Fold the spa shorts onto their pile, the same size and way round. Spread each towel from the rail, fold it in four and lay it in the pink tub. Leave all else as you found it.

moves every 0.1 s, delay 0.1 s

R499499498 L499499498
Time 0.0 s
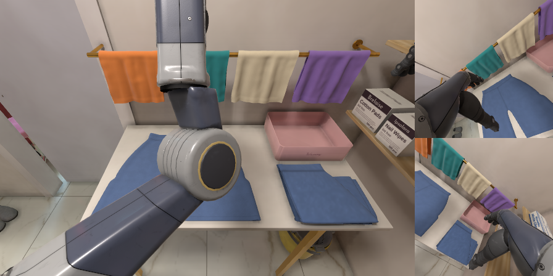C542 R599541331500600500496500600096t515488623i521606624m504606625r487607622l472604602e623551265 L495540364500600500504500400096t515512623i521394624m504394625r487393622l472396602e497551294

L498499499
L497498500501500500500
R498499499 L494496501502501500500
L490494503503502500500e492502507
L487492505505502500500e488504511
L485490506506502500500e486504512
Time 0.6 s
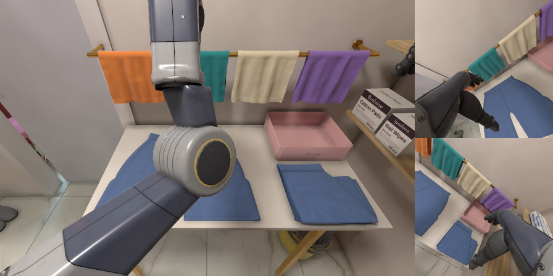C542 R599541331500600500496500600096t515488623i521606624m504606625r487607622l472604602e623551265 L492538366500600503502503400096t515512623i521394624m504394625r487393622l472396602e495551295

L482487507507503500500e483504513
L480485507508504501500e480502515
L479484507509506503500e476505516
L477483507510507504500e472506517
L476483506511507505500e471507516
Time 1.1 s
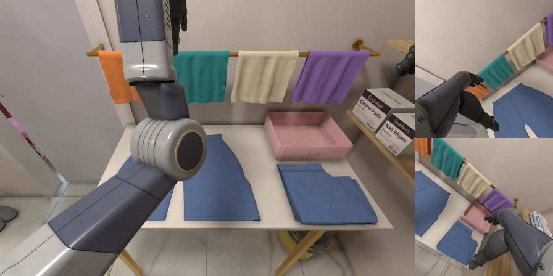C542 R599541331500600500496500600096t515488623i521606624m504606625r487607622l472604602e623551265 L482531371497598518494518402096t515512623i521394624m504394625r487393622l472396602e485553302

L476483505511508507500e467505516
L478484503511509509500e463507515
L479486501510510511500e458506514
L480490500509512513500e455505512
L482494499508513515500e454506509
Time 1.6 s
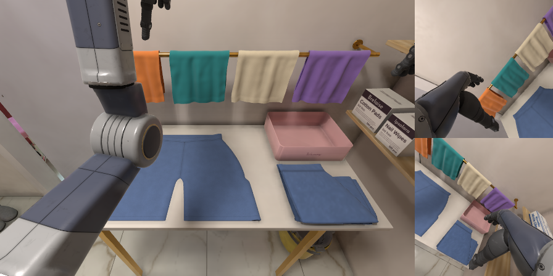C542 R599541331500600500496500600096t515488623i521606624m504606625r487607622l472604602e623551265 L470522374485591538473534410096t515512623i521394624m504394625r487393622l472396602e466557311

L484500498507514517500e453507506
L485507496505515518500e449509502
L485516495502515519500e446509498
L483524495499515519500e446508494
L480531493496515518500e444507489
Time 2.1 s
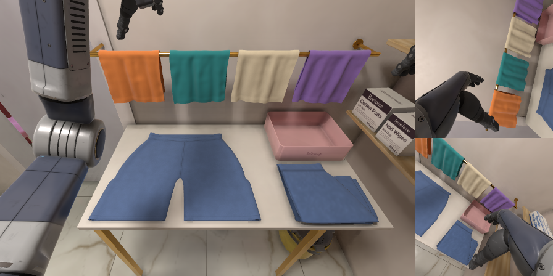C542 R599541331500600500496500600096t515488623i521606624m504606625r487607622l472604602e623551265 L463524374470580552442528423096t515512623i521394624m504394625r487393622l472396602e439560313

L475540491493514516500e442510483
L471546488490513513500e443508478
L469549485488512510500e446509473
L467550481487511507500e450510469
L467550476486509504500e453510465
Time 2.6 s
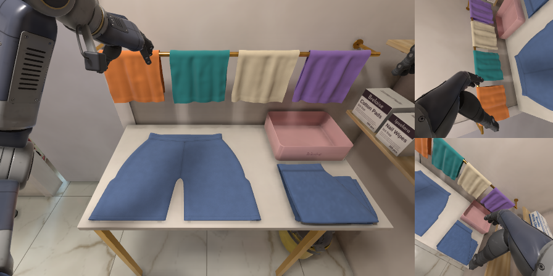C542 R599541331500600500496500600096t515488623i521606624m504606625r487607622l472604602e623551265 L448550368460577549419496441096t515512623i521394624m504394625r487393622l472396602e409565303

L469551472486508502500e457510462
L472549469485508499500e463509461
L476546466484507497500e469507462
L479543463485506495500e474507462
L483539461486505493500e476508459
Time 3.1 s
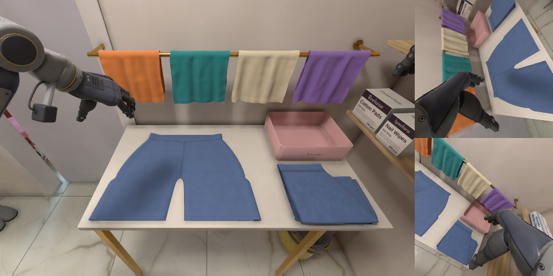C542 R599540331500600500496500600096t515488623i521606624m504606625r487607622l472604602e623551265 L433577351466588532412481457096t515512623i521394624m504394625r487393622l472396602e387569282

L487535460486505492500e481505462
L491530461487504491500e486506466
L494525464489503490500e488505466
L497521467490502490500e491505469
L499517469491501491500e494504474
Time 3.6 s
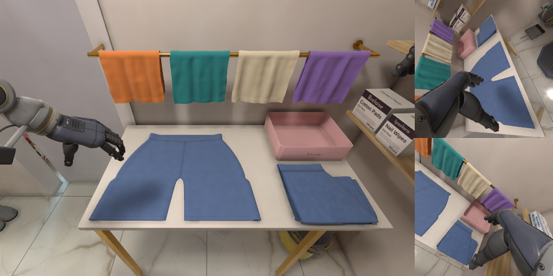C542 R599541331500600500496500600096t515488623i521606624m504606625r487607622l472604602e623551265 L428594330483598513406488468096t515512623i521394624m504394625r487393622l472396602e377574261

L500513473492501491500e495503476
L501509477494501492500e497503481
L501506482495500494500e498503485
L501505486496500495500e499502489
L501503490498500496500e499501491
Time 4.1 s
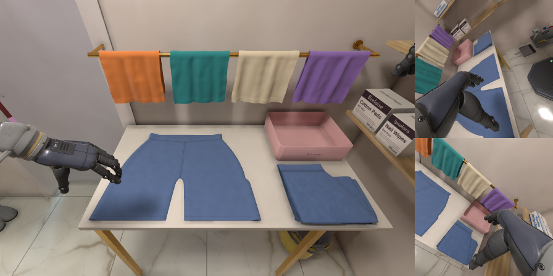C542 R599541331500600500496500600096t515488623i521606624m504606625r487607622l472604602e623551265 L429600318497600502405498470096t515512623i521394624m504394625r487393622l472396602e374576248

L500501494499500498500
L500500498
hold
hold
hold
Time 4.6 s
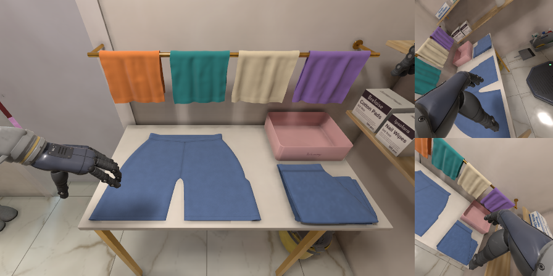C542 R599541331500600500496500600096t515488623i521606624m504606625r487607622l472604602e623551265 L430601316500600500405500470096t515512623i521394624m504394625r487393622l472396602e374576246

hold
hold
L500499498
L500499497
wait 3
B504502503
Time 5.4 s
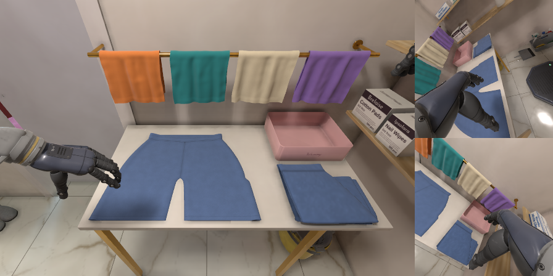C542 R599541331500600500496500600096t515488623i521606624m504606625r487607622l472604602e623551265 L430601315500600500405500470096t515512623i521394624m504394625r487393622l472396602e374576245

B513508510
B524516519
B534523527
B542529533
B548533537
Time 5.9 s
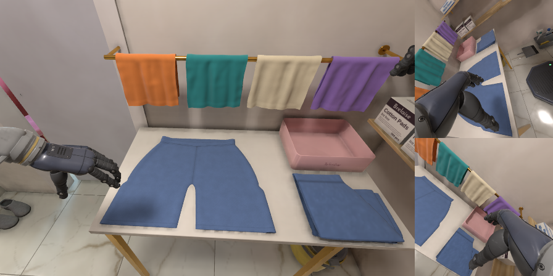C542 R599541332499600500496500600096t515488623i521606624m504606625r487607622l472604602e624551263 L429601316500600500405500470096t515512623i521394624m504394625r487393622l472396602e375576246

B551534540
B551534540
B547532538
B542529533
B535523528
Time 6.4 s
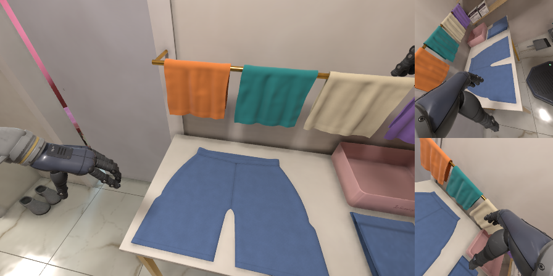C542 R599541331500600500496500600096t515488623i521606624m504606625r487607622l472604602e624551264 L430601315500600500405500470096t515512623i521394624m504394625r487393622l472396602e374576244

B525517520
L502498497 B514509511
hold
hold
hold
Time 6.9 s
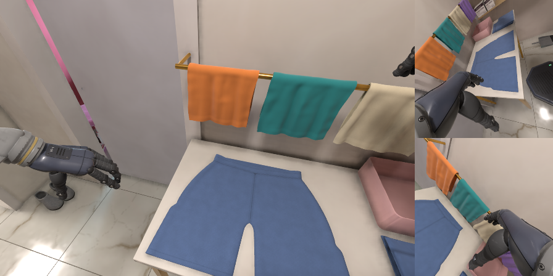C542 R599540330500600500496500600096t515488623i521606624m504606625r487607622l472604602e624551264 L430601314500600500405500470096t515512623i521394624m504394625r487393622l472396602e375576244

hold
hold
hold
hold
hold
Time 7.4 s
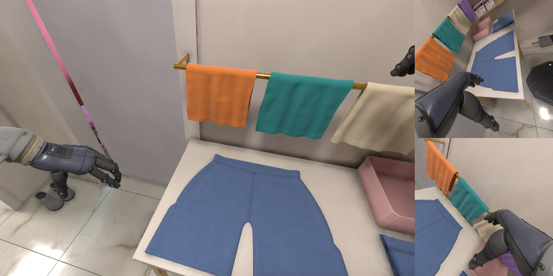C542 R599541332500600500496500600096t515488623i521606624m504606625r487607622l472604602e624551265 L430601316500600500405500470096t515512623i521394624m504394625r487393622l472396602e374576245

hold
hold
R495504501500499499500t500507501i500493501m500492500r500493500l500495503e501499496 L502502499t500493501i500507501m500508500r500508500l500505503
R490510503500498498500t500512501i500488501m500488500r500488500l500491505e502498492 L503504499500501500500t500489501i500512501m500512500r500512500l500509505
R485516504501497498500t500512501i500487501m500488500r500488500e503498488 L506506498t500488501i500513501m500512500r500512500
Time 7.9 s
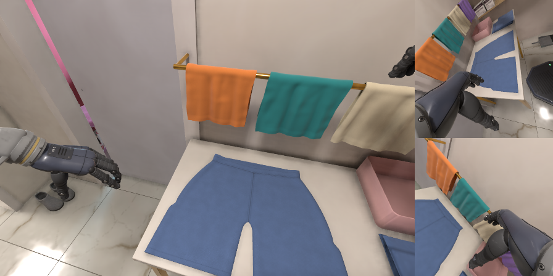C542 R598541332500600500496500600096t515489623i521604625m504605625r487605622l472604603e623551264 L430601315500600500405500470096t515511623i521396625m504395625r488395622l472396603e374576246

R481521505501495498500t500512500i500488500m500488500r500488500l501490504e503495485 L508508496500502500500t500487500i500512500m500512500r500512500l501510504
R476527507501494497500t500512500i500489500m500488500r500488500l501490503e502499491 L510511495500502500500t500488500i500511500m500512500r500512500l501510503
R473532509502494496500t500502500i500501500m500499500r500494500l500494502e501508501 L512514495500503500500t500498500i500500499m500501500r500506500l500506502
R471534511502493496500t500513500i500494500m500497500r500494500l500494501e500514509 L513515496500503500500t500487500i500506500m500504500r500506500l500506501
R471534513502493496500t500503500i500497500m500496500e498516515 L512515497500502500500t500497500i500503500m500504500
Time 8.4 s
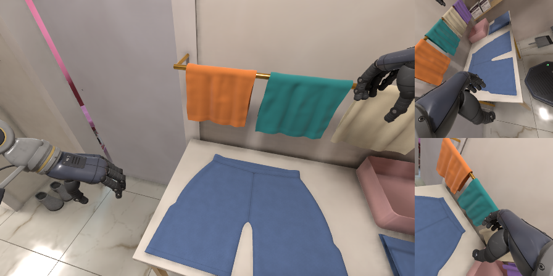C542 R586556337507600502485499599066t515507624i521588626m504588625r488586622l472588609e625551260 L435608314500600500403500475066t515494624i521413625m504412625r488414622l472412609e375579246

R471534513502493495500t500504500i500497500m500495500e497514516 L512515496500503500500t500496500i500506500m500505500
R472534512502492495500t500499500i500500499m500499500r500498500e496516517 L512515496501503500500t500497500m500501500
R472534512502492496500t501516498i500492499m500497499r500499500e494518520 L512515495501503499500t501481497i500510499m500504499
R473534514502493496500t500500499i500498500m500498500e493519522 L511515495500503500500t500501500i500501500m500501500
R473534515502493495500t500508499i500495500m500495500e492515521 L511516496500502500500t500505500i500498500m500502500e501504502
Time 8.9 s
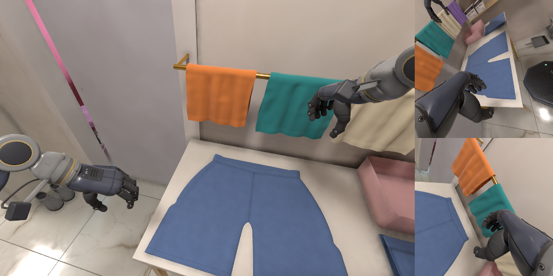C542 R572574344515599506473498596054t515514624i521582625m504584625r488583622l473585609e623560268 L441615312500600500402500479050t515483624i521420625m504417625r488417622l473415609e376584247

R474535515501493495500t499492501i500503501m500500501e491513520 L511516496500502500500e503510502
R474534515501493496500i500502500e490512519 L510516496500503500500e505512504
R475534515502493496500m500501500 L510516496500503500500e504510503
R475535515502493495500t500497500 L510516496501503500500e504509502
R475535515502493495500 L511517496501503500500e504509503
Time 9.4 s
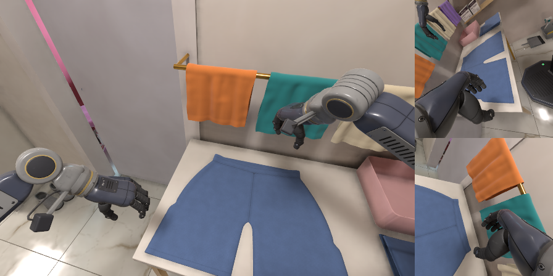C542 R557595354523597511459499591054t515513625i521582625m504582626r488582622l473585609e618567279 L448625310500600500401500484055t515488624i521418625m504418625r488417622l473415609e378589248

R476535516502493497500 L510517496500503500500e504509503
R477535517501493499500 L509517497e504509502
R478534518500493500500 L509518497500502500500e504509502
R478534518499494501500 L509518496500503500500e504509502
R479534519499495502500 L509518496500503500500e504509502
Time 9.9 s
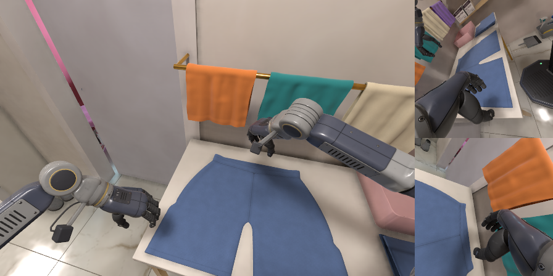C542 R544614364525596515447501585055t515512624i521582625m504581625r488582622l473585609e610575289 L453635309500600500401500489055t515488624i521418625m504418625r488417622l473415609e380593249

R480534521499495503500 L509518497500502500500e504509502
R481534522499494503500 L508518497501502500500e505508502
R482534522499494502500 L508518497501503499500e505508502
R482534523499495502500 L508519497500503500500
R482533524499495503500 L508519497500502500500
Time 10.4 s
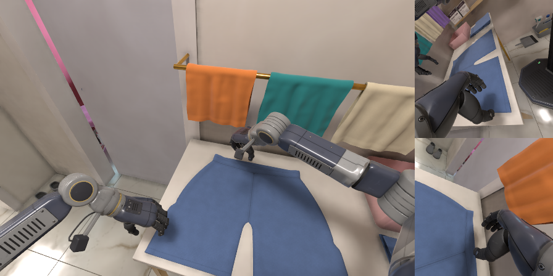C542 R534632374521597514439501579055t515512624i521582625m504581625r488582622l473585609e600584297 L457645308500600500400500494055t515488624i521418625m504418625r488417622l473415609e383598250

R483533524499494503500 L507519497500502500500
R484533525499494502500 L507519497500502500500
R484533526500495502500 L507519496501503500500
R485531525500495503500 L507519497
R487528522499496503500 L506516498500502500500
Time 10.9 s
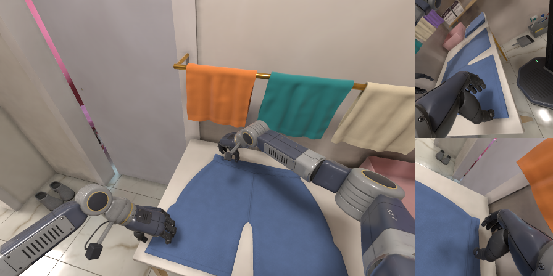C542 R523653390515598513431501572055t515512624i521582625m504581625r488582622l473585609e585591304 L462657307500600500400500499055t515488624i521418625m504418625r488417622l473415609e386603251

R490522519500497502500 L505513497
R493516514500497501500 L503510498500501500500
R495510510500498501500 L503507498
R497505505 L502503499500501500500
L501501499
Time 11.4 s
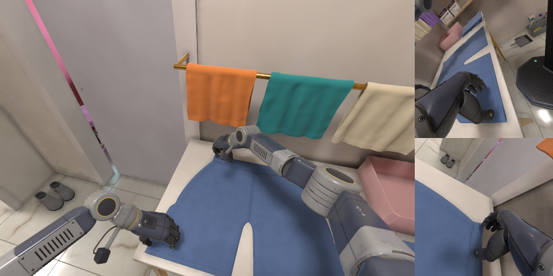C542 R518663398512599512427501568055t515512624i521582625m504581625r488582622l473585609e568594308 L464663306500600500400500501055t515488624i521418625m504418625r488417622l473415609e388606251

hold
hold
hold
hold
R501498498
R501498497
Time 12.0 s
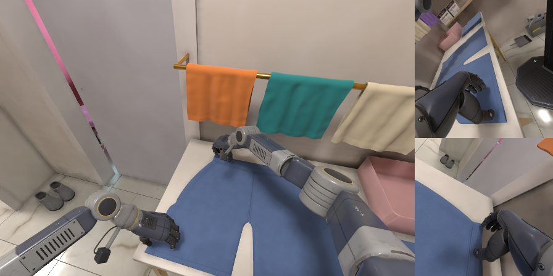C542 R518663398512598513427500568055t515512624i521582625m504581625r488582622l473585609e568595309 L464663306500600500400500502055t515488624i521418625m504418625r488417622l473415609e388606252

hold
R500499498
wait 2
R500500499 L500501499
R500504499 L500504499
R500508500 L499506499
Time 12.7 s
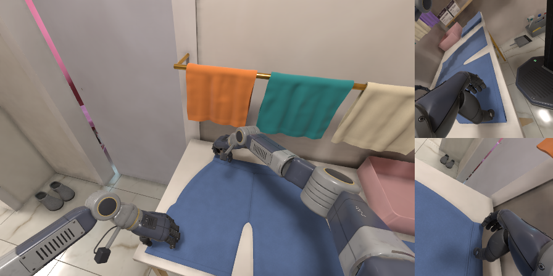C542 R518663398512598513427500568055t515512624i521582625m504581625r488582622l473585609e568595308 L464663306500600500400500502055t515488624i521418625m504418625r488417622l473415609e388606252

R499511500 L498507499
R498512500 L498506499
R498510500 L499504499
R500507500
R501503499 L500500499
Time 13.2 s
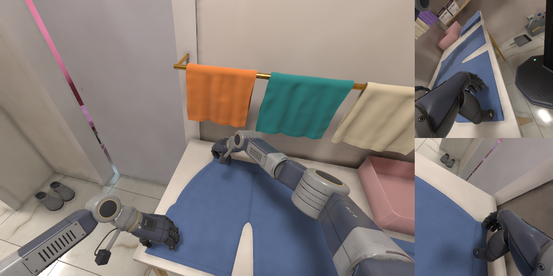C542 R517668399512599512427500568055t515512624i521582625m504581625r488582622l473585609e563597308 L463666306500600500400500502055t515488624i521418625m504418625r488417622l473415609e389607251

R502502499 L500500499
R501502499 L501501499
R500502499 L501501499
R501501499 L500502499
R501501498
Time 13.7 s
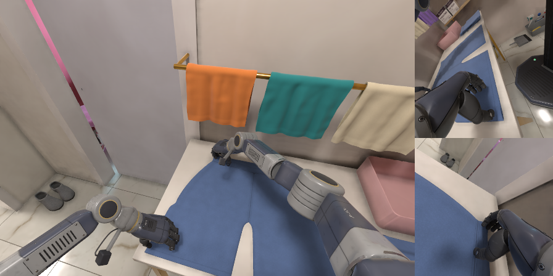C542 R517671399512598513427500568055t515512624i521582625m504581625r488582622l473585609e561597308 L463667306500600500400500502055t515488624i521418625m504418625r488417622l473415609e389607251

hold
R501500498 L501500499
R501500499 L501501499
R501501499
L500501499
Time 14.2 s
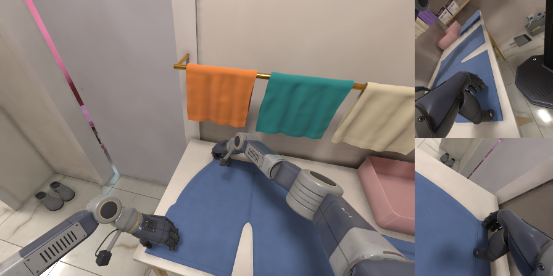C542 R518672399512598513427500568055t515512624i521582625m504581625r488582622l473585609e560597308 L463668306500600500400500502055t515488624i521418625m504418625r488417622l473415609e389608250

R501500498
R501501498
L501500500
hold
hold
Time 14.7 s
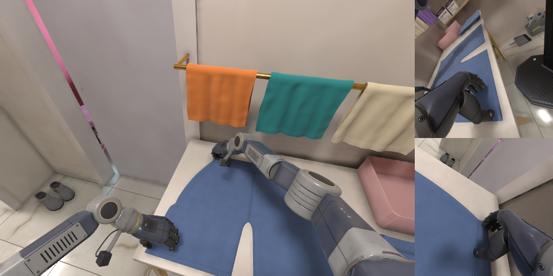C542 R518672400512598513427500568055t515512624i521582625m504581625r488582622l473585609e560598309 L463668306500600500400500502055t515488624i521418625m504418625r488417622l473415609e389608251

Ri500499500
hold
L500501499
R501501498 L500503499
L501504499501500500500
R501501498 L501504499
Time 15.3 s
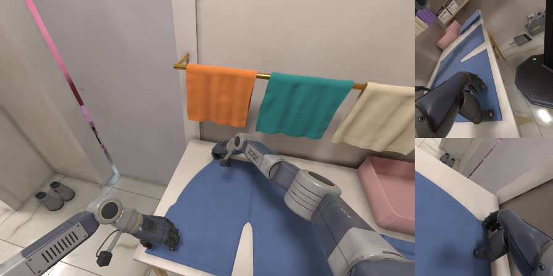C542 R518672400512598513427500568055t515512624i521582625m504581625r488582622l473585609e559598309 L463670306500600500400500502055t515488624i521418625m504418625r488417622l473415609e390608251

L501504499
R501502498 L501503499
hold
hold
Ri500500501 L500501499
R501501498t501500500
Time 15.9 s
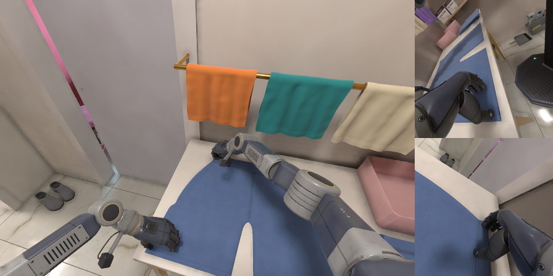C542 R518672400512598513427500568055t515511624i521582625m504581625r488582622l473585609e559598309 L463671306500600501400500502055t515488624i521418625m504418625r488417622l473415609e390609250

L500501500
L501501500
L501501500
hold
Ri500501500 L500501499
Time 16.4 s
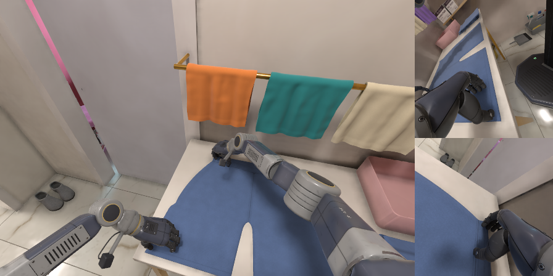C542 R518672400511598513427500568055t515511624i521581626m504581625r488582622l473585609e559598309 L463672306500600500400500502055t515488624i521418625m504418625r488417622l473415609e390609250

hold
L501501499
Ri501501499
L501501500
Lm500499500
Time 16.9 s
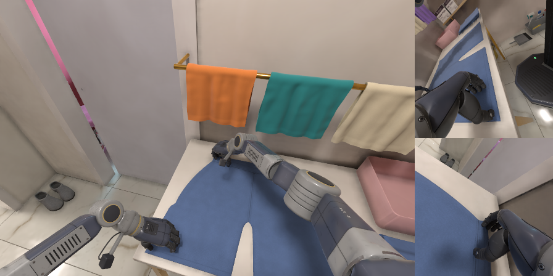C542 R518672400512598513427500568055t515511624i521581626m504581625r488582622l473585609e559598309 L463673306500600500400500502055t515488624i521418625m504419625r488417622l473415609e391610250

Ri500501500 L500500499
L500500499
hold
Rt500501500i500501501 L501501499
L500502499t499500500
L500502499i500500501
Lm500499501
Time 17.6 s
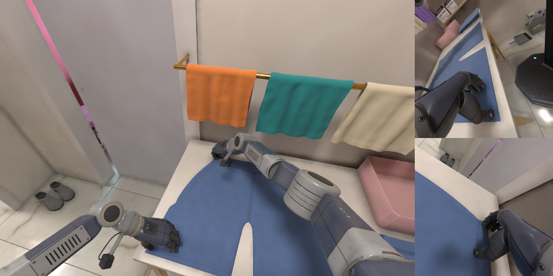C542 R518672400512598513427500568055t515512624i521582625m504581625r488582622l473585609e559598309 L463673306500600501400500502055t515488624i521418625m504418625r488417622l473415609e391610250

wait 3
Rt500499500
Rt500499500
Lm500498500
Rt500501500
Rt500501500 Li501499499
Ri500501500
Rt500505500i500495500m500495500r500495500l500496500 Lt500495500i500505499m500504500r500505500l500504500
Li500505500m500505500
Rm500495500r500495500 Lr500505500
Rt500504500i500495500m500495500r500495500l500497500 Lt500496500i500505500m500505500r500505500l500503500
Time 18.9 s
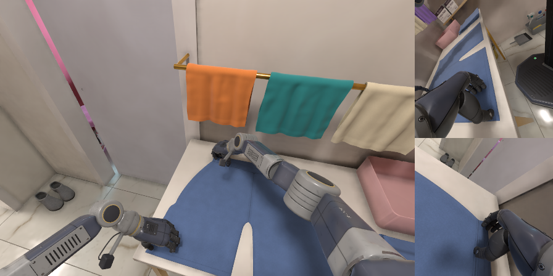C542 R518672400512598513427500568052t515514624i521581626m504579625r488580622l473582610e559598309 L463673306500600501400500501053t515487624i521419625m504419625r488419622l473418610e391610250

Rt500504500i500495500m500495500r500495500l500496500 Lt500496500m500505500r500505500l500504500
Rt500504500i500495500m500495500r500495500 Lt500496500i500505500r500505500
Rt500504500i500494500m500495500r500495500l500496500 L500503500t500496500m500505500r500505500l500504500
R502502498t500505500m500495500r500495500l500496500 Lt500495500i500504500m500505500r500505500l500504500
Ri500494500m500495500r500495500 L499502499i500505500m500505500r500505500
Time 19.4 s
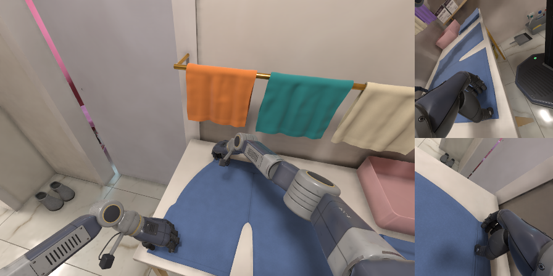C542 R517672400512598513427500568039t515519625i521576626m504571625r488572622l473577609e559598309 L463673306500600501400500502043t515483624i521424625m504425625r488428622l473423610e391610250

Rt500505500i500494500m500495500r500495500l500496500 Lt500495500m500505500r500505500l500504500
Rt500505500i500494500m500495500r500495500l500496500 L499503499t500495500i500505500m500505500r500505500l500504500
Rt500506500i500493500m500495500r500495500l500496500 Lt500495500i500505500m500505500r500505500l500504500
Rt500506500i500493500m500495500r500495500l500495500 Lt500495500i500505500m500505500r500505500l500505500
Rt499507500i500492500m500495500r500495500l500495500 Lt501494500i500505500m500506500r500505500l500505500
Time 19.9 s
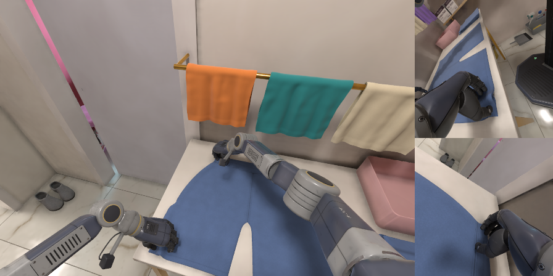C542 R517672400511598513427499568028t516524625i521571626m504563625r488564622l472570610e559598309 L463673307500600501400500501034t514478625i521428625m504430626r488436622l472430610e391610250

Rt499507499i501492499m500495500r500495500l500494500 Lt501494500i500506500m500506500r500505500l500506500
R501502497t500507499i501491499m500495500r500494500l500494500 Lt501494500i500506500m500506500r500505500l500506500
Rt500507499i500491499m500495500r500494500l500494500 Lt500494500i500506500m500506500r500505500l500506500
Rm500495500r500494500l500494500 L499503499t500494499i500507499m500507499r500505500l500506500
Rt500505500i500493500m500495500r500494500l500494500 Lt500493499i500507499m500507499r500505500l500506500
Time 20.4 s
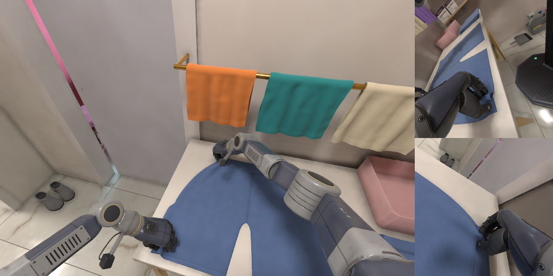C542 R517672400511598513427500568011t515532624i521561626m504555626r488556622l472562610e559598309 L463672306501600501400501502021t515472625i521435626m504436626r488443622l472438610e391610250

Rt500505500i500493500m500495500r500494500l500494500 Lt500494499i500507499m500507499r500506500l500506500
R502502498t500505500i500493500m500494500r500495500l500494500 Lt500495500m500506500r500506500l500506500
Rt500507500i500492499l500494500 Lt500495500i500506500m500506500r500506500l501506500
Rt500508499i500496498l501494499 Lt500494500i501500500m500506500l501506499
Rt501513496i499490497m500495498 Lt501493500m501501499r500502499
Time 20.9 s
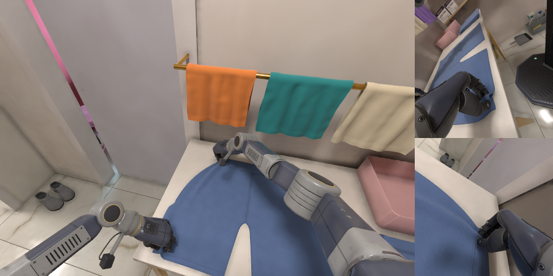C542 R517672400512598513427500568002t515535626i521555627m504549627r488548622l472553610e559598309 L463672307501600501400501502010t514467625i521441626m503443626r487451622l472447610e391610250

Rt503530488i498481493m501491495 Lt501492500
R501502498t506543477i497473488m501487492 Lt502488497i500507499m501505498r500498499l500498500
Rt507545473i497472486m502486491 L499503499t503473488i499516495m500511496
Lt506461477i498524490m501516493r500499500l500498500
Lt506460475i498524488m501517492r500501500l500501500
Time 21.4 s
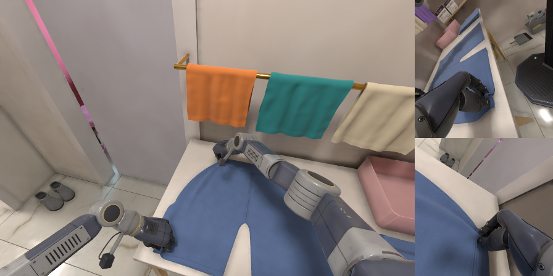C542 R518672400512598513427500568000t515537625i521552626m505550627r488547622l473549609e559597309 L463672307500600501400500502002t515460625i521443626m504444626r487451621l473450609e391610250

Rt506545474 L499502499r500502500
Ri496473486 Li497523489
Rm503486492
L499503499
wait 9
L499502498
hold
L499503499
hold
hold
hold
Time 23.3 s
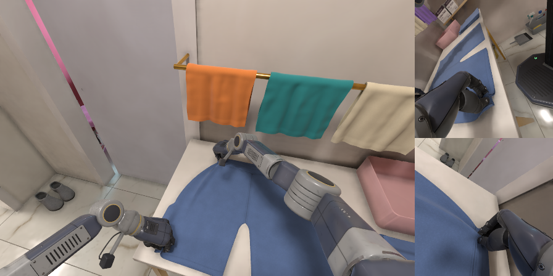C542 R517672400512598513427500568000t515538625i522552626m503549626r488547622l473549609e559597309 L463672307500600501400500502000t515459624i522444625m506445626r487452622l473451609e391610250

hold
hold
L499502498
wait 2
R501500498501499499500 L499498498
R501498497 L500493498
R502495497502500498500 L502486498
R502492498503500497500 L504480498
R502488497504499497500 L507474497499500500500
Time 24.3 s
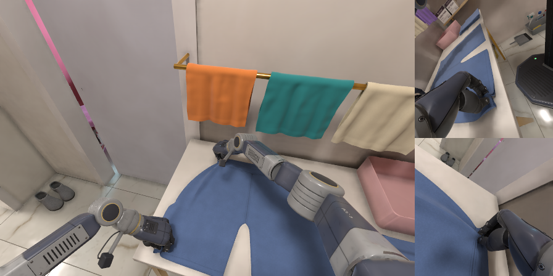C542 R518672399513598514426500568000t515538625i522552626m503549626r488547622l473549609e562598308 L463670306500600501400500502000t515459624i522444625m506445627r487452622l473451609e390609250

R503486497505499496500 L509470496
R503486497505499496500 L511469496
R503487497505498496500 L513470496500501500500
R503488497505498496500 L514472495500502500500e498490518
R504488497504499496500 L516473494500503500500
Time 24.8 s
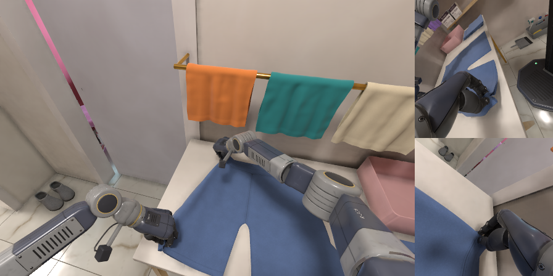C542 R519665399520595523425500566000t515538625i522552626m503549626r488547622l473549609e570596307 L468654305500600500400500502000t515459624i522444625m506445627r487452622l473451609e388605254

R504488497504499496500 L517473494500503500500
R504488496505499495500e510493499 L519474494500503500500
R505489496505498495500e509493500 L521476494500503500500
R505489496505498496500e509495499 L523478493500503500500
R506490496505498496500 L524479493500503500500
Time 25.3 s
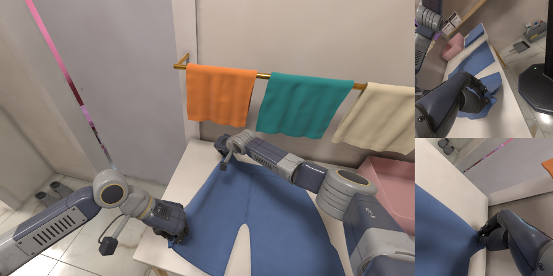C542 R521659398527591532423500564000t516538625i522552626m503548626r488547622l473549609e576594306 L478640302500600500400500507000t515459624i522444625m506445626r487452622l473451609e389601265

R507490496506498496500 L525481492500503500500
R507491496505498496500 L526483492500502500500
R507493495505498496500 L527484492500502500500
R506494496504498497500 L524487493500502500500
R506495497503499497500 L520491494500502500500
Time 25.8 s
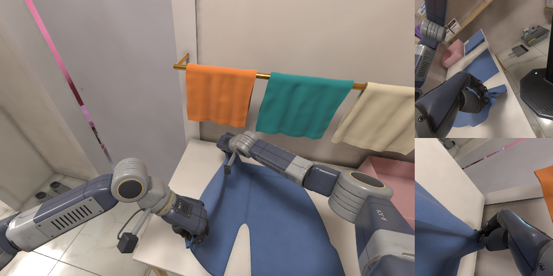C542 R525654397532586541421500561000t516538625i522552626m503548626r488547622l473549609e582593304 L490631299499600500401499512000t515459624i522444625m506445626r487452622l473451609e396597280

R504496498503499498500 L515494495500502499500e510495514
R503497498502499498500 L511496496
L506497497
hold
hold
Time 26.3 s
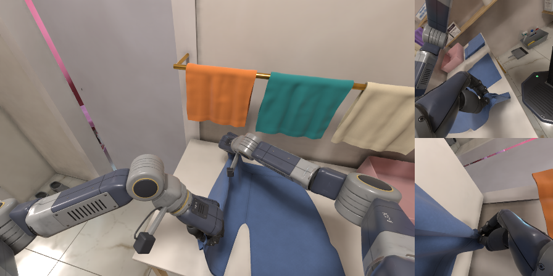C542 R527652396534582546420500559000t516538625i522552626m503548626r488547622l473549609e584593303 L499627297500600499401500515000t515459624i522444625m506445626r487452622l473451609e401595287

L499500499
hold
hold
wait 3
B500499500
B498493500
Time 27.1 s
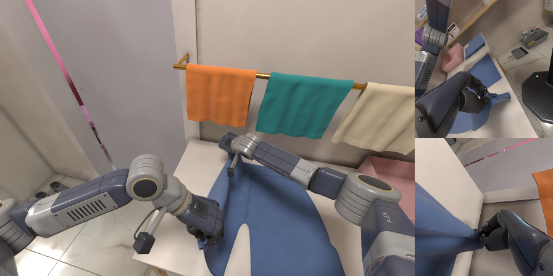C542 R527652396534582546420500560000t516538625i522552626m503548626r488547622l473549609e584593303 L499627297500600499401500515000t515459624i522444625m506445626r487452622l473451609e401595287

B494480500
R503499498 B490466500
B486455500
B484447499
B483444499
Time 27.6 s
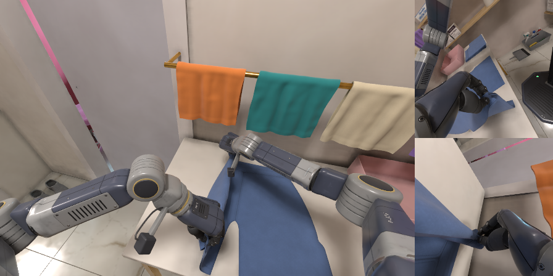C542 R528652395535582546420501560000t516538625i522552626m503548626r488547622l473549609e587593302 L500627296500600499401501515000t515459624i522444625m506445627r487452622l473451609e404595287

B484445500
B485449500
B487457500
B490469500
B495483500
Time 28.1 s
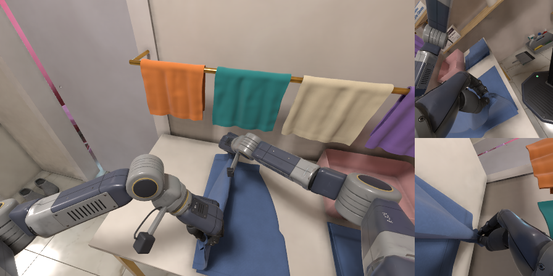C542 R527652396534582546420500560000t516538625i522552626m503548626r488547622l473549609e585593302 L499627297500600499401500515000t515459624i522444625m506445626r487452622l473451609e403595287

hold
hold
hold
hold
hold
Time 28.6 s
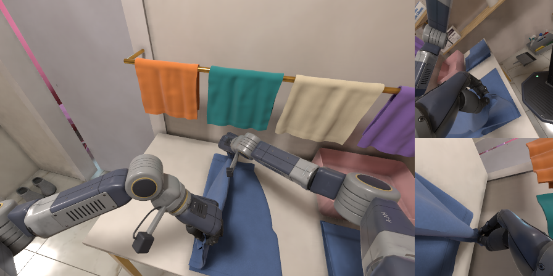C542 R527652396535582546420501559000t516538625i522552626m503548626r488547622l473549609e585593303 L499627297500600499401500515000t515459624i522444625m506445626r487452622l473451609e402596287

hold
hold
hold
hold
hold
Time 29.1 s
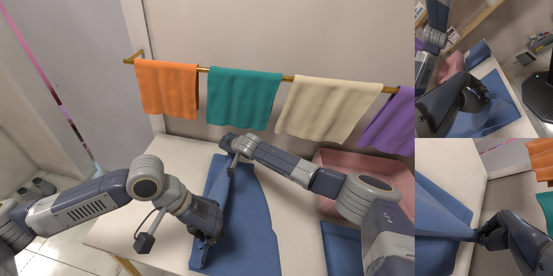C542 R527652396534582546420500560000t516538625i522552626m503548626r488547622l473549609e584593303 L499627297500600499401500515000t515459624i522444625m506445626r487452622l473451609e401595287

hold
R502500498 L505500497
R502500498499499501500 L509501496
R503502498499498501500 L513503496500501500500
R505502498499497501500 L517504495
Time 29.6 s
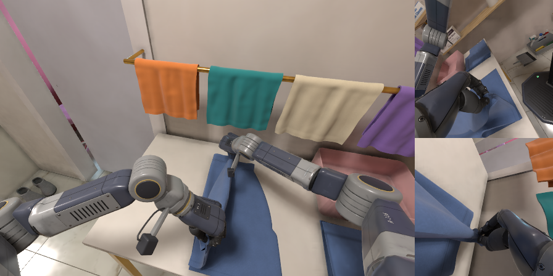C542 R527652396534582546419500559000t516538625i522552626m503548626r488547622l473549609e585593303 L501627296500600500401500515000t515459624i522444625m506445626r487452622l473451609e403596289

R506504498498497502500 L523507493500501500500
R507504498497496502500 L526509492500502500500
R506505497497495502500 L526512492
R506505497497496502500 L525513493501501499500
R506506497497497502500 L524514492501501499500e520503509
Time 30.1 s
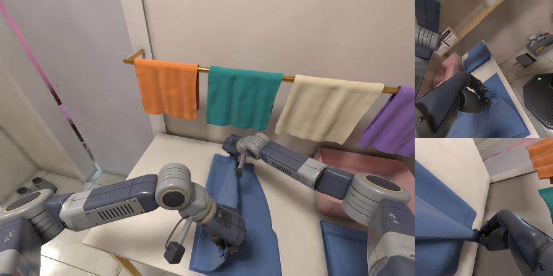C542 R530655395528585544415500553000t516538625i522552626m503548626r488547622l473549609e587592302 L513632294500600499402500518000t515459624i522444625m506445626r487452622l473451609e413598295

R505506497497497502500 L523516492501502500500e520504508
R504506498497497501500 L521519493e519508504
R504506498497497501500 L520521493500501499500e517510501
R503506498498497502500 L518522494500501499500
R503505498498497502500 L516522494
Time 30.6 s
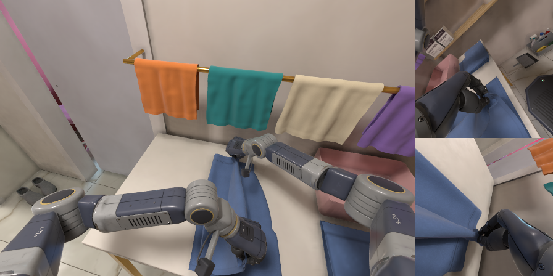C542 R533659394523588541412500548000t516538625i522552626m503548626r488547622l473549609e588592301 L525642290500600500402500520000t515459624i522444625m506445626r487452622l473451609e424601298

R503504498498498501500 L512520495500501500500
R502504498498499501500 L509517496
R501503498 L507513496500501499500
R500501498499499500500e497499502 L504509497
R500500499e498498502 L501505498
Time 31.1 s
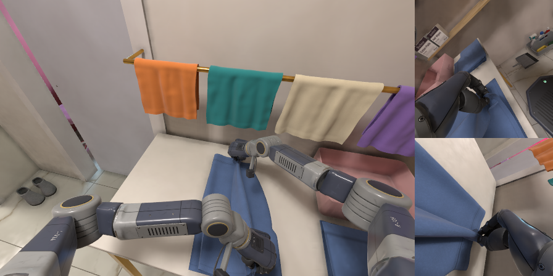C542 R534662394519590538411500546000t516538625i522552626m503548626r488547622l473549609e588595300 L532651288500600500402500521000t515459624i522444625m506445626r487452622l473451609e430606297

Re498499502
hold
hold
hold
hold
R500500498500499502500 L501502498501500502500
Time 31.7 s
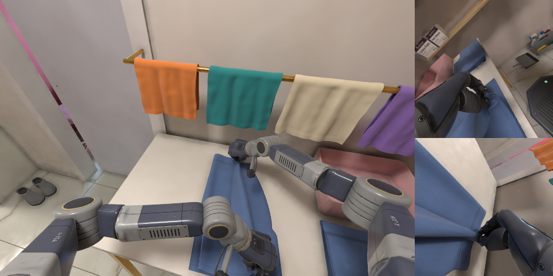C542 R535662394519591538411500545000t516538625i522552626m503548626r488547622l473549609e588594301 L533653288500600500402500522000t515459624i522444625m506445626r487452622l473451609e430606297

R501501498501499505500 L504505498501500505500
R503503498502498508500 L506509497502500508500
R505503498502498510500 L507512496502500509500
R505504498502497510500 L508513496502500509500
R504504498502497510500 L508513496503500510500
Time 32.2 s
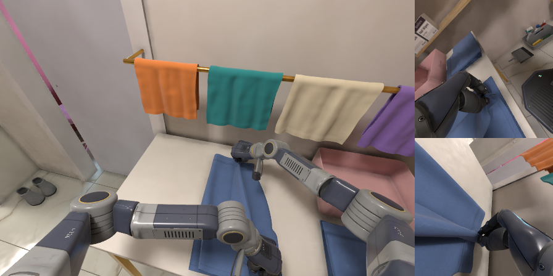C542 R536664393506591540410487542000t516538625i522552626m503548626r488547622l473549609e588600296 L535658287488599502403488522000t515459624i522444625m506445626r487452622l473451609e438605299

R504504498502497511500 L507513496503500510500
R504504498502497510500 L507513496502500509500
R503503498502498508500 L506510496502500508500e523493503
R501502498501499506500 L504507497502500506500
hold
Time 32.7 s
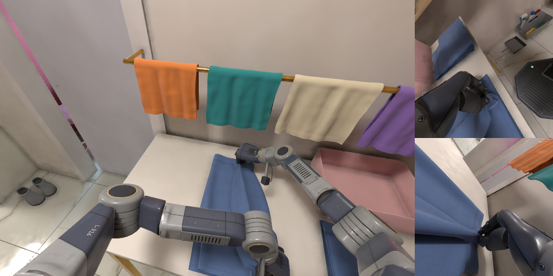C542 R537666393488589543412470537000t516539625i522552626m503548626r488547622l473549609e585609291 L538665286471596506407470521000t515459624i522444625m506445626r487452622l473451609e452602302

L499501498
hold
hold
L500499499
Lt505462477
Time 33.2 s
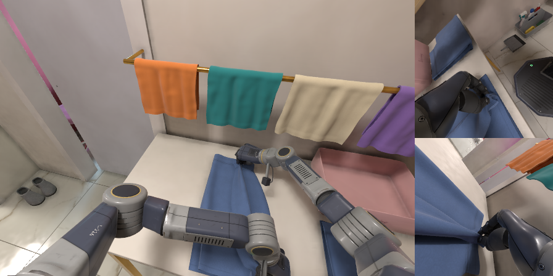C542 R537667393487589543412469537000t516538625i522552626m503548626r488547622l473549609e584609291 L539665286470595507407469521000t515459624i522444625m506445626r487452622l473451609e454601302

Rt504534482i497482491m501494495r499505501l498506502 Lt504471485i498515493m499509495r500494501l498494501
Rt500506496i499504499m501513500r499514501l497518503 Lt501498498i499496499m498492499r499483502l497482502
Rt499481500i500522501m500530502r498529500l498526501 Lt500523501i500480500m498481499r499471501l499473501
Rt499472500i499525499m500527501r500524500l501525499 Lt500529501i500478500m499476499r500472500l501475500
Rt500469501i498524498m501517499r501515499 Lt500528501i500480500m499480500r501484498
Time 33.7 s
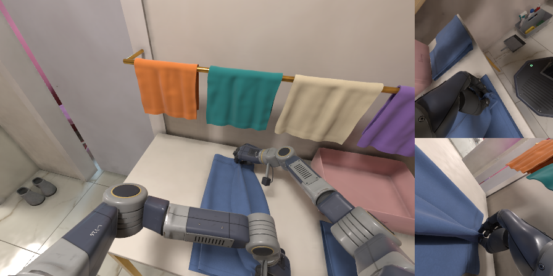C542 R537667393487589543412469537016t515534624i522563627m503567627r486567623l470569611e584609291 L539665286470595507407469521019t516467624i521433625m504434625r486431623l470430611e454601302

Rt500486500i499511498m501508498r502508499l502509499 Lt500513500i500492500m500491500r501494498l502492499
Rt500497500i499503500r501505499l501504499 Lt500503500l501497499
hold
hold
hold
hold
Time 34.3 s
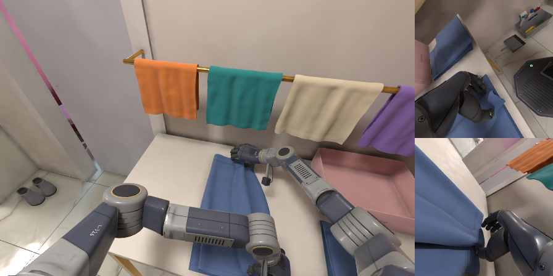C542 R537667393487589543412469537050t515514624i521579626m504580625r488580622l472582609e584609291 L539665286470595507407469521051t515486625i521420625m504420625r487420621l472418609e454601302

hold
R501498498 L501499499
R504497498 L503498498
R505497498 L504497498
R505496498 L504497498
R504496498 L504497498
R503497497 L504497498
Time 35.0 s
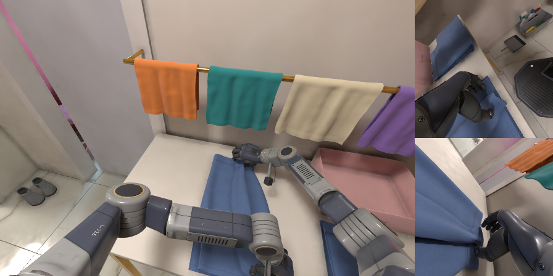C542 R539666393487589543412469537050t515514624i521579626m504580625r488580622l472582609e586609290 L540665286470595507407469521051t515486625i521420625m504420625r487420621l472418609e456601302

R503497497 L504498498
R504497497 L504498497
R503497498 L502498498
hold
L499499499
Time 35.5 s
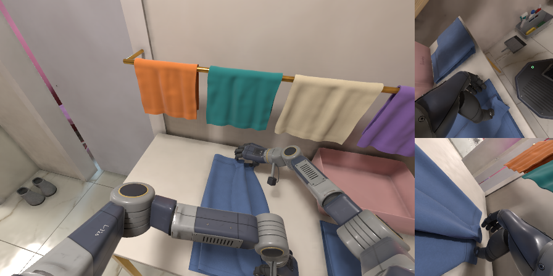C542 R542665392487589543412469537050t515514624i521579626m504580625r488580622l472582609e587609289 L543664285470595507407469521051t515486625i521420625m504420625r487420621l472418609e459601302

hold
hold
hold
R499495495499499498500t500494500i500506500m500506500r500506500l500506500 L497495500500499499500
R499491491497498496500t500486500i500515500m500514500r500514500l501510499 L494490500500496497500
R498486486495498494500t500484500i500516500m500516500r500516500l501512498e516485501 L490485501500494494500
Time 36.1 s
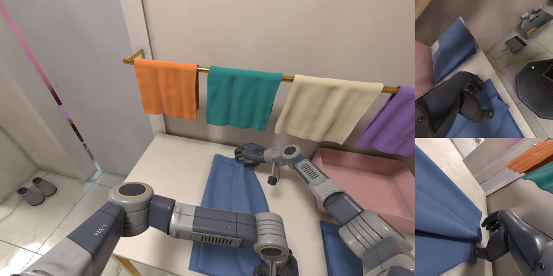C542 R541664391488590542411471536056t515511624i521582626m504582625r488583622l472585609e588609289 L542662285471596506406470519051t515486625i521420625m504420625r487420621l472418609e458600302

R497483481494497492500t500488500e520480501 L486482502499492493500
R496481476492496490500l500506498 L481477504499490491500
R495481473490496489500l499503499 L476475504499488490500e457504496
R494486471490497488500 L471477505499487490500e454505492
R492492471490497488500 L467480507499487492500
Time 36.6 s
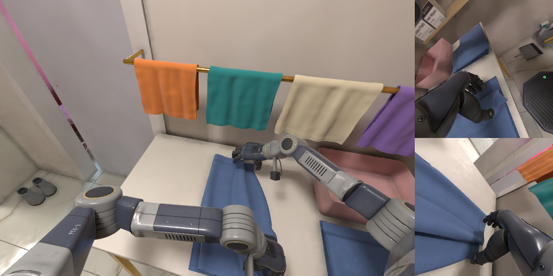C542 R541656381500595530406489534084t515497625i521596626m504596625r488597622l473596606e598598290 L535652287484599502401484504051t515486625i521420625m504420625r487420621l472418609e441602301

R489496470491498490500 L463481509500486495500
R486498470493499492500e503484506 L459483512501486497500
R485500472494499493500 L458486514501488498500
R485500474494499494500 L457487515500489499500
R484501475494499494500 L457489516500489499500e459492476
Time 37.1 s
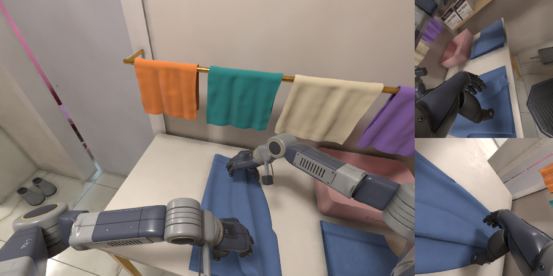C542 R535654363518597515406513530085t515497625i521596626m504596625r488597622l472597606e602588293 L513642294496600500403496477051t515486625i521420625m504420625r487420621l472418609e415605292

R484501477494499494500 L457490517500489499500
R485501478494499494500 L457491518500489499500
R487501479495499494500 L457492519501489499500
R488502480495499493500e489492512 L458494520501489499500
R490503482494499494500e488491513 L459495520500488499500
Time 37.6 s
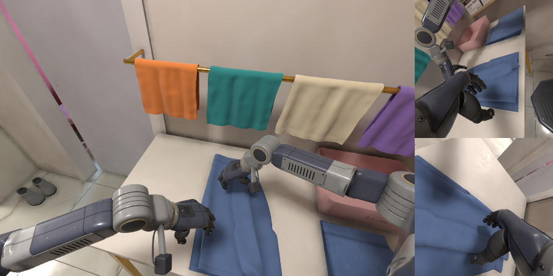C542 R528655351529596505407527527085t515497625i521596626m504596625r488597622l472597606e599585297 L490637304499600500410499457051t515486625i521420625m504420625r487420621l472418609e395601275

R493504484495499495500e491495509 L461498522500486499500
R496506486 L465501523500484499500
R499510487499500499500 L469504525500484500500
R501514488 L472506526500484501500
R502515491 L477508524500485501500
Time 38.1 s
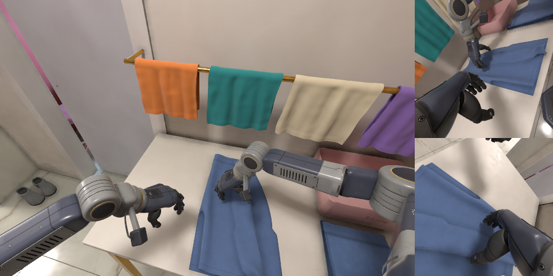C542 R526659343535594500409534524085t515497625i521596626m504596625r488597622l472597606e596583300 L470637317501600500425500434051t515486625i521420625m504420625r487420621l472418609e386600259

R503514493 L482508521501488500500
R503511495 L488506516501491500500
R502507497 L492504510500494501500e500499502
R501503498 L496502504500497501500e500498503
Le500500501
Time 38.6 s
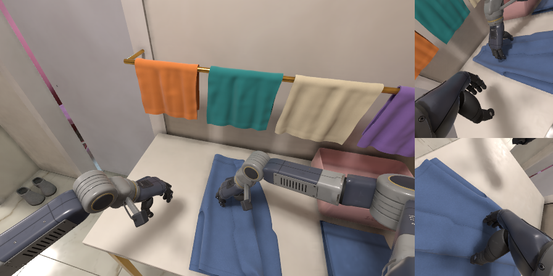C542 R527665341535594500409534524085t515497625i521596626m504596625r488597622l472597606e597587298 L462641326500600500438500421051t515486625i521420625m504420625r487420621l472418609e386602256

L500500499
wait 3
L501500499
L502499500
hold
hold
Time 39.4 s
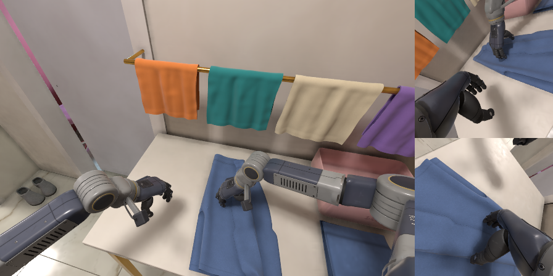C542 R527665341535594500409534524085t515497625i521596626m504596625r488597622l472597606e597587298 L462641326500600500438500421051t515486625i521420625m504420625r487420621l472418609e386601257

L500500499
hold
R502500498
R504501498
R508502498
R511502498
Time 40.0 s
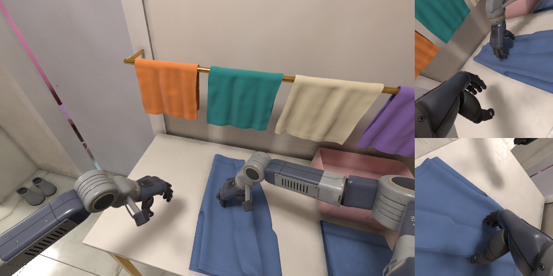C542 R528666340535594500409534524085t515497625i521596626m504596625r488597622l472597606e597588297 L462641327500600500439500421051t515486625i521420625m504420625r487420621l472418609e386601257

R514501497
R518500497
R520499497e512496491
R520499497
R520499498
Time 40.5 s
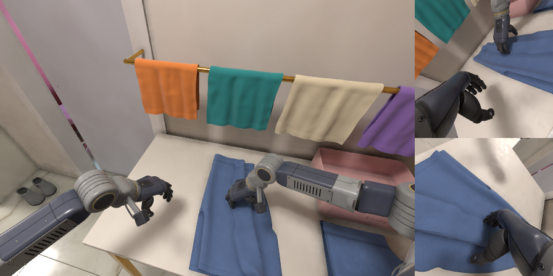C542 R537666340535594500409534524085t515497625i521596626m504596625r488597622l472597606e603587293 L462641327500600500439500421051t515486625i521420625m504420625r487420621l472418609e386601257

R520500497
R521500497
R521499498
R520499498
R520499498e508496491
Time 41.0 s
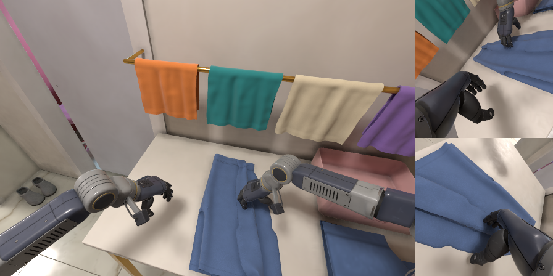C542 R548666339535594500409534524085t515497625i521596626m504596625r488597622l472597606e609586286 L462641327500600500438500421051t515486625i521420625m504420625r487420621l472418609e386601257

R520499498e507496492
R520499499e507497491
R520499498
R521499498
R521499498
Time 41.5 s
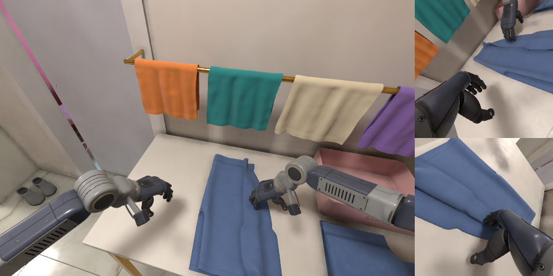C542 R558666338535594500409534524085t515497625i521596626m504597625r488597622l472597606e613585280 L462641327500600500439500421051t515486625i521420625m504420625r487420621l472418609e386602257

R520498498
R519498498
R519498497501502501500
R518495495501504504500e509499482
R516492493502506506500e510499478
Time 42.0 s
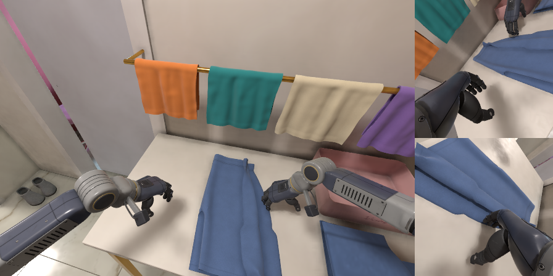C542 R570665337534594500409532526085t515497625i521596626m504597625r488597622l472597606e617585273 L462641327500600500439500421051t515486625i521420625m504420625r487420621l472418609e386601257

R514490493502507506500
R511490493502506506500
R508492493502505505500
R505493495501503503500
R503495497500502502500
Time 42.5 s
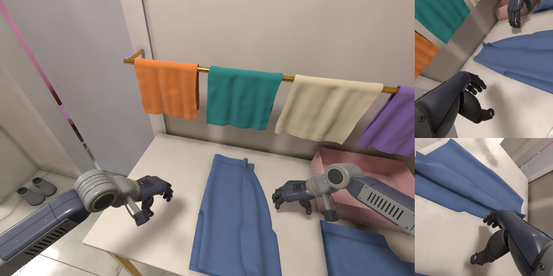C542 R576661334523597501410522537085t515497625i521596626m504597625r488597622l472597606e622585261 L462641327500600500439500421051t515486625i521420625m504420625r487420621l472418609e386601257

hold
hold
hold
hold
R496497496500500499500
R492494493499499498500
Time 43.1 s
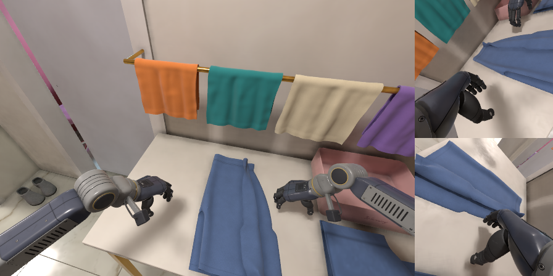C542 R576660334522598500410520538085t515497625i521596626m504597625r488597622l472597606e622585260 L462641327500600500439500421051t515486625i521420625m504420625r487420621l472418609e386601257

R487491490499498497500
R482489488498498496500
R476488485498497494500e500484515
R472487483497497494500
R469489482497497494500
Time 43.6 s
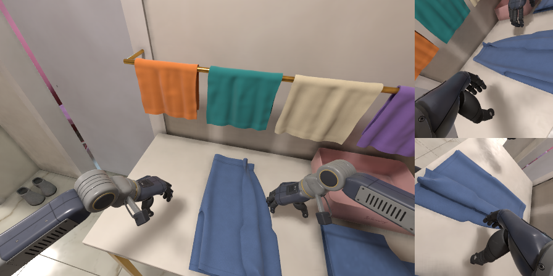C542 R567655327530595498410529533085t515497625i521596626m504597625r488597622l472597606e622580263 L462641327500600500439500421051t515486625i521420625m504420625r487420621l472418609e386602257

R468492482497497493500
R467496482497497494500
R467499483497497495500e485498531
R466501484497497495500e484499532
R466501485498497496500e480502532
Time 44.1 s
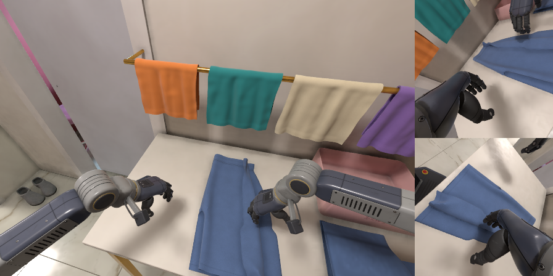C542 R551652319540592495412540527085t515497625i521596626m504597625r488597622l472597606e618576277 L462641327500600500439500421051t515486625i521420625m504420625r487420621l472418609e386602257

R466502485498497496500
R466504485497498496500
R468508485497498496500
R473513486498498496500
R482518490
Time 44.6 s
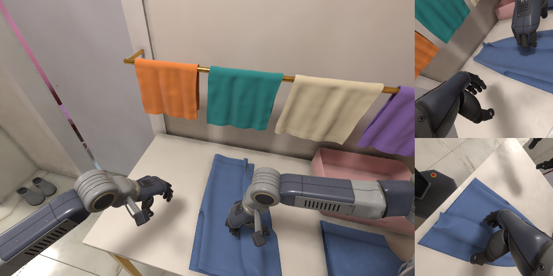C542 R532655310548587492415549520085t515497625i521596626m504597625r488597622l472597606e605579293 L462641327500600500439500421051t515486625i521420625m504420625r487420621l472418609e386601257

R491521494
R497518496
R499513497
R503508498e501500499
R508504497
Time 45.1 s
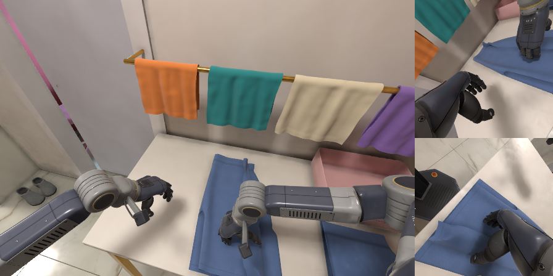C542 R528663308550586492416550519085t515497625i521596626m504597625r488597622l472597606e599586297 L462641327500600500439500421051t515486625i521420625m504420625r487420621l472418609e386601257

R514501496
R519501495
R521500495
R520500495
R520500495
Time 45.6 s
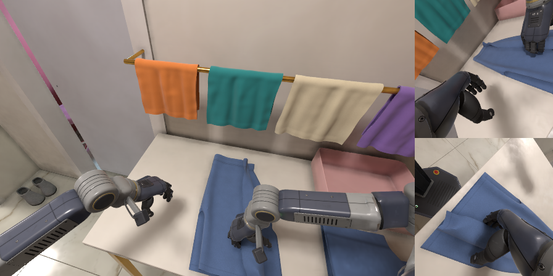C542 R537665306549587492415550519085t515497625i521596626m504597625r488597622l472597606e605584292 L462641327500600500439500421051t515486625i521420625m504420625r487420621l472418609e386602257

R520499495
R520498495
R520496496
R520495496
R520496496
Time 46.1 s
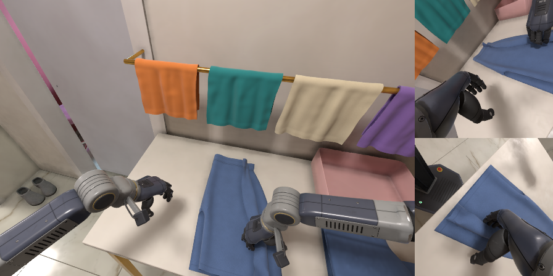C542 R547664304549587492415550519085t515497625i521596626m504597625r488597622l472597606e613580283 L462641327500600500439500421051t515486625i521420625m504420625r487420621l472418609e386602257

R520497496e510488487
R519499495
R520500496
R520500495
R520499495
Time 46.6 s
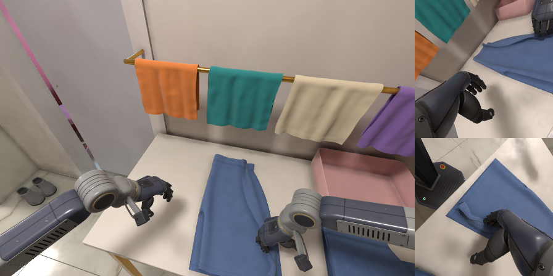C542 R559663302549587492415550519085t515497625i521596626m504597625r488597622l472597606e620575274 L462641327500600500439500421051t515486625i521420625m504420625r487420621l472418609e386602257

R520499496
R520500496
R520501496
R519501497500501501500
R518499498501502502500
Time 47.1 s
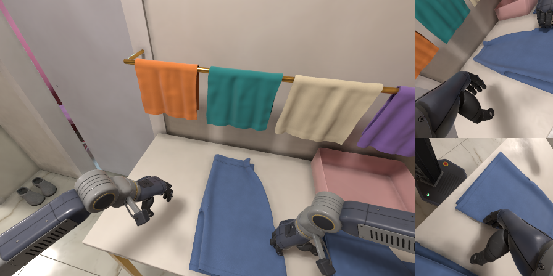C542 R570664301549587492415550519085t515497625i521596626m504597625r488597622l472597606e624571265 L462641327500600500439500421051t515486625i521420625m504420625r487420621l472418609e386602257

R516496498502505504500
R514493498502507507500
R511490499503508508500e505492472
R509487499503508507500e503492475
R506488499502506506500e502493480
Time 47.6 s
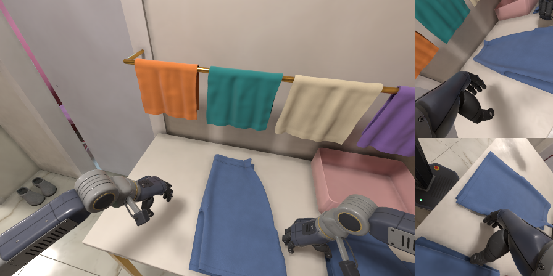C542 R577661300540591491413541529085t515497625i521596626m504597625r488597622l472597606e627567251 L462641327500600500439500421051t515486625i521420625m504420625r487420621l472418609e386602257

R504491500501504504500
R502495500501503502500
R500498499500501501500
hold
hold
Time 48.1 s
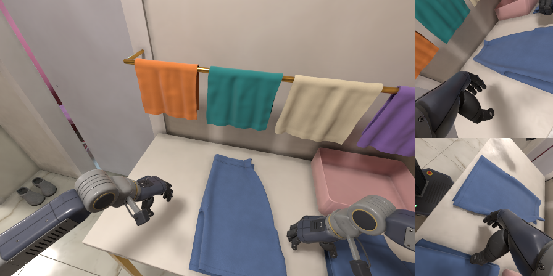C542 R578657300533594490413534536085t515497625i521596626m504597625r488597622l472597606e628564244 L462641327500600500439500421051t515486625i521420625m504420625r487420621l472418609e386601257

hold
hold
R500500499
hold
R499501499
R499500499
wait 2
R499499502501502500500t500508500i500493500m500491500r500492500l500493503 L503499500500499499500t500504500i500495500m500495500r500495500l500495500
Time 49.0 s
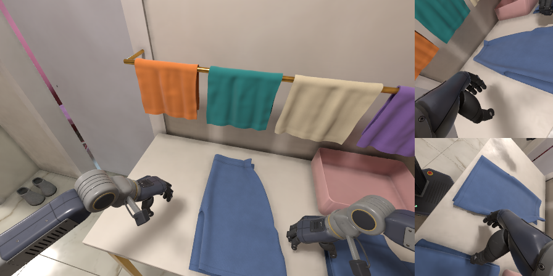C542 R578657300533594490413534536085t515497625i521596626m504597625r488597622l472597606e628565245 L462641327500600500439500421051t515486625i521420625m504420625r487420621l472418609e386601257

R497499505501505501500t500511500i500490500m500488500r500488500l501490503 L506499502
R495498508502508502500t500511500i500490500 L510500504500498500500t500504500i500496500m500496500
R494497510502510502500t500503500i500497500r500495500 L514500505500498500500
R492497512503512503500t500503500i500497500 L518501506500498499500
R490497514503514504500t500508500i500497500m500497500 L520502507500497499500
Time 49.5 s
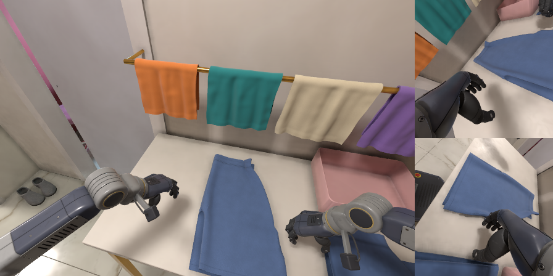C542 R576657304529595489418531548063t515507625i521586626m504585625r488585622l473587609e627566245 L467641329501600500441500419060t515490625i521416625m504416625r487416621l472413609e389603262

R490497514504516504500t500501500i500499500m500499500 L520502507500497500500
R490497514504516503500t500509500i500496500m500497500 L520502506500497500500e513502520
R490498513504516503500t500497500i501500500m500501500 L519503506500497499500e513502518
R490498513504515504500 L519503506500497499500
R489498512504515504500 L518504505500497499500
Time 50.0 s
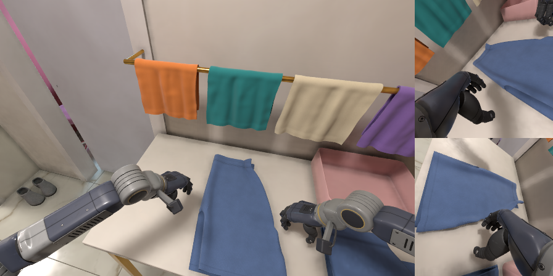C542 R570656312518598488434521572055t515513625i521583626m504583625r488585622l473587609e627573245 L479643333502600499446500416060t515491625i521416625m504416625r487416621l472413609e396605272

R489498512504516504500e496518501 L518505504500497499500
R489498511503516504500 L517505504500497499500
R489498510503516503500 L517506504500497499500
R489499509504516503500 L516507504500497500500
R489499509504515503500 L515508503500497500500
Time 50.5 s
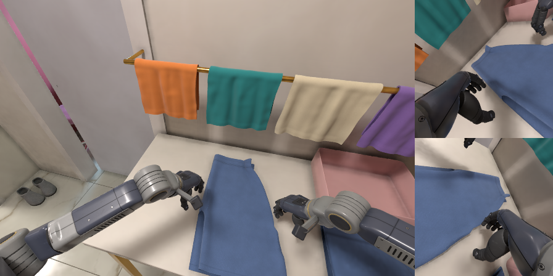C542 R564655319508599490457512590060t515509625i521584626m504584625r488585622l473587609e624583245 L489646336503600498450500413060t515491625i521416625m504416625r487416621l472413609e404609278

R488499508504515504500 L515508502500497499500
R488499507503516504500 L515509502500497499500
R489499507503516503500 L514509501500497499500
R488499507504515503500 L513510501500497499500e511503506
R487500506504515503500 L514511501500497499500
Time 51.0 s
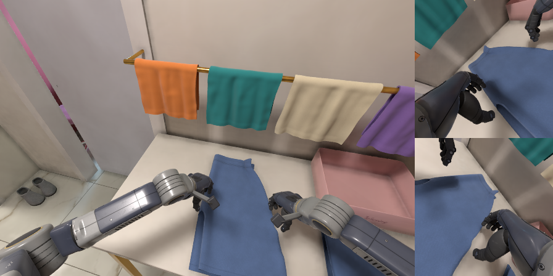C542 R558655324499600496485504599060t515509625i521584626m504584625r488585622l473587609e618599243 L497651338504600498455500410060t515491625i521416625m504416625r487416621l472413609e411612282

R487502505503514503500 L514514500
R486514505502508502500 L513521499501499500500
R487527505 L511528499501499500500
R491530503 L508529499
R496526500500500500500 L503525499e504506495
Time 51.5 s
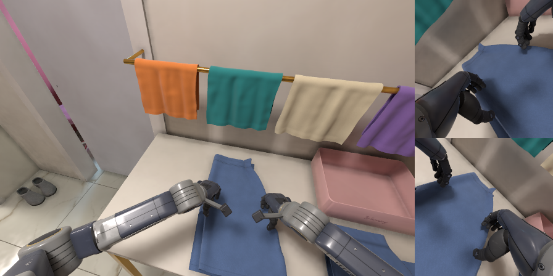C542 R551663328495600500501500600060t515509625i521584626m504584625r488585622l473587609e609612244 L504663338504600498458500409060t515491625i521416625m504416625r487416621l472413609e418615283

R499520499 L500519499
R500513499 L499514499
R500507499 L499507499
hold
hold
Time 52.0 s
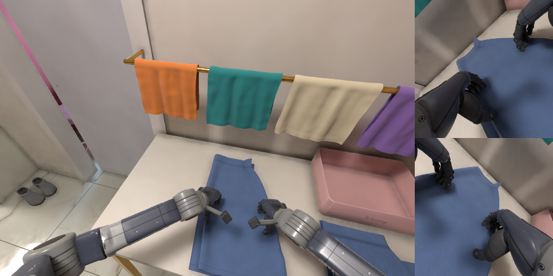C542 R550671328495600500501500600060t515509625i521584626m504584625r488585622l473587609e606615243 L504671338505600498458500409060t515491625i521416625m504416625r487416621l472413609e420618281

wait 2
Lt499500499
hold
R499498499 L498499499
hold
L499500499
hold
R500500500 Lt499500501
R500503500 L500502499
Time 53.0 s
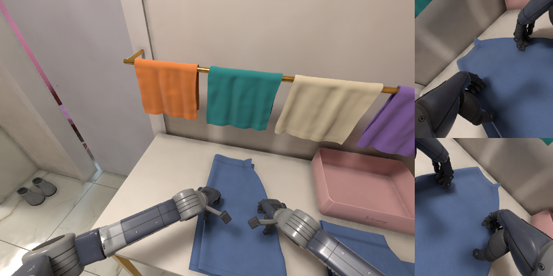C542 R550671328495600500501500600060t515509625i521584626m504584625r488585622l473587609e606615243 L504671338505600498458500409060t515491624i521416625m504416625r487416621l472413609e419618280

R499505499 L500504499
R499504499
R499503499
L499501500
hold
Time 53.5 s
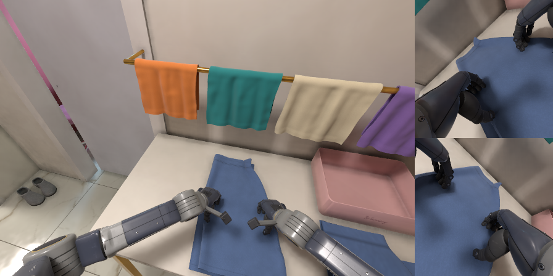C542 R550672328495600500501500600060t515509625i521584626m504584625r488585622l473587609e605615243 L504672339505600498458500409060t515491625i521416625m504416625r487416621l472413609e420618281

Ri499501500m500501501r500499500 L499502499
Rt500500499i499501499
hold
L499502500t499500499
Rm500502501
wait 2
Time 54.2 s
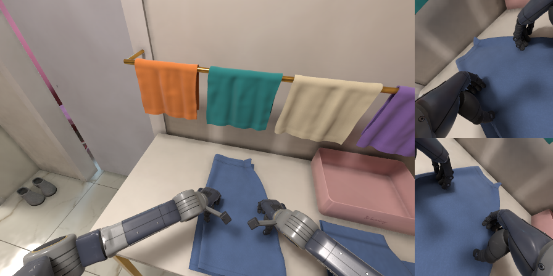C542 R550672329495600501501499600060t515509624i520584625m504584625r488584622l473587609e605616243 L504672339505600498458500409060t515491624i521416625m504416625r487416621l472413609e420619281

Rt500506501i500495501m500496501r500496500l500496500 Lt499495500i500504500m500504500r500504500l500504500
Ri500494501m500495500r500495500l500495500 L499502499t500494500i500505500m500505500r500505500l500505500
Rm500495500r500495500l499495500 Li500505500r500505500l500505500
R500503498t500505500i501495500m500495500r500495500l499495500 Lt500494500i500505500m500505500r500505500l500505500
Ri501495500m500495500r500495500l500495500 Li500505500m500505500r500505500l500505500
Ri500495500m500495500r500495500l500495500 L500503499t499495500i500505500r500505500l500505500
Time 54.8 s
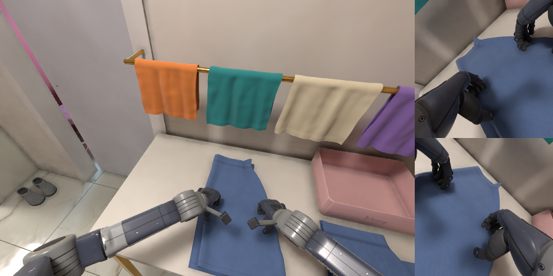C542 R550672329495600501501499600052t515512625i521579626m504580625r488579622l472581609e605616243 L504672339505600498458501409053t516487624i521420625m504419625r487421621l472419609e420619280

Rt500504500i500494500m500495500r500495500l500495500 Lt499495500i500505500m500505500r500505500l500505500
Rt500505500i500494500m500495500r500495500l500495500 Li500505500m500505500r500504500l500505500
Ri500493500m500495500r500495500l500495500 L499502498i500505500r500505500l500505500
Rt500505499i500493499m500495500r500495500l500495500 Lt500495500i500506500m500505500r500504500l500505500
Rt500506499i500492499m500495500r500495500l500495500 Lt500495500i500506500r500504500l500505500
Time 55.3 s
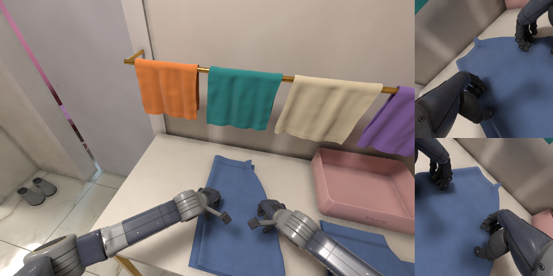C542 R550672329494600501501499600044t515515625i521573626m504575625r488573622l472574609e606615243 L504672339505600498458501409045t515485624i521426626m504424625r487427621l472427609e420619280

Rt500506500i500493500r500495500l500495500 Lt500495500i500506499m500505500r500504500l500505500
Rt500505500i500495500m500496500r500495500l500495500 Lt500495500i500507499m500504500r500504500l500505500
Rt500505500i500494500m500496500r500495500l500495500 Lt500494500m500504500r500504500l501506500
Rt500506500i500493499m500496500r500494500l500495500 L499503499t500494500m500505500r500504500l501506500
Rt500506500i500493500m500496501r500494500l500495500 Lt500494500i500504500r500504500l500506500
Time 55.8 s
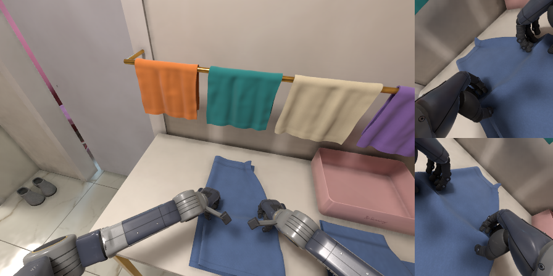C542 R550672329494600501501500600033t515519624i521565626m504568625r488565622l472565609e606615243 L504672339505600498458500409035t515481625i521433625m504429625r487434621l472435609e420619280

Rt500507500i499493500m500496501r500494500l500495500 Lt500493500m500505500r500504500l500505500
Rt500507500i499494500m500496501r500494500l500495500 Li500504500m500505500r500504500l500505500
Rt500508500i500492499m500495500r500494500l501495500 L499502499t500492499i500505500m500505500r500505500l500506500
Rt500508500i500491499m500494500r500494499l501495500 Lt500492499m500505500r500505500l500506500
Ri500491499m500494500r500494499l500495500 Lt500492500i499505500m500505500r500505500l500506500
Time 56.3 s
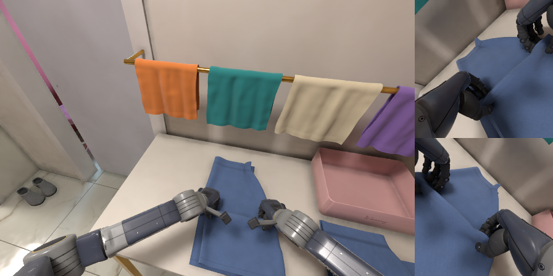C542 R550672329494600501501499600022t515524625i521558626m504564626r488557622l472558609e606615243 L504672339505600498458500409027t515477625i521437625m504434625r487439621l472443609e420619281

Rt500504499i500491498m500494500r500494499l500495500 L499503499i499506500m500505500r500505500l500505500
Rm500494500r500495500l500495500 Lt500493500m500506500r500505500
R500503499i499496499m500494500r500496500l500496500 Lt500496499i500507499m500506499r500506500
Rm500494499 L499504499i500507499m500506499r500506500
R501503498m500494499 Li500507499m500506499r500506499
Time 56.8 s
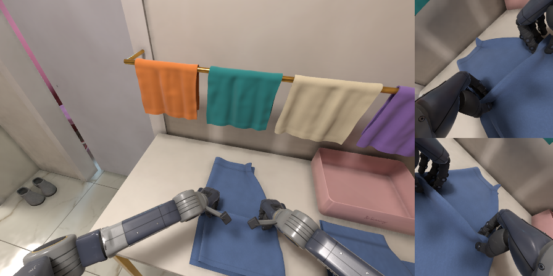C542 R550672329494600500501500600013t515524625i522550626m504555626r487549622l472550609e606616243 L504672339505600498458501409015t515472625i521444626m504440626r487447622l472451610e420619281

Rt500508499i500497499m500499499 L499503499i500507499m500505500
Rt502523494i499489496m500495498 Li500507499m500505500
Rt504538485i498481491m500491495 Lm500506499
Rt506547477i497475487m501488494 Lt500486497i499506498m500503498
R501503499i497475487m501489494 Lt502470490i498514494m500507496
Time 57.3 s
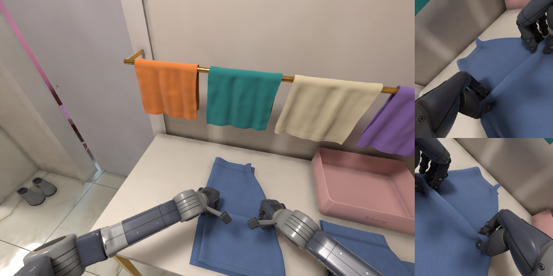C542 R550672328494600500501500600008t516528625i521550626m504552625r487548622l472549609e606615243 L504672339505600499458501409011t515473625i521449626m504444626r487452622l472451609e420619280

Lt505457480i497522489m500510494
Rt505544477i497474486m500489494 L498504499t506455477i498524487m500512494
Rm502488494 Li498525487
L498504499t505457477m501511495
Rt505545477 Lt505457477i497526486m502511495
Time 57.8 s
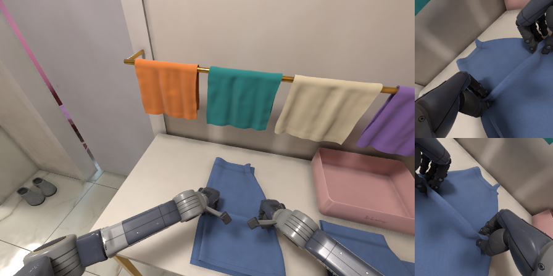C542 R550672329494600500501500600004t516531624i521550625m502550624r487548622l472549609e605616243 L505672339505600499458501409003t516467624i521449626m503448624r487452621l472451609e420619281

Lt505457477
Li496527486m502511495
Rm503488494
L498504499t505457476m501512494
R502501499 L498501499t504456476
R502497500501500499500 L498497500
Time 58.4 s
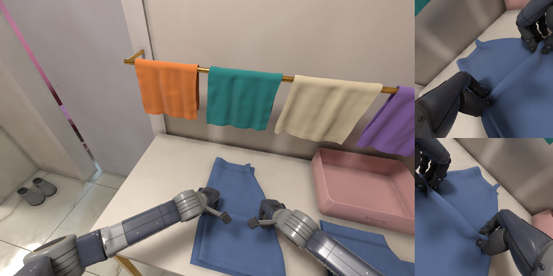C542 R550672329494600500501500600004t517531624i521550625m506550625r487548622l472549609e606616243 L505672339505600499458501409003t517467624i522449626m503448625r487452621l472451609e420619281

R502491501 L498492501500500500500
R502486500502501499500 L498487501501500500500m502511495
R502480500 L498481501502500500500
R502477501502500499500 L498476501503500500500
R502476501502500499500 L498475502t505456476
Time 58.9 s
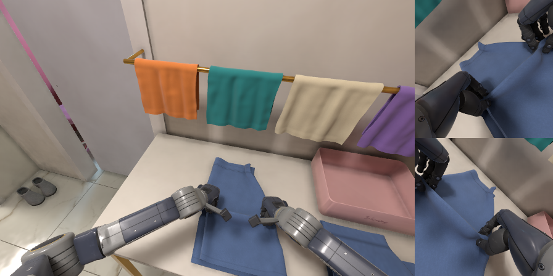C542 R551666329495600502502498600003t517531625i521550626m507550625r487548622l472549609e606615242 L504666339505600500458502409001t517466624i522449626m502450625r487452621l472451609e419618281

R502476501503500499500 L498476503502500500500e496491508
R502476501 L498476503502500499500e496491508
R503476501502500499500 L497476502502500500500m503511494e496492507
R503479501502500499500 L497479502502499500500e498493506
R503482501502500499500 L497482502502499500500
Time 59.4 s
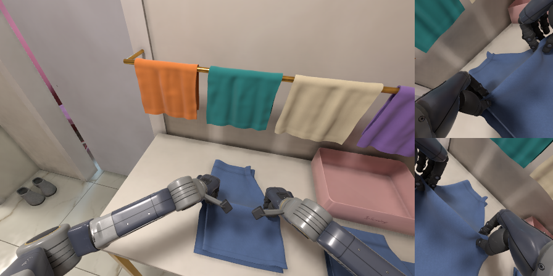C542 R551653330496600506501494600003t517532624i521550626m507550625r487548622l472549609e608612244 L504653340506600503458506409001t517465624i522449626m502450625r487452621l472451609e417614284

R503486500 L497487501
R502490500 L497491501501500500500
R502495500 L497494501
L497497501
hold
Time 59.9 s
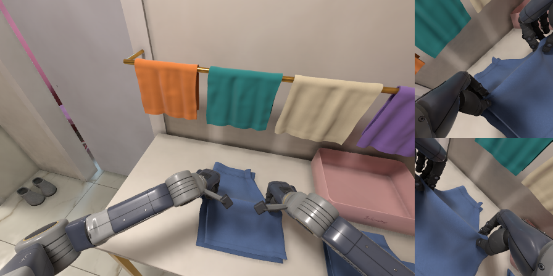C542 R552647331496600508501492600003t517532624i521551626m507550625r487548622l472549609e609611245 L504647341507600505458508409001t517465624i522448626m502450625r487452621l472451609e417612285

hold
hold
R502494500501500499500 L497494501501499501500
R501488501502499499500 L497489501502498501500
R500482503503498499500 L497482501503498500500
R500477504503497498500 L498477501503497499500
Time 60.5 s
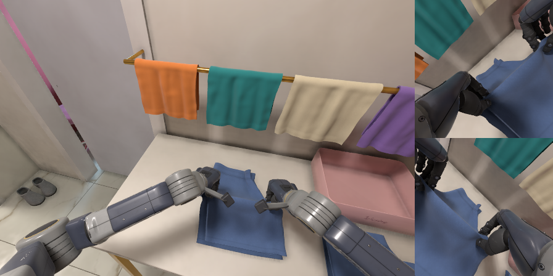C542 R551644331497599510500490599003t517532624i521551626m508550625r487548622l472549609e609611246 L504644341507600507460509409001t517465624i522448626m502450625r487452621l472451609e417612286

R499470506504497498500 L498470501504496499500e501491510
R498465508505496499500e508488517 L498465501505496500500e501488513
R497463508505494499500e510484517 L498462500506495500500e504487514
R497462508505493499500e509483517 L499463499505494500500
R497463509505493500500e509482515 L499463498505493500500t505456476
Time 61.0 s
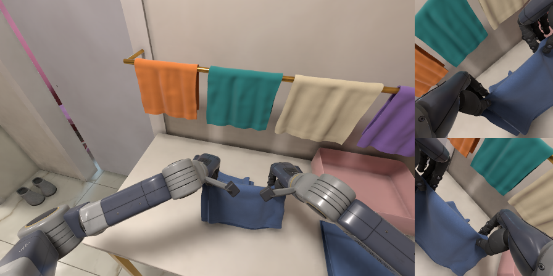C542 R551627336498598518492482598003t517532624i521551626m508550625r487548622l472549609e613605253 L504627342507598516467518407001t517465624i522449626m502450625r487452621l472451609e418607291

R497463509505492500500e509481514 L499463498505492500500
R497463509505492500500e508481514 L499463498505492500500
R498463509505492500500e508481512 L499464497505492500500
R498463510505492500500e507480512 L498464497505492500500
R498464510505493500500e506481511 L497464497505493500500
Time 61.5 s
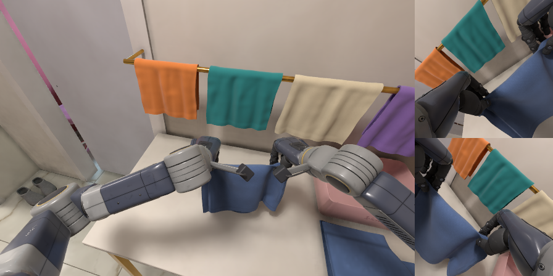C542 R550607342495596526478474594003t518532624i521551626m508550626r487548622l472549609e617595260 L503607342504597526481526405001t516465625i522448626m501450625r487452621l472451609e424599300

R498469509505494501500e504484509 L497469497504494500500
R498474507504495501500 L497475497503495500500
R499480505503496500500 L498481497503496501500
R499486503502497500500 L498486498502497501500
R499493501 L498492499501498500500
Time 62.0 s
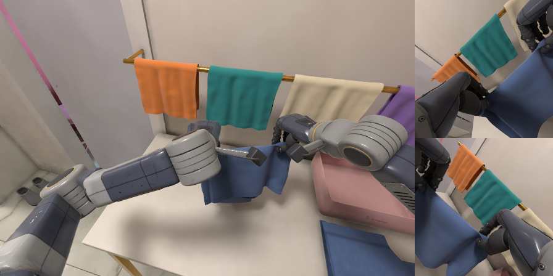C542 R549593346492595531469468589003t518532624i521551626m508550626r487548622l472549609e620586265 L502594341501595532489532406001t516465625i522448626m501450625r487452621l472451609e430591306

hold
hold
L499500498
hold
hold
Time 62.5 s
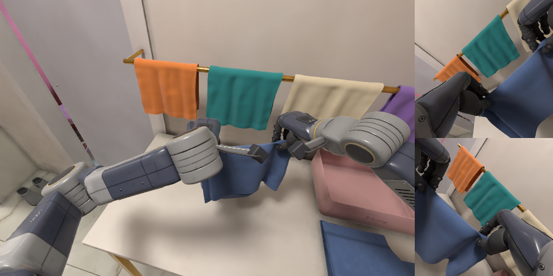C542 R549592347491594532468467589003t518532624i521551626m508550626r487548622l472549609e620586265 L502592341501595533491533406001t516465625i522448626m501450625r487452621l472451609e431590306

hold
R499499498 L498500498
hold
hold
hold
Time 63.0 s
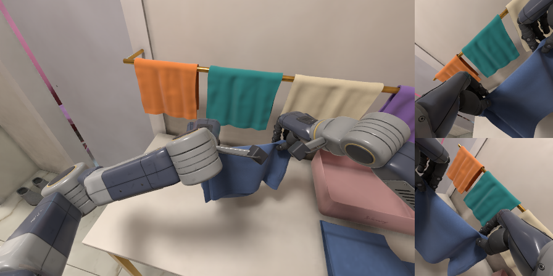C542 R549592347491594532468467589003t518532624i521551626m508550626r487548622l472549609e620586265 L502592341501595533491532406001t516465625i522448626m501450625r487452621l472451609e431590306

hold
hold
hold
hold
hold
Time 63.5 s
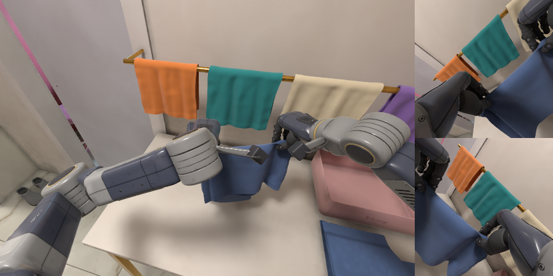C542 R549592347491594532468467589003t518532624i521551626m508550626r487548622l472549609e620586265 L502592341501595533491532406001t516465625i522448626m501450625r487452621l472451609e431590306

hold
hold
hold
hold
hold
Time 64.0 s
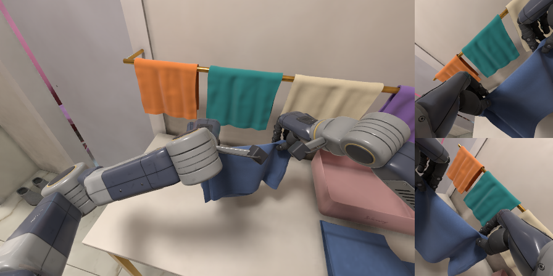C542 R549592347491594532468467589003t518532624i521551626m508550626r487548622l472549609e620586265 L502592341501595533491532406001t516465625i522448626m501450625r487452621l472451609e431590306

hold
hold
hold
hold
hold
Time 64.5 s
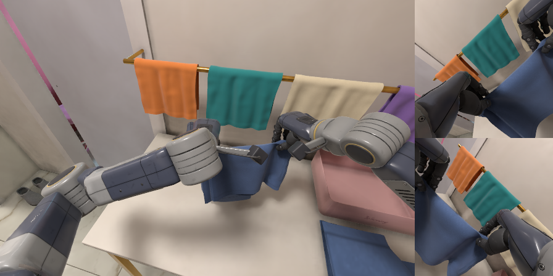C542 R549592347491594532468467589003t518532624i521551626m508550626r487548622l472549609e620586265 L502592341501595533491532406001t516465625i522448626m501450625r487452621l472451609e431590306

hold
hold
hold
hold
hold
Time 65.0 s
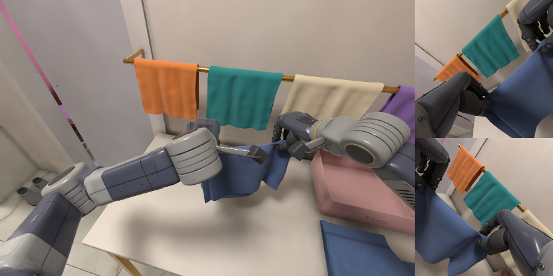C542 R549592347491594532468467589003t518532624i521551626m508550626r487548622l472549609e620586265 L502592341501595533491532406001t516465625i522448626m501450625r487452621l472451609e431590306

hold
hold
hold
hold
hold
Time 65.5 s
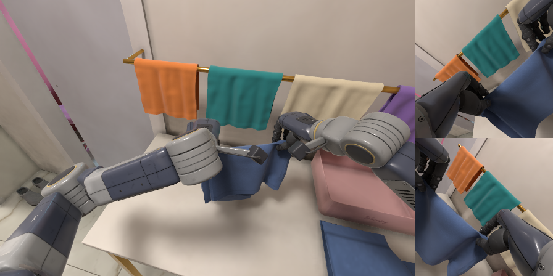C542 R549592347491594532468467589003t518533624i521551626m508550626r487548622l472549609e620586265 L502592341501595533491532406001t516465625i522448626m501450625r487452621l472451609e431590306

hold
hold
hold
hold
hold
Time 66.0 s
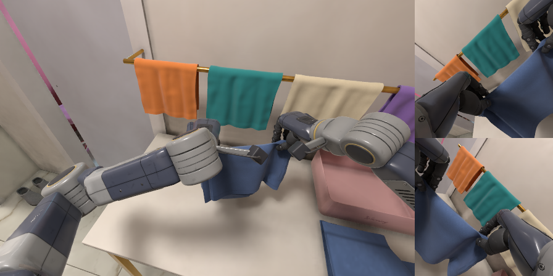C542 R549592347491594532468467589003t518533624i521551626m508550626r487548622l472549609e620586265 L502592341501595533491532406001t516465625i522448626m501450625r487452621l472451609e431590306

hold
hold
hold
hold
B499499497
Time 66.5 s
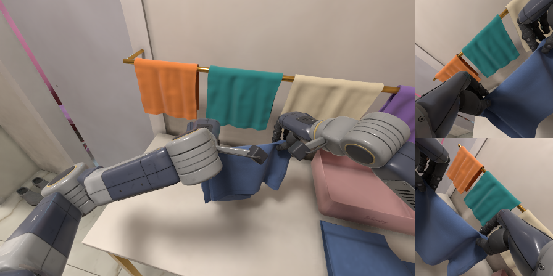C542 R549592347491594532468467589003t518533624i521551626m508550626r487548622l472549609e620586265 L502592341501595533491532406001t516465625i522448626m501450625r487452621l472451609e431590306

B497498488
B493496476
B489494464
B485493453
B482491443
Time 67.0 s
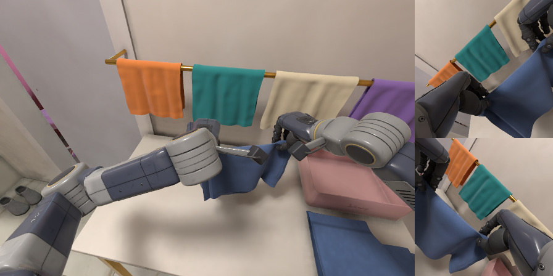C542 R549592346491594532468467589003t518532624i521551626m508550626r487548622l472549609e619586267 L502592341501595532491532406001t516465625i522448626m501450625r487452621l472451609e430590305

B479490435
B478489429
B477489426
B476489424
B476489424
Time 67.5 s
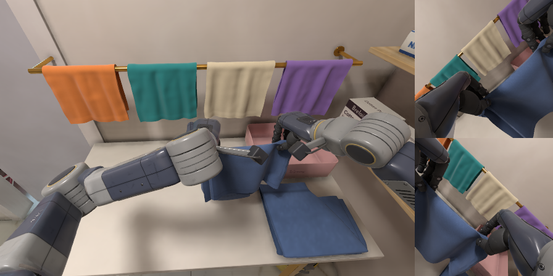C542 R549592347491594532468467589003t517533624i521551626m508551626r487548622l472549609e617586270 L502592341501595533491532406001t517464625i522448626m501450625r487453621l472451609e428590305

B477490427
B479490432
B481491439
B484492448
B487493458
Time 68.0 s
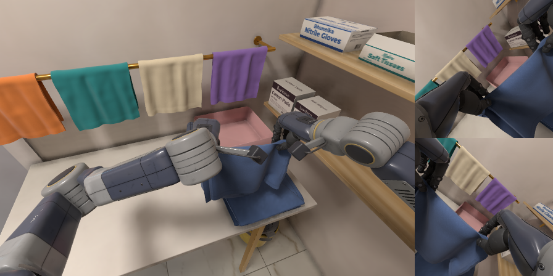C542 R549592347491594532468467589003t516533624i521551626m508551626r487548622l472549609e618586269 L502592341500595533491533406001t517464625i522448626m501450625r487453621l472451609e428590306

B491495469
B494497482
hold
hold
hold
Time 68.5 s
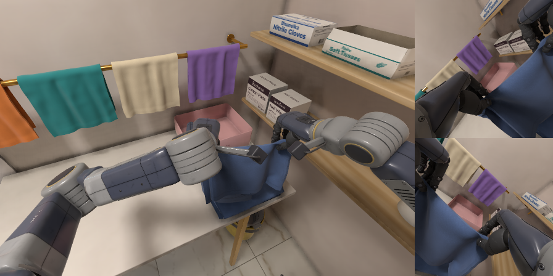C542 R549592347491594532468467589003t516533624i521551626m508551626r487549622l472549609e619586266 L502592342500595533491533406000t518464625i522448626m501450625r487453621l472451609e430590307

hold
hold
hold
hold
hold
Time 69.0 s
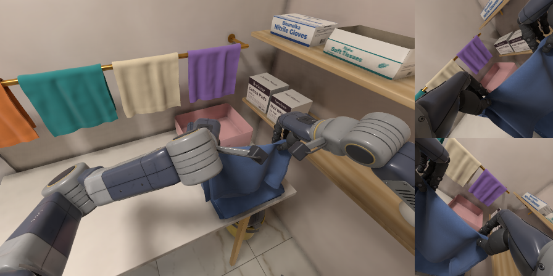C542 R549592347491594532468467589003t516533624i521551626m508551626r487549622l472549609e620586265 L502592341501595533491533406001t518464625i522448626m501450625r487453621l472451609e431590306

hold
hold
R499499502 L499499501
R498499505500499500500 L499499503500499500500
R497499509501498500500 L497499507501498500500
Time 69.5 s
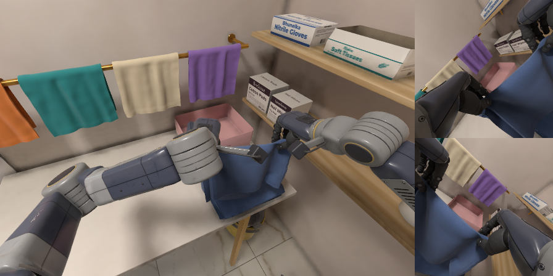C542 R549592348491594532468467589003t516533624i521551626m508551626r487549622l472549609e620586266 L502592342500595533491532406001t518464625i522448626m501450625r487453621l472451609e431590306

R497498513501498500500 L497499510501498500500
R496499517500498500500 L497499513501497500500
R495499521501497500500 L496499515501497500500
R494499524501496500500 L496499518501496500500
R494498527501496500500e493494519 L495499521501496500500
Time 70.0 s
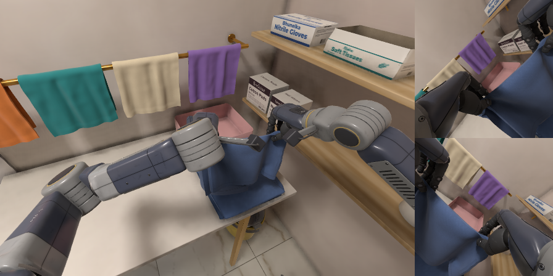C542 R547592356490594532464466587003t516533624i521551626m508551626r487549622l472549609e618586271 L501592348499594534495533406001t518464625i522448626m501450625r487453621l472451609e431589306

R494498528502496500500e492494519 L496499522501496500500
R493499529502496501500e491496518 L495499522501496501500
R493499529501495501500 L495498521502496501500
R494498528501495500500 L495498521502496500500
R494498528502496500500 L496499521501495500500e502495503
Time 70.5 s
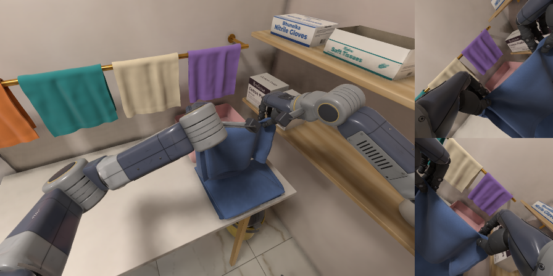C542 R544592374486594532456465583003t516533624i521551626m508551626r487549622l472549609e613583281 L499592362495594535503535406001t517464625i522448626m501450625r487453621l472451609e432588307

R494499528502496500500 L496499522501495500500e502494503
R494498529502496501500 L496499522501496500500e505494503
R494498529502496501500 L496499521502496500500e504496502
R494499528501496500500 L495499521502496500500e505496502
R494499528501496500500 L495499522501495500500e507495503
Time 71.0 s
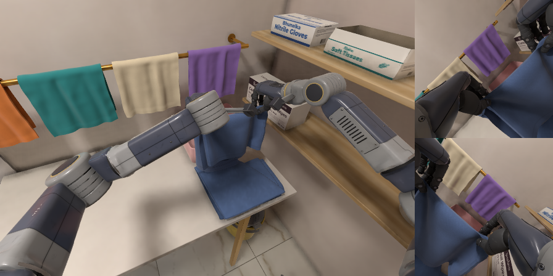C542 R541592390482593533450463578003t517533624i521551626m508551626r487549622l472549609e606581291 L497593375492593536511537408001t517464624i522448626m501450625r487453621l472451609e434585309

R493498528502496500500 L495498522501495500500e508494503
R494498528502496500500 L496499521502496500500e508494503
R495498525501496500500 L496499519502496500500
R495499521501497500500 L496499516501497501500
R496498517501498500500 L496498513501497501500
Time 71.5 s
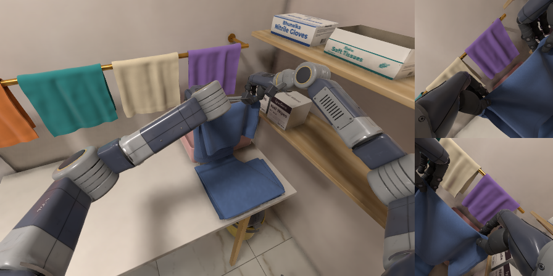C542 R538592404480592532444462574003t517533624i521551626m508551626r487549622l472549609e595578302 L495593386489592536518538409001t517464624i522448626m501450625r487453621l472451609e438581310

R496498514501498500500 L497498510501497500500
R497498510 L498498507
R498499506501499500500 L498499504501499500500
R499498503 L498499501
hold
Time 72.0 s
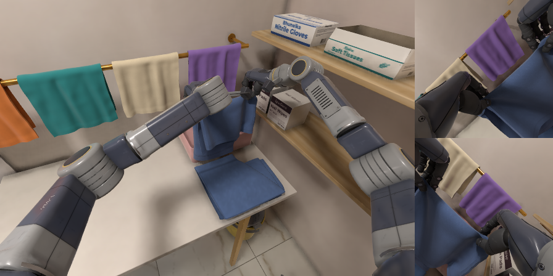C542 R537592412479592532442461572003t517533624i521551626m508551626r487549622l472549609e587576307 L494592392487592537521539410001t517464624i522448626m501450625r487453621l472451609e441580311

hold
hold
hold
hold
hold
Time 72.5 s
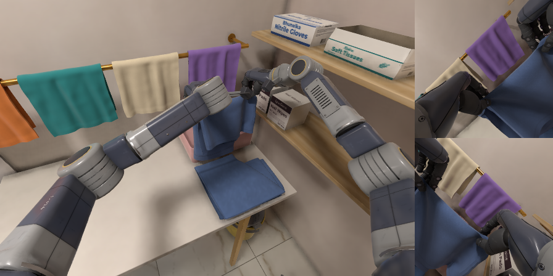C542 R537592413479592533442461571003t517533624i521551626m508551626r487549622l472549609e587576307 L494592392487592537521539410001t517464624i522448626m501450625r487453621l472451609e441580311

hold
hold
hold
hold
hold
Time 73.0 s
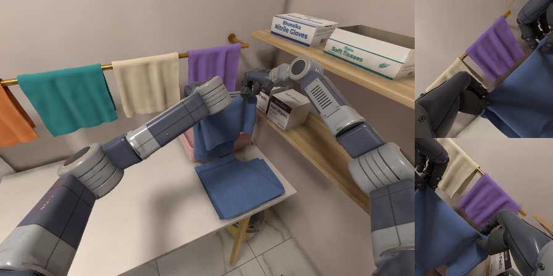C542 R537592413479592533442461572003t517533624i521551626m508551626r487549622l472549609e587576307 L494592392487592537521539410001t517464624i522448626m501450625r487453621l472451609e441580311

hold
hold
hold
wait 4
R499502499 L499502499
R499506499501500501500 L499506500
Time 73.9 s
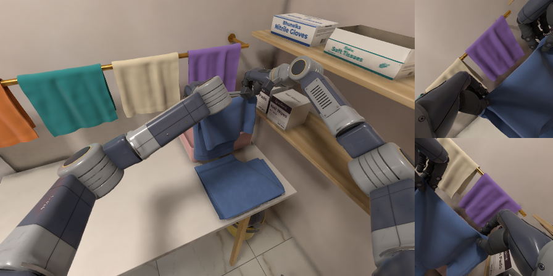C542 R537592413479592533442461571003t517533624i521551626m508551626r487549622l472549609e587576307 L494592392487592537521539410001t517464624i522448626m501450625r487453621l472451609e441580311

R499510500 L499511500501500500500
R500514500501500500500 L499514500
R500518498502500500500 L499518499501500501500
R500521496e501513495 L500521497502500501500
R502521494502500501500e503514494 L501522494502500501500
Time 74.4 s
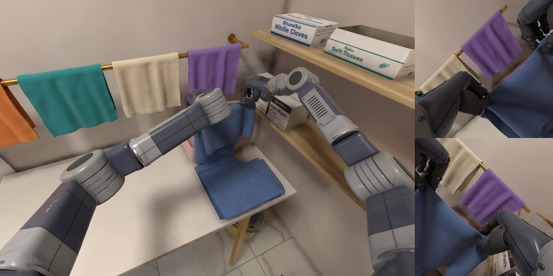C542 R537600413478591535442459571003t517533624i521551626m508551626r487549622l472549609e587581306 L494601393486591538521540411001t517464624i522448626m501450625r487453621l472451609e441584309

R503521491e504516492 L502521491502500501500
R504520488502500501500e505519490 L504521488
R504519487e505518489 L504520487502500500500
R505519487502500501500e505518488 L505519487502500501500
R505519486502500501500e505518487 L505519487502500501500
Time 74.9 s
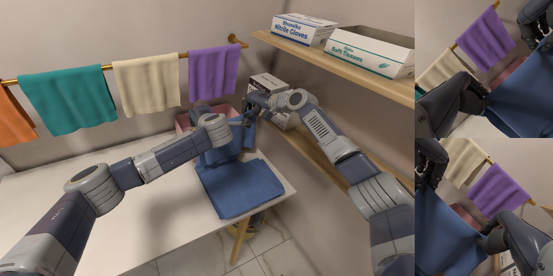C542 R539611409476590537443456570003t517533624i521551626m508551626r487549622l472549609e590590301 L496611389485590541520544412001t517464624i522448626m501450625r487453621l472451609e440591307

R506518485502500501500e505518486 L506519485502500501500
R507517484502500501500e505518485 L506518484502500501500
R507515483503500501500e505519483 L507515483502500501500
R507513482503500501500e505518482 L507514481502500501500
R508511480502499501500e505516481 L508511480503499501500
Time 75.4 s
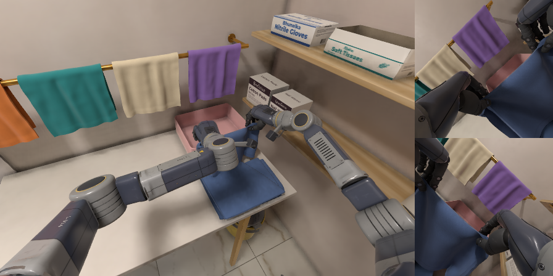C542 R543622401475587542444452567003t517533624i521551626m508551626r487549622l472549609e594601291 L500622380483588545519548414000t517464624i522448626m501450625r487453621l472451609e441597304

R509509479502499501500e506515480 L509509479503499501500
R509508478502500501500 L509508478502500501500e505505498
R509507478502500501500 L509507478501500501500e505504498
R509507478502500501500 L509507478502500501500e506505497
R509508478501500501500 L509508478502500501500
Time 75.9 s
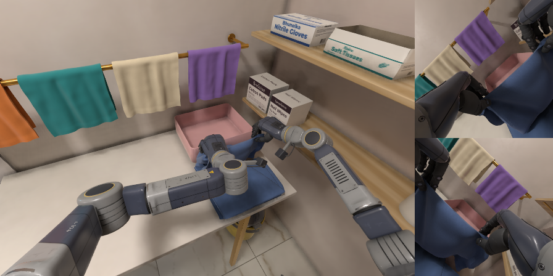C542 R548627390473585545445448565003t517533624i521551626m508551626r487549622l472549609e597609279 L505627370481585548519552416000t517464624i522448626m501450625r487453621l472451609e443601302

R509509479502500501500 L508509479502500502500
R509509480503499501500 L508510479502500502500
R509509479502499502500 L509510479503500501500
R509509479502500502500 L508510480503500501500
R509511480503500501500 L508511480503500501500
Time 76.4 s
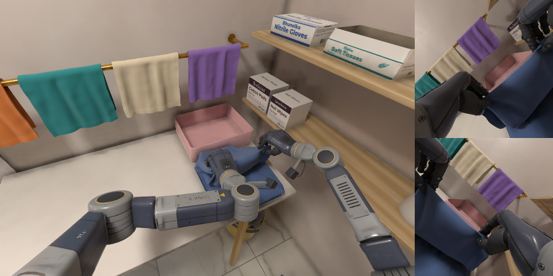C542 R553632381471583548446444563003t517533624i521551626m508551626r487549622l472549609e596618266 L510632360479583552517555419000t517464624i522447626m501449626r487453621l472451609e447605300

R508512480503500501500 L508512480503500501500
R508513481502500501500e491511480 L508514480502500502500e511505496
R507514482502500501500e491510482 L507514482502500502500
R507515483502500501500 L507515483503500501500
R506516484503499502500 L506517483503500501500
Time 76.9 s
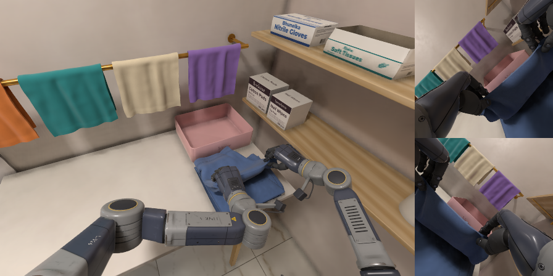C542 R558640370469579553448440560003t517533624i521551626m508551626r487549622l472549609e591626254 L515640349477579556515560421000t517464624i522447626m501449626r487453621l472451609e452609297

R506517485503499501500 L505518484502499501500
R506518486502500501500 L506518486502500501500
R505516488502500501500 L505516488502500501500
R503513490 L503513490502500501500
R502510493501500501500 L502510493
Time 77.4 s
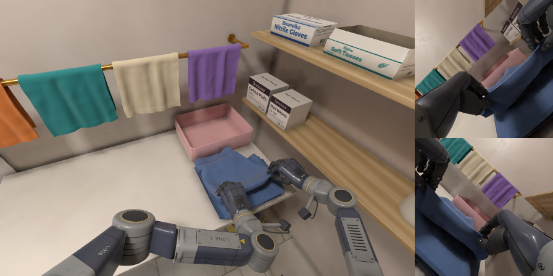C542 R561649363467576556449436557003t517533624i521552626m508551626r487549622l472549609e582631246 L519649343475576560514564424000t517464624i522447626m501449626r487453621l472451609e458613293

R501507495 L501507495501500500500
R500503497 L500503497
hold
hold
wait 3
L499499500
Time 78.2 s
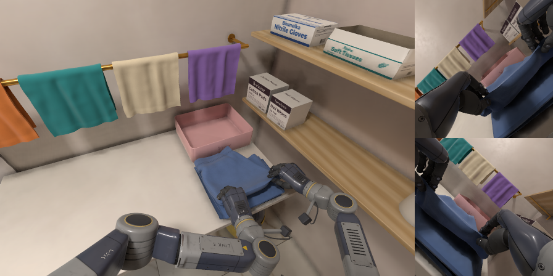C542 R562652362466575557449435557003t517533624i521552626m508551626r487549622l472549609e579632245 L520652341475576561514565425000t517464624i522447626m501449626r487453621l472451609e459615291

hold
hold
hold
R500501497 L500501497
R501504495501500500500 L501504495
R502507493 L502507492501500501500
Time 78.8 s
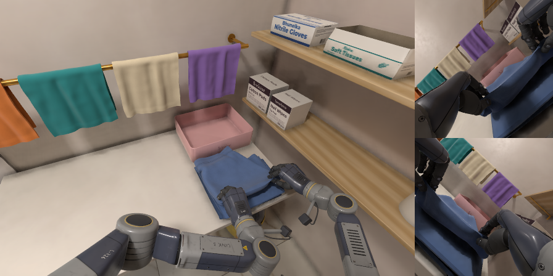C542 R562653361467575557449435557003t517533624i521552626m508551626r487549622l472549609e579632245 L520653341475576561514565425000t517464624i522447626m501449626r487453621l472451609e460615291

R503508491 L503509490
R504509490501500501500 L503510490501500500500e507501496
R503510490 L503510490501500500500e507501496
R503510490501500500500 L503510490501500500500e508502495
R503510491501500500500 L503510490501500500500
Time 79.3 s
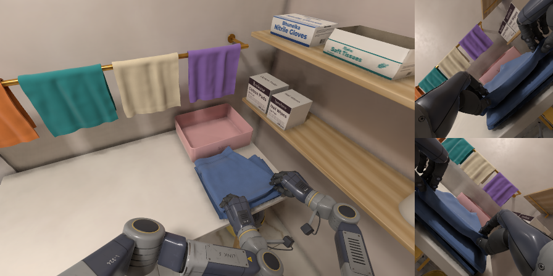C542 R564658357466574558450434556003t517533624i521552626m508551626r487549622l472549609e575634242 L522658336474574562513566426000t517464624i522447626m501449626r487453621l472451609e463616289

R503507492 L502508492501500500500
R502505494501500501500 L501506494501500501500
R501503496
hold
hold
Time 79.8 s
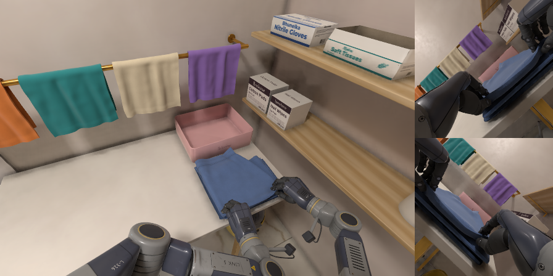C542 R566662354465573559451432554003t517533624i521552626m508551626r487549622l472549609e572635241 L523662334474573563512567427000t517464624i522447626m501449626r487452621l472451609e466617286

hold
Rt503539480i497476488m497488493r500501500l500502500 Lt504462479i496525487m503509494r500498501l500498500
Rt500520492i499493496m497500497r500508500l498509501 Lt501481492i498508496m502499498r500490501l499491501
Rt498497499i500513499m497515499r499519500l499521501 Lt499505499i499489499m501486500r500481501l499479501
Rt498488500i499519499m498517500r500521500l500522500 Lt498515500i499483499m501482500r500480500l500478500
Rt498484501i500519499m498517500l502515499 Lt498518500i499482498m502481499r501487499l501485499
Ri500513499m499511500r501508499l501507499 Lt499514501m502489500r501492499l502493499
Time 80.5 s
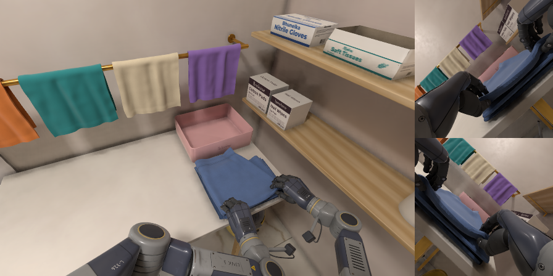C542 R566662354465573559451432555015t516532623i521562625m505563625r487564622l471567610e572635241 L523662334474573563512567427014t516467623i521438626m503438625r487436622l471433611e466617286

Rt500496501i500504500m500504500l501503499 Lt500505501i500496500m501496500l501497499
Ri500499500 Lr500497500
Rt500501500 L500499498t500498500i500502501m500501500
R500498498t500501500 L501498497m500501500
R501496496 L501497496i500501500
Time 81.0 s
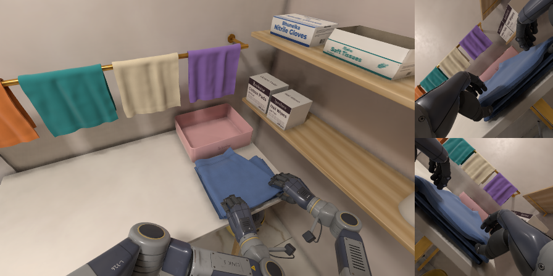C542 R566662354465573559451432555036t515521625i521572625m504572625r488572621l473574609e572635241 L523662334474573563512567427037t515479625i521427625m504427625r488428621l473426609e466617286

R501495494499500499500e502500496 L501496495500500499500
R501495493 L502495493499500499500
R502495493499500499500 L502495493498500499500
R502495493 L502495494
R502495493498500499500 L502495494499500499500
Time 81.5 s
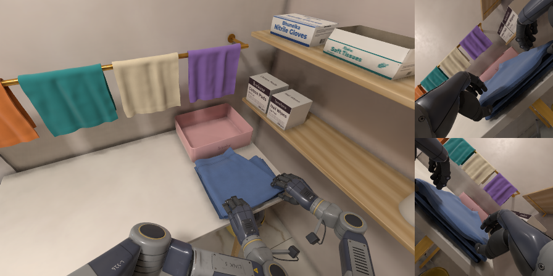C542 R567660352466574558450433555035t515522625i521572625m504572625r488572621l473574609e571635239 L524660332474574562513566426035t515478624i521428626m504428625r488428621l472426609e466617286

R502495493 L502495493499500499500
R501495493499499499500 L502495493499500499500
R501495494499499499500e495501501 L502496494499500500500
R501496495e494501502 L501497495499500500500
R500497497499500500500e496501501 L500498497
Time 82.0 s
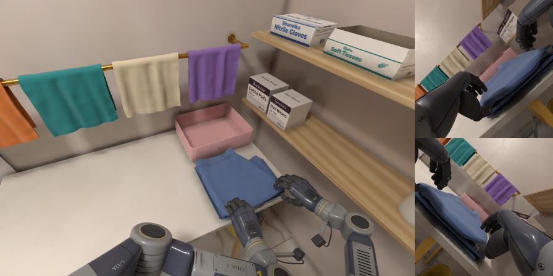C542 R569657349467576556449436557035t515522625i521572625m504572625r488572621l473574609e569635238 L526658328475576560514564425035t515478624i521428626m504428625r488428621l472426609e467617286

Re499500500
L499499499
hold
hold
R499493498499500499500t500492500i500508501m500508500r500508500l500506500 L498493499498500499500t500509500i500491500m500492500r500492500l500492500
R498485498496500498500t500488500i500512501m500512500r500513500l500513500 L497485498496500498500t500513500i500487500m500488500r500488500l500490500
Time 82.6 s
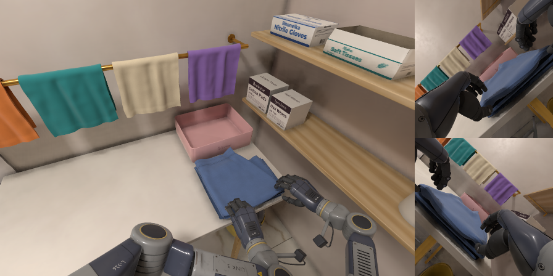C542 R569657348467576555449436557035t515522625i521572625m504572625r488572621l473574609e568636239 L526657328475576560514564424035t515478624i521428626m504428625r488428621l472426609e467617286

R496476499494500497500i500511500r500511500 L496476498494500497500i500489500m500489500r500489500
R495471499492501497500 L494471499493499495500
R495473499491503500500l500501500 L492473499493497492500l500497500e489495509
R495478498490506503500 L491479497495496490500e490497506
R495484498490508507500 L490484497498494488500l500498500
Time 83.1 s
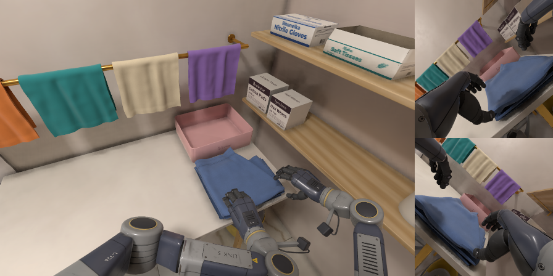C542 R568647348471583547447445564059t515510625i521584625m504584625r488584621l472587609e573635239 L525647327480583552519555419059t515490624i521416626m504416625r488416621l472416609e462615290

R494487499491510511500 L489487497501492486500
R494489500492511512500 L489490498502491486500
R494490500492511511500e498501499 L489491499501492486500
R494491501491511511500 L488491500501492486500
R494492501491511512500 L488491501502492487500e491510491
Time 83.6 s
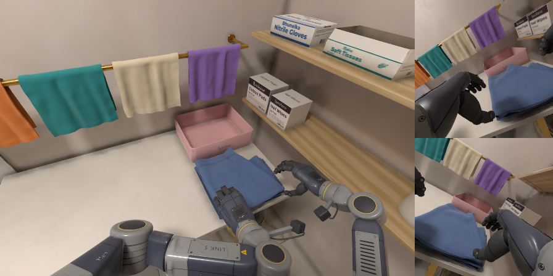C542 R565639347464585538468450581059t515510625i521584625m504584625r488585621l472587609e572635239 L520640326495587549541546421060t515491624i521416626m504416625r488415621l472413609e457618289

R494492502492511512500 L488492502502492487500e491513486
R493492502492511511500 L487493502502492486500e491514482
R492493503492511511500 L486493503502491486500e492514480
R493493504492511511500 L486493504502491486500e493514480
R493494505492510511500 L486494505501492486500e494513479
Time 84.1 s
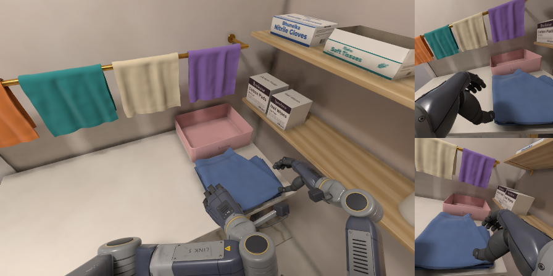C542 R561635349452581532499462593059t515510625i521584625m504584625r488585621l472587609e570635240 L514635328511585552565533432060t515491624i521416626m504416625r488415621l472413609e452624281

R492495505492510512500 L485495506501492487500e494512480
R492495505492511512500 L485496507502492487500e494509484
R492495506491511511500 L485496507502492486500
R491495507491511511500 L484496508502492486500
R491496507492511511500 L484497509502492486500
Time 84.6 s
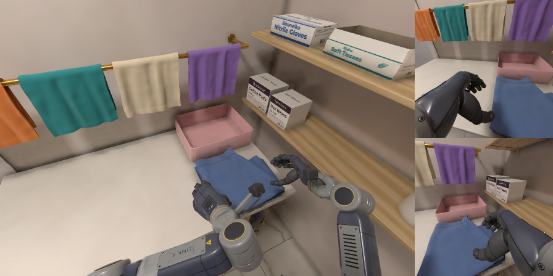C542 R557632352441575531524480595059t515510625i521584625m504584625r488585621l472587609e572635243 L507632332524579557581515444060t515491624i521416626m504416625r488415621l472413609e448630271

R491497507492511512500 L484497509502491486500
R491497508492511512500 L484497509501491487500
R490498509492511511500 L484498511501492487500
R490498510491511511500 L483499512502492486500
R490499510491511512500 L482499513502492486500
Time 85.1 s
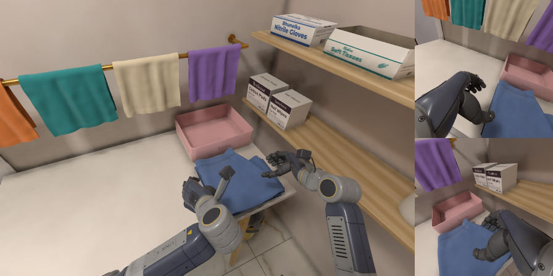C542 R552630357432566533545503589059t515510625i521584625m504584625r488585621l472587609e574634247 L499631338534570563590494458060t515491624i521416626m504416625r488415621l472413609e445632265

R490499510492511512500 L482499513502492486500
R489499511492511511500 L482499513502492486500
R490499511492511511500 L482499514501492487500
R491499510493510510500 L484500513501493489500
R492500508494508508500 L487500511501494491500
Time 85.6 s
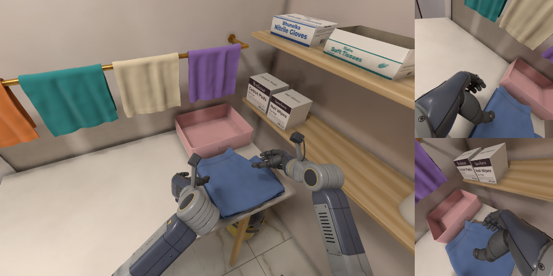C542 R547630363426557537558525577059t515510625i521584625m504584625r488585621l472587609e577632255 L490630345540559570591473470060t515491624i521416626m504416625r488415621l472413609e443634260

R494499506496505506500 L490500508501495493500
R496499504497504504500 L493499505501497495500
L496499502501499497500
R499499500
R499499499
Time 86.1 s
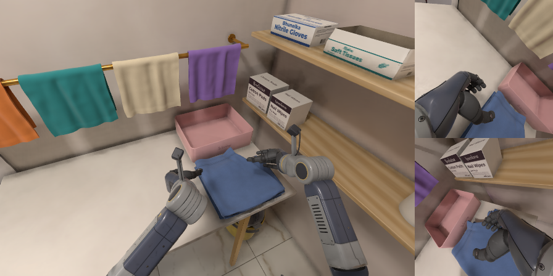C542 R544630367424551541563540567059t515510625i521584625m504584625r488585621l472587609e578631260 L485630350542551575589461477060t515491624i521416626m504416625r488415621l472413609e442634259

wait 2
L499500499
B503500501
B513498504
B526496508
B538495512
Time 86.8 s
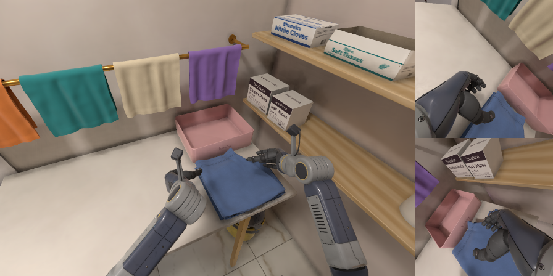C542 R544629368424551541563539567059t515510625i521584625m504584625r488585621l472587609e578631262 L485630351542551575589461477060t515491624i521416626m504416625r488415621l472413609e442635261

B545494514
B547494515
B544494515
B537495512
B527496509
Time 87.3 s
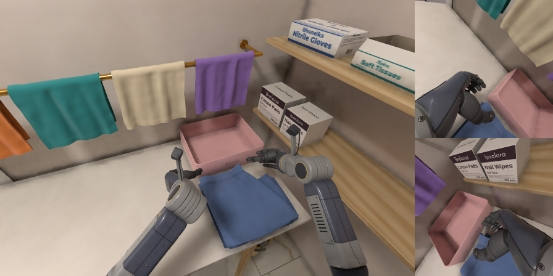C542 R544630367424551541563540567059t515510625i521584625m504584625r488585621l472587609e578631259 L485630350542552575589461477060t515491624i521416626m504416625r488415621l472413609e442634257

B513498504
hold
hold
hold
hold
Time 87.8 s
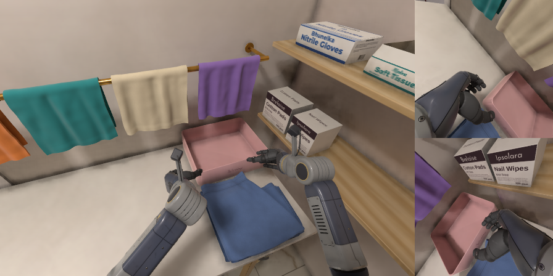C542 R544630367424551541563539567059t515510625i521584625m504584625r488585621l472587609e578631258 L485630350542551575589461477060t515491624i521416626m504416625r488415621l472413609e442635257

hold
hold
hold
hold
hold
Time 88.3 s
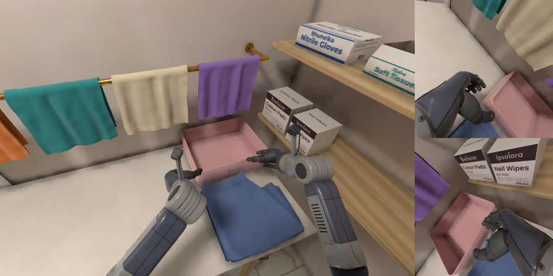C542 R544630367424551541563539567059t515510625i521584625m504584625r488585621l472587609e578631259 L485630350542551575589461477060t515491624i521416626m504416625r488415621l472413609e442634258

R500499505501500500500 L501499504501500500500
R501498512502500501500 L503498511502501500500
R502497518504499501500 L506497518504501500500
R503496522505499501500 L507497522505501500500
R504495529506499501500 L509496528507502500500
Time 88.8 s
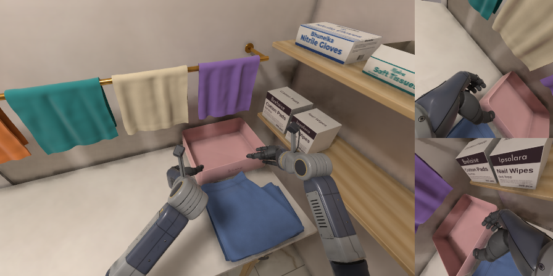C542 R544629372424549542562538569059t515510625i521584625m504584625r488585621l472587609e579629263 L486629355542549576589461475060t515491624i521416626m504416625r488415621l472413609e442634262

R505494534507499501500 L511495533507502500500
R505494537507500502500e509486524 L512494535508502499500
R505494537507500502500e508485524 L512494535508502499500
R505494537508499502500e505484525 L511495535508502500500
R504494536508499502500e502484525 L511495534508502500500
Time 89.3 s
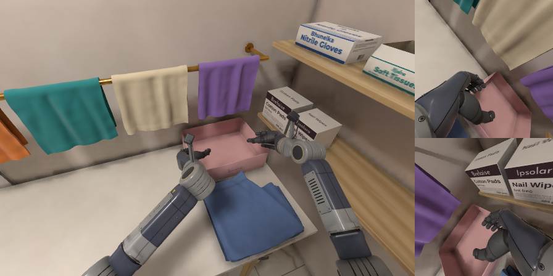C542 R547626391421542546560531574059t515510625i521584625m504584625r488585621l472587609e584623274 L492627373545538580588465467060t515491624i521416626m504416625r488415621l472413609e444629273

R504495531506500501500e501485523 L509495530507502500500
R503495525505500501500 L508495525506502500500
R502496519504500501500 L505496518504501500500
R501497513503500501500 L503497512503501500500
R500498505 L502498505
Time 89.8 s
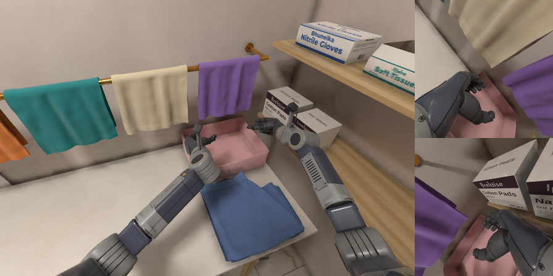C542 R549624407419534548557525578059t515510625i521584625m504584625r488585621l472587609e584615285 L498624389548529583587469461060t515491624i521416626m504416625r488415621l472413609e446623282

R500498500
hold
hold
R498500501 L498500502
R496500504 L497500506
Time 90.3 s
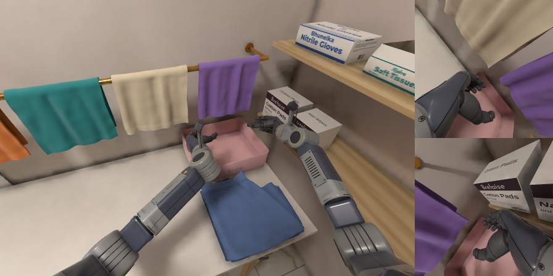C542 R549623409419533549557524578059t515510625i521584625m504584625r488585621l472587609e584615286 L498624391548528583586470460060t515491624i521416626m504416625r488415621l472413609e447623283

R495499507 L497499509
R494499510 L497499511e500491510
R492499512 L496498515
R492500514 L495498518
R491499515 L495498518
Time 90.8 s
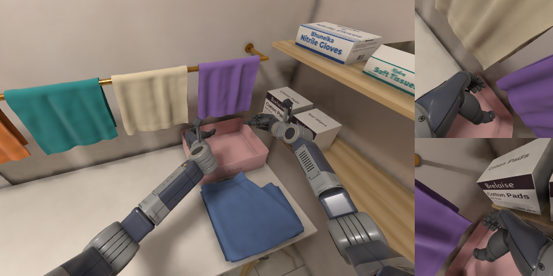C542 R546624415419533548557524578059t515510625i521584625m504584625r488585621l472587609e582612291 L497624398548528583586470460060t515491624i521416626m504416625r488415621l472413609e447620287

R490498515 L495497518
R490495514 L495494517
R492491512 L496490514
R494486508 L497485509
R496482503 L498482504
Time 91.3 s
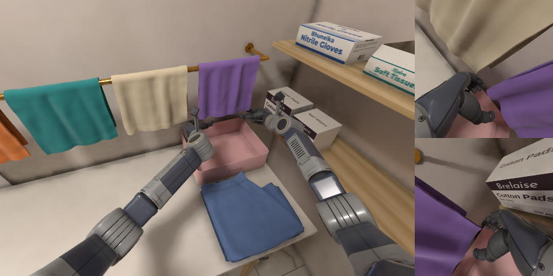C542 R542622423419533549557524578059t515510625i521584625m504584625r488585621l472587609e577605298 L495621407548528583586470460060t515491624i521416626m504416625r488415621l472413609e449614292

R498482500 L498482501
R499485499 L499485499
R499488498 L499488499
R499491498e503495502 L499491499
R499494499
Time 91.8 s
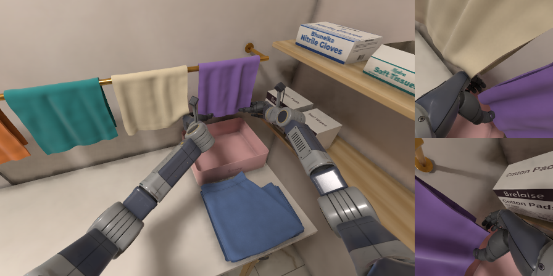C542 R541614424419533549557524578059t515510625i521584625m504584625r488585621l472587609e577602300 L494613409548528583586470460060t515491624i521416626m504416625r488415621l472413609e449612295

hold
R499499498 L499499498
hold
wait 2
R499499498 L500499499
R499499497
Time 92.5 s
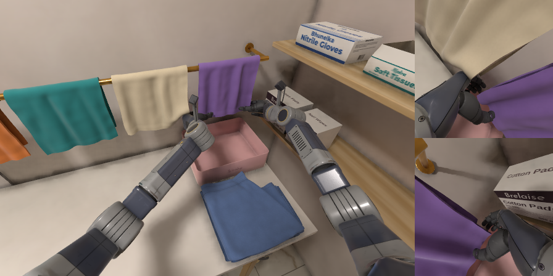C542 R541613424419533549557524578059t515510625i521584625m504584625r488585621l472587609e578601301 L494613408548528583586470460060t515491624i521416626m504416625r488415621l472413609e449611295

hold
hold
hold
Rt500504500i500495500m500495500r500495500l500494500 Lt500494500i500504500m500505500r500505500l500506500
hold
Rt500505500i500495500m500495500r500495500l500495500 Li500505500m500505500r500505500l500505500
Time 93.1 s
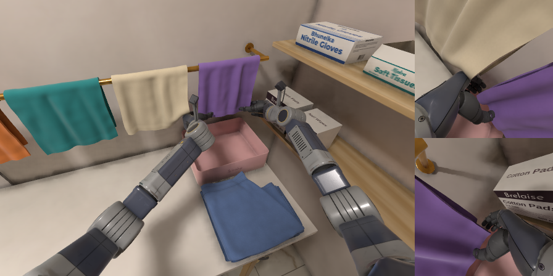C542 R541614424419533549557524578058t515510625i521584625m504583626r488584621l472585609e579602300 L495613408548528583586470460059t515490624i521417626m504417625r488416621l472415609e449611295

Rt500504500i500495500m500495500r500495500l500495500 Lt500496500i500505500m500505500r500505500l500505500
Rt500504500i500495500m500495500r500495500l500494500 Lt500496500i500505500m500505500r500505500l500506500
Rt500504500i500495500m500495500r500495500 Lt500496500i500505500m500505500r500505500
Rt500504500i500495500m500495500r500495500l500495500 Lt500496500i500506500m500505500r500505500l500505500
Rt500505500i500495500m500495500r500495500l500495500 Lt500496500i500506500m500505500r500505500l500505500
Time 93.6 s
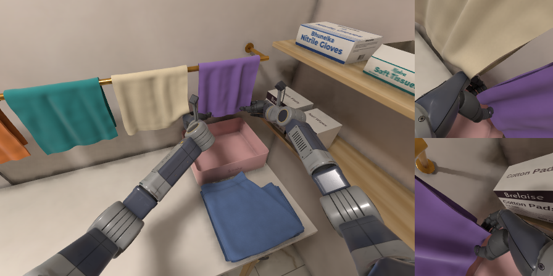C542 R541614424419533549557524578042t515517625i521574625m504574626r488575621l472575609e579602300 L495613408548528583586470460042t515482624i521425626m504426625r488425621l472425609e449611295

Rt500505500i500495500m500495500r500495500l500495500 Lt500496500i500506500m500505500r500505500l500505500
Rt500505500i500495500m500495500r500495500l500495500 Lt500496500i500506500m500505500r500505500l500505500
Rt500505500i500495500m500495500r500495500l500495500 Lt500496500i500506500m500505500r500505500l500505500
Rt500506500i500495500m500494500r500495500l500495500 Lt500496500i500506500m500505500r500505500l500505500
Rt500506500i500495500m500494500r500495500l500495500 Lt500495500i500506500m500505500r500505500l500505500
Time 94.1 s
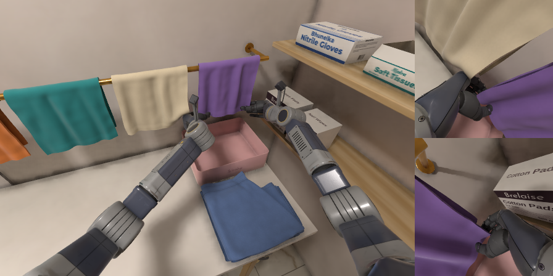C542 R541613424419533549557524578027t515524625i521567625m504566626r488567621l472567609e579602300 L495613408548528583586470460027t515477624i521435626m504433625r488433621l472433609e449611295

Rt500506500i500495500m500494500r500495500l500495500 Lt500495500i500506500m500505500r500505500l500505500
Rt500506500i500495500m500494500r500495500l500495500 Lt500495500i500506500m500505500r500505500l501505500
Rt500506500i500495500m500494500r500495500l500495500 Lt500495500i500506500m500505500r500505500l501505500
Rt500506500i500495500m500494500r500495500l500495500 Lt500495500i500506500m500505500r500505500l500505500
Rt500506500i500495500m500494500r500495500l500495500 Lt500495500i500507500m500505500r500505500l500505500
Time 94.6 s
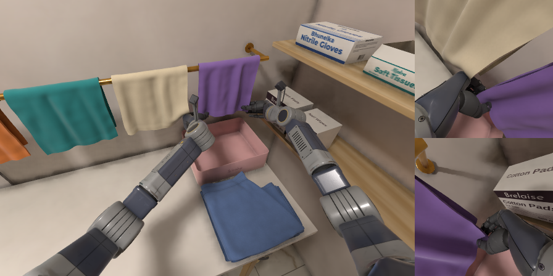C542 R541614424419533549557524578010t515533625i521559626m504557626r488559621l472560609e578602300 L495613408548528583586470460012t515469625i521444626m504441625r488441622l473440609e449611295

Rt500506500i500494500m500494500r500495500l501495500 Lt499495500i500507499m500505500r500505500l500505500
Rt500506500i500494500m500494500r500495500l501495500 Lt499495500i500507498m500505500r500505500l500505500
Rt500507499i500494499m500494499r500495500l500495500 Lt500494500m500505500r500505500l500505500
Rt500510499i500493499r500495500l500495500 Lt500493500m500505500r500505500l500505500
Rt501513496i499493498m500495497r500494500l500496500 Lm500506500r500505500
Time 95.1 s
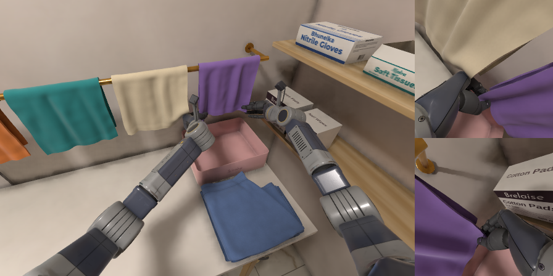C542 R541613424419533549557524578001t515536626i521554626m504551627r488553622l472553609e579602300 L495613408548528583586470460002t515465625i521449626m504447626r488447622l472447609e449611295

Rt503529488i498484494m500490495 Lt501488496i499506498m500504498r500504500
Rt505543476i497475488m501485492 Lt503471487i498516493m501509495
Rt507548472i498473486m502484491 Lt505457476i497524488m501512492
Rt507547472 Lt506454473i497527486m501513492
Lt506455474m500513493
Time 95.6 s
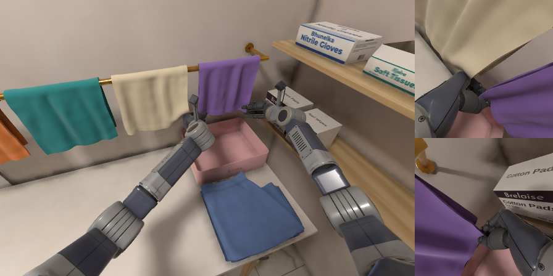C542 R541614424419533549557524578000t514539626i521553626m503551627r488547622l472549609e578602300 L495613408548528583586470460000t515462625i521448626m505450626r488453622l472451609e449611295

hold
hold
hold
hold
hold
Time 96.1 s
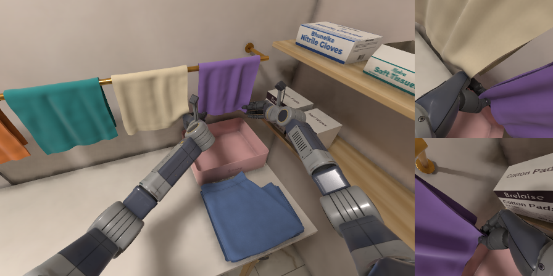C542 R541614424419533549557524578000t514539625i521553626m502551627r488547622l472549609e579602300 L495613408548528583586470460000t516462625i521448626m506450626r488453622l472451609e449611295

R500497495 L500497495e498499501
R502494491 L502495490e497500500
R503491486 L504492485
R504488482 L505490482
R505484479501500500500 L506486478
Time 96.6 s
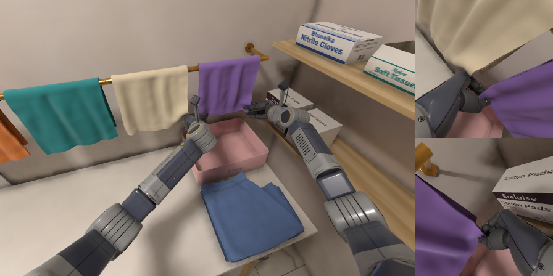C542 R543611420419533549557524578000t514539625i521553626m502551627r488547622l472549609e581603298 L496610404548528583586470460000t516462625i521448626m506450626r488453622l472451609e448612294

R506480477 L507482475501500499500
R506478476 L507480475
R506477477 L507479477
R505476479e512499492 L506477478
R504474480 L505475480500499500500
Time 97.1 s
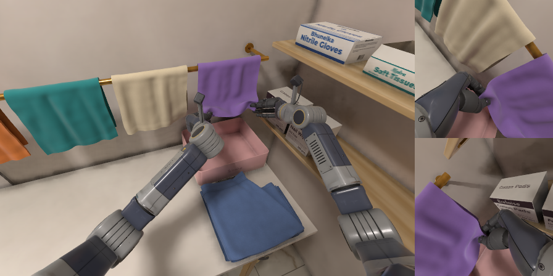C542 R546602410420533549558524578000t514539625i521553626m502551627r488547622l472549609e587608291 L500602393548527583586470460000t516462625i521448626m506450626r488453622l472451609e449615292

R504472482 L504473482e503493507
R503472483 L503472483e503491508
R503471484 L502471484e504490509
R502471486 L502472485
R501474488 L501474488500499500500
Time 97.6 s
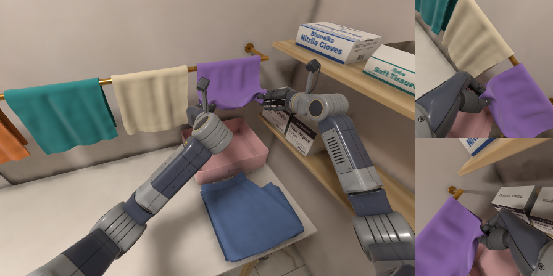C542 R549585400420533549558524578000t514539625i521553626m502551627r488547622l472549609e592606289 L502586383548527584587470460000t516462625i521448626m506450626r488453622l472451609e451611295

R500478491 L500478491
R500483494 L500483494
R499488495 L500488496
R499493497 L499493497
R499497498
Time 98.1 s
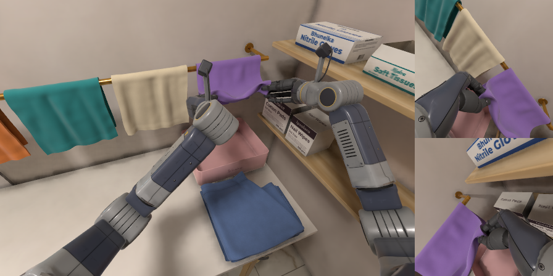C542 R549577396419533549557524578000t514539625i521553626m502551627r488547622l472549609e594602290 L503577380547528584587470461000t516462625i521448626m506450626r488453622l472451609e454607298

hold
hold
hold
hold
hold
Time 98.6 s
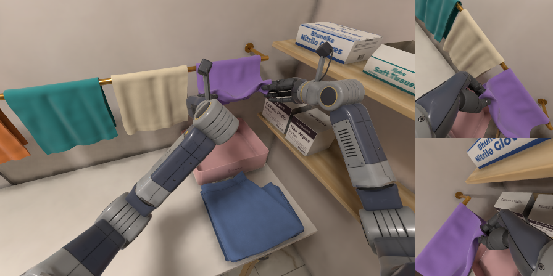C542 R549576396419533549557524578000t514539625i521553626m502551627r488547622l472549609e594602290 L503576379547527584587470461000t516462625i521448626m506450626r488453622l472451609e454607298

L498499499
R498494497 L497495497
R498489495 L496489495
R497482493e505490504 L495483492500500501500
R497477491e506487505 L495477490
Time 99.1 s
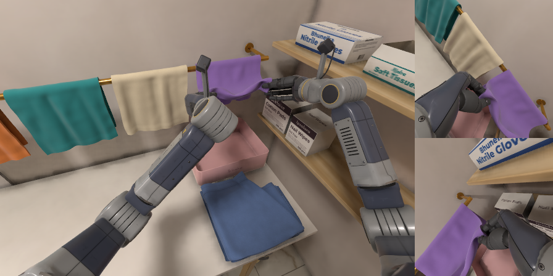C542 R549573395419533549557524578000t514539625i521553626m502551627r488547622l472549609e595601291 L502573378547528584587470461000t516462625i521448626m506450626r488453622l472451609e454606299

R496471489e505484507 L494471488500499500500
R496468488 L492468486
R496470488 L492470487e502482510
R496475490 L494475489500499500500e501484509
R497481493 L495481492
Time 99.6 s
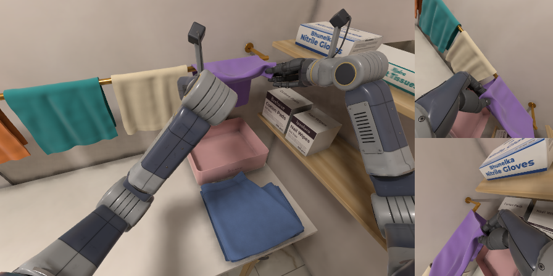C542 R548558390419533549558524578000t514539625i521553626m502551627r488547622l472549609e597593294 L499558372546528584588470462000t516462625i521448626m506450626r488453622l472451609e455598304

R498486495 L496487494
R498492496 L498493496
hold
hold
hold
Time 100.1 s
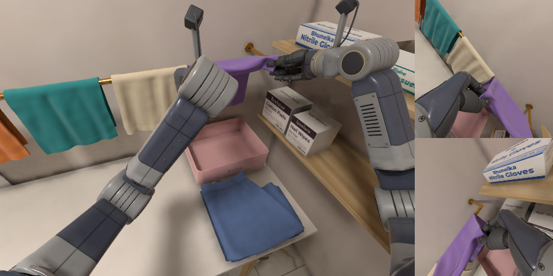C542 R547554388419533549557524578000t514539625i521553626m502551627r488547622l472549609e598589295 L498554371545528585588470463000t516462625i521448626m506450626r488453622l472451609e456594306

hold
B494499500
B483496500
B470493500
B459491500
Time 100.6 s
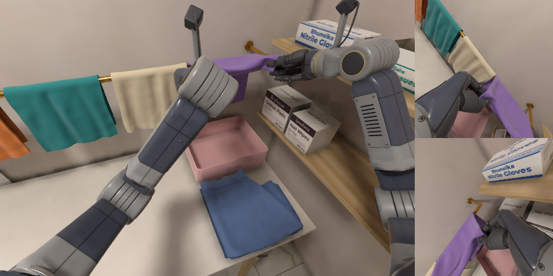C543 R547554388419533549557524578000t514539625i521553626m502551627r488547622l472549609e598589294 L498554370545528585588470463000t516462625i521448626m506450626r488453622l472451609e457594305

B450489500
B443487500
B440486500
B440486500
B442486500
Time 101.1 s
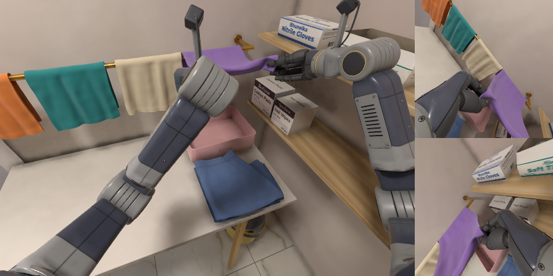C542 R547553388419533549557524578000t514539625i521553626m502551627r488547622l472549609e597589299 L498553370545528585588470463000t516462625i521448626m506450626r488453622l472451609e455594309

B447488500
B455490500
B465492500
B476494500
B489498500
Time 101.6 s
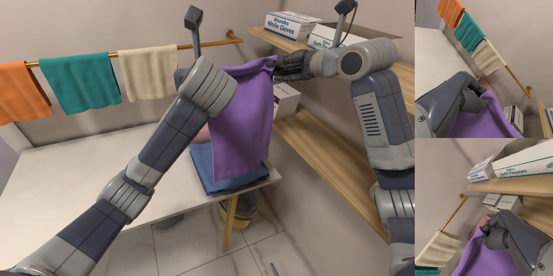C542 R547553389419533549557524578000t514539625i521553626m502551627r488547622l472549609e597589299 L498553371545528585588470463000t516462625i521448626m506450626r488453622l472451609e455595309

hold
hold
hold
hold
hold
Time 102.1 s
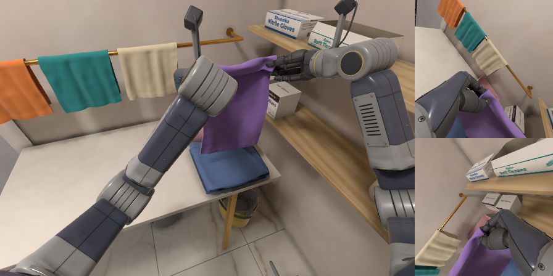C542 R547554388419533549557524578000t514539625i521553626m502551627r488547622l472549609e598589295 L498554371545528585588470463000t516462625i521448626m506450626r488453622l472451609e456594304

hold
hold
hold
hold
hold
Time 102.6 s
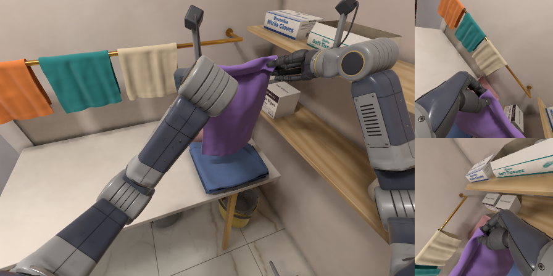C542 R547554388419533549557524578000t514539625i521553626m502551627r488547622l472549609e598589295 L498554371545528585588470463000t516462625i521448626m506450626r488453622l472451609e456594306

hold
hold
hold
hold
hold
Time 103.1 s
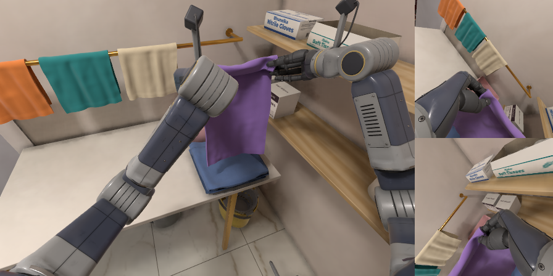C542 R547554388419533549557524578000t514539625i521553626m502551627r488547622l472549609e598589295 L498554371545528585588470463000t516462625i521448626m506450626r488453622l472451609e456594306

hold
L499499498
hold
hold
hold
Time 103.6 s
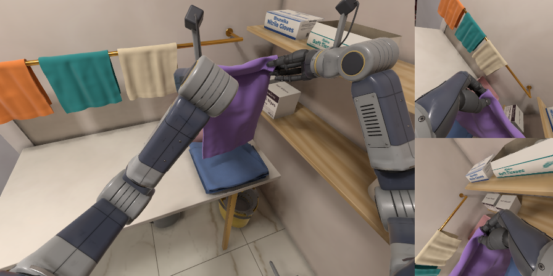C542 R547554388419533549557524578000t514539625i521553626m502551627r488547622l472549609e598589295 L498554371545528585588470463000t516462625i521448626m506450626r488453622l472451609e456594306

hold
hold
hold
hold
hold
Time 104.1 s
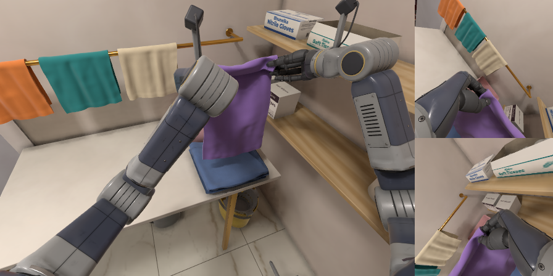C542 R547554388419533549557524578000t514539625i521553626m502551627r488547622l472549609e598589295 L498554371545528585588470463000t516462625i521448626m506450626r488453622l472451609e456594305

hold
hold
hold
hold
hold
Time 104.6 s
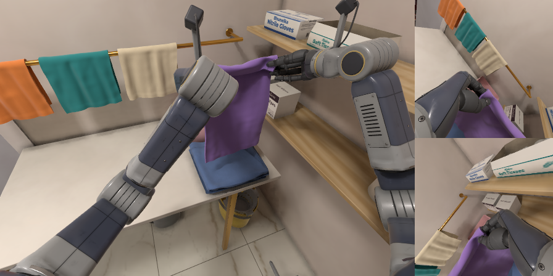C542 R547554388419533549557524578000t514539625i521553626m502551627r488547622l472549609e598589295 L498554371545528585588470463000t516462625i521448626m506450626r488453622l472451609e456594305

hold
hold
hold
hold
hold
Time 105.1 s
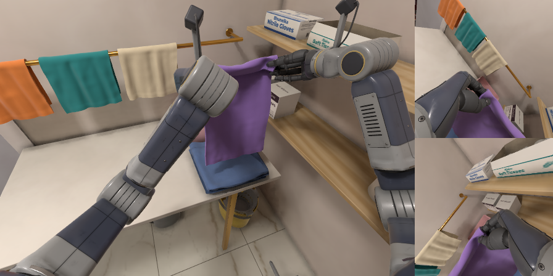C542 R547554388419533549557524578000t514539625i521553626m502551627r488547622l472549609e598589295 L498554371545528585588470463000t516462625i521448626m506450626r488453622l472451609e456594305

hold
hold
hold
hold
hold
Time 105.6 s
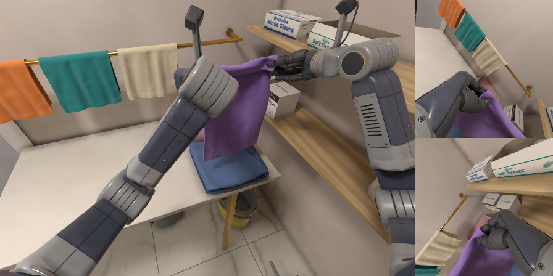C542 R547554388419533549557524578000t514539625i521553626m502551627r488547622l472549609e598589295 L498554371545528585588470463000t516462625i521448626m506450626r488453622l472451609e456594305

hold
hold
hold
hold
hold
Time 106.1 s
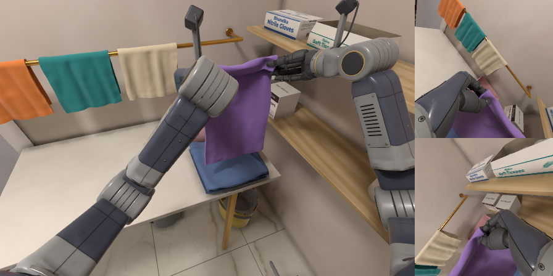C542 R547554388419533549557524578000t514539625i521553626m502551627r488547622l472549609e598589295 L498554371545528585588470463000t516462625i521448626m506450626r488453622l472451609e456594305

hold
hold
hold
hold
B503504505
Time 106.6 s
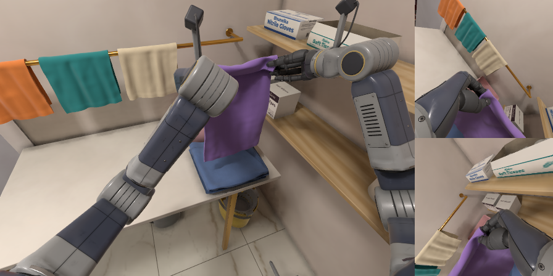C542 R547554388419533549557524578000t514539625i521553626m502551627r488547622l472549609e598589295 L498554371545528585588470463000t516462625i521448626m506450626r488453622l472451609e456594305

B510512516
B519523530
B526533543
B532541553
B535546559
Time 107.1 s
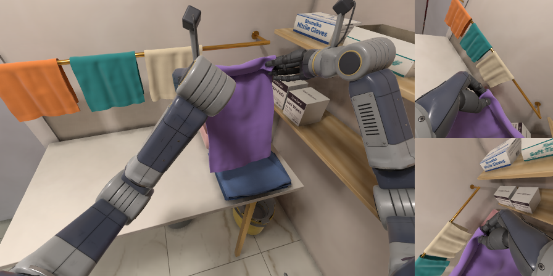C542 R546554389419533549557524578000t514539625i521553626m502551627r488547622l472549609e595589297 L497553371545528585588471463000t516462625i521448626m506450626r488453622l472451609e453595307

B536548561
B535547560
B533542556
B528536548
B522527536
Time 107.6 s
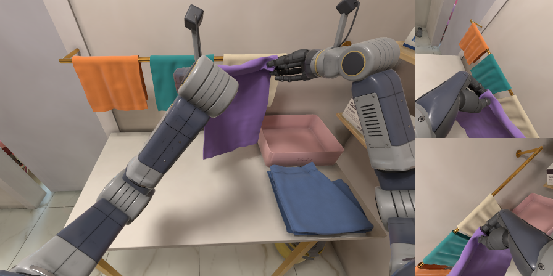C542 R547554388419533549557524578000t514539625i521553626m502551627r488547622l472549609e602589291 L498554370545528585588470463000t515461625i521448626m506450626r488453622l472451609e461594304

B514517522
B505507509
hold
hold
hold
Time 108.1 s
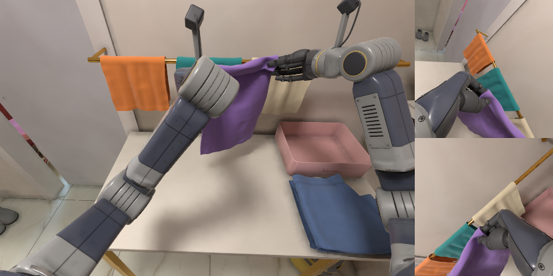C542 R547553388419533549558524578000t514539625i521553626m502551627r488547622l472549609e598589295 L499553370546528585588470462000t515461625i521448626m506450626r488453622l472451609e457594306

hold
hold
hold
hold
hold
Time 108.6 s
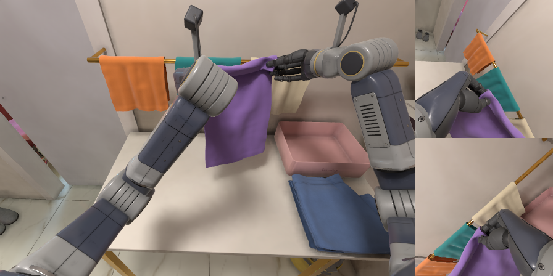C542 R547554388419533549557524578000t514539625i521553626m502551627r488547622l472549609e598589295 L498554371545528585588470463000t515461625i521448626m506450626r488453622l472451609e457594305

hold
hold
L497500500
R496500500 L496501501
R495501500500501500500 L495501503500501500500
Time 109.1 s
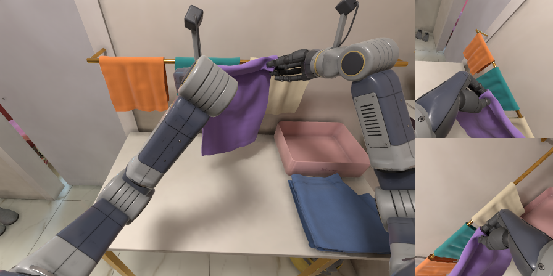C542 R547554388419533549557524578000t514539625i521553626m502551627r488547622l472549609e598589295 L498554371545528585588470463000t515461625i521448626m506450626r488453622l472451609e456594305

R494502501499502500500 L494502505499502500500
R493503503499502500500 L492504507499502500500
R491505504499502500500 L489505510499503500500
R489506505499503500500 L487506513499504500500
R488507506498504500500 L485507516498504500500
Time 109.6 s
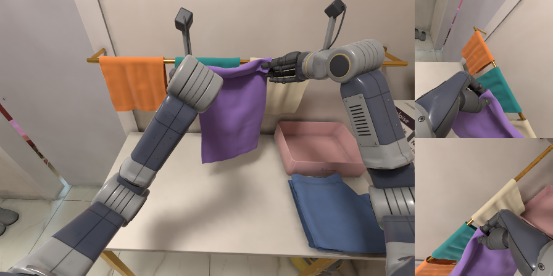C542 R544556391421534551560525576000t514539625i521553626m502551627r488547622l472549609e596589297 L495556375549530582586470459000t515461625i521448626m506450626r488453622l472451609e453596305

R486508507498504500500 L484508517498504500500
R486508507498505501500 L484509517498504500500
R486508507498505501500 L484509517498505500500
R486509507498504500500 L483509518498505500500e485502499
R486509507498504500500 L483508518499505500500
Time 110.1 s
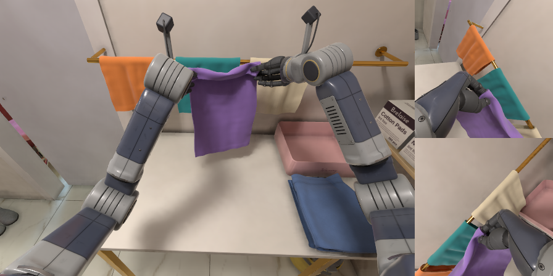C542 R537561395425535556566529570000t514539625i521553626m502551627r488547622l472549609e591589300 L487561385556533576583468453000t515461625i521448626m506450626r488453622l472451609e447599304

R486508507498504500500 L484508518499505500500
R486508507498505500500 L484508518498505500500
R487509507498505500500e490496507 L484508518498504500500
R486508507498504501500e490496507 L484508517498504500500
R487508507498504501500i497474487 L484508517498505500500
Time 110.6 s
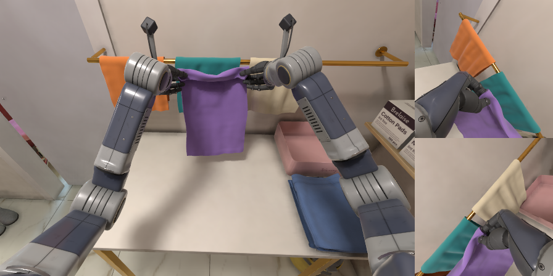C542 R530566400430537561571532563000t514539625i521553626m502551627r488547622l472549609e586588304 L479566396562536570578466448000t515461625i521448626m506450626r488453622l472451609e441599303

R487508507498504500500 L485508517498505500500
R488507506499504500500 L486507516499504500500
R489506505499504500500 L488507514499503500500
R491505504499503500500 L490505511499503500500
R493503503499502500500 L492504508499502500500
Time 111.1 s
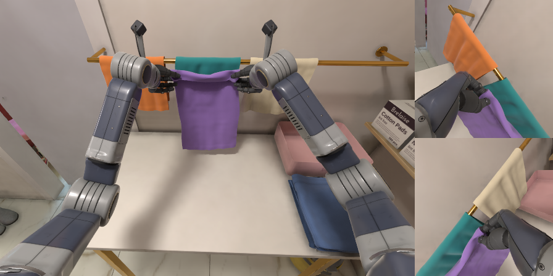C542 R524571405434539564575534556000t514539625i522553626m502551627r488547622l472549609e580587307 L472571405568538563574464443000t515461625i521448626m506450626r488453622l472451609e438597304

R495503502499502500500 L494502506499502500500
R496502501 L496501504
L497501501
L499500499
hold
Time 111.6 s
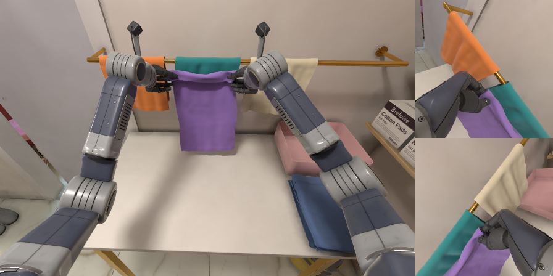C542 R522572406435540565576535554000t514539625i522553626m502551627r488547622l472549609e577587309 L469572408569539561572464441000t515461625i521448626m506450626r488453622l472451609e437596304

hold
hold
hold
hold
L500499498
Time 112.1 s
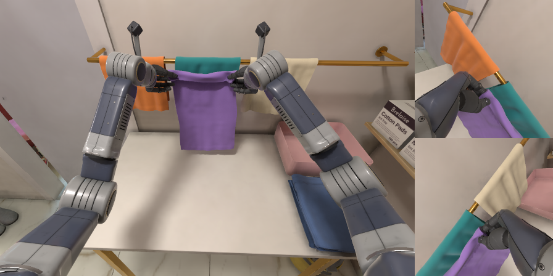C542 R522572406435540565576535554000t514539625i522553626m502551627r488547622l472549609e577587309 L469572408569539561572464441000t515461625i521448626m506450626r488453622l472451609e437596304

hold
hold
hold
hold
R500504497499500500500 L500504497499500501500
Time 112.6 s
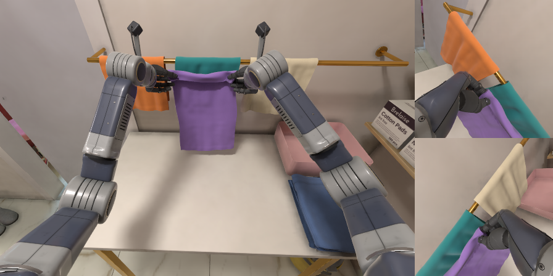C542 R522572406435540565576535554000t514539625i522553626m502551627r488547622l472549609e577587309 L469572408569539561572464441000t515461625i521448626m506450626r488453622l472451609e437596304

R500509496498500500500 L500509496
R500514494498500500500 L500514494498500500500
R500518491497500500500e503508495 L500518491497500500500e496508494
R500522485496500500500e505511493 L500522486496500500500
R500523480495500500500e505514492 L500523480495501500500
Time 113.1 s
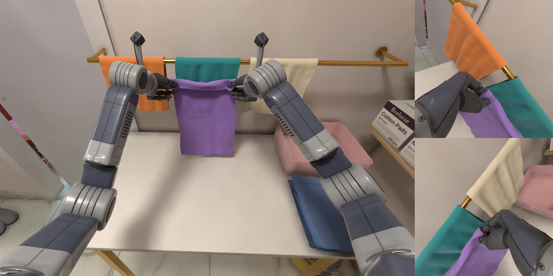C542 R522580403435542564576537553000t514539625i522553626m502551627r488547622l472549609e578590307 L470580405569542560573462443000t515461625i521448626m506450626r488453622l472451609e436600302

R500522476495500500500e505515491 L500522475495500500500
R500519473495500500500e505515490 L500519473495500500500
R500519472495500500500e505515489 L500519472495500500500
R500519473496500500500e505515488 L500519473495501500500
R499520474496500500500e504515488 L501520474496501500500
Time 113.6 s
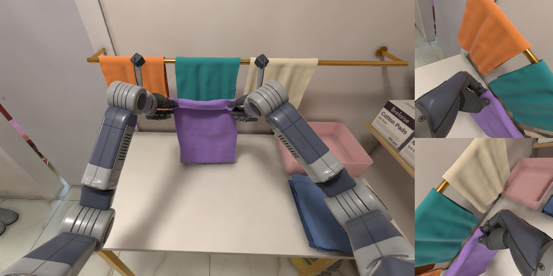C542 R522592390435548560576542549000t514540625i522553626m502551627r488547622l472549609e581598302 L470592392569547556573457447000t515461625i521448626m506450626r488453622l472451609e434609295

R500521475495500500500e503516487 L501521475496500500500
R500522475495500500500e503516486 L500522475496500500500
R500522475496500500500e503516485 L499522475496500500500
R499522475496500500500e503516484 L500523475496500501500
R500522476496500500500e502516484 L501522476496501500500
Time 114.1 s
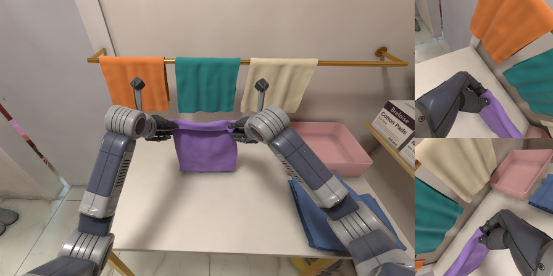C542 R522603378435552556576546546000t514540625i522553626m502551627r488547622l472549609e583608294 L470603379569550552573453450000t515461625i521448626m506450626r488453622l472451609e434619285

R500523476496500500500e501516483 L500522476495501500500
R500523476496500500500e501516482 L500523476495500500500
R500522476496500500500e500515481 L500522476496500500500
R499522475496499500500e499515480 L500522475496500500500
R500522475496500500500e499516479 L500522475497500500500
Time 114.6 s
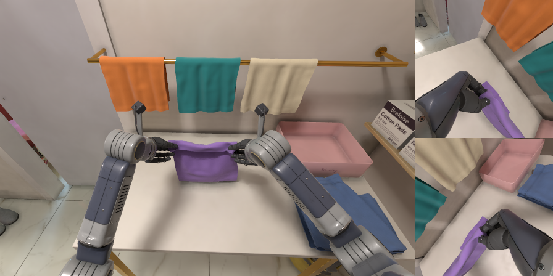C542 R522616365435555553576549542000t514540625i522552626m502551627r488547622l472549609e584617284 L470616367569555548573450453000t515461625i521448626m506450626r488453622l472451609e435627274

R500523475497500500500e498516477 L500523475497500500500
R500523476497500500500 L500523476497500501500
R500522476497500500500 L500522476497500501500
R500523475497500500500 L500522476497501500500
R500523475497500500500e493514470 L500523476497500500500
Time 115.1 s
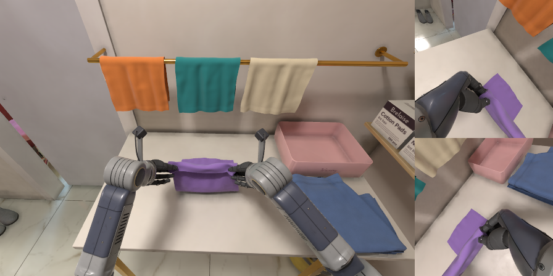C542 R522630351435558549576552539000t514540625i522552626m502551627r488547622l472549609e582626270 L470630352568558544573447456000t515461625i521448626m506450626r488453622l472451609e438634259

R500523476496500500500e492512469 L500523475497500500500
R500523476496500500500e487512466 L501522475496500500500
R500523475497500500500e483512462 L501522476497500500500
R500522475497500500500e486509463 L500522476497500500500
R499521475497500500500e501502472 L500522475497500500500
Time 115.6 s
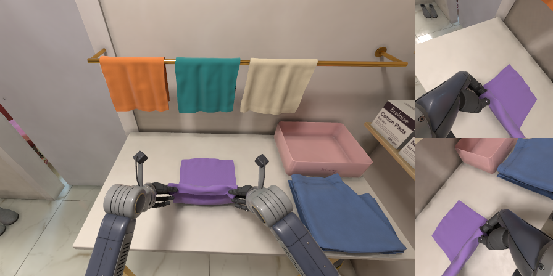C542 R522643338435561545576555536000t514540625i522552626m502551627r488547622l472549609e575633250 L470643339568560541573445460000t515461625i521448626m506450626r488453622l472451609e443637242

R500521476497500500500 L500522475497500500500
R501522475497500500500 L500522475497500500500
R500523474497499500500 L500522475497500501500
R500523473497499500500t508545473e535482500 L500522475498500501500
R500522474497500500500e532482503 L500521475498500500500
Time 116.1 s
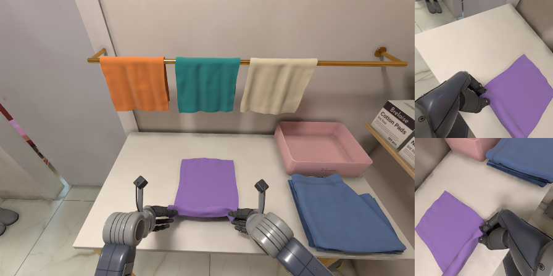C542 R522655325434563542575557533000t514540625i522552626m502551627r488547622l472549609e586630241 L470655326568563537573443463000t515461625i521448626m506450626r488453622l472451609e451636225

R500518477 L500518478498500500500
R500515481498500500500 L499515481498500500500
R500511486 L500511486
R499507490e508494504 L500508490499500500500
R500504494499500499500e506495505 L500504494
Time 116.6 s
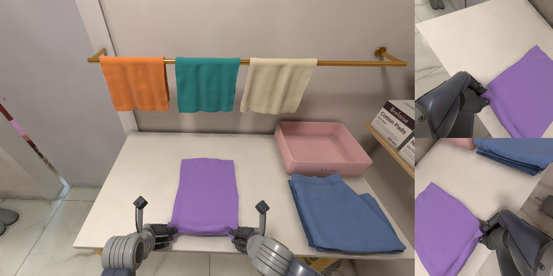C542 R522663315434564540575558531000t514540625i522552626m502551627r488547622l472549609e597623241 L471663316568564535573442464000t515461625i521448626m506450626r488453622l472451609e457632212

hold
R500500499499500500500
hold
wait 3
R500499500 L499500500
R500500501
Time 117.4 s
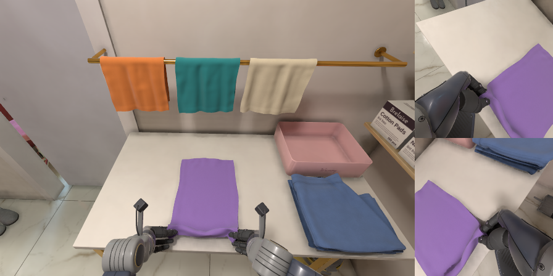C542 R522664314435565539576558530000t514540625i522552626m502551627r488547622l472549609e598622242 L471664315568564535573442464000t515461625i521448626m506450626r488453622l472451609e458631210

hold
hold
hold
hold
R500500497499500500500 L500500497498500499500
R500501495496499501500 L500501495496500499500
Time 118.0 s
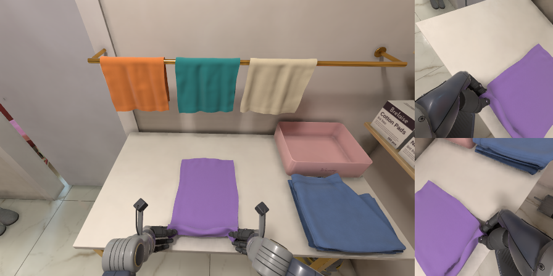C542 R522664314435565539576558530000t514540625i522552626m502551627r488547622l472549609e598622242 L470664316568564535573442465000t515461625i521448626m506450626r488453622l472451609e457631210

R500502493494499502500 L499502493494501499500
R500503491492499502500 L499504491492501498500
R500504490491499502500 L499505490491501498500
R500504490491499503500 L499504490491501498500
R501503492493499502500 L499503492492501499500
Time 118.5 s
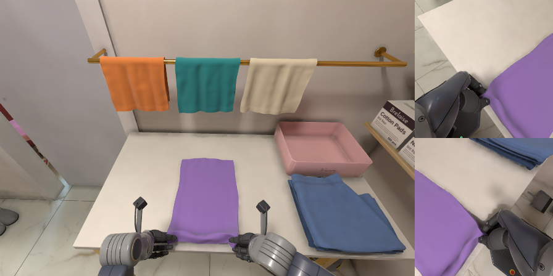C542 R522666310432567529573564523000t513540625i522552626m502551627r488547622l472549609e599622242 L470666311571566525571435472000t515461625i521448626m506450626r488453622l472451609e457632213

R501502494495499501500 L499502494494501499500
R499501496
R499500498499500500500
hold
hold
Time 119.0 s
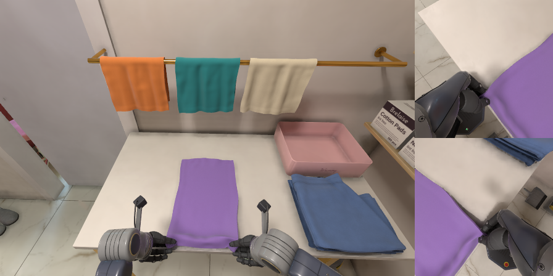C542 R523667307430568524572567520000t513540625i522552626m502551627r488547622l472549609e599621242 L470667309572567520570432476000t515461625i521448626m506449626r488453622l472451609e456633216

Rt507540478i497479490m503488493r500503500l499502500 Lt506462479i497523489m499511494r500498500l500498500
R500499499t504518491i499497498m502502497r500508500l498510501 Lt503483492i499505497m499497498r500492500l498492501
Rt501489499i499515500m501517499r499526502l498523501 Lt501510499i500486500m499482499r499474502l499480501
Rt501478500i499521499m498520499r499528502l500523500 Lt500521500i499479500m501478499r499472502l500479500
Rt502475500i499522498m499519499r500519500 Lt501524500i499479499m500479499r500481500
Rt501484500i500513499m499511499r501507498l501508499 Lt500516500m500489500r501493498l501491499
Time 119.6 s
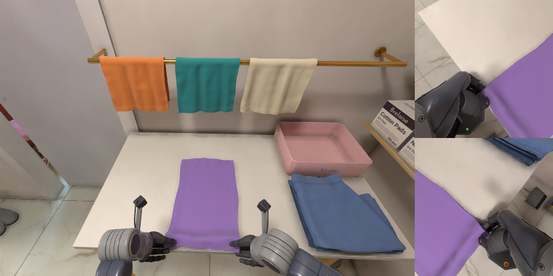C542 R523667307430568524572567520015t515533624i521563626m504565626r487568623l470568610e599621242 L470667309572567520570432476015t515467624i521438626m504435625r487432624l471434610e456633216

Rt500495500i500504500m500504500l501504499 Lt500505500i500495499m500496500l501494499
Rt500501500 Lm500500501r500500499
L499499498t500498500i500501500
R500499498i500499500m500499500 Lt500499500l500499500
R501499498 Lt500499500
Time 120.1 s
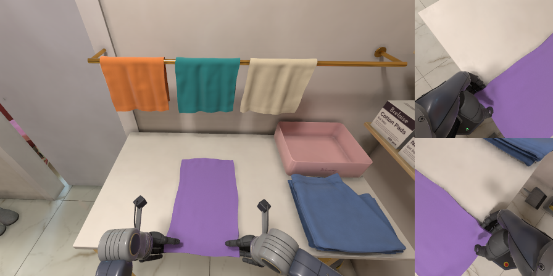C542 R523667307430568524572567520041t515519624i521575625m504575625r488575622l472576609e599621242 L470667309572567520570432476041t515482624i521425625m504425625r487425622l472424609e456633215

L499499499
R500499498 L499499498
hold
R501499498 L498499498
R504499498 L496499498
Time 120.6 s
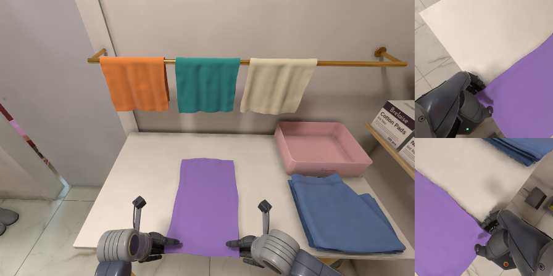C542 R523667307430568524572567520040t515519624i521575625m504575625r488575622l472577609e599621242 L470667309572567520570432476040t515481624i521426625m504425626r487425621l472423609e456633215

R506499498 L493499498
R508499497 L491499498
R511498497 L488498498
R514497497e514487496 L485497498
R516495497e519482502 L484496499
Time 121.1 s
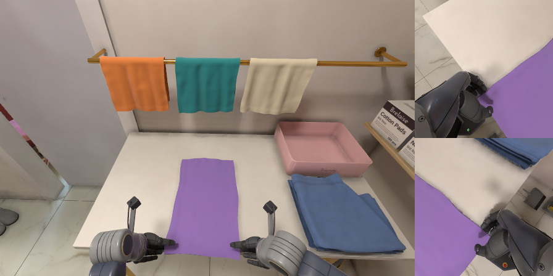C542 R527667306430568524572567520040t515519624i521575625m504574625r488575622l472577609e603618240 L466667308572567520570432476040t515481624i521426625m504425626r487425621l472423609e457633215

R516494498e518481504 L484495499500500501500
R514493500500501498500e512487502 L485494500500499502500
R513492501500501497500 L485492501500499503500
R512490501500501497500 L486490502500499503500
R512489502500501497500 L488489503500499503500
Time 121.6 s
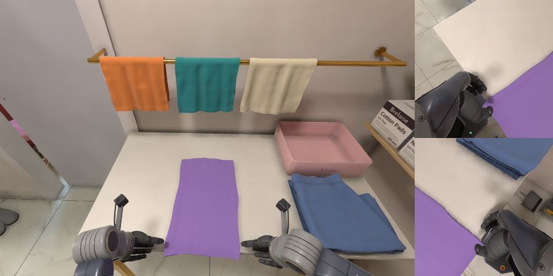C542 R535663306432569525573565519040t515519624i521575625m504574625r488575622l472577609e610610240 L457663308570569520571434477040t515481624i521426625m504425626r487425621l472423609e457634218

R510488503500501497500 L489488504500499503500
R509487504500501497500 L490487505501499503500
R508486504500501497500 L491486505501499503500
R507486504500501497500 L492486505500499502500
R505487505 L494487505500499502500
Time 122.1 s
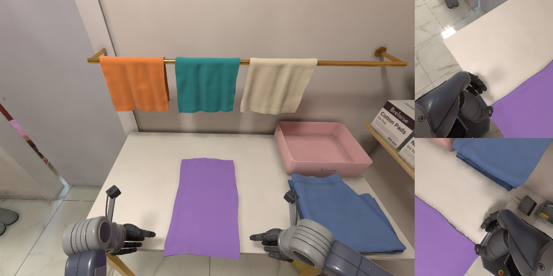C542 R541657308437573526577561517040t515519624i521575625m504574625r488575622l472577609e612608241 L452657311565572522576438478040t515481624i521426625m504425626r487425621l472423609e454635223

R503488505500501498500e498505503 L495489505500500502500
R503491503e495506502 L497491504500500502500
R501493502500500499500e497504502 L498493502
R501496501 L498496501
R500498500 L499498500
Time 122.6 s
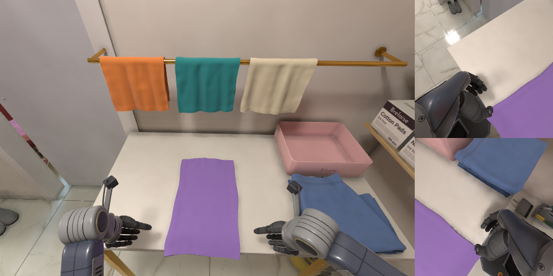C542 R544651311439575526579559516040t515519624i521575625m504574625r488575622l472577609e611610243 L449652314563575522578441479040t515481624i521426625m504425626r487425621l472423609e451637229

hold
hold
B502498505
B506493519
B512487537
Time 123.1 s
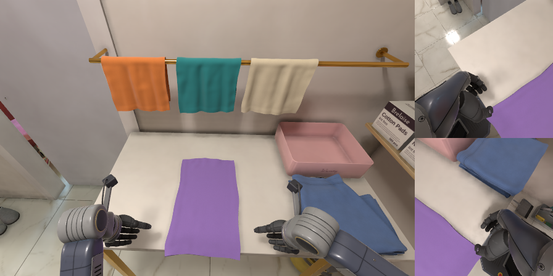C542 R544651311439575526579558516040t515519624i521575625m504574625r488575622l472577609e611610243 L449651314563574523578441479040t515481624i521426625m504425626r487425621l472423609e451637230

B517482551
B520479557
B519480554
B515484543
B509491526
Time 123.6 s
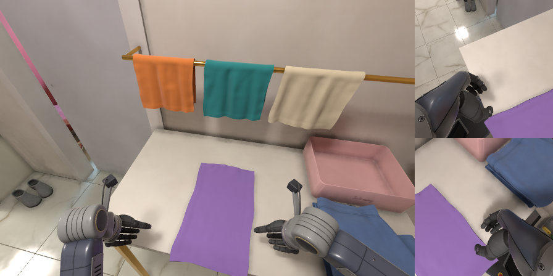C542 R543651311439575526579559516040t515519624i521575625m504574625r488575622l472577609e609610240 L449651314563575522578441479040t515481624i521426625m504425626r487425621l472423609e449637229

hold
hold
hold
hold
hold
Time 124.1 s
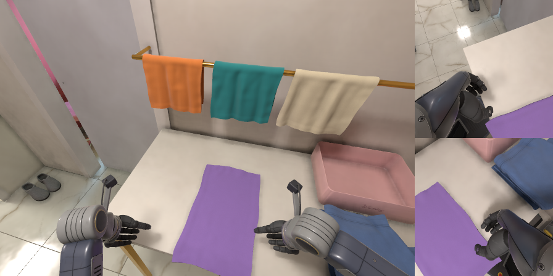C542 R544651311439575526579558516040t515519624i521575625m504574625r488575622l472577609e611610244 L449651314563574523578441479040t515481624i521426625m504425626r487425621l472423609e451637230

hold
hold
hold
R500497499500498499500 L501498500500504501500
R501496500499495497500 L503496502500508503500
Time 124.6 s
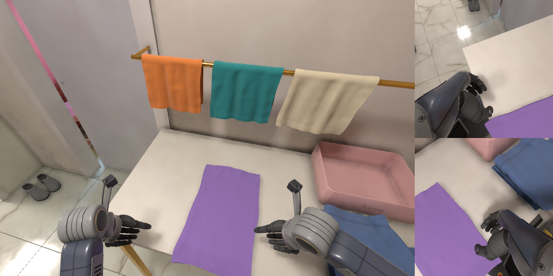C542 R544651311439575526579559517040t515519624i521575625m504574625r488575622l472577609e611610243 L449651314563575522578441478040t515481624i521426625m504425626r487425621l472423609e451637230

R502495501499491495500 L505494503500513505500
R503494502498489494500 L506493504500516506500
R503492503498489494500 L508493504500517506500
R503492503498489494500 L508493503500518506500
R503493504499488494500 L508493503500518506500
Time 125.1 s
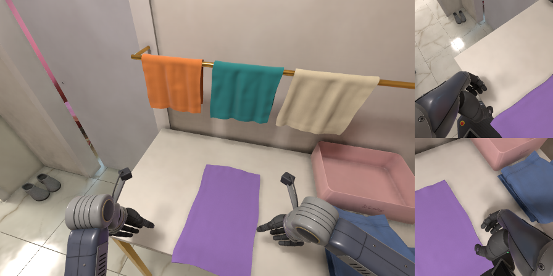C542 R545648312443581513581552529040t515519624i521575625m504574625r488575622l472577609e613606250 L453648316559581505575449457040t515481624i521426625m504425626r487425621l472423609e447637236

R502494505499488494500 L508494502500518506500
R502495506498489494500e504487520 L509495502500518506500
R502495506498489494500 L509495502500517506500
R502495507498488494500 L509495502500517507500
R501495507499488494500 L510495501500518507500
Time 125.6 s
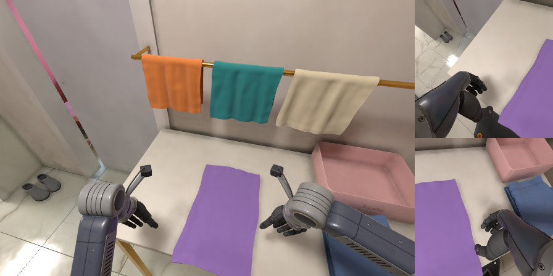C542 R547646314451587500578544543040t515519624i521575625m504574625r488575622l472577609e615600259 L457646316549587488563456436040t515481624i521426625m504425626r487425621l472423609e444637243

R501495508499489494500 L510495501500518506500
R501496508498489494500 L510496500500518506500
R501496509498488494500 L510497499500517506500
R501497509498488494500 L510497499500517506500
R501497510499489494500e499486518 L511497499500518506500
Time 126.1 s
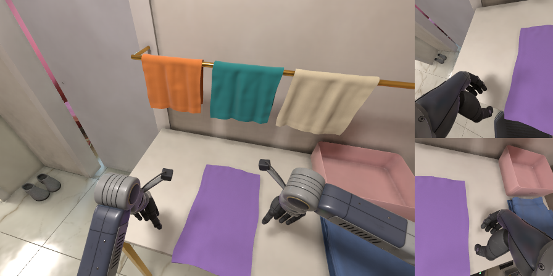C542 R549644319464592486571537560040t515519624i521575625m504574625r488575622l472577609e615594269 L462644317529592473541463417040t515481624i521426625m504425626r487425621l472423609e441636250

R501498510499489494500 L511498499500518506500
R501498510499489494500 L511499498500518506500
R500498510499488494500 L511498498500517506500
R500499510500487495500 L511499497501517504500
R500499511501486496500 L511500496502518502500
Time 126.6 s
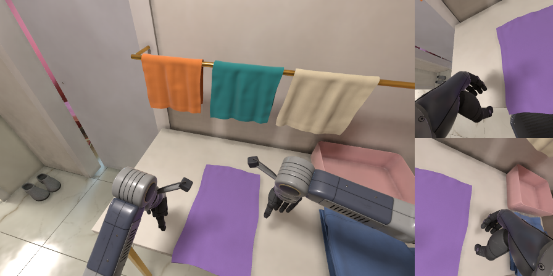C542 R550643325479595477559531574040t515519624i521575625m504574625r488575622l472577609e614588278 L468643316508594467516466407040t515481624i521426625m504425626r487425621l472423609e440635255

R499500512502484497500 L510500495503518500500
R498500514503483498500e501489505 L511500495504518499500
R497500516504483498500 L511501495504518498500
R496501519504483498500 L511501495504518498500
R494501521504483499500 L512501494504518498500
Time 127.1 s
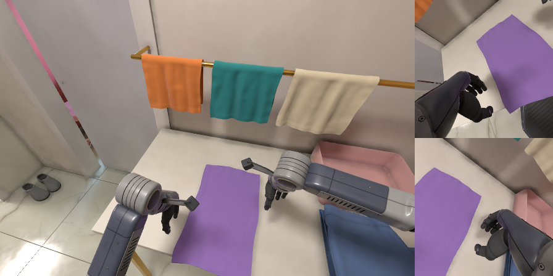C542 R550643333491597477535525590040t515519624i521575625m504574625r488575622l472577609e613583281 L473644314497596472483472406040t515481624i521426625m504425626r487425621l472423609e441636252

R494501520504484499500 L511502493503517498500
R496501512502490499500 L507501495502511498500
hold
R499499499501500500500
hold
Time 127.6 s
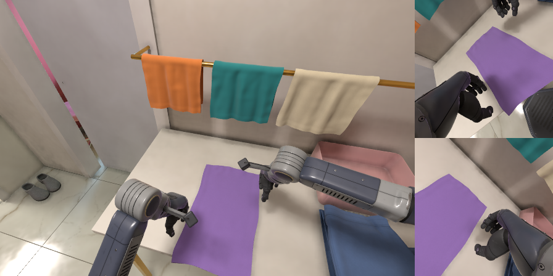C542 R548644340497598479518521596040t515519624i521575625m504574625r488575622l472577609e612581284 L477644313495597477463476410040t515481624i521426625m504425626r487425621l472423609e441636249

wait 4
R499499498
hold
hold
hold
R496501509501493499500 L505501496502508500500
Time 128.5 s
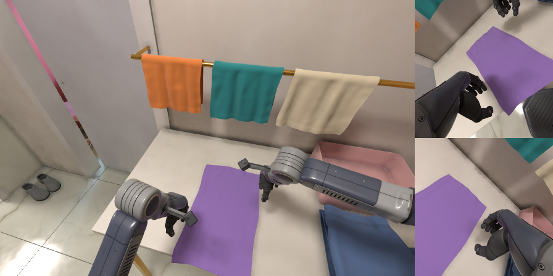C542 R548644340497598480518521596040t515519624i521575625m504574625r488575622l472577609e612582284 L477644313495597477463476410040t515481624i521426625m504425626r487425621l472423609e441636249

R493502520503486499500 L510502494503516499500
R492502524504483499500e493495511 L512503493504518498500
R491503524504482498500e493493512 L512504492504518498500
R491503523504483498500 L512503492504519498500
R491503522504483499500 L512503492504519498500
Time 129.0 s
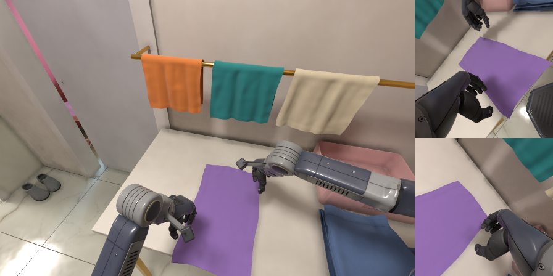C542 R545646350503599484495516599040t515519624i521575625m504574625r488575622l472577609e610580288 L482646310491598484441482421040t515481624i521426625m504425626r487425621l472423609e442637245

R491503522504483499500 L512504493504518498500
R492503521504483498500 L512504493504518498500
R492503519504483499500 L511504492503518498500
R492504518503482500500e493498508 L511504493502518497500
R491505517503482500500 L511505493502518497500
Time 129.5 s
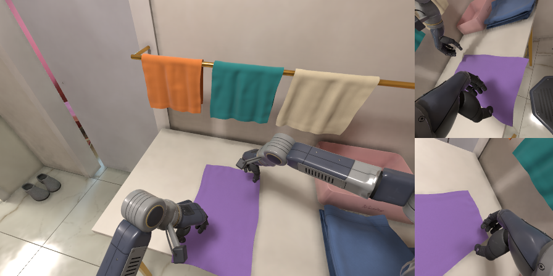C542 R541648362510599492464511593040t515519624i521575625m504574625r488575622l472577609e605579293 L489648307491599494417489445040t515481624i521426625m504425626r487425621l472423609e443637242

R492505517504482500500 L510506493501519498500
R491506516503481501500 L510507493501519498500
R491507516503481501500 L511507493501518497500
R491508515503481501500 L511508493500518497500
R491509515504481500500 L510509493500518497500
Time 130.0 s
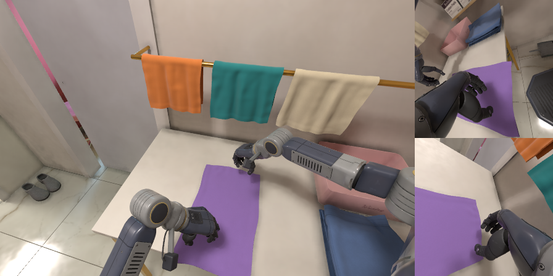C542 R536651373510599501434506575040t515519624i521575625m504574625r488575622l472577609e600582297 L495651304494600499403494477040t515481624i521426625m504425626r487425621l472423609e443637243

R490510514504481500500 L509511492500518498500
R489512513503481501500 L509513492500517498500e495499508
R489514512503481501500 L509515493500517498500
R489516511503482500500 L509516494500516498500
R491514508503485500500 L507514494500513498500
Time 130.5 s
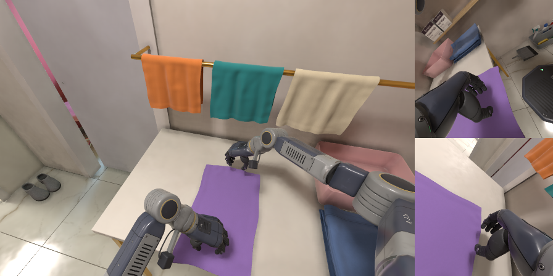C542 R531657380507599509414502551040t515519624i521575625m504574625r488575622l472577609e590590301 L501657301498600500400498508040t515481624i521426625m504425626r487425621l472423609e441637247

R493511505502489501500 L505511495500509498500
R496509502501494500500 L502509497500505499500
R499509500 L501510498
R500512499501500500500 L500514499
R500516499e492505501 L499517499
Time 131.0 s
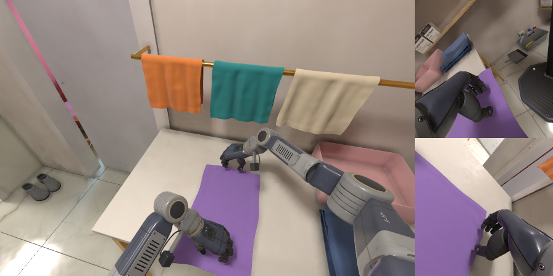C542 R528665384505599513405500532040t515519624i521575625m504574625r488575622l472577609e581595304 L504665299500600500403500526040t515481624i521426625m504425626r487425621l472423609e441636248

R499515499 L499515499
R499510499 L499510499
L500505499
R500501499
hold
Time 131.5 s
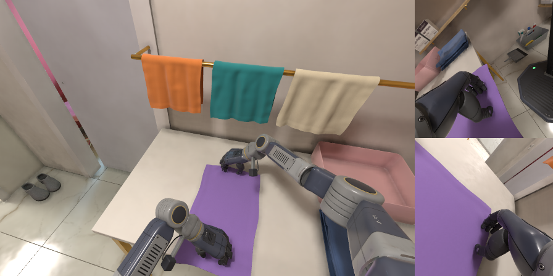C542 R528671384504599513405500532040t515519624i521575625m504574625r488575622l472577609e578597304 L504672299500600500403500525040t515481624i521426625m504425626r487425621l472423609e441637245

R500499498
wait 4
R500499499
hold
hold
R500499499 L499500500
R500501499 L499502500
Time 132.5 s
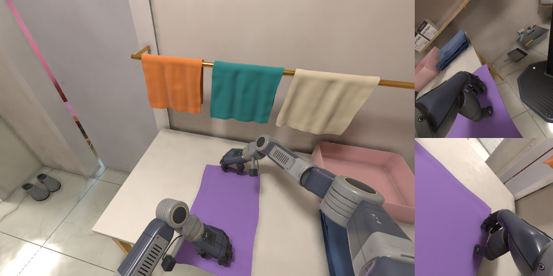C542 R528672384504599513405500532040t515519624i521575625m504574625r488575622l472577609e578597304 L504672299500600500403500526040t515481624i521426625m504425626r487425621l472423609e441637245

R500504499 L499504499
R500504499
R500504499 L499503499i501500500
R500503499
L500502500
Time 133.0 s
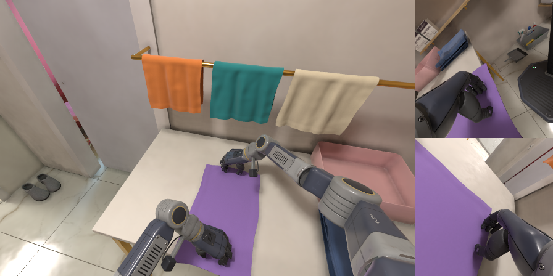C542 R528672385504599514405499532040t515519624i521574625m504574625r488575622l472577609e577598304 L504672299501600500403501526040t515481624i521426625m504426625r487425621l472423609e442637246

Ri500500501 Li500499501
R500502499t499500501
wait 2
Ri500501500
Lt500500501
Rt500501499
Li500498500
Rt500506499i500496500m500496500r500496500l500494500 Lt500495500i500505500m500504500r500504500l500505500
Rt500505500i500495500m500495500r500495500 Lt500493500i500506500m500505500r500505500l500506500
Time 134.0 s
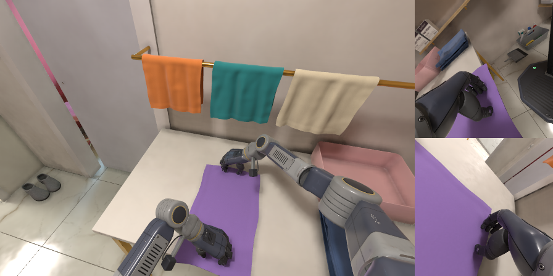C542 R528672385504599514405499532040t515519624i521574625m504574625r488575622l472577609e577598304 L504672299501600500403501526040t515481625i521426626m504426625r487425621l472423609e441637246

Ri500495500m500495500r500495500l500494500 Lm500505500l500506500
Rt500504500i500494500m500495500r500495500l501494500 L499502499t500493499i500507499m500505500r500505500l500505500
Rt500504500i500494500m500495500r500495500 Lt500493499i500507499m500505500r500505500l500505500
Rt500505500i500494500m500495500r500495500l500495500 Li500506500m500505500r500505500l500505500
R501502498t500505500i500493500m500495500r500495500l500496500 Lt500495500i500504500m500505500r500505500l500505500
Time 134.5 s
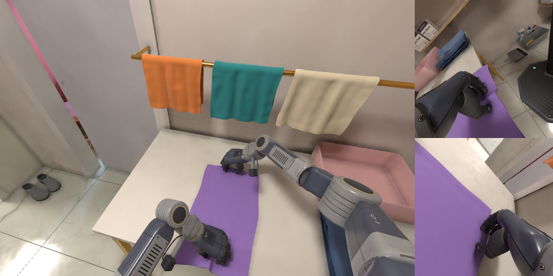C542 R528672385504599514405499532028t515525624i521569626m504567625r488568622l473567609e577598304 L504672299500600500403500526025t515473625i521434625m504432625r487432621l472431609e442637246

Rt500505500i500493500m500495500r500495500l500496500 Li500504500m500505500r500505500l500505500
Rt500505500i500493500m500495500r500495500l500495500 Lt500496500i500505500m500505500r500505500l500505500
Rt500505500i500492499m500495500r500495500 Lt500495500i500505500m500505500r500505500l500505500
Rt500505500i500492499m500495500r500495500l500496500 Lt500495500i500505500m500505500r500505500l501505500
Rt500506500i500493500m500495500r500495500l500496500 Lt500495500i500506500m500505500r500505500l501505500
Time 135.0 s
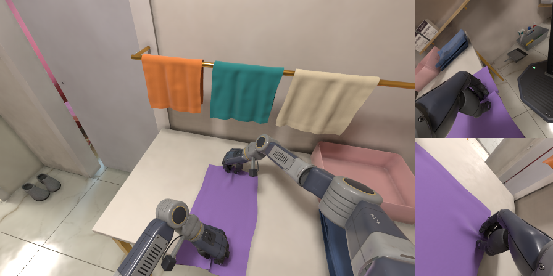C542 R528672385504599514405499532016t515530625i521562626m504560625r488561622l472561609e578598304 L504672299500600500403500526014t515468625i521440626m504439625r487439622l472438609e442637246

Rt500506500i500494500m500495500r500495500l500496500 Lt500494500i500505500m500505500r500505500l500505500
Rt500506500i500493500m500495500r500495500l500495500 Lt500494500i500506500m500505500r500505500l500505500
Rt500507499i500492498m500494499r500495500l500495500 Lt500493499i500507499m500505500r500505500l500505500
Rt500508499i500495499m500494500r500495500l500495500 Lt500491499i500508498m500506499r500505500l500505500
Rt500505499i500497499m500494500r500495500l500495500 Lt500495498i500506498m500506499r500505500l500504500
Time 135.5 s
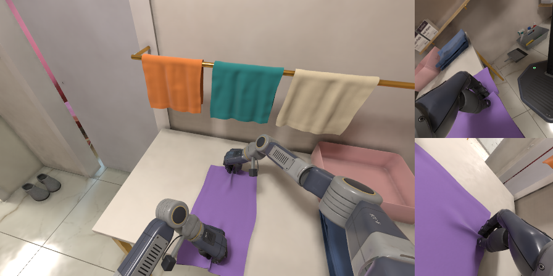C542 R528672385504599514405499532003t515535626i521554626m504553626r488552622l472554609e578598304 L504672299500600500403500526003t515464626i521446626m504445626r487448622l472447609e442637246

R500503499t502520493i499488496m500495497r500496500 Li500503499m500507499r500504500
Rt504537483i498479491m501490494 Lt501487496i499506498m500503498
Rt506548472i497473486m501487491 L499502500t503470489i498514494m501507496
Rt506547473m502487493 Lt506456478i497522489m501510493
Lt507453473i497525487m501512493
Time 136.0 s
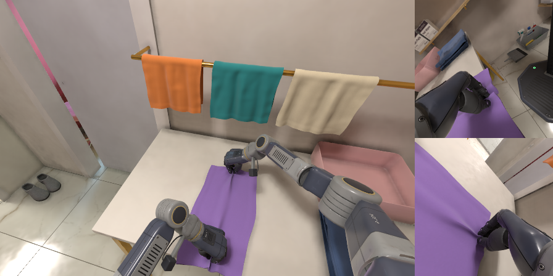C542 R528672385504599514405500532000t515537625i521551626m504550626r488547622l472549609e577598304 L504672299500600500403500526001t515464626i521448626m504448626r487453622l472451609e441637246

R500502498 L500502499
Rt506546473
Lt506454473
Li496526487
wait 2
R499498499 L500498499m503511494
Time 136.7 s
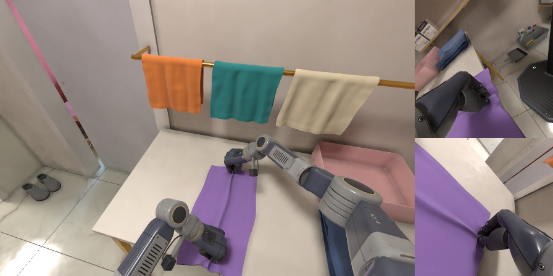C542 R528672385504599514405500532000t516538625i522552626m502549625r488547622l472549609e578597304 L504672299500600500403500525000t515461625i522447626m502450624r487453622l472451609e442637246

R499493499 L500493499500500501500i496527486
R498486500501500501500 L499486500
R497480501502500501500 L497481501501500502500
R495475503503500501500 L496476503501500502500
R493472504503500502500 L494472503501500503500
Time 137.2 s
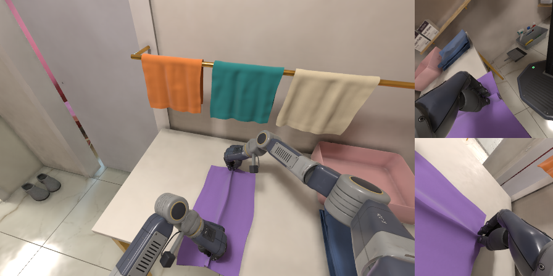C542 R527665385503599515405498532000t516539625i522552626m502549625r488547622l472549609e580596304 L503666300498600501403498525000t515460625i522447626m502450624r487453622l472451609e441637248

R492471504503500502500 L492471505501500503500
R490471504503500502500e504488504 L491472505500500503500
R488472505504500503500e503489504 L489473505500500504500
R487474506504500503500e500491504 L487474506501500504500
R485476506504501503500 L485476507501500504500
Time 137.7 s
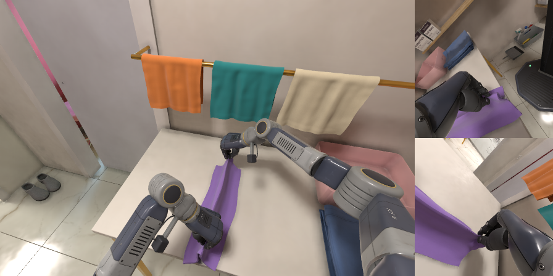C542 R522650389499598521406492532000t516539625i522552626m502549625r488547622l472549609e584590305 L498650303492600502404491525000t515460625i522447626m502450624r487453622l472451609e438634258

R482477506504501503500 L483477506501500504500
R483481506504500503500 L483481506501500503500
R485484505503500502500 L485485505501500503500
R489488503502500501500 L489490503
R492492502502500501500 L492493502500500502500e492494509
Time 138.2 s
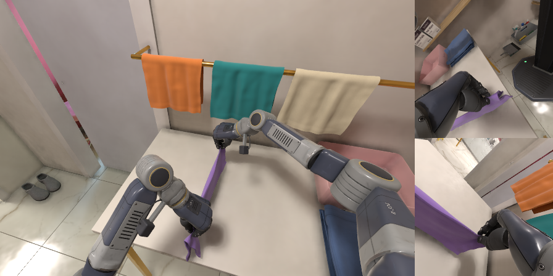C542 R514641392495596527406486532000t516539625i522552626m502549625r488547622l472549609e582587307 L490640307486599504404486525000t515460625i522447626m502450624r487453622l472451609e436631267

R496496500
hold
hold
L500499499
hold
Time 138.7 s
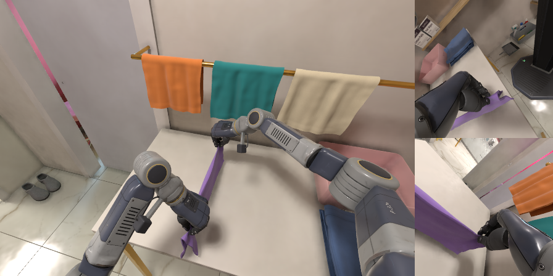C542 R512639393494596528406485532000t516539625i522552626m502549625r488547622l472549609e581587307 L488639307485599504405484525000t515460625i522447626m502451624r487453622l472451609e434630269

hold
hold
hold
hold
hold
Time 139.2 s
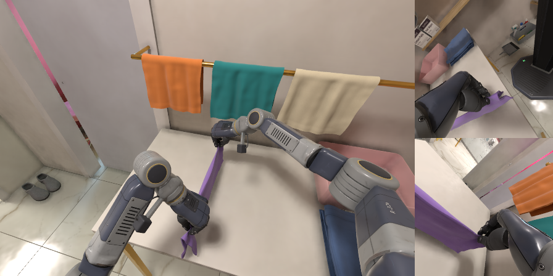C542 R512639393494596528406485532000t516539625i522552626m502549625r488547622l472549609e581587307 L488639308485599504405484525000t515460625i522447626m502451624r487453622l472451609e434629269

hold
hold
hold
hold
hold
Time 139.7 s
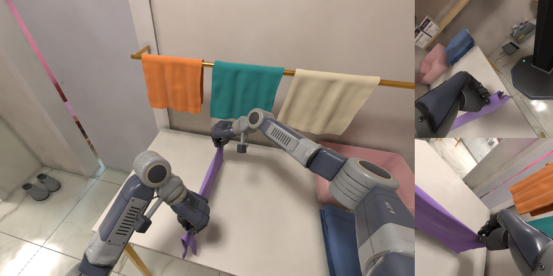C542 R512639393494596528406485532000t516539625i522552626m502549625r488547622l472549609e581587307 L488639308485599504405484525000t515460625i522447626m502451624r487453622l472451609e434629269

hold
hold
hold
hold
hold
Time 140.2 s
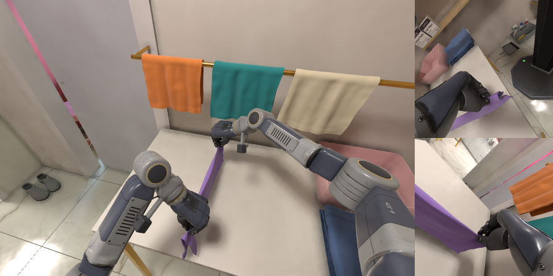C542 R512639393494596528406485532000t516539625i522552626m502549625r488547622l472549609e581587307 L488639308485599504405484525000t515460625i522447626m502451624r487453622l472451609e434629269

hold
hold
hold
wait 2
R502502498501500501500 L502502498500500501500
R505505498502500502500 L505506497501500502500e497499502
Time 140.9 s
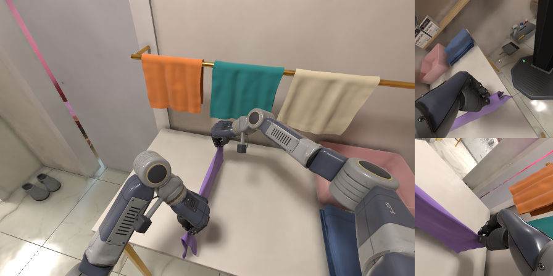C542 R512639393494596528406485532000t516539625i522552626m502549625r488547622l472549609e581587307 L488639308485599504405484525000t515460625i522447626m502451624r487453622l472451609e434629269

R508508497504501502500 L508509497501500503500e494498503
R511510496505501503500 L510511497501500504500e498498504
R515514494506501504500 L514513495502500506500e503499504
R518515494506501505500 L518515494502500506500
R520514494505501505500 L521514494502500506500
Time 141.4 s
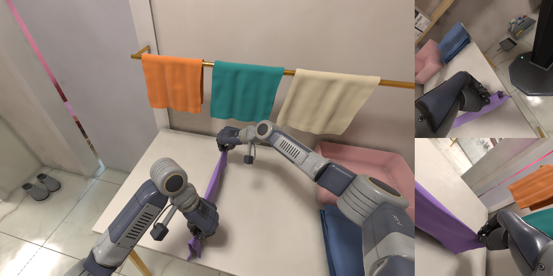C542 R517644392490593535408478531000t516539625i522552626m502549625r488547622l472549609e586594302 L493644306478597506406477525000t515460625i522447626m502451624r487453622l472451609e434629270

R521512494503500505500 L522512494502500505500
R522511494502500505500e506515485 L521511493502500505500
R522511494502500505500e505513486 L522511493502500505500
R522511494502500505500 L522511494501500505500
R521511494501500506500 L522511494501500505500m503510495
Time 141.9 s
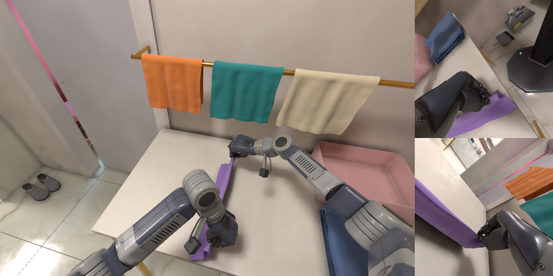C542 R529652389480589542411466530000t516539625i522552626m502549626r488547622l472549609e591604292 L505652304466594509409465524000t515460625i522447626m502451624r487453622l472451609e439627275

R520512494501500506500 L521513493502500505500
R520514494502500505500 L520514494502500505500
R519515495502500505500 L518515494502500505500
R518516495502500505500 L518516494502500505500m501511494
R517516495502500504500 L517517494501500504500
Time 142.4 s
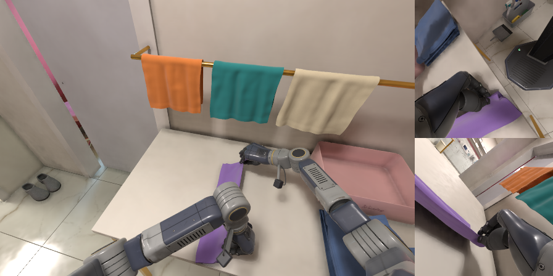C542 R540659387471585544415456529000t516539625i522552626m502549626r488547622l472549609e589612285 L516659301457589511414455523000t516460625i522447626m504450625r487453622l472451609e447625280

R516516495501500504500 L517517495501500503500
R513514496501500503500 L514515495501499502500
R511512496 L511512495501500501500
R508509497500500501500 L508509496500500501500
R505506498 L505506498
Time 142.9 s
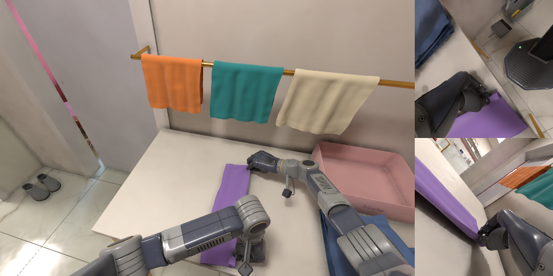C542 R548667385466582546418451528000t516539625i522552626m502549626r488547622l472549609e587614284 L524667299452587513416450522000t515460625i522447626m502450624r487453622l472451609e454623282

R502502499 L503503498
hold
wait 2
Rt505540478i497476488m503491494r500503500l500502501 Lt505460478i497523489m502507496r500498500l499498501
Rt502517491i499494496m502504498r499510501l498512502 Lt502484492i499503498m502494500r500492500l498489502
Rt500488499i499516500m502521500r499522501l499524501 Lt500512499i499484499m501479501r499476501l499478501
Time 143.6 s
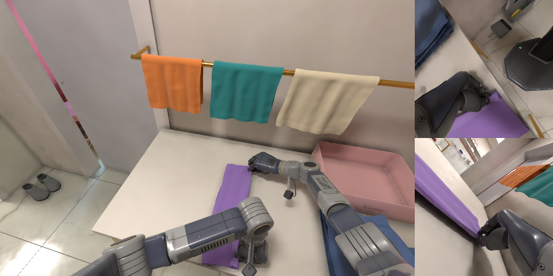C542 R549669385466582545418450528000t516540625i522553626m502549626r488547622l472550609e586614285 L525669299451587512416450522000t515460625i522447626m502450624r487453622l472450609e456623282

Rt499476500i499521500m501521500r499524500l501525500 Lt500524500i499478499m501475501r500476501l501476500
Rt499472500i499521498m502518499r501517500l501515499 Lt501529500i499478498m501478500r501483500
Rt499483501i500514499m501512500r501510499l502508499 L499499500501500500500t500519500i500486499m501489500r501490499l501491499
R499499498t500495500i500505499r501506499l501504499 Lt500506500i500496500m500497500r501494499l501495499
Lt500499500
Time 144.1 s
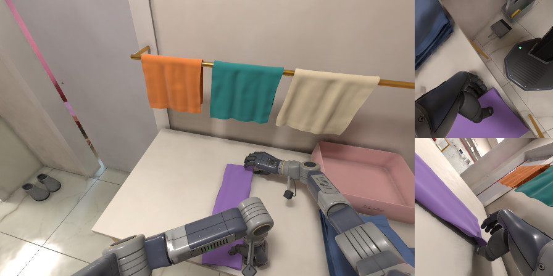C542 R549669385466582546418450528043t515516624i521576625m504574625r487573622l472576610e586614285 L525669299451586512416450522047t515484624i521423625m504423625r487427622l472424610e456623282

Rm500501500r500502500 Lm500501500
Rl500501500 L499500499
Rt501500500 L500499499
R500498498 L501498499
hold
R500498499
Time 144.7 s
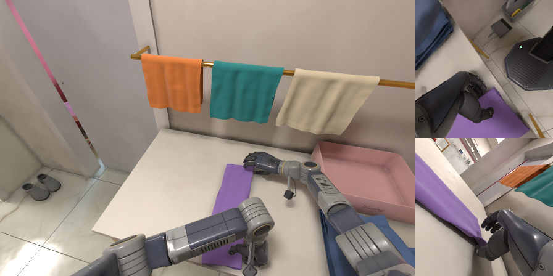C542 R549669385466582545418450528046t515517624i521577625m504577625r488577622l472579609e586614285 L525669299451586513416450522045t515483624i521423626m504423625r488423622l473421609e456623282

R501496499 L500498498
R502494498500500499500 L502495498500500499500
R505491497500500498500e508496498 L505491498500500498500
R507489497500500498500e511495497 L507489497499500498500
R508486497500500498500 L508487497499500498500
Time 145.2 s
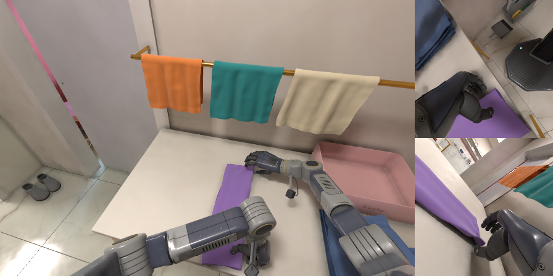C542 R551667384467583545417451528046t515517624i521577625m504577625r488577622l472579609e588614284 L527667299452587513416451522045t515483624i521423626m504423625r488423622l473421609e457622283

R508486497499500498500 L508487497500500498500
R508487497499500498500 L508488497500500498500
R505490497 L506491497499500498500
R502494498500500499500 L503494498
R501497499
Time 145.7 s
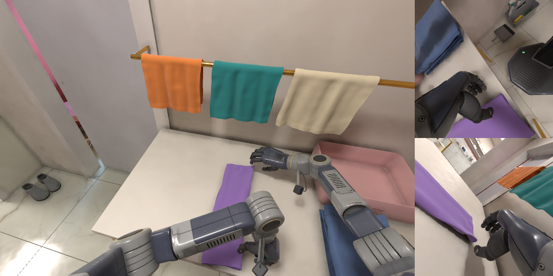C542 R555660383470584545416454529046t515517624i521577625m504577625r488577622l472579609e593612281 L532660298456589512414454523045t515483624i521423626m504423625r488423622l473421609e460620285

hold
hold
hold
hold
R498492495498503499500 L497493500500497498500
R496485490495507498500 L496486501500493496500
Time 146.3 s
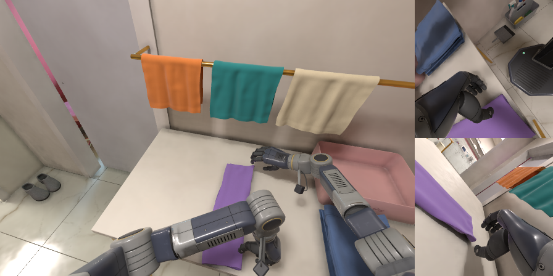C542 R556660383470585544416455529046t515517624i521577625m504577625r488577622l472579609e594612281 L532660298456589511414455522045t515483624i521423626m504423625r488423622l473421609e460620285

R494478485493511496500 L493478502500488493500
R493473482491513496500e525488480 L489473502500485492500
R492473481491515496500e528479486 L485473503500484491500
R492478481490515496500 L484476505499484491500
R492486482491515497500 L482480506499484493500
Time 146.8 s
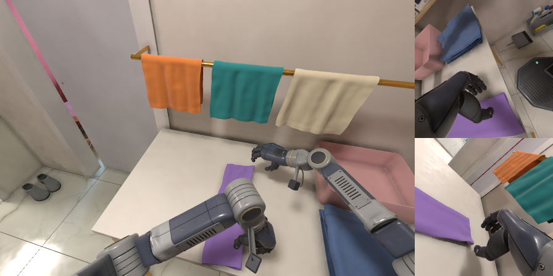C542 R553648375486592536422467554046t515517624i521577625m504577625r488577622l472579609e605607272 L527647299468595501405468500045t515483624i521423626m504423625r488423622l473421609e454623282

R493493483492515498500 L478484506500483494500
R491498483493514499500 L472486508501482496500
R490500484494514500500 L465488509501482498500e482507488
R488501485495513501500 L460490510501483499500
R488502486496512501500 L456492511501484500500
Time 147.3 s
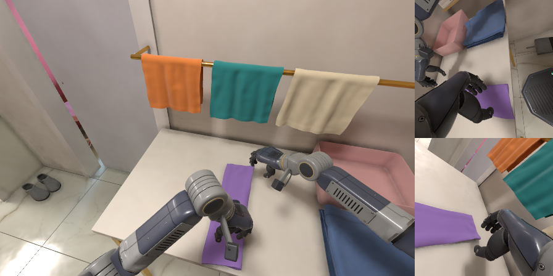C542 R550646366496596527437477574046t515517624i521577625m504577625r488577622l472579609e612599269 L515640303477597494407476471045t515483624i521423626m504423625r488423622l473421609e445628275

R488503488496512501500 L454493512501485500500
R488503489497511501500 L454494512501485499500
R487504490497510500500 L454494512500486499500
R487504491497510500500e487513503 L454495512500487500500
R487504491497510500500 L454495512501487500500
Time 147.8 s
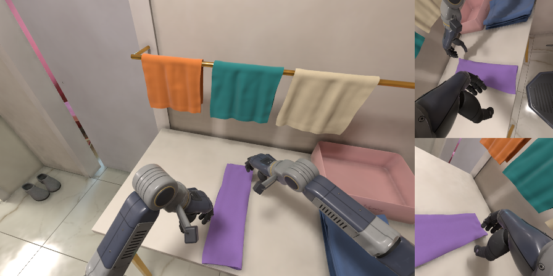C542 R543648360500598520457482588046t515517624i521577625m504577625r488577622l472579609e606609267 L488636310483598488421479443045t515483624i521423626m504423625r488423622l473421609e438632264

R488505491497510500500 L454496512501487500500
R487505491496510500500 L454495512501487500500
R487505491496510500500 L454495512500487500500
R486506491497510500500 L454495512501486499500
R486506492497511501500 L454495512501485499500
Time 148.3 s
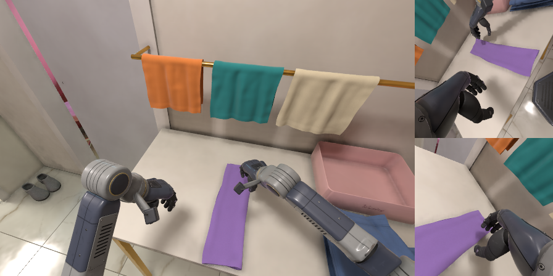C542 R537651355503599513475488596046t515517624i521577625m504577625r488577622l472579609e599616268 L464634317487598486437481425045t515483624i521423626m504423625r488423622l473421609e434634258

R486507491496512501500 L455494512501484499500
R486508490496512500500 L457493513501483500500
R487508490496513500500 L462493512501482500500
R487508490497513501500e484506507 L467493511500482500500
R488509490498513502500 L471492510500482500500
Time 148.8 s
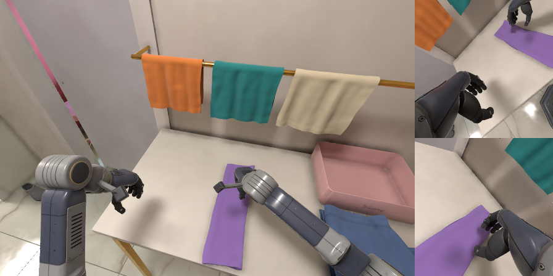C542 R530656350503600505498495600046t515517624i521577625m504577625r488577622l472579609e589622271 L441631324494599484464483408045t515483624i521423626m504423625r488423622l473421609e430633259

R489510491498513502500 L474492510500482500500
R489511491498513501500 L478492509500482500500
R489511492498512501500 L480492509501482501500
R491509494498510501500 L485493507501485501500
R495506495499507501500 L490495505500490500500e493496505
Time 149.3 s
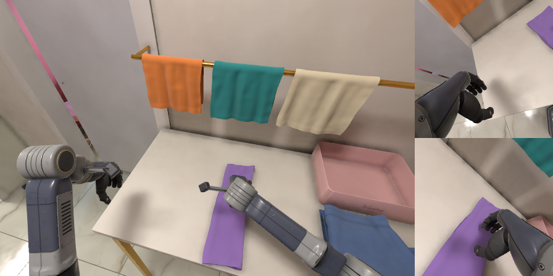C542 R524662346501600501522499598046t515517624i521577625m504577625r488577622l472579609e580626272 L428627330500599483496483402045t515483624i521423626m504423625r488423622l473421609e427630263

R498503497500504501500 L496497502500495500500
hold
hold
hold
L500500499
hold
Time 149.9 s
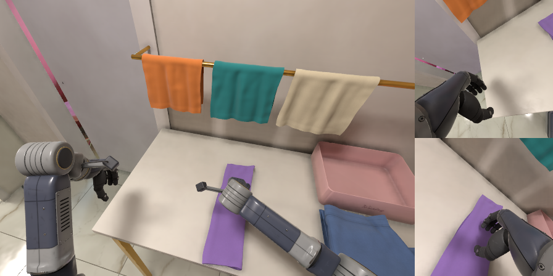C542 R522663345500600500527500596046t515517624i521577625m504577625r488577622l472579609e578626272 L427626331501599483503483402045t515483624i521423626m504423625r488423622l473421609e425629265

hold
hold
L501500498
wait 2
L500499499
R501502500
R501506500
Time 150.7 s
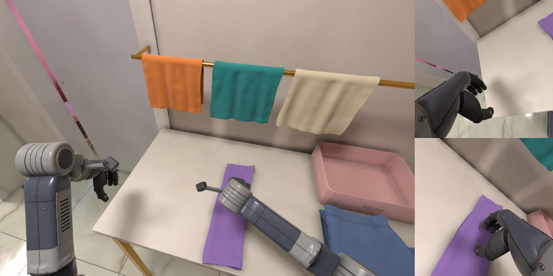C542 R523663345500600500527500596046t515517624i521577625m504577625r488577622l472579609e578626272 L427626331501599483503483402045t515483624i521423626m504423625r488423622l473421609e425629264

R501511500
R502516500
R502516500499501500500e501501499
R502513500
R501508500500500500500
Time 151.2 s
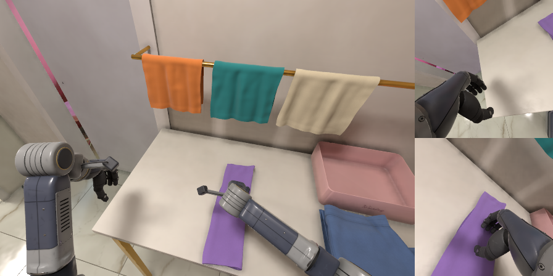C542 R523669345500600500527500596046t515517624i521577625m504577625r488577622l472579609e578627271 L427626331501599483503483402045t515483624i521423626m504423625r488423622l473421609e425629264

hold
hold
Rm499500500
hold
R500502499
R501504499t499501500m500500501
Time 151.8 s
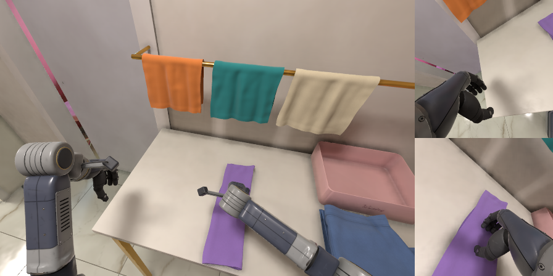C542 R523671346500600500527500596045t515516624i521577625m504577625r488577622l472579609e578627271 L427626331501599483503483402045t515483624i521423626m504423625r488423622l473421609e425629265

hold
Ri501500501
R501502499t500501500
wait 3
R500502498i500501500
Rm500501500
Rt500502500
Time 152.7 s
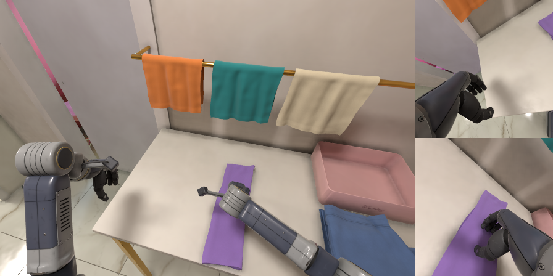C542 R523671346500600500527500596045t515516624i521576626m504577625r488577622l472579609e578627271 L427626331501599483503483402045t515483624i521423626m504423625r488423622l473421609e425629265

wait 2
Rt500505500i500494500m500495500r500495500l500496500
hold
Rt500505500i500494500r500495500l500496500
Rt500505500i500493500m500495500r500495500l500496500
Rt500505500i500493499m500495500r500495500l500496500
Rt500505500i500493499m500495500r500495500l500496500
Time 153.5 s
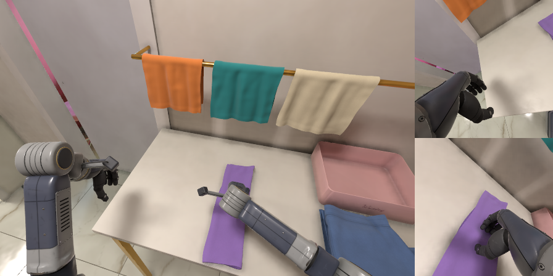C542 R523671346500600500527500596036t515520625i521571626m504572625r488571622l472575609e578627271 L427626331501599483503483401045t515483624i521423626m504423625r488423622l473421609e425629265

Rt500506499i500493499m500495500r500495500l500495500
Rt500506500i500495500m500496500r500495500l500495500
Rt500506500i500495500m500496500r500495500l500495500
Ri500495500m500496500r500495500l500494500
Rt500506500i500495500m500496501r500494500l500494500
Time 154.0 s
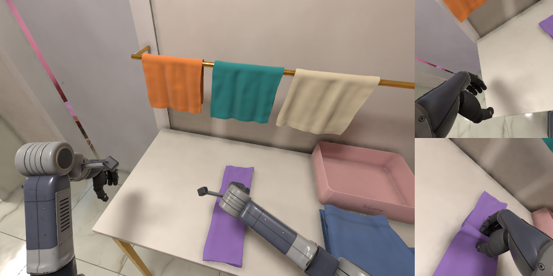C542 R523671346500600500527500596024t515525625i521564625m504565625r488564622l472568609e578627271 L427626331501599483503483402045t515483624i521423626m504423625r488423622l473421609e425629265

Rt500507500i500494500m500496501r500494500l500494500
Rt500507499i500494499m500495500r500494500l500494500
Rt500508499i500493499m500494499r500494500l500494500
Rt500509499i500493500m500494500r500494500l500494500
Rt501503499i500494500m500495500r500494499l501494500
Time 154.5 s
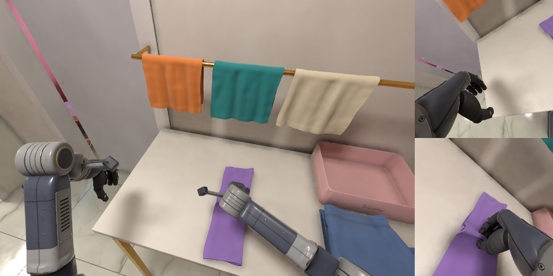C542 R523671346500600500527500596012t514530625i521557626m504558625r487555622l472558610e578627271 L427626331501599483503483401045t515483624i521423626m504423625r488423622l473421609e425629265

Ri500492499m500494500r500493499l501494500
Ri500492498m500493499l501494500
R500502498m500493499
Rt501506499i499496499m500498499
Rt502523494i498489496m500495497
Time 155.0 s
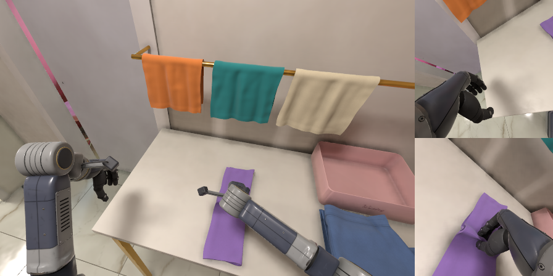C542 R524671346500600500527500596009t515528625i522551626m504553626r487548622l473549610e578627271 L427626331501599483503483402045t515483624i521423626m504423625r488423622l473421609e425629265

Rt504538485i497480491m501491494
Rt507547476i497475487m501487493
Ri497475487m501487493
R501503499
Rt507543477m500486493
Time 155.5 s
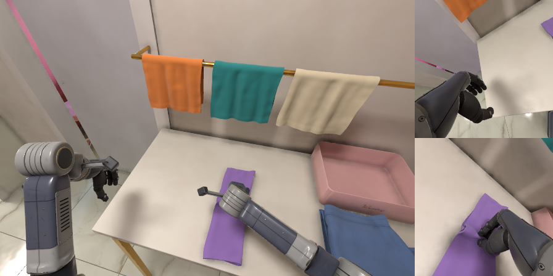C542 R523671346500600500527500596002t514534624i522549625m505552626r487548622l473548610e578627271 L427626331501599483503483401045t515483624i521423626m504423625r488423622l473421609e425629265

hold
hold
Rt507544476i496475486
hold
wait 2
R501497499 L500500500500499500500
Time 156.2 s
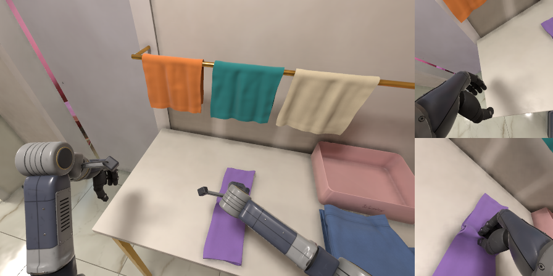C542 R523671346500600500527500596001t514535624i522550626m501551625r487547622l473548610e578627271 L427626331501599483503483401045t515483624i521423626m504423625r488423622l473421609e425629265

R501490498501501500500m504487493 L500500500499498500500
R501482498502501500500 L501499501498497500500
R501475498502501500500 L501499501498496500500
R502467498503501499500 L500499501498495500500
R503462498503501499500e504492513 L500499502498495500500
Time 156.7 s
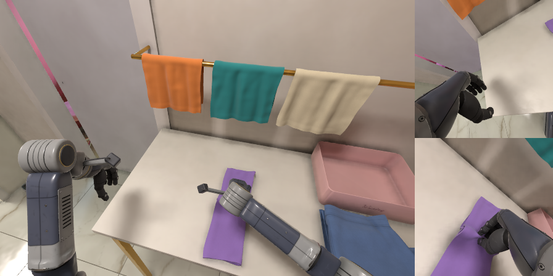C542 R524664345500600502528498596000t514535624i522551626m501551625r487547621l473548610e578627271 L427626331502598481507481402045t515483624i521423626m504423625r488423622l473421609e425628266

R504460498504502499500e504490515 L500499503497494500500
R505460498504502499500e503491515 L501499503497494500500
R506460497503502499500e501491515 L501498504497494500500
R507460497503503498500e501490516 L501498504497493500500
R509461498504504498500e500489517 L502497504498492499500e488491506
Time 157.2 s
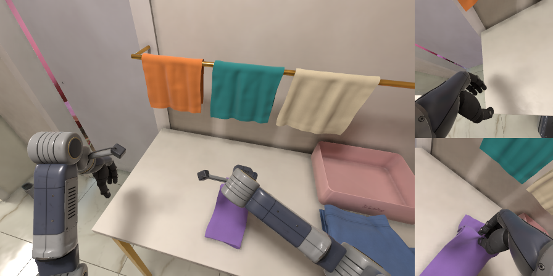C542 R526643345502600509531491595000t514536624i522551626m501551626r487547621l473548610e580623278 L427625333504597476518475405045t515483624i521423626m504423625r488423622l473421609e424626270

R511463499505505498500e501488517 L502498504498492499500e478489504
R515464499505506498500 L501498504498493499500e477487504
R517464500504507498500 L502497505498493499500e480486506
R520466501504506498500 L503496505498492499500e482485507
R523468502505506497500 L503497505497492499500e483485507
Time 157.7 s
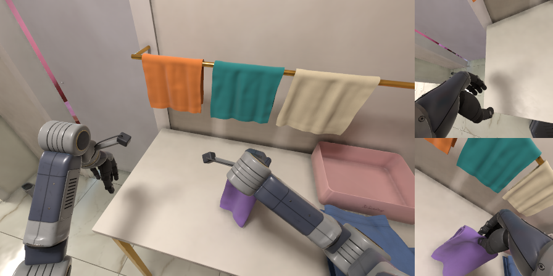C542 R533623345507598516540482590000t514536624i522551626m501551626r487547621l473548610e581617286 L428624336510596472531471409045t515483624i521423626m504423625r488423622l473421609e415621273

R526470502505507497500t507542477 L502497504497491499500e485485508
R527473503506508497500e493505499 L502497504498490498500e487486507
R526480503504507498500e482517491 L502496503502490495500e494495500
R524486502502506498500e485514492 L501497502506489491500e501505494
R524488503502506498500e494506496 L501498501508489489500
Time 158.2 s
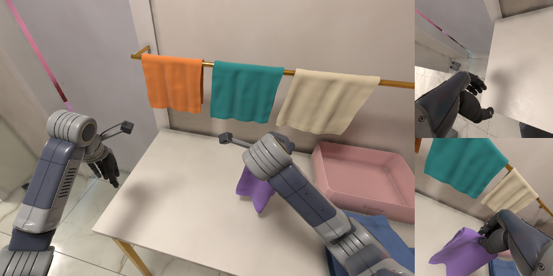C542 R547608347514596524550473582000t513536624i522551626m501551626r487547621l473548610e580616287 L429623339519594472545466417045t515483624i521423626m504423625r488423622l473421609e408614275

R524489504502506498500e500501499 L501498501508489490500
R525490504502506498500e505497501 L502498501508488490500
R525490505502506498500e508495501 L502498501508488490500
R525490505502506498500 L502498500507488490500
R525490505502506498500 L502498500507489490500
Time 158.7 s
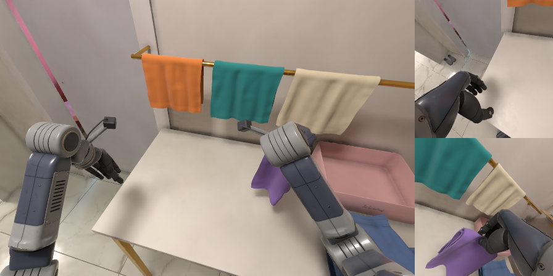C542 R560602350520595525558468575000t513536624i522551626m501551626r487547621l473548610e580617286 L431622341541591492556468423045t515483624i521423626m504423625r488423622l473421609e411621269

R526491505502506499500 L502499499508489490500
R526492506502506499500 L502499499508488490500
R526493506501506498500 L503500499508488490500
R527493507501506498500 L503500500508489490500
R527494507502506499500e510494499 L503500500508489490500
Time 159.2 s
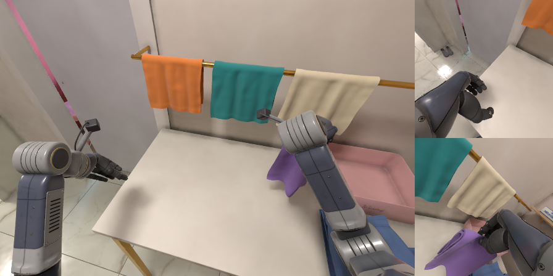C542 R574597354525594525565465567000t513536624i522551626m501552626r487547621l473548610e584615286 L432621342557581516566467432045t515483624i521423626m504423625r488423622l473421609e419628261

R527494507502506499500 L503499499507489490500
R528495507502506498500 L503500498507489490500
R528495508502506498500m504485492 L503500498508488490500
R528496508502506498500 L503500498508488490500
R528497508502506498500 L504501498507489490500
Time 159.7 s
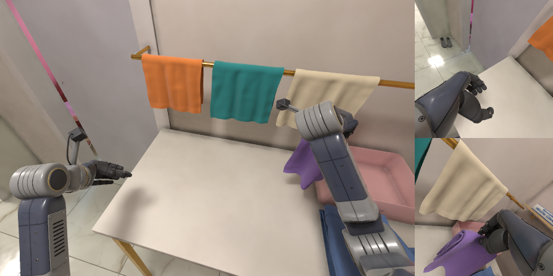C542 R590595359530592524571461559000t513537624i522551626m502552627r487547621l473548610e589612285 L434621343565565540573463442045t515483624i521423626m504423625r488423622l473421609e428634252

R525498508502505499500 L503501498507490491500
R521498507502504499500 L503500498506492493500
R516499504501503499500e506496499 L502500498504494495500
R511499502501502499500 L501500498503496496500
R505499501
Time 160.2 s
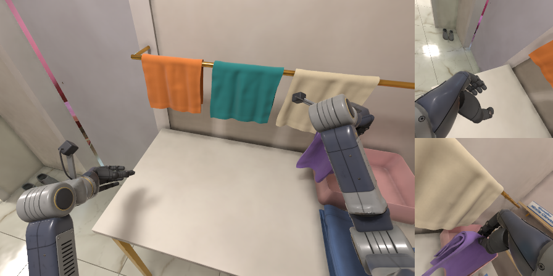C542 R602594363534591524575458552000t513537624i522551626m504553627r487547622l473548610e592610285 L436621343565551556576458450045t515483624i521423626m504423625r488423622l473421609e438637243

L500500499
hold
hold
hold
hold
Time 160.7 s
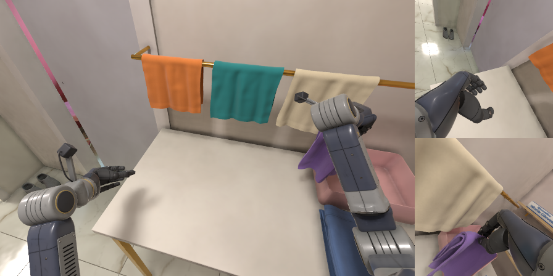C542 R604594364535591524575458551000t513537624i522551626m504553627r487547622l473548610e592610285 L436621343565548559576457451045t515483624i521423626m504423625r488423622l473421609e440637242

R498499498
hold
hold
hold
hold
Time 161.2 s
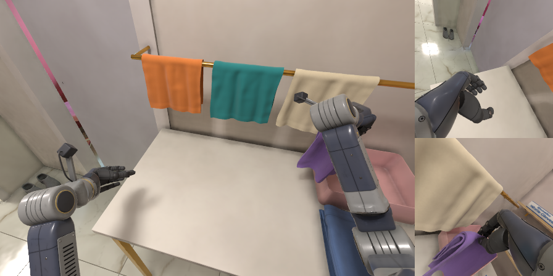C542 R603594363535591524575458551000t513537624i522551626m504553627r487547622l473548610e592610285 L436621343565548559576457451045t515483624i521423626m504423625r488423622l473421609e440637242

hold
hold
hold
hold
hold
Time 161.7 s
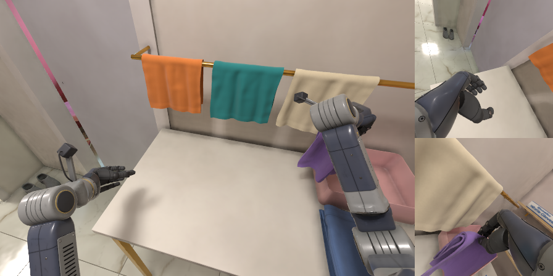C542 R603594363535591524575458551000t513537624i522551626m504553627r487547622l473548610e592610285 L436621343565548559576457451045t515483624i521423626m504423625r488423622l473421609e440637242

hold
hold
hold
B501492496
B504479489
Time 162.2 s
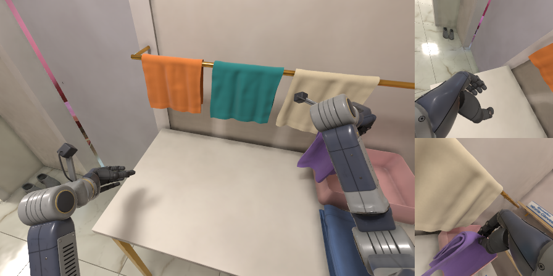C542 R603594363535591524575458551000t513537624i522551626m504553627r487547622l473548610e592610285 L436621343565548559576457451045t515483624i521423626m504423625r488423622l473421609e440637242

R504501499500500501500 L503499499500499500500 B506465482
B508454477
B509447473
B509444472
B509447473
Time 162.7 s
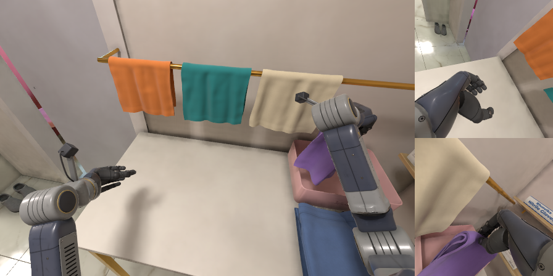C542 R604594363535591523575458551000t513537624i522551626m505553627r487547622l473548610e592610284 L437621343565548559576457452045t515483624i521423626m504423625r488423622l473421609e440637242

B508453476
B506463481
B504476488
B502490495
hold
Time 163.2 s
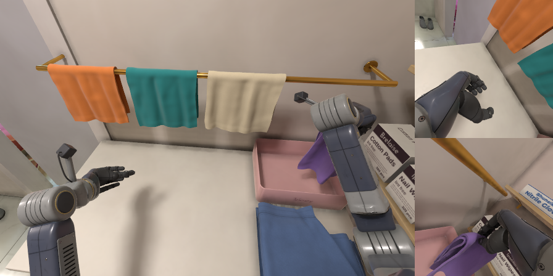C542 R603595363534591524576458551000t513537624i522551626m505553627r487548622l473548610e590610284 L435621343564548559577457452045t515483624i521423626m504423625r488423622l473421609e438637242

hold
hold
hold
hold
hold
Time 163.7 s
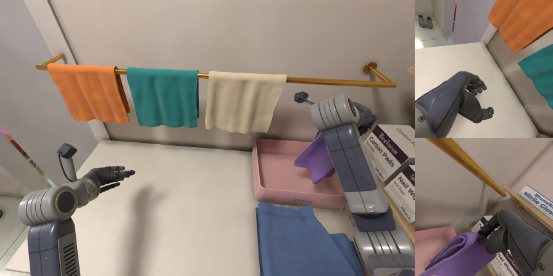C542 R604594363535591524575458551000t513537624i522551626m505553627r487548622l473548610e593610285 L436621343565548560576457452045t515483624i521423626m504423625r488423622l473421609e441637242

hold
L498500499
hold
hold
R503502500500502500500
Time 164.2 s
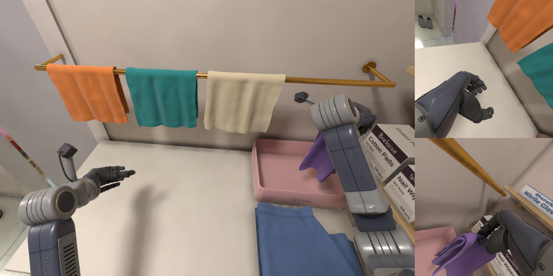C542 R604594363535591524575458551000t513537624i522551626m505553627r487548622l473548610e592610285 L436621343564548559576457452045t515483624i521423626m504423625r488423622l473421609e440637242

R505505501500504499500
R508509503500505499500
R510512504501507499500
R513516505501509499500
R516518506501511498500
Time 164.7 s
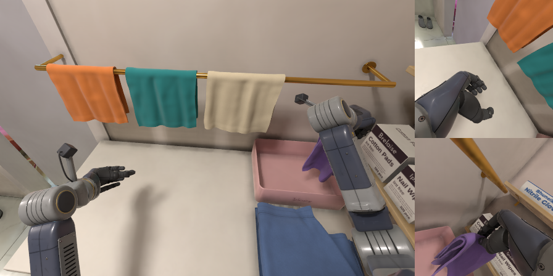C542 R607598365537590521579457544000t512537624i522551626m505553627r487548622l473548610e591611285 L436621343564548559576457452045t515483624i521423626m504423625r488423622l473421609e440637242

R517519506501512498500
R517518506501511498500
R515516506501510498500
R512513505501508499500
R509509503501506499500
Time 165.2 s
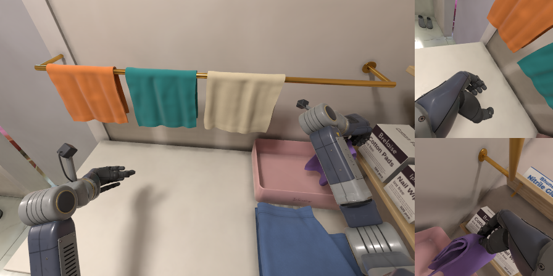C542 R616608369544589514584454527000t512537624i522551626m505553628r487548622l473548610e589611286 L436621343564548559576457452045t515483624i521423626m504423625r488423622l473421609e440637242

R506506501500504499500
hold
R500500499500501500500
hold
hold
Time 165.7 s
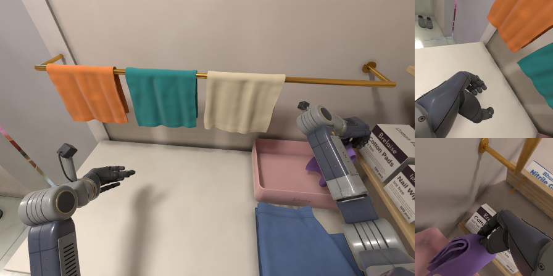C542 R619612370546588511586453522000t512537624i522551626m505554628r487548622l473548610e588611287 L436621343564548559576457452045t515483624i521423626m504423625r488423622l473421609e440637242

hold
hold
hold
hold
hold
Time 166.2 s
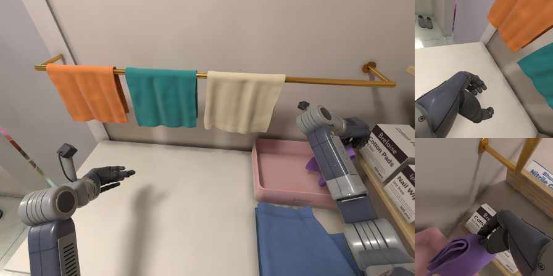C542 R619612370546588511586453521000t512537624i522551626m505554628r487548622l473548610e588611287 L436621343564548559576457452045t515483624i521423626m504423625r488423622l473421609e440637242

hold
hold
hold
hold
hold
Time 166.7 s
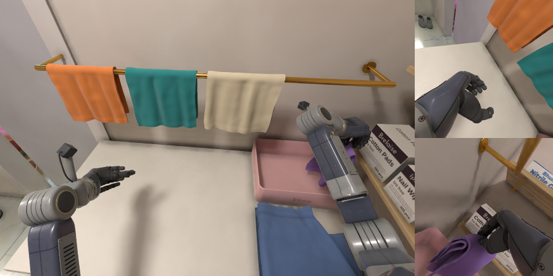C542 R619612370546588511586453521000t512537624i522551626m505554628r487548622l473548610e588611287 L436621343564548559576457452045t515483624i521423626m504423625r488423622l473421609e440637242

hold
hold
hold
hold
hold
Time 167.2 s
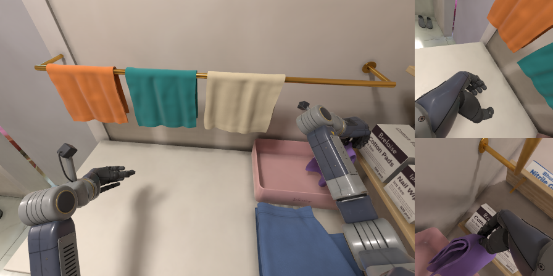C542 R619612370546588511586453522000t512537624i522551626m505554628r487548622l473548610e588611287 L436621343564548559576457452045t515483624i521423626m504423625r488423622l473421609e440637242

hold
hold
R503499499501501500500
R507499500502502501500
R511500501502504501500
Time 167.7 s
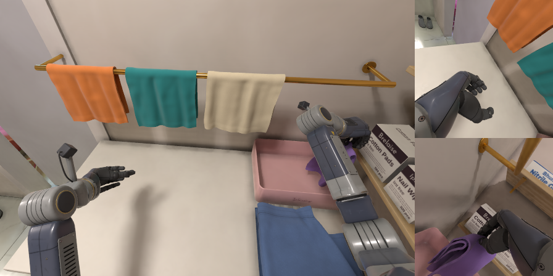C542 R620612370546588511586453521000t512537624i522551626m505554628r487548622l473548610e588611287 L436621343564548559576457452045t515483624i521423626m504423625r488423622l473421609e440637242

R514502502503506501500
R517506504505508502500
R517510504506510503500e501492507
R511515504504509502500
R503518505502507501500
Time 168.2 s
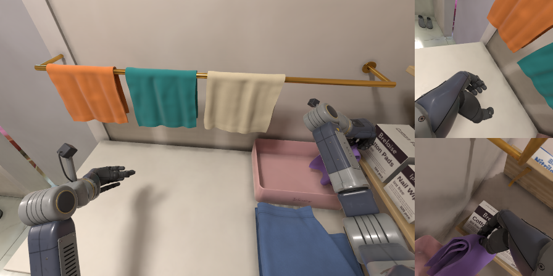C542 R628615372544589512589456507000t511537624i522550626m505554628r487548622l473548610e589608290 L436621343564548559576457452045t515483624i521423626m504423625r488423622l473421609e440637242

R495518504500505500500
R488514502500504500500
R481509500499503500500
R477504500
R476502501499501500500
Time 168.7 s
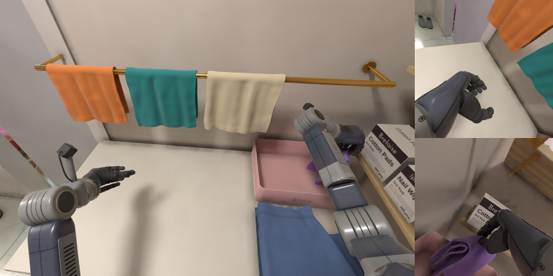C542 R626623374544590509590456498000t511537623i522550626m505554628r487548622l473548610e584607293 L436621343564548559576457452045t515483624i521423626m504423625r488423622l473421609e440637242

R476502501499501500500
R476504501499501500500
R477506500498501501500
R478507500
R478508501499501502500
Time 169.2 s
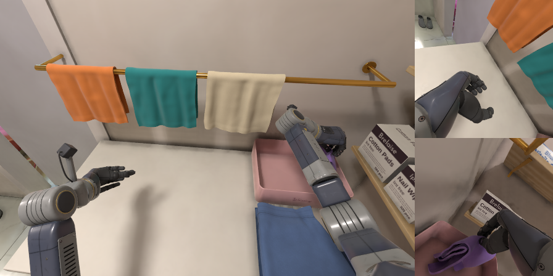C542 R613626375544590506590456497000t511537623i522550626m505554628r487548622l473548610e578608296 L436621343564548559576457452045t515483624i521423626m504423625r488423622l473421609e440637242

R478510501
R479510500499501501500
R479511500499501502500
R480512501499501502500
R481513501499501502500
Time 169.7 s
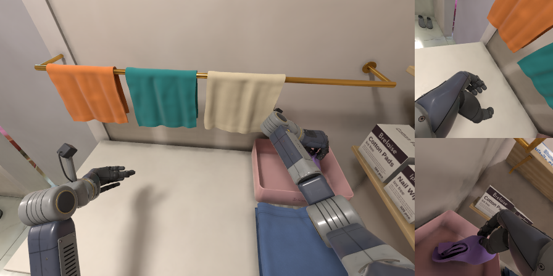C542 R600632376541591503591459497000t511537623i522550626m505554628r487548622l473548610e572608299 L436621343564548559576457452045t515483624i521423626m504423625r488423622l473421609e440637242

R482514500499500503500
R482515500499500503500
R483516500499500503500
R484516500499501503500
R485517500499501503500
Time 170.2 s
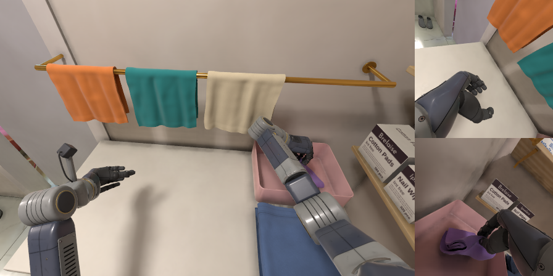C542 R590640376537593501593463497000t511537624i522550626m505554628r487548622l473548610e565608301 L436621343564548559576457452045t515483624i521423626m504423625r488423622l473421609e440637242

R485517500499500503500
R486518500499500503500
R488519500500500504500
R488519500501500505500
R490520499500500505500
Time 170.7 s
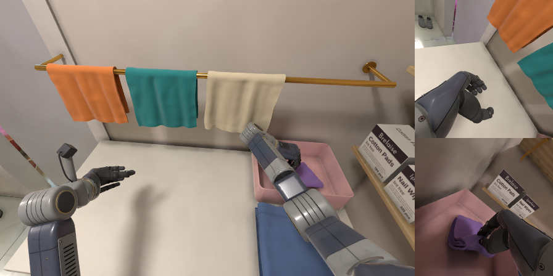C542 R582651377532595499595468497000t511537624i522550626m505554628r487548622l473548610e559608302 L436621343564548559576457452045t515483624i521423626m504423625r488423622l473421609e440637242

R491520499500500504500
R494518499500500503500
R495515499500500503500
R497511499
R499507499501500501500
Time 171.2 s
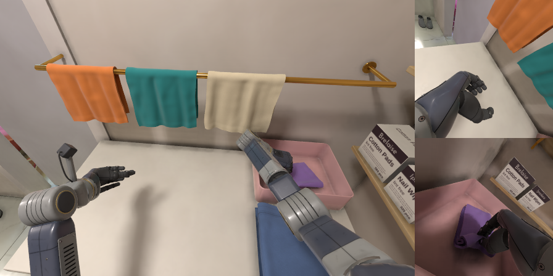C542 R577661377525597499597475497000t511537624i522550626m505554628r487548622l473548610e556607302 L436621343564548559576457452045t515483624i521423626m504423625r488423622l473421609e440637242

R500503499
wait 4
R501499499
hold
hold
hold
R499498498
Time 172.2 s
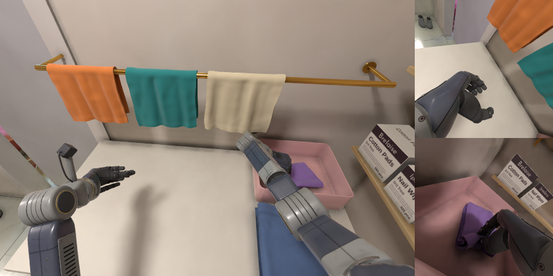C542 R577663377524597499597476497000t511537624i522550626m505554628r487548622l473548610e555607302 L436621343564548559576457452045t515483624i521423626m504423625r488423622l473421609e440637242

R496496497
R493495497
R491495497
R490495497
R489496496
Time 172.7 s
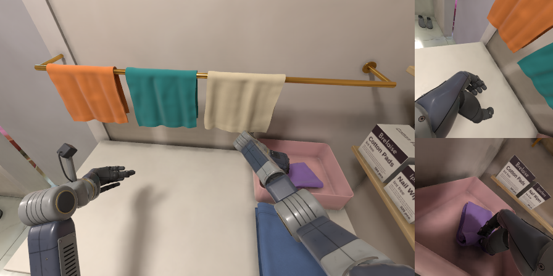C542 R574662377524597499597476497000t511537624i522550626m505554628r487548622l473548610e555608302 L436621343564548559576457452045t515483624i521423626m504423625r488423622l473421609e440637242

R489498497500500502500
R490499498500500504500
R492499498500500504500
R494500498500500503500
R496500499
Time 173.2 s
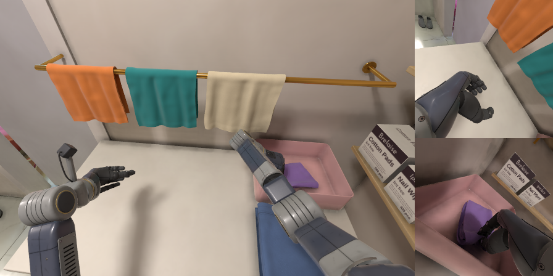C542 R568661376520598499598480497000t511537624i522550626m505554628r487548622l473548610e553609302 L436621343564548559576457452045t515483624i521423626m504423625r488423622l473421609e440637242

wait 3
Ri496475486
Rt508532484i497482491m500489493r500502500l499504500
Rt505512496i499501499m499501497r500508500l497511501
Rt504495501i499511500m499509498r500513500l499517500
Rt505492501i499515500m500510498r501511500l500514500
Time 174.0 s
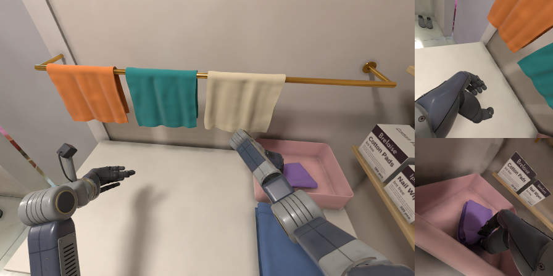C542 R568661376519598499598481497001t511537623i522551626m504554627r487549622l473550610e553608302 L436621343564548559576457452045t515483624i521423626m504423625r488423622l473421609e440637242

Rt506490501i499511498m501508498r501509500
Rt503493500i499508498r500506500l501503499
Rt500498500i500501500m500501500
Rt499501500i500498501
Rm500499501l500501500
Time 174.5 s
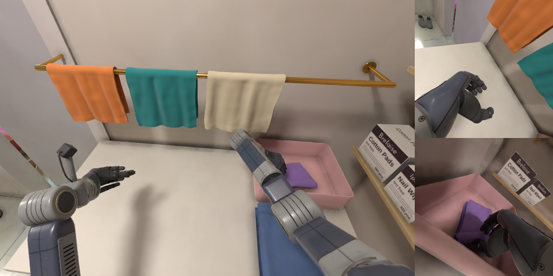C542 R568661376519598499598481497024t516528624i520567624m504566625r487565622l472566609e553608302 L436621343564548559576457452045t515483624i521423626m504423625r488423622l473421609e440637242

R501497499
R501496499
R500495499
R500493498e504497502
R502491498
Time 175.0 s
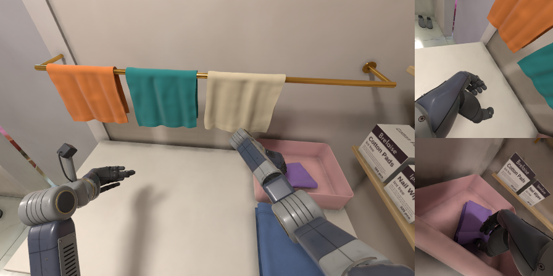C542 R568660376519598499598481497020t515529624i521564625m504565626r487565622l472567609e553608302 L436621343564548559576457452045t515483624i521423626m504423625r488423622l473421609e440637242

R504490498
R506490497500498500500
R510488495500497500500
R515486493500496501500
R521485492500495502500
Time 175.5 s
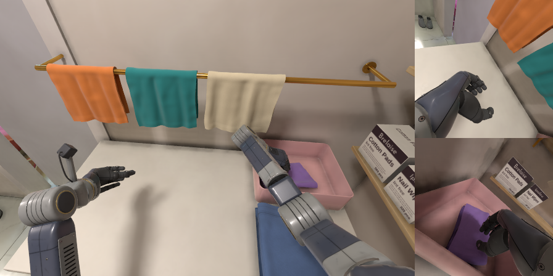C542 R570655375519598500598481499020t515529624i521564625m504565626r487565622l472567609e558610300 L436621343565548559576457452045t515483624i521423626m504423625r488423622l473421609e440637242

R526484492500495502500
R528484491500494502500
R527485490500493502500
R520484489502494505500
R512484488505495509500
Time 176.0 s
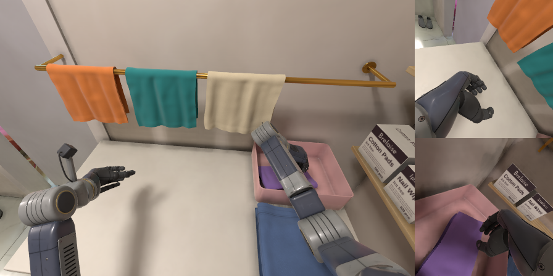C542 R583647371515599502598485510020t515529624i521564625m504565626r487565622l472567609e569616293 L436621343565548559576457452045t515483624i521423626m504423625r488423622l473421609e440637242

R506485488507497511500
R502487488509499513500
R501487488509499514500
R500488488509499513500
R500489489509499513500
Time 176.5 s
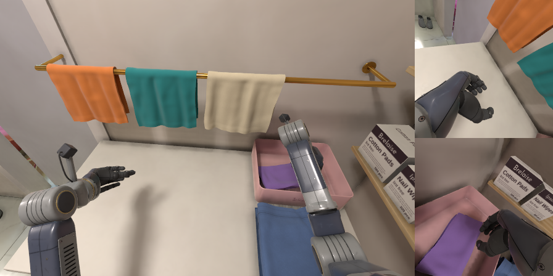C542 R586639366493599516599504515020t515529624i521564625m504565626r487565622l472567609e573622283 L436621343565548559576457452045t515483624i521423626m504423625r488423622l473421609e440637242

R499489488509499514500
R498490488510500514500
R497491488510500514500
R497491487509499513500e500508485
R496492487509499513500
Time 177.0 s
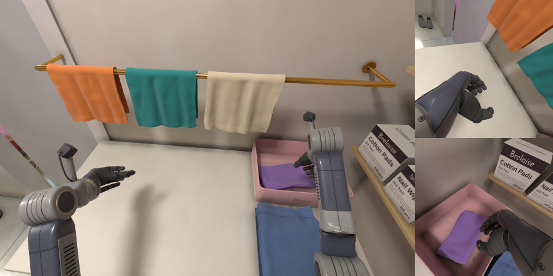C542 R584633361469589533595526518020t515529624i521564625m504565626r487565622l472567609e572627275 L436621343564548559576457452045t515483624i521423626m504423625r488423622l473421609e440637242

R494493487509499514500
R492494487509499514500
R492495488508499512500
R493496490507499510500
R495497492506499507500
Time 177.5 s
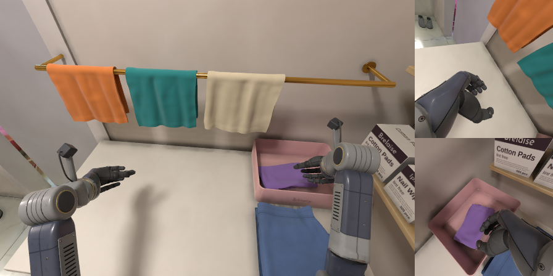C542 R580629355448572546585545526020t515529624i521564625m504565626r487565622l472567609e570632266 L436621343564548559576457452045t515483624i521423626m504423625r488423622l473421609e440637242

R496498494504500505500
R497499497502500503500
hold
hold
hold
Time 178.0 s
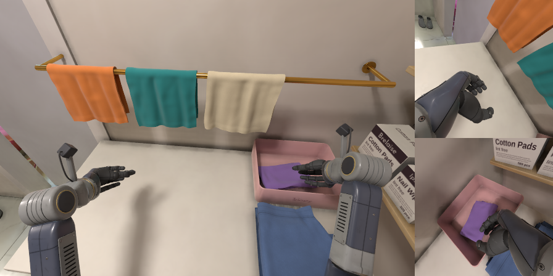C542 R578628353442565550581550530020t515529624i521564625m504565626r487565622l472567609e567633262 L436621344564548559576457452045t515483624i521423626m504423625r488423622l473421609e440637242

hold
hold
R500500499
hold
R499500499
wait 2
R498499500501500500500t500496500i500504500m500503500r500503500l500504500 L506499501501500500500t500503500i500497500m500496500r500496500l500496500
R495498502503500500500t500488500i500512500m500512500r500511500l500512500 L512500504502501500500t500507500i500493500m500493500r500493500l500493500
R491498503505500500500t500481500i500519500m500516500r500518500l499519500 L519500507503502500500m500493500
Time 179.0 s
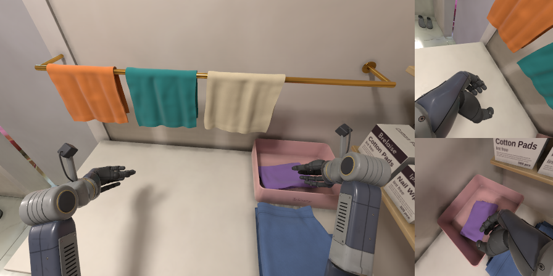C542 R577628353442564550581550530021t515529624i521565625m504565626r487566622l472568609e567633262 L437621344564548560576457452046t515484624i521422626m504422625r488422622l473420609e440637242

R488497504507500500500t500484500m500516500l500516500 L525500510503502499500l500496500
R485497506508500500500r500510499 L532501514504502499500
R483496507510500499500 L537501516505503499500
R482496508510501499500 L539501516506504499500
R482496508510501500500 L539500517506503500500
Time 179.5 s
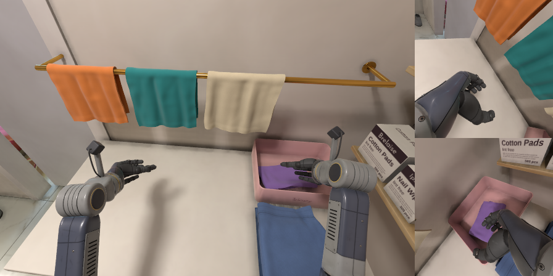C542 R572627356442559557581546536058t515510624i521583625m504584626r487584622l472587609e563635257 L450621350567544560574460447059t515490624i521416626m504416625r488416622l472413609e441637243

R482496508511500500500 L540501517505503500500
R482497507511500500500 L540501517505503499500
R482497507510500500500 L539500516506503499500
R482496508510500499500 L539500516506503499500
R482496508511500499500 L539501517505503499500
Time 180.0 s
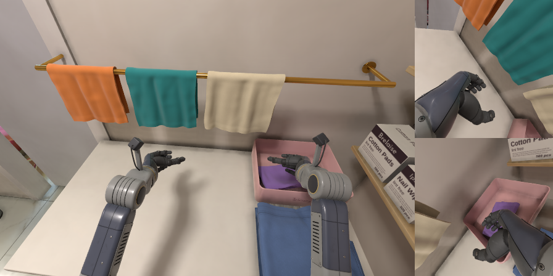C542 R562625361443547567582538543060t515509624i521584625m504584626r487585621l472587609e558637251 L472622360571537559570465438059t515490624i521416626m504416625r488416622l472413609e439636249

R483497508510501500500 L539501517505503499500e495494524
R485497507509501500500 L534500514505503499500
R487497505508500500500 L527500511504502500500
R490498503506500500500 L520500508503502500500
R493499502504500500500 L514500505
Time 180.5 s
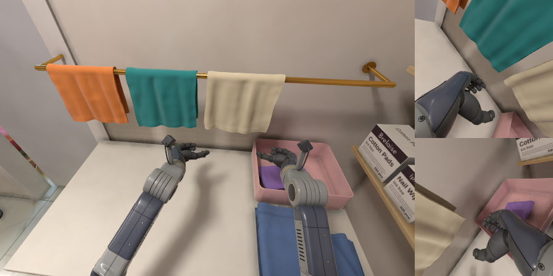C542 R552623366443534575582528549060t515509624i521584625m504584626r487585621l472587609e556637246 L494622370575531558566471431059t515490624i521416626m504416625r488416622l472413609e438634260

R496499501 L507500502
L502499500501500500500
hold
hold
hold
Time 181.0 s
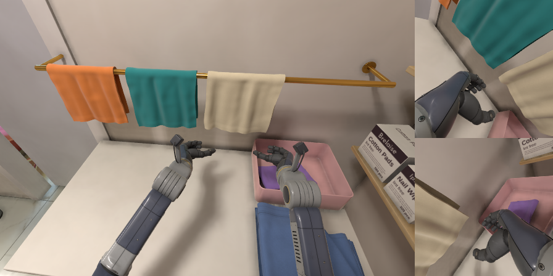C542 R550622367443531576582526550060t515509624i521584625m504584626r487585621l472587609e555637245 L498622371576529558565472429059t515490624i521416626m504416625r488416622l472413609e438633262

hold
R500499502 L500500504
R500499507 L501501509
R500500512 L503501515
R500501516 L504501520
R500500521 L504501526
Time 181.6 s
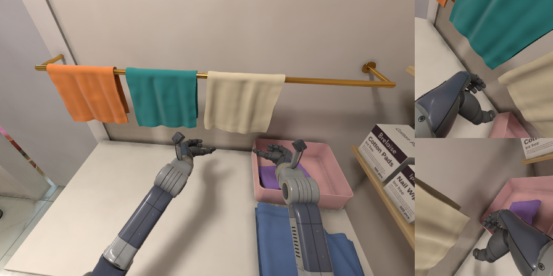C542 R550622371443531576582526550060t515509624i521584625m504584626r487585621l472587609e556637248 L498623375576529558565472429059t515490624i521416626m504416625r488416622l472413609e438632266

R500498524 L505500530
R499493525 L506494530e500483531
R498487523 L505487525
R499482514 L503481514
R499479504e508494516 L501479504
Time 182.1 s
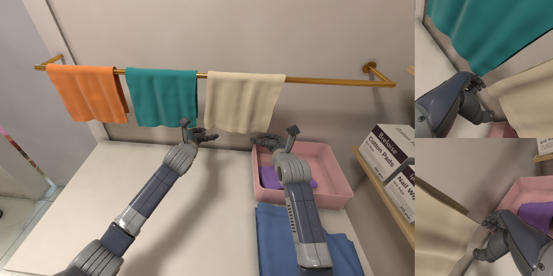C542 R550620383443531576582526550060t515509624i521584625m504584626r487585621l472587609e560635261 L501621391576529558565472429059t515490624i521416626m504416625r488416622l472413609e439624280

R499480499 L499481499
R500485498 L499486498
L499492499
hold
R500499499
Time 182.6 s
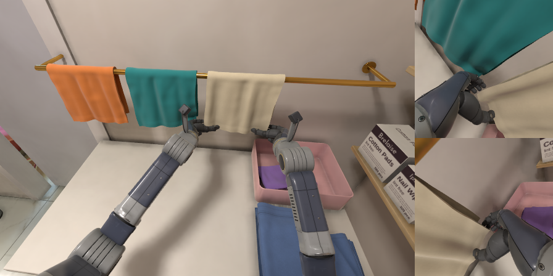C542 R550612385443531576582526550060t515509624i521584625m504584626r487585621l472587609e563633267 L501613392576529558565472429059t515490624i521416626m504416625r488416622l472413609e439621284

hold
hold
hold
hold
L500499499
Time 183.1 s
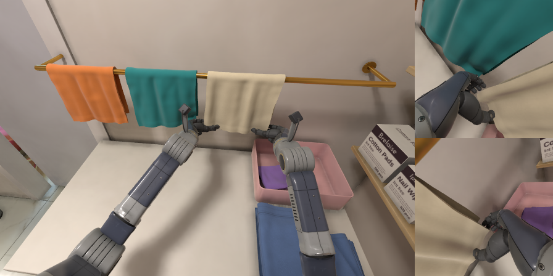C542 R550612385443531576582526550060t515509624i521584625m504584626r487585621l472587609e563633266 L501613392576529558565472429059t515490624i521416626m504416625r488416622l472413609e439621284

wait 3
R499499499
hold
hold
Rt500503500i500499500m500498500r500498500l500498500 Lt500497500i500501500m500502500r500502500l500501500
Rt500506500i500495500m500495500r500495500l500495500 Lt500494500i500505500m500505500r500505500l500504500
Rm500495500
Rt500505500i500495500m500495500r500495500l500495500 Lt500495500i500505500m500505500r500505500l500504500
Rt500504500i500495500m500494500r500495500l500495500 Lt500496500i500505500m500505500r500505500l500503500
Rt500504500i500495500m500494500r500495500l500495500 Li500505500m500505500r500505500l500504500
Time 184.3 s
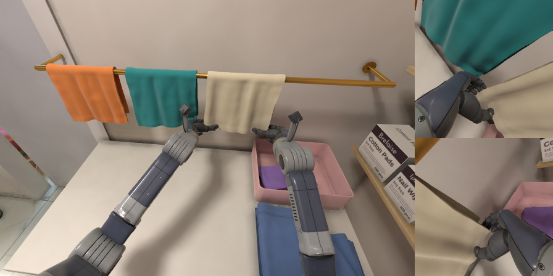C542 R550612385443531576582526550050t515514624i521579625m504580626r487581621l472582609e563633266 L502613392576529558565472429050t516485624i521420626m504420625r488420622l472417610e439621284

Rt500504500i500495500m500494500r500495500l500495500 Lt499497500i500505500m500505500r500505500
Rt500504500i500495500m500494500r500495500l500495500 Lt499497500i500506500m500505500r500505500l500503500
Rt500504500i500495500m500494500r500496500l500495500 Lt500496500i500506500m500505500r500505500l500504500
Rt500504500i500495500m500494500r500496500l500495500 Li500506500m500505500r500505500
Rt500504500i500495500m500494500r500496500l500495500 Lt500496500i500506500m500505500r500505500l500504500
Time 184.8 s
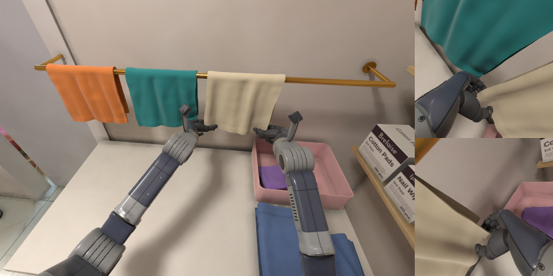C542 R550612385443531576582526550035t515521624i521571625m504570626r487573621l472574609e563633266 L502613392576529558565472429036t515480624i521429626m504428625r488429622l472423610e439621284

Rt500504500i500495500m500494500r500496500l500495500 Lt500496500i500506500m500505500r500505500l500504500
Rt500504500i500494500m500494500r500496500l501495500 Lt500496500i500506500m500505500r499505500l500504500
Rt500505500i501494500m500494500r500496500l501494500 Lt500496500i500506500m500505500r499505500l500505500
Rt500505500i501494500m500494500r500496500l500495500 Lt500496500i500506500m500505500r500505500l500505500
Rt500505500i500494500m500494500r500496500l500495500 Lt500496500i500506500m500505500r500506500l500505500
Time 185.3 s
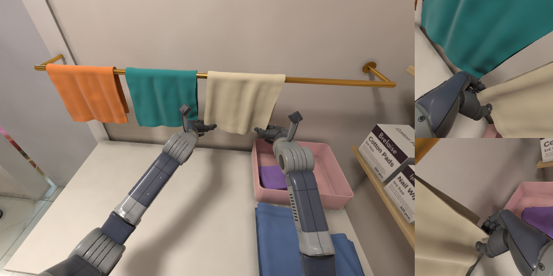C542 R550612385443531576582526550020t515526624i521563626m504561626r487567621l473566609e563633266 L502613392576529558565472429022t515475624i521438626m504436625r487436622l472429610e439621284

Rt500505500i500494500m500494500r500496500l500495500 Lt500496500i500506500m500505500r500506500l500506500
Rt500505500i500494500m500494500r500496500l500495500 Lt500496500i500506500m500505500r500506500l500506500
Rt499505500i500494500m500494500r500496500l500495500 Lt500496500i500507500m500505500r500506500l500506500
Rt499505500i500494499m500494499r500496500l500495500 Lt500495500i500507499m500505500r500506500l501506500
Rt500505500i500493499m500495499r500496500l500495500 Lt500495500i500506498m500505500r500506500l501506500
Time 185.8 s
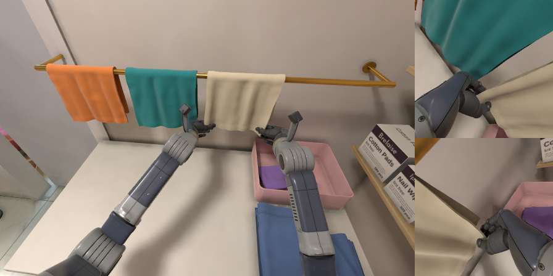C542 R550612385443531576582526550004t515534625i521554626m504552626r487561621l472558609e563633266 L502613392576529558565472429008t515469624i521447626m504444625r487445622l472438610e439621284

Rt500506500i500494499r500496500l500494500 Lt500495500m500505500r500506500l500506500
Rt500507500r500496500l500494500 Lt499494500i500503499m500506500l500506500
Rt500507499i499497499m500498499r500495500 Lt500493499m500506499l500506500
Rt502524491i498488495m500493496r500491500 Lt500492499l500506499
Rt505538481i497480490m501488494 Lt501485495i499507497m500505497
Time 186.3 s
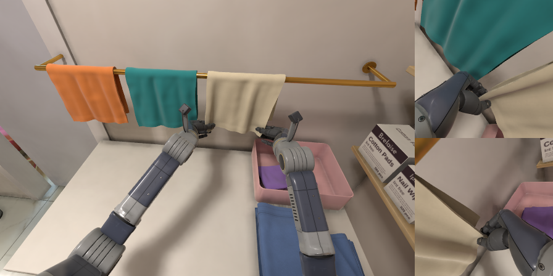C542 R550612385443531576582526550000t515536626i522550626m504549626r487554621l472550610e563633266 L502613392576529558565472429001t515466625i521449626m504450626r487453622l472447610e439621284

Rt507546473i497474486m502486492 Lt503469487i498516493m501509495
Lt505456476i497524488m501513493
Lt505456474i497525487m502513492
hold
Rm503488493
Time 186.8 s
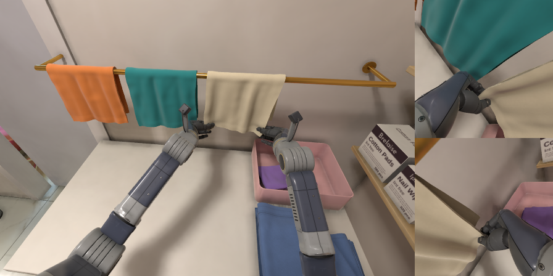C542 R550612385443531576582526550000t514539625i521550625m502547626r487547621l472549609e563633266 L502613392576529558565472429000t516463625i521450626m505451626r487453622l472451609e439621284

Lt505458475m502512493
hold
hold
hold
hold
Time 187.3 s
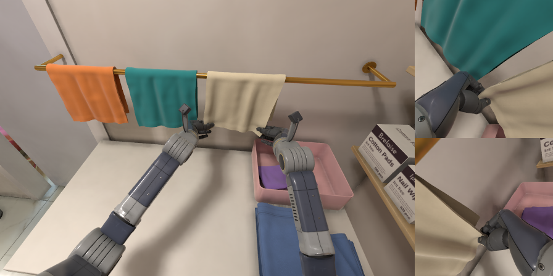C542 R550612385443531576582526550000t515539625i521550625m504548626r487547621l472549609e563633266 L502613392576529558565472429000t516461624i522449626m504453625r487453622l472451609e439621284

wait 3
R499497494 L499496492
R499493487 L498493485
R499489481500499500500 L496488479500499500500
R499485476 L495484473
R498479471500498501500 L495477468500498501500e496505492
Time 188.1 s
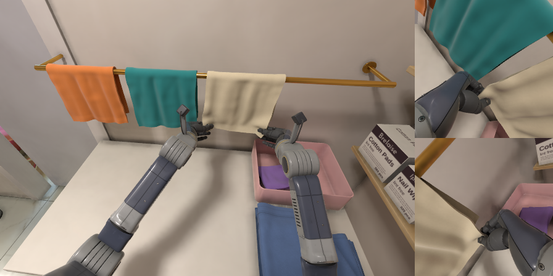C542 R549610380443531576582526551000t515539625i521550625m504548626r487547621l472549609e562634264 L501610387576529559565472430000t516461624i522449626m504453625r487453622l472451609e438623281

R498474468 L495472465e497503495
R498468468 L495467466e498501499
R498465470500499500500 L496464468500499500500e499497505
R498461473 L496461472e500491512
R498458476 L497459476e501487518
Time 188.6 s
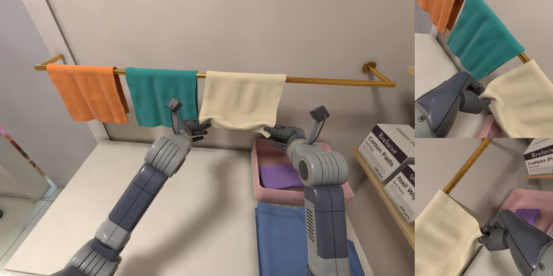C542 R549593363441530575581527552000t515539625i521550625m504548626r487547621l472549609e562634263 L498592368573530561568473432000t516461624i522449626m504453625r487453622l472451609e437625280

R498456479 L497457479e502482524
R498456481 L497455480e503478528
R498454482 L498455482e505473530
R498454484 L498455484e507470529
R498459487 L499460487e507471525
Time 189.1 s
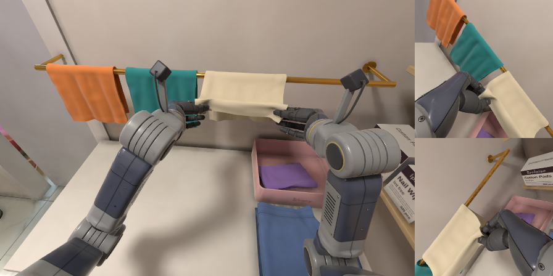C542 R548569352441530575581527552000t515539625i521550625m504548626r487547621l472549609e568624282 L496569358573530561568473432000t516461624i522449626m504453625r487453622l472451609e439614292

R498466490 L499467489
R498475493 L499475492
R499482495 L499482495
R499490497 L500490497
hold
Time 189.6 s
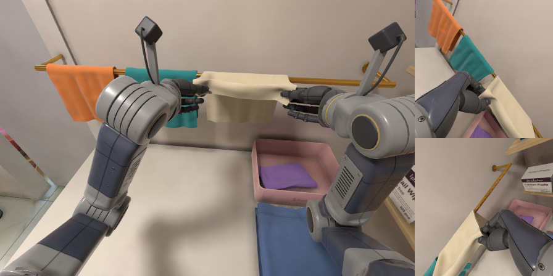C542 R547556349441531575581527553000t515539625i521550625m504548626r487547621l472549609e570609299 L496555354574530561568472432000t516461624i522449626m504453625r487453622l472451609e442602302

hold
R500499498
hold
hold
hold
B497500500
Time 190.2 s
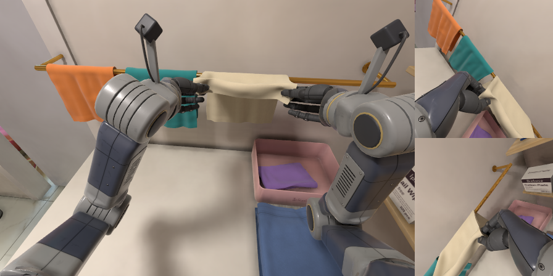C542 R547555348441531575580527553000t515539625i521550625m504548626r487547621l472549609e571608299 L496555354574530561568472432000t516461624i522449626m504453625r487453622l472451609e443601302

B488502500
B475504500
B462506500
B452507500
R498497493501500500500 B444508499
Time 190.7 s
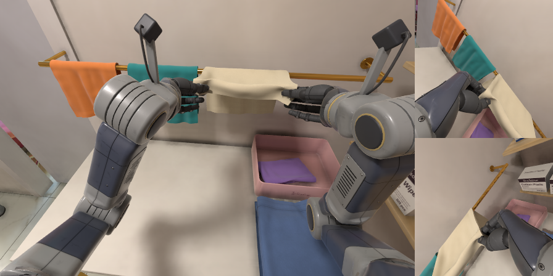C543 R547556347441531574580528553000t515539625i521550625m504548626r487547621l472549609e570607294 L496555353574531560568472432000t516461624i522449626m504453625r487453622l472451609e442601297

R499499498 B440509499
B439509500
B441509500
B446508500
B454507500
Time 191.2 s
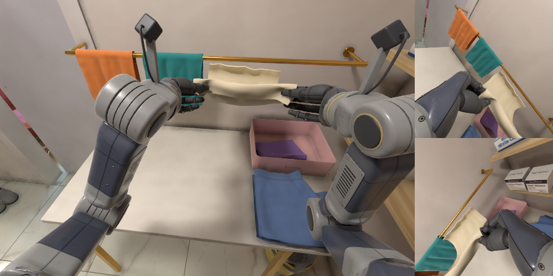C542 R547555349441530575580527553000t515539625i521550625m504548626r487547621l472549609e570608300 L496555354574530561568473432000t516461624i522449626m504453625r487453622l472451609e443601303

B464506500
B476504500
B489501500
hold
hold
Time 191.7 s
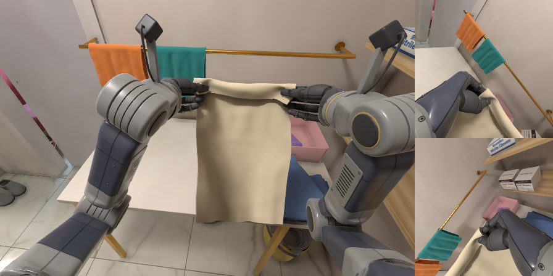C542 R547555349441530575580527553000t515539625i521550625m504548626r487547621l472549609e571608301 L496554355574530561568473432000t516461624i522449626m504453625r487453622l472451609e443601304

L500500501
hold
hold
hold
hold
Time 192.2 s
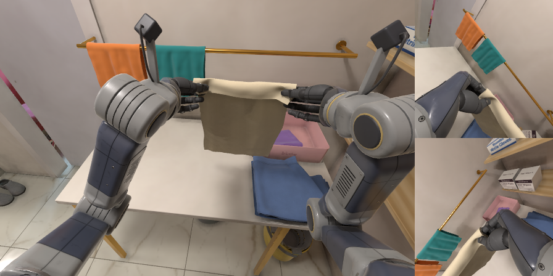C542 R547555348441530575580527553000t515539625i521550625m504548626r487547621l472549609e570608299 L496555354574530561568472432000t516461624i522449626m504453625r487453622l472451609e443601302

hold
hold
hold
hold
B502503499
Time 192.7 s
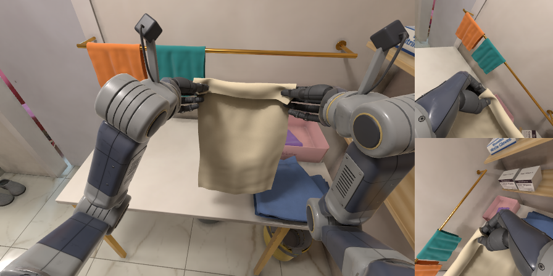C542 R547555348441530575580527553000t515539625i521550625m504548626r487547621l472549609e570608299 L496555354574530561568472432000t516461624i522449626m504453625r487453622l472451609e443601302

B508511497
B517521495
B525531492
B531540490
B536546489
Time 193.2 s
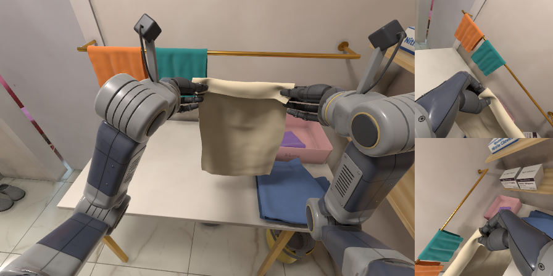C542 R547555349441530575580527553000t515539625i521550625m504548626r487547621l472549609e566608302 L495554354573530561568473432000t516461624i522449626m504453625r487453622l472451609e438602306

B538548489
B538547488
B536545488
B532541490
B526534492
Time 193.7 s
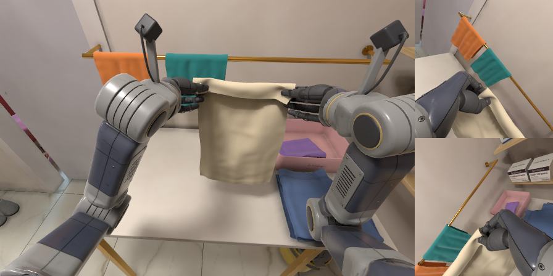C542 R547555348441530575580527553000t515539625i521550625m504548626r487547621l472549609e571608299 L496555354574530561567472432000t516461624i522449626m504453625r487453622l472451609e443601302

B519524494
B511514496
hold
hold
hold
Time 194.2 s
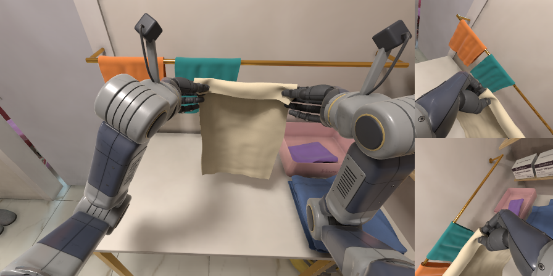C542 R548555348441531575581527553000t515539625i521550625m504548626r487547621l472549609e572608298 L497555353574530560567472432000t517461624i522449626m504453625r487453622l472451609e444601302

hold
hold
hold
hold
hold
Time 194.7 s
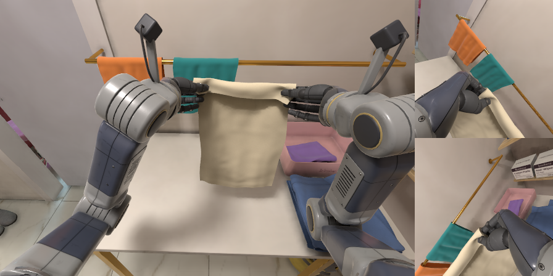C542 R547555349441530575580527553000t515539625i521550625m504548626r487547621l472549609e571608299 L496555354574530561568472432000t517461624i522449626m504453625r487453622l472451609e443601302

hold
hold
hold
R496501505 L496502504
R493503511499500500500 L493504510499500500500
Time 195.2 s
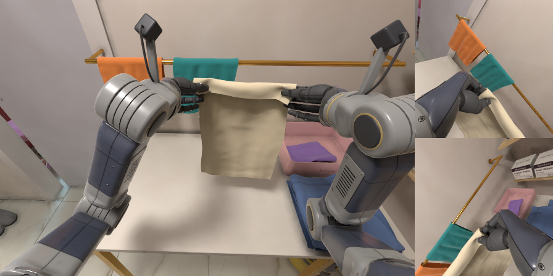C542 R547555348441530575580527553000t515539625i521550625m504548626r487547621l472549609e570608299 L496555354574530561568473432000t517461624i522449626m504453625r487453622l472451609e443601302

R490506517499499500500 L490505516499499500500
R488508523499499500500 L487507521499499500500
R485509530498499500500 L484509528498499500500
R482510535497499500500 L482511533498498500500
R481512537498498500500e493500502 L480512534498498500500e489500497
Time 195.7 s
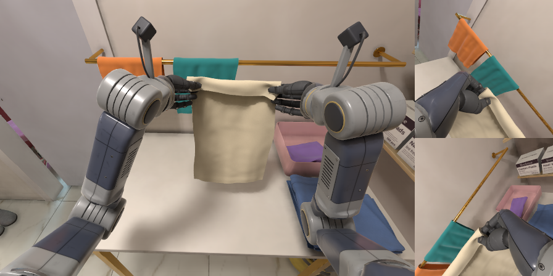C542 R543558358440532573580528553000t515539625i521550625m504548626r487547621l472549609e567610299 L491558363573532561568471433000t516461624i522449626m504453625r487453622l472451609e439604301

R481512538498498501500e494498503 L480512534497498500500
R481512537498499501500e492496505 L480511534497498500500
R481511537498499500500e491494507 L481511534498498500500
R481511537498499500500e491492508 L481511534498498500500
R481511537498499500500e491490509 L481511534498499500500
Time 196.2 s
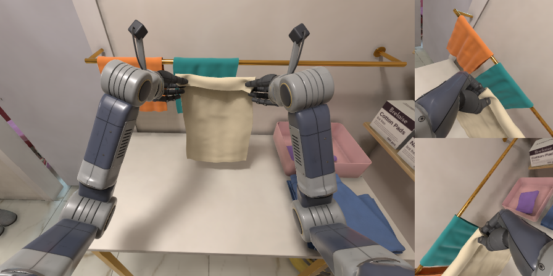C542 R531566381437536569578532554000t515539625i521550625m504548626r487547621l472549609e563608301 L480565384571535561571467437000t516461624i522449626m504453625r487453622l472451609e435603300

R482511537498499500500 L481511534498498500500
R482511537498499501500 L481511534498498500500
R484508532498499501500 L484510529498498501500
R488507526498499500500 L486508523
R491505519 L490505517499499500500
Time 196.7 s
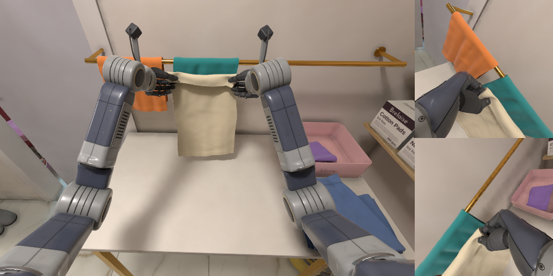C542 R521572401435539566576535554000t515539625i521550625m504548626r487547621l472549609e557602306 L470572403569539561572465441000t516461624i522449626m504453625r487453622l472451609e434598302

R494502512 L493503511
R497500505500500501500 L497500505
hold
R501499499500500500500
L501500498
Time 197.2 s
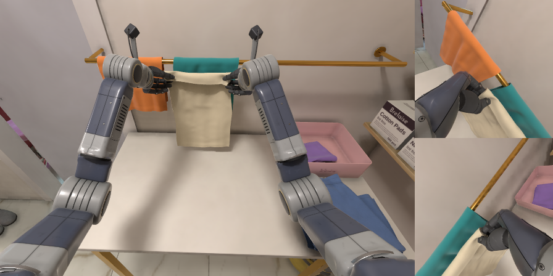C542 R518574408435539565576536555000t515539625i521550625m504548626r487547621l472549609e555599307 L467574409569539561573464441000t516461624i522449626m504453625r487453622l472451609e434596304

hold
R500499498
R500500498 L500500498
R500506498499500500500 L500505498499500500500
R500513497498500500500 L500513497497500500500
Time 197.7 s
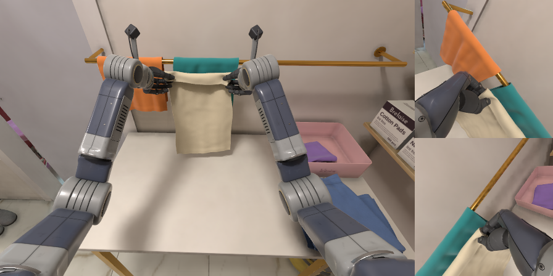C542 R518574408435540565576536555000t515539625i521550625m504548626r487547621l472549609e555599307 L467574409569539561573464441000t516461624i522449626m504453625r487453622l472451609e434596303

R501520494496500500500 L501520494496500500500
R501524488495500500500e504511493 L501524489495500500500e497510493
R501526477494500500500 L500526477494500500500
R500525467494500500500 L500525467494500500500
R500524463494500500500 L501524462494500500500
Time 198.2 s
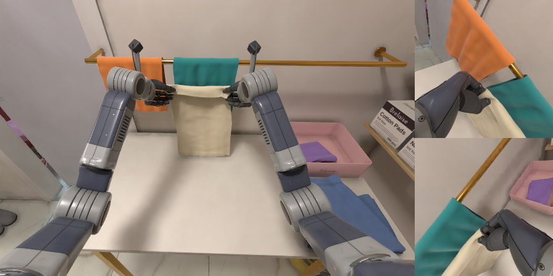C542 R519585404435544562576539552000t514539625i521550625m504548626r487547621l472549609e556605303 L467584405569543559573460444000t516461624i522449626m504453625r487453622l472451609e433602300

R500525463494500500500 L501525462494500501500
R500528464494499501500 L501527465494500501500
R500529466494499501500 L501529466494500500500e497521479
R501530467494500500500 L500530467494500500500
R500530467494500500500 L500530467494501500500
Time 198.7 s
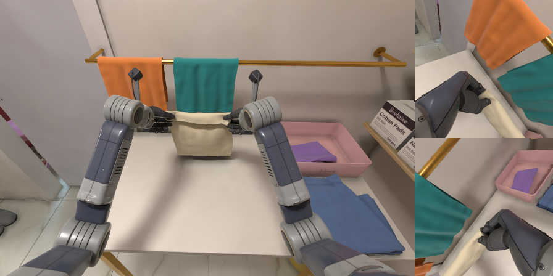C542 R519599385434550557575545548000t514539625i521550625m504548626r487547621l472549609e557619292 L467599386568550554573455449000t516461624i522449626m504453625r487453622l472451609e432616289

R500530467494500500500e504518474 L500529467494501500500
R500530467495500500500 L501530467495500500500
R501530468495500500500 L501530467495500500500
R500530468495499500500 L501530467495500500500
R500530467495499500500 L501530468495500501500
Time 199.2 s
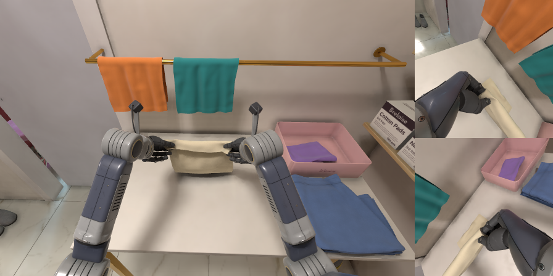C542 R519618366434556551576550542000t514539625i521549625m504548626r487547621l472549609e558629276 L467618367568555548573449454000t516461624i522449626m504453625r487453622l472451609e433627273

R500530467495500500500 L501531468496500501500
R501530468496500500500 L501530467496500500500
R501531468496500500500 L500530467496500500500
R500531467496500500500 L500530468496501500500
R500531467496500500500 L501531468495501500500
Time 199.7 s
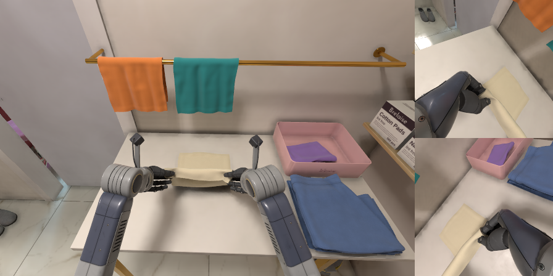C542 R519635348434559546575554538000t514539625i521549625m504548626r487547621l472549609e557636255 L468635349568559544574446459000t516461624i522449626m504453625r487453622l472451609e439636252

R500530467496500500500 L500530467495500500500
R501530467495500500500 L501530467495500500500
R501530467493500501500 L500530467494500500500
R501530468491499502500 L500530468492500499500
R501529468490499502500 L500529467490501498500
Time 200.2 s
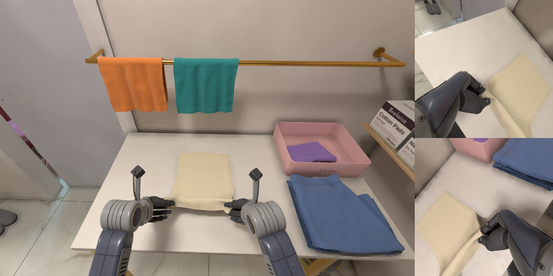C542 R519652331434563540575558533000t514539625i521549625m504548626r487547621l472549609e553637232 L468652332568563537573442463000t517461624i522449626m504453625r487453622l472451609e449637231

R501527467490499502500 L500527468490501498500
R500521470490499502500 L500521471490501499500
R500514475491499502500 L500514475490501499500
R501509481492500501500 L500509480492501499500
R501506486494500501500 L500506486494500500500
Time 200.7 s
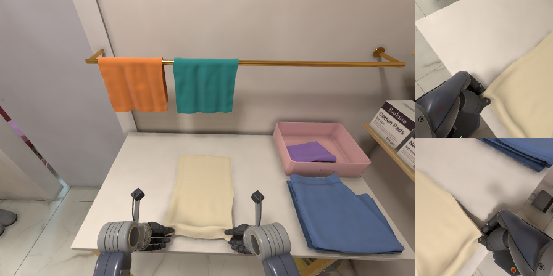C542 R519665316431566529572565524000t514539625i521549625m504548626r487547621l472549609e551634219 L468664317571566525571435472000t517461624i522449626m504453625r487453622l472451609e455635220

R501503492 L500502493497500500500
R500500497499499500500 L500500497e504500500
hold
hold
hold
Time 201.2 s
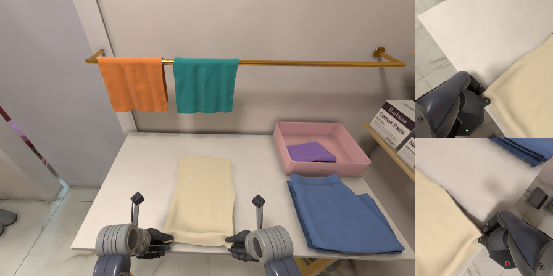C542 R520667311430567523571567520000t514539625i521549625m504548626r487547621l472549609e550633218 L468667311571567520570433477000t517460624i522449626m504453625r487453622l472451609e457634218

Lt505460477
R501500499t505534482i498483491m501494495r500505501l499504501 Lt503469483i498518491m501505496r500495500l499495501
Rt502508495i500503499m500510499r499515502l498515501 L499500500t500493496i499498499m500488501r499484501l498487502
R501500499t501484500i500520501m500520500r499524501l499524500 Lt499516500i500481500m500478502r498475500l500477501
Rt501478500i500523500m501524501r500525501l501523499 Lt499522501i501480500m500475501r500481500
Rt501475501i499523499m501519500r501514499l503510499 Lt499525501i500479498m500479499r501490499
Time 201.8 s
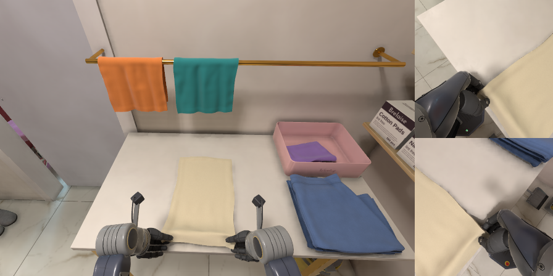C542 R520667310430567523571567520011t515535624i521560626m503561625r486565623l470567610e550633218 L468667312571567520570433477011t516465623i521439626m504439626r486434622l471435611e457634218

Rt500488500i500510499r501506499l502506499 Lt499512501i500490499m500490499r502494499l501492499
Rt500498500m500503500 Lt500503500i500497500m500497500
Ri500498500 Lt500498500
R501499499 L499499499m500501500r500499500
R502499499 L498499499i500501500
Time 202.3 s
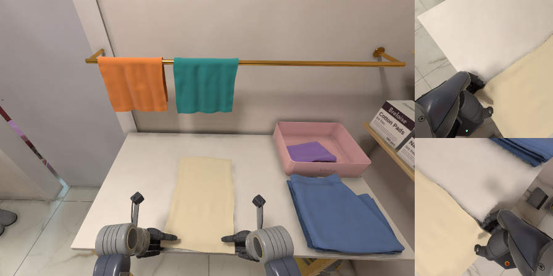C542 R520667310430567523571567520041t515519624i521575625m504575625r487575622l473576609e550633218 L468667312571567520570433477041t515481624i521425626m504425625r488425621l472423609e457634218

R505499499 L495500499
R509499499 L491499499
R514498499 L486497499
R519496499 L481496499
R524492499500501499500 L476492500
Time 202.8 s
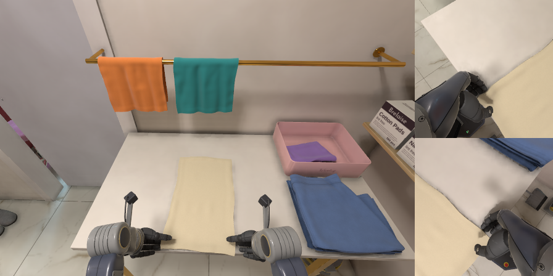C542 R524666310430567523571567520040t515519624i521574625m504575626r487575622l473576609e549633217 L464666311571567520570433477040t515481624i521426626m504425625r488425621l472423609e457634219

R527487499 L473487502500500501500
R526482501500500498500 L474482503500499502500
R522478503500500497500 L477478503500499503500
R517477503500501498500 L483478503
R513479503500501498500 L488479504500500502500
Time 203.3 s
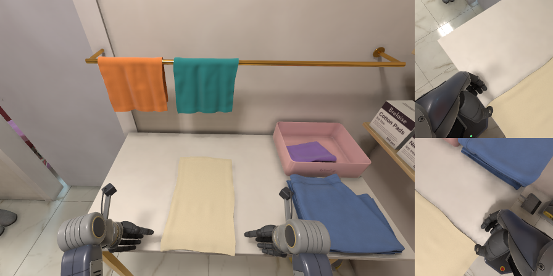C542 R537659311432569524573565519040t515519624i521574625m504575626r487575622l473576609e548634220 L450658313569569521572434477040t515481624i521426626m504425625r488425621l472423609e455636226

R508484502 L492483503
R505488501 L495488501500499501500
R503493500 L497493500
hold
hold
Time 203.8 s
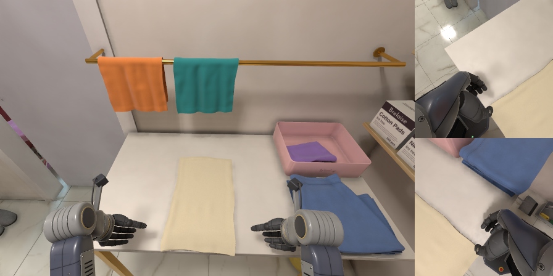C542 R542651312433571524575564519040t515519624i521574625m504575626r487575622l473576609e549635226 L446651314568571522574436478040t515481624i521426626m504425625r488425621l472423609e451637232

hold
hold
hold
L501500500
hold
R500499499
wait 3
B503498508
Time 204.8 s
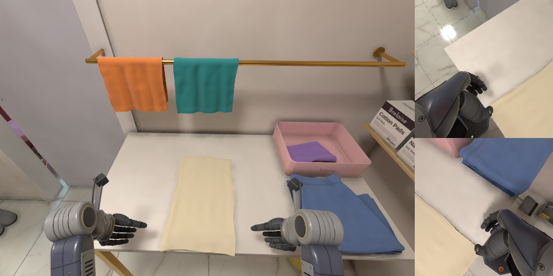C542 R542651312433571524575564519040t515519624i521574625m504575626r487575622l473576609e549635226 L446651315568570522574436478040t515481624i521426626m504425625r488425621l472423609e450637232

B509493524
B516488542
R502501502500500500500 B521484553
B522483557
B520485552
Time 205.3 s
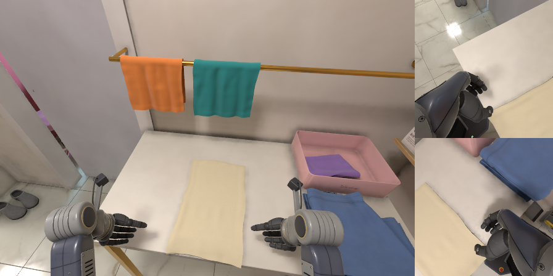C542 R542651313434571525575564519040t515519624i521574625m504575626r487575622l473576609e548635224 L446651315568570522574436478040t515481624i521426626m504425625r488425621l472423609e450637233

B515489540
B508494522
hold
hold
hold
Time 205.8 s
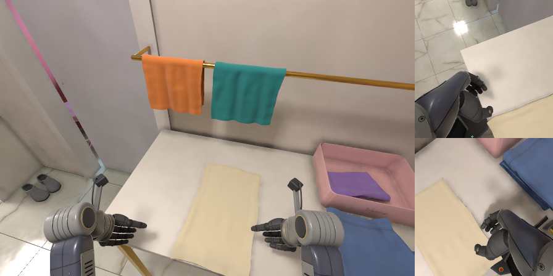C542 R542651312433571524575564519040t515519624i521574625m504575626r487575622l473576609e549635225 L446651314568570522574436478040t515481624i521426626m504425625r488425621l472423609e451637232

hold
hold
hold
hold
hold
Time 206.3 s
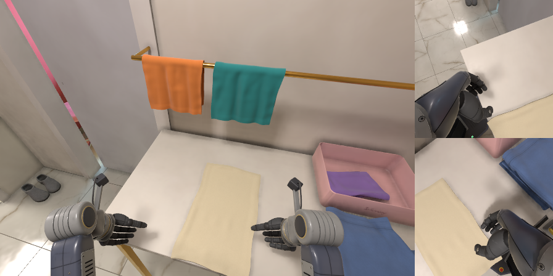C542 R542651312434571524575564519040t515519624i521574625m504575626r487575622l473576609e549635226 L446651315568571521574436478040t515481624i521426626m504425625r488425621l472423609e450637232

R501498499500498499500t500498500i500503501m500502500r500503500l500503500 L501498499500502501500t500503500i500498500m500498500r500497500l500497500
R503497499500497498500 L503498500500505502500
R504497500499495497500i500502500 L505497501500509503500t500502500
R505495500499493496500 L507495501501511504500
R506494500499491494500 L508493501501514506500
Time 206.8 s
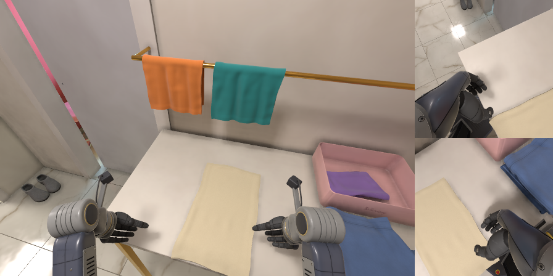C542 R543650312435573520576561523044t515517624i521577626m504577626r487577622l473579609e550636228 L448650315567573515573439471044t515483624i521424626m504423625r488423621l472420609e449637234

R506494500499489493500 L509493501500517507500
R506493501499489493500 L510493502500517507500
R505493503499489493500 L511494501501517507500
R504494504499489493500 L511494500501518507500
R504495504498489493500 L511494500500518507500
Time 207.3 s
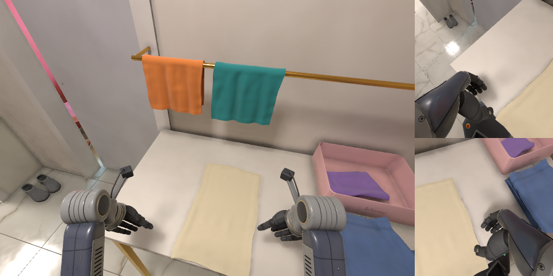C542 R546647313441581508577553535044t515517624i521577625m504577626r487577622l473579609e552637236 L452647315560580498569447451044t515483624i521424626m504423625r488422621l472420609e445637239

R504495504498489493500 L511495500500517507500
R503495505499488493500 L511496500501517506500
R503496505499489494500 L512496500501517506500
R502496506499489494500 L512495499501517507500
R502496506499489493500 L512496498500518507500
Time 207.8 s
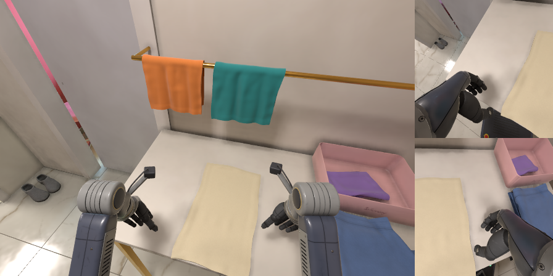C542 R548645315452587494574544550044t515517624i521577625m504577626r487577622l473579609e554637244 L458645315545587481555456429044t515483624i521424626m504423625r488422621l472420609e442637245

R502497507499489493500 L512497499500518507500
R501497507499489493500 L512498499501517507500
R501497507499489493500 L512497498501517507500
R501498507499489493500 L513497497500517506500
R501498508499489493500 L513498497500517506500
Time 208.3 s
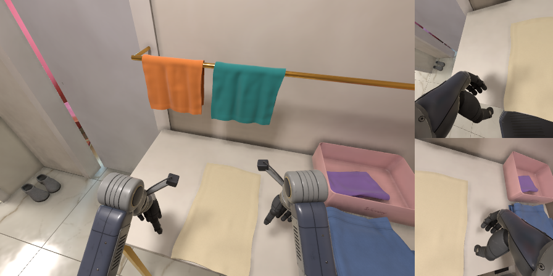C542 R550644319466593483567536564044t515517624i521577625m504577626r487577622l473579609e556637252 L463644314524592470535463414044t515483624i521424626m504423625r488422621l472420609e440636250

R500498509499489493500 L513499497501518507500
R500499508499488493500 L512499497501518506500
R500499509501486495500 L512499496502517503500
R500499510503485498500 L512500495503517500500
R498500513504484499500 L512501495504518498500
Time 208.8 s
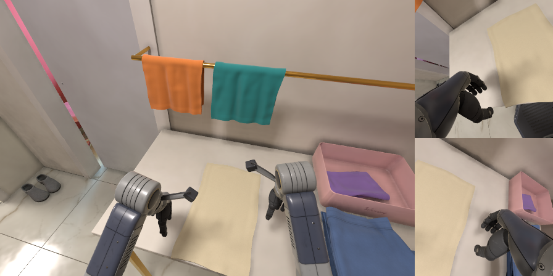C542 R551643324484596476553529580044t515517624i521577625m504577626r487577622l473579609e557636257 L470643312503594467505467406044t515483624i521424626m504423625r488422621l472420609e439635254

R497501515504483498500 L512501495504519498500
R496501518503483498500 L512501494504518498500
R496501518503484499500 L511501494504516498500
R497501511503490499500 L507500496502510499500
R499500503 L502500498501504500500
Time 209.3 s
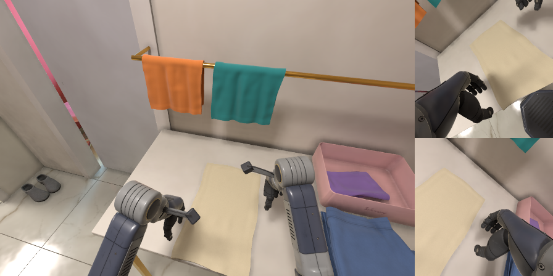C542 R550644333493597477528524593044t515517624i521577625m504577626r487578622l473579609e558635260 L476644311496596474475474407044t515483624i521424626m504423625r488422621l472420609e441636248

L500500499
hold
R499499500500499500500 L501499499500501499500
R497500509501493500500 L505501497501507499500
R494502518503486499500 L510502494503514499500
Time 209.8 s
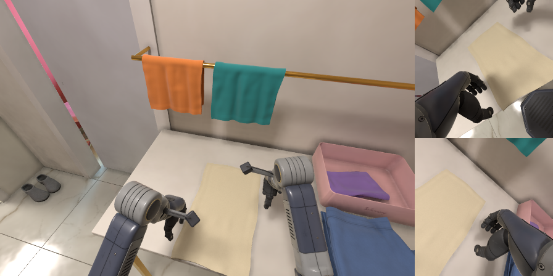C542 R549644335495598479524522595044t515517624i521577625m504577626r487578622l473579609e558635260 L477644311496597475470475408044t515483624i521424626m504423625r488422621l472420609e441637248

R493503523504483498500 L512502493504518498500
R493502524504483498500 L512503493504519498500
R492502524504483499500 L512503492504518498500
R491503524504483499500 L513503492504518498500
R492503523504483499500 L512503493504518498500
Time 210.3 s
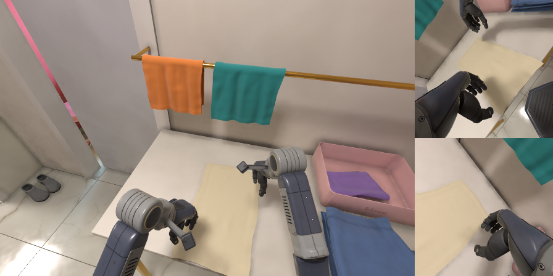C542 R545646348504599484493516599044t515517624i521577625m504577626r487578622l473579609e560633267 L483646307492598484440482422044t515483624i521424626m504423625r488422621l472420609e442637243

R492503522504483498500 L512504493504518498500
R491503521504483498500 L512504492504518498500
R491503520504483499500 L512504492504518498500
R492504518503483500500 L511504493503519498500
R493505517503482500500 L511505493501519498500
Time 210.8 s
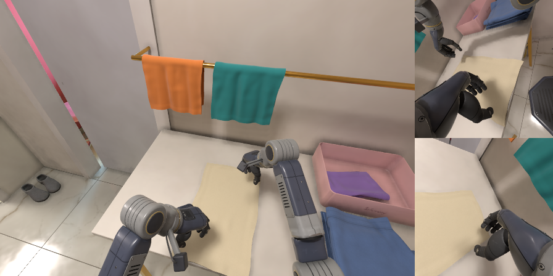C542 R541648361510599493462511592044t515517624i521577625m504577626r487578622l473579609e562630274 L490648304491599494416490446044t515483624i521424626m504423625r488422621l472420609e444637239

R493505517504482500500 L511506492500518497500
R492506516503482501500 L512506492501518497500
R491507515503481501500 L511507492501518498500
R491507515503481501500 L511508492501518498500
R490508515503482501500 L510509494500518497500
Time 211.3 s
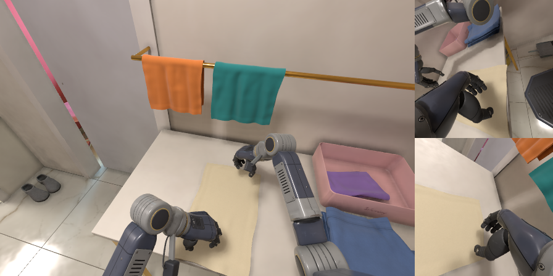C542 R537652370511599502433506574044t515517624i521577625m504577626r487578622l473579609e564626281 L496652301494600499403494478044t515483624i521424626m504423625r488422621l472420609e443637240

R489509516503482501500 L508509496500518497500e493499512
R487510517504482501500 L507511498500517498500e491498514
R485512518504481501500 L507513500500517498500
R485515516503481501500 L507516501500517498500
R488518513503483501500 L506519501500515498500
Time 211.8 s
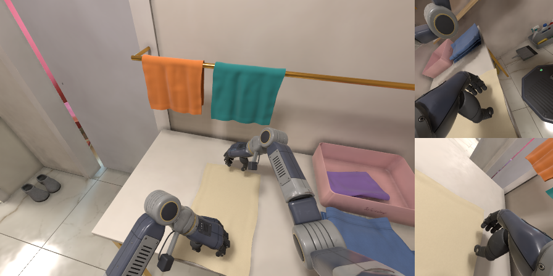C542 R530658381507599510411502546044t515517624i521577625m504577626r487578622l473579609e563619290 L501658300498600500401498512044t515483624i521424626m504423625r488422621l472420609e440637246

R493522507502488501500 L503523500500510498500
R497524501501494500500 L501525499500506499500
R500521498501498500500 L500522498
R500516498 L500516498
R500509499 L500509499
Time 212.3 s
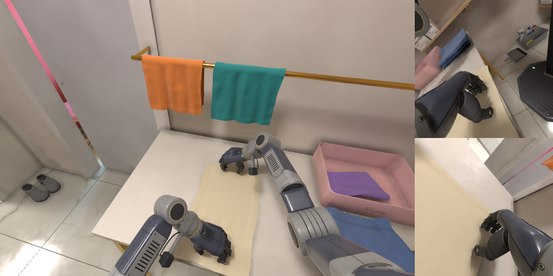C542 R527670383504599513405500532044t515517624i521577625m504577626r487578622l473579609e561615296 L503670300500600500403500525044t515483624i521424626m504423625r488422621l472420609e440636247

hold
hold
hold
R500501499 L499501499i500499500
R500503499 L499502499
L500503500
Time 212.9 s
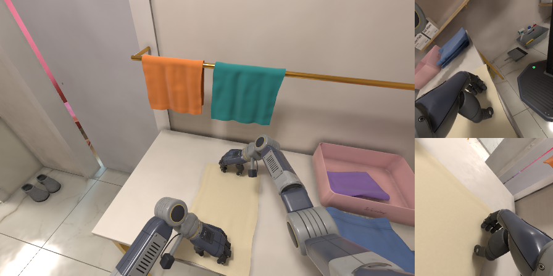C542 R527672384504599513405500532044t515517624i521577625m504577626r487578622l473579609e560615296 L503672300500600500403500525044t515483624i521424626m504423625r488422621l472420609e440637246

R500502499 L500502500
hold
R500503499t499499500
hold
Ri500501501
Rm500501500
hold
Ri500502500 Lt500501501i499499500
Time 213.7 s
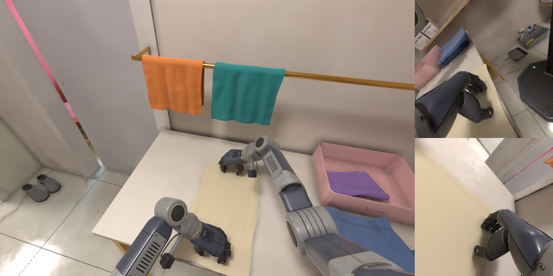C542 R527672384504599514405499532045t515516624i521576625m504577625r487578622l473579609e560614297 L503672301500600500403500525045t515483625i521423625m504423625r488422621l472420609e440637247

R501504499 Lm500499501
hold
Ri500502500 L500503500
Rt500501500 Lt501501500
Ri500503501 Lm500499500
Rt500505500i500496501m500495500r500495500l500495500 L499502500t500494499i501505500m500505500r500505500l500504500
Ri500496500
Rt500505500i500494500m500495500r500494500l500495500 Lm500505500l500504500
Rt500504500i500493500m500495500r500494500l500495500 L500502499t500496500i500505500m500506500r500505500l500504500
R501503498t500504500m500495500r500494500l500495500 Lt500497500i500505500l501505500
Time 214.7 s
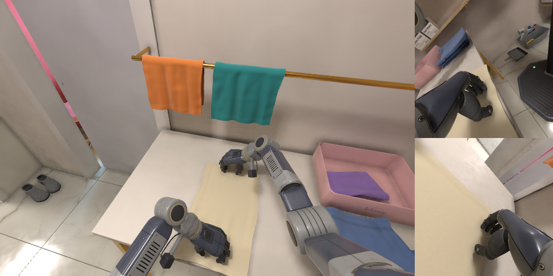C542 R527672384504599514405499532038t515520624i521574626m504573625r487573622l473574609e560614297 L503672301500600500403500525037t515479624i521427625m504427626r488427621l472424609e440637247

Rt500505500i500493500m500495500r500494500l500495500 Lt500497500i500505500m500505500r500504500
Rt500505500i500493500m500494500r500494500l500495500 Lt500496500i500505500m500506500r500504500l500505500
Rt500505500i500492500m500494500r500494500l500495500 L499503499t500496500i500505500m500506500r500504500l500505500
Rt500505500i500492500m500494500r500494500l500495500 Lt500496500i500505500m500506500r500504500l500505500
Rt500506500i500491499m500494500r500494500l500495500 L499502500t500495500i500505500m500506500r500504500l500505500
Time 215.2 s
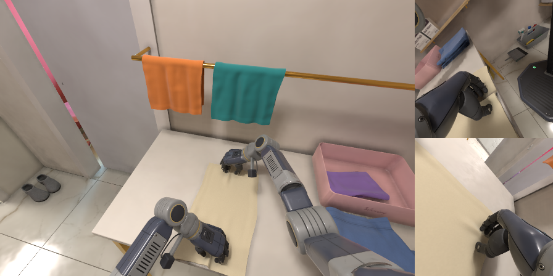C542 R527672384504599514405499532027t515525625i521567626m504566626r487564622l472568609e560614297 L503672300500600500403500525028t515476624i521432625m504434626r488433621l472430609e440637247

Rt500506500i500491499m500494500r500494500l500495500 Lt500495500i500505500m500506500r500504500l500506500
Rt500506500i500491499m500494500r500494500l500495500 Lt500495500i500505500m500506500r500504500l500506500
Rt500507500i500493500m500494500r500494499l500495500 Lt500495500i500505500m500506500r500504500l500506500
Rt500507500i500494500m500494500r500494499l500495500 Lt500494500i500506500m500506500r500504500l500506500
Rt500508499i500494499m500494499r500494500l500495500 Lt500494500i500506500m500506500r500504500l500506500
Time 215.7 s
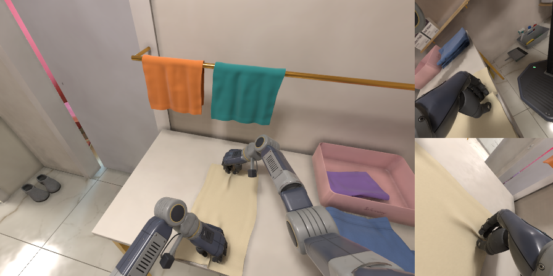C542 R527672384504599514405499532009t515531625i521555626m504556626r487554622l472559609e560614297 L503672301500600500403500525013t515470625i521440626m504443626r488439621l472440609e440637247

Rt500509499m500494500r500495500l500495500 Lt500494500i500506500m500507500r500504500l500506500
Rt500506498i500498499m500494499l500495500 Lt501493499i500506499m500507499r500505500l500506500
Rt502521493i499490496m500496497l500494500 Lt501492499i500507499m500505499r500505500l500506500
Rt504537483i498480491m501491494 Lt501495499i500507499m500501499r500505500
Rt507547474i497473487m501488493 Lr500505500
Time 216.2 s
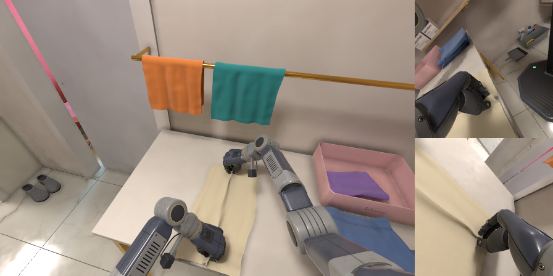C542 R527672384504599514405500532002t514534625i521553626m504550626r487548621l472551609e560614297 L503672301500600500403500525004t514467626i521447626m504449627r488446622l472449610e440637247

Lt501485496i499506498m500506498r500506500
L500502499t504469488i498513494m501511495
Lt506456477i497521489m501514493
Rm497489493 Lt507452473i498523488m502515492
Ri496475487
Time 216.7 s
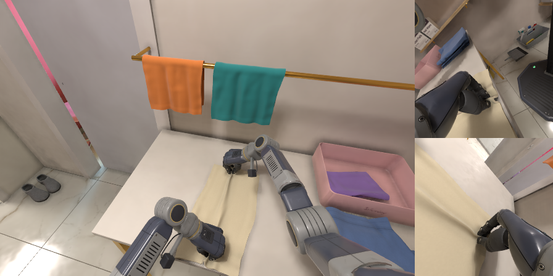C542 R527672385504599514405499532000t516537625i522551626m508550626r487547621l472549609e560614297 L503672301500600500403500525000t514466626i521451625m505450626r488453622l472451610e440637247

L500503498
hold
Lt508453474i498525487
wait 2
R501500498 L500498500
R501495498500500500500 L500493501500500501500
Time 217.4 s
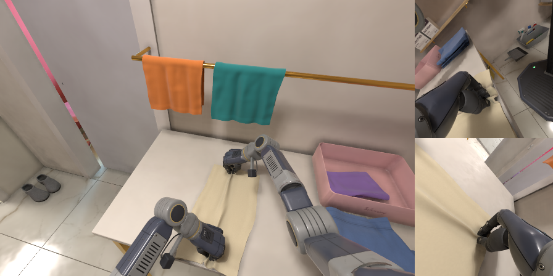C542 R527672385504599514405499532000t516537625i522551626m508550625r487547621l472549609e560614297 L503672301500600500403500525000t514464625i521449626m503450626r488453622l472451610e440637247

R500489499501500501500 L500487501
R499482500502500501500 L498481501500500502500
R497475501502500501500 L496476503501500502500
R494472502502500501500 L494473504501500502500t507453473
R493471503503500502500 L493471504501500503500
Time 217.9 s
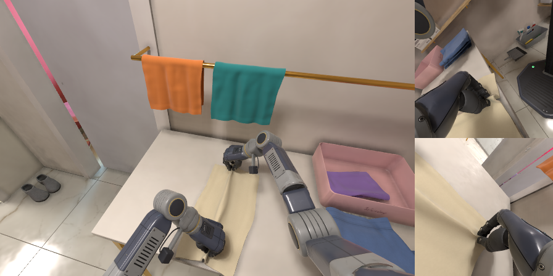C542 R526665384503599516405498532000t516537625i522551626m508550625r487547621l472549609e561615295 L502664302497600501403497525000t514464625i521449626m503450627r488453622l472451610e439636251

R491472503503500503500 L491471504501500504500
R489473503503500503500 L489473505501500504500
R486473504504500503500 L487474505500500504500
R484475505504500503500 L484476505500500504500
R482478505504500503500 L482478505501500504500
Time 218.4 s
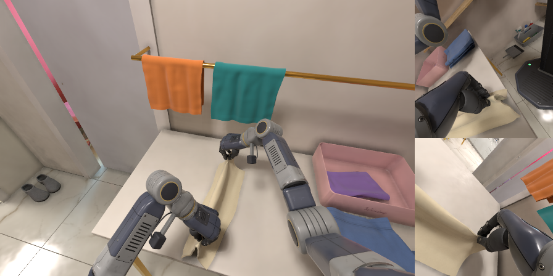C542 R521650387498598522406491532000t516537625i522552626m508550625r487547621l472549609e560614296 L496649305491600502404491525000t514464625i521449626m503450627r488453622l472451610e436633261

R483481504504501502500 L483481504501500503500
R485484503503501502500 L486485503501500503500e489492514
R489489502502500501500 L489490503e487492513
R492492502502500501500 L492493502500500502500e490494509
L496496500e495496505
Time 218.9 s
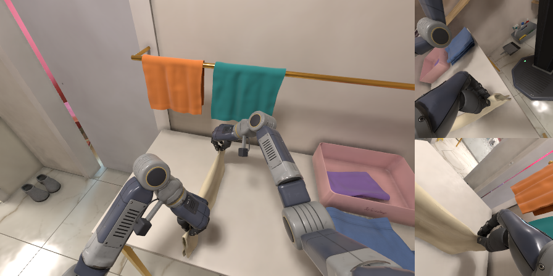C542 R513641390495596527406486532000t516537625i522552626m508550626r487547621l472549609e558612298 L489640307486599504404485525000t514464625i521449626m503450627r488453622l472451610e431629269

R499498499
hold
L500500499
hold
hold
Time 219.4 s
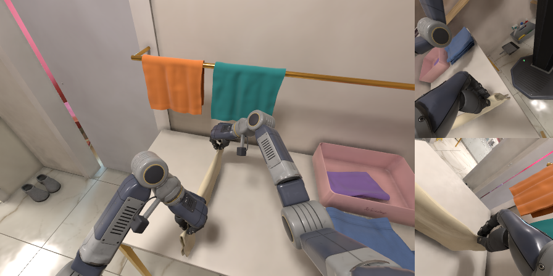C542 R511639390494596528406485532000t516537625i522552626m508550626r487547621l472549609e557612298 L487639308485599504404484525000t514464625i521449626m503450627r488453622l472451610e430628270

hold
hold
hold
hold
hold
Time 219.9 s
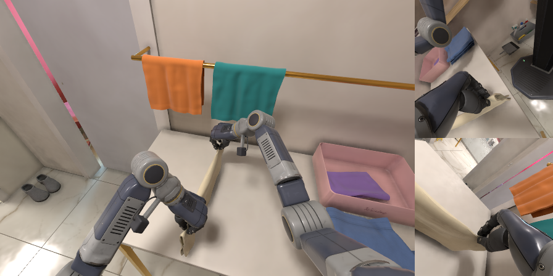C542 R511639390494596528406485532000t516537625i522552626m508550626r487547621l472549609e558612298 L487639308485599504404484525000t514464625i521449626m503450627r488453622l472451610e430628270

hold
hold
hold
hold
R503503498501500501500 L503503498501500501500
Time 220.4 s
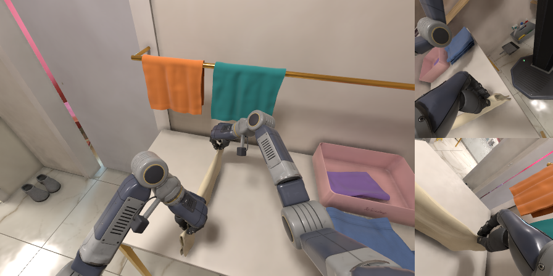C542 R511639390494596528406485532000t516537625i522552626m508550626r487547621l472549609e558612298 L487639308485599504404484525000t514464625i521449626m503450627r488453622l472451610e430628270

R506507497503500502500 L506507497501500503500e498498503
R511511496505501503500 L511511496501500504500e496496507
R515514495506501504500 L515514496502500505500e500497507
R520516494506501505500 L520516494502500507500
R525517493506501506500 L524517493502500508500
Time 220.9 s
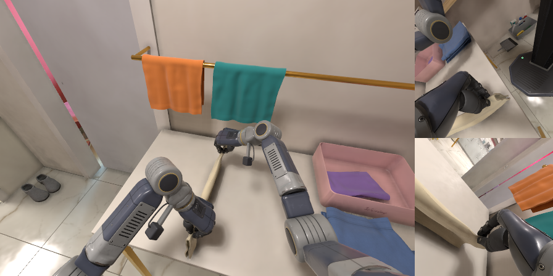C542 R516645389489593535408478531000t516537625i522552626m508550626r487547621l472549609e559617293 L492644306478597506406477524000t514464625i521449626m503450627r488453622l472451610e430627271

R528516492504501507500 L528516493502500507500
R529514492503500507500 L529515492502500506500
R528514493502500506500 L528515492502500506500
R527515493502500506500 L527515493503500506500
R526517493502500507500 L526517493503500507500
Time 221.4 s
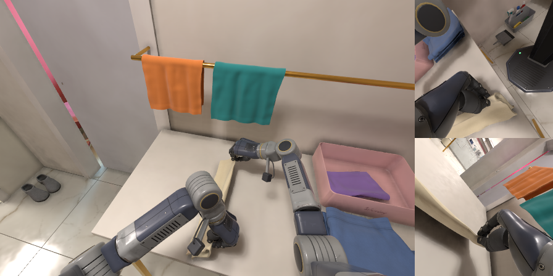C542 R530653386480589541411466530000t516538625i522552626m508550626r487547621l472549609e563624284 L505652304466594508409465524000t514464625i521449626m503450627r488453622l472451610e437625278

R525519493503500507500 L525519493502500507500
R524521493503500506500 L524520493502500506500
R522521493502500506500 L523521493502500505500
R519518495501500505500 L519519494501500504500
R515515496 L514515495501500502500
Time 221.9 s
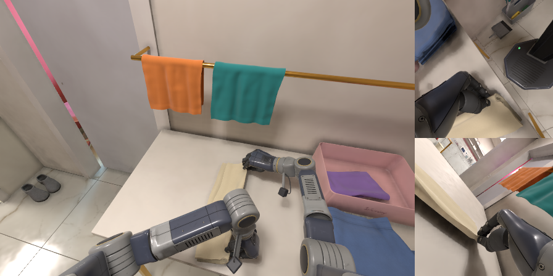C542 R544664383468583545417452528000t516538625i522552626m508551626r487547621l472549609e566625282 L519664300453587512415452522000t514464625i521449626m503450627r488453622l472451610e449622283

R511511496500500501500 L510511497
R507507497 L507508497501500500500
R503503498 L503504498
hold
hold
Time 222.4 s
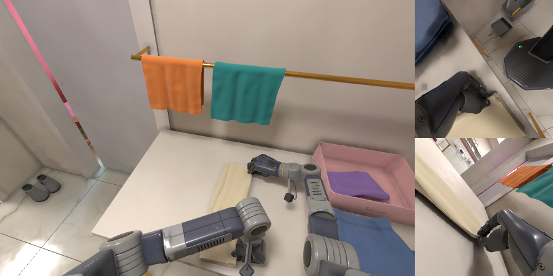C542 R548669382466583545418451528000t516538625i522552626m508551626r487547621l472549609e568623283 L524669299451587513416450521000t514464625i521449626m503450627r488453622l472451610e454622284

R499499499501500500500
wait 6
L499499498
hold
hold
hold
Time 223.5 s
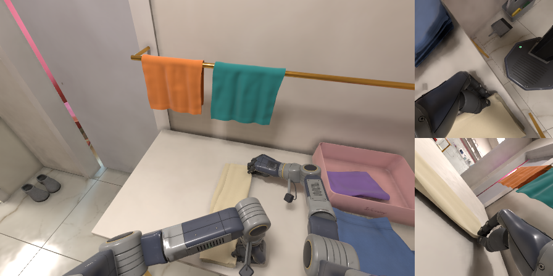C542 R548669382466582546418450528000t516538625i522552626m508551626r487547621l472549609e568623283 L524669299452587513416450521000t514464625i521449626m503450627r488453622l472451610e454622284

R500498499t504538479i497478489m497490494r500502501l500503501 L500499499t506459478i498522489m502512493r499497501l500497500
R501497499t502517492i498496497m496503498r500509501l498513502 L501498499t503481491i499503497m501496498r499488501l498487501
Rt500489499i499517499m497519500r500525501l499525501 Lt501509499i500482501m501481499r499479501l499475501
R500498499t500478500i500523499m498520500r500528501l500526499 L500498499t501521500i500477500m501478500r500477500l501474500
R502495498t500474501i500523499m498518500r501519499l502517498 L502496498t501525500i500479499m501482499r501485499
R505491497499500499500t500483501i500514500m499512500r500509499l502508499 L506492497499500499500t500517500i500486499m501487499r501490499
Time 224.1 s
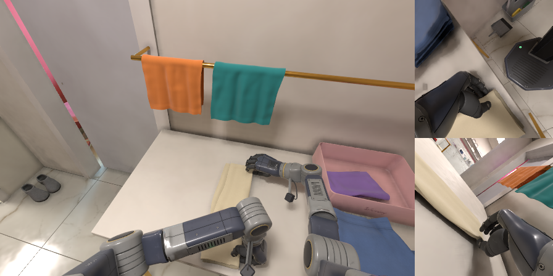C542 R549669382466582546418450528018t516532624i521565625m505565625r487568623l471570611e568623283 L524668299452587513416450521018t515468624i521436626m504435626r487435623l471429611e454621284

R510486496499500497500t500495500i500504500l501504499 L511486496499500498500t500505499i500494499m500494499r501493499l501497499
R513482496499501497500m500503500 L513482497500500497500t500499500i500498500m500497500r500495500l500498499
R510478496497504496500l500501500 L509477497500496495500
R505475495494507495500i500499500 L504474498499492493500
R501475493492510496500 L499474499499489492500e491500501
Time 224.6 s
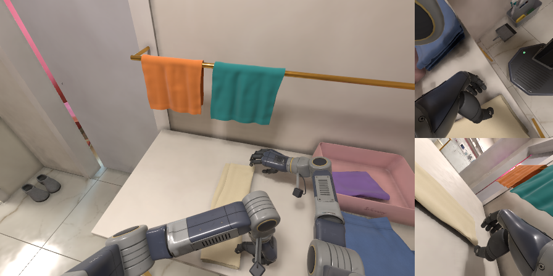C542 R555660380472586543416456533046t515516624i521577625m504577625r487577622l472580609e569625280 L530659298457590510412456519046t515483624i521423625m504423625r488423622l472421609e457619286

R498477490492512496500 L496476500499487492500
R496480486492512496500 L493478500500487493500
R495482483492512496500 L491480500500487493500
R495486483493512497500 L490484501499488494500
R495489484494510498500e498506488 L489487501499490495500
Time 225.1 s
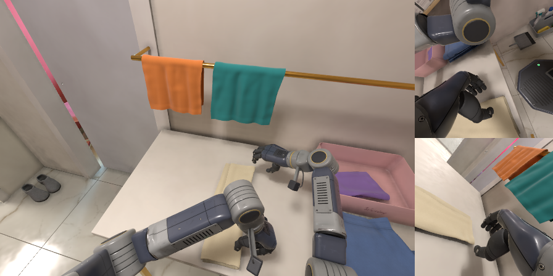C542 R555649373488593535423469557046t515516624i521577625m504577625r487577622l472579609e567629273 L528647298469595500405469497045t515483624i521423625m504423625r487423622l472420609e452622284

R496493487496507498500 L490491501500493496500
R497495491497504499500 L493494501500495497500
R498498495498502499500 L496497500
R499499498
hold
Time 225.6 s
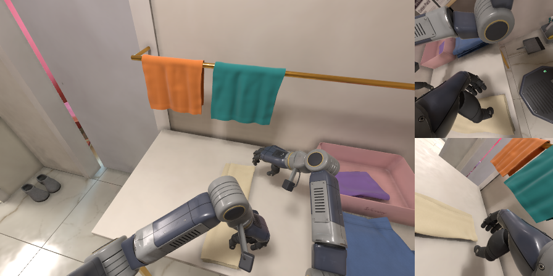C542 R554647369494595530429475566046t515516624i521577625m504577625r487577622l472579609e566632268 L525644299475597496404474488045t515483624i521423625m504423625r487423622l472420609e448624281

hold
R498499497500501500500 L493499500500498500500
R497499495499502500500 L485498502501496500500
R495499493499504500500 L477497504501494500500
R493500492498506501500 L471496506500493499500
R491501490498507501500 L464495508500490499500
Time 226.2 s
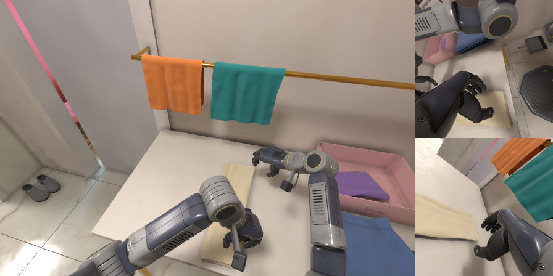C542 R553647367495596529431476568046t515516624i521577625m504577625r487577622l472579609e565632267 L519643300475597496405474482045t515483624i521423625m504423625r487423622l472420609e445626278

R490501489497508500500 L458494510501488500500
R490501488497510500500 L455493510501487500500
R490501488497510501500 L455493511501487499500
R489502488497510501500 L455493511501486499500
R489503488496510500500 L455493512501486500500
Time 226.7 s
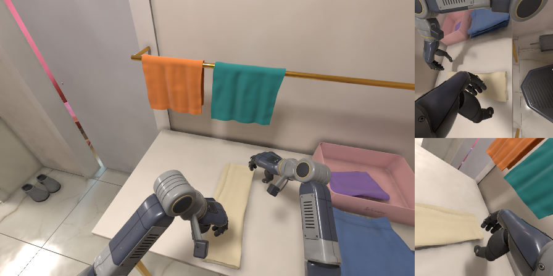C542 R548648361497597524444478580046t515516624i521577625m504577625r487577622l472579609e561635260 L497640305479597492411477462045t515483624i521423625m504423625r487423622l472420609e436631266

R488504488496511500500 L456493512501486500500
R488504489497511501500 L456493512500485500500
R487504489497511501500 L456493512501484499500e491501491
R486505489496512500500 L456493512501484499500e491500493
R486505489496513500500 L457492512501483500500
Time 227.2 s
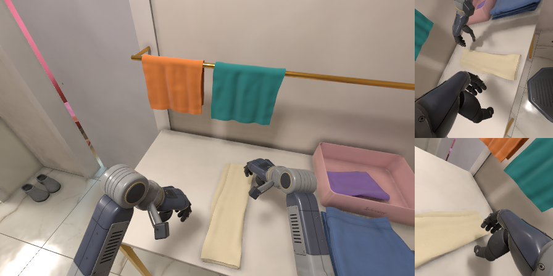C542 R543650356500598519460483590046t515516624i521577625m504577625r487577622l472579609e557637254 L476637311483598488423479440045t515483624i521423625m504423625r487423622l472420609e432633257

R486506490496512501500 L458491513501483500500
R486507491496512501500 L460492512501483499500
R486507491495513501500 L463492511501482499500
R485506492495513501500 L465492511501482500500
R486507493496513500500 L467491511501483500500
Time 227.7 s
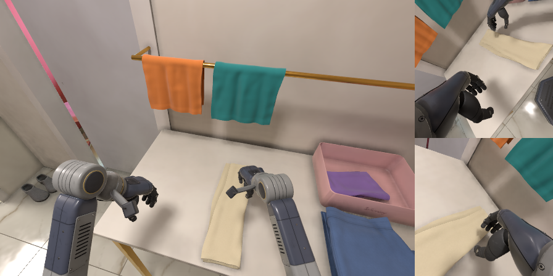C542 R534654350503600509485491598046t515516624i521577625m504577625r487577622l472579609e556637251 L451632319490598485448482416045t515483624i521423625m504423625r487423622l472420609e429633256

R485507493497513501500 L469491511501483500500
R484506494498513502500 L471491511500482500500
R484507495498513502500 L473491511500482500500
R484509496498513501500 L475491511500483500500
R485510496498513501500 L480492509501483500500
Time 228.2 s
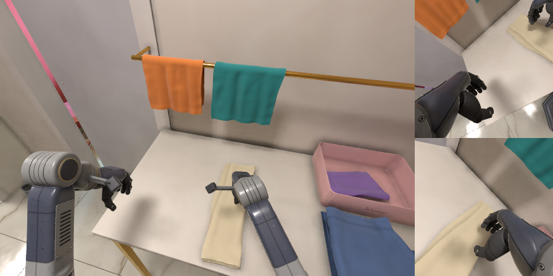C542 R527657347502600504507496600046t515516624i521577625m504577625r487577622l472579609e555637253 L436628325496598483476483405045t515483624i521423625m504423625r487423622l472420609e424630260

R488513496498513502500 L485494507501483501500
R491518497499509502500 L492496503500488501500
R495522497499504501500 L499498500500494500500
R498520498
R499515499
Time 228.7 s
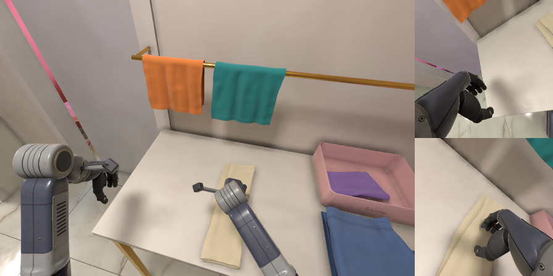C542 R520665345500600500527500596046t515516624i521577625m504577625r487577622l472579609e554636255 L428625329500598483503483402045t515483624i521423625m504423625r487423622l472420609e423629263

R500509498
L500500499
hold
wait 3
L502499499
Rt499501500
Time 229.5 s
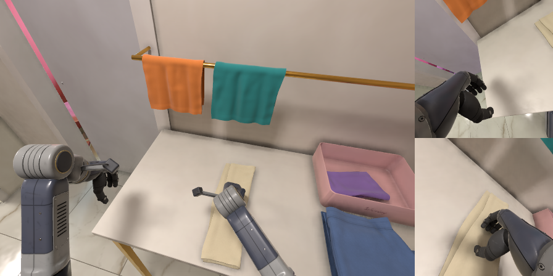C542 R519671345500600500528500596045t515517624i521577625m504577625r487577622l472579609e554637254 L428625329501599483503483402045t515483624i521423625m504423625r487423622l472420609e423629263

L502499499
hold
Rm500500501
hold
R500502500
R500504500i500499500
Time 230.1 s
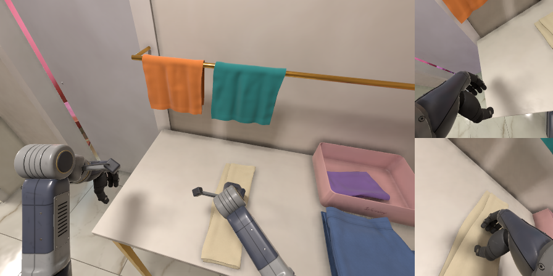C542 R519671345500600500528500596045t515517624i521577625m504577626r487577622l472579609e554637254 L428625329501599483503483402045t515483624i521423625m504423625r487423622l472420609e423629263

R500505499t500499500
hold
hold
R501503499m501501500
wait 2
Rt500501500i500501500
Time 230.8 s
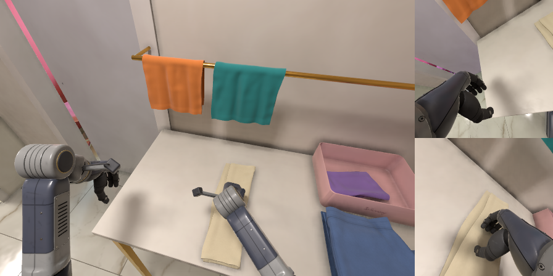C542 R519671345500600500528500596045t515517624i521577625m504577625r487577622l472579609e554637254 L428625329501599483503483401045t515483624i521423625m504423625r487423622l472420609e423629263

R500503498m500502500
hold
R500503499500500500500
hold
Rt501501501
Rm500502501
Rt501505500i500496500m500496501r500494500l500496500
Rt500506499
Ri500495500m500495500l500496500
Rt500505500i500495500m500495500r500494500l500496500
Rm500495500r500494500l500496500
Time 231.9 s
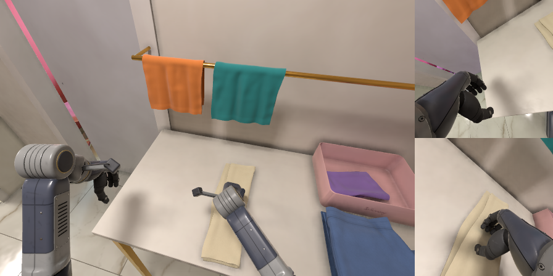C542 R519671346500600500528500596040t515519624i521574625m504574625r487572622l472576609e554637254 L428625329501599483503483401045t515483624i521423625m504423625r487423622l472420609e423629263

Rt500504500i500495500m500495500r500494500l500496500
Rt501505500i500495500m500495500r500494500l500495500
Rt501506500i500495500m500495500r500494500l500495500
R501504498i500495500m500495500r500494500l500495500
Rt500506500i500495500m500495500r501494499l500494500
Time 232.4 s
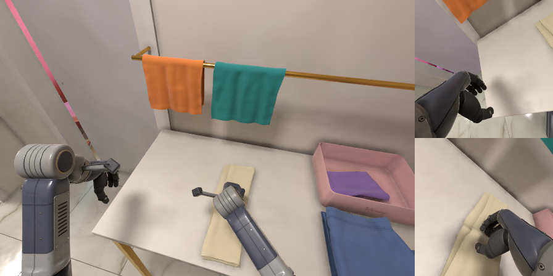C542 R519671346500600500528500596029t515523625i521567625m504567625r487563622l472569609e554637254 L428625329501599483503483401045t515483624i521423625m504423625r487423622l472420609e423629263

R501503498t500507500i500495500m500495500r501494499l500494500
Rt500507499i500495500m500495500r500494500l500494500
Rt500508499i500494500m500495500r500495500l500494500
Rt500508499i500494500m500495500r500495500l500494500
Ri500494500m500495500r500494500l501494500
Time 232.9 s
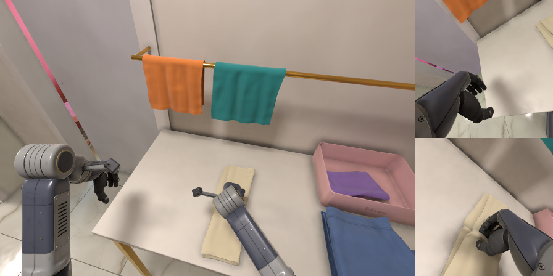C542 R519671346500600500528500596016t515529625i521561626m504560625r487555622l472560610e554637254 L428625329501599483503483401045t515483624i521423625m504423625r487423622l472420609e423629263

Rt500507500i500493500m500495500r500494500l501494500
Rt500502499i500492499m500494499r500494500l500494500
Ri500491498m500494499r500496499l500494500
Ri500495498m500493499
hold
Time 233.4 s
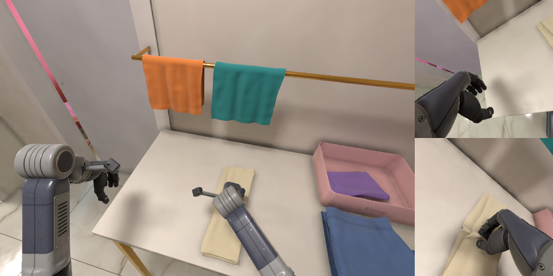C542 R519671346500600501528499596011t515530625i521556627m504555626r487549623l472552610e554637254 L428625329501599483503483401045t515483624i521423625m504423625r487423622l472420609e423629263

Rm500496499
Rt502520494i499489496m500495497
Rt504535486i498481492m501491495
Rt506545477i498475488m501488493
Ri497476488
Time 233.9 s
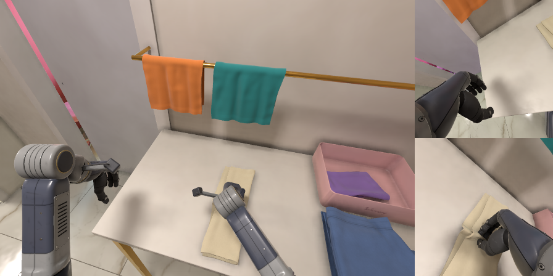C542 R519671346500600501528500596006t514532624i522553626m504553626r487547622l472549610e554637254 L428625329501599483503483401045t515483624i521423625m504423625r487423622l472420609e423629263

R500504498m501487493
Rt507540478i497474487m502486492
Rm501485492
hold
Rm496486493
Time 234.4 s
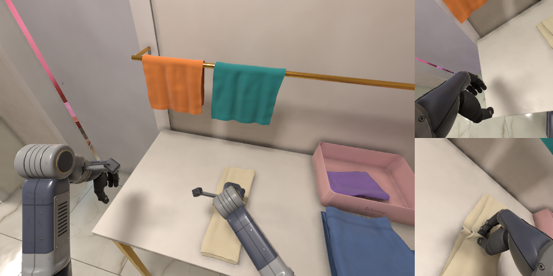C542 R519671346500600501528499596002t515535623i522553626m509553626r487548622l472549610e554637254 L428625329501599483503483401045t515483624i521423625m504423625r487423622l472420609e423629263

hold
R500501498t506541478
R500496498500501500500 L500499500499499500500
R501489498i496474487 L500499500499498500500
R501481499501500500500 L500499500499497500500
R502473499502501499500i496473487m496485492 L500499500498496500500
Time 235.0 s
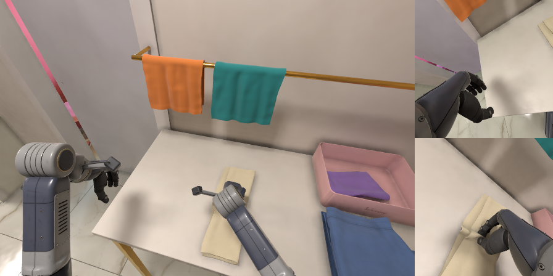C542 R519669345500600500529500596002t515536624i522553626m509553627r487548622l472549610e553637254 L428625329501598482505482402045t515483624i521423625m504423625r487423622l472420609e423628263

R502466499503501499500 L500500501498495500500
R503463499503501499500 L500500502498495500500
R504463499503501499500t507542477i496472486m502483491 L501499502497495500500
R505464498503501499500 L501499503497494500500e495495507
R506464498503502499500 L501500503497494500500
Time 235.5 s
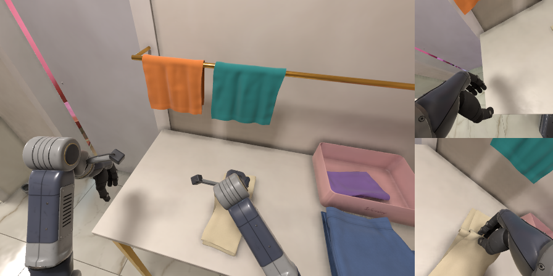C542 R521650345502600506531493595002t514536624i522552626m503553627r487548622l472549610e553636258 L428625330503597477514477404045t515483624i521423625m504423625r487423622l472420609e422627266

R507464498503503498500 L501500503497494499500e494495505
R509464499504504498500 L501499503498493499500e488492505
R512466498504505498500 L501498503498493499500e484490504
R515467498504506498500 L502498503498493499500e482488505
R519468499504506498500 L502497504498493499500e483487505
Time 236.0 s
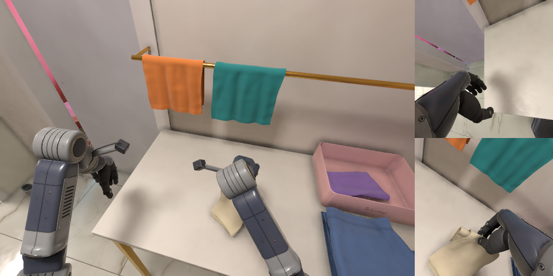C542 R526631345506599513537486592002t514536624i522552626m504553627r487548622l472549610e551634265 L428625332508596473526472408045t515483624i521423625m504423625r487423622l472420609e417623269

R522471499504506498500 L502497504498493499500e484487506
R524473499504505498500 L503497504498493500500e485487507
R526473499505505497500 L503497504498493500500e487487507
R525476499504505498500 L502496504498494499500e489488507
R522481499503504498500 L502497503499495499500e491490506
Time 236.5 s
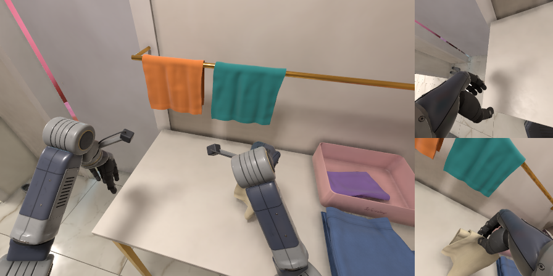C542 R538615345511597520546477586002t514536624i522552626m504554627r487548622l472549610e552632272 L429624335512595470538468413045t515483624i521423625m504423625r487423622l472420609e408617272

R517485499503503498500 L502498502499496500500
R513489499502503499500 L502498501499497500500e496493504
R508494499 L502498500500498500500e497494502
R504497499 L501499500500499500500
hold
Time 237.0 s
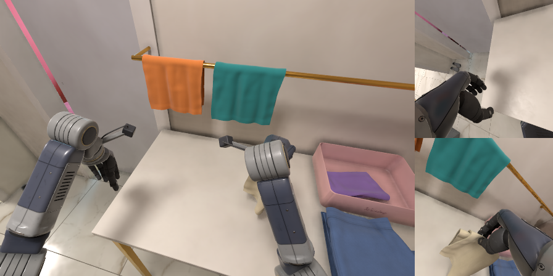C542 R546610345514596523549474583002t513536624i522552626m504554628r487548622l472549610e553630275 L430623336515594470543466416045t515483624i521423625m504423625r487423622l472420609e405613274

L500499499
hold
hold
hold
R501500499
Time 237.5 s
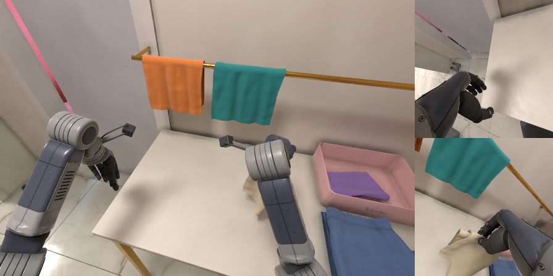C542 R546609345514596523549474583002t513536624i522552626m504554628r487548622l472549610e553630275 L430623336515594470543466416045t515483624i521423625m504423625r487423622l472420609e405612274

R502500499
hold
hold
hold
hold
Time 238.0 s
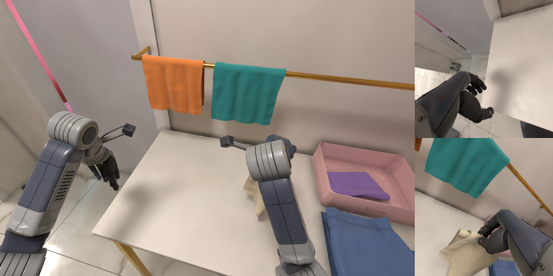C542 R546610345514596523549474583002t513536624i522552626m504554628r487548622l472549610e553630275 L430623336515594470543466416045t515483624i521423625m504423625r487423622l472420609e405612274

hold
hold
hold
hold
hold
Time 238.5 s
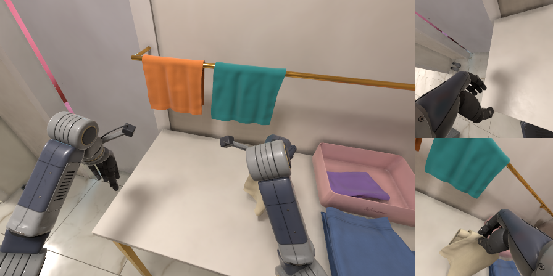C542 R546610345514596523549474583002t513536624i522552626m504554628r487548622l472549610e553630275 L430623336515594470543466416045t515483624i521423625m504423625r487423622l472420609e405612274

hold
hold
hold
hold
hold
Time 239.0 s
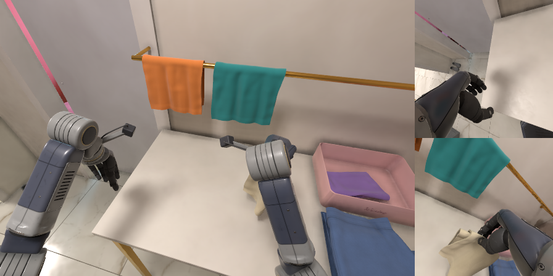C542 R546610345514596523549474583002t513536624i522552626m504554628r487548622l472549610e553630275 L430623336515594470543466416045t515483624i521423625m504423625r487423622l472420609e405612274

hold
hold
hold
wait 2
R504498499501501500500 L501499499501498498500
R508497501501502499500 L501499499503496497500e496500496
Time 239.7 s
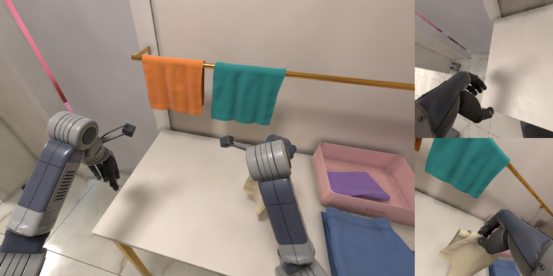C542 R546610345514596523549474583002t513536624i522552626m504554628r487548622l472549610e553630275 L430623336515594470543466416045t515483624i521423625m504423625r487423622l472420609e405612274

R513496502501503499500 L501499499504495495500e492499493
R518495504501504499500 L501498499505493494500e492499491
R522494505502505499500 L502498499506491492500e494502488
R525493506502505499500 L502499499507489490500
R527493506502506498500 L502499500508488489500
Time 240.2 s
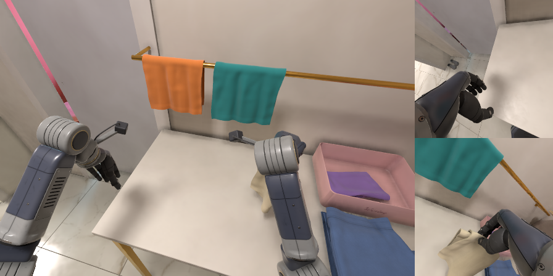C542 R554607347517596523554471579002t513536624i522552626m504554628r487548622l472549610e555629276 L431622337528594480549468419045t515483624i521423625m504423625r487423622l472420609e402613270

R528493506502506498500 L503498500508488490500
R527493506502506498500 L503498499507489490500
R527492506502506498500 L502499499507489490500
R527493506502506498500 L502500500508488490500e511514484
R527493507502506499500 L502499499508488490500
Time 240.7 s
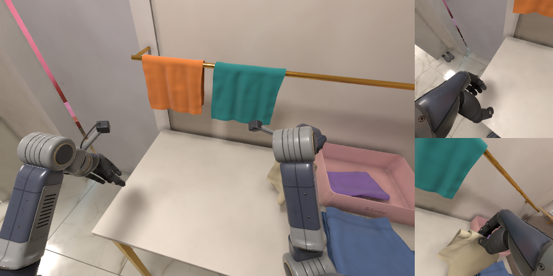C542 R569604351522594524561467572002t513536624i522552626m504554628r487548622l472549610e558628279 L433622338548588501560468426045t515483624i521423625m504423625r487423622l472420609e407621262

R527492506502506499500 L503499499508489490500
R526493506502506498500 L503499499508489489500
R527493506502506498500 L503500499507489489500
R527493506502506498500 L503500499507488490500
R526493507502506498500 L503499500508488490500
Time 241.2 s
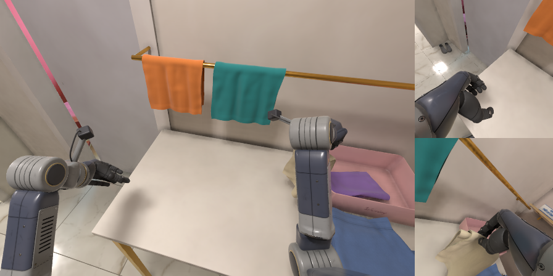C542 R583600355527593524568464564002t512536624i522552626m504554628r487548622l472549610e561626282 L435621339561575525568466435045t515483624i521423625m504423625r487423622l472420609e416629253

R526492507502506499500 L504499499508489490500
R527492506502505499500e511493507 L503500499507489490500
R526493506502505498500 L503500499507489490500
R523494505501505498500 L503500499507490491500
R519494504501504499500 L503500499506491493500
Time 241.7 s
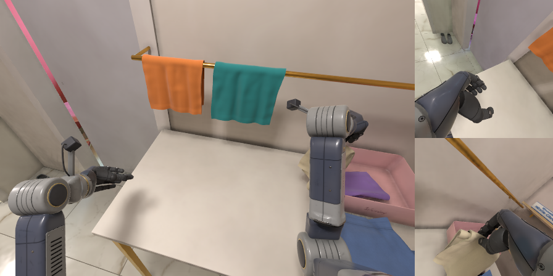C542 R598596360532592524573460555002t512536624i522552626m504554628r487548622l472549610e566622286 L436621340566558548574460446045t515483624i521423625m504423625r487423622l472420609e430635244

R513495503501503499500 L502500499504494495500
R509497501501503499500 L501500499503496496500
R505498500501502499500
hold
hold
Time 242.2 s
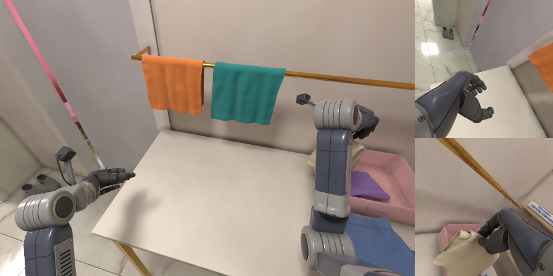C542 R605595362535591523576458551002t512536624i522552626m504554628r487548622l472549610e567620288 L437620341565548559576457451045t515483624i521423625m504423625r487423622l472420609e438637239

Rt509542477
hold
hold
R499499498m501481490
hold
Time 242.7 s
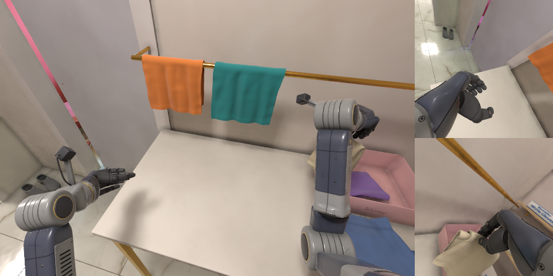C542 R605595362535591523576458550002t512537624i522552626m504555628r487548622l472549610e567620288 L437620341565548559576457451045t515483624i521423625m504423625r487423622l472420609e438637239

hold
hold
hold
B501493497
B503481490
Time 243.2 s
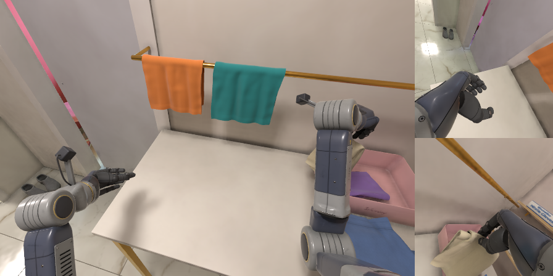C542 R605595361535591523575458550002t512537624i522552626m506555628r487548622l472549610e567620288 L437620341565548559576457451045t515483624i521423625m504423625r487423622l472420609e438637239

B505466483
B507455478
B508447474
B509444472
B508445472
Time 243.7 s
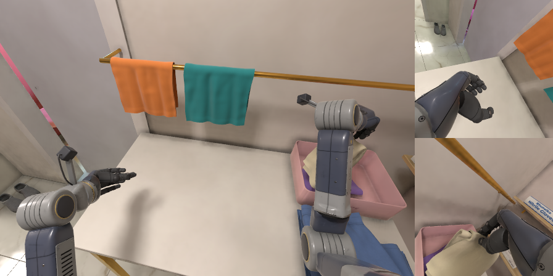C542 R605595362535591523576458550002t512537624i522552626m506555628r487548622l472548610e568620288 L438620341565548559576457451045t515483624i521423625m504423625r487423622l472420609e439637239

L497500498 B507451475
B506460480
B505473487
B502487494
R494497499
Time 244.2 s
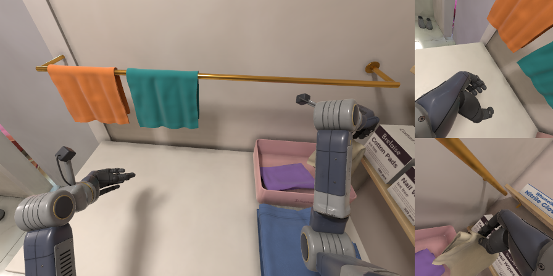C542 R604595361535591523576459551002t512537624i522552626m506555628r487548622l472548610e565620288 L436620341565548559576458451045t515483624i521423625m504423625r487423622l472420609e436637239

hold
hold
hold
hold
hold
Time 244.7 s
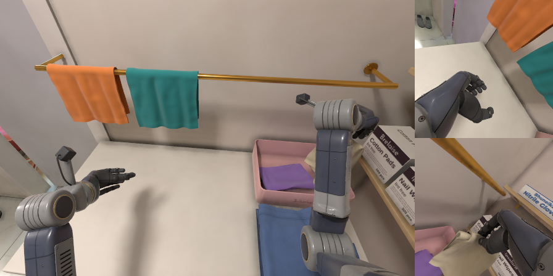C542 R605594362535591523575458550002t512537624i522552626m506555628r487548622l472548610e568620288 L437621341565548559576457451045t515483624i521423625m504423625r487423622l472420609e440637240

hold
hold
hold
hold
R503503501500502500500
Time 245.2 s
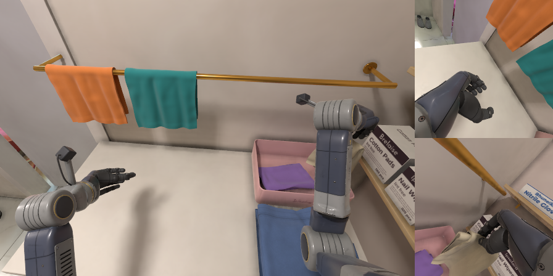C542 R605594361535591523575458550002t512537624i522552626m506555628r487548622l472548610e567620288 L437621341565548559576457451045t515483624i521423625m504423625r487423622l472420609e439637239

R505507502500504499500
R507510504501506499500
R509513506501508499500
R513516508501510498500
R516518510501512498500
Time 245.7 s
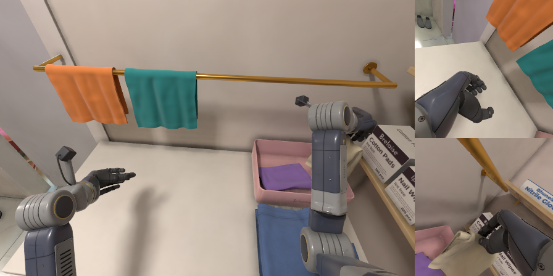C542 R608599364538590520579457544002t512537624i522552626m506555628r487548622l472548610e567621287 L437621341565548559576457451045t515483624i521423625m504423625r487423622l472420609e438637239

R518519511501514498500
R519517511502515498500
R519515510503514499500
R518512509504513500500
R516509507505511502500
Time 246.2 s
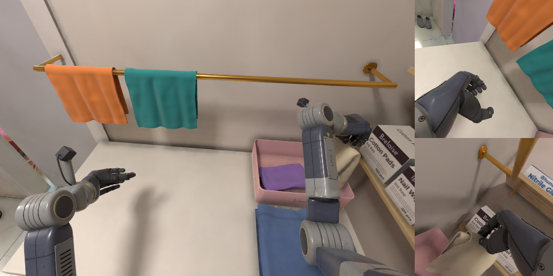C542 R618609369544589512586454521001t511537624i522551626m506555628r487548622l472548610e567618291 L437621341565548559576457451045t515483624i521423625m504423625r487423622l472420609e438637239

R514506505505509502500
R511503503504507502500
R507502501503505501500
R503500500
R501499499501501500500
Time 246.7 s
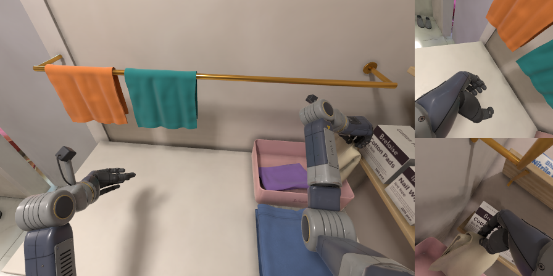C542 R625613373543589511590456505001t510537624i522551626m506555628r487549622l472548610e568614295 L437621341565548559576457451045t515483624i521423625m504423625r487423622l472420609e438637239

hold
hold
hold
hold
hold
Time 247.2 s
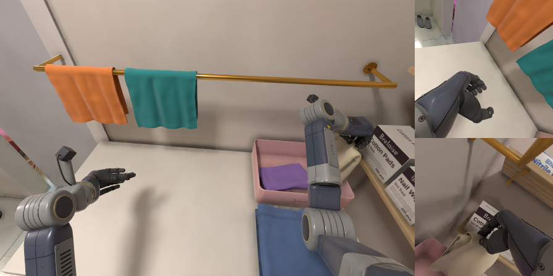C542 R625613373543589512590456503001t510537624i522551626m506555628r487549622l472548610e568613295 L437621341565548559576457451045t515483624i521423625m504423625r487423622l472420609e438637239

hold
hold
hold
R500503500500501500500
R501509500500502500500
R501514501500503500500
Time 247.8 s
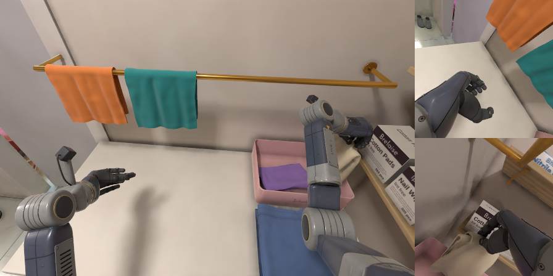C542 R625614373543589511590456502001t510537624i522551626m506555628r487549622l472548610e568613295 L437621341565548559576457451045t515483624i521423625m504423625r487423622l472420609e438637239

R499517502500504500500
R490518502499503500500
R481516501499503500500
R474512501499503500500
R471509501498502500500
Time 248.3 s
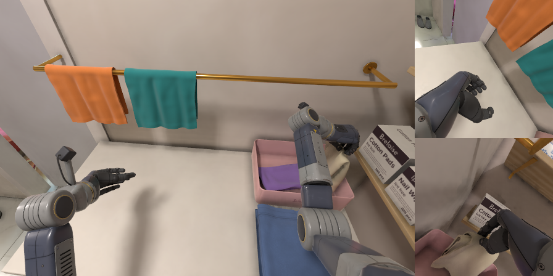C542 R620623374544590507590456497001t510537624i522551626m506555628r487549622l472548610e566613296 L437621341565548559576457451045t515483624i521423625m504423625r487423622l472420609e438637239

R470510501498501501500
R472514501498501501500
R474516501499501501500
R475517501499501502500
R476518501498501502500
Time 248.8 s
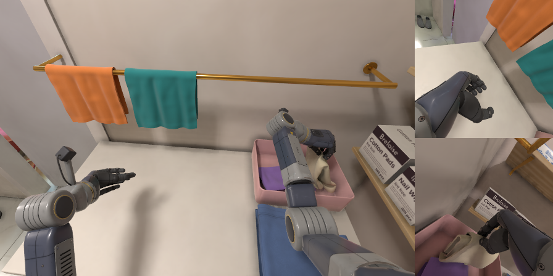C542 R605631375543590504590457497001t510537624i522551626m506555628r487549622l472548610e559614297 L437621341565548559576457451045t515483624i521423625m504423625r487423622l472420609e439637239

R476519501498501502500
R476519501499501503500
R477519501499501504500
R477519501499501504500
R477520500498501504500
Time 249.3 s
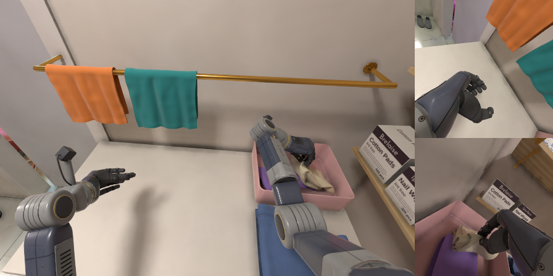C542 R592642376538592500592462496001t510536624i522551626m506555628r487549622l472548610e553613298 L437621341565548559576457451045t515483624i521423625m504423625r487423622l472420609e439637239

R478520500498500504500
R478520501499500505500
R478520501500500506500
R478519501501500506500
R481516500501500506500
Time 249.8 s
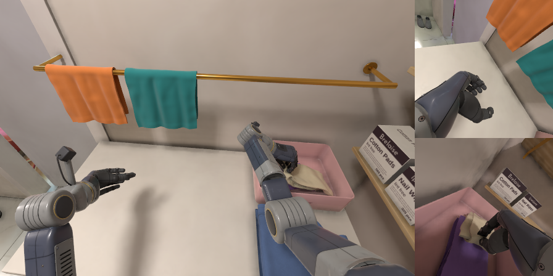C542 R579654377530595498595470497001t510536624i522550626m506555628r487549622l472548610e548610300 L437621341565548559576457451045t515483624i521423625m504423625r487423622l472420609e439637239

R483512500500500505500
R487509500
R491506499500500502500
R496503498
hold
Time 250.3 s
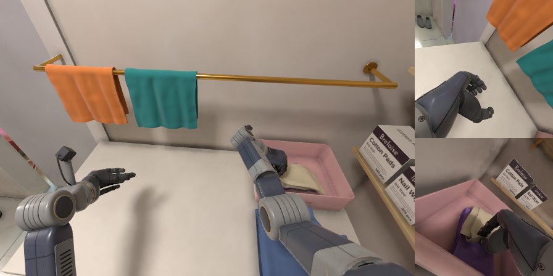C542 R572660378524597498597476496001t510536624i522550626m506555628r487549622l472548610e544608301 L437621341565548559576457451045t515483624i521423625m504423625r487423622l472420609e439637239

R500499499
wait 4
R501499499
R502498499
hold
R501499498
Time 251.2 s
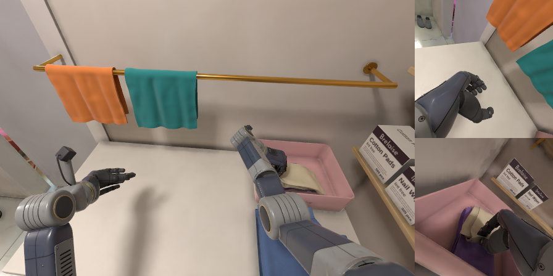C542 R572659378524597498597476496001t510536624i522550626m506555628r487549622l472548610e544608302 L437621341565548559576457451045t515483624i521423625m504423625r487423622l472420609e439637239

hold
hold
R500498499t510539480i497478489m499483491r501500499l500502500
Rt508522491i498492495m499494494r500506500l499506500
R499497499t506501499i499510500m498508498r500512500l499512500
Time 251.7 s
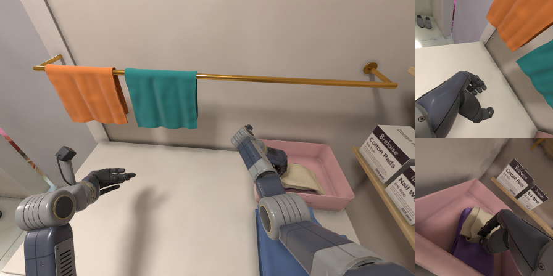C542 R572659378524597498597476496001t510536624i521550626m508555628r487549622l472549610e544608302 L437621341565548559576457451045t515483624i521423625m504423625r487423622l472420609e439637239

R499497498t505493501i500513500m496511499r501510500l500513500
R500496498t507491501i500513499m498507497r501510499l500510500
R500497498t504491501i500509499m499504498r501507499l500507500
R500497499t501497501i500503500m500500499l500505500
R500497499t499500500i500499500r500502500
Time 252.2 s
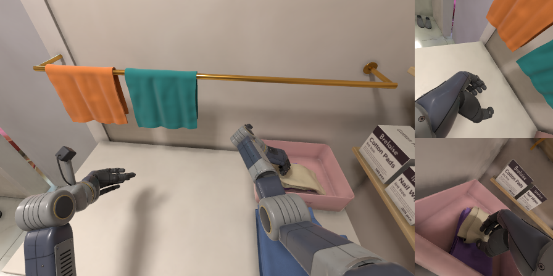C542 R571658378524597498597476496023t516528624i521567625m504565625r488564621l472565610e544608301 L437621341565548559576457451045t515483624i521423625m504423625r487423622l472420609e439637239

R501493499500500499500
R503488497i500498500
R506482496501500499500
R510478494501499498500
R516475489500495496500
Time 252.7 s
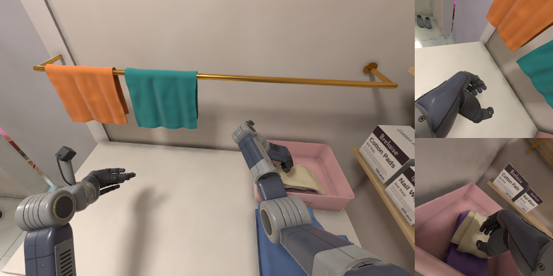C542 R573653377525597499597475496020t515529624i521564625m504564625r488565621l472567610e545609300 L437621341565548559576457451045t515483624i521423625m504423625r487423622l472420609e439637239

R520475484500492495500
R519477480502491496500
R514480479503491499500
R508484480505494506500
R504487483507496512500
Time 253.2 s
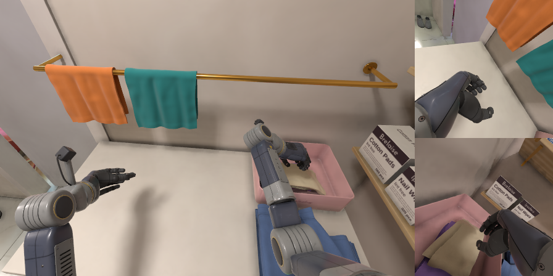C542 R581640369530595505595470508020t515529624i521564625m504564625r488565621l472567610e551621289 L437621341565548559576457451045t515483624i521423625m504423625r487423622l472420609e439637239

R502488485508498515500
R502489485509498516500
R502490485509498516500
R501491485508498515500
R501491486508498515500
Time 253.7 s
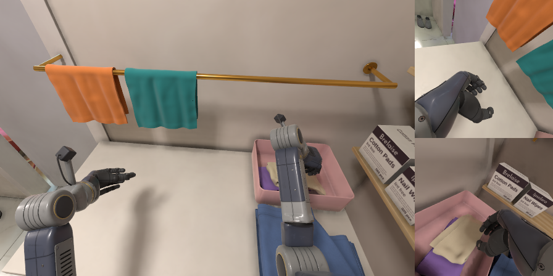C542 R582634361500597523599497511020t515529624i521564625m504564625r488565621l472567610e553627280 L437621341565548559576457451045t515483624i521423625m504423625r487423622l472420609e438637239

R501492487508497516500
R500494487508497516500
R499494488509498515500
R499495488509498515500
R499496489508498516500
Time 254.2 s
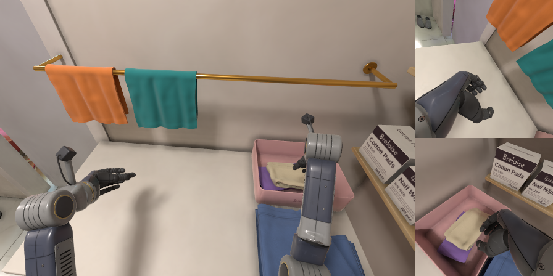C542 R580630355471588537596523518020t515529624i521564625m504564625r488565621l472567610e554630275 L437621341565548559576457451045t515483624i521423625m504423625r487423622l472420609e438637239

R499497491508497516500
R498498492508497515500
R498499493508498513500
R498499494506499511500
R498500496504499508500
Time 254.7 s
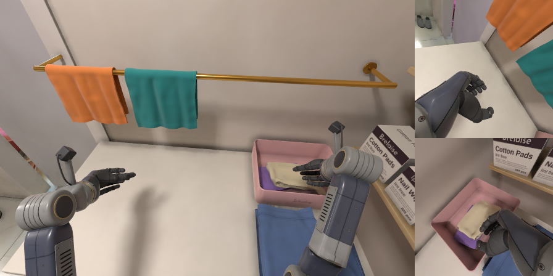C542 R578628352448571547585545527020t515529624i521564625m504564625r488565621l472567610e554633269 L437621341565548559576457451045t515483624i521423625m504423625r487423622l472420609e438637240

R499500497503499506500
R499500498
R500499499501500501500
hold
hold
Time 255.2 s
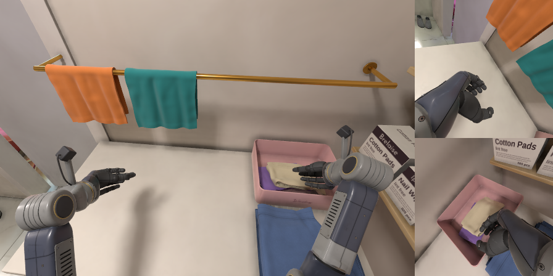C542 R578628351442565549581550530020t515529624i521564625m504564625r488565621l472567610e554633267 L437621341565548559576457451045t515483624i521423625m504423625r487423622l472420609e438637240

hold
hold
R499500499
R499501499
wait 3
B499503499
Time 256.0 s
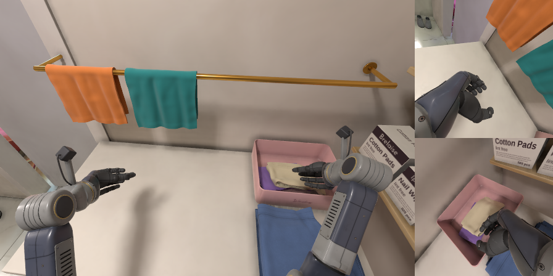C542 R577629351442565550581550530020t515529624i521564625m504564625r488565621l472567610e554633267 L437621341565548559576457451045t515483624i521423625m504423625r487423622l472420609e438637240

B498513496
B496527492
B493540488
B491551485
B491557483
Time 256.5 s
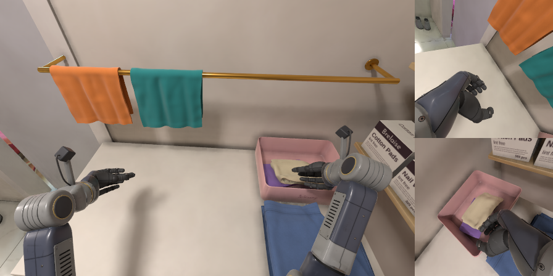C542 R576629351442564549581551530020t515529624i521564625m504564625r488565621l472567610e551633266 L436620341565548559576458451045t515483624i521423625m504423625r487423622l472420609e436637239

B491560483
B491558483
B491553484
B493544487
R502500499 B495532490
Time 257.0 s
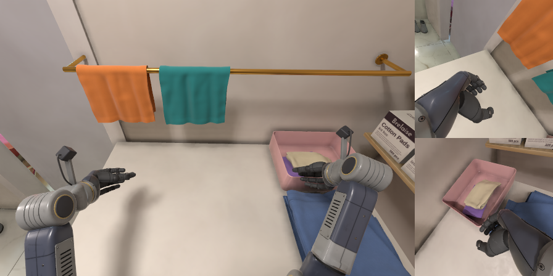C542 R578628351442565550581550530020t515529624i521564625m504564625r488565621l472567610e555633267 L438621341565548559576457451045t515483624i521423625m504423625r487423622l472420609e439637240

B497519494
hold
hold
hold
hold
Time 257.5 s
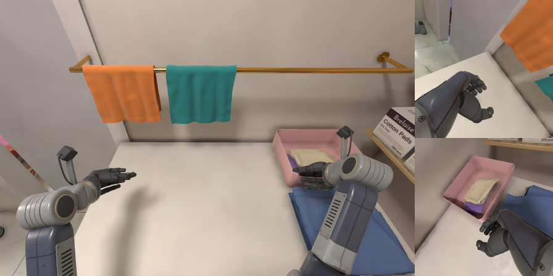C542 R578629351442565550581550530020t515529624i521564625m504564625r488565621l472567610e554633267 L438621341565548559576457451045t515483624i521423625m504423625r487423622l472420609e438637240

hold
hold
hold
hold
hold
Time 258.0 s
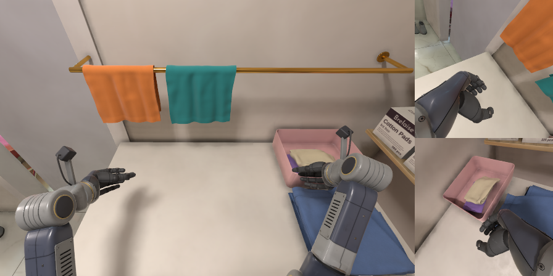C542 R577628351442565550581550530020t515529624i521564625m504564625r488565621l472567610e554633267 L437621341565548559576457451045t515483624i521423625m504423625r487423622l472420609e439637240

R495499502502500500500t500493500i500507500m500507500r500507500l501507500 L503500503501500500500t500507500i500494500m500493500r500493500l500493500
R488498506503499500500t500485500i500516500m500515500r500515500l500513500 L506500507502500500500t500508500i500493500r500492500l500494500
R481498510505499500500t500481500i500519500m500517500r500515501l500516500 L509500512503500500500
R476498513506499501500m500514500r500513500l501511500 L512500516503501500500l500498500
R470497517508498501500l501506499 L516500521504501500500
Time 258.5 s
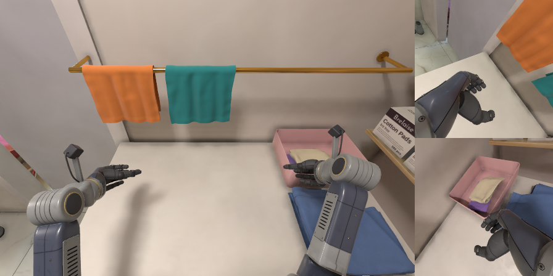C542 R571628355441562552581549533051t515514624i521581625m504580626r488580622l472581610e553634265 L440621345565546560576459449059t515490624i521416625m504416625r487415622l472415609e438637240

R465496521510497500500l500504499 L518501525505500500500
R463496522511498500500 L520501526506500500500
R462496522510498501500 L520501526506500500500
R462496522510498501500 L520501526505500500500
R463496522511498501500 L520501526505500500500
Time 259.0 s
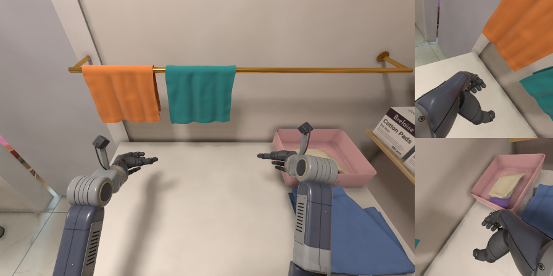C542 R552626367438551560579543545060t515509624i521584625m504585625r488585622l472587609e550635261 L451621360566541563575464445060t515491624i521416625m504416625r487415622l472413609e433636246

R463496522511498501500 L519500527506501500500
R463496521510498501500 L519500527506501500500
R462496522510498500500 L520501526506500500500e492493521
R464496522511498500500 L519501525505500500500
R468497518509498501500 L516501522504500500500
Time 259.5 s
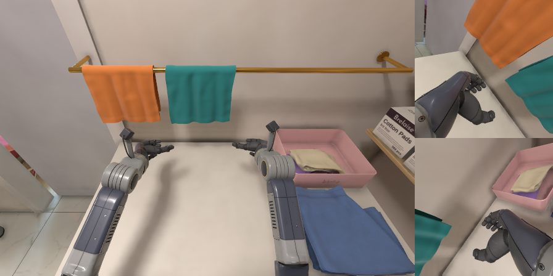C542 R531624380435538566576533556060t515509624i521584625m504585625r488585622l472587609e547635262 L461622375567534566575470441060t515491624i521416625m504416625r487415622l472413609e428633256

R474497514507498501500 L514500518504500500500
R481497511506499500500 L511500513503500500500
R487498508504499500500 L507499509502500499500
R493499503 L503499504
R498499500501500500500 L501499500501500500500
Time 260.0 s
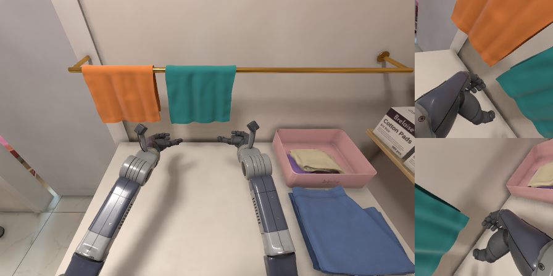C542 R519622387433531567574528561060t515509624i521584625m504585625r488585622l472587609e544633265 L467622384567530567574472439060t515491624i521416625m504416625r487415622l472413609e428630264

hold
hold
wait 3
L499500499
hold
L500499499
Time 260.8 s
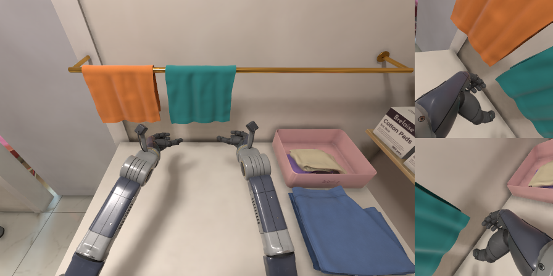C542 R519622387433530568574527561060t515509624i521584625m504585625r488585622l472587609e544633265 L467622384567530568574473439060t515491624i521416625m504416625r487415622l472413609e428630264

hold
hold
R500499502 L500501503
R500499506 L500503508
R500500512 L500504514
R500501516 L501505519
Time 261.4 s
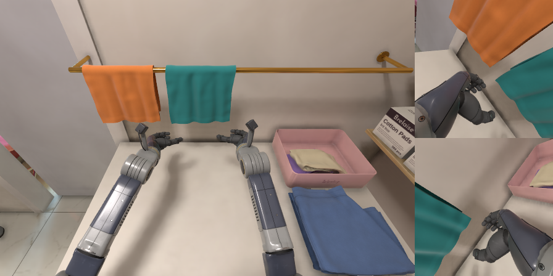C542 R519622389433530568574527561060t515509624i521584625m504585625r488585622l472587609e544633267 L467623387567530568574473439060t515491624i521416625m504416625r487415622l472413609e428629266

R499499521 L502504525
R498498524 L502502528e497485527
R498493525 L502495527e497482528
R498486522 L502487523e499483525
R498481512 L501481513e499487518
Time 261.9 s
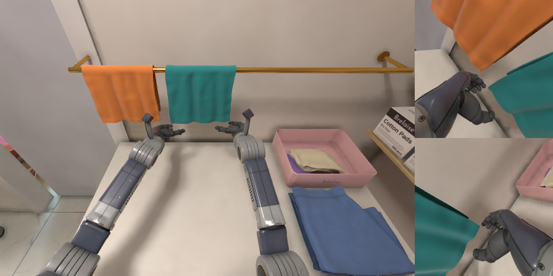C542 R518621402433530568574527561060t515509624i521584625m504585625r488585622l472587609e542628276 L468624401567530568574473438060t515491624i521416625m504416625r487415622l472413609e427623277

R499479502 L500479503e498491511
R500481498 L501481498e498494507
R500486498 L501486498
R500493499
L500497500
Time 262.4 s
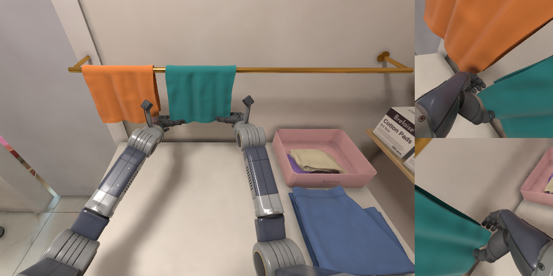C542 R518612404433530568574527561060t515509624i521584625m504585625r488585622l472587609e540625282 L468615403567530568574473439060t515491624i521416625m504416625r487415622l472413609e426619283

L500499499
hold
hold
hold
hold
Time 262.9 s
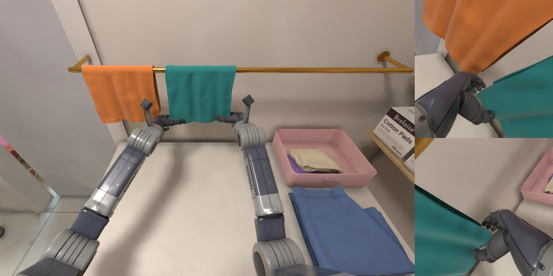C542 R517612404433530568574527561060t515509624i521584625m504585625r488585622l472587609e540625282 L468615403567530568574473439060t515491624i521416625m504416625r487415622l472413609e426618283

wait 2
R501499499
hold
Rt500502500i500499500m500499500r500499500l500498500 Lt500498500i500501500m500501500r500501500l500502500
Rt500506500i500495500m500495500r500495500l500494500 Lt500494500i500505500m500505500r500505500l500506500
Rl500494500
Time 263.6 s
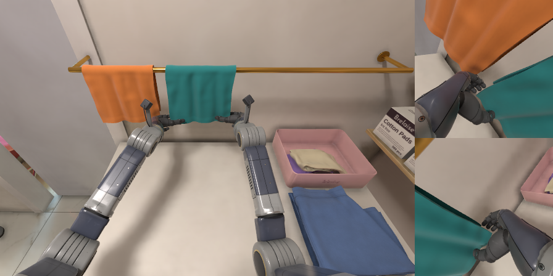C542 R518612404433530568574527561060t515509624i521584625m504584625r488584622l472587609e540625282 L468615403567530568574473439060t515491624i521416625m504416625r487415622l472414609e426618283

Rt500505500i500495500m500495500r500495500l500494500 Lt500495500i500505500m500505500r500505500l500505500
Rt500504500i500495500m500495500r500495500l500494500 Lt500496500i500505500m500505500r500505500l500505500
Rt500504500i500495500m500495500r500495500l500494500 Lt500496500i500505500m500505500r500505500l500506500
Rt500504500i500495500m500495500r500495500l500494500 Li500505500m500505500r500505500l500505500
Rt500504500i500495500m500495500r500495500l500494500 Lt500496500i500505500m500505500r500505500l500505500
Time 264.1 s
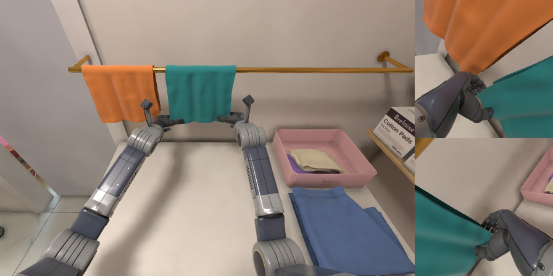C542 R518612404433530568574527561045t515517624i521576625m504577625r488577622l472576609e540625282 L468615403567530568574473439044t515483624i521424625m504424625r487423622l472423609e426618283

Rt500504500i500495500m500495500r500495500l500494500 Lt500496500i500504500m500505500r500505500l500506500
Rt500504500i500495500m500495500r500495500l500495500 Li500504500m500505500r500505500
Rt500504500i500495500m500495500r500495500l500495500 Lt499496500i500504500m500505500r500505500l500505500
Rt500504500i500495500m500495500r500495500l500495500 Lt499496500i500504500m500505500r500505500l500505500
Rt500504500i500495500m500495500r500495500l500495500 Lt500496500i500504500m500505500r500505500l501505500
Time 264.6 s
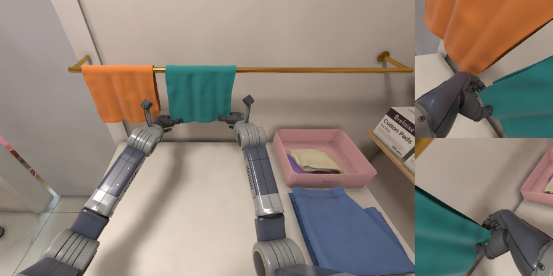C542 R518612404433530568574527561032t515522624i521569625m504569625r488569622l472568609e540625282 L468615403567530568574473439032t515478624i521431625m504432625r487430622l472431609e426618283

Rt500504500i500495500m500495500r500495500l501495500 Lt500495500i500504500m500505500r500505500l501505500
Rt500505500i500495500m500495500r500495500l501495500 Lt500495500i500504500m500505500r500505500l500505500
Rt500505500i500495500m500495500r500495500l500495500 Lt500495500i500504500m500505500r500505500l500505500
Rt500505500i500495500m500494500r500495500l500496500 Lt500495500i500504500m500505500r500505500l500505500
Rt500505500i500495500m500494500r500495500l500496500 Lt500495500i500504500m500505500r500505500l500505500
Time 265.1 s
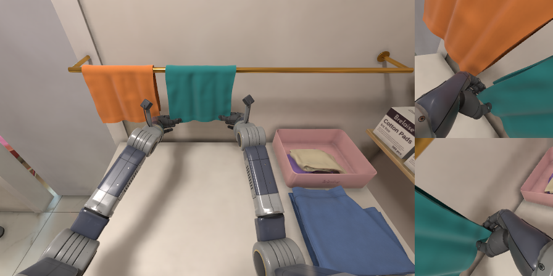C542 R518612404433530568574527561019t515528624i521562625m504562626r488562622l473561609e540625282 L468615403567530568574473439020t515472624i521436625m504438625r487437622l472438609e426618283

Rt500505500i500494500m500494500r500495500l500495500 Lt500495500i500505500m500505500r500506500l500505500
Rt500505500i500494500m500494500r500495500 Lt500495500i500505500m500505500r500506500l500505500
Rt500505500i500494500m500494500r500495500l500495500 Lt500495500i500505500m500505500r500506500l500505500
Rt500505500i500494499m500494499r500495500l500495500 Lt500495500i500505500m500505500r500506500l500505500
Rt500506499i500493498m500494499r500495500l500495500 Lt500495500i500505500m500505500r500506500l500505500
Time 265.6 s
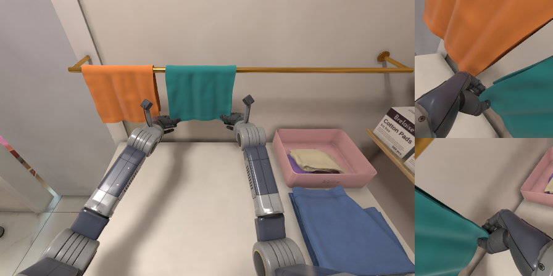C542 R518612404433530568574527561003t515535625i521553626m504552626r488554622l472554609e540625282 L468615403567530568574473439004t515464624i521444625m504447625r487447622l472446609e426618283

Rt500508499r500495500 Lt500494500i500505500m500505500
Rt500513496i499493498m500496498 Lt500493499i500506499m500505499
Rt502530487i498484493m501492495 Lt500494499i500507498
Rt505543477i497475488m501488493 Lt501484495i500509497m501506497
Rt506545474i497474487m501487493 Lt503469487i499516493m501510495
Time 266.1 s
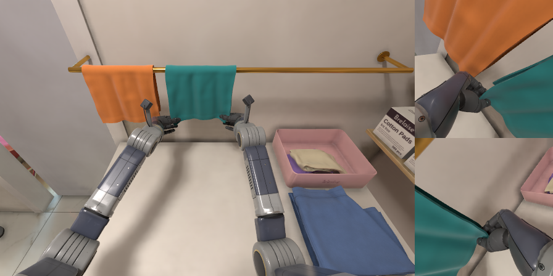C542 R518612404433530568574527561000t516536625i521551626m504549626r488548622l472549609e540625282 L468615403567530568574473439000t515463626i521447626m504450627r487453622l472451609e426618283

Lt505456475i497524488m501514492
Rt505545474 Lt505455473i496525487m501514491
Li494524488m501513492
Rt505546474i496474486m500486492 Li496525487
hold
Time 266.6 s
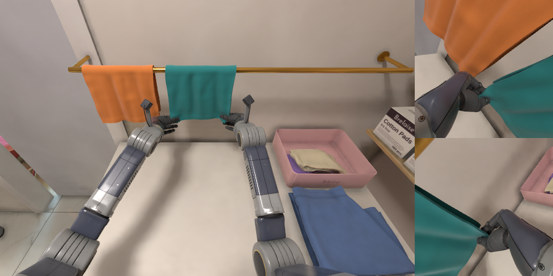C542 R518612404433530568574527561000t516536625i522551626m506550626r488547622l472549609e540625282 L468615403567530568574473439000t516458625i521447626m505453625r487453622l472451609e426618283

hold
hold
Rt505545474
Ri496472485
R500498496 L500498497
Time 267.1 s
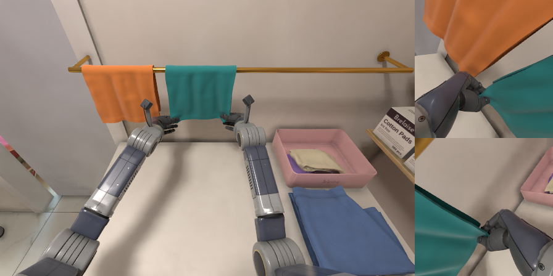C542 R518612404433530568574527561000t516538625i522552626m503546624r488547622l472549609e540625282 L468615403567530568574473439000t516458624i521447626m505453625r487453622l472451609e426618283

R500496491 L500494492
R501493485 L500490486
R501488480 L500485480
R501484475 L500480475
R501479470 L500475471
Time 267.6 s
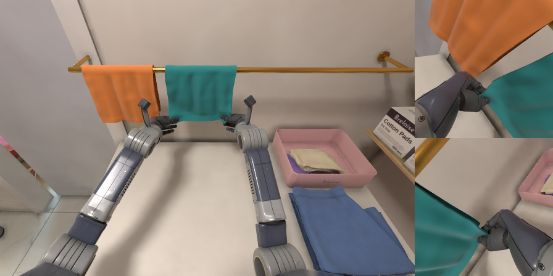C542 R518609398433530568574527561000t516538625i521552626m503546624r488547622l472549609e540626279 L468611398567530568574473439000t516458624i521447626m505453625r487453622l472451609e425620280

R501475467 L500471470e494501494
R500472468 L500468470e493498498
R500470471 L501467472e494496502
R501467474 L501465474e495494506
R501464476 L500464476e494491510
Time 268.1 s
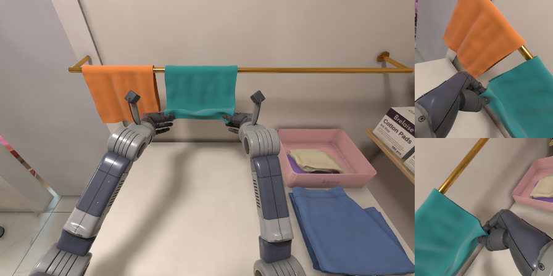C542 R518598384433530568574527561000t516538625i521552626m503546624r488547622l472549609e540629275 L468598384567530568574473439000t516458624i521447626m505453625r487453622l472451609e423621278

R501462477 L500464477e494488513
R501462477 L500463477e494486514
R500463476 L500464475e495484515
R500465474 L500465473e495483516
R501466472 L501466472e495482517
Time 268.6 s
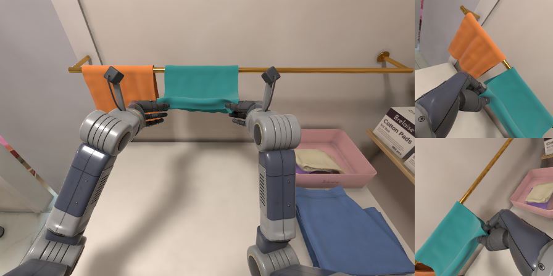C542 R518576370433530568574527561000t516538625i521552626m503546624r488547622l472549609e536624282 L468576370567530568574473439000t516458624i521447626m505453625r487453622l472451609e420615284

R501468473 L501468474
R500473477 L501473477
R500479482 L501479481
R501485486 L501485486
R501490490 L501490491
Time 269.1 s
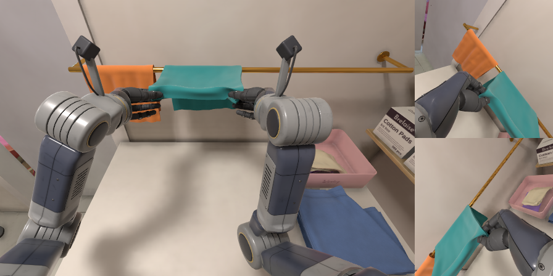C542 R518561357433530568574527561000t516539625i521552626m503546624r488547622l472549609e531615291 L468561357567530568574473439000t516458624i521447626m505453625r487453622l472451609e418606292

L500495495
hold
hold
hold
R501499498
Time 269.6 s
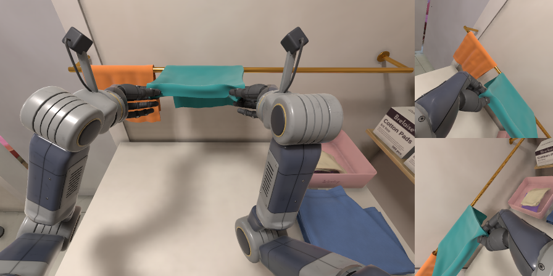C542 R518558355433530568574527561000t516539625i521552626m503546624r488547622l472549609e530613293 L468558355567530568574473439000t516458624i521447626m505453625r487453622l472451609e418604293

hold
L502499498
hold
hold
hold
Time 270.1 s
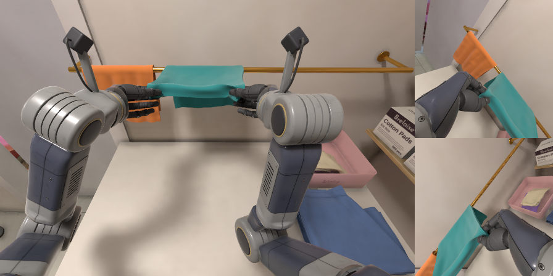C542 R518558355433530568574527561000t516539625i521552626m503546624r488547622l472549609e530613293 L468558355567530568574473439000t516458624i521447626m505453625r487453622l472451609e418604293

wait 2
B493500500
B480501500
B466501500
B454501500
B445501500
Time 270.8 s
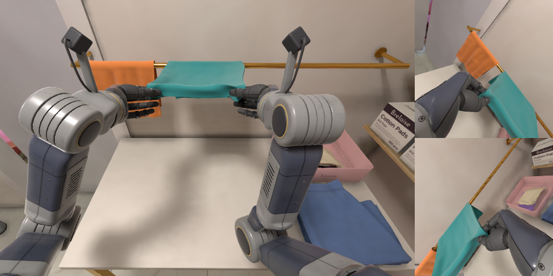C542 R518559354433531568574527561000t516539625i522553626m503546624r488547622l472549609e530613293 L468559353567530567574472439000t516458624i521447626m505453625r487453622l472451609e418603294

B441501499
B442501499
B447502500
B455502500
B466501500
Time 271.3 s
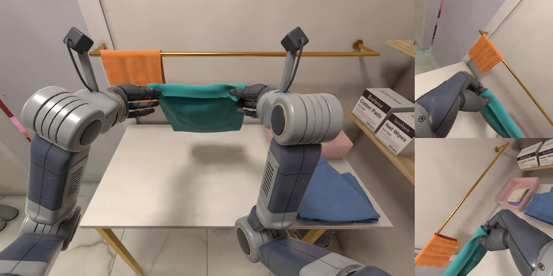C542 R518558355433530568574527561000t516539625i521553626m503546624r488547622l472549609e530613297 L468558355567530568574473439000t516458624i521447626m505453625r487453622l472451609e418604297

B480500500
hold
hold
hold
hold
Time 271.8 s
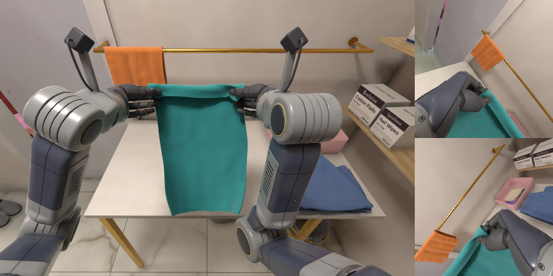C542 R518559355433531568574527561000t516539625i521553626m503546624r488547622l472549609e530613293 L468559355567530568574472439000t516458624i521447626m505453625r487453622l472451609e418604293

hold
hold
hold
hold
hold
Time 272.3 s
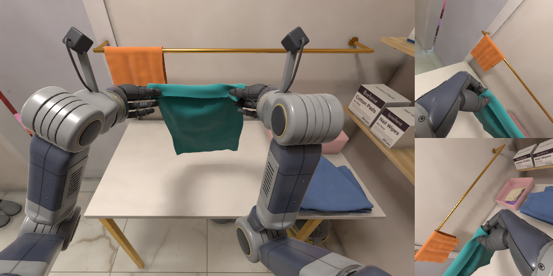C542 R518558355433530568574527561000t516539625i521553626m503546624r488547622l472549609e530613294 L468558355567530568574473439000t516458624i521447626m505453625r487453622l472451609e418604294

hold
hold
B501500500
B508500500
B519500501
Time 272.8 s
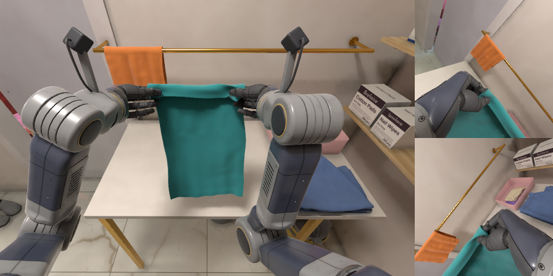C542 R518558355433530568574527561000t516539625i522553626m503546624r488547622l472549609e530613293 L468558355567530568574473439000t516458624i521447626m505453625r487453622l472451609e418604294

B531501501
B540501501
B545501502
B545500502
B540500501
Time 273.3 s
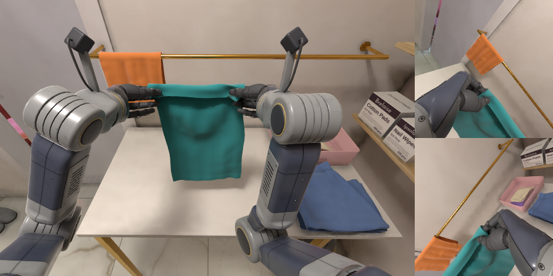C542 R518559355433531568574527561000t516539625i522553626m503546624r488547622l472549609e531613290 L468559355567530568574472439000t516458624i521447626m505453625r487453622l472451609e418604290

B531500501
B520501501
hold
hold
hold
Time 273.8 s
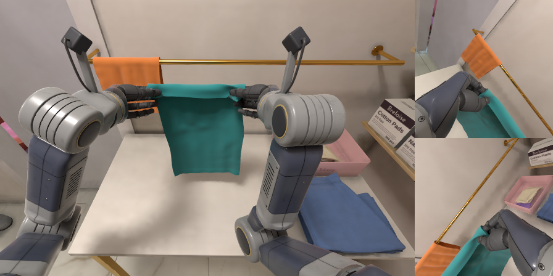C542 R518558354433530568574527561000t516539625i522553626m503546624r488547622l472549609e530613292 L468559354567530568574472439000t516458624i521447626m505453625r487453622l472451609e418603292

Ri496471485
hold
hold
hold
hold
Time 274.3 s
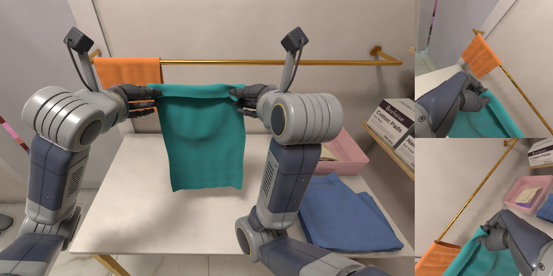C542 R518559355433531568574527561000t516539625i522553626m503546624r488547622l472549609e530613293 L468559355567530568574472439000t516458624i521447626m505453625r487453622l472451609e418604293

hold
hold
hold
hold
R501502505 L501502505
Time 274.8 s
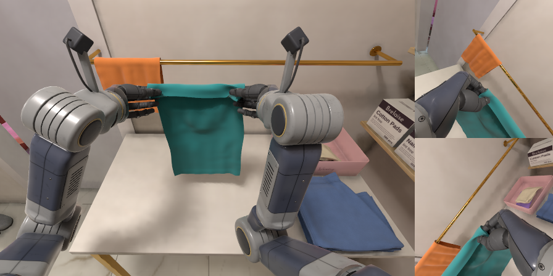C542 R518558355433530568574527561000t516539625i522553626m503546624r488547622l472549609e530613293 L468558355567530568574473439000t516458624i521447626m505453625r487453622l472451609e418604294

R501503511499500500500 L501503511499500500500
R501505518498500500500 L501505518
R500507524498500500500 L500506524498500500500
R500509531498500500500 L500509531497500500500
R501511536498501500500 L500510537497500500500e501496504
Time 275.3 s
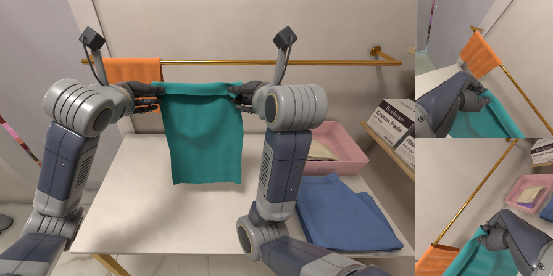C542 R518561365433533567574529561000t516539625i522553626m503546624r488547622l472549609e531613293 L468561365567532567574471439000t516458624i521447626m505453625r487453622l472451609e419604294

R501512538497501500500 L500511539498500500500e500495504
R500511538497500500500 L500511539498500500500
R500511538497500500500 L500511538497500500500i497526487
R501511538498501500500 L500511538497500500500
R500511539498501501500 L500511539497500500500
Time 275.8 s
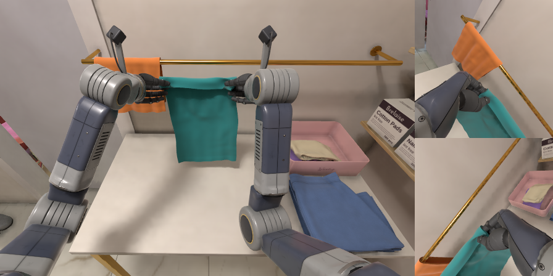C542 R518568386433537565575532558000t516539625i522553626m503546624r488547622l472549609e533610297 L468568386568536564573467441000t516458624i522447626m505453625r487453622l472451609e421601297

R500511538497501501500 L500510538498500500500e507486511
R500509533 L500509533498500500500e506486510
R500507526498500500500 L500507527498500500500e506487509
R501505519 L500504519
R501503513 L500502513
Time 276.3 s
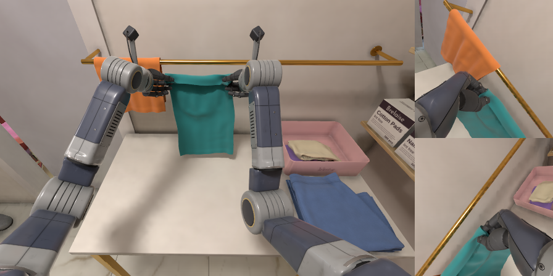C542 R517574404433539563574536556000t516539625i522553626m503546624r488547622l472549609e533603302 L467574405568539562573464442000t516458624i522447626m505453625r487453622l472451609e425595302

L501500506
R501499500
hold
hold
hold
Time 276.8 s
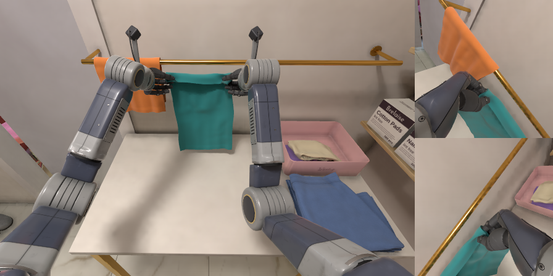C542 R518575407433539564575535556000t516539625i522553626m503546624r488547622l472549609e534602303 L467574408568539562573465442000t516458624i522447626m505453625r487453622l472451609e426593303

L500500499
L500500499499500500500
L500500499
hold
hold
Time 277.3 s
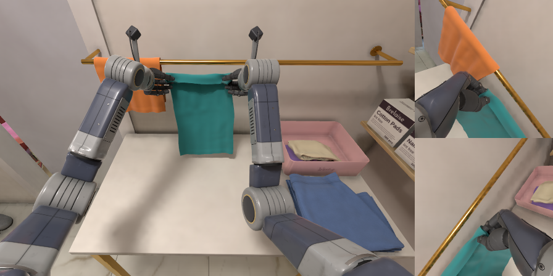C542 R518575407433539564575535556000t516539625i522553626m503546624r488547622l472549609e534602303 L467575408568539562573464442000t516458624i522447626m505453625r487453622l472451609e426593303

hold
hold
hold
R500505499498500500500 L500505498499500500500
R500513498497500500500 L500512498498500500500
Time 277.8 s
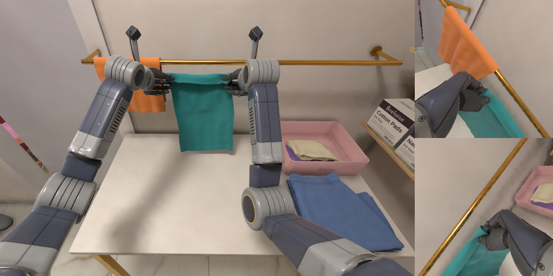C542 R518575407433539564575536556000t516539625i522553626m503546624r488547622l472549609e534602303 L467575408568539562573464442000t516458624i522447626m505453625r487453622l472451609e426593303

R501520495496500500500 L501520495496500501500
R501524490495500500500 L501525490495500501500
R501525478494500500500 L501525478494500500500
R501524467494500500500 L500524467494500500500
R501524462494500500500 L501524463494500500500t505459475e492521483
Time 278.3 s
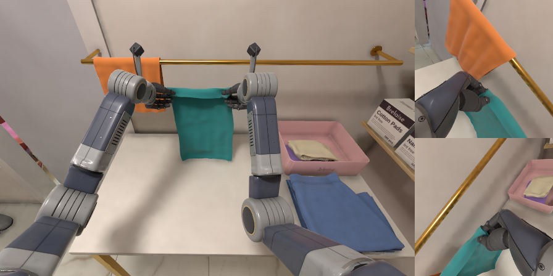C542 R518587400434545560575541552000t516539625i522553626m503546624r488547622l472549609e534607299 L467588401568545558573459446000t516458624i522447626m505453625r487453622l472451609e426599299

R501525463494500500500 L501525463494500500500
R501527465494500500500 L501527464494500500500
R502529466494500500500 L502529466494500500500
R502530467494500500500 L502530467494500500500
R501530467494500500500 L501530467494501500500
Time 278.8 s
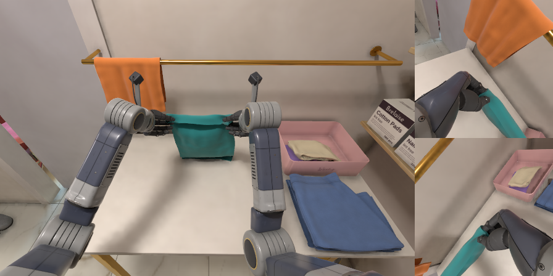C542 R518603381434551555575546547000t516539625i522553626m503546625r488547622l472549609e535620287 L468603382568551553574454451000t517457624i522447626m505453625r487453622l472451609e423612289

R501530467495499500500 L501530467494501501500e498519476
R501530467495499500500 L501530467495500501500
R501530468495500500500 L501530467495500500500
R501530468495500500500 L501530468495500500500
R502530467495500500500 L501530468495500500500
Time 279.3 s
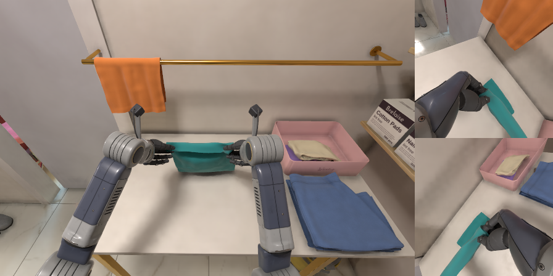C542 R519618366434556550575550544000t516539625i522553626m503546625r488547622l472549609e539630271 L468618366568555548574450455000t517457624i522447626m505454625r487453622l472451609e424624274

R501530467495500500500 L501530468495500500500
R501530468496500500500 L501530467496500500500
R501530468496499500500 L501530467496500500500
R501531467496499500500 L501530468496500500500
R501531467496500500500 L501530468496500501500
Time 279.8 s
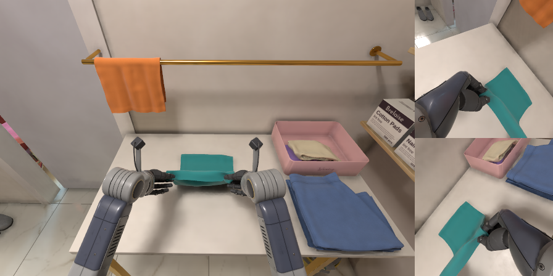C542 R519636347434560545575554539000t516539625i522553626m503546625r488547622l472549609e546637252 L469637347568559543573446459000t517457624i522447626m505454625r487453622l472451609e432634253

R501530467496500500500 L501530467496500501500
R502529467495500500500 L501530467495500500500
R502530468493499501500 L501530468493500499500
R501530468492499502500 L500530468491501499500
R501529467491499502500 L500529468490501499500e532493473
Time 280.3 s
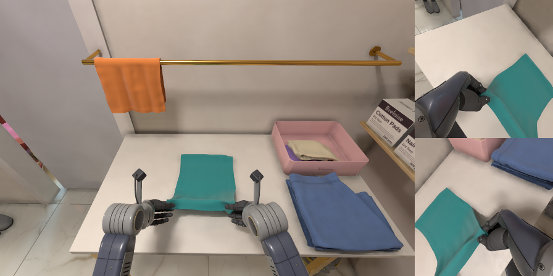C542 R520654329433563538574558534000t516539625i522553626m503546625r488547622l472549609e557637234 L469654330568563537573441465000t517456624i522447626m505454624r487453622l472451609e451637230

R501527467490499502500 L500527468490501499500e530491476
R501521470490499502500 L500521470490501499500e520493483
R501515474490499501500 L499515474490501499500
R501510480491499501500 L499510480492500499500
R501506486494499501500 L499506486494500499500
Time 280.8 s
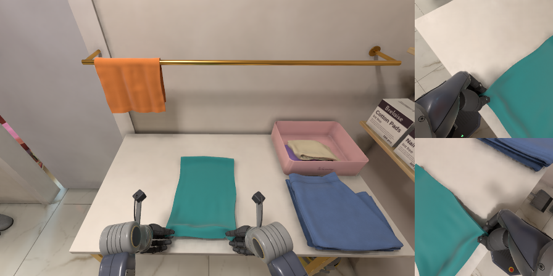C542 R520665314430567527572565524000t516539625i522553626m503546625r488547622l472549609e563634223 L469665315570567525571435474000t517456624i522447627m505454624r487453622l472451609e463633219

L499503492
R501500497499500500500
hold
hold
hold
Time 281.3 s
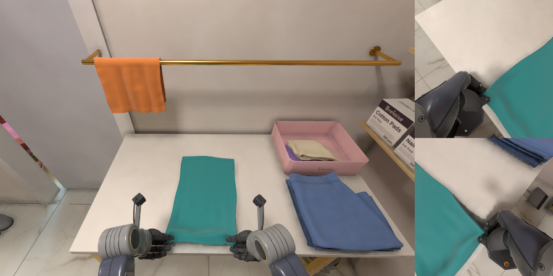C542 R520667310430567522571567521000t515539625i522552626m503546625r488547622l472549609e564634222 L469667311571567521570433477000t517456624i522447627m505454624r487453622l472451609e465632218

hold
Rt505538479i496476488m502493495r499502500l500503501 Lt503465479i497523489m500507495r500498500l500497500
Rt502515493i499498499m501506500r498513501l498512502 Lt500488493i499502498m499492500r500492500l498488502
R501500499t500487500i499516500m501524502r498527502l499523501 L499499499t498517500i499484499m500479501r499475501l498476501
Rt499476500i499522499m501528501r499526500l500524500 Lt498528501i499479499m500474502r499473500l500476500
Rt499472500i498522498m502525499r501516499l501516499 Lt498532501i499480498m501478500r500479500
Rt499483500i499514499m501513499r502508498l501509499 Lt499518500i500487499m500485500r501490499l501491499
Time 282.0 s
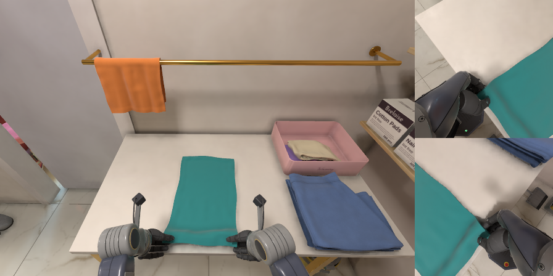C542 R521667310430567522571567521018t516532624i522564626m503565626r486570623l471569611e564633222 L469667311571567521571433477016t516467624i521434626m504437625r487432623l470430611e465632218

Rt500495500i500505500m500504500l501505499 L500500499t500505500i500496500m500493500l501495499
Rt500501500
hold
Ri500499500 Lt500499500i500501500
hold
R501500500 L499500500
R504499499r500502501 L496500500
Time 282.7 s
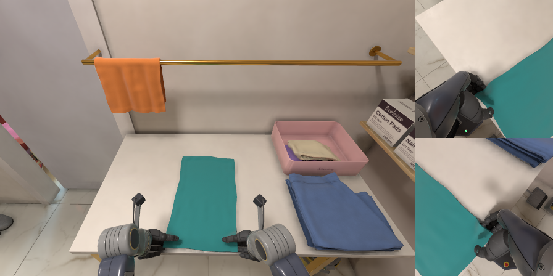C542 R521667310430567522571567521045t515516624i521577626m504577625r488577621l472579609e564634222 L469667311571567521571433477045t515484624i521423626m504423625r488423622l472421609e465632218

R508499499 L491499499
R513498499 L486498499
R518497499 L482497499
R523493499 L477493500
R527489499500500499500r500499499 L473489501500500501500
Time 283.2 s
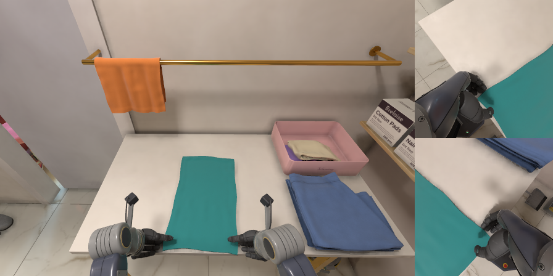C542 R526666310430567522571567521045t515516624i521577626m504577625r488578622l472579609e564633220 L463666311571567521570433477045t515483624i521423626m504423625r488422622l472421609e465633220

R527484501500501498500 L472484502500500502500
R524479503500501498500 L475478503500499502500
R518477503500500498500 L480477504500499502500
R513478503500500498500 L486478503500500502500
R509482502500501498500 L491482502500500502500
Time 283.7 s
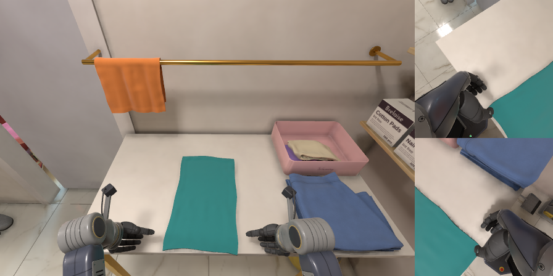C542 R539658311431569523573566520045t515517624i521577626m504577625r488577621l472579609e560634222 L451658313569569522572435478045t515483624i521423626m504423625r488422622l472421609e458636227

R507486502 L494486502
R504491501 L497491501
R501496500
hold
hold
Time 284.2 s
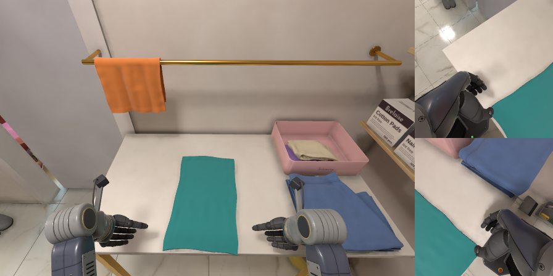C542 R543651313433571523574564520045t515517624i521577626m504577625r488577621l472579609e557635226 L447651314567571522574436478045t515483624i521423626m504423625r488422622l472421609e452637232

hold
B502498505
B507492519
B514485536
R502501501500500500500 B520480550
B523477557
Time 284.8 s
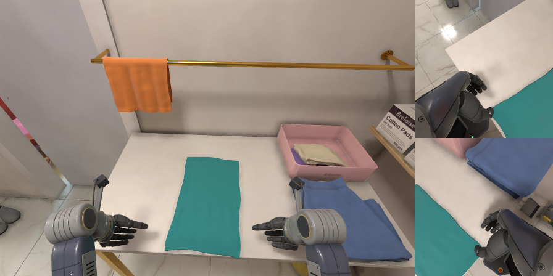C542 R543650313433571524574564520045t515517624i521577626m504577625r488577621l472579609e558636228 L447651314568570522574436478045t515483624i521423626m504423625r488422622l472421609e453637233

B522478555
B517482545
B510489528
hold
hold
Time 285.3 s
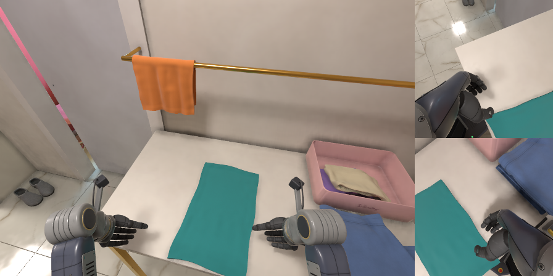C542 R542651312433571523574564520045t515517624i521577626m504577625r488577621l472579609e556635225 L446651313567571522574436478045t515483624i521423626m504423625r488422622l472421609e451637230

hold
hold
hold
hold
hold
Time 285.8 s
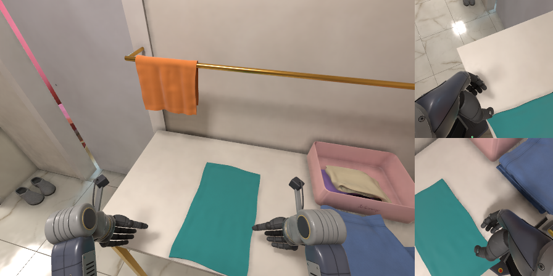C542 R543651313433571524574564520045t515517624i521577626m504577625r488577621l472579609e557635226 L447651314568570522574436478045t515483624i521423626m504423625r488422622l472421609e452637232

hold
R500498499500498499500 L501498499500502501500
R501497500500497498500 L502497500500505502500
R501496500499495497500 L503496501500509503500
R501495500499493496500 L504495501500511504500
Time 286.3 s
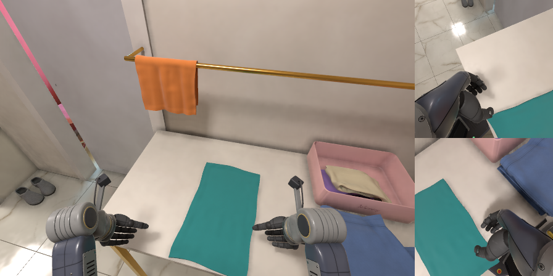C542 R543650313433571522575563521045t515517624i521577626m504577625r488577621l472579609e557636228 L447651314567571520574437476045t515483624i521423626m504423625r488422622l472421609e451637233

R502494501499491494500 L506494501501514506500
R502494501499489493500 L507494501501516507500
R502494502499489493500 L508493501500517507500
R501494503499489493500 L509493501500517507500
R501494504499488493500 L509494501501517507500
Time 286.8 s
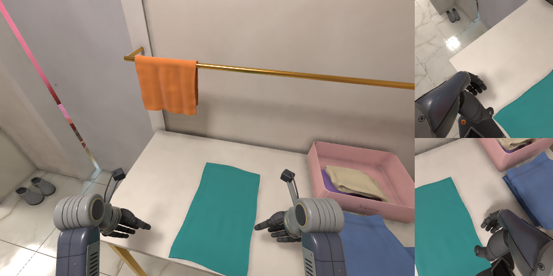C542 R544648313438578511576556532045t515517624i521577626m504577625r488577621l472579609e554637235 L450648314563578504572445458045t515483624i521423626m504423625r488422622l472421609e445637237

R501494505499488493500 L509495500501518507500
R501494505499489493500 L509495500500518507500
R501495505499489493500 L509495500500517507500
R501496505499489493500 L509495499501517506500
R501496506499489493500 L511495498501517506500
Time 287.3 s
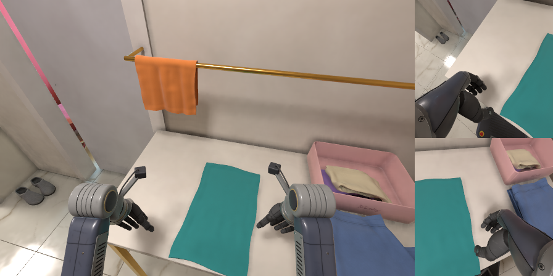C542 R545645316450586495574546549045t515517624i521577626m504577625r488577621l472579609e550637244 L455645314548586484559455433045t515483624i521423626m504423625r488422622l472421609e439637243

R501496506499489493500 L511496499500517507500
R501496506499489493500 L511497499500517507500
R500497507499489493500 L510497499501517507500
R500498507499489493500 L511497498501518507500
R501498507499489493500 L511497497500518507500e490496512
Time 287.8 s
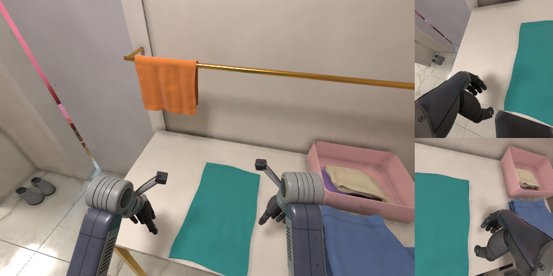C542 R546643319462591485569538562045t515517624i521577626m504577625r488577621l472579609e547637251 L459644314531591473542461418045t515483624i521423626m504423625r488422622l472421609e436636249

R501498508499489493500 L512498497500517507500e490496512
R500498508499489493500 L511499498500517506500
R500499508499488494500 L512499497501517506500
R500500509501486496500 L512499496502517503500
R499500510503484498500 L512500496504518500500
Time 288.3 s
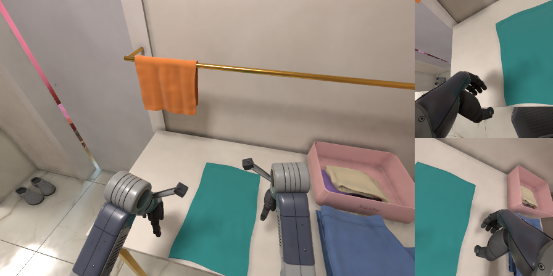C542 R547643323479595476559532575045t515517624i521577626m504577625r488577621l472579609e545636256 L464643313509594466517465408045t515483624i521423626m504423625r488422622l472421609e432634254

R498500512504483498500 L511500495504518498500
R497500515504483498500 L512500495504518498500
R496501518504483499500 L512501495504518498500
R495501518503485499500 L511502495503517498500
R497501511502491499500 L507501496502510498500
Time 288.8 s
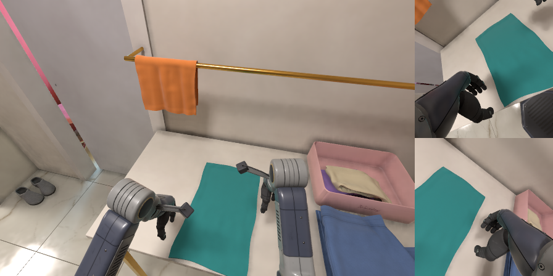C542 R546644332492597477531524592045t515517624i521577626m504577625r488577621l472579609e546635259 L471643311497596473482473406045t515483624i521423626m504423625r488422622l472421609e433635250

L503500498501503499500
hold
R500499498501500500500
R500499499
R499500501500499500500 L500500499500501500500
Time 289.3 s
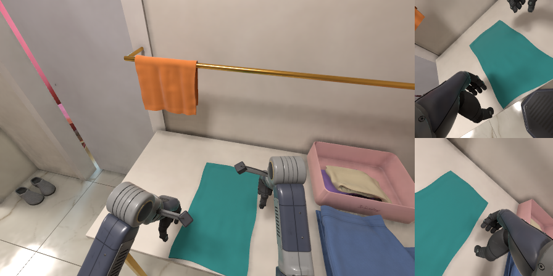C542 R545644335495597478524522595045t515517624i521577626m504577625r488577621l472579609e545635260 L473644310496597474473474407045t515483624i521423626m504423625r488422622l472421609e434636248

R497501509501493499500 L505501496502508500500
R495501518503486499500 L510502494503515499500
R493502523504483499500 L513502493504518498500
R492503524504483498500 L513502493504518498500
R491503524504483498500 L513503493504518498500
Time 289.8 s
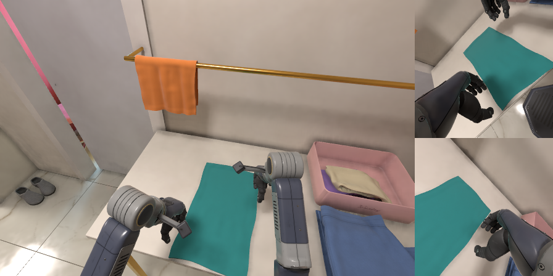C542 R544644340499598480510520597045t515517624i521577626m504577625r488577621l472579609e545634264 L476645309494597478459477412045t515483624i521423626m504423625r488422622l472421609e437636245

R491503523504483499500 L513503493504518498500
R492503523504483499500 L513503492504518498500
R492503522504483499500 L512504492504518498500
R491503521504483498500 L512504493504518498500
R491503519504483498500 L512504493504518499500
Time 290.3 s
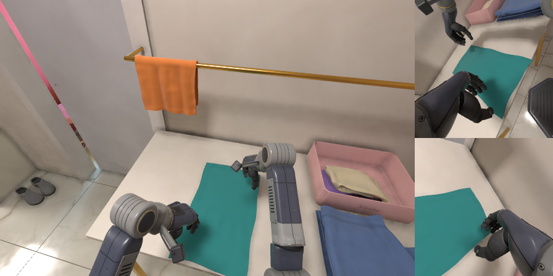C542 R539647355508599488476513596045t515517624i521577626m504577625r488577621l472579609e545631271 L483647305491599489428486432045t515483624i521423626m504423625r488422622l472421609e441637239

R491504518503483500500 L511504493503519498500
R491505517503482501500 L511505492501519497500e494500504
R491505516503482501500 L511506493501518498500e492500506
R490506516503482501500 L511506493501518498500
R490506516504482501500 L511507492500518497500
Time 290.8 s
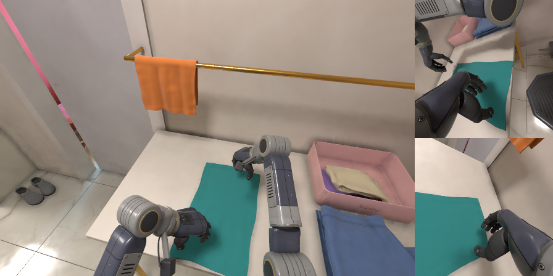C542 R534649366511599497445509583045t515517624i521577626m504577625r488577621l472579609e545628278 L490649302492600497408492461045t515483624i521423626m504423625r488422622l472421609e441637239

R490507515504482501500 L510508492500518497500
R492508515503482501500 L511509494501518498500
R496509515503482500500 L511510496501518498500
R498511517503481501500 L512511499500517498500
R499512519503481501500 L514513502500517498500
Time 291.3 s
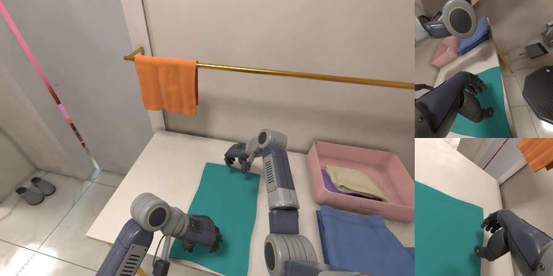C542 R530653375509599505422504563045t515517624i521577626m504577625r488577621l472579609e547623286 L495654300496600500401496491045t515483624i521423626m504423625r488422622l472421609e437636244

R500515518503482501500 L513516505500516498500
R501518514503483501500 L510519505500515497500
R501522507503488501500 L506522502500511498500
R500524501502494500500 L502525500500505499500
R500521498501498500500 L500522499
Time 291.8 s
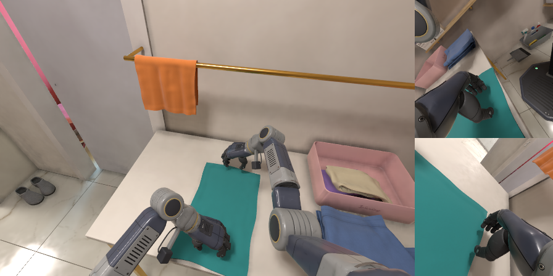C542 R529664384505599513405500532045t515517624i521577626m504577625r488577621l472579609e550615296 L502664302500600500403500522045t515483624i521423626m504423625r488422622l472421609e431634254

R500515498 L499516499
R500509499 L500509499
L500503499
hold
hold
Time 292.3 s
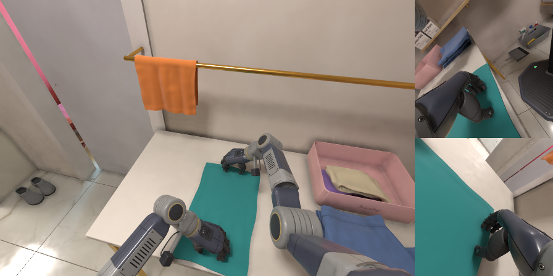C542 R529671384504599513405500530045t515517624i521577626m504577625r488577621l472579609e550614297 L502672302500600500403500523045t515483624i521423626m504423625r488422622l472421609e433635252

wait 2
R500500499 L500501499
R500502499 L500503499
R500502499i500500499
hold
L499502499
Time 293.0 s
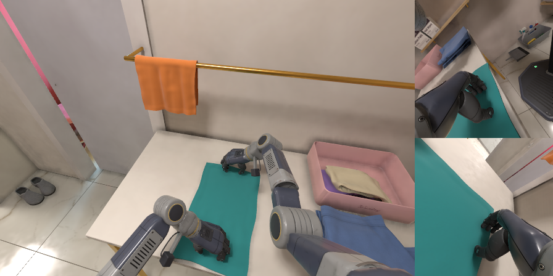C542 R529672385504599514405500531045t515516624i521577625m504577625r488577621l472579609e551614297 L502672302500600500403500523045t515484624i521423625m504423625r488422622l472421609e433635252

hold
hold
R500502498i500500501 Lt500499500
Rt501501501
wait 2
R500502499 Li501500500
hold
Rt500500499 Lm501499501
hold
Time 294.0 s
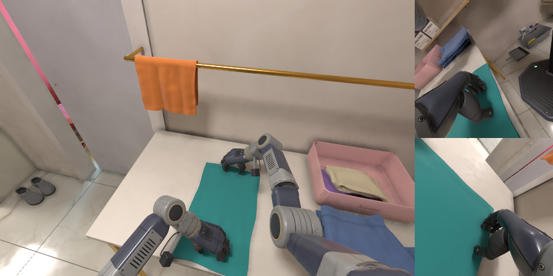C542 R529672385504599514405500531045t515517625i521577625m504577625r488577621l472579609e551614297 L502672302500600500403500523045t515483624i521423625m504423625r488422622l472421609e433635251

Rt500506499i500495500m500495500r500495500l500495500 Lt500495500i500505500m500505500r500505500l500506500
Rt500505500
Ri500495500m500495500l500495500 Lt500495500i499505500m500505500r500505500l500506500
Rt500504500i500494500m500495500r500496500l500495500 L500501500t500496500i500505500m500505500r500505500l500506500
Rt500504500m500495500r500496500l500495500 Lt500496500i500505500m500505500r500505500l501506500
Rt500504500i500494500m500495500r500496500l500495500 Lt500495500i500505500m500505500r500505500l501505500
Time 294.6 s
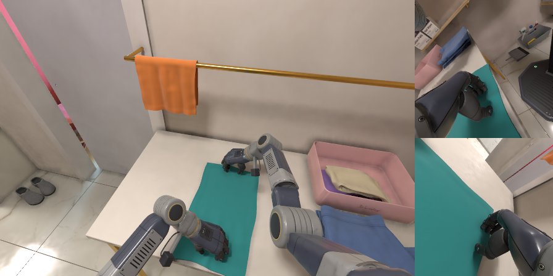C542 R529672385504599514405500531036t515521624i521573626m504571625r488572621l472573609e551614297 L502672302500600500403500523036t515480624i521428625m504428625r488428622l472428609e433635252

Rt500504500i500494500m500495500r500496500l500495500 L499502499t500495500i500506500m500505500r500505500l500505500
Rt500505500i500494500m500495500r500496500l500495500 Lt500495500i500506500m500505500r500505500l500505500
Rt500505500i500493500m500495500r500496500l500494500 Lt500494500i500506500m500505500r500505500l500505500
Rt500505500i500493500m500495500r500496500l501494500 Lt500494500i500506500m500505500r500505500l500505500
Rt500505500i500493500m500495500r500496500l501494500 Lt500494500i500506500m500505500r500505500l500505500
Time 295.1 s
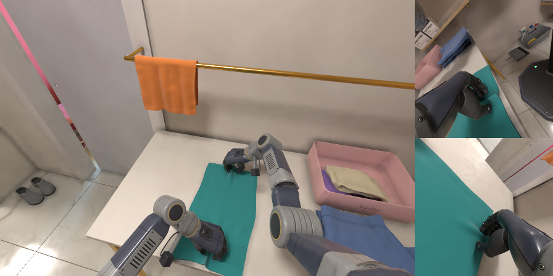C542 R529672385504599514405500531021t515528625i521565626m504562625r488565621l472564609e551614297 L502672302500600500403500523022t514473625i521437626m504436625r488437622l472437609e433635251

Rt500505500i500492499m500495500r500496500l500494500 Lt501494500i500506500m500505500r500505500l500505500
Rt500505500i500492499m500495500r500496500l500495500 Lt501493499i500507499m500505500r500506500l500505500
Rt500506500i500492499m500495500r500496500l500495500 Lt501493499i500507499m500505500r500506500l500505500
R501503498t500506500i500494500m500494500r500496500l500494500 Lt500493500i500507500m500505500r500506500l500505500
Rt500507500i500494500m500494500r500496500l500494500 Lm500505500r500506500l500505500
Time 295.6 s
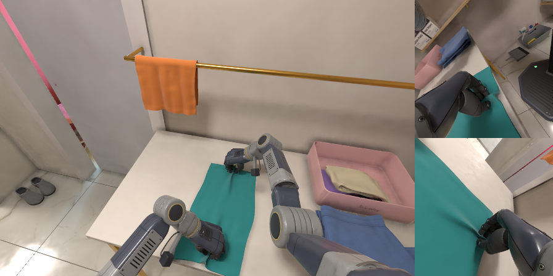C542 R529672385504599514405500531007t515533625i521556626m504555626r488559621l472555609e551614297 L502672302500600500403500523007t515467625i521445626m504444625r488445622l472445609e433635252

Rt500508499i500493499m500494499r500496500l500494500 Lt500493500i500507499m500505500r500506500l500505500
Rt500509499i500495499m500493499r500496500 Lt500491499i500507498m500506500r500505500l501504500
R501503497t500513496i499492497m501495498r500492500 L500503500t500495499m500506500
Rt503530488i498483493m501491495r500492500 Lt500493498i499504499m500504499
Rt505543477i497475488m502487492 Lt502476492i498512496m500505497
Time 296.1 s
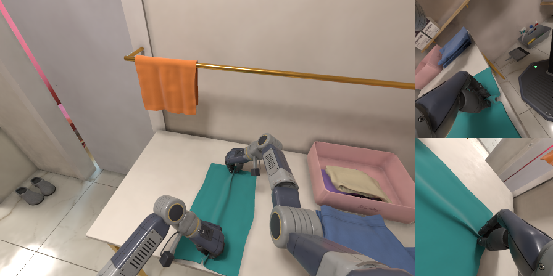C542 R529671385504599514405500531002t515535626i521553626m503551627r488553622l472549610e551614297 L502672302500600500403500523002t515465626i522449626m504448627r488452622l473451609e433635252

Rt507546473i498472486m502485491 L499502500t505461482i497520491m501509494
Rt507546473 Lt507451472i496526486m501512492
Rm503487493 L500503499m501512493
Lt507453473
Rm502487493
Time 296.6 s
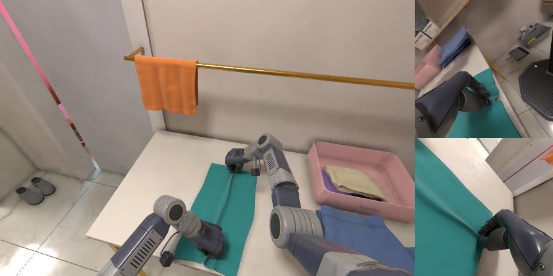C542 R529671385504599514405500531000t517538625i522553626m505550626r488547621l472549610e551614297 L502672302500600500403500523000t515463626i522449626m508449625r488453622l473451609e433635252

R500503498
Rt504545473
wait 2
R500499498 L500498499
R500493498500500501500 L499492499500501501500
R499486499501500501500 L498485500500501502500i496526486
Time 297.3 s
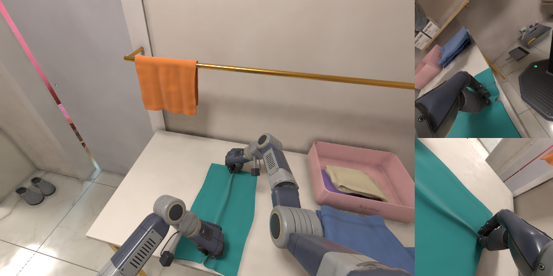C542 R529671385504599514405500531000t517538625i522553626m505550626r488547621l472549610e551614297 L502671302500600500403500523000t515463626i522449626m508449626r488453622l473451609e433635252

R498479500502500501500 L497479500
R495473500503499502500 L495473500501500502500
R492469501503499502500 L492469502501500503500
R488468502503500503500 L490469503500500504500
R486470503503500503500 L488470503500500504500
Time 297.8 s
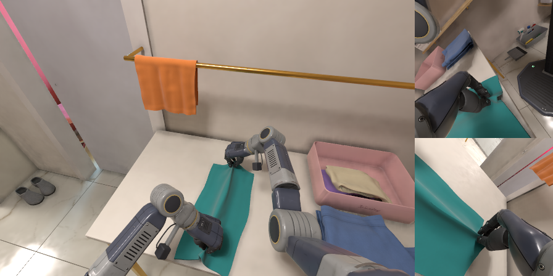C542 R527660385501598517405496530000t517538625i522553626m505550626r488547621l472548610e550615296 L500659303496600501403496524000t515463625i522448626m508449626r488453622l473451609e430633258

R483472503504500503500 L486472503501500504500
R479474504504501503500 L484475504501500504500
R476477505504501503500 L482478504501500504500
R476479506504500503500 L481480504501500503500
R477484504503500502500 L482484504501500503500e489491511
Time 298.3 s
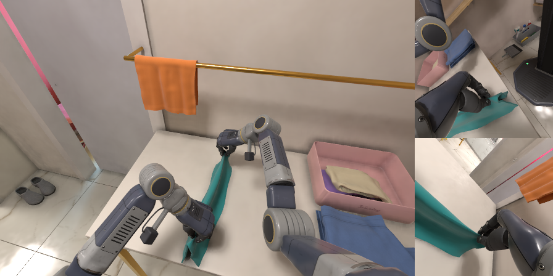C542 R518646387496597523405489530000t517538625i522553626m505550626r488547621l472548610e546614296 L492646305489599502404489524000t515463625i522448626m508449626r488453622l473451609e426628267

R480488503502500502500 L485488503500500503500e486489511
R485491503502500501500 L489492502500500502500e487490509
R490494502502500501500 L492495501e490492506
R495497499 L496497500500500501500
hold
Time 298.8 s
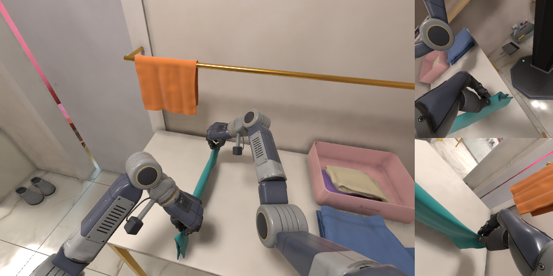C542 R507639390493596528406485529000t517538625i522553626m505550626r488547621l472548610e542612298 L484639307485599503404485524000t515463626i522448626m508449626r488453622l473451609e420624271

hold
R501500499
hold
hold
hold
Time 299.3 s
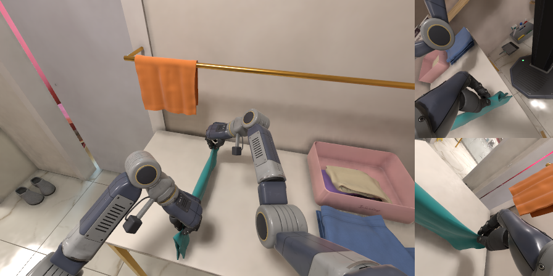C542 R507639390493596528406484529000t517538625i522553626m505550626r488547621l472548610e542612297 L483639307485599503404484524000t515463626i522448626m508449626r488453622l473451609e419623272

hold
hold
hold
hold
hold
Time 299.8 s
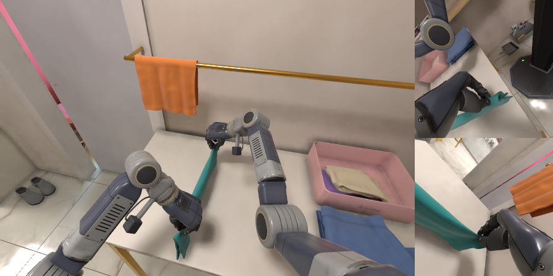C542 R507639390493596528406484529000t517538625i522553626m505550626r488547621l472548610e542612297 L483639307485599503404484524000t515463626i522448626m508449626r488453622l473451609e419623272

hold
hold
hold
hold
hold
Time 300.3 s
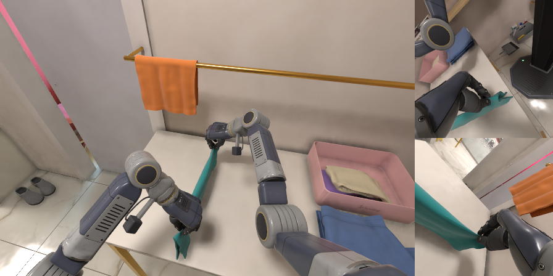C542 R507639390493596528406484529000t517538625i522553626m505550626r488547621l472548610e542612297 L483639307485599503404484524000t515463626i522448626m508449626r488453622l473451609e419623272

hold
hold
hold
hold
hold
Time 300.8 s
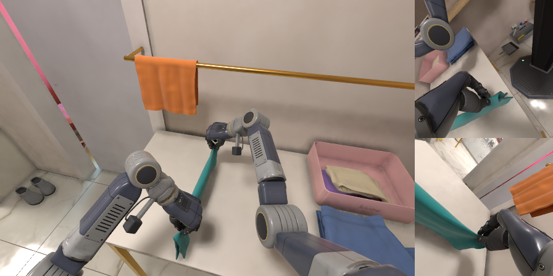C542 R507639390493596528406484529000t517538625i522553626m505550626r488547621l472548610e542612297 L483639307485599503404484524000t515463626i522448626m508449626r488453622l473451609e419623272

hold
hold
hold
hold
hold
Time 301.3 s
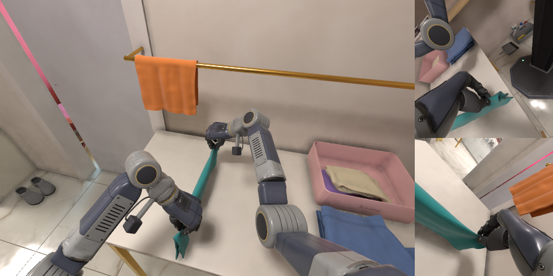C542 R507639390493596528406484529000t517538625i522553626m505550626r488547621l472548610e542612297 L483639307485599503404484524000t515463626i522448626m508449626r488453622l473451609e419623272

hold
hold
hold
hold
hold
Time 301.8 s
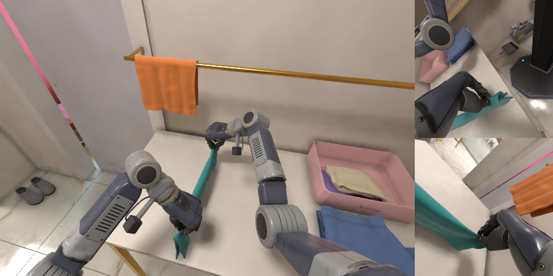C542 R507639390493596528406484529000t517538625i522553626m505550626r488547621l472548610e542612297 L483639307485599503404484524000t515463626i522448626m508449626r488453622l473451609e419623272

hold
hold
R503503498501501501500 L504503498501500501500
R507507497502501502500 L507507497501500503500
R511511496504501503500 L511511496501500504500
R515513496506501504500 L515514496502500505500
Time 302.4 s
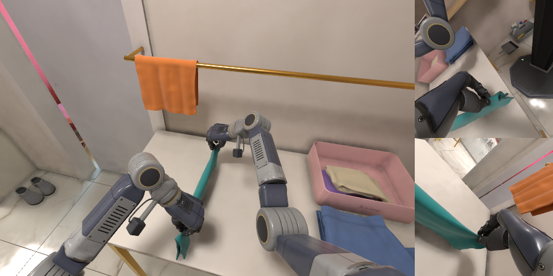C542 R508641390492595530406483530000t517538625i522553626m505550626r488547621l472548610e543614296 L485640307483598504405482524000t515463626i522448626m508449626r488453622l473451609e420623272

R520516494506501506500 L520516495502500507500
R525517493506500507500 L525517494502500508500
R528517493504500507500 L528516493502500507500
R529515493503500506500 L529515492502500507500
R529514493502500506500 L528515492502500507500
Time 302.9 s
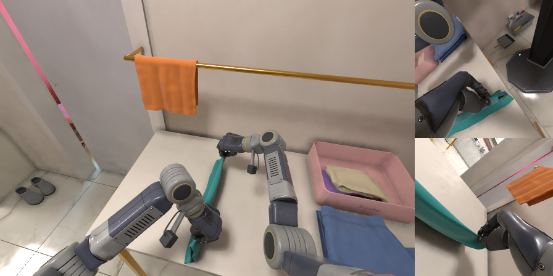C542 R519649388482590539409470529000t517539625i522553627m505550626r488547621l472548610e547622288 L496649305470595506408470523000t515463626i522449626m508449625r488453622l473451609e427623278

R528515493502500507500 L528515492502500506500
R526517494502500507500 L527517493503500506500
R525519494502500507500 L525519494503500506500
R524520494502500507500 L524521493502500506500
R523521494502500506500 L522521493502500506500
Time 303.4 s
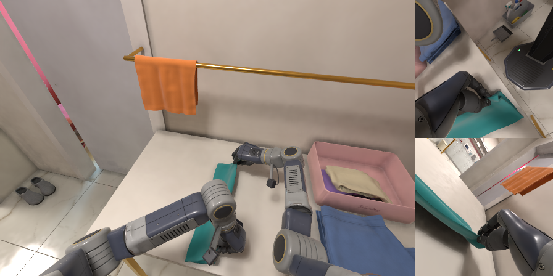C542 R533658385471586543414457527000t517539625i522553627m505550626r488547621l472548610e553624286 L510658302458590510412457522000t515463626i522449626m508449625r488453622l473451609e439621285

R519518495502500504500 L519518495502500504500
R515515496501500502500 L515515496501500502500
R510511496500500501500 L510512496
R507507497 L507509497500500500500
R503503498 L503504498
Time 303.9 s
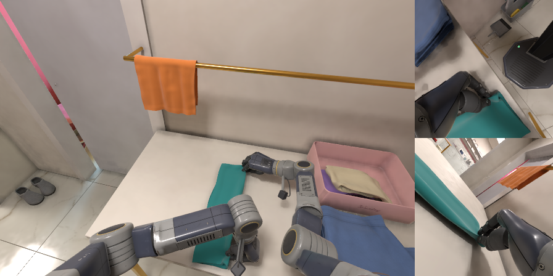C542 R542667383465582545417451526000t517539625i522553627m505550626r488547621l472548610e557622287 L519667300451587512416450521000t515463626i522449626m508449625r488453622l473451609e449619287

hold
hold
hold
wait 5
R500498499t504540478i497476488m500489493r499503501l499503500 L500498498t505458477i497522489m497510494r500498500l499498501
R501497499t500517492i498494496m499504498r499509501l498512501 Lt502481491i499504497m497497498r499489501l497488502e501496504
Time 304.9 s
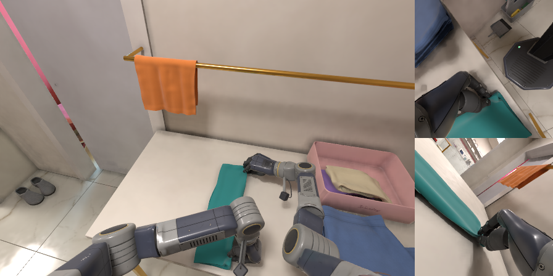C542 R544669383465582544417451526000t517539625i522553627m505550626r488547621l472548610e558622287 L521669299451587511416450521000t515463626i522449626m508449625r488453622l473451609e450619287

Rt498488499i499515499m498523501r499525501l499524501 L500498499t500511499i500481501m497480501r499477502l498475501
R500497499t497476500i499521499m497523499r499527500l500525500 L500498499t500522499i499475499m498480500r499473500l500473499
R503495498t498473500i500523498m498521499r501520500 L503495498t500526500i499474499m498482500r501479499l502482498
R506491497500500499500t499483500i500514499r501510499l501509499 L507491498500500499500t500516500i499487499m499488500r501490498
R510487497500500498500t500495500i500504500m500504500l501505499 L511487497500500498500t500504500i500497500m499493500l501497499
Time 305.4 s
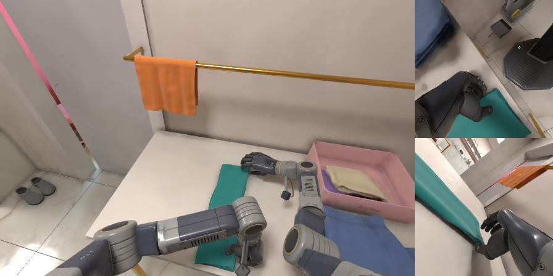C542 R546667382465582545417451526043t515518624i521576625m504575625r487575622l471576610e559622287 L522667299452587511416450521042t515483624i521423625m504428625r487424622l472423610e450618288

R512482496499501497500t500501500 L513483496499500497500m500497500
R510478496497504496500 L509478497499496495500
R505475495494507496500m500499500 L504474498500492493500
R500476492493510496500 L499474499500489492500
R497478489492512495500 L495476499499487493500
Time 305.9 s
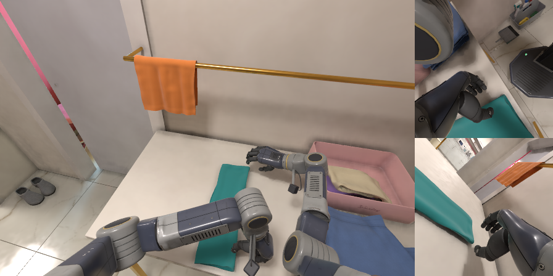C542 R550657381474587542417458535045t515517624i521577626m504577625r487577622l472580609e558624284 L527656298459591507410458515046t515483625i521423626m504423625r487423622l472421609e452617290

R495480485492512496500 L493478499499486493500
R495481483492512496500 L491480500500487493500
R495486482493511497500 L490483500500488494500
R495489483494509498500 L489487500500490495500
R496493486495507498500 L490491500500493496500
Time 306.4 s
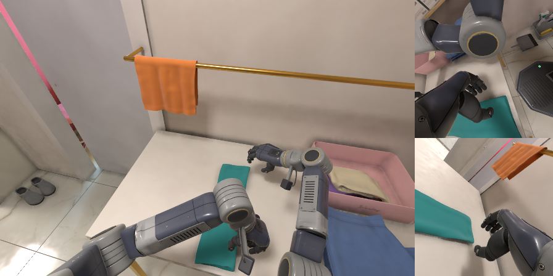C542 R550648373488593534423469557045t515517624i521577626m504577625r487577622l472580609e553630275 L524646298470595499405470494045t515483625i521423626m504423625r487423622l472421609e446620286

R497496490497505498500 L492494499500495497500
R498498495 L495497499
hold
R500499499500500500500
hold
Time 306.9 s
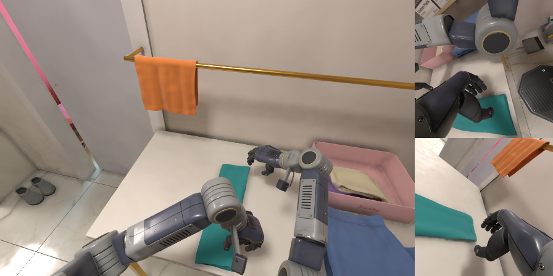C542 R549646369492595530428474564045t515517624i521577626m504577625r487577622l472580609e552632271 L521644298474597496404474486045t515483625i521423626m504423625r487423622l472421609e442622284

L499499499
R498499497499501500500 L493499500500498500500
R497499496499503500500 L486498502500496500500
R495499494499504500500 L478497504500494499500e485504492
R493500492498505500500 L471496506500493499500
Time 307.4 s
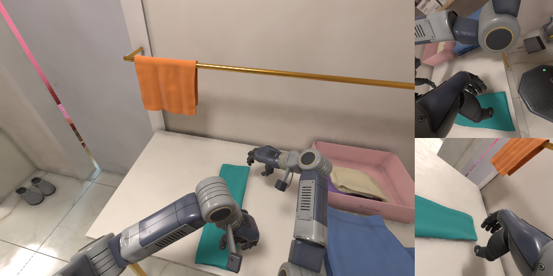C542 R548646368493595529430475566045t515517624i521577626m504577625r487577622l472580609e551632271 L517643299474597495405474483045t515483625i521423626m504423625r487423622l472421609e441623282

R492501490498507500500 L463495508501490500500
R491501489497509500500 L458495509501488500500
R490501487497510501500 L456494510501487499500
R489501488497510501500 L455493510501487499500
R489502488497510500500 L455493511501486500500
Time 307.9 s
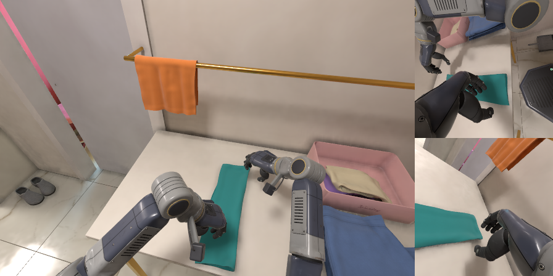C542 R544647363496597525439478576045t515517624i521577626m504577625r487577622l472580609e550634264 L499641303478597492409476465045t515483625i521423626m504423625r487423622l472421609e430628271

R489503489496510500500 L455494511500486500500
R489504489496511501500 L455494511500485500500
R489504489496511501500 L456493512501485500500
R488505488496511500500 L456492512501484500500e491501487
R487505488496512500500 L456492511501483500500e490499490
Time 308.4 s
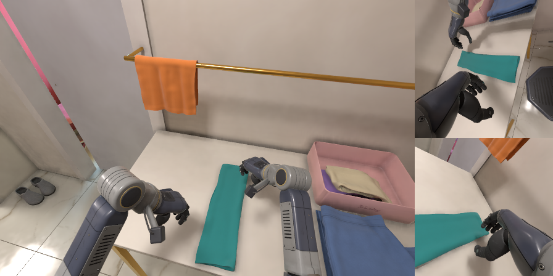C542 R538649356500598518458484589045t515517624i521577626m504577625r487577622l472580609e549636256 L472637310483598487424479439045t515483625i521423626m504423625r487423622l472421609e426631258

R486505489496513500500 L457492512501483499500
R486506490496513500500 L459492512501483499500
R486507490496512501500 L460492511501483500500
R487507490496513501500 L462492511501483500500
R487507491496513500500 L465492511501483499500
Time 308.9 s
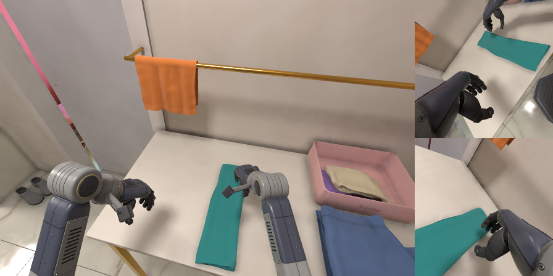C542 R531653351502599511478490597045t515517624i521577626m504577625r487577622l472580609e549637251 L451633316489598484444481419045t515483625i521423626m504423625r487423622l472421609e422631254

R486507492496513500500 L468492510501482499500
R485506493497513501500 L470492510501482500500
R485507493497513502500 L471491511501483501500
R485508493498513502500 L472490511500483501500
R485508494498513502500 L475491511500482500500
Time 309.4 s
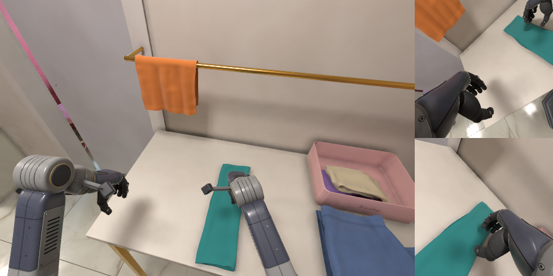C542 R523657347502600503506497600045t515517624i521577626m504577625r487577622l472580609e548637251 L432628323496598483477483404045t515483625i521423626m504423625r487423622l472421609e418629255

R486510495498513502500 L480493509500482500500e490494507
R488513496498512501500 L486494506500484500500
R492518496499509501500 L492496503500489501500
R495521497500505501500 L498498500500494501500
R498521498
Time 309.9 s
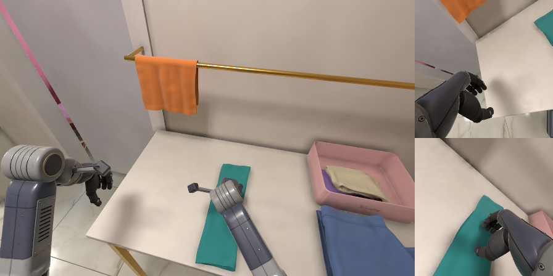C542 R516665344500600500526500596045t515517624i521577626m504577625r487577622l472580609e546636253 L424625327501598482504482402045t515483625i521423626m504423625r487423622l472421609e414626259

R500516498
R500509499 L502500499501500500500
hold
L501499499500500500500
hold
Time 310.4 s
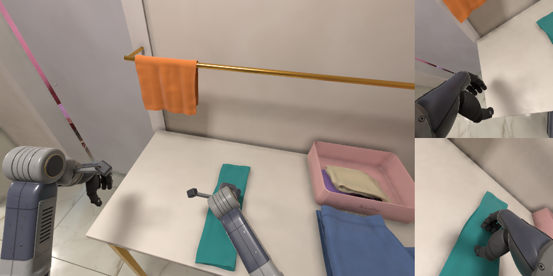C542 R515671344500600500527500596045t515517624i521577626m504577625r487577622l472580609e547637252 L424625327501599483505483402045t515483625i521423626m504423625r487423622l472421609e414626259

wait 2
R501500499
R502500499i501500500 L502499499
Rt501500501
hold
Rm500501500
hold
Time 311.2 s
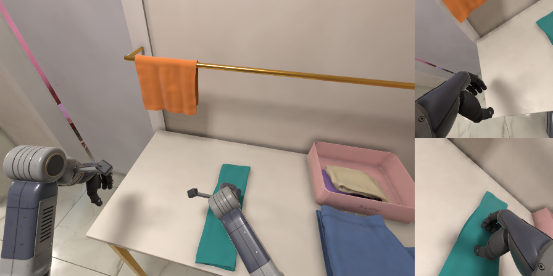C542 R516671344500600500527500596045t515517625i522577625m504577625r487577622l472580609e547637251 L424625327501598482505482402045t515483625i521423626m504423625r487423622l472421609e414626259

R501502499
R501504499
R501504499t500499499
Ri499500499
R501503499499500500500i499500500
Rt499499500m500501501
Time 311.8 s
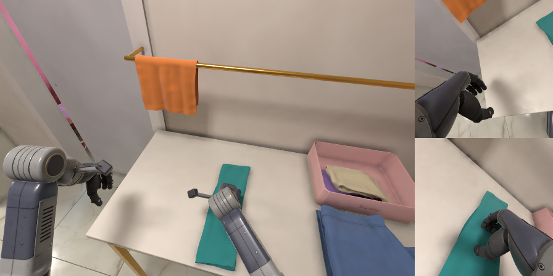C542 R516671345500600500527500596045t515517624i521577625m504577625r487577622l472580609e547637251 L424625327501598483505483402045t515483625i521423626m504423625r487423622l472421609e414626259

hold
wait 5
Rt500505500i500495500m500495500r500495500l500494500
hold
Ri500495500m500495500r500495500
Rt500504500i500495500m500495500r500495500l501494500
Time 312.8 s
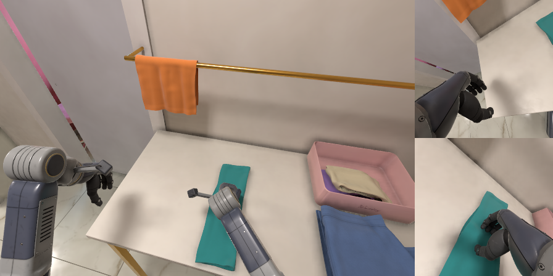C542 R516671345500600500527500596039t515519624i521573625m504573625r487573622l472575609e547637252 L424625327501598482505482402045t515483625i521423626m504423625r487423622l472421609e414626259

Rt500504500i500495500m500495500r500495500l501494500
Rt500504500i500495500m500495500r500495500
R501504498t500505500i500494500m500495500r500495500l500495500
Rt500505500i500494500m500495500r500495500l500495500
R501503498t500506500i500494500m500495500r500495500
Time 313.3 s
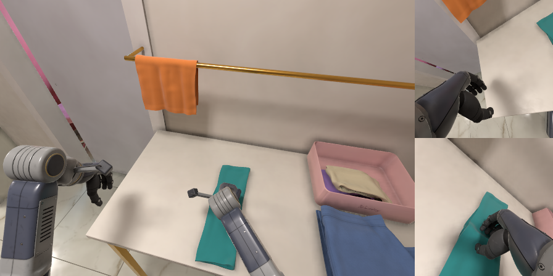C542 R516671345500600500527500596030t515522625i521567626m504566625r487566622l473567609e547637252 L424625327501598482505482402045t515483625i521423626m504423625r487423622l472421609e414626259

Rt500506500i500494500m500495500r500495500l500495500
Rt500506500i500494500m500495501r500495500l500495500
Rt500507499i500493499m500495500r500494500l500495500
Rt500507499i500493499m500495500r500494500l500495500
Rt500507500i500493500m500494500r500494500l500495500
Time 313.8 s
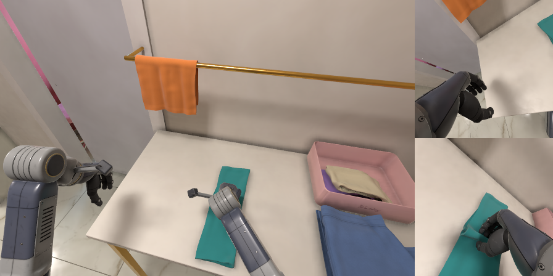C542 R516671345500600500527500596016t515528625i521559626m504559625r487558622l473559609e547637252 L424625327501598482505482402045t515483625i521423626m504423625r487423622l472421609e414626259

Ri500494500m500495500r500494500l500495500
Rt500502500i500493500m500495500r500494499l500495500
Ri500491498m500494499r500494499l500495500
R501503498i500491498m500494500r500494499l500495500
Rm500494500
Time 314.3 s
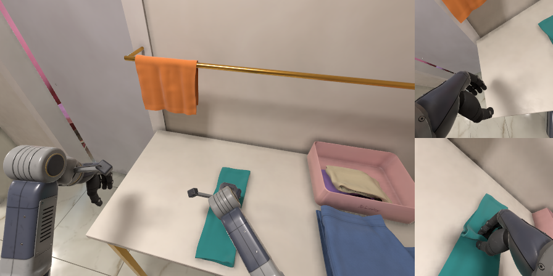C542 R516671345500600500527500596010t514528625i521553626m504553626r487550622l472552609e547637252 L424625327501598482505482402045t515483625i521423626m504423625r487423622l472421609e414626259

Rt501508499i500496499m500499499
Rt503525493i499490496m501495497
Rt505540484i497482492m501491495
Rt507549475i496475487m501487493
hold
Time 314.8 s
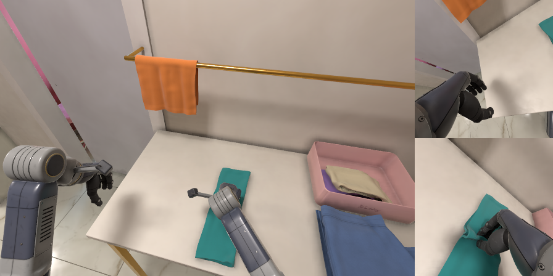C542 R516671345500600500527500596005t514530625i522549625m504550625r487547621l472549609e547637252 L424625327501598483505482402045t515483625i521423626m504423625r487423622l472421609e414626259

R501503499
Rt507547475i496476487m499487493
hold
Rt507547475
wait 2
R501498498 L501500500500499500500
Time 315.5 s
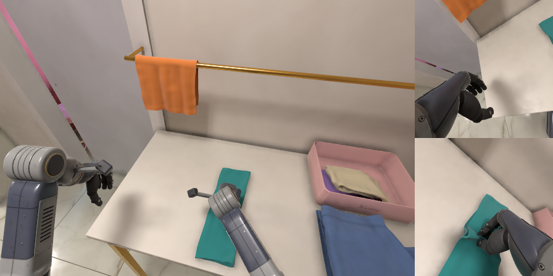C542 R516671345500600500527500596003t514531625i522549625m505550625r487547621l472549609e547637252 L424625327501598482505482402045t515483625i521423626m504423625r487423622l472421609e414626259

R501491498501501500500 L500500500499498500500
R501483499502501499500t507547475 L500499500499497500500
R501475499503501499500 L500499500498497500500
R502467498503501499500 L500499501498496500500
R503462498503501499500t507547475m500486492 L500499502498494500500
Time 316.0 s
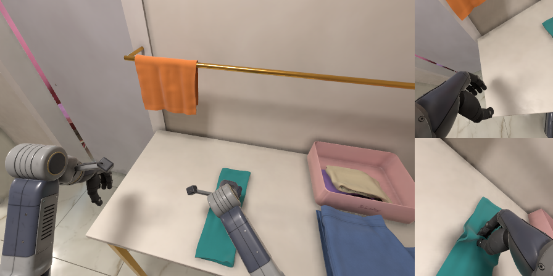C542 R516664344501600502528498596003t514531625i522549625m505550626r487547622l472549609e546637252 L424625327502598480509480402045t515483625i521423626m504423625r487423622l472421609e413625260

R504460498503501499500 L501499502497494500500
R505460498503501499500 L501500503497494499500
R506461498504501499500 L501500504497494499500
R508461498504502499500 L501499503497493500500
R511462498504504498500 L501498503497493500500
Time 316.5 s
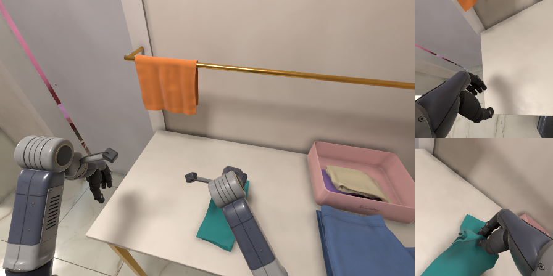C542 R518643344503600509530491595003t514532625i522550625m505550626r487547622l472549609e544636256 L424625329505597476519475405045t515483625i521423626m504423625r487423622l472421609e413624264

R514462499505506498500 L502498504498493499500
R518464499504506498500 L502498504498493499500e495493507
R521467499504506498500 L503497504498493500500e491490507
R523469499504506498500 L503496505498493500500e488488507
R526470500504506498500 L503496505498493499500e486487507
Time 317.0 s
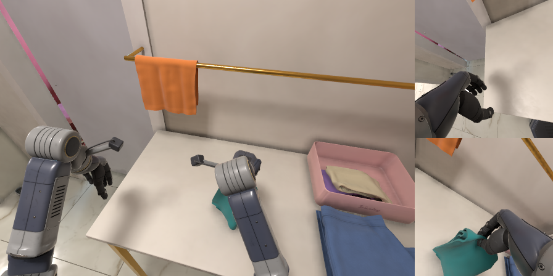C542 R526624344507598516538482591003t514532625i522550626m505551626r487548622l472549609e540633263 L425625331510595472532470410045t515483625i521423626m504423625r487423622l472421609e411620268

R528471500505506498500 L503496505498492499500e485486507
R529474500505506498500 L503497504498491498500e486486506
R529479501504507498500 L502497503501490496500e489490501
R529484502503507498500 L502497502504489494500e492496495
R527486503503506498500 L502497501506489491500e494500490
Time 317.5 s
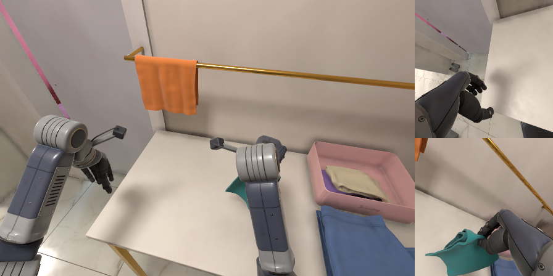C542 R541609345513596523548474584003t513532625i522550626m505551626r487548622l472549609e538631270 L426623334518594472544467417045t515483625i521423626m504423625r487423622l472421609e403613271

R527487503502506498500 L502497501507489490500e496504487
R526489503502506498500 L501498501508488490500
R526490504502506498500 L502498501508488490500
R527490505502506498500 L502498500508488489500
R527490506502506498500 L502498500509488489500
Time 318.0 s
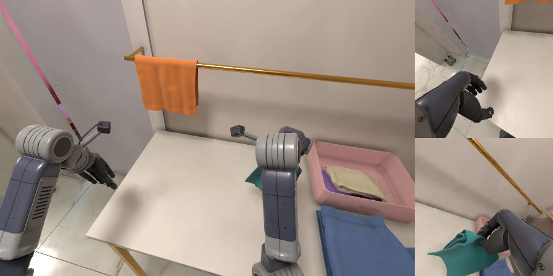C542 R556603347519595525556469577003t512533625i522550626m505551627r487548622l472549609e540629275 L428622336539592490556468424045t515483625i521423626m504423625r487423622l472421609e404617264

R527491506502506498500 L503499500508488490500
R527491506502506499500 L503499499508488490500e512513485
R528491507502506499500 L503499499508488490500
R528492507502506498500 L503499499508488490500
R528494508502506498500 L503499500508488490500
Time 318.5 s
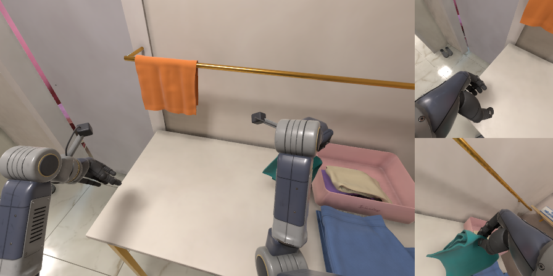C542 R570598351524594525563465569003t512533625i522550626m505552627r487548622l472549609e542626281 L429621338556582515566467433045t515483625i521423626m504423625r487423622l472421609e411625256

R528494509502506498500 L504500499508489490500
R528494509502506499500 L504500499508488490500
R528495509502506499500 L504500499508488489500
R529496510502506498500 L504500498508488489500
R529497509502506498500 L504501498508488490500
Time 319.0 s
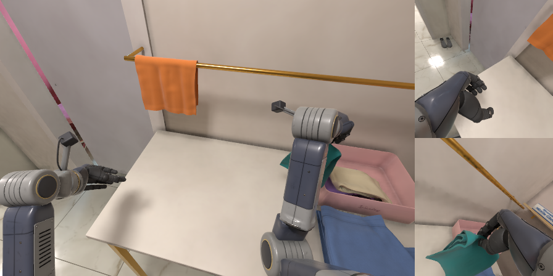C542 R586595357530592525570461560003t511533624i522550626m505552627r487548622l472549609e545623286 L431621339564566540573463443045t515483625i521423626m504423625r487423622l472421609e423633247

R525498508502506498500 L504501498507490492500
R521499507502505499500 L504500498506492493500
R515499506502503499500 L502500498504494494500
R511499504501502499500 L501500499503495496500
L501500499
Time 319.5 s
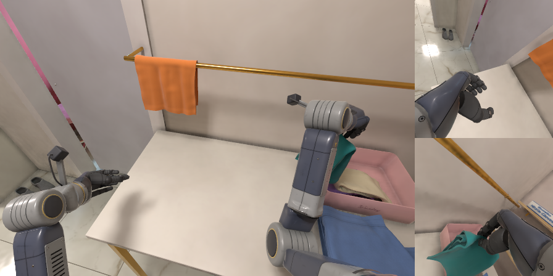C542 R598594361534591524574459553003t511533624i522550626m505552627r487549622l472549609e548621290 L433621339564551557576458451045t515483625i521423626m504423625r487423622l472421609e437637240

R501499499
hold
hold
hold
hold
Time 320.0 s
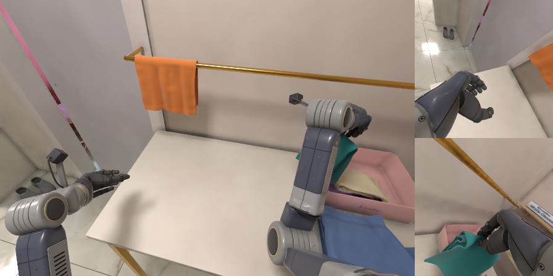C542 R600594362535591524574458552003t511533624i522550626m505552627r487549622l472549609e549620290 L433621339564548560577457453045t515483625i521423626m504423625r487423622l472421609e439637239

hold
hold
hold
hold
hold
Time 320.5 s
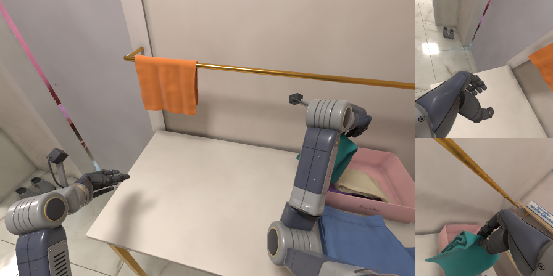C542 R600594362535591524574458552003t511533624i522550626m505552627r487549622l472549609e549620290 L433621339564548560577457453045t515483625i521423626m504423625r487423622l472421609e439637239

hold
B500498499
B502490495
B504476488
B506462482
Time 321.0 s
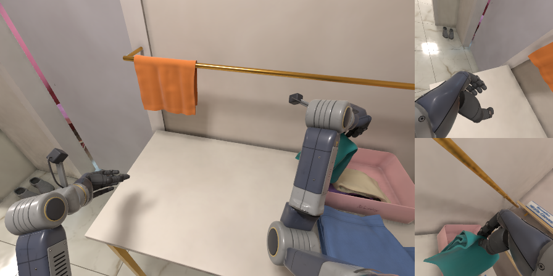C542 R600593362535590524574457552003t511533624i522550626m505552627r487549622l472549609e550620291 L433621339564548560577457453045t515483625i521423626m504423625r487423622l472421609e441637239

B508451477
R507502499m501483491 B509445474
B509444473
B508448475
Rt511546476 B507457479
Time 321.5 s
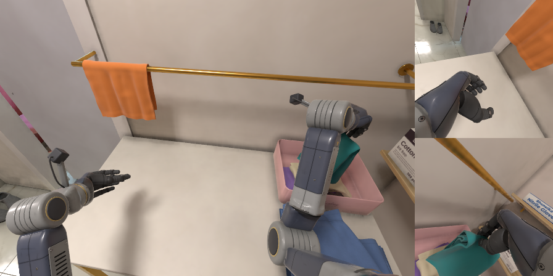C542 R600595362535591524574458552003t510533624i522550625m503552627r487549622l472549609e548620290 L433621339564549560577457453045t515483625i521423626m504423625r487423622l472421609e438637238

B505469485
B502484492
hold
hold
hold
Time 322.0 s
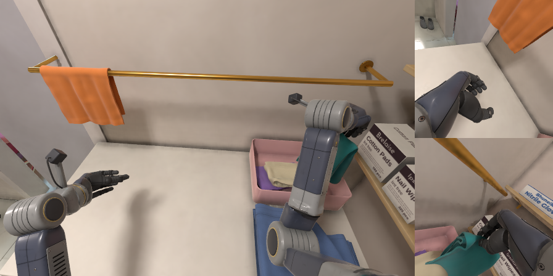C542 R599594362534591524574458552002t510533624i522550626m502552627r487549622l472549609e547620290 L432621339563549560577457453045t515483625i521423626m504423625r487423622l472421609e437637238

hold
hold
hold
hold
hold
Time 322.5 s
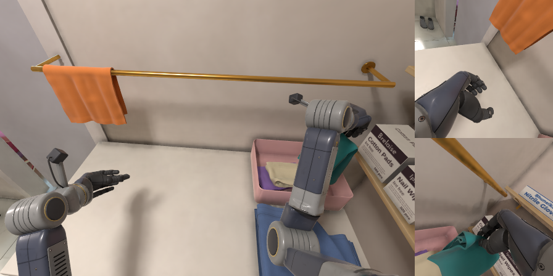C542 R599594362535591524574458552002t510533624i522550626m502552628r487549622l472549609e548620290 L433621339564548560577457453045t515483625i521423626m504423625r487423622l472421609e439637239

hold
hold
hold
R503502499501502500500
R506504500501504499500
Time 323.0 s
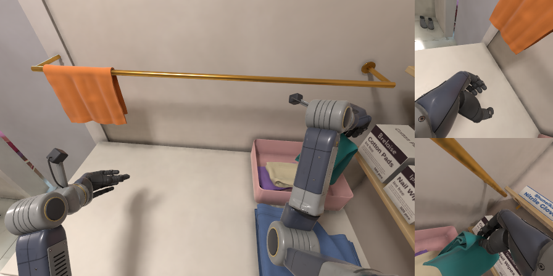C542 R600594362535591524574458552002t510533624i522550626m502552628r487549622l472549609e549620290 L433621339564548560577457453045t515483625i521423626m504423625r487423622l472421609e439637239

R509506501502506498500
R511507502503508497500
R514510503503511497500
R516511504503513496500
R517512505504513496500
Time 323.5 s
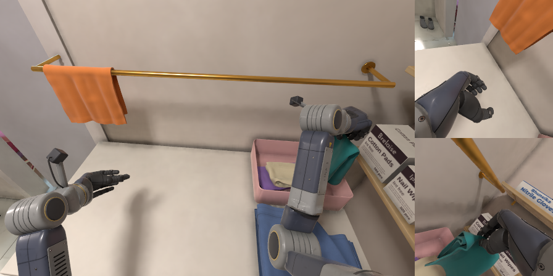C542 R605598364541588523579453540002t509534624i522550625m502552628r487549622l472549609e549622289 L433621339564548560577457453045t515483625i521423626m504423625r487423622l472421609e439637239

R516512506504513496500
R516512506504513497500
R515511507505513497500
R513509507505511498500
R511507506504509498500t512545476
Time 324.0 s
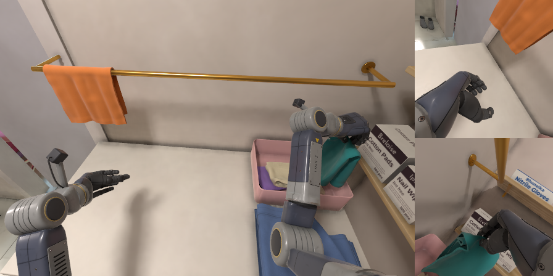C542 R614604367551584518583447519002t508534624i522549625m502553628r487549622l472549609e551620290 L433621339564548560577457453045t515483625i521423626m504423625r487423622l472421609e439637239

R508505504503507499500
R505503503502505499500
R503501501
R501499499500501500500
hold
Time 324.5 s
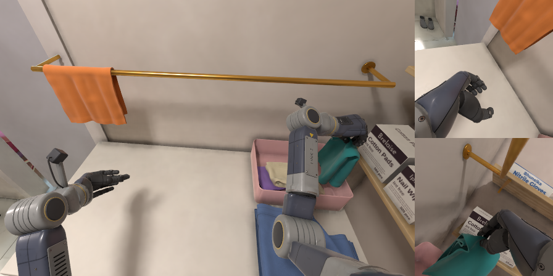C542 R618608370555582515583444504002t507534624i522549625m502553628r487549622l472549609e552618293 L433621339564548560577457453045t515483625i521423626m504423625r487423622l472421609e439637239

hold
hold
R502503500500501500500
R505507501
R507511501500503500500
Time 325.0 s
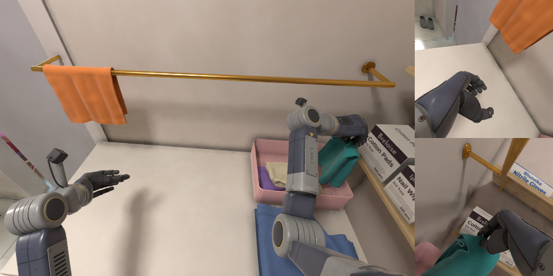C542 R619608370555582514583444503002t507534624i522549625m502553628r487549622l472549609e552618293 L433621339564548560577457453045t515483625i521423626m504423625r487423622l472421609e439637239

R506515502500504500500
R496515504499504501500
R485514504498504502500
R476510504498504502500
R473506503498503502500
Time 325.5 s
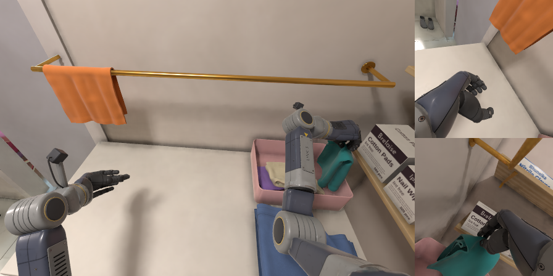C542 R619615372555583510583445499002t507534624i522549625m502553628r487549622l472549609e552616295 L433621339564548560577457453045t515483625i521423626m504423625r487423622l472421609e439637239

R471506503498502502500
R472508502498501503500
R474510502499501504500
R476513502499501505500
R476515501498501505500
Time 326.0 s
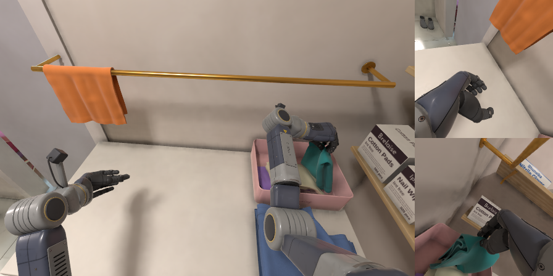C542 R603621374551586505586449498001t507534624i522549625m502553628r487549622l472549609e547614296 L433621339564548560577457453045t515483625i521423626m504423625r487423622l472420609e439637239

R476516501498501504500
R477517501499501505500
R478518501499501506500
R479518501499501506500
R480518500499501505500
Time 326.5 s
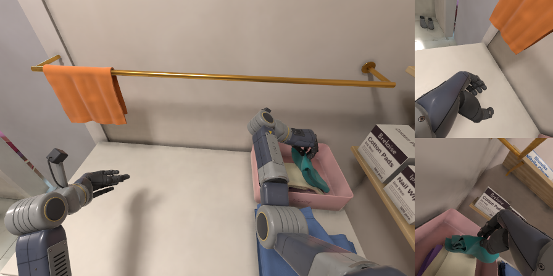C542 R590630375543590501590457497001t507534624i522549625m502552628r487549622l472549609e542613297 L433621339564548560577457453045t515483625i521423626m504423625r487423622l472421609e439637239

R480519500499500506500
R480520501499500506500
R480520501499500506500
R480519500499500506500
R480519500500500506500
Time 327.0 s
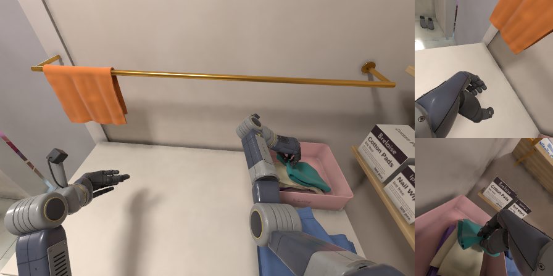C542 R578641376534594499594466497001t507534624i522548625m502552628r487549622l472549609e538611298 L433621339564548560577457453045t515483625i521423626m504423625r487423622l472421609e439637239

R481519500501500506500
R482516500500500505500
R485513500500500504500
R489510500
R493507499
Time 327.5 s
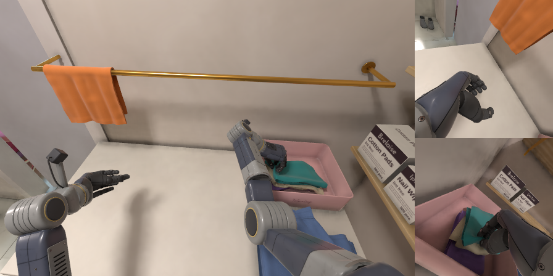C542 R569650376526597499597474498001t507534624i522548625m502552627r487548622l472549609e535609298 L433621339564548560577457453045t515483625i521423626m504423625r487423622l472421609e439637239

R497503499500500501500
R499500499
hold
hold
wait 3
R501499499
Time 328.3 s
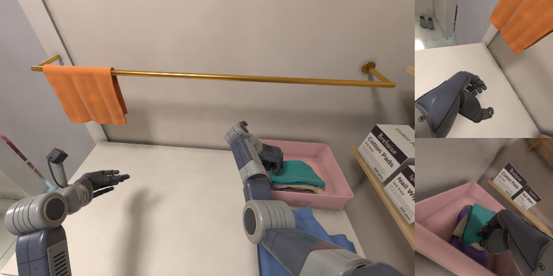C542 R566653376524597499597476497001t507534624i522548625m502552627r487548622l472549609e535609299 L433621339564548560577457453045t515483625i521423626m504423625r487423622l472421609e439637239

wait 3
Rt512542479i497479489m503485492r501500500l500501500
R500497499t510525490i499495497m502496495r500507500l499505500
Rt508504499i500510500m502510499r500514501l499515501
R500497499t508496500i500511499m502511498r500511500l500516500
R500497498t509493500i499515499m501510498r501510499l501511500
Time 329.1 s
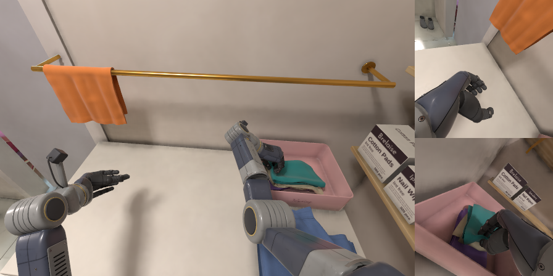C542 R566653377524597499597476498007t509535624i522555626m504559627r487557622l471558610e535609299 L433621339564548560577457453045t515483625i521423626m504423625r487423622l472421609e439637239

R500496498t506493500i499512499m501507498r501506499l501506499
R500497499t502497501i499506501m501503500
R500497499t499500501i500500501m500499501r500502500
R501493498i500497501
R503489497t499501500
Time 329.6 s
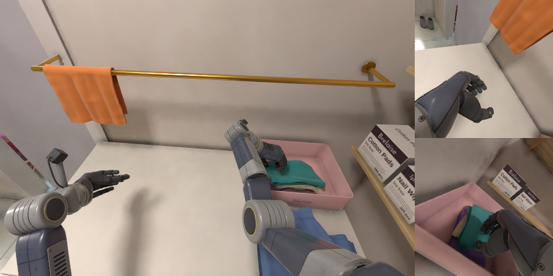C542 R566651376524597499597476497022t516528625i521566625m504565625r488565621l472567609e535609299 L433621339564548560577457453045t515483625i521423626m504423625r487423622l472421609e439637239

R506483497500500499500
R510479495501500498500
R517477492501497497500
R524478490500494496500e504514488
R528480488500493495500
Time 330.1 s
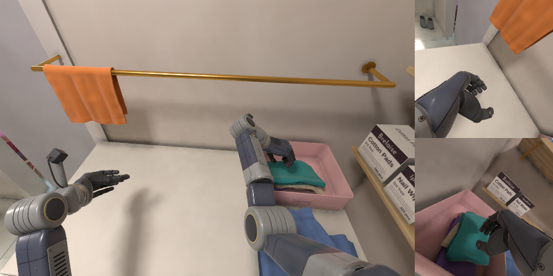C542 R570642375527596500596473499020t515529625i521564626m504564626r488565621l472567609e536612296 L433621339564548560577457453045t515483625i521423626m504423625r487423622l472421609e439637239

R528483487501493495500
R519486487503494501500
R509488487505495507500
R504490487507496511500
R502492487508497514500
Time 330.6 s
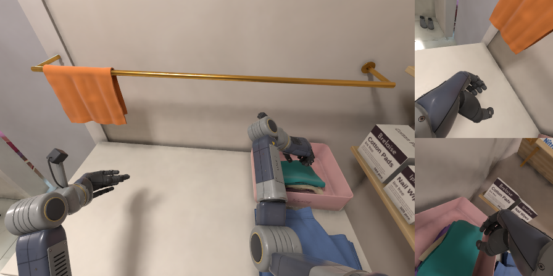C542 R581633369526596508596473509020t515529625i521564626m504564626r488565621l472567609e538620288 L433621339564548560577457453045t515483625i521423626m504423625r487423622l472421609e439637239

R502492488508498515500
R502493488508498514500
R502494488508498514500
R501494488508498515500
R501494489508498515500
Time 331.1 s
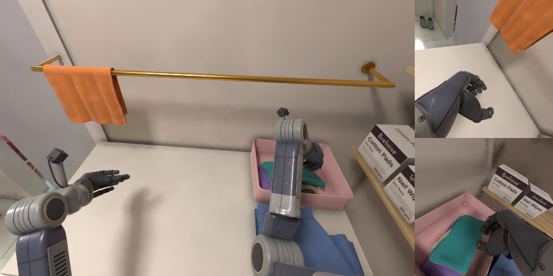C542 R581630363499597523599498512020t515529625i521564626m504564626r488565621l472567609e539624284 L433621339564548560577457453045t515483625i521423626m504423625r487423622l472420609e439637239

R501495488508498515500
R500496488508498515500
R500497488508497515500
R500497489508497515500
R499498489508498514500
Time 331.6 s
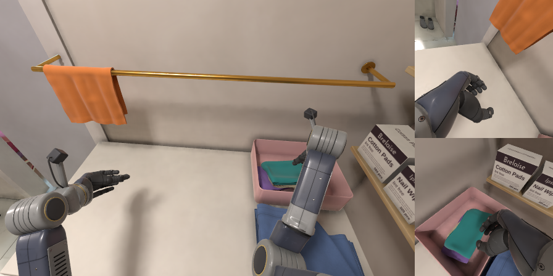C542 R580627357468587538595526519020t515529625i521564626m504564626r488565621l472567609e540626281 L433621339564548560577457453045t515483625i521423626m504423625r487423622l472421609e439637239

R498499489508498514500
R497499489507498514500
R498499490507498513500
R498500491506498511500
R499500493504499508500
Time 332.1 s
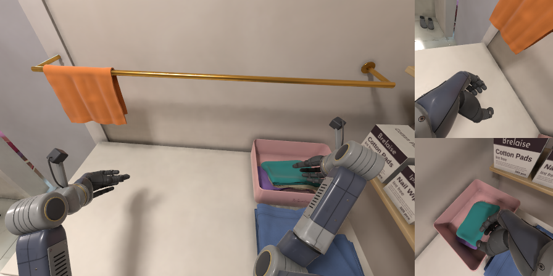C542 R578626353447570548585546528020t515529625i521564626m504564626r488565621l472567609e540628277 L433621339564548560577457453045t515483625i521423626m504423625r487423622l472420609e439637239

R499500495503499505500
hold
R500500499500500501500
hold
R500499499
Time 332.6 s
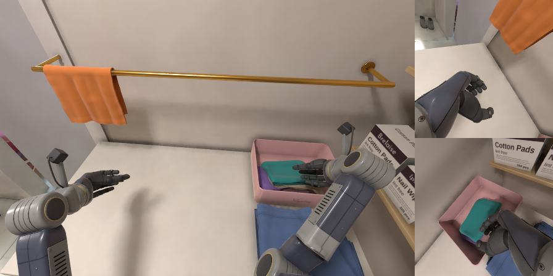C542 R577626351442564549581550530020t515529625i521564626m504564626r488565621l472567609e541629276 L433621339564548560577457453045t515483625i521423626m504423625r487423622l472421609e439637239

hold
B500504499
B499512499
B498521498
B498530497
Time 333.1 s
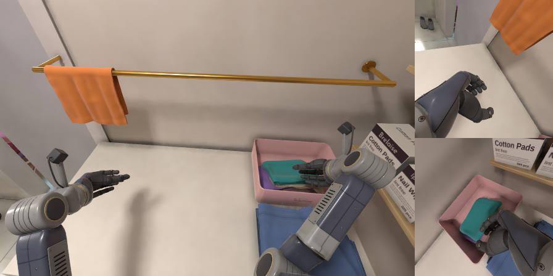C542 R577626351441564549581551530020t515529625i521564626m504564626r488565621l472567609e540629276 L432621339563549560577457453045t515483625i521423626m504423625r487423622l472421609e439637239

B498538496
B497545495
B497551494
B496556494
B496561494
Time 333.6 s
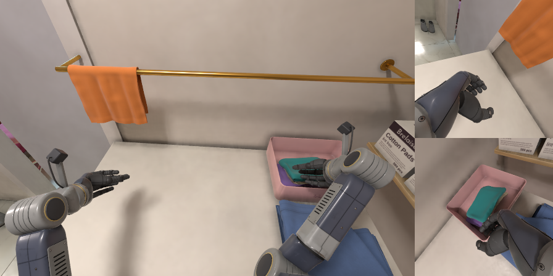C542 R577626351442564549581551530020t515529625i521564626m504564626r488565621l472567609e540629276 L433621339564548560577457453045t515483625i521423626m504423625r487423622l472421609e439637239

B496564493
B496567493
B496568493
B496568493
B495566493
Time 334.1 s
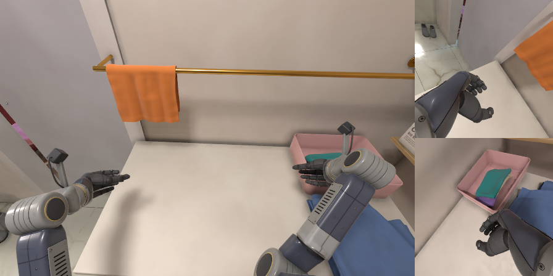C542 R577626351442565549581550530020t515529625i521564626m504564626r488565621l472567609e544629277 L433621339564548560577457453045t515483625i521423626m504423625r487423622l472421609e443637239

B495564493
B496561493
B497557494
B497552495
B497545495
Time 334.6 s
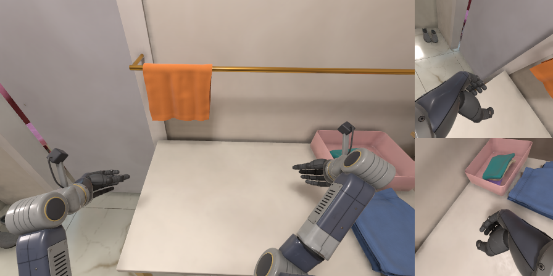C542 R577626351442565549581550530020t515529625i521564626m504564626r488565621l472567609e544629277 L433621340564548560577457453045t515483625i521423626m504423625r487423622l472421609e443637240

B497538496
B498530497
B499522498
B499513498
hold
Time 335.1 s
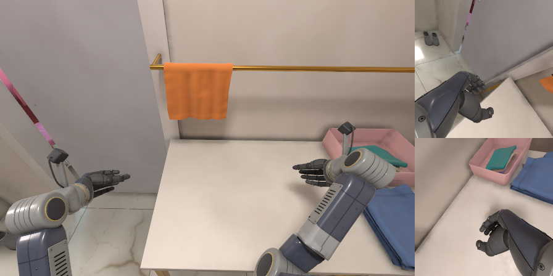C542 R578626351442565549581550530020t515529625i521564626m504564626r488565621l472567609e543629276 L434621339564548560577457453045t515483625i521423626m504423625r487423622l472421609e441637239

hold
hold
hold
hold
R498499499 L499500499t500501500m500499500r500499500l500499500
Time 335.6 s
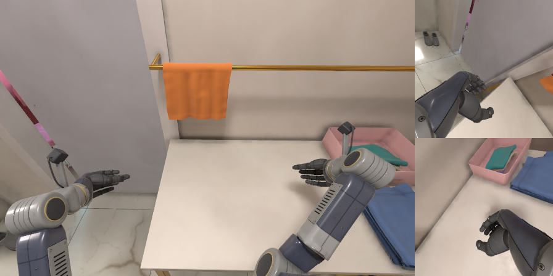C542 R577626351442564549581551530020t515529625i521564626m504564626r488565621l472567609e540629276 L433621339564548560577457453045t515483625i521423626m504423625r487423622l472421609e439637239

R495499502501500500500t500492500i500509500m500509500r500508500l500508500 L502500503501500500500t500507500i500493500m500493500r500492500l500493500
R490499506503500500500t500483500i500517500m500516500r500516500l500513500 L506500507
R484499510505499500500t500481500i500518500m500519500r500515501l500515500 L509500512502501500500m500494500r500494500
R478499513506498500500r500513500l501510500 L511500517503501500500
R472498517507498500500 L514500522504501500500
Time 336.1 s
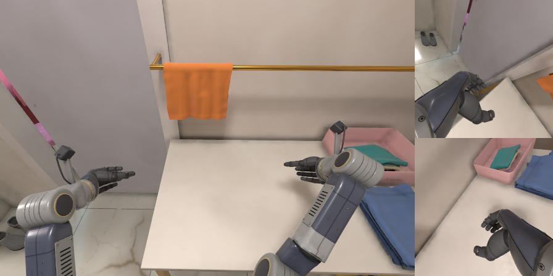C542 R573626354441563552581549532048t515515625i521579626m504578626r488578622l472579609e539629274 L435621343564547560577458452058t515490625i521417626m504417625r487415622l472414609e438637240

R467498520508499501500l501503500 L517500525505501500500
R465498521509499501500r500501500l500503500 L518500526505501500500
R465498521509498500500 L517501527505500500500
R466498521509498500500 L518501527505500500500
R466498521509498501500 L518500526505501500500
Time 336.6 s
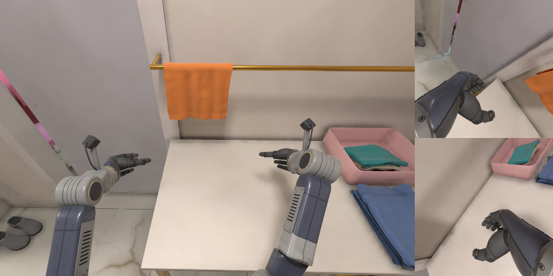C542 R553624367439553559579543543060t515509625i521584626m504584626r488585622l473587609e536631267 L445622359565542563576462447059t515490625i521416626m504416625r487415622l472414609e432635246

R466499521509499501500 L518500526505501500500
R466499521510499500500 L518500527505501500500e489494518
R465498521510498500500 L517500527505501500500e490493520
R466498521509498501500 L517500527505501500500e493493520
R466498521509498501500 L517501527505500500500e496493521
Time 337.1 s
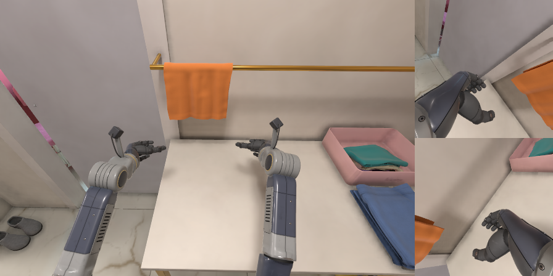C542 R534623379436542565577536553060t515509625i521584626m504584626r488585622l473587609e533632264 L455622374567536565574468442059t515490625i521416626m504416625r487415622l472414609e427632256

R467498521509499500500 L517501526505500500500e497493521
R470498518508499500500 L515500522504501500500
R475498514507499501500 L513500518503501500500
R482498510505499501500 L510500513503500500500
R489499507503499500500 L507499509
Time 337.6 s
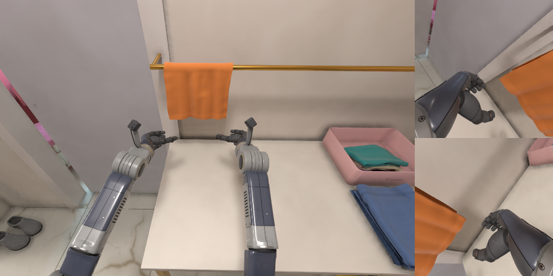C542 R519622389434532568576529559060t515509625i521584626m504584626r488585622l473587609e529630265 L462622386568532566573472438059t515490625i521416626m504416625r487415622l472414609e426629266

R495499503 L503499504501500500500
R499499500
hold
hold
R501499503 L501500503
R501500508 L501501509
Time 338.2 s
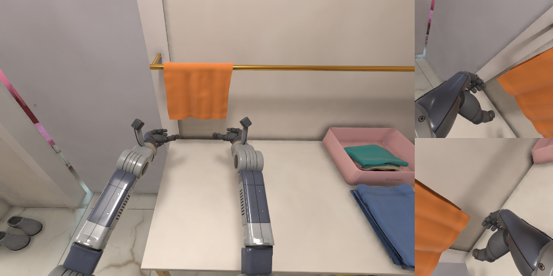C542 R516622391434531568575527560060t515509625i521584626m504584626r488585622l473587609e528629266 L464622389568530567573473438059t515490625i521416626m504416625r487415622l472414609e426628268

R500500512 L501502515
R499500516 L501503519
R499499521 L501503524
R498498525 L502501528
R497492525 L503494528e499481527
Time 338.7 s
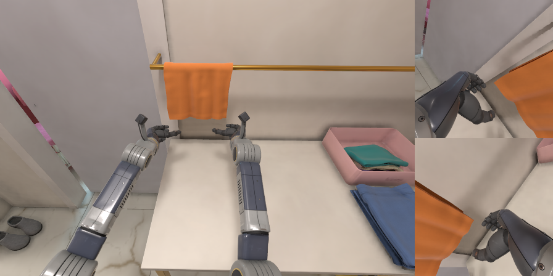C542 R515622399434531568575527560060t515509625i521584626m504584626r488585622l473587609e526625273 L464624398568530567573473438059t515490625i521416626m504416625r487415622l472414609e426624276

R497486521 L503486523e499480525
R499481512 L501480512e499485517
R500479503 L501479502e498491510
R501481498 L500482498
R500486498 L500487498
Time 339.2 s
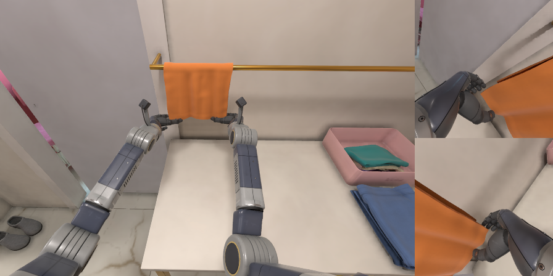C542 R514615409434531568575527560060t515509625i521584626m504584626r488585622l473587609e523618282 L465617408568530567573473438059t515490625i521416626m504416625r487415622l472414609e426616285

L500493499
L501497500
R501499499
hold
Rt500504500i500497500m500495500r500496500l500496500 Lt500495500i500504500m500504500r500504500l500505500
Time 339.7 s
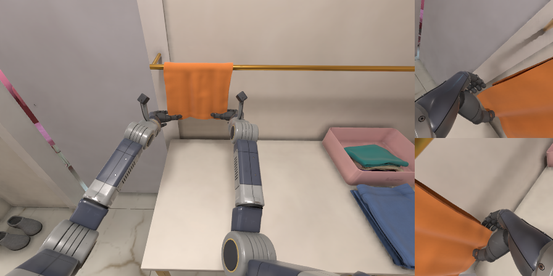C542 R514612409434531568575527560060t515509625i521584626m504584626r488585622l473587609e522617283 L465614408568530567573473438059t515490625i521416626m504416625r487415622l472414609e425615286

Ri500496500r500495500l500495500 Lt500494500m500505500r500505500l500506500
Rt500504500i500495500m500495500r500495500l500495500 Li500505500m500505500r500505500l500506500
Rt500504500i500495500m500494500r500495500l500495500 Lt500496500i500505500m500505500r500505500l500506500
Rt500504500i500495500m500494500r500495500l500495500 Lt500496500i500505500m500505500r500505500l500506500
Rt500504500i500494500m500494500r500495500l500495500 Lt500496500i500505500m500505500r500505500l500506500
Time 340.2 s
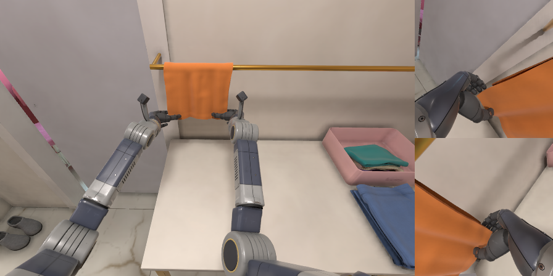C542 R514612409434531568575527560051t515513625i521579626m504579626r488579622l473581609e522617283 L465614408568530567573473438048t515485625i521421626m504421625r487421622l472421609e425615287

Rt500504500i500494500m500494500r500495500l500495500 Lt500496500i500506500m500505500r500505500l500506500
Rt500504500i500494500m500494500r500495500l500495500 Lt500496500i500506500m500505500r500505500l500506500
Rt500505500i500494500m500494500r500495500l500495500 Lt500496500i500506500m500505500r500505500l500505500
Rt499505500i500494500m500494500r500495500l500495500 Lt500495500i500506500m500505500r500505500l500505500
Rt499505500i500494500m500494500r500495500l500495500 Lt500495500i500506500m500505500r500505500l500505500
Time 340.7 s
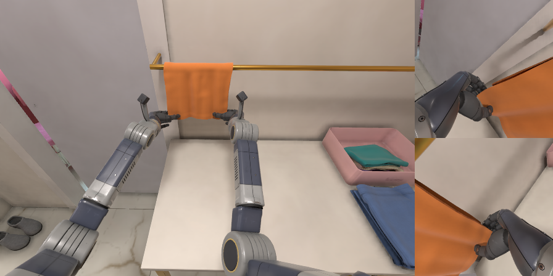C542 R514612409434531568575527560035t516519625i521570626m504569626r488572622l473573609e522617283 L465614408568530567573473438034t515479625i521430626m504429625r487429622l472430609e425615287

Rt500506500i500494500m500494500r500495500l500495500 Lt500495500i500506500m500505500r500505500l500505500
Rt500506500i500494500m500494500r500495500l500495500 Lt500495500i500506500m500505500r500505500l501505500
Rt500506500i500494500m500494500r500495500l500495500 Lt500495500i500506500m500505500r500506500l501505500
Rt500506500i500494500m500494500r500495500l500495500 Lt500495500i500506500m500505500r500506500l500505500
Rt500506500i500494500m500494500r500495500l500495500 Lt500495500i500506500m500505500r500506500l500504500
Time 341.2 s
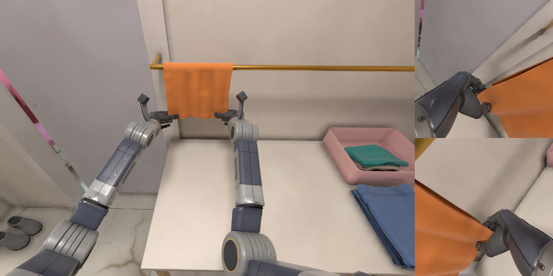C542 R514612409434531568575527560018t515527625i521561626m504560626r488564622l473565609e522617283 L465614408568530567573473438019t515472625i521439626m504437625r487436622l473438609e425615287

Rt500506499i500493499m500494499r500495500l500495500 Lt500494500i500506500m500505500r500506500l500504500
Rt500506499i500493499m500494499r500495500l500495500 Lt500494500i500507500m500505500r500506500l500505500
Rt500506500i500494500m500494500r500495500l500495500 Lt500494500i500507499m500505500r500506500
Ri500495500m500495500r500495500l500495500 Lt499494500i500507499m500505500r500506500l500505500
Rt500506500i500495499m500495500r500495500l500495500 Lt499493499i500506498m500505500r500506500l500505500
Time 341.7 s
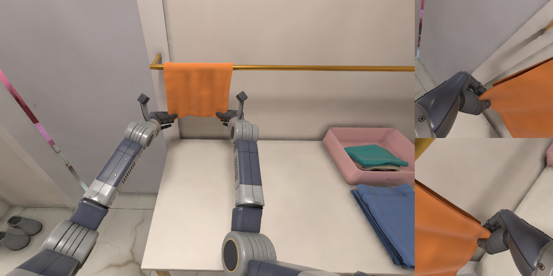C542 R514612409434531568575527560003t515534624i521552625m504552625r488557622l472558609e522617283 L465614408568530567573473438004t516465625i521447626m504443625r487445622l472444609e425615287

Rt500507499r500495500l500495500 Lt499491499m500506500r500506500l500505500
Rt502521493i499490496m501493496r500494500l500495500 Lt500495498i500503499m500506499
Rt504537483i498481491m501488493 Lt500492498i499503499m500502499
Rt506547473i497474486m502485490 Lt502476491i498512495m501506496
Rm502485491 Lt504461482i497520491m501510494
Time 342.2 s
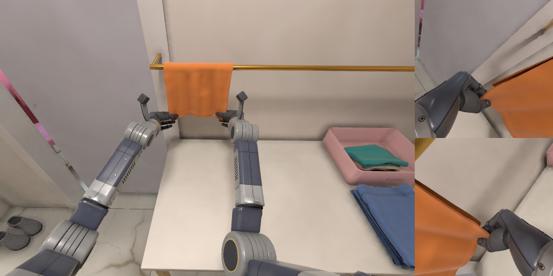C542 R514612409434531568575527560000t515535626i521551626m504550627r488549622l472550609e522617283 L465614408568530567573473438001t515465626i522450626m504449627r487453622l472451609e425615287

Lt506452472i497526486m501513492
Lm501513493
hold
Lt506453473
Lm503509495
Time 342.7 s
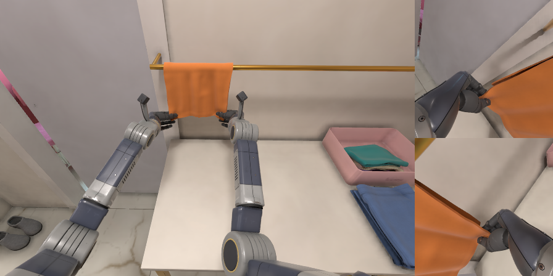C542 R514612409434531568575527560000t515537625i521551626m502549626r488547622l472549609e522617283 L465614408568530567574473438000t516462625i522449626m502452624r487453622l472451609e425615287

hold
Lm502509495
hold
hold
R501497493 L500496494
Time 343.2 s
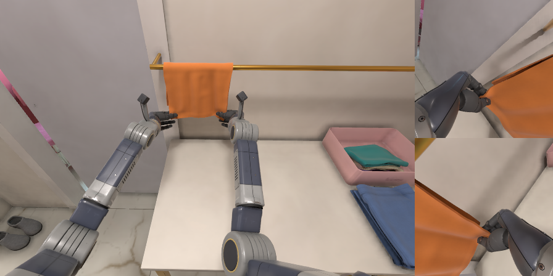C542 R514612409434531568575527560000t515537625i522551626m502549626r488547622l472549609e522617283 L465614408568530567573473438000t516462625i522449626m507452625r487453622l472451609e425615287

R501493487 L500492488
R500489481 L500487481
R500486475 L500483476
R501481470 L499477472
R501476467 L499473469e493504490
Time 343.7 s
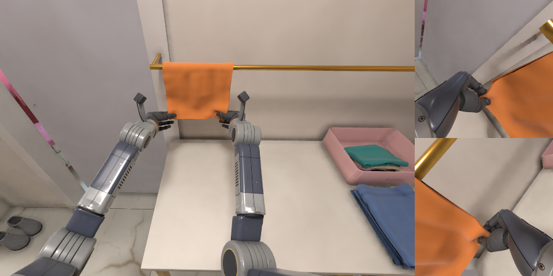C542 R514607401434531569575527560000t515537625i522551626m502549626r488547622l472549609e522620279 L465609401568530567574473438000t516462625i522449626m508452625r487453622l472451609e424618283

R500472467 L499470468e492501493
R500470469 L500468470e493499497
R500467473 L500466473e494496502
R500465475 L500464475e494493506
R501463476 L500463476e493490509
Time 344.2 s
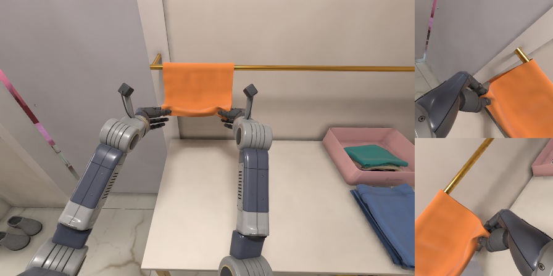C542 R514593385434531569575527560000t515537625i522551626m502549626r488547622l472549609e520622274 L464593386568530567574473438000t516462625i522449626m508452625r487453622l472451609e421619280

R501462477 L501463476e493487511
R500463475 L500464475e493486512
R500465473 L500465473e494486512
R501467471 L500466471e494485512
R500468471 L501468471e494484512
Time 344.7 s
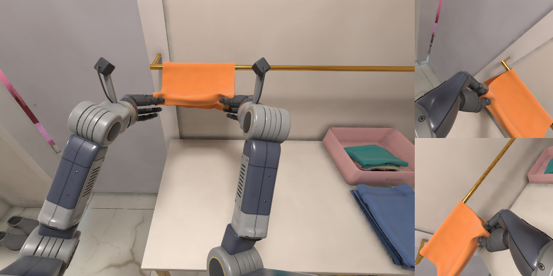C542 R514573372434531569575527560000t515537625i522551626m502549626r488547622l472549609e514616278 L463573372568530567574473438000t516462625i522449626m508452625r487453622l472451609e417612285

R500473474e486484505 L501473474e495485511
R500478478 L502478478e496486510
R501484483 L501483483
R501488487 L501488487
R501493493 L502494493
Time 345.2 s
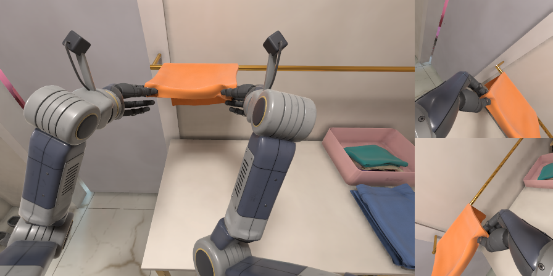C542 R514560359434531569575527560000t515537625i522551626m502549626r488547622l472549609e508609281 L463560360568530567574473438000t516462625i522449626m508452625r487453622l472451609e415605291

R501498497 L502497497
hold
hold
hold
B497500500
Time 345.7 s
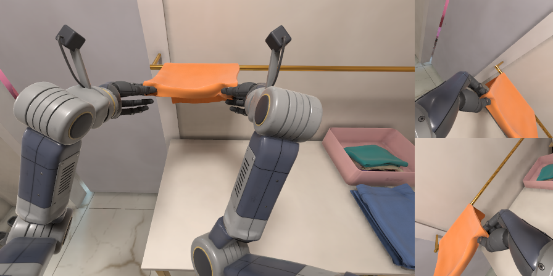C542 R514559357434531568575527560000t515537625i522551626m502549626r488547622l472549609e507607281 L464559358568530567573473438000t516462625i522449626m508452625r487453622l472451609e415604291

B487500500
L501499497 B473500500
B459500500
B449500500
B443500500
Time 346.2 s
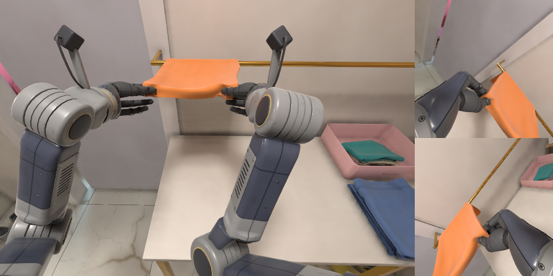C542 R514559356434531568575527560000t515537625i522551626m502549626r488547622l472549609e507607278 L464559357568531567573473438000t516462625i522449626m508452625r487453622l472451609e415603289

B442500500
B445500500
B453500500
B465500500
B479500500
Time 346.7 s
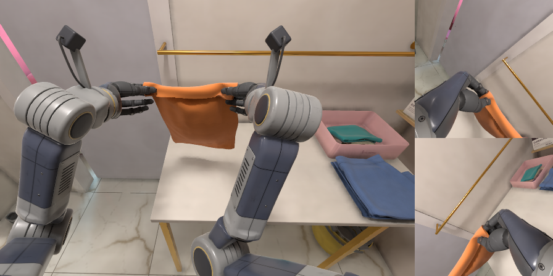C542 R514558358434531569575527560000t515537625i522551626m502549626r488547622l472549609e507608282 L464558359568530567573473438000t516462625i522449626m508452625r487453622l472451609e415604293

hold
hold
hold
hold
hold
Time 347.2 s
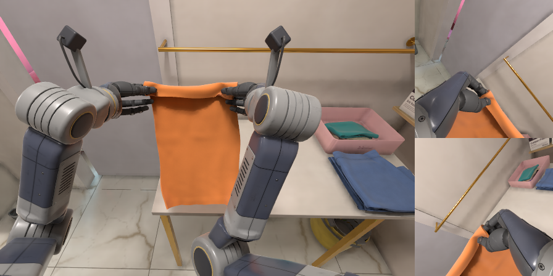C542 R514559358434531568575527560000t515538625i522551626m502549626r488547622l472549609e507608280 L464559358568531567573473438000t516462625i522449626m508452625r487453622l472451609e415604291

hold
hold
hold
hold
hold
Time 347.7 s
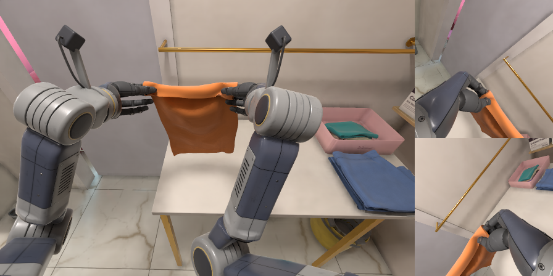C542 R514559358434531568575527560000t515538625i522551626m502549626r488547622l472549609e507608281 L464559358568530567573473438000t516462625i522449626m508452625r487453622l472451609e415604292

hold
B500499500
B504493500
B509483500
B515472500
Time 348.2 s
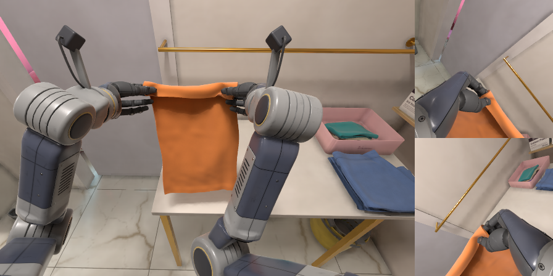C542 R514558358434531569575527560000t515538625i522551626m502549626r488547622l472549609e508608282 L464559358568530567573473438000t516462625i522449626m508452625r487453622l472451609e416604292

B521463499
B525454499
B528448499
B530445499
B530445499
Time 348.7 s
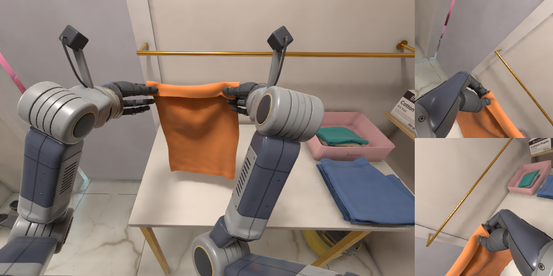C542 R515559358434531569575527560000t515538625i522551626m502549626r488547622l472549609e511608283 L464559358568531567573473438000t516462625i522449626m508452625r487453622l472451609e418604294

B529446499
B528449499
B525455499
B520463499
B514473500
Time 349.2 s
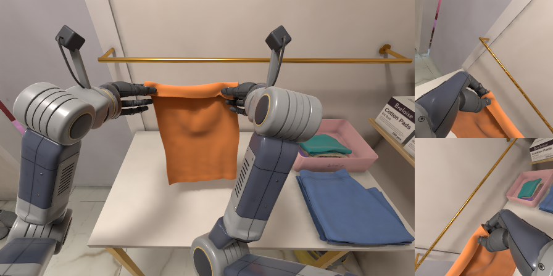C542 R514559357434531568575527560000t515538625i522551626m502549626r488547622l472549609e506607281 L463559358568531567574473438000t516462625i522449626m508452625r487453622l472451609e414604291

B508484500
hold
hold
hold
hold
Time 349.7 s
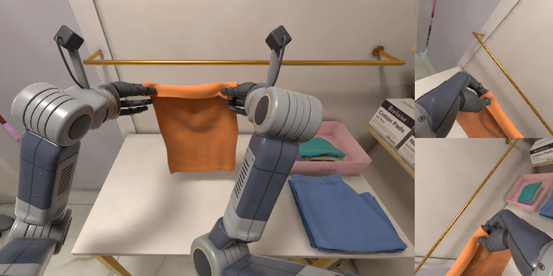C542 R514558357434531568575527560000t515538625i522551626m502549626r488547622l472549609e506607281 L463558357568530567574473438000t516462625i522449626m508452625r487453622l472451609e414604291

hold
hold
hold
hold
hold
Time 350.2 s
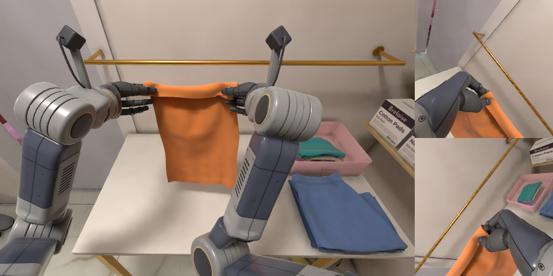C542 R514559357434531568575527560000t515538625i522551626m502549626r488547622l472549609e507607281 L464559358568531567573473438000t516462625i522449626m508452625r487453622l472451609e414604291

hold
hold
hold
R502501505 L502501504
R502503511499500500500 L502503511499500500500
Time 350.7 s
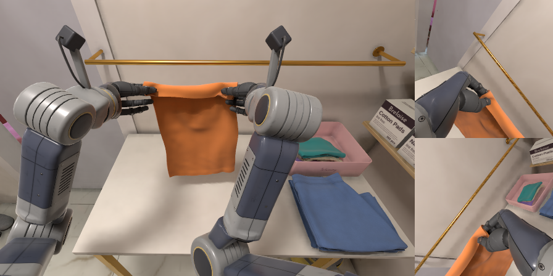C542 R514559357434531568575527560000t515538625i522551626m502549626r488547622l472549609e507608281 L464559358568530567573473438000t516462625i522449626m508452625r487453622l472451609e415604291

R502506518498500500500 L503505518498500500500
R503507524498500500500 L503507524498500500500
R504509531498500500500 L503509531498500500500
R504511535498500500500 L504510536498500500500e504495506
R504512537497500501500 L504511537497499500500e504492508
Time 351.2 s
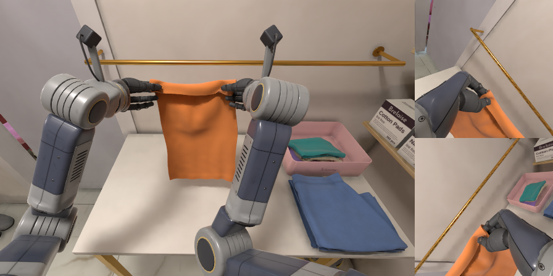C542 R514562367434533567575529560000t515538625i522551626m502550626r488547622l472549609e509606285 L464562368568532566573471438000t516462625i522449626m508452625r487453622l472451609e417604293

R504511538497500501500 L503511537497499500500e507492509
R504511538497500500500 L504511538497500500500e508491510
R504511538497500500500 L504511538498500500500e509489511
R504511538498500500500 L504510538498500500500
R504511537498500500500 L503510537497499500500
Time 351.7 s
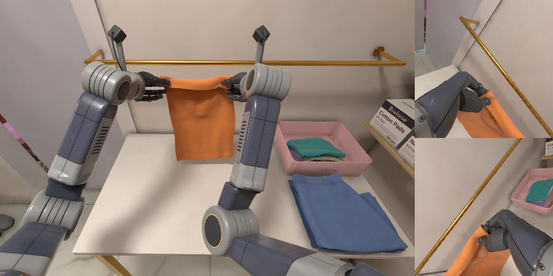C542 R516569391433537565574533558000t515538625i522551626m502550626r488547622l472549609e513601292 L466569391568536564573467440000t516462625i522449626m508452625r487453622l472451609e420599298

R504510532498501500500 L503509532
R503507526498501500500 L503507526498500500500
R502505519 L502505519
R502503513499500500500 L501502512
R502501506 L501500505500499500500
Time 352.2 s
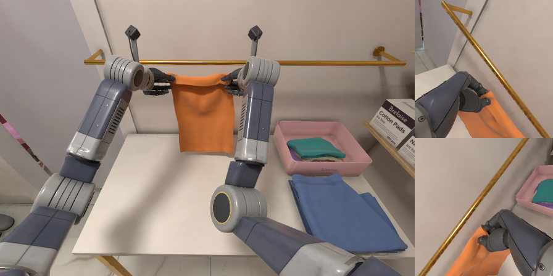C542 R517575407433539563575535556000t515538625i522551626m502550626r488547622l472549609e517595299 L467575407568539562573465442000t516462625i522449626m508452625r487453622l472451609e426593303

hold
L500499499
hold
hold
hold
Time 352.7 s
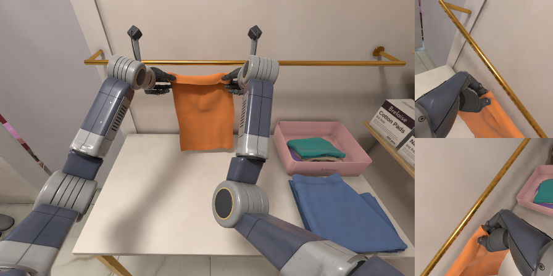C542 R518575409433540563575536556000t515538625i522551626m502550626r488547622l472549609e518594300 L467575410568539562574464443000t516462625i522449626m508452625r487453622l472451609e427592304

L501499498
R500502498 L501501498
R500508498499500500500 L501507498498500500500
R501515497497500500500 L501515497496500501500e498501499
R501522494495500500500 L501522494495500501500
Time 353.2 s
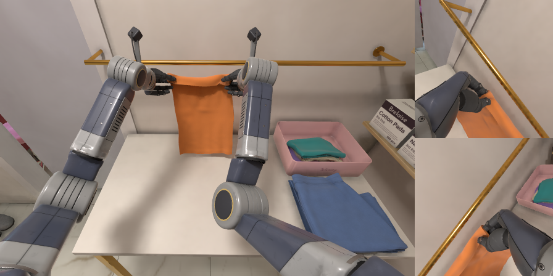C542 R517576409434540563575536556000t515538625i522551626m502550626r488547622l472549609e518595300 L467576409568539562574464443000t516462625i522449626m508452625r487453622l472451609e427593303

R501525486494500500500 L500525486495500500500
R501525474494500500500 L501525473494500500500
R502524465494500500500 L501524465494500500500
R502524461494500500500 L501524462494500500500
R502525463494500500500 L501526463494500500500e493522482
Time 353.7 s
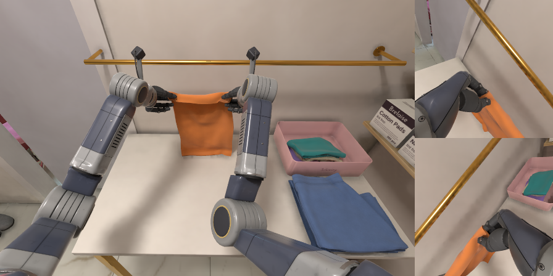C542 R518590399434547559575541552000t515538625i522551626m502550627r488547622l472549609e517603293 L468590399567546558574459447000t516462625i522449626m508452625r487453622l472451609e425601298

R501528466494500500500 L502528465494501500500e494521481
R501530467494499500500 L502529467494501500500e497521479
R501530467494499500500 L501530467494500500500e499521478
R502529467494500500500 L501530467494500500500e500522477
R502530467495500501500 L502530467494500500500e501521476
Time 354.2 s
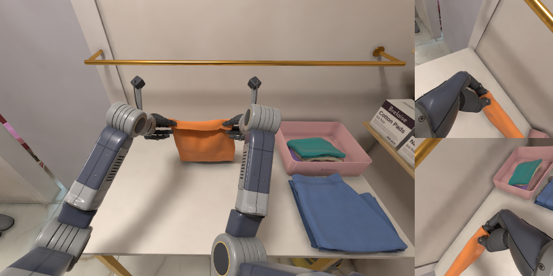C542 R518606380434553553575547547000t515538625i522551626m502550627r488547622l472549609e517616280 L468606381567552553574453452000t516462625i522449626m508452625r487453622l472451609e422614286

R502530467495500501500t507543475 L501530467495500500500e502520474
R502530467495500500500 L501530467495501501500
R501530467495500500500 L502530468495501501500
R502530468495500500500 L502530468496500500500
R502530468495499500500 L501530468496500500500
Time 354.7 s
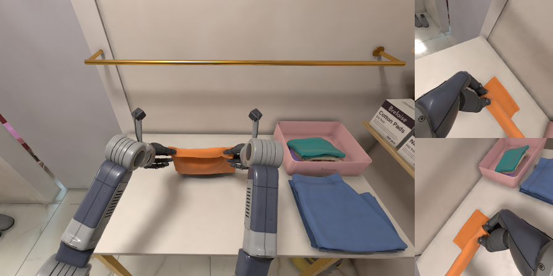C542 R519623363434557548575551542000t515538625i522551626m502550627r488547622l472549609e523628264 L468623363567557547574449456000t516462625i522449626m508452625r487453622l472451609e424626271

R502530467496499500500 L501530468496500500500
R502531467496500500500 L502530467496500500500
R502531468496500500500 L502530467495500500500
R501530468496500500500 L501530468495500501500
R501530467496500500500 L501530468496500501500
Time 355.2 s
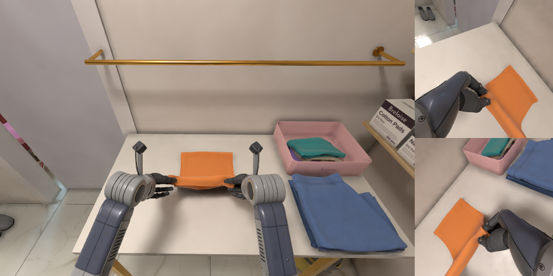C542 R520638347434560544575554539000t515538625i522551626m502550627r488547622l472549609e540636246 L469638347567560543574446460000t516462625i522449626m508452625r487453622l472451609e434635249

R502529467494499501500 L501530467495500500500
R502529467492499501500 L501530467493501499500
R502529467491499502500 L501530468491501499500
R501529467490499502500 L499529468490501498500e532493475
R501526468490499502500e530492490 L499525468489501498500e528492480
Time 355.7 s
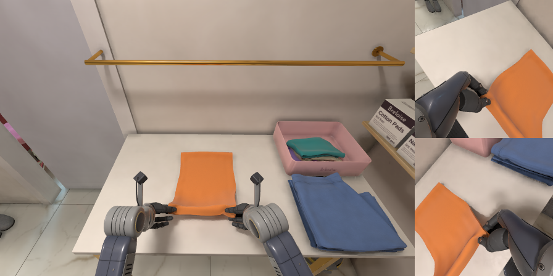C542 R520656328432564536574560532000t514538625i522551626m502550627r488547622l472549609e564636234 L469657328568564535573441466000t516462625i522449626m508451625r487453622l472451609e454636227

R501519471490499502500e522493493 L500519471490501499500
R502513477491499501500e513495495 L500513477491500499500t506454473
R501508482492499501500e507497497 L499508482492500499500
R500504488495499501500 L499505488495500500500
R500501494 L499501495498501500500
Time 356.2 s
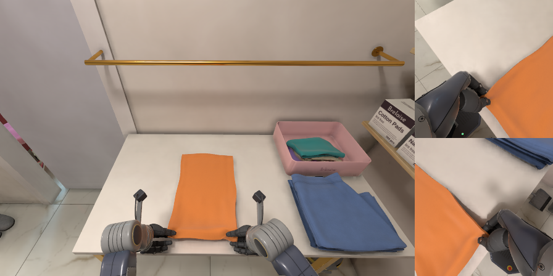C542 R521666314430567524571567522000t514538625i522551626m502550627r488547622l472549609e575633230 L469666314571567523571433477000t516462625i522449626m508451625r487453622l472451609e464633220

R501500498
R500500499499500500500
L500500499
R500499500
hold
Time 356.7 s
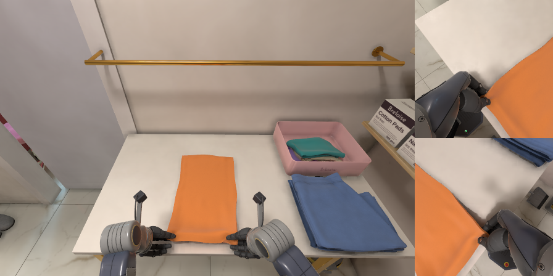C542 R521667312429567522571567521000t514538625i522551626m502550627r488547622l472549609e576632229 L469667313571567521571433477000t516462625i522449626m508451625r487453622l472451609e464633220

hold
hold
L499499499
L498500499
R499500499
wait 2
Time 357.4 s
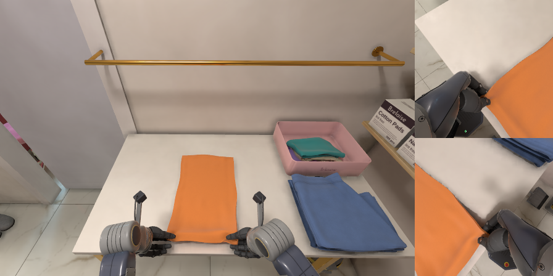C542 R521667312429567522571567521000t514538625i522551626m502550627r488547622l472549609e575633230 L469667313571567521571433477000t516462625i522449626m508451625r487453622l472451609e465633220

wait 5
Rt507542476i497475487m503486492 Lt506455474i496525487m497510494r500499500
R501499499t504527487i498488494m502496496r499508501l498507501 L499499499t503471486i498512494m497502497r499491501l498492502
Rt502499498i500510500m501511499r499521502l498518502 Lt500500497i499489501m497485500r498475503l498482502
Rt501481500i500522500m501522499r499525501l500525500 Lt499521499i500477500m498475500r500476500l500475500
R501500499t501476500i500525499m501520499r500522499 Lt500526500i499477500m498473501r500479499
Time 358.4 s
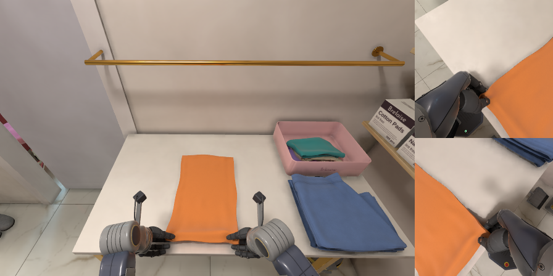C542 R521667312429567522571567521000t514538624i521553626m503553626r487555623l470556610e575633230 L469667313571567521570433477000t515460624i522446626m505448624r486444623l470444611e465633220

Rm501516499r501512498 Li499480498m499482500r502489498l501490499
Rt500491500i500508499m500509499l501507499 Lt500509500i499492499m499493500r501494499l501493499
Rt500499500i500501500m500505500 Lt500501500m500499500
Rr500502500 Li500501500m500501500
hold
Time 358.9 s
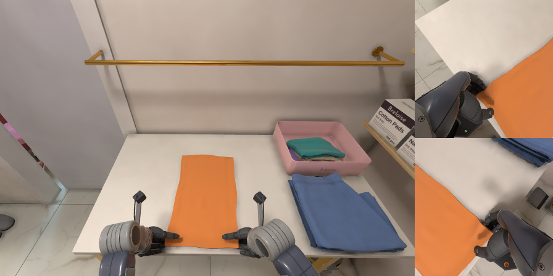C542 R521667312429567522571567521046t515516624i521577625m504577625r488576622l472578609e576633229 L469667313571567521571433477047t515485624i521422625m504422625r488423622l472422609e464633220

Rr500502500 L499500499t500499500
R501499499 L498500499
R503499499r500502500 L497500499
R506499499 L494499499
R510499499 L489498499
R516497499 L483497500
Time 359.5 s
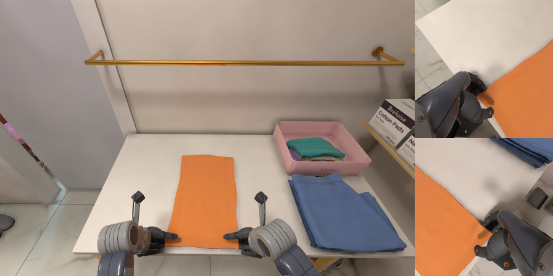C542 R522667312429567522571567521045t515517624i521577625m504577625r488578621l472579609e576632229 L467667313571567521571433477046t515483624i521423625m504423625r488423622l472421609e464633220

R521495499 L479495500
R525491500501500499500r500499500 L475491500500499501500
R527486500501500498500e505497495 L472486501
R525480501500501498500e499500499 L474480502500499502500
R521477503500501498500e491504504 L478477503500500503500
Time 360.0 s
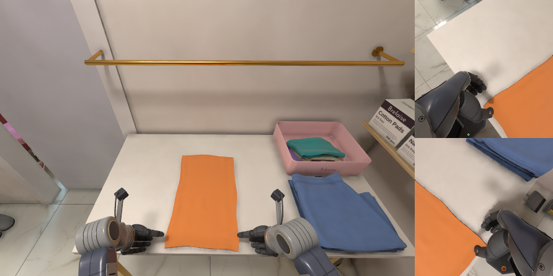C542 R534663313430568522572566521045t515517624i521577625m504577625r488578622l472579609e579630225 L455663313570568522571434478045t515483624i521423625m504423625r488423622l472421609e461635225

R515477504500500498500e486507508 L484478503500500502500
R511480503500500498500 L488480503500500501500
R507485502 L492484502500499501500
R504489501500501499500 L496489501
R502494500 L498494500
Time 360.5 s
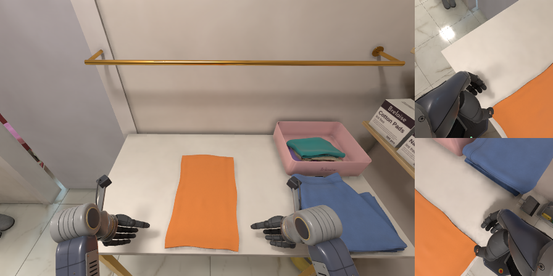C542 R542653314433570523574564520045t515517624i521577625m504577625r488577622l472579609e573633228 L447653315567570522574436478045t515483624i521423625m504423625r488423622l472421609e452637232

hold
L500500499
hold
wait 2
B503496505
B510486517
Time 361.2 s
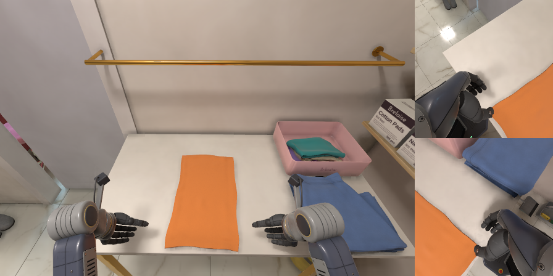C542 R543651315433571523575564520045t515517624i521577625m504577625r488577622l472579609e571634229 L446651315567571522574436479045t515483624i521423625m504423625r488423622l472421609e451637233

B520474532
B528464543
B532459549
B531460548
B525467540
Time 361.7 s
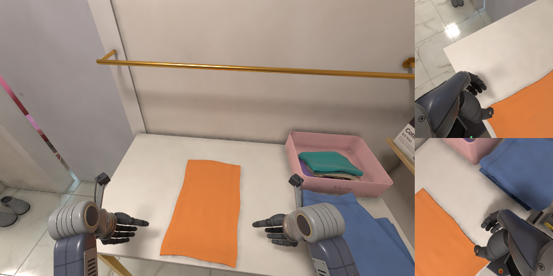C542 R544651315433571524575563520045t515517624i521577625m504577625r488577622l472579609e574634233 L447651316567570523574436479045t515483624i521423625m504423625r488423622l472421609e454637235

L496500498500500500500 B517478527
L495499496 B507491512
hold
hold
hold
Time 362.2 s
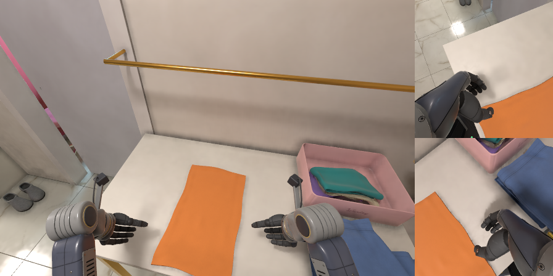C542 R542651314433571523574564520045t515517624i521577625m504577625r488577622l472579609e570634228 L446651315567571522574437479045t515483624i521423625m504423625r488423622l472421609e449637231

hold
hold
hold
hold
hold
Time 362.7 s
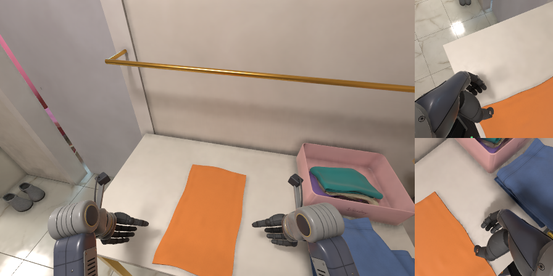C542 R543651315433571523575564520045t515517624i521577625m504577625r488577622l472579609e571634229 L446651315567571522574436479045t515483624i521423625m504423625r488423622l472421609e450637233

R500498499500498499500 L500499498500502501500
R500498500500497498500 L500498499500505502500
R499497501500495497500 L500496499500509503500
R499495501499493495500 L500495497500511504500
R498493501499490494500 L500494496500514506500
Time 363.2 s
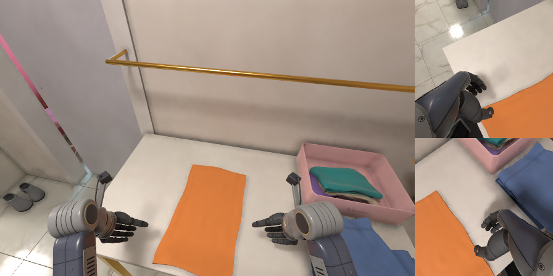C542 R543650315434572521575562522045t515517624i521577625m504577625r488577622l472579609e569635231 L446650315567572519574438475045t515483624i521423625m504423625r488423622l472421609e449637234

R497493500499489493500 L501493496501516507500
R497494501499489493500 L502493496501517507500
R497494501499488493500 L502494496500517507500
R496494501499488493500 L503494496500517507500
R495495501499489493500 L504494495500518507500
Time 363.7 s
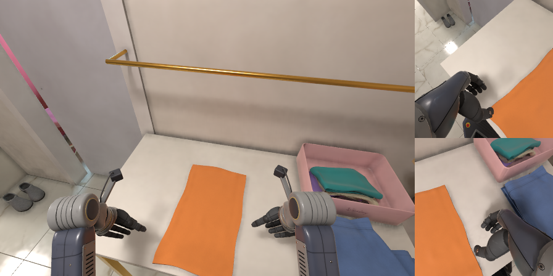C542 R542647315441581506576553538045t515517624i521577625m504577625r488577622l472579609e550637239 L447647313559581499570448452045t515483624i521423625m504423625r488423622l472421609e445637237

R495495502499489493500 L504494495500518507500
R496495502499488493500 L505495496500517506500
R496495502499488493500 L505496496501517506500
R495496502499489493500 L505496496501517507500
R494496502499489493500 L506496495500517507500
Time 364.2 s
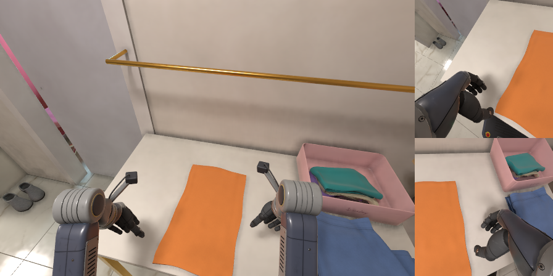C542 R540645316453588492573544553045t515517624i521577625m504577625r488577622l472579609e537636245 L449645310545587482557456430045t515483624i521423625m504423625r488423622l472421609e441637240

R495497502499488493500 L507497495500517507500
R495497503499488493500 L507497496500517507500
R494498503499489493500 L507497496500517507500
R493498503499489493500 L507498495501517507500
R494498502499488493500 L507498495501518507500
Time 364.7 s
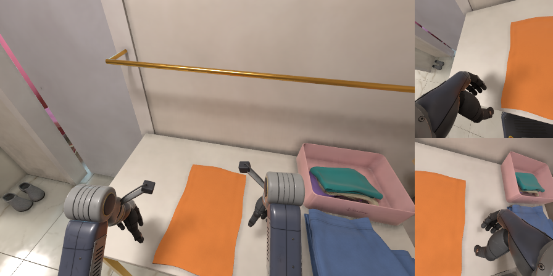C542 R538643318466592482566537566045t515517624i521577625m504577625r488577622l472579609e532634249 L451644308527592471539462416045t515483624i521423625m504423625r488423622l472421609e439637243

R494498502500488494500 L507499495500517506500
R494499503500488494500 L508499495500517505500e495499502
R494500505501486496500 L508499495502518503500e500500496
R494500507503484498500 L508500495504518500500e507501490
R494501510504483498500 L510500495504518498500e512502487
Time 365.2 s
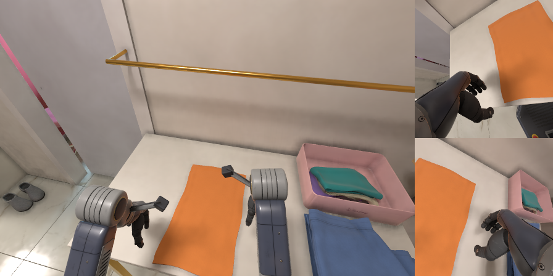C542 R535643319483595475553530579045t515517624i521577625m504577625r488577622l472579609e531634250 L454643306506594467513466407045t515483624i521423625m504423625r488423622l472421609e438637242

R494501513504483499500 L510501495504518498500e514501488
R494501516503483499500 L512501494504518499500e514501487
R494501517503484499500 L511501494504516499500e513501489
R497501511503491499500 L507501497502510499500e508500493
Le503500498
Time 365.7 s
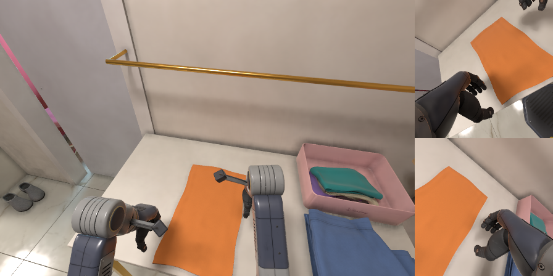C542 R532644327494597477526524594045t515517624i521577625m504577625r488577622l472579609e531634253 L459644304497596473480473406045t515483624i521423625m504423625r488423622l472421609e445637236

hold
R501499499500500500500
hold
hold
R497501509502493500500 L506501496502508499500
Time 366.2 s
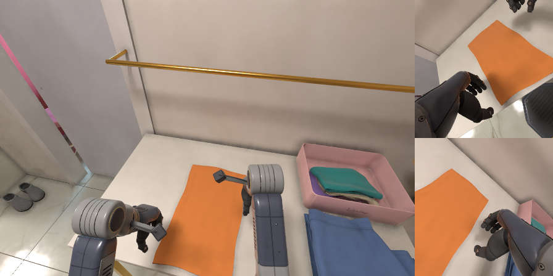C542 R531644329496597478521522595045t515517624i521577625m504577625r488577622l472579609e531633253 L460644303496597474474474407045t515483624i521423625m504423625r488423622l472421609e446637235

R494502520503486499500 L512502494504515498500
R493502524503483499500 L515502494504518498500
R494502525504483499500e490494514 L514502494504518499500
R494503525504483498500 L514503494504518499500e513499491
R493503525504483498500 L514503493504518498500
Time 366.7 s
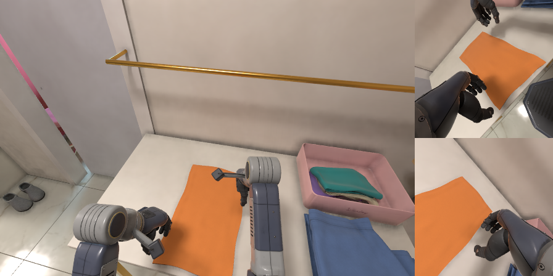C542 R529645339502598482498518598045t515517624i521577625m504577625r488577622l472579609e527631258 L466645301493598481451480415045t515483624i521423625m504423625r488423622l472421609e451637231

R493503524504483499500 L515503494504518498500
R493503523504483499500 L515504493504519498500
R492504521504483499500 L513504493504518498500
R492504520504483499500 L512504493504518499500
R492504518504483499500 L513504493502518498500
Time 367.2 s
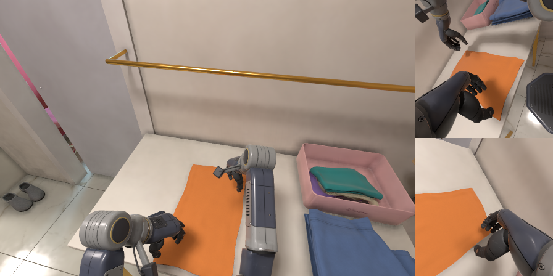C542 R525647353509599490467512594045t515517624i521577625m504577625r488577622l472579609e525628267 L473647299492599491424488436045t515483624i521423625m504423625r488423622l472421609e456636226

R492504516504482500500 L512505493501518498500
R491505515503482501500 L511506493501518498500
R491506515503482501500 L512506493501518497500
R491507515503482501500 L512507493501518497500
R491508514503482501500 L511508493501518498500
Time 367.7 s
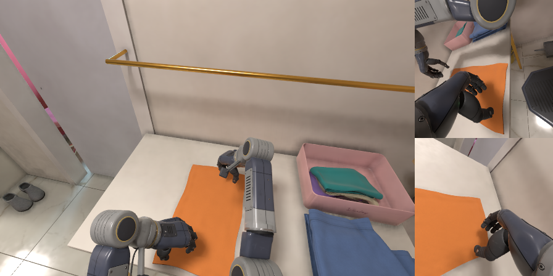C542 R521650362511599498440508580045t515517624i521577625m504577625r488577622l472579609e526625274 L479650296493600497408492462045t515483624i521423625m504423625r488423622l472421609e455636226

R491508515503482501500 L510509494501518498500
R492509518503481501500 L510510497500518498500
R492510522503481501500 L511511502500518498500
R492512525503482501500 L511513508500517498500
R493515524503482502500 L509516510500516498500
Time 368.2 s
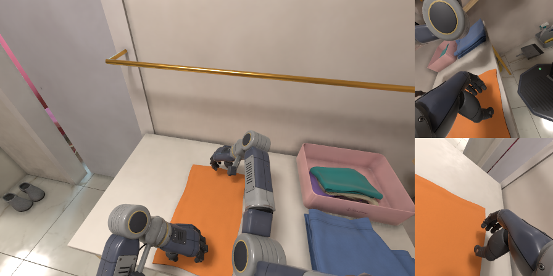C542 R515656373509599508414503551045t515517624i521577625m504577625r488577622l472579609e528620285 L486656295497600500400497499045t515483624i521423625m504423625r488423622l472421609e449637231

R496518520503483502500 L507519510500515498500
R498522511503488501500 L505522505500510498500
R499524502502494500500 L502525501500505499500
R500521498 L501522498
R501516498 L500516499
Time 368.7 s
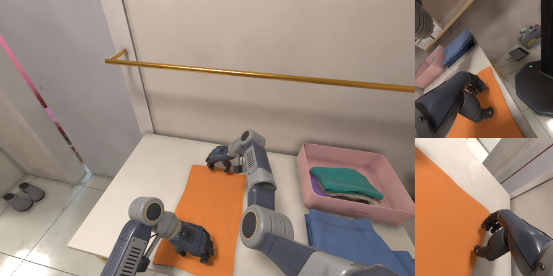C542 R513667382504599513404500528045t515517624i521577625m504577625r488577622l472579609e534612295 L489667298500600500402500521045t515483624i521423625m504423625r488423622l472421609e442637238

R500509499 L499509500
hold
hold
hold
R500499498
hold
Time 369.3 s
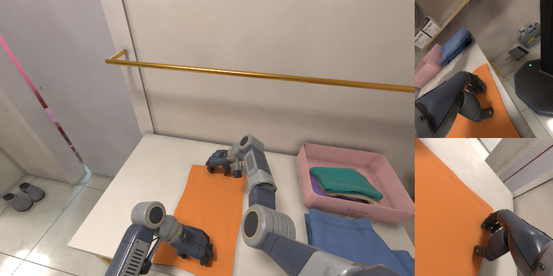C542 R513671382504599514404500528045t515517624i521577625m504577625r488577622l472579609e535612296 L489672299500600500402500521045t515483624i521423625m504423625r488423622l472421609e444637237

R500500499 L500501499
R500502499 L500503499
R500503499
hold
L500502499
Li500500501
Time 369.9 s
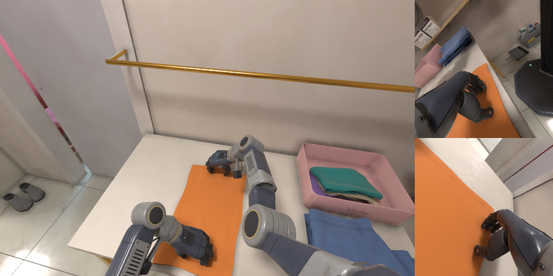C542 R513672383504599514404500528045t515517624i521576625m504577625r488577622l472579609e535612296 L489672299500600500402500521045t515483624i521423625m504423625r488423622l472421609e444637237

hold
Ri501501501
hold
Li501499500m500500501
Rt499501500
L500501499
Ri500502500
Li500499500
hold
Rt500505500i500495500m500495500r500495500l500495500 L500502499t500495500i500505500m500506500r500505500l500505500
hold
Ri500495500m500495500r500495500l500495500 Lt500495500i500505500r500505500l500506500
Rt500504500i500494500m500495500r500495500l500495500 Lt500495500i500506500m500506500r500505500l500505500
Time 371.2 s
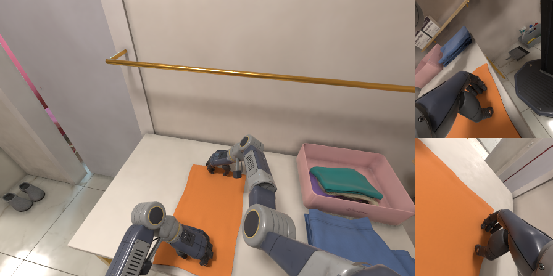C542 R513672383504599514404500528039t515520624i521574626m504574625r488574622l472575609e535612296 L489672299500600500402500521039t515481625i521426626m504427626r488426622l472425609e444637237

Rt500504500i500494500m500495500r500495500l500495500 Lt500495500i500506500m500506500r500505500l501505500
Rt500504500i500494500m500495500r500495500l500495500 Lt500495500i500506500r500505500l501505500
Rt500505500i500493500m500495500r500495500l501495500 Lt500495500i500506500m500506500r500505500l500505500
Rt500505500i500493500m500495500r500495500l501495500 Lt500494500i500506500m500506500r500505500l500505500
Rt500505500i500493500m500495500r500495500l500495500 Lt500494500i500506500m500506500r500505500l500505500
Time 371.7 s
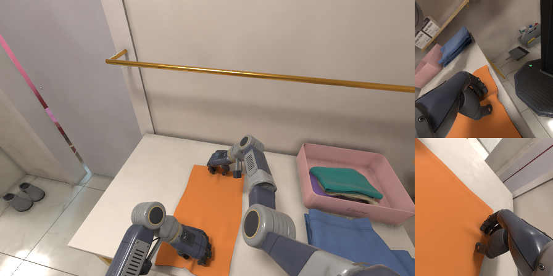C542 R513672383504599514404500528028t515524624i521568626m504567625r488567622l472568609e535612296 L489672299500600500402500521027t515476625i521434626m504434626r488433622l473432609e444637237

Rt500505500i500492499m500495500r500495500l500495500 Lt500494500i500507500m500506500r500506500l500505500
Rt500505500i500492499m500495500r500495500l500495500 Lt500494500i500507500m500506500r500505500l500505500
Rt500505500i500493499m500495500r500495500l500495500 Lt500493500i500507500m500506500r500506500l500505500
Rt500506500i500494500m500495500r500495500l500495500 Lt500493499i500507499m500506499r500506500l500505500
R501501499t500506500i500495500m500495500r500495500l500495500 Lt500492499i500507499m500506499r500506500l500505500
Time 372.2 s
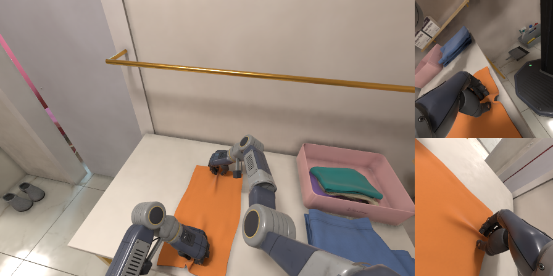C542 R513672383504599514404500528014t515530625i521559625m504560625r488560622l472561609e535612296 L489672299500600500402500521013t515469625i521442626m504442626r488441622l472439609e444637237

Rt500507500i500494500m500495500r500495500l500495500 Lt500492499i500507499m500506500r500506500l500505500
R501502499t500507499i500493499m500495499r500495500l500495500 Li500506499m500505500r500506500l500505500
Rt500508499i500493498m500494499r500495500l500495500 L499503499t501498499i500502499m500506499r500506500l500505500
Rt500509499i500496499m500494499r500495500l500495500 Lt501489497i499507498m500504498l500505500
Rt500504499i500497499r500496500 L499502500t503472489i498515494m501508496
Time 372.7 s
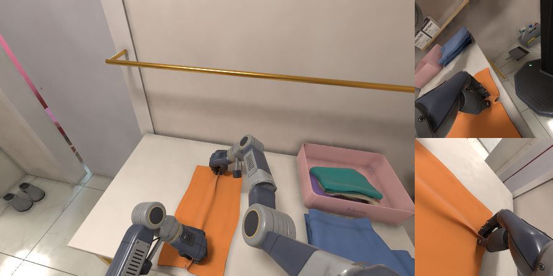C542 R513672383504599514404500528004t515535625i521554626m504554626r488552622l472553609e535612296 L490672299500600500402500521003t514466626i522448626m504448626r488450622l472447609e444637237

Rt500507498i500496499m500498499 Lt506458479i497523489m501511494
Rt502523491i499487495m500493496 Lt507455474i497525487m501512493
R501502498t504538482i498479491m501489494 L500503499
Rt507547473i497474487m501486492
Ri497474487 L500502499
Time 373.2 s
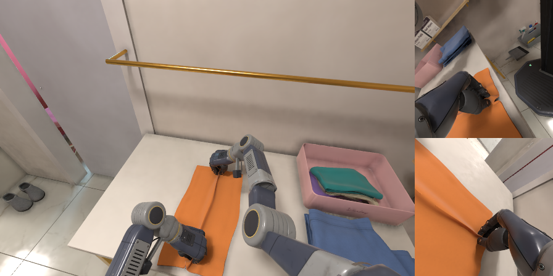C542 R513672383504599514404500528001t515537625i521553626m504552626r488548622l472549609e535612296 L489672299500600500402500521000t515463625i522449626m502452624r488453622l472451609e444637237

Rt506546473
hold
Li496526487
hold
Lt506456475
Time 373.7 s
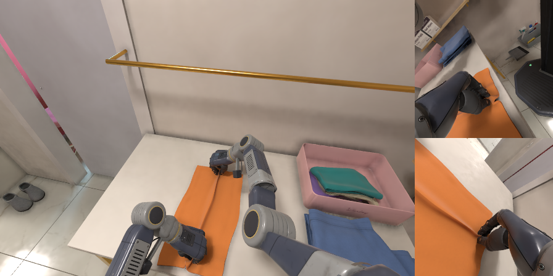C542 R513672383504599514404500528000t516537625i522553626m507553626r488548622l472549609e535612296 L489672299500600500402500521000t515463625i522449626m502452624r488453622l472451609e444637237

hold
hold
R501498498 L500497499m503510495
R501493498500500501500 L500492499
R499486499501500501500 L499485499500500501500t507455475i496527486m503511495
R498479500502500501500 L497479499501500502500
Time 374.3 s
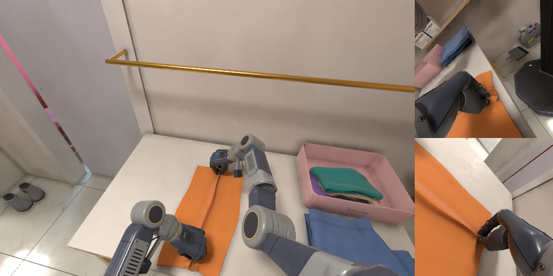C542 R513670382503599514404499528000t516537625i522553626m507552626r488548622l472549609e534613295 L489671299500600500402500521000t515462625i522449626m502452624r488453622l472451609e443637237

R495473500503499502500 L495474500501500502500t506455474
R493470500503500502500 L493470500500500503500m502512493
R490469501503500503500 L490469501500501504500
R488470501503500503500 L487470501501500504500
R485472502504500503500 L485472502501500504500m503512494
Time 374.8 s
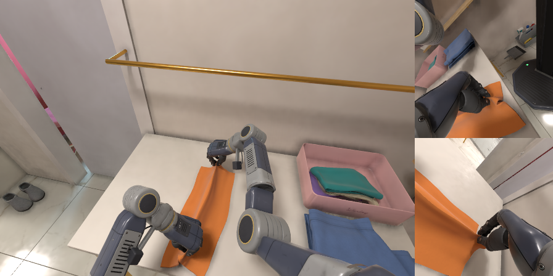C542 R509655383499598519404494528000t516538625i522553626m507553626r488547622l472549609e531613294 L485655299494600501403494522000t515462625i522448626m502452625r488453622l472451609e438636245

R480474502504500503500 L482474502501500504500
R477477502504501503500 L479477502501500504500e483493518
R476479503504500503500 L478480502500500503500e478491517
R478483502503500502500 L479484502500500503500t506455474e476491515
R481488502502500502500 L482488502e479491511
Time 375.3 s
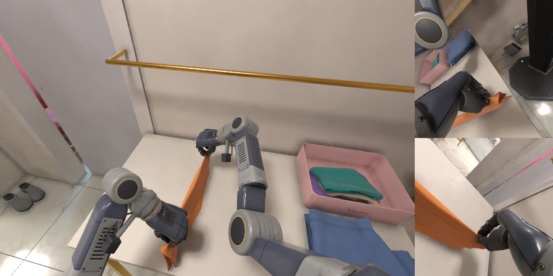C542 R497642385494596526405487528000t516538625i522553627m507553626r488547622l472549609e527611293 L474642301488599503403487521000t515462625i522449626m505451625r488453622l472451609e429633254

R485491501 L487492501500500502500e483493508
R490493501502500501500 L491495500e488494506
R496497500 L496497499500500501500m501513493
hold
hold
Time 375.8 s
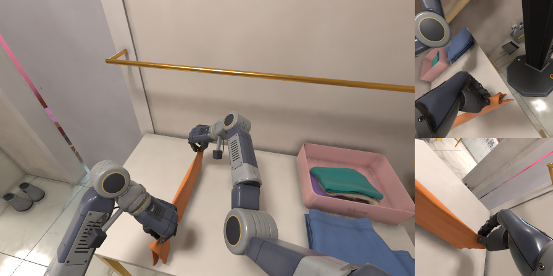C542 R491639386493596528405485527000t516538625i522553627m507553626r488547622l472549609e524610293 L469639302485599503403485521000t515462625i522448626m504451626r488453622l472451609e422630258

hold
L500500499
hold
hold
hold
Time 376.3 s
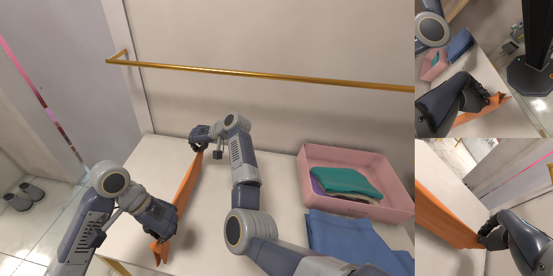C542 R491639386493596528405484527000t516538625i522553627m507553626r488547622l472549609e524610293 L468639302485599503404485521000t515462625i522448626m503452625r488453622l472451609e422630258

hold
hold
hold
hold
hold
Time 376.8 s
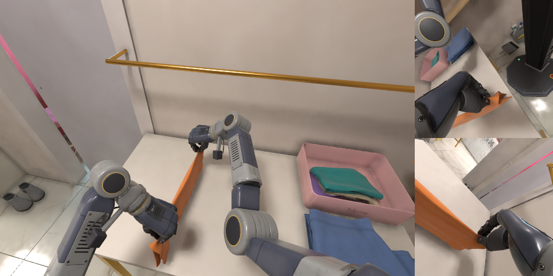C542 R491639386493596528405485527000t516538625i522553627m507553626r488547622l472549609e524610293 L468639302485599503404485521000t515462625i522448626m503452625r488453622l472451609e422630258

hold
hold
hold
hold
hold
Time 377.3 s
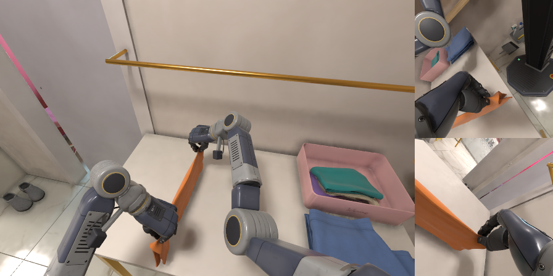C542 R491639386493596528405485527000t516538625i522553627m507553626r488547622l472549609e524610293 L468639302485599503404485521000t515462625i522448626m503452625r488453622l472451609e422630258

hold
hold
hold
hold
hold
hold
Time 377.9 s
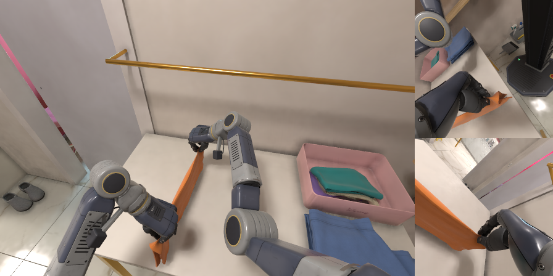C542 R491639386493596528405485527000t516538625i522553627m507553626r488547622l472549609e524610293 L468639302485599503404485521000t515461625i522448626m503452625r488453622l472451609e422630258

hold
hold
hold
hold
hold
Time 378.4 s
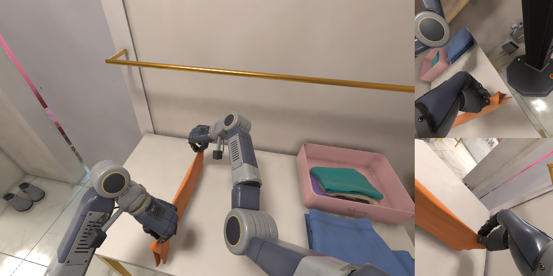C542 R491639386493596528405485527000t516538625i522553627m507553626r488547622l472549609e524610293 L468639302485599503404485521000t515461625i522448626m503452625r488453622l472451609e422630258

hold
R503502498501500501500 L504503498501500501500
R507506497502501502500 L507507498501500503500e496498501
R512511496504501503500 L512510497501500505500e493496504
R515514496506501505500 L515513496501500506500e492495506
R521517495506501506500 L521516495502500506500e491493510
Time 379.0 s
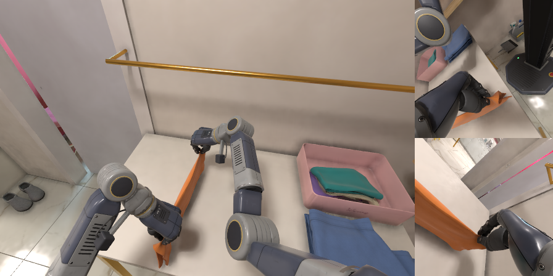C542 R494642385490594531406481528000t516538625i522553627m507553626r488547622l472549609e525613290 L471642301481598504404481521000t515461625i522448626m503452625r488453622l472451609e421629258

R525518494506501506500 L525518494502500507500e492491516
R528516494504500507500 L528517493502500507500e500493519
R530515494503500507500 L530515493502500507500
R530514494502500507500 L530514494502500507500
R529515494502500507500 L529515493502500506500
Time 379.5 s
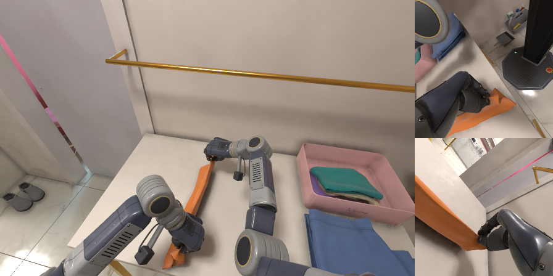C542 R505650383481590539409469526000t516538625i522554627m507553626r488547622l472549609e531621284 L482650299469595507407469521000t515461625i522448626m503452625r488453622l472451609e420626266

R527517494502500507500e510502500 L528517493502500506500
R526519494502500507500e509501502 L526519493502500507500
R524521495502500506500 L525520494502499506500
R523521495502500506500 L524521494501499506500
R520518496501500504500 L521519495501500504500
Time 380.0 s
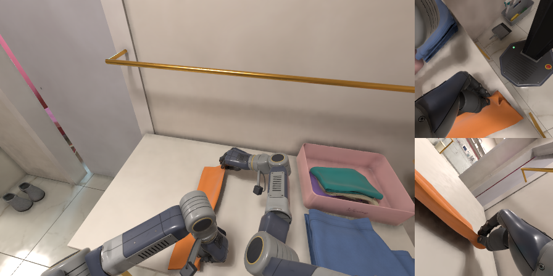C542 R519659381469585543414456525000t516538625i522554627m507553627r488547622l472549609e536623283 L496659297457590510413456520000t515461625i522448626m503452625r488453622l472451609e430625275

R516516496501500503500 L516516496501500502500
R511511497 L511512496
R508508498 L508508497500500500500
R504504499500500500500 L504504498
hold
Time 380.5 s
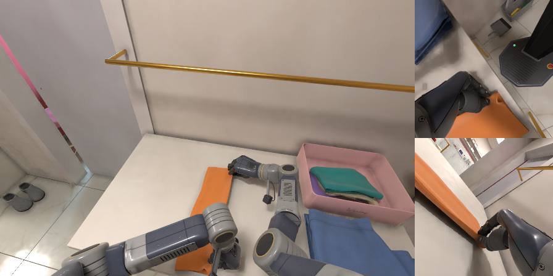C542 R528668379464582544417450524000t516539625i522554627m507554627r488547622l472549609e541623285 L505668295452587511415450519000t515461625i522448626m503452625r488453622l472451609e436625278

R499499499 L500500498500500500500
hold
Rt506544475 Lt506456474i496527486m502512493
R501498499t503530485i498485493m497493495r499507501l498507501 L500498499t504469485i498515493m502502497r499493501l498493501
R502497499t500501497i499506498m498510499r499517501l498516502 L501498499t501498497i499494499m500485500r499479502l498482502
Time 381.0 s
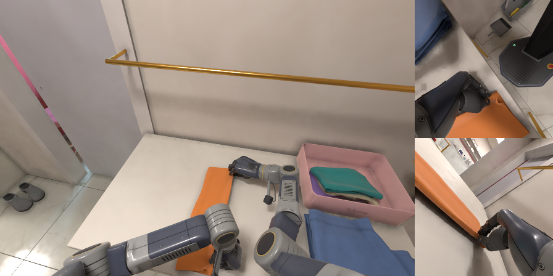C542 R528669379464582544417450524000t516539625i522554627m507554627r488548622l472549609e542623285 L506669295451587511415450519000t515461625i522448626m504451625r488453622l472451609e437625278

Rt499479500i499519500m498520499r499530501l500527500 L501498498t499519500i499478500m499471502r499474500l500475501
Rt500475500i499523499m499518499r500521500 L501498498t499525499i498478499m499476500r500480500l502477499
R502496498t500476500i499520499m499516499r501510499 L502495499500500498500t500525500i498478498m500483499r501492498
R506492497500500499500t500491500i499508499m499507500r501504498l501506499 L504492499499500495500t500511500i499491499m500495499r501494499l501493498
R510488497499500498500i500501500m500503500r501503499 L505487498498500492500t500502500i499497500m500499500
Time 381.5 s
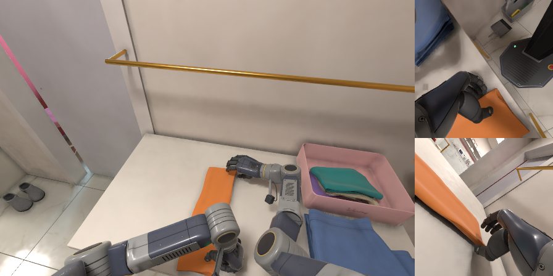C542 R530667379464582544417450524046t515516624i521578625m504576625r487574622l472577610e542623285 L507667295453588511414452519046t515484624i521423625m504423625r487427622l472422610e437625279

R511484497499500497500t500501500 L506483498498499490500i500501501
R511480497498502496500 L504479499498497489500t500498500
R509479495496505496500t500501500 L501476499498495489500
R506478492494509496500 L496475500499491493500
R503479489492512495500 L492476501500487496500e494500498
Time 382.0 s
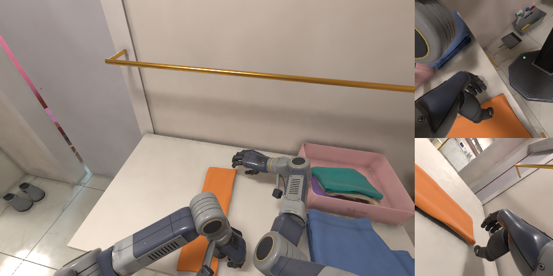C542 R535659377470585542415456529046t515516624i521577626m504577625r488577622l472579609e541624283 L510658294469595506407468517046t515483624i521423626m504423625r487423622l472420609e434626275

R501479484491513495500 L487477502500485498500
R499480481491514496500 L483478502500485499500
R498483480492512497500 L482481502500487499500
R497487482494510497500 L482484503500490499500
R497491486495508498500 L485489502500492499500
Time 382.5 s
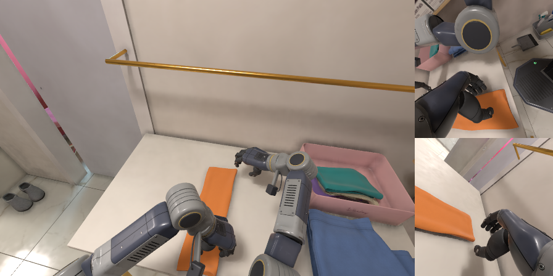C542 R537649369486593534422469554045t515517624i521577626m504577625r488577622l472579609e537629273 L503646295473596498404473492045t515483624i521423626m504423625r487423622l472420609e430627272

R498494489497505498500 L489492501500494499500
R499497494498502499500 L494496501
L498499500
R500499499500500500500
hold
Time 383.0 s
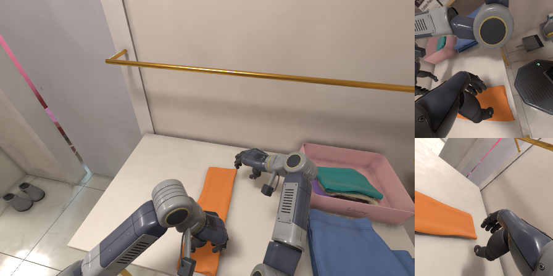C542 R536646364492595529426474563045t515517624i521577626m504577625r488577622l472579609e536630269 L498642296475597496405475484045t515483624i521423626m504423625r487423622l472420609e429628269

hold
R497500495499502500500 L496498500500498500500
R494502492498505500500e496502490 L491497501500496500500
R491503488497508500500 L486496502500493500500
R489503484497511500500 L482495503500491500500
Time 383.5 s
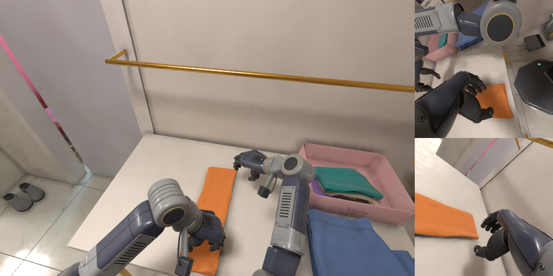C542 R534647362493596528430476567045t515517624i521577626m504577625r488577622l472579609e535631267 L496642297475597495405475480045t515483624i521423626m504423625r487423622l472420609e428629268

R486504481496514501500 L477494504500489499500
R483505480495516501500 L472493505501487499500
R482506480494517501500 L469494506501486499500
R481506481494517500500 L468494507501486499500
R482506483494517500500 L467493508500487500500
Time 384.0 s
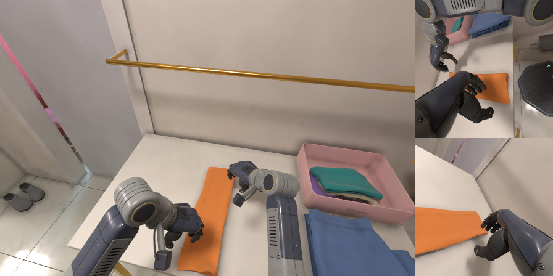C542 R527650353498598521449481584045t515517624i521577626m504577625r488577622l472579609e538635252 L483639300479597491411477461045t515483624i521423626m504423625r487423622l472420609e426632258

R482507485494517501500 L466493508500487500500
R482508486494517501500 L465494508500486500500e494501489
R483508488495517501500 L465493508501486500500
R483508490495517501500 L463493508501486500500
R483508491495517501500 L462494508501486499500
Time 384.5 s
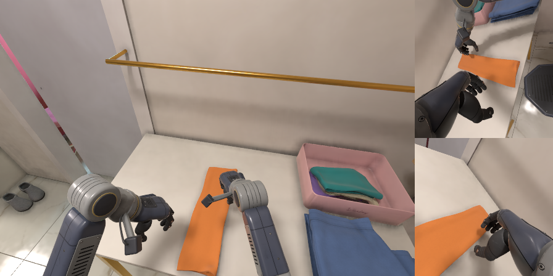C542 R517654345503600509482491598045t515517624i521577626m504577625r488577622l472579609e541636246 L463635305483598486426478437045t515483624i521423626m504423625r487423622l472420609e424633251

R482507493496515501500 L459494509501485499500
R483506495498513501500 L456493510501484500500
R483506496498512502500 L455493510501485500500
R484507496498512502500e485496501 L456494510501485500500
R485510496498513501500 L460495509501484500500
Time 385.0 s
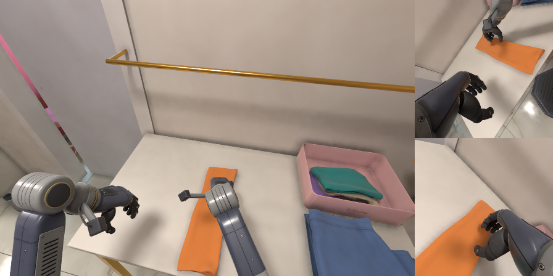C542 R507658342501600503508497600045t515517624i521577626m504577625r488577622l472579609e536635247 L439632310490598484446481418045t515483624i521423626m504423625r487423622l472420609e421632247

R486513496498512501500 L467495507501483500500e489496499
R491518497499509501500 L481497504501488500500
R495522497499505501500 L494498501501494501500
R498521498 L501499500500497501500
R500516499
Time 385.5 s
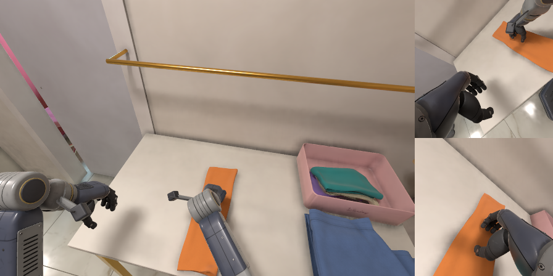C542 R502668340500600500525500597045t515517624i521577626m504577625r488577622l472579609e532634247 L427630313494598484465482408045t515483624i521423626m504423625r487423622l472420609e418631247

R500508499
R500502499
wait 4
L502499499
hold
hold
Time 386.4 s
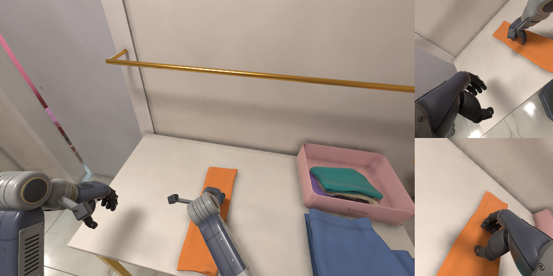C542 R501671340500600500524500597045t515517624i521577626m504577625r488577622l472579609e533635246 L427630313493598483465482408045t515483624i521423626m504423625r487423622l472420609e418631247

hold
R501501499i499500499
R501504499
hold
Rm499500501
R501502499i500500501
hold
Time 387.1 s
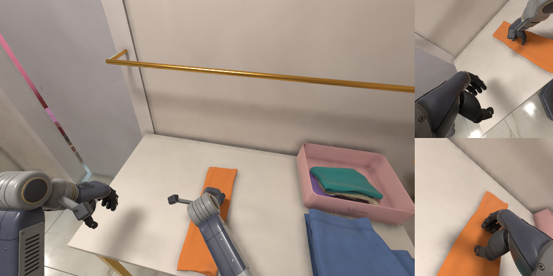C542 R501671340500600500524500597045t515517624i520577625m503577625r488577622l472579609e533635246 L428630313493598483465482408045t515483624i521423626m504423625r487423622l472420609e418631247

hold
Ri501500500
R501502499m501500500
hold
Rt501500500
Rm500501500
R501501499
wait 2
R501502499t500505500i500495500m500495500r500495500l500495500
hold
Rr500495500
Rt500505500i500495500m500495500r500495500l501495500
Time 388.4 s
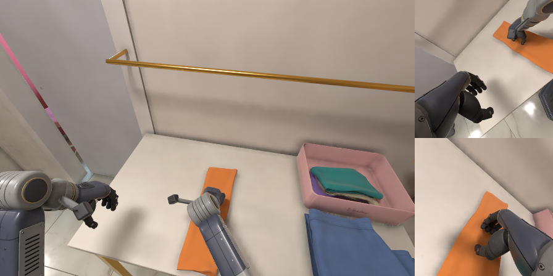C542 R501671340500600500524500597039t515519624i521573625m504573625r488573622l472575609e533635246 L428630313493598483465482408045t515483624i521423626m504423625r487423622l472420609e418631247

Ri500495500m500495500r500495500l501495500
Rt500505500i500495500r500495500l500495500
Rt500505500i500495500m500495500r500495500l500495500
Rt500505500i500495500m500495500r500495500l500495500
Rt500506500i500495500r500495500l500495500
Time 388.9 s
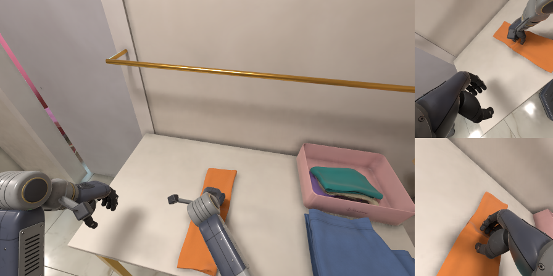C542 R501671340500600500524500597029t515524625i521567625m504567625r488566622l472568609e533635246 L428630313493598483465482408045t515483624i521423626m504423625r487423622l472420609e418631247

Rt500506500i500495500m500495500r500495500l500495500
Rt500506500i500495500m500495500r500495500l500495500
Rt500507500i500494500r500495500l500495500
Rt500507499i500494500m500495500r500495500l500494500
Rt500508499i500494500m500495500r500495500l500494500
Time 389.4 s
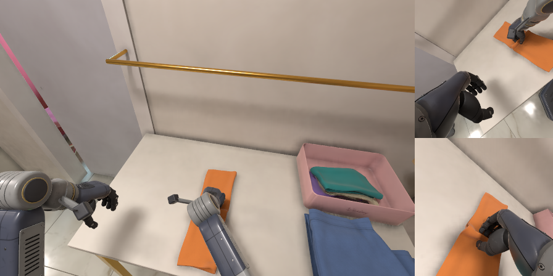C542 R501671340500600500524500597016t515529625i521561626m504561625r488559622l472560609e533635246 L428630313493598483465482408045t515483624i521423626m504423625r487423622l472420609e418631247

Rt501508499i500493499m500495500r500494500l500494500
Rt501503499i500492499m500495500r500494500l500494500
Ri500492499m500494500r500494499l500494500
Ri500497499m500494499r500493499
R501502498m500494499
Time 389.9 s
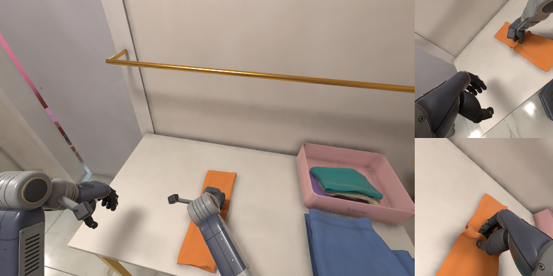C542 R501671340500600500524500597010t515530625i521555627m504555626r487552622l472551610e533635246 L428630313493598483465482408045t515483624i521423626m504423625r487423622l472420609e418631247

Rm500494499
Rm500494499
Rt501511497i499495498m500497498
Rt502528491i499486495m501493496
Rt505541481i498479491m501489494
Rt506544477i498477489m501488493
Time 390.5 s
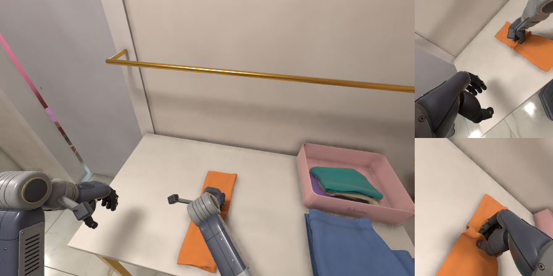C542 R501671340500600500524500597007t515531625i521554625m504552626r487548622l472549609e533635246 L428630313493598483465482408045t515483624i521423626m504423625r487423622l472420609e418631247

Rt506543477i497477488m501487493
Rt506543476i497476488m503486493
Rt506544476
hold
hold
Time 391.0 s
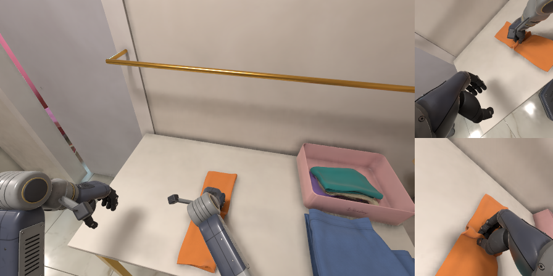C542 R501671340500600500524500597003t515534624i522553626m505551626r487548622l472549609e533635246 L428630313493598483465482408045t515483624i521423626m504423625r487423622l472420609e418631247

Ri497475488m500485492
R501499499
R501493499501501500500
R501486499t506544476i497475487
R501478499502501500500
R502470499503501499500m500485492
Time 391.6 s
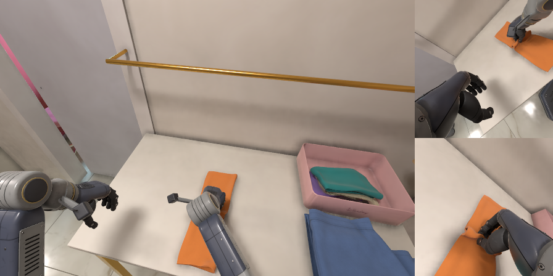C542 R502668340500600501525499597002t516534624i521552626m505551626r487548622l472549609e533635246 L428630313493598483465482408045t515483624i521423626m504423625r487423622l472420609e418630247

R503463498503501499500
R504460498503501499500
R506460499503501499500t505544476
R507460499504502499500
R507460499504503499500i497474487
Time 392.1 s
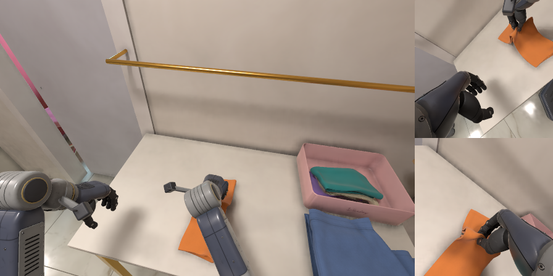C542 R503649340502600506527493596002t516534624i522552626m505551626r487548622l472549609e529633248 L428630313493598483465482408045t515483624i521423626m504423625r487423622l472420609e418631247

R509461498504503499500e484493505
R514462498504505498500t506544476
R518464498505506498500m500484492
R522466499505506498500m500484491
R525468499504506498500t506545475
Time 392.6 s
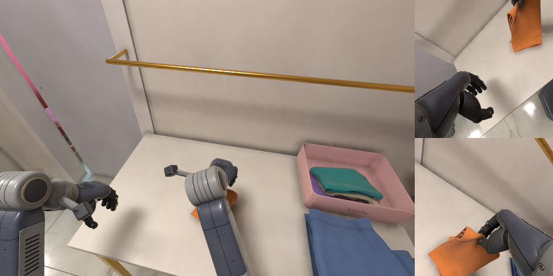C542 R509628340505599515534485593002t515534625i521553626m505551627r487548622l472549609e522630251 L428630313493598483465482408045t515483624i521423626m504423625r487423622l472420609e418631247

R527470499504506498500
R529472499505506498500
R531474499505506498500i497473486
R533477500504507498500
R535480501504508497500
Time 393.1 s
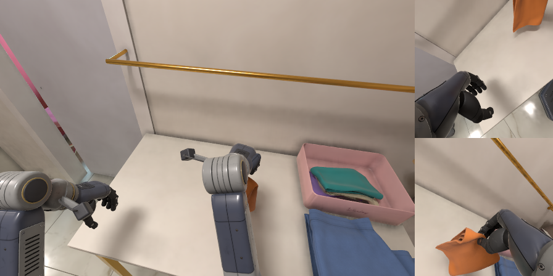C542 R524612340511597522543476587002t514535625i521553626m504551627r487548622l472549609e518628256 L428630313493598483465482408045t515483624i521423626m504423625r487423622l472420609e418631247

R536482503504509497500m502483491e495495510
R536484505504509497500
R537485506503509497500
R538486506503509497500
R537488508503509498500
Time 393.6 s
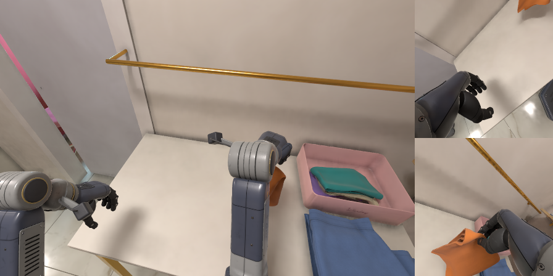C542 R541603342518595526554468578002t514535624i522553626m503551627r487548622l472549609e516625263 L428630313493598483465482408045t515483624i521423626m504423625r487423622l472420609e418631247

R537489509503508498500
R538490509503508498500
R538491510503508497500
R537492511503508497500
R537493511502508498500e503492518
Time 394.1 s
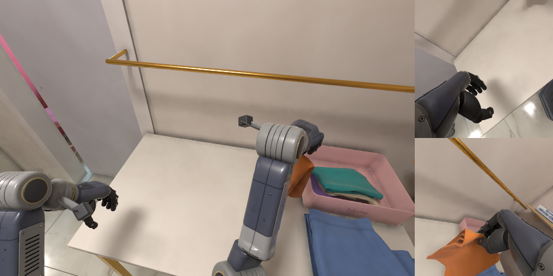C542 R564597348527592527565462566002t513535624i522553626m503552628r487548622l472549609e517621273 L428630313493598483465482408045t515483624i521423626m504423625r487423622l472420609e418631247

R538495511502507498500e504492518
R538496512503507498500
R535497511503507498500
R530498510502506498500
R524498507502504498500
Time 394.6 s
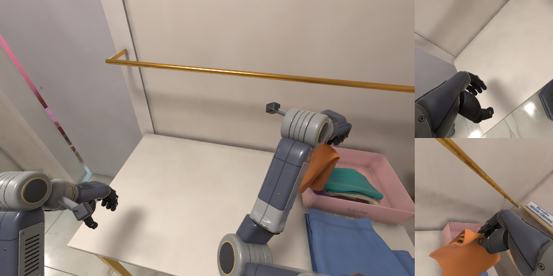C542 R584594355534590526572457555002t513535624i522552626m503552628r487549622l472549609e521617283 L428630313493598483465482408045t515483624i521423626m504423625r487423622l472420609e418631247

R517499505502503499500
R510499503501502499500
R504499500
hold
R500499499501500500500
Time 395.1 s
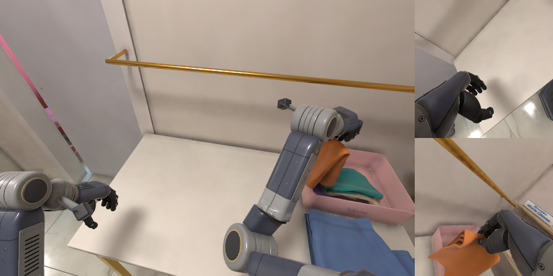C542 R592594358537589525574455551002t513535624i522552626m503552628r487549622l472549609e523616286 L428630313493598483465482408045t515483624i521423626m504423625r487423622l472420609e417631247

hold
R501500499
hold
hold
hold
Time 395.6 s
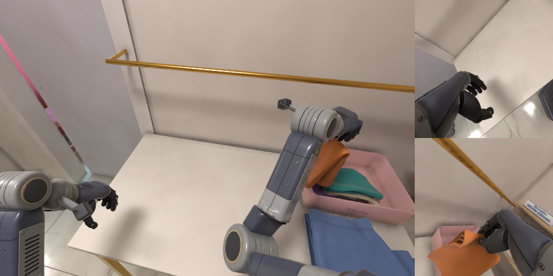C542 R592594358537589526574455550002t513535624i522552626m503552628r487549622l472549609e524616286 L428630313493598483465482408045t515483624i521423626m504423625r487423622l472420609e418631247

B500498499
B501489494
B503473487
B505459480
B505450476
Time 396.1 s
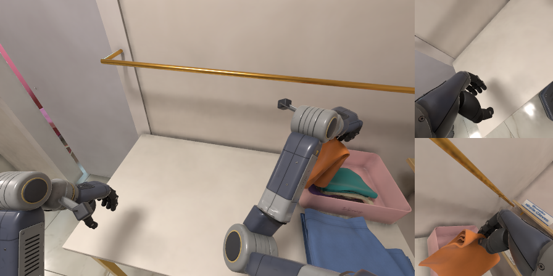C542 R593593358538589526573454550002t512535624i522552626m503552628r487549622l472549609e527616287 L429631313494598483465482408045t515483624i521423626m504423625r487423622l472420609e421631247

B505447474
B505451476
B504462481
R493496497 B502477489
hold
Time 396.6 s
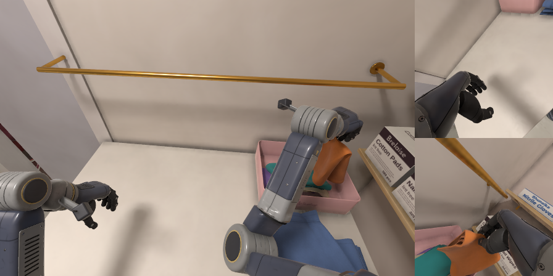C542 R591595358536589526574455551002t512535624i522552626m503552628r487549622l472549609e523616286 L427630313493598483466481408045t515483624i521423626m504423625r487423622l472420609e417631247

hold
hold
hold
hold
hold
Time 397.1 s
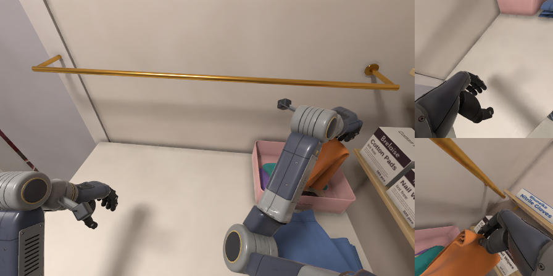C542 R592593358537589526573454551002t512535624i522552626m503552628r487549622l472549609e525616286 L428630313494598483465482408045t515483624i521423626m504423625r487423622l472420609e419631247

hold
hold
hold
hold
hold
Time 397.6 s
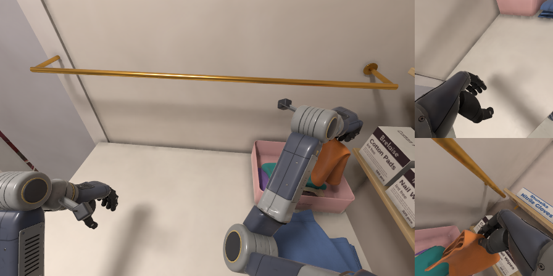C542 R592594358537589526573455551002t512535624i522552626m503552628r487549622l472549609e524616286 L428630313493598483465482408045t515483624i521423626m504423625r487423622l472420609e418631247

R506500499501502499500
R510500499501504499500
R514501499502505498500
R518502499503507497500
R523504501503510495500
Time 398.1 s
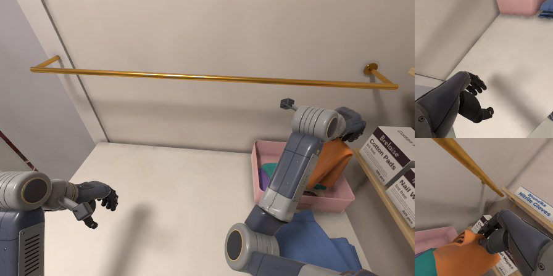C542 R595594358539588525575453547002t512535624i522552626m503552628r487549622l472549609e525616287 L428630313493598483465482408045t515483624i521423626m504423625r487423622l472420609e418631247

R527505502504512494500
R528507504505513494500
R527508506505513494500
R525508507505513495500
R522509508505513495500
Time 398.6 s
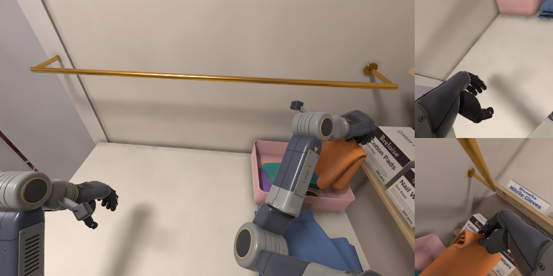C542 R610597360554582521578442526002t511536624i522552626m503553628r487549623l472549609e530618288 L428630313493598483465482408045t515483624i521423626m504423625r487423622l472420609e417631247

R518509509505511496500
R514508508505509497500
R510506506504507498500
R507505505503505498500
R503502502502503499500
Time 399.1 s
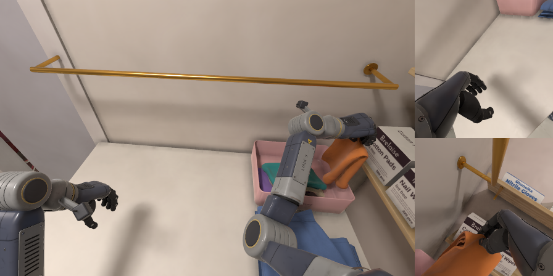C542 R619602365562576517577436506002t510536624i522552626m503553629r487550623l472549609e536617291 L428630313493598483465482408045t515483624i521423626m504423625r487423622l472420609e417631246

R501500499
hold
hold
hold
hold
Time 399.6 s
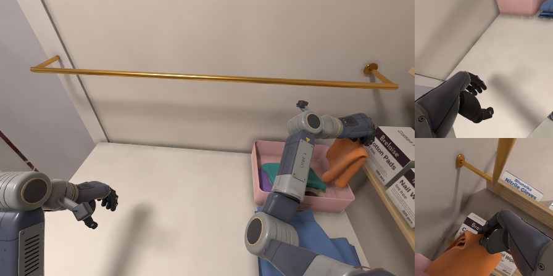C542 R620603366563576516576435503002t510536624i522552626m503553629r487550623l472549609e536616292 L428630313493598483465482408045t515483624i521423626m504423625r487423622l472420609e417631247

hold
hold
hold
hold
hold
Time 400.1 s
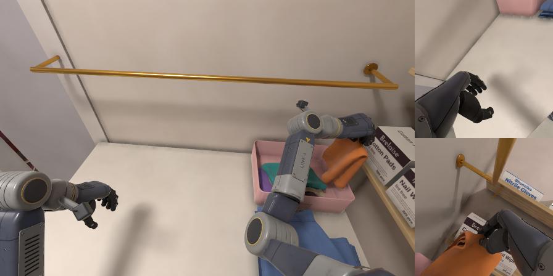C542 R620603366563576516576436503002t510536624i522552626m503553629r487550623l472549609e536616292 L428630313493598483465482408045t515483624i521423626m504423625r487423622l472420609e417631247

hold
hold
hold
hold
hold
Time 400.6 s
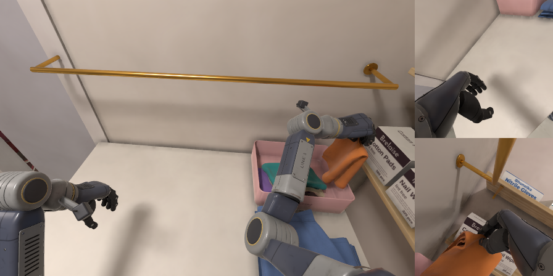C542 R620603366563576516576436503002t510536624i522552626m503553629r487550623l472549609e536616292 L428630313493598483465482408045t515483624i521423626m504423625r487423622l472420609e417631247

hold
hold
hold
hold
hold
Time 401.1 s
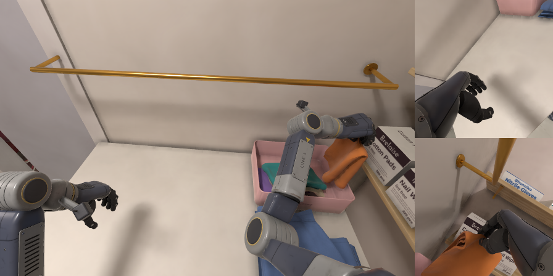C542 R620603366563576516576436503002t510536624i522552626m503553629r487550623l472549609e536616292 L428630313493598483465482408045t515483624i521423626m504423625r487423622l472420609e417631247

hold
hold
hold
hold
hold
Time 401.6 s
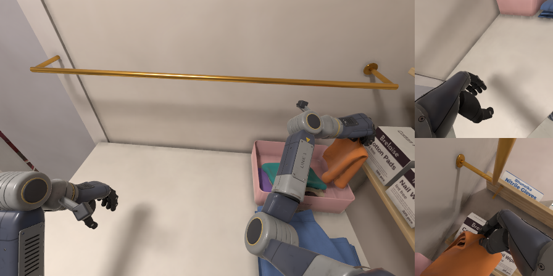C542 R620603366563576516576436503002t510536624i522552626m503553629r487550623l472549609e536616292 L428630313493598483465482408045t515483624i521423626m504423625r487423622l472420609e417631247

hold
hold
hold
R503503500500501500500
R504507502500502500500
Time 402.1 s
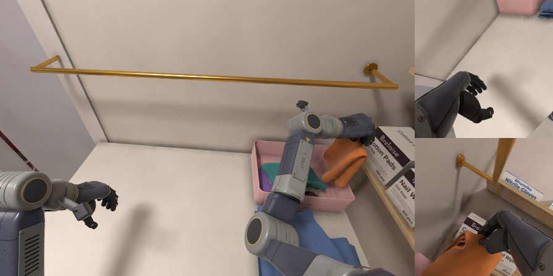C542 R620603366563576516576436503002t510536624i522552626m503553629r487550623l472549609e536616292 L428630313493598483465482408045t515483624i521423626m504423625r487423622l472420609e417631247

R505512504499503500500
R504515505499505500500
R494514505499505501500
R482512505498504502500
R474509504497503502500e489493504
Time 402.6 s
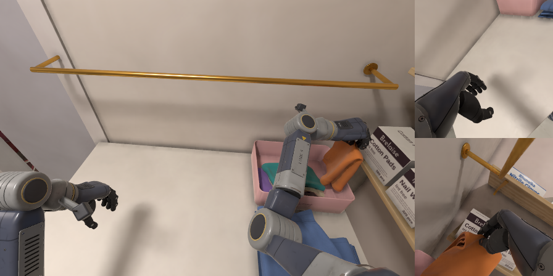C542 R621609368564576511577436499002t510536624i522552626m503553629r487550623l472549609e538615294 L428630313493598483465482408045t515483624i521423626m504423625r487423622l472420609e417631246

R472506503498503502500
R472506502499503503500
R474509502498502503500
R475512502498501504500
R476513502499501504500
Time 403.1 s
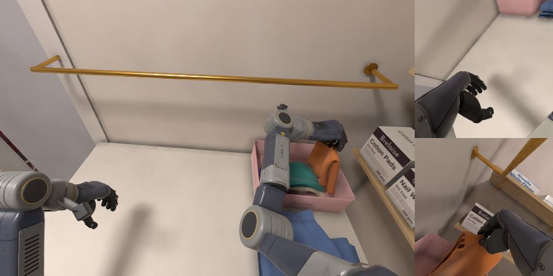C542 R606614370561579505579439497002t510536624i522552626m503553629r487550623l472549609e533612295 L428630313493598483465482408045t515483624i521423626m504423625r487423622l472420609e418631247

R477515502499501504500
R477516501499501505500
R478517501499501506500
R479517501499501507500t511544476
R480518500499501509500
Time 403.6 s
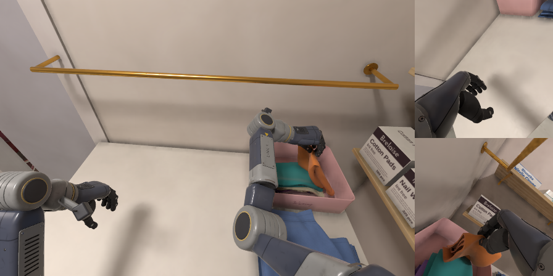C542 R593623371554584502584446497002t510535624i522551626m503553628r487550623l472549609e529611294 L428630313493598483465482408045t515483624i521423626m504423625r487423622l472420609e418631247

R480518500499501509500
R481519501499501509500e492491504
R481519501499501509500
R480519501499500508500
R481519500500500507500
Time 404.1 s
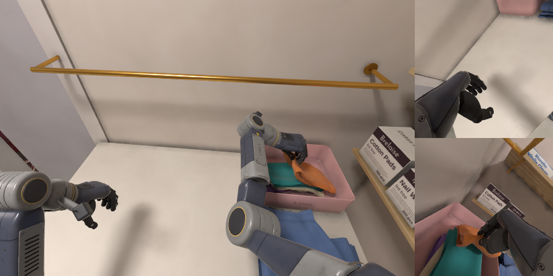C542 R582633372541591499591459497002t510535624i522551626m503553628r487550623l472549609e525608295 L428630313493598483465482408045t515483624i521423626m504423625r487423622l472420609e418631247

R481520500500500507500
R481519500500500506500
R483516500500500504500
R486513500500500503500
R490510500500500503500
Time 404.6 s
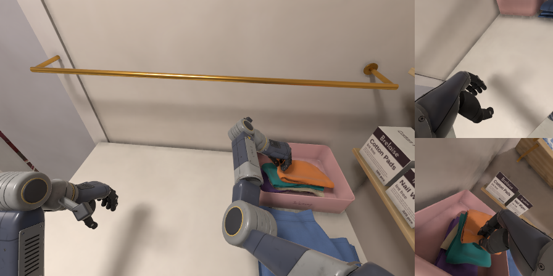C542 R570645373530595499595470497002t510535624i522551626m503552628r487550623l472549609e523607295 L428630313493598483465482408045t515483624i521423626m504423625r487423622l472420609e418631246

R493507500
R497503499
hold
hold
hold
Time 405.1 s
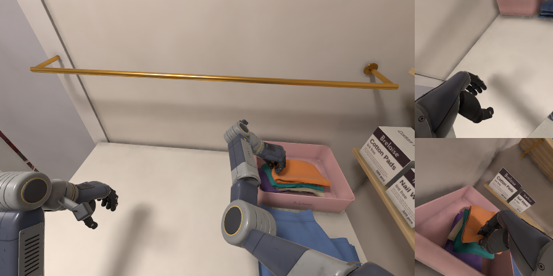C542 R567648373528596499596472497002t510535624i522550626m503552628r487550623l472549609e523607295 L428630313493598483465482408045t515483624i521423626m504423625r487423622l472420609e418631246

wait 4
R501499499t510541479i497478490m502485491r500499499l500501500
R501498499t507524491i498492496m501496496r500505500l499506500
R500497499t505503499i499508500m501508497r500512499l499513501
R500496499t505495500i500514500m500511498l500514500
R500496499t506493500i500514499m500511498r501510499
Rt505493500i500510498m500508498r501506500l501506499
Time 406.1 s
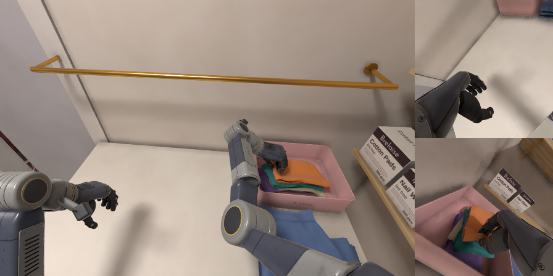C542 R567647373528596499596472497009t512535624i521558626m504560626r487559622l471560610e523607295 L428630313493598483465482408045t515483624i521423626m504423625r487423622l472420609e418631246

R500497499t502497500i500503499m500502499l501504500
R501496498t499500500i500499500m500499500
R503492498t499501500
R505486497500500499500t499501500i500498501
R506478495501498499500m500499500
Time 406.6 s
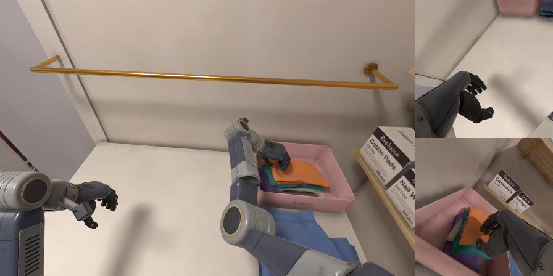C542 R567645373528596499596472497021t515529624i521565625m504565625r488565622l473567610e522606295 L428630313493598483465482408045t515483624i521423626m504423625r487423622l472420609e418631246

R508472493501496498500
R509470490500493497500e492507488
R508472487500490496500
R506478487500490497500
R505485490500493498500
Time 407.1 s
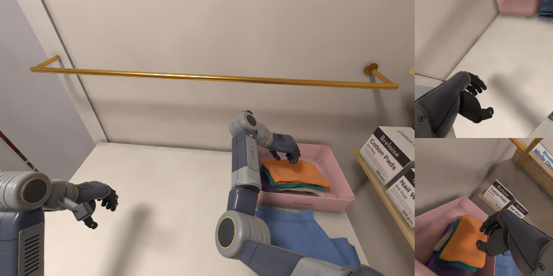C542 R571631369532595503595468506020t515529624i521564626m504564625r488565622l473567610e519610290 L428630313493598483465482408045t515483624i521423626m504423625r487423622l472420609e418631246

R503492495500496498500
R501497498500499499500
hold
hold
R500498495502500503500t500496500i500505500m500505500r500504500l500504500 Lt500504500i500496500m500496500r500495500l501497500
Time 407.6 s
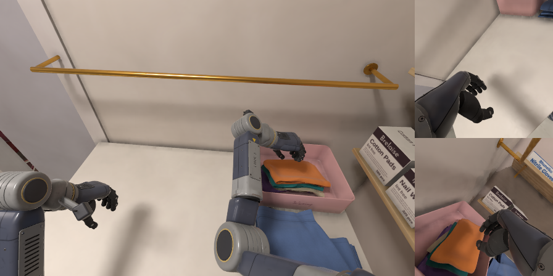C542 R572627367534594505593466513020t515529624i521564626m504564625r488565622l473567610e519613286 L428630313493598483465482408045t515483624i521423626m504423625r487423622l472420609e418631247

R499495491504499507500t500487500i500513500m500513500r500511500l500512500 Lt500513500i500488500m500488500r500487500l501489500
R498493486505498511500t500479500i500521500m500520500r500515500l499520500 Lt500521500i500480500m500480500r500482500l501484498
R497491483507498513500t500474500i500525500m500520501r500521501l499521499 Lt500524499i500479500m500475500r500479500l500482494
R496490482508499514500t500473500i500526500m500526500r500526500l500520495 Lt500518498i500485499l499486494
R496490482507499515500t500479499i500521498m500523500r500525500l501517493 Li500491498r500490499l499492496
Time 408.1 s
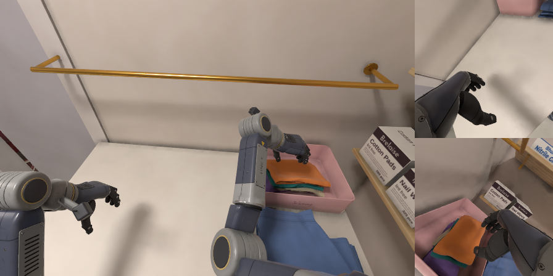C542 R570624362519597513597479513059t515510625i521584626m504583625r488580622l472587610e516614283 L428630313493598483465482408084t515503624i521403626m504403626r487405622l473405607e418631247

R496490482507498515500t500487498i500512498r500517499l500513494 Lr500494499l499494497
R496490482507498514500r500509499e491497495 Lt500501500
R497491481507498514500r500503499e491496495 Lr500498500
R497490481508498515500m500501500
R496490482508498515500
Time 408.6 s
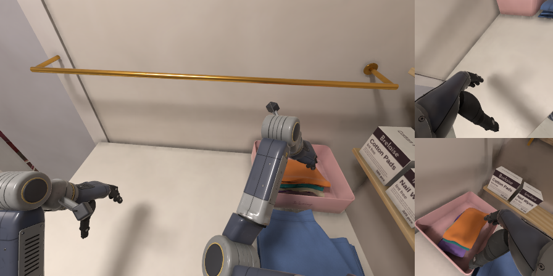C542 R566619353492596527599504515096t515488623i521605624m504606625r488607622l472604602e512614279 L428630313493598483465482408096t515512623i521394624m504394626r487393621l472396602e418631247

R496491482507499514500
R496492482507498514500
R496492482507498515500
R497491482507498515500
R497491482507498515500
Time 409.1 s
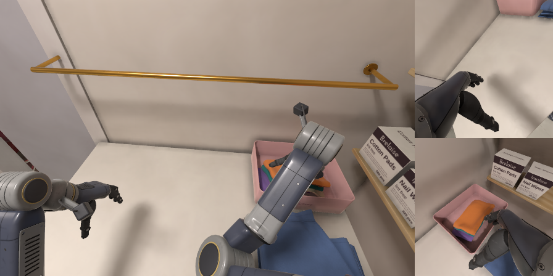C542 R563614345465585540594528521096t515488623i521606624m504606626r488607621l472605602e509612279 L428630313493598483465482408096t515512623i521394624m504394626r487393622l472396602e418631247

R496492482508499515500
R496493483507499514500
R497494486506498511500e494488508
R498495490504499508500e493486508
R499497494502499505500
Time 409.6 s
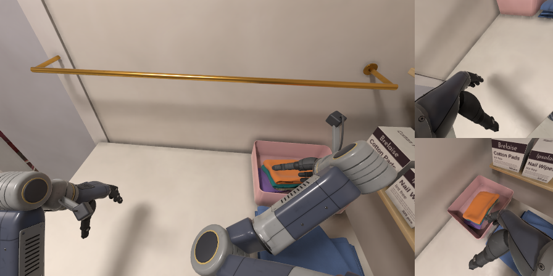C542 R559609336444567549583548529096t515488623i521606624m504606626r488607621l472605602e507607282 L428630313493598483465482408096t515512623i521394624m504394626r487393622l472396602e418631247

hold
R501500499500500500500
hold
hold
hold
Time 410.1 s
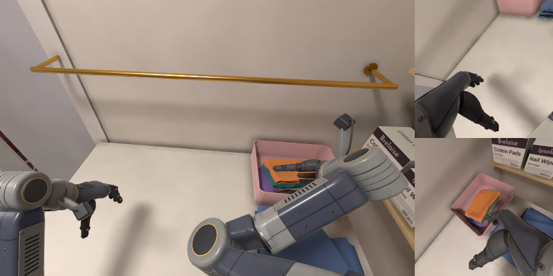C542 R559608335441564550581551530096t515488623i521606624m504606626r488607621l472605602e506605283 L428630313493598483465482408096t515512623i521394624m504394626r487393622l472396602e417631247

hold
hold
hold
hold
hold
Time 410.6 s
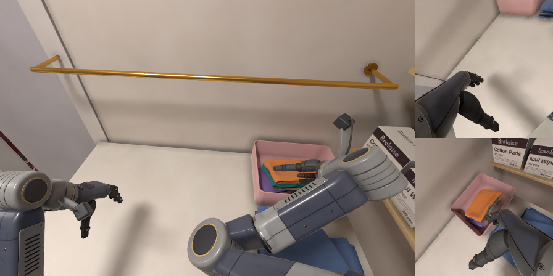C542 R559608335441564550581551530096t515488623i521606624m504606626r488607621l472605602e506605283 L428630313493598483465482408096t515512623i521394624m504394626r487393622l472396602e418631247

hold
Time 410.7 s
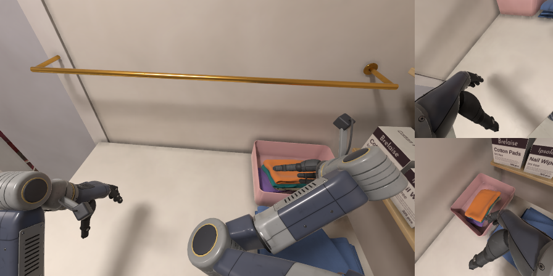C542 R559608335441564550581551530096t515488623i521606624m504606626r488607621l472605602e506605283 L428630313493598483465482408096t515512623i521394624m504394626r487393622l472396602e418631247

hold
hold
hold
hold
hold
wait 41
done
